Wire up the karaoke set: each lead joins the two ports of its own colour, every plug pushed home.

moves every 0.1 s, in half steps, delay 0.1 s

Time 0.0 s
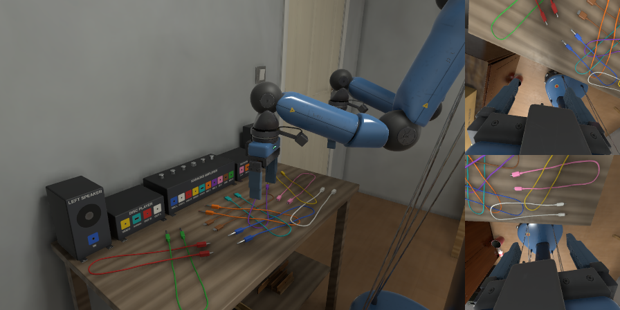C519 R594585532500600500547500589094e670550527 L518585437500600500547500589094e596545433

hold
B503503496
B509512485
B518523471
B525531460
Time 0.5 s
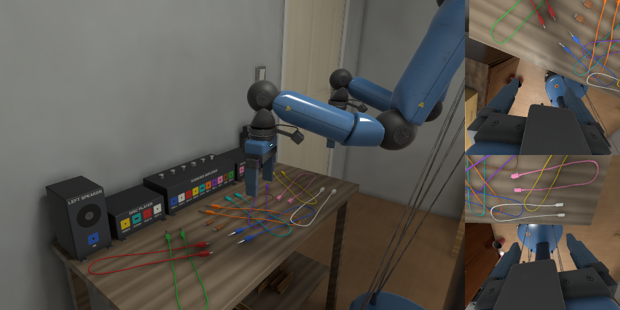C519 R593585533499600500551501586094e667550524 L512584442499600500551501586094e588545434

L488508496 B530536454
B530537453
B528534457
B522527464
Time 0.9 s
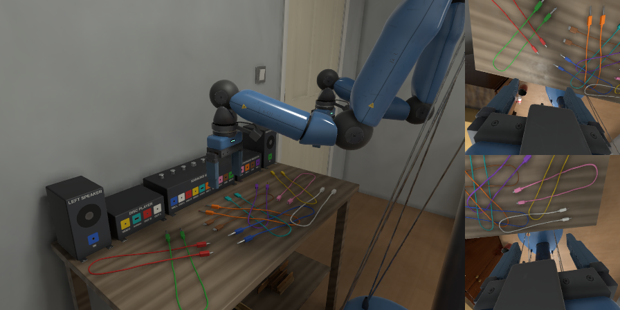C519 R580585535500600500562500578094e655550516 L488586456500600500562500578094e565545438

B514517476
hold
hold
hold
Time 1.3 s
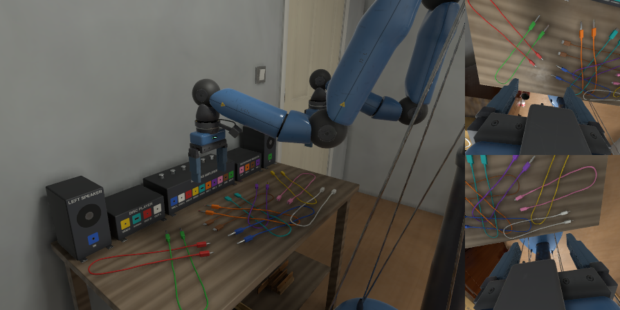C519 R579585537500600500565500576094e652550515 L484585462500600500565500576094e558545440

hold
hold
hold
hold
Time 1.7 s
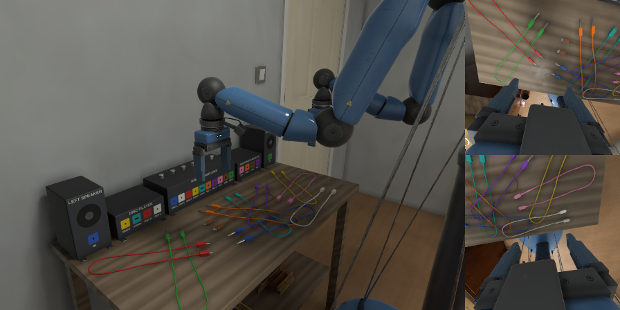C519 R579585537500600500565500576094e652550515 L484585462500600500565500576094e559545440

hold
hold
hold
hold
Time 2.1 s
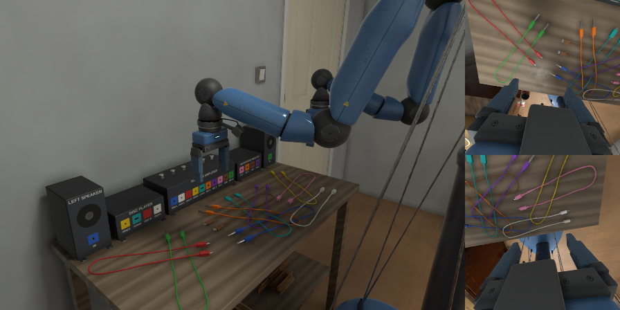C519 R579585537500600500565500576094e652550515 L484585462500600500565500576094e558545440

hold
hold
hold
hold
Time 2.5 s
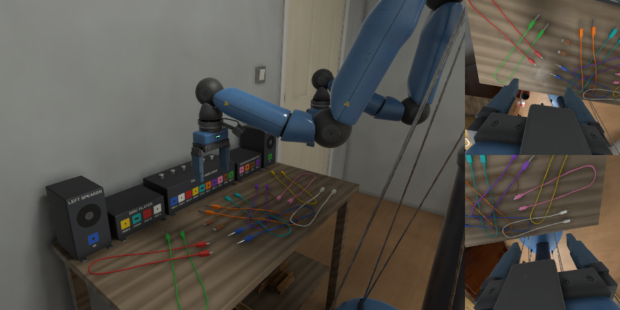C519 R579585537500600500565500576094e652550515 L483585462500600500565500576094e558545440

R508494521502496503460 L490492492503506505460
R516488544506490506460 L475484483508512509460
R522484569508486509460 L461478475512518511460
R525480586510482513500 L449474468516524514500
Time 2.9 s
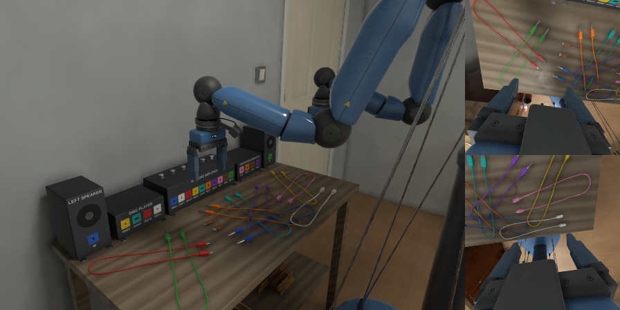C519 R582583546495600503560500580094e654550515 L478582458495600506572500570083e557545438

R527480594511480514500 L446472465517526516460
R528478595511480514460 L446470465518526514463
R530478594509480515466 L447470467518528514500
R530478594509480515500 L448470466519528512500
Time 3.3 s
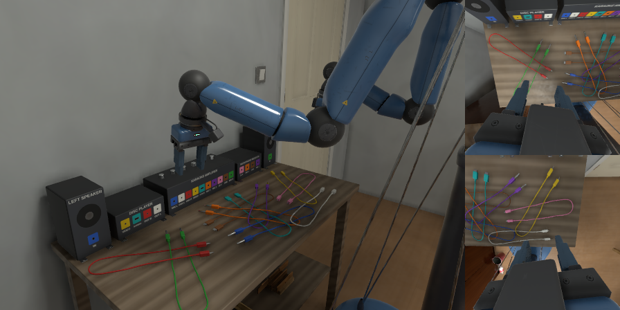C519 R588578567483598508547501588037e656550515 L466576451487597522585500553051e550543433

R528478595509482515500 L448468466521526511500
R527476594508482514500 L449470468521524511500
R527476594507480515500 L451472469520524509500
R527478594508480516500 L456472471519524507500
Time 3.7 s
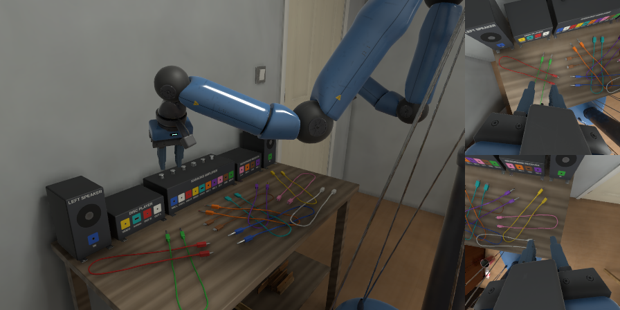C519 R595573591468594510531501595032e653550521 L453569442486590542595500533031e540537427

R527478594506480517500 L470478478513516506500
R528476591505480516500 L483486487508510505500
R528478586504482514500 L491492494504506502500
R525480579504484514500 L496496498
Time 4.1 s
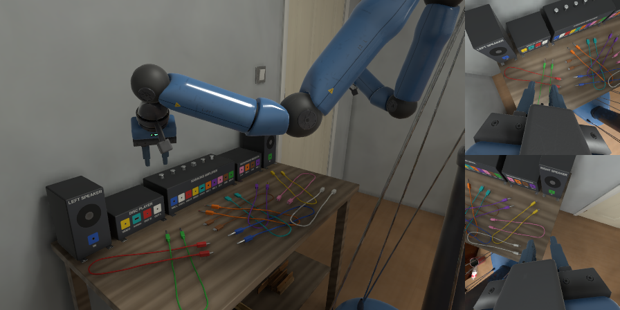C519 R601568608457590507518501598032e650548535 L450566440487587548597500526031e534533423

R519486557502488511500 L497498499502500499500
R512490535501494506500
R506494517502498503500 L499500498500500500500
R501496506501498502500 L502502499
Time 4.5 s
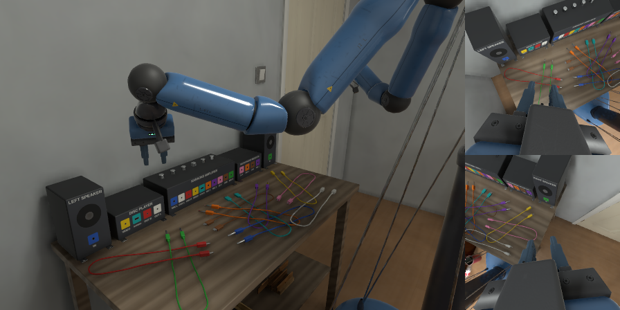C519 R604566618451587506512500599032e651545542 L449566440488587548597500525031e534533423

R501498502
hold
L500498500
hold
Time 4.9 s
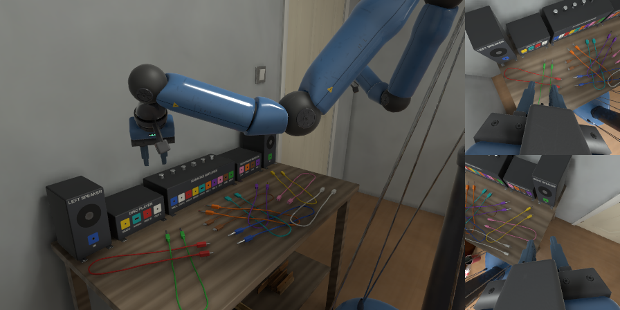C519 R604566618451587505511500599032e651545543 L449566440487587548597500525031e534533423

hold
hold
R499498498
R499498498
hold
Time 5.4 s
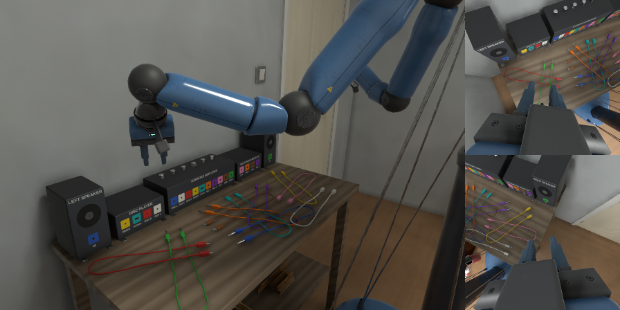C519 R604566618451587505511500599032e651545543 L449566440487587548597500525031e534533423

hold
R500502500 L500502500
R500510500e500512500 L500512500e500512500
R500524500e500526500 L500524500e500526500
R500534500e500536500 L500534500e500538500
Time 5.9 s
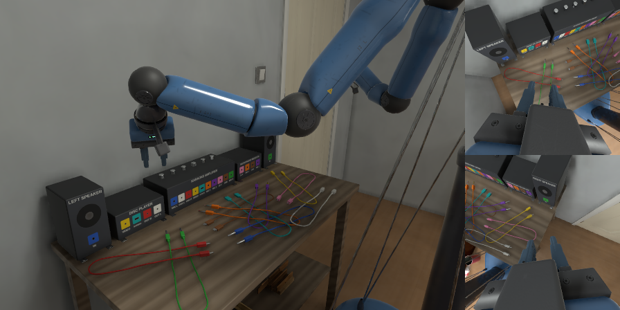C519 R604569618451587505511500599032e651548543 L449569440487587548597500525031e534535423

R500542500e501540497 L500542500e500542500
R500552500e501542494 L500552500e503544501
R500548500e501542497 L500546500e503542501
R500542500e500542500 L502542499e500542500
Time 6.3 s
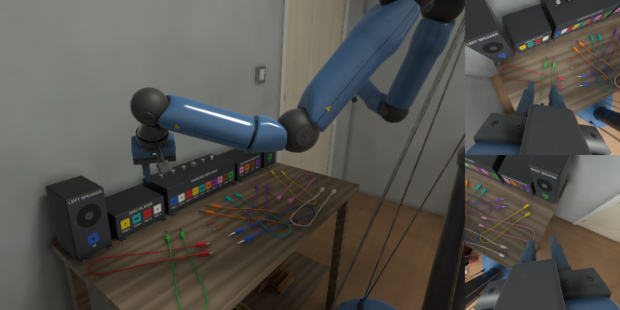C519 R603580618451587505511500599032e651557542 L449580440488587548597500525031e534545423

R500538500e500542500 L500540500e500542500
R500540500e500542500 L500540500e500542500
R500540500e500542500 L500538500e500542500
R500542500e500542500 L500542500e500542500
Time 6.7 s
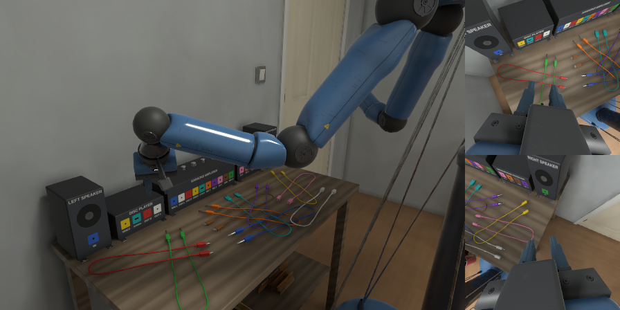C519 R603589618451587505511500599032e651567542 L449589440487587548597500525031e534554423

R500540500e500542500 L500542500e500542500
R502542499e500542500 L500542500e500542500
R502540499e500542500 L500540500e500542500
R500540500e500542500 L502540499e500542500
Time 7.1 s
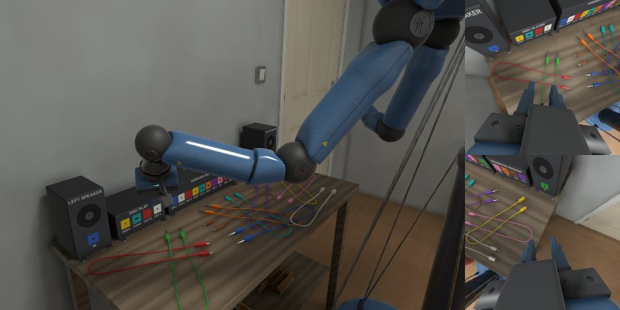C519 R604599618451587505511500599032e651576542 L449599440487587548597500525031e534564423

R500540500e500540500 L502538499e500542500
R500538500e500540500 L500536500e500540500
R500530500e499538503 L500530500e497538499
R501516502e499530506 L500518500e497530499
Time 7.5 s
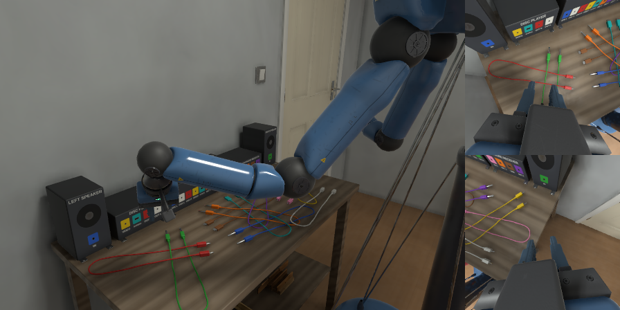C519 R603607618451587505511500599032e651585542 L449607440487587548597500525031e534573423

R500506500
hold
R502500499
hold
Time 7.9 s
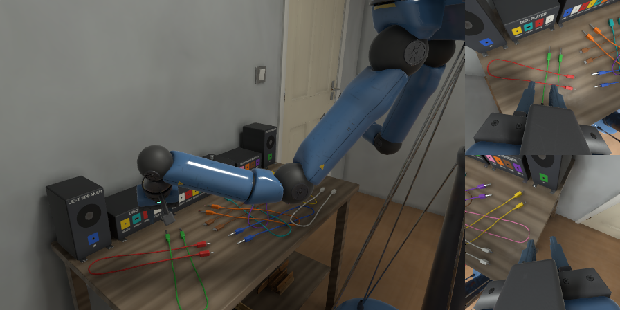C519 R604607618451587505511500599032e650587543 L449607440487587548597500525031e534574423

hold
hold
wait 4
L506504506500506500500
L513508513501514502500
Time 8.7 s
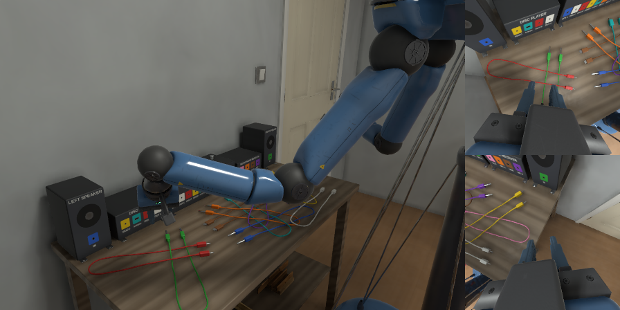C519 R604607618451587505511500599032e650587543 L450607440488587548597500525031e534574423

L520510521503522501500
L526512526503528501500
L526514526503530501500
L523512521502526499500
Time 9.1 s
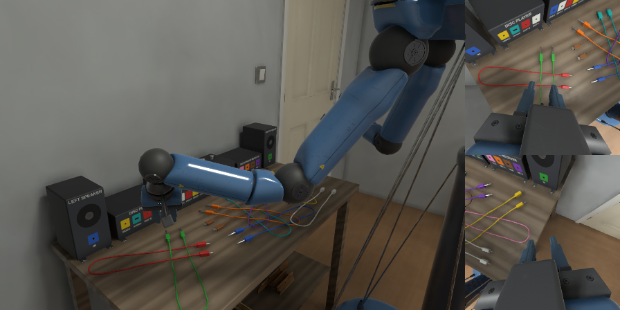C519 R604607618451587505511500599032e650587543 L454610445496586551600500507031e534575425

L517506516502518499500
L511504510500510500500
L505504504500506500500
L501500502
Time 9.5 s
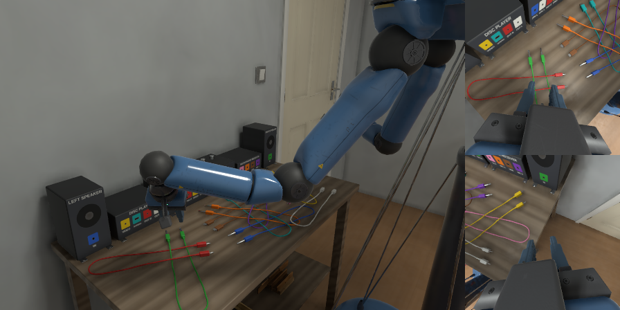C519 R604607618451587505511500599032e650587543 L458612448503586552600500495031e534575426

L501498502
hold
hold
hold
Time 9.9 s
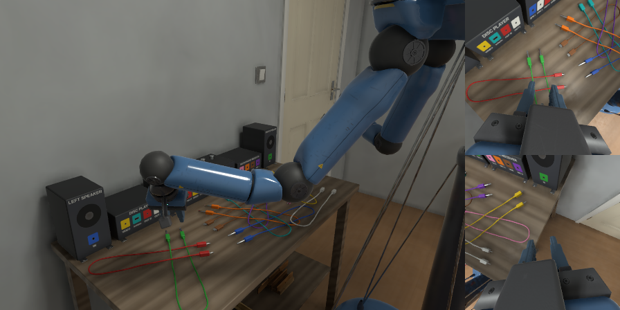C519 R604607618451587505511500599032e650587543 L458612448503585552600500494031e534575426

R500496500 L499496498
R500482500e500482500 L499482498e500482500
R500466500e499464498 L500466500e500464500
R500456500e500456500 L502456499e500456500
R502456499e500458500 L502454499e500458500
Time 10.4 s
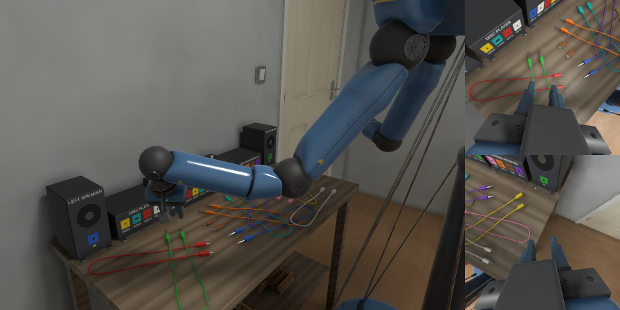C519 R603602618451587505511500599032e650580543 L457606448503585552600500494031e534569426

R502460499e502460499 L502460499e500460500
R500474500e501468497 L500474500e502468499
R500490500
hold
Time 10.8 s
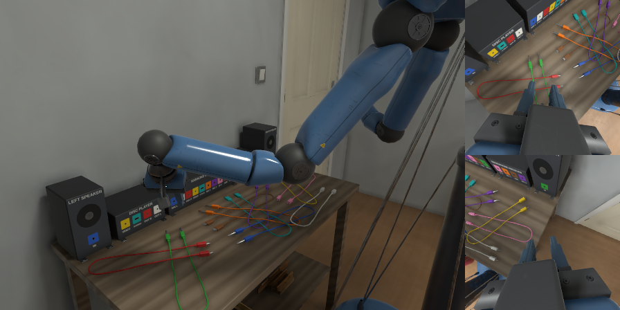C519 R604595618451587505511500599032e651574543 L458599448503585552600500494031e534562426

hold
hold
hold
B500502500
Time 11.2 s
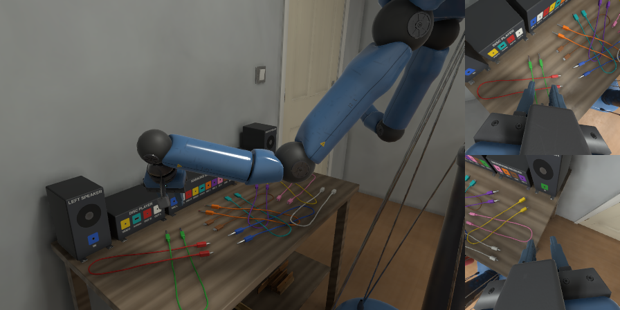C519 R604595618451587505511500599032e651574543 L458599448503585552600500494031e534562426

B500509500
B500520500
L498502497 B499532500
B498541500
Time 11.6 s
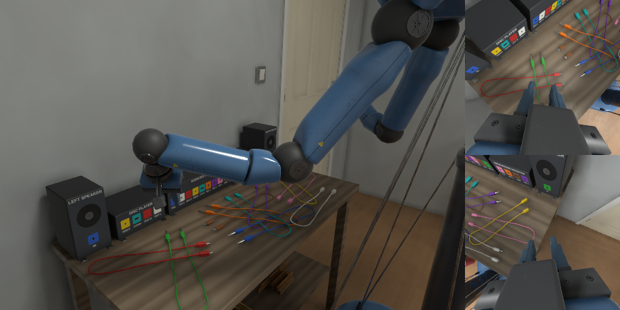C519 R599595613450587505511501599032e645574537 L453599443503586551600500494031e529562420

B498547500
B498548500
B499545500
B499538499
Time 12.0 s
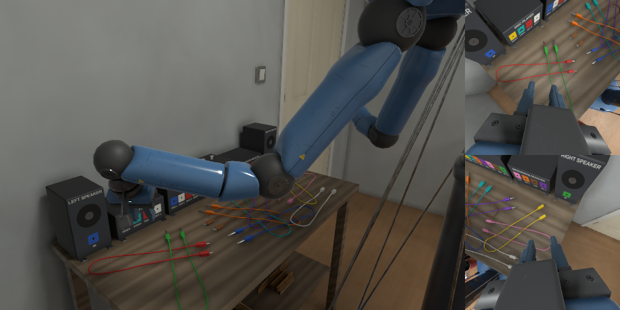C519 R583594593451587506511500599032e632574520 L438600423503585552600500494031e516562403

B499529499
B499518500
hold
hold
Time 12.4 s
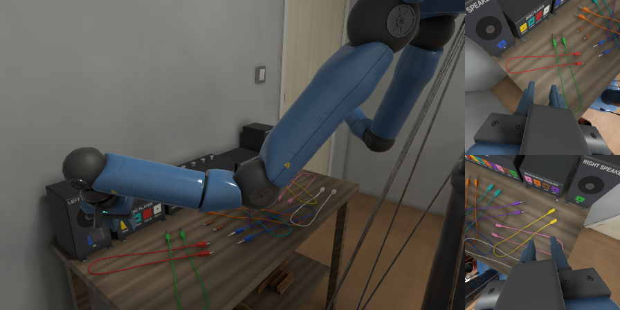C519 R579594587451587506511500599032e627574513 L433600418504585552600500494031e510562396

hold
hold
hold
hold
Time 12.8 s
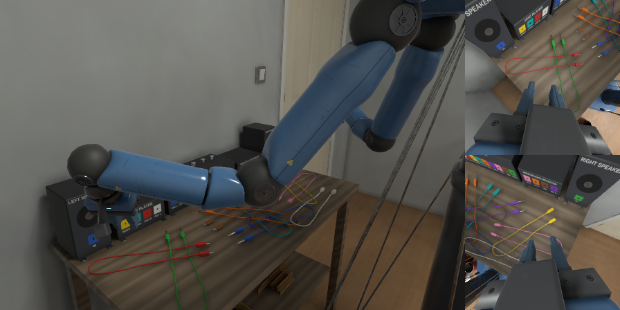C519 R580595589450587505511500599032e627574514 L434599419503586552600500494031e511562397

hold
hold
hold
hold
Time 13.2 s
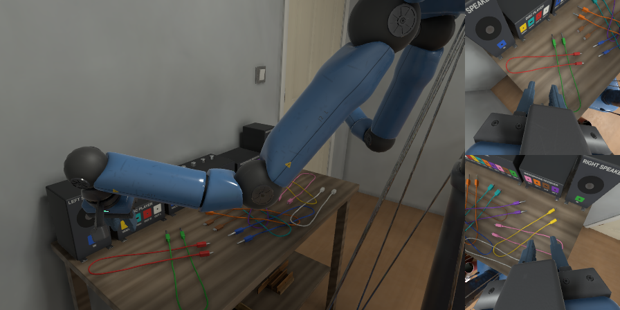C519 R580595588451587505511500599032e627574513 L434599419503585552600500494031e511562396

L510512508500508500500
L517528516502518499500
L524542523503528498500
L530548529503534501500
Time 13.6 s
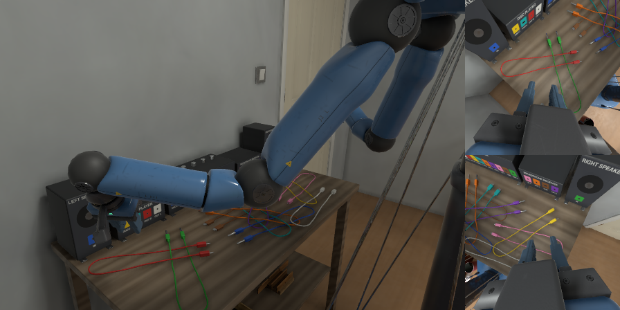C519 R580595588451587505511500599032e627574513 L437605422511585552598499481031e511562398

L533546531503536501500
L533542531503536498500
L533536531503538498500
L535532530502538499500
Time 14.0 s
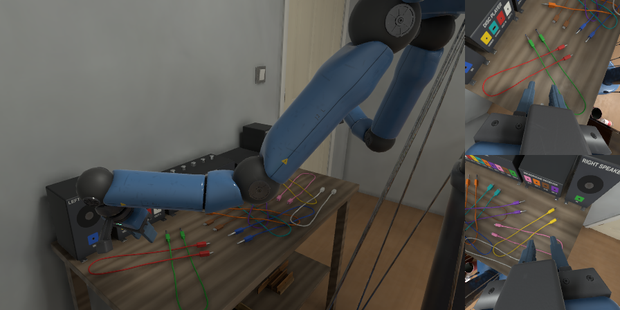C519 R580595588451587505511500599032e627574513 L445615429526583549589500454031e509562401

L535528530502536499500
L534524528503536498500
L532520529503536498500
L532518529502536499500
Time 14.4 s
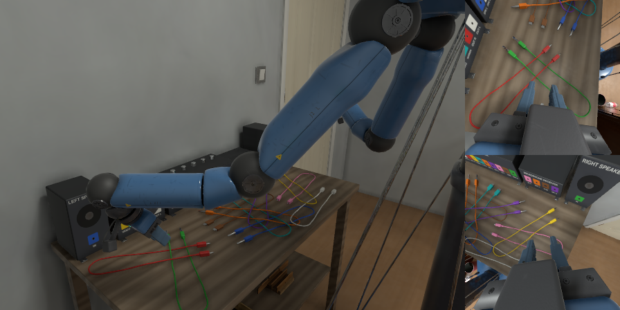C519 R580595588451587505511500599032e627574513 L453621437541582540570500428031e508560406

L531520528502538499500
L531520528502538496500
L531518528502536496500
L531518528501536497500
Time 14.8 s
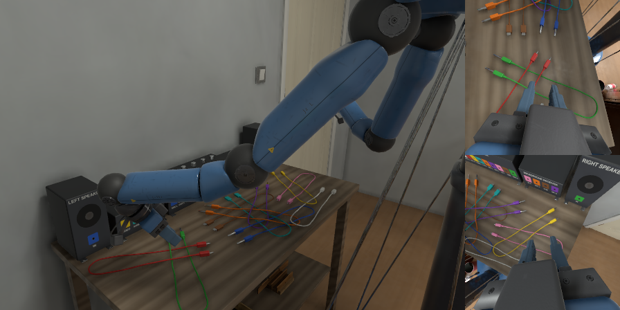C519 R580595588451587505511500599032e627574513 L459625442552580529549500413031e505558412

L532520525501536497500
L528516523502532499500
L521512518502524499500
L513508513501516497500
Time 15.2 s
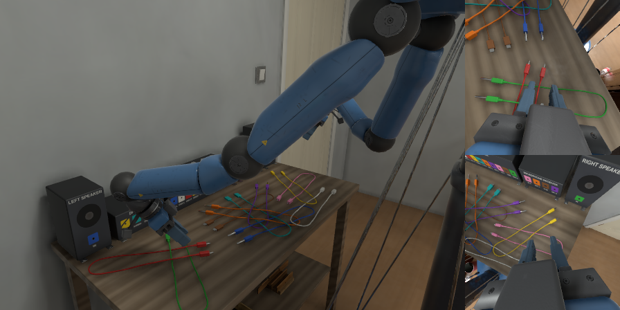C519 R580595588451587505511500599032e627574513 L466629447559579516527500404031e504555418

L506504506500508500500
L504502502500504500500
hold
hold
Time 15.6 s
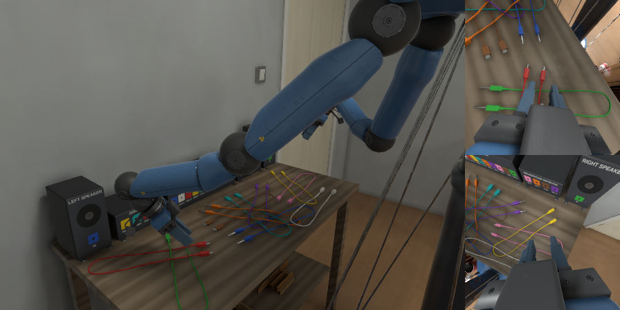C519 R580595588451587505511500599032e627574513 L467629448560579514522500402031e503554420

hold
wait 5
L513520502498500508500
L528540504497498514500
L536548506497498514500
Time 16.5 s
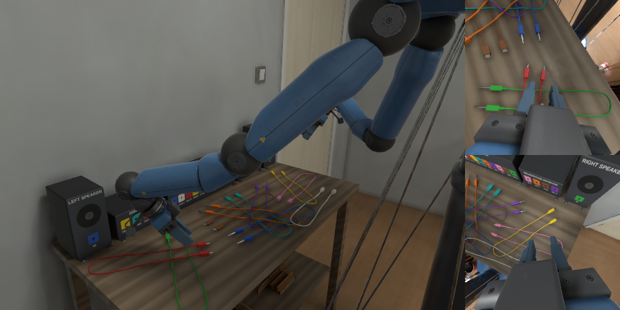C519 R580595588451587505511500599032e627574513 L469633448557581513522500403031e509559419

L535550507497500511500
L528542504
L518528503
L508514502
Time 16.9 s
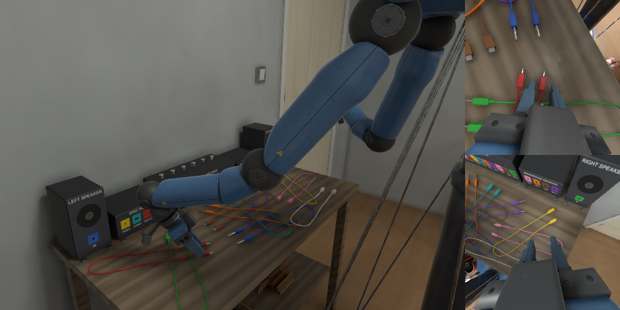C519 R580595588451587505511500599032e627574513 L475642449552585512523500403031e516564418

L501504502
hold
L500498500500500500469
hold
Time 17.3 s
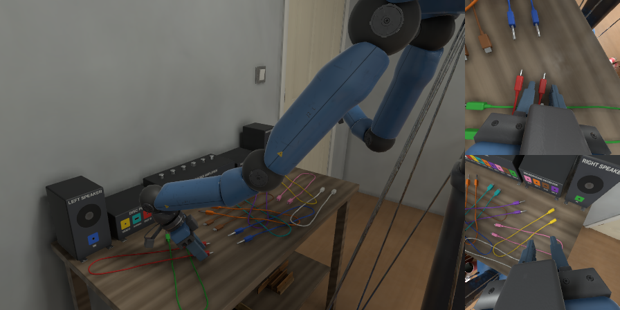C519 R580595588451587505511500599032e627574513 L476644450552585512523500403031e516564419

hold
L500500500
hold
hold
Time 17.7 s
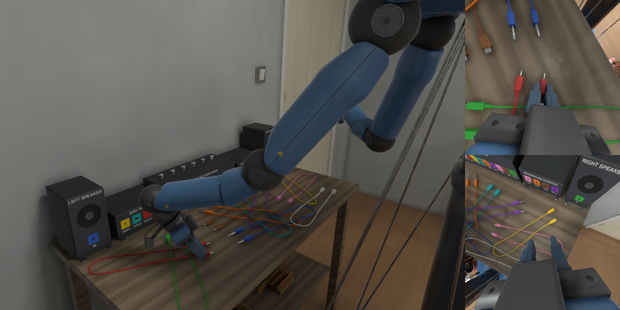C519 R580595588451587505511500599032e627574513 L476644450552585512523500403012e516564419

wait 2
L487478498501498502500
L475460497500496500500
L469460503501484497500
L468470513502470499500
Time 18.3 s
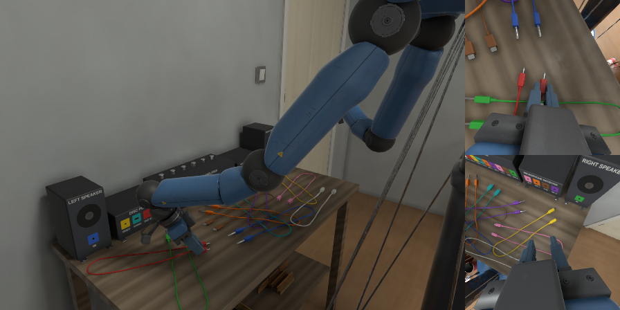C519 R580595588451587505511500599032e627574513 L472638450551585514526500403012e514563418

L475484520502464499500
L480494524501464497500
L480496524502462499500
L480498522500462500500
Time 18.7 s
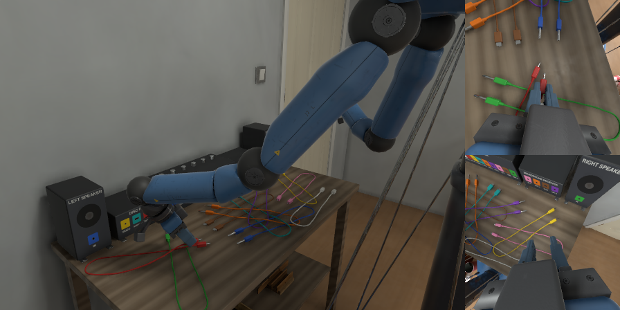C519 R580595588451587505511500599032e627574513 L466635455546584530555500416012e513563416

L482500521502462499500
L481498523502462499500
L481498523502464499500
L479498523502464499500
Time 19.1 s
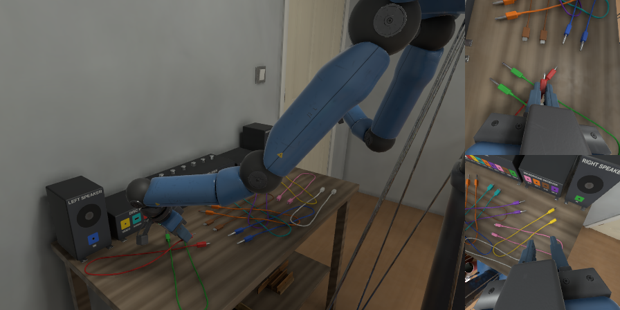C519 R580595588451587505511500599032e627574513 L462635459537583541574500433012e515564415

L479498523502462499500
L480498522502462499500
L479498520503464501500
L479498520503464501500
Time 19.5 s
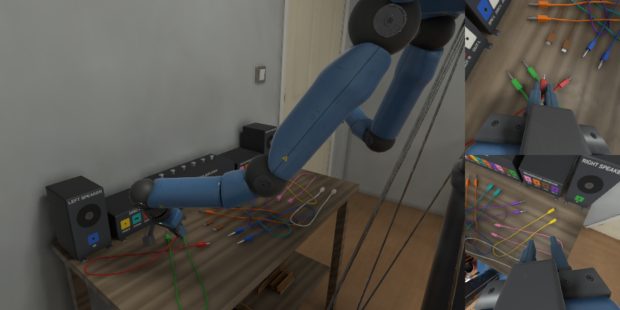C519 R580595588451587505511500599032e627574513 L457634465523582552592500460012e518567414

L480498522502464499500
L478498521500462500500
L478498518501462502500
L478498518503464501500
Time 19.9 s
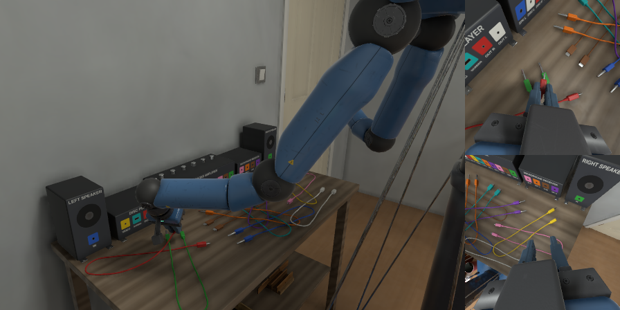C519 R580595588451587505511500599032e627574513 L452634469507582557599500488012e523569414

L478498518503464501500
L478498518503462501500
L478498518503462501500
L478498518502462499500
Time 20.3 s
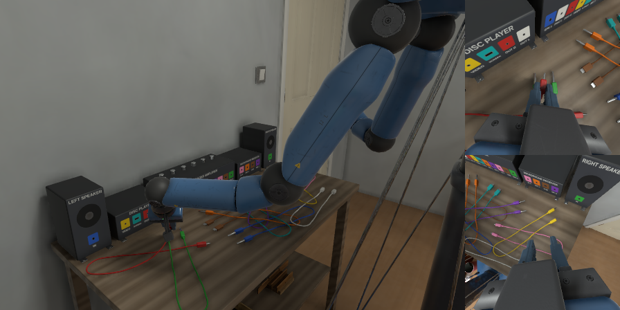C519 R580595588451587505511500599032e627574513 L447634474490581558599500517012e527571414

L478498518500464500500
L478498518501464502500
L479498515501462502500
L479498515503462501500
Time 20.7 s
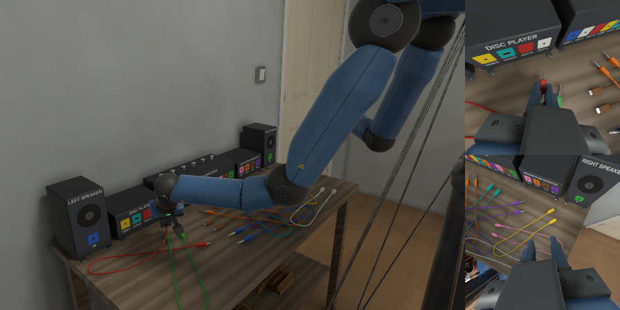C519 R580595588451587505511500599032e627574513 L443634477475580554591500541012e530572416

L477496516503464501500
L479498515501464502500
L479498515501464502500
L481498514501466502500
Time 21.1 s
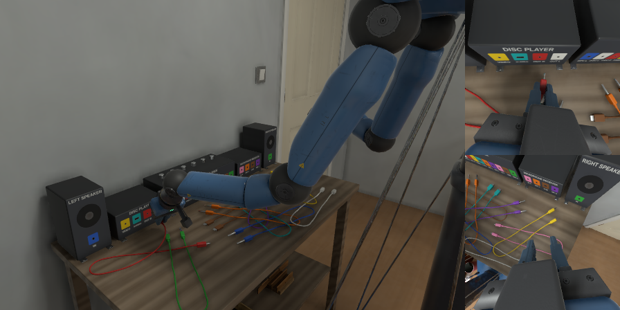C519 R580595588451587505511500599032e627574513 L437633481459579545574500568012e531572419

L481498514500476500500
L483500515500488500500
L486498511
L493498507
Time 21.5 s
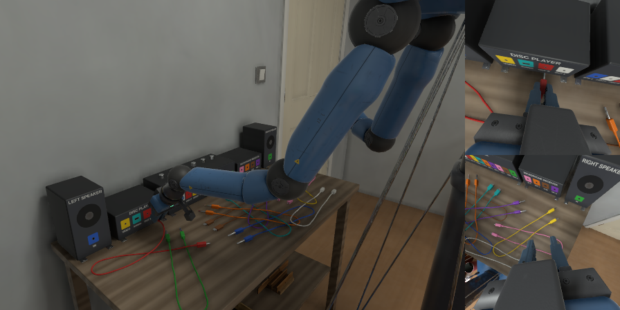C519 R580595588451587505511500599032e627574513 L433633484453579540565500576012e529570422

L497500502
hold
hold
hold
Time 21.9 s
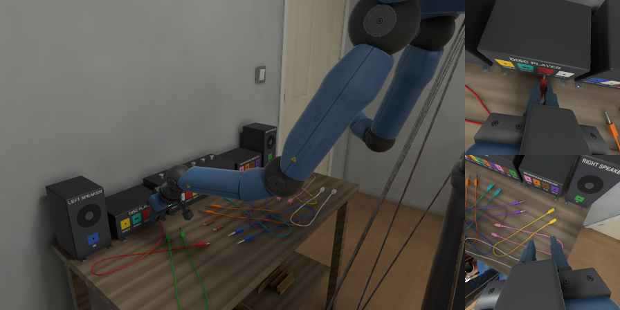C519 R580595588451587505511500599032e627574513 L433633485453579540565500576012e528570422

hold
L493500507
L487500513
L483500515499500498500
L482498516
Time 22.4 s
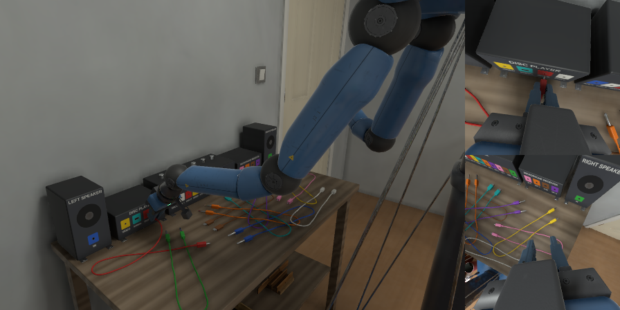C519 R580595588451587505511500599032e627574513 L431633487454580539565500576012e525568425

L487496510
hold
hold
L497496502
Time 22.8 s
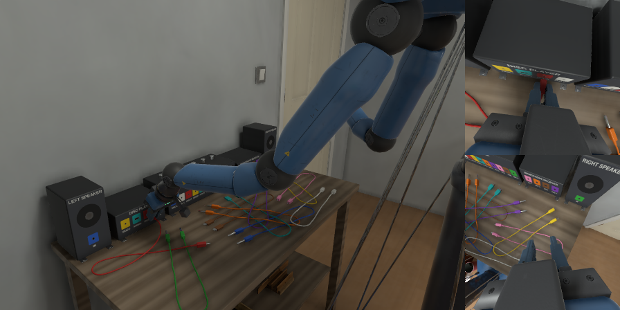C519 R580594588450587505511500599032e627574513 L431633487455581539565500576012e524567425

L504496495
L509498492
L514498489
L516498488
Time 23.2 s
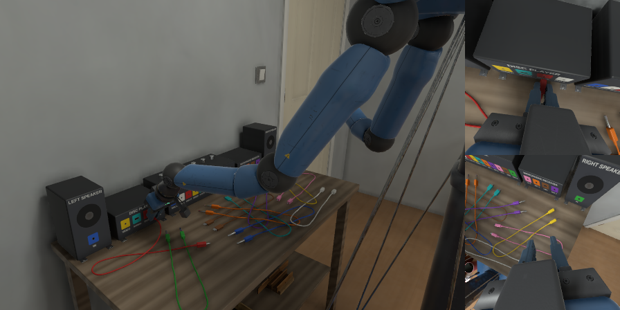C519 R579595589451587505511500599032e627574514 L431633487454580539566500576012e526568424

L516498488
hold
hold
L514498489501500497500
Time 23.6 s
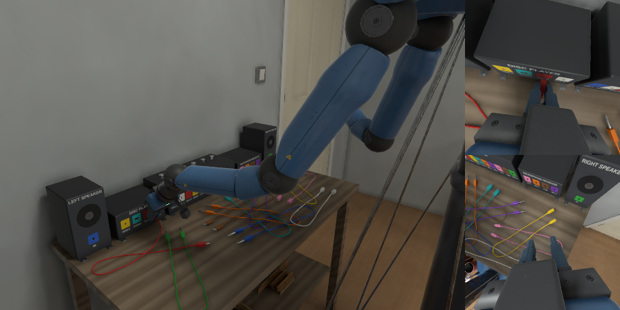C519 R579595589451587505511500599032e627574514 L431633487453579540566500575012e526569424

L509498492
L505500497
L497498502
hold
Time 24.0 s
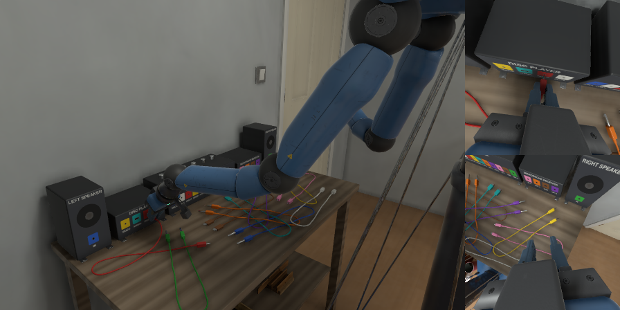C519 R580595588450587505511500599032e627574513 L431633486455580540566499576012e525568424

L495500503
hold
hold
L506500494
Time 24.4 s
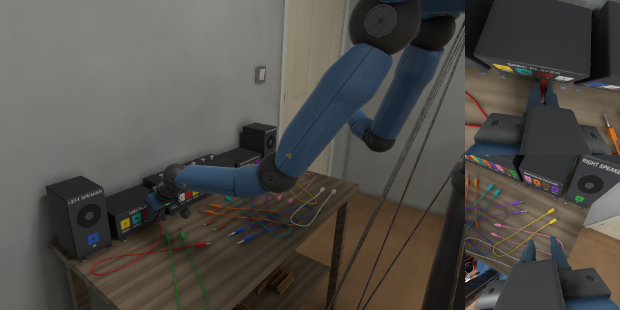C519 R580595588451587505511500599032e627574513 L431633486455580540566499576012e525568424

L511500488
L517500485
L514498489
L509498492
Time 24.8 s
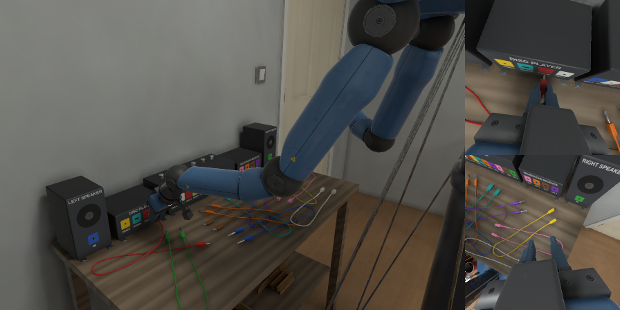C519 R580595588451587505511500599032e627574513 L434633484454579540565499576012e529570422

L504498495
hold
hold
L500500500
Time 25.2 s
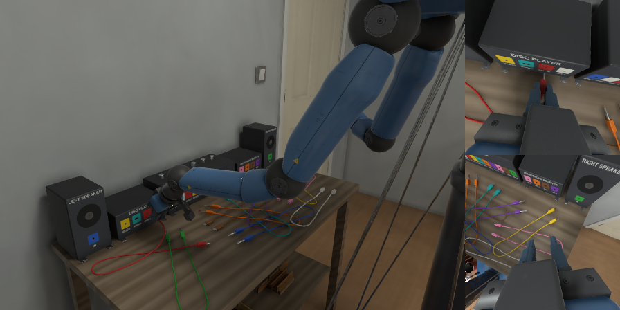C519 R580595588451587505511500599032e627574513 L434633483454579540565499576012e529570421

hold
hold
L494498506
L489498512
L485498514
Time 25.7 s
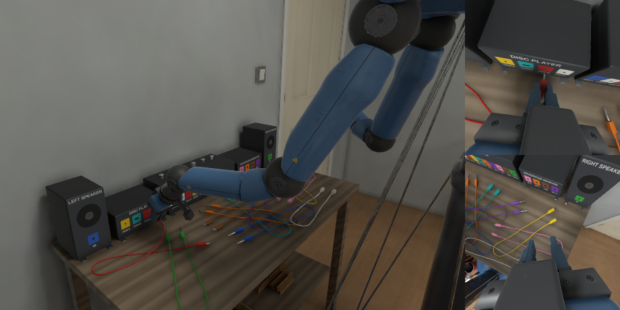C519 R580595588451587505511500599032e627574513 L433633485454579540565499576012e528569422

L483498515498502501500
L485498514
L485496514
L487496510
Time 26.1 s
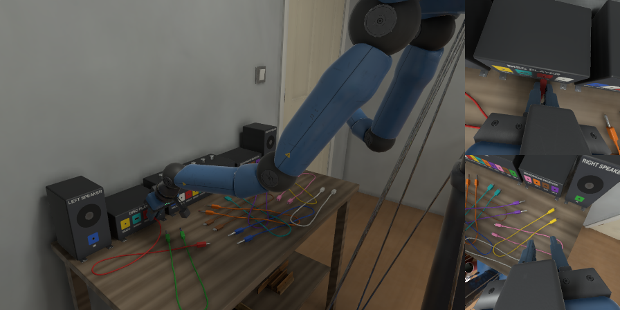C519 R580595588451587505511500599032e627574513 L430633487455580539566500575012e524567425

hold
hold
hold
L485498514
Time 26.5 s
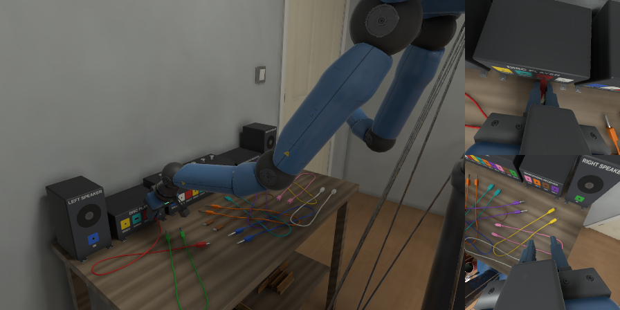C519 R580594588450587505511500599032e627574513 L430633487456581539566500575012e523567425

L478498518
L473498521
L469498526
hold
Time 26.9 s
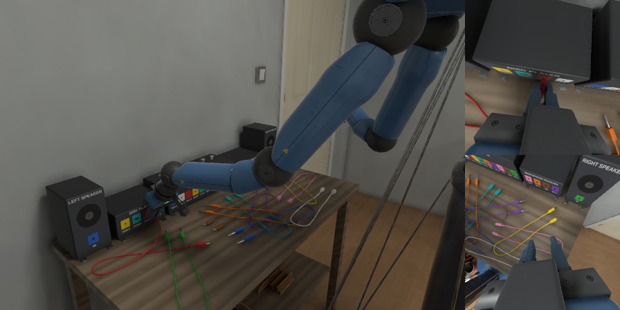C519 R581594588450587506511500599032e627574513 L429633488457582538566500575012e521565427

hold
hold
hold
L475500520512500511500
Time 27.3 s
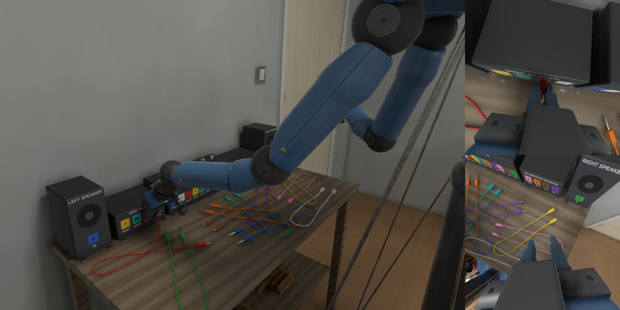C519 R581594588450587506511500599032e627574513 L429633488456582538566500575012e520564427

L475502520514500515500
L474500523502500503500
L474498523492500491500
L474500523499500498500
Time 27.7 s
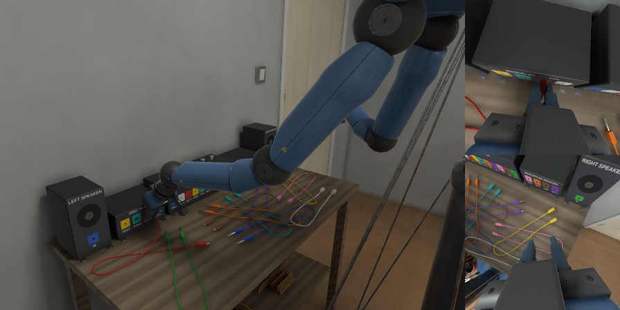C519 R581594588450587506511500599032e627574513 L429633488459584536566500575012e519563428

L475500520509500511500
L475500520
L475498520508500509500
hold
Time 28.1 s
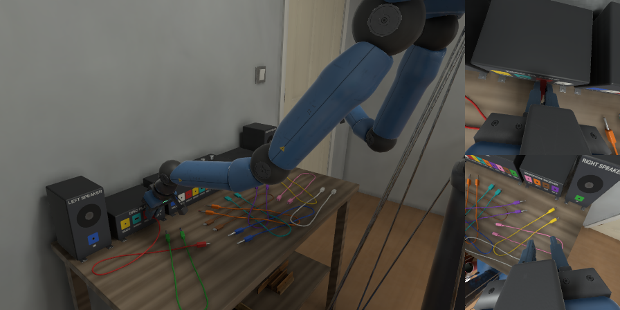C519 R581594588450587506511500599032e627574513 L429633488457582538566500575012e520564428

hold
L483498515
L491498508
L497498502
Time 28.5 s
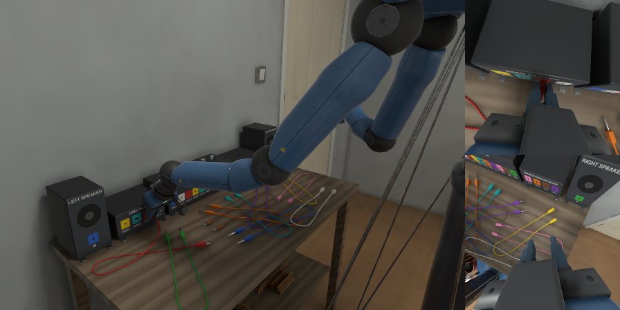C519 R580595588451587506511500599032e627574513 L429633488456581539566500575012e521565427

L503498498
hold
hold
hold
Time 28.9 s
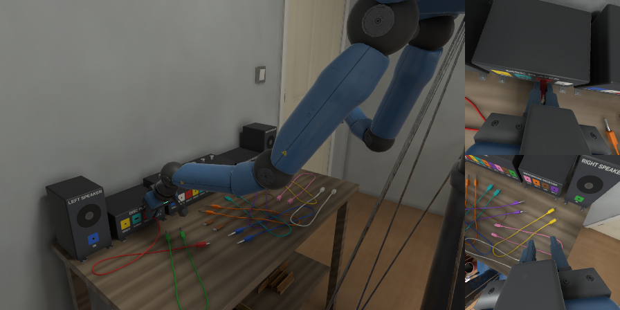C519 R580595589451587505511500599032e627574514 L429633488455580539566500575012e523566426

L504498500501500502512
hold
hold
hold
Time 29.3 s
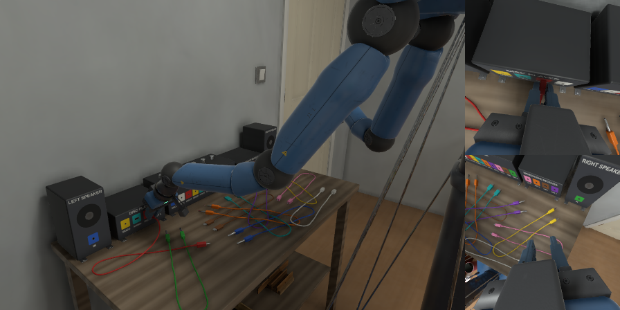C519 R580595589451587505511500599032e627574513 L429633488454580539566500575024e523567426

hold
hold
hold
hold
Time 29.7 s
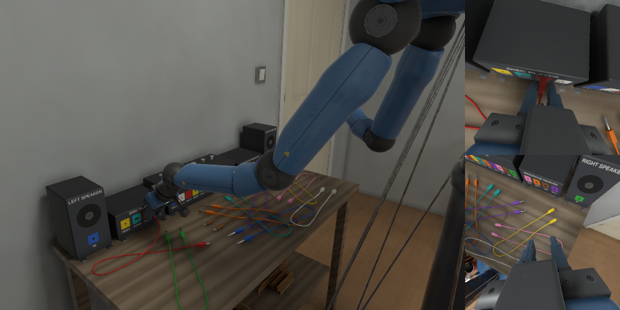C519 R580595588451587505511500599032e627574513 L430633488454579540566500575024e524567425

hold
hold
L507476493
L515456486500504500507
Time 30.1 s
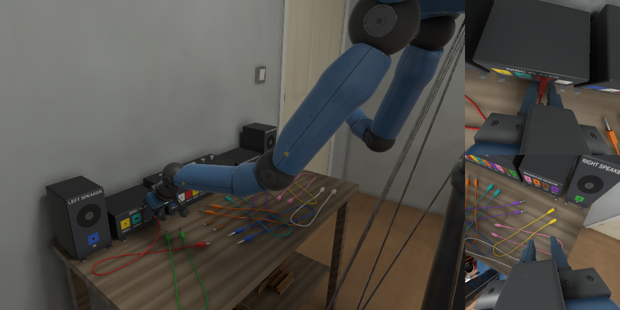C519 R580595588451587505511500599032e627574513 L431629487454579540566500575024e525568424

L520458483500518500500
L523470484499530498500
L522486486499536498500
L519496488499538498500
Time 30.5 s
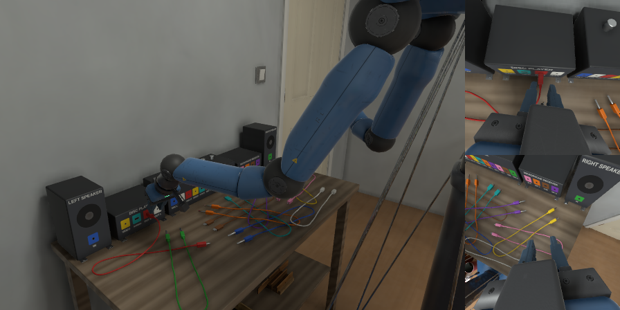C519 R580595588451587505511500599032e627574513 L435624484463580548579500561031e528570420

L519502488499536498500
L519500488499536498500
L520500487497538499500
L520500487497538499500
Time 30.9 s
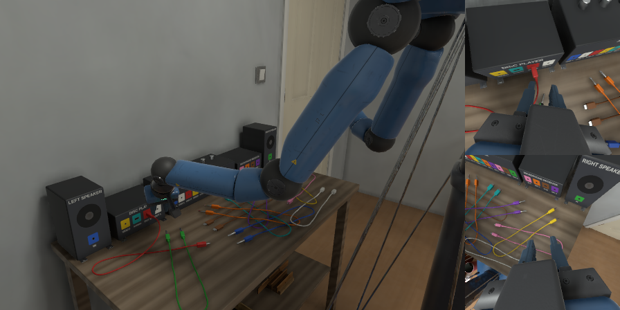C519 R580595588451587505511500599032e627574513 L440624481481581555595500532031e525569418

L519500486497536499500
L519500486497536499500
L519500486497536499500
L519500486497536499500
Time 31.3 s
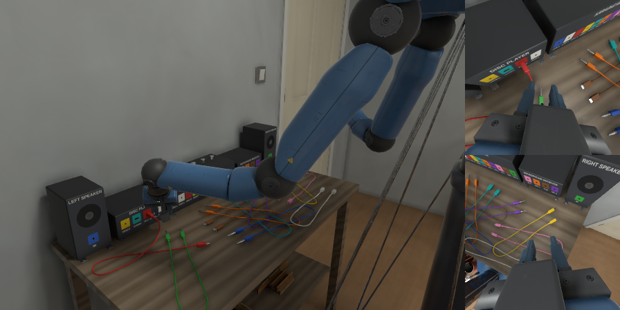C519 R580595588451587505511500599032e627574513 L444624478497582557600500505031e521568417

L519500486497538499500
L519500486497538499500
L518500484498536501500
L518500484498536501500
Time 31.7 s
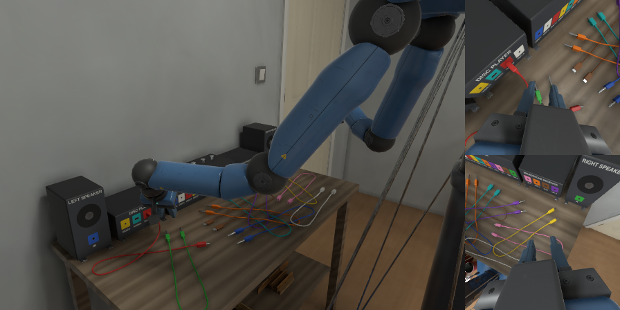C519 R580595588451587505511500599032e627574513 L448624474513583554597501476031e517565418

L520500483497536499500
L519500481497536499500
L517500482498536501500
L518500484498538501500
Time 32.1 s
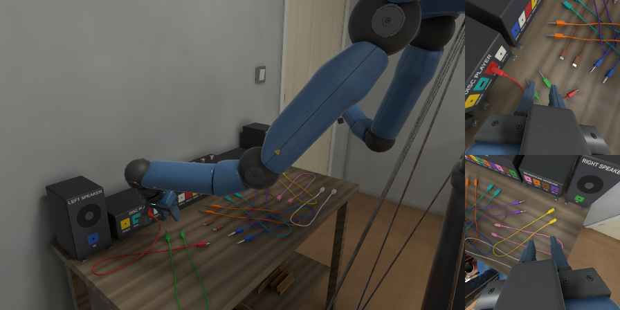C519 R580595588451587505511500599032e627574513 L453625470527584547586501449031e512562418

L518500484498538501500
L519500481498536501500
L516500481498536501500
L516500481497536502500
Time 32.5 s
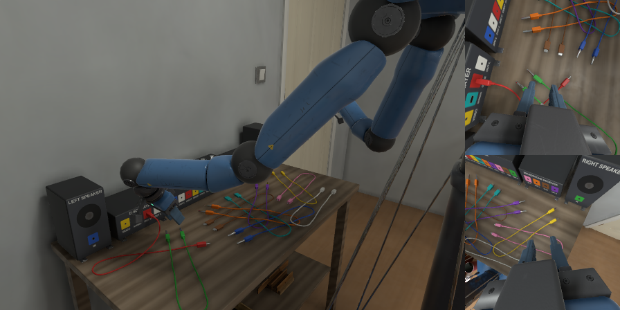C519 R580595588451587505511500599032e627574513 L456625467537585538571501429031e509559420

L517498482497536502500
L517500482498538501500
L517500482498538501500
L516500481499536503500
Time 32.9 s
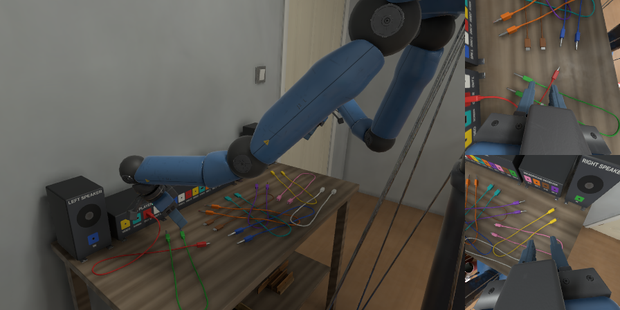C519 R580595588451587505511500599032e627574513 L460625463545586525548500412031e507557422

L516500481499534503500
L516502483498532501500
L515512491498522501500
L517520497500512500500
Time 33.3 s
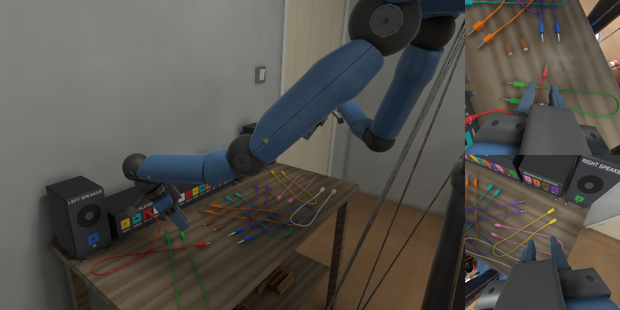C519 R580595588451587505511500599032e627574513 L463626459548587513527500404031e508557424

L512516500500506500500
L504508500
hold
hold
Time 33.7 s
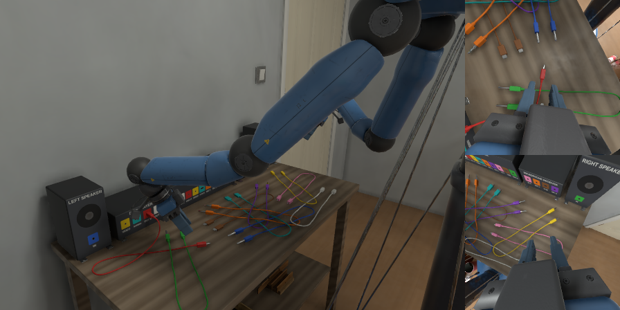C519 R580595588451587505511500599032e627574513 L465629459549587512524500403031e508557424

L500500500
hold
L503502501
L514520503
L526540508
L533552508
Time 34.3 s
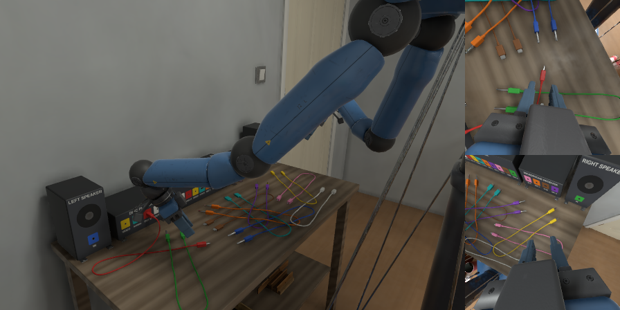C519 R580595588451587505511500599032e627574513 L469635460549587512524500403031e510559424

L533554508
L526544508
L518532506
L508516502
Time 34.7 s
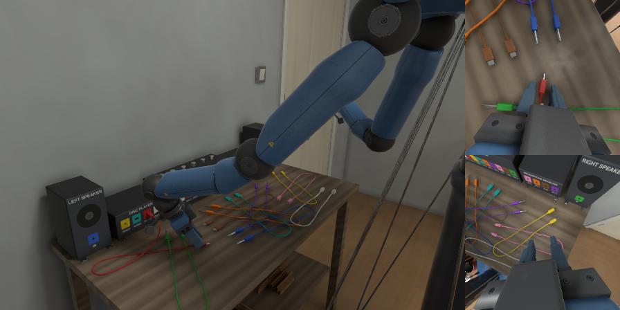C519 R580595588451587505511500599032e627574513 L474643462549587512524500403031e512560425

hold
hold
L502498499500500500469
hold
hold
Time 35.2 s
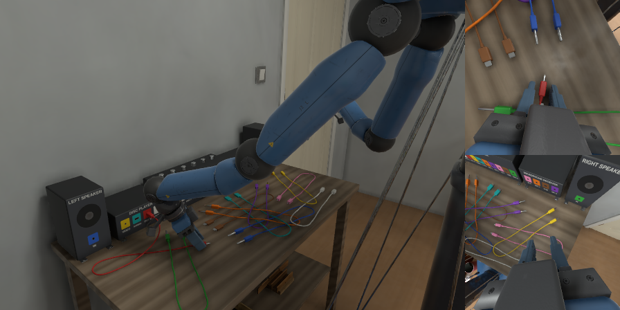C519 R580595588451587505511500599032e627574513 L474644462549587512524500403031e512560425

hold
hold
hold
hold
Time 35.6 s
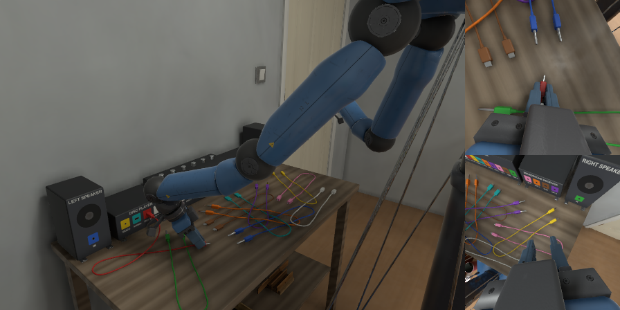C519 R580595588451587505511500599032e627574513 L474644462549587512524500403012e512560425

hold
L487478498
L476458499500496500500
L479458511500482500500
L485470526500470500500
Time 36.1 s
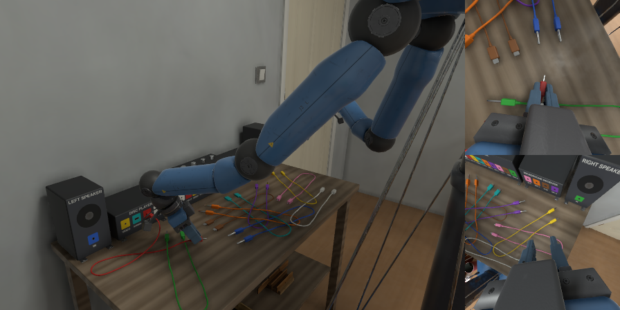C519 R580595588451587505511500599032e627574513 L470637463548587515530500405012e512560424

L492484533500464500500
L497494537500464500500
L500498538500464500500
L500498538500462500500
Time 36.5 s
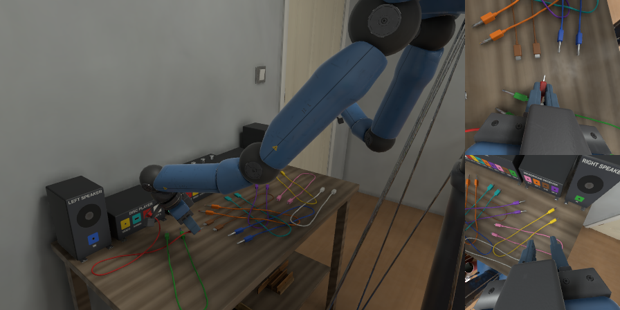C519 R580595588451587505511500599032e627574513 L469635472541587529558500419012e515562423

L500498538502462499500
L500498538502464499500
L499498536500464500500
L498498534500462500500
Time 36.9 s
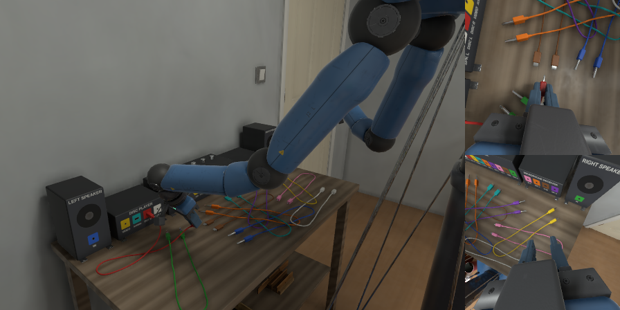C519 R580595588451587505511500599032e627574513 L469635479533587538576499436012e520566423

L499498536501462502500
L499498536501464502500
L498498534500464500500
L498498534500462500500
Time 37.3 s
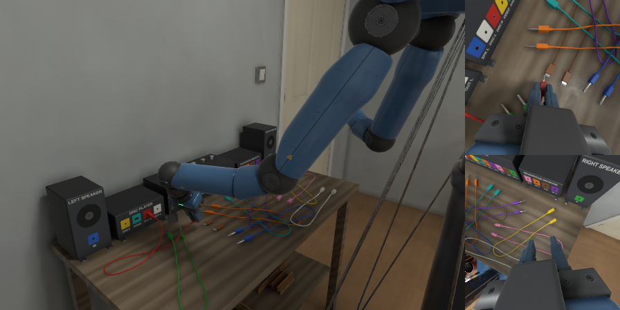C519 R580595588451587505511500599032e627574513 L468634487520587546592500460012e526569422

L498498534500462500500
L498498534500464500500
L497498533500464500500
L498498532500462500500
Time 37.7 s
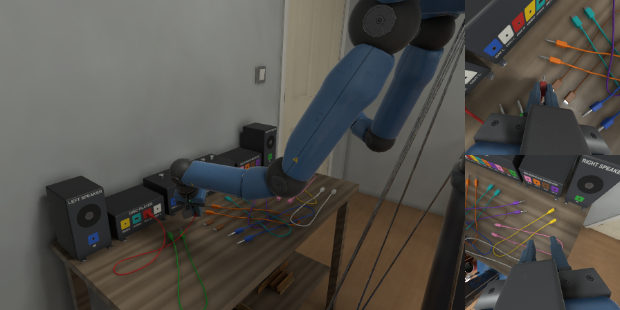C519 R580595588451587505511500599032e627574513 L468634495504587549600500492012e531571423

L498498532500462500500
L497496533501464502500
L497498533501464502500
L497498533500462500500
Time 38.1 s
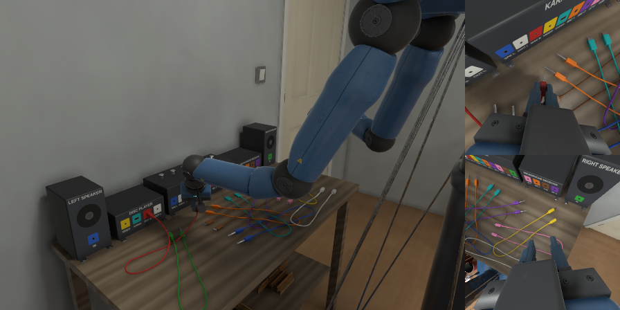C519 R580595588451587505511500599032e627574513 L467634502491587549599500517012e535572424

L498498532500462500500
L498498532500464500500
L498498532500464500500
L498498532500462500500
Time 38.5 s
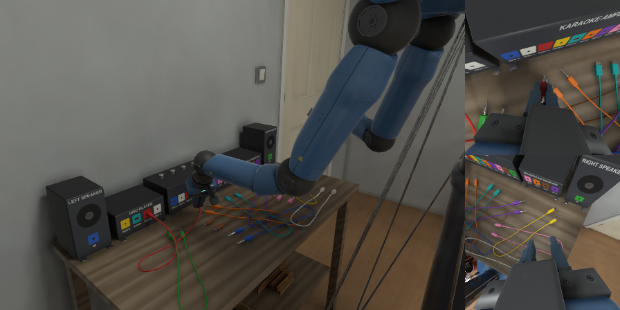C519 R580595588451587505511500599032e627574513 L467633509478587545590500544012e537571428

L497498530500462500500
L497496530500464500500
L499496529500464500500
L500498526502466499500
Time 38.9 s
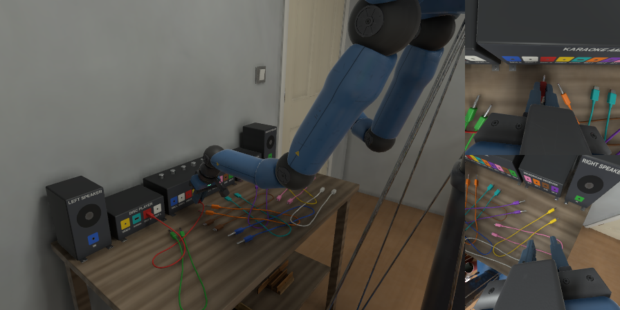C519 R580595588451587505511500599032e627574513 L466633517465587535571500570012e537569434

L491498524502478499500
L486498518500490500500
L489498512
L493500507
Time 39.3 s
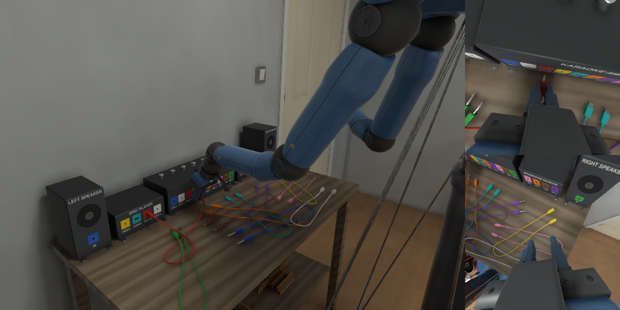C519 R580595588451587505511500599032e627574513 L464633520462587533566500575012e534566439

hold
hold
hold
hold
L493498507
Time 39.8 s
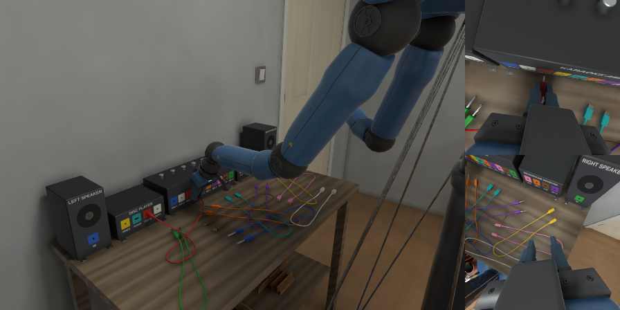C519 R580595588451587505511500599032e627574513 L464633521462587533566500575012e534566440

L482498513500498500500
L478498518
L480500517
L477500519
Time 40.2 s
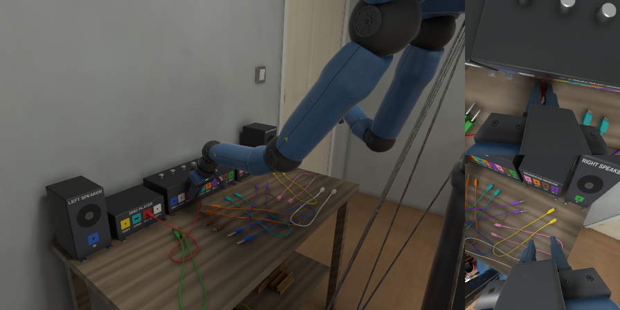C519 R580595588450587505511500599032e627574513 L460633524463587532565500576012e530562444

L477500519
L479500515
L481500514
hold
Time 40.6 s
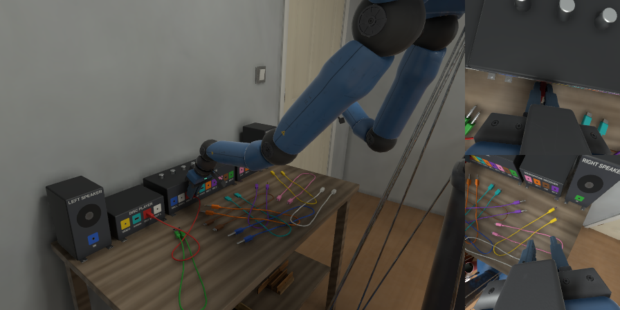C519 R581594588450587506511500599032e627574513 L459633524463588532565500576012e528559446

hold
L486500508
L493498504
L498498501
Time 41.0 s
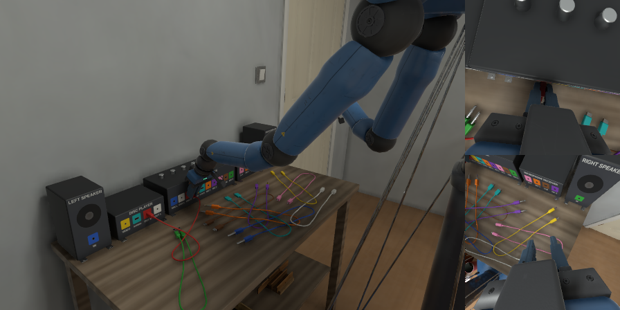C519 R580595588451587505511500599032e627574513 L459633524463587532565500576012e529561445

L501498497
L502498496
hold
hold
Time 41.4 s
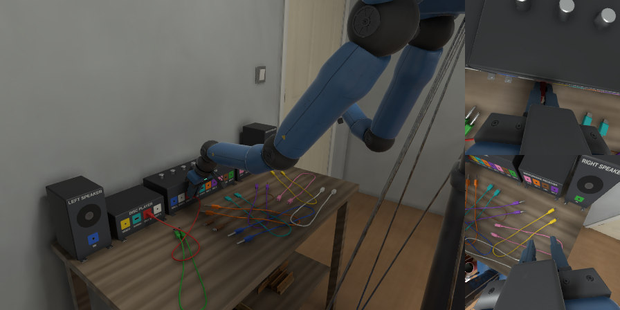C519 R580595589451587505511500599032e627574514 L459633524462587533565500576012e530562444

hold
L502498496500500500512
hold
L502498496
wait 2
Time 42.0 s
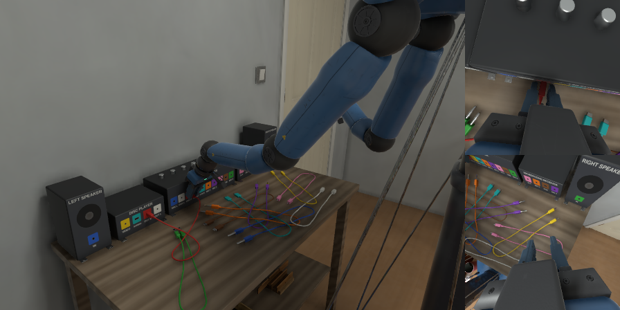C519 R580595588451587505511500599032e627574513 L459633524462587533565500576024e530562444

hold
hold
hold
L507478493
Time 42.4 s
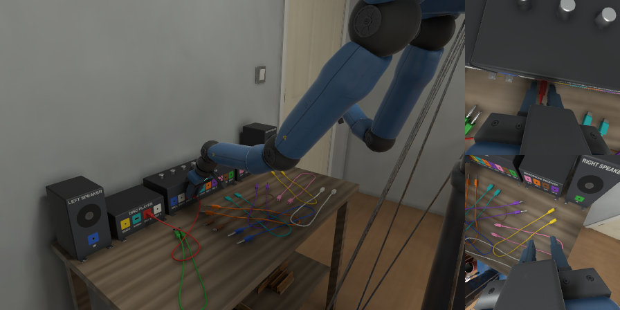C519 R580595588451587505511500599032e627574513 L460633524462587533565500576024e530562444

L514458477500498500494
L520458445499490498500
L520468415498480497500
L518484397496474498500
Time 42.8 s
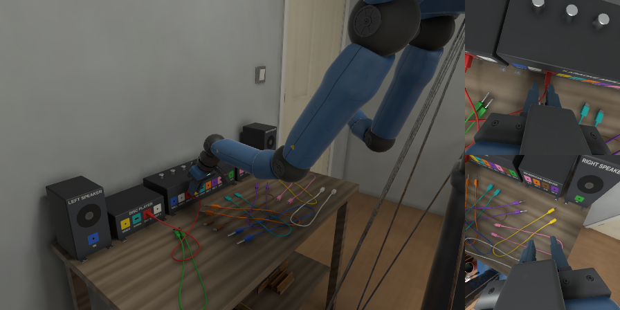C519 R580595588451587505511500599032e627574513 L464624513461587529559500580018e537570434

L517496391495472496500
L516502389497472495500
L516504389497472495500
L516504389497472495500
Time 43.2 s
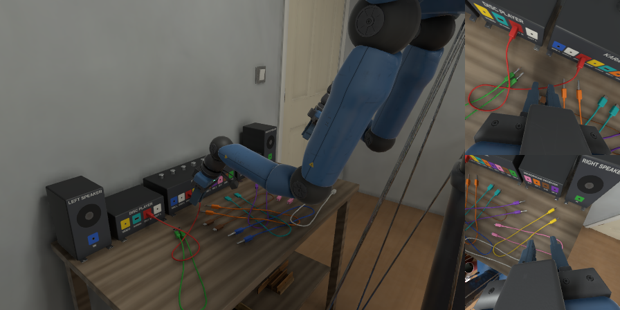C519 R580595588451587505511500599032e627574513 L467624488459589519541500591018e547576420

L516502389497472495500
L516502389499472494500
L517502391499472494500
L517502391497472495500
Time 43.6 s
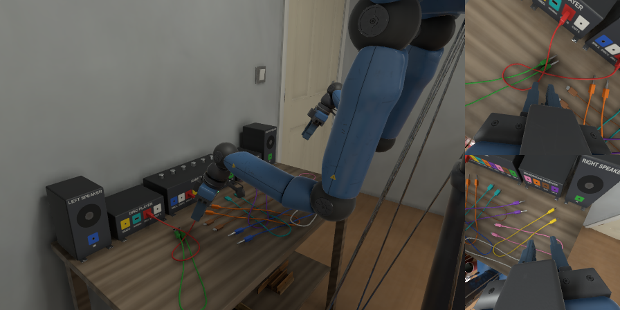C519 R580595588451587505511500599032e627574513 L472624461460591508519500598018e556579408

L517502391499470494500
L519502390499470494500
L519502390499472494500
L518502392499472494500
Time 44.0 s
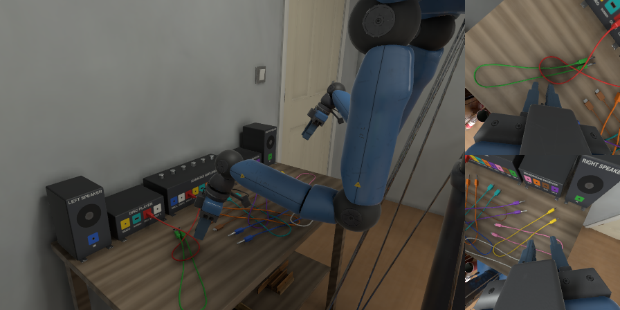C519 R580595588451587505511500599032e627574513 L475625439463593500499499600018e566579401

L518502392499472494500
L519502390500472496500
L517502391500472496500
L517502395500474496500
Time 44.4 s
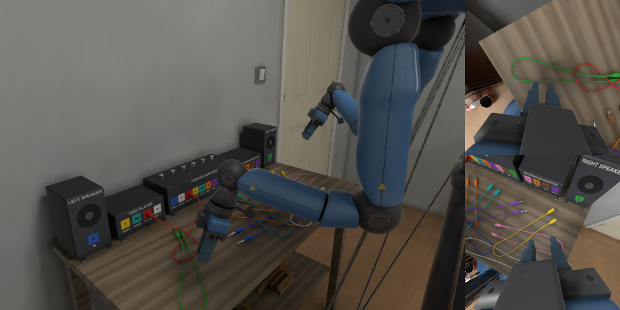C519 R580595588451587505511500599032e627574513 L479625415468595493478499598018e575579399

L516502405500476496500
L509508431500482496500
L501514460499490498500
L497514480499494498500
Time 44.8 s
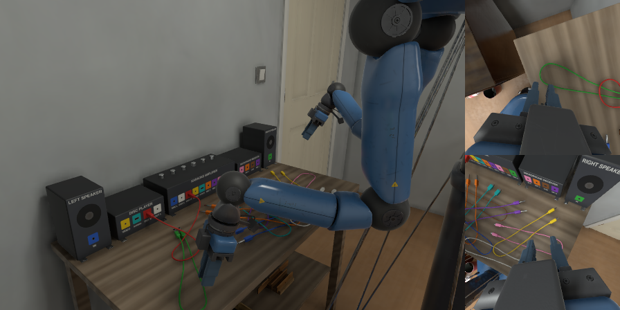C519 R580595588451587505511500599032e627574513 L482627399472595490465500594018e578578401

L499510494
L497504499
hold
hold
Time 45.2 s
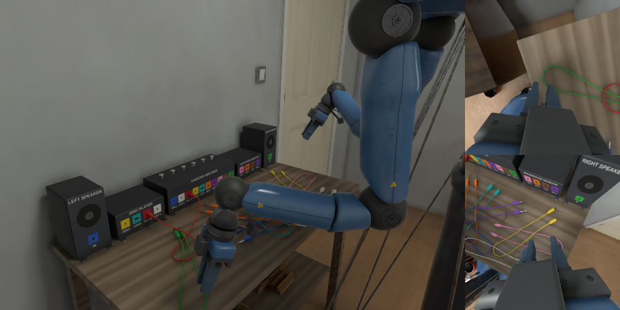C519 R580595588451587505511500599032e627574513 L481628399473596489464500593018e577579401

hold
L498506501500494500513
L496514500500488500500
L496518500500486500500
L494518499501484502500
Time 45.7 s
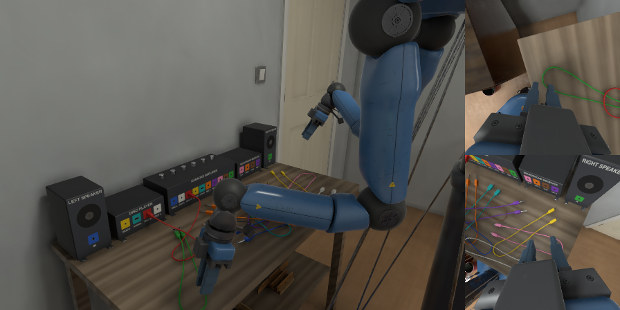C519 R580595588451587505511500599032e627574513 L480631399474596487456500590031e576579401

L494518499501482502500
L496518500500482500500
L496520500500484500500
L494522499500484500500
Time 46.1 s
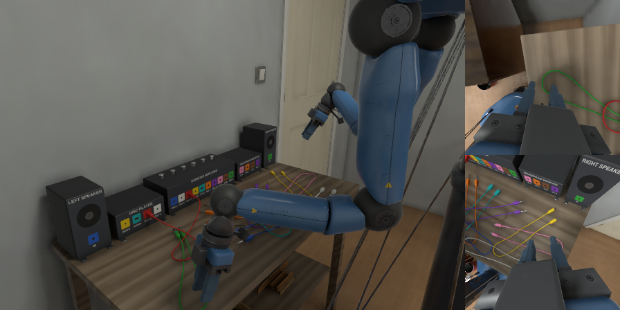C519 R580595588451587505511500599032e627574513 L479635399475595484446500584031e574579401

L491530496500488500500
L490538495500494500500
L491536494
L494528494
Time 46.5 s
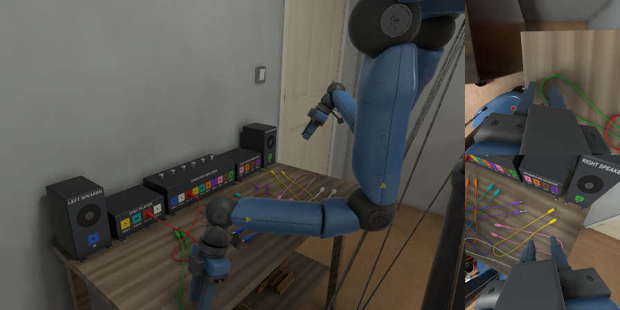C519 R580595588451587505511500599032e627574513 L477643398476596483441500581031e571579401

L496516498
L499504498
hold
L500500500500500500469
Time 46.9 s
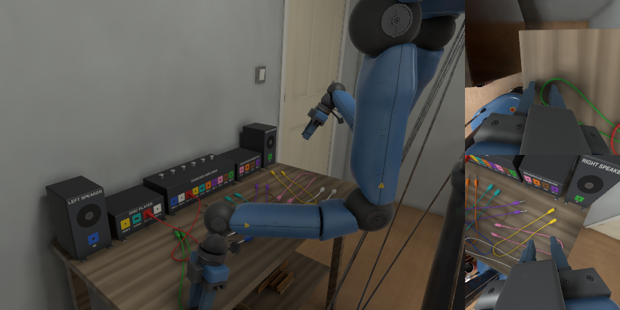C519 R580595588451587505511500599032e627574513 L477645398476596483441500581031e570579402

hold
hold
hold
hold
hold
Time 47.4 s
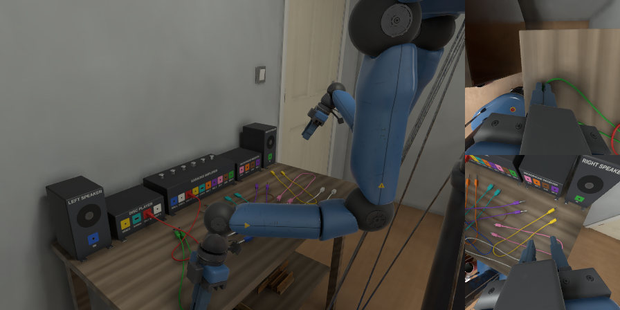C519 R580595588451587505511500599032e627574513 L477645398476596483441500581002e570579402

hold
hold
L494484490
L491468477
L505466462500502500500
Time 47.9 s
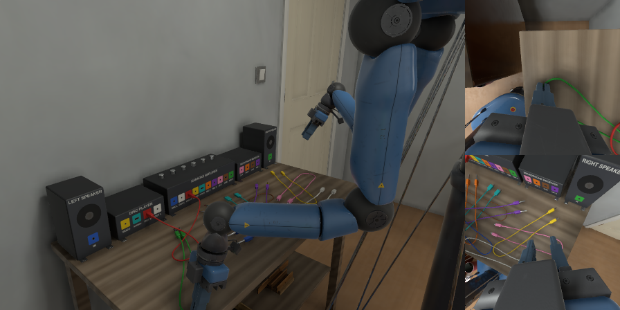C519 R580595588451587505511500599032e627574513 L476641395476596483441500581002e570579402

L522472451498506501500
L530474446498506501500
L527478453499506498500
L516488473
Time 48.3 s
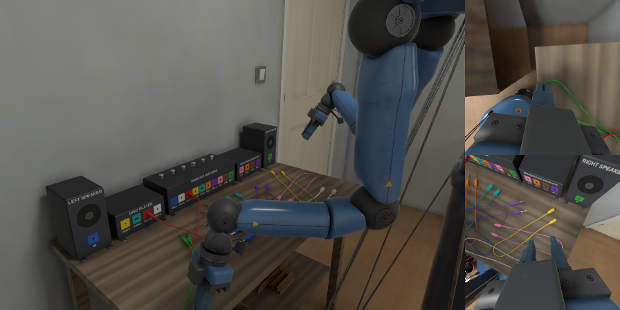C519 R580595588451587505511500599032e627574513 L480636386475595484444500583002e575579403

L505496492
hold
hold
hold
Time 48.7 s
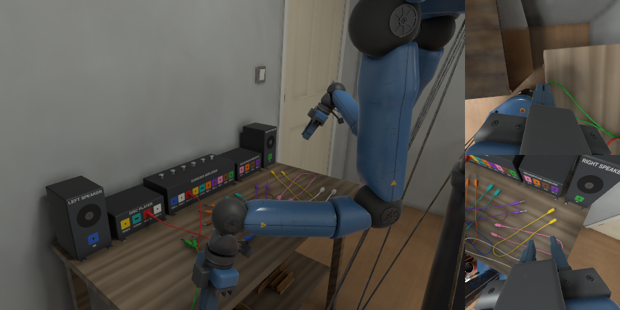C519 R580595588451587505511500599032e627574513 L482635384476596483445500583002e575579404

hold
hold
hold
hold
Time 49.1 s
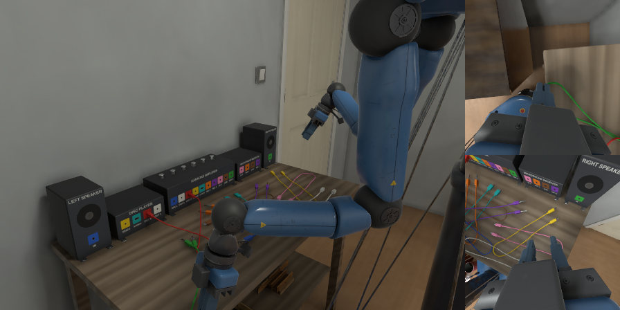C519 R580595588451587505511500599032e627574513 L482635384476596483445500583002e575579404

hold
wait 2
L495486489502500499500
L491472477503502498500
L487464471502504496500
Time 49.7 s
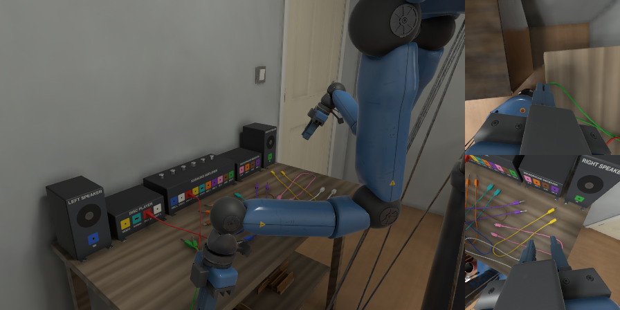C519 R580595588451587505511500599032e627574513 L481632381476596485446499584002e573579404

L487462468501502494500
L486460466503502493500
L486458466504502495500
L486458466502502496500
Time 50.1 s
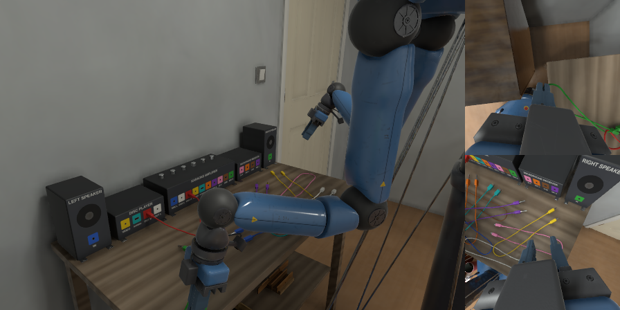C519 R580595588451587505511500599032e627574513 L477623374479597488447500585002e565579403

L487462468501504494500
L490470476502502496500
L491478482502500496500
L495486489
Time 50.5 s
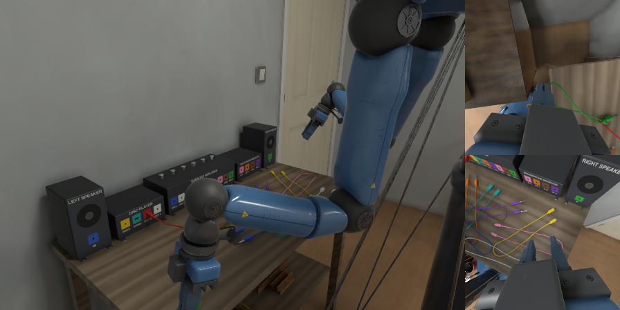C519 R580595588451587505511500599032e627574513 L475616368482598490449500586002e558579400

L499492494
hold
hold
hold
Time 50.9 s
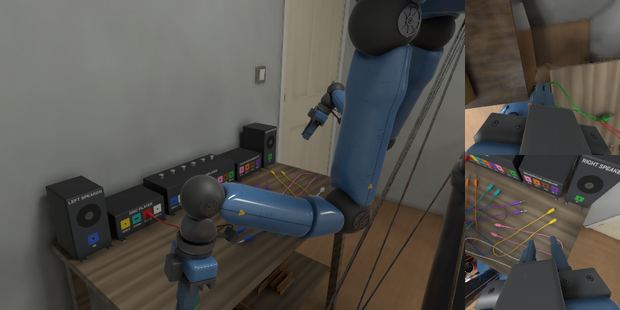C519 R580595588451587505511500599032e627574513 L475615367483598490449500586002e557579400

L497486492500502500500
L496470486
L495464484
L495466484
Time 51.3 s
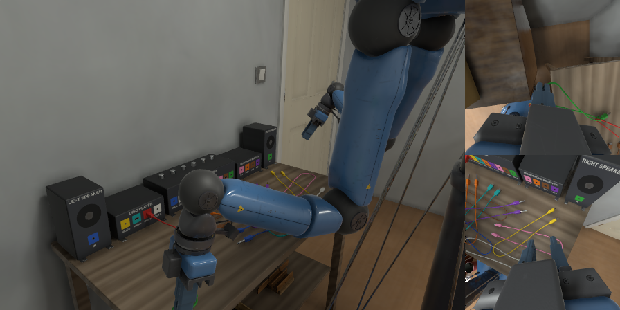C519 R580595588451587505511500599032e627574513 L474609365483598490449500586002e555579398

L495468484
L496474486
L497484492
L500490496
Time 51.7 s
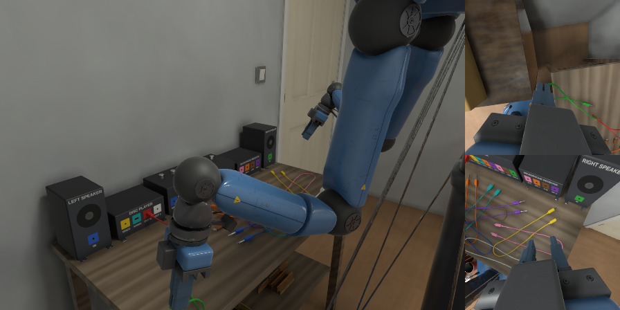C519 R580595588451587505511500599032e627574513 L473604362483598490449500586002e551578397

hold
hold
hold
hold
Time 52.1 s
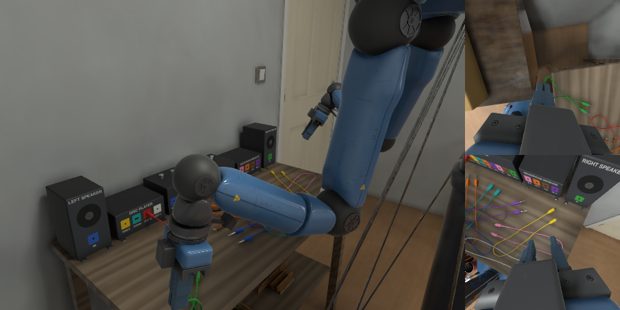C519 R580595588451587505511500599032e627574513 L473604362483598490449500586002e551578397

hold
hold
L499502522500496500500
L499506548500492500500
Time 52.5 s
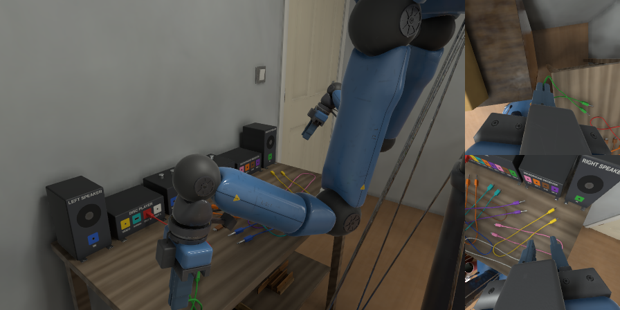C519 R580595588451587505511500599032e627574513 L473604364483598490448500586002e551579397

L499508567500488500500
L501508577500486500500
L500508583500486500500
L501510582502484499500
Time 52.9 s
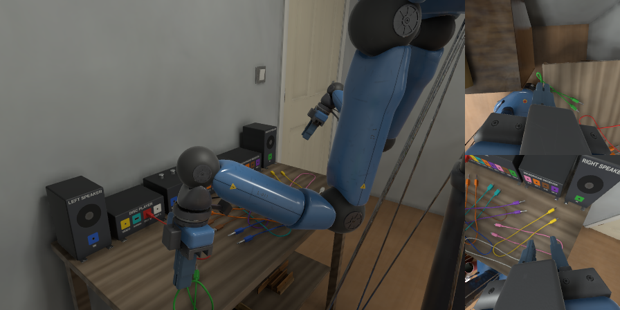C519 R580595588451587505511500599032e627574513 L473606383484598487439501579002e555579401

L507512580502484499500
L515514578503482501500
L529518574501478502500
L540522569500478500500
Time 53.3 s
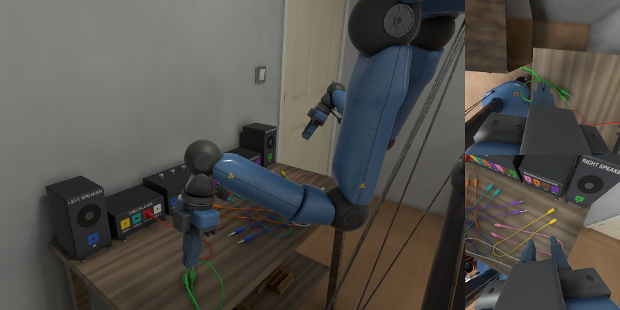C519 R580595588451587505511500599032e627574513 L477609398486598485429500570002e560579402

L547522565502476499500
L548522562502476499500
L549524564502476499500
L549524564502476499500
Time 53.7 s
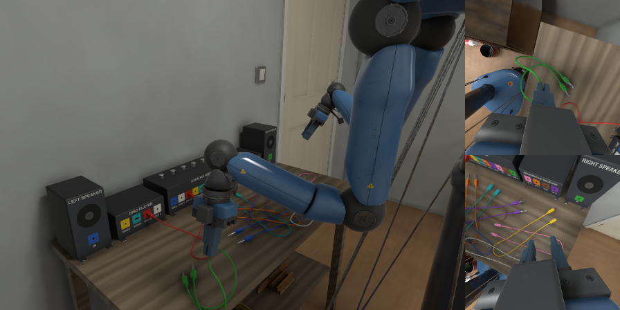C519 R580595588451587505511500599032e627574513 L489615414489598483416500554002e567579401

L549524564501476502500
L548524562501474502500
L550526561502474499500
L553530559502474499500
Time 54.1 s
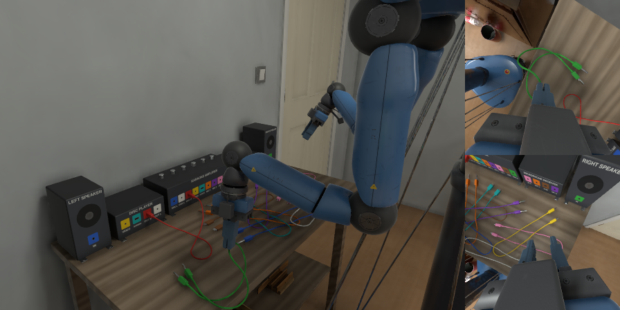C519 R580595588451587505511500599032e627574513 L498620427492598481408500539002e570579398

L554532556502472499500
L552534553502470499500
L553534552502470499500
L553534552502470499500
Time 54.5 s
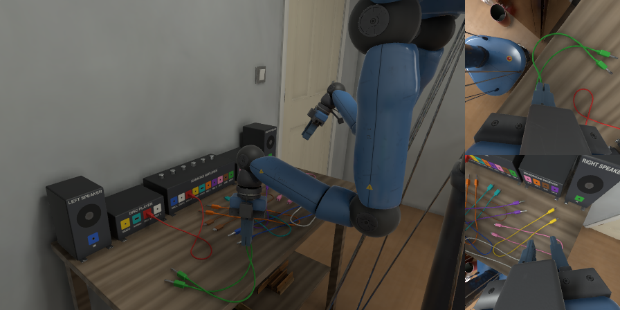C519 R580595588451587505511500599032e627574513 L510628439496598479402500517002e570579396

L553534552502472499500
L552536553502472499500
L550540551502470499500
L546544547502472499500
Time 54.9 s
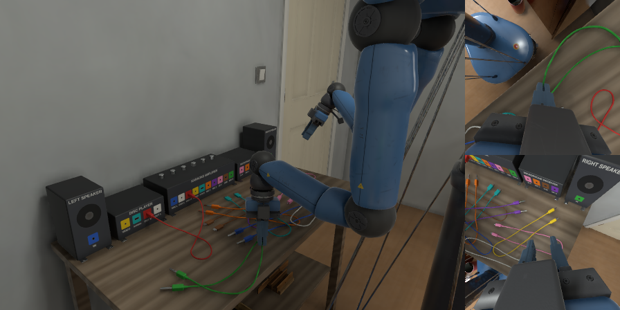C519 R580595588451587505511500599032e627574513 L524637451501598479400500492002e567579397

L533544534502480499500
L518538522503486501518
L508520509
hold
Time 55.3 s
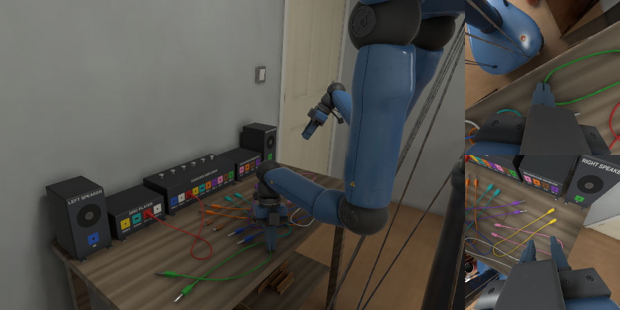C519 R580595588451587505511500599032e627574513 L527644455503598480401500484004e566579398

L500500500
hold
hold
L500496500
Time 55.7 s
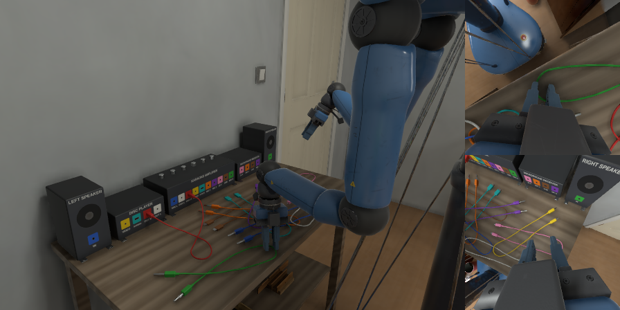C519 R580595588451587505511500599032e627574513 L527644455503598481401500484020e566579398

L498480501503500501500
L495460503506500501500
L493442504507500500500
L493434504507500500500
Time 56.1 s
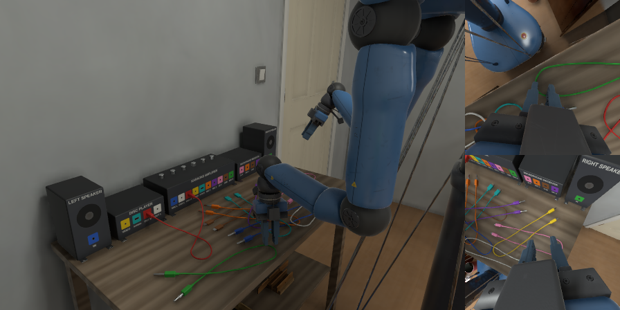C519 R580595588451587505511500599032e627574513 L526636456502599484401500484020e567579397

L494446506507500500500
L496466505
L498482501503500501500
L498492501
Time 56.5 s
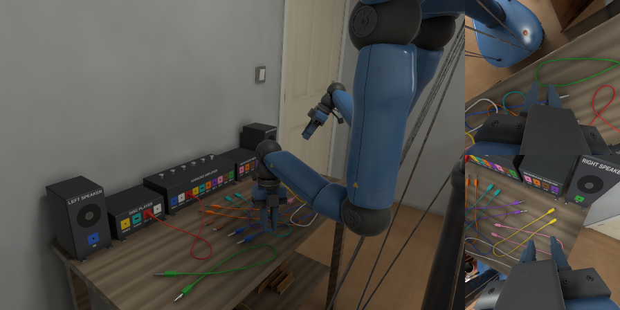C519 R580595588451587505511500599032e627574513 L525627457502599488401500484020e567579397

L500496500
L500498500
hold
hold
L498500504497508499511
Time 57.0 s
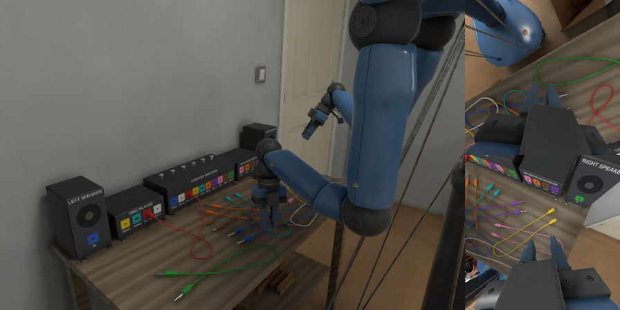C519 R580595588451587505511500599032e627574513 L525627457502599488401500484020e567579397

L497500507497518499500
L495500510496528500500
L494502513493534500500
L492502517493536500500
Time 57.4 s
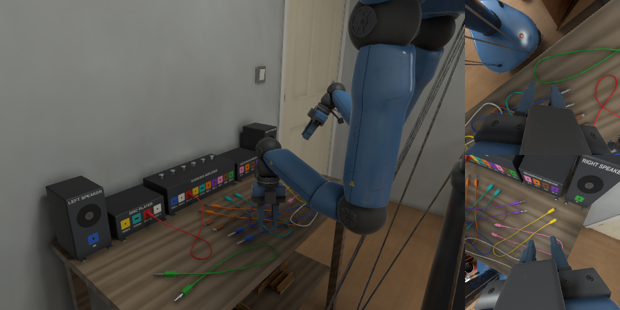C519 R580595588451587505511500599032e627574513 L524627459499599484400500504031e565579400

L491502520491536501500
L489502521491536501500
L489500521492536503500
L488500522490536504500
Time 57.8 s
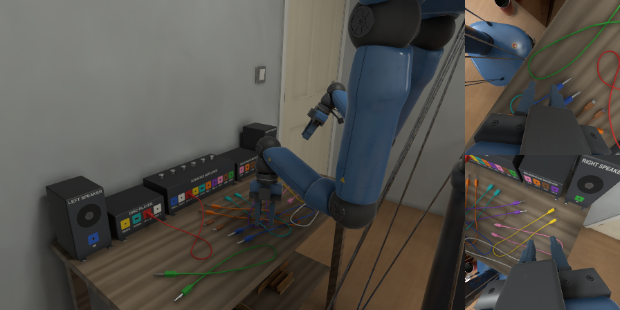C519 R580595588451587505511500599032e627574513 L522627464493597479405500531031e562579405

L487502525489536505500
L486502527490536506500
L485502528490534506500
L484500531490534506500
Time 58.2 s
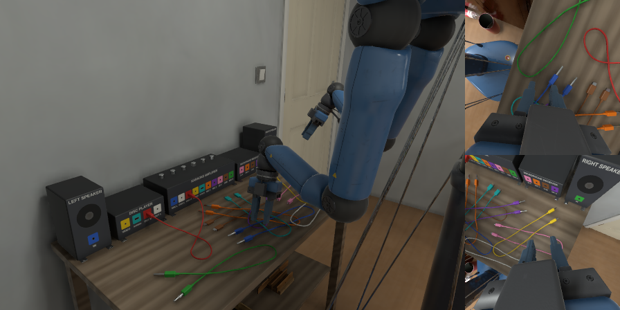C519 R580595588451587505511500599032e627574513 L519628470482595474417500556031e560579412

L484502531491534508500
L483502534490534511500
L483502537490534511500
L481500538490534511500
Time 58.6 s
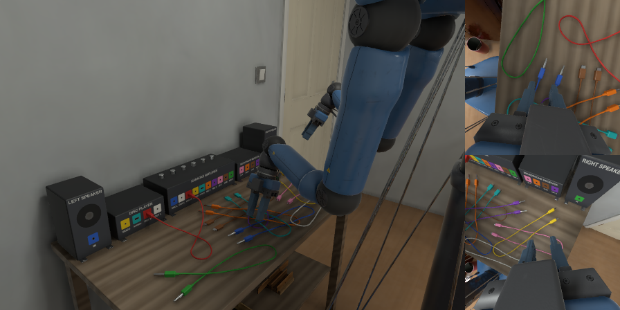C519 R580595588451587505511500599032e627574513 L514628478467590473438501578031e558578418

L482500535493530511500
L488500526495522510500
L493502516497514507500
L495500510499508503500
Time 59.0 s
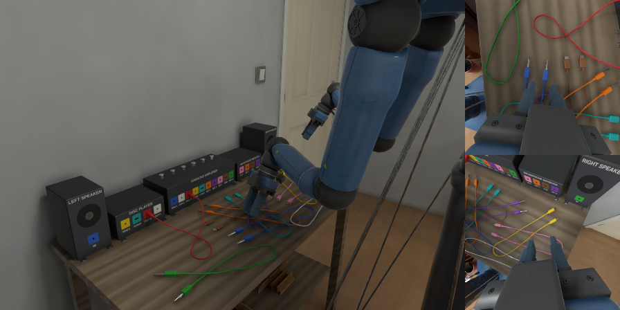C519 R580595588451587505511500599032e627574513 L512629483457587475450500586031e558577421

hold
L498500501500502500500
L500500500
hold
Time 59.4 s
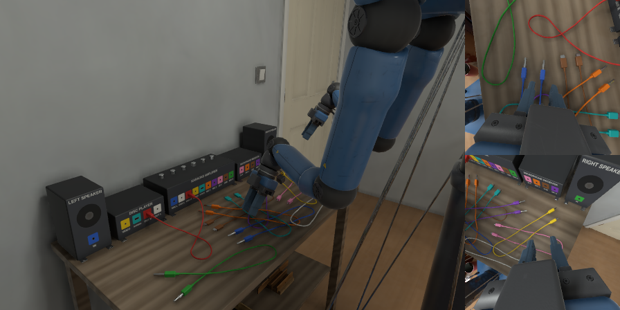C519 R580595588451587505511500599032e627574513 L512629484457587476451500587031e558577421

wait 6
L489520493504496495500
L478542488507490489500
L473554484507490489500
L473556486506494491500
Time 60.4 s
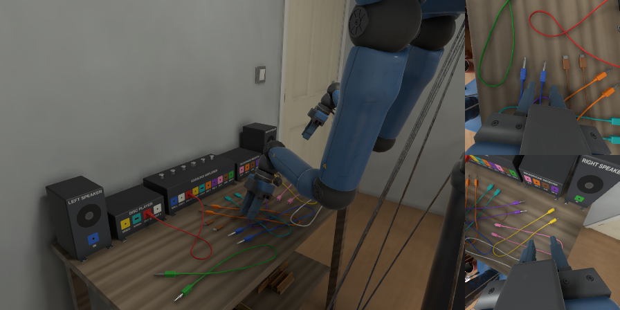C519 R580595588451587505511500599032e627574513 L508635482462590477447500585031e557577421

L478546488
L488530491
L495514496
hold
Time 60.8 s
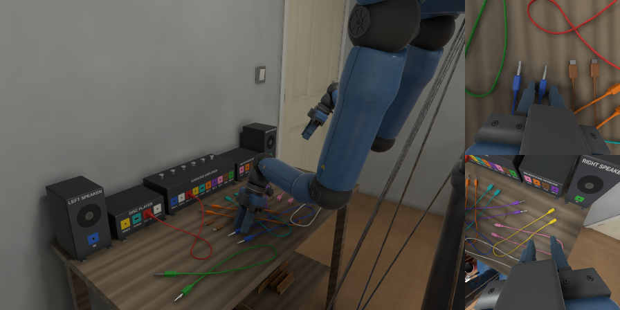C519 R580595588451587505511500599032e627574513 L504644480465591478446500584031e556577420

hold
L500500500500500500469
hold
hold
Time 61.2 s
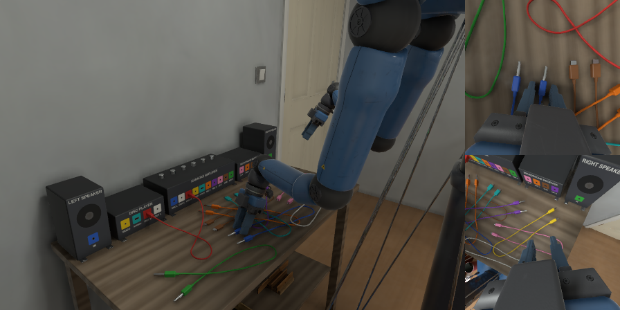C519 R580595588451587505511500599032e627574513 L504644480465591478446500584028e556577421

hold
hold
hold
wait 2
L509478504
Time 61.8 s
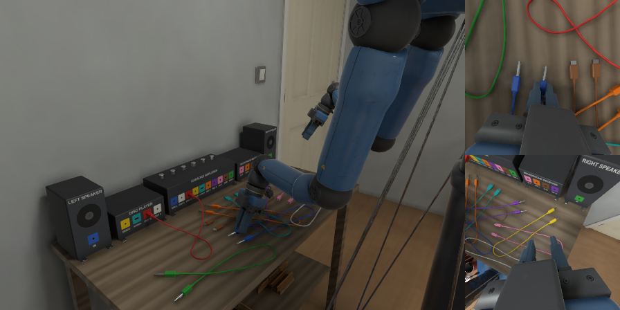C519 R580595588451587505511500599032e627574513 L504644480465591478446500584012e556577421

L514454510
L504442518500510500500
L486442523498520501500
L460464520498528504500
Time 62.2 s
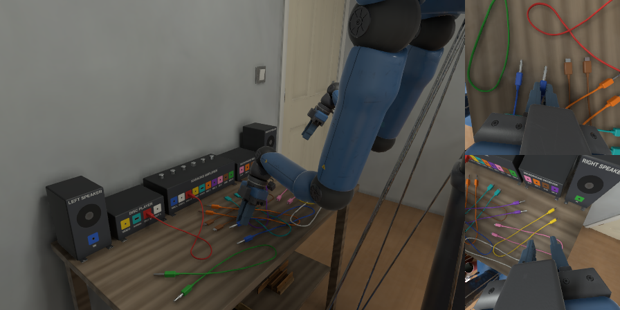C519 R580595588451587505511500599032e627574513 L505634483464591480451500587012e556577421

L440488516498534504500
L431498514499536503500
L431500514500536504500
L434500515500536504500
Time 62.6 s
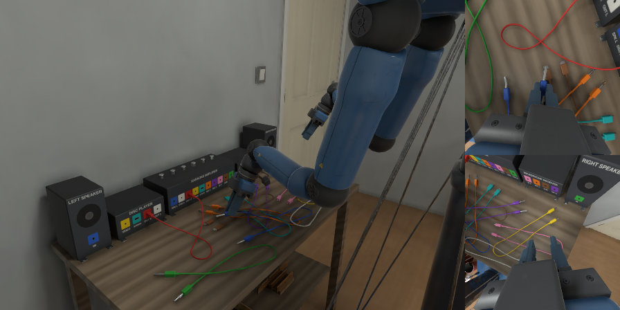C519 R580595588451587505511500599032e627574513 L492631487458590489475500597012e553577422

L437498516500536504500
L437498516500536504500
L434498515500536504500
L434500515500536504500
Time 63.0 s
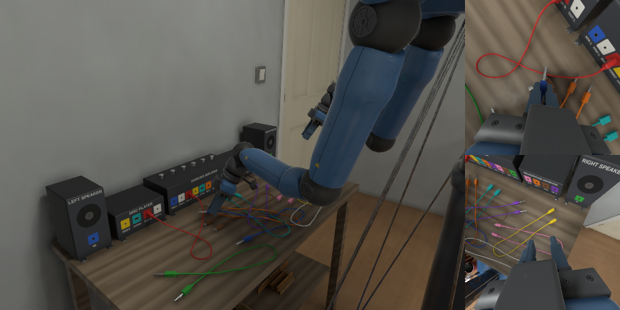C519 R580595588451587505511500599032e627574513 L477631490454589501502500600012e549576424

L437502516500534504500
L438514515500528504500
L441528515502524503500
L456536513501514502500
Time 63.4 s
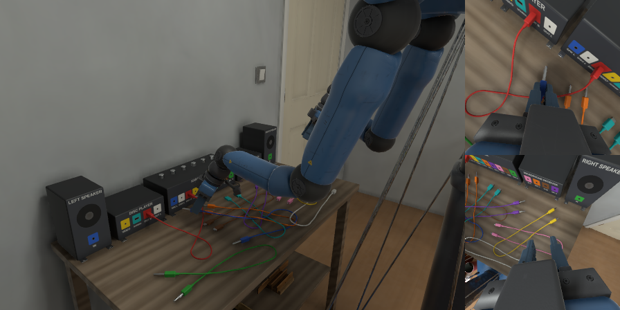C519 R580595588451587505511500599032e627574513 L463634494453587513526500597012e542573427

L470538509500506500500
L479534508
L484528505
L491518501
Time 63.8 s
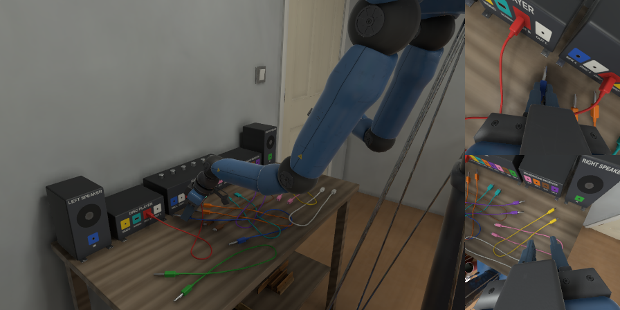C519 R580595588451587505511500599032e627574513 L456642496453587515531500595012e536570431

L496508500500500500519
hold
hold
hold
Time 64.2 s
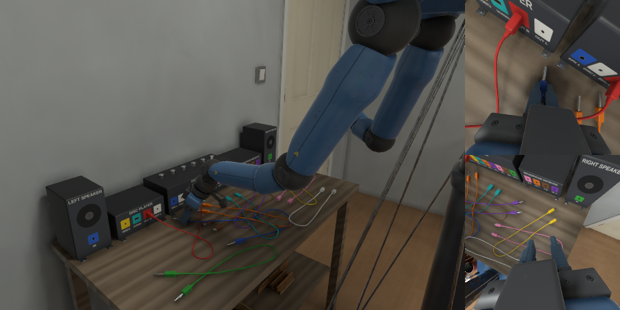C519 R580595588451587505511500599032e627574513 L455644496453587515531500595012e536570432

hold
hold
L502498499
L506490499
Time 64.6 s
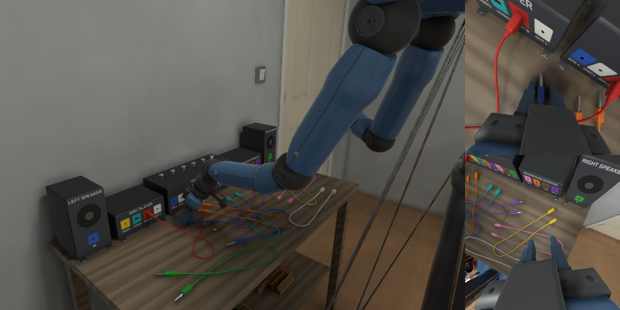C519 R580595588451587505511500599032e627574513 L455643496453587515531500595031e536570431

L510482496
L510484496
L508490497
L502494499
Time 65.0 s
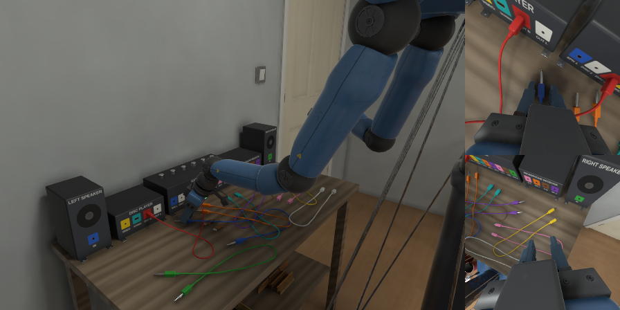C519 R580595588451587505511500599032e627574513 L457640496453587515531500595031e538571430

hold
hold
hold
L502502499501496502500
L503504498501492502500
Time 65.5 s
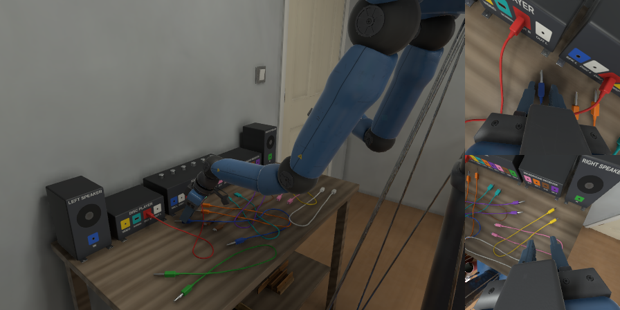C519 R580595588451587505511500599032e627574513 L457640496453587515530500595031e538571430

L505504497500490500500
L504504500500488500500
L504504500500488500500
L502504499499490503500
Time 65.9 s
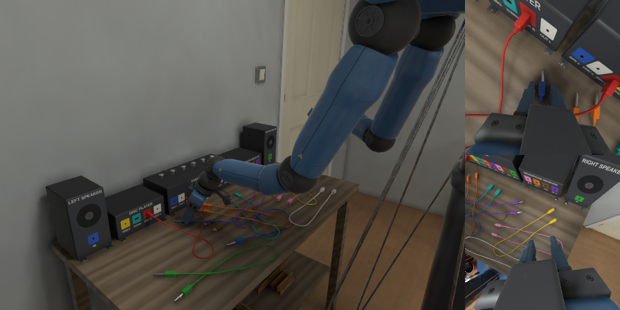C519 R580595588451587505511500599032e627574513 L458641495451587511521500598031e538571431

L497510499501492502500
L496514500500494500500
hold
L500502500
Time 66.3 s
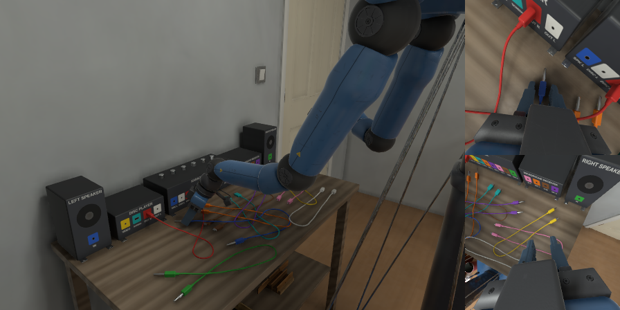C519 R580595588451587505511500599032e627574513 L458644495450586509517500599031e537570432

hold
L499500498500500500469
hold
L500498500
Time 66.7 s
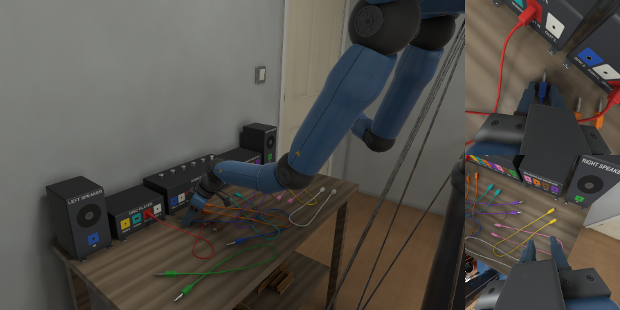C519 R580595588451587505511500599032e627574513 L457644495450586509517500599031e537570432

hold
hold
hold
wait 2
L512480497
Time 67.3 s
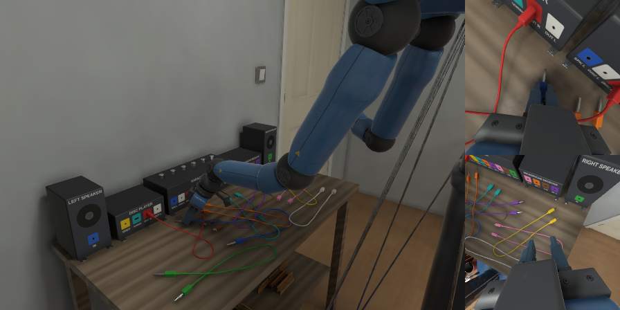C519 R580595588451587505511500599032e627574513 L458644495450586509517500599012e537570432

L523460491
L520448471
L508444448
L482462426
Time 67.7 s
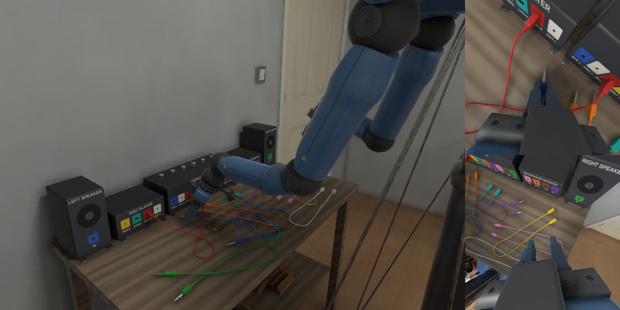C519 R580595589451587505511500599032e627574513 L461634491450586509517500599012e543574424

L461484411
L452496407
L452496407
L455494408
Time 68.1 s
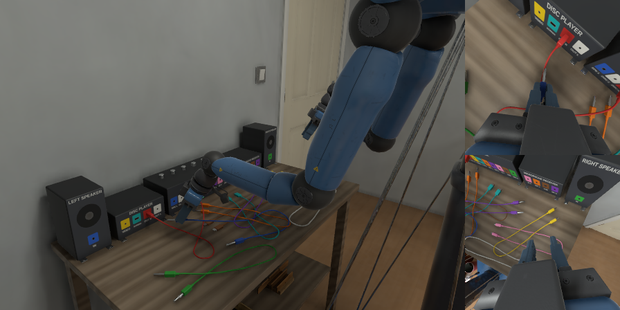C519 R580595588451587505511500599032e627574513 L453631471451587509517499599012e545576416

L456496407
L455494408
L453494409
L454494415500502500500
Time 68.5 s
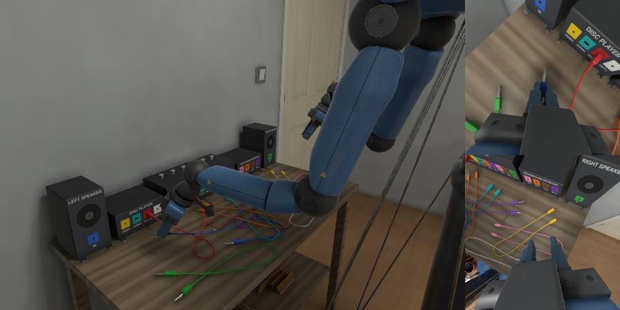C519 R580595588451587505511500599032e627574513 L441629448451586509517500599012e544577411

L462494432500506500500
L490496499498514501500
L522496569498522501500
L536496600498524501500
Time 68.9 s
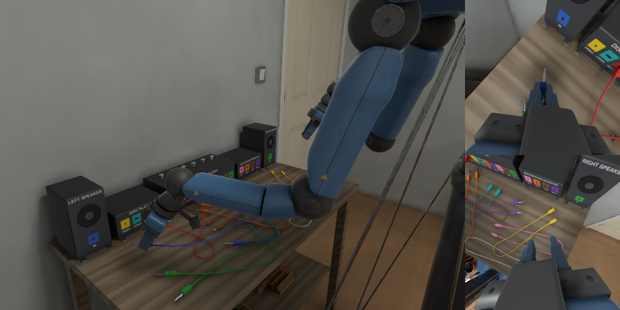C519 R580595588451587505511500599032e627574513 L438629444451586513525500597012e542576410

L537498602500524500500
L536500600502524499500
L538500599502524499500
L538498599502524499500
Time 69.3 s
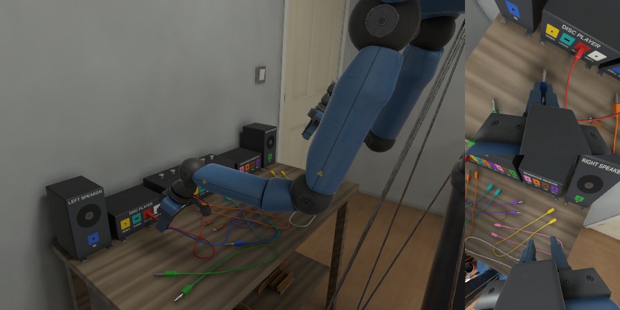C519 R580595589451587505511500599032e627574513 L446628467454586521542500591012e542576415

L536496600500524500500
L536498600500524500500
L535500598502522499500
L528508586502520499500
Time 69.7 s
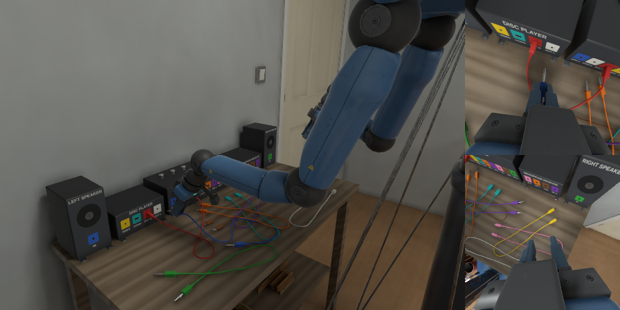C519 R580595588451587505511500599032e627574513 L454628489459586529558500581012e540574422

L516516572500516500500
L502520548500510500500
L489518523
L487510510
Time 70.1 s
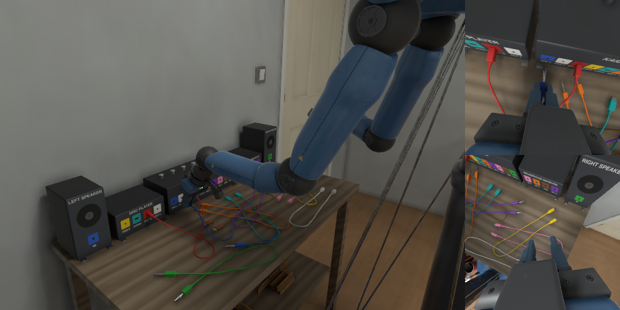C519 R580595588451587505511500599032e627574513 L457632503462587533566500575012e535571429

L492502505
hold
hold
hold
hold
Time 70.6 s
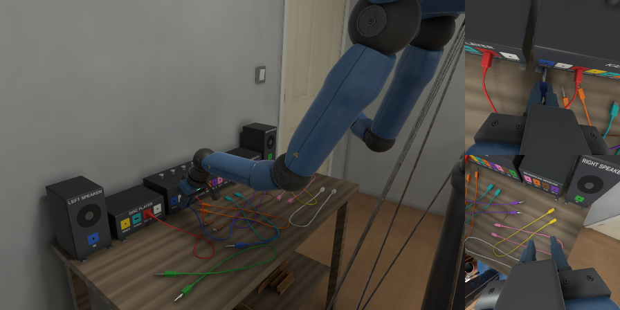C519 R580595588451587505511500599032e627574513 L455633504462587533566500575012e534570430

hold
L499498498
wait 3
L499498503499500498500
L498498504497498495500
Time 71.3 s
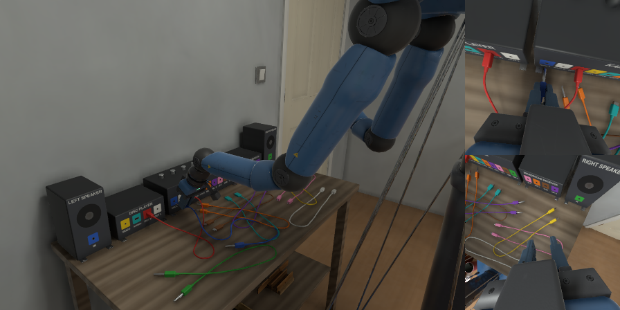C519 R580595588451587505511500599032e627574513 L455633504463587533566500575012e534570430

L494498506496498493500
L491498508494500494500
L486498511
L485498514
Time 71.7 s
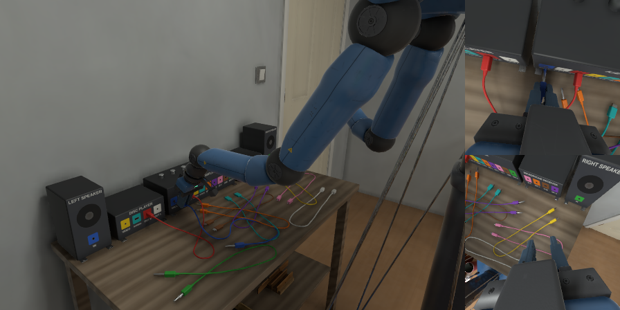C519 R580595588451587505511500599032e627574513 L453632506466589529566500575012e530567434

L487498510
hold
hold
hold
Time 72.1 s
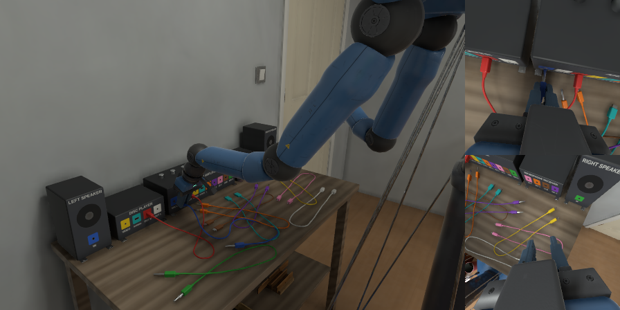C519 R580594588450587506511500599032e627574513 L453633506467590528566500575012e529566435

L497498502
L505498497
L509498492
L513500490
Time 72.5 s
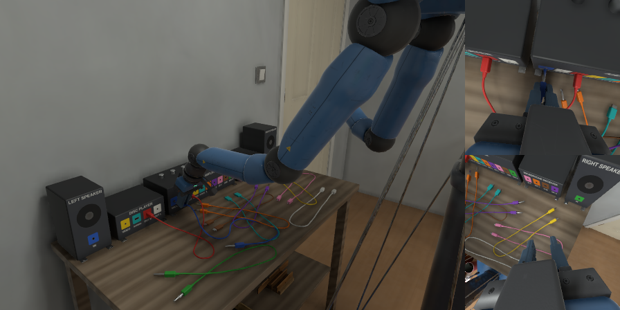C519 R580595589451587505511500599032e627574514 L454632505466589530566500575012e531567433

L509498492
L506498494
hold
L500500500
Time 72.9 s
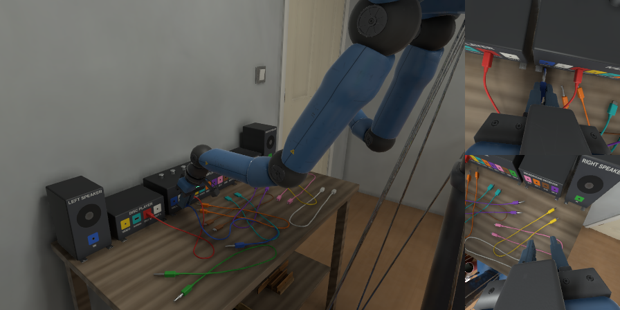C519 R580595588451587505511500599032e627574513 L455632504466589530566500575012e532568432

hold
hold
L500500500503500501500
L500500500504500502500
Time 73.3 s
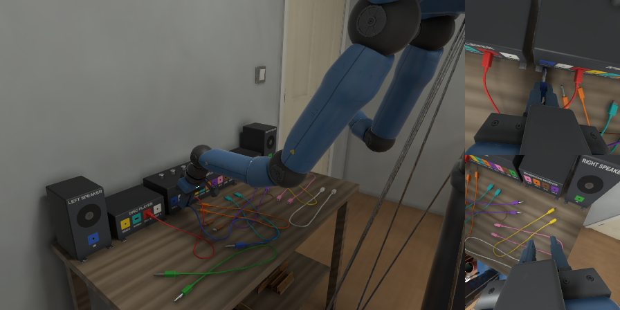C519 R580595588451587505511500599032e627574513 L455632504466589530566500575012e532569432

L500500500503500505500
L500500500503500505500
L500500500505500504500
L498500501
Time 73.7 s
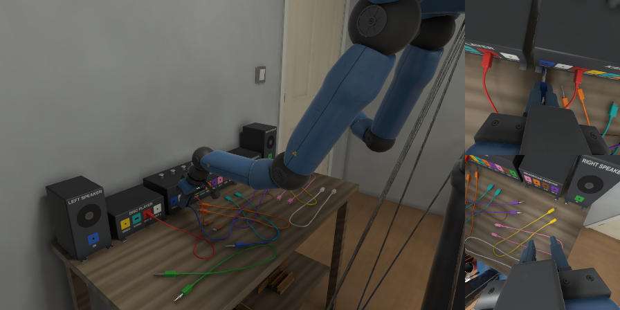C519 R580595588451587505511500599032e627574513 L455633504463587533566500575012e534570430

L498500501502500503500
L498498501503500505500
L500500500503500505500
L500500500505500504500
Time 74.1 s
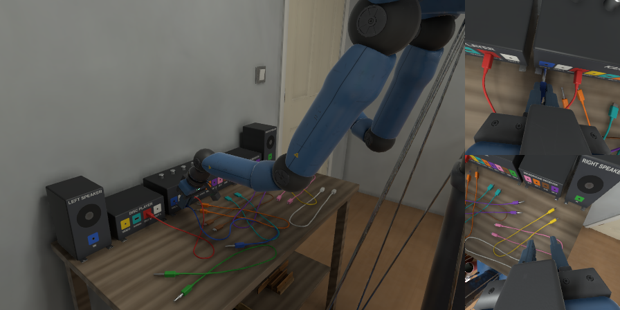C519 R580595588451587505511500599032e627574513 L454633505460585535566500575012e535570430

L499500503505500504500
L498500501502500503500
L498500501502500503500
L496500505504500502500
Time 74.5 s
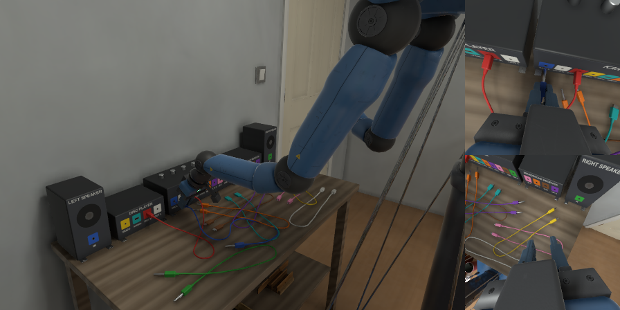C519 R580595588451587505511500599032e627574513 L454633505458583537566500575012e536571429

L487500510
L482498513501500502500
L487498510
hold
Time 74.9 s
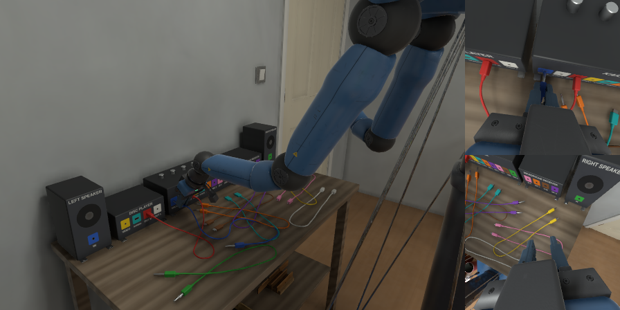C519 R580595588451587505511500599032e627574513 L451633508457582538566500575012e533569431

L500500500
hold
L500500500
L494500506
L486500511
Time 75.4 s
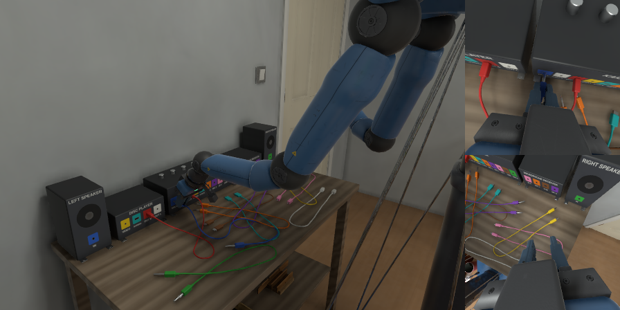C519 R580595588451587505511500599032e627574513 L451633508457582538566500575012e533569431

L480498517
L475498520
L471498525
L470498523
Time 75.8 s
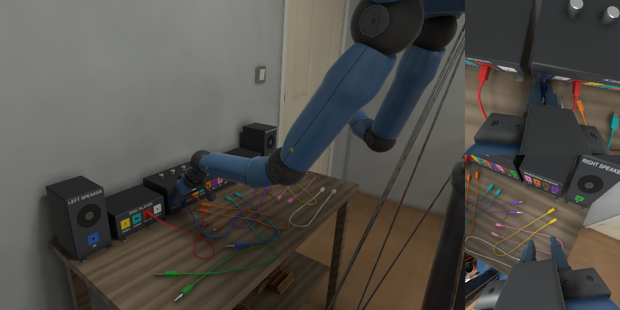C519 R581594588450587506511500599032e627574513 L449633510458583537566500575012e529566435

L475496520
hold
L484496512
hold
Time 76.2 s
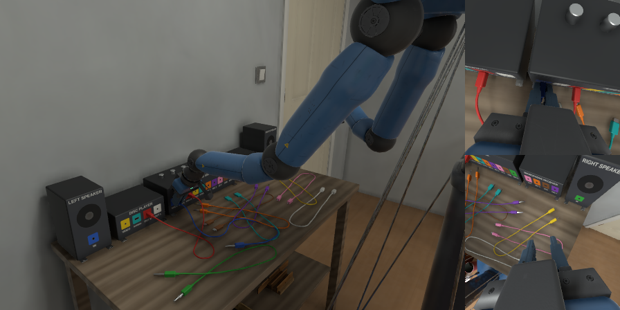C519 R580594588450587505511500599032e627574513 L447633511458583537566500575012e528565436

L486496511
L493496504
L501496497
L505496497
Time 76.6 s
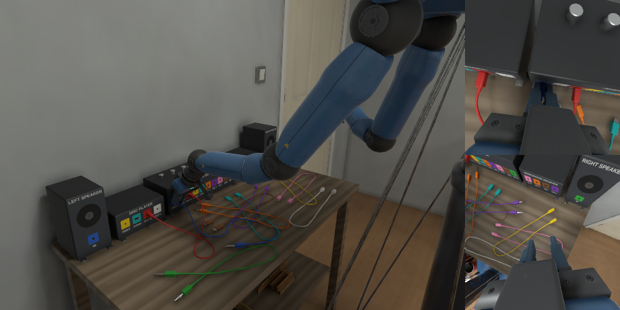C519 R580595588451587505511500599032e627574514 L447633511458582537566500575012e529566435

hold
L503496498
hold
L503496498500500500512
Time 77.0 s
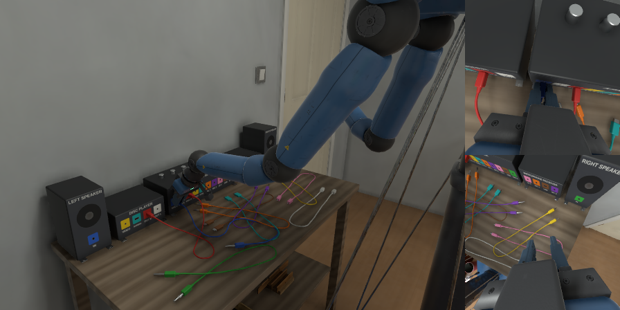C519 R580595589451587505511500599032e627574514 L447633511457582538566500575012e529566435

hold
hold
hold
hold
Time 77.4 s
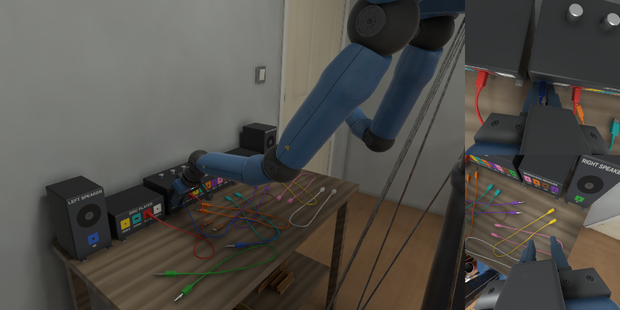C519 R580595588451587505511500599032e627574513 L448633510457582538566500576024e530566434

hold
hold
hold
hold
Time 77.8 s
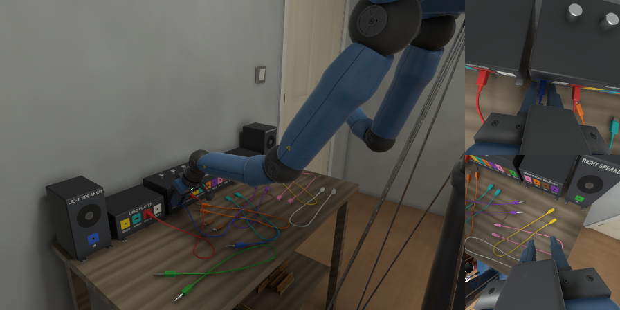C519 R580595588451587505511500599032e627574513 L448633510457582538566500575024e530566434

L507478493
L518458484500498500507
L539450469500490500500
L560452456500480500500
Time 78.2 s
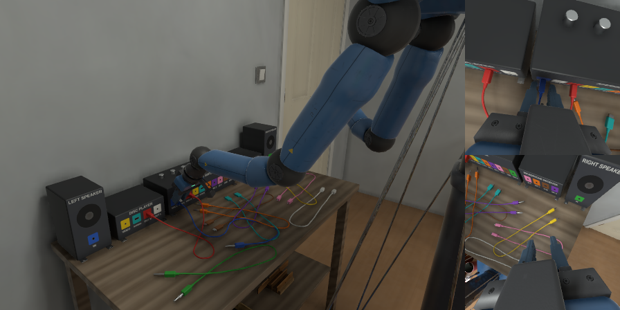C519 R580595588451587505511500599032e627574513 L451627508456582537564500577024e536571430

L571460447500474500500
L576470444500470500500
L579476442500466500500
L581476440499466498500
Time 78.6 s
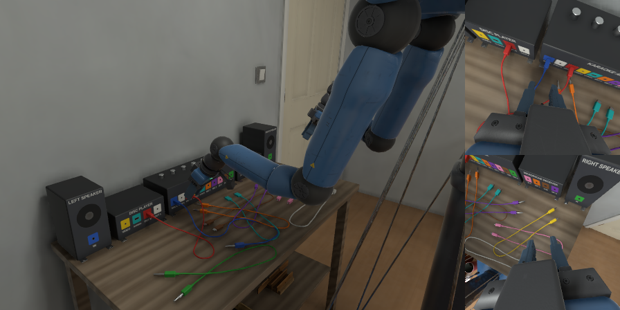C519 R580595588451587505511500599032e627574513 L467618496450582528547499588031e550577418

L581476440499468498500
L581476440500468500500
L580476439498466501500
L581476441497466499500
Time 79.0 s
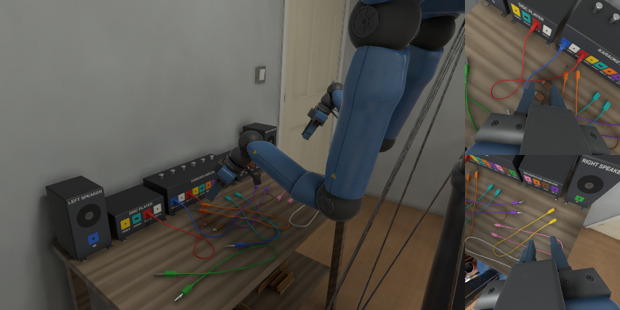C519 R580595588451587505511500599032e627574513 L485613483445582514524499597031e561579407

L581478441499468498500
L581478441499468498500
L577478443499468498500
L570480450499472498500
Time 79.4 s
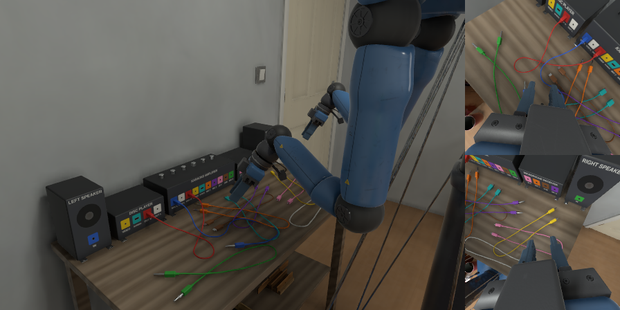C519 R580595588451587505511500599032e627574513 L503607470444583500499500600031e566579397

L552486463499480498500
L533492477500486500500
L518496487500492500500
L508498495500496500500
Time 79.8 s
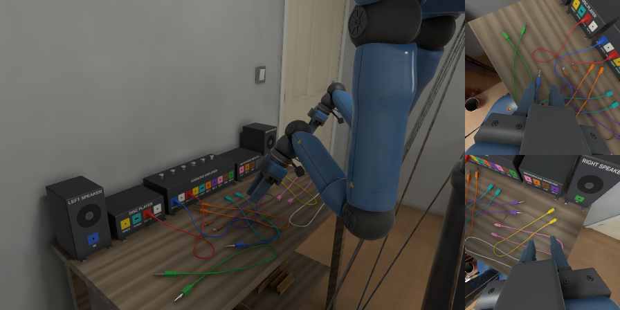C519 R580595588451587505511500599032e627574513 L513604462444583492485499599031e566579393

L503500498
hold
hold
R500504500 L500502500
R500514500e500514500 L500514500e499516503
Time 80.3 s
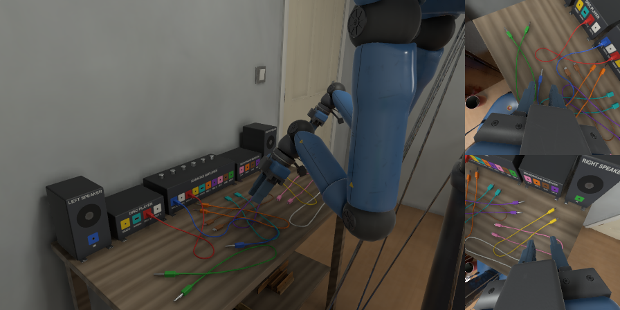C519 R580595588451587505511500599032e627574513 L514604462444583492484499599031e566579393

R500530500e500532500 L500530500e499532503
R500542500e500542500 L500542500e500540500
R500550500e501542497 L500550500e502540499
R500548500e501542497 L500550500e500540500
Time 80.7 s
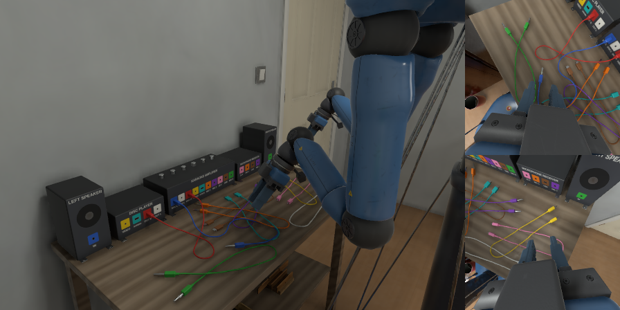C519 R580603588451587505511500599032e627582513 L514612462444583492484499599031e566587392

R500540500e500540500 L500540500e500540500
R500536500e500540500 L502536499500500500500e499540503
R500536500e500540500 L502538499e499540503
R500540500e500540500 L500540500e500540500
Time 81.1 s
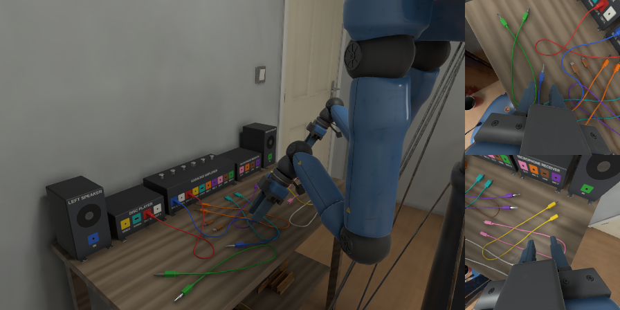C519 R580612588451587505511500599032e627591513 L514622462444583491484500599031e566596392

R500538500e500540500 L500536500e499540503
R500528500e499540503 L500528500e499540506
R500512500e499524506 L500512500e499526506
hold
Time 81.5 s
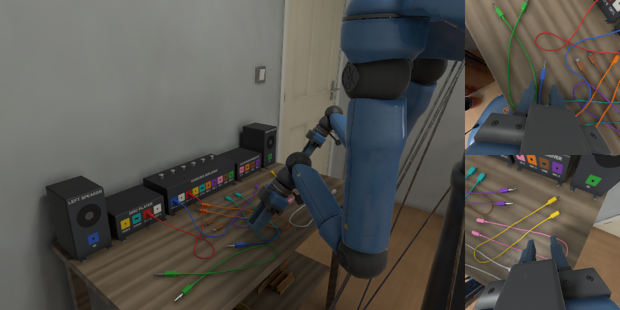C519 R580620588451587505511500599032e627599514 L514629462444583491484500599031e566604393

hold
hold
hold
hold
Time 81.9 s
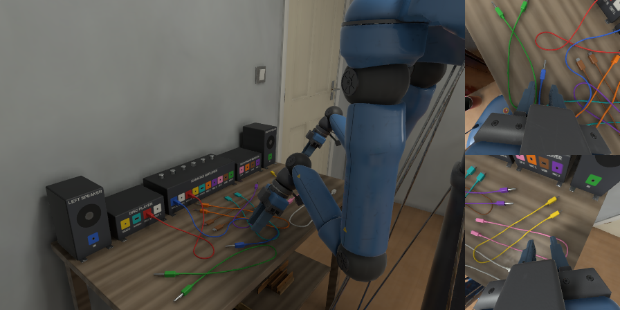C519 R580620588451587505511500599032e627599513 L514629462444583491484500599031e566604393

hold
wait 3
L485520498500500493500
L469542496502500487500
L466552495503500489500
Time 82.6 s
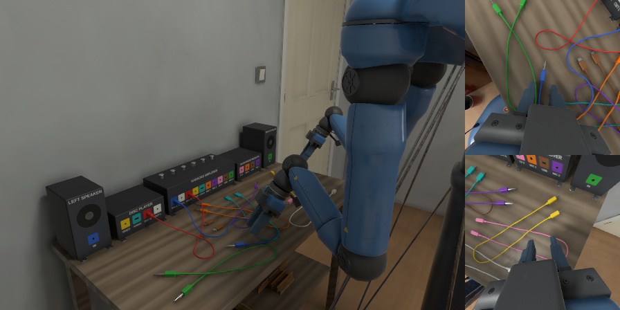C519 R580620588451587505511500599032e627599513 L510634461449585492484500599031e567604393

L466552495500500493500
L474544495500500496500
L483530496
L492514498
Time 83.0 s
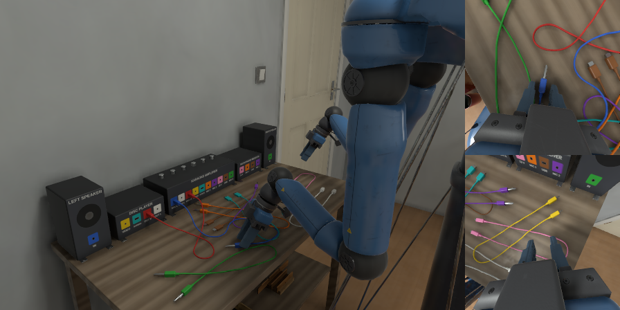C519 R580620588451587505511500599032e627599513 L505643460452587492484500599031e567604394

hold
L497506499500500500469
hold
hold
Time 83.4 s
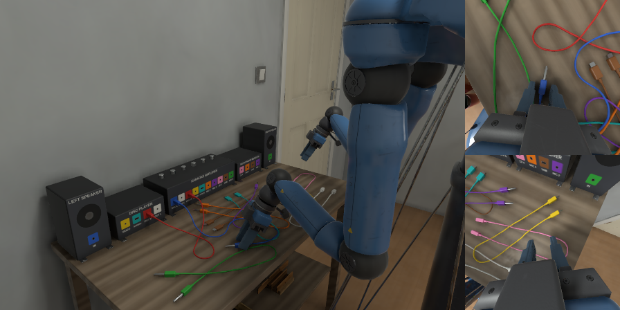C519 R580620588451587505511500599032e627599513 L504643460452587491484501599023e567604394

hold
L499504503
hold
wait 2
L503482501
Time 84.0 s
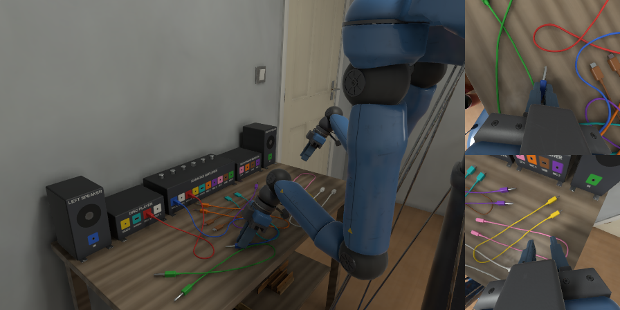C519 R580620588451587505511500599032e627599513 L504643460452587491484501599012e567604394

L498462501500500500500
L461466498498502501500
L421480495498504504500
L401490493499504506500
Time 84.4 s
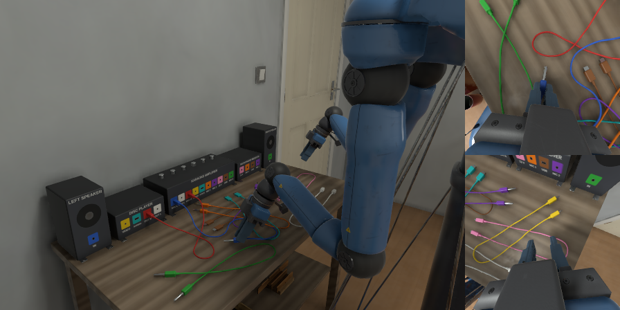C519 R580620588451587505511500599032e627599513 L499637460452587492485501599012e566604399

L399498492501504506500
L396500492501504506500
L399498492500504504500
L399498492500506504500
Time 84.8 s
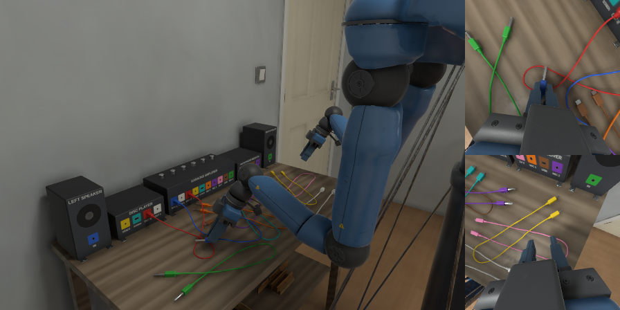C519 R580620588451587505511500599032e627599513 L476637458448585493488500599012e559604407

L401502493499506506500
L414512494
L431524496500502504500
L456526497
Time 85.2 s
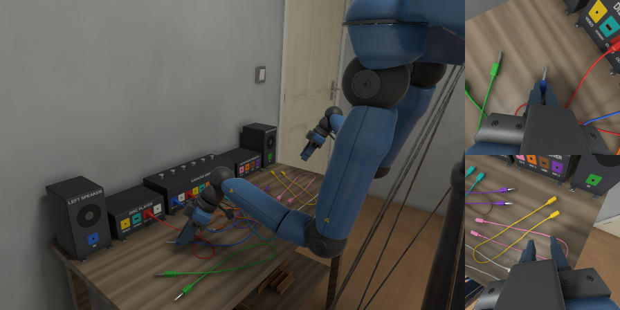C519 R580620588451587505511500599032e627599513 L455639457446584495491501600012e549603412

L476522499
L487514498
L496508500500500500519
hold
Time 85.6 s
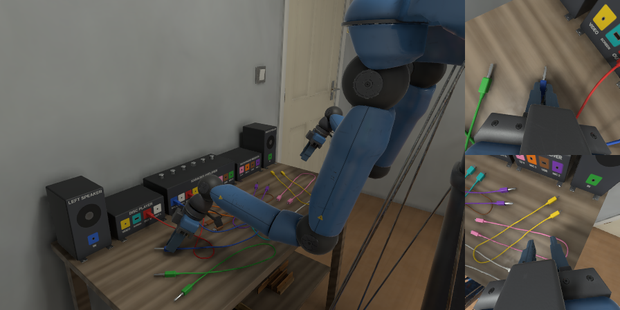C519 R580620588451587505511500599032e627599513 L450643456445583495491500600012e547602413

hold
hold
hold
hold
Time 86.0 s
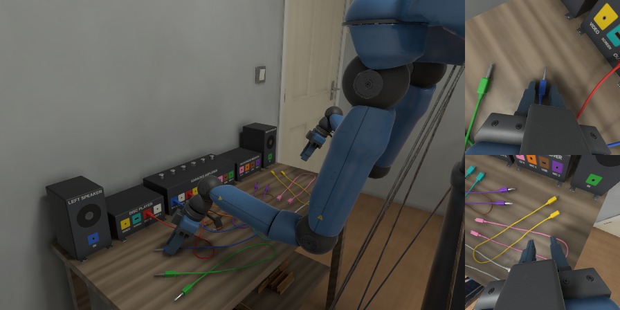C519 R580620588451587505511500599032e627599513 L450644456445584495491500600031e547602413

L500496500
L506488501
L512482500
L512486500
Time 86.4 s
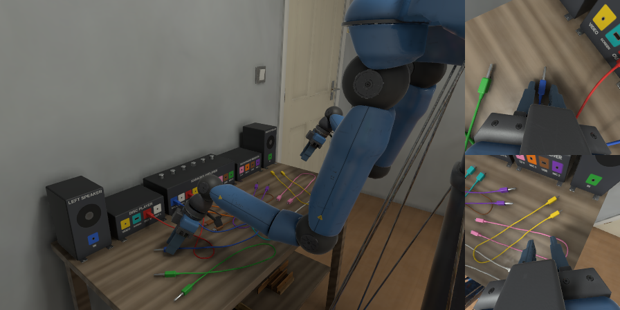C519 R580620588451587505511500599032e627599513 L451642456445584495491500600031e548602413

L507490500
hold
hold
hold
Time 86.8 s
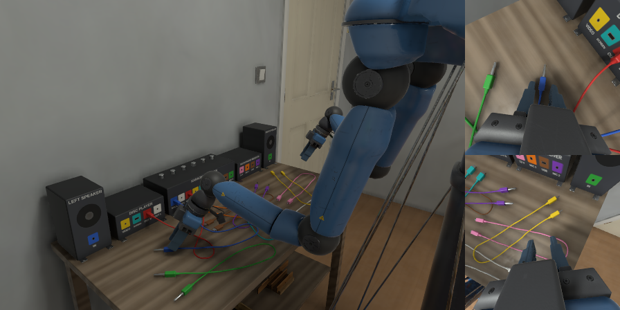C519 R580620588451587505511500599032e627599513 L452640456445584495491500600031e549602413

L492506498
L483512496501500502500
L483514496
L487514498
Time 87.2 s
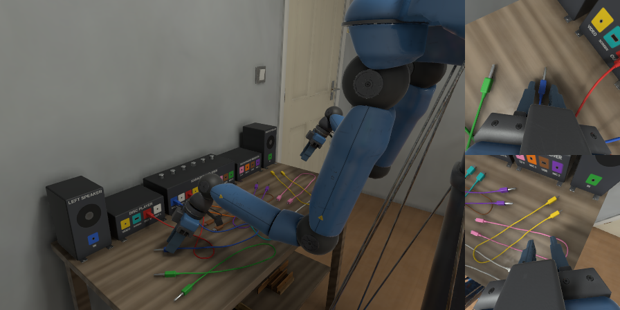C519 R580620588451587505511500599032e627599513 L450642456445583495491500600031e547602413

L493508500
hold
hold
L499500498500498500469
hold
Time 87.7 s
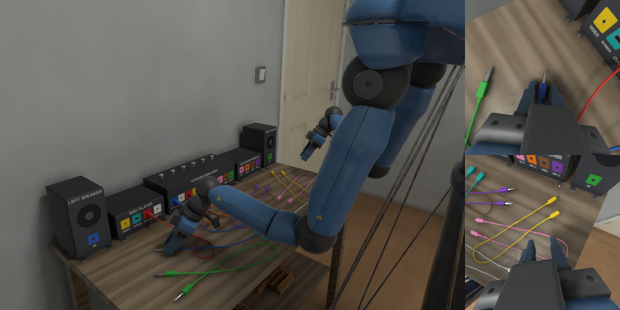C519 R580620588451587505511500599032e627599513 L449644456445583495491500600031e547602414

L500500500
hold
hold
hold
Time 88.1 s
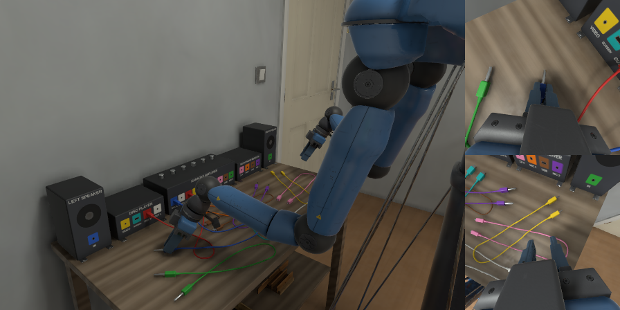C519 R580620588451587505511500599032e627599513 L449644456445583495491500600012e547602414

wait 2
L513478499
L526456493
L528446466
L520444434
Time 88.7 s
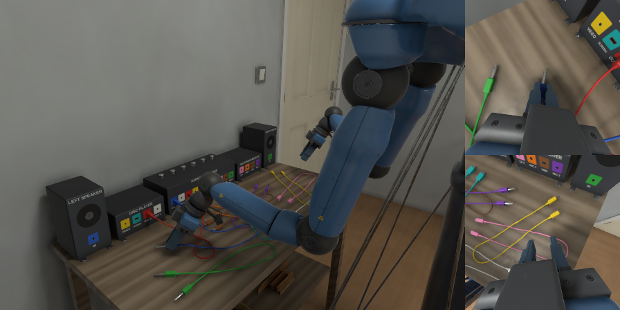C519 R580620588451587505511500599032e627599513 L452637454445583495491500600012e550603411

L508452410
L499464400
L495468397498500501500
L491468402498502501500
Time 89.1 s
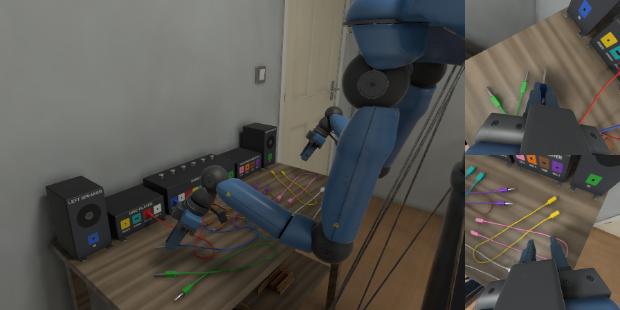C519 R580620588451587505511500599032e627599513 L454627431445583496491499600012e556604405

L474476427498510501500
L451486460500522500500
L436498500500530500500
L427506531498534501500
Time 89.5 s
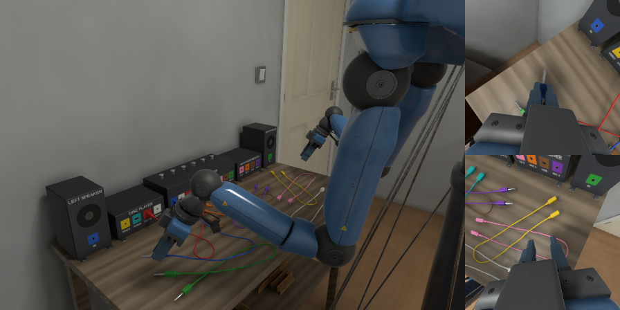C519 R580620588450587505511500599032e627599513 L446623421444583502503500600012e550603405

L426510544498538501500
L427510545500538500500
L429510544502536499500
L430508543501538502500
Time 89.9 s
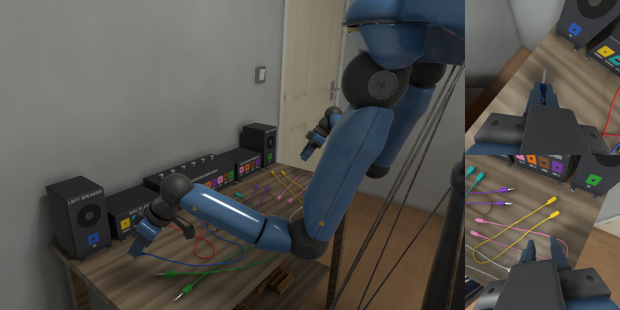C519 R580620588451587505511500599032e627599513 L429626430447583517531500595012e534599407

L430508543501538502500
L430510543500536500500
L432514542500534500500
L438518541500532500500
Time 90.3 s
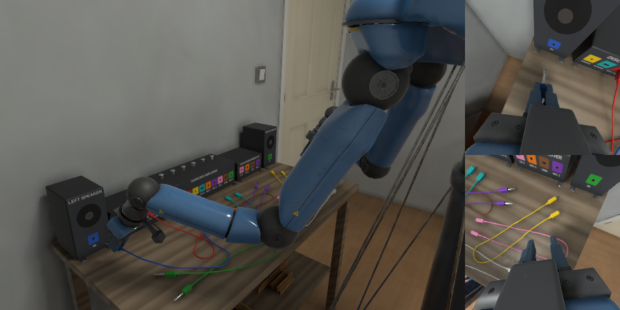C519 R580620588451587505511500599032e627599513 L412629441455583533559500580012e517591409

L453520531500518500500
L473518521
L488512515
L494502509
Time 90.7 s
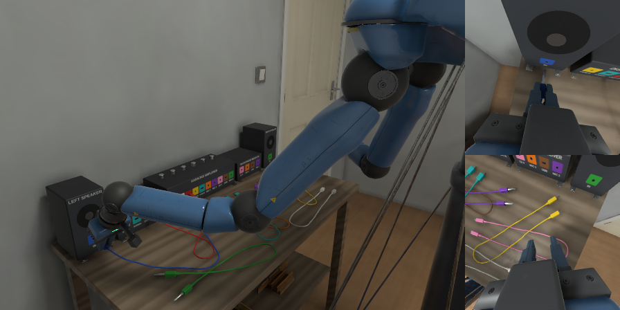C519 R580620588451587505511500599032e627599513 L405632446458583536566500575012e508585411

L498500504
hold
hold
L500500500500502500500
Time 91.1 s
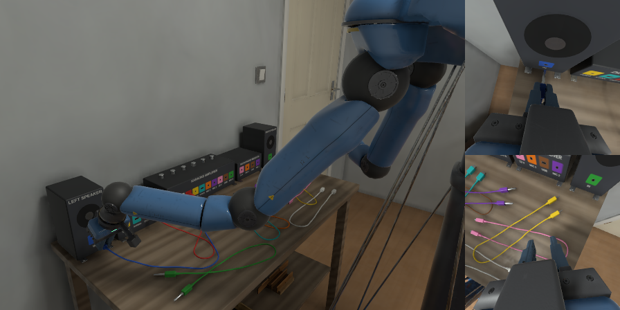C519 R580620588451587505511500599032e627599513 L404633447458583536566500576012e508585412

hold
hold
L494498506500498500500
L486500511
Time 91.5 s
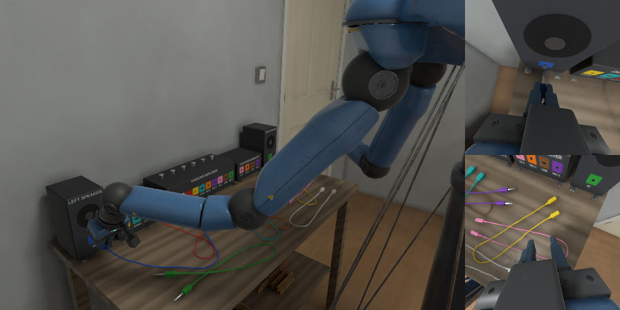C519 R580620588451587505511500599032e627599513 L404633447458583537566500575012e507584412

L485500514
L487498513
L491498508
hold
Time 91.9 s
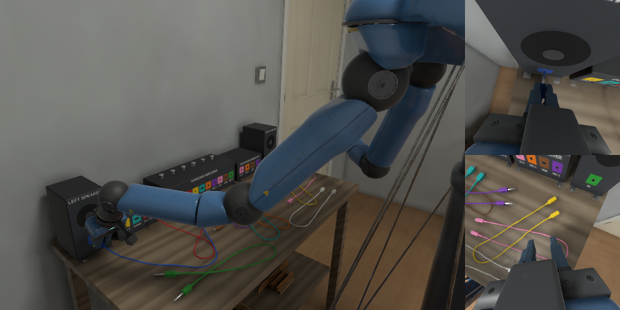C519 R580620588451587505511500599032e627599513 L401633450458583536566500575012e504581413

hold
hold
L493498504
L486498511
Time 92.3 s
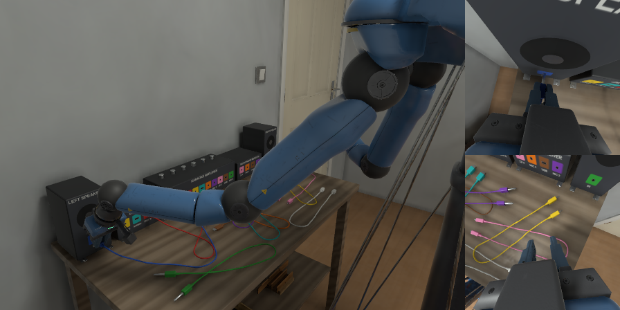C519 R580620588451587505511500599032e627599513 L400633450458583536566500575012e503580414

L482498516
L477500519
L475498520
L475498520
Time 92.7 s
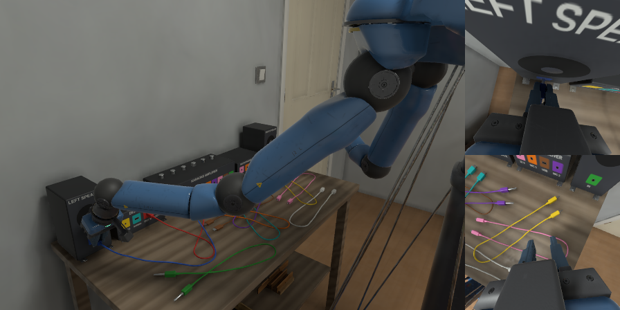C519 R580619588450587505511500599032e627599513 L398633452459584536566500575012e499576415

L474498519502498503500
L474498519
hold
hold
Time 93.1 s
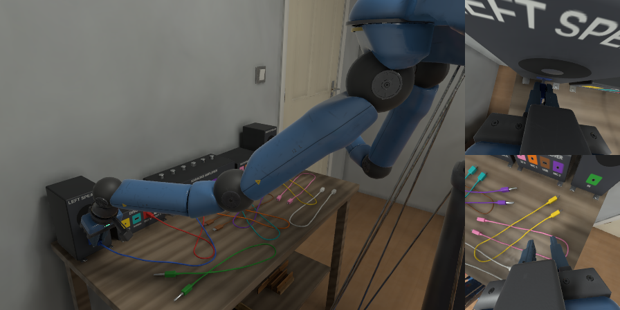C519 R581619588450587506511500599032e627599513 L398633452460585535565499576012e498575415

L473500521508500514500
L471500522511500517500
L478498518500500500500
L478496518491500489500
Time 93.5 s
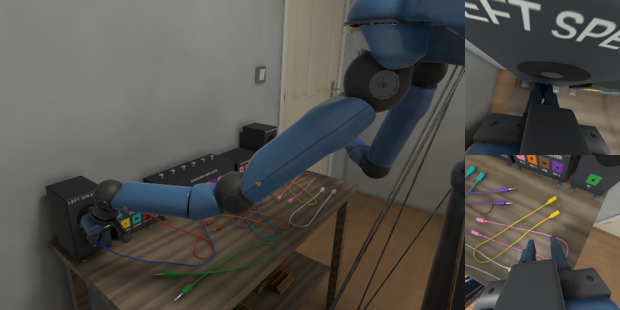C519 R581619588450587506511500599032e627599513 L396633453461585535566499575012e497574416

L482496516496498498500
L482498516504498507500
L483498515505500508500
hold
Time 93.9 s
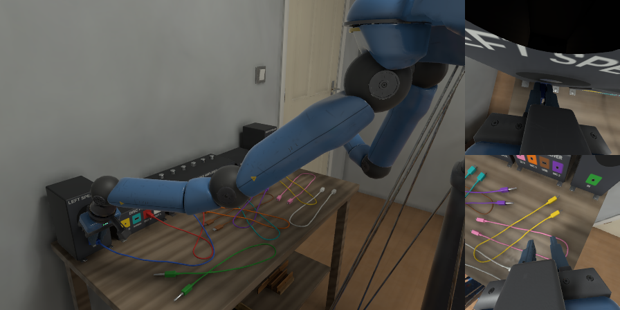C519 R580619588450587506511500599032e627599513 L396633453460585535566499575012e497574416

hold
L493498507502500503500
L498498501500500500510
L500498500500500500507
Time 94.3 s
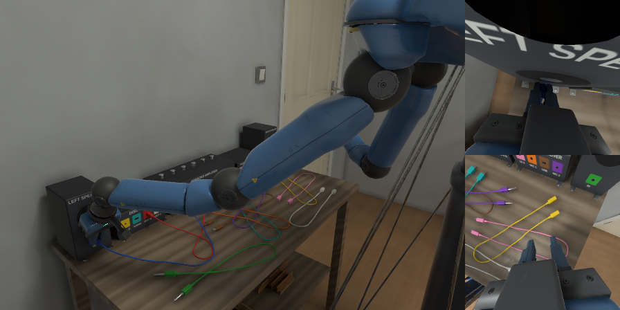C519 R580620588451587506511500599032e627599513 L396633453460585535566499575012e498575416

L501498502
hold
hold
hold
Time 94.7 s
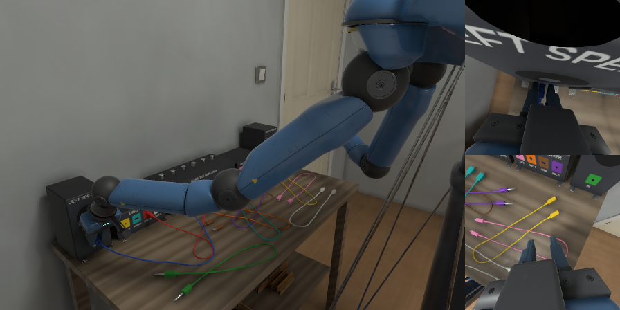C519 R580620588451587505511500599032e627599514 L397633453460585535566500575019e498575416

hold
L506500494
L511500491500500500481
L509500492
hold
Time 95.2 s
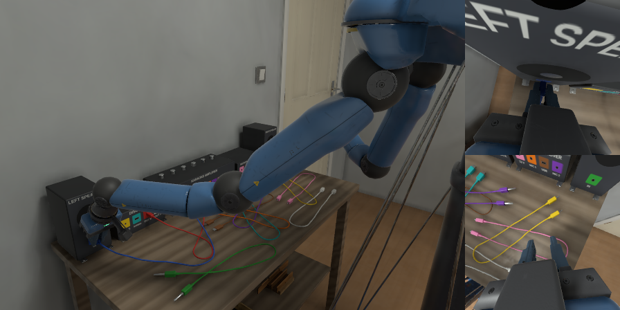C519 R580620589451587505511500599032e627599513 L397633452460584535566500575012e500577415

hold
hold
hold
L500500500
L496500505
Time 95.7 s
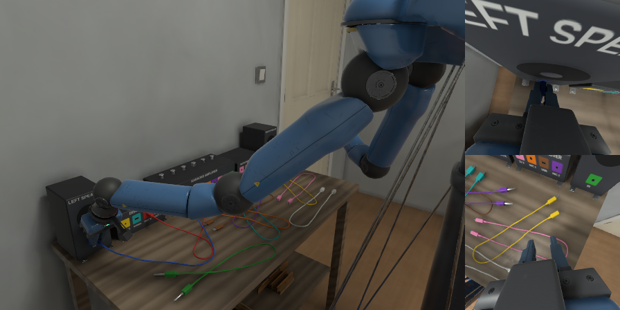C519 R580620589451587505511500599032e627599513 L397633452460584536566500575012e499576415

L491500508
L487500510
hold
hold
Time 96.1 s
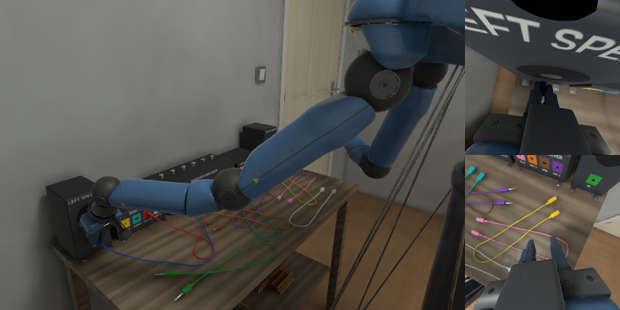C519 R580619588450587505511500599032e627599513 L397633452461585535566499575012e498574416

L494500501
L499500498
L504500495
L507500493
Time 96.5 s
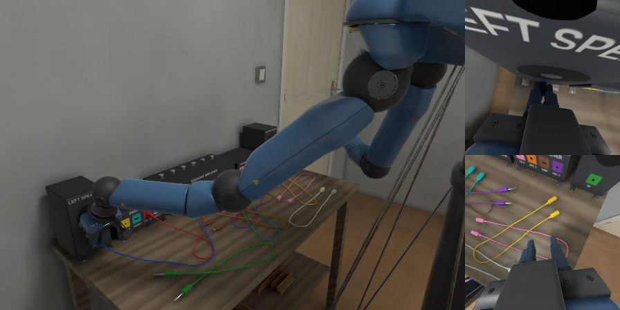C519 R580620588451587505511500599032e627599513 L397633452460585535566500575012e499576415

L508500495
hold
hold
L508498495499500498512
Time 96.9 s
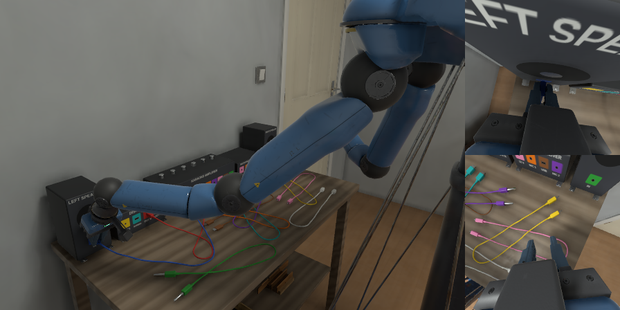C519 R580620589451587505511500599032e627599514 L397633452459584536565500576012e500577415

hold
hold
hold
hold
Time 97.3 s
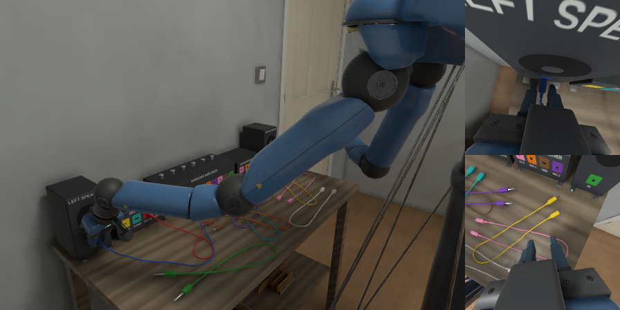C519 R580620588451587505511500599032e627599513 L399632451459584535565500576024e501578415

hold
L498502501
hold
hold
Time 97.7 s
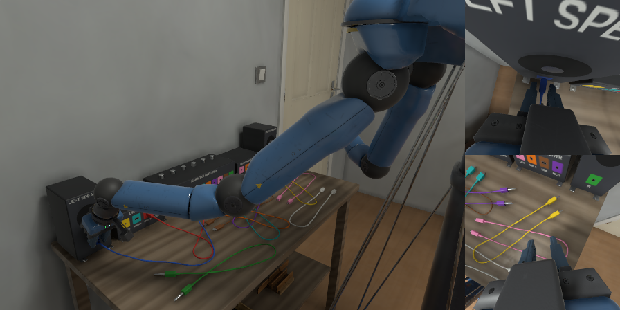C519 R580620588451587505511500599032e627599513 L398633451460585535565500576024e500578415

R494500494500508500500 L508476495
R484502489500518500500 L521454489500504500500
R474504481500526500500 L545444489500514500500
R469504477500534500500 L569444493499526498500
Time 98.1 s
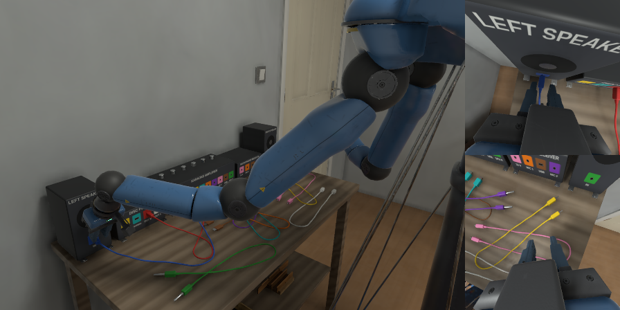C519 R576620586452587511524501597032e626600509 L404625450461584537569500572024e505582413

R466504476501536502500 L582452496498534497500
R465504477501536502500 L587460500498536497500
R466506476500536500500 L586466503499538498500
R466506476500536500500 L586466503499538498500
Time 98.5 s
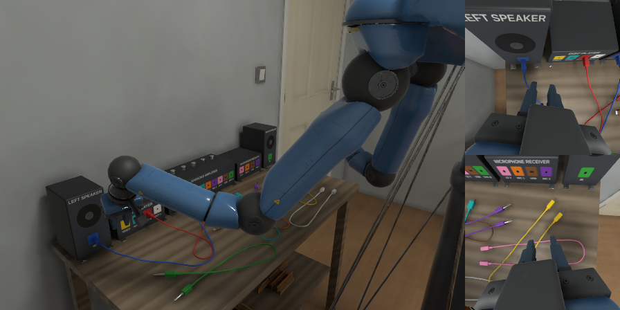C519 R569622581457587525550500587032e626602500 L422615449473585544585500552024e513589411

R466506476500536500500 L584466502496536498500
R468506475500536500500 L578470501496534498500
R468504475500536500500 L560478503499528498500
R468506475500536500500 L539486502499518498500
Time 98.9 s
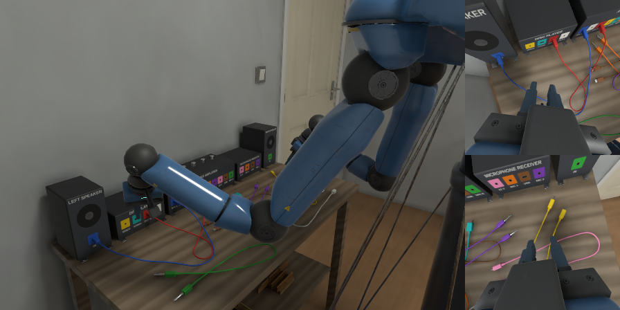C519 R560623575467587537574500567032e625603495 L440608450485587548596501528024e519592410

R466506476500536500500 L520492502499510498500
R468506475500536500500 L510496501
R468506475500536500500 L504498500502502499500
R470506474501536502500
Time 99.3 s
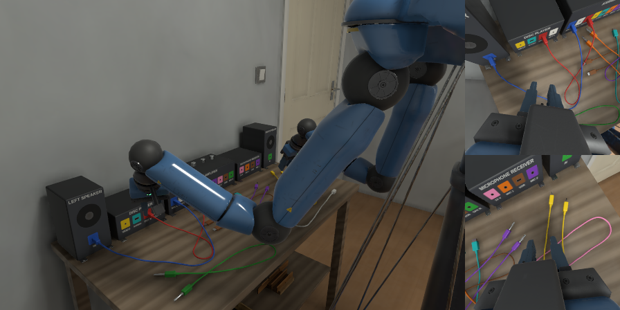C519 R554624570477587544589499546032e623603494 L442607450487587548597500525024e519593410

R469506472501536502500
R467504473498536501500
R467506473498536501500
R469506472500536500500
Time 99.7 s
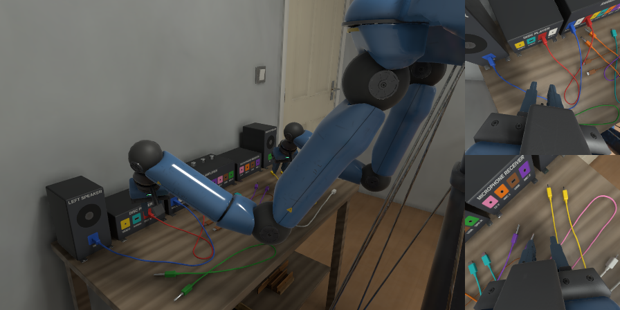C519 R547626564490587549598500520032e616602495 L442607450488587548597500525024e519593409

R470506471500536500500
R469504472500536500500
R469506472500536500500
R469506472498536501500
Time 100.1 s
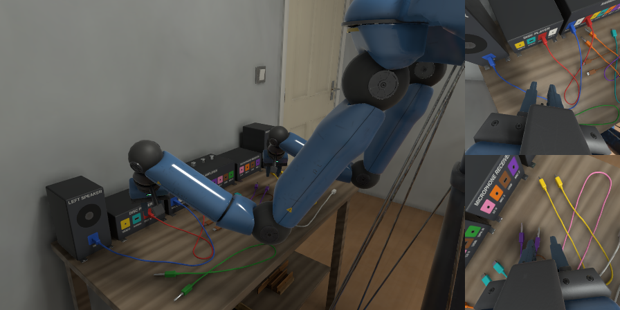C519 R539627557506586550599500488032e607599496 L442607450488587548597500525024e519593409

R470506471498536501500
R474504474500532500500
R481502481500524500500
R487502487500516500500
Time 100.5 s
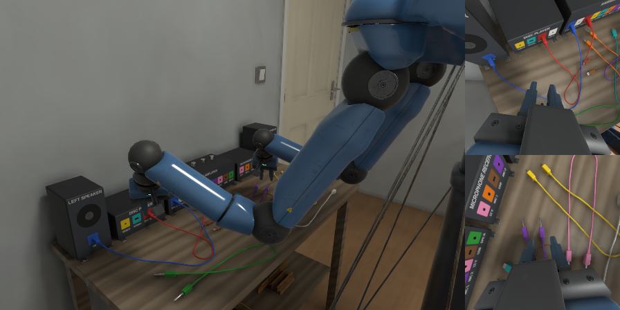C519 R534628552516586548595500468032e598596497 L442607450488587548597500525024e519593409

R493502493500508500500
R496500498
R497498499498500501500
R500500500
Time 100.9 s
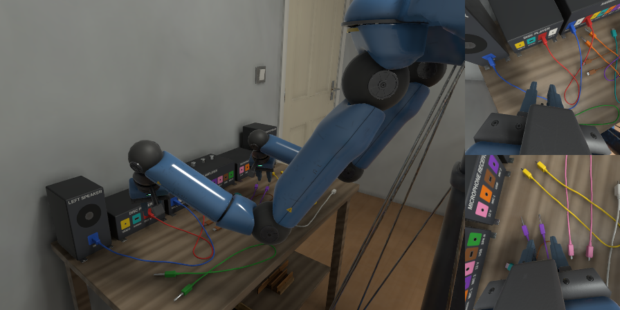C519 R533628551518587547593500464032e596595497 L442607450488587548597500525024e519593409

hold
hold
R505520511
R510542524500498500500
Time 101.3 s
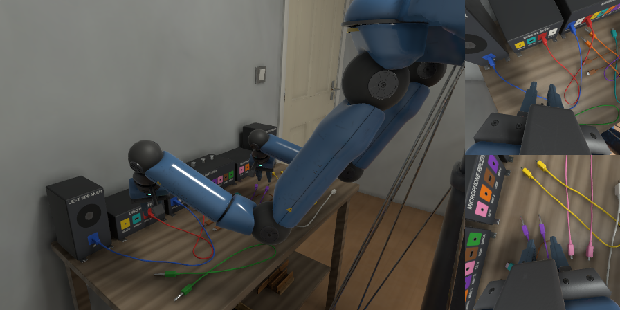C519 R533630552518587547593500465032e596595498 L442607450488587548597500525024e519593409

R515554531500496500500
R515554531
R510544524
R505530516
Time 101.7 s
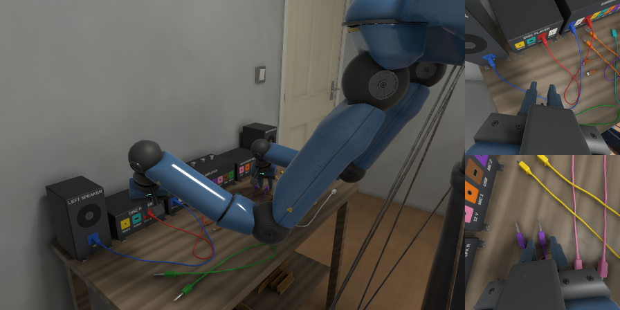C519 R536642559517587547594500466032e599596499 L442607450488587548597500525024e519593409

R503514508
hold
hold
R500498500500500500468
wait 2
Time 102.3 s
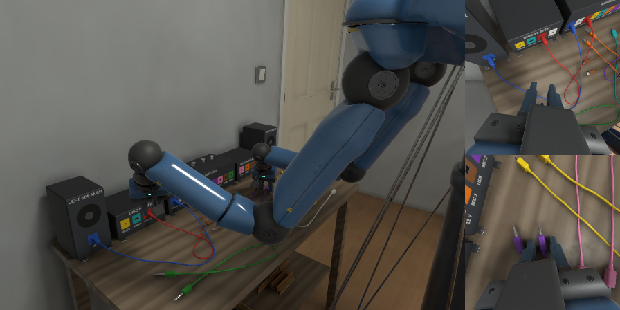C519 R536644560517587547594500466032e599596499 L442607450488587548597500525024e519593409

hold
hold
hold
hold
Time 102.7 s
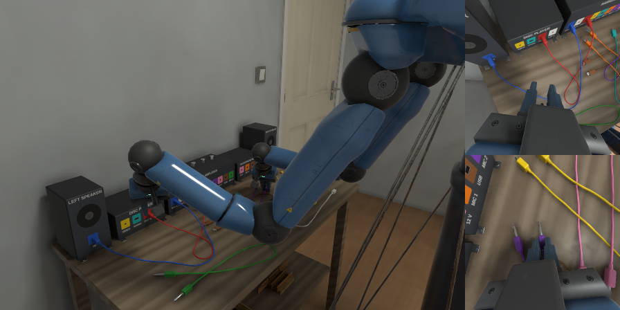C519 R536644560517587547594500466012e599596499 L442607450488587548597500525024e519593409

hold
R496480490500498500500
R495462484500496500500
R497460499502484499500
R501468521502472499500
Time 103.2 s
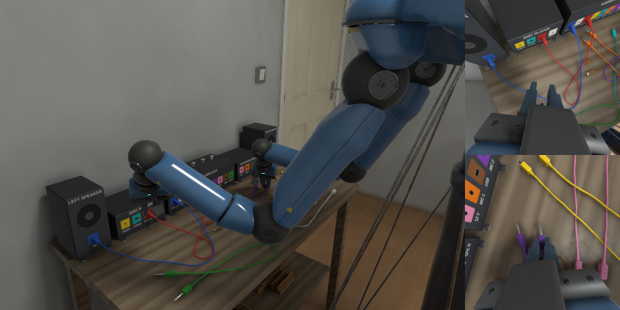C519 R535637558514586548596500472012e600596498 L442607450488587548597500525024e519593409

R506482536500468500500
R510492546500466500500
R509496549500466500500
R508496547500466500500
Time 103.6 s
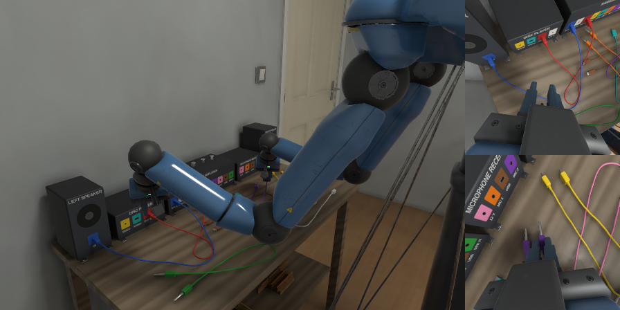C519 R537635568502587550600500497012e605598500 L442607450488587548597500525024e519593409

R508496547501466502500
R508496547501466502500
R509496544500466500500
R509498544500466500500
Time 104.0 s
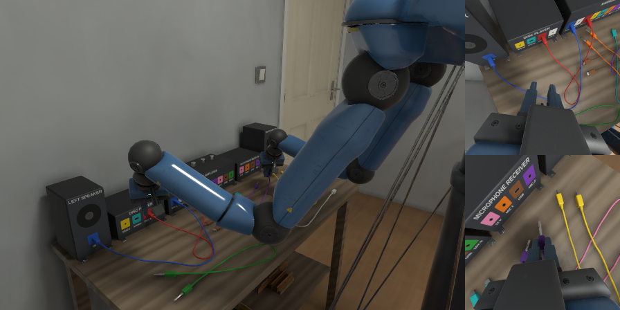C519 R539634578488587549597500524012e609599503 L442607450488587548597500525024e519593409

R510498546500466500500
R510496546502466499500
R509496544502464499500
R510496543500464500500
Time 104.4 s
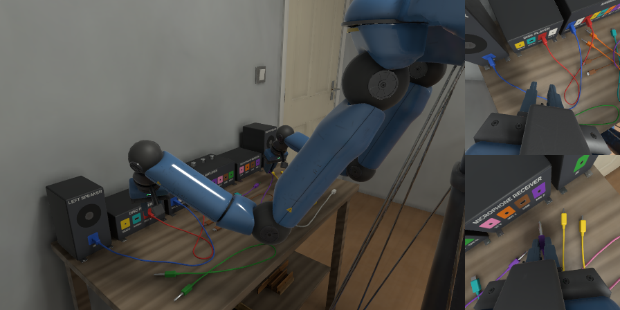C519 R541633590474586543585500552012e611598507 L442607450488587548597500525024e519593409

R510496543500466500500
R510496543500466500500
R509496541500468500500
R506496536500472500500
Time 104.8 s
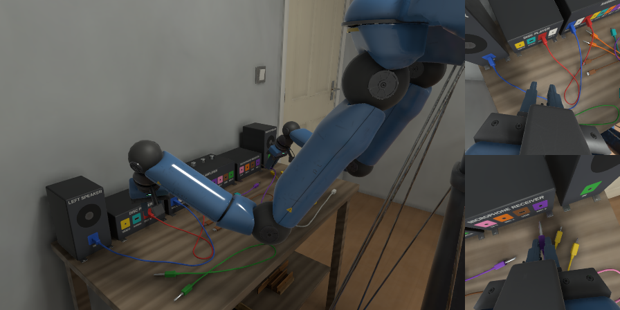C519 R543633599464586535570500572012e611596514 L442607450488587548597500525024e519593409

R496496528500482500500
R488498519
R489500512
R493500507
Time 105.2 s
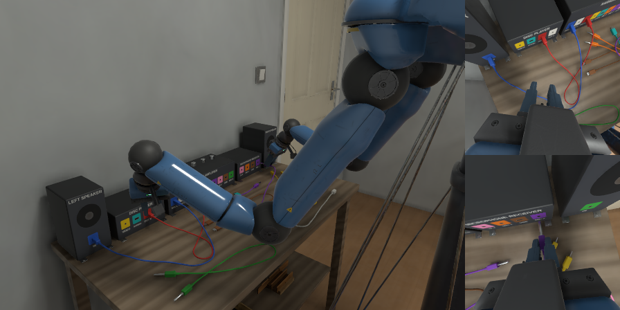C519 R541633603462587533566500575012e609593519 L442607450488587548597500525024e519593409

hold
hold
hold
hold
R494500506500498500500
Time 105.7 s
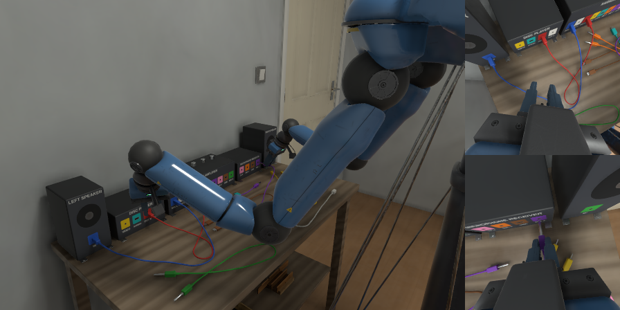C519 R541632603462586533566500575012e609593519 L442607450488587548597500525024e519593409

R487500513
R483500515
R484500512
hold
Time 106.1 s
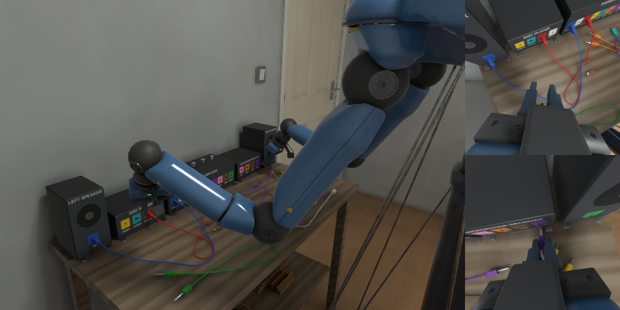C519 R538633606462587533565500576012e606591522 L442607450488587548597500525024e519593409

R497498502500500500500
hold
hold
R489498509
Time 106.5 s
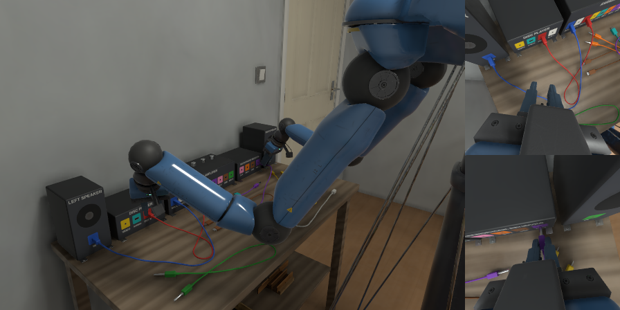C519 R538633606463587532565500576012e606591523 L442607450488587548597500525024e519593409

R482498516
R477500519
R477498519
R471500525
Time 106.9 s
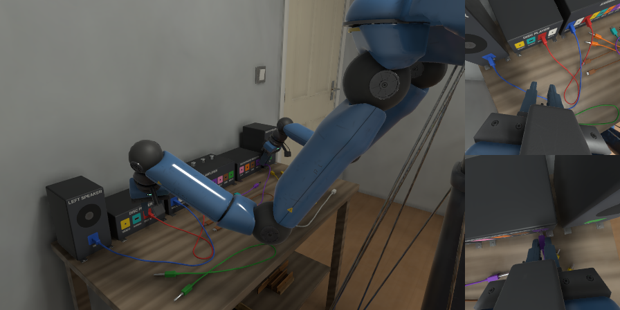C519 R536633608464588531565500576012e604588526 L442607449487586549597500525024e519593409

R468500527
R475500520
hold
hold
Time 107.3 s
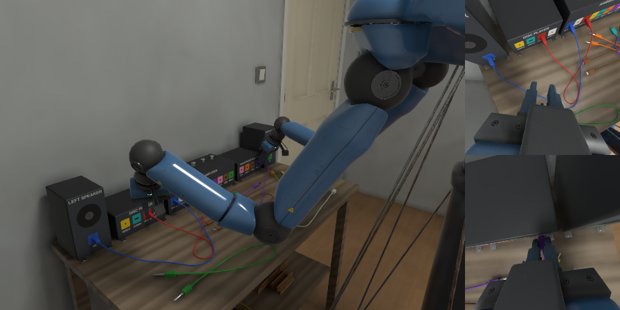C519 R534633609464588531565500576012e602586527 L442607449487586549597500525024e519593409

R486498511
R493498507
R498498501
R501498497
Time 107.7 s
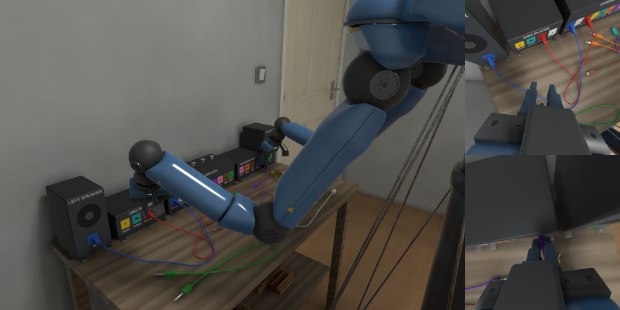C519 R534633609463588532565500576012e603587526 L442607450488587548597500525024e519593409

R500498496
R500498496
hold
hold
R500498496501500502512
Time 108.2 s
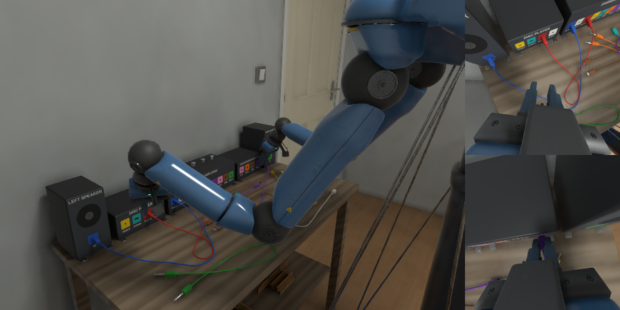C519 R534633609463587532565500576012e603588526 L442607450488587548597500525024e519593409

hold
R502498496
hold
hold
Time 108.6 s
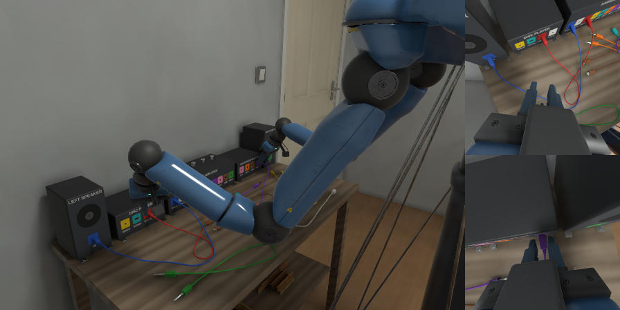C519 R534633609462587533565500576024e604588525 L442607450488587548597500525024e519593409

hold
hold
hold
hold
R506478491
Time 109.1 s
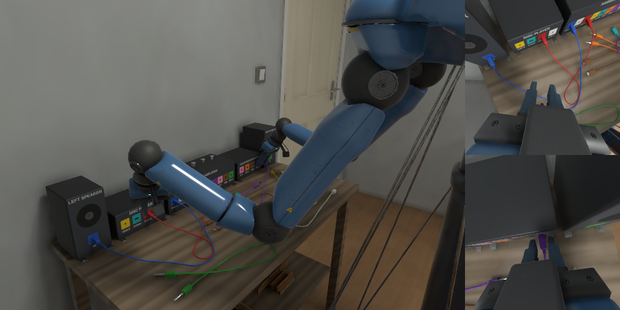C519 R534633609462587533565500576024e604588525 L442607450488587548597500525024e519593409

R511458484500504500507
R505458474500516500500
R496468463499526498500
R490482457499532498500
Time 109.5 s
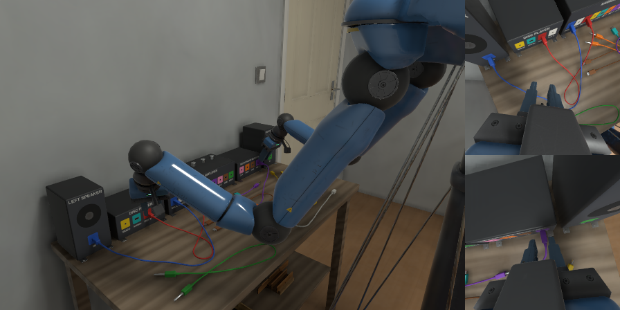C519 R536625604465587536572500570031e604591521 L442607450488587548597500525024e519593409

R485494457500536500500
R485502460500536500500
R485502460500536500500
R485500460500536500500
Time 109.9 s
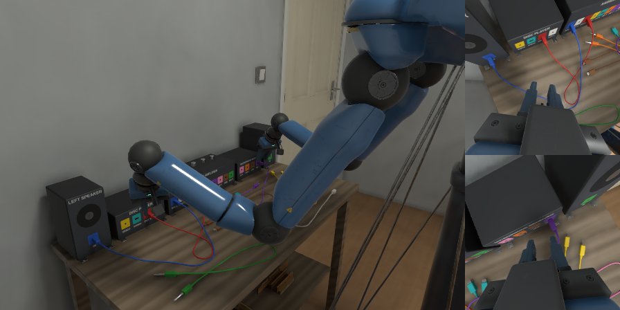C519 R532624595476587544588500548031e601593514 L442607450488587548597500525024e519593409

R484500458500534500500
R484500458500534500500
R485500457500536500500
R485500457500536500500
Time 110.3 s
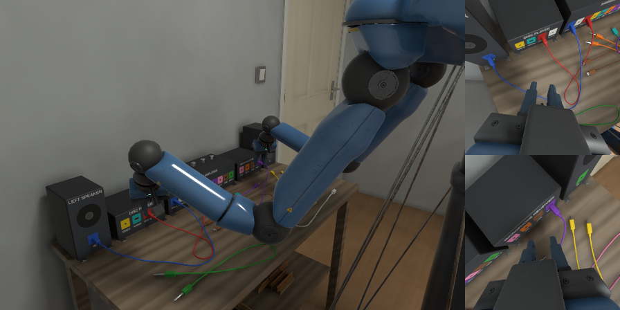C519 R528624584491587549598500519031e597592510 L442607450488587548597500525024e519593409

R485502457500536500500
R485502457500536500500
R485500457500536500500
R485500457500536500500
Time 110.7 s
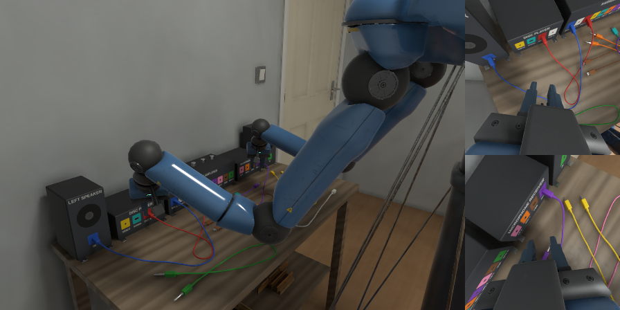C519 R525624575505586550600500491031e591590507 L442607450488587548597500525024e519593409

R485502457500536500500
R484500456500534500500
R486500455500534500500
R485500457500534500500
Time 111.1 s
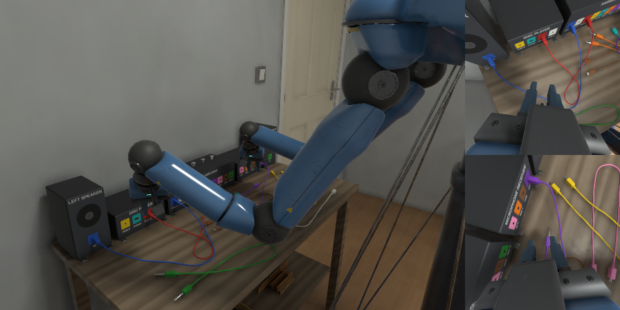C519 R522625566517586548595500468031e584586506 L442607450488587548597500525024e519593409

R488504462500530500500
R495512480498520501500
R502520496498512501500
R505516504
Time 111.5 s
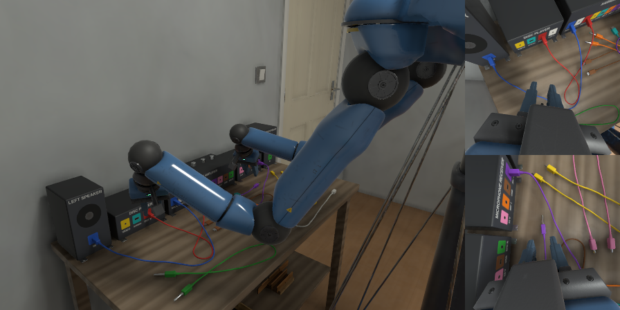C519 R520627560526586543586500449031e579583505 L442607450488587548597500525024e519593409

R502508503
R501504502
hold
hold
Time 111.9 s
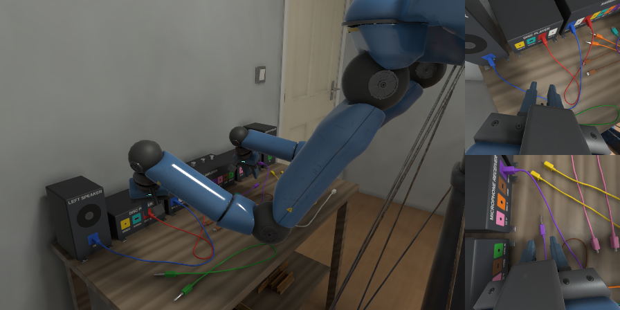C519 R521629560526587543586500449031e580583505 L442607450488587548597500525024e519593409

hold
hold
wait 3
R506520510500502500500
R514542522500506500500
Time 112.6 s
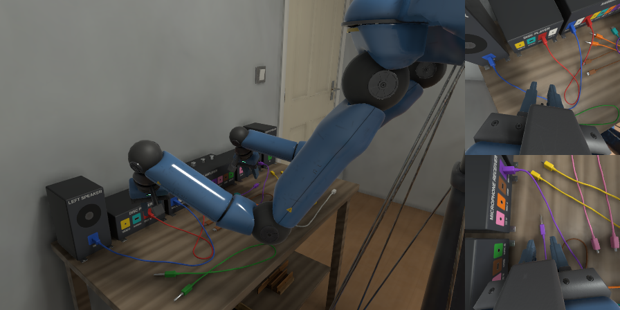C519 R522632562526587543585500448031e580583506 L442607450488587548597500525024e519593409

R518554529500506500500
R518554529
R515542521501502502500
R510528513
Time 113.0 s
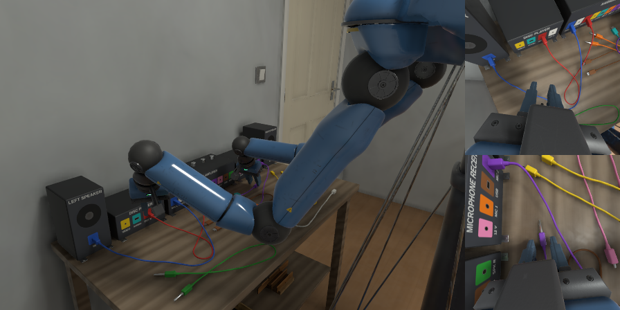C519 R525642567527587542584500445031e581583509 L442607450488587548597500525024e519593409

R504514507500500500500
hold
hold
R500500500500500500469
R502500499
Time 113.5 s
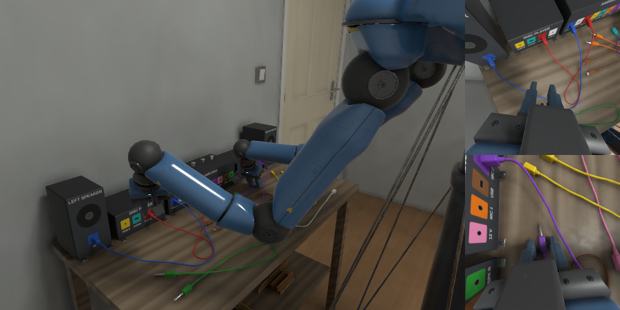C519 R525644568528587542584500445031e581582509 L442607450488587548597500525024e519593409

hold
hold
hold
hold
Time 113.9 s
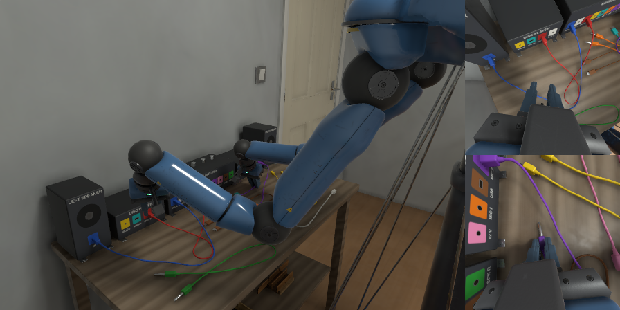C519 R525644568528587542584500445012e581583509 L442607450488587548597500525024e519593409

hold
hold
R494478490
R486456478500496500500
R481448469500484500500
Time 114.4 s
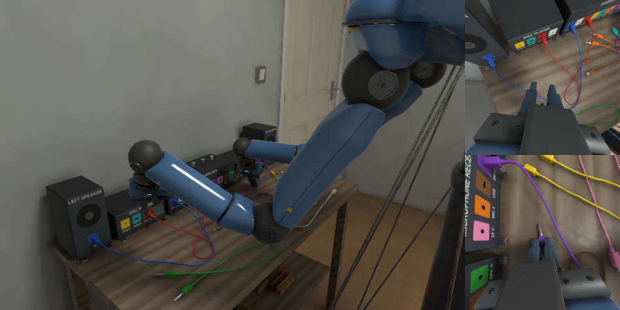C519 R524639566527587542585500447012e581583508 L442607450488587548597500525024e519593409

R480450468500474500500
R482460471500468500500
R483472473500464500500
R484476475500464500500
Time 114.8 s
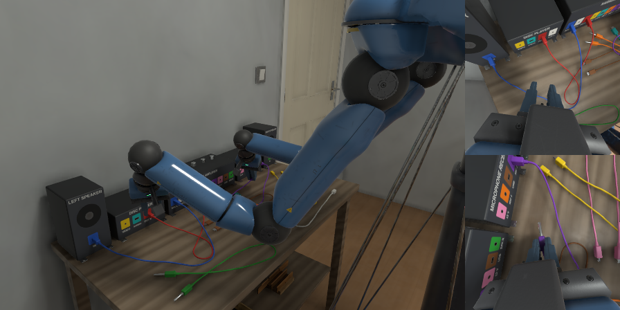C519 R520630559516587547595500468012e585587503 L442607450488587548597500525024e519593409

R485476476500464500500
R485474476500462500500
R486474473500464500500
R486476473502464499500
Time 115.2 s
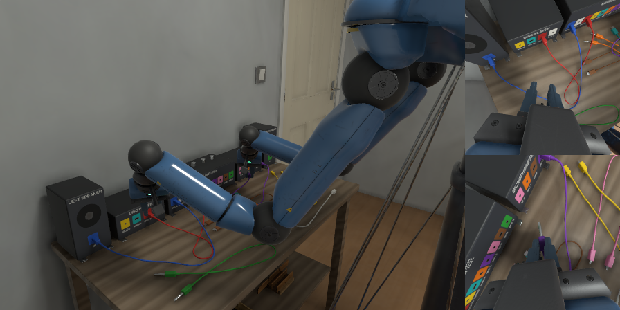C519 R516624553500587550600500500012e589591499 L442607450488587548597500525024e519593409

R484476475500464500500
R485478472500464500500
R485478472500464500500
R487482471500464500500
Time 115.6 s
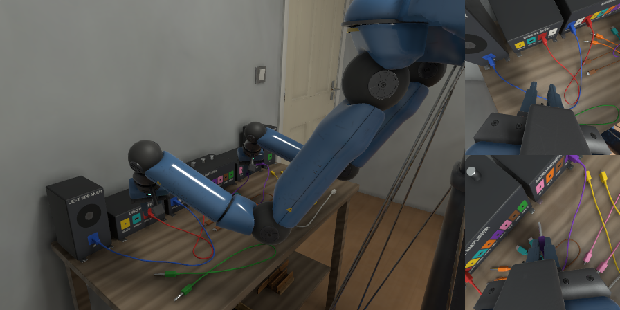C519 R513619547488586549597500525012e593593496 L442607450488587548597500525024e519593409

R485486469500464500500
R487488468500464500500
R487490468500464500500
R486490466500464500500
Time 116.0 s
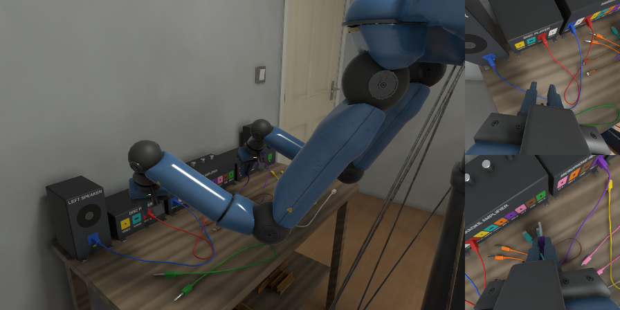C519 R510616540474586544586500551012e596595494 L442607450488587548597500525024e519593409

R488490465500464500500
R488490465500462500500
R486490466500462500500
R488490465500464500500
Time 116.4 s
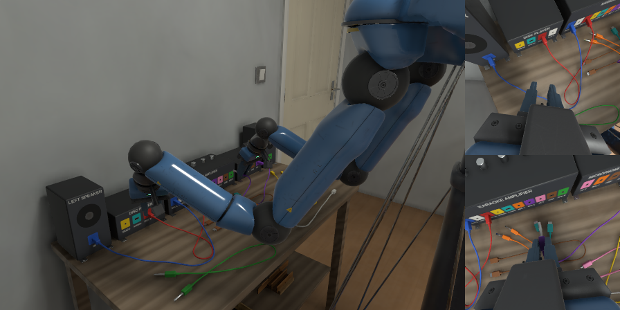C519 R507614532463586535568500573012e599597493 L442607450488587548597500525024e519593409

R488488465498464501500
R488490465498464501500
R489490467500464500500
R490490464500464500500
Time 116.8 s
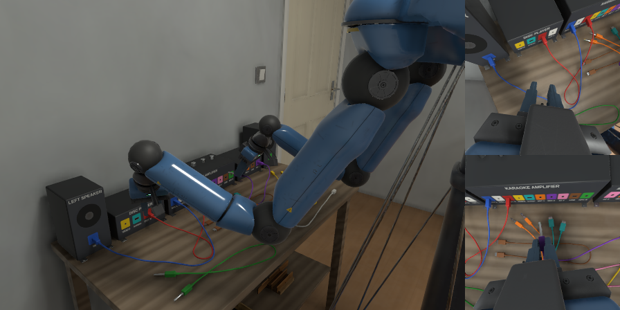C519 R504612523454586521542500591012e600597493 L442607450488587548597500525024e519593409

R490490464499464498500
R491494463500464500500
R491500463500464500500
R494506459500464500500
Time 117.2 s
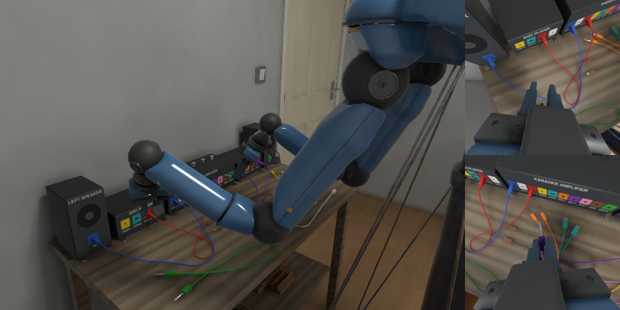C519 R502611516451586509518500598012e600597493 L442607450488587548597500525024e519593409

R494510457500464500500
R496514455500464500500
R496516455500464500500
R497516457500462500500
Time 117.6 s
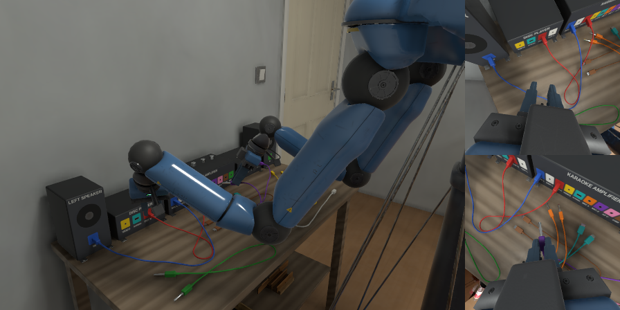C519 R501614506450586496490499599012e600597492 L442607450488587548597500525024e519593409

R497516457500462500500
R497514457497464499500
R499514456499464498500
R499514456500464500500
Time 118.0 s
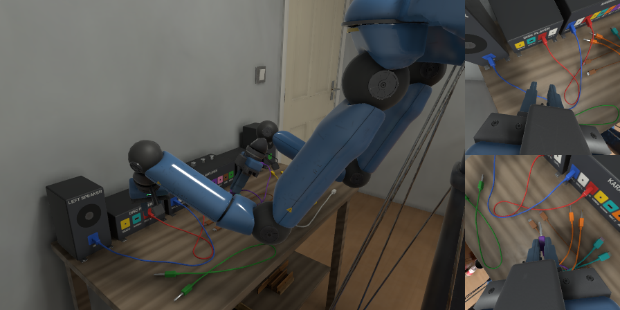C519 R500618495455587480459500591012e599597491 L442607450488587548597500525024e519593409

R499516456500464500500
R498520454500464500500
R499524453500464500500
R501530452500464500500
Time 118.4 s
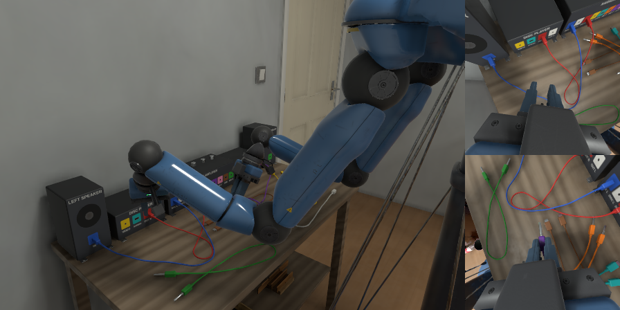C519 R500622486461587469438500578012e597596490 L442607450488587548597500525024e519593409

R502536450498464501500
R502540447498464501500
R503544448500464500500
R504550453500468500500
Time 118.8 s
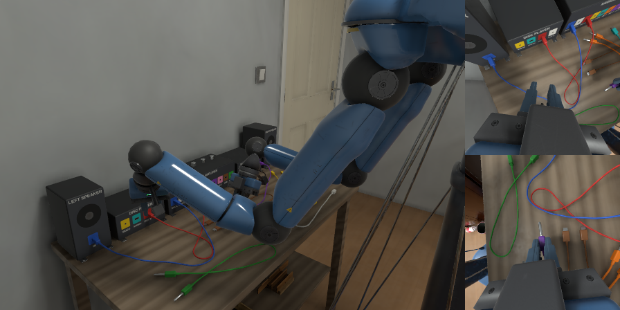C519 R500633473472586458416500555012e595595489 L442607450488587548597500525024e519593409

R503554463500474500500
R502546477500484500500
R500536493
R500522500
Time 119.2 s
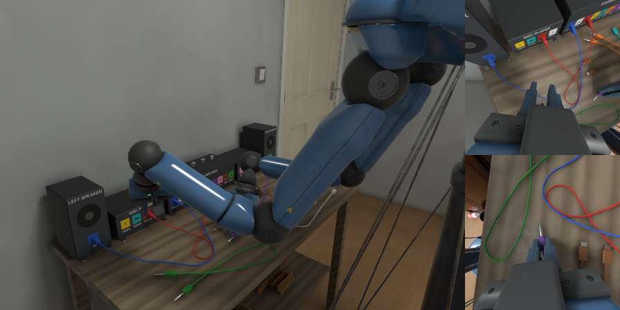C519 R500642469477586455411500546012e593595488 L442607450488587548597500525024e519593409

R501510502500500500519
hold
R500500500
hold
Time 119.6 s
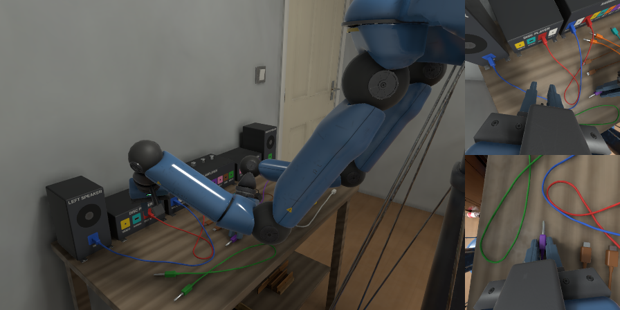C519 R500643469477586455411500546031e593595488 L442607450488587548597500525024e519593409

hold
hold
R501496502
R505484508
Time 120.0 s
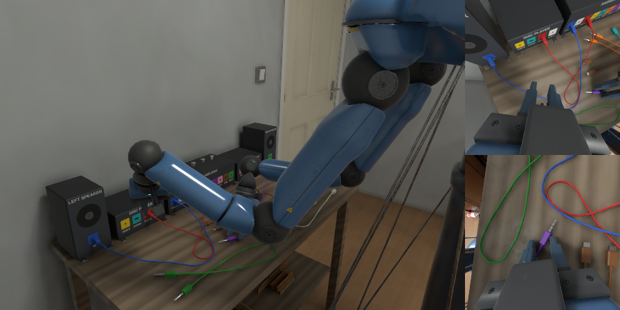C519 R500643470477586455411500546031e594595488 L442607450488587548597500525024e519593409

R509470515
R513458520
R513452525
R513452525
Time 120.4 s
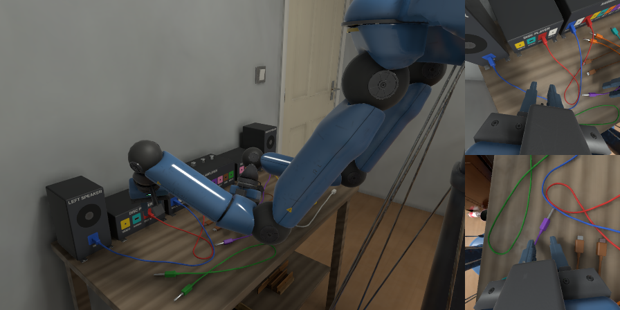C519 R503633475476586455411500546031e595595489 L442607450488587548597500525024e519593409

R514456522
R507474512
hold
hold
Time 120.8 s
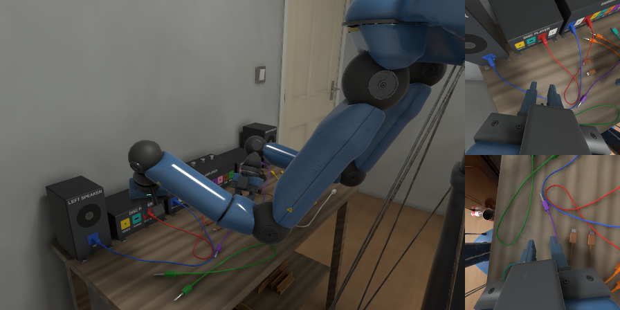C519 R504628477477586455411500546031e595595490 L442607450488587548597500525024e519593409

hold
R502492503
R504484507
R504486507
R502492503
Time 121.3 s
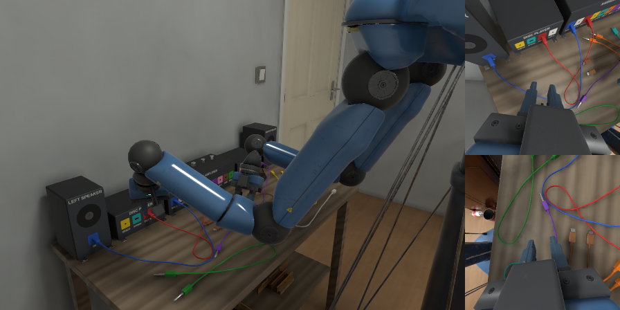C519 R505627478477586455411500546031e595595491 L442607450488587548597500525024e519593409

hold
hold
hold
R496500512500508500500
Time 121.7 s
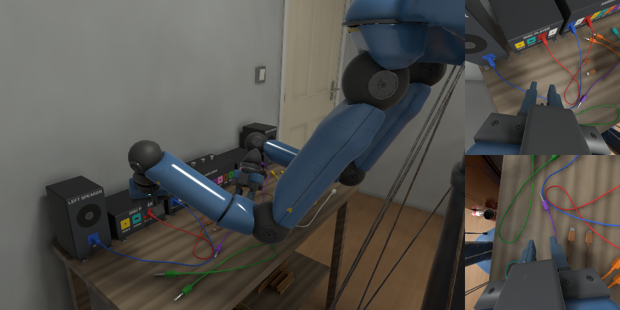C519 R505626478477586455411500546031e595595491 L442607450488587548597500525024e519593409

R491500527500518500500
R485502540500528500500
R481504549500534500500
R480504555500536500500
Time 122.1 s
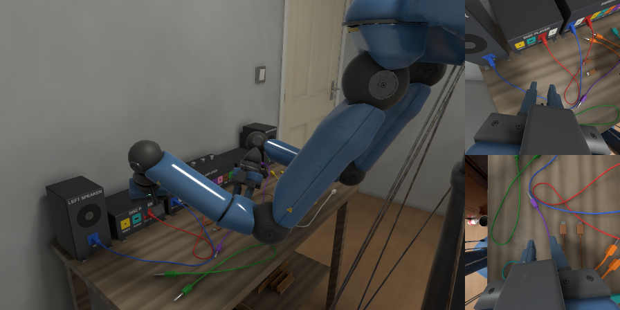C519 R502626486468586461422500563031e596595492 L442607450488587548597500525024e519593409

R482502554500536500500
R482502554503536501500
R479502553503536501500
R480502555500536500500
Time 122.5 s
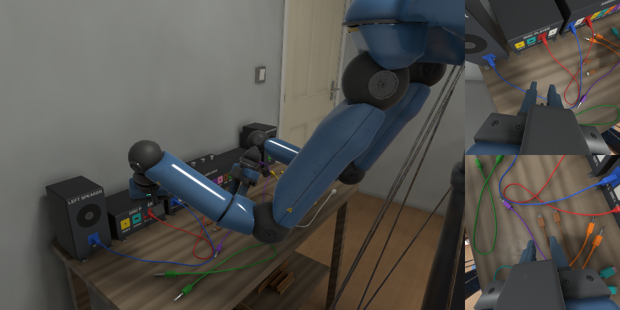C519 R497627499459587472443500582031e596595494 L442607450488587548597500525024e519593409

R481502557500536500500
R482502554500536500500
R482502554500536500500
R481500557501536502500
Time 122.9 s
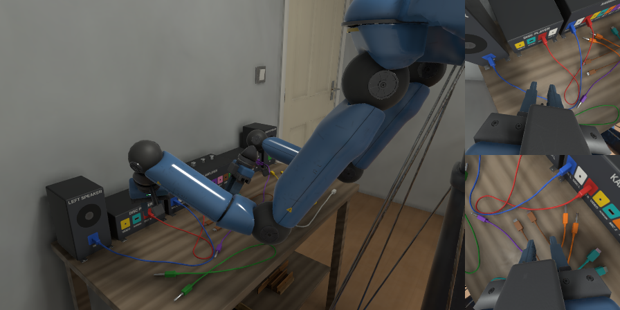C519 R493628511453587484468500595031e595594496 L442607450488587548597500525024e519593409

R483500555501536502500
R485502552500536500500
R486502549502532499500
R488502538502524499500
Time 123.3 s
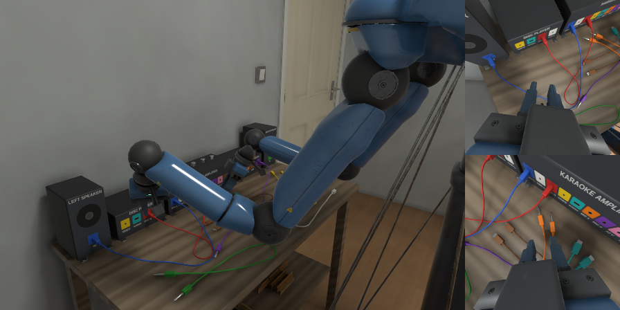C519 R489628524450587498496500600031e592593498 L442607450488587548597500525024e519593409

R493500523500516500500
R497500511
R499498506501504502500
hold
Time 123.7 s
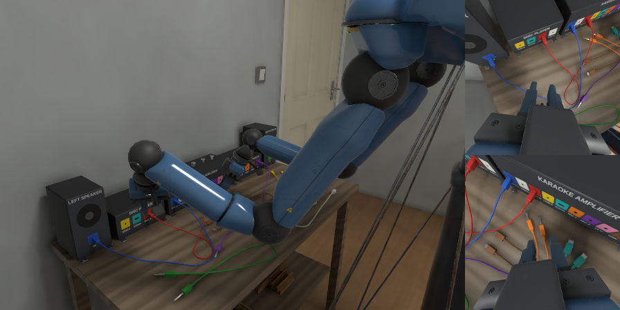C519 R488628526450586501502500600031e592592499 L442607450488587548597500525024e519593409

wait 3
R500500500
hold
hold
R489520505499494498500
R476542508499490498500
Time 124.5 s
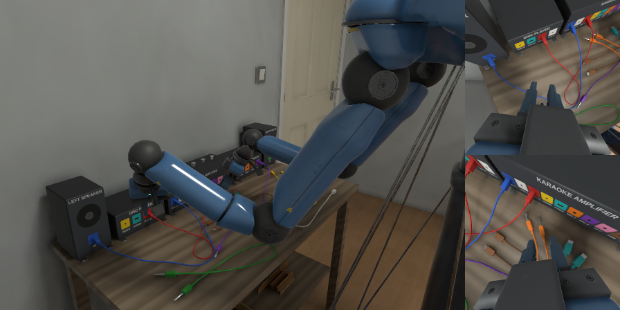C519 R488629527450586501501500600031e590592500 L442607450488587548597500525024e519593409

R471554506500492500500
R470556505500494500500
R475544501
R485528498500500500469
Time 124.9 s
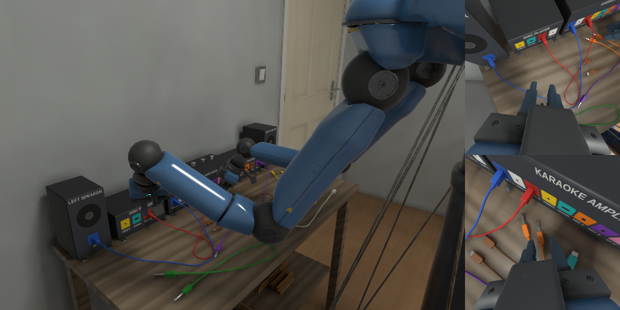C519 R481641528451587497496500600031e585588502 L442607450488587548597500525024e519593409

R493514493
R498502489
R502500492
hold
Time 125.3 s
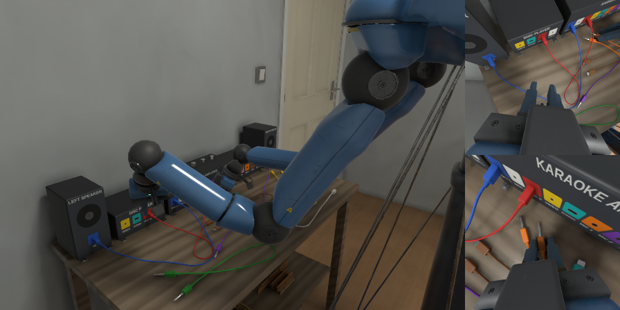C519 R479644526451587498496500600013e584587501 L442607450488587548597500525024e519593409

hold
hold
R512480500
R524458501
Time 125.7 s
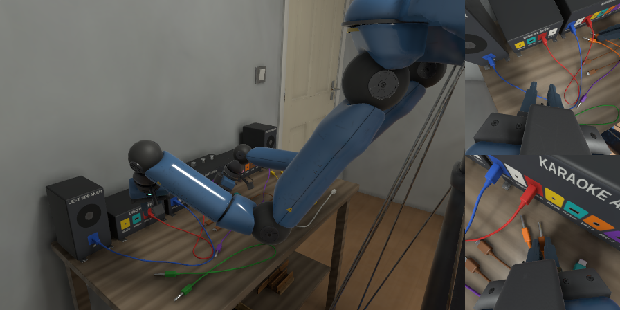C519 R481641526450587498496500600012e585588501 L442607450488587548597500525024e519593409

R535438504
R547426508500502500500
R557438531500510500500
R560460555500520500500
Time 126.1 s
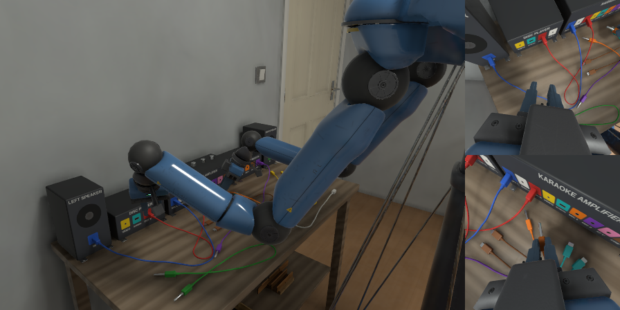C519 R491628529450587500499500600012e593593500 L442607450488587548597500525024e519593409

R561480573500526500500
R561494582500530500500
R560500585500532500500
R559500584500532500500
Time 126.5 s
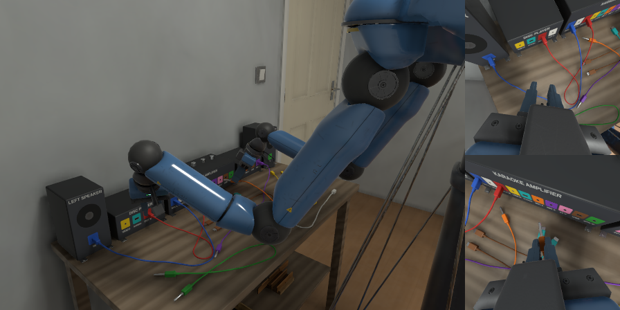C519 R504626547451587510521500598012e600596503 L442607450488587548597500525024e519593409

R561500582502532499500
R562498584502534499500
R561498582500534500500
R562500584500532500500
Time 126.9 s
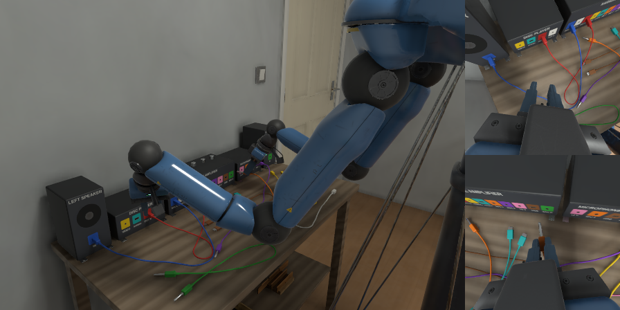C519 R518625566455587522545500589012e605597506 L442607450488587548597500525024e519593409

R562500584500532500500
R557504580502530499500
R536520562502522499500
R512536542500512500500
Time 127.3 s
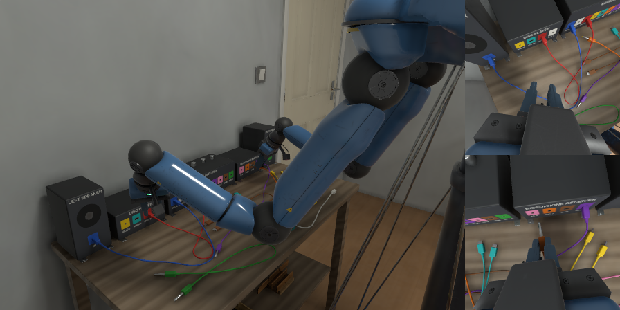C519 R530629584462587532564500577012e607596510 L442607450488587548597500525024e519593409

R495532529500506500500
R486520518
R487508510
R493502504
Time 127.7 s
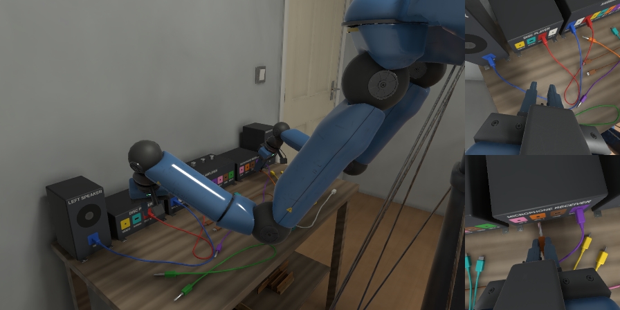C519 R527633587462587532565500576012e605595512 L442607450488587548597500525024e519593409

hold
hold
R492496505
R484496512502500499500
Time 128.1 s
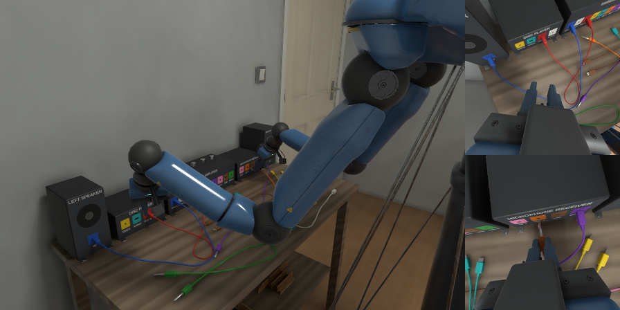C519 R526633588462587532565500576012e605594513 L442607450488587548597500525024e519593409

R482498513
R484498512
R488498507
hold
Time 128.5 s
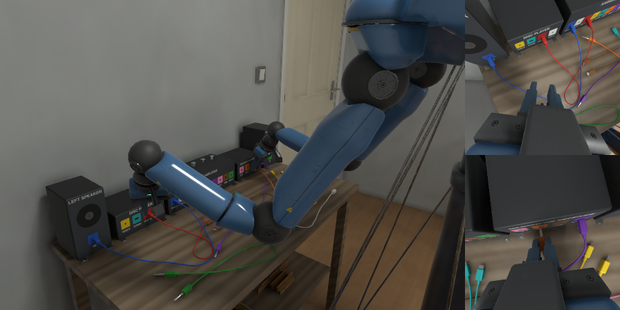C519 R524633591463587533566499575012e602592516 L442607450488587548597500525024e519593409

hold
R491498508
R482496513
R478498518
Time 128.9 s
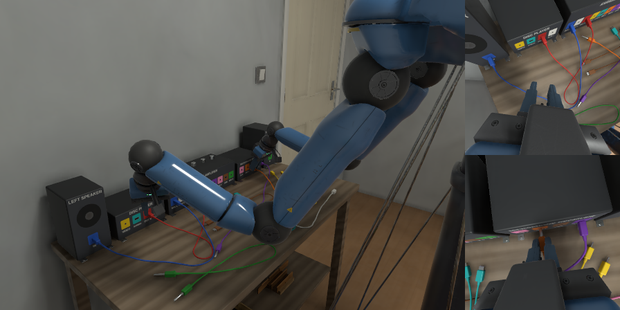C519 R522633592464587532566499575012e600591517 L442607450487587548597500525024e519593409

R477498519
R473498521
R469498526
R471498525
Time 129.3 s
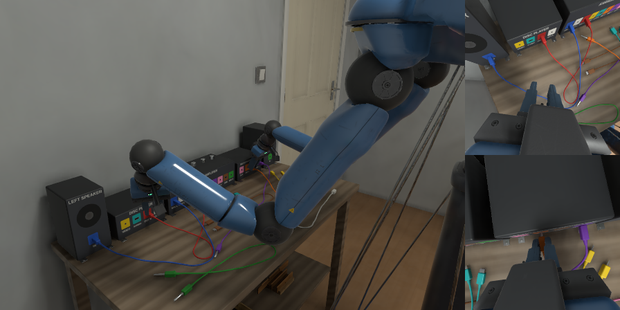C519 R521633593465588532566499575012e597588520 L443607449487586549597500525024e520593409

hold
hold
hold
R487498510
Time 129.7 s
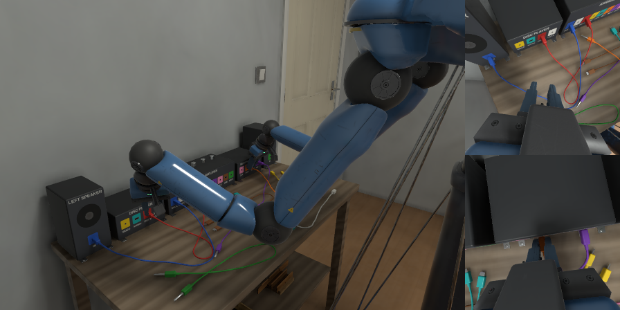C519 R520633594465588532566499576012e597588520 L442607449487586549597500525024e519593409

R492498505
R497496499
R501496497
R500496496
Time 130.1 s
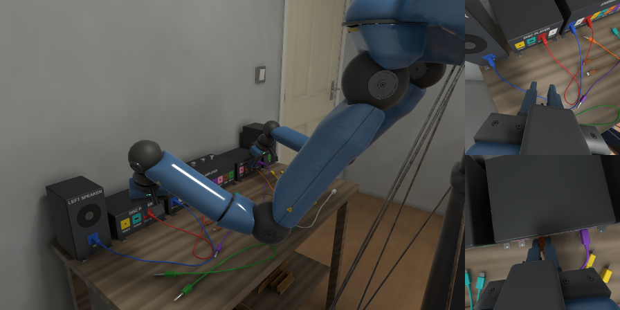C519 R520633594464587533566499575012e598589519 L441607450488587548597500525024e519593410

R500496496
hold
hold
R501496494501500502512
hold
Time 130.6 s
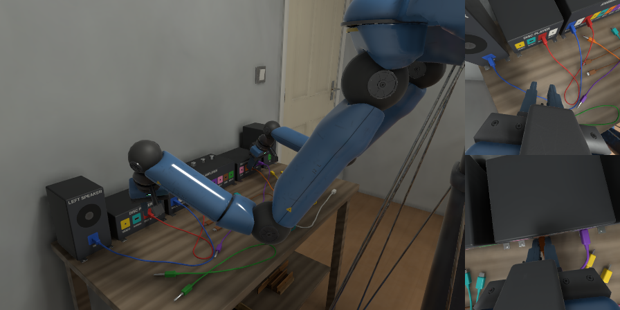C519 R520633594463587533566499575012e598590518 L442607450488587548597500525024e519593409

R502496496
hold
hold
hold
hold
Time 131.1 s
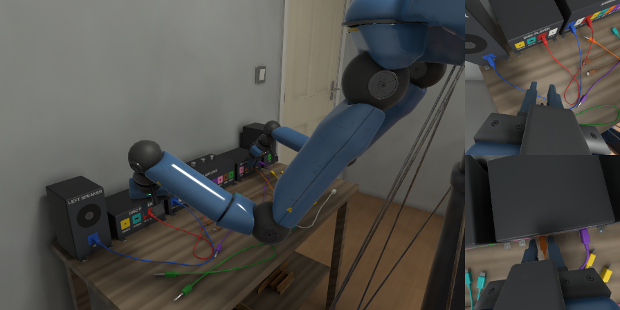C519 R520632593463587533566499575024e599590518 L442607449488587548597500525024e519593409

hold
hold
hold
hold
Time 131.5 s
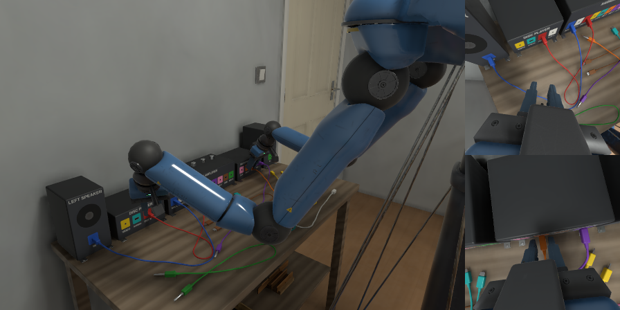C519 R520633593463587533566499575024e599590518 L442607450488587548597500525024e519593409

R506478491
R508458479500498500513
R497458450500496500500
R485468422498494501500
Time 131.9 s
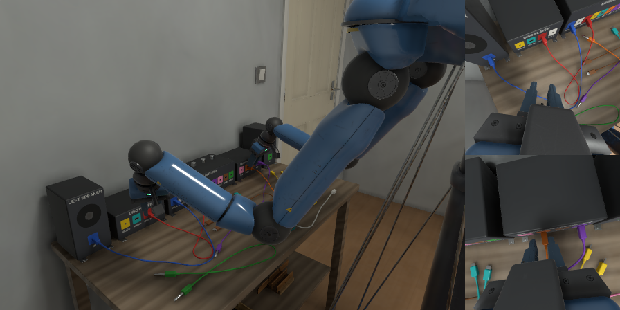C519 R521626588462587533565499576031e600592515 L442607450488587548597500525024e519593409

R476484404500492500500
R469496401500490500500
R465502402498490501500
R465504402497492499500
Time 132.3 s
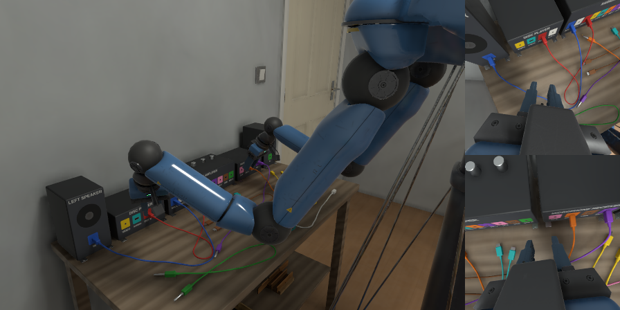C519 R514624566460587530559500581037e602595506 L442607450488587548597500525024e519593409

R465502402500492500500
R465500402500490500500
R467502405500490500500
R471506415498492501500
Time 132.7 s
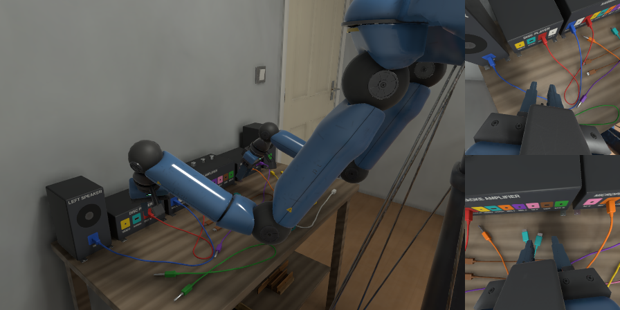C519 R506624544458587527554500584037e601597498 L442607450488587548597500525024e519593409

R476514446498494501500
R480520479
R488516496
R496508500
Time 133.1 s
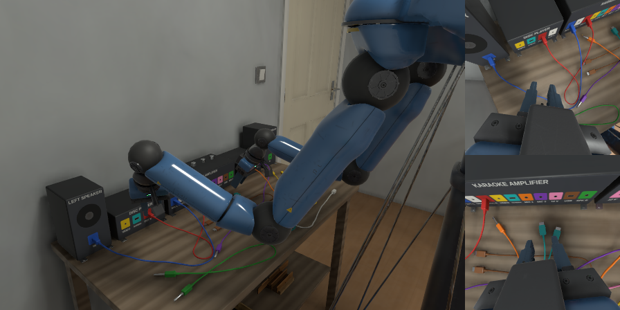C519 R502628537457587525552500586037e600597496 L442607450488587548597500525024e519593409

R498502501
hold
hold
hold
R492522505497502495500
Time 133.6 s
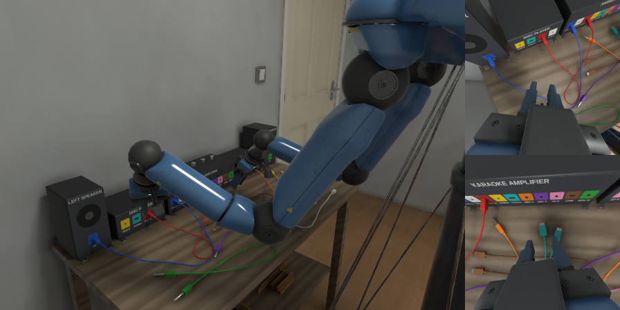C519 R502628537457587525551500586037e600597496 L442607450488587548597500525024e519593409

R481544512495504489500
R476554515495504489500
R476556515496504493500
R481544512
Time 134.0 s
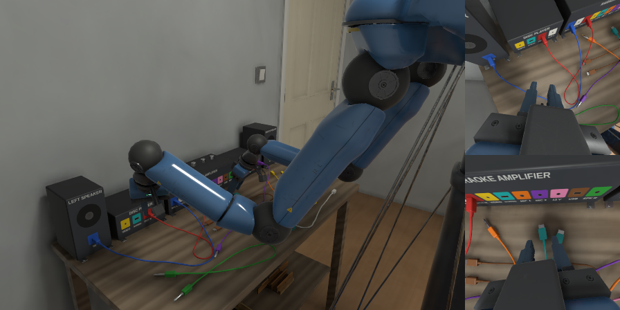C519 R497640540464590523554500584037e593593499 L442607450488587548597500525024e519593409

R488528507
R495514503
hold
hold
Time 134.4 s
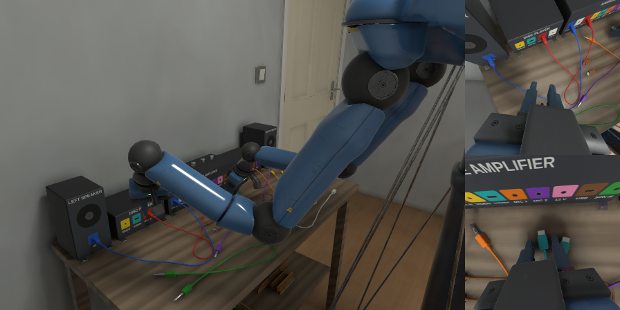C519 R495644541464590523554500584037e591592499 L442607450488587548597500525024e519593409

R502500499500500500463
hold
hold
hold
hold
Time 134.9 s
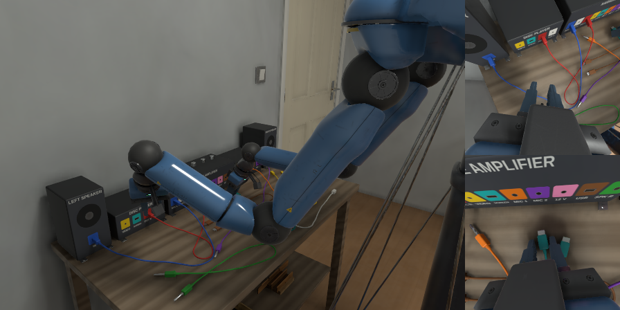C519 R495644541464590523554500584018e591592499 L442607450488587548597500525024e519593409

hold
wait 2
R506478494
R503458486500502500500
R472454477502508503500
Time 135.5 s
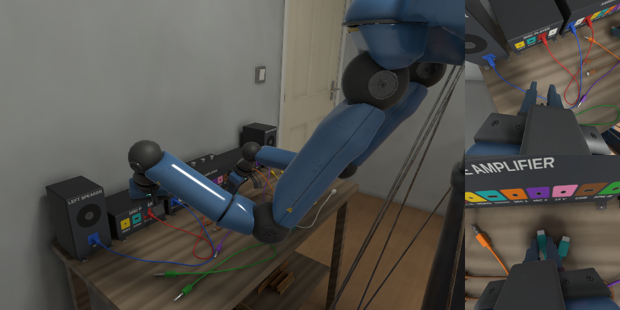C519 R496641540464590523554500584018e592593499 L442607450488587548597500525024e519593409

R437462471504514507500
R420474470506516506500
R419484475506516506500
R440492490503510505500
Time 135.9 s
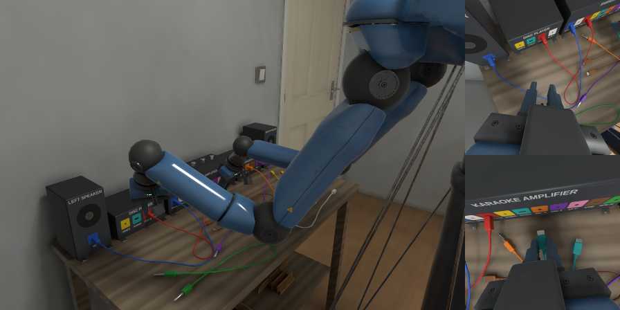C519 R482634534464588530563499578018e579585497 L442607450488587548597500525024e519593409

R465496505
R485498509
R493496507
hold
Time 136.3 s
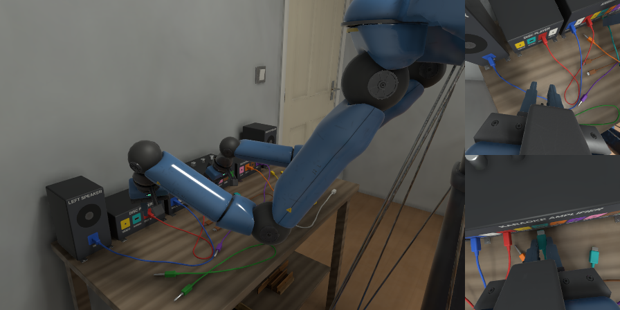C519 R475633535463587532565500576018e574581497 L442607450488587548597500525024e519593409

hold
R500500500
hold
R499500503
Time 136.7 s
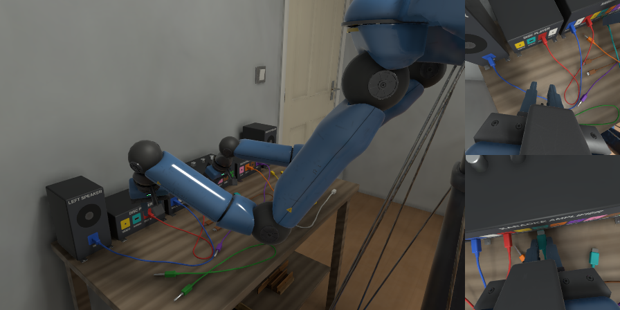C519 R475633535463587532565500576018e574580498 L442607450488587548597500525024e519593409

R494500509501502502500
R487500513
R483498515
R483498515
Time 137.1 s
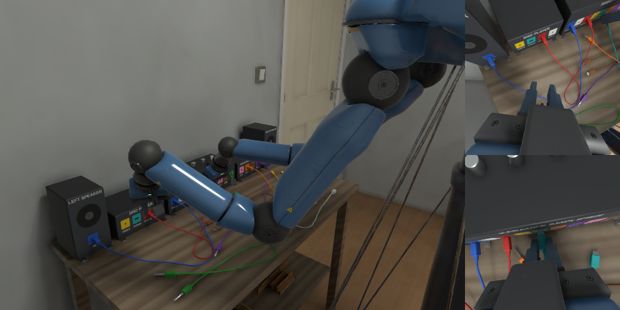C519 R473633536463587533566500575018e572578499 L442607450488587548597500525024e519593409

R485498514
hold
hold
hold
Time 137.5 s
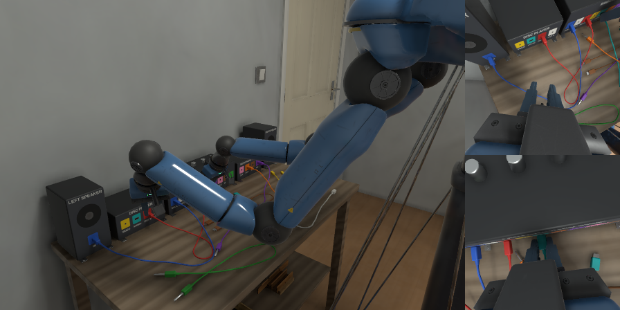C519 R472633537464588532566500575018e570576499 L442607449487587548597500525024e519593409

R485500514
R480500517
R479500520
R479500520503500505500
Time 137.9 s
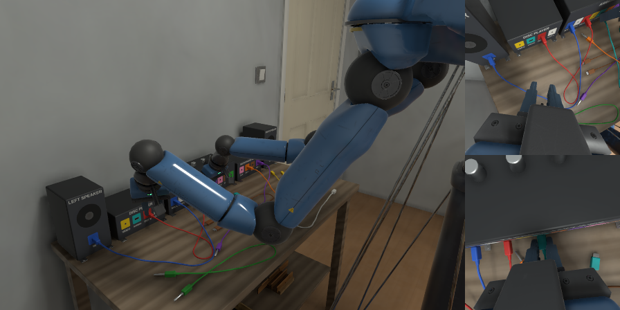C519 R472633537465588531566500575018e569574500 L443606449487586549597500525024e520593409

hold
hold
R485500514
R493500507
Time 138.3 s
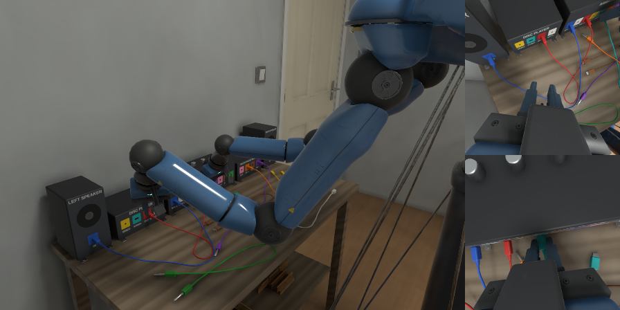C519 R472633537465589531566500575018e569575500 L443607449487586549597500525024e519593409

R497500502
R502500499
R503500498
hold
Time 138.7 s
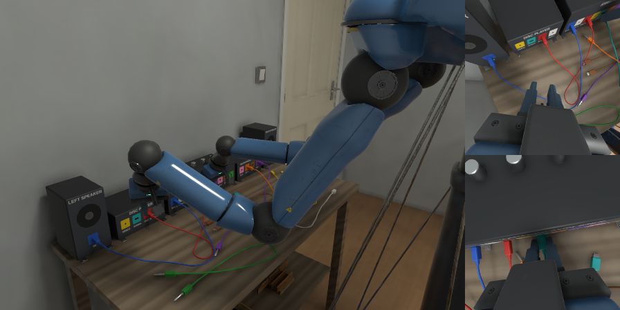C519 R472633537463587532566500575018e571578499 L441607450488587548597500525024e519593410

hold
R502498499500500500512
hold
hold
hold
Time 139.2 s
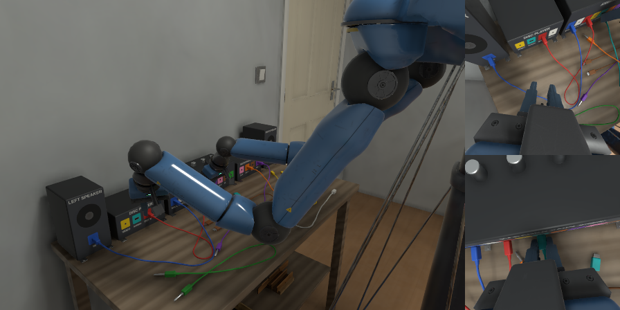C519 R472633537463587533566500575018e571578499 L442607450488587548597500525024e519593409

hold
hold
hold
hold
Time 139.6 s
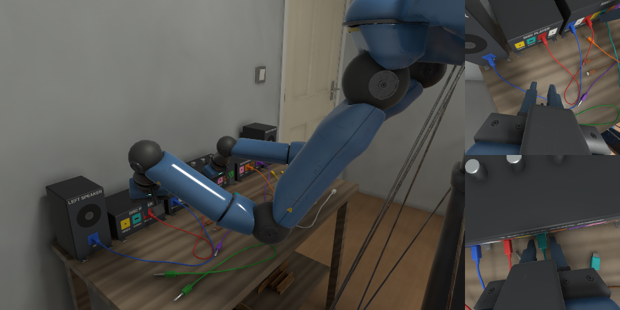C519 R472633537463587533566500575030e572578499 L442607450488587548597500525024e519593409

R507478493
R516456481500496500500
R522458463500482500500
R528472450500470500500
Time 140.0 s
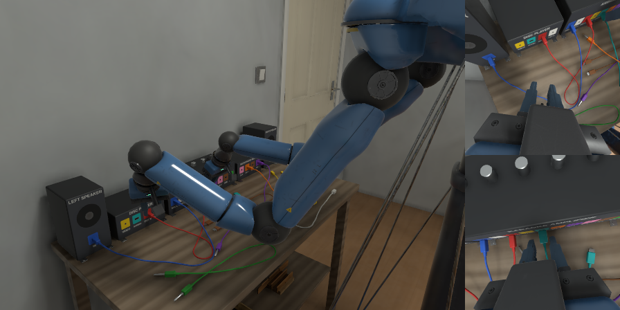C519 R476626531460587529559500581030e576582497 L442607450488587548597500525024e519593409

R526488444500466500500
R524498443501464502500
R521502447501464502500
R517506452500466500500
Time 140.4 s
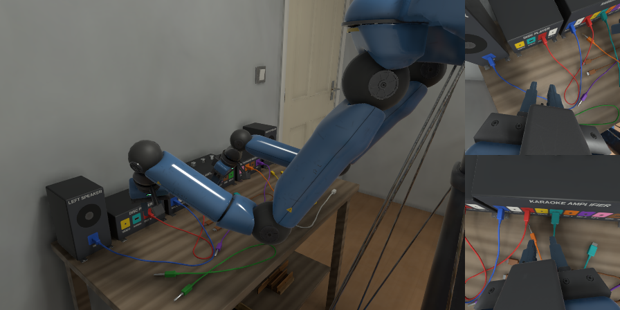C519 R481625519453586518534500594030e585590493 L442607450488587548597500525024e519593409

R508514467500476500500
R498520485500488500500
R494518494
R494510499
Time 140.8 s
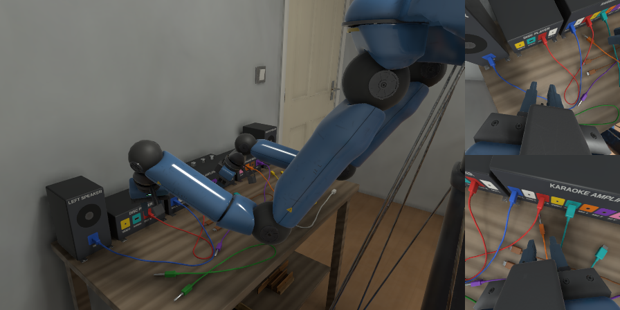C519 R481628515451586513526500597030e587591492 L442607450488587548597500525024e519593409

hold
hold
hold
hold
R494512509499498498500
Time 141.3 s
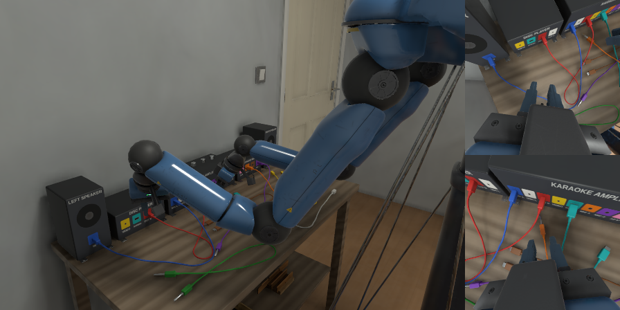C519 R481629515452586513526500597030e587591493 L442607450488587548597500525024e519593409

R484526517497496499500
R479536515
R476544510
R478542506
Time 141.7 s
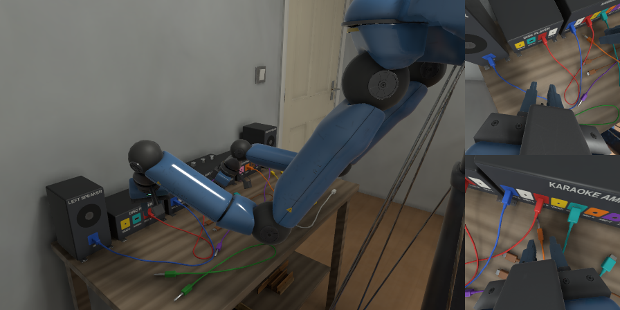C519 R476638518452587511525501597030e583588495 L442607450488587548597500525024e519593409

R482536504
R483526503
R488520500500500500470
R492510495
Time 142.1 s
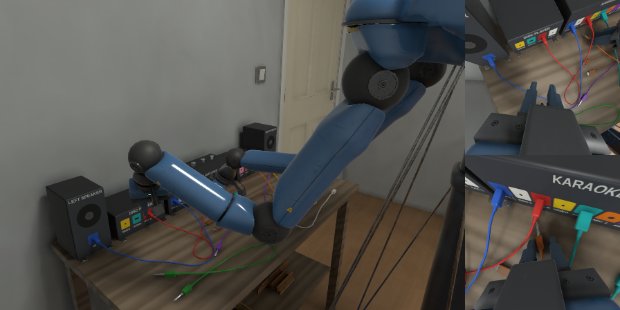C519 R473643519452587511525501597030e579585496 L442607450488587548597500525024e519593409

R496502490
R499498491
hold
hold
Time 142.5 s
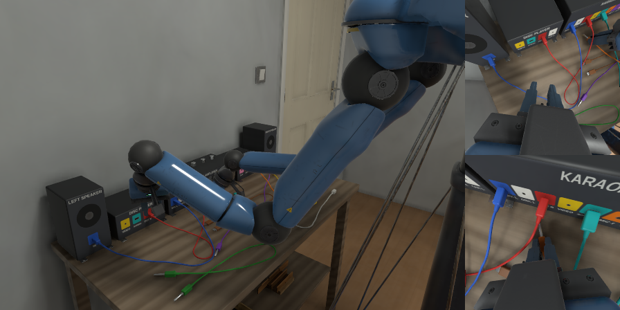C519 R472644518452587511525501597012e578584495 L442607450488587548597500525024e519593409

hold
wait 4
R520486497
R540468492
R549442488
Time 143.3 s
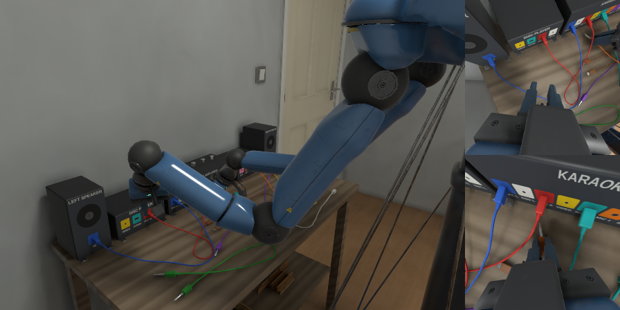C519 R478639517452587511525501597012e583588494 L442607450488587548597500525024e519593409

R550420490
R545428508502512499500
R534448528502524499500
R520474544500532500500
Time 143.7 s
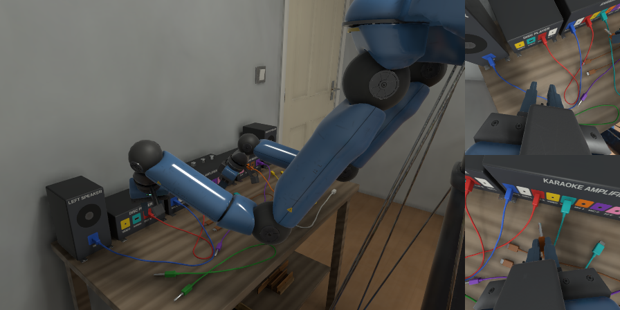C519 R486625519453587516533500594012e590592493 L442607450488587548597500525024e519593409

R511494552500536500500
R508502554502536499500
R506504555502536499500
R502518548500528500500
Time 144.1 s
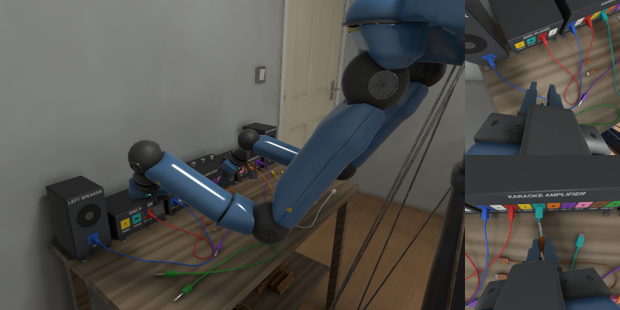C519 R488626532460587530560500580012e588591495 L442607450488587548597500525024e519593409

R494534539500520500500
R486534527
R484524519
R487512513
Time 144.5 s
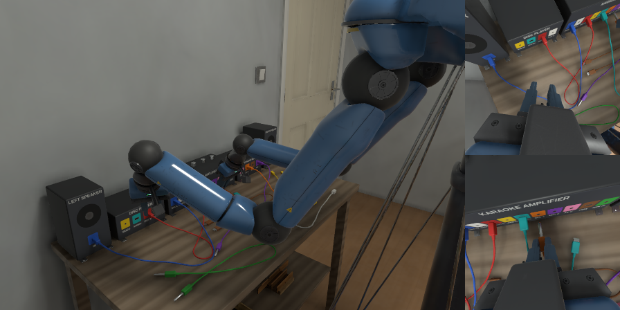C519 R485632538462587533565500576012e584588497 L442607450488587548597500525024e519593409

R493504504
R498498501
R500498500
hold
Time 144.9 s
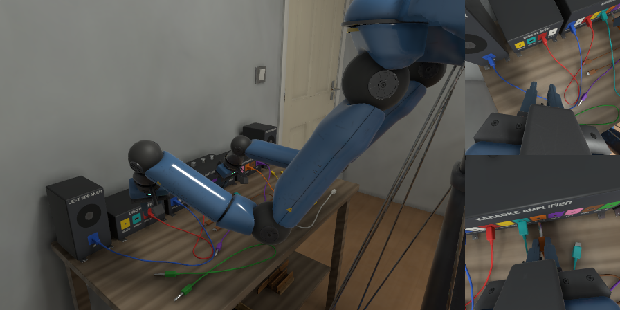C519 R485633538462587533565500576012e584588498 L442607450488587548597500525024e519593409

hold
R492498505500502500500
R484498512
R483498515
R487500513
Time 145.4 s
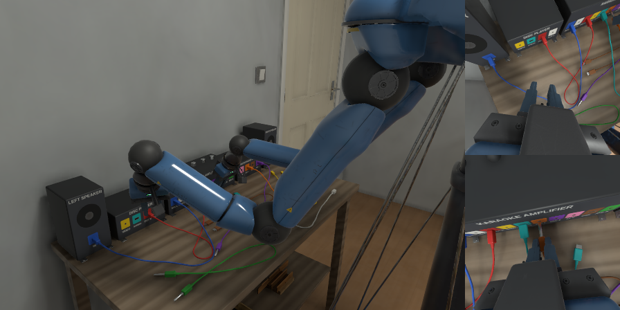C519 R482633540463587533566500575012e581585499 L442607450488587548597500525024e519593409

R491498508
R497498502
hold
hold
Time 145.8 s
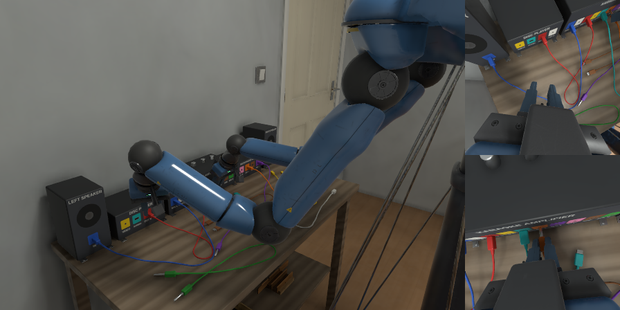C519 R481633541463587533566500575012e579584500 L442607450488587548597500525024e519593409

R493498507
R484498512
R478498518
R477498519
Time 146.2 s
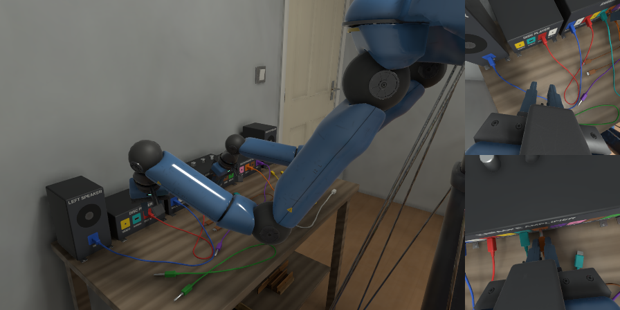C519 R479633543464587532566499575012e577582501 L442607450487587548597500525024e519593409

R476498522
R471498525
R476498522
R482498516
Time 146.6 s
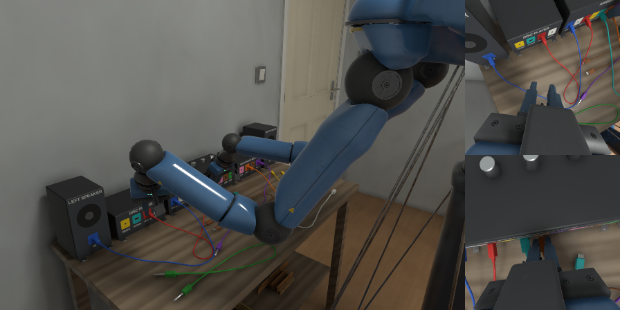C519 R477633545464588532566499575012e574579502 L442607449487587549597500525024e520593409

hold
hold
R489498509
R493498504
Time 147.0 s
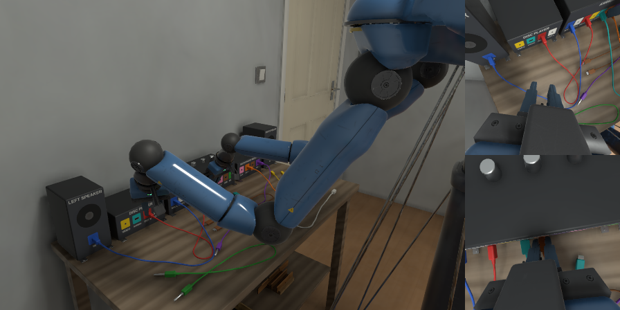C519 R477633545464588532566499575012e574579502 L442607449487587549597500525024e519593409

R498498501
R501498497
R502498496
hold
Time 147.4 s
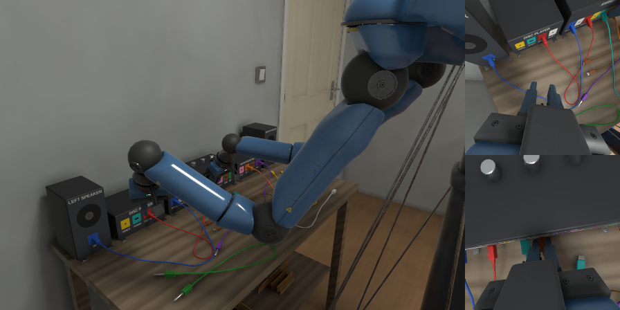C519 R477633545463587533566500575012e575581502 L441607450488587548597500525024e519593410

hold
R503496498500500500512
hold
R502496496
L502498499
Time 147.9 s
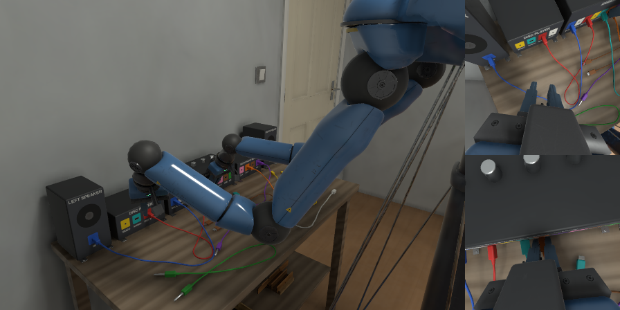C519 R477632544463587533566500575024e576581502 L442607450488587548597500525024e519593409

hold
hold
R501502502
hold
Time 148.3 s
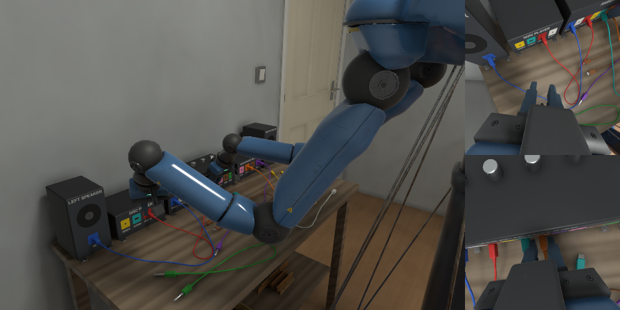C519 R477633544463587533566500575024e576581501 L442607450488587548597500525024e519593409

hold
hold
R508478495 L514504519500498500513
R520456495 L530508540500496500500
R547452511500494500500 L544514560500494500500
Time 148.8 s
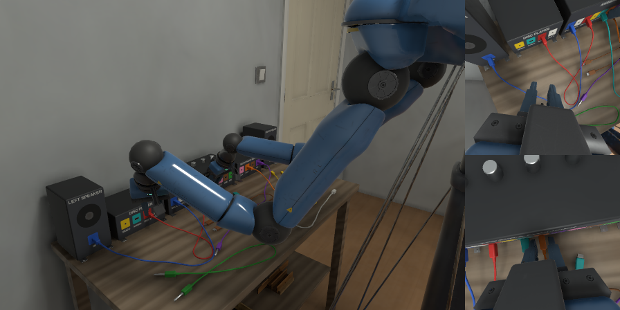C519 R479629543463587533566500575024e578583501 L444608453487587548597500526024e522594411

R571456531500488500500 L556516576500494500500
R584470544500484500500 L561516582500492500500
R589480553500484500500 L561518582500492500500
R589486556500484500500 L561520582500492500500
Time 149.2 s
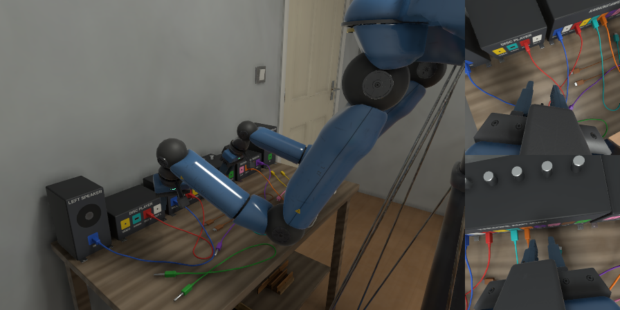C519 R497621552459587529557500582024e591591503 L458612472484587547595500532037e532598416

R588486554500484500500 L561520582500492500500
R588484554500484500500 L560518581500494500500
R588484554500482500500 L560518581501494502500
R588486554499482498500 L559518581501492502500
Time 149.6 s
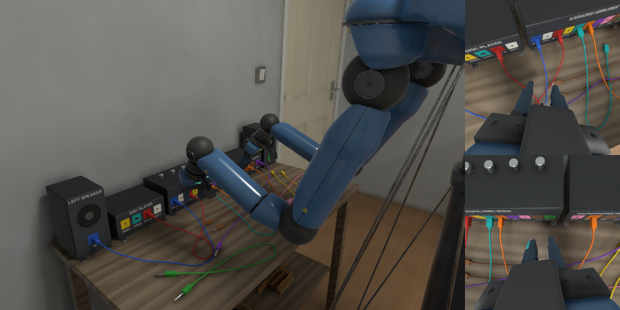C519 R517617564455586523545500589024e603596507 L471617490481587546593500538037e540600420

R588486554499484498500 L559518581500492500500
R586484555500484500500 L561518582502492499500
R587484552500484500500 L561520582502492499500
R587484552500484500500 L560520581500494500500
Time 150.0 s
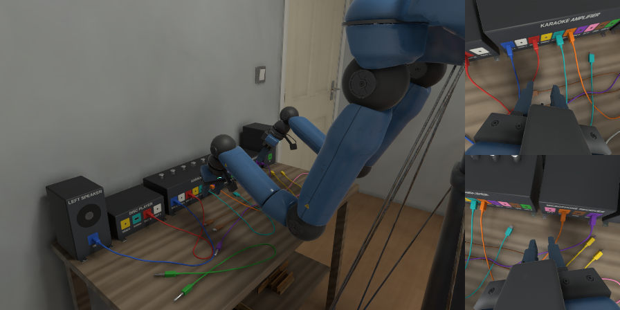C519 R534614575453586517535500594024e611597511 L483621506478587545590500543037e545599425

R588486554502484499500 L559518581500494500500
R588484554501484497500 L559516581500492500500
R587484552499484498500 L559518581500492500500
R584486552500484500500 L558518579502492499500
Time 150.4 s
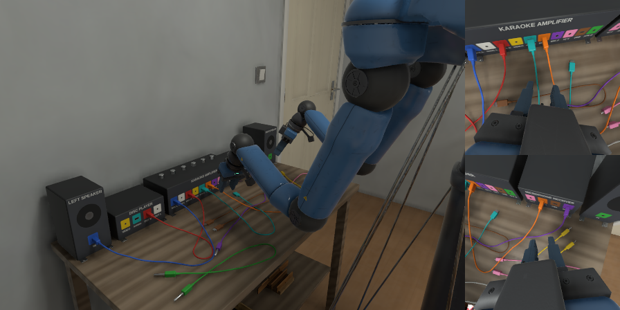C519 R553611587451587511523500597024e617596519 L496625525476587543588501548037e547597434

R578488546500486500500 L553516571502494499500
R557488535500490500500 L539510551501496502500
R535492523500494500500 L524506532
R519496512501496497500 L513504518502498499500
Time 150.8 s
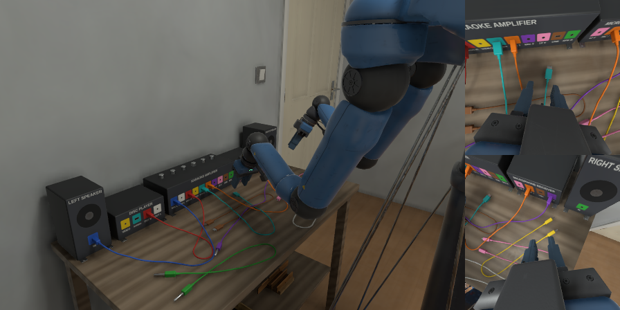C519 R568608596450586506513500599024e621593525 L507628539473587542585501552037e549594441

R509496504 L505500508
R503498501500500500500
L500500500
hold
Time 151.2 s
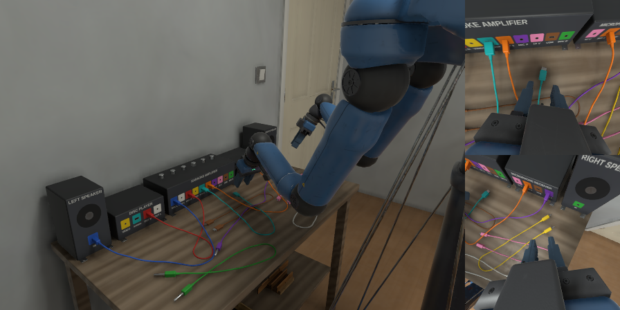C519 R570608597450587506512500599024e621593526 L508629541473586543585500553037e550594442

hold
L494520509500502500500
L487542520500504500500
R500500500 L484552527499504498500
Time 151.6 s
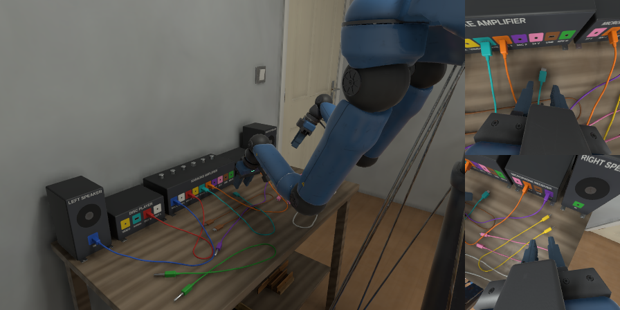C519 R570608597450587506512500599024e621593526 L506635544474587543586500551037e549593443

L484552527
L487544520500502500500
L492528514
L497512507
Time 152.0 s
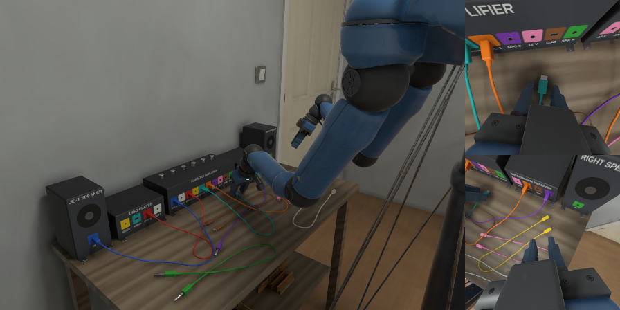C519 R570608597450587506512500599024e621593526 L503643548475587543586500550037e546590448

L499502503
hold
L502500499500500500463
hold
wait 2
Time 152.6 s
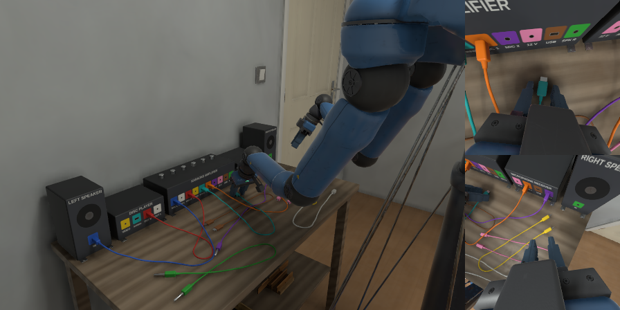C519 R570608597450587506512500599024e621593526 L503644548475587543587500550037e546590448

hold
hold
hold
hold
L504478488
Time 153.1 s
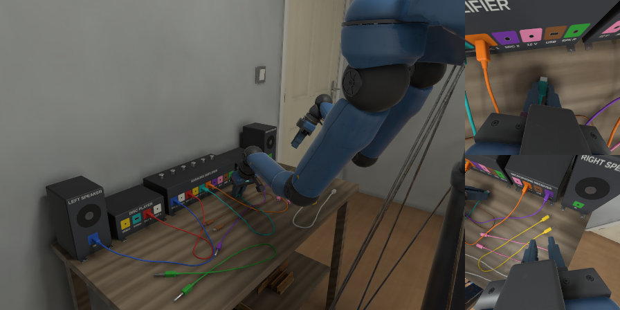C519 R570608597450587506512500599024e621593526 L503644548475587543587500550018e546590448

L506460472
L493456448
L477462425
L461476411
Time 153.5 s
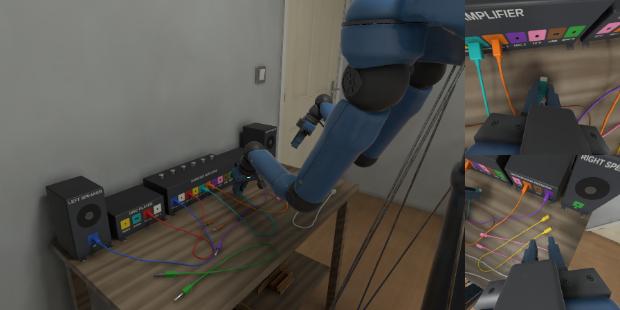C519 R570608597450587506512500599024e621593526 L503636539475587543587500550018e548595439

L452488407
L450494408
L450494408
L450494408
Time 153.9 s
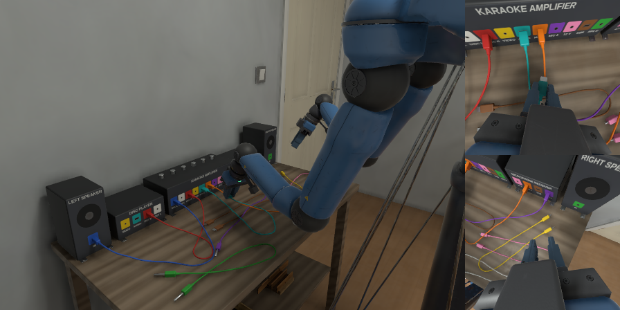C519 R570608597450587506512500599024e621593526 L492633519475587543587500550018e548600426

L449494410
L449494410
L450492408
L450492408
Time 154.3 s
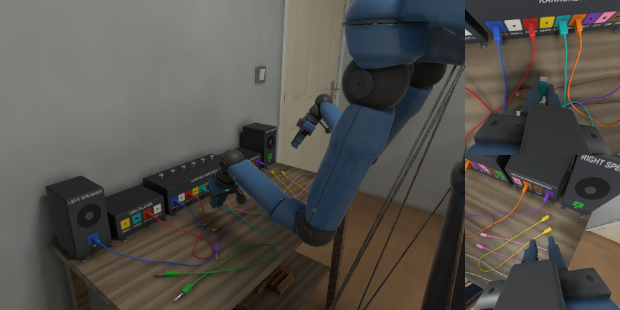C519 R570608597450587506512500599024e621593526 L480631496475587543587500550018e549602416

L450494408
L450494408
L451494410
L450494408
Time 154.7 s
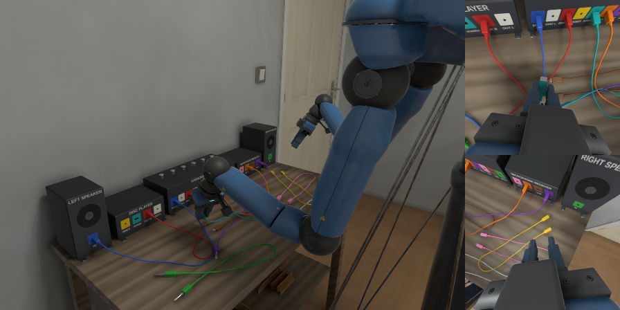C519 R570608597450587506512500599024e621593526 L470630478475587543587500550018e549603411

L450492408
L449492410
L449494410
L449494410
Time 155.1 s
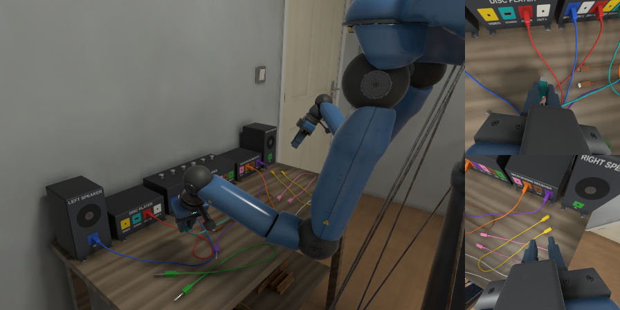C519 R570608597450587506512500599024e621593526 L459629457475587543587500550018e545602408

L446492421498496501500
L441492473498488501500
L436492533500480500500
L440492570500476500500
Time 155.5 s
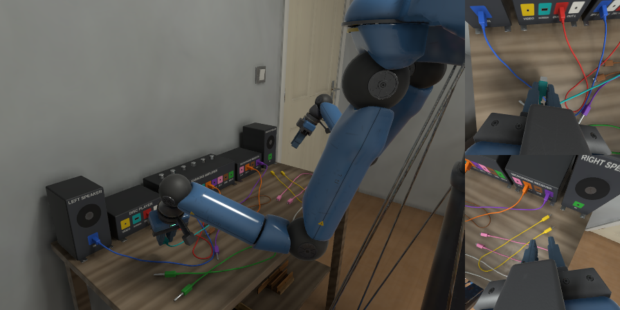C519 R570607597450587506512500599024e621593526 L444627448472587541582500557018e535600408

L448492587498476501500
L451492592498474501500
L452496589501476502500
L458512573501482502500
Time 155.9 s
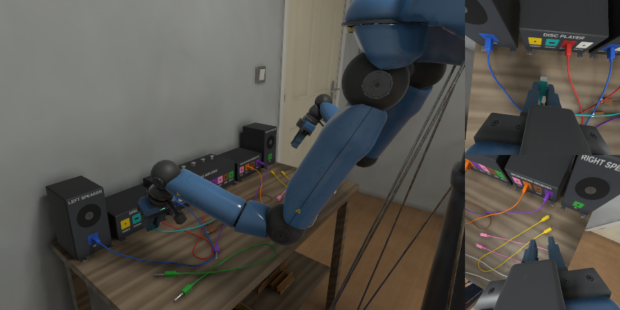C519 R570608597450587506512500599024e621593526 L434626465465587535571500570018e525594418

L465528554501488502500
L473530536
L482522520500498500500
L490512511
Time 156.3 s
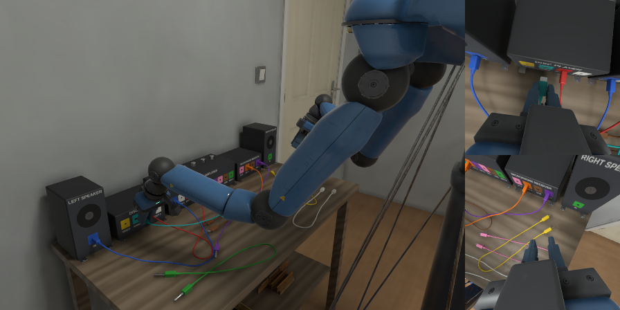C519 R570608597450587506512500599024e621593526 L426631476462587532566500575018e520590423

L494502506
hold
L500500500
hold
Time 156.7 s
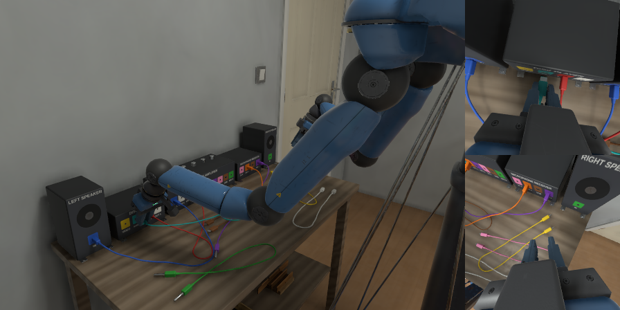C519 R570608597450587506512500599024e621593526 L425632477462587532566500575018e519590424

L500500500
L498500501
L493500507502500499500
L485500514
L482498516
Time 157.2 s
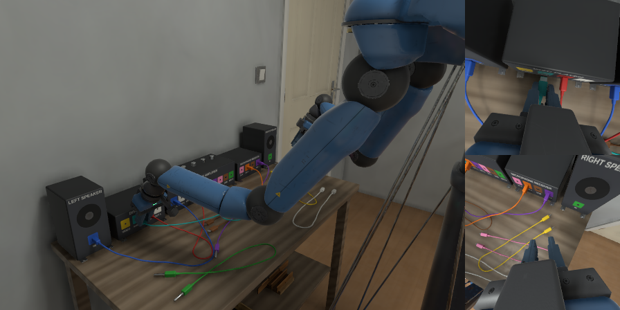C519 R570608597450587506512500599024e621593526 L424632478463587533566500575018e517588425

L483500515
L484500512
hold
hold
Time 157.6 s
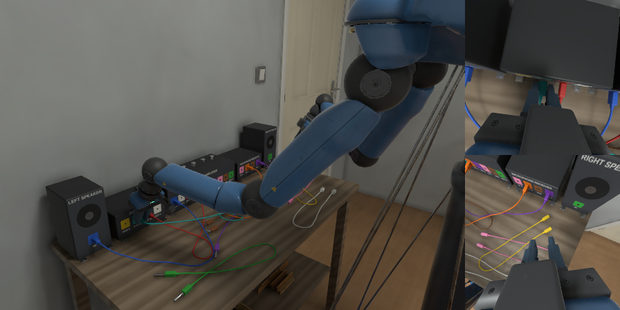C519 R571607597450586506512500599024e621593526 L422632480464588532566499575018e515586426

L482500513
L478500518
hold
L481500514
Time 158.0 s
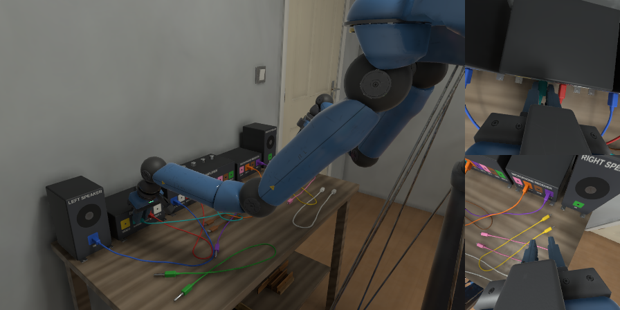C519 R571607597450586506512500599024e621593526 L422632480465588531566500575018e513585427

hold
hold
L487500510
L493500504
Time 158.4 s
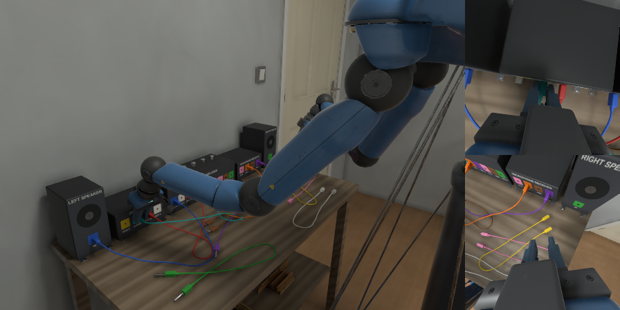C519 R571607597450586506512500599024e621593526 L422632481464588532566500575018e514585427

L498500501
L502500499
L502500499
hold
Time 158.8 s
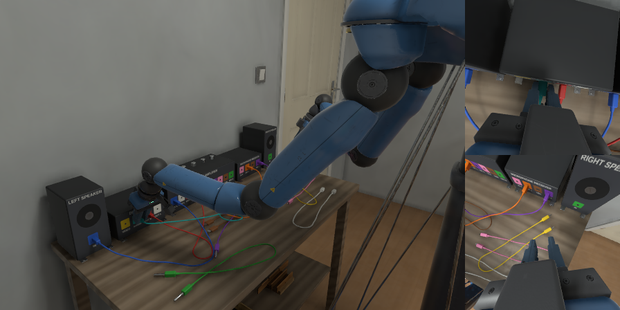C519 R570608597450587506512500599024e621593526 L422632481463587533566500575018e515587426

hold
hold
L502500499500500500512
hold
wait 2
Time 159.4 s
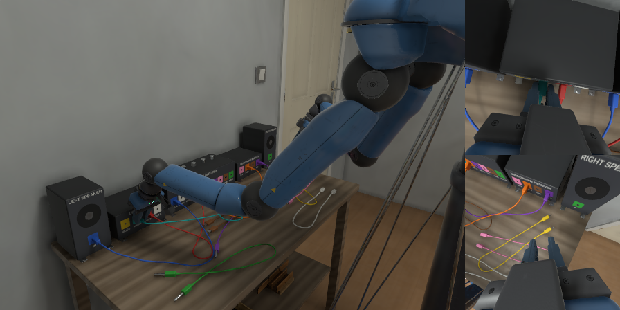C519 R570608597450587506512500599024e621593526 L422633480463587533566500576030e516587426

hold
hold
L508478495
L518458491500496500507
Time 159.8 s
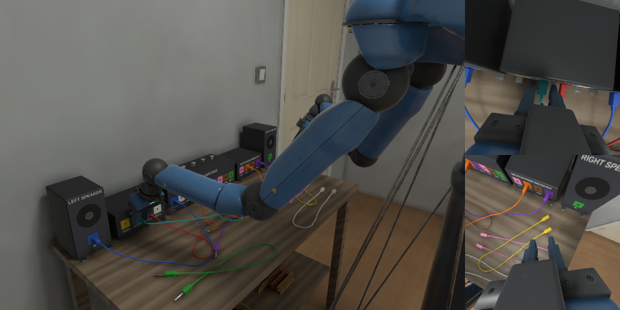C519 R570608597450587506512500599024e621593526 L423631480463587533566500576030e516587425

L532458499500484500500
L546468509501474502500
L550482516501468502500
L549496519500466500500
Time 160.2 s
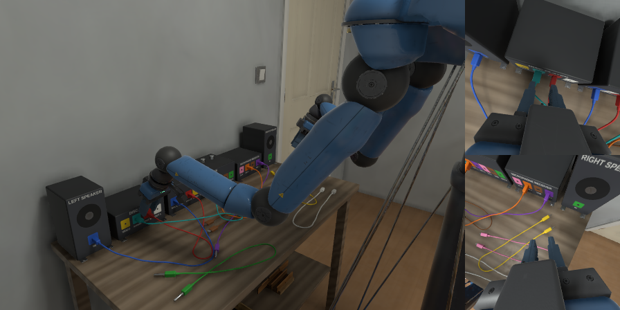C519 R570608597450587506512500599024e621593526 L432624481457586526551500586037e524592426

L549502522501466502500
L549502522501464502500
L548500520501464502500
L549500519499466503500
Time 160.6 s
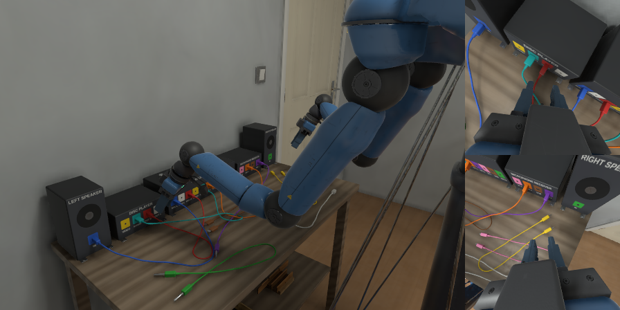C519 R570608597450587506512500599024e621593526 L444624486449585512523500597037e532594428

L550502521498466501500
L549500522500466500500
L549500522501464502500
L550500521501464502500
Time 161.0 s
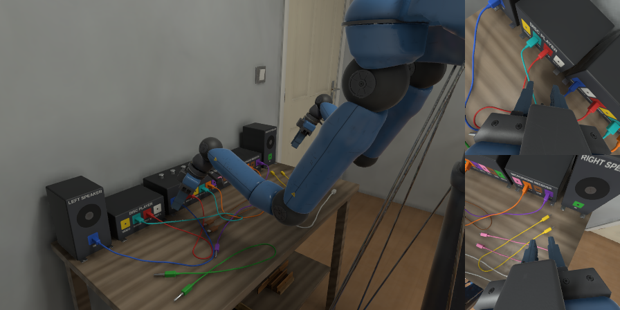C519 R570608597450587506512500599024e621593526 L455624491447585498496500600037e536595433

L552500519500466500500
L552502519498466501500
L552502519498464501500
L550500521500464500500
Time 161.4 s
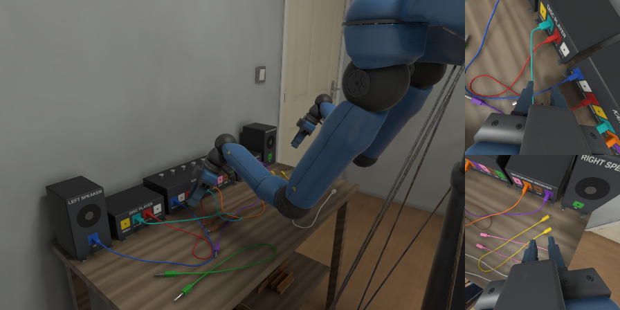C519 R570608597450587506512500599024e621593526 L467624496449584483469500595037e539593439

L550500521501466502500
L552502519499466503500
L554500518498466501500
L552500519498466501500
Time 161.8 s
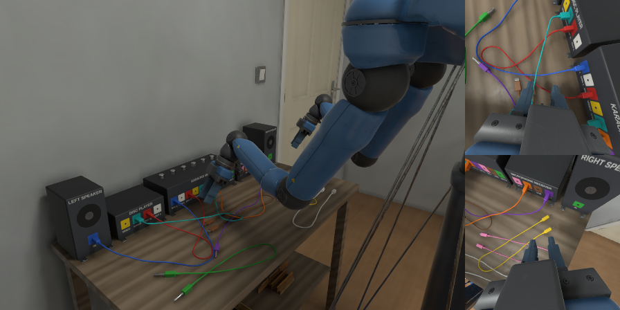C519 R570608597450587506512500599024e621593526 L479625500454583469445500583037e541590446

L549502519498468501500
L543506516500470500500
L524516504500480500500
L504522495500490500500
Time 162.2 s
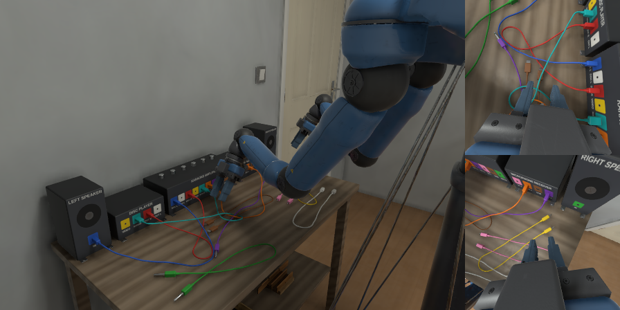C519 R570608597450587506512500599024e621593526 L486626502459582461431500572037e542586452

L496516493
L495508496
hold
hold
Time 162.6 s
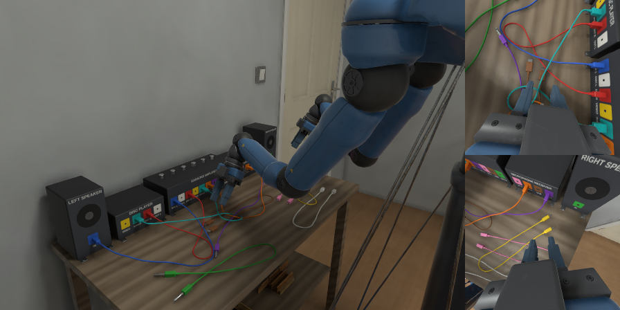C519 R570608597450587506512500599024e621593526 L485629502460583460429500571037e541586452

hold
L505506485506500494463
L511514472510498489500
L512516469510498489500
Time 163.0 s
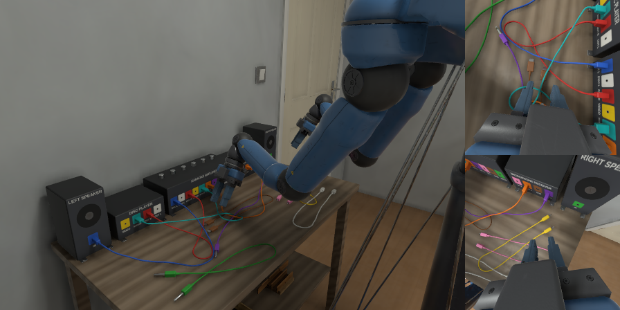C519 R570608597450587506512500599024e621593526 L487631498465586464429500570034e542589448

L510512475509498492500
L508508486506500494500
L501504494
L494514494
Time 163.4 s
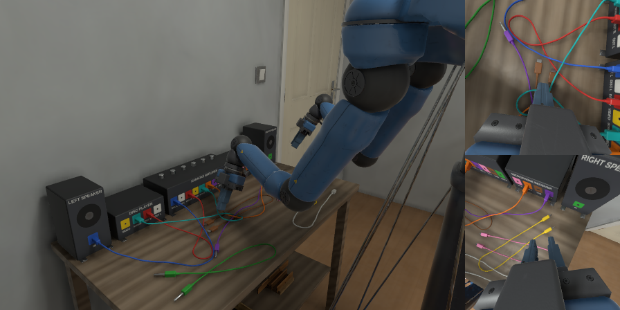C519 R570608597450587506512500599024e621593526 L488633495468589467429500571000e543592444

L489526490
L487534487
L484536489
L481526500
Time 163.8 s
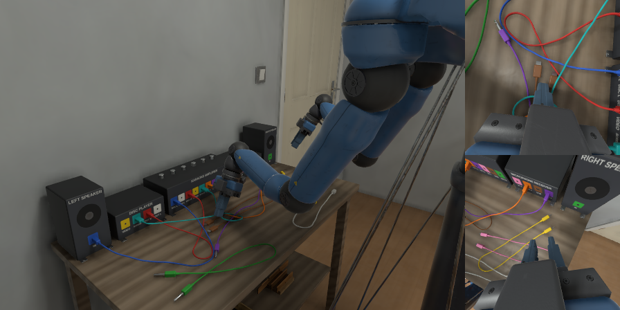C519 R570608597450587506512500599024e621593526 L484641493468589467429501570000e542592442

L479512511
L478502518
L483500518500500500531
L490498511
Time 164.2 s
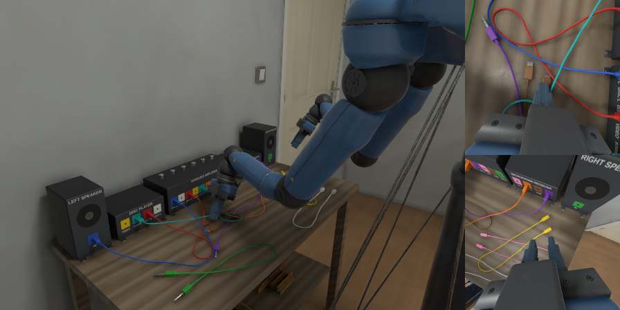C519 R570608597450587506512500599024e621593526 L480641496468589467429501570000e539589446

hold
hold
hold
hold
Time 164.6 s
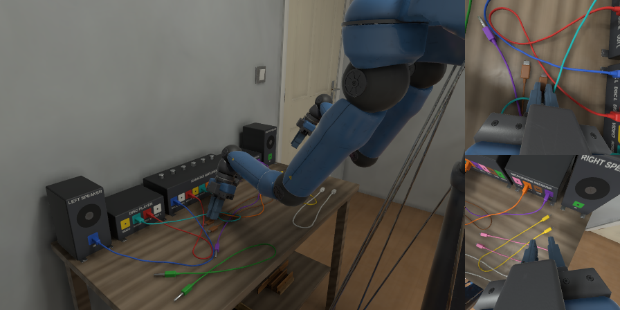C519 R570608597450587506512500599024e621593526 L480641496468589467429500570031e538589446

hold
hold
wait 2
L497508495501498502500
L493518493501498502469
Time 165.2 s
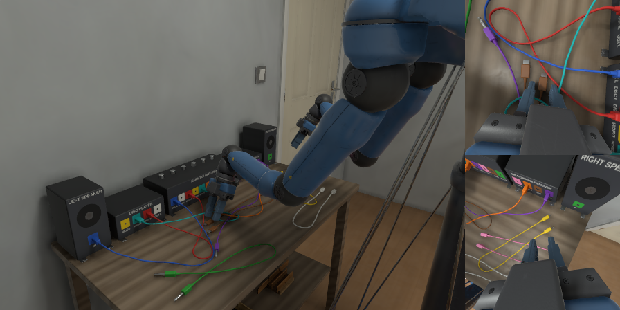C519 R570608597450587506512500599024e621593526 L480642496468589467429500570031e538589446

hold
L499504498
hold
hold
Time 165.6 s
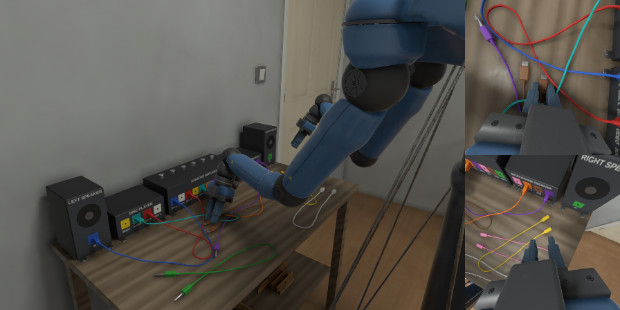C519 R570608597450587506512500599024e621593526 L479644495467589467428500570018e538589446

hold
L514488515
L527472528
L530442529
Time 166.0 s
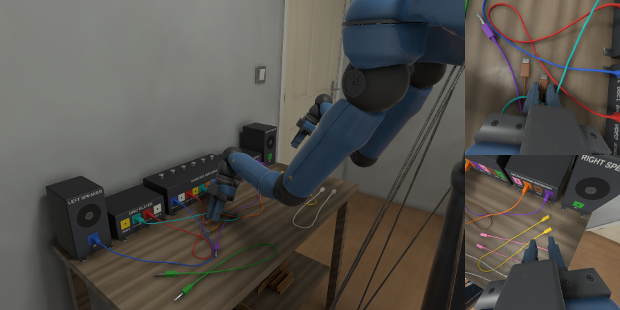C519 R570608597450587506512500599024e621593526 L482641498467589467428500570018e539588447

L520422513
L490440473
L456470433
L441490412
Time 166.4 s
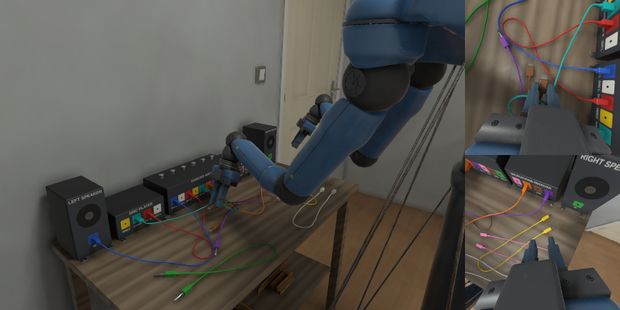C519 R570608597450587506512500599024e621593526 L480629493467589467429499570018e539590444

L440494410
L441496412
L442496414
L442496414
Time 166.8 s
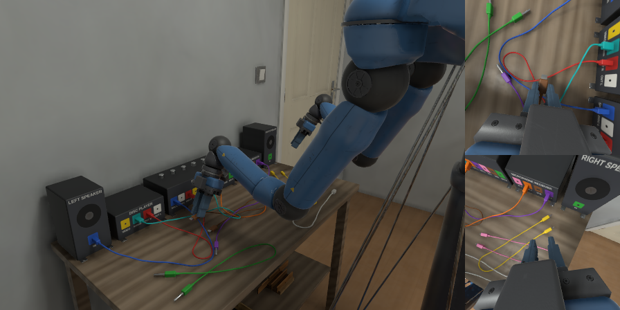C519 R570608597450587506512500599024e621593526 L467628474468589467428500570018e536594434

L439496413
L439496413
L441496412
L443496413
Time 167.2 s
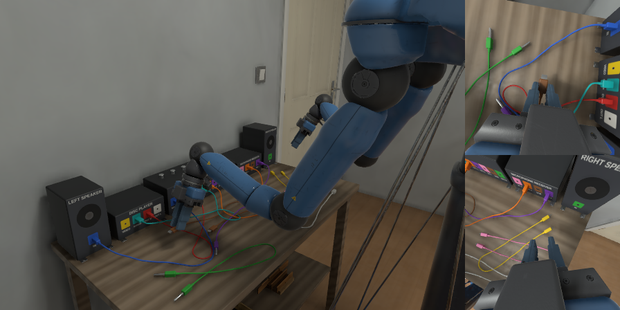C519 R570608597450587506512500599024e621593526 L451627452468589467428500570018e533596426

L446494421498502501500
L464494457498512501500
L488496503500522500500
L517498551500528500500
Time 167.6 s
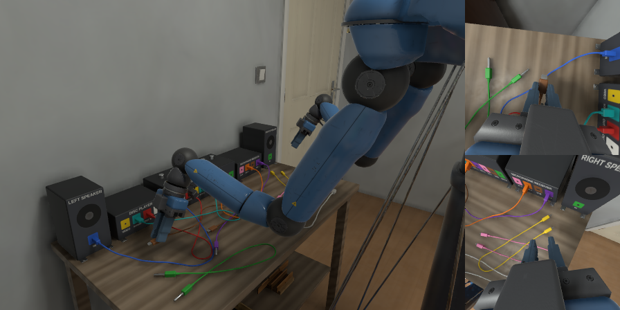C519 R570608597450587506512500599024e621593526 L445626444465589470435500576018e531596422

L541498585500532500500
L548498597498534501500
L548500597500536500500
L548500597502536499500
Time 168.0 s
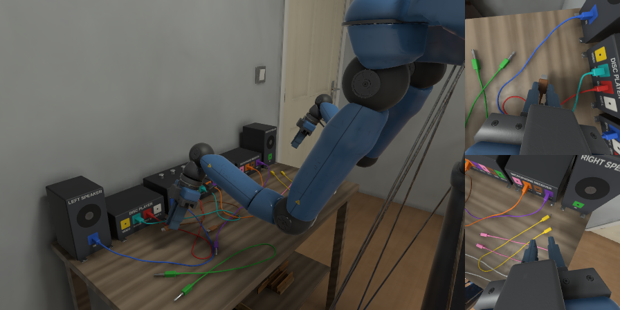C519 R570608597450587506512500599024e621593526 L455626465458588479457501590018e537597426

L547498595502534499500
L547498595500534500500
L548500597500534500500
L549500599502536499500
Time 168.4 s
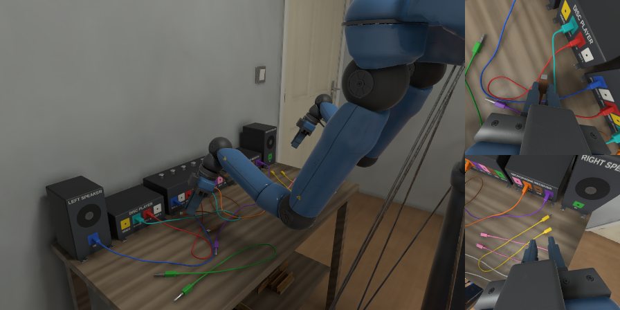C519 R570608597450587506512500599024e621593526 L465626486454588491482501598018e540596431

L550498596502536499500
L550498596502534499500
L550500596500534500500
L548500597500534500500
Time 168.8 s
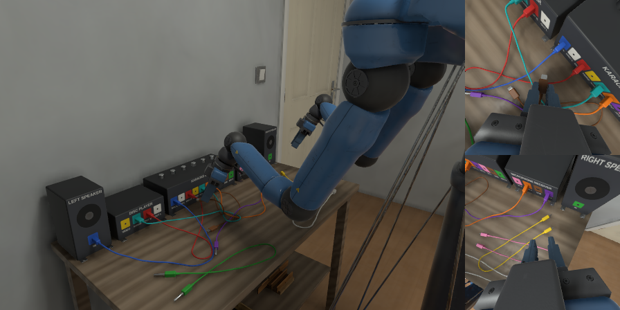C519 R570608597450587506512500599024e621593526 L477626508454588504509501600018e543594439

L550498596502534499500
L550498596502536499500
L550498596502536499500
L550498596500534500500
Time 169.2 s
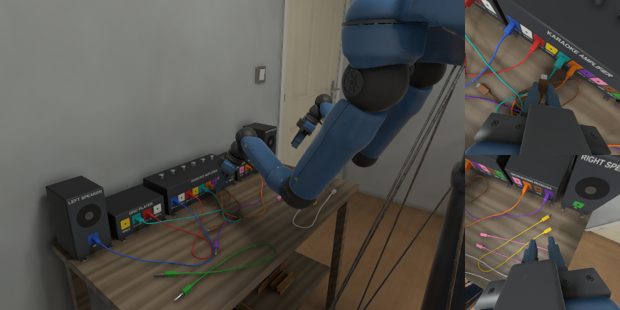C519 R570608597450587506512500599024e621593526 L488626530457589516536500593018e544589448

L552498595500534500500
L552498595502536499500
L549502594502534499500
L534516578502526499500
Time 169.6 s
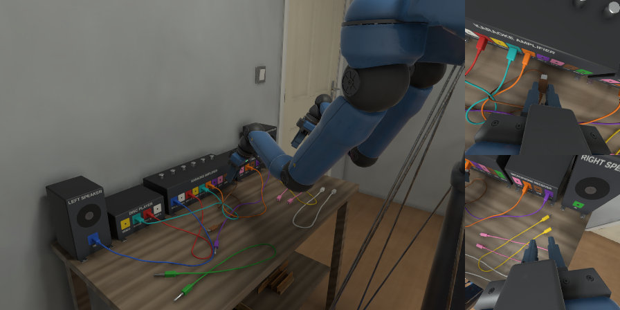C519 R570608597450587506512500599024e621593526 L499626552462589527559501581018e545581460

L514532557502518499500
L496532535
L486522518
L486512508
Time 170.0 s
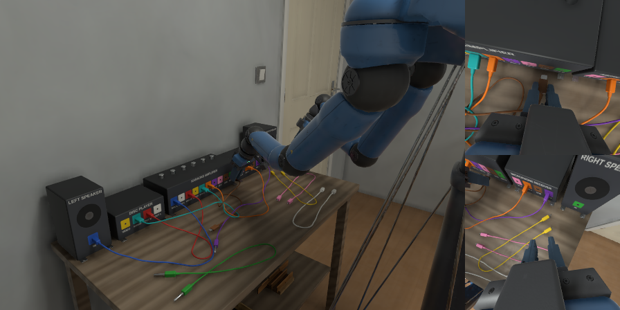C519 R570608597450587506512500599024e621593526 L500632561465589530565500576018e544574467

L492504505
hold
hold
hold
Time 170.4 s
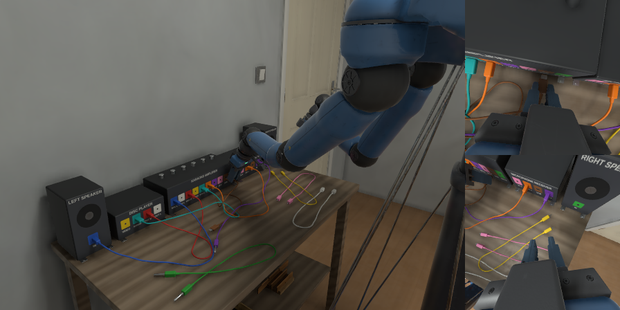C519 R570608597450587506512500599024e621593526 L499633562465589530565500576018e543573468

L498498501497500499500
L498498501496500498500
L498498501498500497500
L498498501498500497500
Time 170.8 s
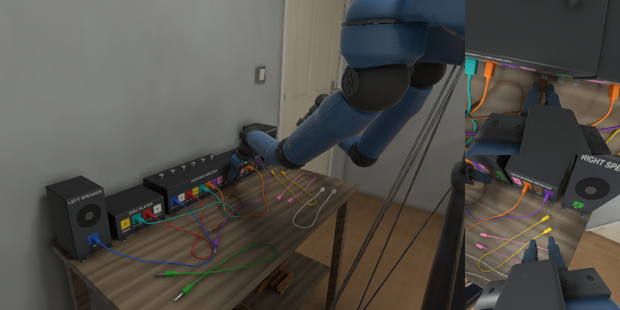C519 R570608597450587506512500599024e621593526 L498633562466590529565500576018e542571469

L497496502498500497500
L497498502498500497500
L494498506498500497500
L490498511496500498500
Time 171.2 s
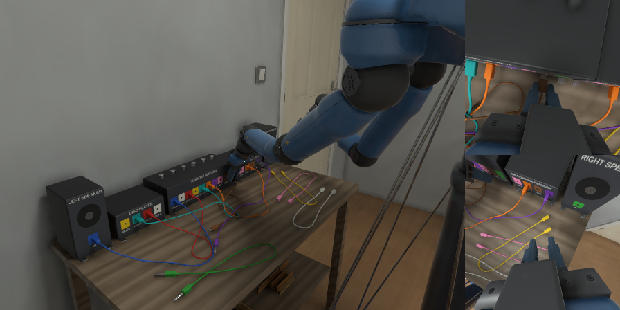C519 R570608597450587506512500599024e621593526 L497633563469591527565500576018e541567472

L485500514
L480500517
L481500514
hold
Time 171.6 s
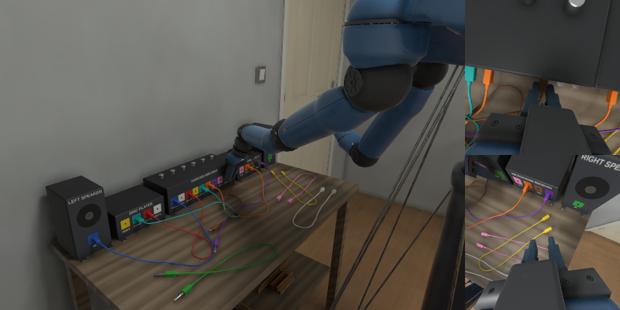C519 R571607597450586506512500599024e621593526 L496632564470592525566501575018e538559476

hold
hold
L484500512
L479500515
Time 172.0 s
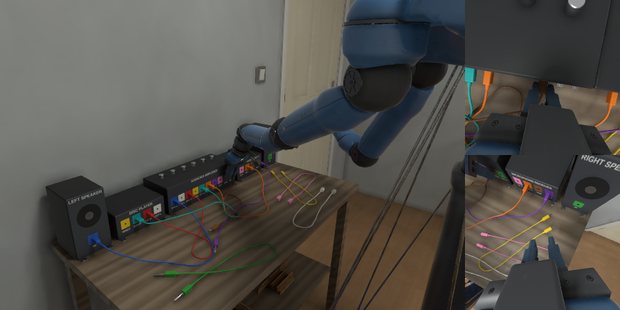C519 R571607597450586506512500599024e621593526 L496632564470592524566501575018e538557478

hold
L479498515
hold
hold
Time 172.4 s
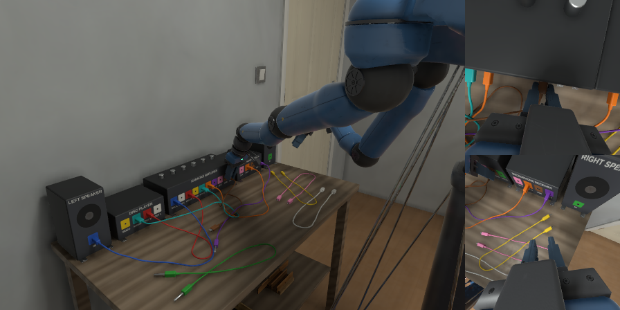C519 R571607597450586506512500599024e621593526 L496633564471593524566501576018e537551480

L484498512
L492498505
L498498501
L502498496
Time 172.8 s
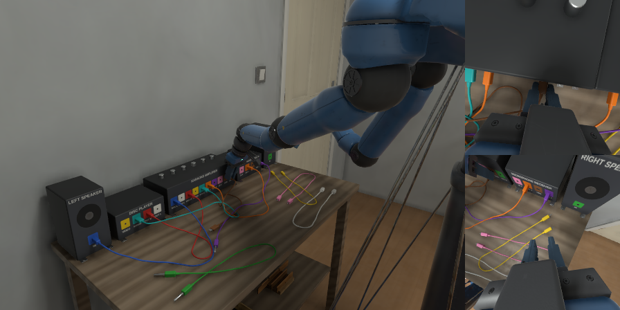C519 R570608598450587506512500599024e621593526 L496633564470592525566501576018e538561476

L502498496504500502500
hold
hold
hold
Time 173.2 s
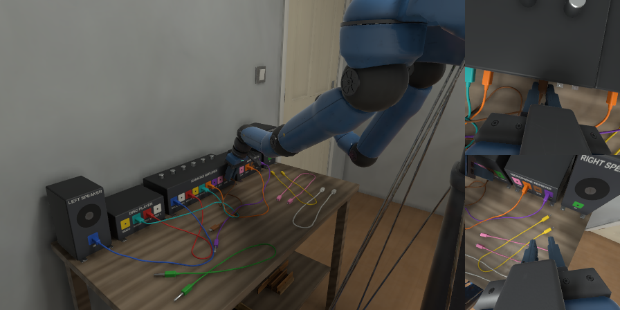C519 R570608598450587506512500599024e621593526 L496633564470592526566500575018e539563474

L502496496500500500512
hold
hold
hold
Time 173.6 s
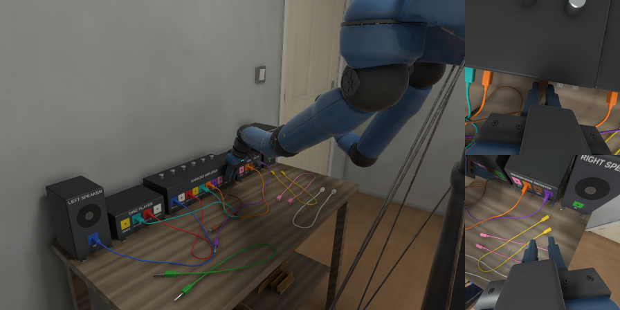C519 R570608598450587506512500599024e621593526 L496633564470592527566500575018e539564474

hold
hold
hold
hold
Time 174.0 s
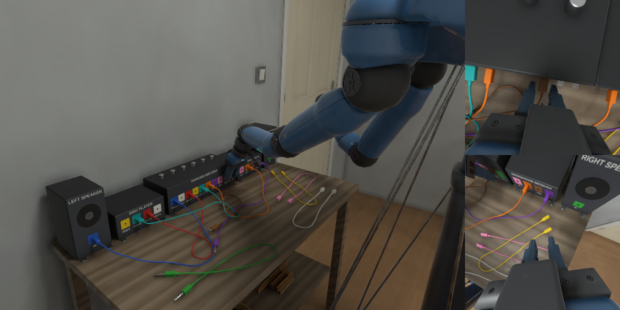C519 R570608597450587506512500599024e621593526 L496632564470591527566500575030e539564474

hold
L500500500
R494500490500498500513 L502488496
R480504472500492500500 L508466490
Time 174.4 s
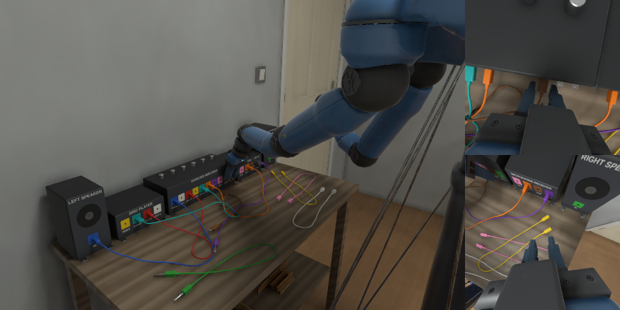C519 R570608597450587505511500599024e621593525 L496631564470592526566500575030e539565473

R464508454500488500500 L503454475500502500500
R453510440500484500500 L491456451501506502500
R447512429500482500500 L477462432501510502500
R440512422500480500500 L463474417501512502500
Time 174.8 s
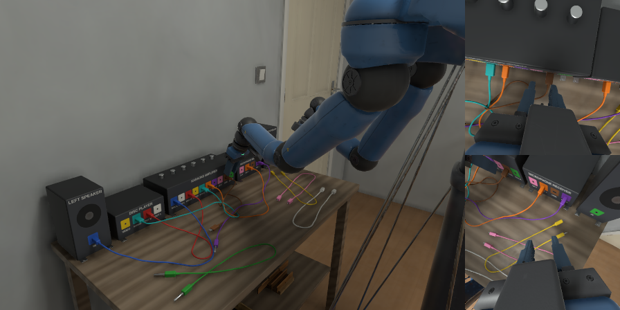C519 R558611582450587499498500600037e618596519 L494621552470591529570500572030e541577463

R438514419500478500500 L454484411501512502500
R436514420500478500500 L453488409501514502500
R438516419500480500500 L453488409501514502500
R439516420498480501500 L453488409501514502500
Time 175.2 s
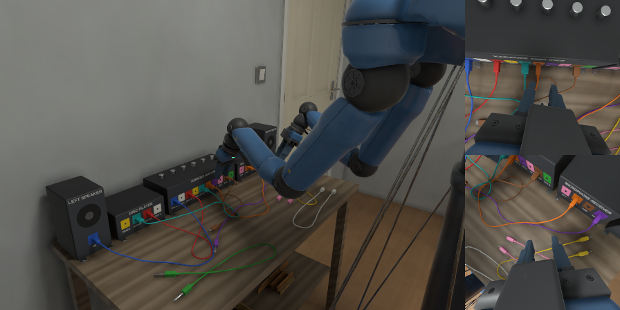C519 R544614563451587491482500598037e615598511 L483618531472590533577500564030e538588448

R439516420498478501500 L453488409501514502500
R439514420500478500500 L453488409501514502500
R439514420500478500500 L452488412501514502500
R439514418498478501500 L452488412501512502500
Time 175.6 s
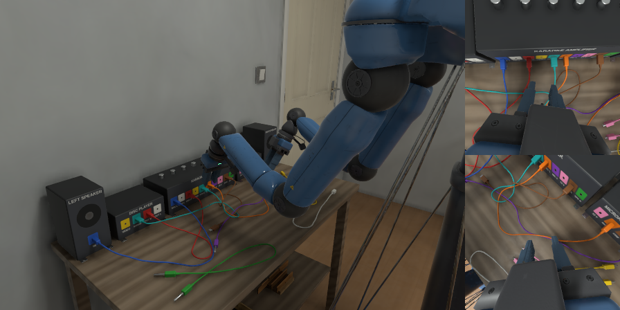C519 R530618545454587482465500594037e611599506 L473615511475589537584500555030e536594435

R439514420499480503500 L454488411501512502500
R439514420501480502500 L456488410501514502500
R439514420500478500500 L454488411501514502500
R440514419500478500500 L454488411502514499500
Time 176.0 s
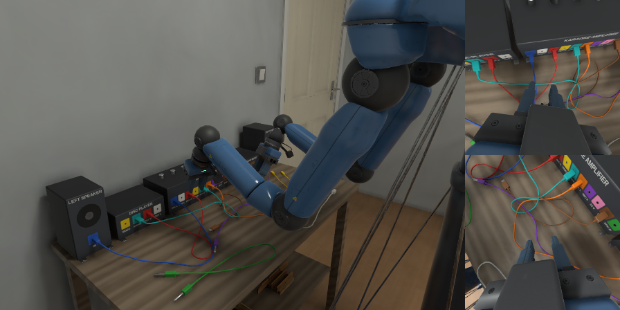C519 R518621530456587476452500588037e606598502 L464613494478589541588501547030e534596425

R439516420500480500500 L454488411502514499500
R439516420498480501500 L454488411501512502500
R440514422498478501500 L454486411501512502500
R442514421500478500500 L454486411501514502500
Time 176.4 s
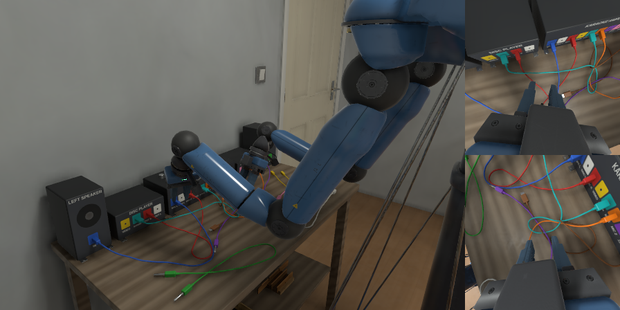C519 R503625509462587468436500577037e598595499 L452610471483588545593500536030e529596418

R442514421500480500500 L457488411503514501500
R442512425501480502500 L459488415503512501500
R451510436501482502500 L463490424500510500500
R467508455498488501500 L472492447500508500500
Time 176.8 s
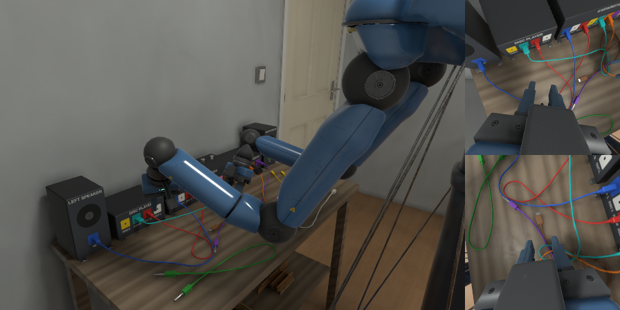C519 R492628495466587464427500568037e588591496 L444608455486587547596500528030e522594411

R480504472498494501500 L484494470500506500500
R490502487500496500500 L493496485
R495500496 L497498492
hold
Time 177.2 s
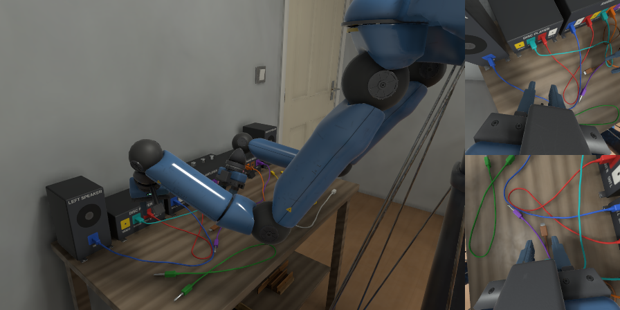C519 R489629491468587462424500565037e585589495 L442607450487587548597500525030e519592410

hold
R488520496500498500500
R477544493500496500500
R474554488499496503500
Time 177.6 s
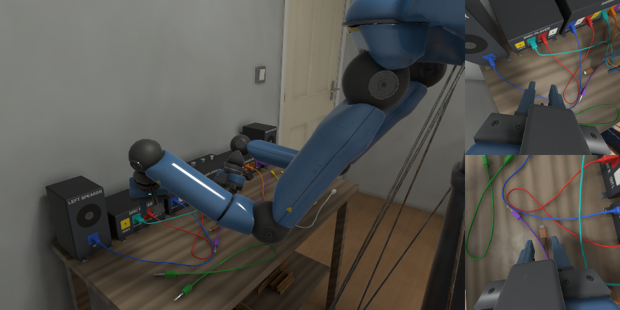C519 R485635490468587461423500564037e582587495 L442607450487587548597500525030e519592410

R475554483499496503500
R482544483
R489528486500500500463
R500514488
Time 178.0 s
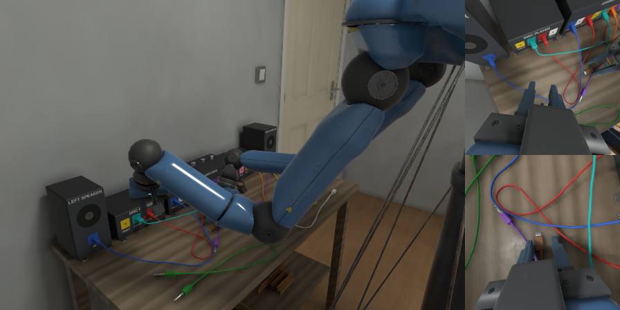C519 R481643487468586461422500563037e578584494 L442607450487587548597500525030e519592410

R508504490
hold
hold
hold
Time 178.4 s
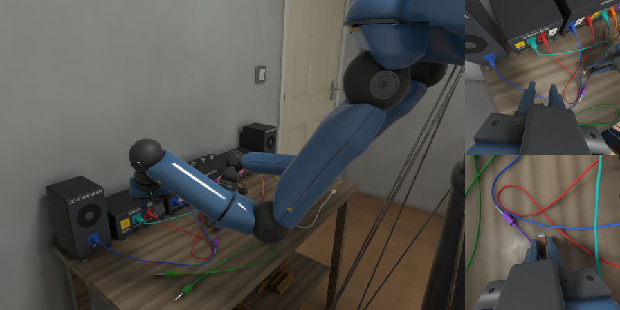C519 R483643485468586461422500563018e579585494 L442607450487587548597500525030e519592410

R507480507 L487500487
R507456507499502503500 L474502469
R484444482494508506500 L459500453
R457446449493514507500 L449500440
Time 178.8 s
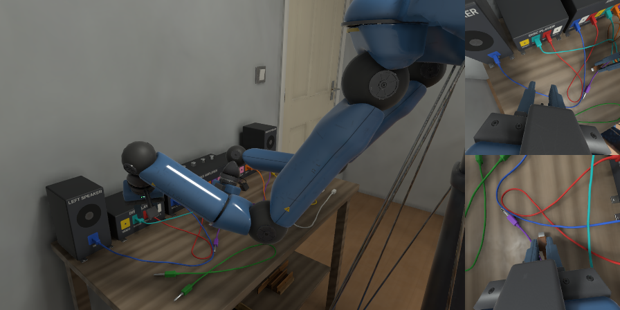C519 R482636485465585460424500565018e581586493 L436607444488587548597500525030e515590407

R438456430491516508500 L449500440
R431464423489516509500 L456502447
R431470423490518511500 L468502463500500500500
R434470423492518510500 L482498478
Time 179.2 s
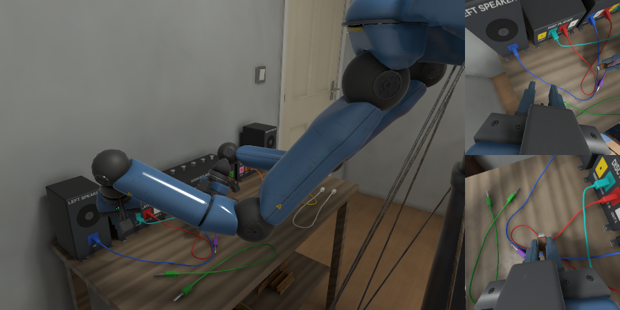C519 R467627468455579459433500574018e574581487 L426608432488587548597500525030e508586403

R434468423490516511500 L491498489
R434466428491518512500 L497498495
R448470450495522510500
R468476482495526508500
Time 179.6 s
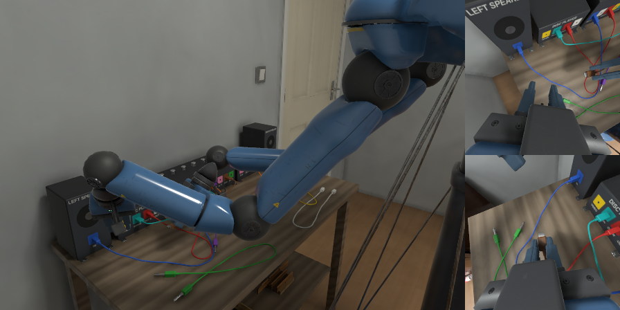C519 R453621453443573462445500583018e567574480 L425608431488587548597500525030e507585402

R504488533498526504500 L500500500
R540500576502524499500
R555504596502524496500
R556504597502524496500
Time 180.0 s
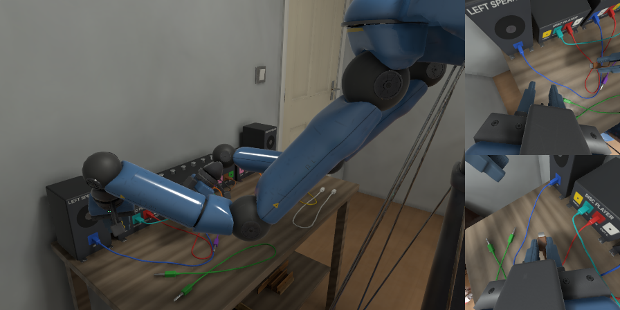C519 R459619466437573474462500592018e576583483 L425608431488587548597500525030e507585402

R554506598501522494500
R553506597501522494500
R555506596501524494500
R555506596501524494500
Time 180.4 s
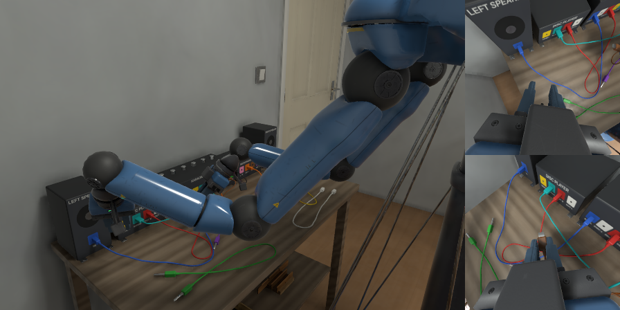C519 R472621490436576488481500598018e587591488 L425608431488587548597500525030e507585402

R555506596501522494500
R555506596501524494500
R555506593500524496500
R555504593500524496500
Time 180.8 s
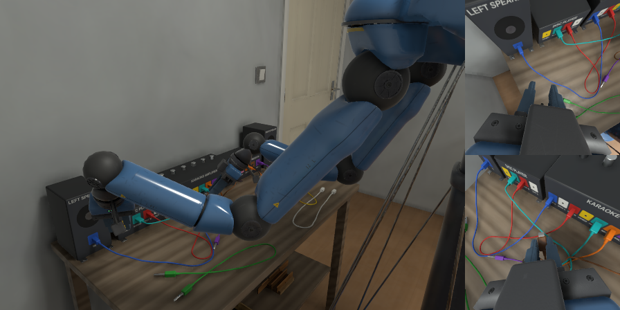C519 R483622509437578498497501600018e596595493 L425608431488587548597500525030e507585402

R554504594501524494500
R555504596501522494500
R556504595500522496500
R555504593500524496500
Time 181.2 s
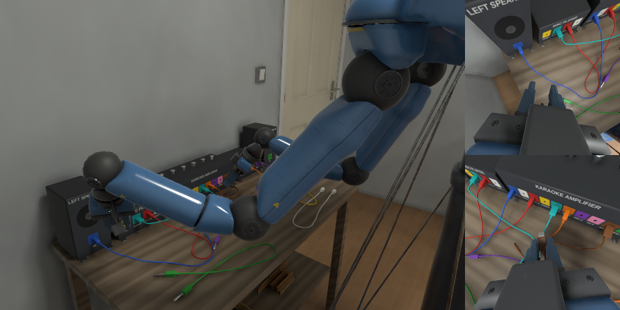C519 R496623531440580508515501599018e602597497 L425608431488587548597500525030e507585402

R555504593500524496500
R555506593500524496500
R555504593500524496500
R555502593500524496500
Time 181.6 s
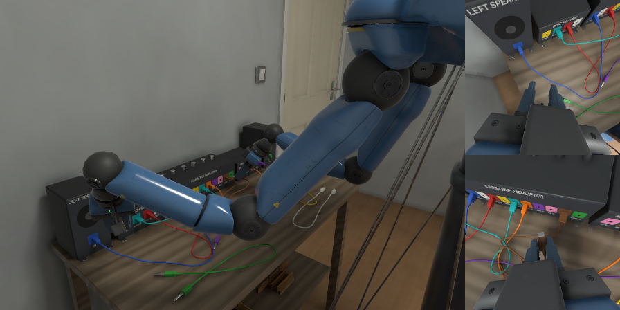C519 R510624554446582519535501594018e606598501 L425608431488587548597500525030e507585402

R555504593499524494500
R555504593499524494500
R558504593500522496500
R557504592500522496500
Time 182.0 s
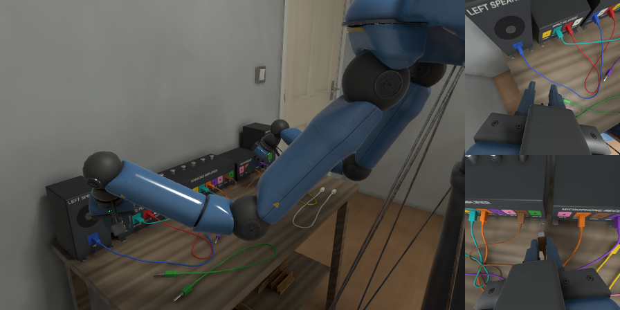C519 R522625575453584527551501586018e607597507 L425608431488587548597500525030e507585402

R557502592498524497500
R554506591498524497500
R540518579498520497500
R522528562498514497500
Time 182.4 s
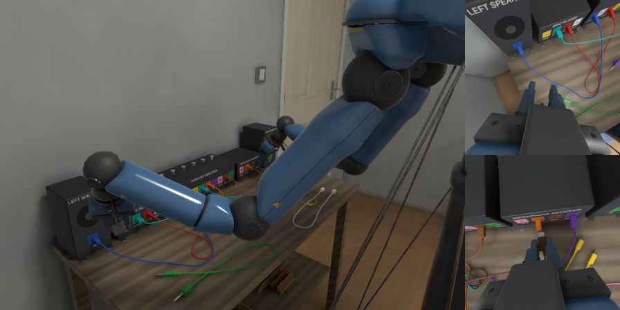C519 R532627592460586532563501577018e607594515 L425608431488587548597500525030e507585402

R502528541
R490522522
R487512510
R492502505
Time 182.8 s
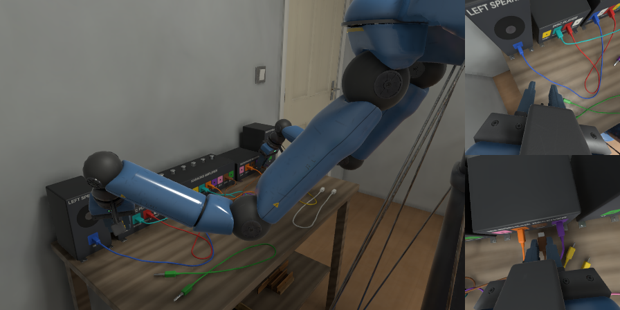C519 R531632599462586533566501575018e605592519 L425608431488587548597500525030e507585402

R497498502
hold
hold
R492498505502500499500
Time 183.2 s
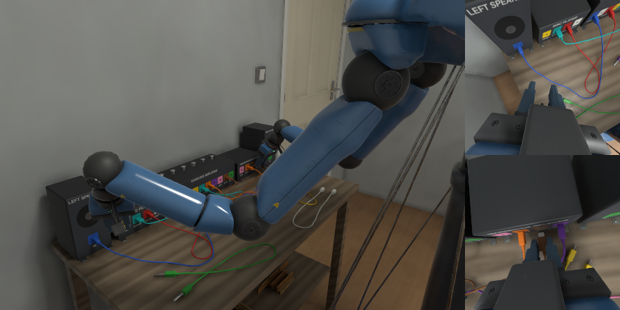C519 R530632599461586533566501576018e604592519 L425608431488587548597500525030e507585402

R482496513
R480498517
R483498518
R486498511
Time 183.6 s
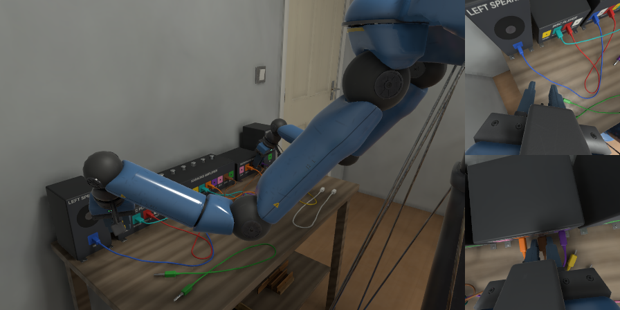C519 R527632601463587533566500575018e601589522 L425607431488587548597500525030e507585402

hold
hold
hold
R487498510
R483498515
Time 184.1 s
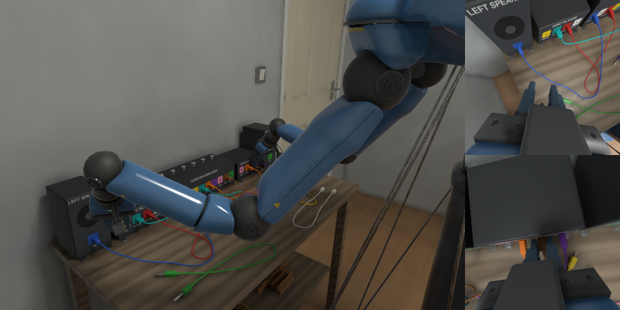C519 R527632602463587533566500575018e600588523 L425607431488587548597500525030e507585402

R482498516
L498504504500500500500
L496504505
hold
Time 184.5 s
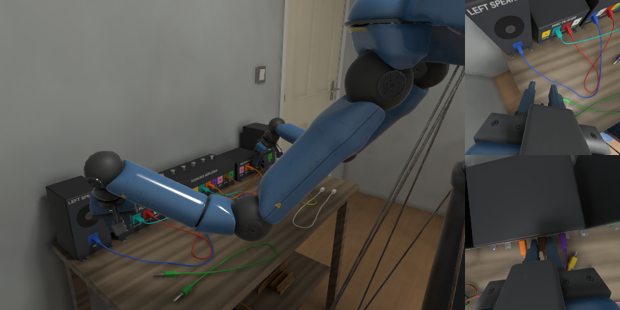C519 R527632602464588532566500575018e600587523 L426607430487587548597500525030e508585402

R483498515
R487498510
R494498506
R498498501
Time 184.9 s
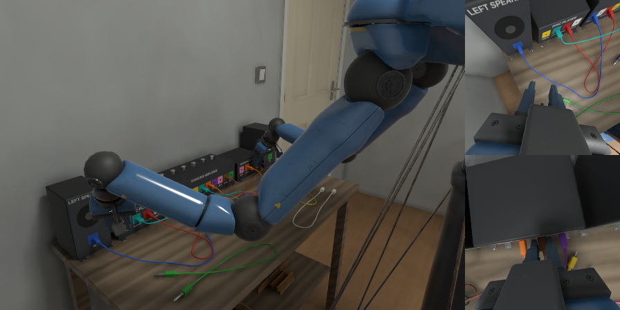C519 R527632602463587532566500575018e600588523 L425608431487587548597500525030e507585402

R502498496
hold
hold
hold
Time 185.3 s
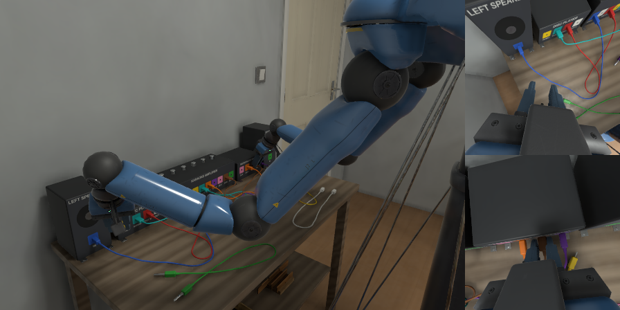C519 R527632602462586534566500575018e601589522 L425608431487587548597500525030e507585402

R502498496500500500512
R502498496
hold
hold
hold
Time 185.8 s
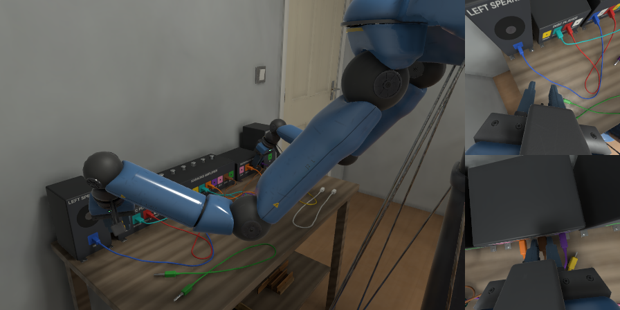C519 R527632601462586534566499575030e601589521 L425608431487587548597500525030e507585402

hold
hold
hold
hold
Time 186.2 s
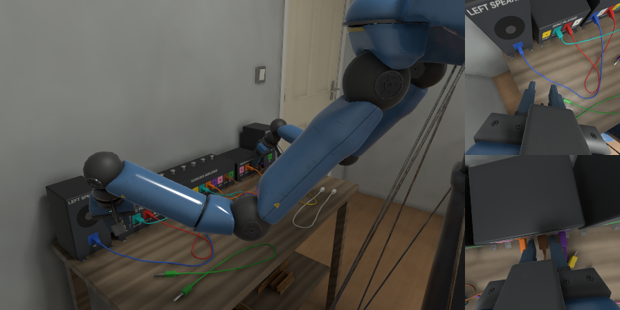C519 R527632601462586534566500575030e602589521 L425608431487587548597500525030e507585402

R507478493
R510456482500496500500
R502458466500484500500
R490470450500472500500
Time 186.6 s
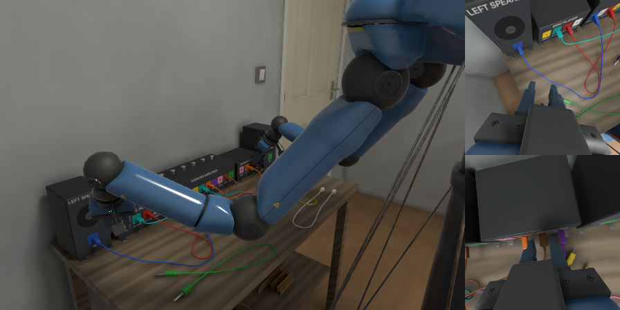C519 R528626598461586533563500577030e603591520 L425608431487587548597500525030e507585402

R481484443500466500500
R479496443500464500500
R477500444500464500500
R475500445498464501500
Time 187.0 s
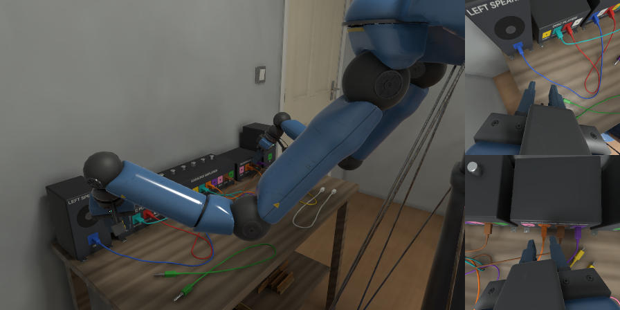C519 R524623584453586520538499592030e604593516 L425608431487587548597500525030e507585402

R477500444498464501500
R479500443500464500500
R478502445500464500500
R478502445500464500500
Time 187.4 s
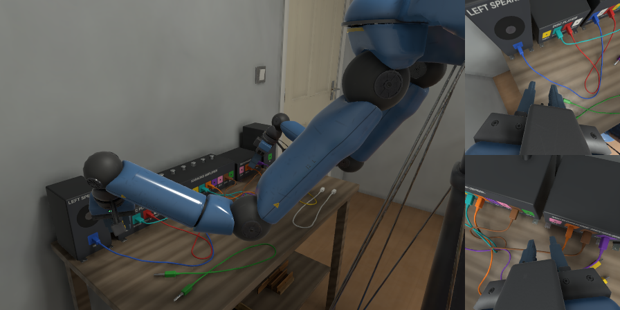C519 R519623573450586508515499599030e603593514 L425608431487587548597500525030e507585402

R478500445500464500500
R480500444499464498500
R480500444500464500500
R479500443498464501500
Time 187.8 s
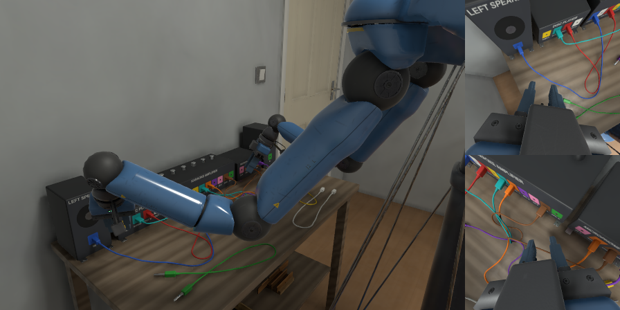C519 R514624559450586492483499599030e601593513 L425608431487587548597500525030e507585402

R480500444500466500500
R481500443500466500500
R482500445500464500500
R481500446500464500500
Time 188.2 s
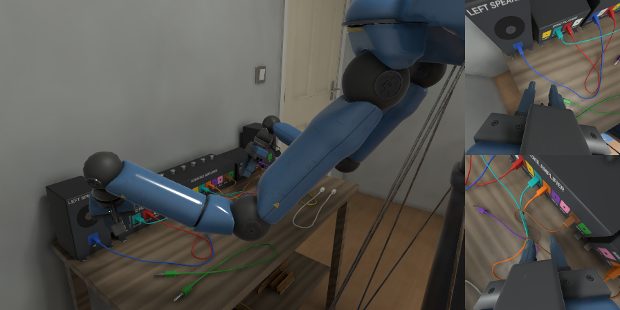C519 R509624547454586479457499590030e598592512 L425608431487587548597500525030e507585402

R481500446499464498500
R482500445499464498500
R482500445500464500500
R482500445500464500500
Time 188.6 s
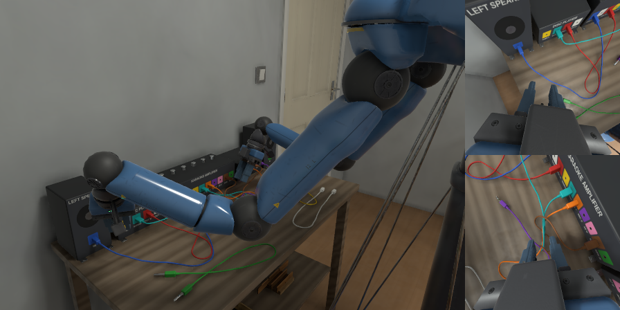C519 R505624536461587468436500577030e593590511 L425608431487587548597500525030e507585402

R482500445500464500500
R482500445500466500500
R483502447500466500500
R482500448500464500500
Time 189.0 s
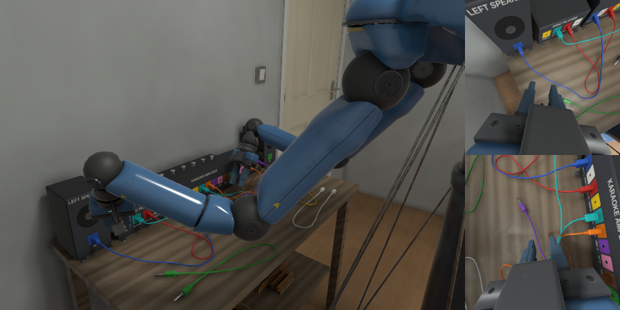C519 R501624524472587459418500557030e586586509 L425608431487587548597500525030e507585402

R483500447500464500500
R483500447500466500500
R484502448500466500500
R485504453500470500500
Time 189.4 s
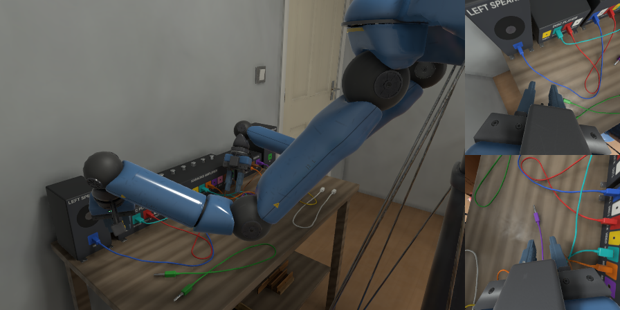C519 R497625512484587453405500532030e579582507 L425608431487587548597500525030e507585402

R490512464500480500500
R494518475500490500500
R496514486
R500508496
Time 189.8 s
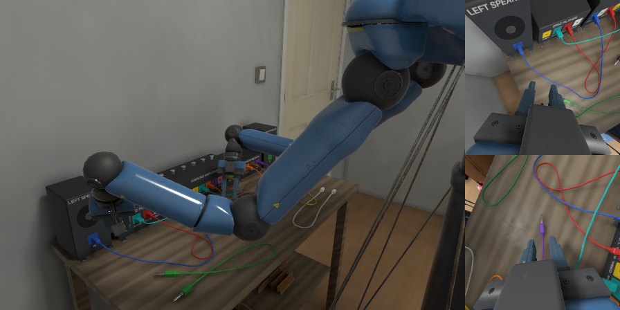C519 R495628504491587451402500519030e576580505 L425608431487587548597500525030e507585402

hold
hold
hold
R500510493502504499500
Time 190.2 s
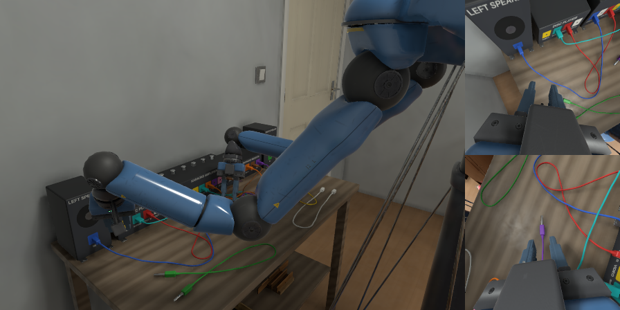C519 R495629504490587451402500520030e576580505 L425608431487587548597500525030e507585402

R499524487508510497500
R499536479512514497500
R499544475512514497500
R497546476508510497500
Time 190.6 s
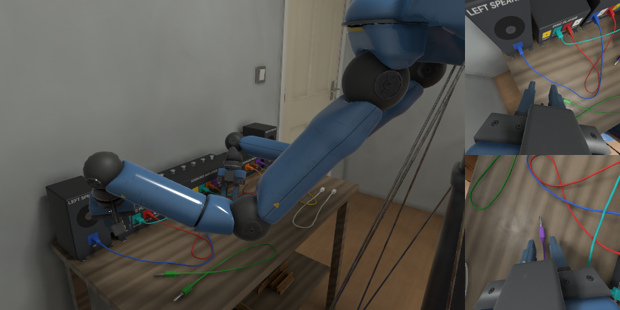C519 R495637499488591460404500529030e578583501 L425608431487587548597500525030e507585402

R496540482
R496532486
R498522489
R500510496
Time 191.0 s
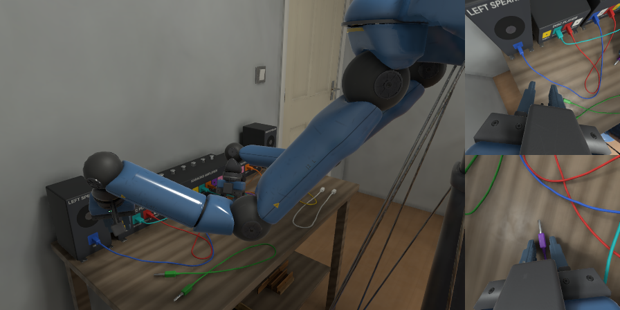C519 R494644497488591460404500530030e578583499 L425608431487587548597500525030e507585402

hold
R500500500
R500500500501500502470
hold
R500498500500500500500
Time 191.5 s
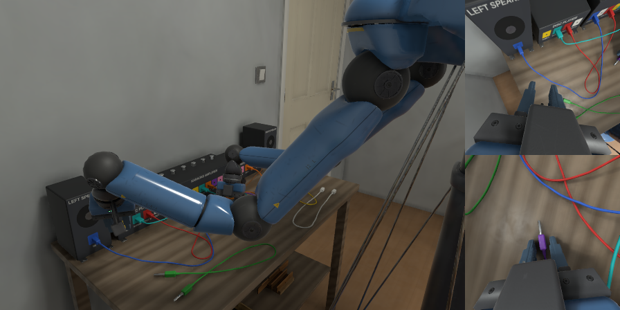C519 R494644496487591460404500530030e578584499 L425608431487587548597500525030e507585402

R500498500
hold
hold
hold
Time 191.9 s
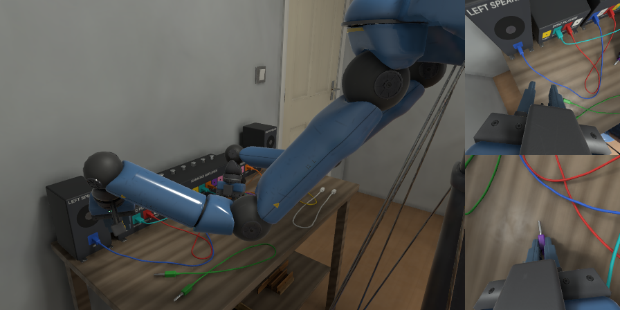C519 R494644496488591460404500530012e578583499 L425608431487587548597500525030e507585402

hold
R504480510500502500500
R503462520500506500500
R495466526496518500500
R489478528492528503500
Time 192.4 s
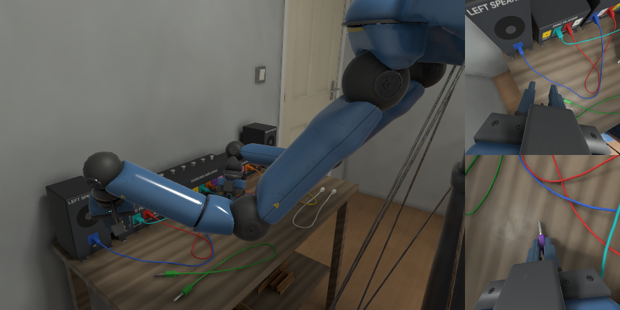C519 R494639499486591460406500534012e579584500 L425608431487587548597500525030e507585402

R485490528493532504500
R483498525495532503500
R481512514495530503500
R478524506495526503500
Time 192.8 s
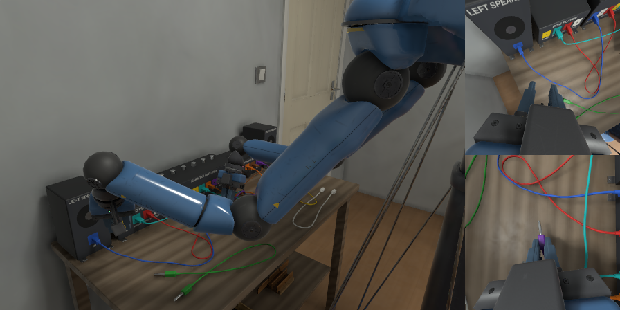C519 R490638505473588461418500558012e581585502 L425608431487587548597500525030e507585402

R483528499497516502500
R489524493
R493516493
R498506497501500502519
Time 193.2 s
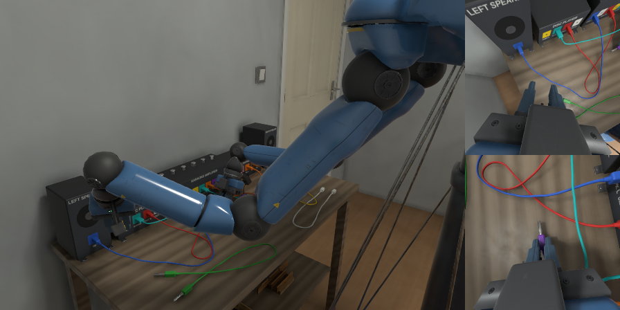C519 R487643504469587462422501563012e580585502 L425608431487587548597500525030e507585402

R500502500
R502500499500500500500
hold
R500500500
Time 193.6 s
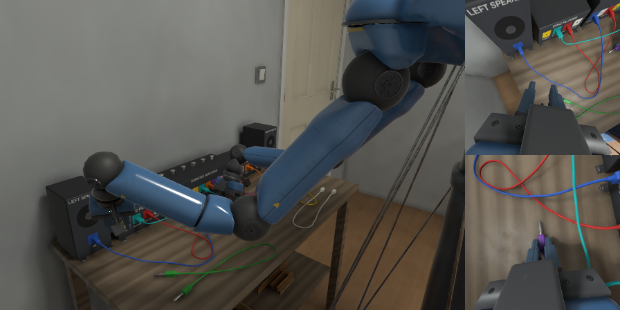C519 R487644504469587462423500563027e581585501 L425608431487587548597500525030e507585402

hold
R501498502
R505488504
R507480507
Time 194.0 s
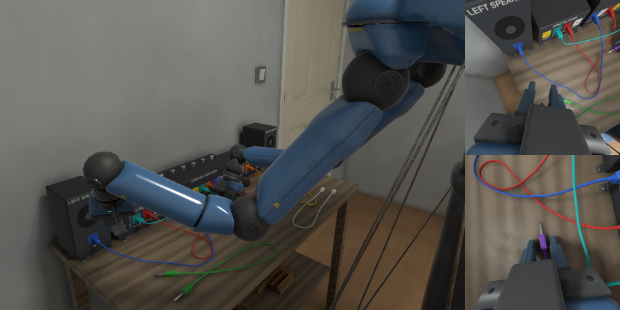C519 R487643505469587462423500563031e581585502 L425608431487587548597500525030e507585402

R507482507
R505490504
R501496502
hold
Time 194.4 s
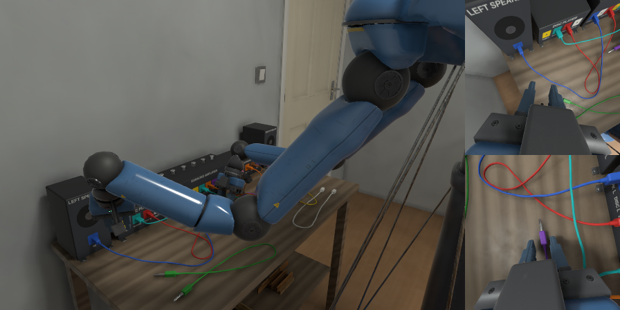C519 R488640506469587462423500563031e582586502 L425608431487587548597500525030e507585402

hold
R491504494500496500500
R485510488498492501500
R487514487498494501500
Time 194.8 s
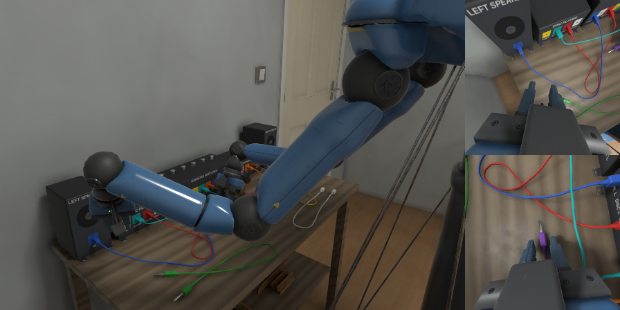C519 R486642504470587460420500560031e579584502 L425608431487587548597500525030e507585402

R489516490
R494510494500498500500
hold
hold
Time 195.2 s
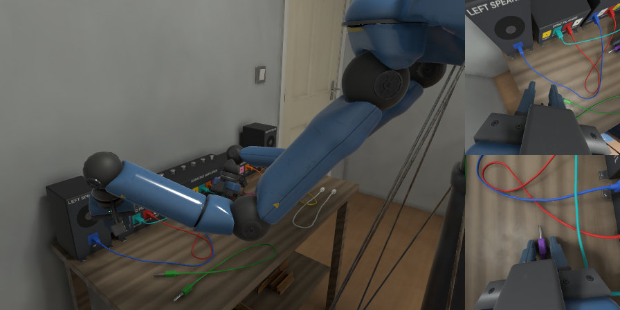C519 R485644503471587460420500559031e577582502 L425608431487587548597500525030e507585402

R502498499500500500469
hold
R500500500
hold
hold
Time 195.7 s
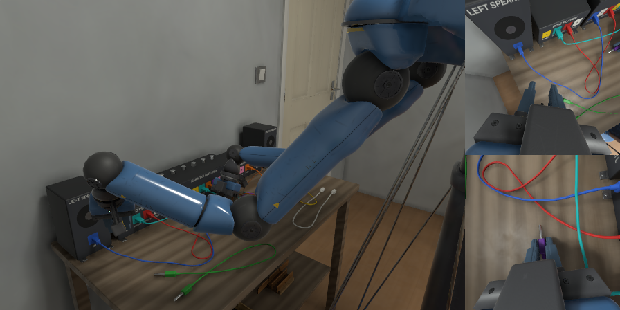C519 R485644503471587460420500559012e578582502 L425608431487587548597500525030e507585402

hold
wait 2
R507478507
R514458508
R514456473
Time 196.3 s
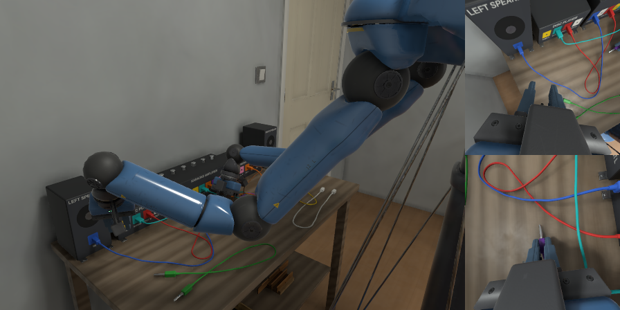C519 R486639504470587460420500560012e579584502 L425608431487587548597500525030e507585402

R509464431500500500500
R503476406
R498486398
R496492394498502501500
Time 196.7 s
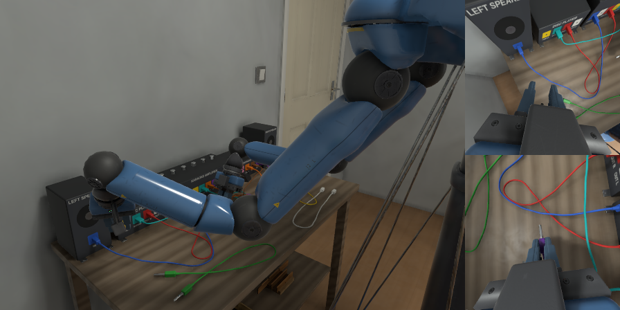C519 R487634488470587460420500560012e583588494 L425608431487587548597500525030e507585402

R496492406498506501500
R500492458500518500500
R501492513500530500500
R504494545498536501500
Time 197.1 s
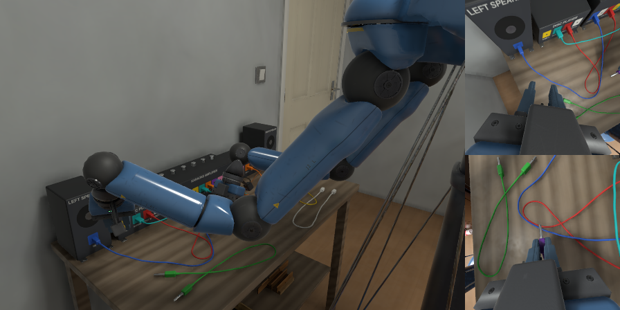C519 R487632475465587465429500570012e586591488 L425608431487587548597500525030e507585402

R505494553498538501500
R504494556500536500500
R503494554500536500500
R506496555500536500500
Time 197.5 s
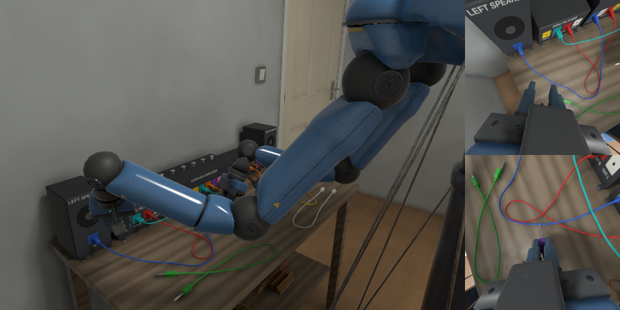C519 R488631486457586474448500586012e591593490 L425608431487587548597500525030e507585402

R506494555502536499500
R504494556502536499500
R504494556500536500500
R506494555501536502500
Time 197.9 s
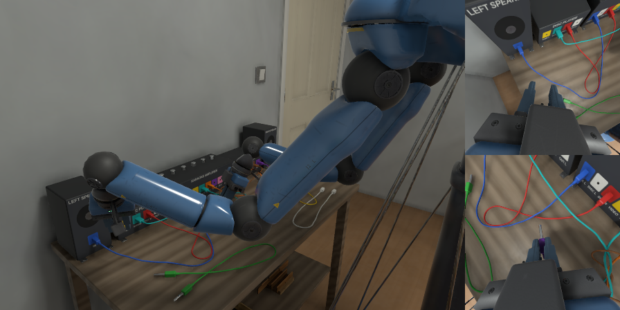C519 R489630498452587487474500597012e594595491 L425608431487587548597500525030e507585402

R506494555500538500500
R508494554500538500500
R508494554500536500500
R509494556500536500500
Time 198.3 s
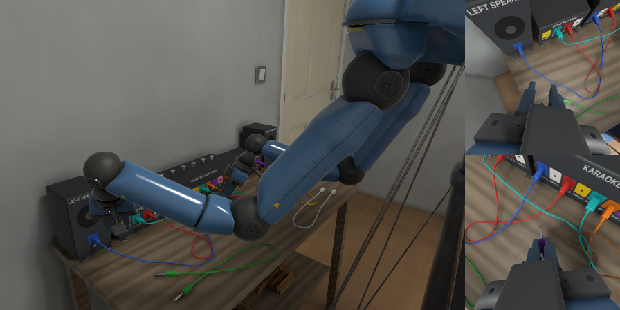C519 R490628511450586501503500600012e596595493 L425608431487587548597500525030e507585402

R507494557500536500500
R508494554500536500500
R508494554500536500500
R509494556502536499500
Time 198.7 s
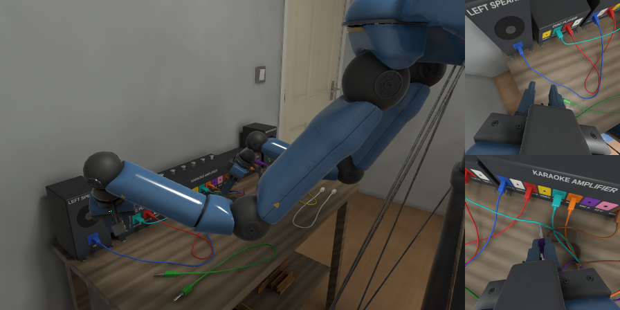C519 R492627525452586516534501594012e595595494 L425608431487587548597500525030e507585402

R509494556502536499500
R509494553500536500500
R509498553500534500500
R502514548500528500500
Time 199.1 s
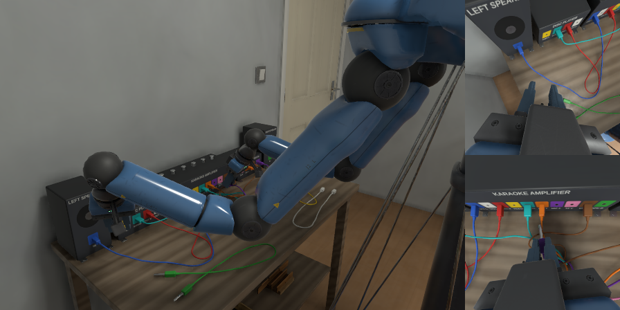C519 R494626537459587529558500581012e592593497 L425608431487587548597500525030e507585402

R494530539500520500500
R488532526
R483522518
R489510512
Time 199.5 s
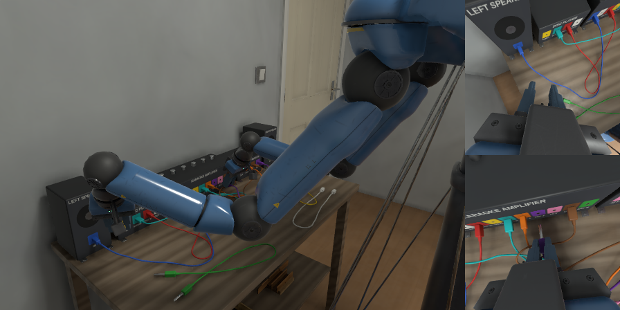C519 R492632544462587532566500576012e589591499 L425608431487587548597500525030e507585402

R494502506
R498500501
hold
hold
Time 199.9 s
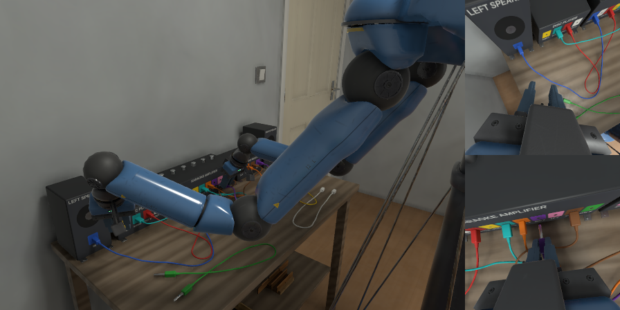C519 R490633545462587532565500576012e588590500 L425608431487587548597500525030e507585402

R492498505502502499500
R484500512
R482500516
R483498515
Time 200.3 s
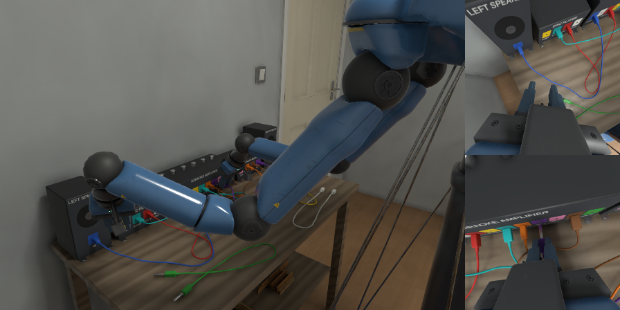C519 R488633547463587533566499575012e585588501 L425608431487587548597500525030e507585402

R491498508
hold
hold
hold
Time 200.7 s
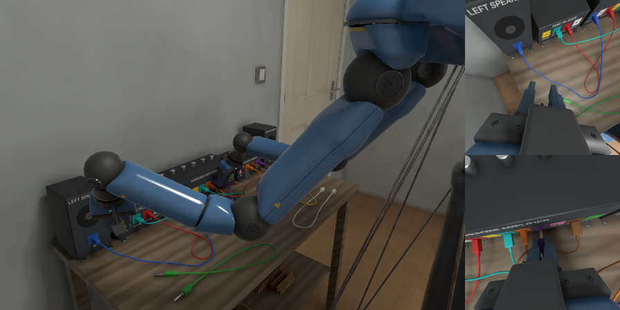C519 R486632548462586534566500575012e584587502 L425608431487587548597500525030e507585402

hold
R493502507
R484502512
R477502519
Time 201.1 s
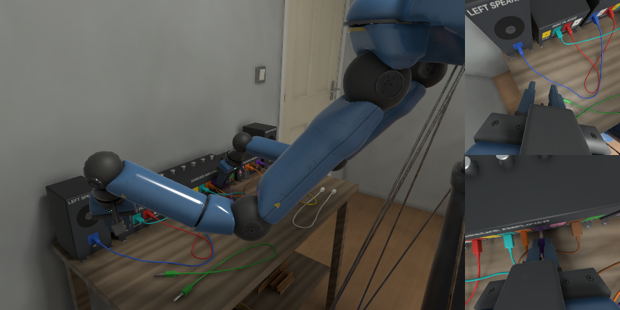C519 R486632548463587533566499575012e583586502 L426607430487587548597500525030e507585402

R469502526
R463502532
R458502538
hold
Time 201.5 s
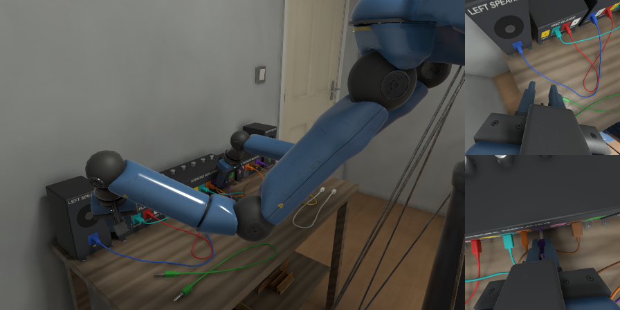C519 R485633549466589531566499575013e579582504 L427607430487586549597501525030e508585402

hold
hold
hold
R491498508501500502500
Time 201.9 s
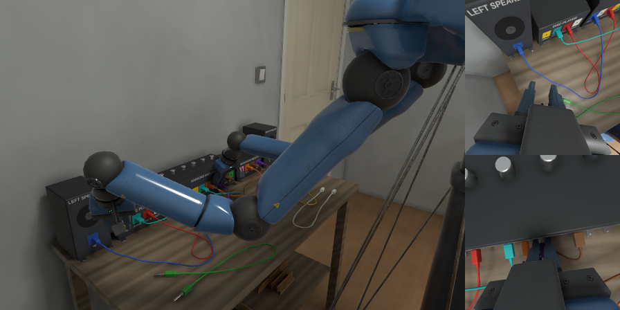C519 R482633552464588533566499575012e578582505 L426607431487587548597500525030e507585402

R497498502500502500510
R498498501500502500507
hold
R496498498
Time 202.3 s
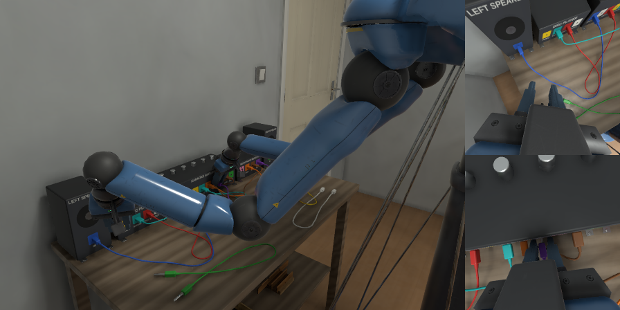C519 R483633552465588533566499575022e578582505 L425608431487587548597500525030e507585402

R498498497
R510500489
R519500481
R515500486
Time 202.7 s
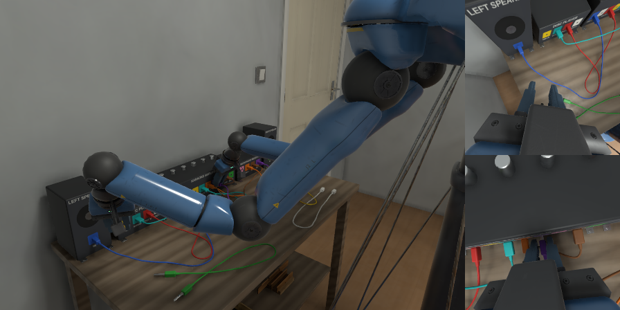C519 R485633549465588533566499575019e581584503 L425608431487587548597500525030e507585402

R507498496
hold
R500500500500500500481
hold
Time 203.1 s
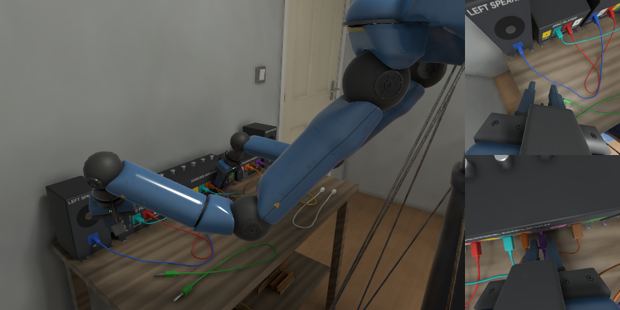C519 R485633549465588533566499575019e581585503 L425608431487587548597500525030e507585402

hold
hold
hold
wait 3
R495500503500498500500
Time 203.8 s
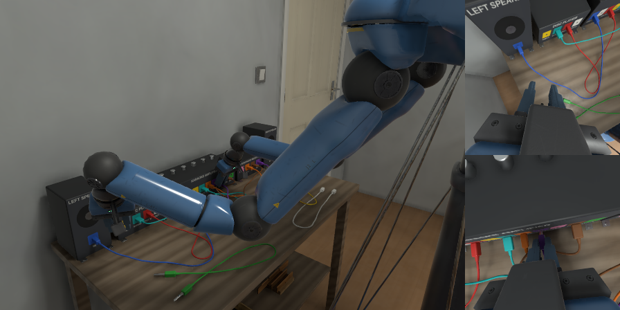C519 R485633549465587533566499575012e581585503 L425608431487587548597500525030e507585402

R491500508
R487500513498498501500
R482500516
R482500516499498503500
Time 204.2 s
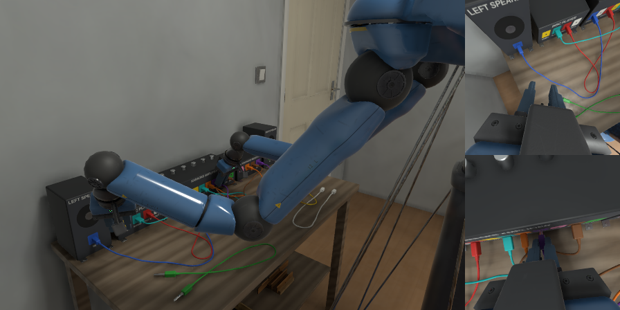C519 R485633549465588532566499575012e580584503 L426607430487587548597500525030e508585402

hold
hold
hold
R483502515507500507500
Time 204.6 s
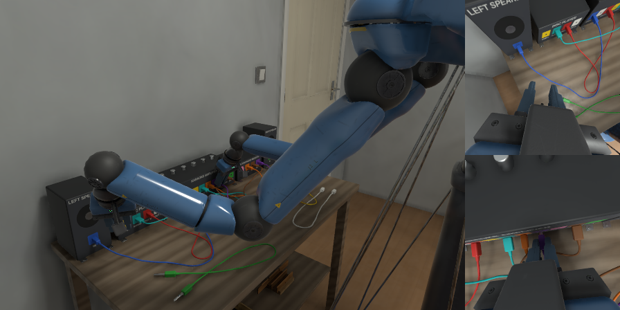C519 R485633550465588531565500576012e580584504 L426607430487587548597500525030e507585402

R483504515509500511500
R482500513498500501500
R482496513489498490500
R483498515496498498500
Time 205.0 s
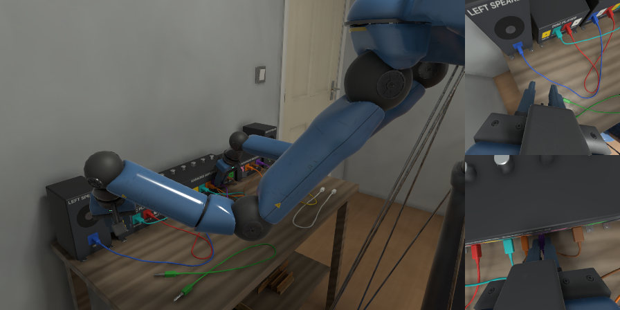C519 R484633550467590529566500576012e578582505 L426607431487587548597500525030e507585402

R485500514505500508500
hold
R486498511
hold
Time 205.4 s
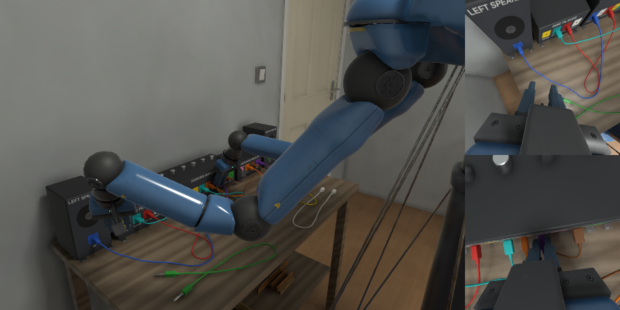C519 R484633551465589530566500575012e579582505 L426607431487587548597500525030e507585402

hold
R495498503
R502498499
R504496495
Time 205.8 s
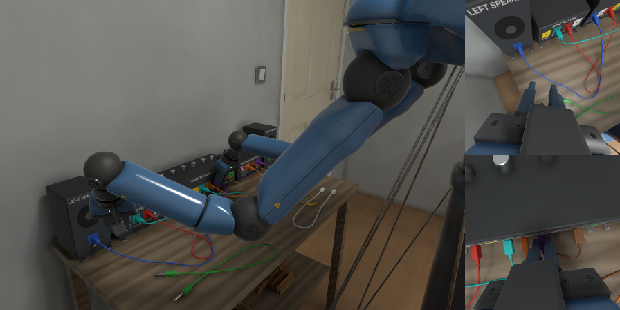C519 R484633551465588531566500575012e580583504 L425608431488587548597500525030e507585402

hold
R502496496504498502500
hold
hold
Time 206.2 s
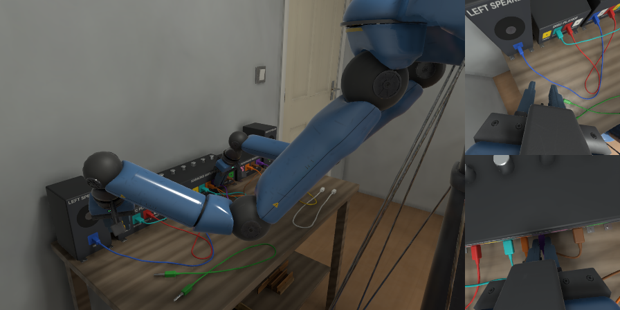C519 R484633551464588531565500576012e580584504 L425608431487587548597500525030e507585402

R502496496501500502512
hold
hold
hold
R502498499
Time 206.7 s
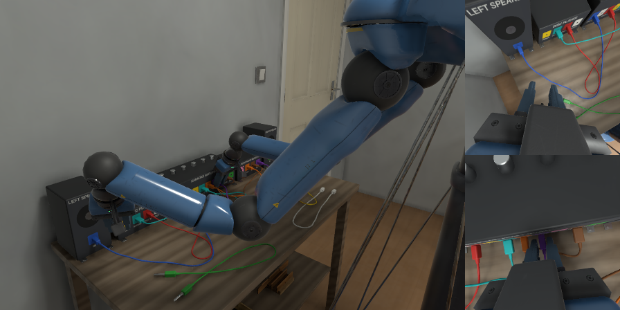C519 R485633550464588531566500575024e581584504 L425608431487587548597500525030e507585402

hold
hold
hold
hold
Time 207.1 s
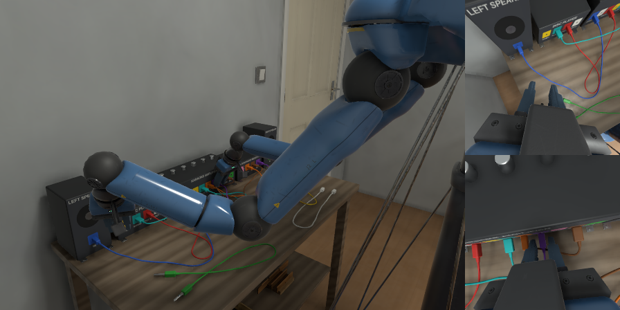C519 R484633550464588532565500576024e581584503 L425608431487587548597500525030e507585402

hold
R506478494
R513458490500496500508
R523454484500486500500
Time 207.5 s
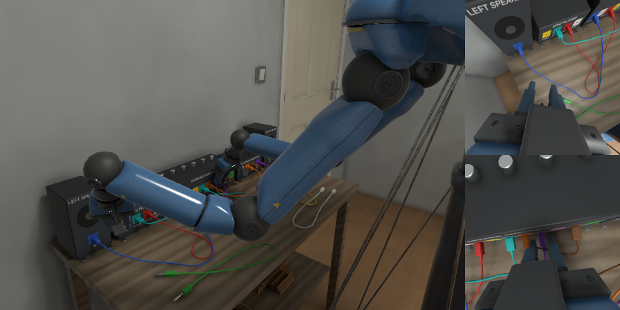C519 R486627548463588531563500577024e582585503 L425608431487587548597500525030e507585402

R531460481501476502500
R531476481501470502500
R530492484501466502500
R528500485501464502500
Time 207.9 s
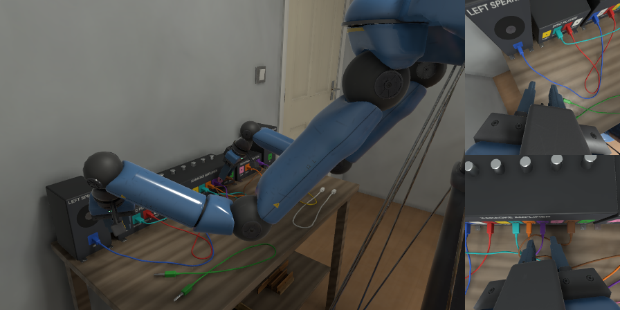C519 R492622545456587523546500589032e590591502 L425608431487587548597500525030e507585402

R528500485501464502500
R527500483501466502500
R528500485500466500500
R528500485500464500500
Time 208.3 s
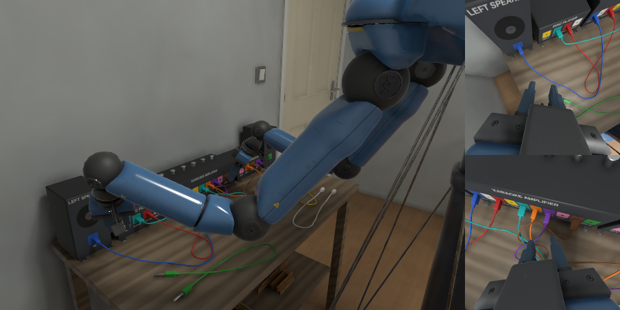C519 R499622541450586509517500599032e597594502 L425608431487587548597500525030e507585402

R530500484499464503500
R530500484499466503500
R530500484500466500500
R529500482500464500500
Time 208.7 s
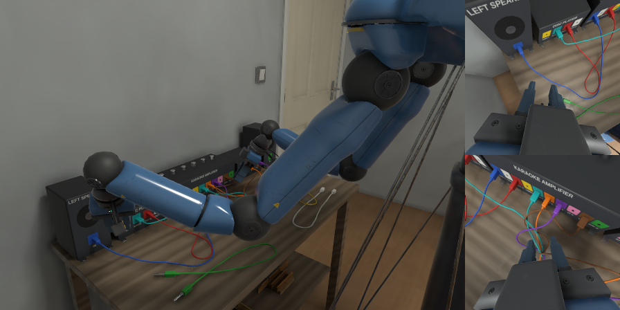C519 R506622537448586495489500599032e602596502 L425608431487587548597500525030e507585402

R530500484499464503500
R532500483498466501500
R533500484498466501500
R533500484499464503500
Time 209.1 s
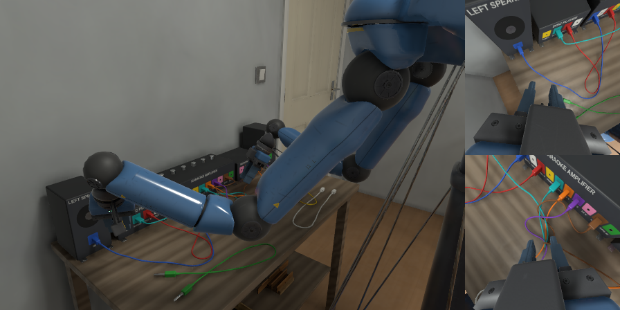C519 R513623533450585480463500593032e605598503 L425608431487587548597500525030e507585402

R533500484498466501500
R532500483500466500500
R533500484500464500500
R533500484498464501500
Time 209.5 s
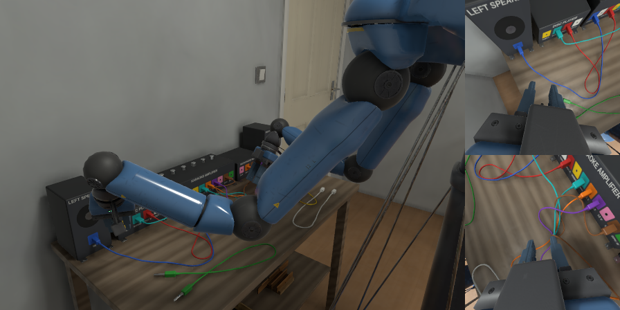C519 R520623530456584469442499581032e607598504 L425608431487587548597500525030e507585402

R533500484498466501500
R534500483498466501500
R533502482498466501500
R527512479498468501500
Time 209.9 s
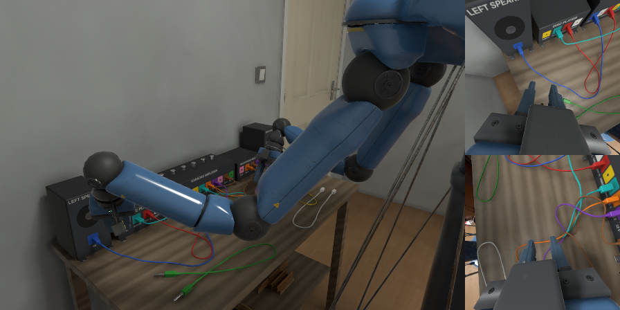C519 R528623526466583456420499561032e608598504 L425608431487587548597500525030e507585402

R520522476497472499500
R508524479499482498500
R498522485
R495516489500498500500
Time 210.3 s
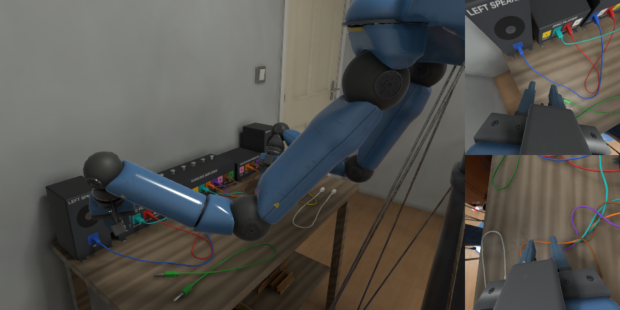C519 R529628522472583452414500551032e608598503 L425608431487587548597500525030e507585402

R497508495
R499502498
R500500500
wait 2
B500496500
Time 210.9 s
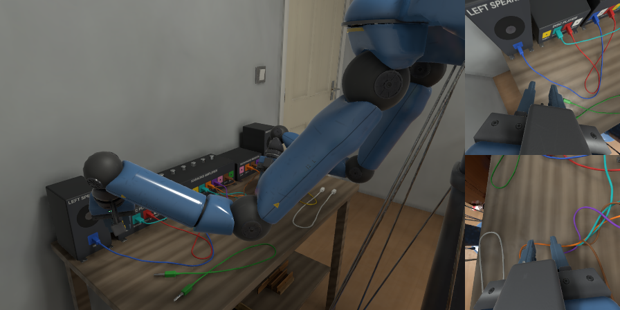C519 R529629521472583452414500551032e608598503 L425608431487587548597500525030e507585402

B500485500
B500470500
B500457500
B500450500
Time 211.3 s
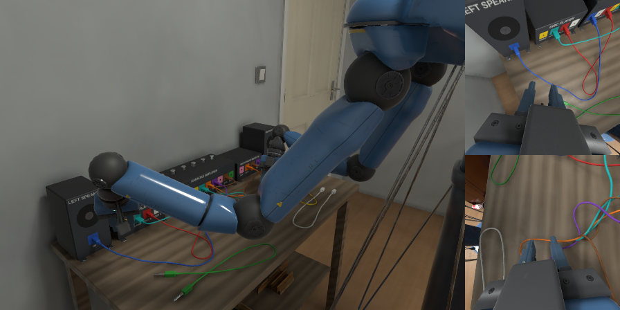C519 R536629529472583452414500551032e616598512 L432608439488587549597499525030e515585411

B500449500
B500456500
B500469500
B500486500
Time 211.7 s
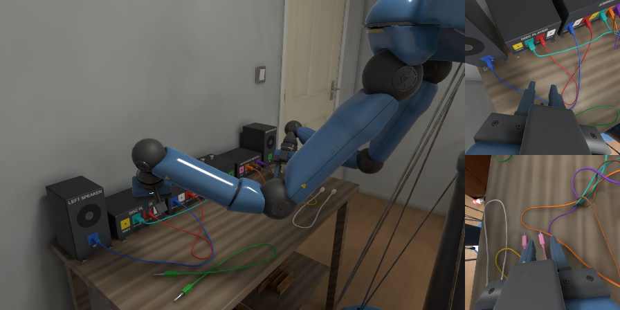C519 R550629546471583451414500551032e629598527 L447607456487587548597501525030e528585426

hold
hold
hold
hold
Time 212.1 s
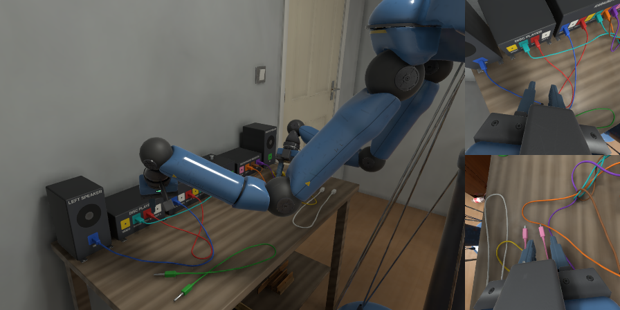C519 R549629545472583452414500551032e629598527 L445608454488587548597500525030e528585426

hold
hold
hold
hold
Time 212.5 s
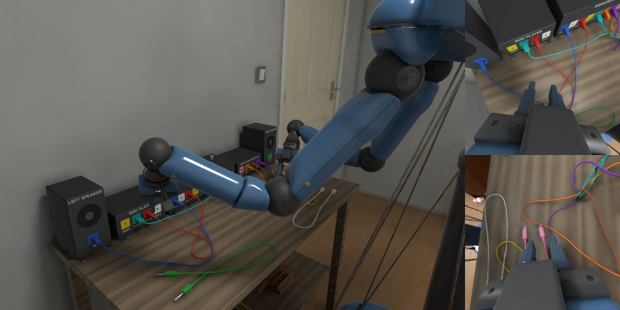C519 R550629546471583452414500551032e629598527 L446607455487587548597500525030e528585426

hold
hold
hold
hold
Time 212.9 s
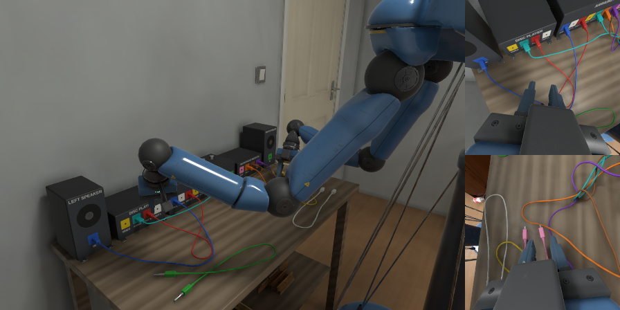C519 R550629545472583452414500551032e629598527 L446608455487587548597500525030e528585426

hold
hold
hold
R500518488507498496500
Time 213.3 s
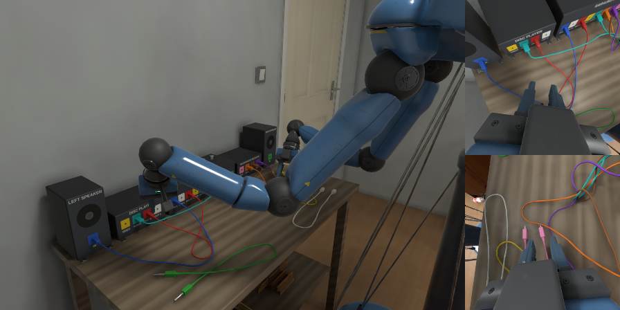C519 R550629545472583452414500551032e629598527 L446608455487587548597500525030e528585426

R500538477514494492500
R496552472515494493500
R494554471510496496500
R492544476505498497500
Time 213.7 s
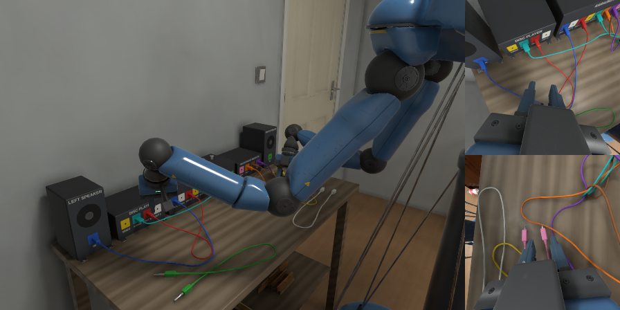C519 R549638540477588458412500548032e630599523 L446608455487587548597500525030e528585426

R492530486502500499468
R491516496
R490504504
R493498504
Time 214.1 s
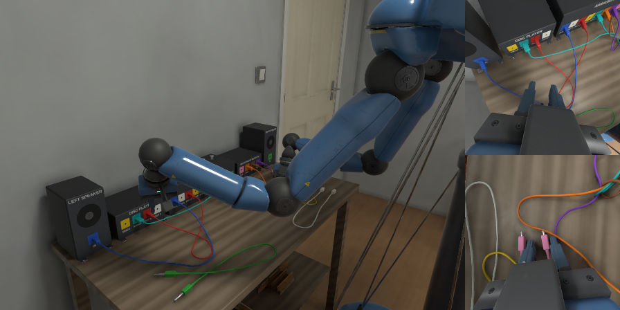C519 R547644538478589459412500548018e629599523 L446608455487587548597500525030e528585426

hold
hold
R503482505493500504500
R506464510485500509500
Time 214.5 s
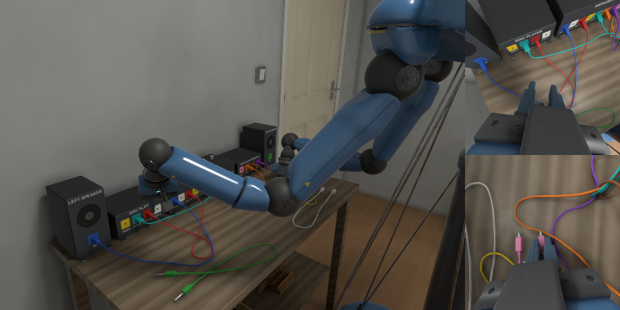C519 R546643538478588459412500548012e629599523 L446608455487587548597500525030e528585426

R509448518477500512500
R512436523472502515500
R510430527470506516500
R504436528475510516500
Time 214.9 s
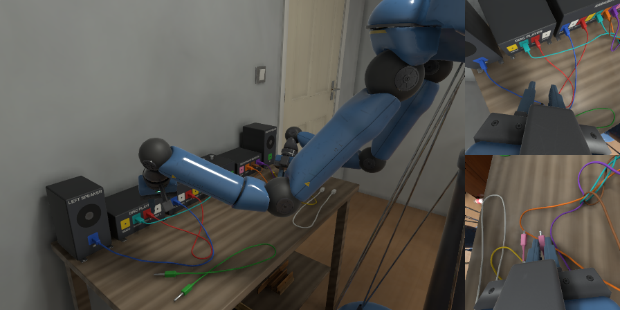C519 R549631543468576444413500549012e630598528 L446608455487587548597500525030e528585426

R492462526485520509500
R480486524497532502500
R476498522503536498500
R476500522505536497500
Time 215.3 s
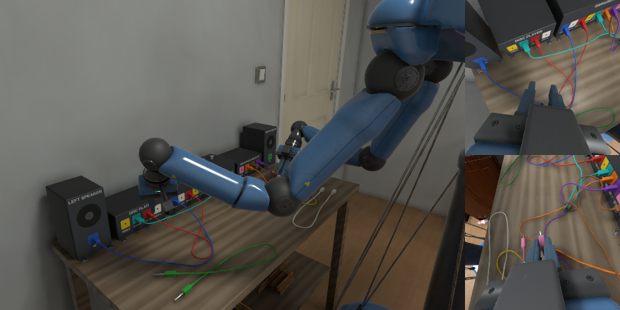C519 R546624549454569445423500564012e632599528 L446608455487587548597500525030e528585426

R477500524502538496500
R477500524502538496500
R477500524503536498500
R478502525502536496500
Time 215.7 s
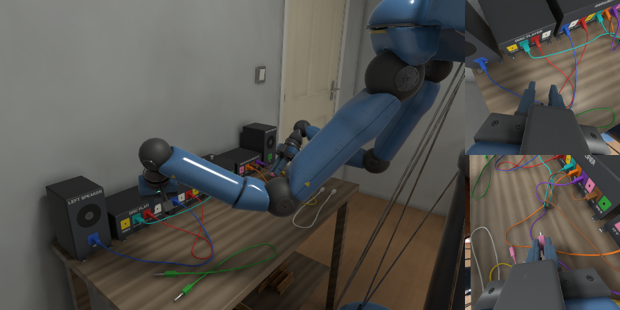C519 R541624554442572462445500583012e634600526 L446608455487587548597500525030e528585426

R478500525504536495500
R480500524504536495500
R480500524502536496500
R480500524501536497500
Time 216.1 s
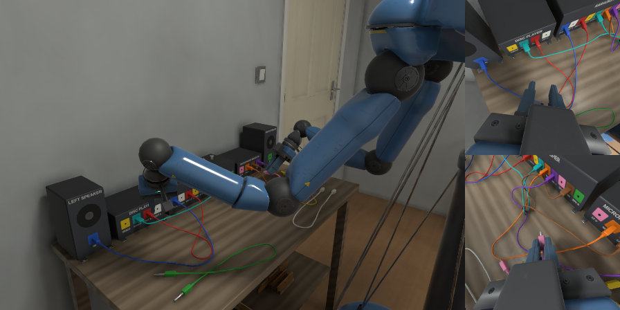C519 R536624560437575480470500595012e634600524 L446608455487587548597500525030e528585426

R480500524501536494500
R481500523501536494500
R481500523500536496500
R483500525500536496500
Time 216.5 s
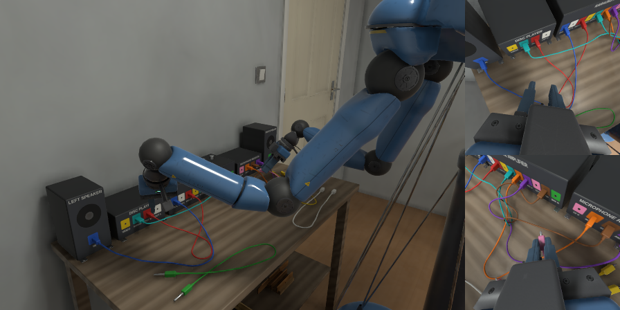C519 R531625565437577498498500600012e632600523 L446608455487587548597500525030e528585426

R481500523501536494500
R481500523500536496500
R484500524500536496500
R484498524500536496500
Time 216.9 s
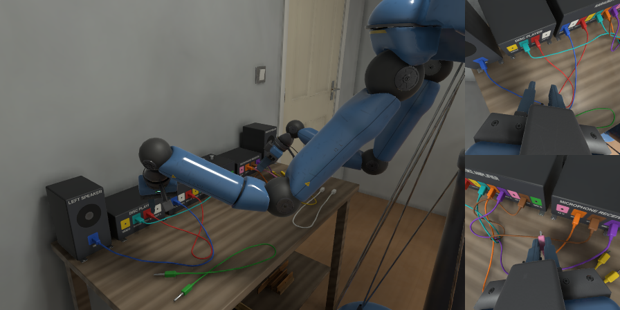C519 R527625571443580517529500596012e628599523 L446608455487587548597500525030e528585426

R483498522498536497500
R483500522497536495500
R486500523497536495500
R483502522498534497500
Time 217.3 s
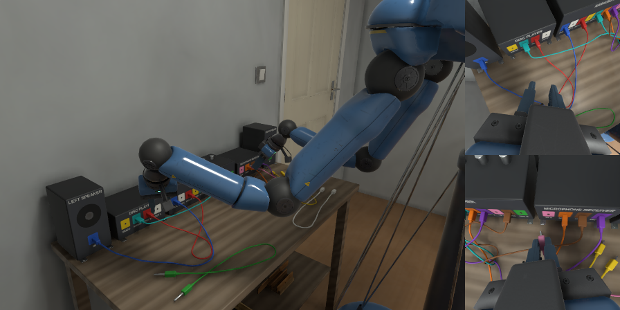C519 R523625576451582529552500586012e621596524 L446608455487587548597500525030e528585426

R482522521499526498500
R480540522499516498500
R481536519499508498500
R483524515
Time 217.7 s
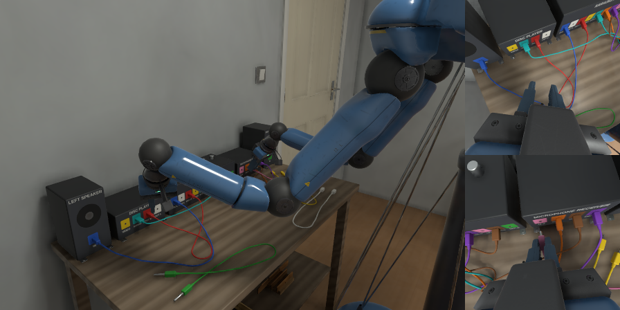C519 R519632581459583536566500575012e615593526 L446608455487587548597500525030e528585426

R487512510
R493504507
hold
hold
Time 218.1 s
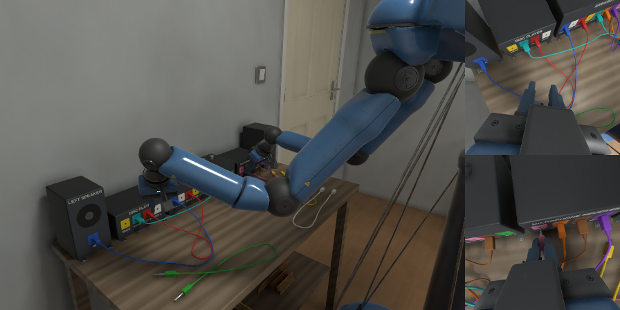C519 R517633583459583536566500575012e613592528 L446608455487587548597500525030e528585426

hold
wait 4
R499498503498500497500
R498498504497500495500
R493498504494498494500
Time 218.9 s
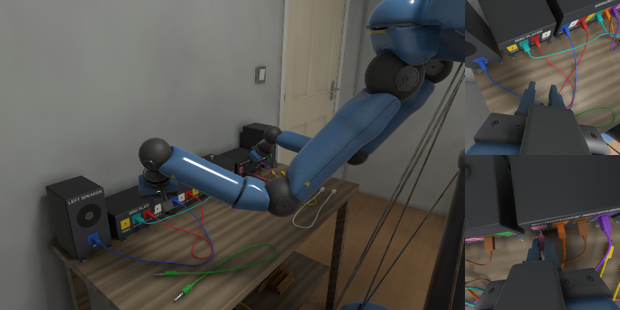C519 R516633583460585535566500575012e612591528 L446608455487587548597500525030e528585426

R488498507494498494500
R485500514
R482498516
R485498514
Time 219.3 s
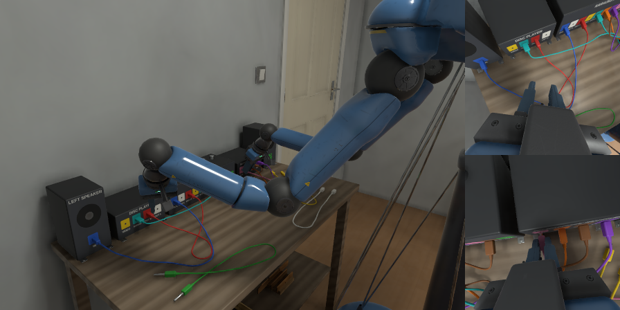C519 R514633585463587532565500576012e607587531 L446607455487587548597500525030e528585426

hold
hold
hold
R480498517
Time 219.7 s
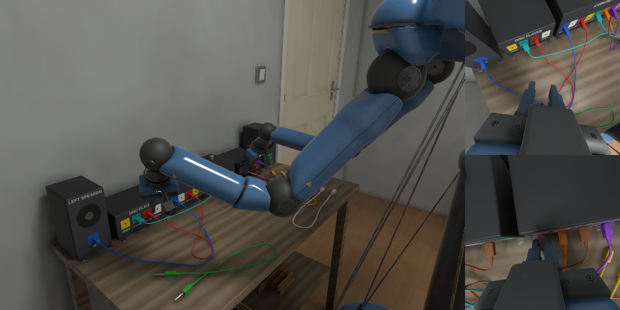C519 R514633585464588531565500576012e607587531 L446607455487587548597500525030e528585426

R474498523
R478498518
hold
hold
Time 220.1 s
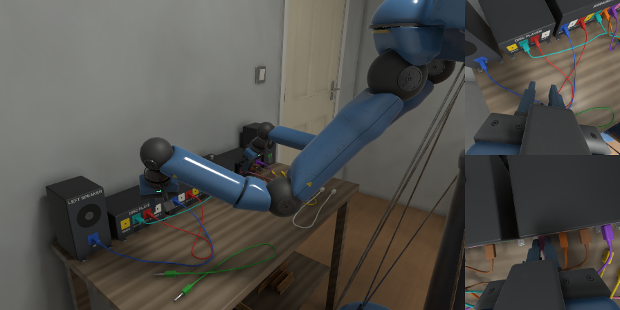C519 R513633586465588531565500576012e605585533 L447607454487587548597500525030e528585426

R487498513
R493500507
R498498501
R503498498
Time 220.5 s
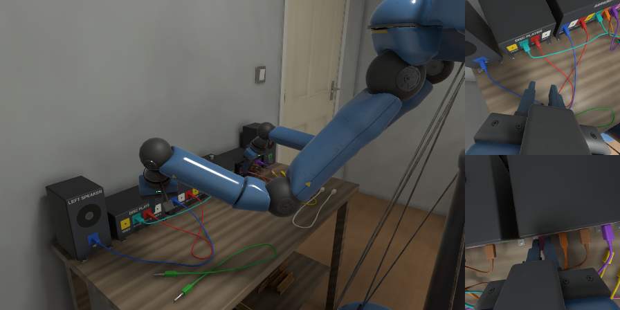C519 R513633586464587532565500576012e606587532 L446608455487587548597500525030e528585426

R503498498
hold
hold
R502498496500500500512
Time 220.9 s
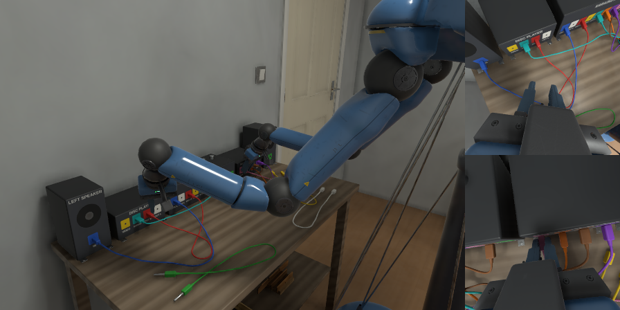C519 R513633586462587533565500576012e607587531 L446608455487587548597500525030e528585426

hold
hold
hold
hold
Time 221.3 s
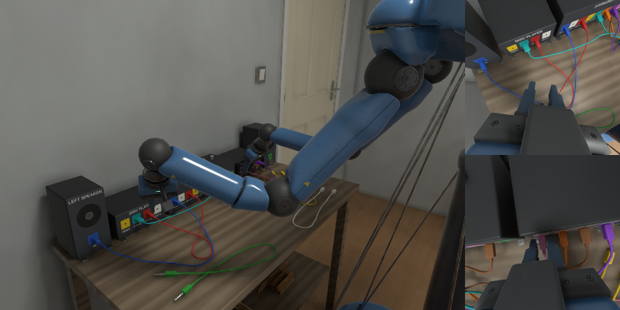C519 R514633585462587533565500576024e608588531 L446608455487587548597500525030e528585426

hold
hold
hold
hold
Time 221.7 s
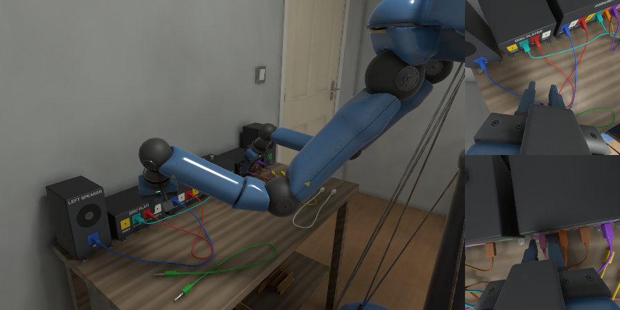C519 R514633585462587532565500576024e608588531 L446608455487587548597500525030e528585426

R508476495
R516454488500496500507
R519458481501482502500
R520472478501470502500
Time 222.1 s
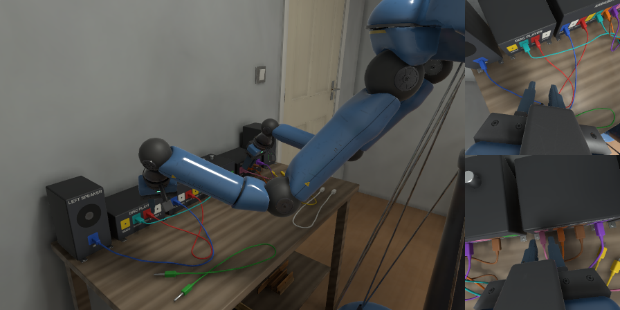C519 R517626582459586529558500582031e611590530 L446608455487587548597500525030e528585426

R518484479500466500500
R514494482500464500500
R516502483500462500500
R516502483501462502500
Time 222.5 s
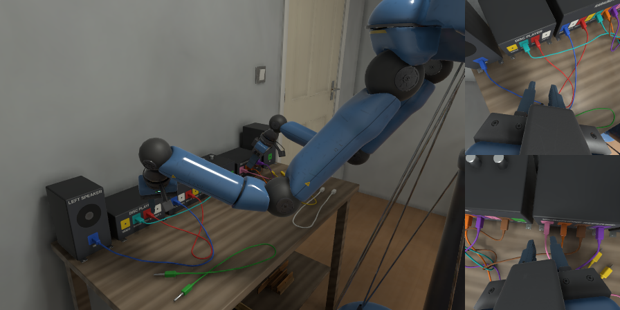C519 R520624578453586518536500593031e616593529 L446608455487587548597500525030e528585426

R516500481501464502500
R518500479500464500500
R520498478500464500500
R523500476498464501500
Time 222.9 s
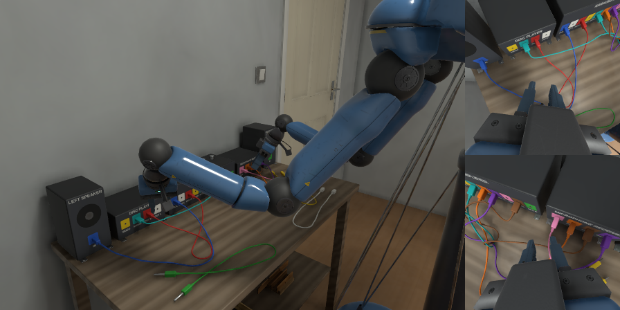C519 R525624573449586503505499600031e620594530 L446608455487587548597500525030e528585426

R526502474499462503500
R530500472501462502500
R535500469498464501500
R536500466498464501500
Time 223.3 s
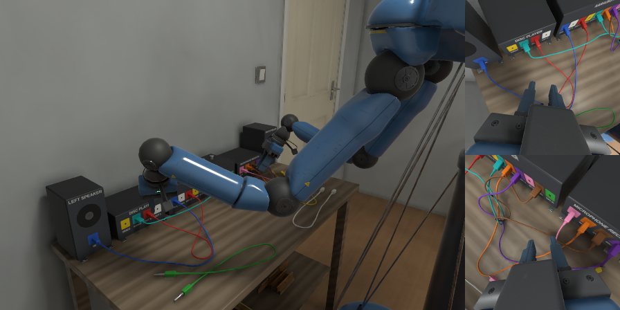C519 R531625567448585489480500598031e624596529 L446608455487587548597500525030e528585426

R537500465499464503500
R541502463499464503500
R547500462498462501500
R550500459498462501500
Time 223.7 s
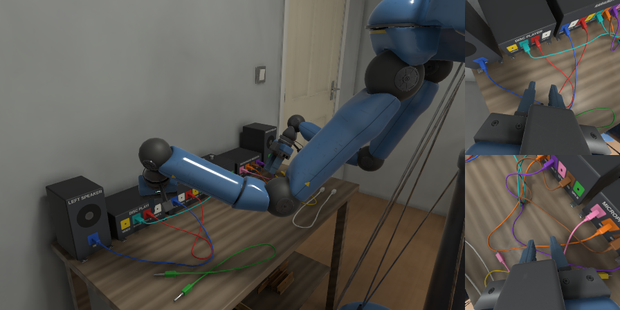C519 R540625559452584475453499588031e629598527 L446608455487587548597500525030e528585426

R549500458498464501500
R551502457497464502500
R553502456497462502500
R553502456497464502500
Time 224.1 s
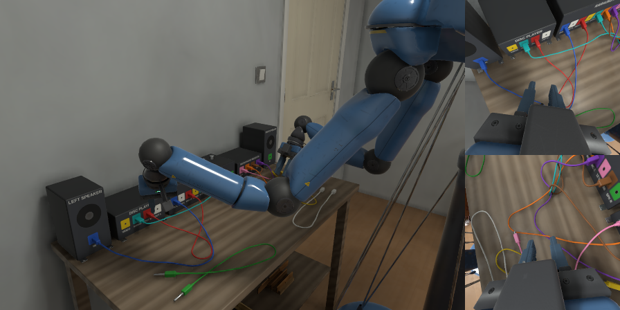C519 R553625548461583459427499568031e635600524 L446608455487587548597500525030e528585426

R549502458498466501500
R545506458498468501500
R526514465498478501500
R508522474497488499500
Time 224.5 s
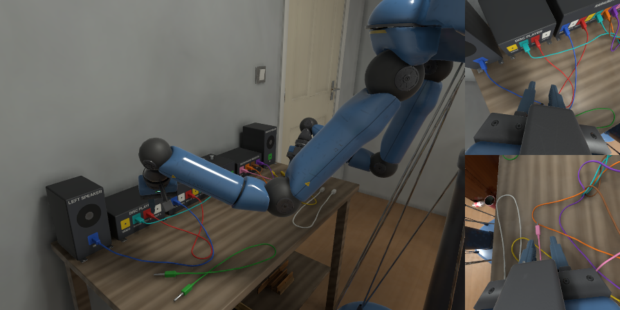C519 R561627541468582452415499553031e639602521 L446608455487587548597500525030e528585426

R498518485
R497510495
R499504498
hold
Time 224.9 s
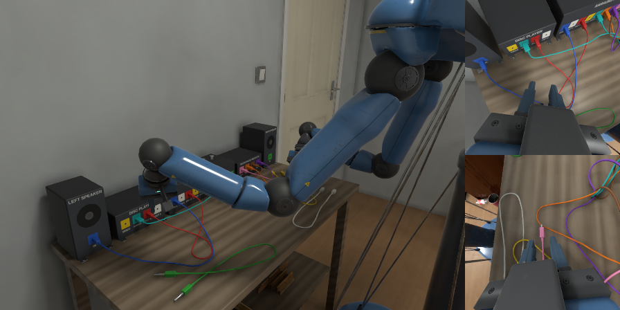C519 R560630539470581450414500552031e639602520 L446608455487587548597500525030e528585426

hold
hold
R499508494505504497500
R495520489508510495500
R494530483512514493500
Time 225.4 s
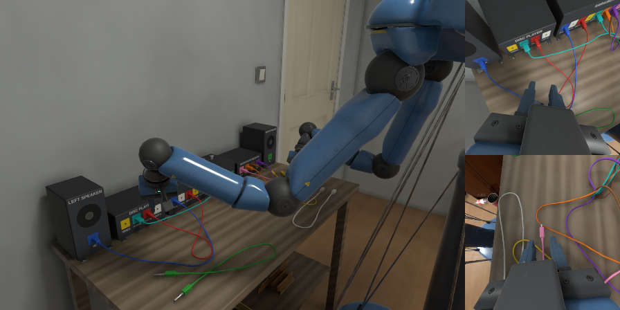C519 R560632537470584454416500555031e640602519 L446608455487587548597500525030e528585426

R493536481514514492500
R492540479510510494500
R488540481
R489534486
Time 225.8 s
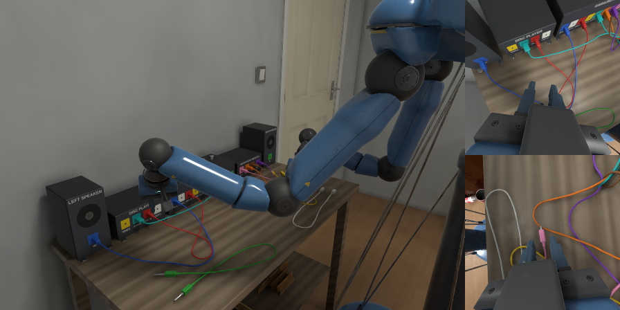C519 R558639533471588462420500561031e643603515 L446608455487587548597500525030e528585426

R494524490
R497512495
hold
hold
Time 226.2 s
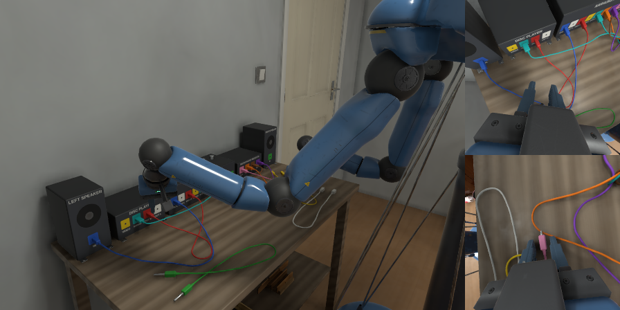C519 R557644531471588462420500561031e643603515 L446608455487587548597500525030e528585426

R500498500500502500469
hold
hold
hold
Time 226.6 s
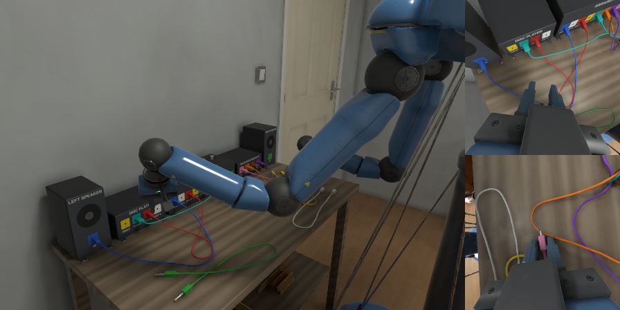C519 R557644531471588462421500561012e643603515 L446608455487587548597500525030e528585426

hold
hold
R500500500
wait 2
R507478507498500504500
R513452518493500507500
R519428526486500511500
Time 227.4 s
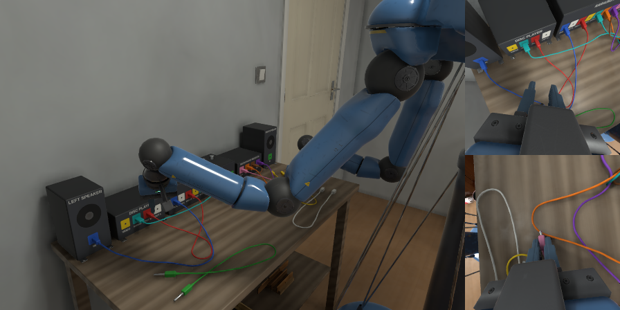C519 R558639533468586460421499561012e643603515 L446608455487587548597500525030e528585426

R517416532484504512500
R494438528488516507500
R465466519493528504500
R449486513498536501500
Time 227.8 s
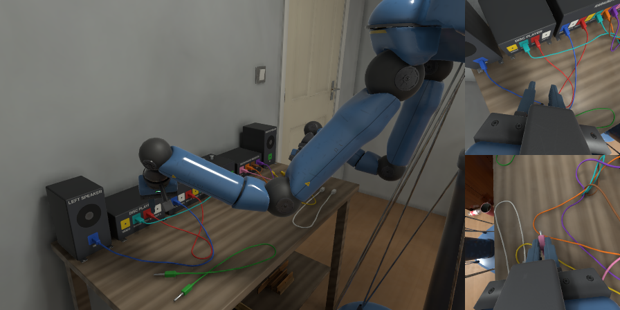C519 R558626539459580456427500568012e642603518 L446608455487587548597500525030e528585426

R445496510502538499500
R447500509502536499500
R447500509502536499500
R448500511502536499500
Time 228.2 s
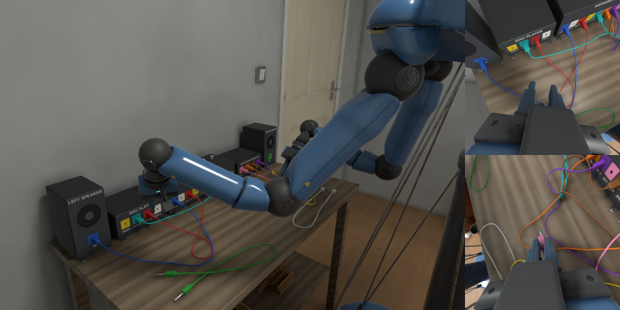C519 R544625541448581472452500588012e639602518 L446608455487587548597500525030e528585426

R448500511502536499500
R450498510502538499500
R450498510502538499500
R450498510502536499500
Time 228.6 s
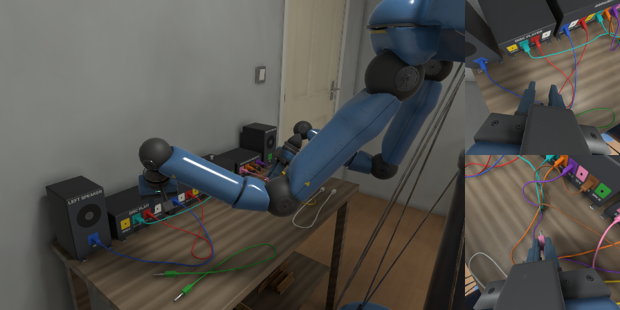C519 R533625544444582488479500598012e634601518 L446608455487587548597500525030e528585426

R450500510501536497500
R450500510499536498500
R451500509499536498500
R451498509501536497500
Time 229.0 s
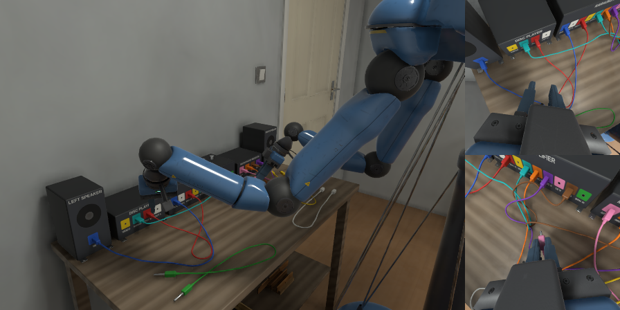C519 R521625546444583504507500600012e626599518 L446608455487587548597500525030e528585426

R452498511501536497500
R452498511500536500500
R453500508500536500500
R453500508499536498500
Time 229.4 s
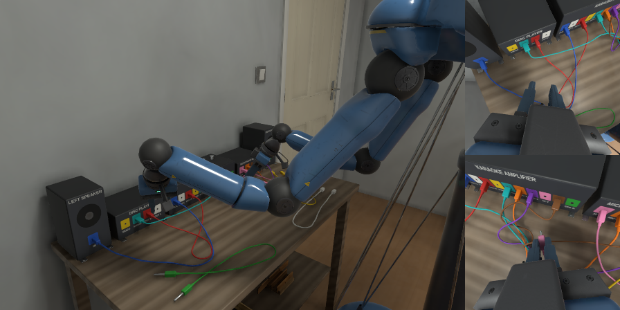C519 R510625548448584519534500594012e616595518 L446608455487587548597500525030e528585426

R454498510499536498500
R453498508499536498500
R453502508499536498500
R458520512499528498500
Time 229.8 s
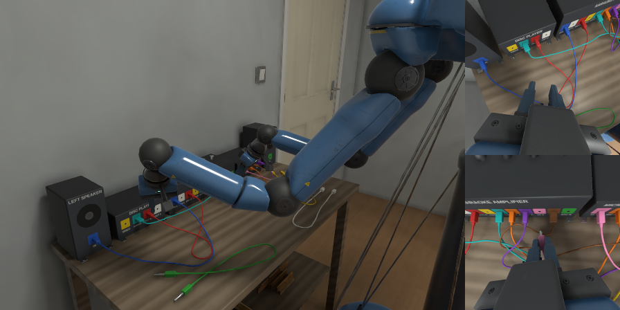C519 R501625550456584530556500583012e603587517 L446608455487587548597500525030e528585426

R467536516500516500500
R476534518500508500500
R482524516
R487512510
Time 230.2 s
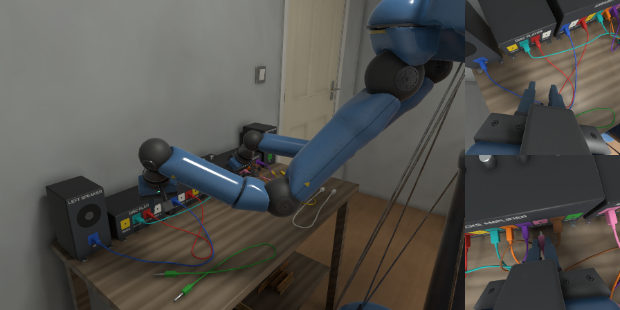C519 R494632554460585535566499576012e595581519 L446608455487587548597500525030e528585426

R494504506
hold
R500498500
hold
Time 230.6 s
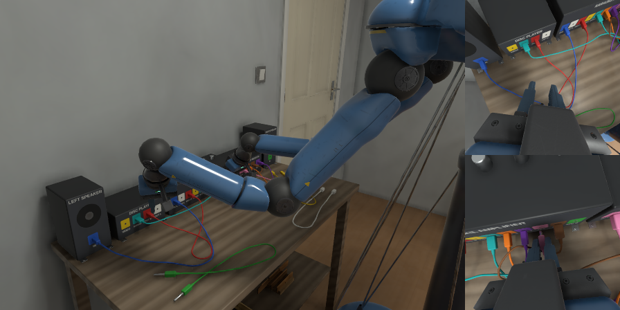C519 R492633555460585535565499576012e594580519 L446608455487587548597500525030e528585426

hold
R493498507498500501500
R484498517
R481500519
R482500516
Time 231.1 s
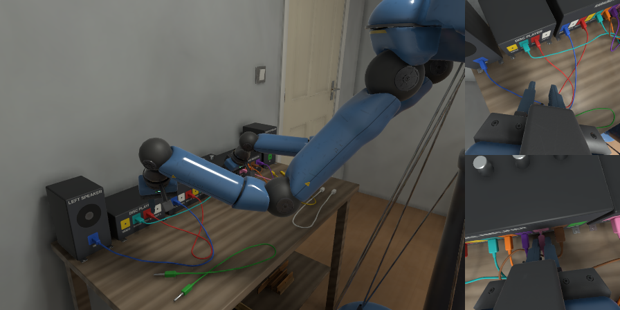C519 R491633557460585534565500576012e591577521 L446608455487587548597500525030e528585426

R484498512
hold
hold
R484498512
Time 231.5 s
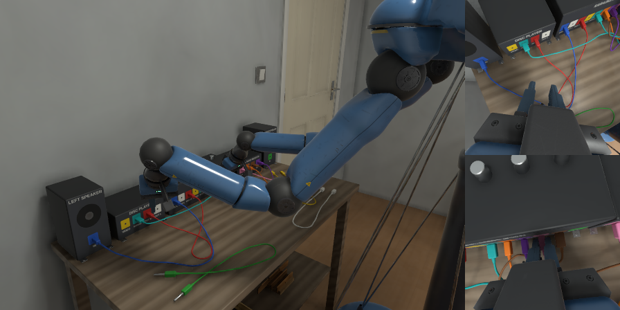C519 R489633558461586534566500575012e590575521 L446607455487587548597500525030e528585426

R477498519
hold
hold
R477498519
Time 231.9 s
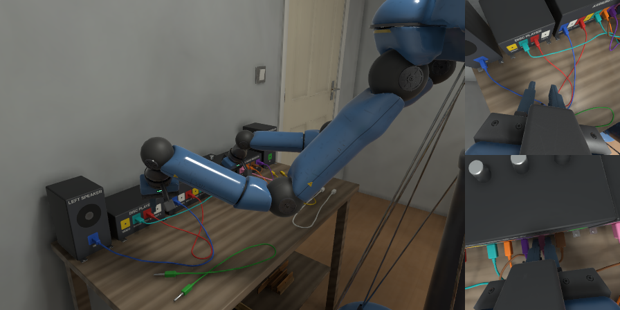C519 R489633558463587533566500575012e588573522 L447607454487587548597500525030e528585426

hold
hold
R482500513
R491500508
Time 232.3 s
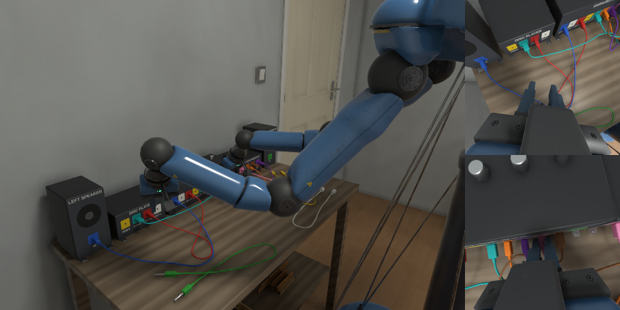C519 R489633558463587533566500575012e588573522 L447607454487587548597500525030e528585426

R497498502
R501498497
R501498497
hold
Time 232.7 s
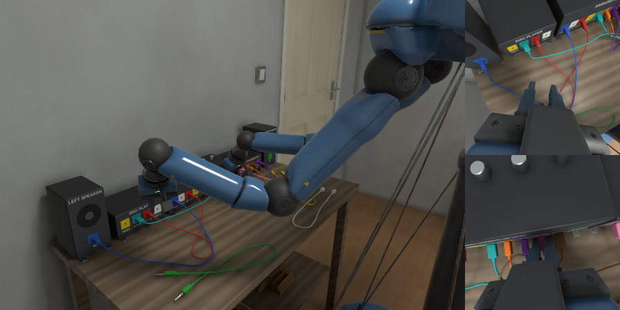C519 R489633558460585534566500575012e591577521 L446608455488587548597500525030e528585427

hold
hold
R502498499501500502512
hold
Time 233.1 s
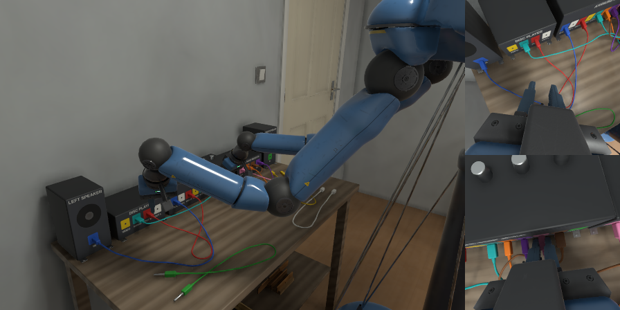C519 R489633558460585534566500575012e591577521 L446608455487587548597500525030e528585426

hold
hold
hold
hold
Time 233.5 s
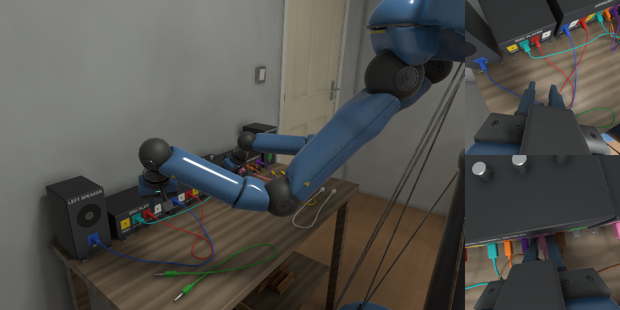C519 R490633557460585535566500576024e591577521 L446608455487587548597500525030e528585426

R502500499
hold
hold
hold
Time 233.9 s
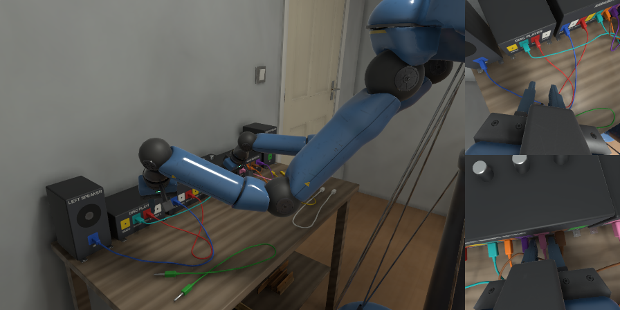C519 R490633557460585535566500576024e592577521 L446608455487587548597500525030e528585426

R507476496 L522502512500504500500
R518454496500498500500 L545506526500508500500
R544448510499494498500 L569508539500512500500
R568452531499490498500 L587508549503514501500
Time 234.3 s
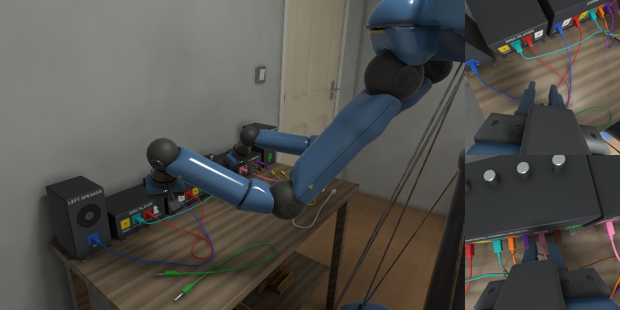C519 R494625558459585534564500577024e596582521 L455609460490587549598500520030e534589428

R581466546500488500500 L594510557503516501500
R585480558500486500500 L594512557502518499500
R587486561499484498500 L593514555502518499500
R586488559499484498500 L590514555502516499500
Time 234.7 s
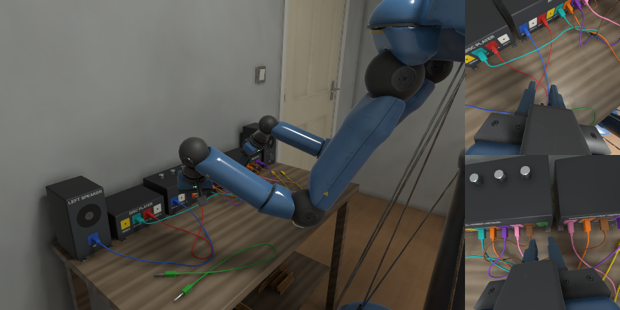C519 R513619569456585529555500583024e611591525 L476612473496586551600500507030e549597432

R586488559499486498500 L592512553502516499500
R586486559499486498500 L594512552502518499500
R586486559499486498500 L592512554502518499500
R586488559501486497500 L592512554502516499500
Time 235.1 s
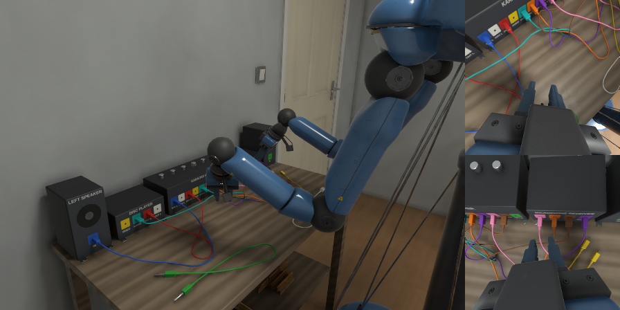C519 R535616584454586522544501590024e622596529 L499615486504586551600500493030e562601433

R586488559502484499500 L592512554502516499500
R585486558500484500500 L592512554502518499500
R585486558499486498500 L592512554502518499500
R585486558499486498500 L592512553502516499500
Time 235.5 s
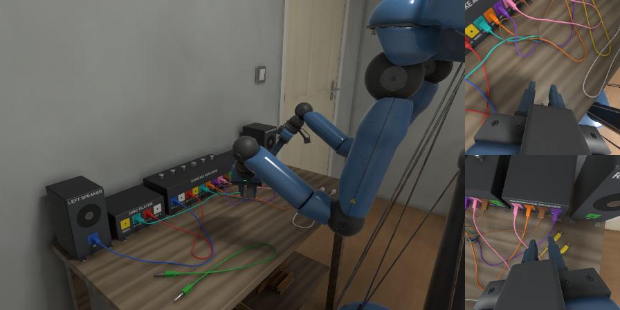C519 R552613596452586517534500594024e630597533 L517617497510585551598500481030e574604432

R586486559499486498500 L592512554502516499500
R586486559501486497500 L592512554502516499500
R585486558501486497500 L592514554502516499500
R585488558499486498500 L591514552503516498500
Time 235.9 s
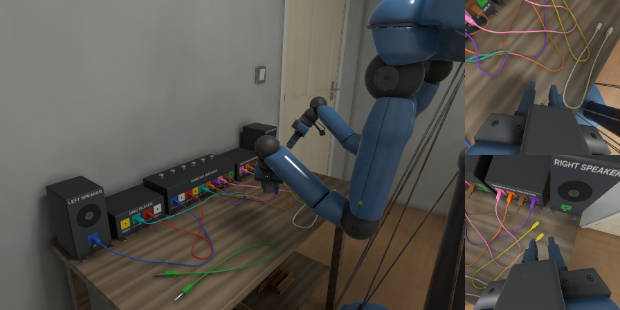C519 R571610609451587511523500597024e636596541 L538621509516585550595500470030e581604429

R584486556500486500500 L591512552503518498500
R577488551502486499500 L592512554502518499500
R558490540501490497500 L590512555502516499500
R536494524499494498500 L590512555502516499500
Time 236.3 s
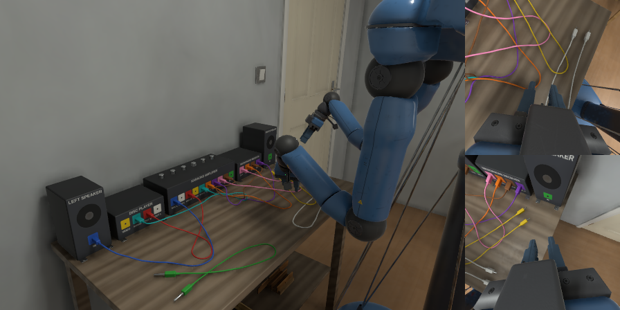C519 R589608620451587506512500599024e641593549 L562624522524584548590500456030e583604428

R520496513 L590510555502516499500
R510498505500498500500 L590512555503516498500
L592512553503516498500
L591512552502516499500
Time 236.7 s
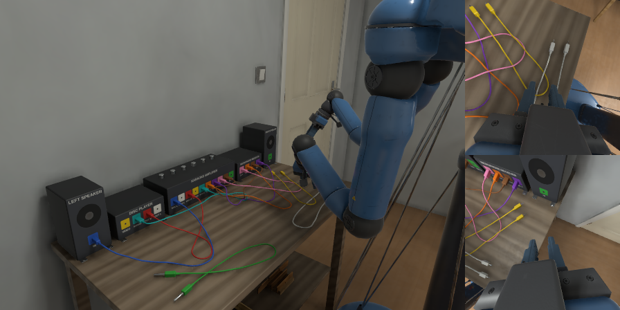C519 R591607622450587505511500599024e641592551 L580626533529584547584500446030e583604433

R500500500 L588512551502516499500
L580510549502516499500
L559506539502512499500
L539504525502506499500
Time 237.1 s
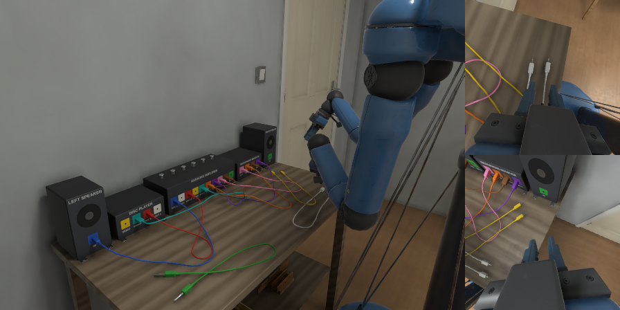C519 R591607622451587505511500599024e641592551 L597629542535583543578500437030e583603441

L520502513
L509500506500502500500
hold
hold
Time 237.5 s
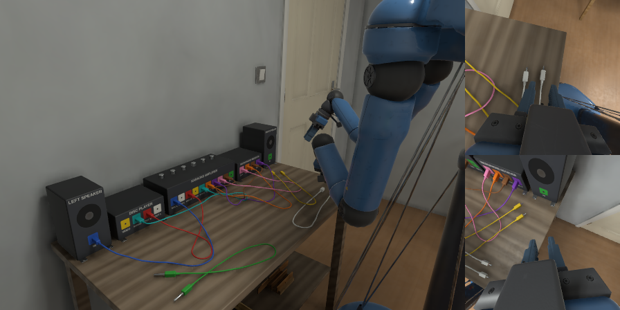C519 R591607622451587505511500599024e641592551 L600629544535583543577500436030e584603443

L500500500
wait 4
L501498502
hold
L500500500
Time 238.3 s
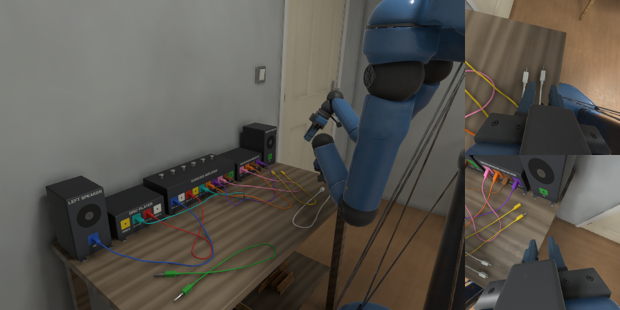C519 R591607622451587505511500599024e641592551 L600629545535583543577500436030e584603443

hold
hold
L508520509499498498500
L519542519499496498500
L523550526500494500500
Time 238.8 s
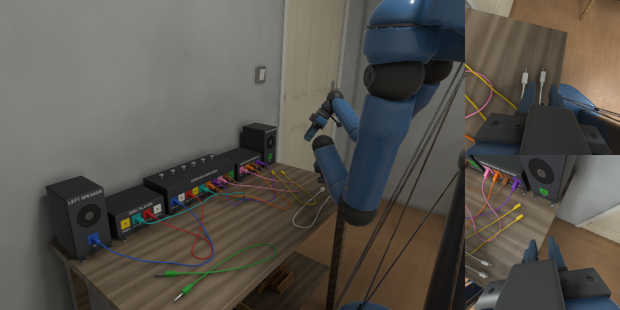C519 R591607622451587505511500599024e641592551 L602634547535583543578500437030e584603443

L523552526
L518542522
L511528514
L506512506
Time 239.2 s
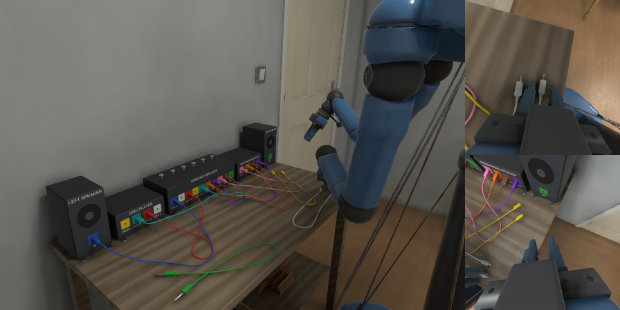C519 R591607622451587505511500599024e641592551 L606643552534583544579500439030e585602446

hold
L500500500
L500500500500500500470
hold
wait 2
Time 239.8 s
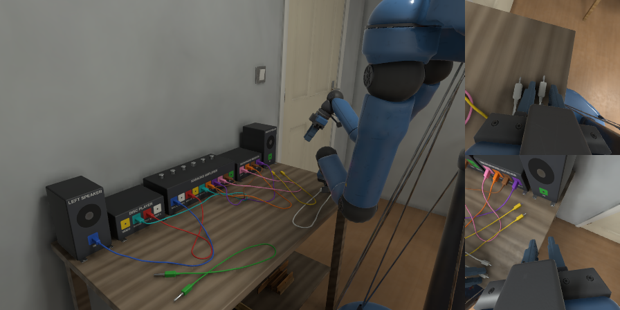C519 R591607622451587505511500599024e641592551 L606644552534583544579500439030e585602446

hold
hold
hold
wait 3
L491480489
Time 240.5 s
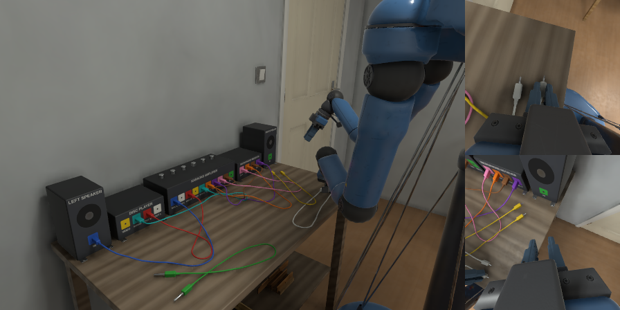C519 R591607622451587505511500599024e641592551 L606644552534583544579500439012e585602446

L481456477
L471434464
L461424456500498500500
L439440455500490500500
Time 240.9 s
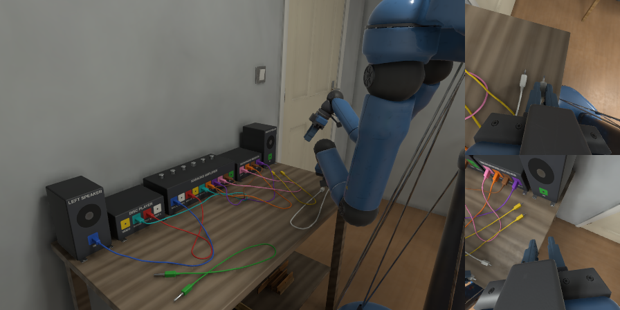C519 R591607622450587505511500599024e641592551 L600630545534583545579500439012e584603441

L418462459499480498500
L404482463499474498500
L396496466498472501500
L395500467499470503500
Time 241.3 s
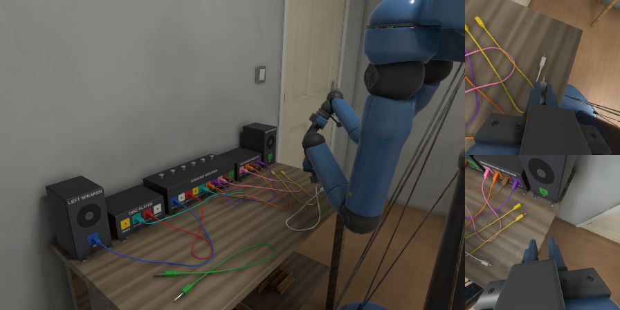C519 R591607622450587505511500599024e641592551 L580625536526583549589499454012e583604434

L395500467501470502500
L393502465500470500500
L393502468500470500500
L392502466498468501500
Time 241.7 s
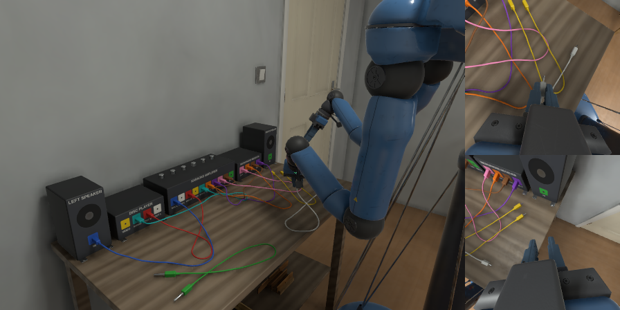C519 R591607622450587505511500599024e642592551 L556625528515583554597499475012e582604430

L393502465498468501500
L393500465501470502500
L393500465501470502500
L391500464498468501500
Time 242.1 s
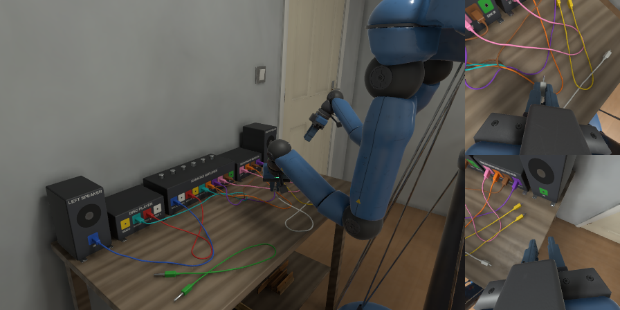C519 R591607622450587505511500599024e641592551 L533625520502583556600499498012e581604430

L391500464498468501500
L393502465498470501500
L393500465500470500500
L394500462500470500500
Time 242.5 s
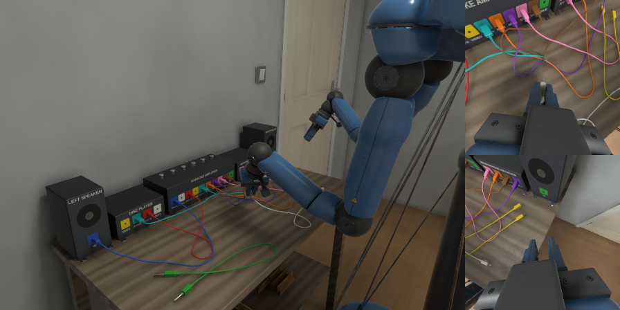C519 R591607622451587505511500599024e641592551 L509625512489583555598499521012e575604434

L394500462499470503500
L394500462499470503500
L394500462498470501500
L395500464500470500500
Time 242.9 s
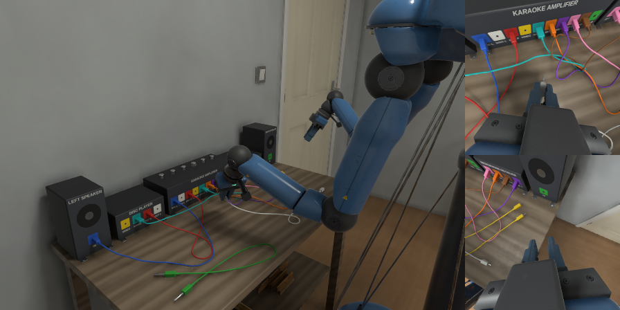C519 R591607622451587505511500599024e641592551 L483626503475583550589499545012e565602437

L395500464500470500500
L396500461498470501500
L396498461498470501500
L396498461498470501500
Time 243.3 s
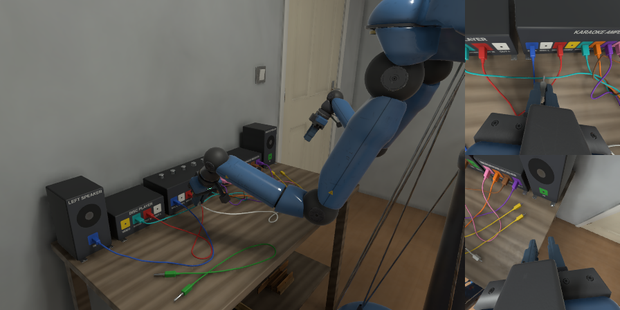C519 R591607622451587505511500599024e641592551 L459626494465583543577499564012e553598440

L400502463500470500500
L417518476501476502500
L438532491499484503500
L461532505
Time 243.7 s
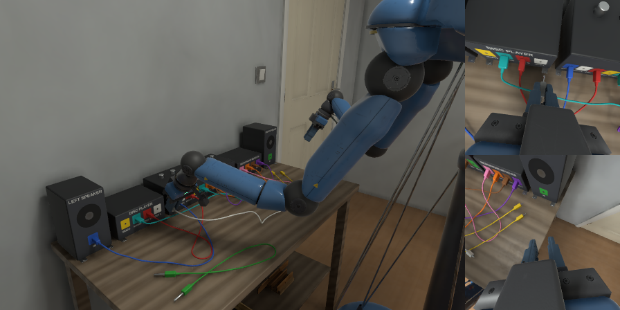C519 R591607622451587505511500599024e641592551 L443630490458583537566500575012e542592441

L478524514
L489514512500500500500
L495504508
hold
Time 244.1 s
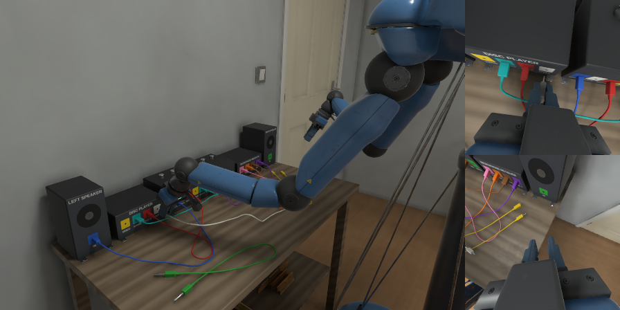C519 R591607622451587505511500599024e641592551 L440633492458583537565500576012e539590443

hold
L500500500
hold
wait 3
L493496507
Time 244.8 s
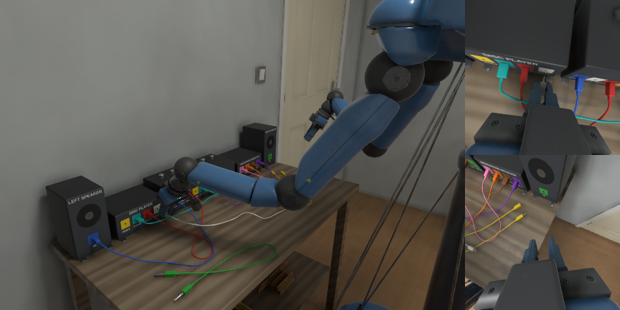C519 R591607622451587505511500599024e641592551 L439633492458583537565500576012e539590443

L485494514
L483496518
L483500515
L489498509
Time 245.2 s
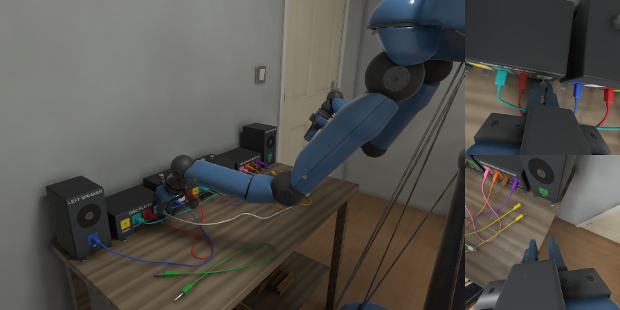C519 R591607622450587505511500599024e641592551 L436633496459583536566500576012e535587445

hold
R498500501
hold
hold
L489500509
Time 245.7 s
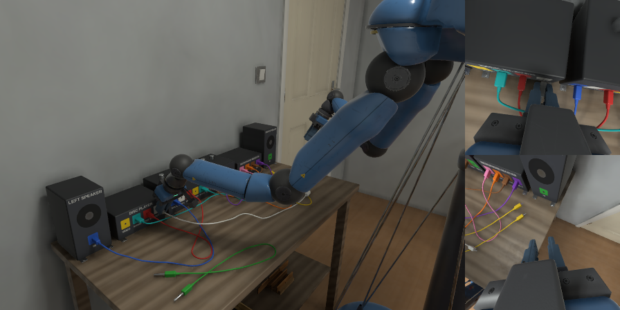C519 R591607622450587505511500599024e641592551 L436633496459584536566500576012e535587445

L482500513
L478500518502500503500
L475500520
L479500515
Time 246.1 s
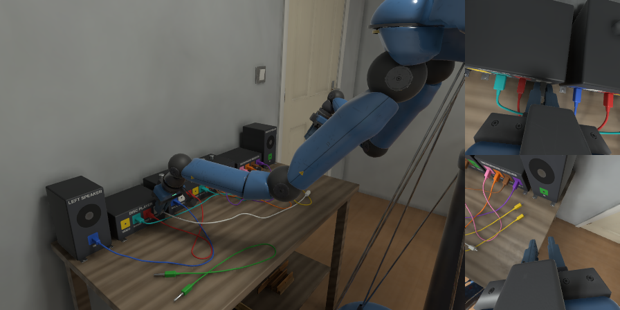C519 R591607621450587505511500599024e641592551 L435633497459584536566500576012e533585447

hold
hold
L485498509
L491498505
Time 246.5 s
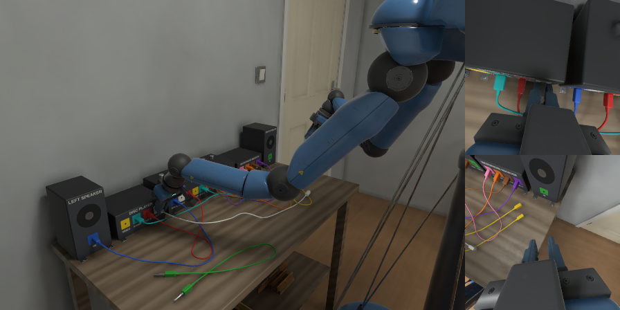C519 R591607621450587505511500599024e641592551 L435633497459584536566500576012e533585447

L497498502
L502498499
L502498499
L502498499
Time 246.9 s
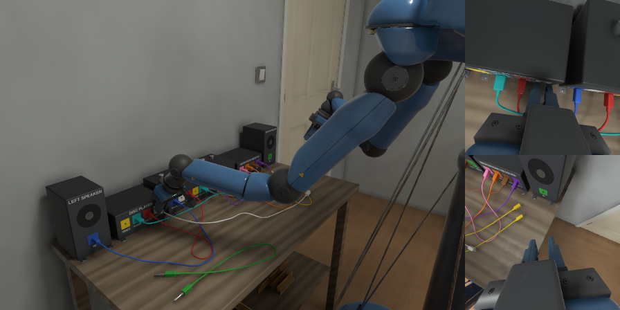C519 R591607622451587505511500599024e641592551 L435633497458583536566500576012e534587446

hold
hold
L502498499500500500512
hold
hold
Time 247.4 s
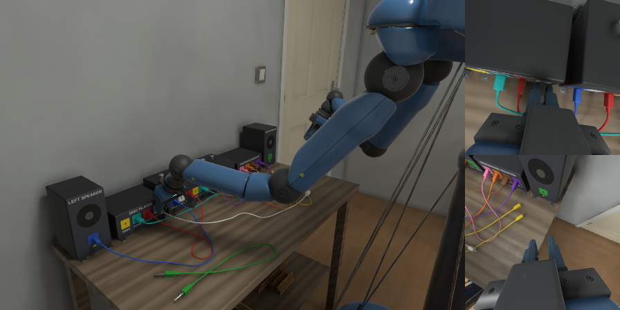C519 R591607622451587505511500599024e641592551 L435633497458583536565500576019e534587446

hold
hold
hold
hold
L506478494
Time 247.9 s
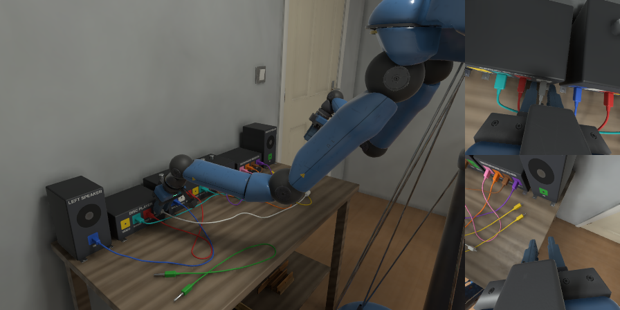C519 R591607622451587505511500599024e641592551 L435633496458583537565500576024e535587446

L514452489
L517432485
L518422484
L514436489
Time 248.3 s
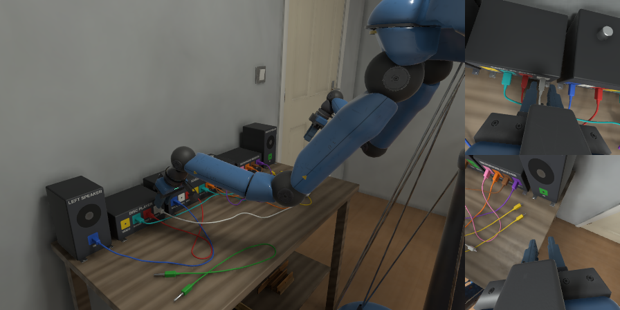C519 R591607622451587505511500599024e641592551 L438621494457583537565500576024e536589444

L508460495
L503478498
L502490499
L500494500
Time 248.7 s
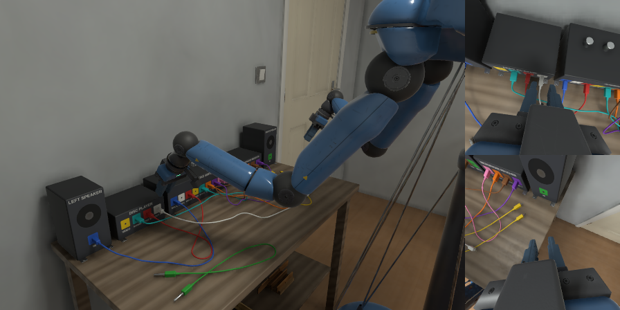C519 R591607622451587505511500599024e641592551 L440613492458583536565500576024e536588444

L500498500
hold
hold
L500498500
R500490500e500490500 L500488500e500490500
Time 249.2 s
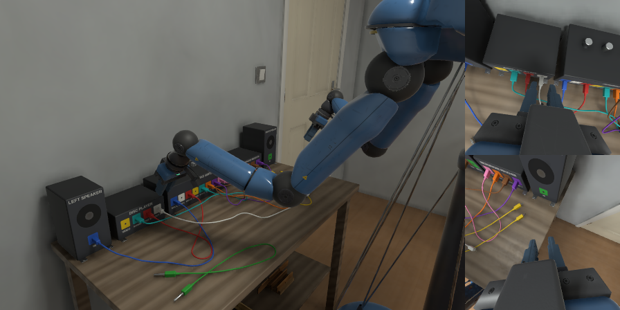C519 R591607622451587505511500599024e641592551 L440613492458583537565500576024e536588444

R500472500e500474500 L500472500e500474500
R502458499e500462500 L502460499e500462500
R502454499e498458501 L502454499e500458500
R500458500e500458500 L502458499e500458500
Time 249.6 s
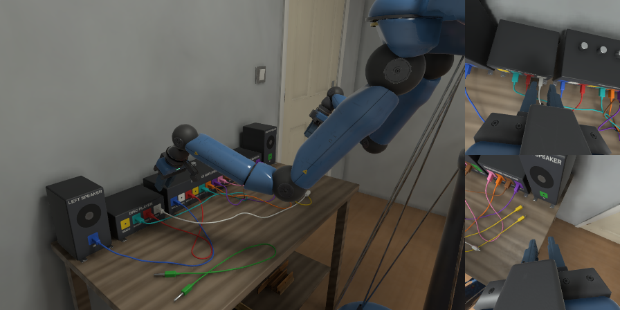C519 R591600622451587505511500599024e641585551 L440606492458583537565500576024e536581444

R500468500e501462497 L500468500e502462499
R500484500e501480497 L500484500e502478499
hold
hold
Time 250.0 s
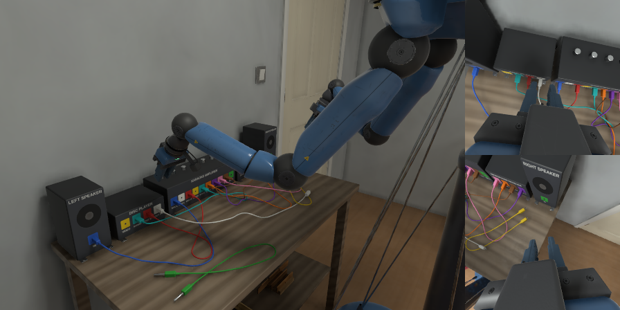C519 R591595622451587505511500599024e641580551 L440600492458583537565500576024e536576444

R500498500
hold
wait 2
L500500500
hold
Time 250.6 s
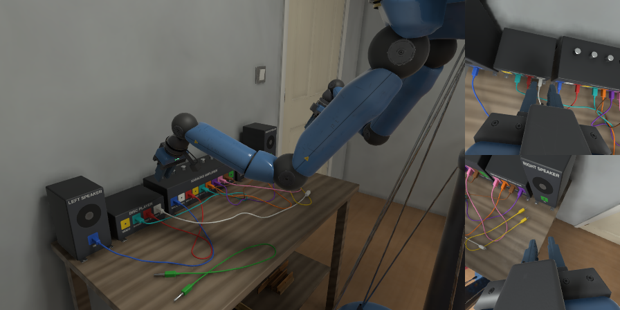C519 R591595622451587505511500599024e641580551 L440600492458583537565500576024e536576444

hold
L515504502499508498494
L535508507499518498500
L551512511496528498500
L564514512495534496500
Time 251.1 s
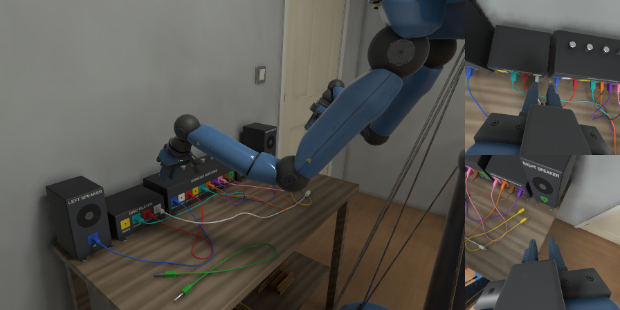C519 R591595622451587505511500599024e641580551 L449602494466585541577500564018e539578443

L569516513495536496500
L569518513495536496500
L568518512496536498500
L570518511496536498500
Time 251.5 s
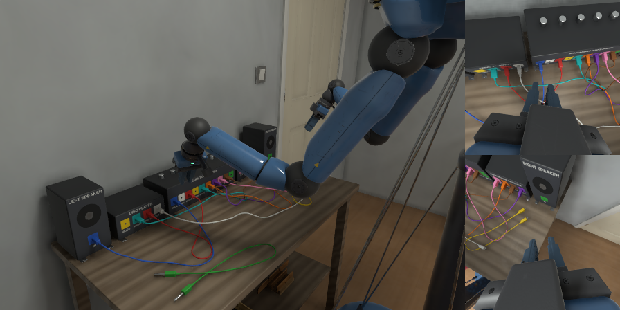C519 R591595622451587505511500599024e641580551 L464606497479587546591501540018e545582442

L570516511493536497500
L568516512493536497500
L568518512494536499500
L568518512494536499500
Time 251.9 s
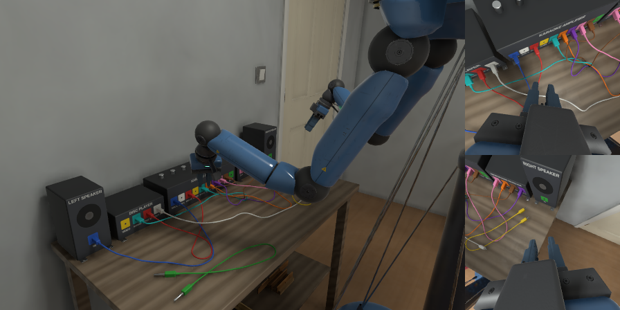C519 R591595622451587505511500599024e641580551 L478610499491589546599501517018e551584441

L570518511494536499500
L569516509494536499500
L569516509494536499500
L567516510493536500500
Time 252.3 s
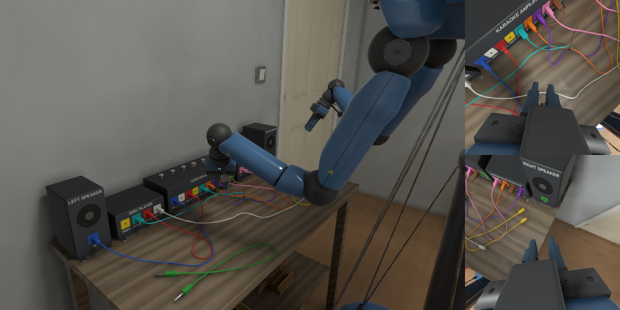C519 R591595622451587505511500599024e641580551 L495614502506591541599500485018e557587441

L567518510494536501500
L569518509496536500500
L568518507494536501500
L566516508494536501500
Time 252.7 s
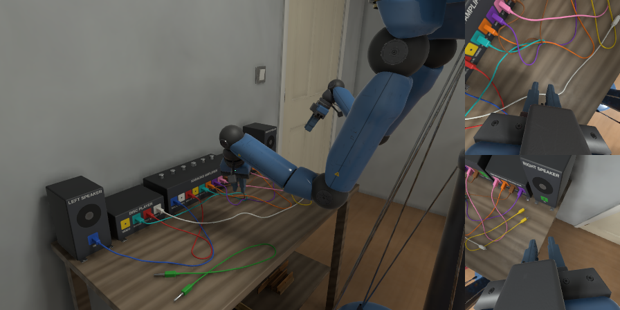C519 R591595622451587505511500599024e641580551 L509618504514593535592501461018e564588440

L566516508494534501500
L566516508495536503500
L567518510497536502500
L566518508497536502500
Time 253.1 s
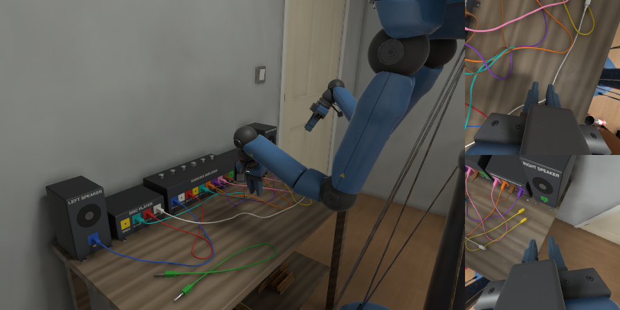C519 R591595622451587505511500599024e641580551 L526622506521594525576500435018e569590440

L564516505495534503500
L558514506495530503500
L542518507498522501500
L525520506500512500500
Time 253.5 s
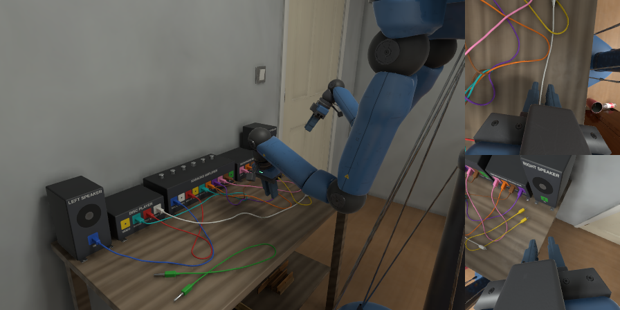C519 R591595622451587505511500599024e641580551 L536626507523596518562500422018e574590438

L512514504500506500500
L504508502
hold
hold
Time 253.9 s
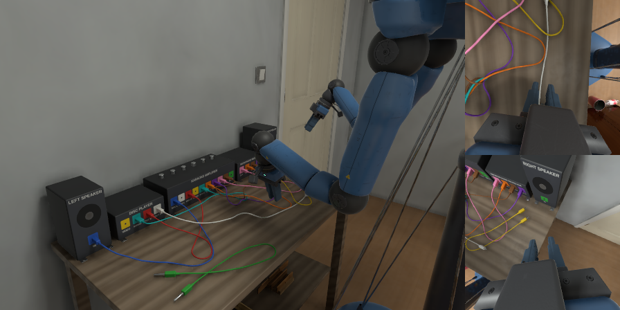C519 R591595622451587505511500599024e641580551 L538628508524596518560500420018e574591438

L502500499
hold
hold
hold
L501506502504500495500
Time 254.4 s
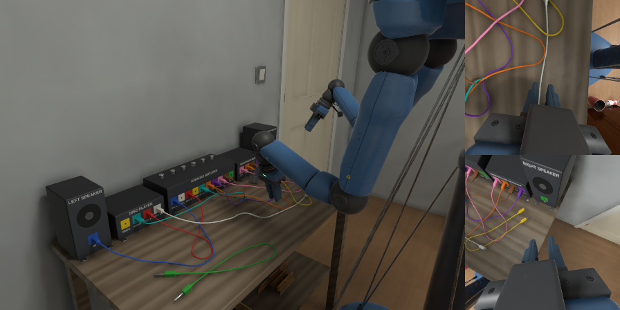C519 R591595622451587505511500599024e641580551 L538628508524595518560500420018e574591438

L502516503508498490500
L504524502510498486500
L504528502514498484500
L506530506516498481500
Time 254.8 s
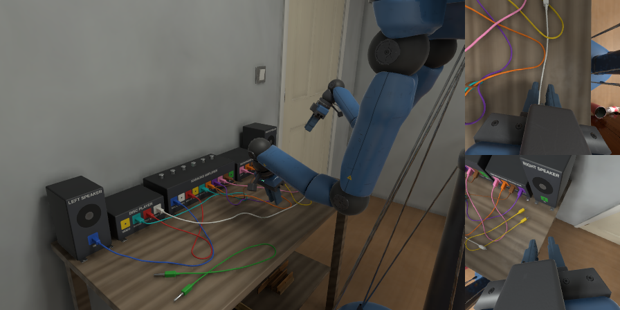C519 R591595622451587505511500599024e641580551 L539633509533591525561500421018e574591437

L509532506514498482500
L511534510510498489500
L515534512
L514528510
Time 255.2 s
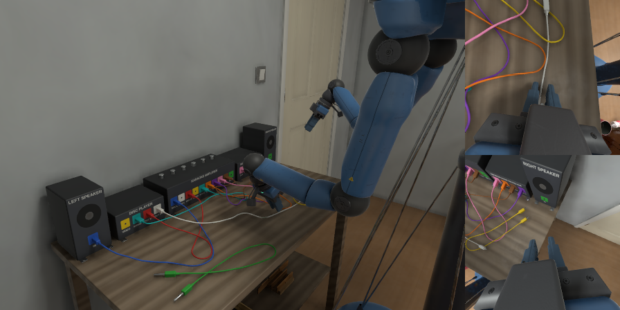C519 R591595622451587505511500599024e641580551 L542642511541585532562500421018e574591436

L511522507
L507512503
hold
L500500500500500500482
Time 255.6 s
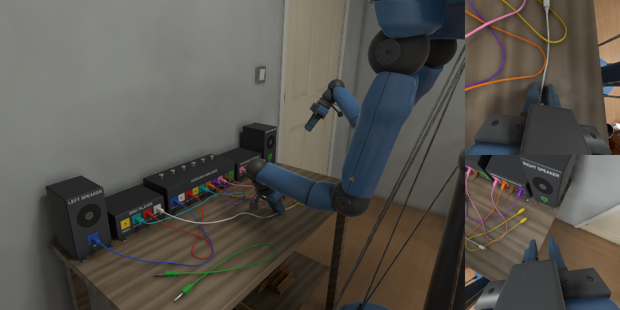C519 R591595622451587505511500599024e641580551 L543644512541585532562500421018e575591436

hold
hold
hold
hold
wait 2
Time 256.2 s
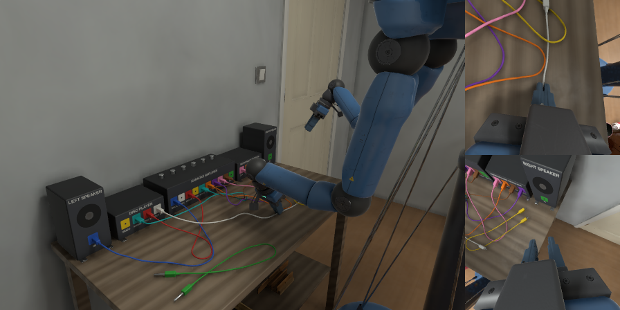C519 R591595622451587505511500599024e641580551 L543644512541585532562500421002e575591436

hold
L505476504503498498500
L510448508504494495500
L505428504502488496500
L499420498501480497500
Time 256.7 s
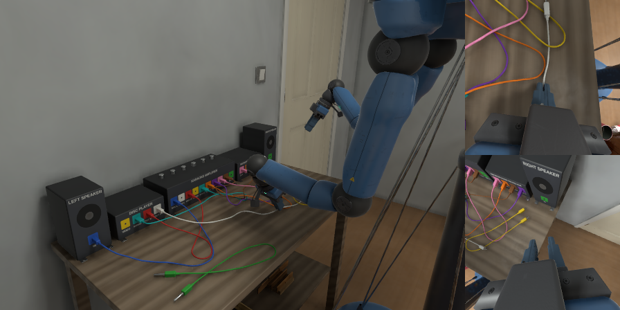C519 R591595622451587505511500599024e641580551 L544636513541584535565501424002e576591435

L495426496501474497500
L493434497502472499500
L493442497500470500500
L493450497499470498500
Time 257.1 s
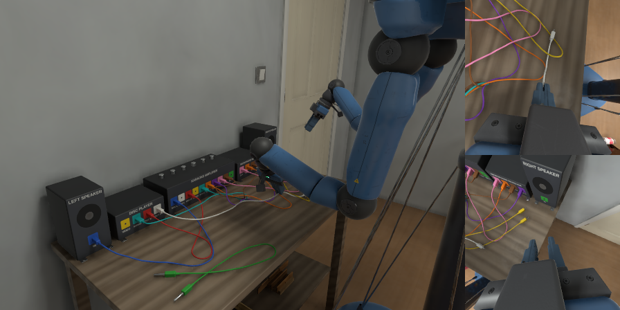C519 R591595622451587505511500599024e641580551 L542620512533584543579501438002e578592432

L491452496501470497500
L489454493500468500500
L484458489500468500500
L479462485500470500500
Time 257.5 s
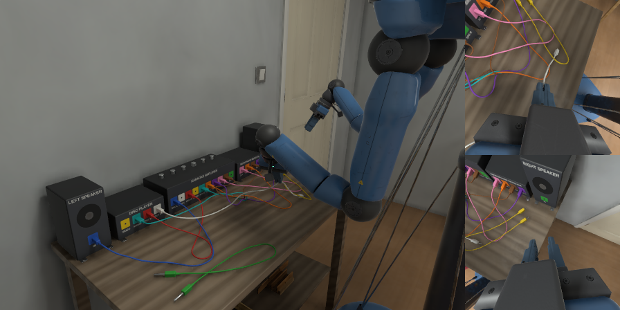C519 R591595622451587505511500599024e641580551 L540610511522584550591500459002e580592430

L475462483500470500500
L472466477500470500500
L462478465500472500500
L452494452500476500500
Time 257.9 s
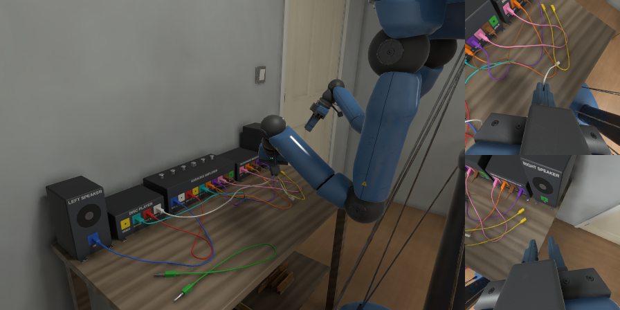C519 R591595622451587505511500599024e641580551 L533601505509583554599500484002e581592429

L448512443500482500500
L446526439500490500500
L449538440498500501500
L452548445498508501500
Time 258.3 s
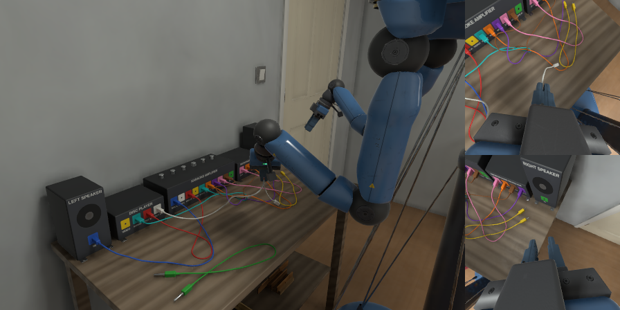C519 R591595622450587505511500599024e641580551 L521607491505583555600500492002e583592427

L457556449498516501500
L462562453498524501500
L464564457500528500500
L465562458500528500500
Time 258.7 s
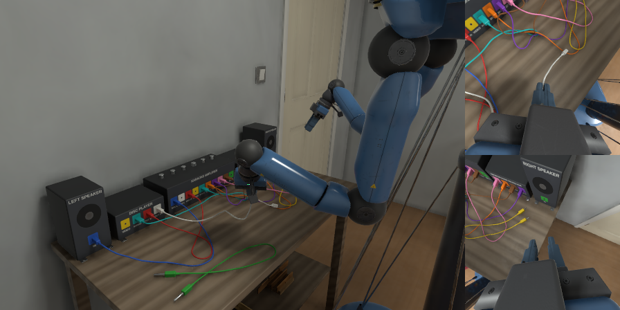C519 R591595622451587505511500599024e641580551 L513618482513583554597500478002e578592428

L473556465498530501500
L481548474499530503500
L487544482499530503500
L491542485498530501500
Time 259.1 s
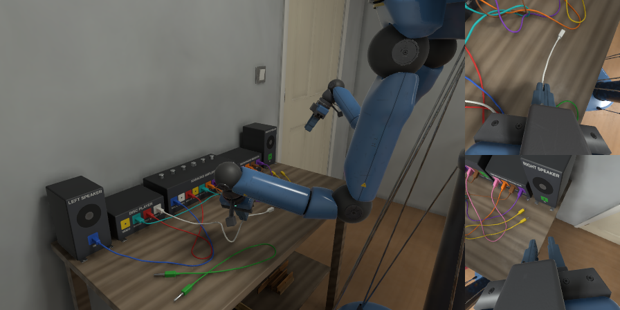C519 R591595622451587505511500599024e641580551 L507631475524583550590500456002e570591429

L491540485500530500500
L488540484500530500500
L490532487500524500500
L495520492498514501500
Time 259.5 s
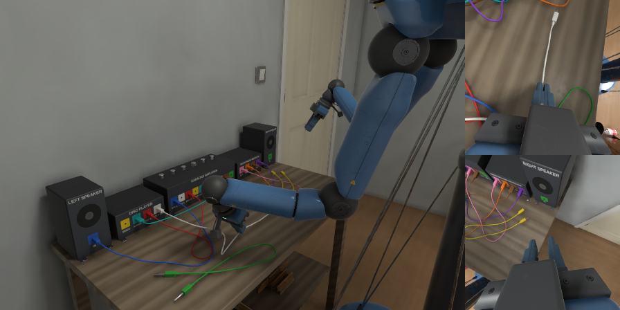C519 R591595622451587505511500599024e641580551 L505641472536583542576500435002e562589431

L498510497498508501500
L499504498
L499502498500502500500
L500500500
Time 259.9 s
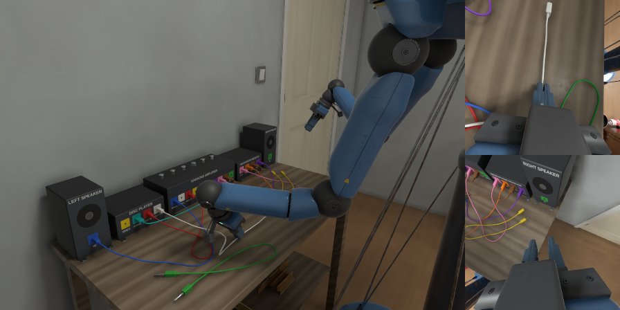C519 R591595622451587505511500599024e641580551 L504642471538583540573500432002e560589431

hold
hold
L500500500500500500518
hold
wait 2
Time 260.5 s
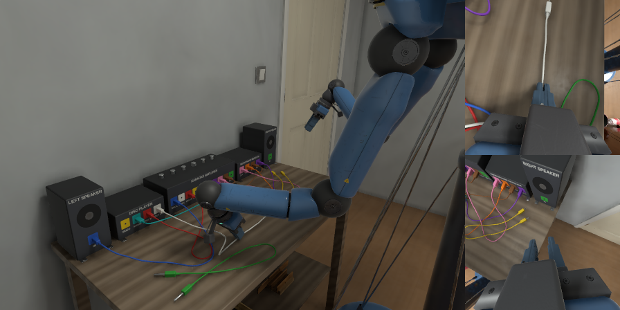C519 R591595622451587505511500599024e641580551 L504642471538583540573500432014e560589431

hold
hold
L501496502501498502500
L507482512501494502500
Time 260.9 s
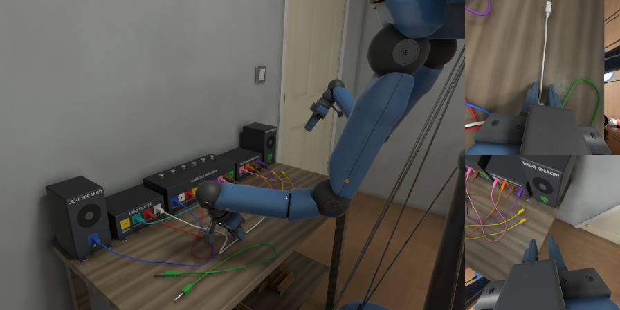C519 R591595622451587505511500599024e641580551 L504641472537584541574501433020e561589431

L518468524500488500500
L527460540500484500500
L533458550500486500500
L539464556500492500500
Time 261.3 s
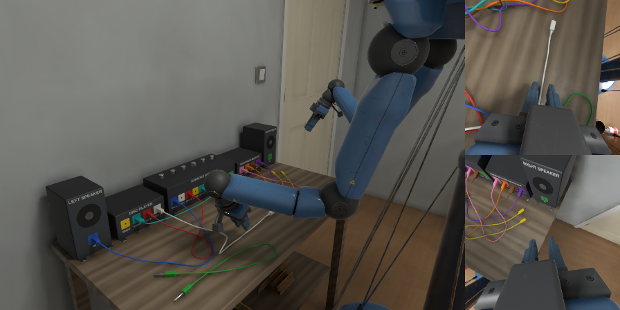C519 R591595622451587505511500599024e641580551 L511633481532584544580501441020e567590431

L538472554
L530482540
L520488525
L510494513
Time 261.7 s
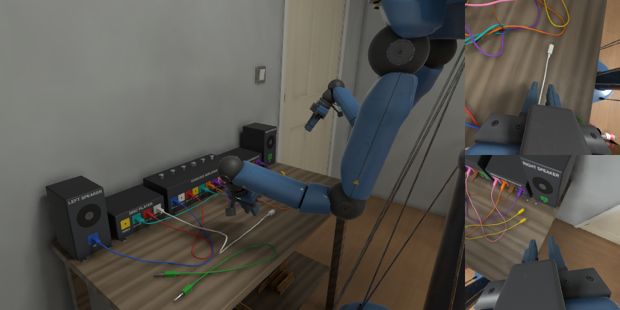C519 R591595622451587505511500599024e641580551 L516629489532584544581501441020e571591432

L504496507
L502498503
hold
hold
L500478500
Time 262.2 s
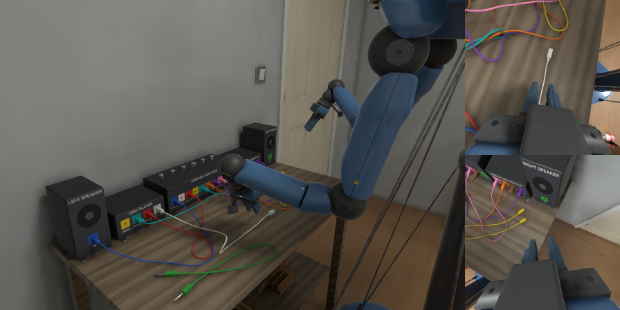C519 R591595622451587505511500599024e641580551 L517629490532584544581501441020e571591432

L499458506500500500511
L496454531497500502500
L499460555494502501500
L523478549495508503500
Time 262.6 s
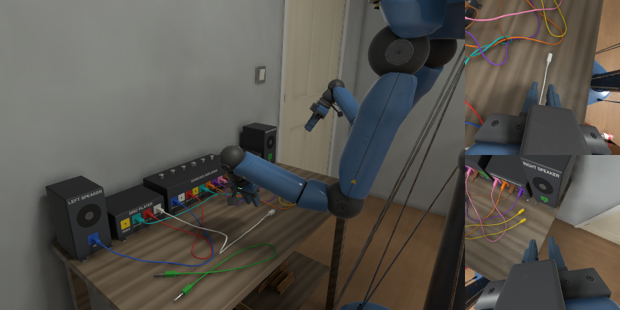C519 R591595622451587505511500599024e641580551 L517620496531585542580500441031e567590435

L548500529495512503500
L553526517497510502500
L543540513500506500500
L528538511
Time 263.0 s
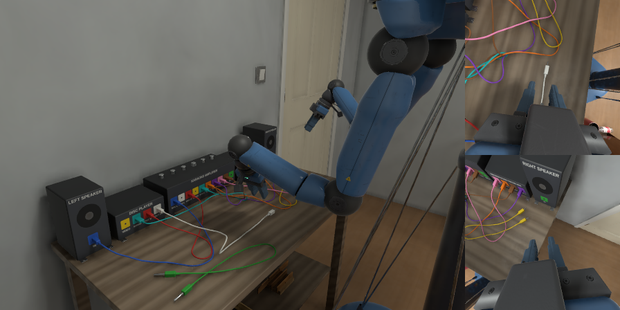C519 R591595622451587505511500599024e641580551 L527624501533587538576500435031e572591435

L511528510
L504516507
L502508503
hold
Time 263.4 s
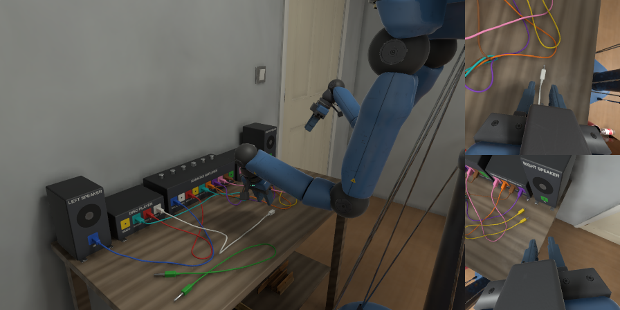C519 R591595622451587505511500599024e641580551 L529628503533586538576499435031e573591434

hold
hold
hold
L494504494500500500469
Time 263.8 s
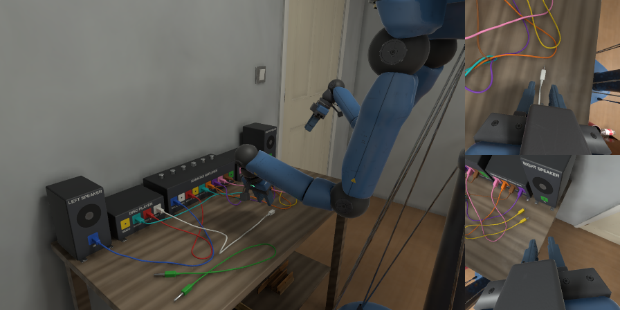C519 R591595622451587505511500599024e641580551 L529629503533586538576500435031e573591434

L490510487
L488510484501502502500
L492510486
L495506492
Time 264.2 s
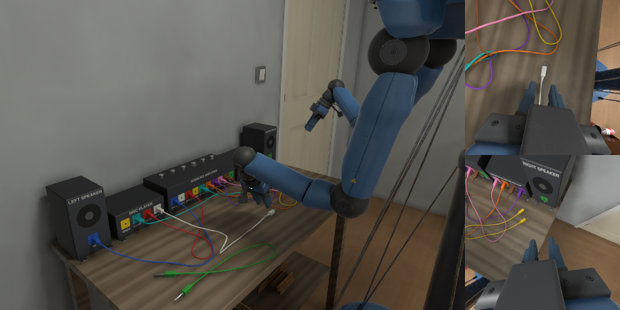C519 R591595622451587505511500599024e641580551 L526631500533586538575500434007e573591434

L499504498
L506512506
L510524513
L514534515
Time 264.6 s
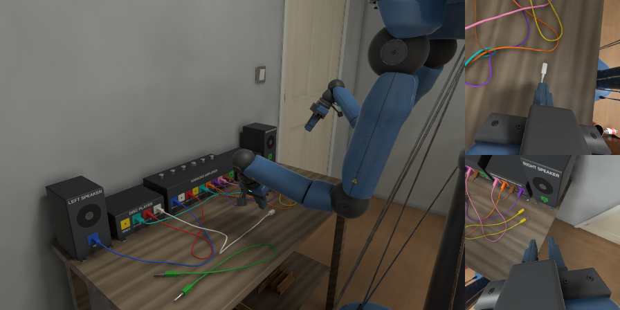C519 R591595622451587505511500599024e641580551 L527633501533587538575500434000e574591434

L518536517
L520524521
L519510523
L518504522
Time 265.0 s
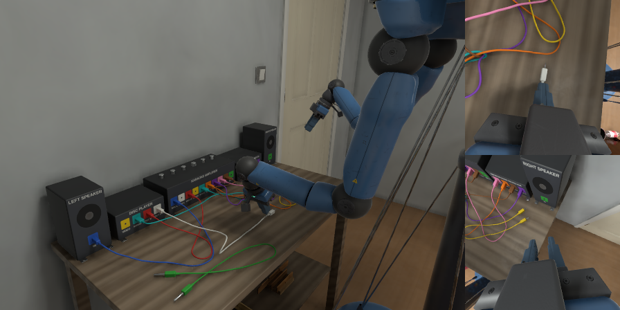C519 R591595622451587505511500599024e641580551 L531639505533587538575500434000e575591434

L516500518500500500531
L511498510
hold
hold
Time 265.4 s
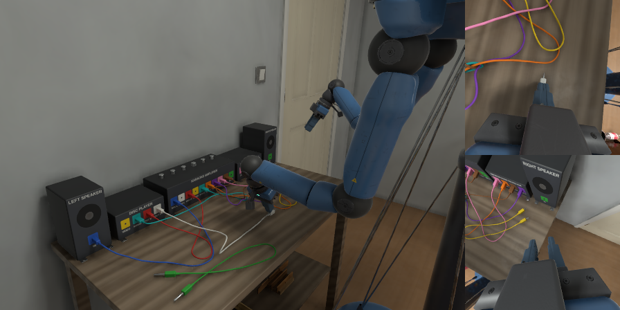C519 R591595622451587505511500599024e641580551 L534640508533587538575500434013e575591434

L500500500
hold
hold
hold
L501508502
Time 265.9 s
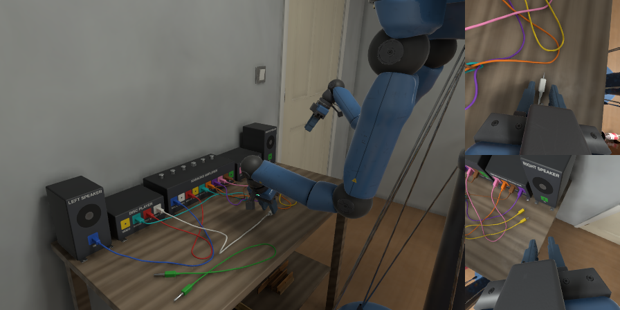C519 R591595622451587505511500599024e641580551 L534640508533587538575500434031e575591434

L501516502
L502518503
L505516504
L505508504
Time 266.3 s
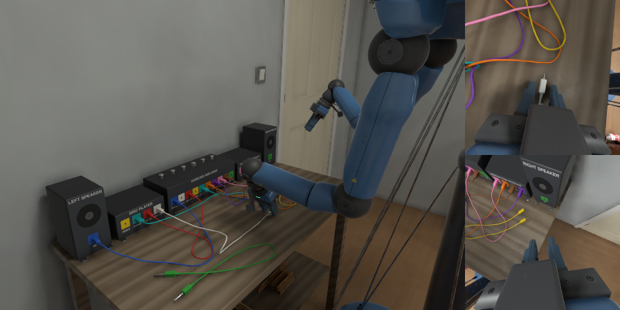C519 R591595622451587505511500599024e641580551 L534643509533587538575500434031e575591434

hold
hold
L499500498499500498469
hold
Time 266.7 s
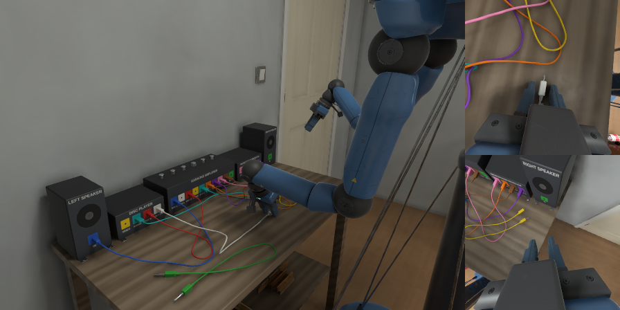C519 R591595622451587505511500599024e641580551 L535644509533587538575500434031e575591434

hold
hold
hold
hold
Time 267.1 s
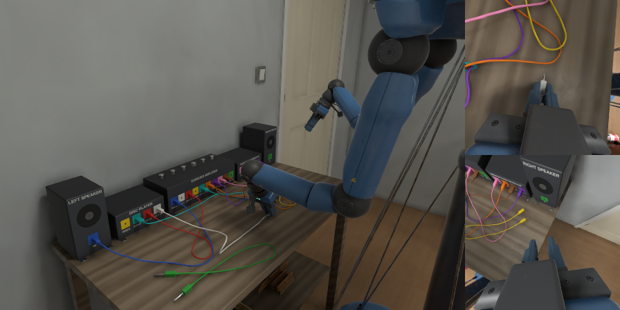C519 R591595622451587505511500599024e641580551 L534644509533587537575500434012e575591435

hold
hold
L486496485
L474486469500498500500
L468462463507494496500
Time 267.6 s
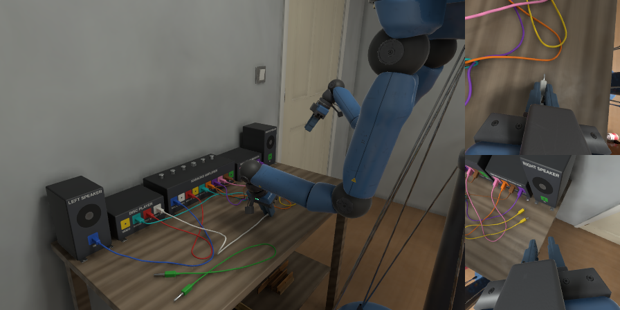C519 R591595622451587505511500599024e641580551 L531642506533586538576500435012e575591434

L464438461511488491500
L464420461516484488500
L464410466519482486500
L462412472518478487500
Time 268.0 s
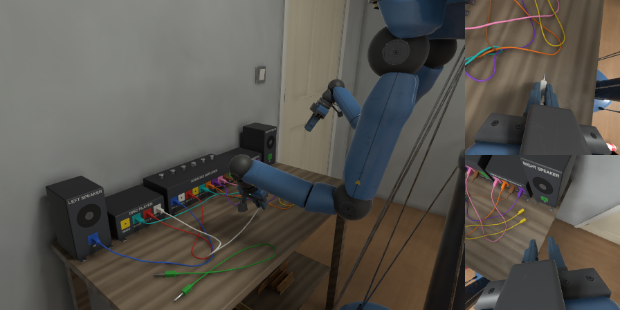C519 R591595622450587505511500599024e641580551 L522623497535577554584500446012e574591432

L457422480515472491500
L452454495507468496500
L449484508500466500500
L448498516497464502500
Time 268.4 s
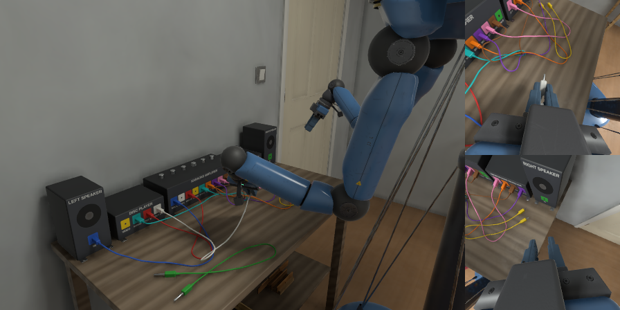C519 R591595622451587505511500599024e641580551 L513615496524573563594500465012e571591431

L448502516494464501500
L450502514492464503500
L449502513492462503500
L449500513494464501500
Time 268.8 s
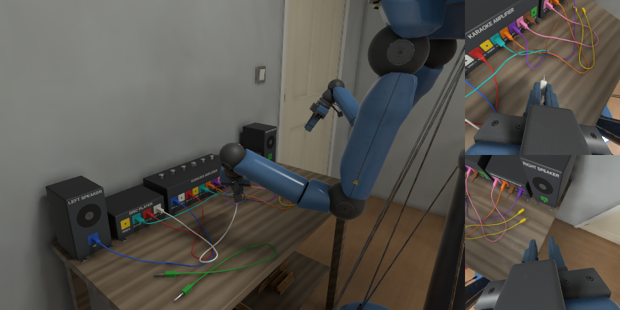C519 R591595622451587505511500599024e641580551 L501615499505577563600500493012e570591432

L452500513494464501500
L451502512494464501500
L451502512494464499500
L451502512494464499500
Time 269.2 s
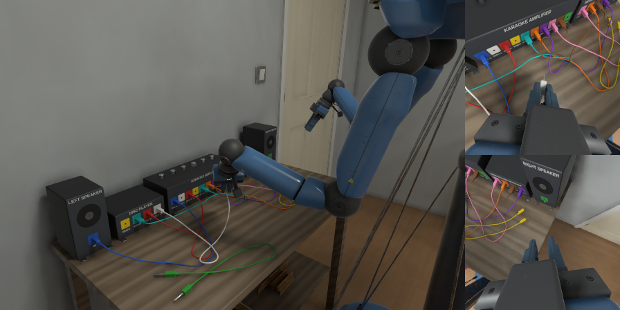C519 R591595622451587505511500599024e641580551 L490616502488580559598500520012e567590434

L450500510493464500500
L451500512494464499500
L451500512493464497500
L451502509493464497500
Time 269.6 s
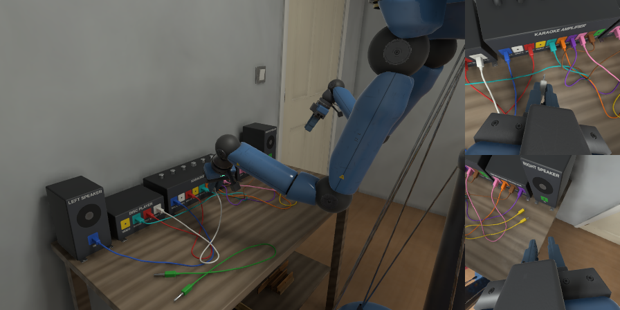C519 R591595622451587505511500599024e641580551 L479616505474583549588500547012e562588439

L451500509494464499500
L454502510495464496500
L455508511495464496500
L458526512496472498500
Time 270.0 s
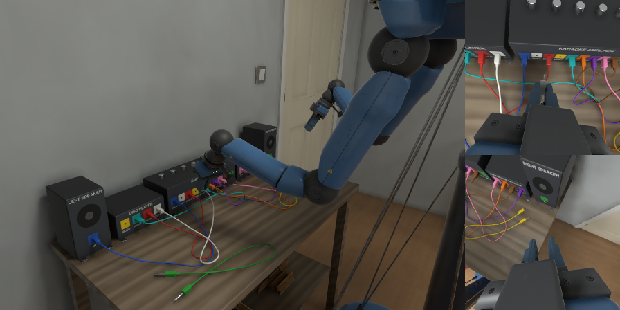C519 R591595622451587505511500599024e641580551 L467618507463586536570500571012e555585444

L463546516497482499500
L472556515499490498500
L481556514
L485542514
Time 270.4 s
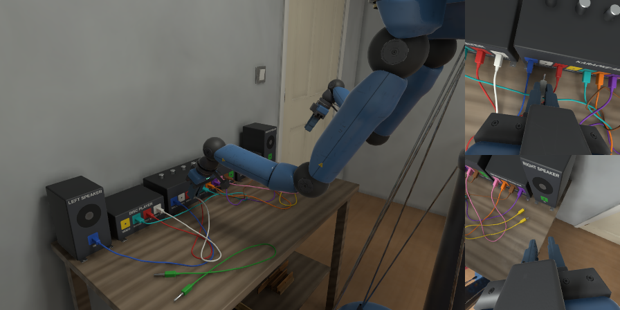C519 R591595622451587505511500599024e641580551 L461630511462587532565500576012e551582448

L487526513
L487512510
L494504506
L497498502
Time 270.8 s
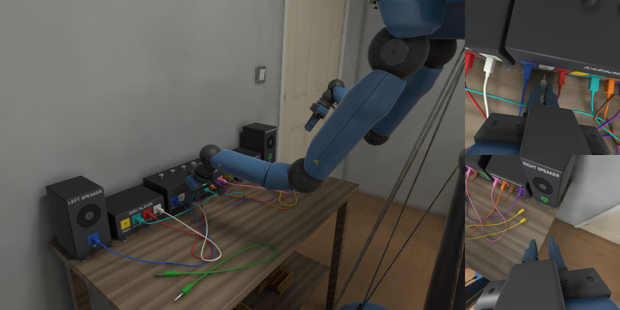C519 R591595622451587505511500599024e641580551 L459633513462587533565500576012e548581450

hold
hold
hold
L493502507
L485502514
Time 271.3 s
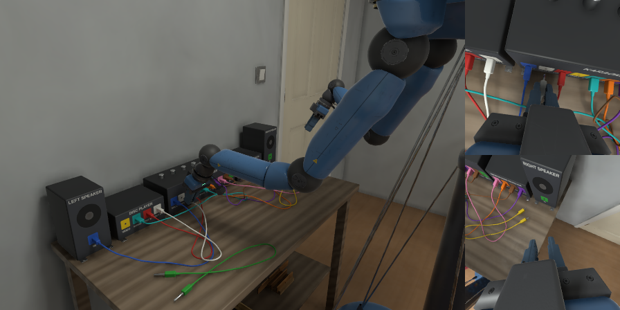C519 R591595622451587505511500599024e641580551 L458633513462587533565500576012e547580451

L481500519
L480500517
L487500510501500502500
hold
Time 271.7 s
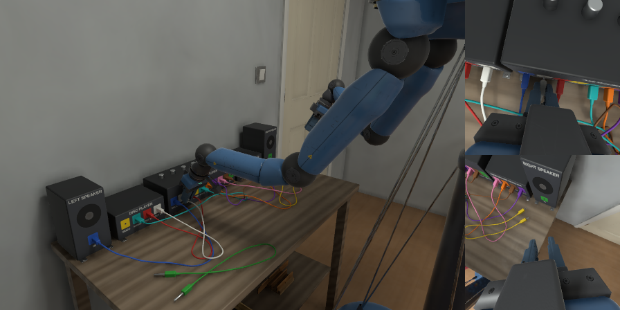C519 R591595622450587505511500599024e641580551 L455633516462587533566500576012e543577453

hold
hold
L489500509
L481500514
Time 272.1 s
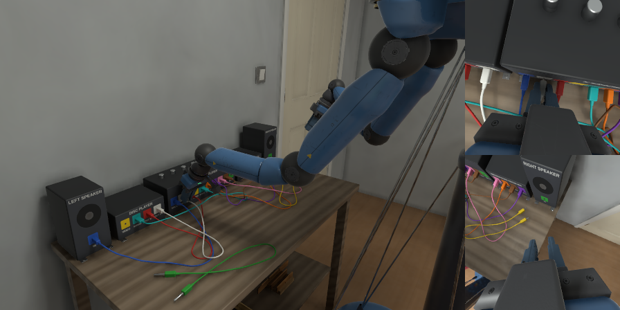C519 R591595622450587505511500599024e641580551 L455633516462587533566500576012e543577453

L478500518
L477500519
L477500516
hold
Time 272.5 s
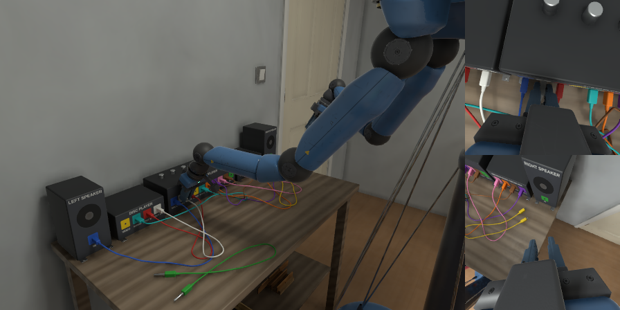C519 R592594621450587505511500599024e641580551 L454633517463587532565500576012e541575455

hold
L485500509
L491500505
L498500501
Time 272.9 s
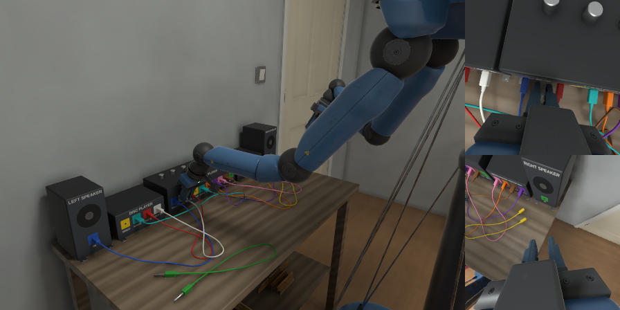C519 R591595622450587505511500599024e641580551 L454633517463587532565500576012e542576455

L502498496
hold
L503498498
hold
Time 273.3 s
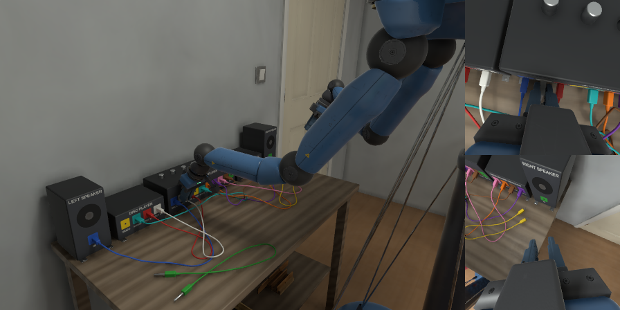C519 R591595622451587505511500599024e641580551 L454633517462586533565500576012e543577454

hold
L503498498500500500512
hold
hold
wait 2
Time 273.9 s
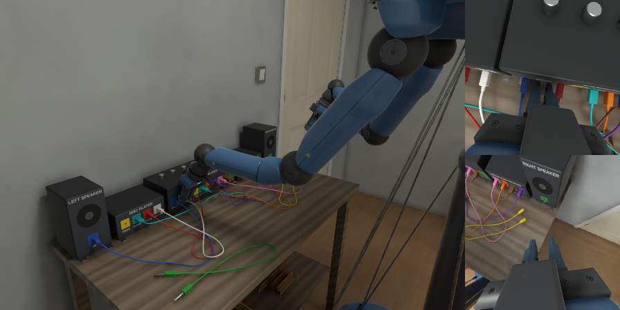C519 R591595622451587505511500599024e641580551 L454633517462586533565500576022e543577453

hold
hold
hold
hold
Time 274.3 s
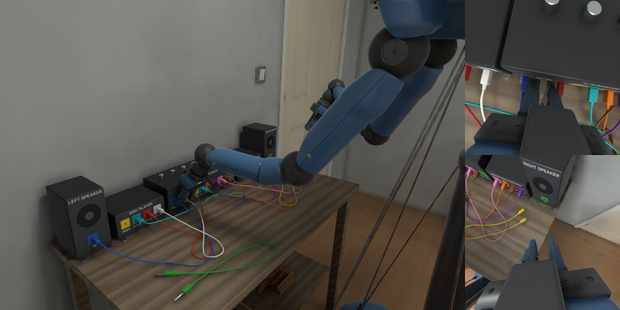C519 R591595622451587505511500599024e641580551 L454633517462586533565500576024e543577453

L508478495
L521456496500502500507
L546450516500506500500
L569458539500510500500
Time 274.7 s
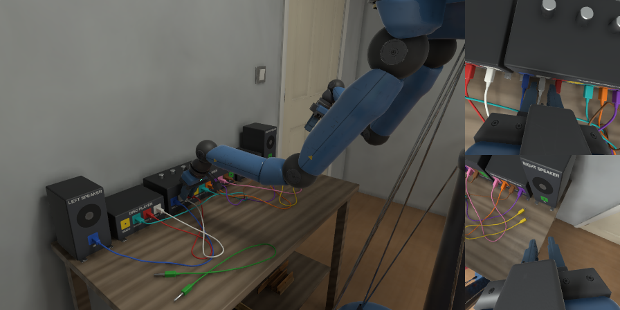C519 R591595622451587505511500599024e641580551 L460626518462586534567500574024e547580452

L580472556500512500500
L582484567500512500500
L581486570501512502500
L583486569503514501500
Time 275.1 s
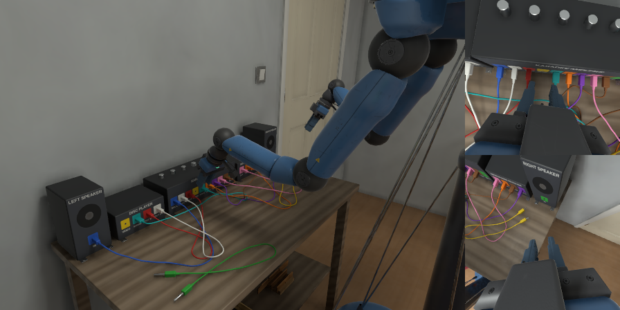C519 R591595622451587505511500599024e641580551 L478621532465586537574501568031e555582455

L582486567502514499500
L582486567500514500500
L583486569500514500500
L583486569502512499500
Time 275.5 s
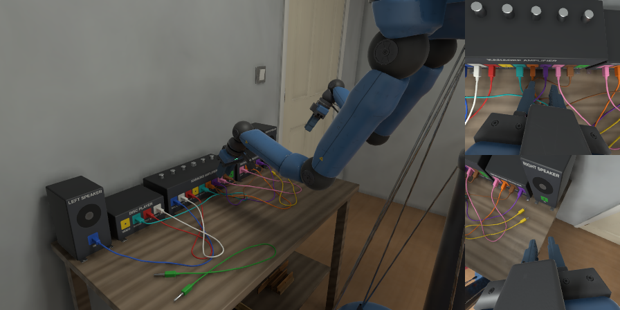C519 R591595622451587505511500599024e641580551 L494618545468586541580501560031e561582459

L583486569502514499500
L582488567500514500500
L582488567500514500500
L582486567503514501500
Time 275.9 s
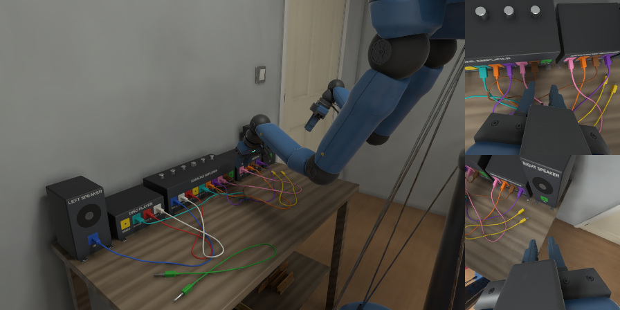C519 R591595622451587505511500599024e641580551 L515615562473586544586500551031e565580466

L583484569503512501500
L584486568500512500500
L584486568500514500500
L582486567502514499500
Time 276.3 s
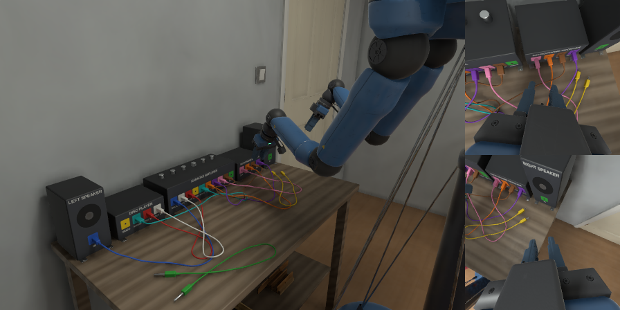C519 R591595622451587505511500599024e641580551 L531612576477585547590501543031e570576475

L581486565502514499500
L575486560502512499500
L555490543502508499500
L536494527500506500500
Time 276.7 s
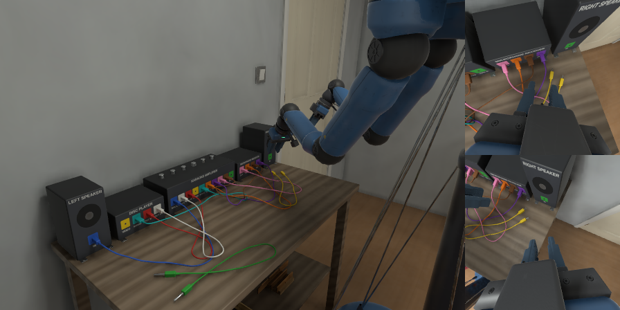C519 R591595622451587505511500599024e641580551 L548609590482585550594500535031e574571483

L518496514500504500500
L509498506
hold
L500498500
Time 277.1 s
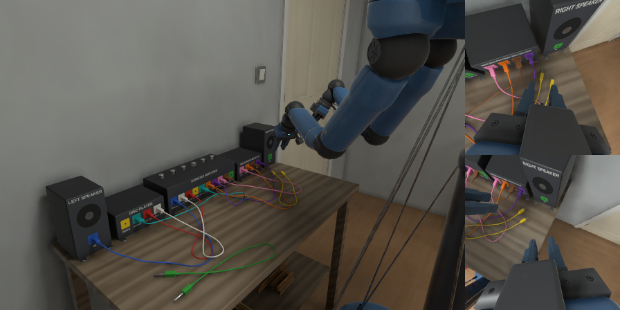C519 R591595622451587505511500599024e641580551 L552609593483585550594500533031e575570485

hold
hold
R500504500 L500504500
R500516500e500516500 L500516500e500516500
R500532500e500534500 L500530500e500534500
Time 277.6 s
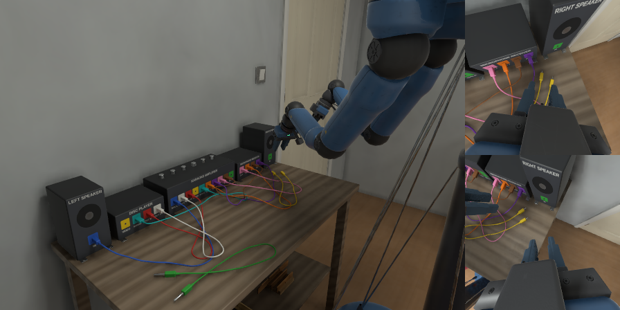C519 R591598622451587505511500599024e642581551 L552612593483585550594500533031e575571485

R500544500e499544498 L500544500e499544498
R500550500e500544496 L500550500e501544497
R502546499e501542497 L500548500e501542497
R501540497e499540498 L500540500e500540500
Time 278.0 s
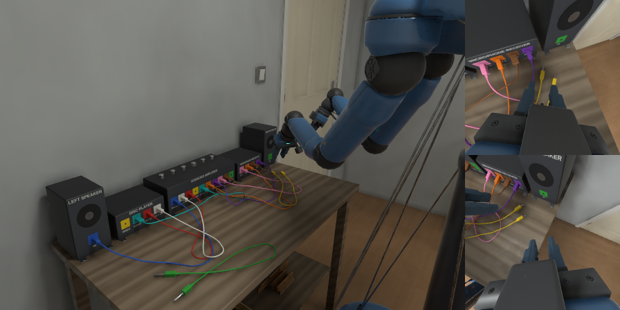C519 R591607622451587505511500599024e642591550 L552621593483585550594500533031e575580485

R499538498e500540500 L500538500e500540500
R500536500e498540501 L500534500e500540500
R500524500e499534506 L500524500e500538500
hold
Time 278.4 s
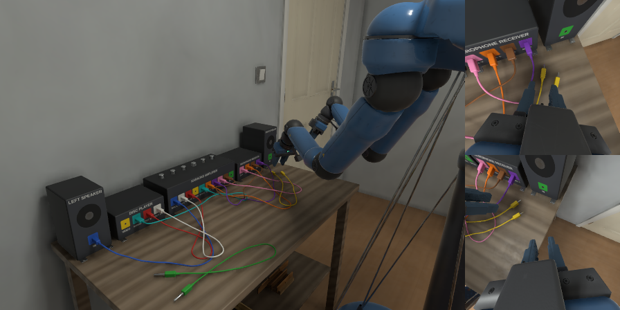C519 R591615622451587505511500599024e641600551 L552629593483585550594500533031e575589485

hold
hold
hold
hold
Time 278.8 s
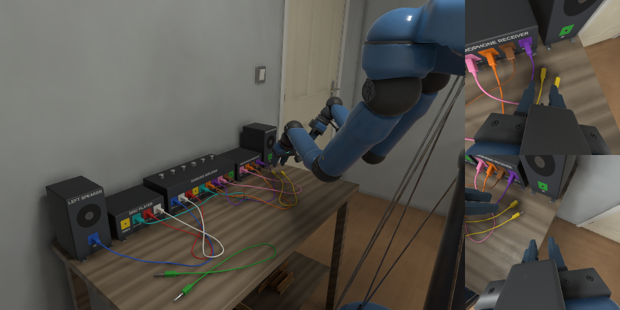C519 R591615622451587505511500599024e641600551 L552629593483585550594500533031e575589485

hold
hold
hold
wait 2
L503510512500498500500
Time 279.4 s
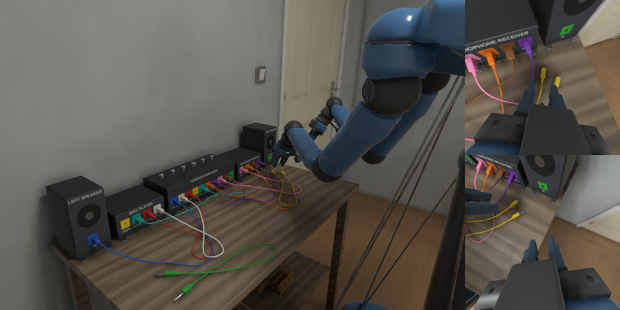C519 R591615622451587505511500599024e641600551 L552629593483585550594500533031e575589485

L504524526500496500500
L500536531500496500500
L493544530
L492542526
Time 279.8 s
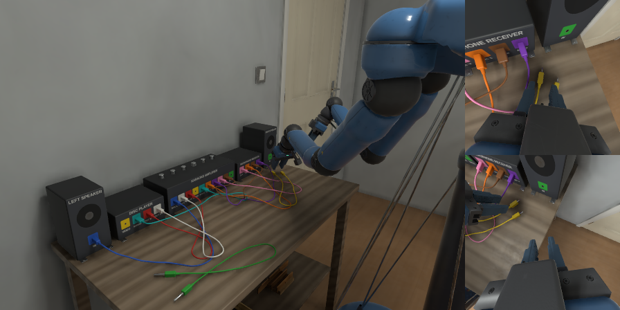C519 R591615622451587505511500599024e641600551 L552636599482585549594500535031e575584491

L492536521
L493528516
L493520511501498502469
L492510505
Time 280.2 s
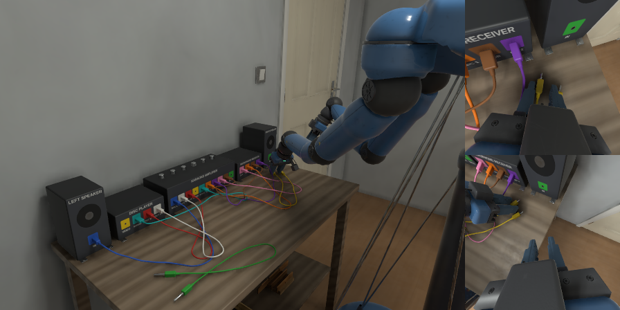C519 R591615622451587505511500599024e641600551 L550643603481585550593500536031e573577497

L491502496500500500500
L492498495
hold
hold
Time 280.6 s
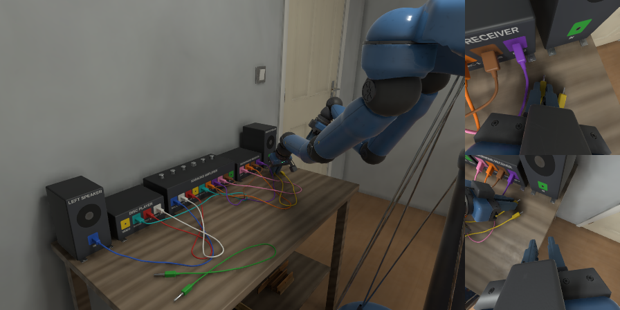C519 R591615622451587505511500599024e641600551 L549644603481585550593500536012e573577496

L500500500
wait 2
L504480488
L509458476
L515438463
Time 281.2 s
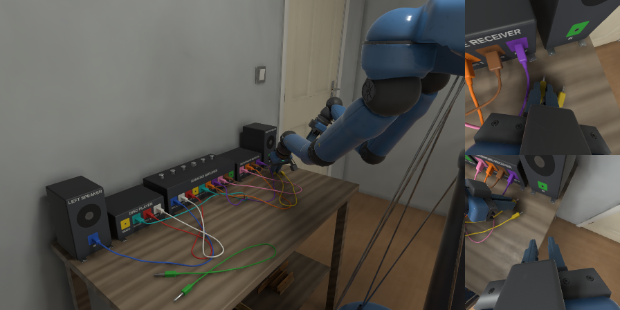C519 R591615622451587505511500599024e641600551 L550639600481585550593500536012e574582492

L513424452
L490434438500496500500
L462454432500492500500
L440478429500488500500
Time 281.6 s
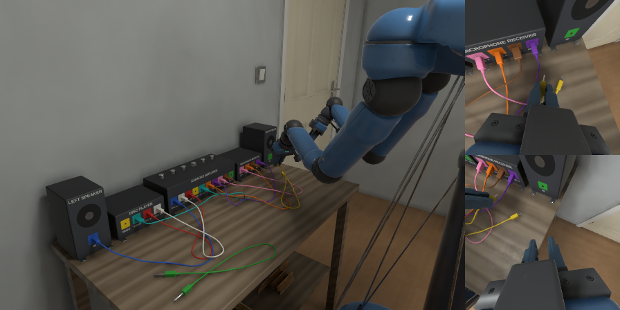C519 R591615622450587505511500599024e641600551 L546625586479584549592500539012e574592482

L425494431499486498500
L420500432497486499500
L420500432498486501500
L420500432501484502500
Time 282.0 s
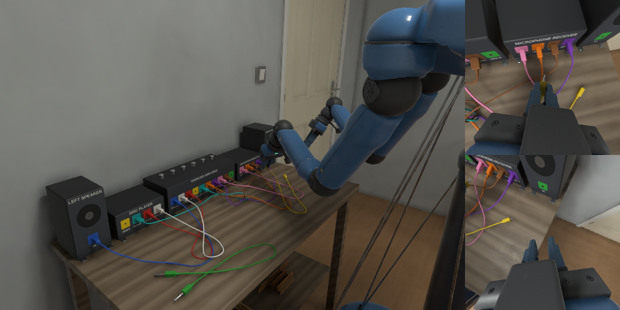C519 R591615622451587505511500599024e641600551 L528625570474585546587500549012e569598472

L422500431500484500500
L422500431500486500500
L421500434500486500500
L423500433498486501500
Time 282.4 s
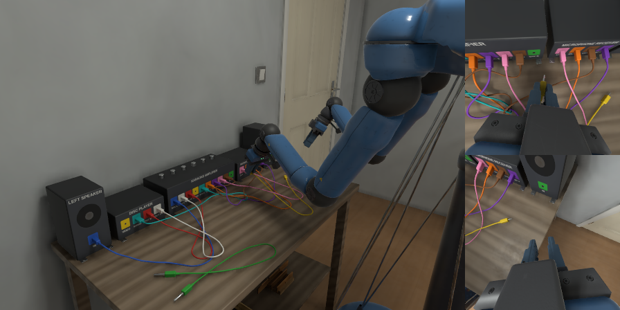C519 R591615622450587505511500599024e641600551 L512625557470585544582499558012e565601464

L423500433498486501500
L423500433500486500500
L423498433500486500500
L422498431500486500500
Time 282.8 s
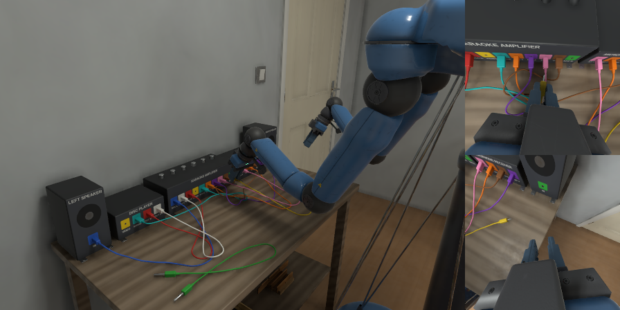C519 R591615622450587505511500599024e641600551 L495625542465585540575500566012e560603458

L422500431500486500500
L423502433500486500500
L424504439498486501500
L441522461498490501500
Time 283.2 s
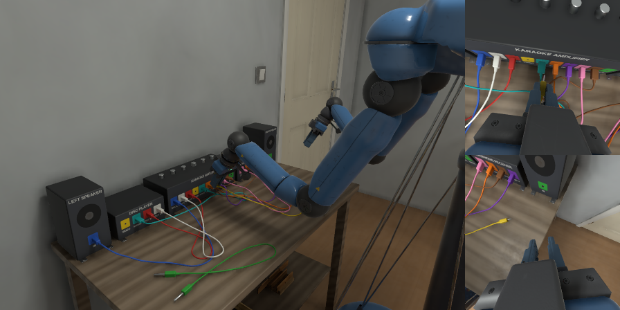C519 R591615622451587505511500599024e641600551 L478625527462585536568499574012e555602454

L459538488501494502500
L473536505
L480522513
L487510510
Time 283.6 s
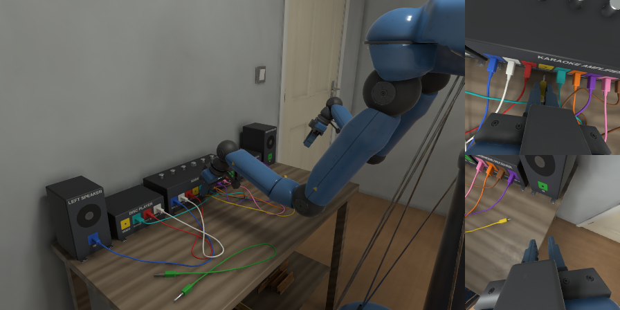C519 R591615622451587505511500599024e641600551 L470633527460585535566500575012e552601454

L494502506
hold
hold
hold
L493498507
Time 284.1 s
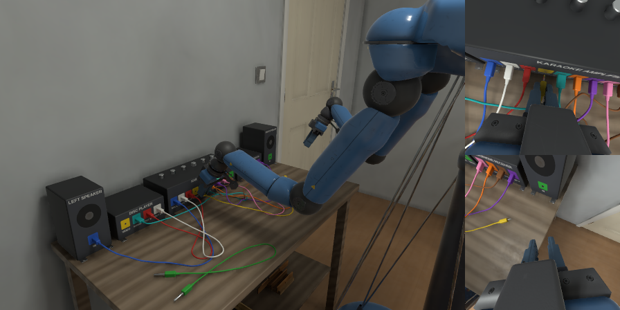C519 R591615622451587505511500599024e641600551 L469633527460584535566500575012e552601455

L483498515497500499500
L478498518
L478498518
L478498518
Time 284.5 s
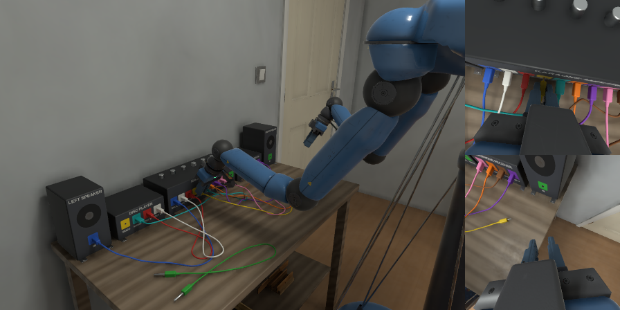C519 R591615622451587505511500599024e641600551 L466633530461585534566500575012e548597459

L475498520
L473498521
hold
hold
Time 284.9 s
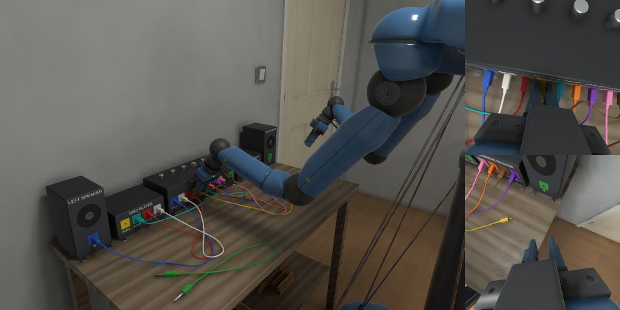C519 R592614621450587506511500599024e642600550 L466633530463587533566500575012e546596460

L473500521510498513500
L473500521514498515500
L478496518501500502500
L477494519492500491500
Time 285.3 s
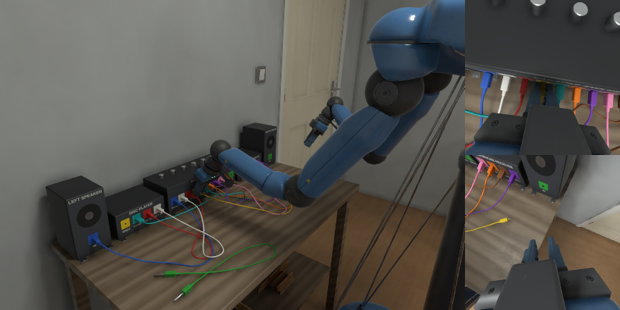C519 R591614621450587505511500599024e641600551 L465633531460585534566500576012e546596460

L477494519500500500500
L477496519509500511500
L477496519510500513500
hold
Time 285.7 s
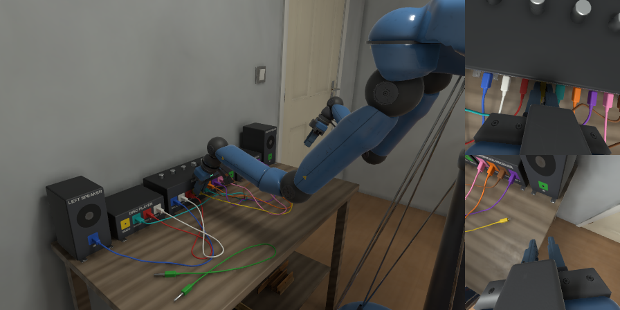C519 R591614621450587505511500599024e641600551 L465633531463587532566500575012e545595461

hold
L477494519507500507500
L478494518
L484494512
L490494506
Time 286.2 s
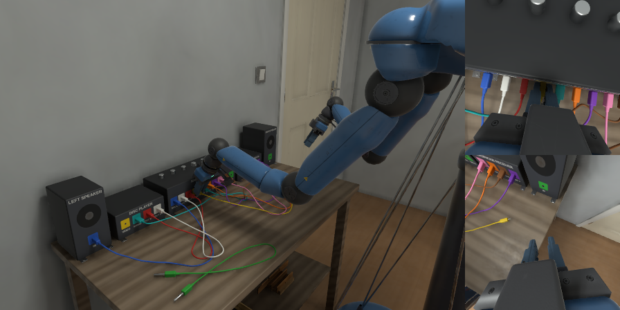C519 R591615622450587505511500599024e641600551 L465633531463587532566500575012e546596460

L497494502
L503494498
L503494498
hold
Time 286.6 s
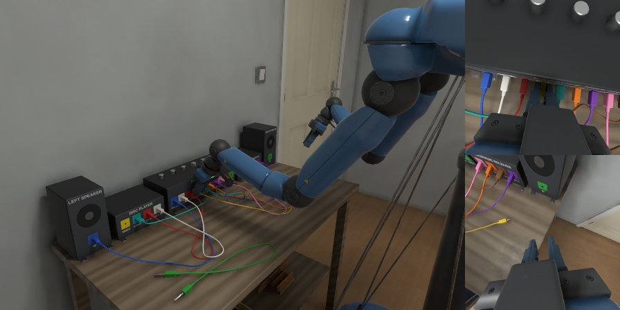C519 R590615622451587505511500599024e641600551 L465633531461585534566500575012e547598459

hold
L503494498501500502512
hold
hold
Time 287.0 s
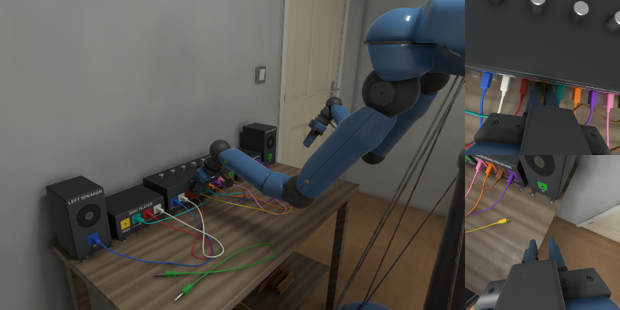C519 R591615622451587505511500599024e641600551 L465633531460585534566500576019e548597459

hold
hold
hold
L498500501
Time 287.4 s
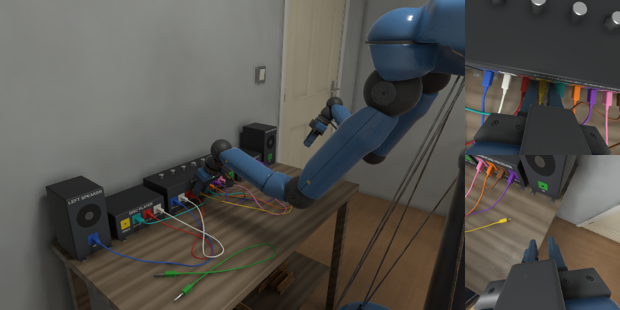C519 R591615622451587505511500599024e641600551 L466633531460585534566500576024e548598458

hold
hold
L506476494
L516454492500502500507
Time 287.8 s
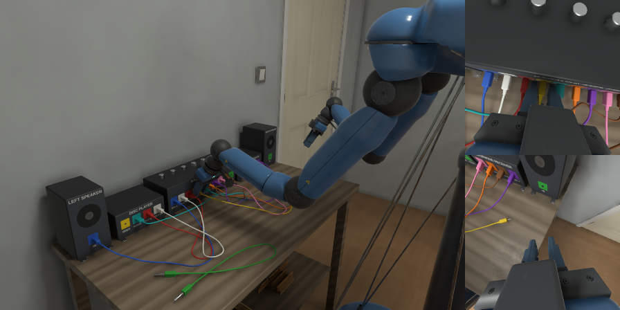C519 R591615622451587505511500599024e641600551 L466629530460585535566500575024e548598458

L545450505500508500500
L572456521500516500500
L588474535500522500500
L596492544500526500500
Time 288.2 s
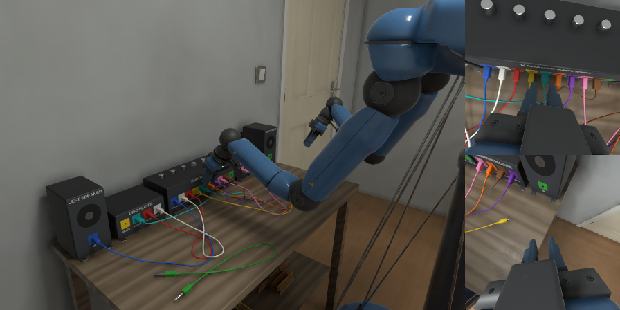C519 R591615622451587505511500599024e641600551 L483621536465585540575501566031e553600458

L598500548500528500500
L597500550502526499500
L598500548502526499500
L598500548500528500500
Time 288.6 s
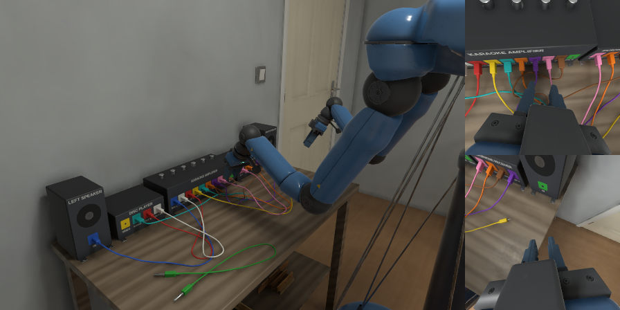C519 R591615622451587505511500599024e641600551 L502621545472584546586500551031e561603458

L598500548500528500500
L598500548502526499500
L598500548502526499500
L598500548502526499500
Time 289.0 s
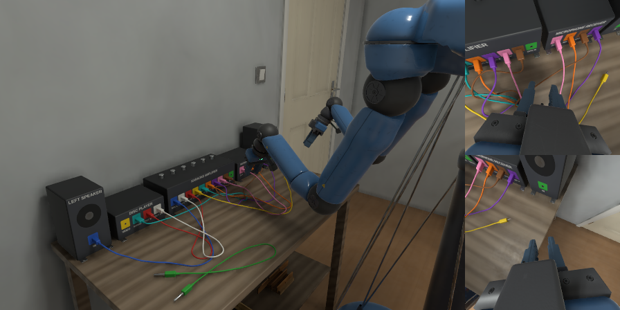C519 R591615622451587505511500599024e641600551 L527622557483584551595500530031e567604460

L598500545502526499500
L598498545500528500500
L598498548500528500500
L595502547502526499500
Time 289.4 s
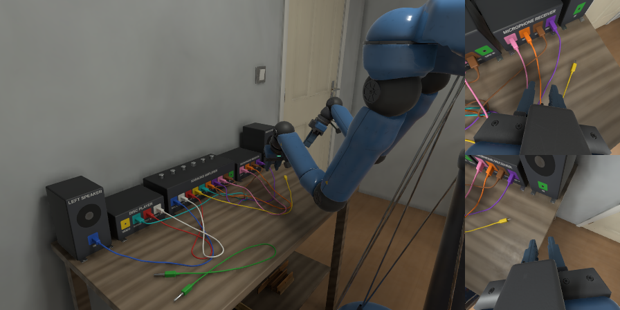C519 R591615622451587505511500599024e641600551 L546622566493584554599500512031e572603464

L583514547502522499500
L566524546502518499500
L539526537502512499500
L515524524
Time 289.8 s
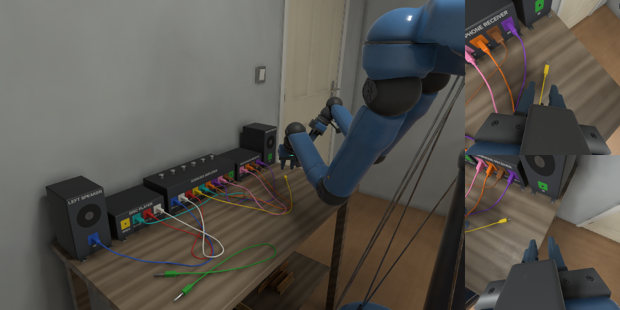C519 R591615622451587505511500599024e641600551 L561627577501584555600500498031e576601469

L503516512
L500510504
hold
hold
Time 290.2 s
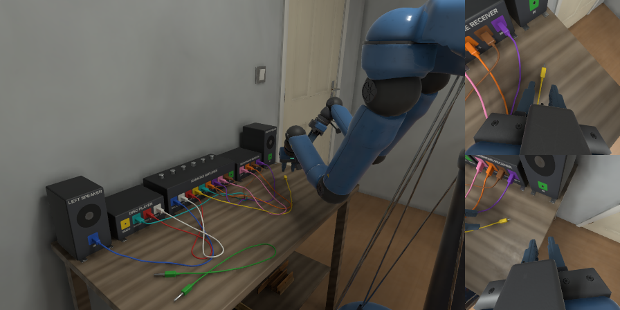C519 R591615622451587505511500599024e641600551 L561629578501583555600500498031e576600470

hold
L499512510
L499526522
L501538532498500501500
L502544537
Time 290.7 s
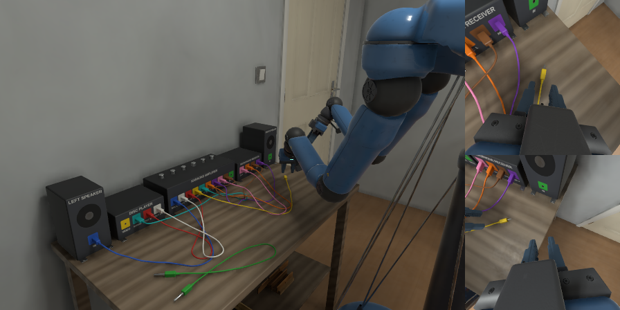C519 R591615622451587505511500599024e641600551 L561634582501584555600500498031e576598473

L501540532
L500532523
L501526516
L500520512
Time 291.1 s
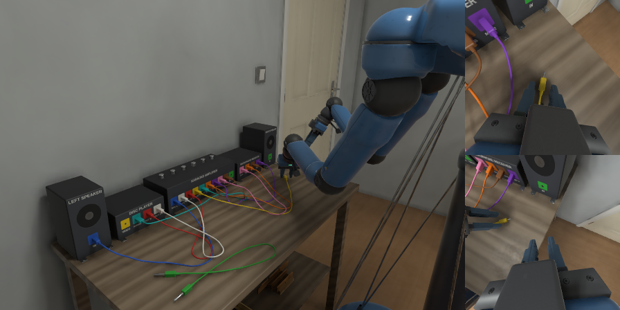C519 R591615622451587505511500599024e641600551 L561642588501584554600500498031e575595478

L500510507
hold
L500498500501500502469
hold
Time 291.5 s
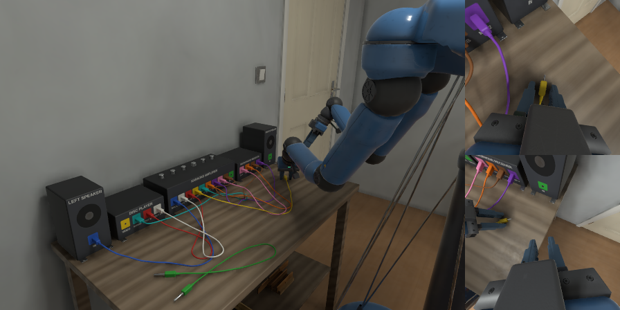C519 R591615622451587505511500599024e641600551 L561644589501584554600500498031e575595478

hold
hold
hold
hold
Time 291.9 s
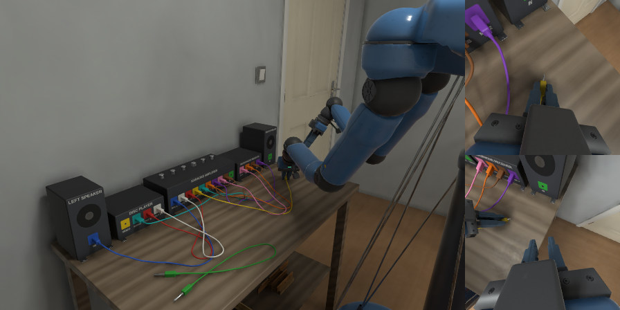C519 R591615622451587505511500599024e641600551 L561644589500584555600501498012e575595478

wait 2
L500480486
L501456471
L500434455
L497418446
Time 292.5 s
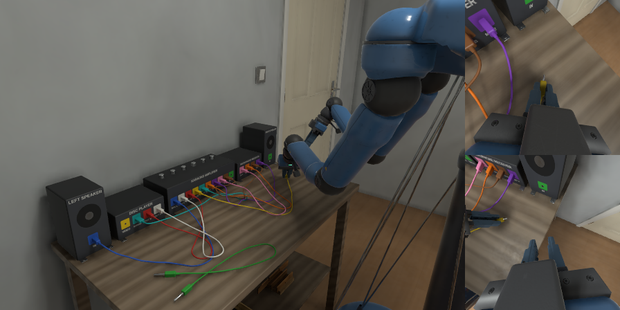C519 R591615622451587505511500599024e641600551 L562637585500584555600501498012e576598473

L484420437499498498500
L468432430499494498500
L445460431500490500500
L425486431500486500500
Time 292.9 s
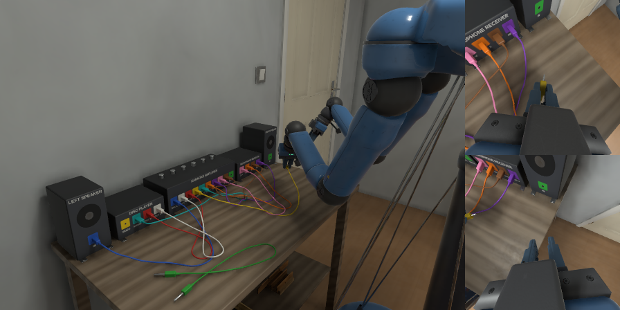C519 R591615622450587505511500599024e641600551 L555620569498583555600501503012e574603465

L413498432499484498500
L412502430498484501500
L413502432498484501500
L413500432500484500500
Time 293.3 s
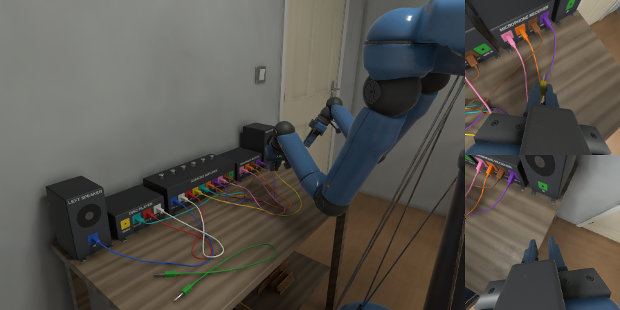C519 R591615622451587505511500599024e641600551 L538620555493584554599500513012e570606456

L415500431500484500500
L416500432500484500500
L413500432498484501500
L415500431498484501500
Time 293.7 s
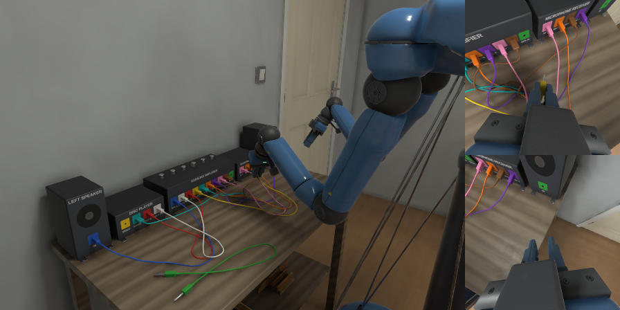C519 R591615622450587505511500599024e641600551 L516620538486584553596500526012e567607450

L416500432500484500500
L416500432500484500500
L415500431498484501500
L415500431498482501500
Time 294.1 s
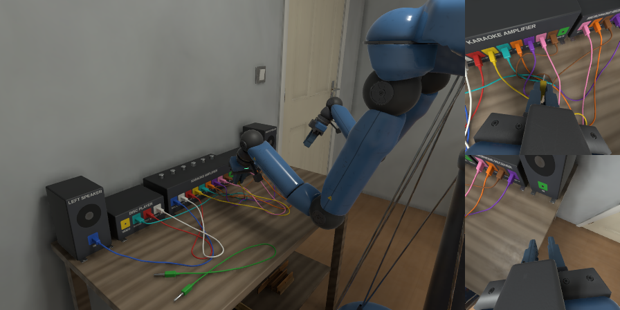C519 R591615622450587505511500599024e641600551 L499620524480584551593500537012e562607445

L416500432500482500500
L413500432500484500500
L413500432500484500500
L415500431500484500500
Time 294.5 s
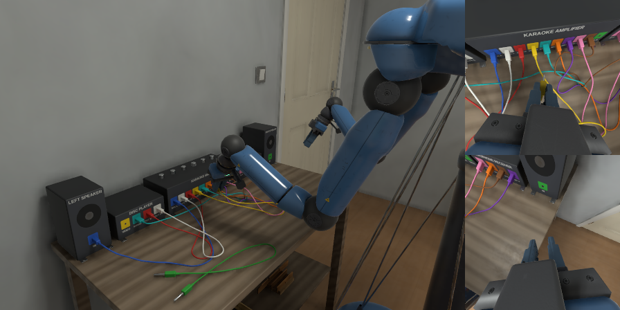C519 R591615622450587505511500599024e641600551 L480620509474584548588499548012e555605443

L415498431498484501500
L417498431498484501500
L415498431501484502500
L415500431501484502500
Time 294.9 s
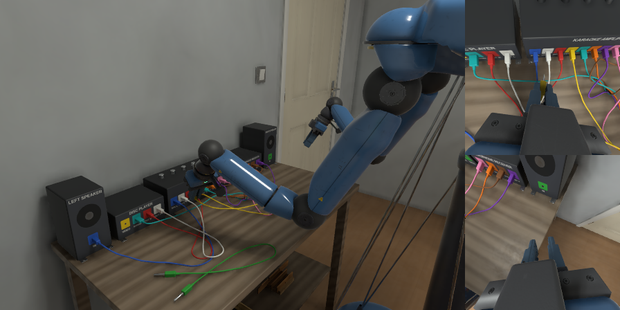C519 R591615622450587505511500599024e641600551 L458620491468584544580499560012e546602440

L415500431498484501500
L415498431498484501500
L416498430500484500500
L417502431500484500500
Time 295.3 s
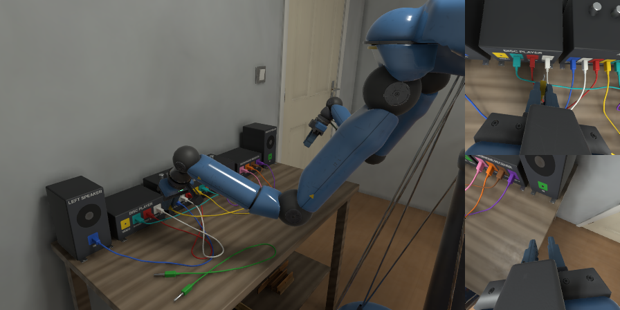C519 R591615622451587505511500599024e641600551 L441621478463584540574500568012e535596437

L421510441498484501500
L428522453498486501500
L449540478
L469550500
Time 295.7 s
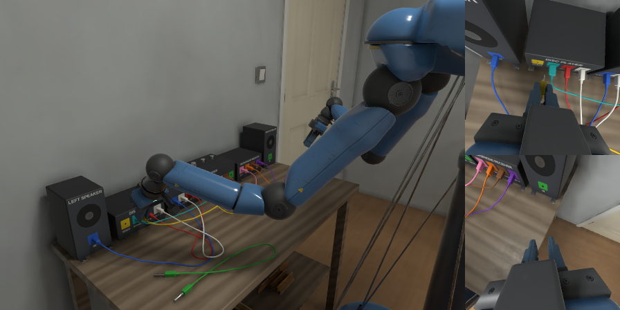C519 R591615622451587505511500599024e641600551 L424624466459584536566500575012e525590434

L481544514
L486530518
L490514514500498500500
L493502507
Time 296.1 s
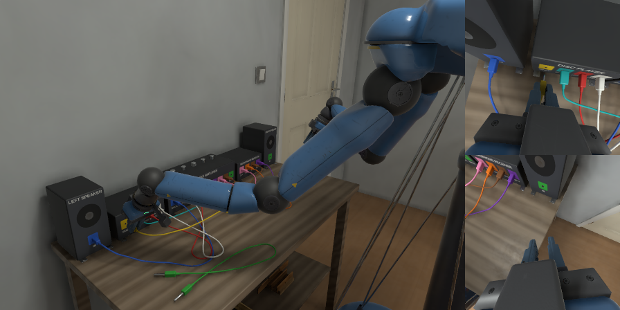C519 R591615622451587505511500599024e641600551 L420633468459584536566500575012e522587435

hold
hold
hold
L499500503
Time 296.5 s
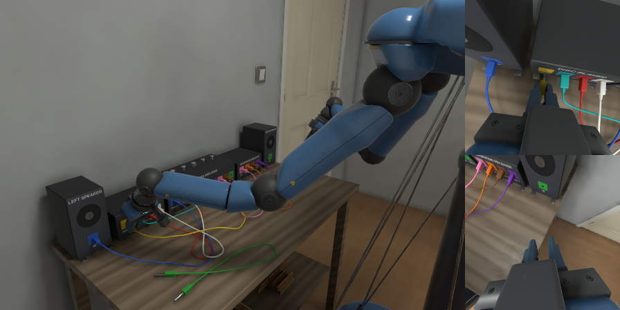C519 R591615622451587505511500599024e641600551 L419633469459584536565500576012e522586436

L493498507501502502500
L485496514
L478496518
L478498521
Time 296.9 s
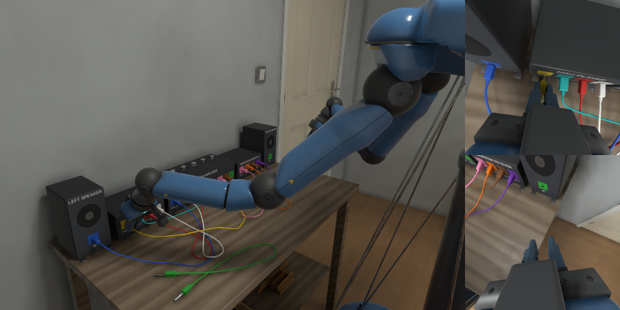C519 R591615622450587505511500599024e641600551 L417633471459584536566500575012e519583437

L474500523
L474500523
L478500518
L479500515
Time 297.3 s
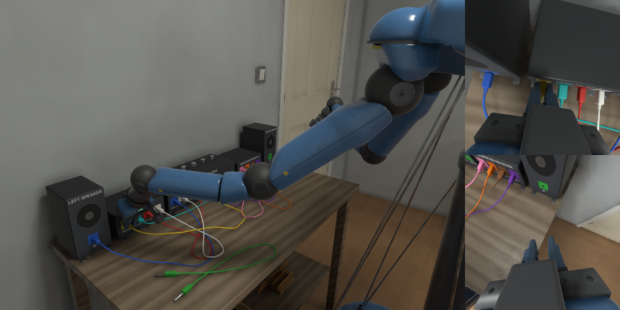C519 R591614621450587505511500599024e641600551 L415633473461585536566499575012e516579438

hold
hold
L487500510
L493500504
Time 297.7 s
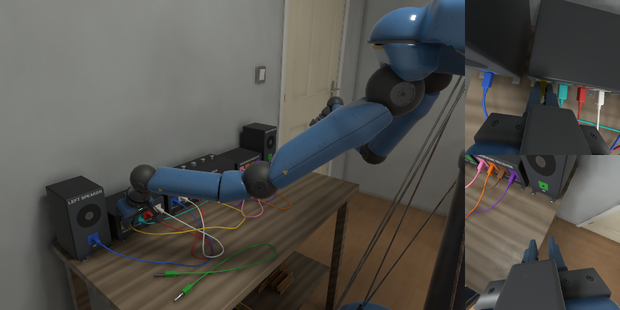C519 R591615621450587505511500599024e641600551 L415633473460585535566500575012e516580438

L498498501
L503498498
hold
L503498501
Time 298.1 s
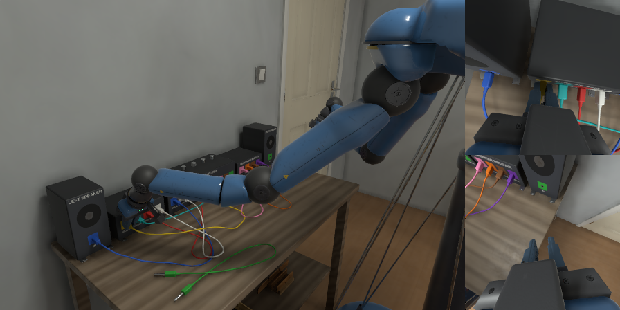C519 R591615622451587505511500599024e641600551 L415633473459584536566500575012e518582438

hold
hold
L504498500500500500512
hold
hold
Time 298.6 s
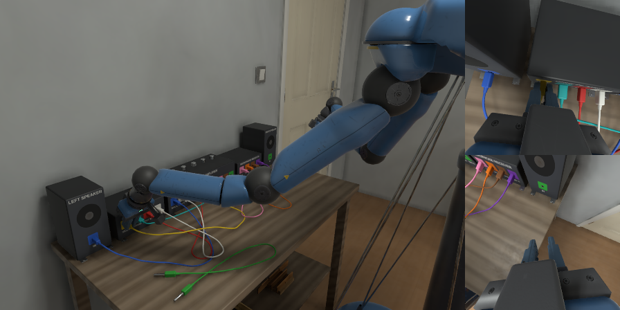C519 R591615622451587505511500599024e641600551 L415633472459584536565500576019e518582438

hold
hold
hold
hold
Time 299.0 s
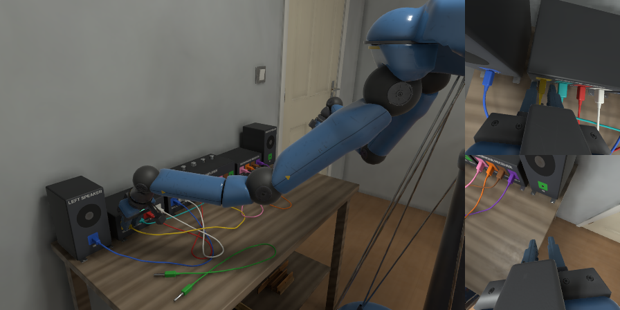C519 R591615622451587505511500599024e641600551 L416633472459584536566500576024e519583437

hold
L507480493
L517462485500498500507
L537458468500490500500
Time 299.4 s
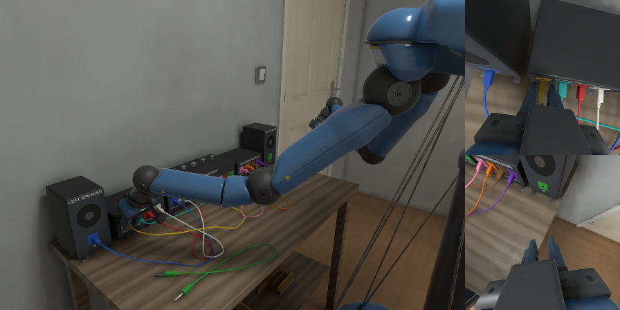C519 R591615622451587505511500599024e641600551 L417630471459584536565500576024e520585437

L557466451499480498500
L569482441499474498500
L573496436499470498500
L575502435499470498500
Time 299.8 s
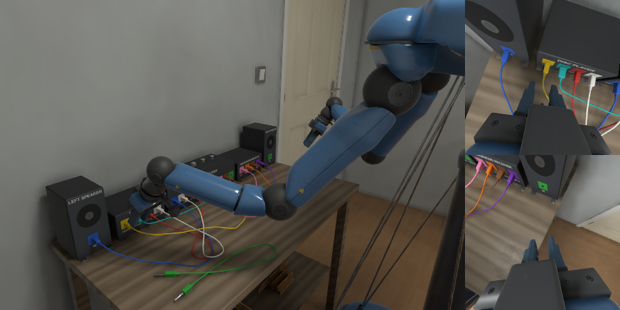C519 R591615622451587505511500599024e641600551 L429624460454584528553500585031e535597433

L575502435499468498500
L577504434501468497500
L578504435501468497500
L578504435499468498500
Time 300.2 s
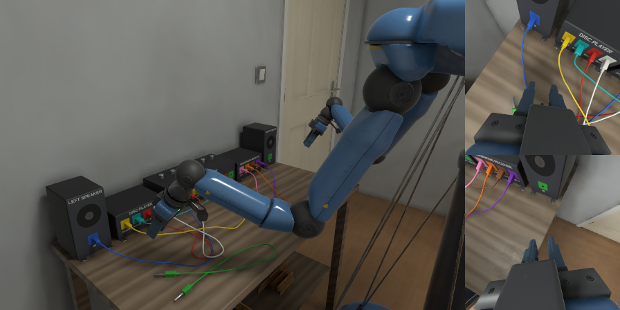C519 R591615622451587505511500599024e641600551 L446624446449585517531500595031e552606429

L575504435498470497500
L570504438498470497500
L559508447499472498500
L534516464501482497500
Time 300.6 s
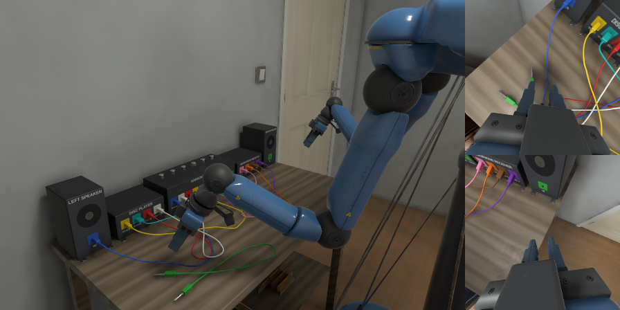C519 R591615622451587505511500599024e641600551 L462625432448585504508500600031e566610427

L508520483500492500500
L497516495
L496510498
hold
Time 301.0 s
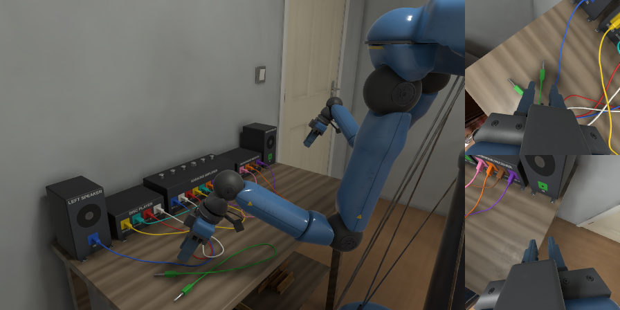C519 R591615622451587505511500599024e641600551 L465628429448585501502500600031e568610426

L500500500
hold
hold
L487520501501496497500
L473542502501492497500
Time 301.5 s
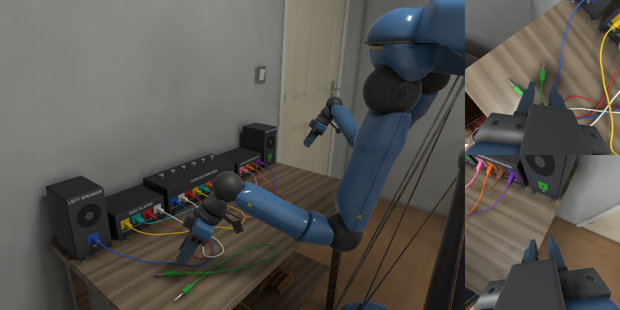C519 R591615622450587505511500599024e641600551 L463631429449586501501500600031e567610426

L468554501500492500500
L468554498500494500500
L476542499500496500500
L483528499
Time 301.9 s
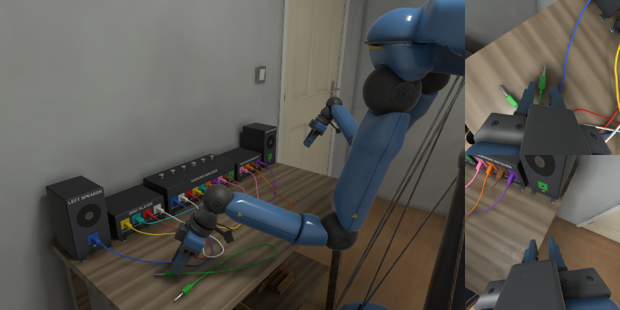C519 R591615622451587505511500599024e641600551 L457642429449586498496500600031e564610427

L493516500
hold
hold
L500498500500500500469
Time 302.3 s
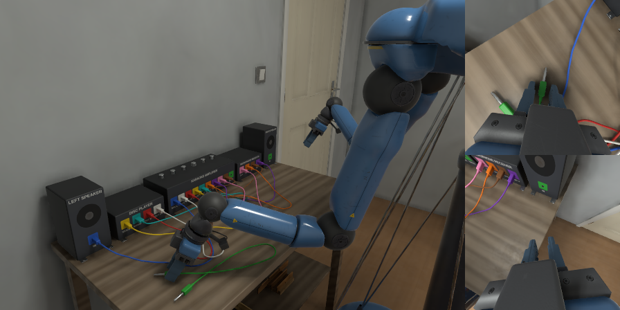C519 R591615622451587505511500599024e641600551 L456644429449586498496500600031e564610427

hold
hold
hold
hold
hold
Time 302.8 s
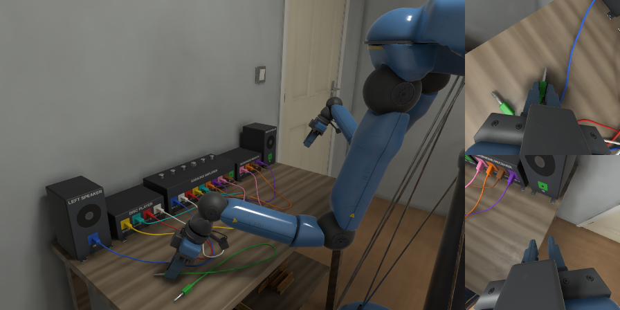C519 R591615622451587505511500599024e641600551 L456644429449586498496500600012e564609427

hold
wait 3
L512480500
L524458501
L539438502
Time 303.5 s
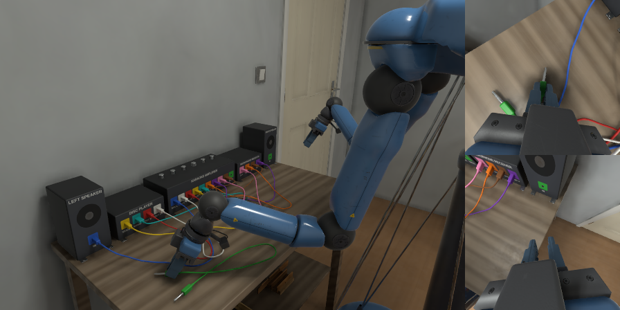C519 R591615622451587505511500599024e641600551 L457641429449586498496500600012e565610427

L546422502
L551416506500502500500
L549418514500504500500
L540440546500510500500
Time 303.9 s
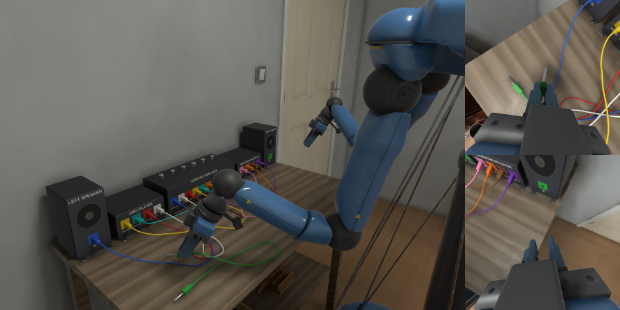C519 R591615622451587505511500599024e641600551 L468624430449586499497500600012e569611427

L530464578499518498500
L522480597499522498500
L518490602502524499500
L517494603502524499500
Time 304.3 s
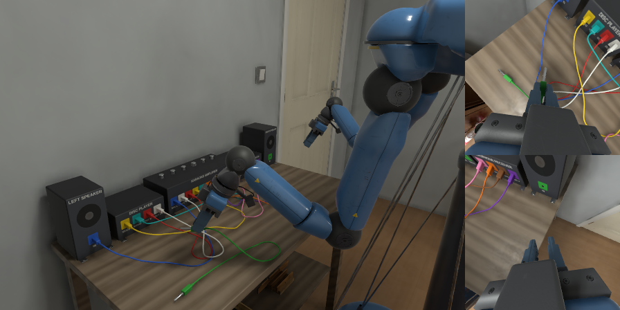C519 R591615622451587505511500599024e641600551 L474616447449586505510501599012e568610430

L514494602502524499500
L516494601501524502500
L517494603501524502500
L517492603502524499500
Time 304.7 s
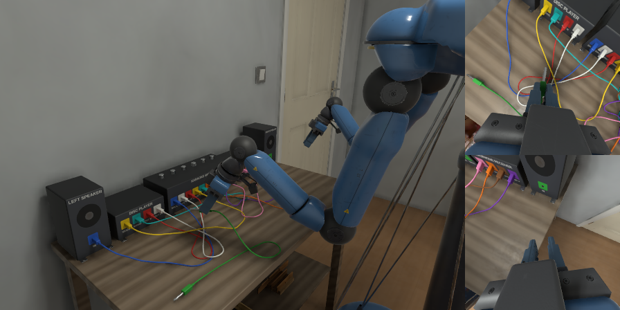C519 R591615622451587505511500599024e641600551 L478615470451586514528501596012e566610435

L517492603502524499500
L517494603500524500500
L517494600500524500500
L517492600502524499500
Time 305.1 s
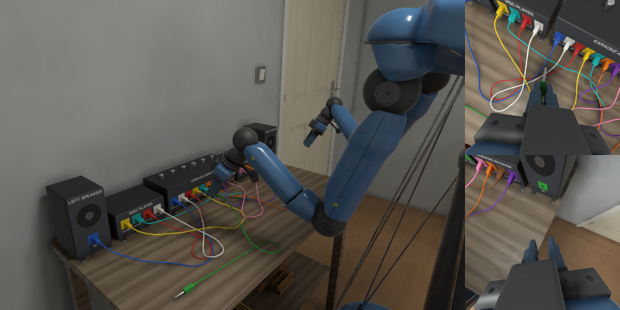C519 R591615622451587505511500599024e641600551 L482614493454586522545501589012e562607443

L517492600502524499500
L517494595500522500500
L516494587500520500500
L513494563503516501500
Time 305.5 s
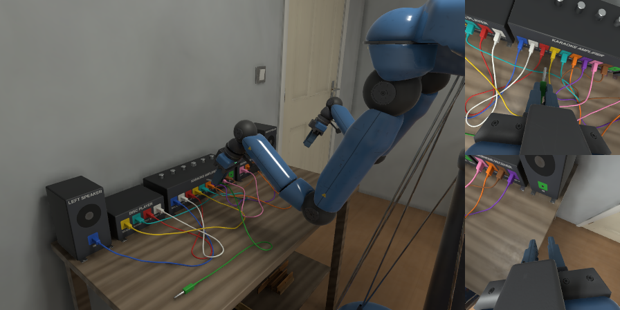C519 R591615622451587505511500599024e641600551 L485612515459586530560501580012e558604452

L507496538503510501500
L503498520500506500500
L503498508
L502500503
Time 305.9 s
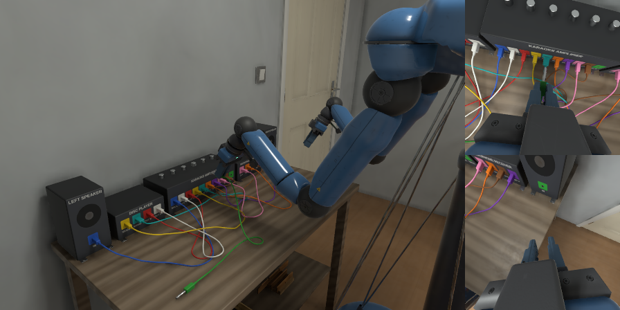C519 R591615622451587505511500599024e641600551 L487612523462586533566500575012e557603455

hold
hold
hold
B500497500
B500488500
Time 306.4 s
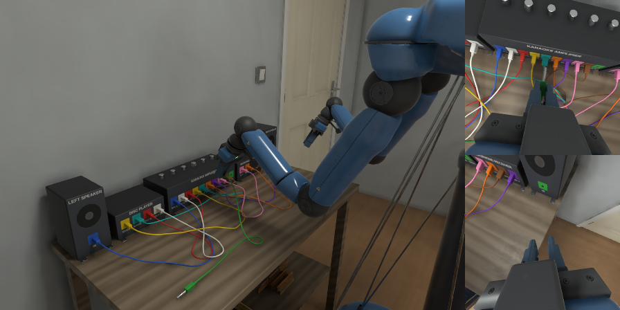C519 R591615622451587505511500599024e642600551 L487612524462586533566500575012e557603455

B500476500
B500464500
B500455499
B500450499
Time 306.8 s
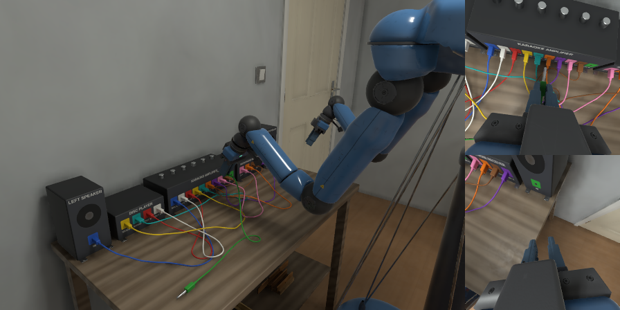C519 R600615633451587506511500599024e651600562 L497612535462586534566500575012e567603466

B500448500
B500450500
B500455500
B500463500
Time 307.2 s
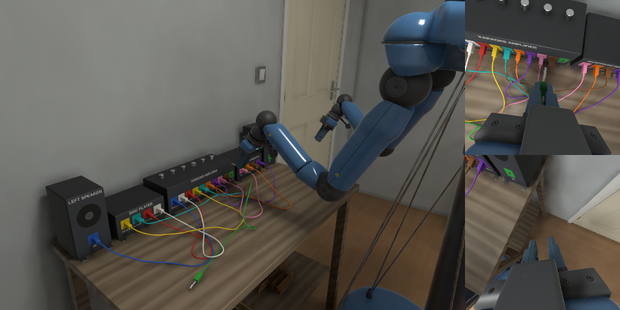C519 R614615649450587505511500599024e666600579 L510612551461586533566500575012e581603483

B500473500
B500485499
hold
hold
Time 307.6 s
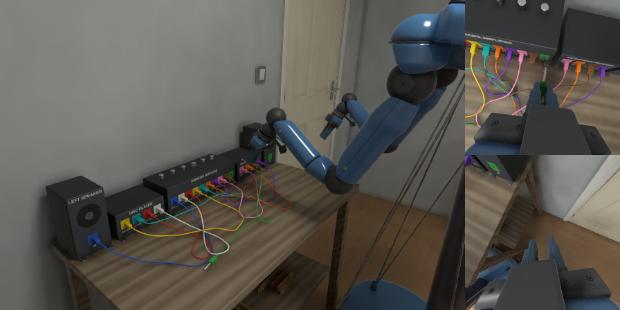C519 R622615657450587505511501599024e672600585 L518612559461586533566501575012e587603489

hold
hold
hold
hold
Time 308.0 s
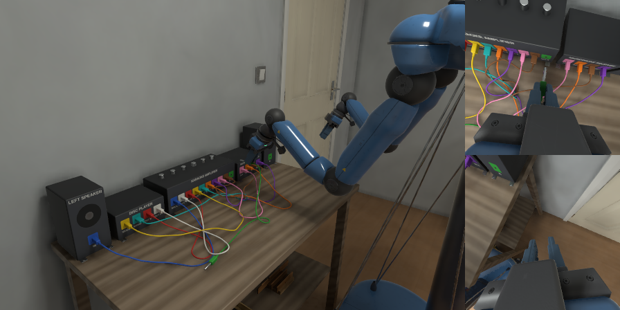C519 R620615656451587505511500599024e671600585 L516612558462586534566500575012e586603489

hold
hold
hold
hold
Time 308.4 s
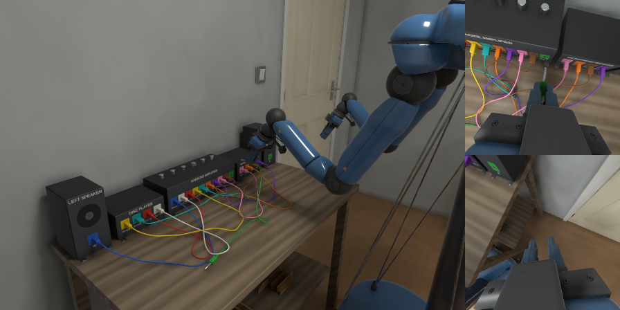C519 R621615656451587505511500599024e671600585 L517612558462586533566500575012e587603489

hold
R500504500 L500504500
R500514500e500516500 L500514500e500516500
R500524500e500528500 L500524500e498528501
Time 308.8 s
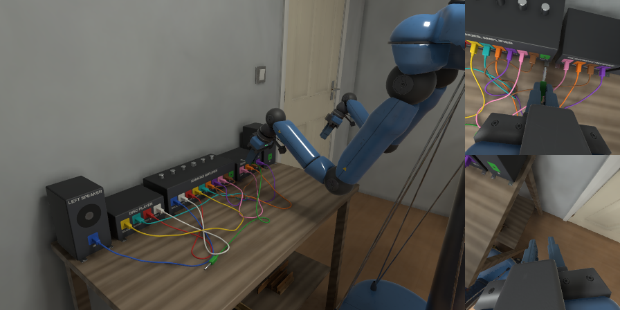C519 R621616656451587505511500599024e671601585 L517613558462586533566500575012e587604489

R500524500e501528502 L500524500e498528501
R500512500 L500512500
hold
hold
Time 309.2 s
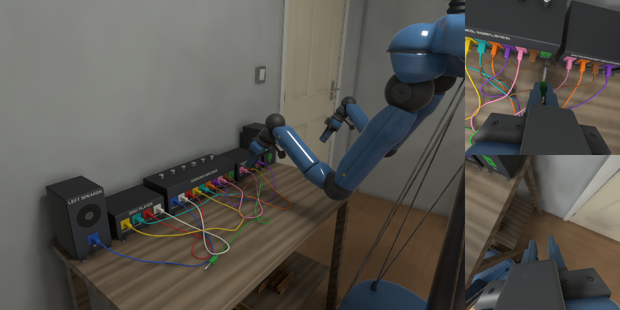C519 R621620656451587505511500599024e671605585 L517617558462586533566500575012e586608489

hold
hold
L489522509
L480544517
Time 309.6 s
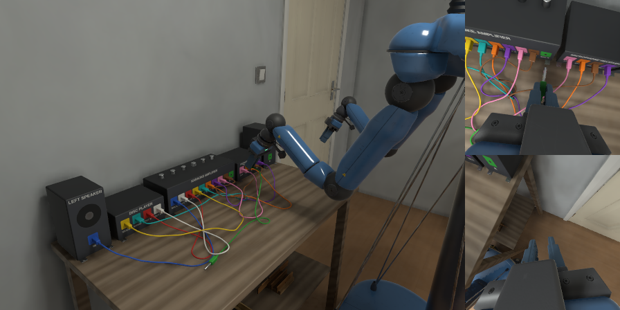C519 R621620656451587505511500599024e671605585 L516619559462586533566500575012e586608489

L475556520
L473562521
L477548519
L480528517
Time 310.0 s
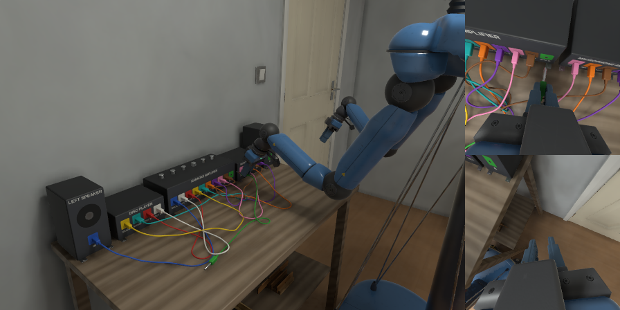C519 R621620656451587505511500599024e671605585 L511630563462586533566500575012e585607490

L486512511
L493504507
hold
hold
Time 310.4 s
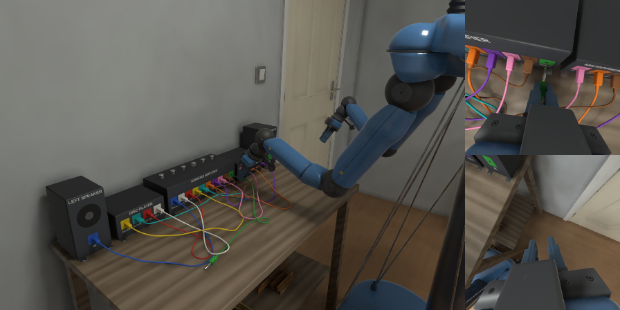C519 R621620656451587505511500599024e671605585 L508633565462586533566500575012e584606491

hold
L493498507500498500500
L485498514
L482498516
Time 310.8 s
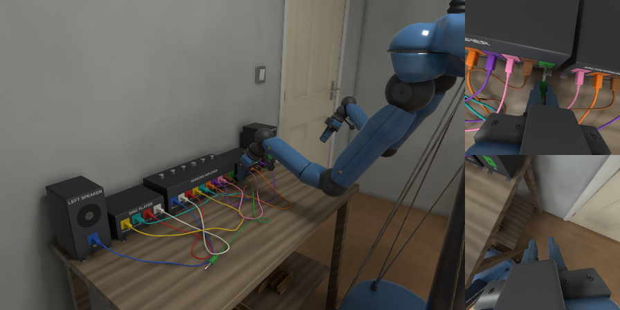C519 R621620656451587505511500599024e671605585 L506633567461586533565500576012e583605493

L482498513
L491498508502500499500
hold
L500498500500500500500
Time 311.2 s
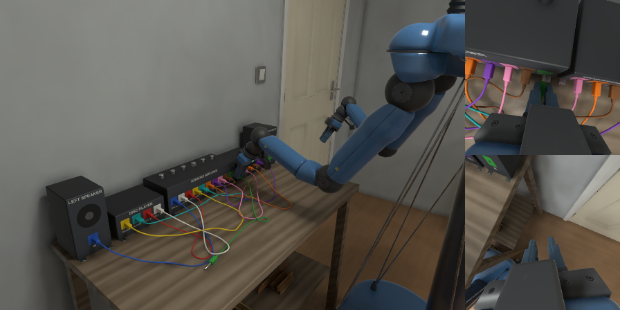C519 R621620656451587505511500599024e671605585 L504633569462586533565499576012e581603494

hold
L498498501
L491498508
L482498513
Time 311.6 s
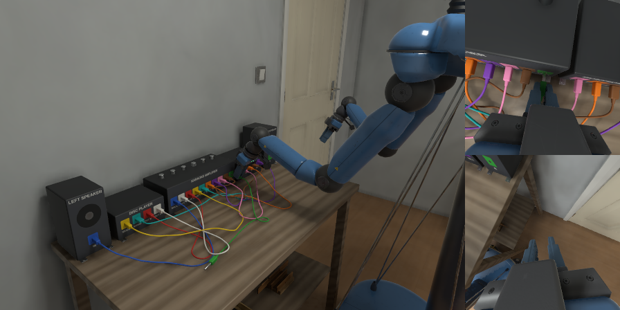C519 R621620656451587505511500599024e671605585 L504633569462587533565500576012e580603495

L478500518
L475500520
L472498522
L473498521
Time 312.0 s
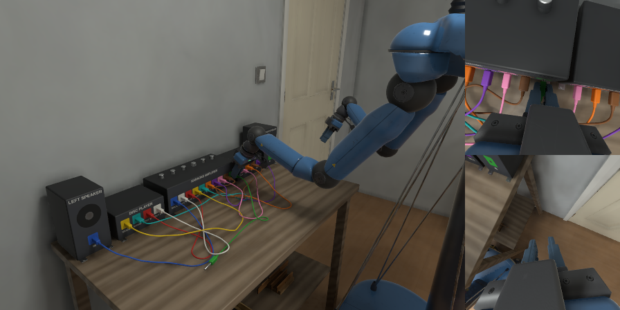C519 R621619656450587506511500599024e671605585 L501633572464587532566500576012e577600498

L477498517
hold
hold
hold
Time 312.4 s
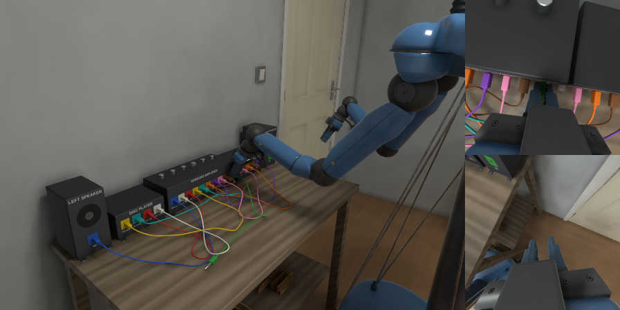C519 R622619655450587506511500599024e671605585 L501633572464588532566500576012e576599498

hold
L484498512
L492498505
L498498501
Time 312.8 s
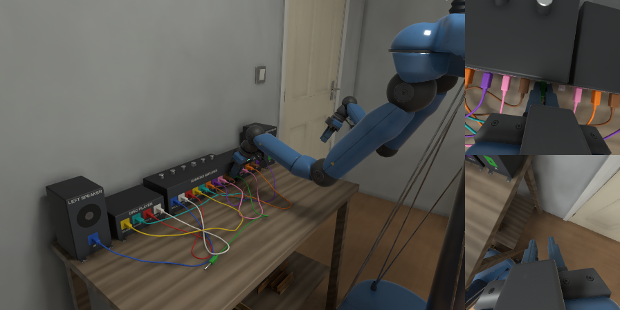C519 R621620656450587506511500599024e671605585 L501633572463587532566500576012e577600498

L503496498
L503496498
hold
hold
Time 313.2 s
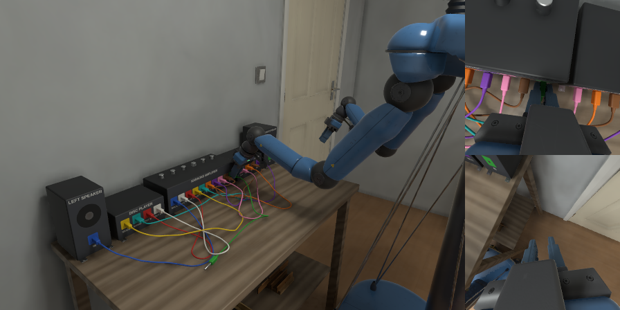C519 R621620656451587505511500599024e671605585 L501633572462587533565500576012e578601497

L503496498501500502512
hold
hold
hold
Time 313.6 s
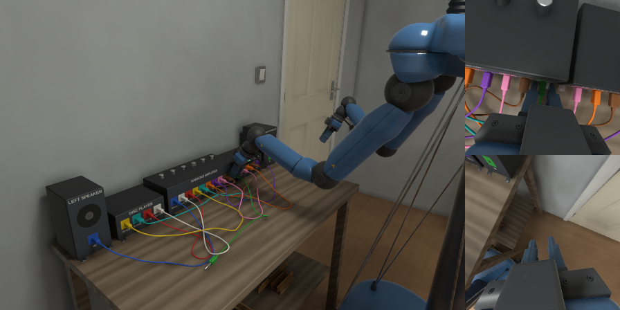C519 R621620656451587505511500599024e671605585 L501633571462586533565500576024e578601497

hold
hold
hold
hold
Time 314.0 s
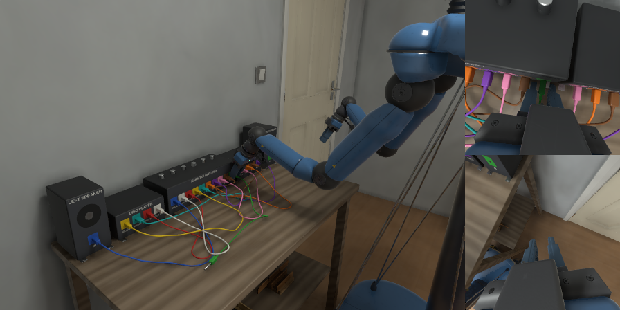C519 R621620656451587505511500599024e671605585 L501633571462586533565500576024e578601496

L504476495
L508452490500498500500
L508430479500494500500
L507424462500488500507
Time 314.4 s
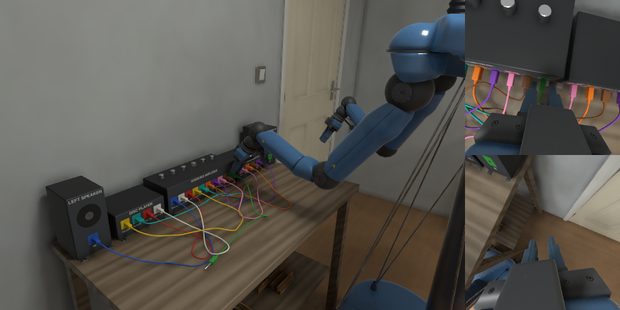C519 R621620656451587505511500599024e671605585 L503623569461586532564500577024e578601497

L501450441500476500500
L494482426500468500500
L490498419500464500500
L488500420501464502500
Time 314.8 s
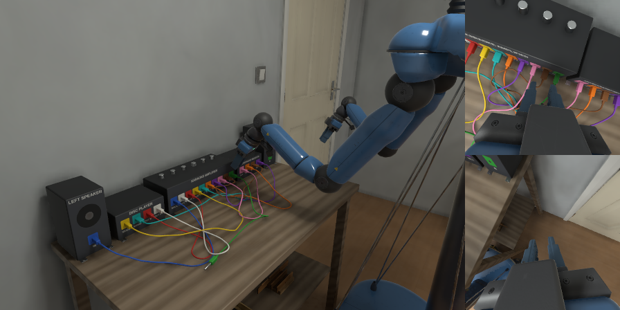C519 R621620656451587505511500599024e671605585 L501617551454586522542499591031e580604492

L490500419501464502500
L491500421498464501500
L491500421498464501500
L491500421499464503500
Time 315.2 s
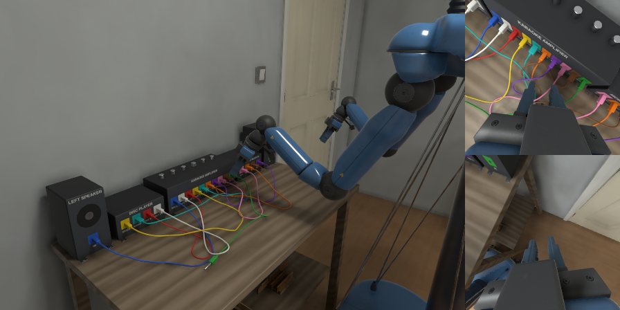C519 R621620656451587505511500599024e671605585 L500617536449585510519500598031e583607486

L490500419499464503500
L492500420500464500500
L492498420500464500500
L492500420498464501500
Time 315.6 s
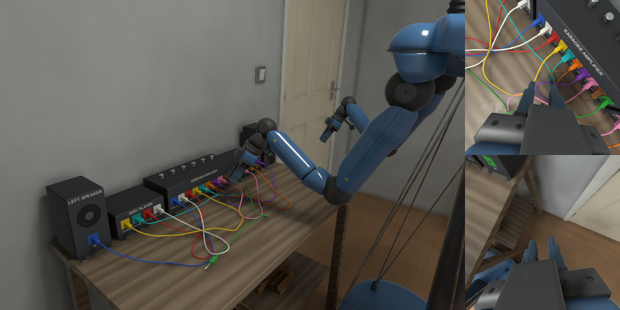C519 R621620656451587505511500599024e671605585 L498617518447585496491499600031e584609481

L492500420498464501500
L493500422498464501500
L493500422498464501500
L492498420498466501500
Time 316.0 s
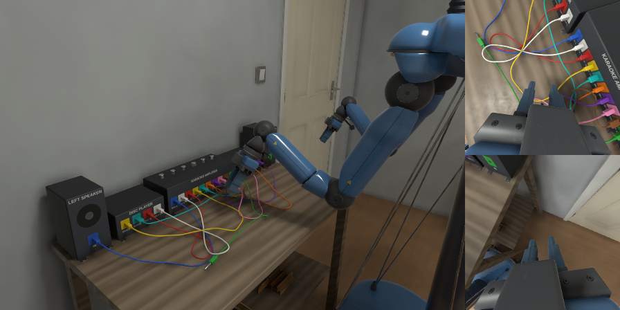C519 R621620656451587505511500599024e671605585 L496617500450584481464500593031e584610478

L494498419498466501500
L495500421498464501500
L495500421498464501500
L495500421498464501500
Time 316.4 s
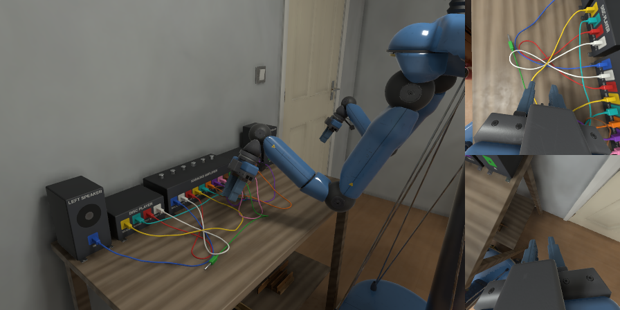C519 R621620656451587505511500599024e671605585 L494617480457584465437500578031e582610474

L496500422498464501500
L496498422498464501500
L496498425498466501500
L495500432498470501500
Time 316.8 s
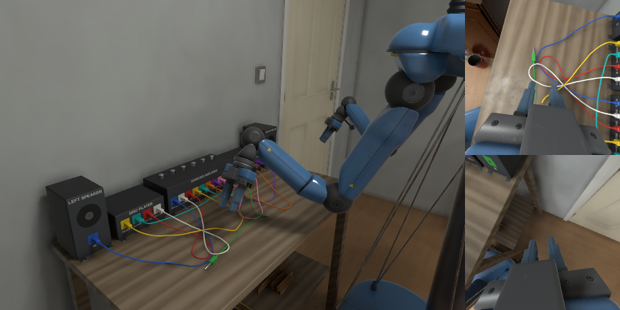C519 R621620656451587505511500599024e671605585 L494617464467583456420500561031e579609471

L495506451498478501500
L497510469498488501500
L497508483
L499506494
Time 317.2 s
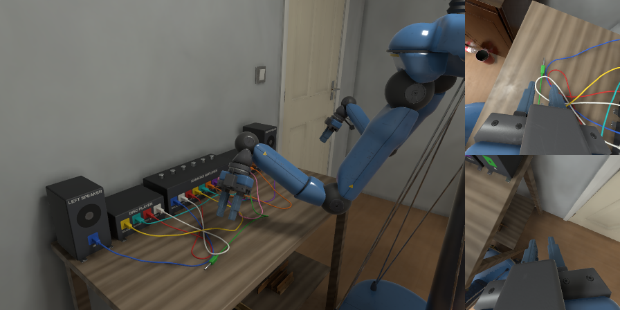C519 R621620656451587505511500599024e671605585 L493619456471583452414500552031e578609469

L499504498500500500500
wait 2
L500498500
L499500498
L495516489500498500500
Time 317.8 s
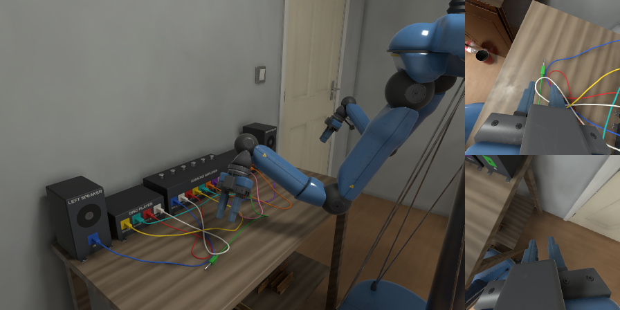C519 R621620656451587505511500599024e671605585 L492619456471583452414500551031e578609469

L493532478502496499500
L488546470
L483554466500498500500
L483554466
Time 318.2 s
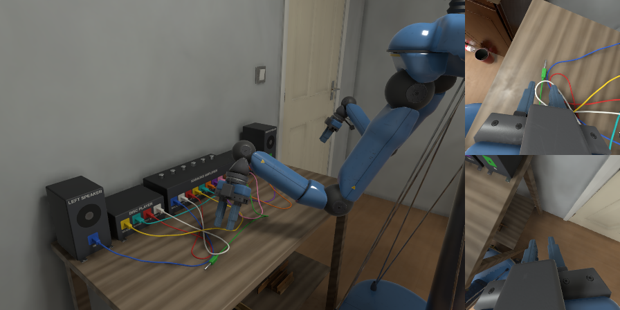C519 R621620656451587505511500599024e671605585 L490627451473583451413501550031e579609466

L485552469
L486546474501500502500
L487540475
L490532480
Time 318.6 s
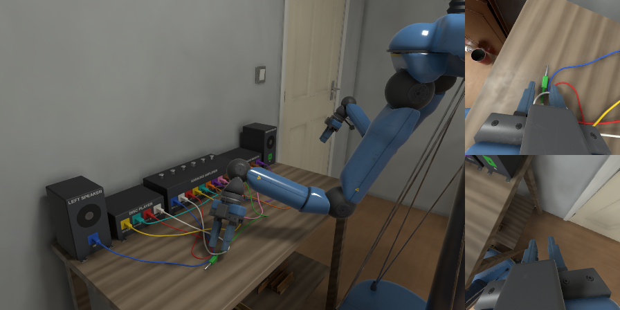C519 R621620656451587505511500599024e671605585 L487638444473583451413500549031e579610464

L492524486500500500469
L491512496
L490502504
L493498504
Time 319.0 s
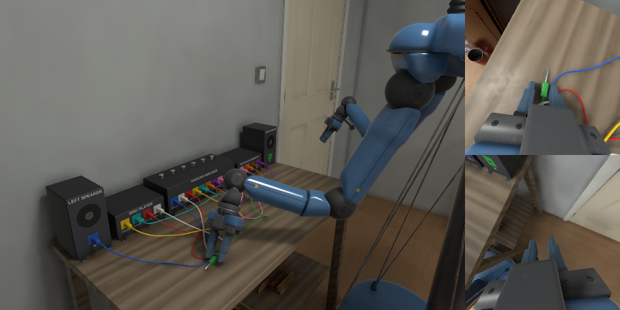C519 R621620656451587505511500599024e671605585 L484643442473583451413500549024e578609464

hold
hold
L500500500
hold
hold
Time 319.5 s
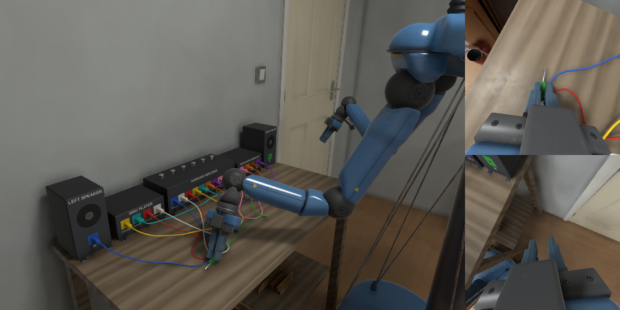C519 R621620656451587505511500599024e671605585 L484643442473583451413500549012e578609464

L515496486
L532490473
L548484463
L556476465
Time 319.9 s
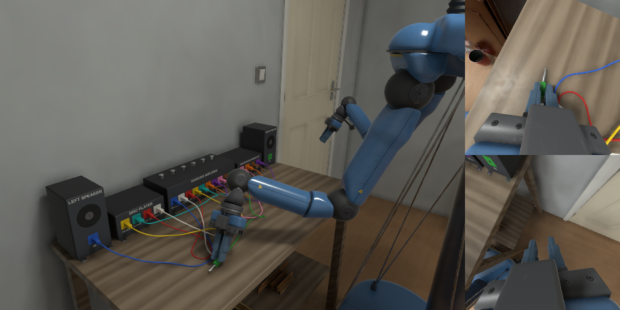C519 R621620656451587505511500599024e671605585 L490641437473583452413500549012e584612462

L548452494497500502500
L536426527492500503500
L530414545492500503500
L528414553492500503500
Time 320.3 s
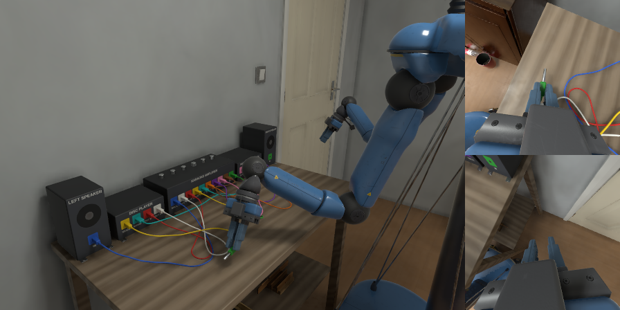C519 R621620656451587505511500599024e671605585 L499626441470581449413500550012e589613463

L529428565490506504500
L532448577492514505500
L533472590492522505500
L531490599490528506500
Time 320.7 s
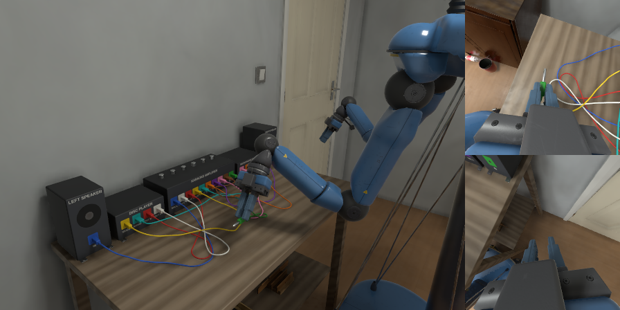C519 R621620656451587505511500599024e671605585 L506615457462576447419500558012e592614468

L529498600491530508500
L531500599493530507500
L532500600494532506500
L533500602496532505500
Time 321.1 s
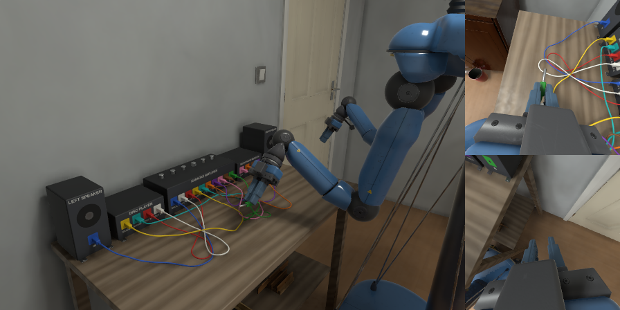C519 R621620656451587505511500599024e671605585 L513614480446570453435500576012e601615469

L533500602498530504500
L531502603499530503500
L532502605502532499500
L534502604502532496500
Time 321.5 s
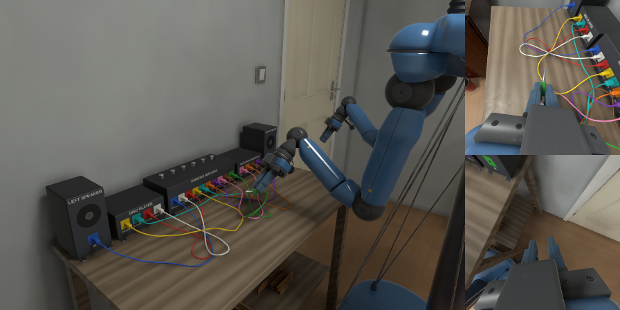C519 R621620656451587505511500599024e671605585 L522614505434568468457500590012e605616471

L534502604504530495500
L535502605504530495500
L535502605503532493500
L537502604501532494500
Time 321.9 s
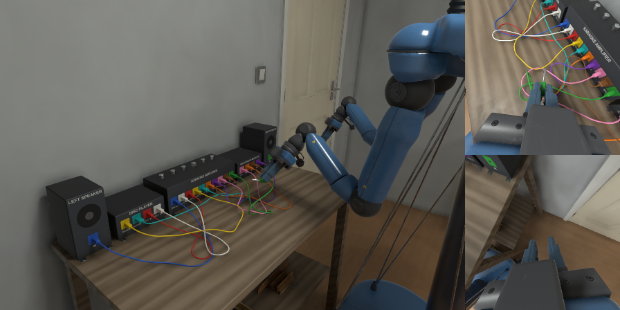C519 R621620656451587505511500599024e671605585 L529615526432571483476500597012e604615477

L537502604501530494500
L537500604502530492500
L539500603502532492500
L538502602501532494500
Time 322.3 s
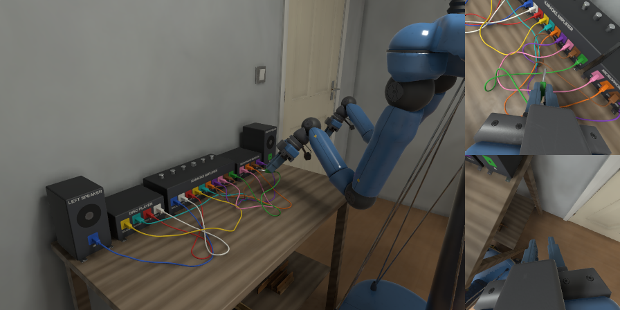C519 R621620656451587505511500599024e671605585 L539615552434575501503500600012e603612486

L538502602501530494500
L539502600500530493500
L540500602500532493500
L540500602499532494500
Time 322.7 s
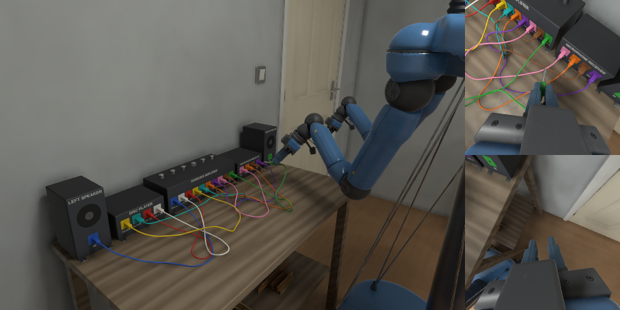C519 R621620656451587505511500599024e671605585 L546616572438577514523500597012e603609496

L540502602499530494500
L539502600499530494500
L539500600499532494500
L539500600499532494500
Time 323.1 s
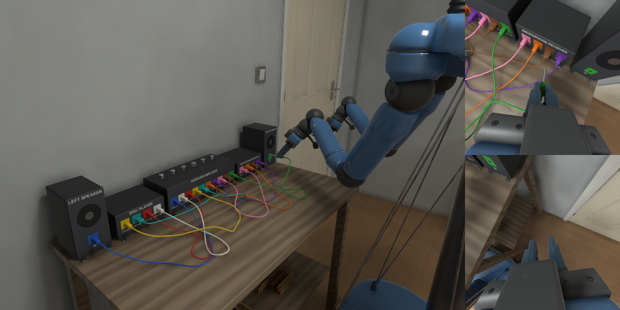C519 R621620656451587505511500599024e671605585 L555616595447580526545501589012e603602508

L539502600500530496500
L536506595500528496500
L524522579500524496500
L508540561498516497500
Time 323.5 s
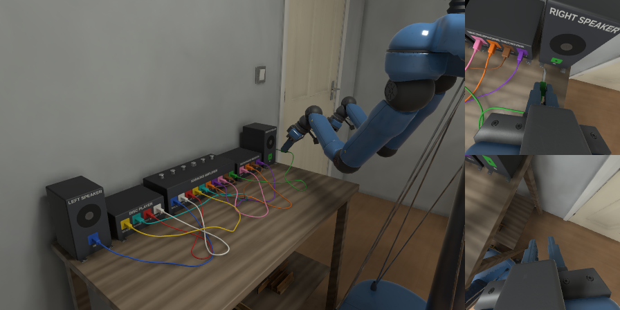C519 R621620656451587505511500599024e671605585 L563620617457583536564500577012e603594520

L493552538499508498500
L484554520
L480542513
L481526512
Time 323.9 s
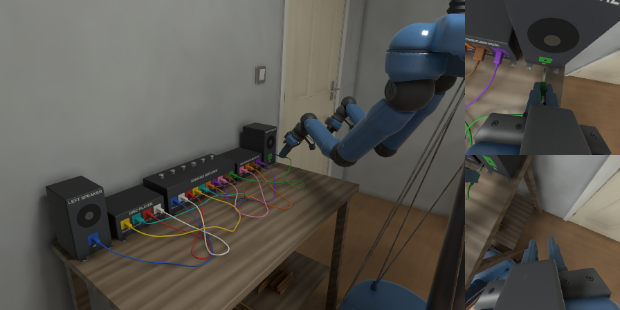C519 R621620656451587505511500599024e671605585 L560630622458583536566500576012e601591523

L486512508
L492504505
hold
hold
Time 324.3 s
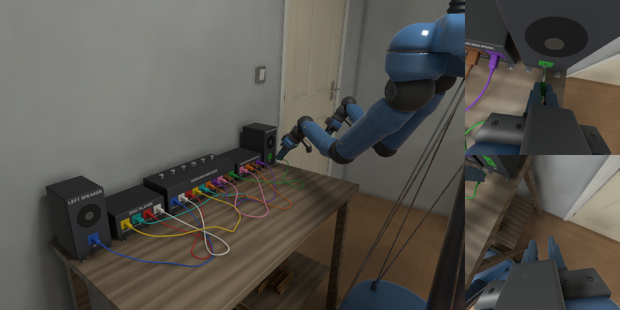C519 R621620656451587505511500599024e671605585 L559631624458583537565500576012e600589524

hold
L492500505
L484502512
L481500514
L482498513
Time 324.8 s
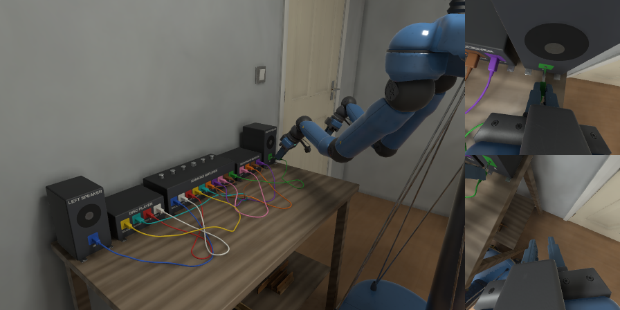C519 R621620656451587505511500599024e671605585 L557632625458583536565500576012e599587526

L489498509
L497498502
hold
hold
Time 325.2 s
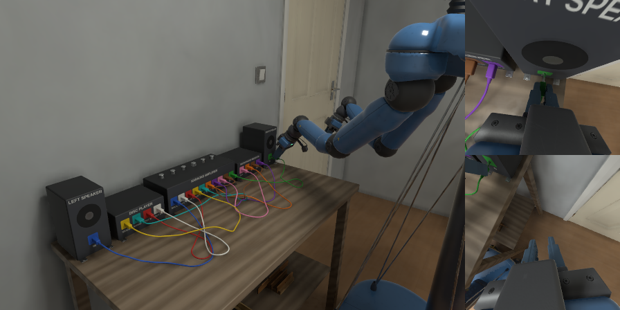C519 R621620656451587505511500599024e671605585 L555632627458583536566500576012e598585528

L491498508
L483498515
R500500500 L478498518
L477498519
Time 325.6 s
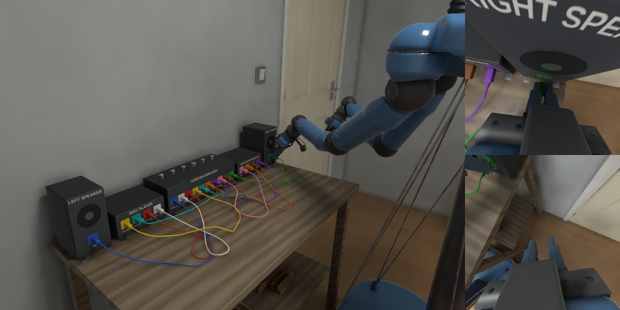C519 R621620656450587506511500599024e671605585 L553632629458584536565500576012e596581530

L473500521
L475500520
L478498518
hold
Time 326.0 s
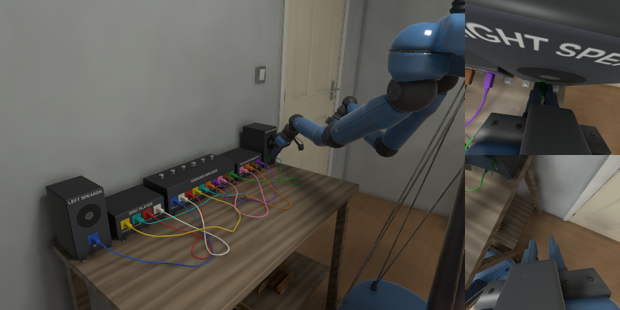C519 R622619655450587506511500599024e672605584 L551632630459584535566501576012e595576533

hold
hold
L486498511
L492498505
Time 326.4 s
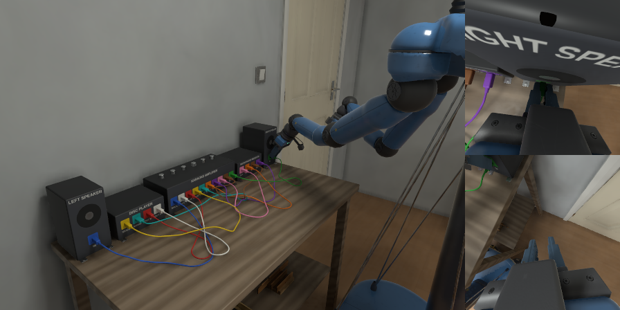C519 R621620656450587506511500599024e671605585 L551632630459584535565500576012e595577533

L498498501
L502498496
hold
hold
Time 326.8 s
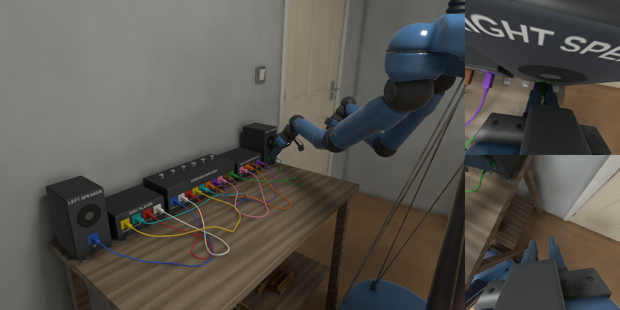C519 R621620656451587505511500599024e671605585 L551632630458583536566500576012e596581531

L502496496501500502512
hold
hold
hold
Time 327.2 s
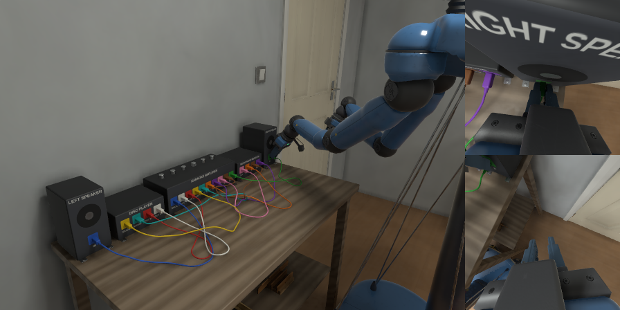C519 R621620656451587505511500599024e671605585 L551632630458583537566500575012e596581531

hold
hold
hold
hold
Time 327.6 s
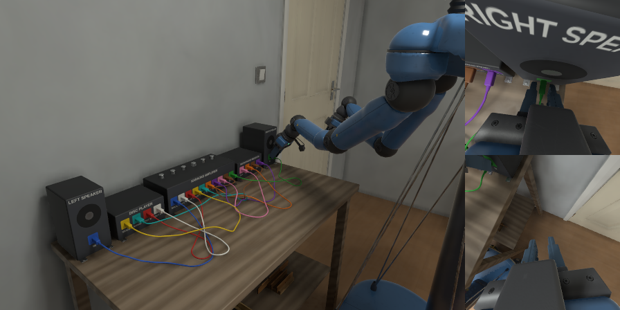C519 R621620656451587505511500599024e671605585 L552632629458583537566500576024e596581530

hold
L500500500
hold
L502494499
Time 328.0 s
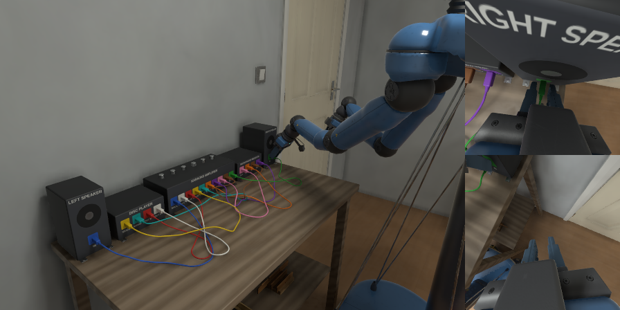C519 R621620656451587505511500599024e671605585 L552632629458583537566500576024e596581530

L506478491
L511458479500500500540
L510450451499500498540
L507454420499500498540
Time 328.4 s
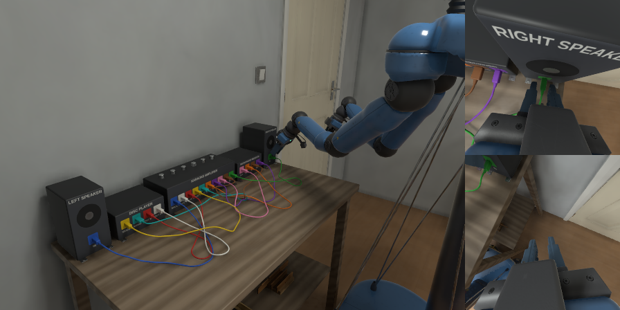C519 R621620656451587505511500599024e671605585 L554623622458583537566500575031e597587526

L501464403499500498540
L496474396497500499532
L494478395497500499500
L494480395
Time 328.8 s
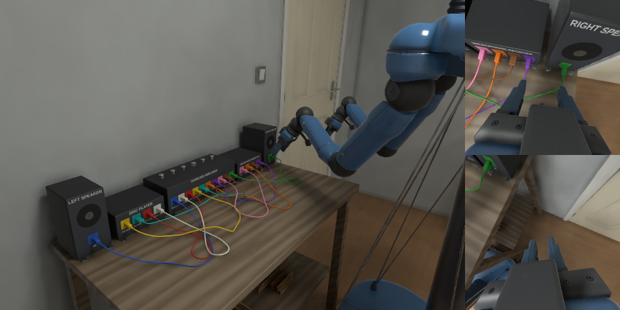C519 R621620656451587505511500599024e671605585 L553617602459584536566500575070e599600510

L495480394496500498500
L495478394
L495478397
L493482405
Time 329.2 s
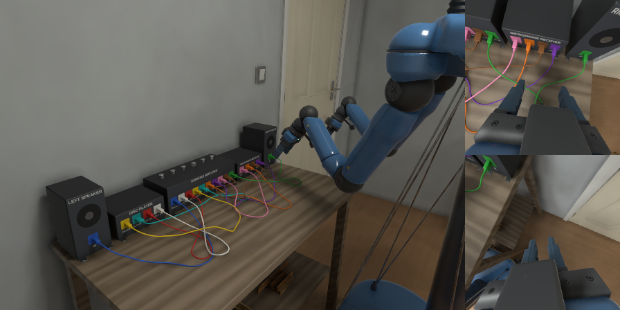C519 R621620656451587505511500599024e671605585 L552612578460584536566500575070e600608496

L496488429497498499500
L497492454
L497496476499500498500
L498498489499500498500
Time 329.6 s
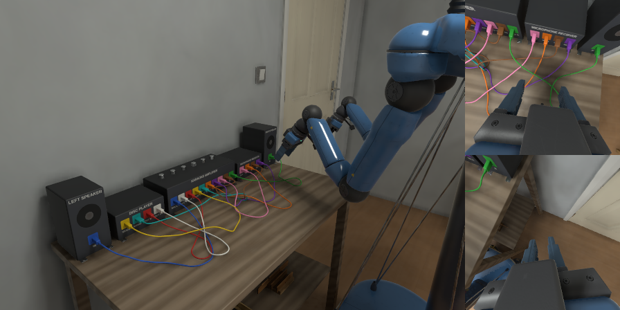C519 R621620656451587505511500599024e671605585 L552610567461585535566500575070e600611490

L500498496
hold
hold
hold
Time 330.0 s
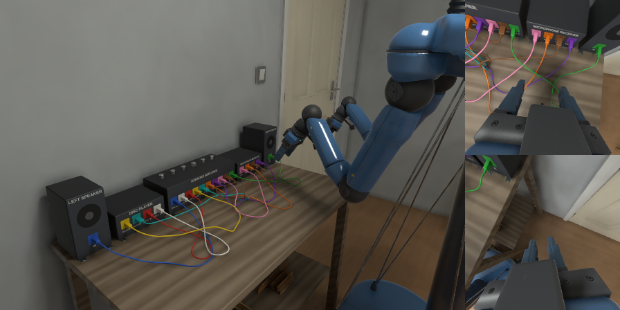C519 R621620656451587505511500599024e671605585 L552610566461585534566500575070e600611490

hold
hold
hold
hold
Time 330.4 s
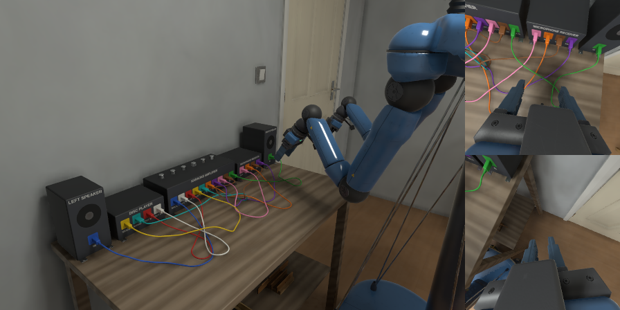C519 R621620656451587505511500599024e671605585 L552610567461585534566500575070e600611490

hold
hold
hold
hold
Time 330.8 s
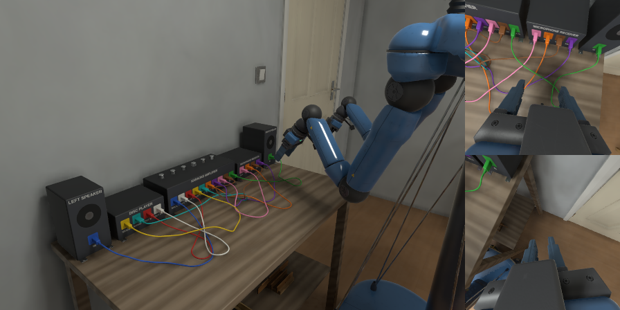C519 R621620656451587505511500599024e671605585 L552610567461585534566500575070e600611490

done
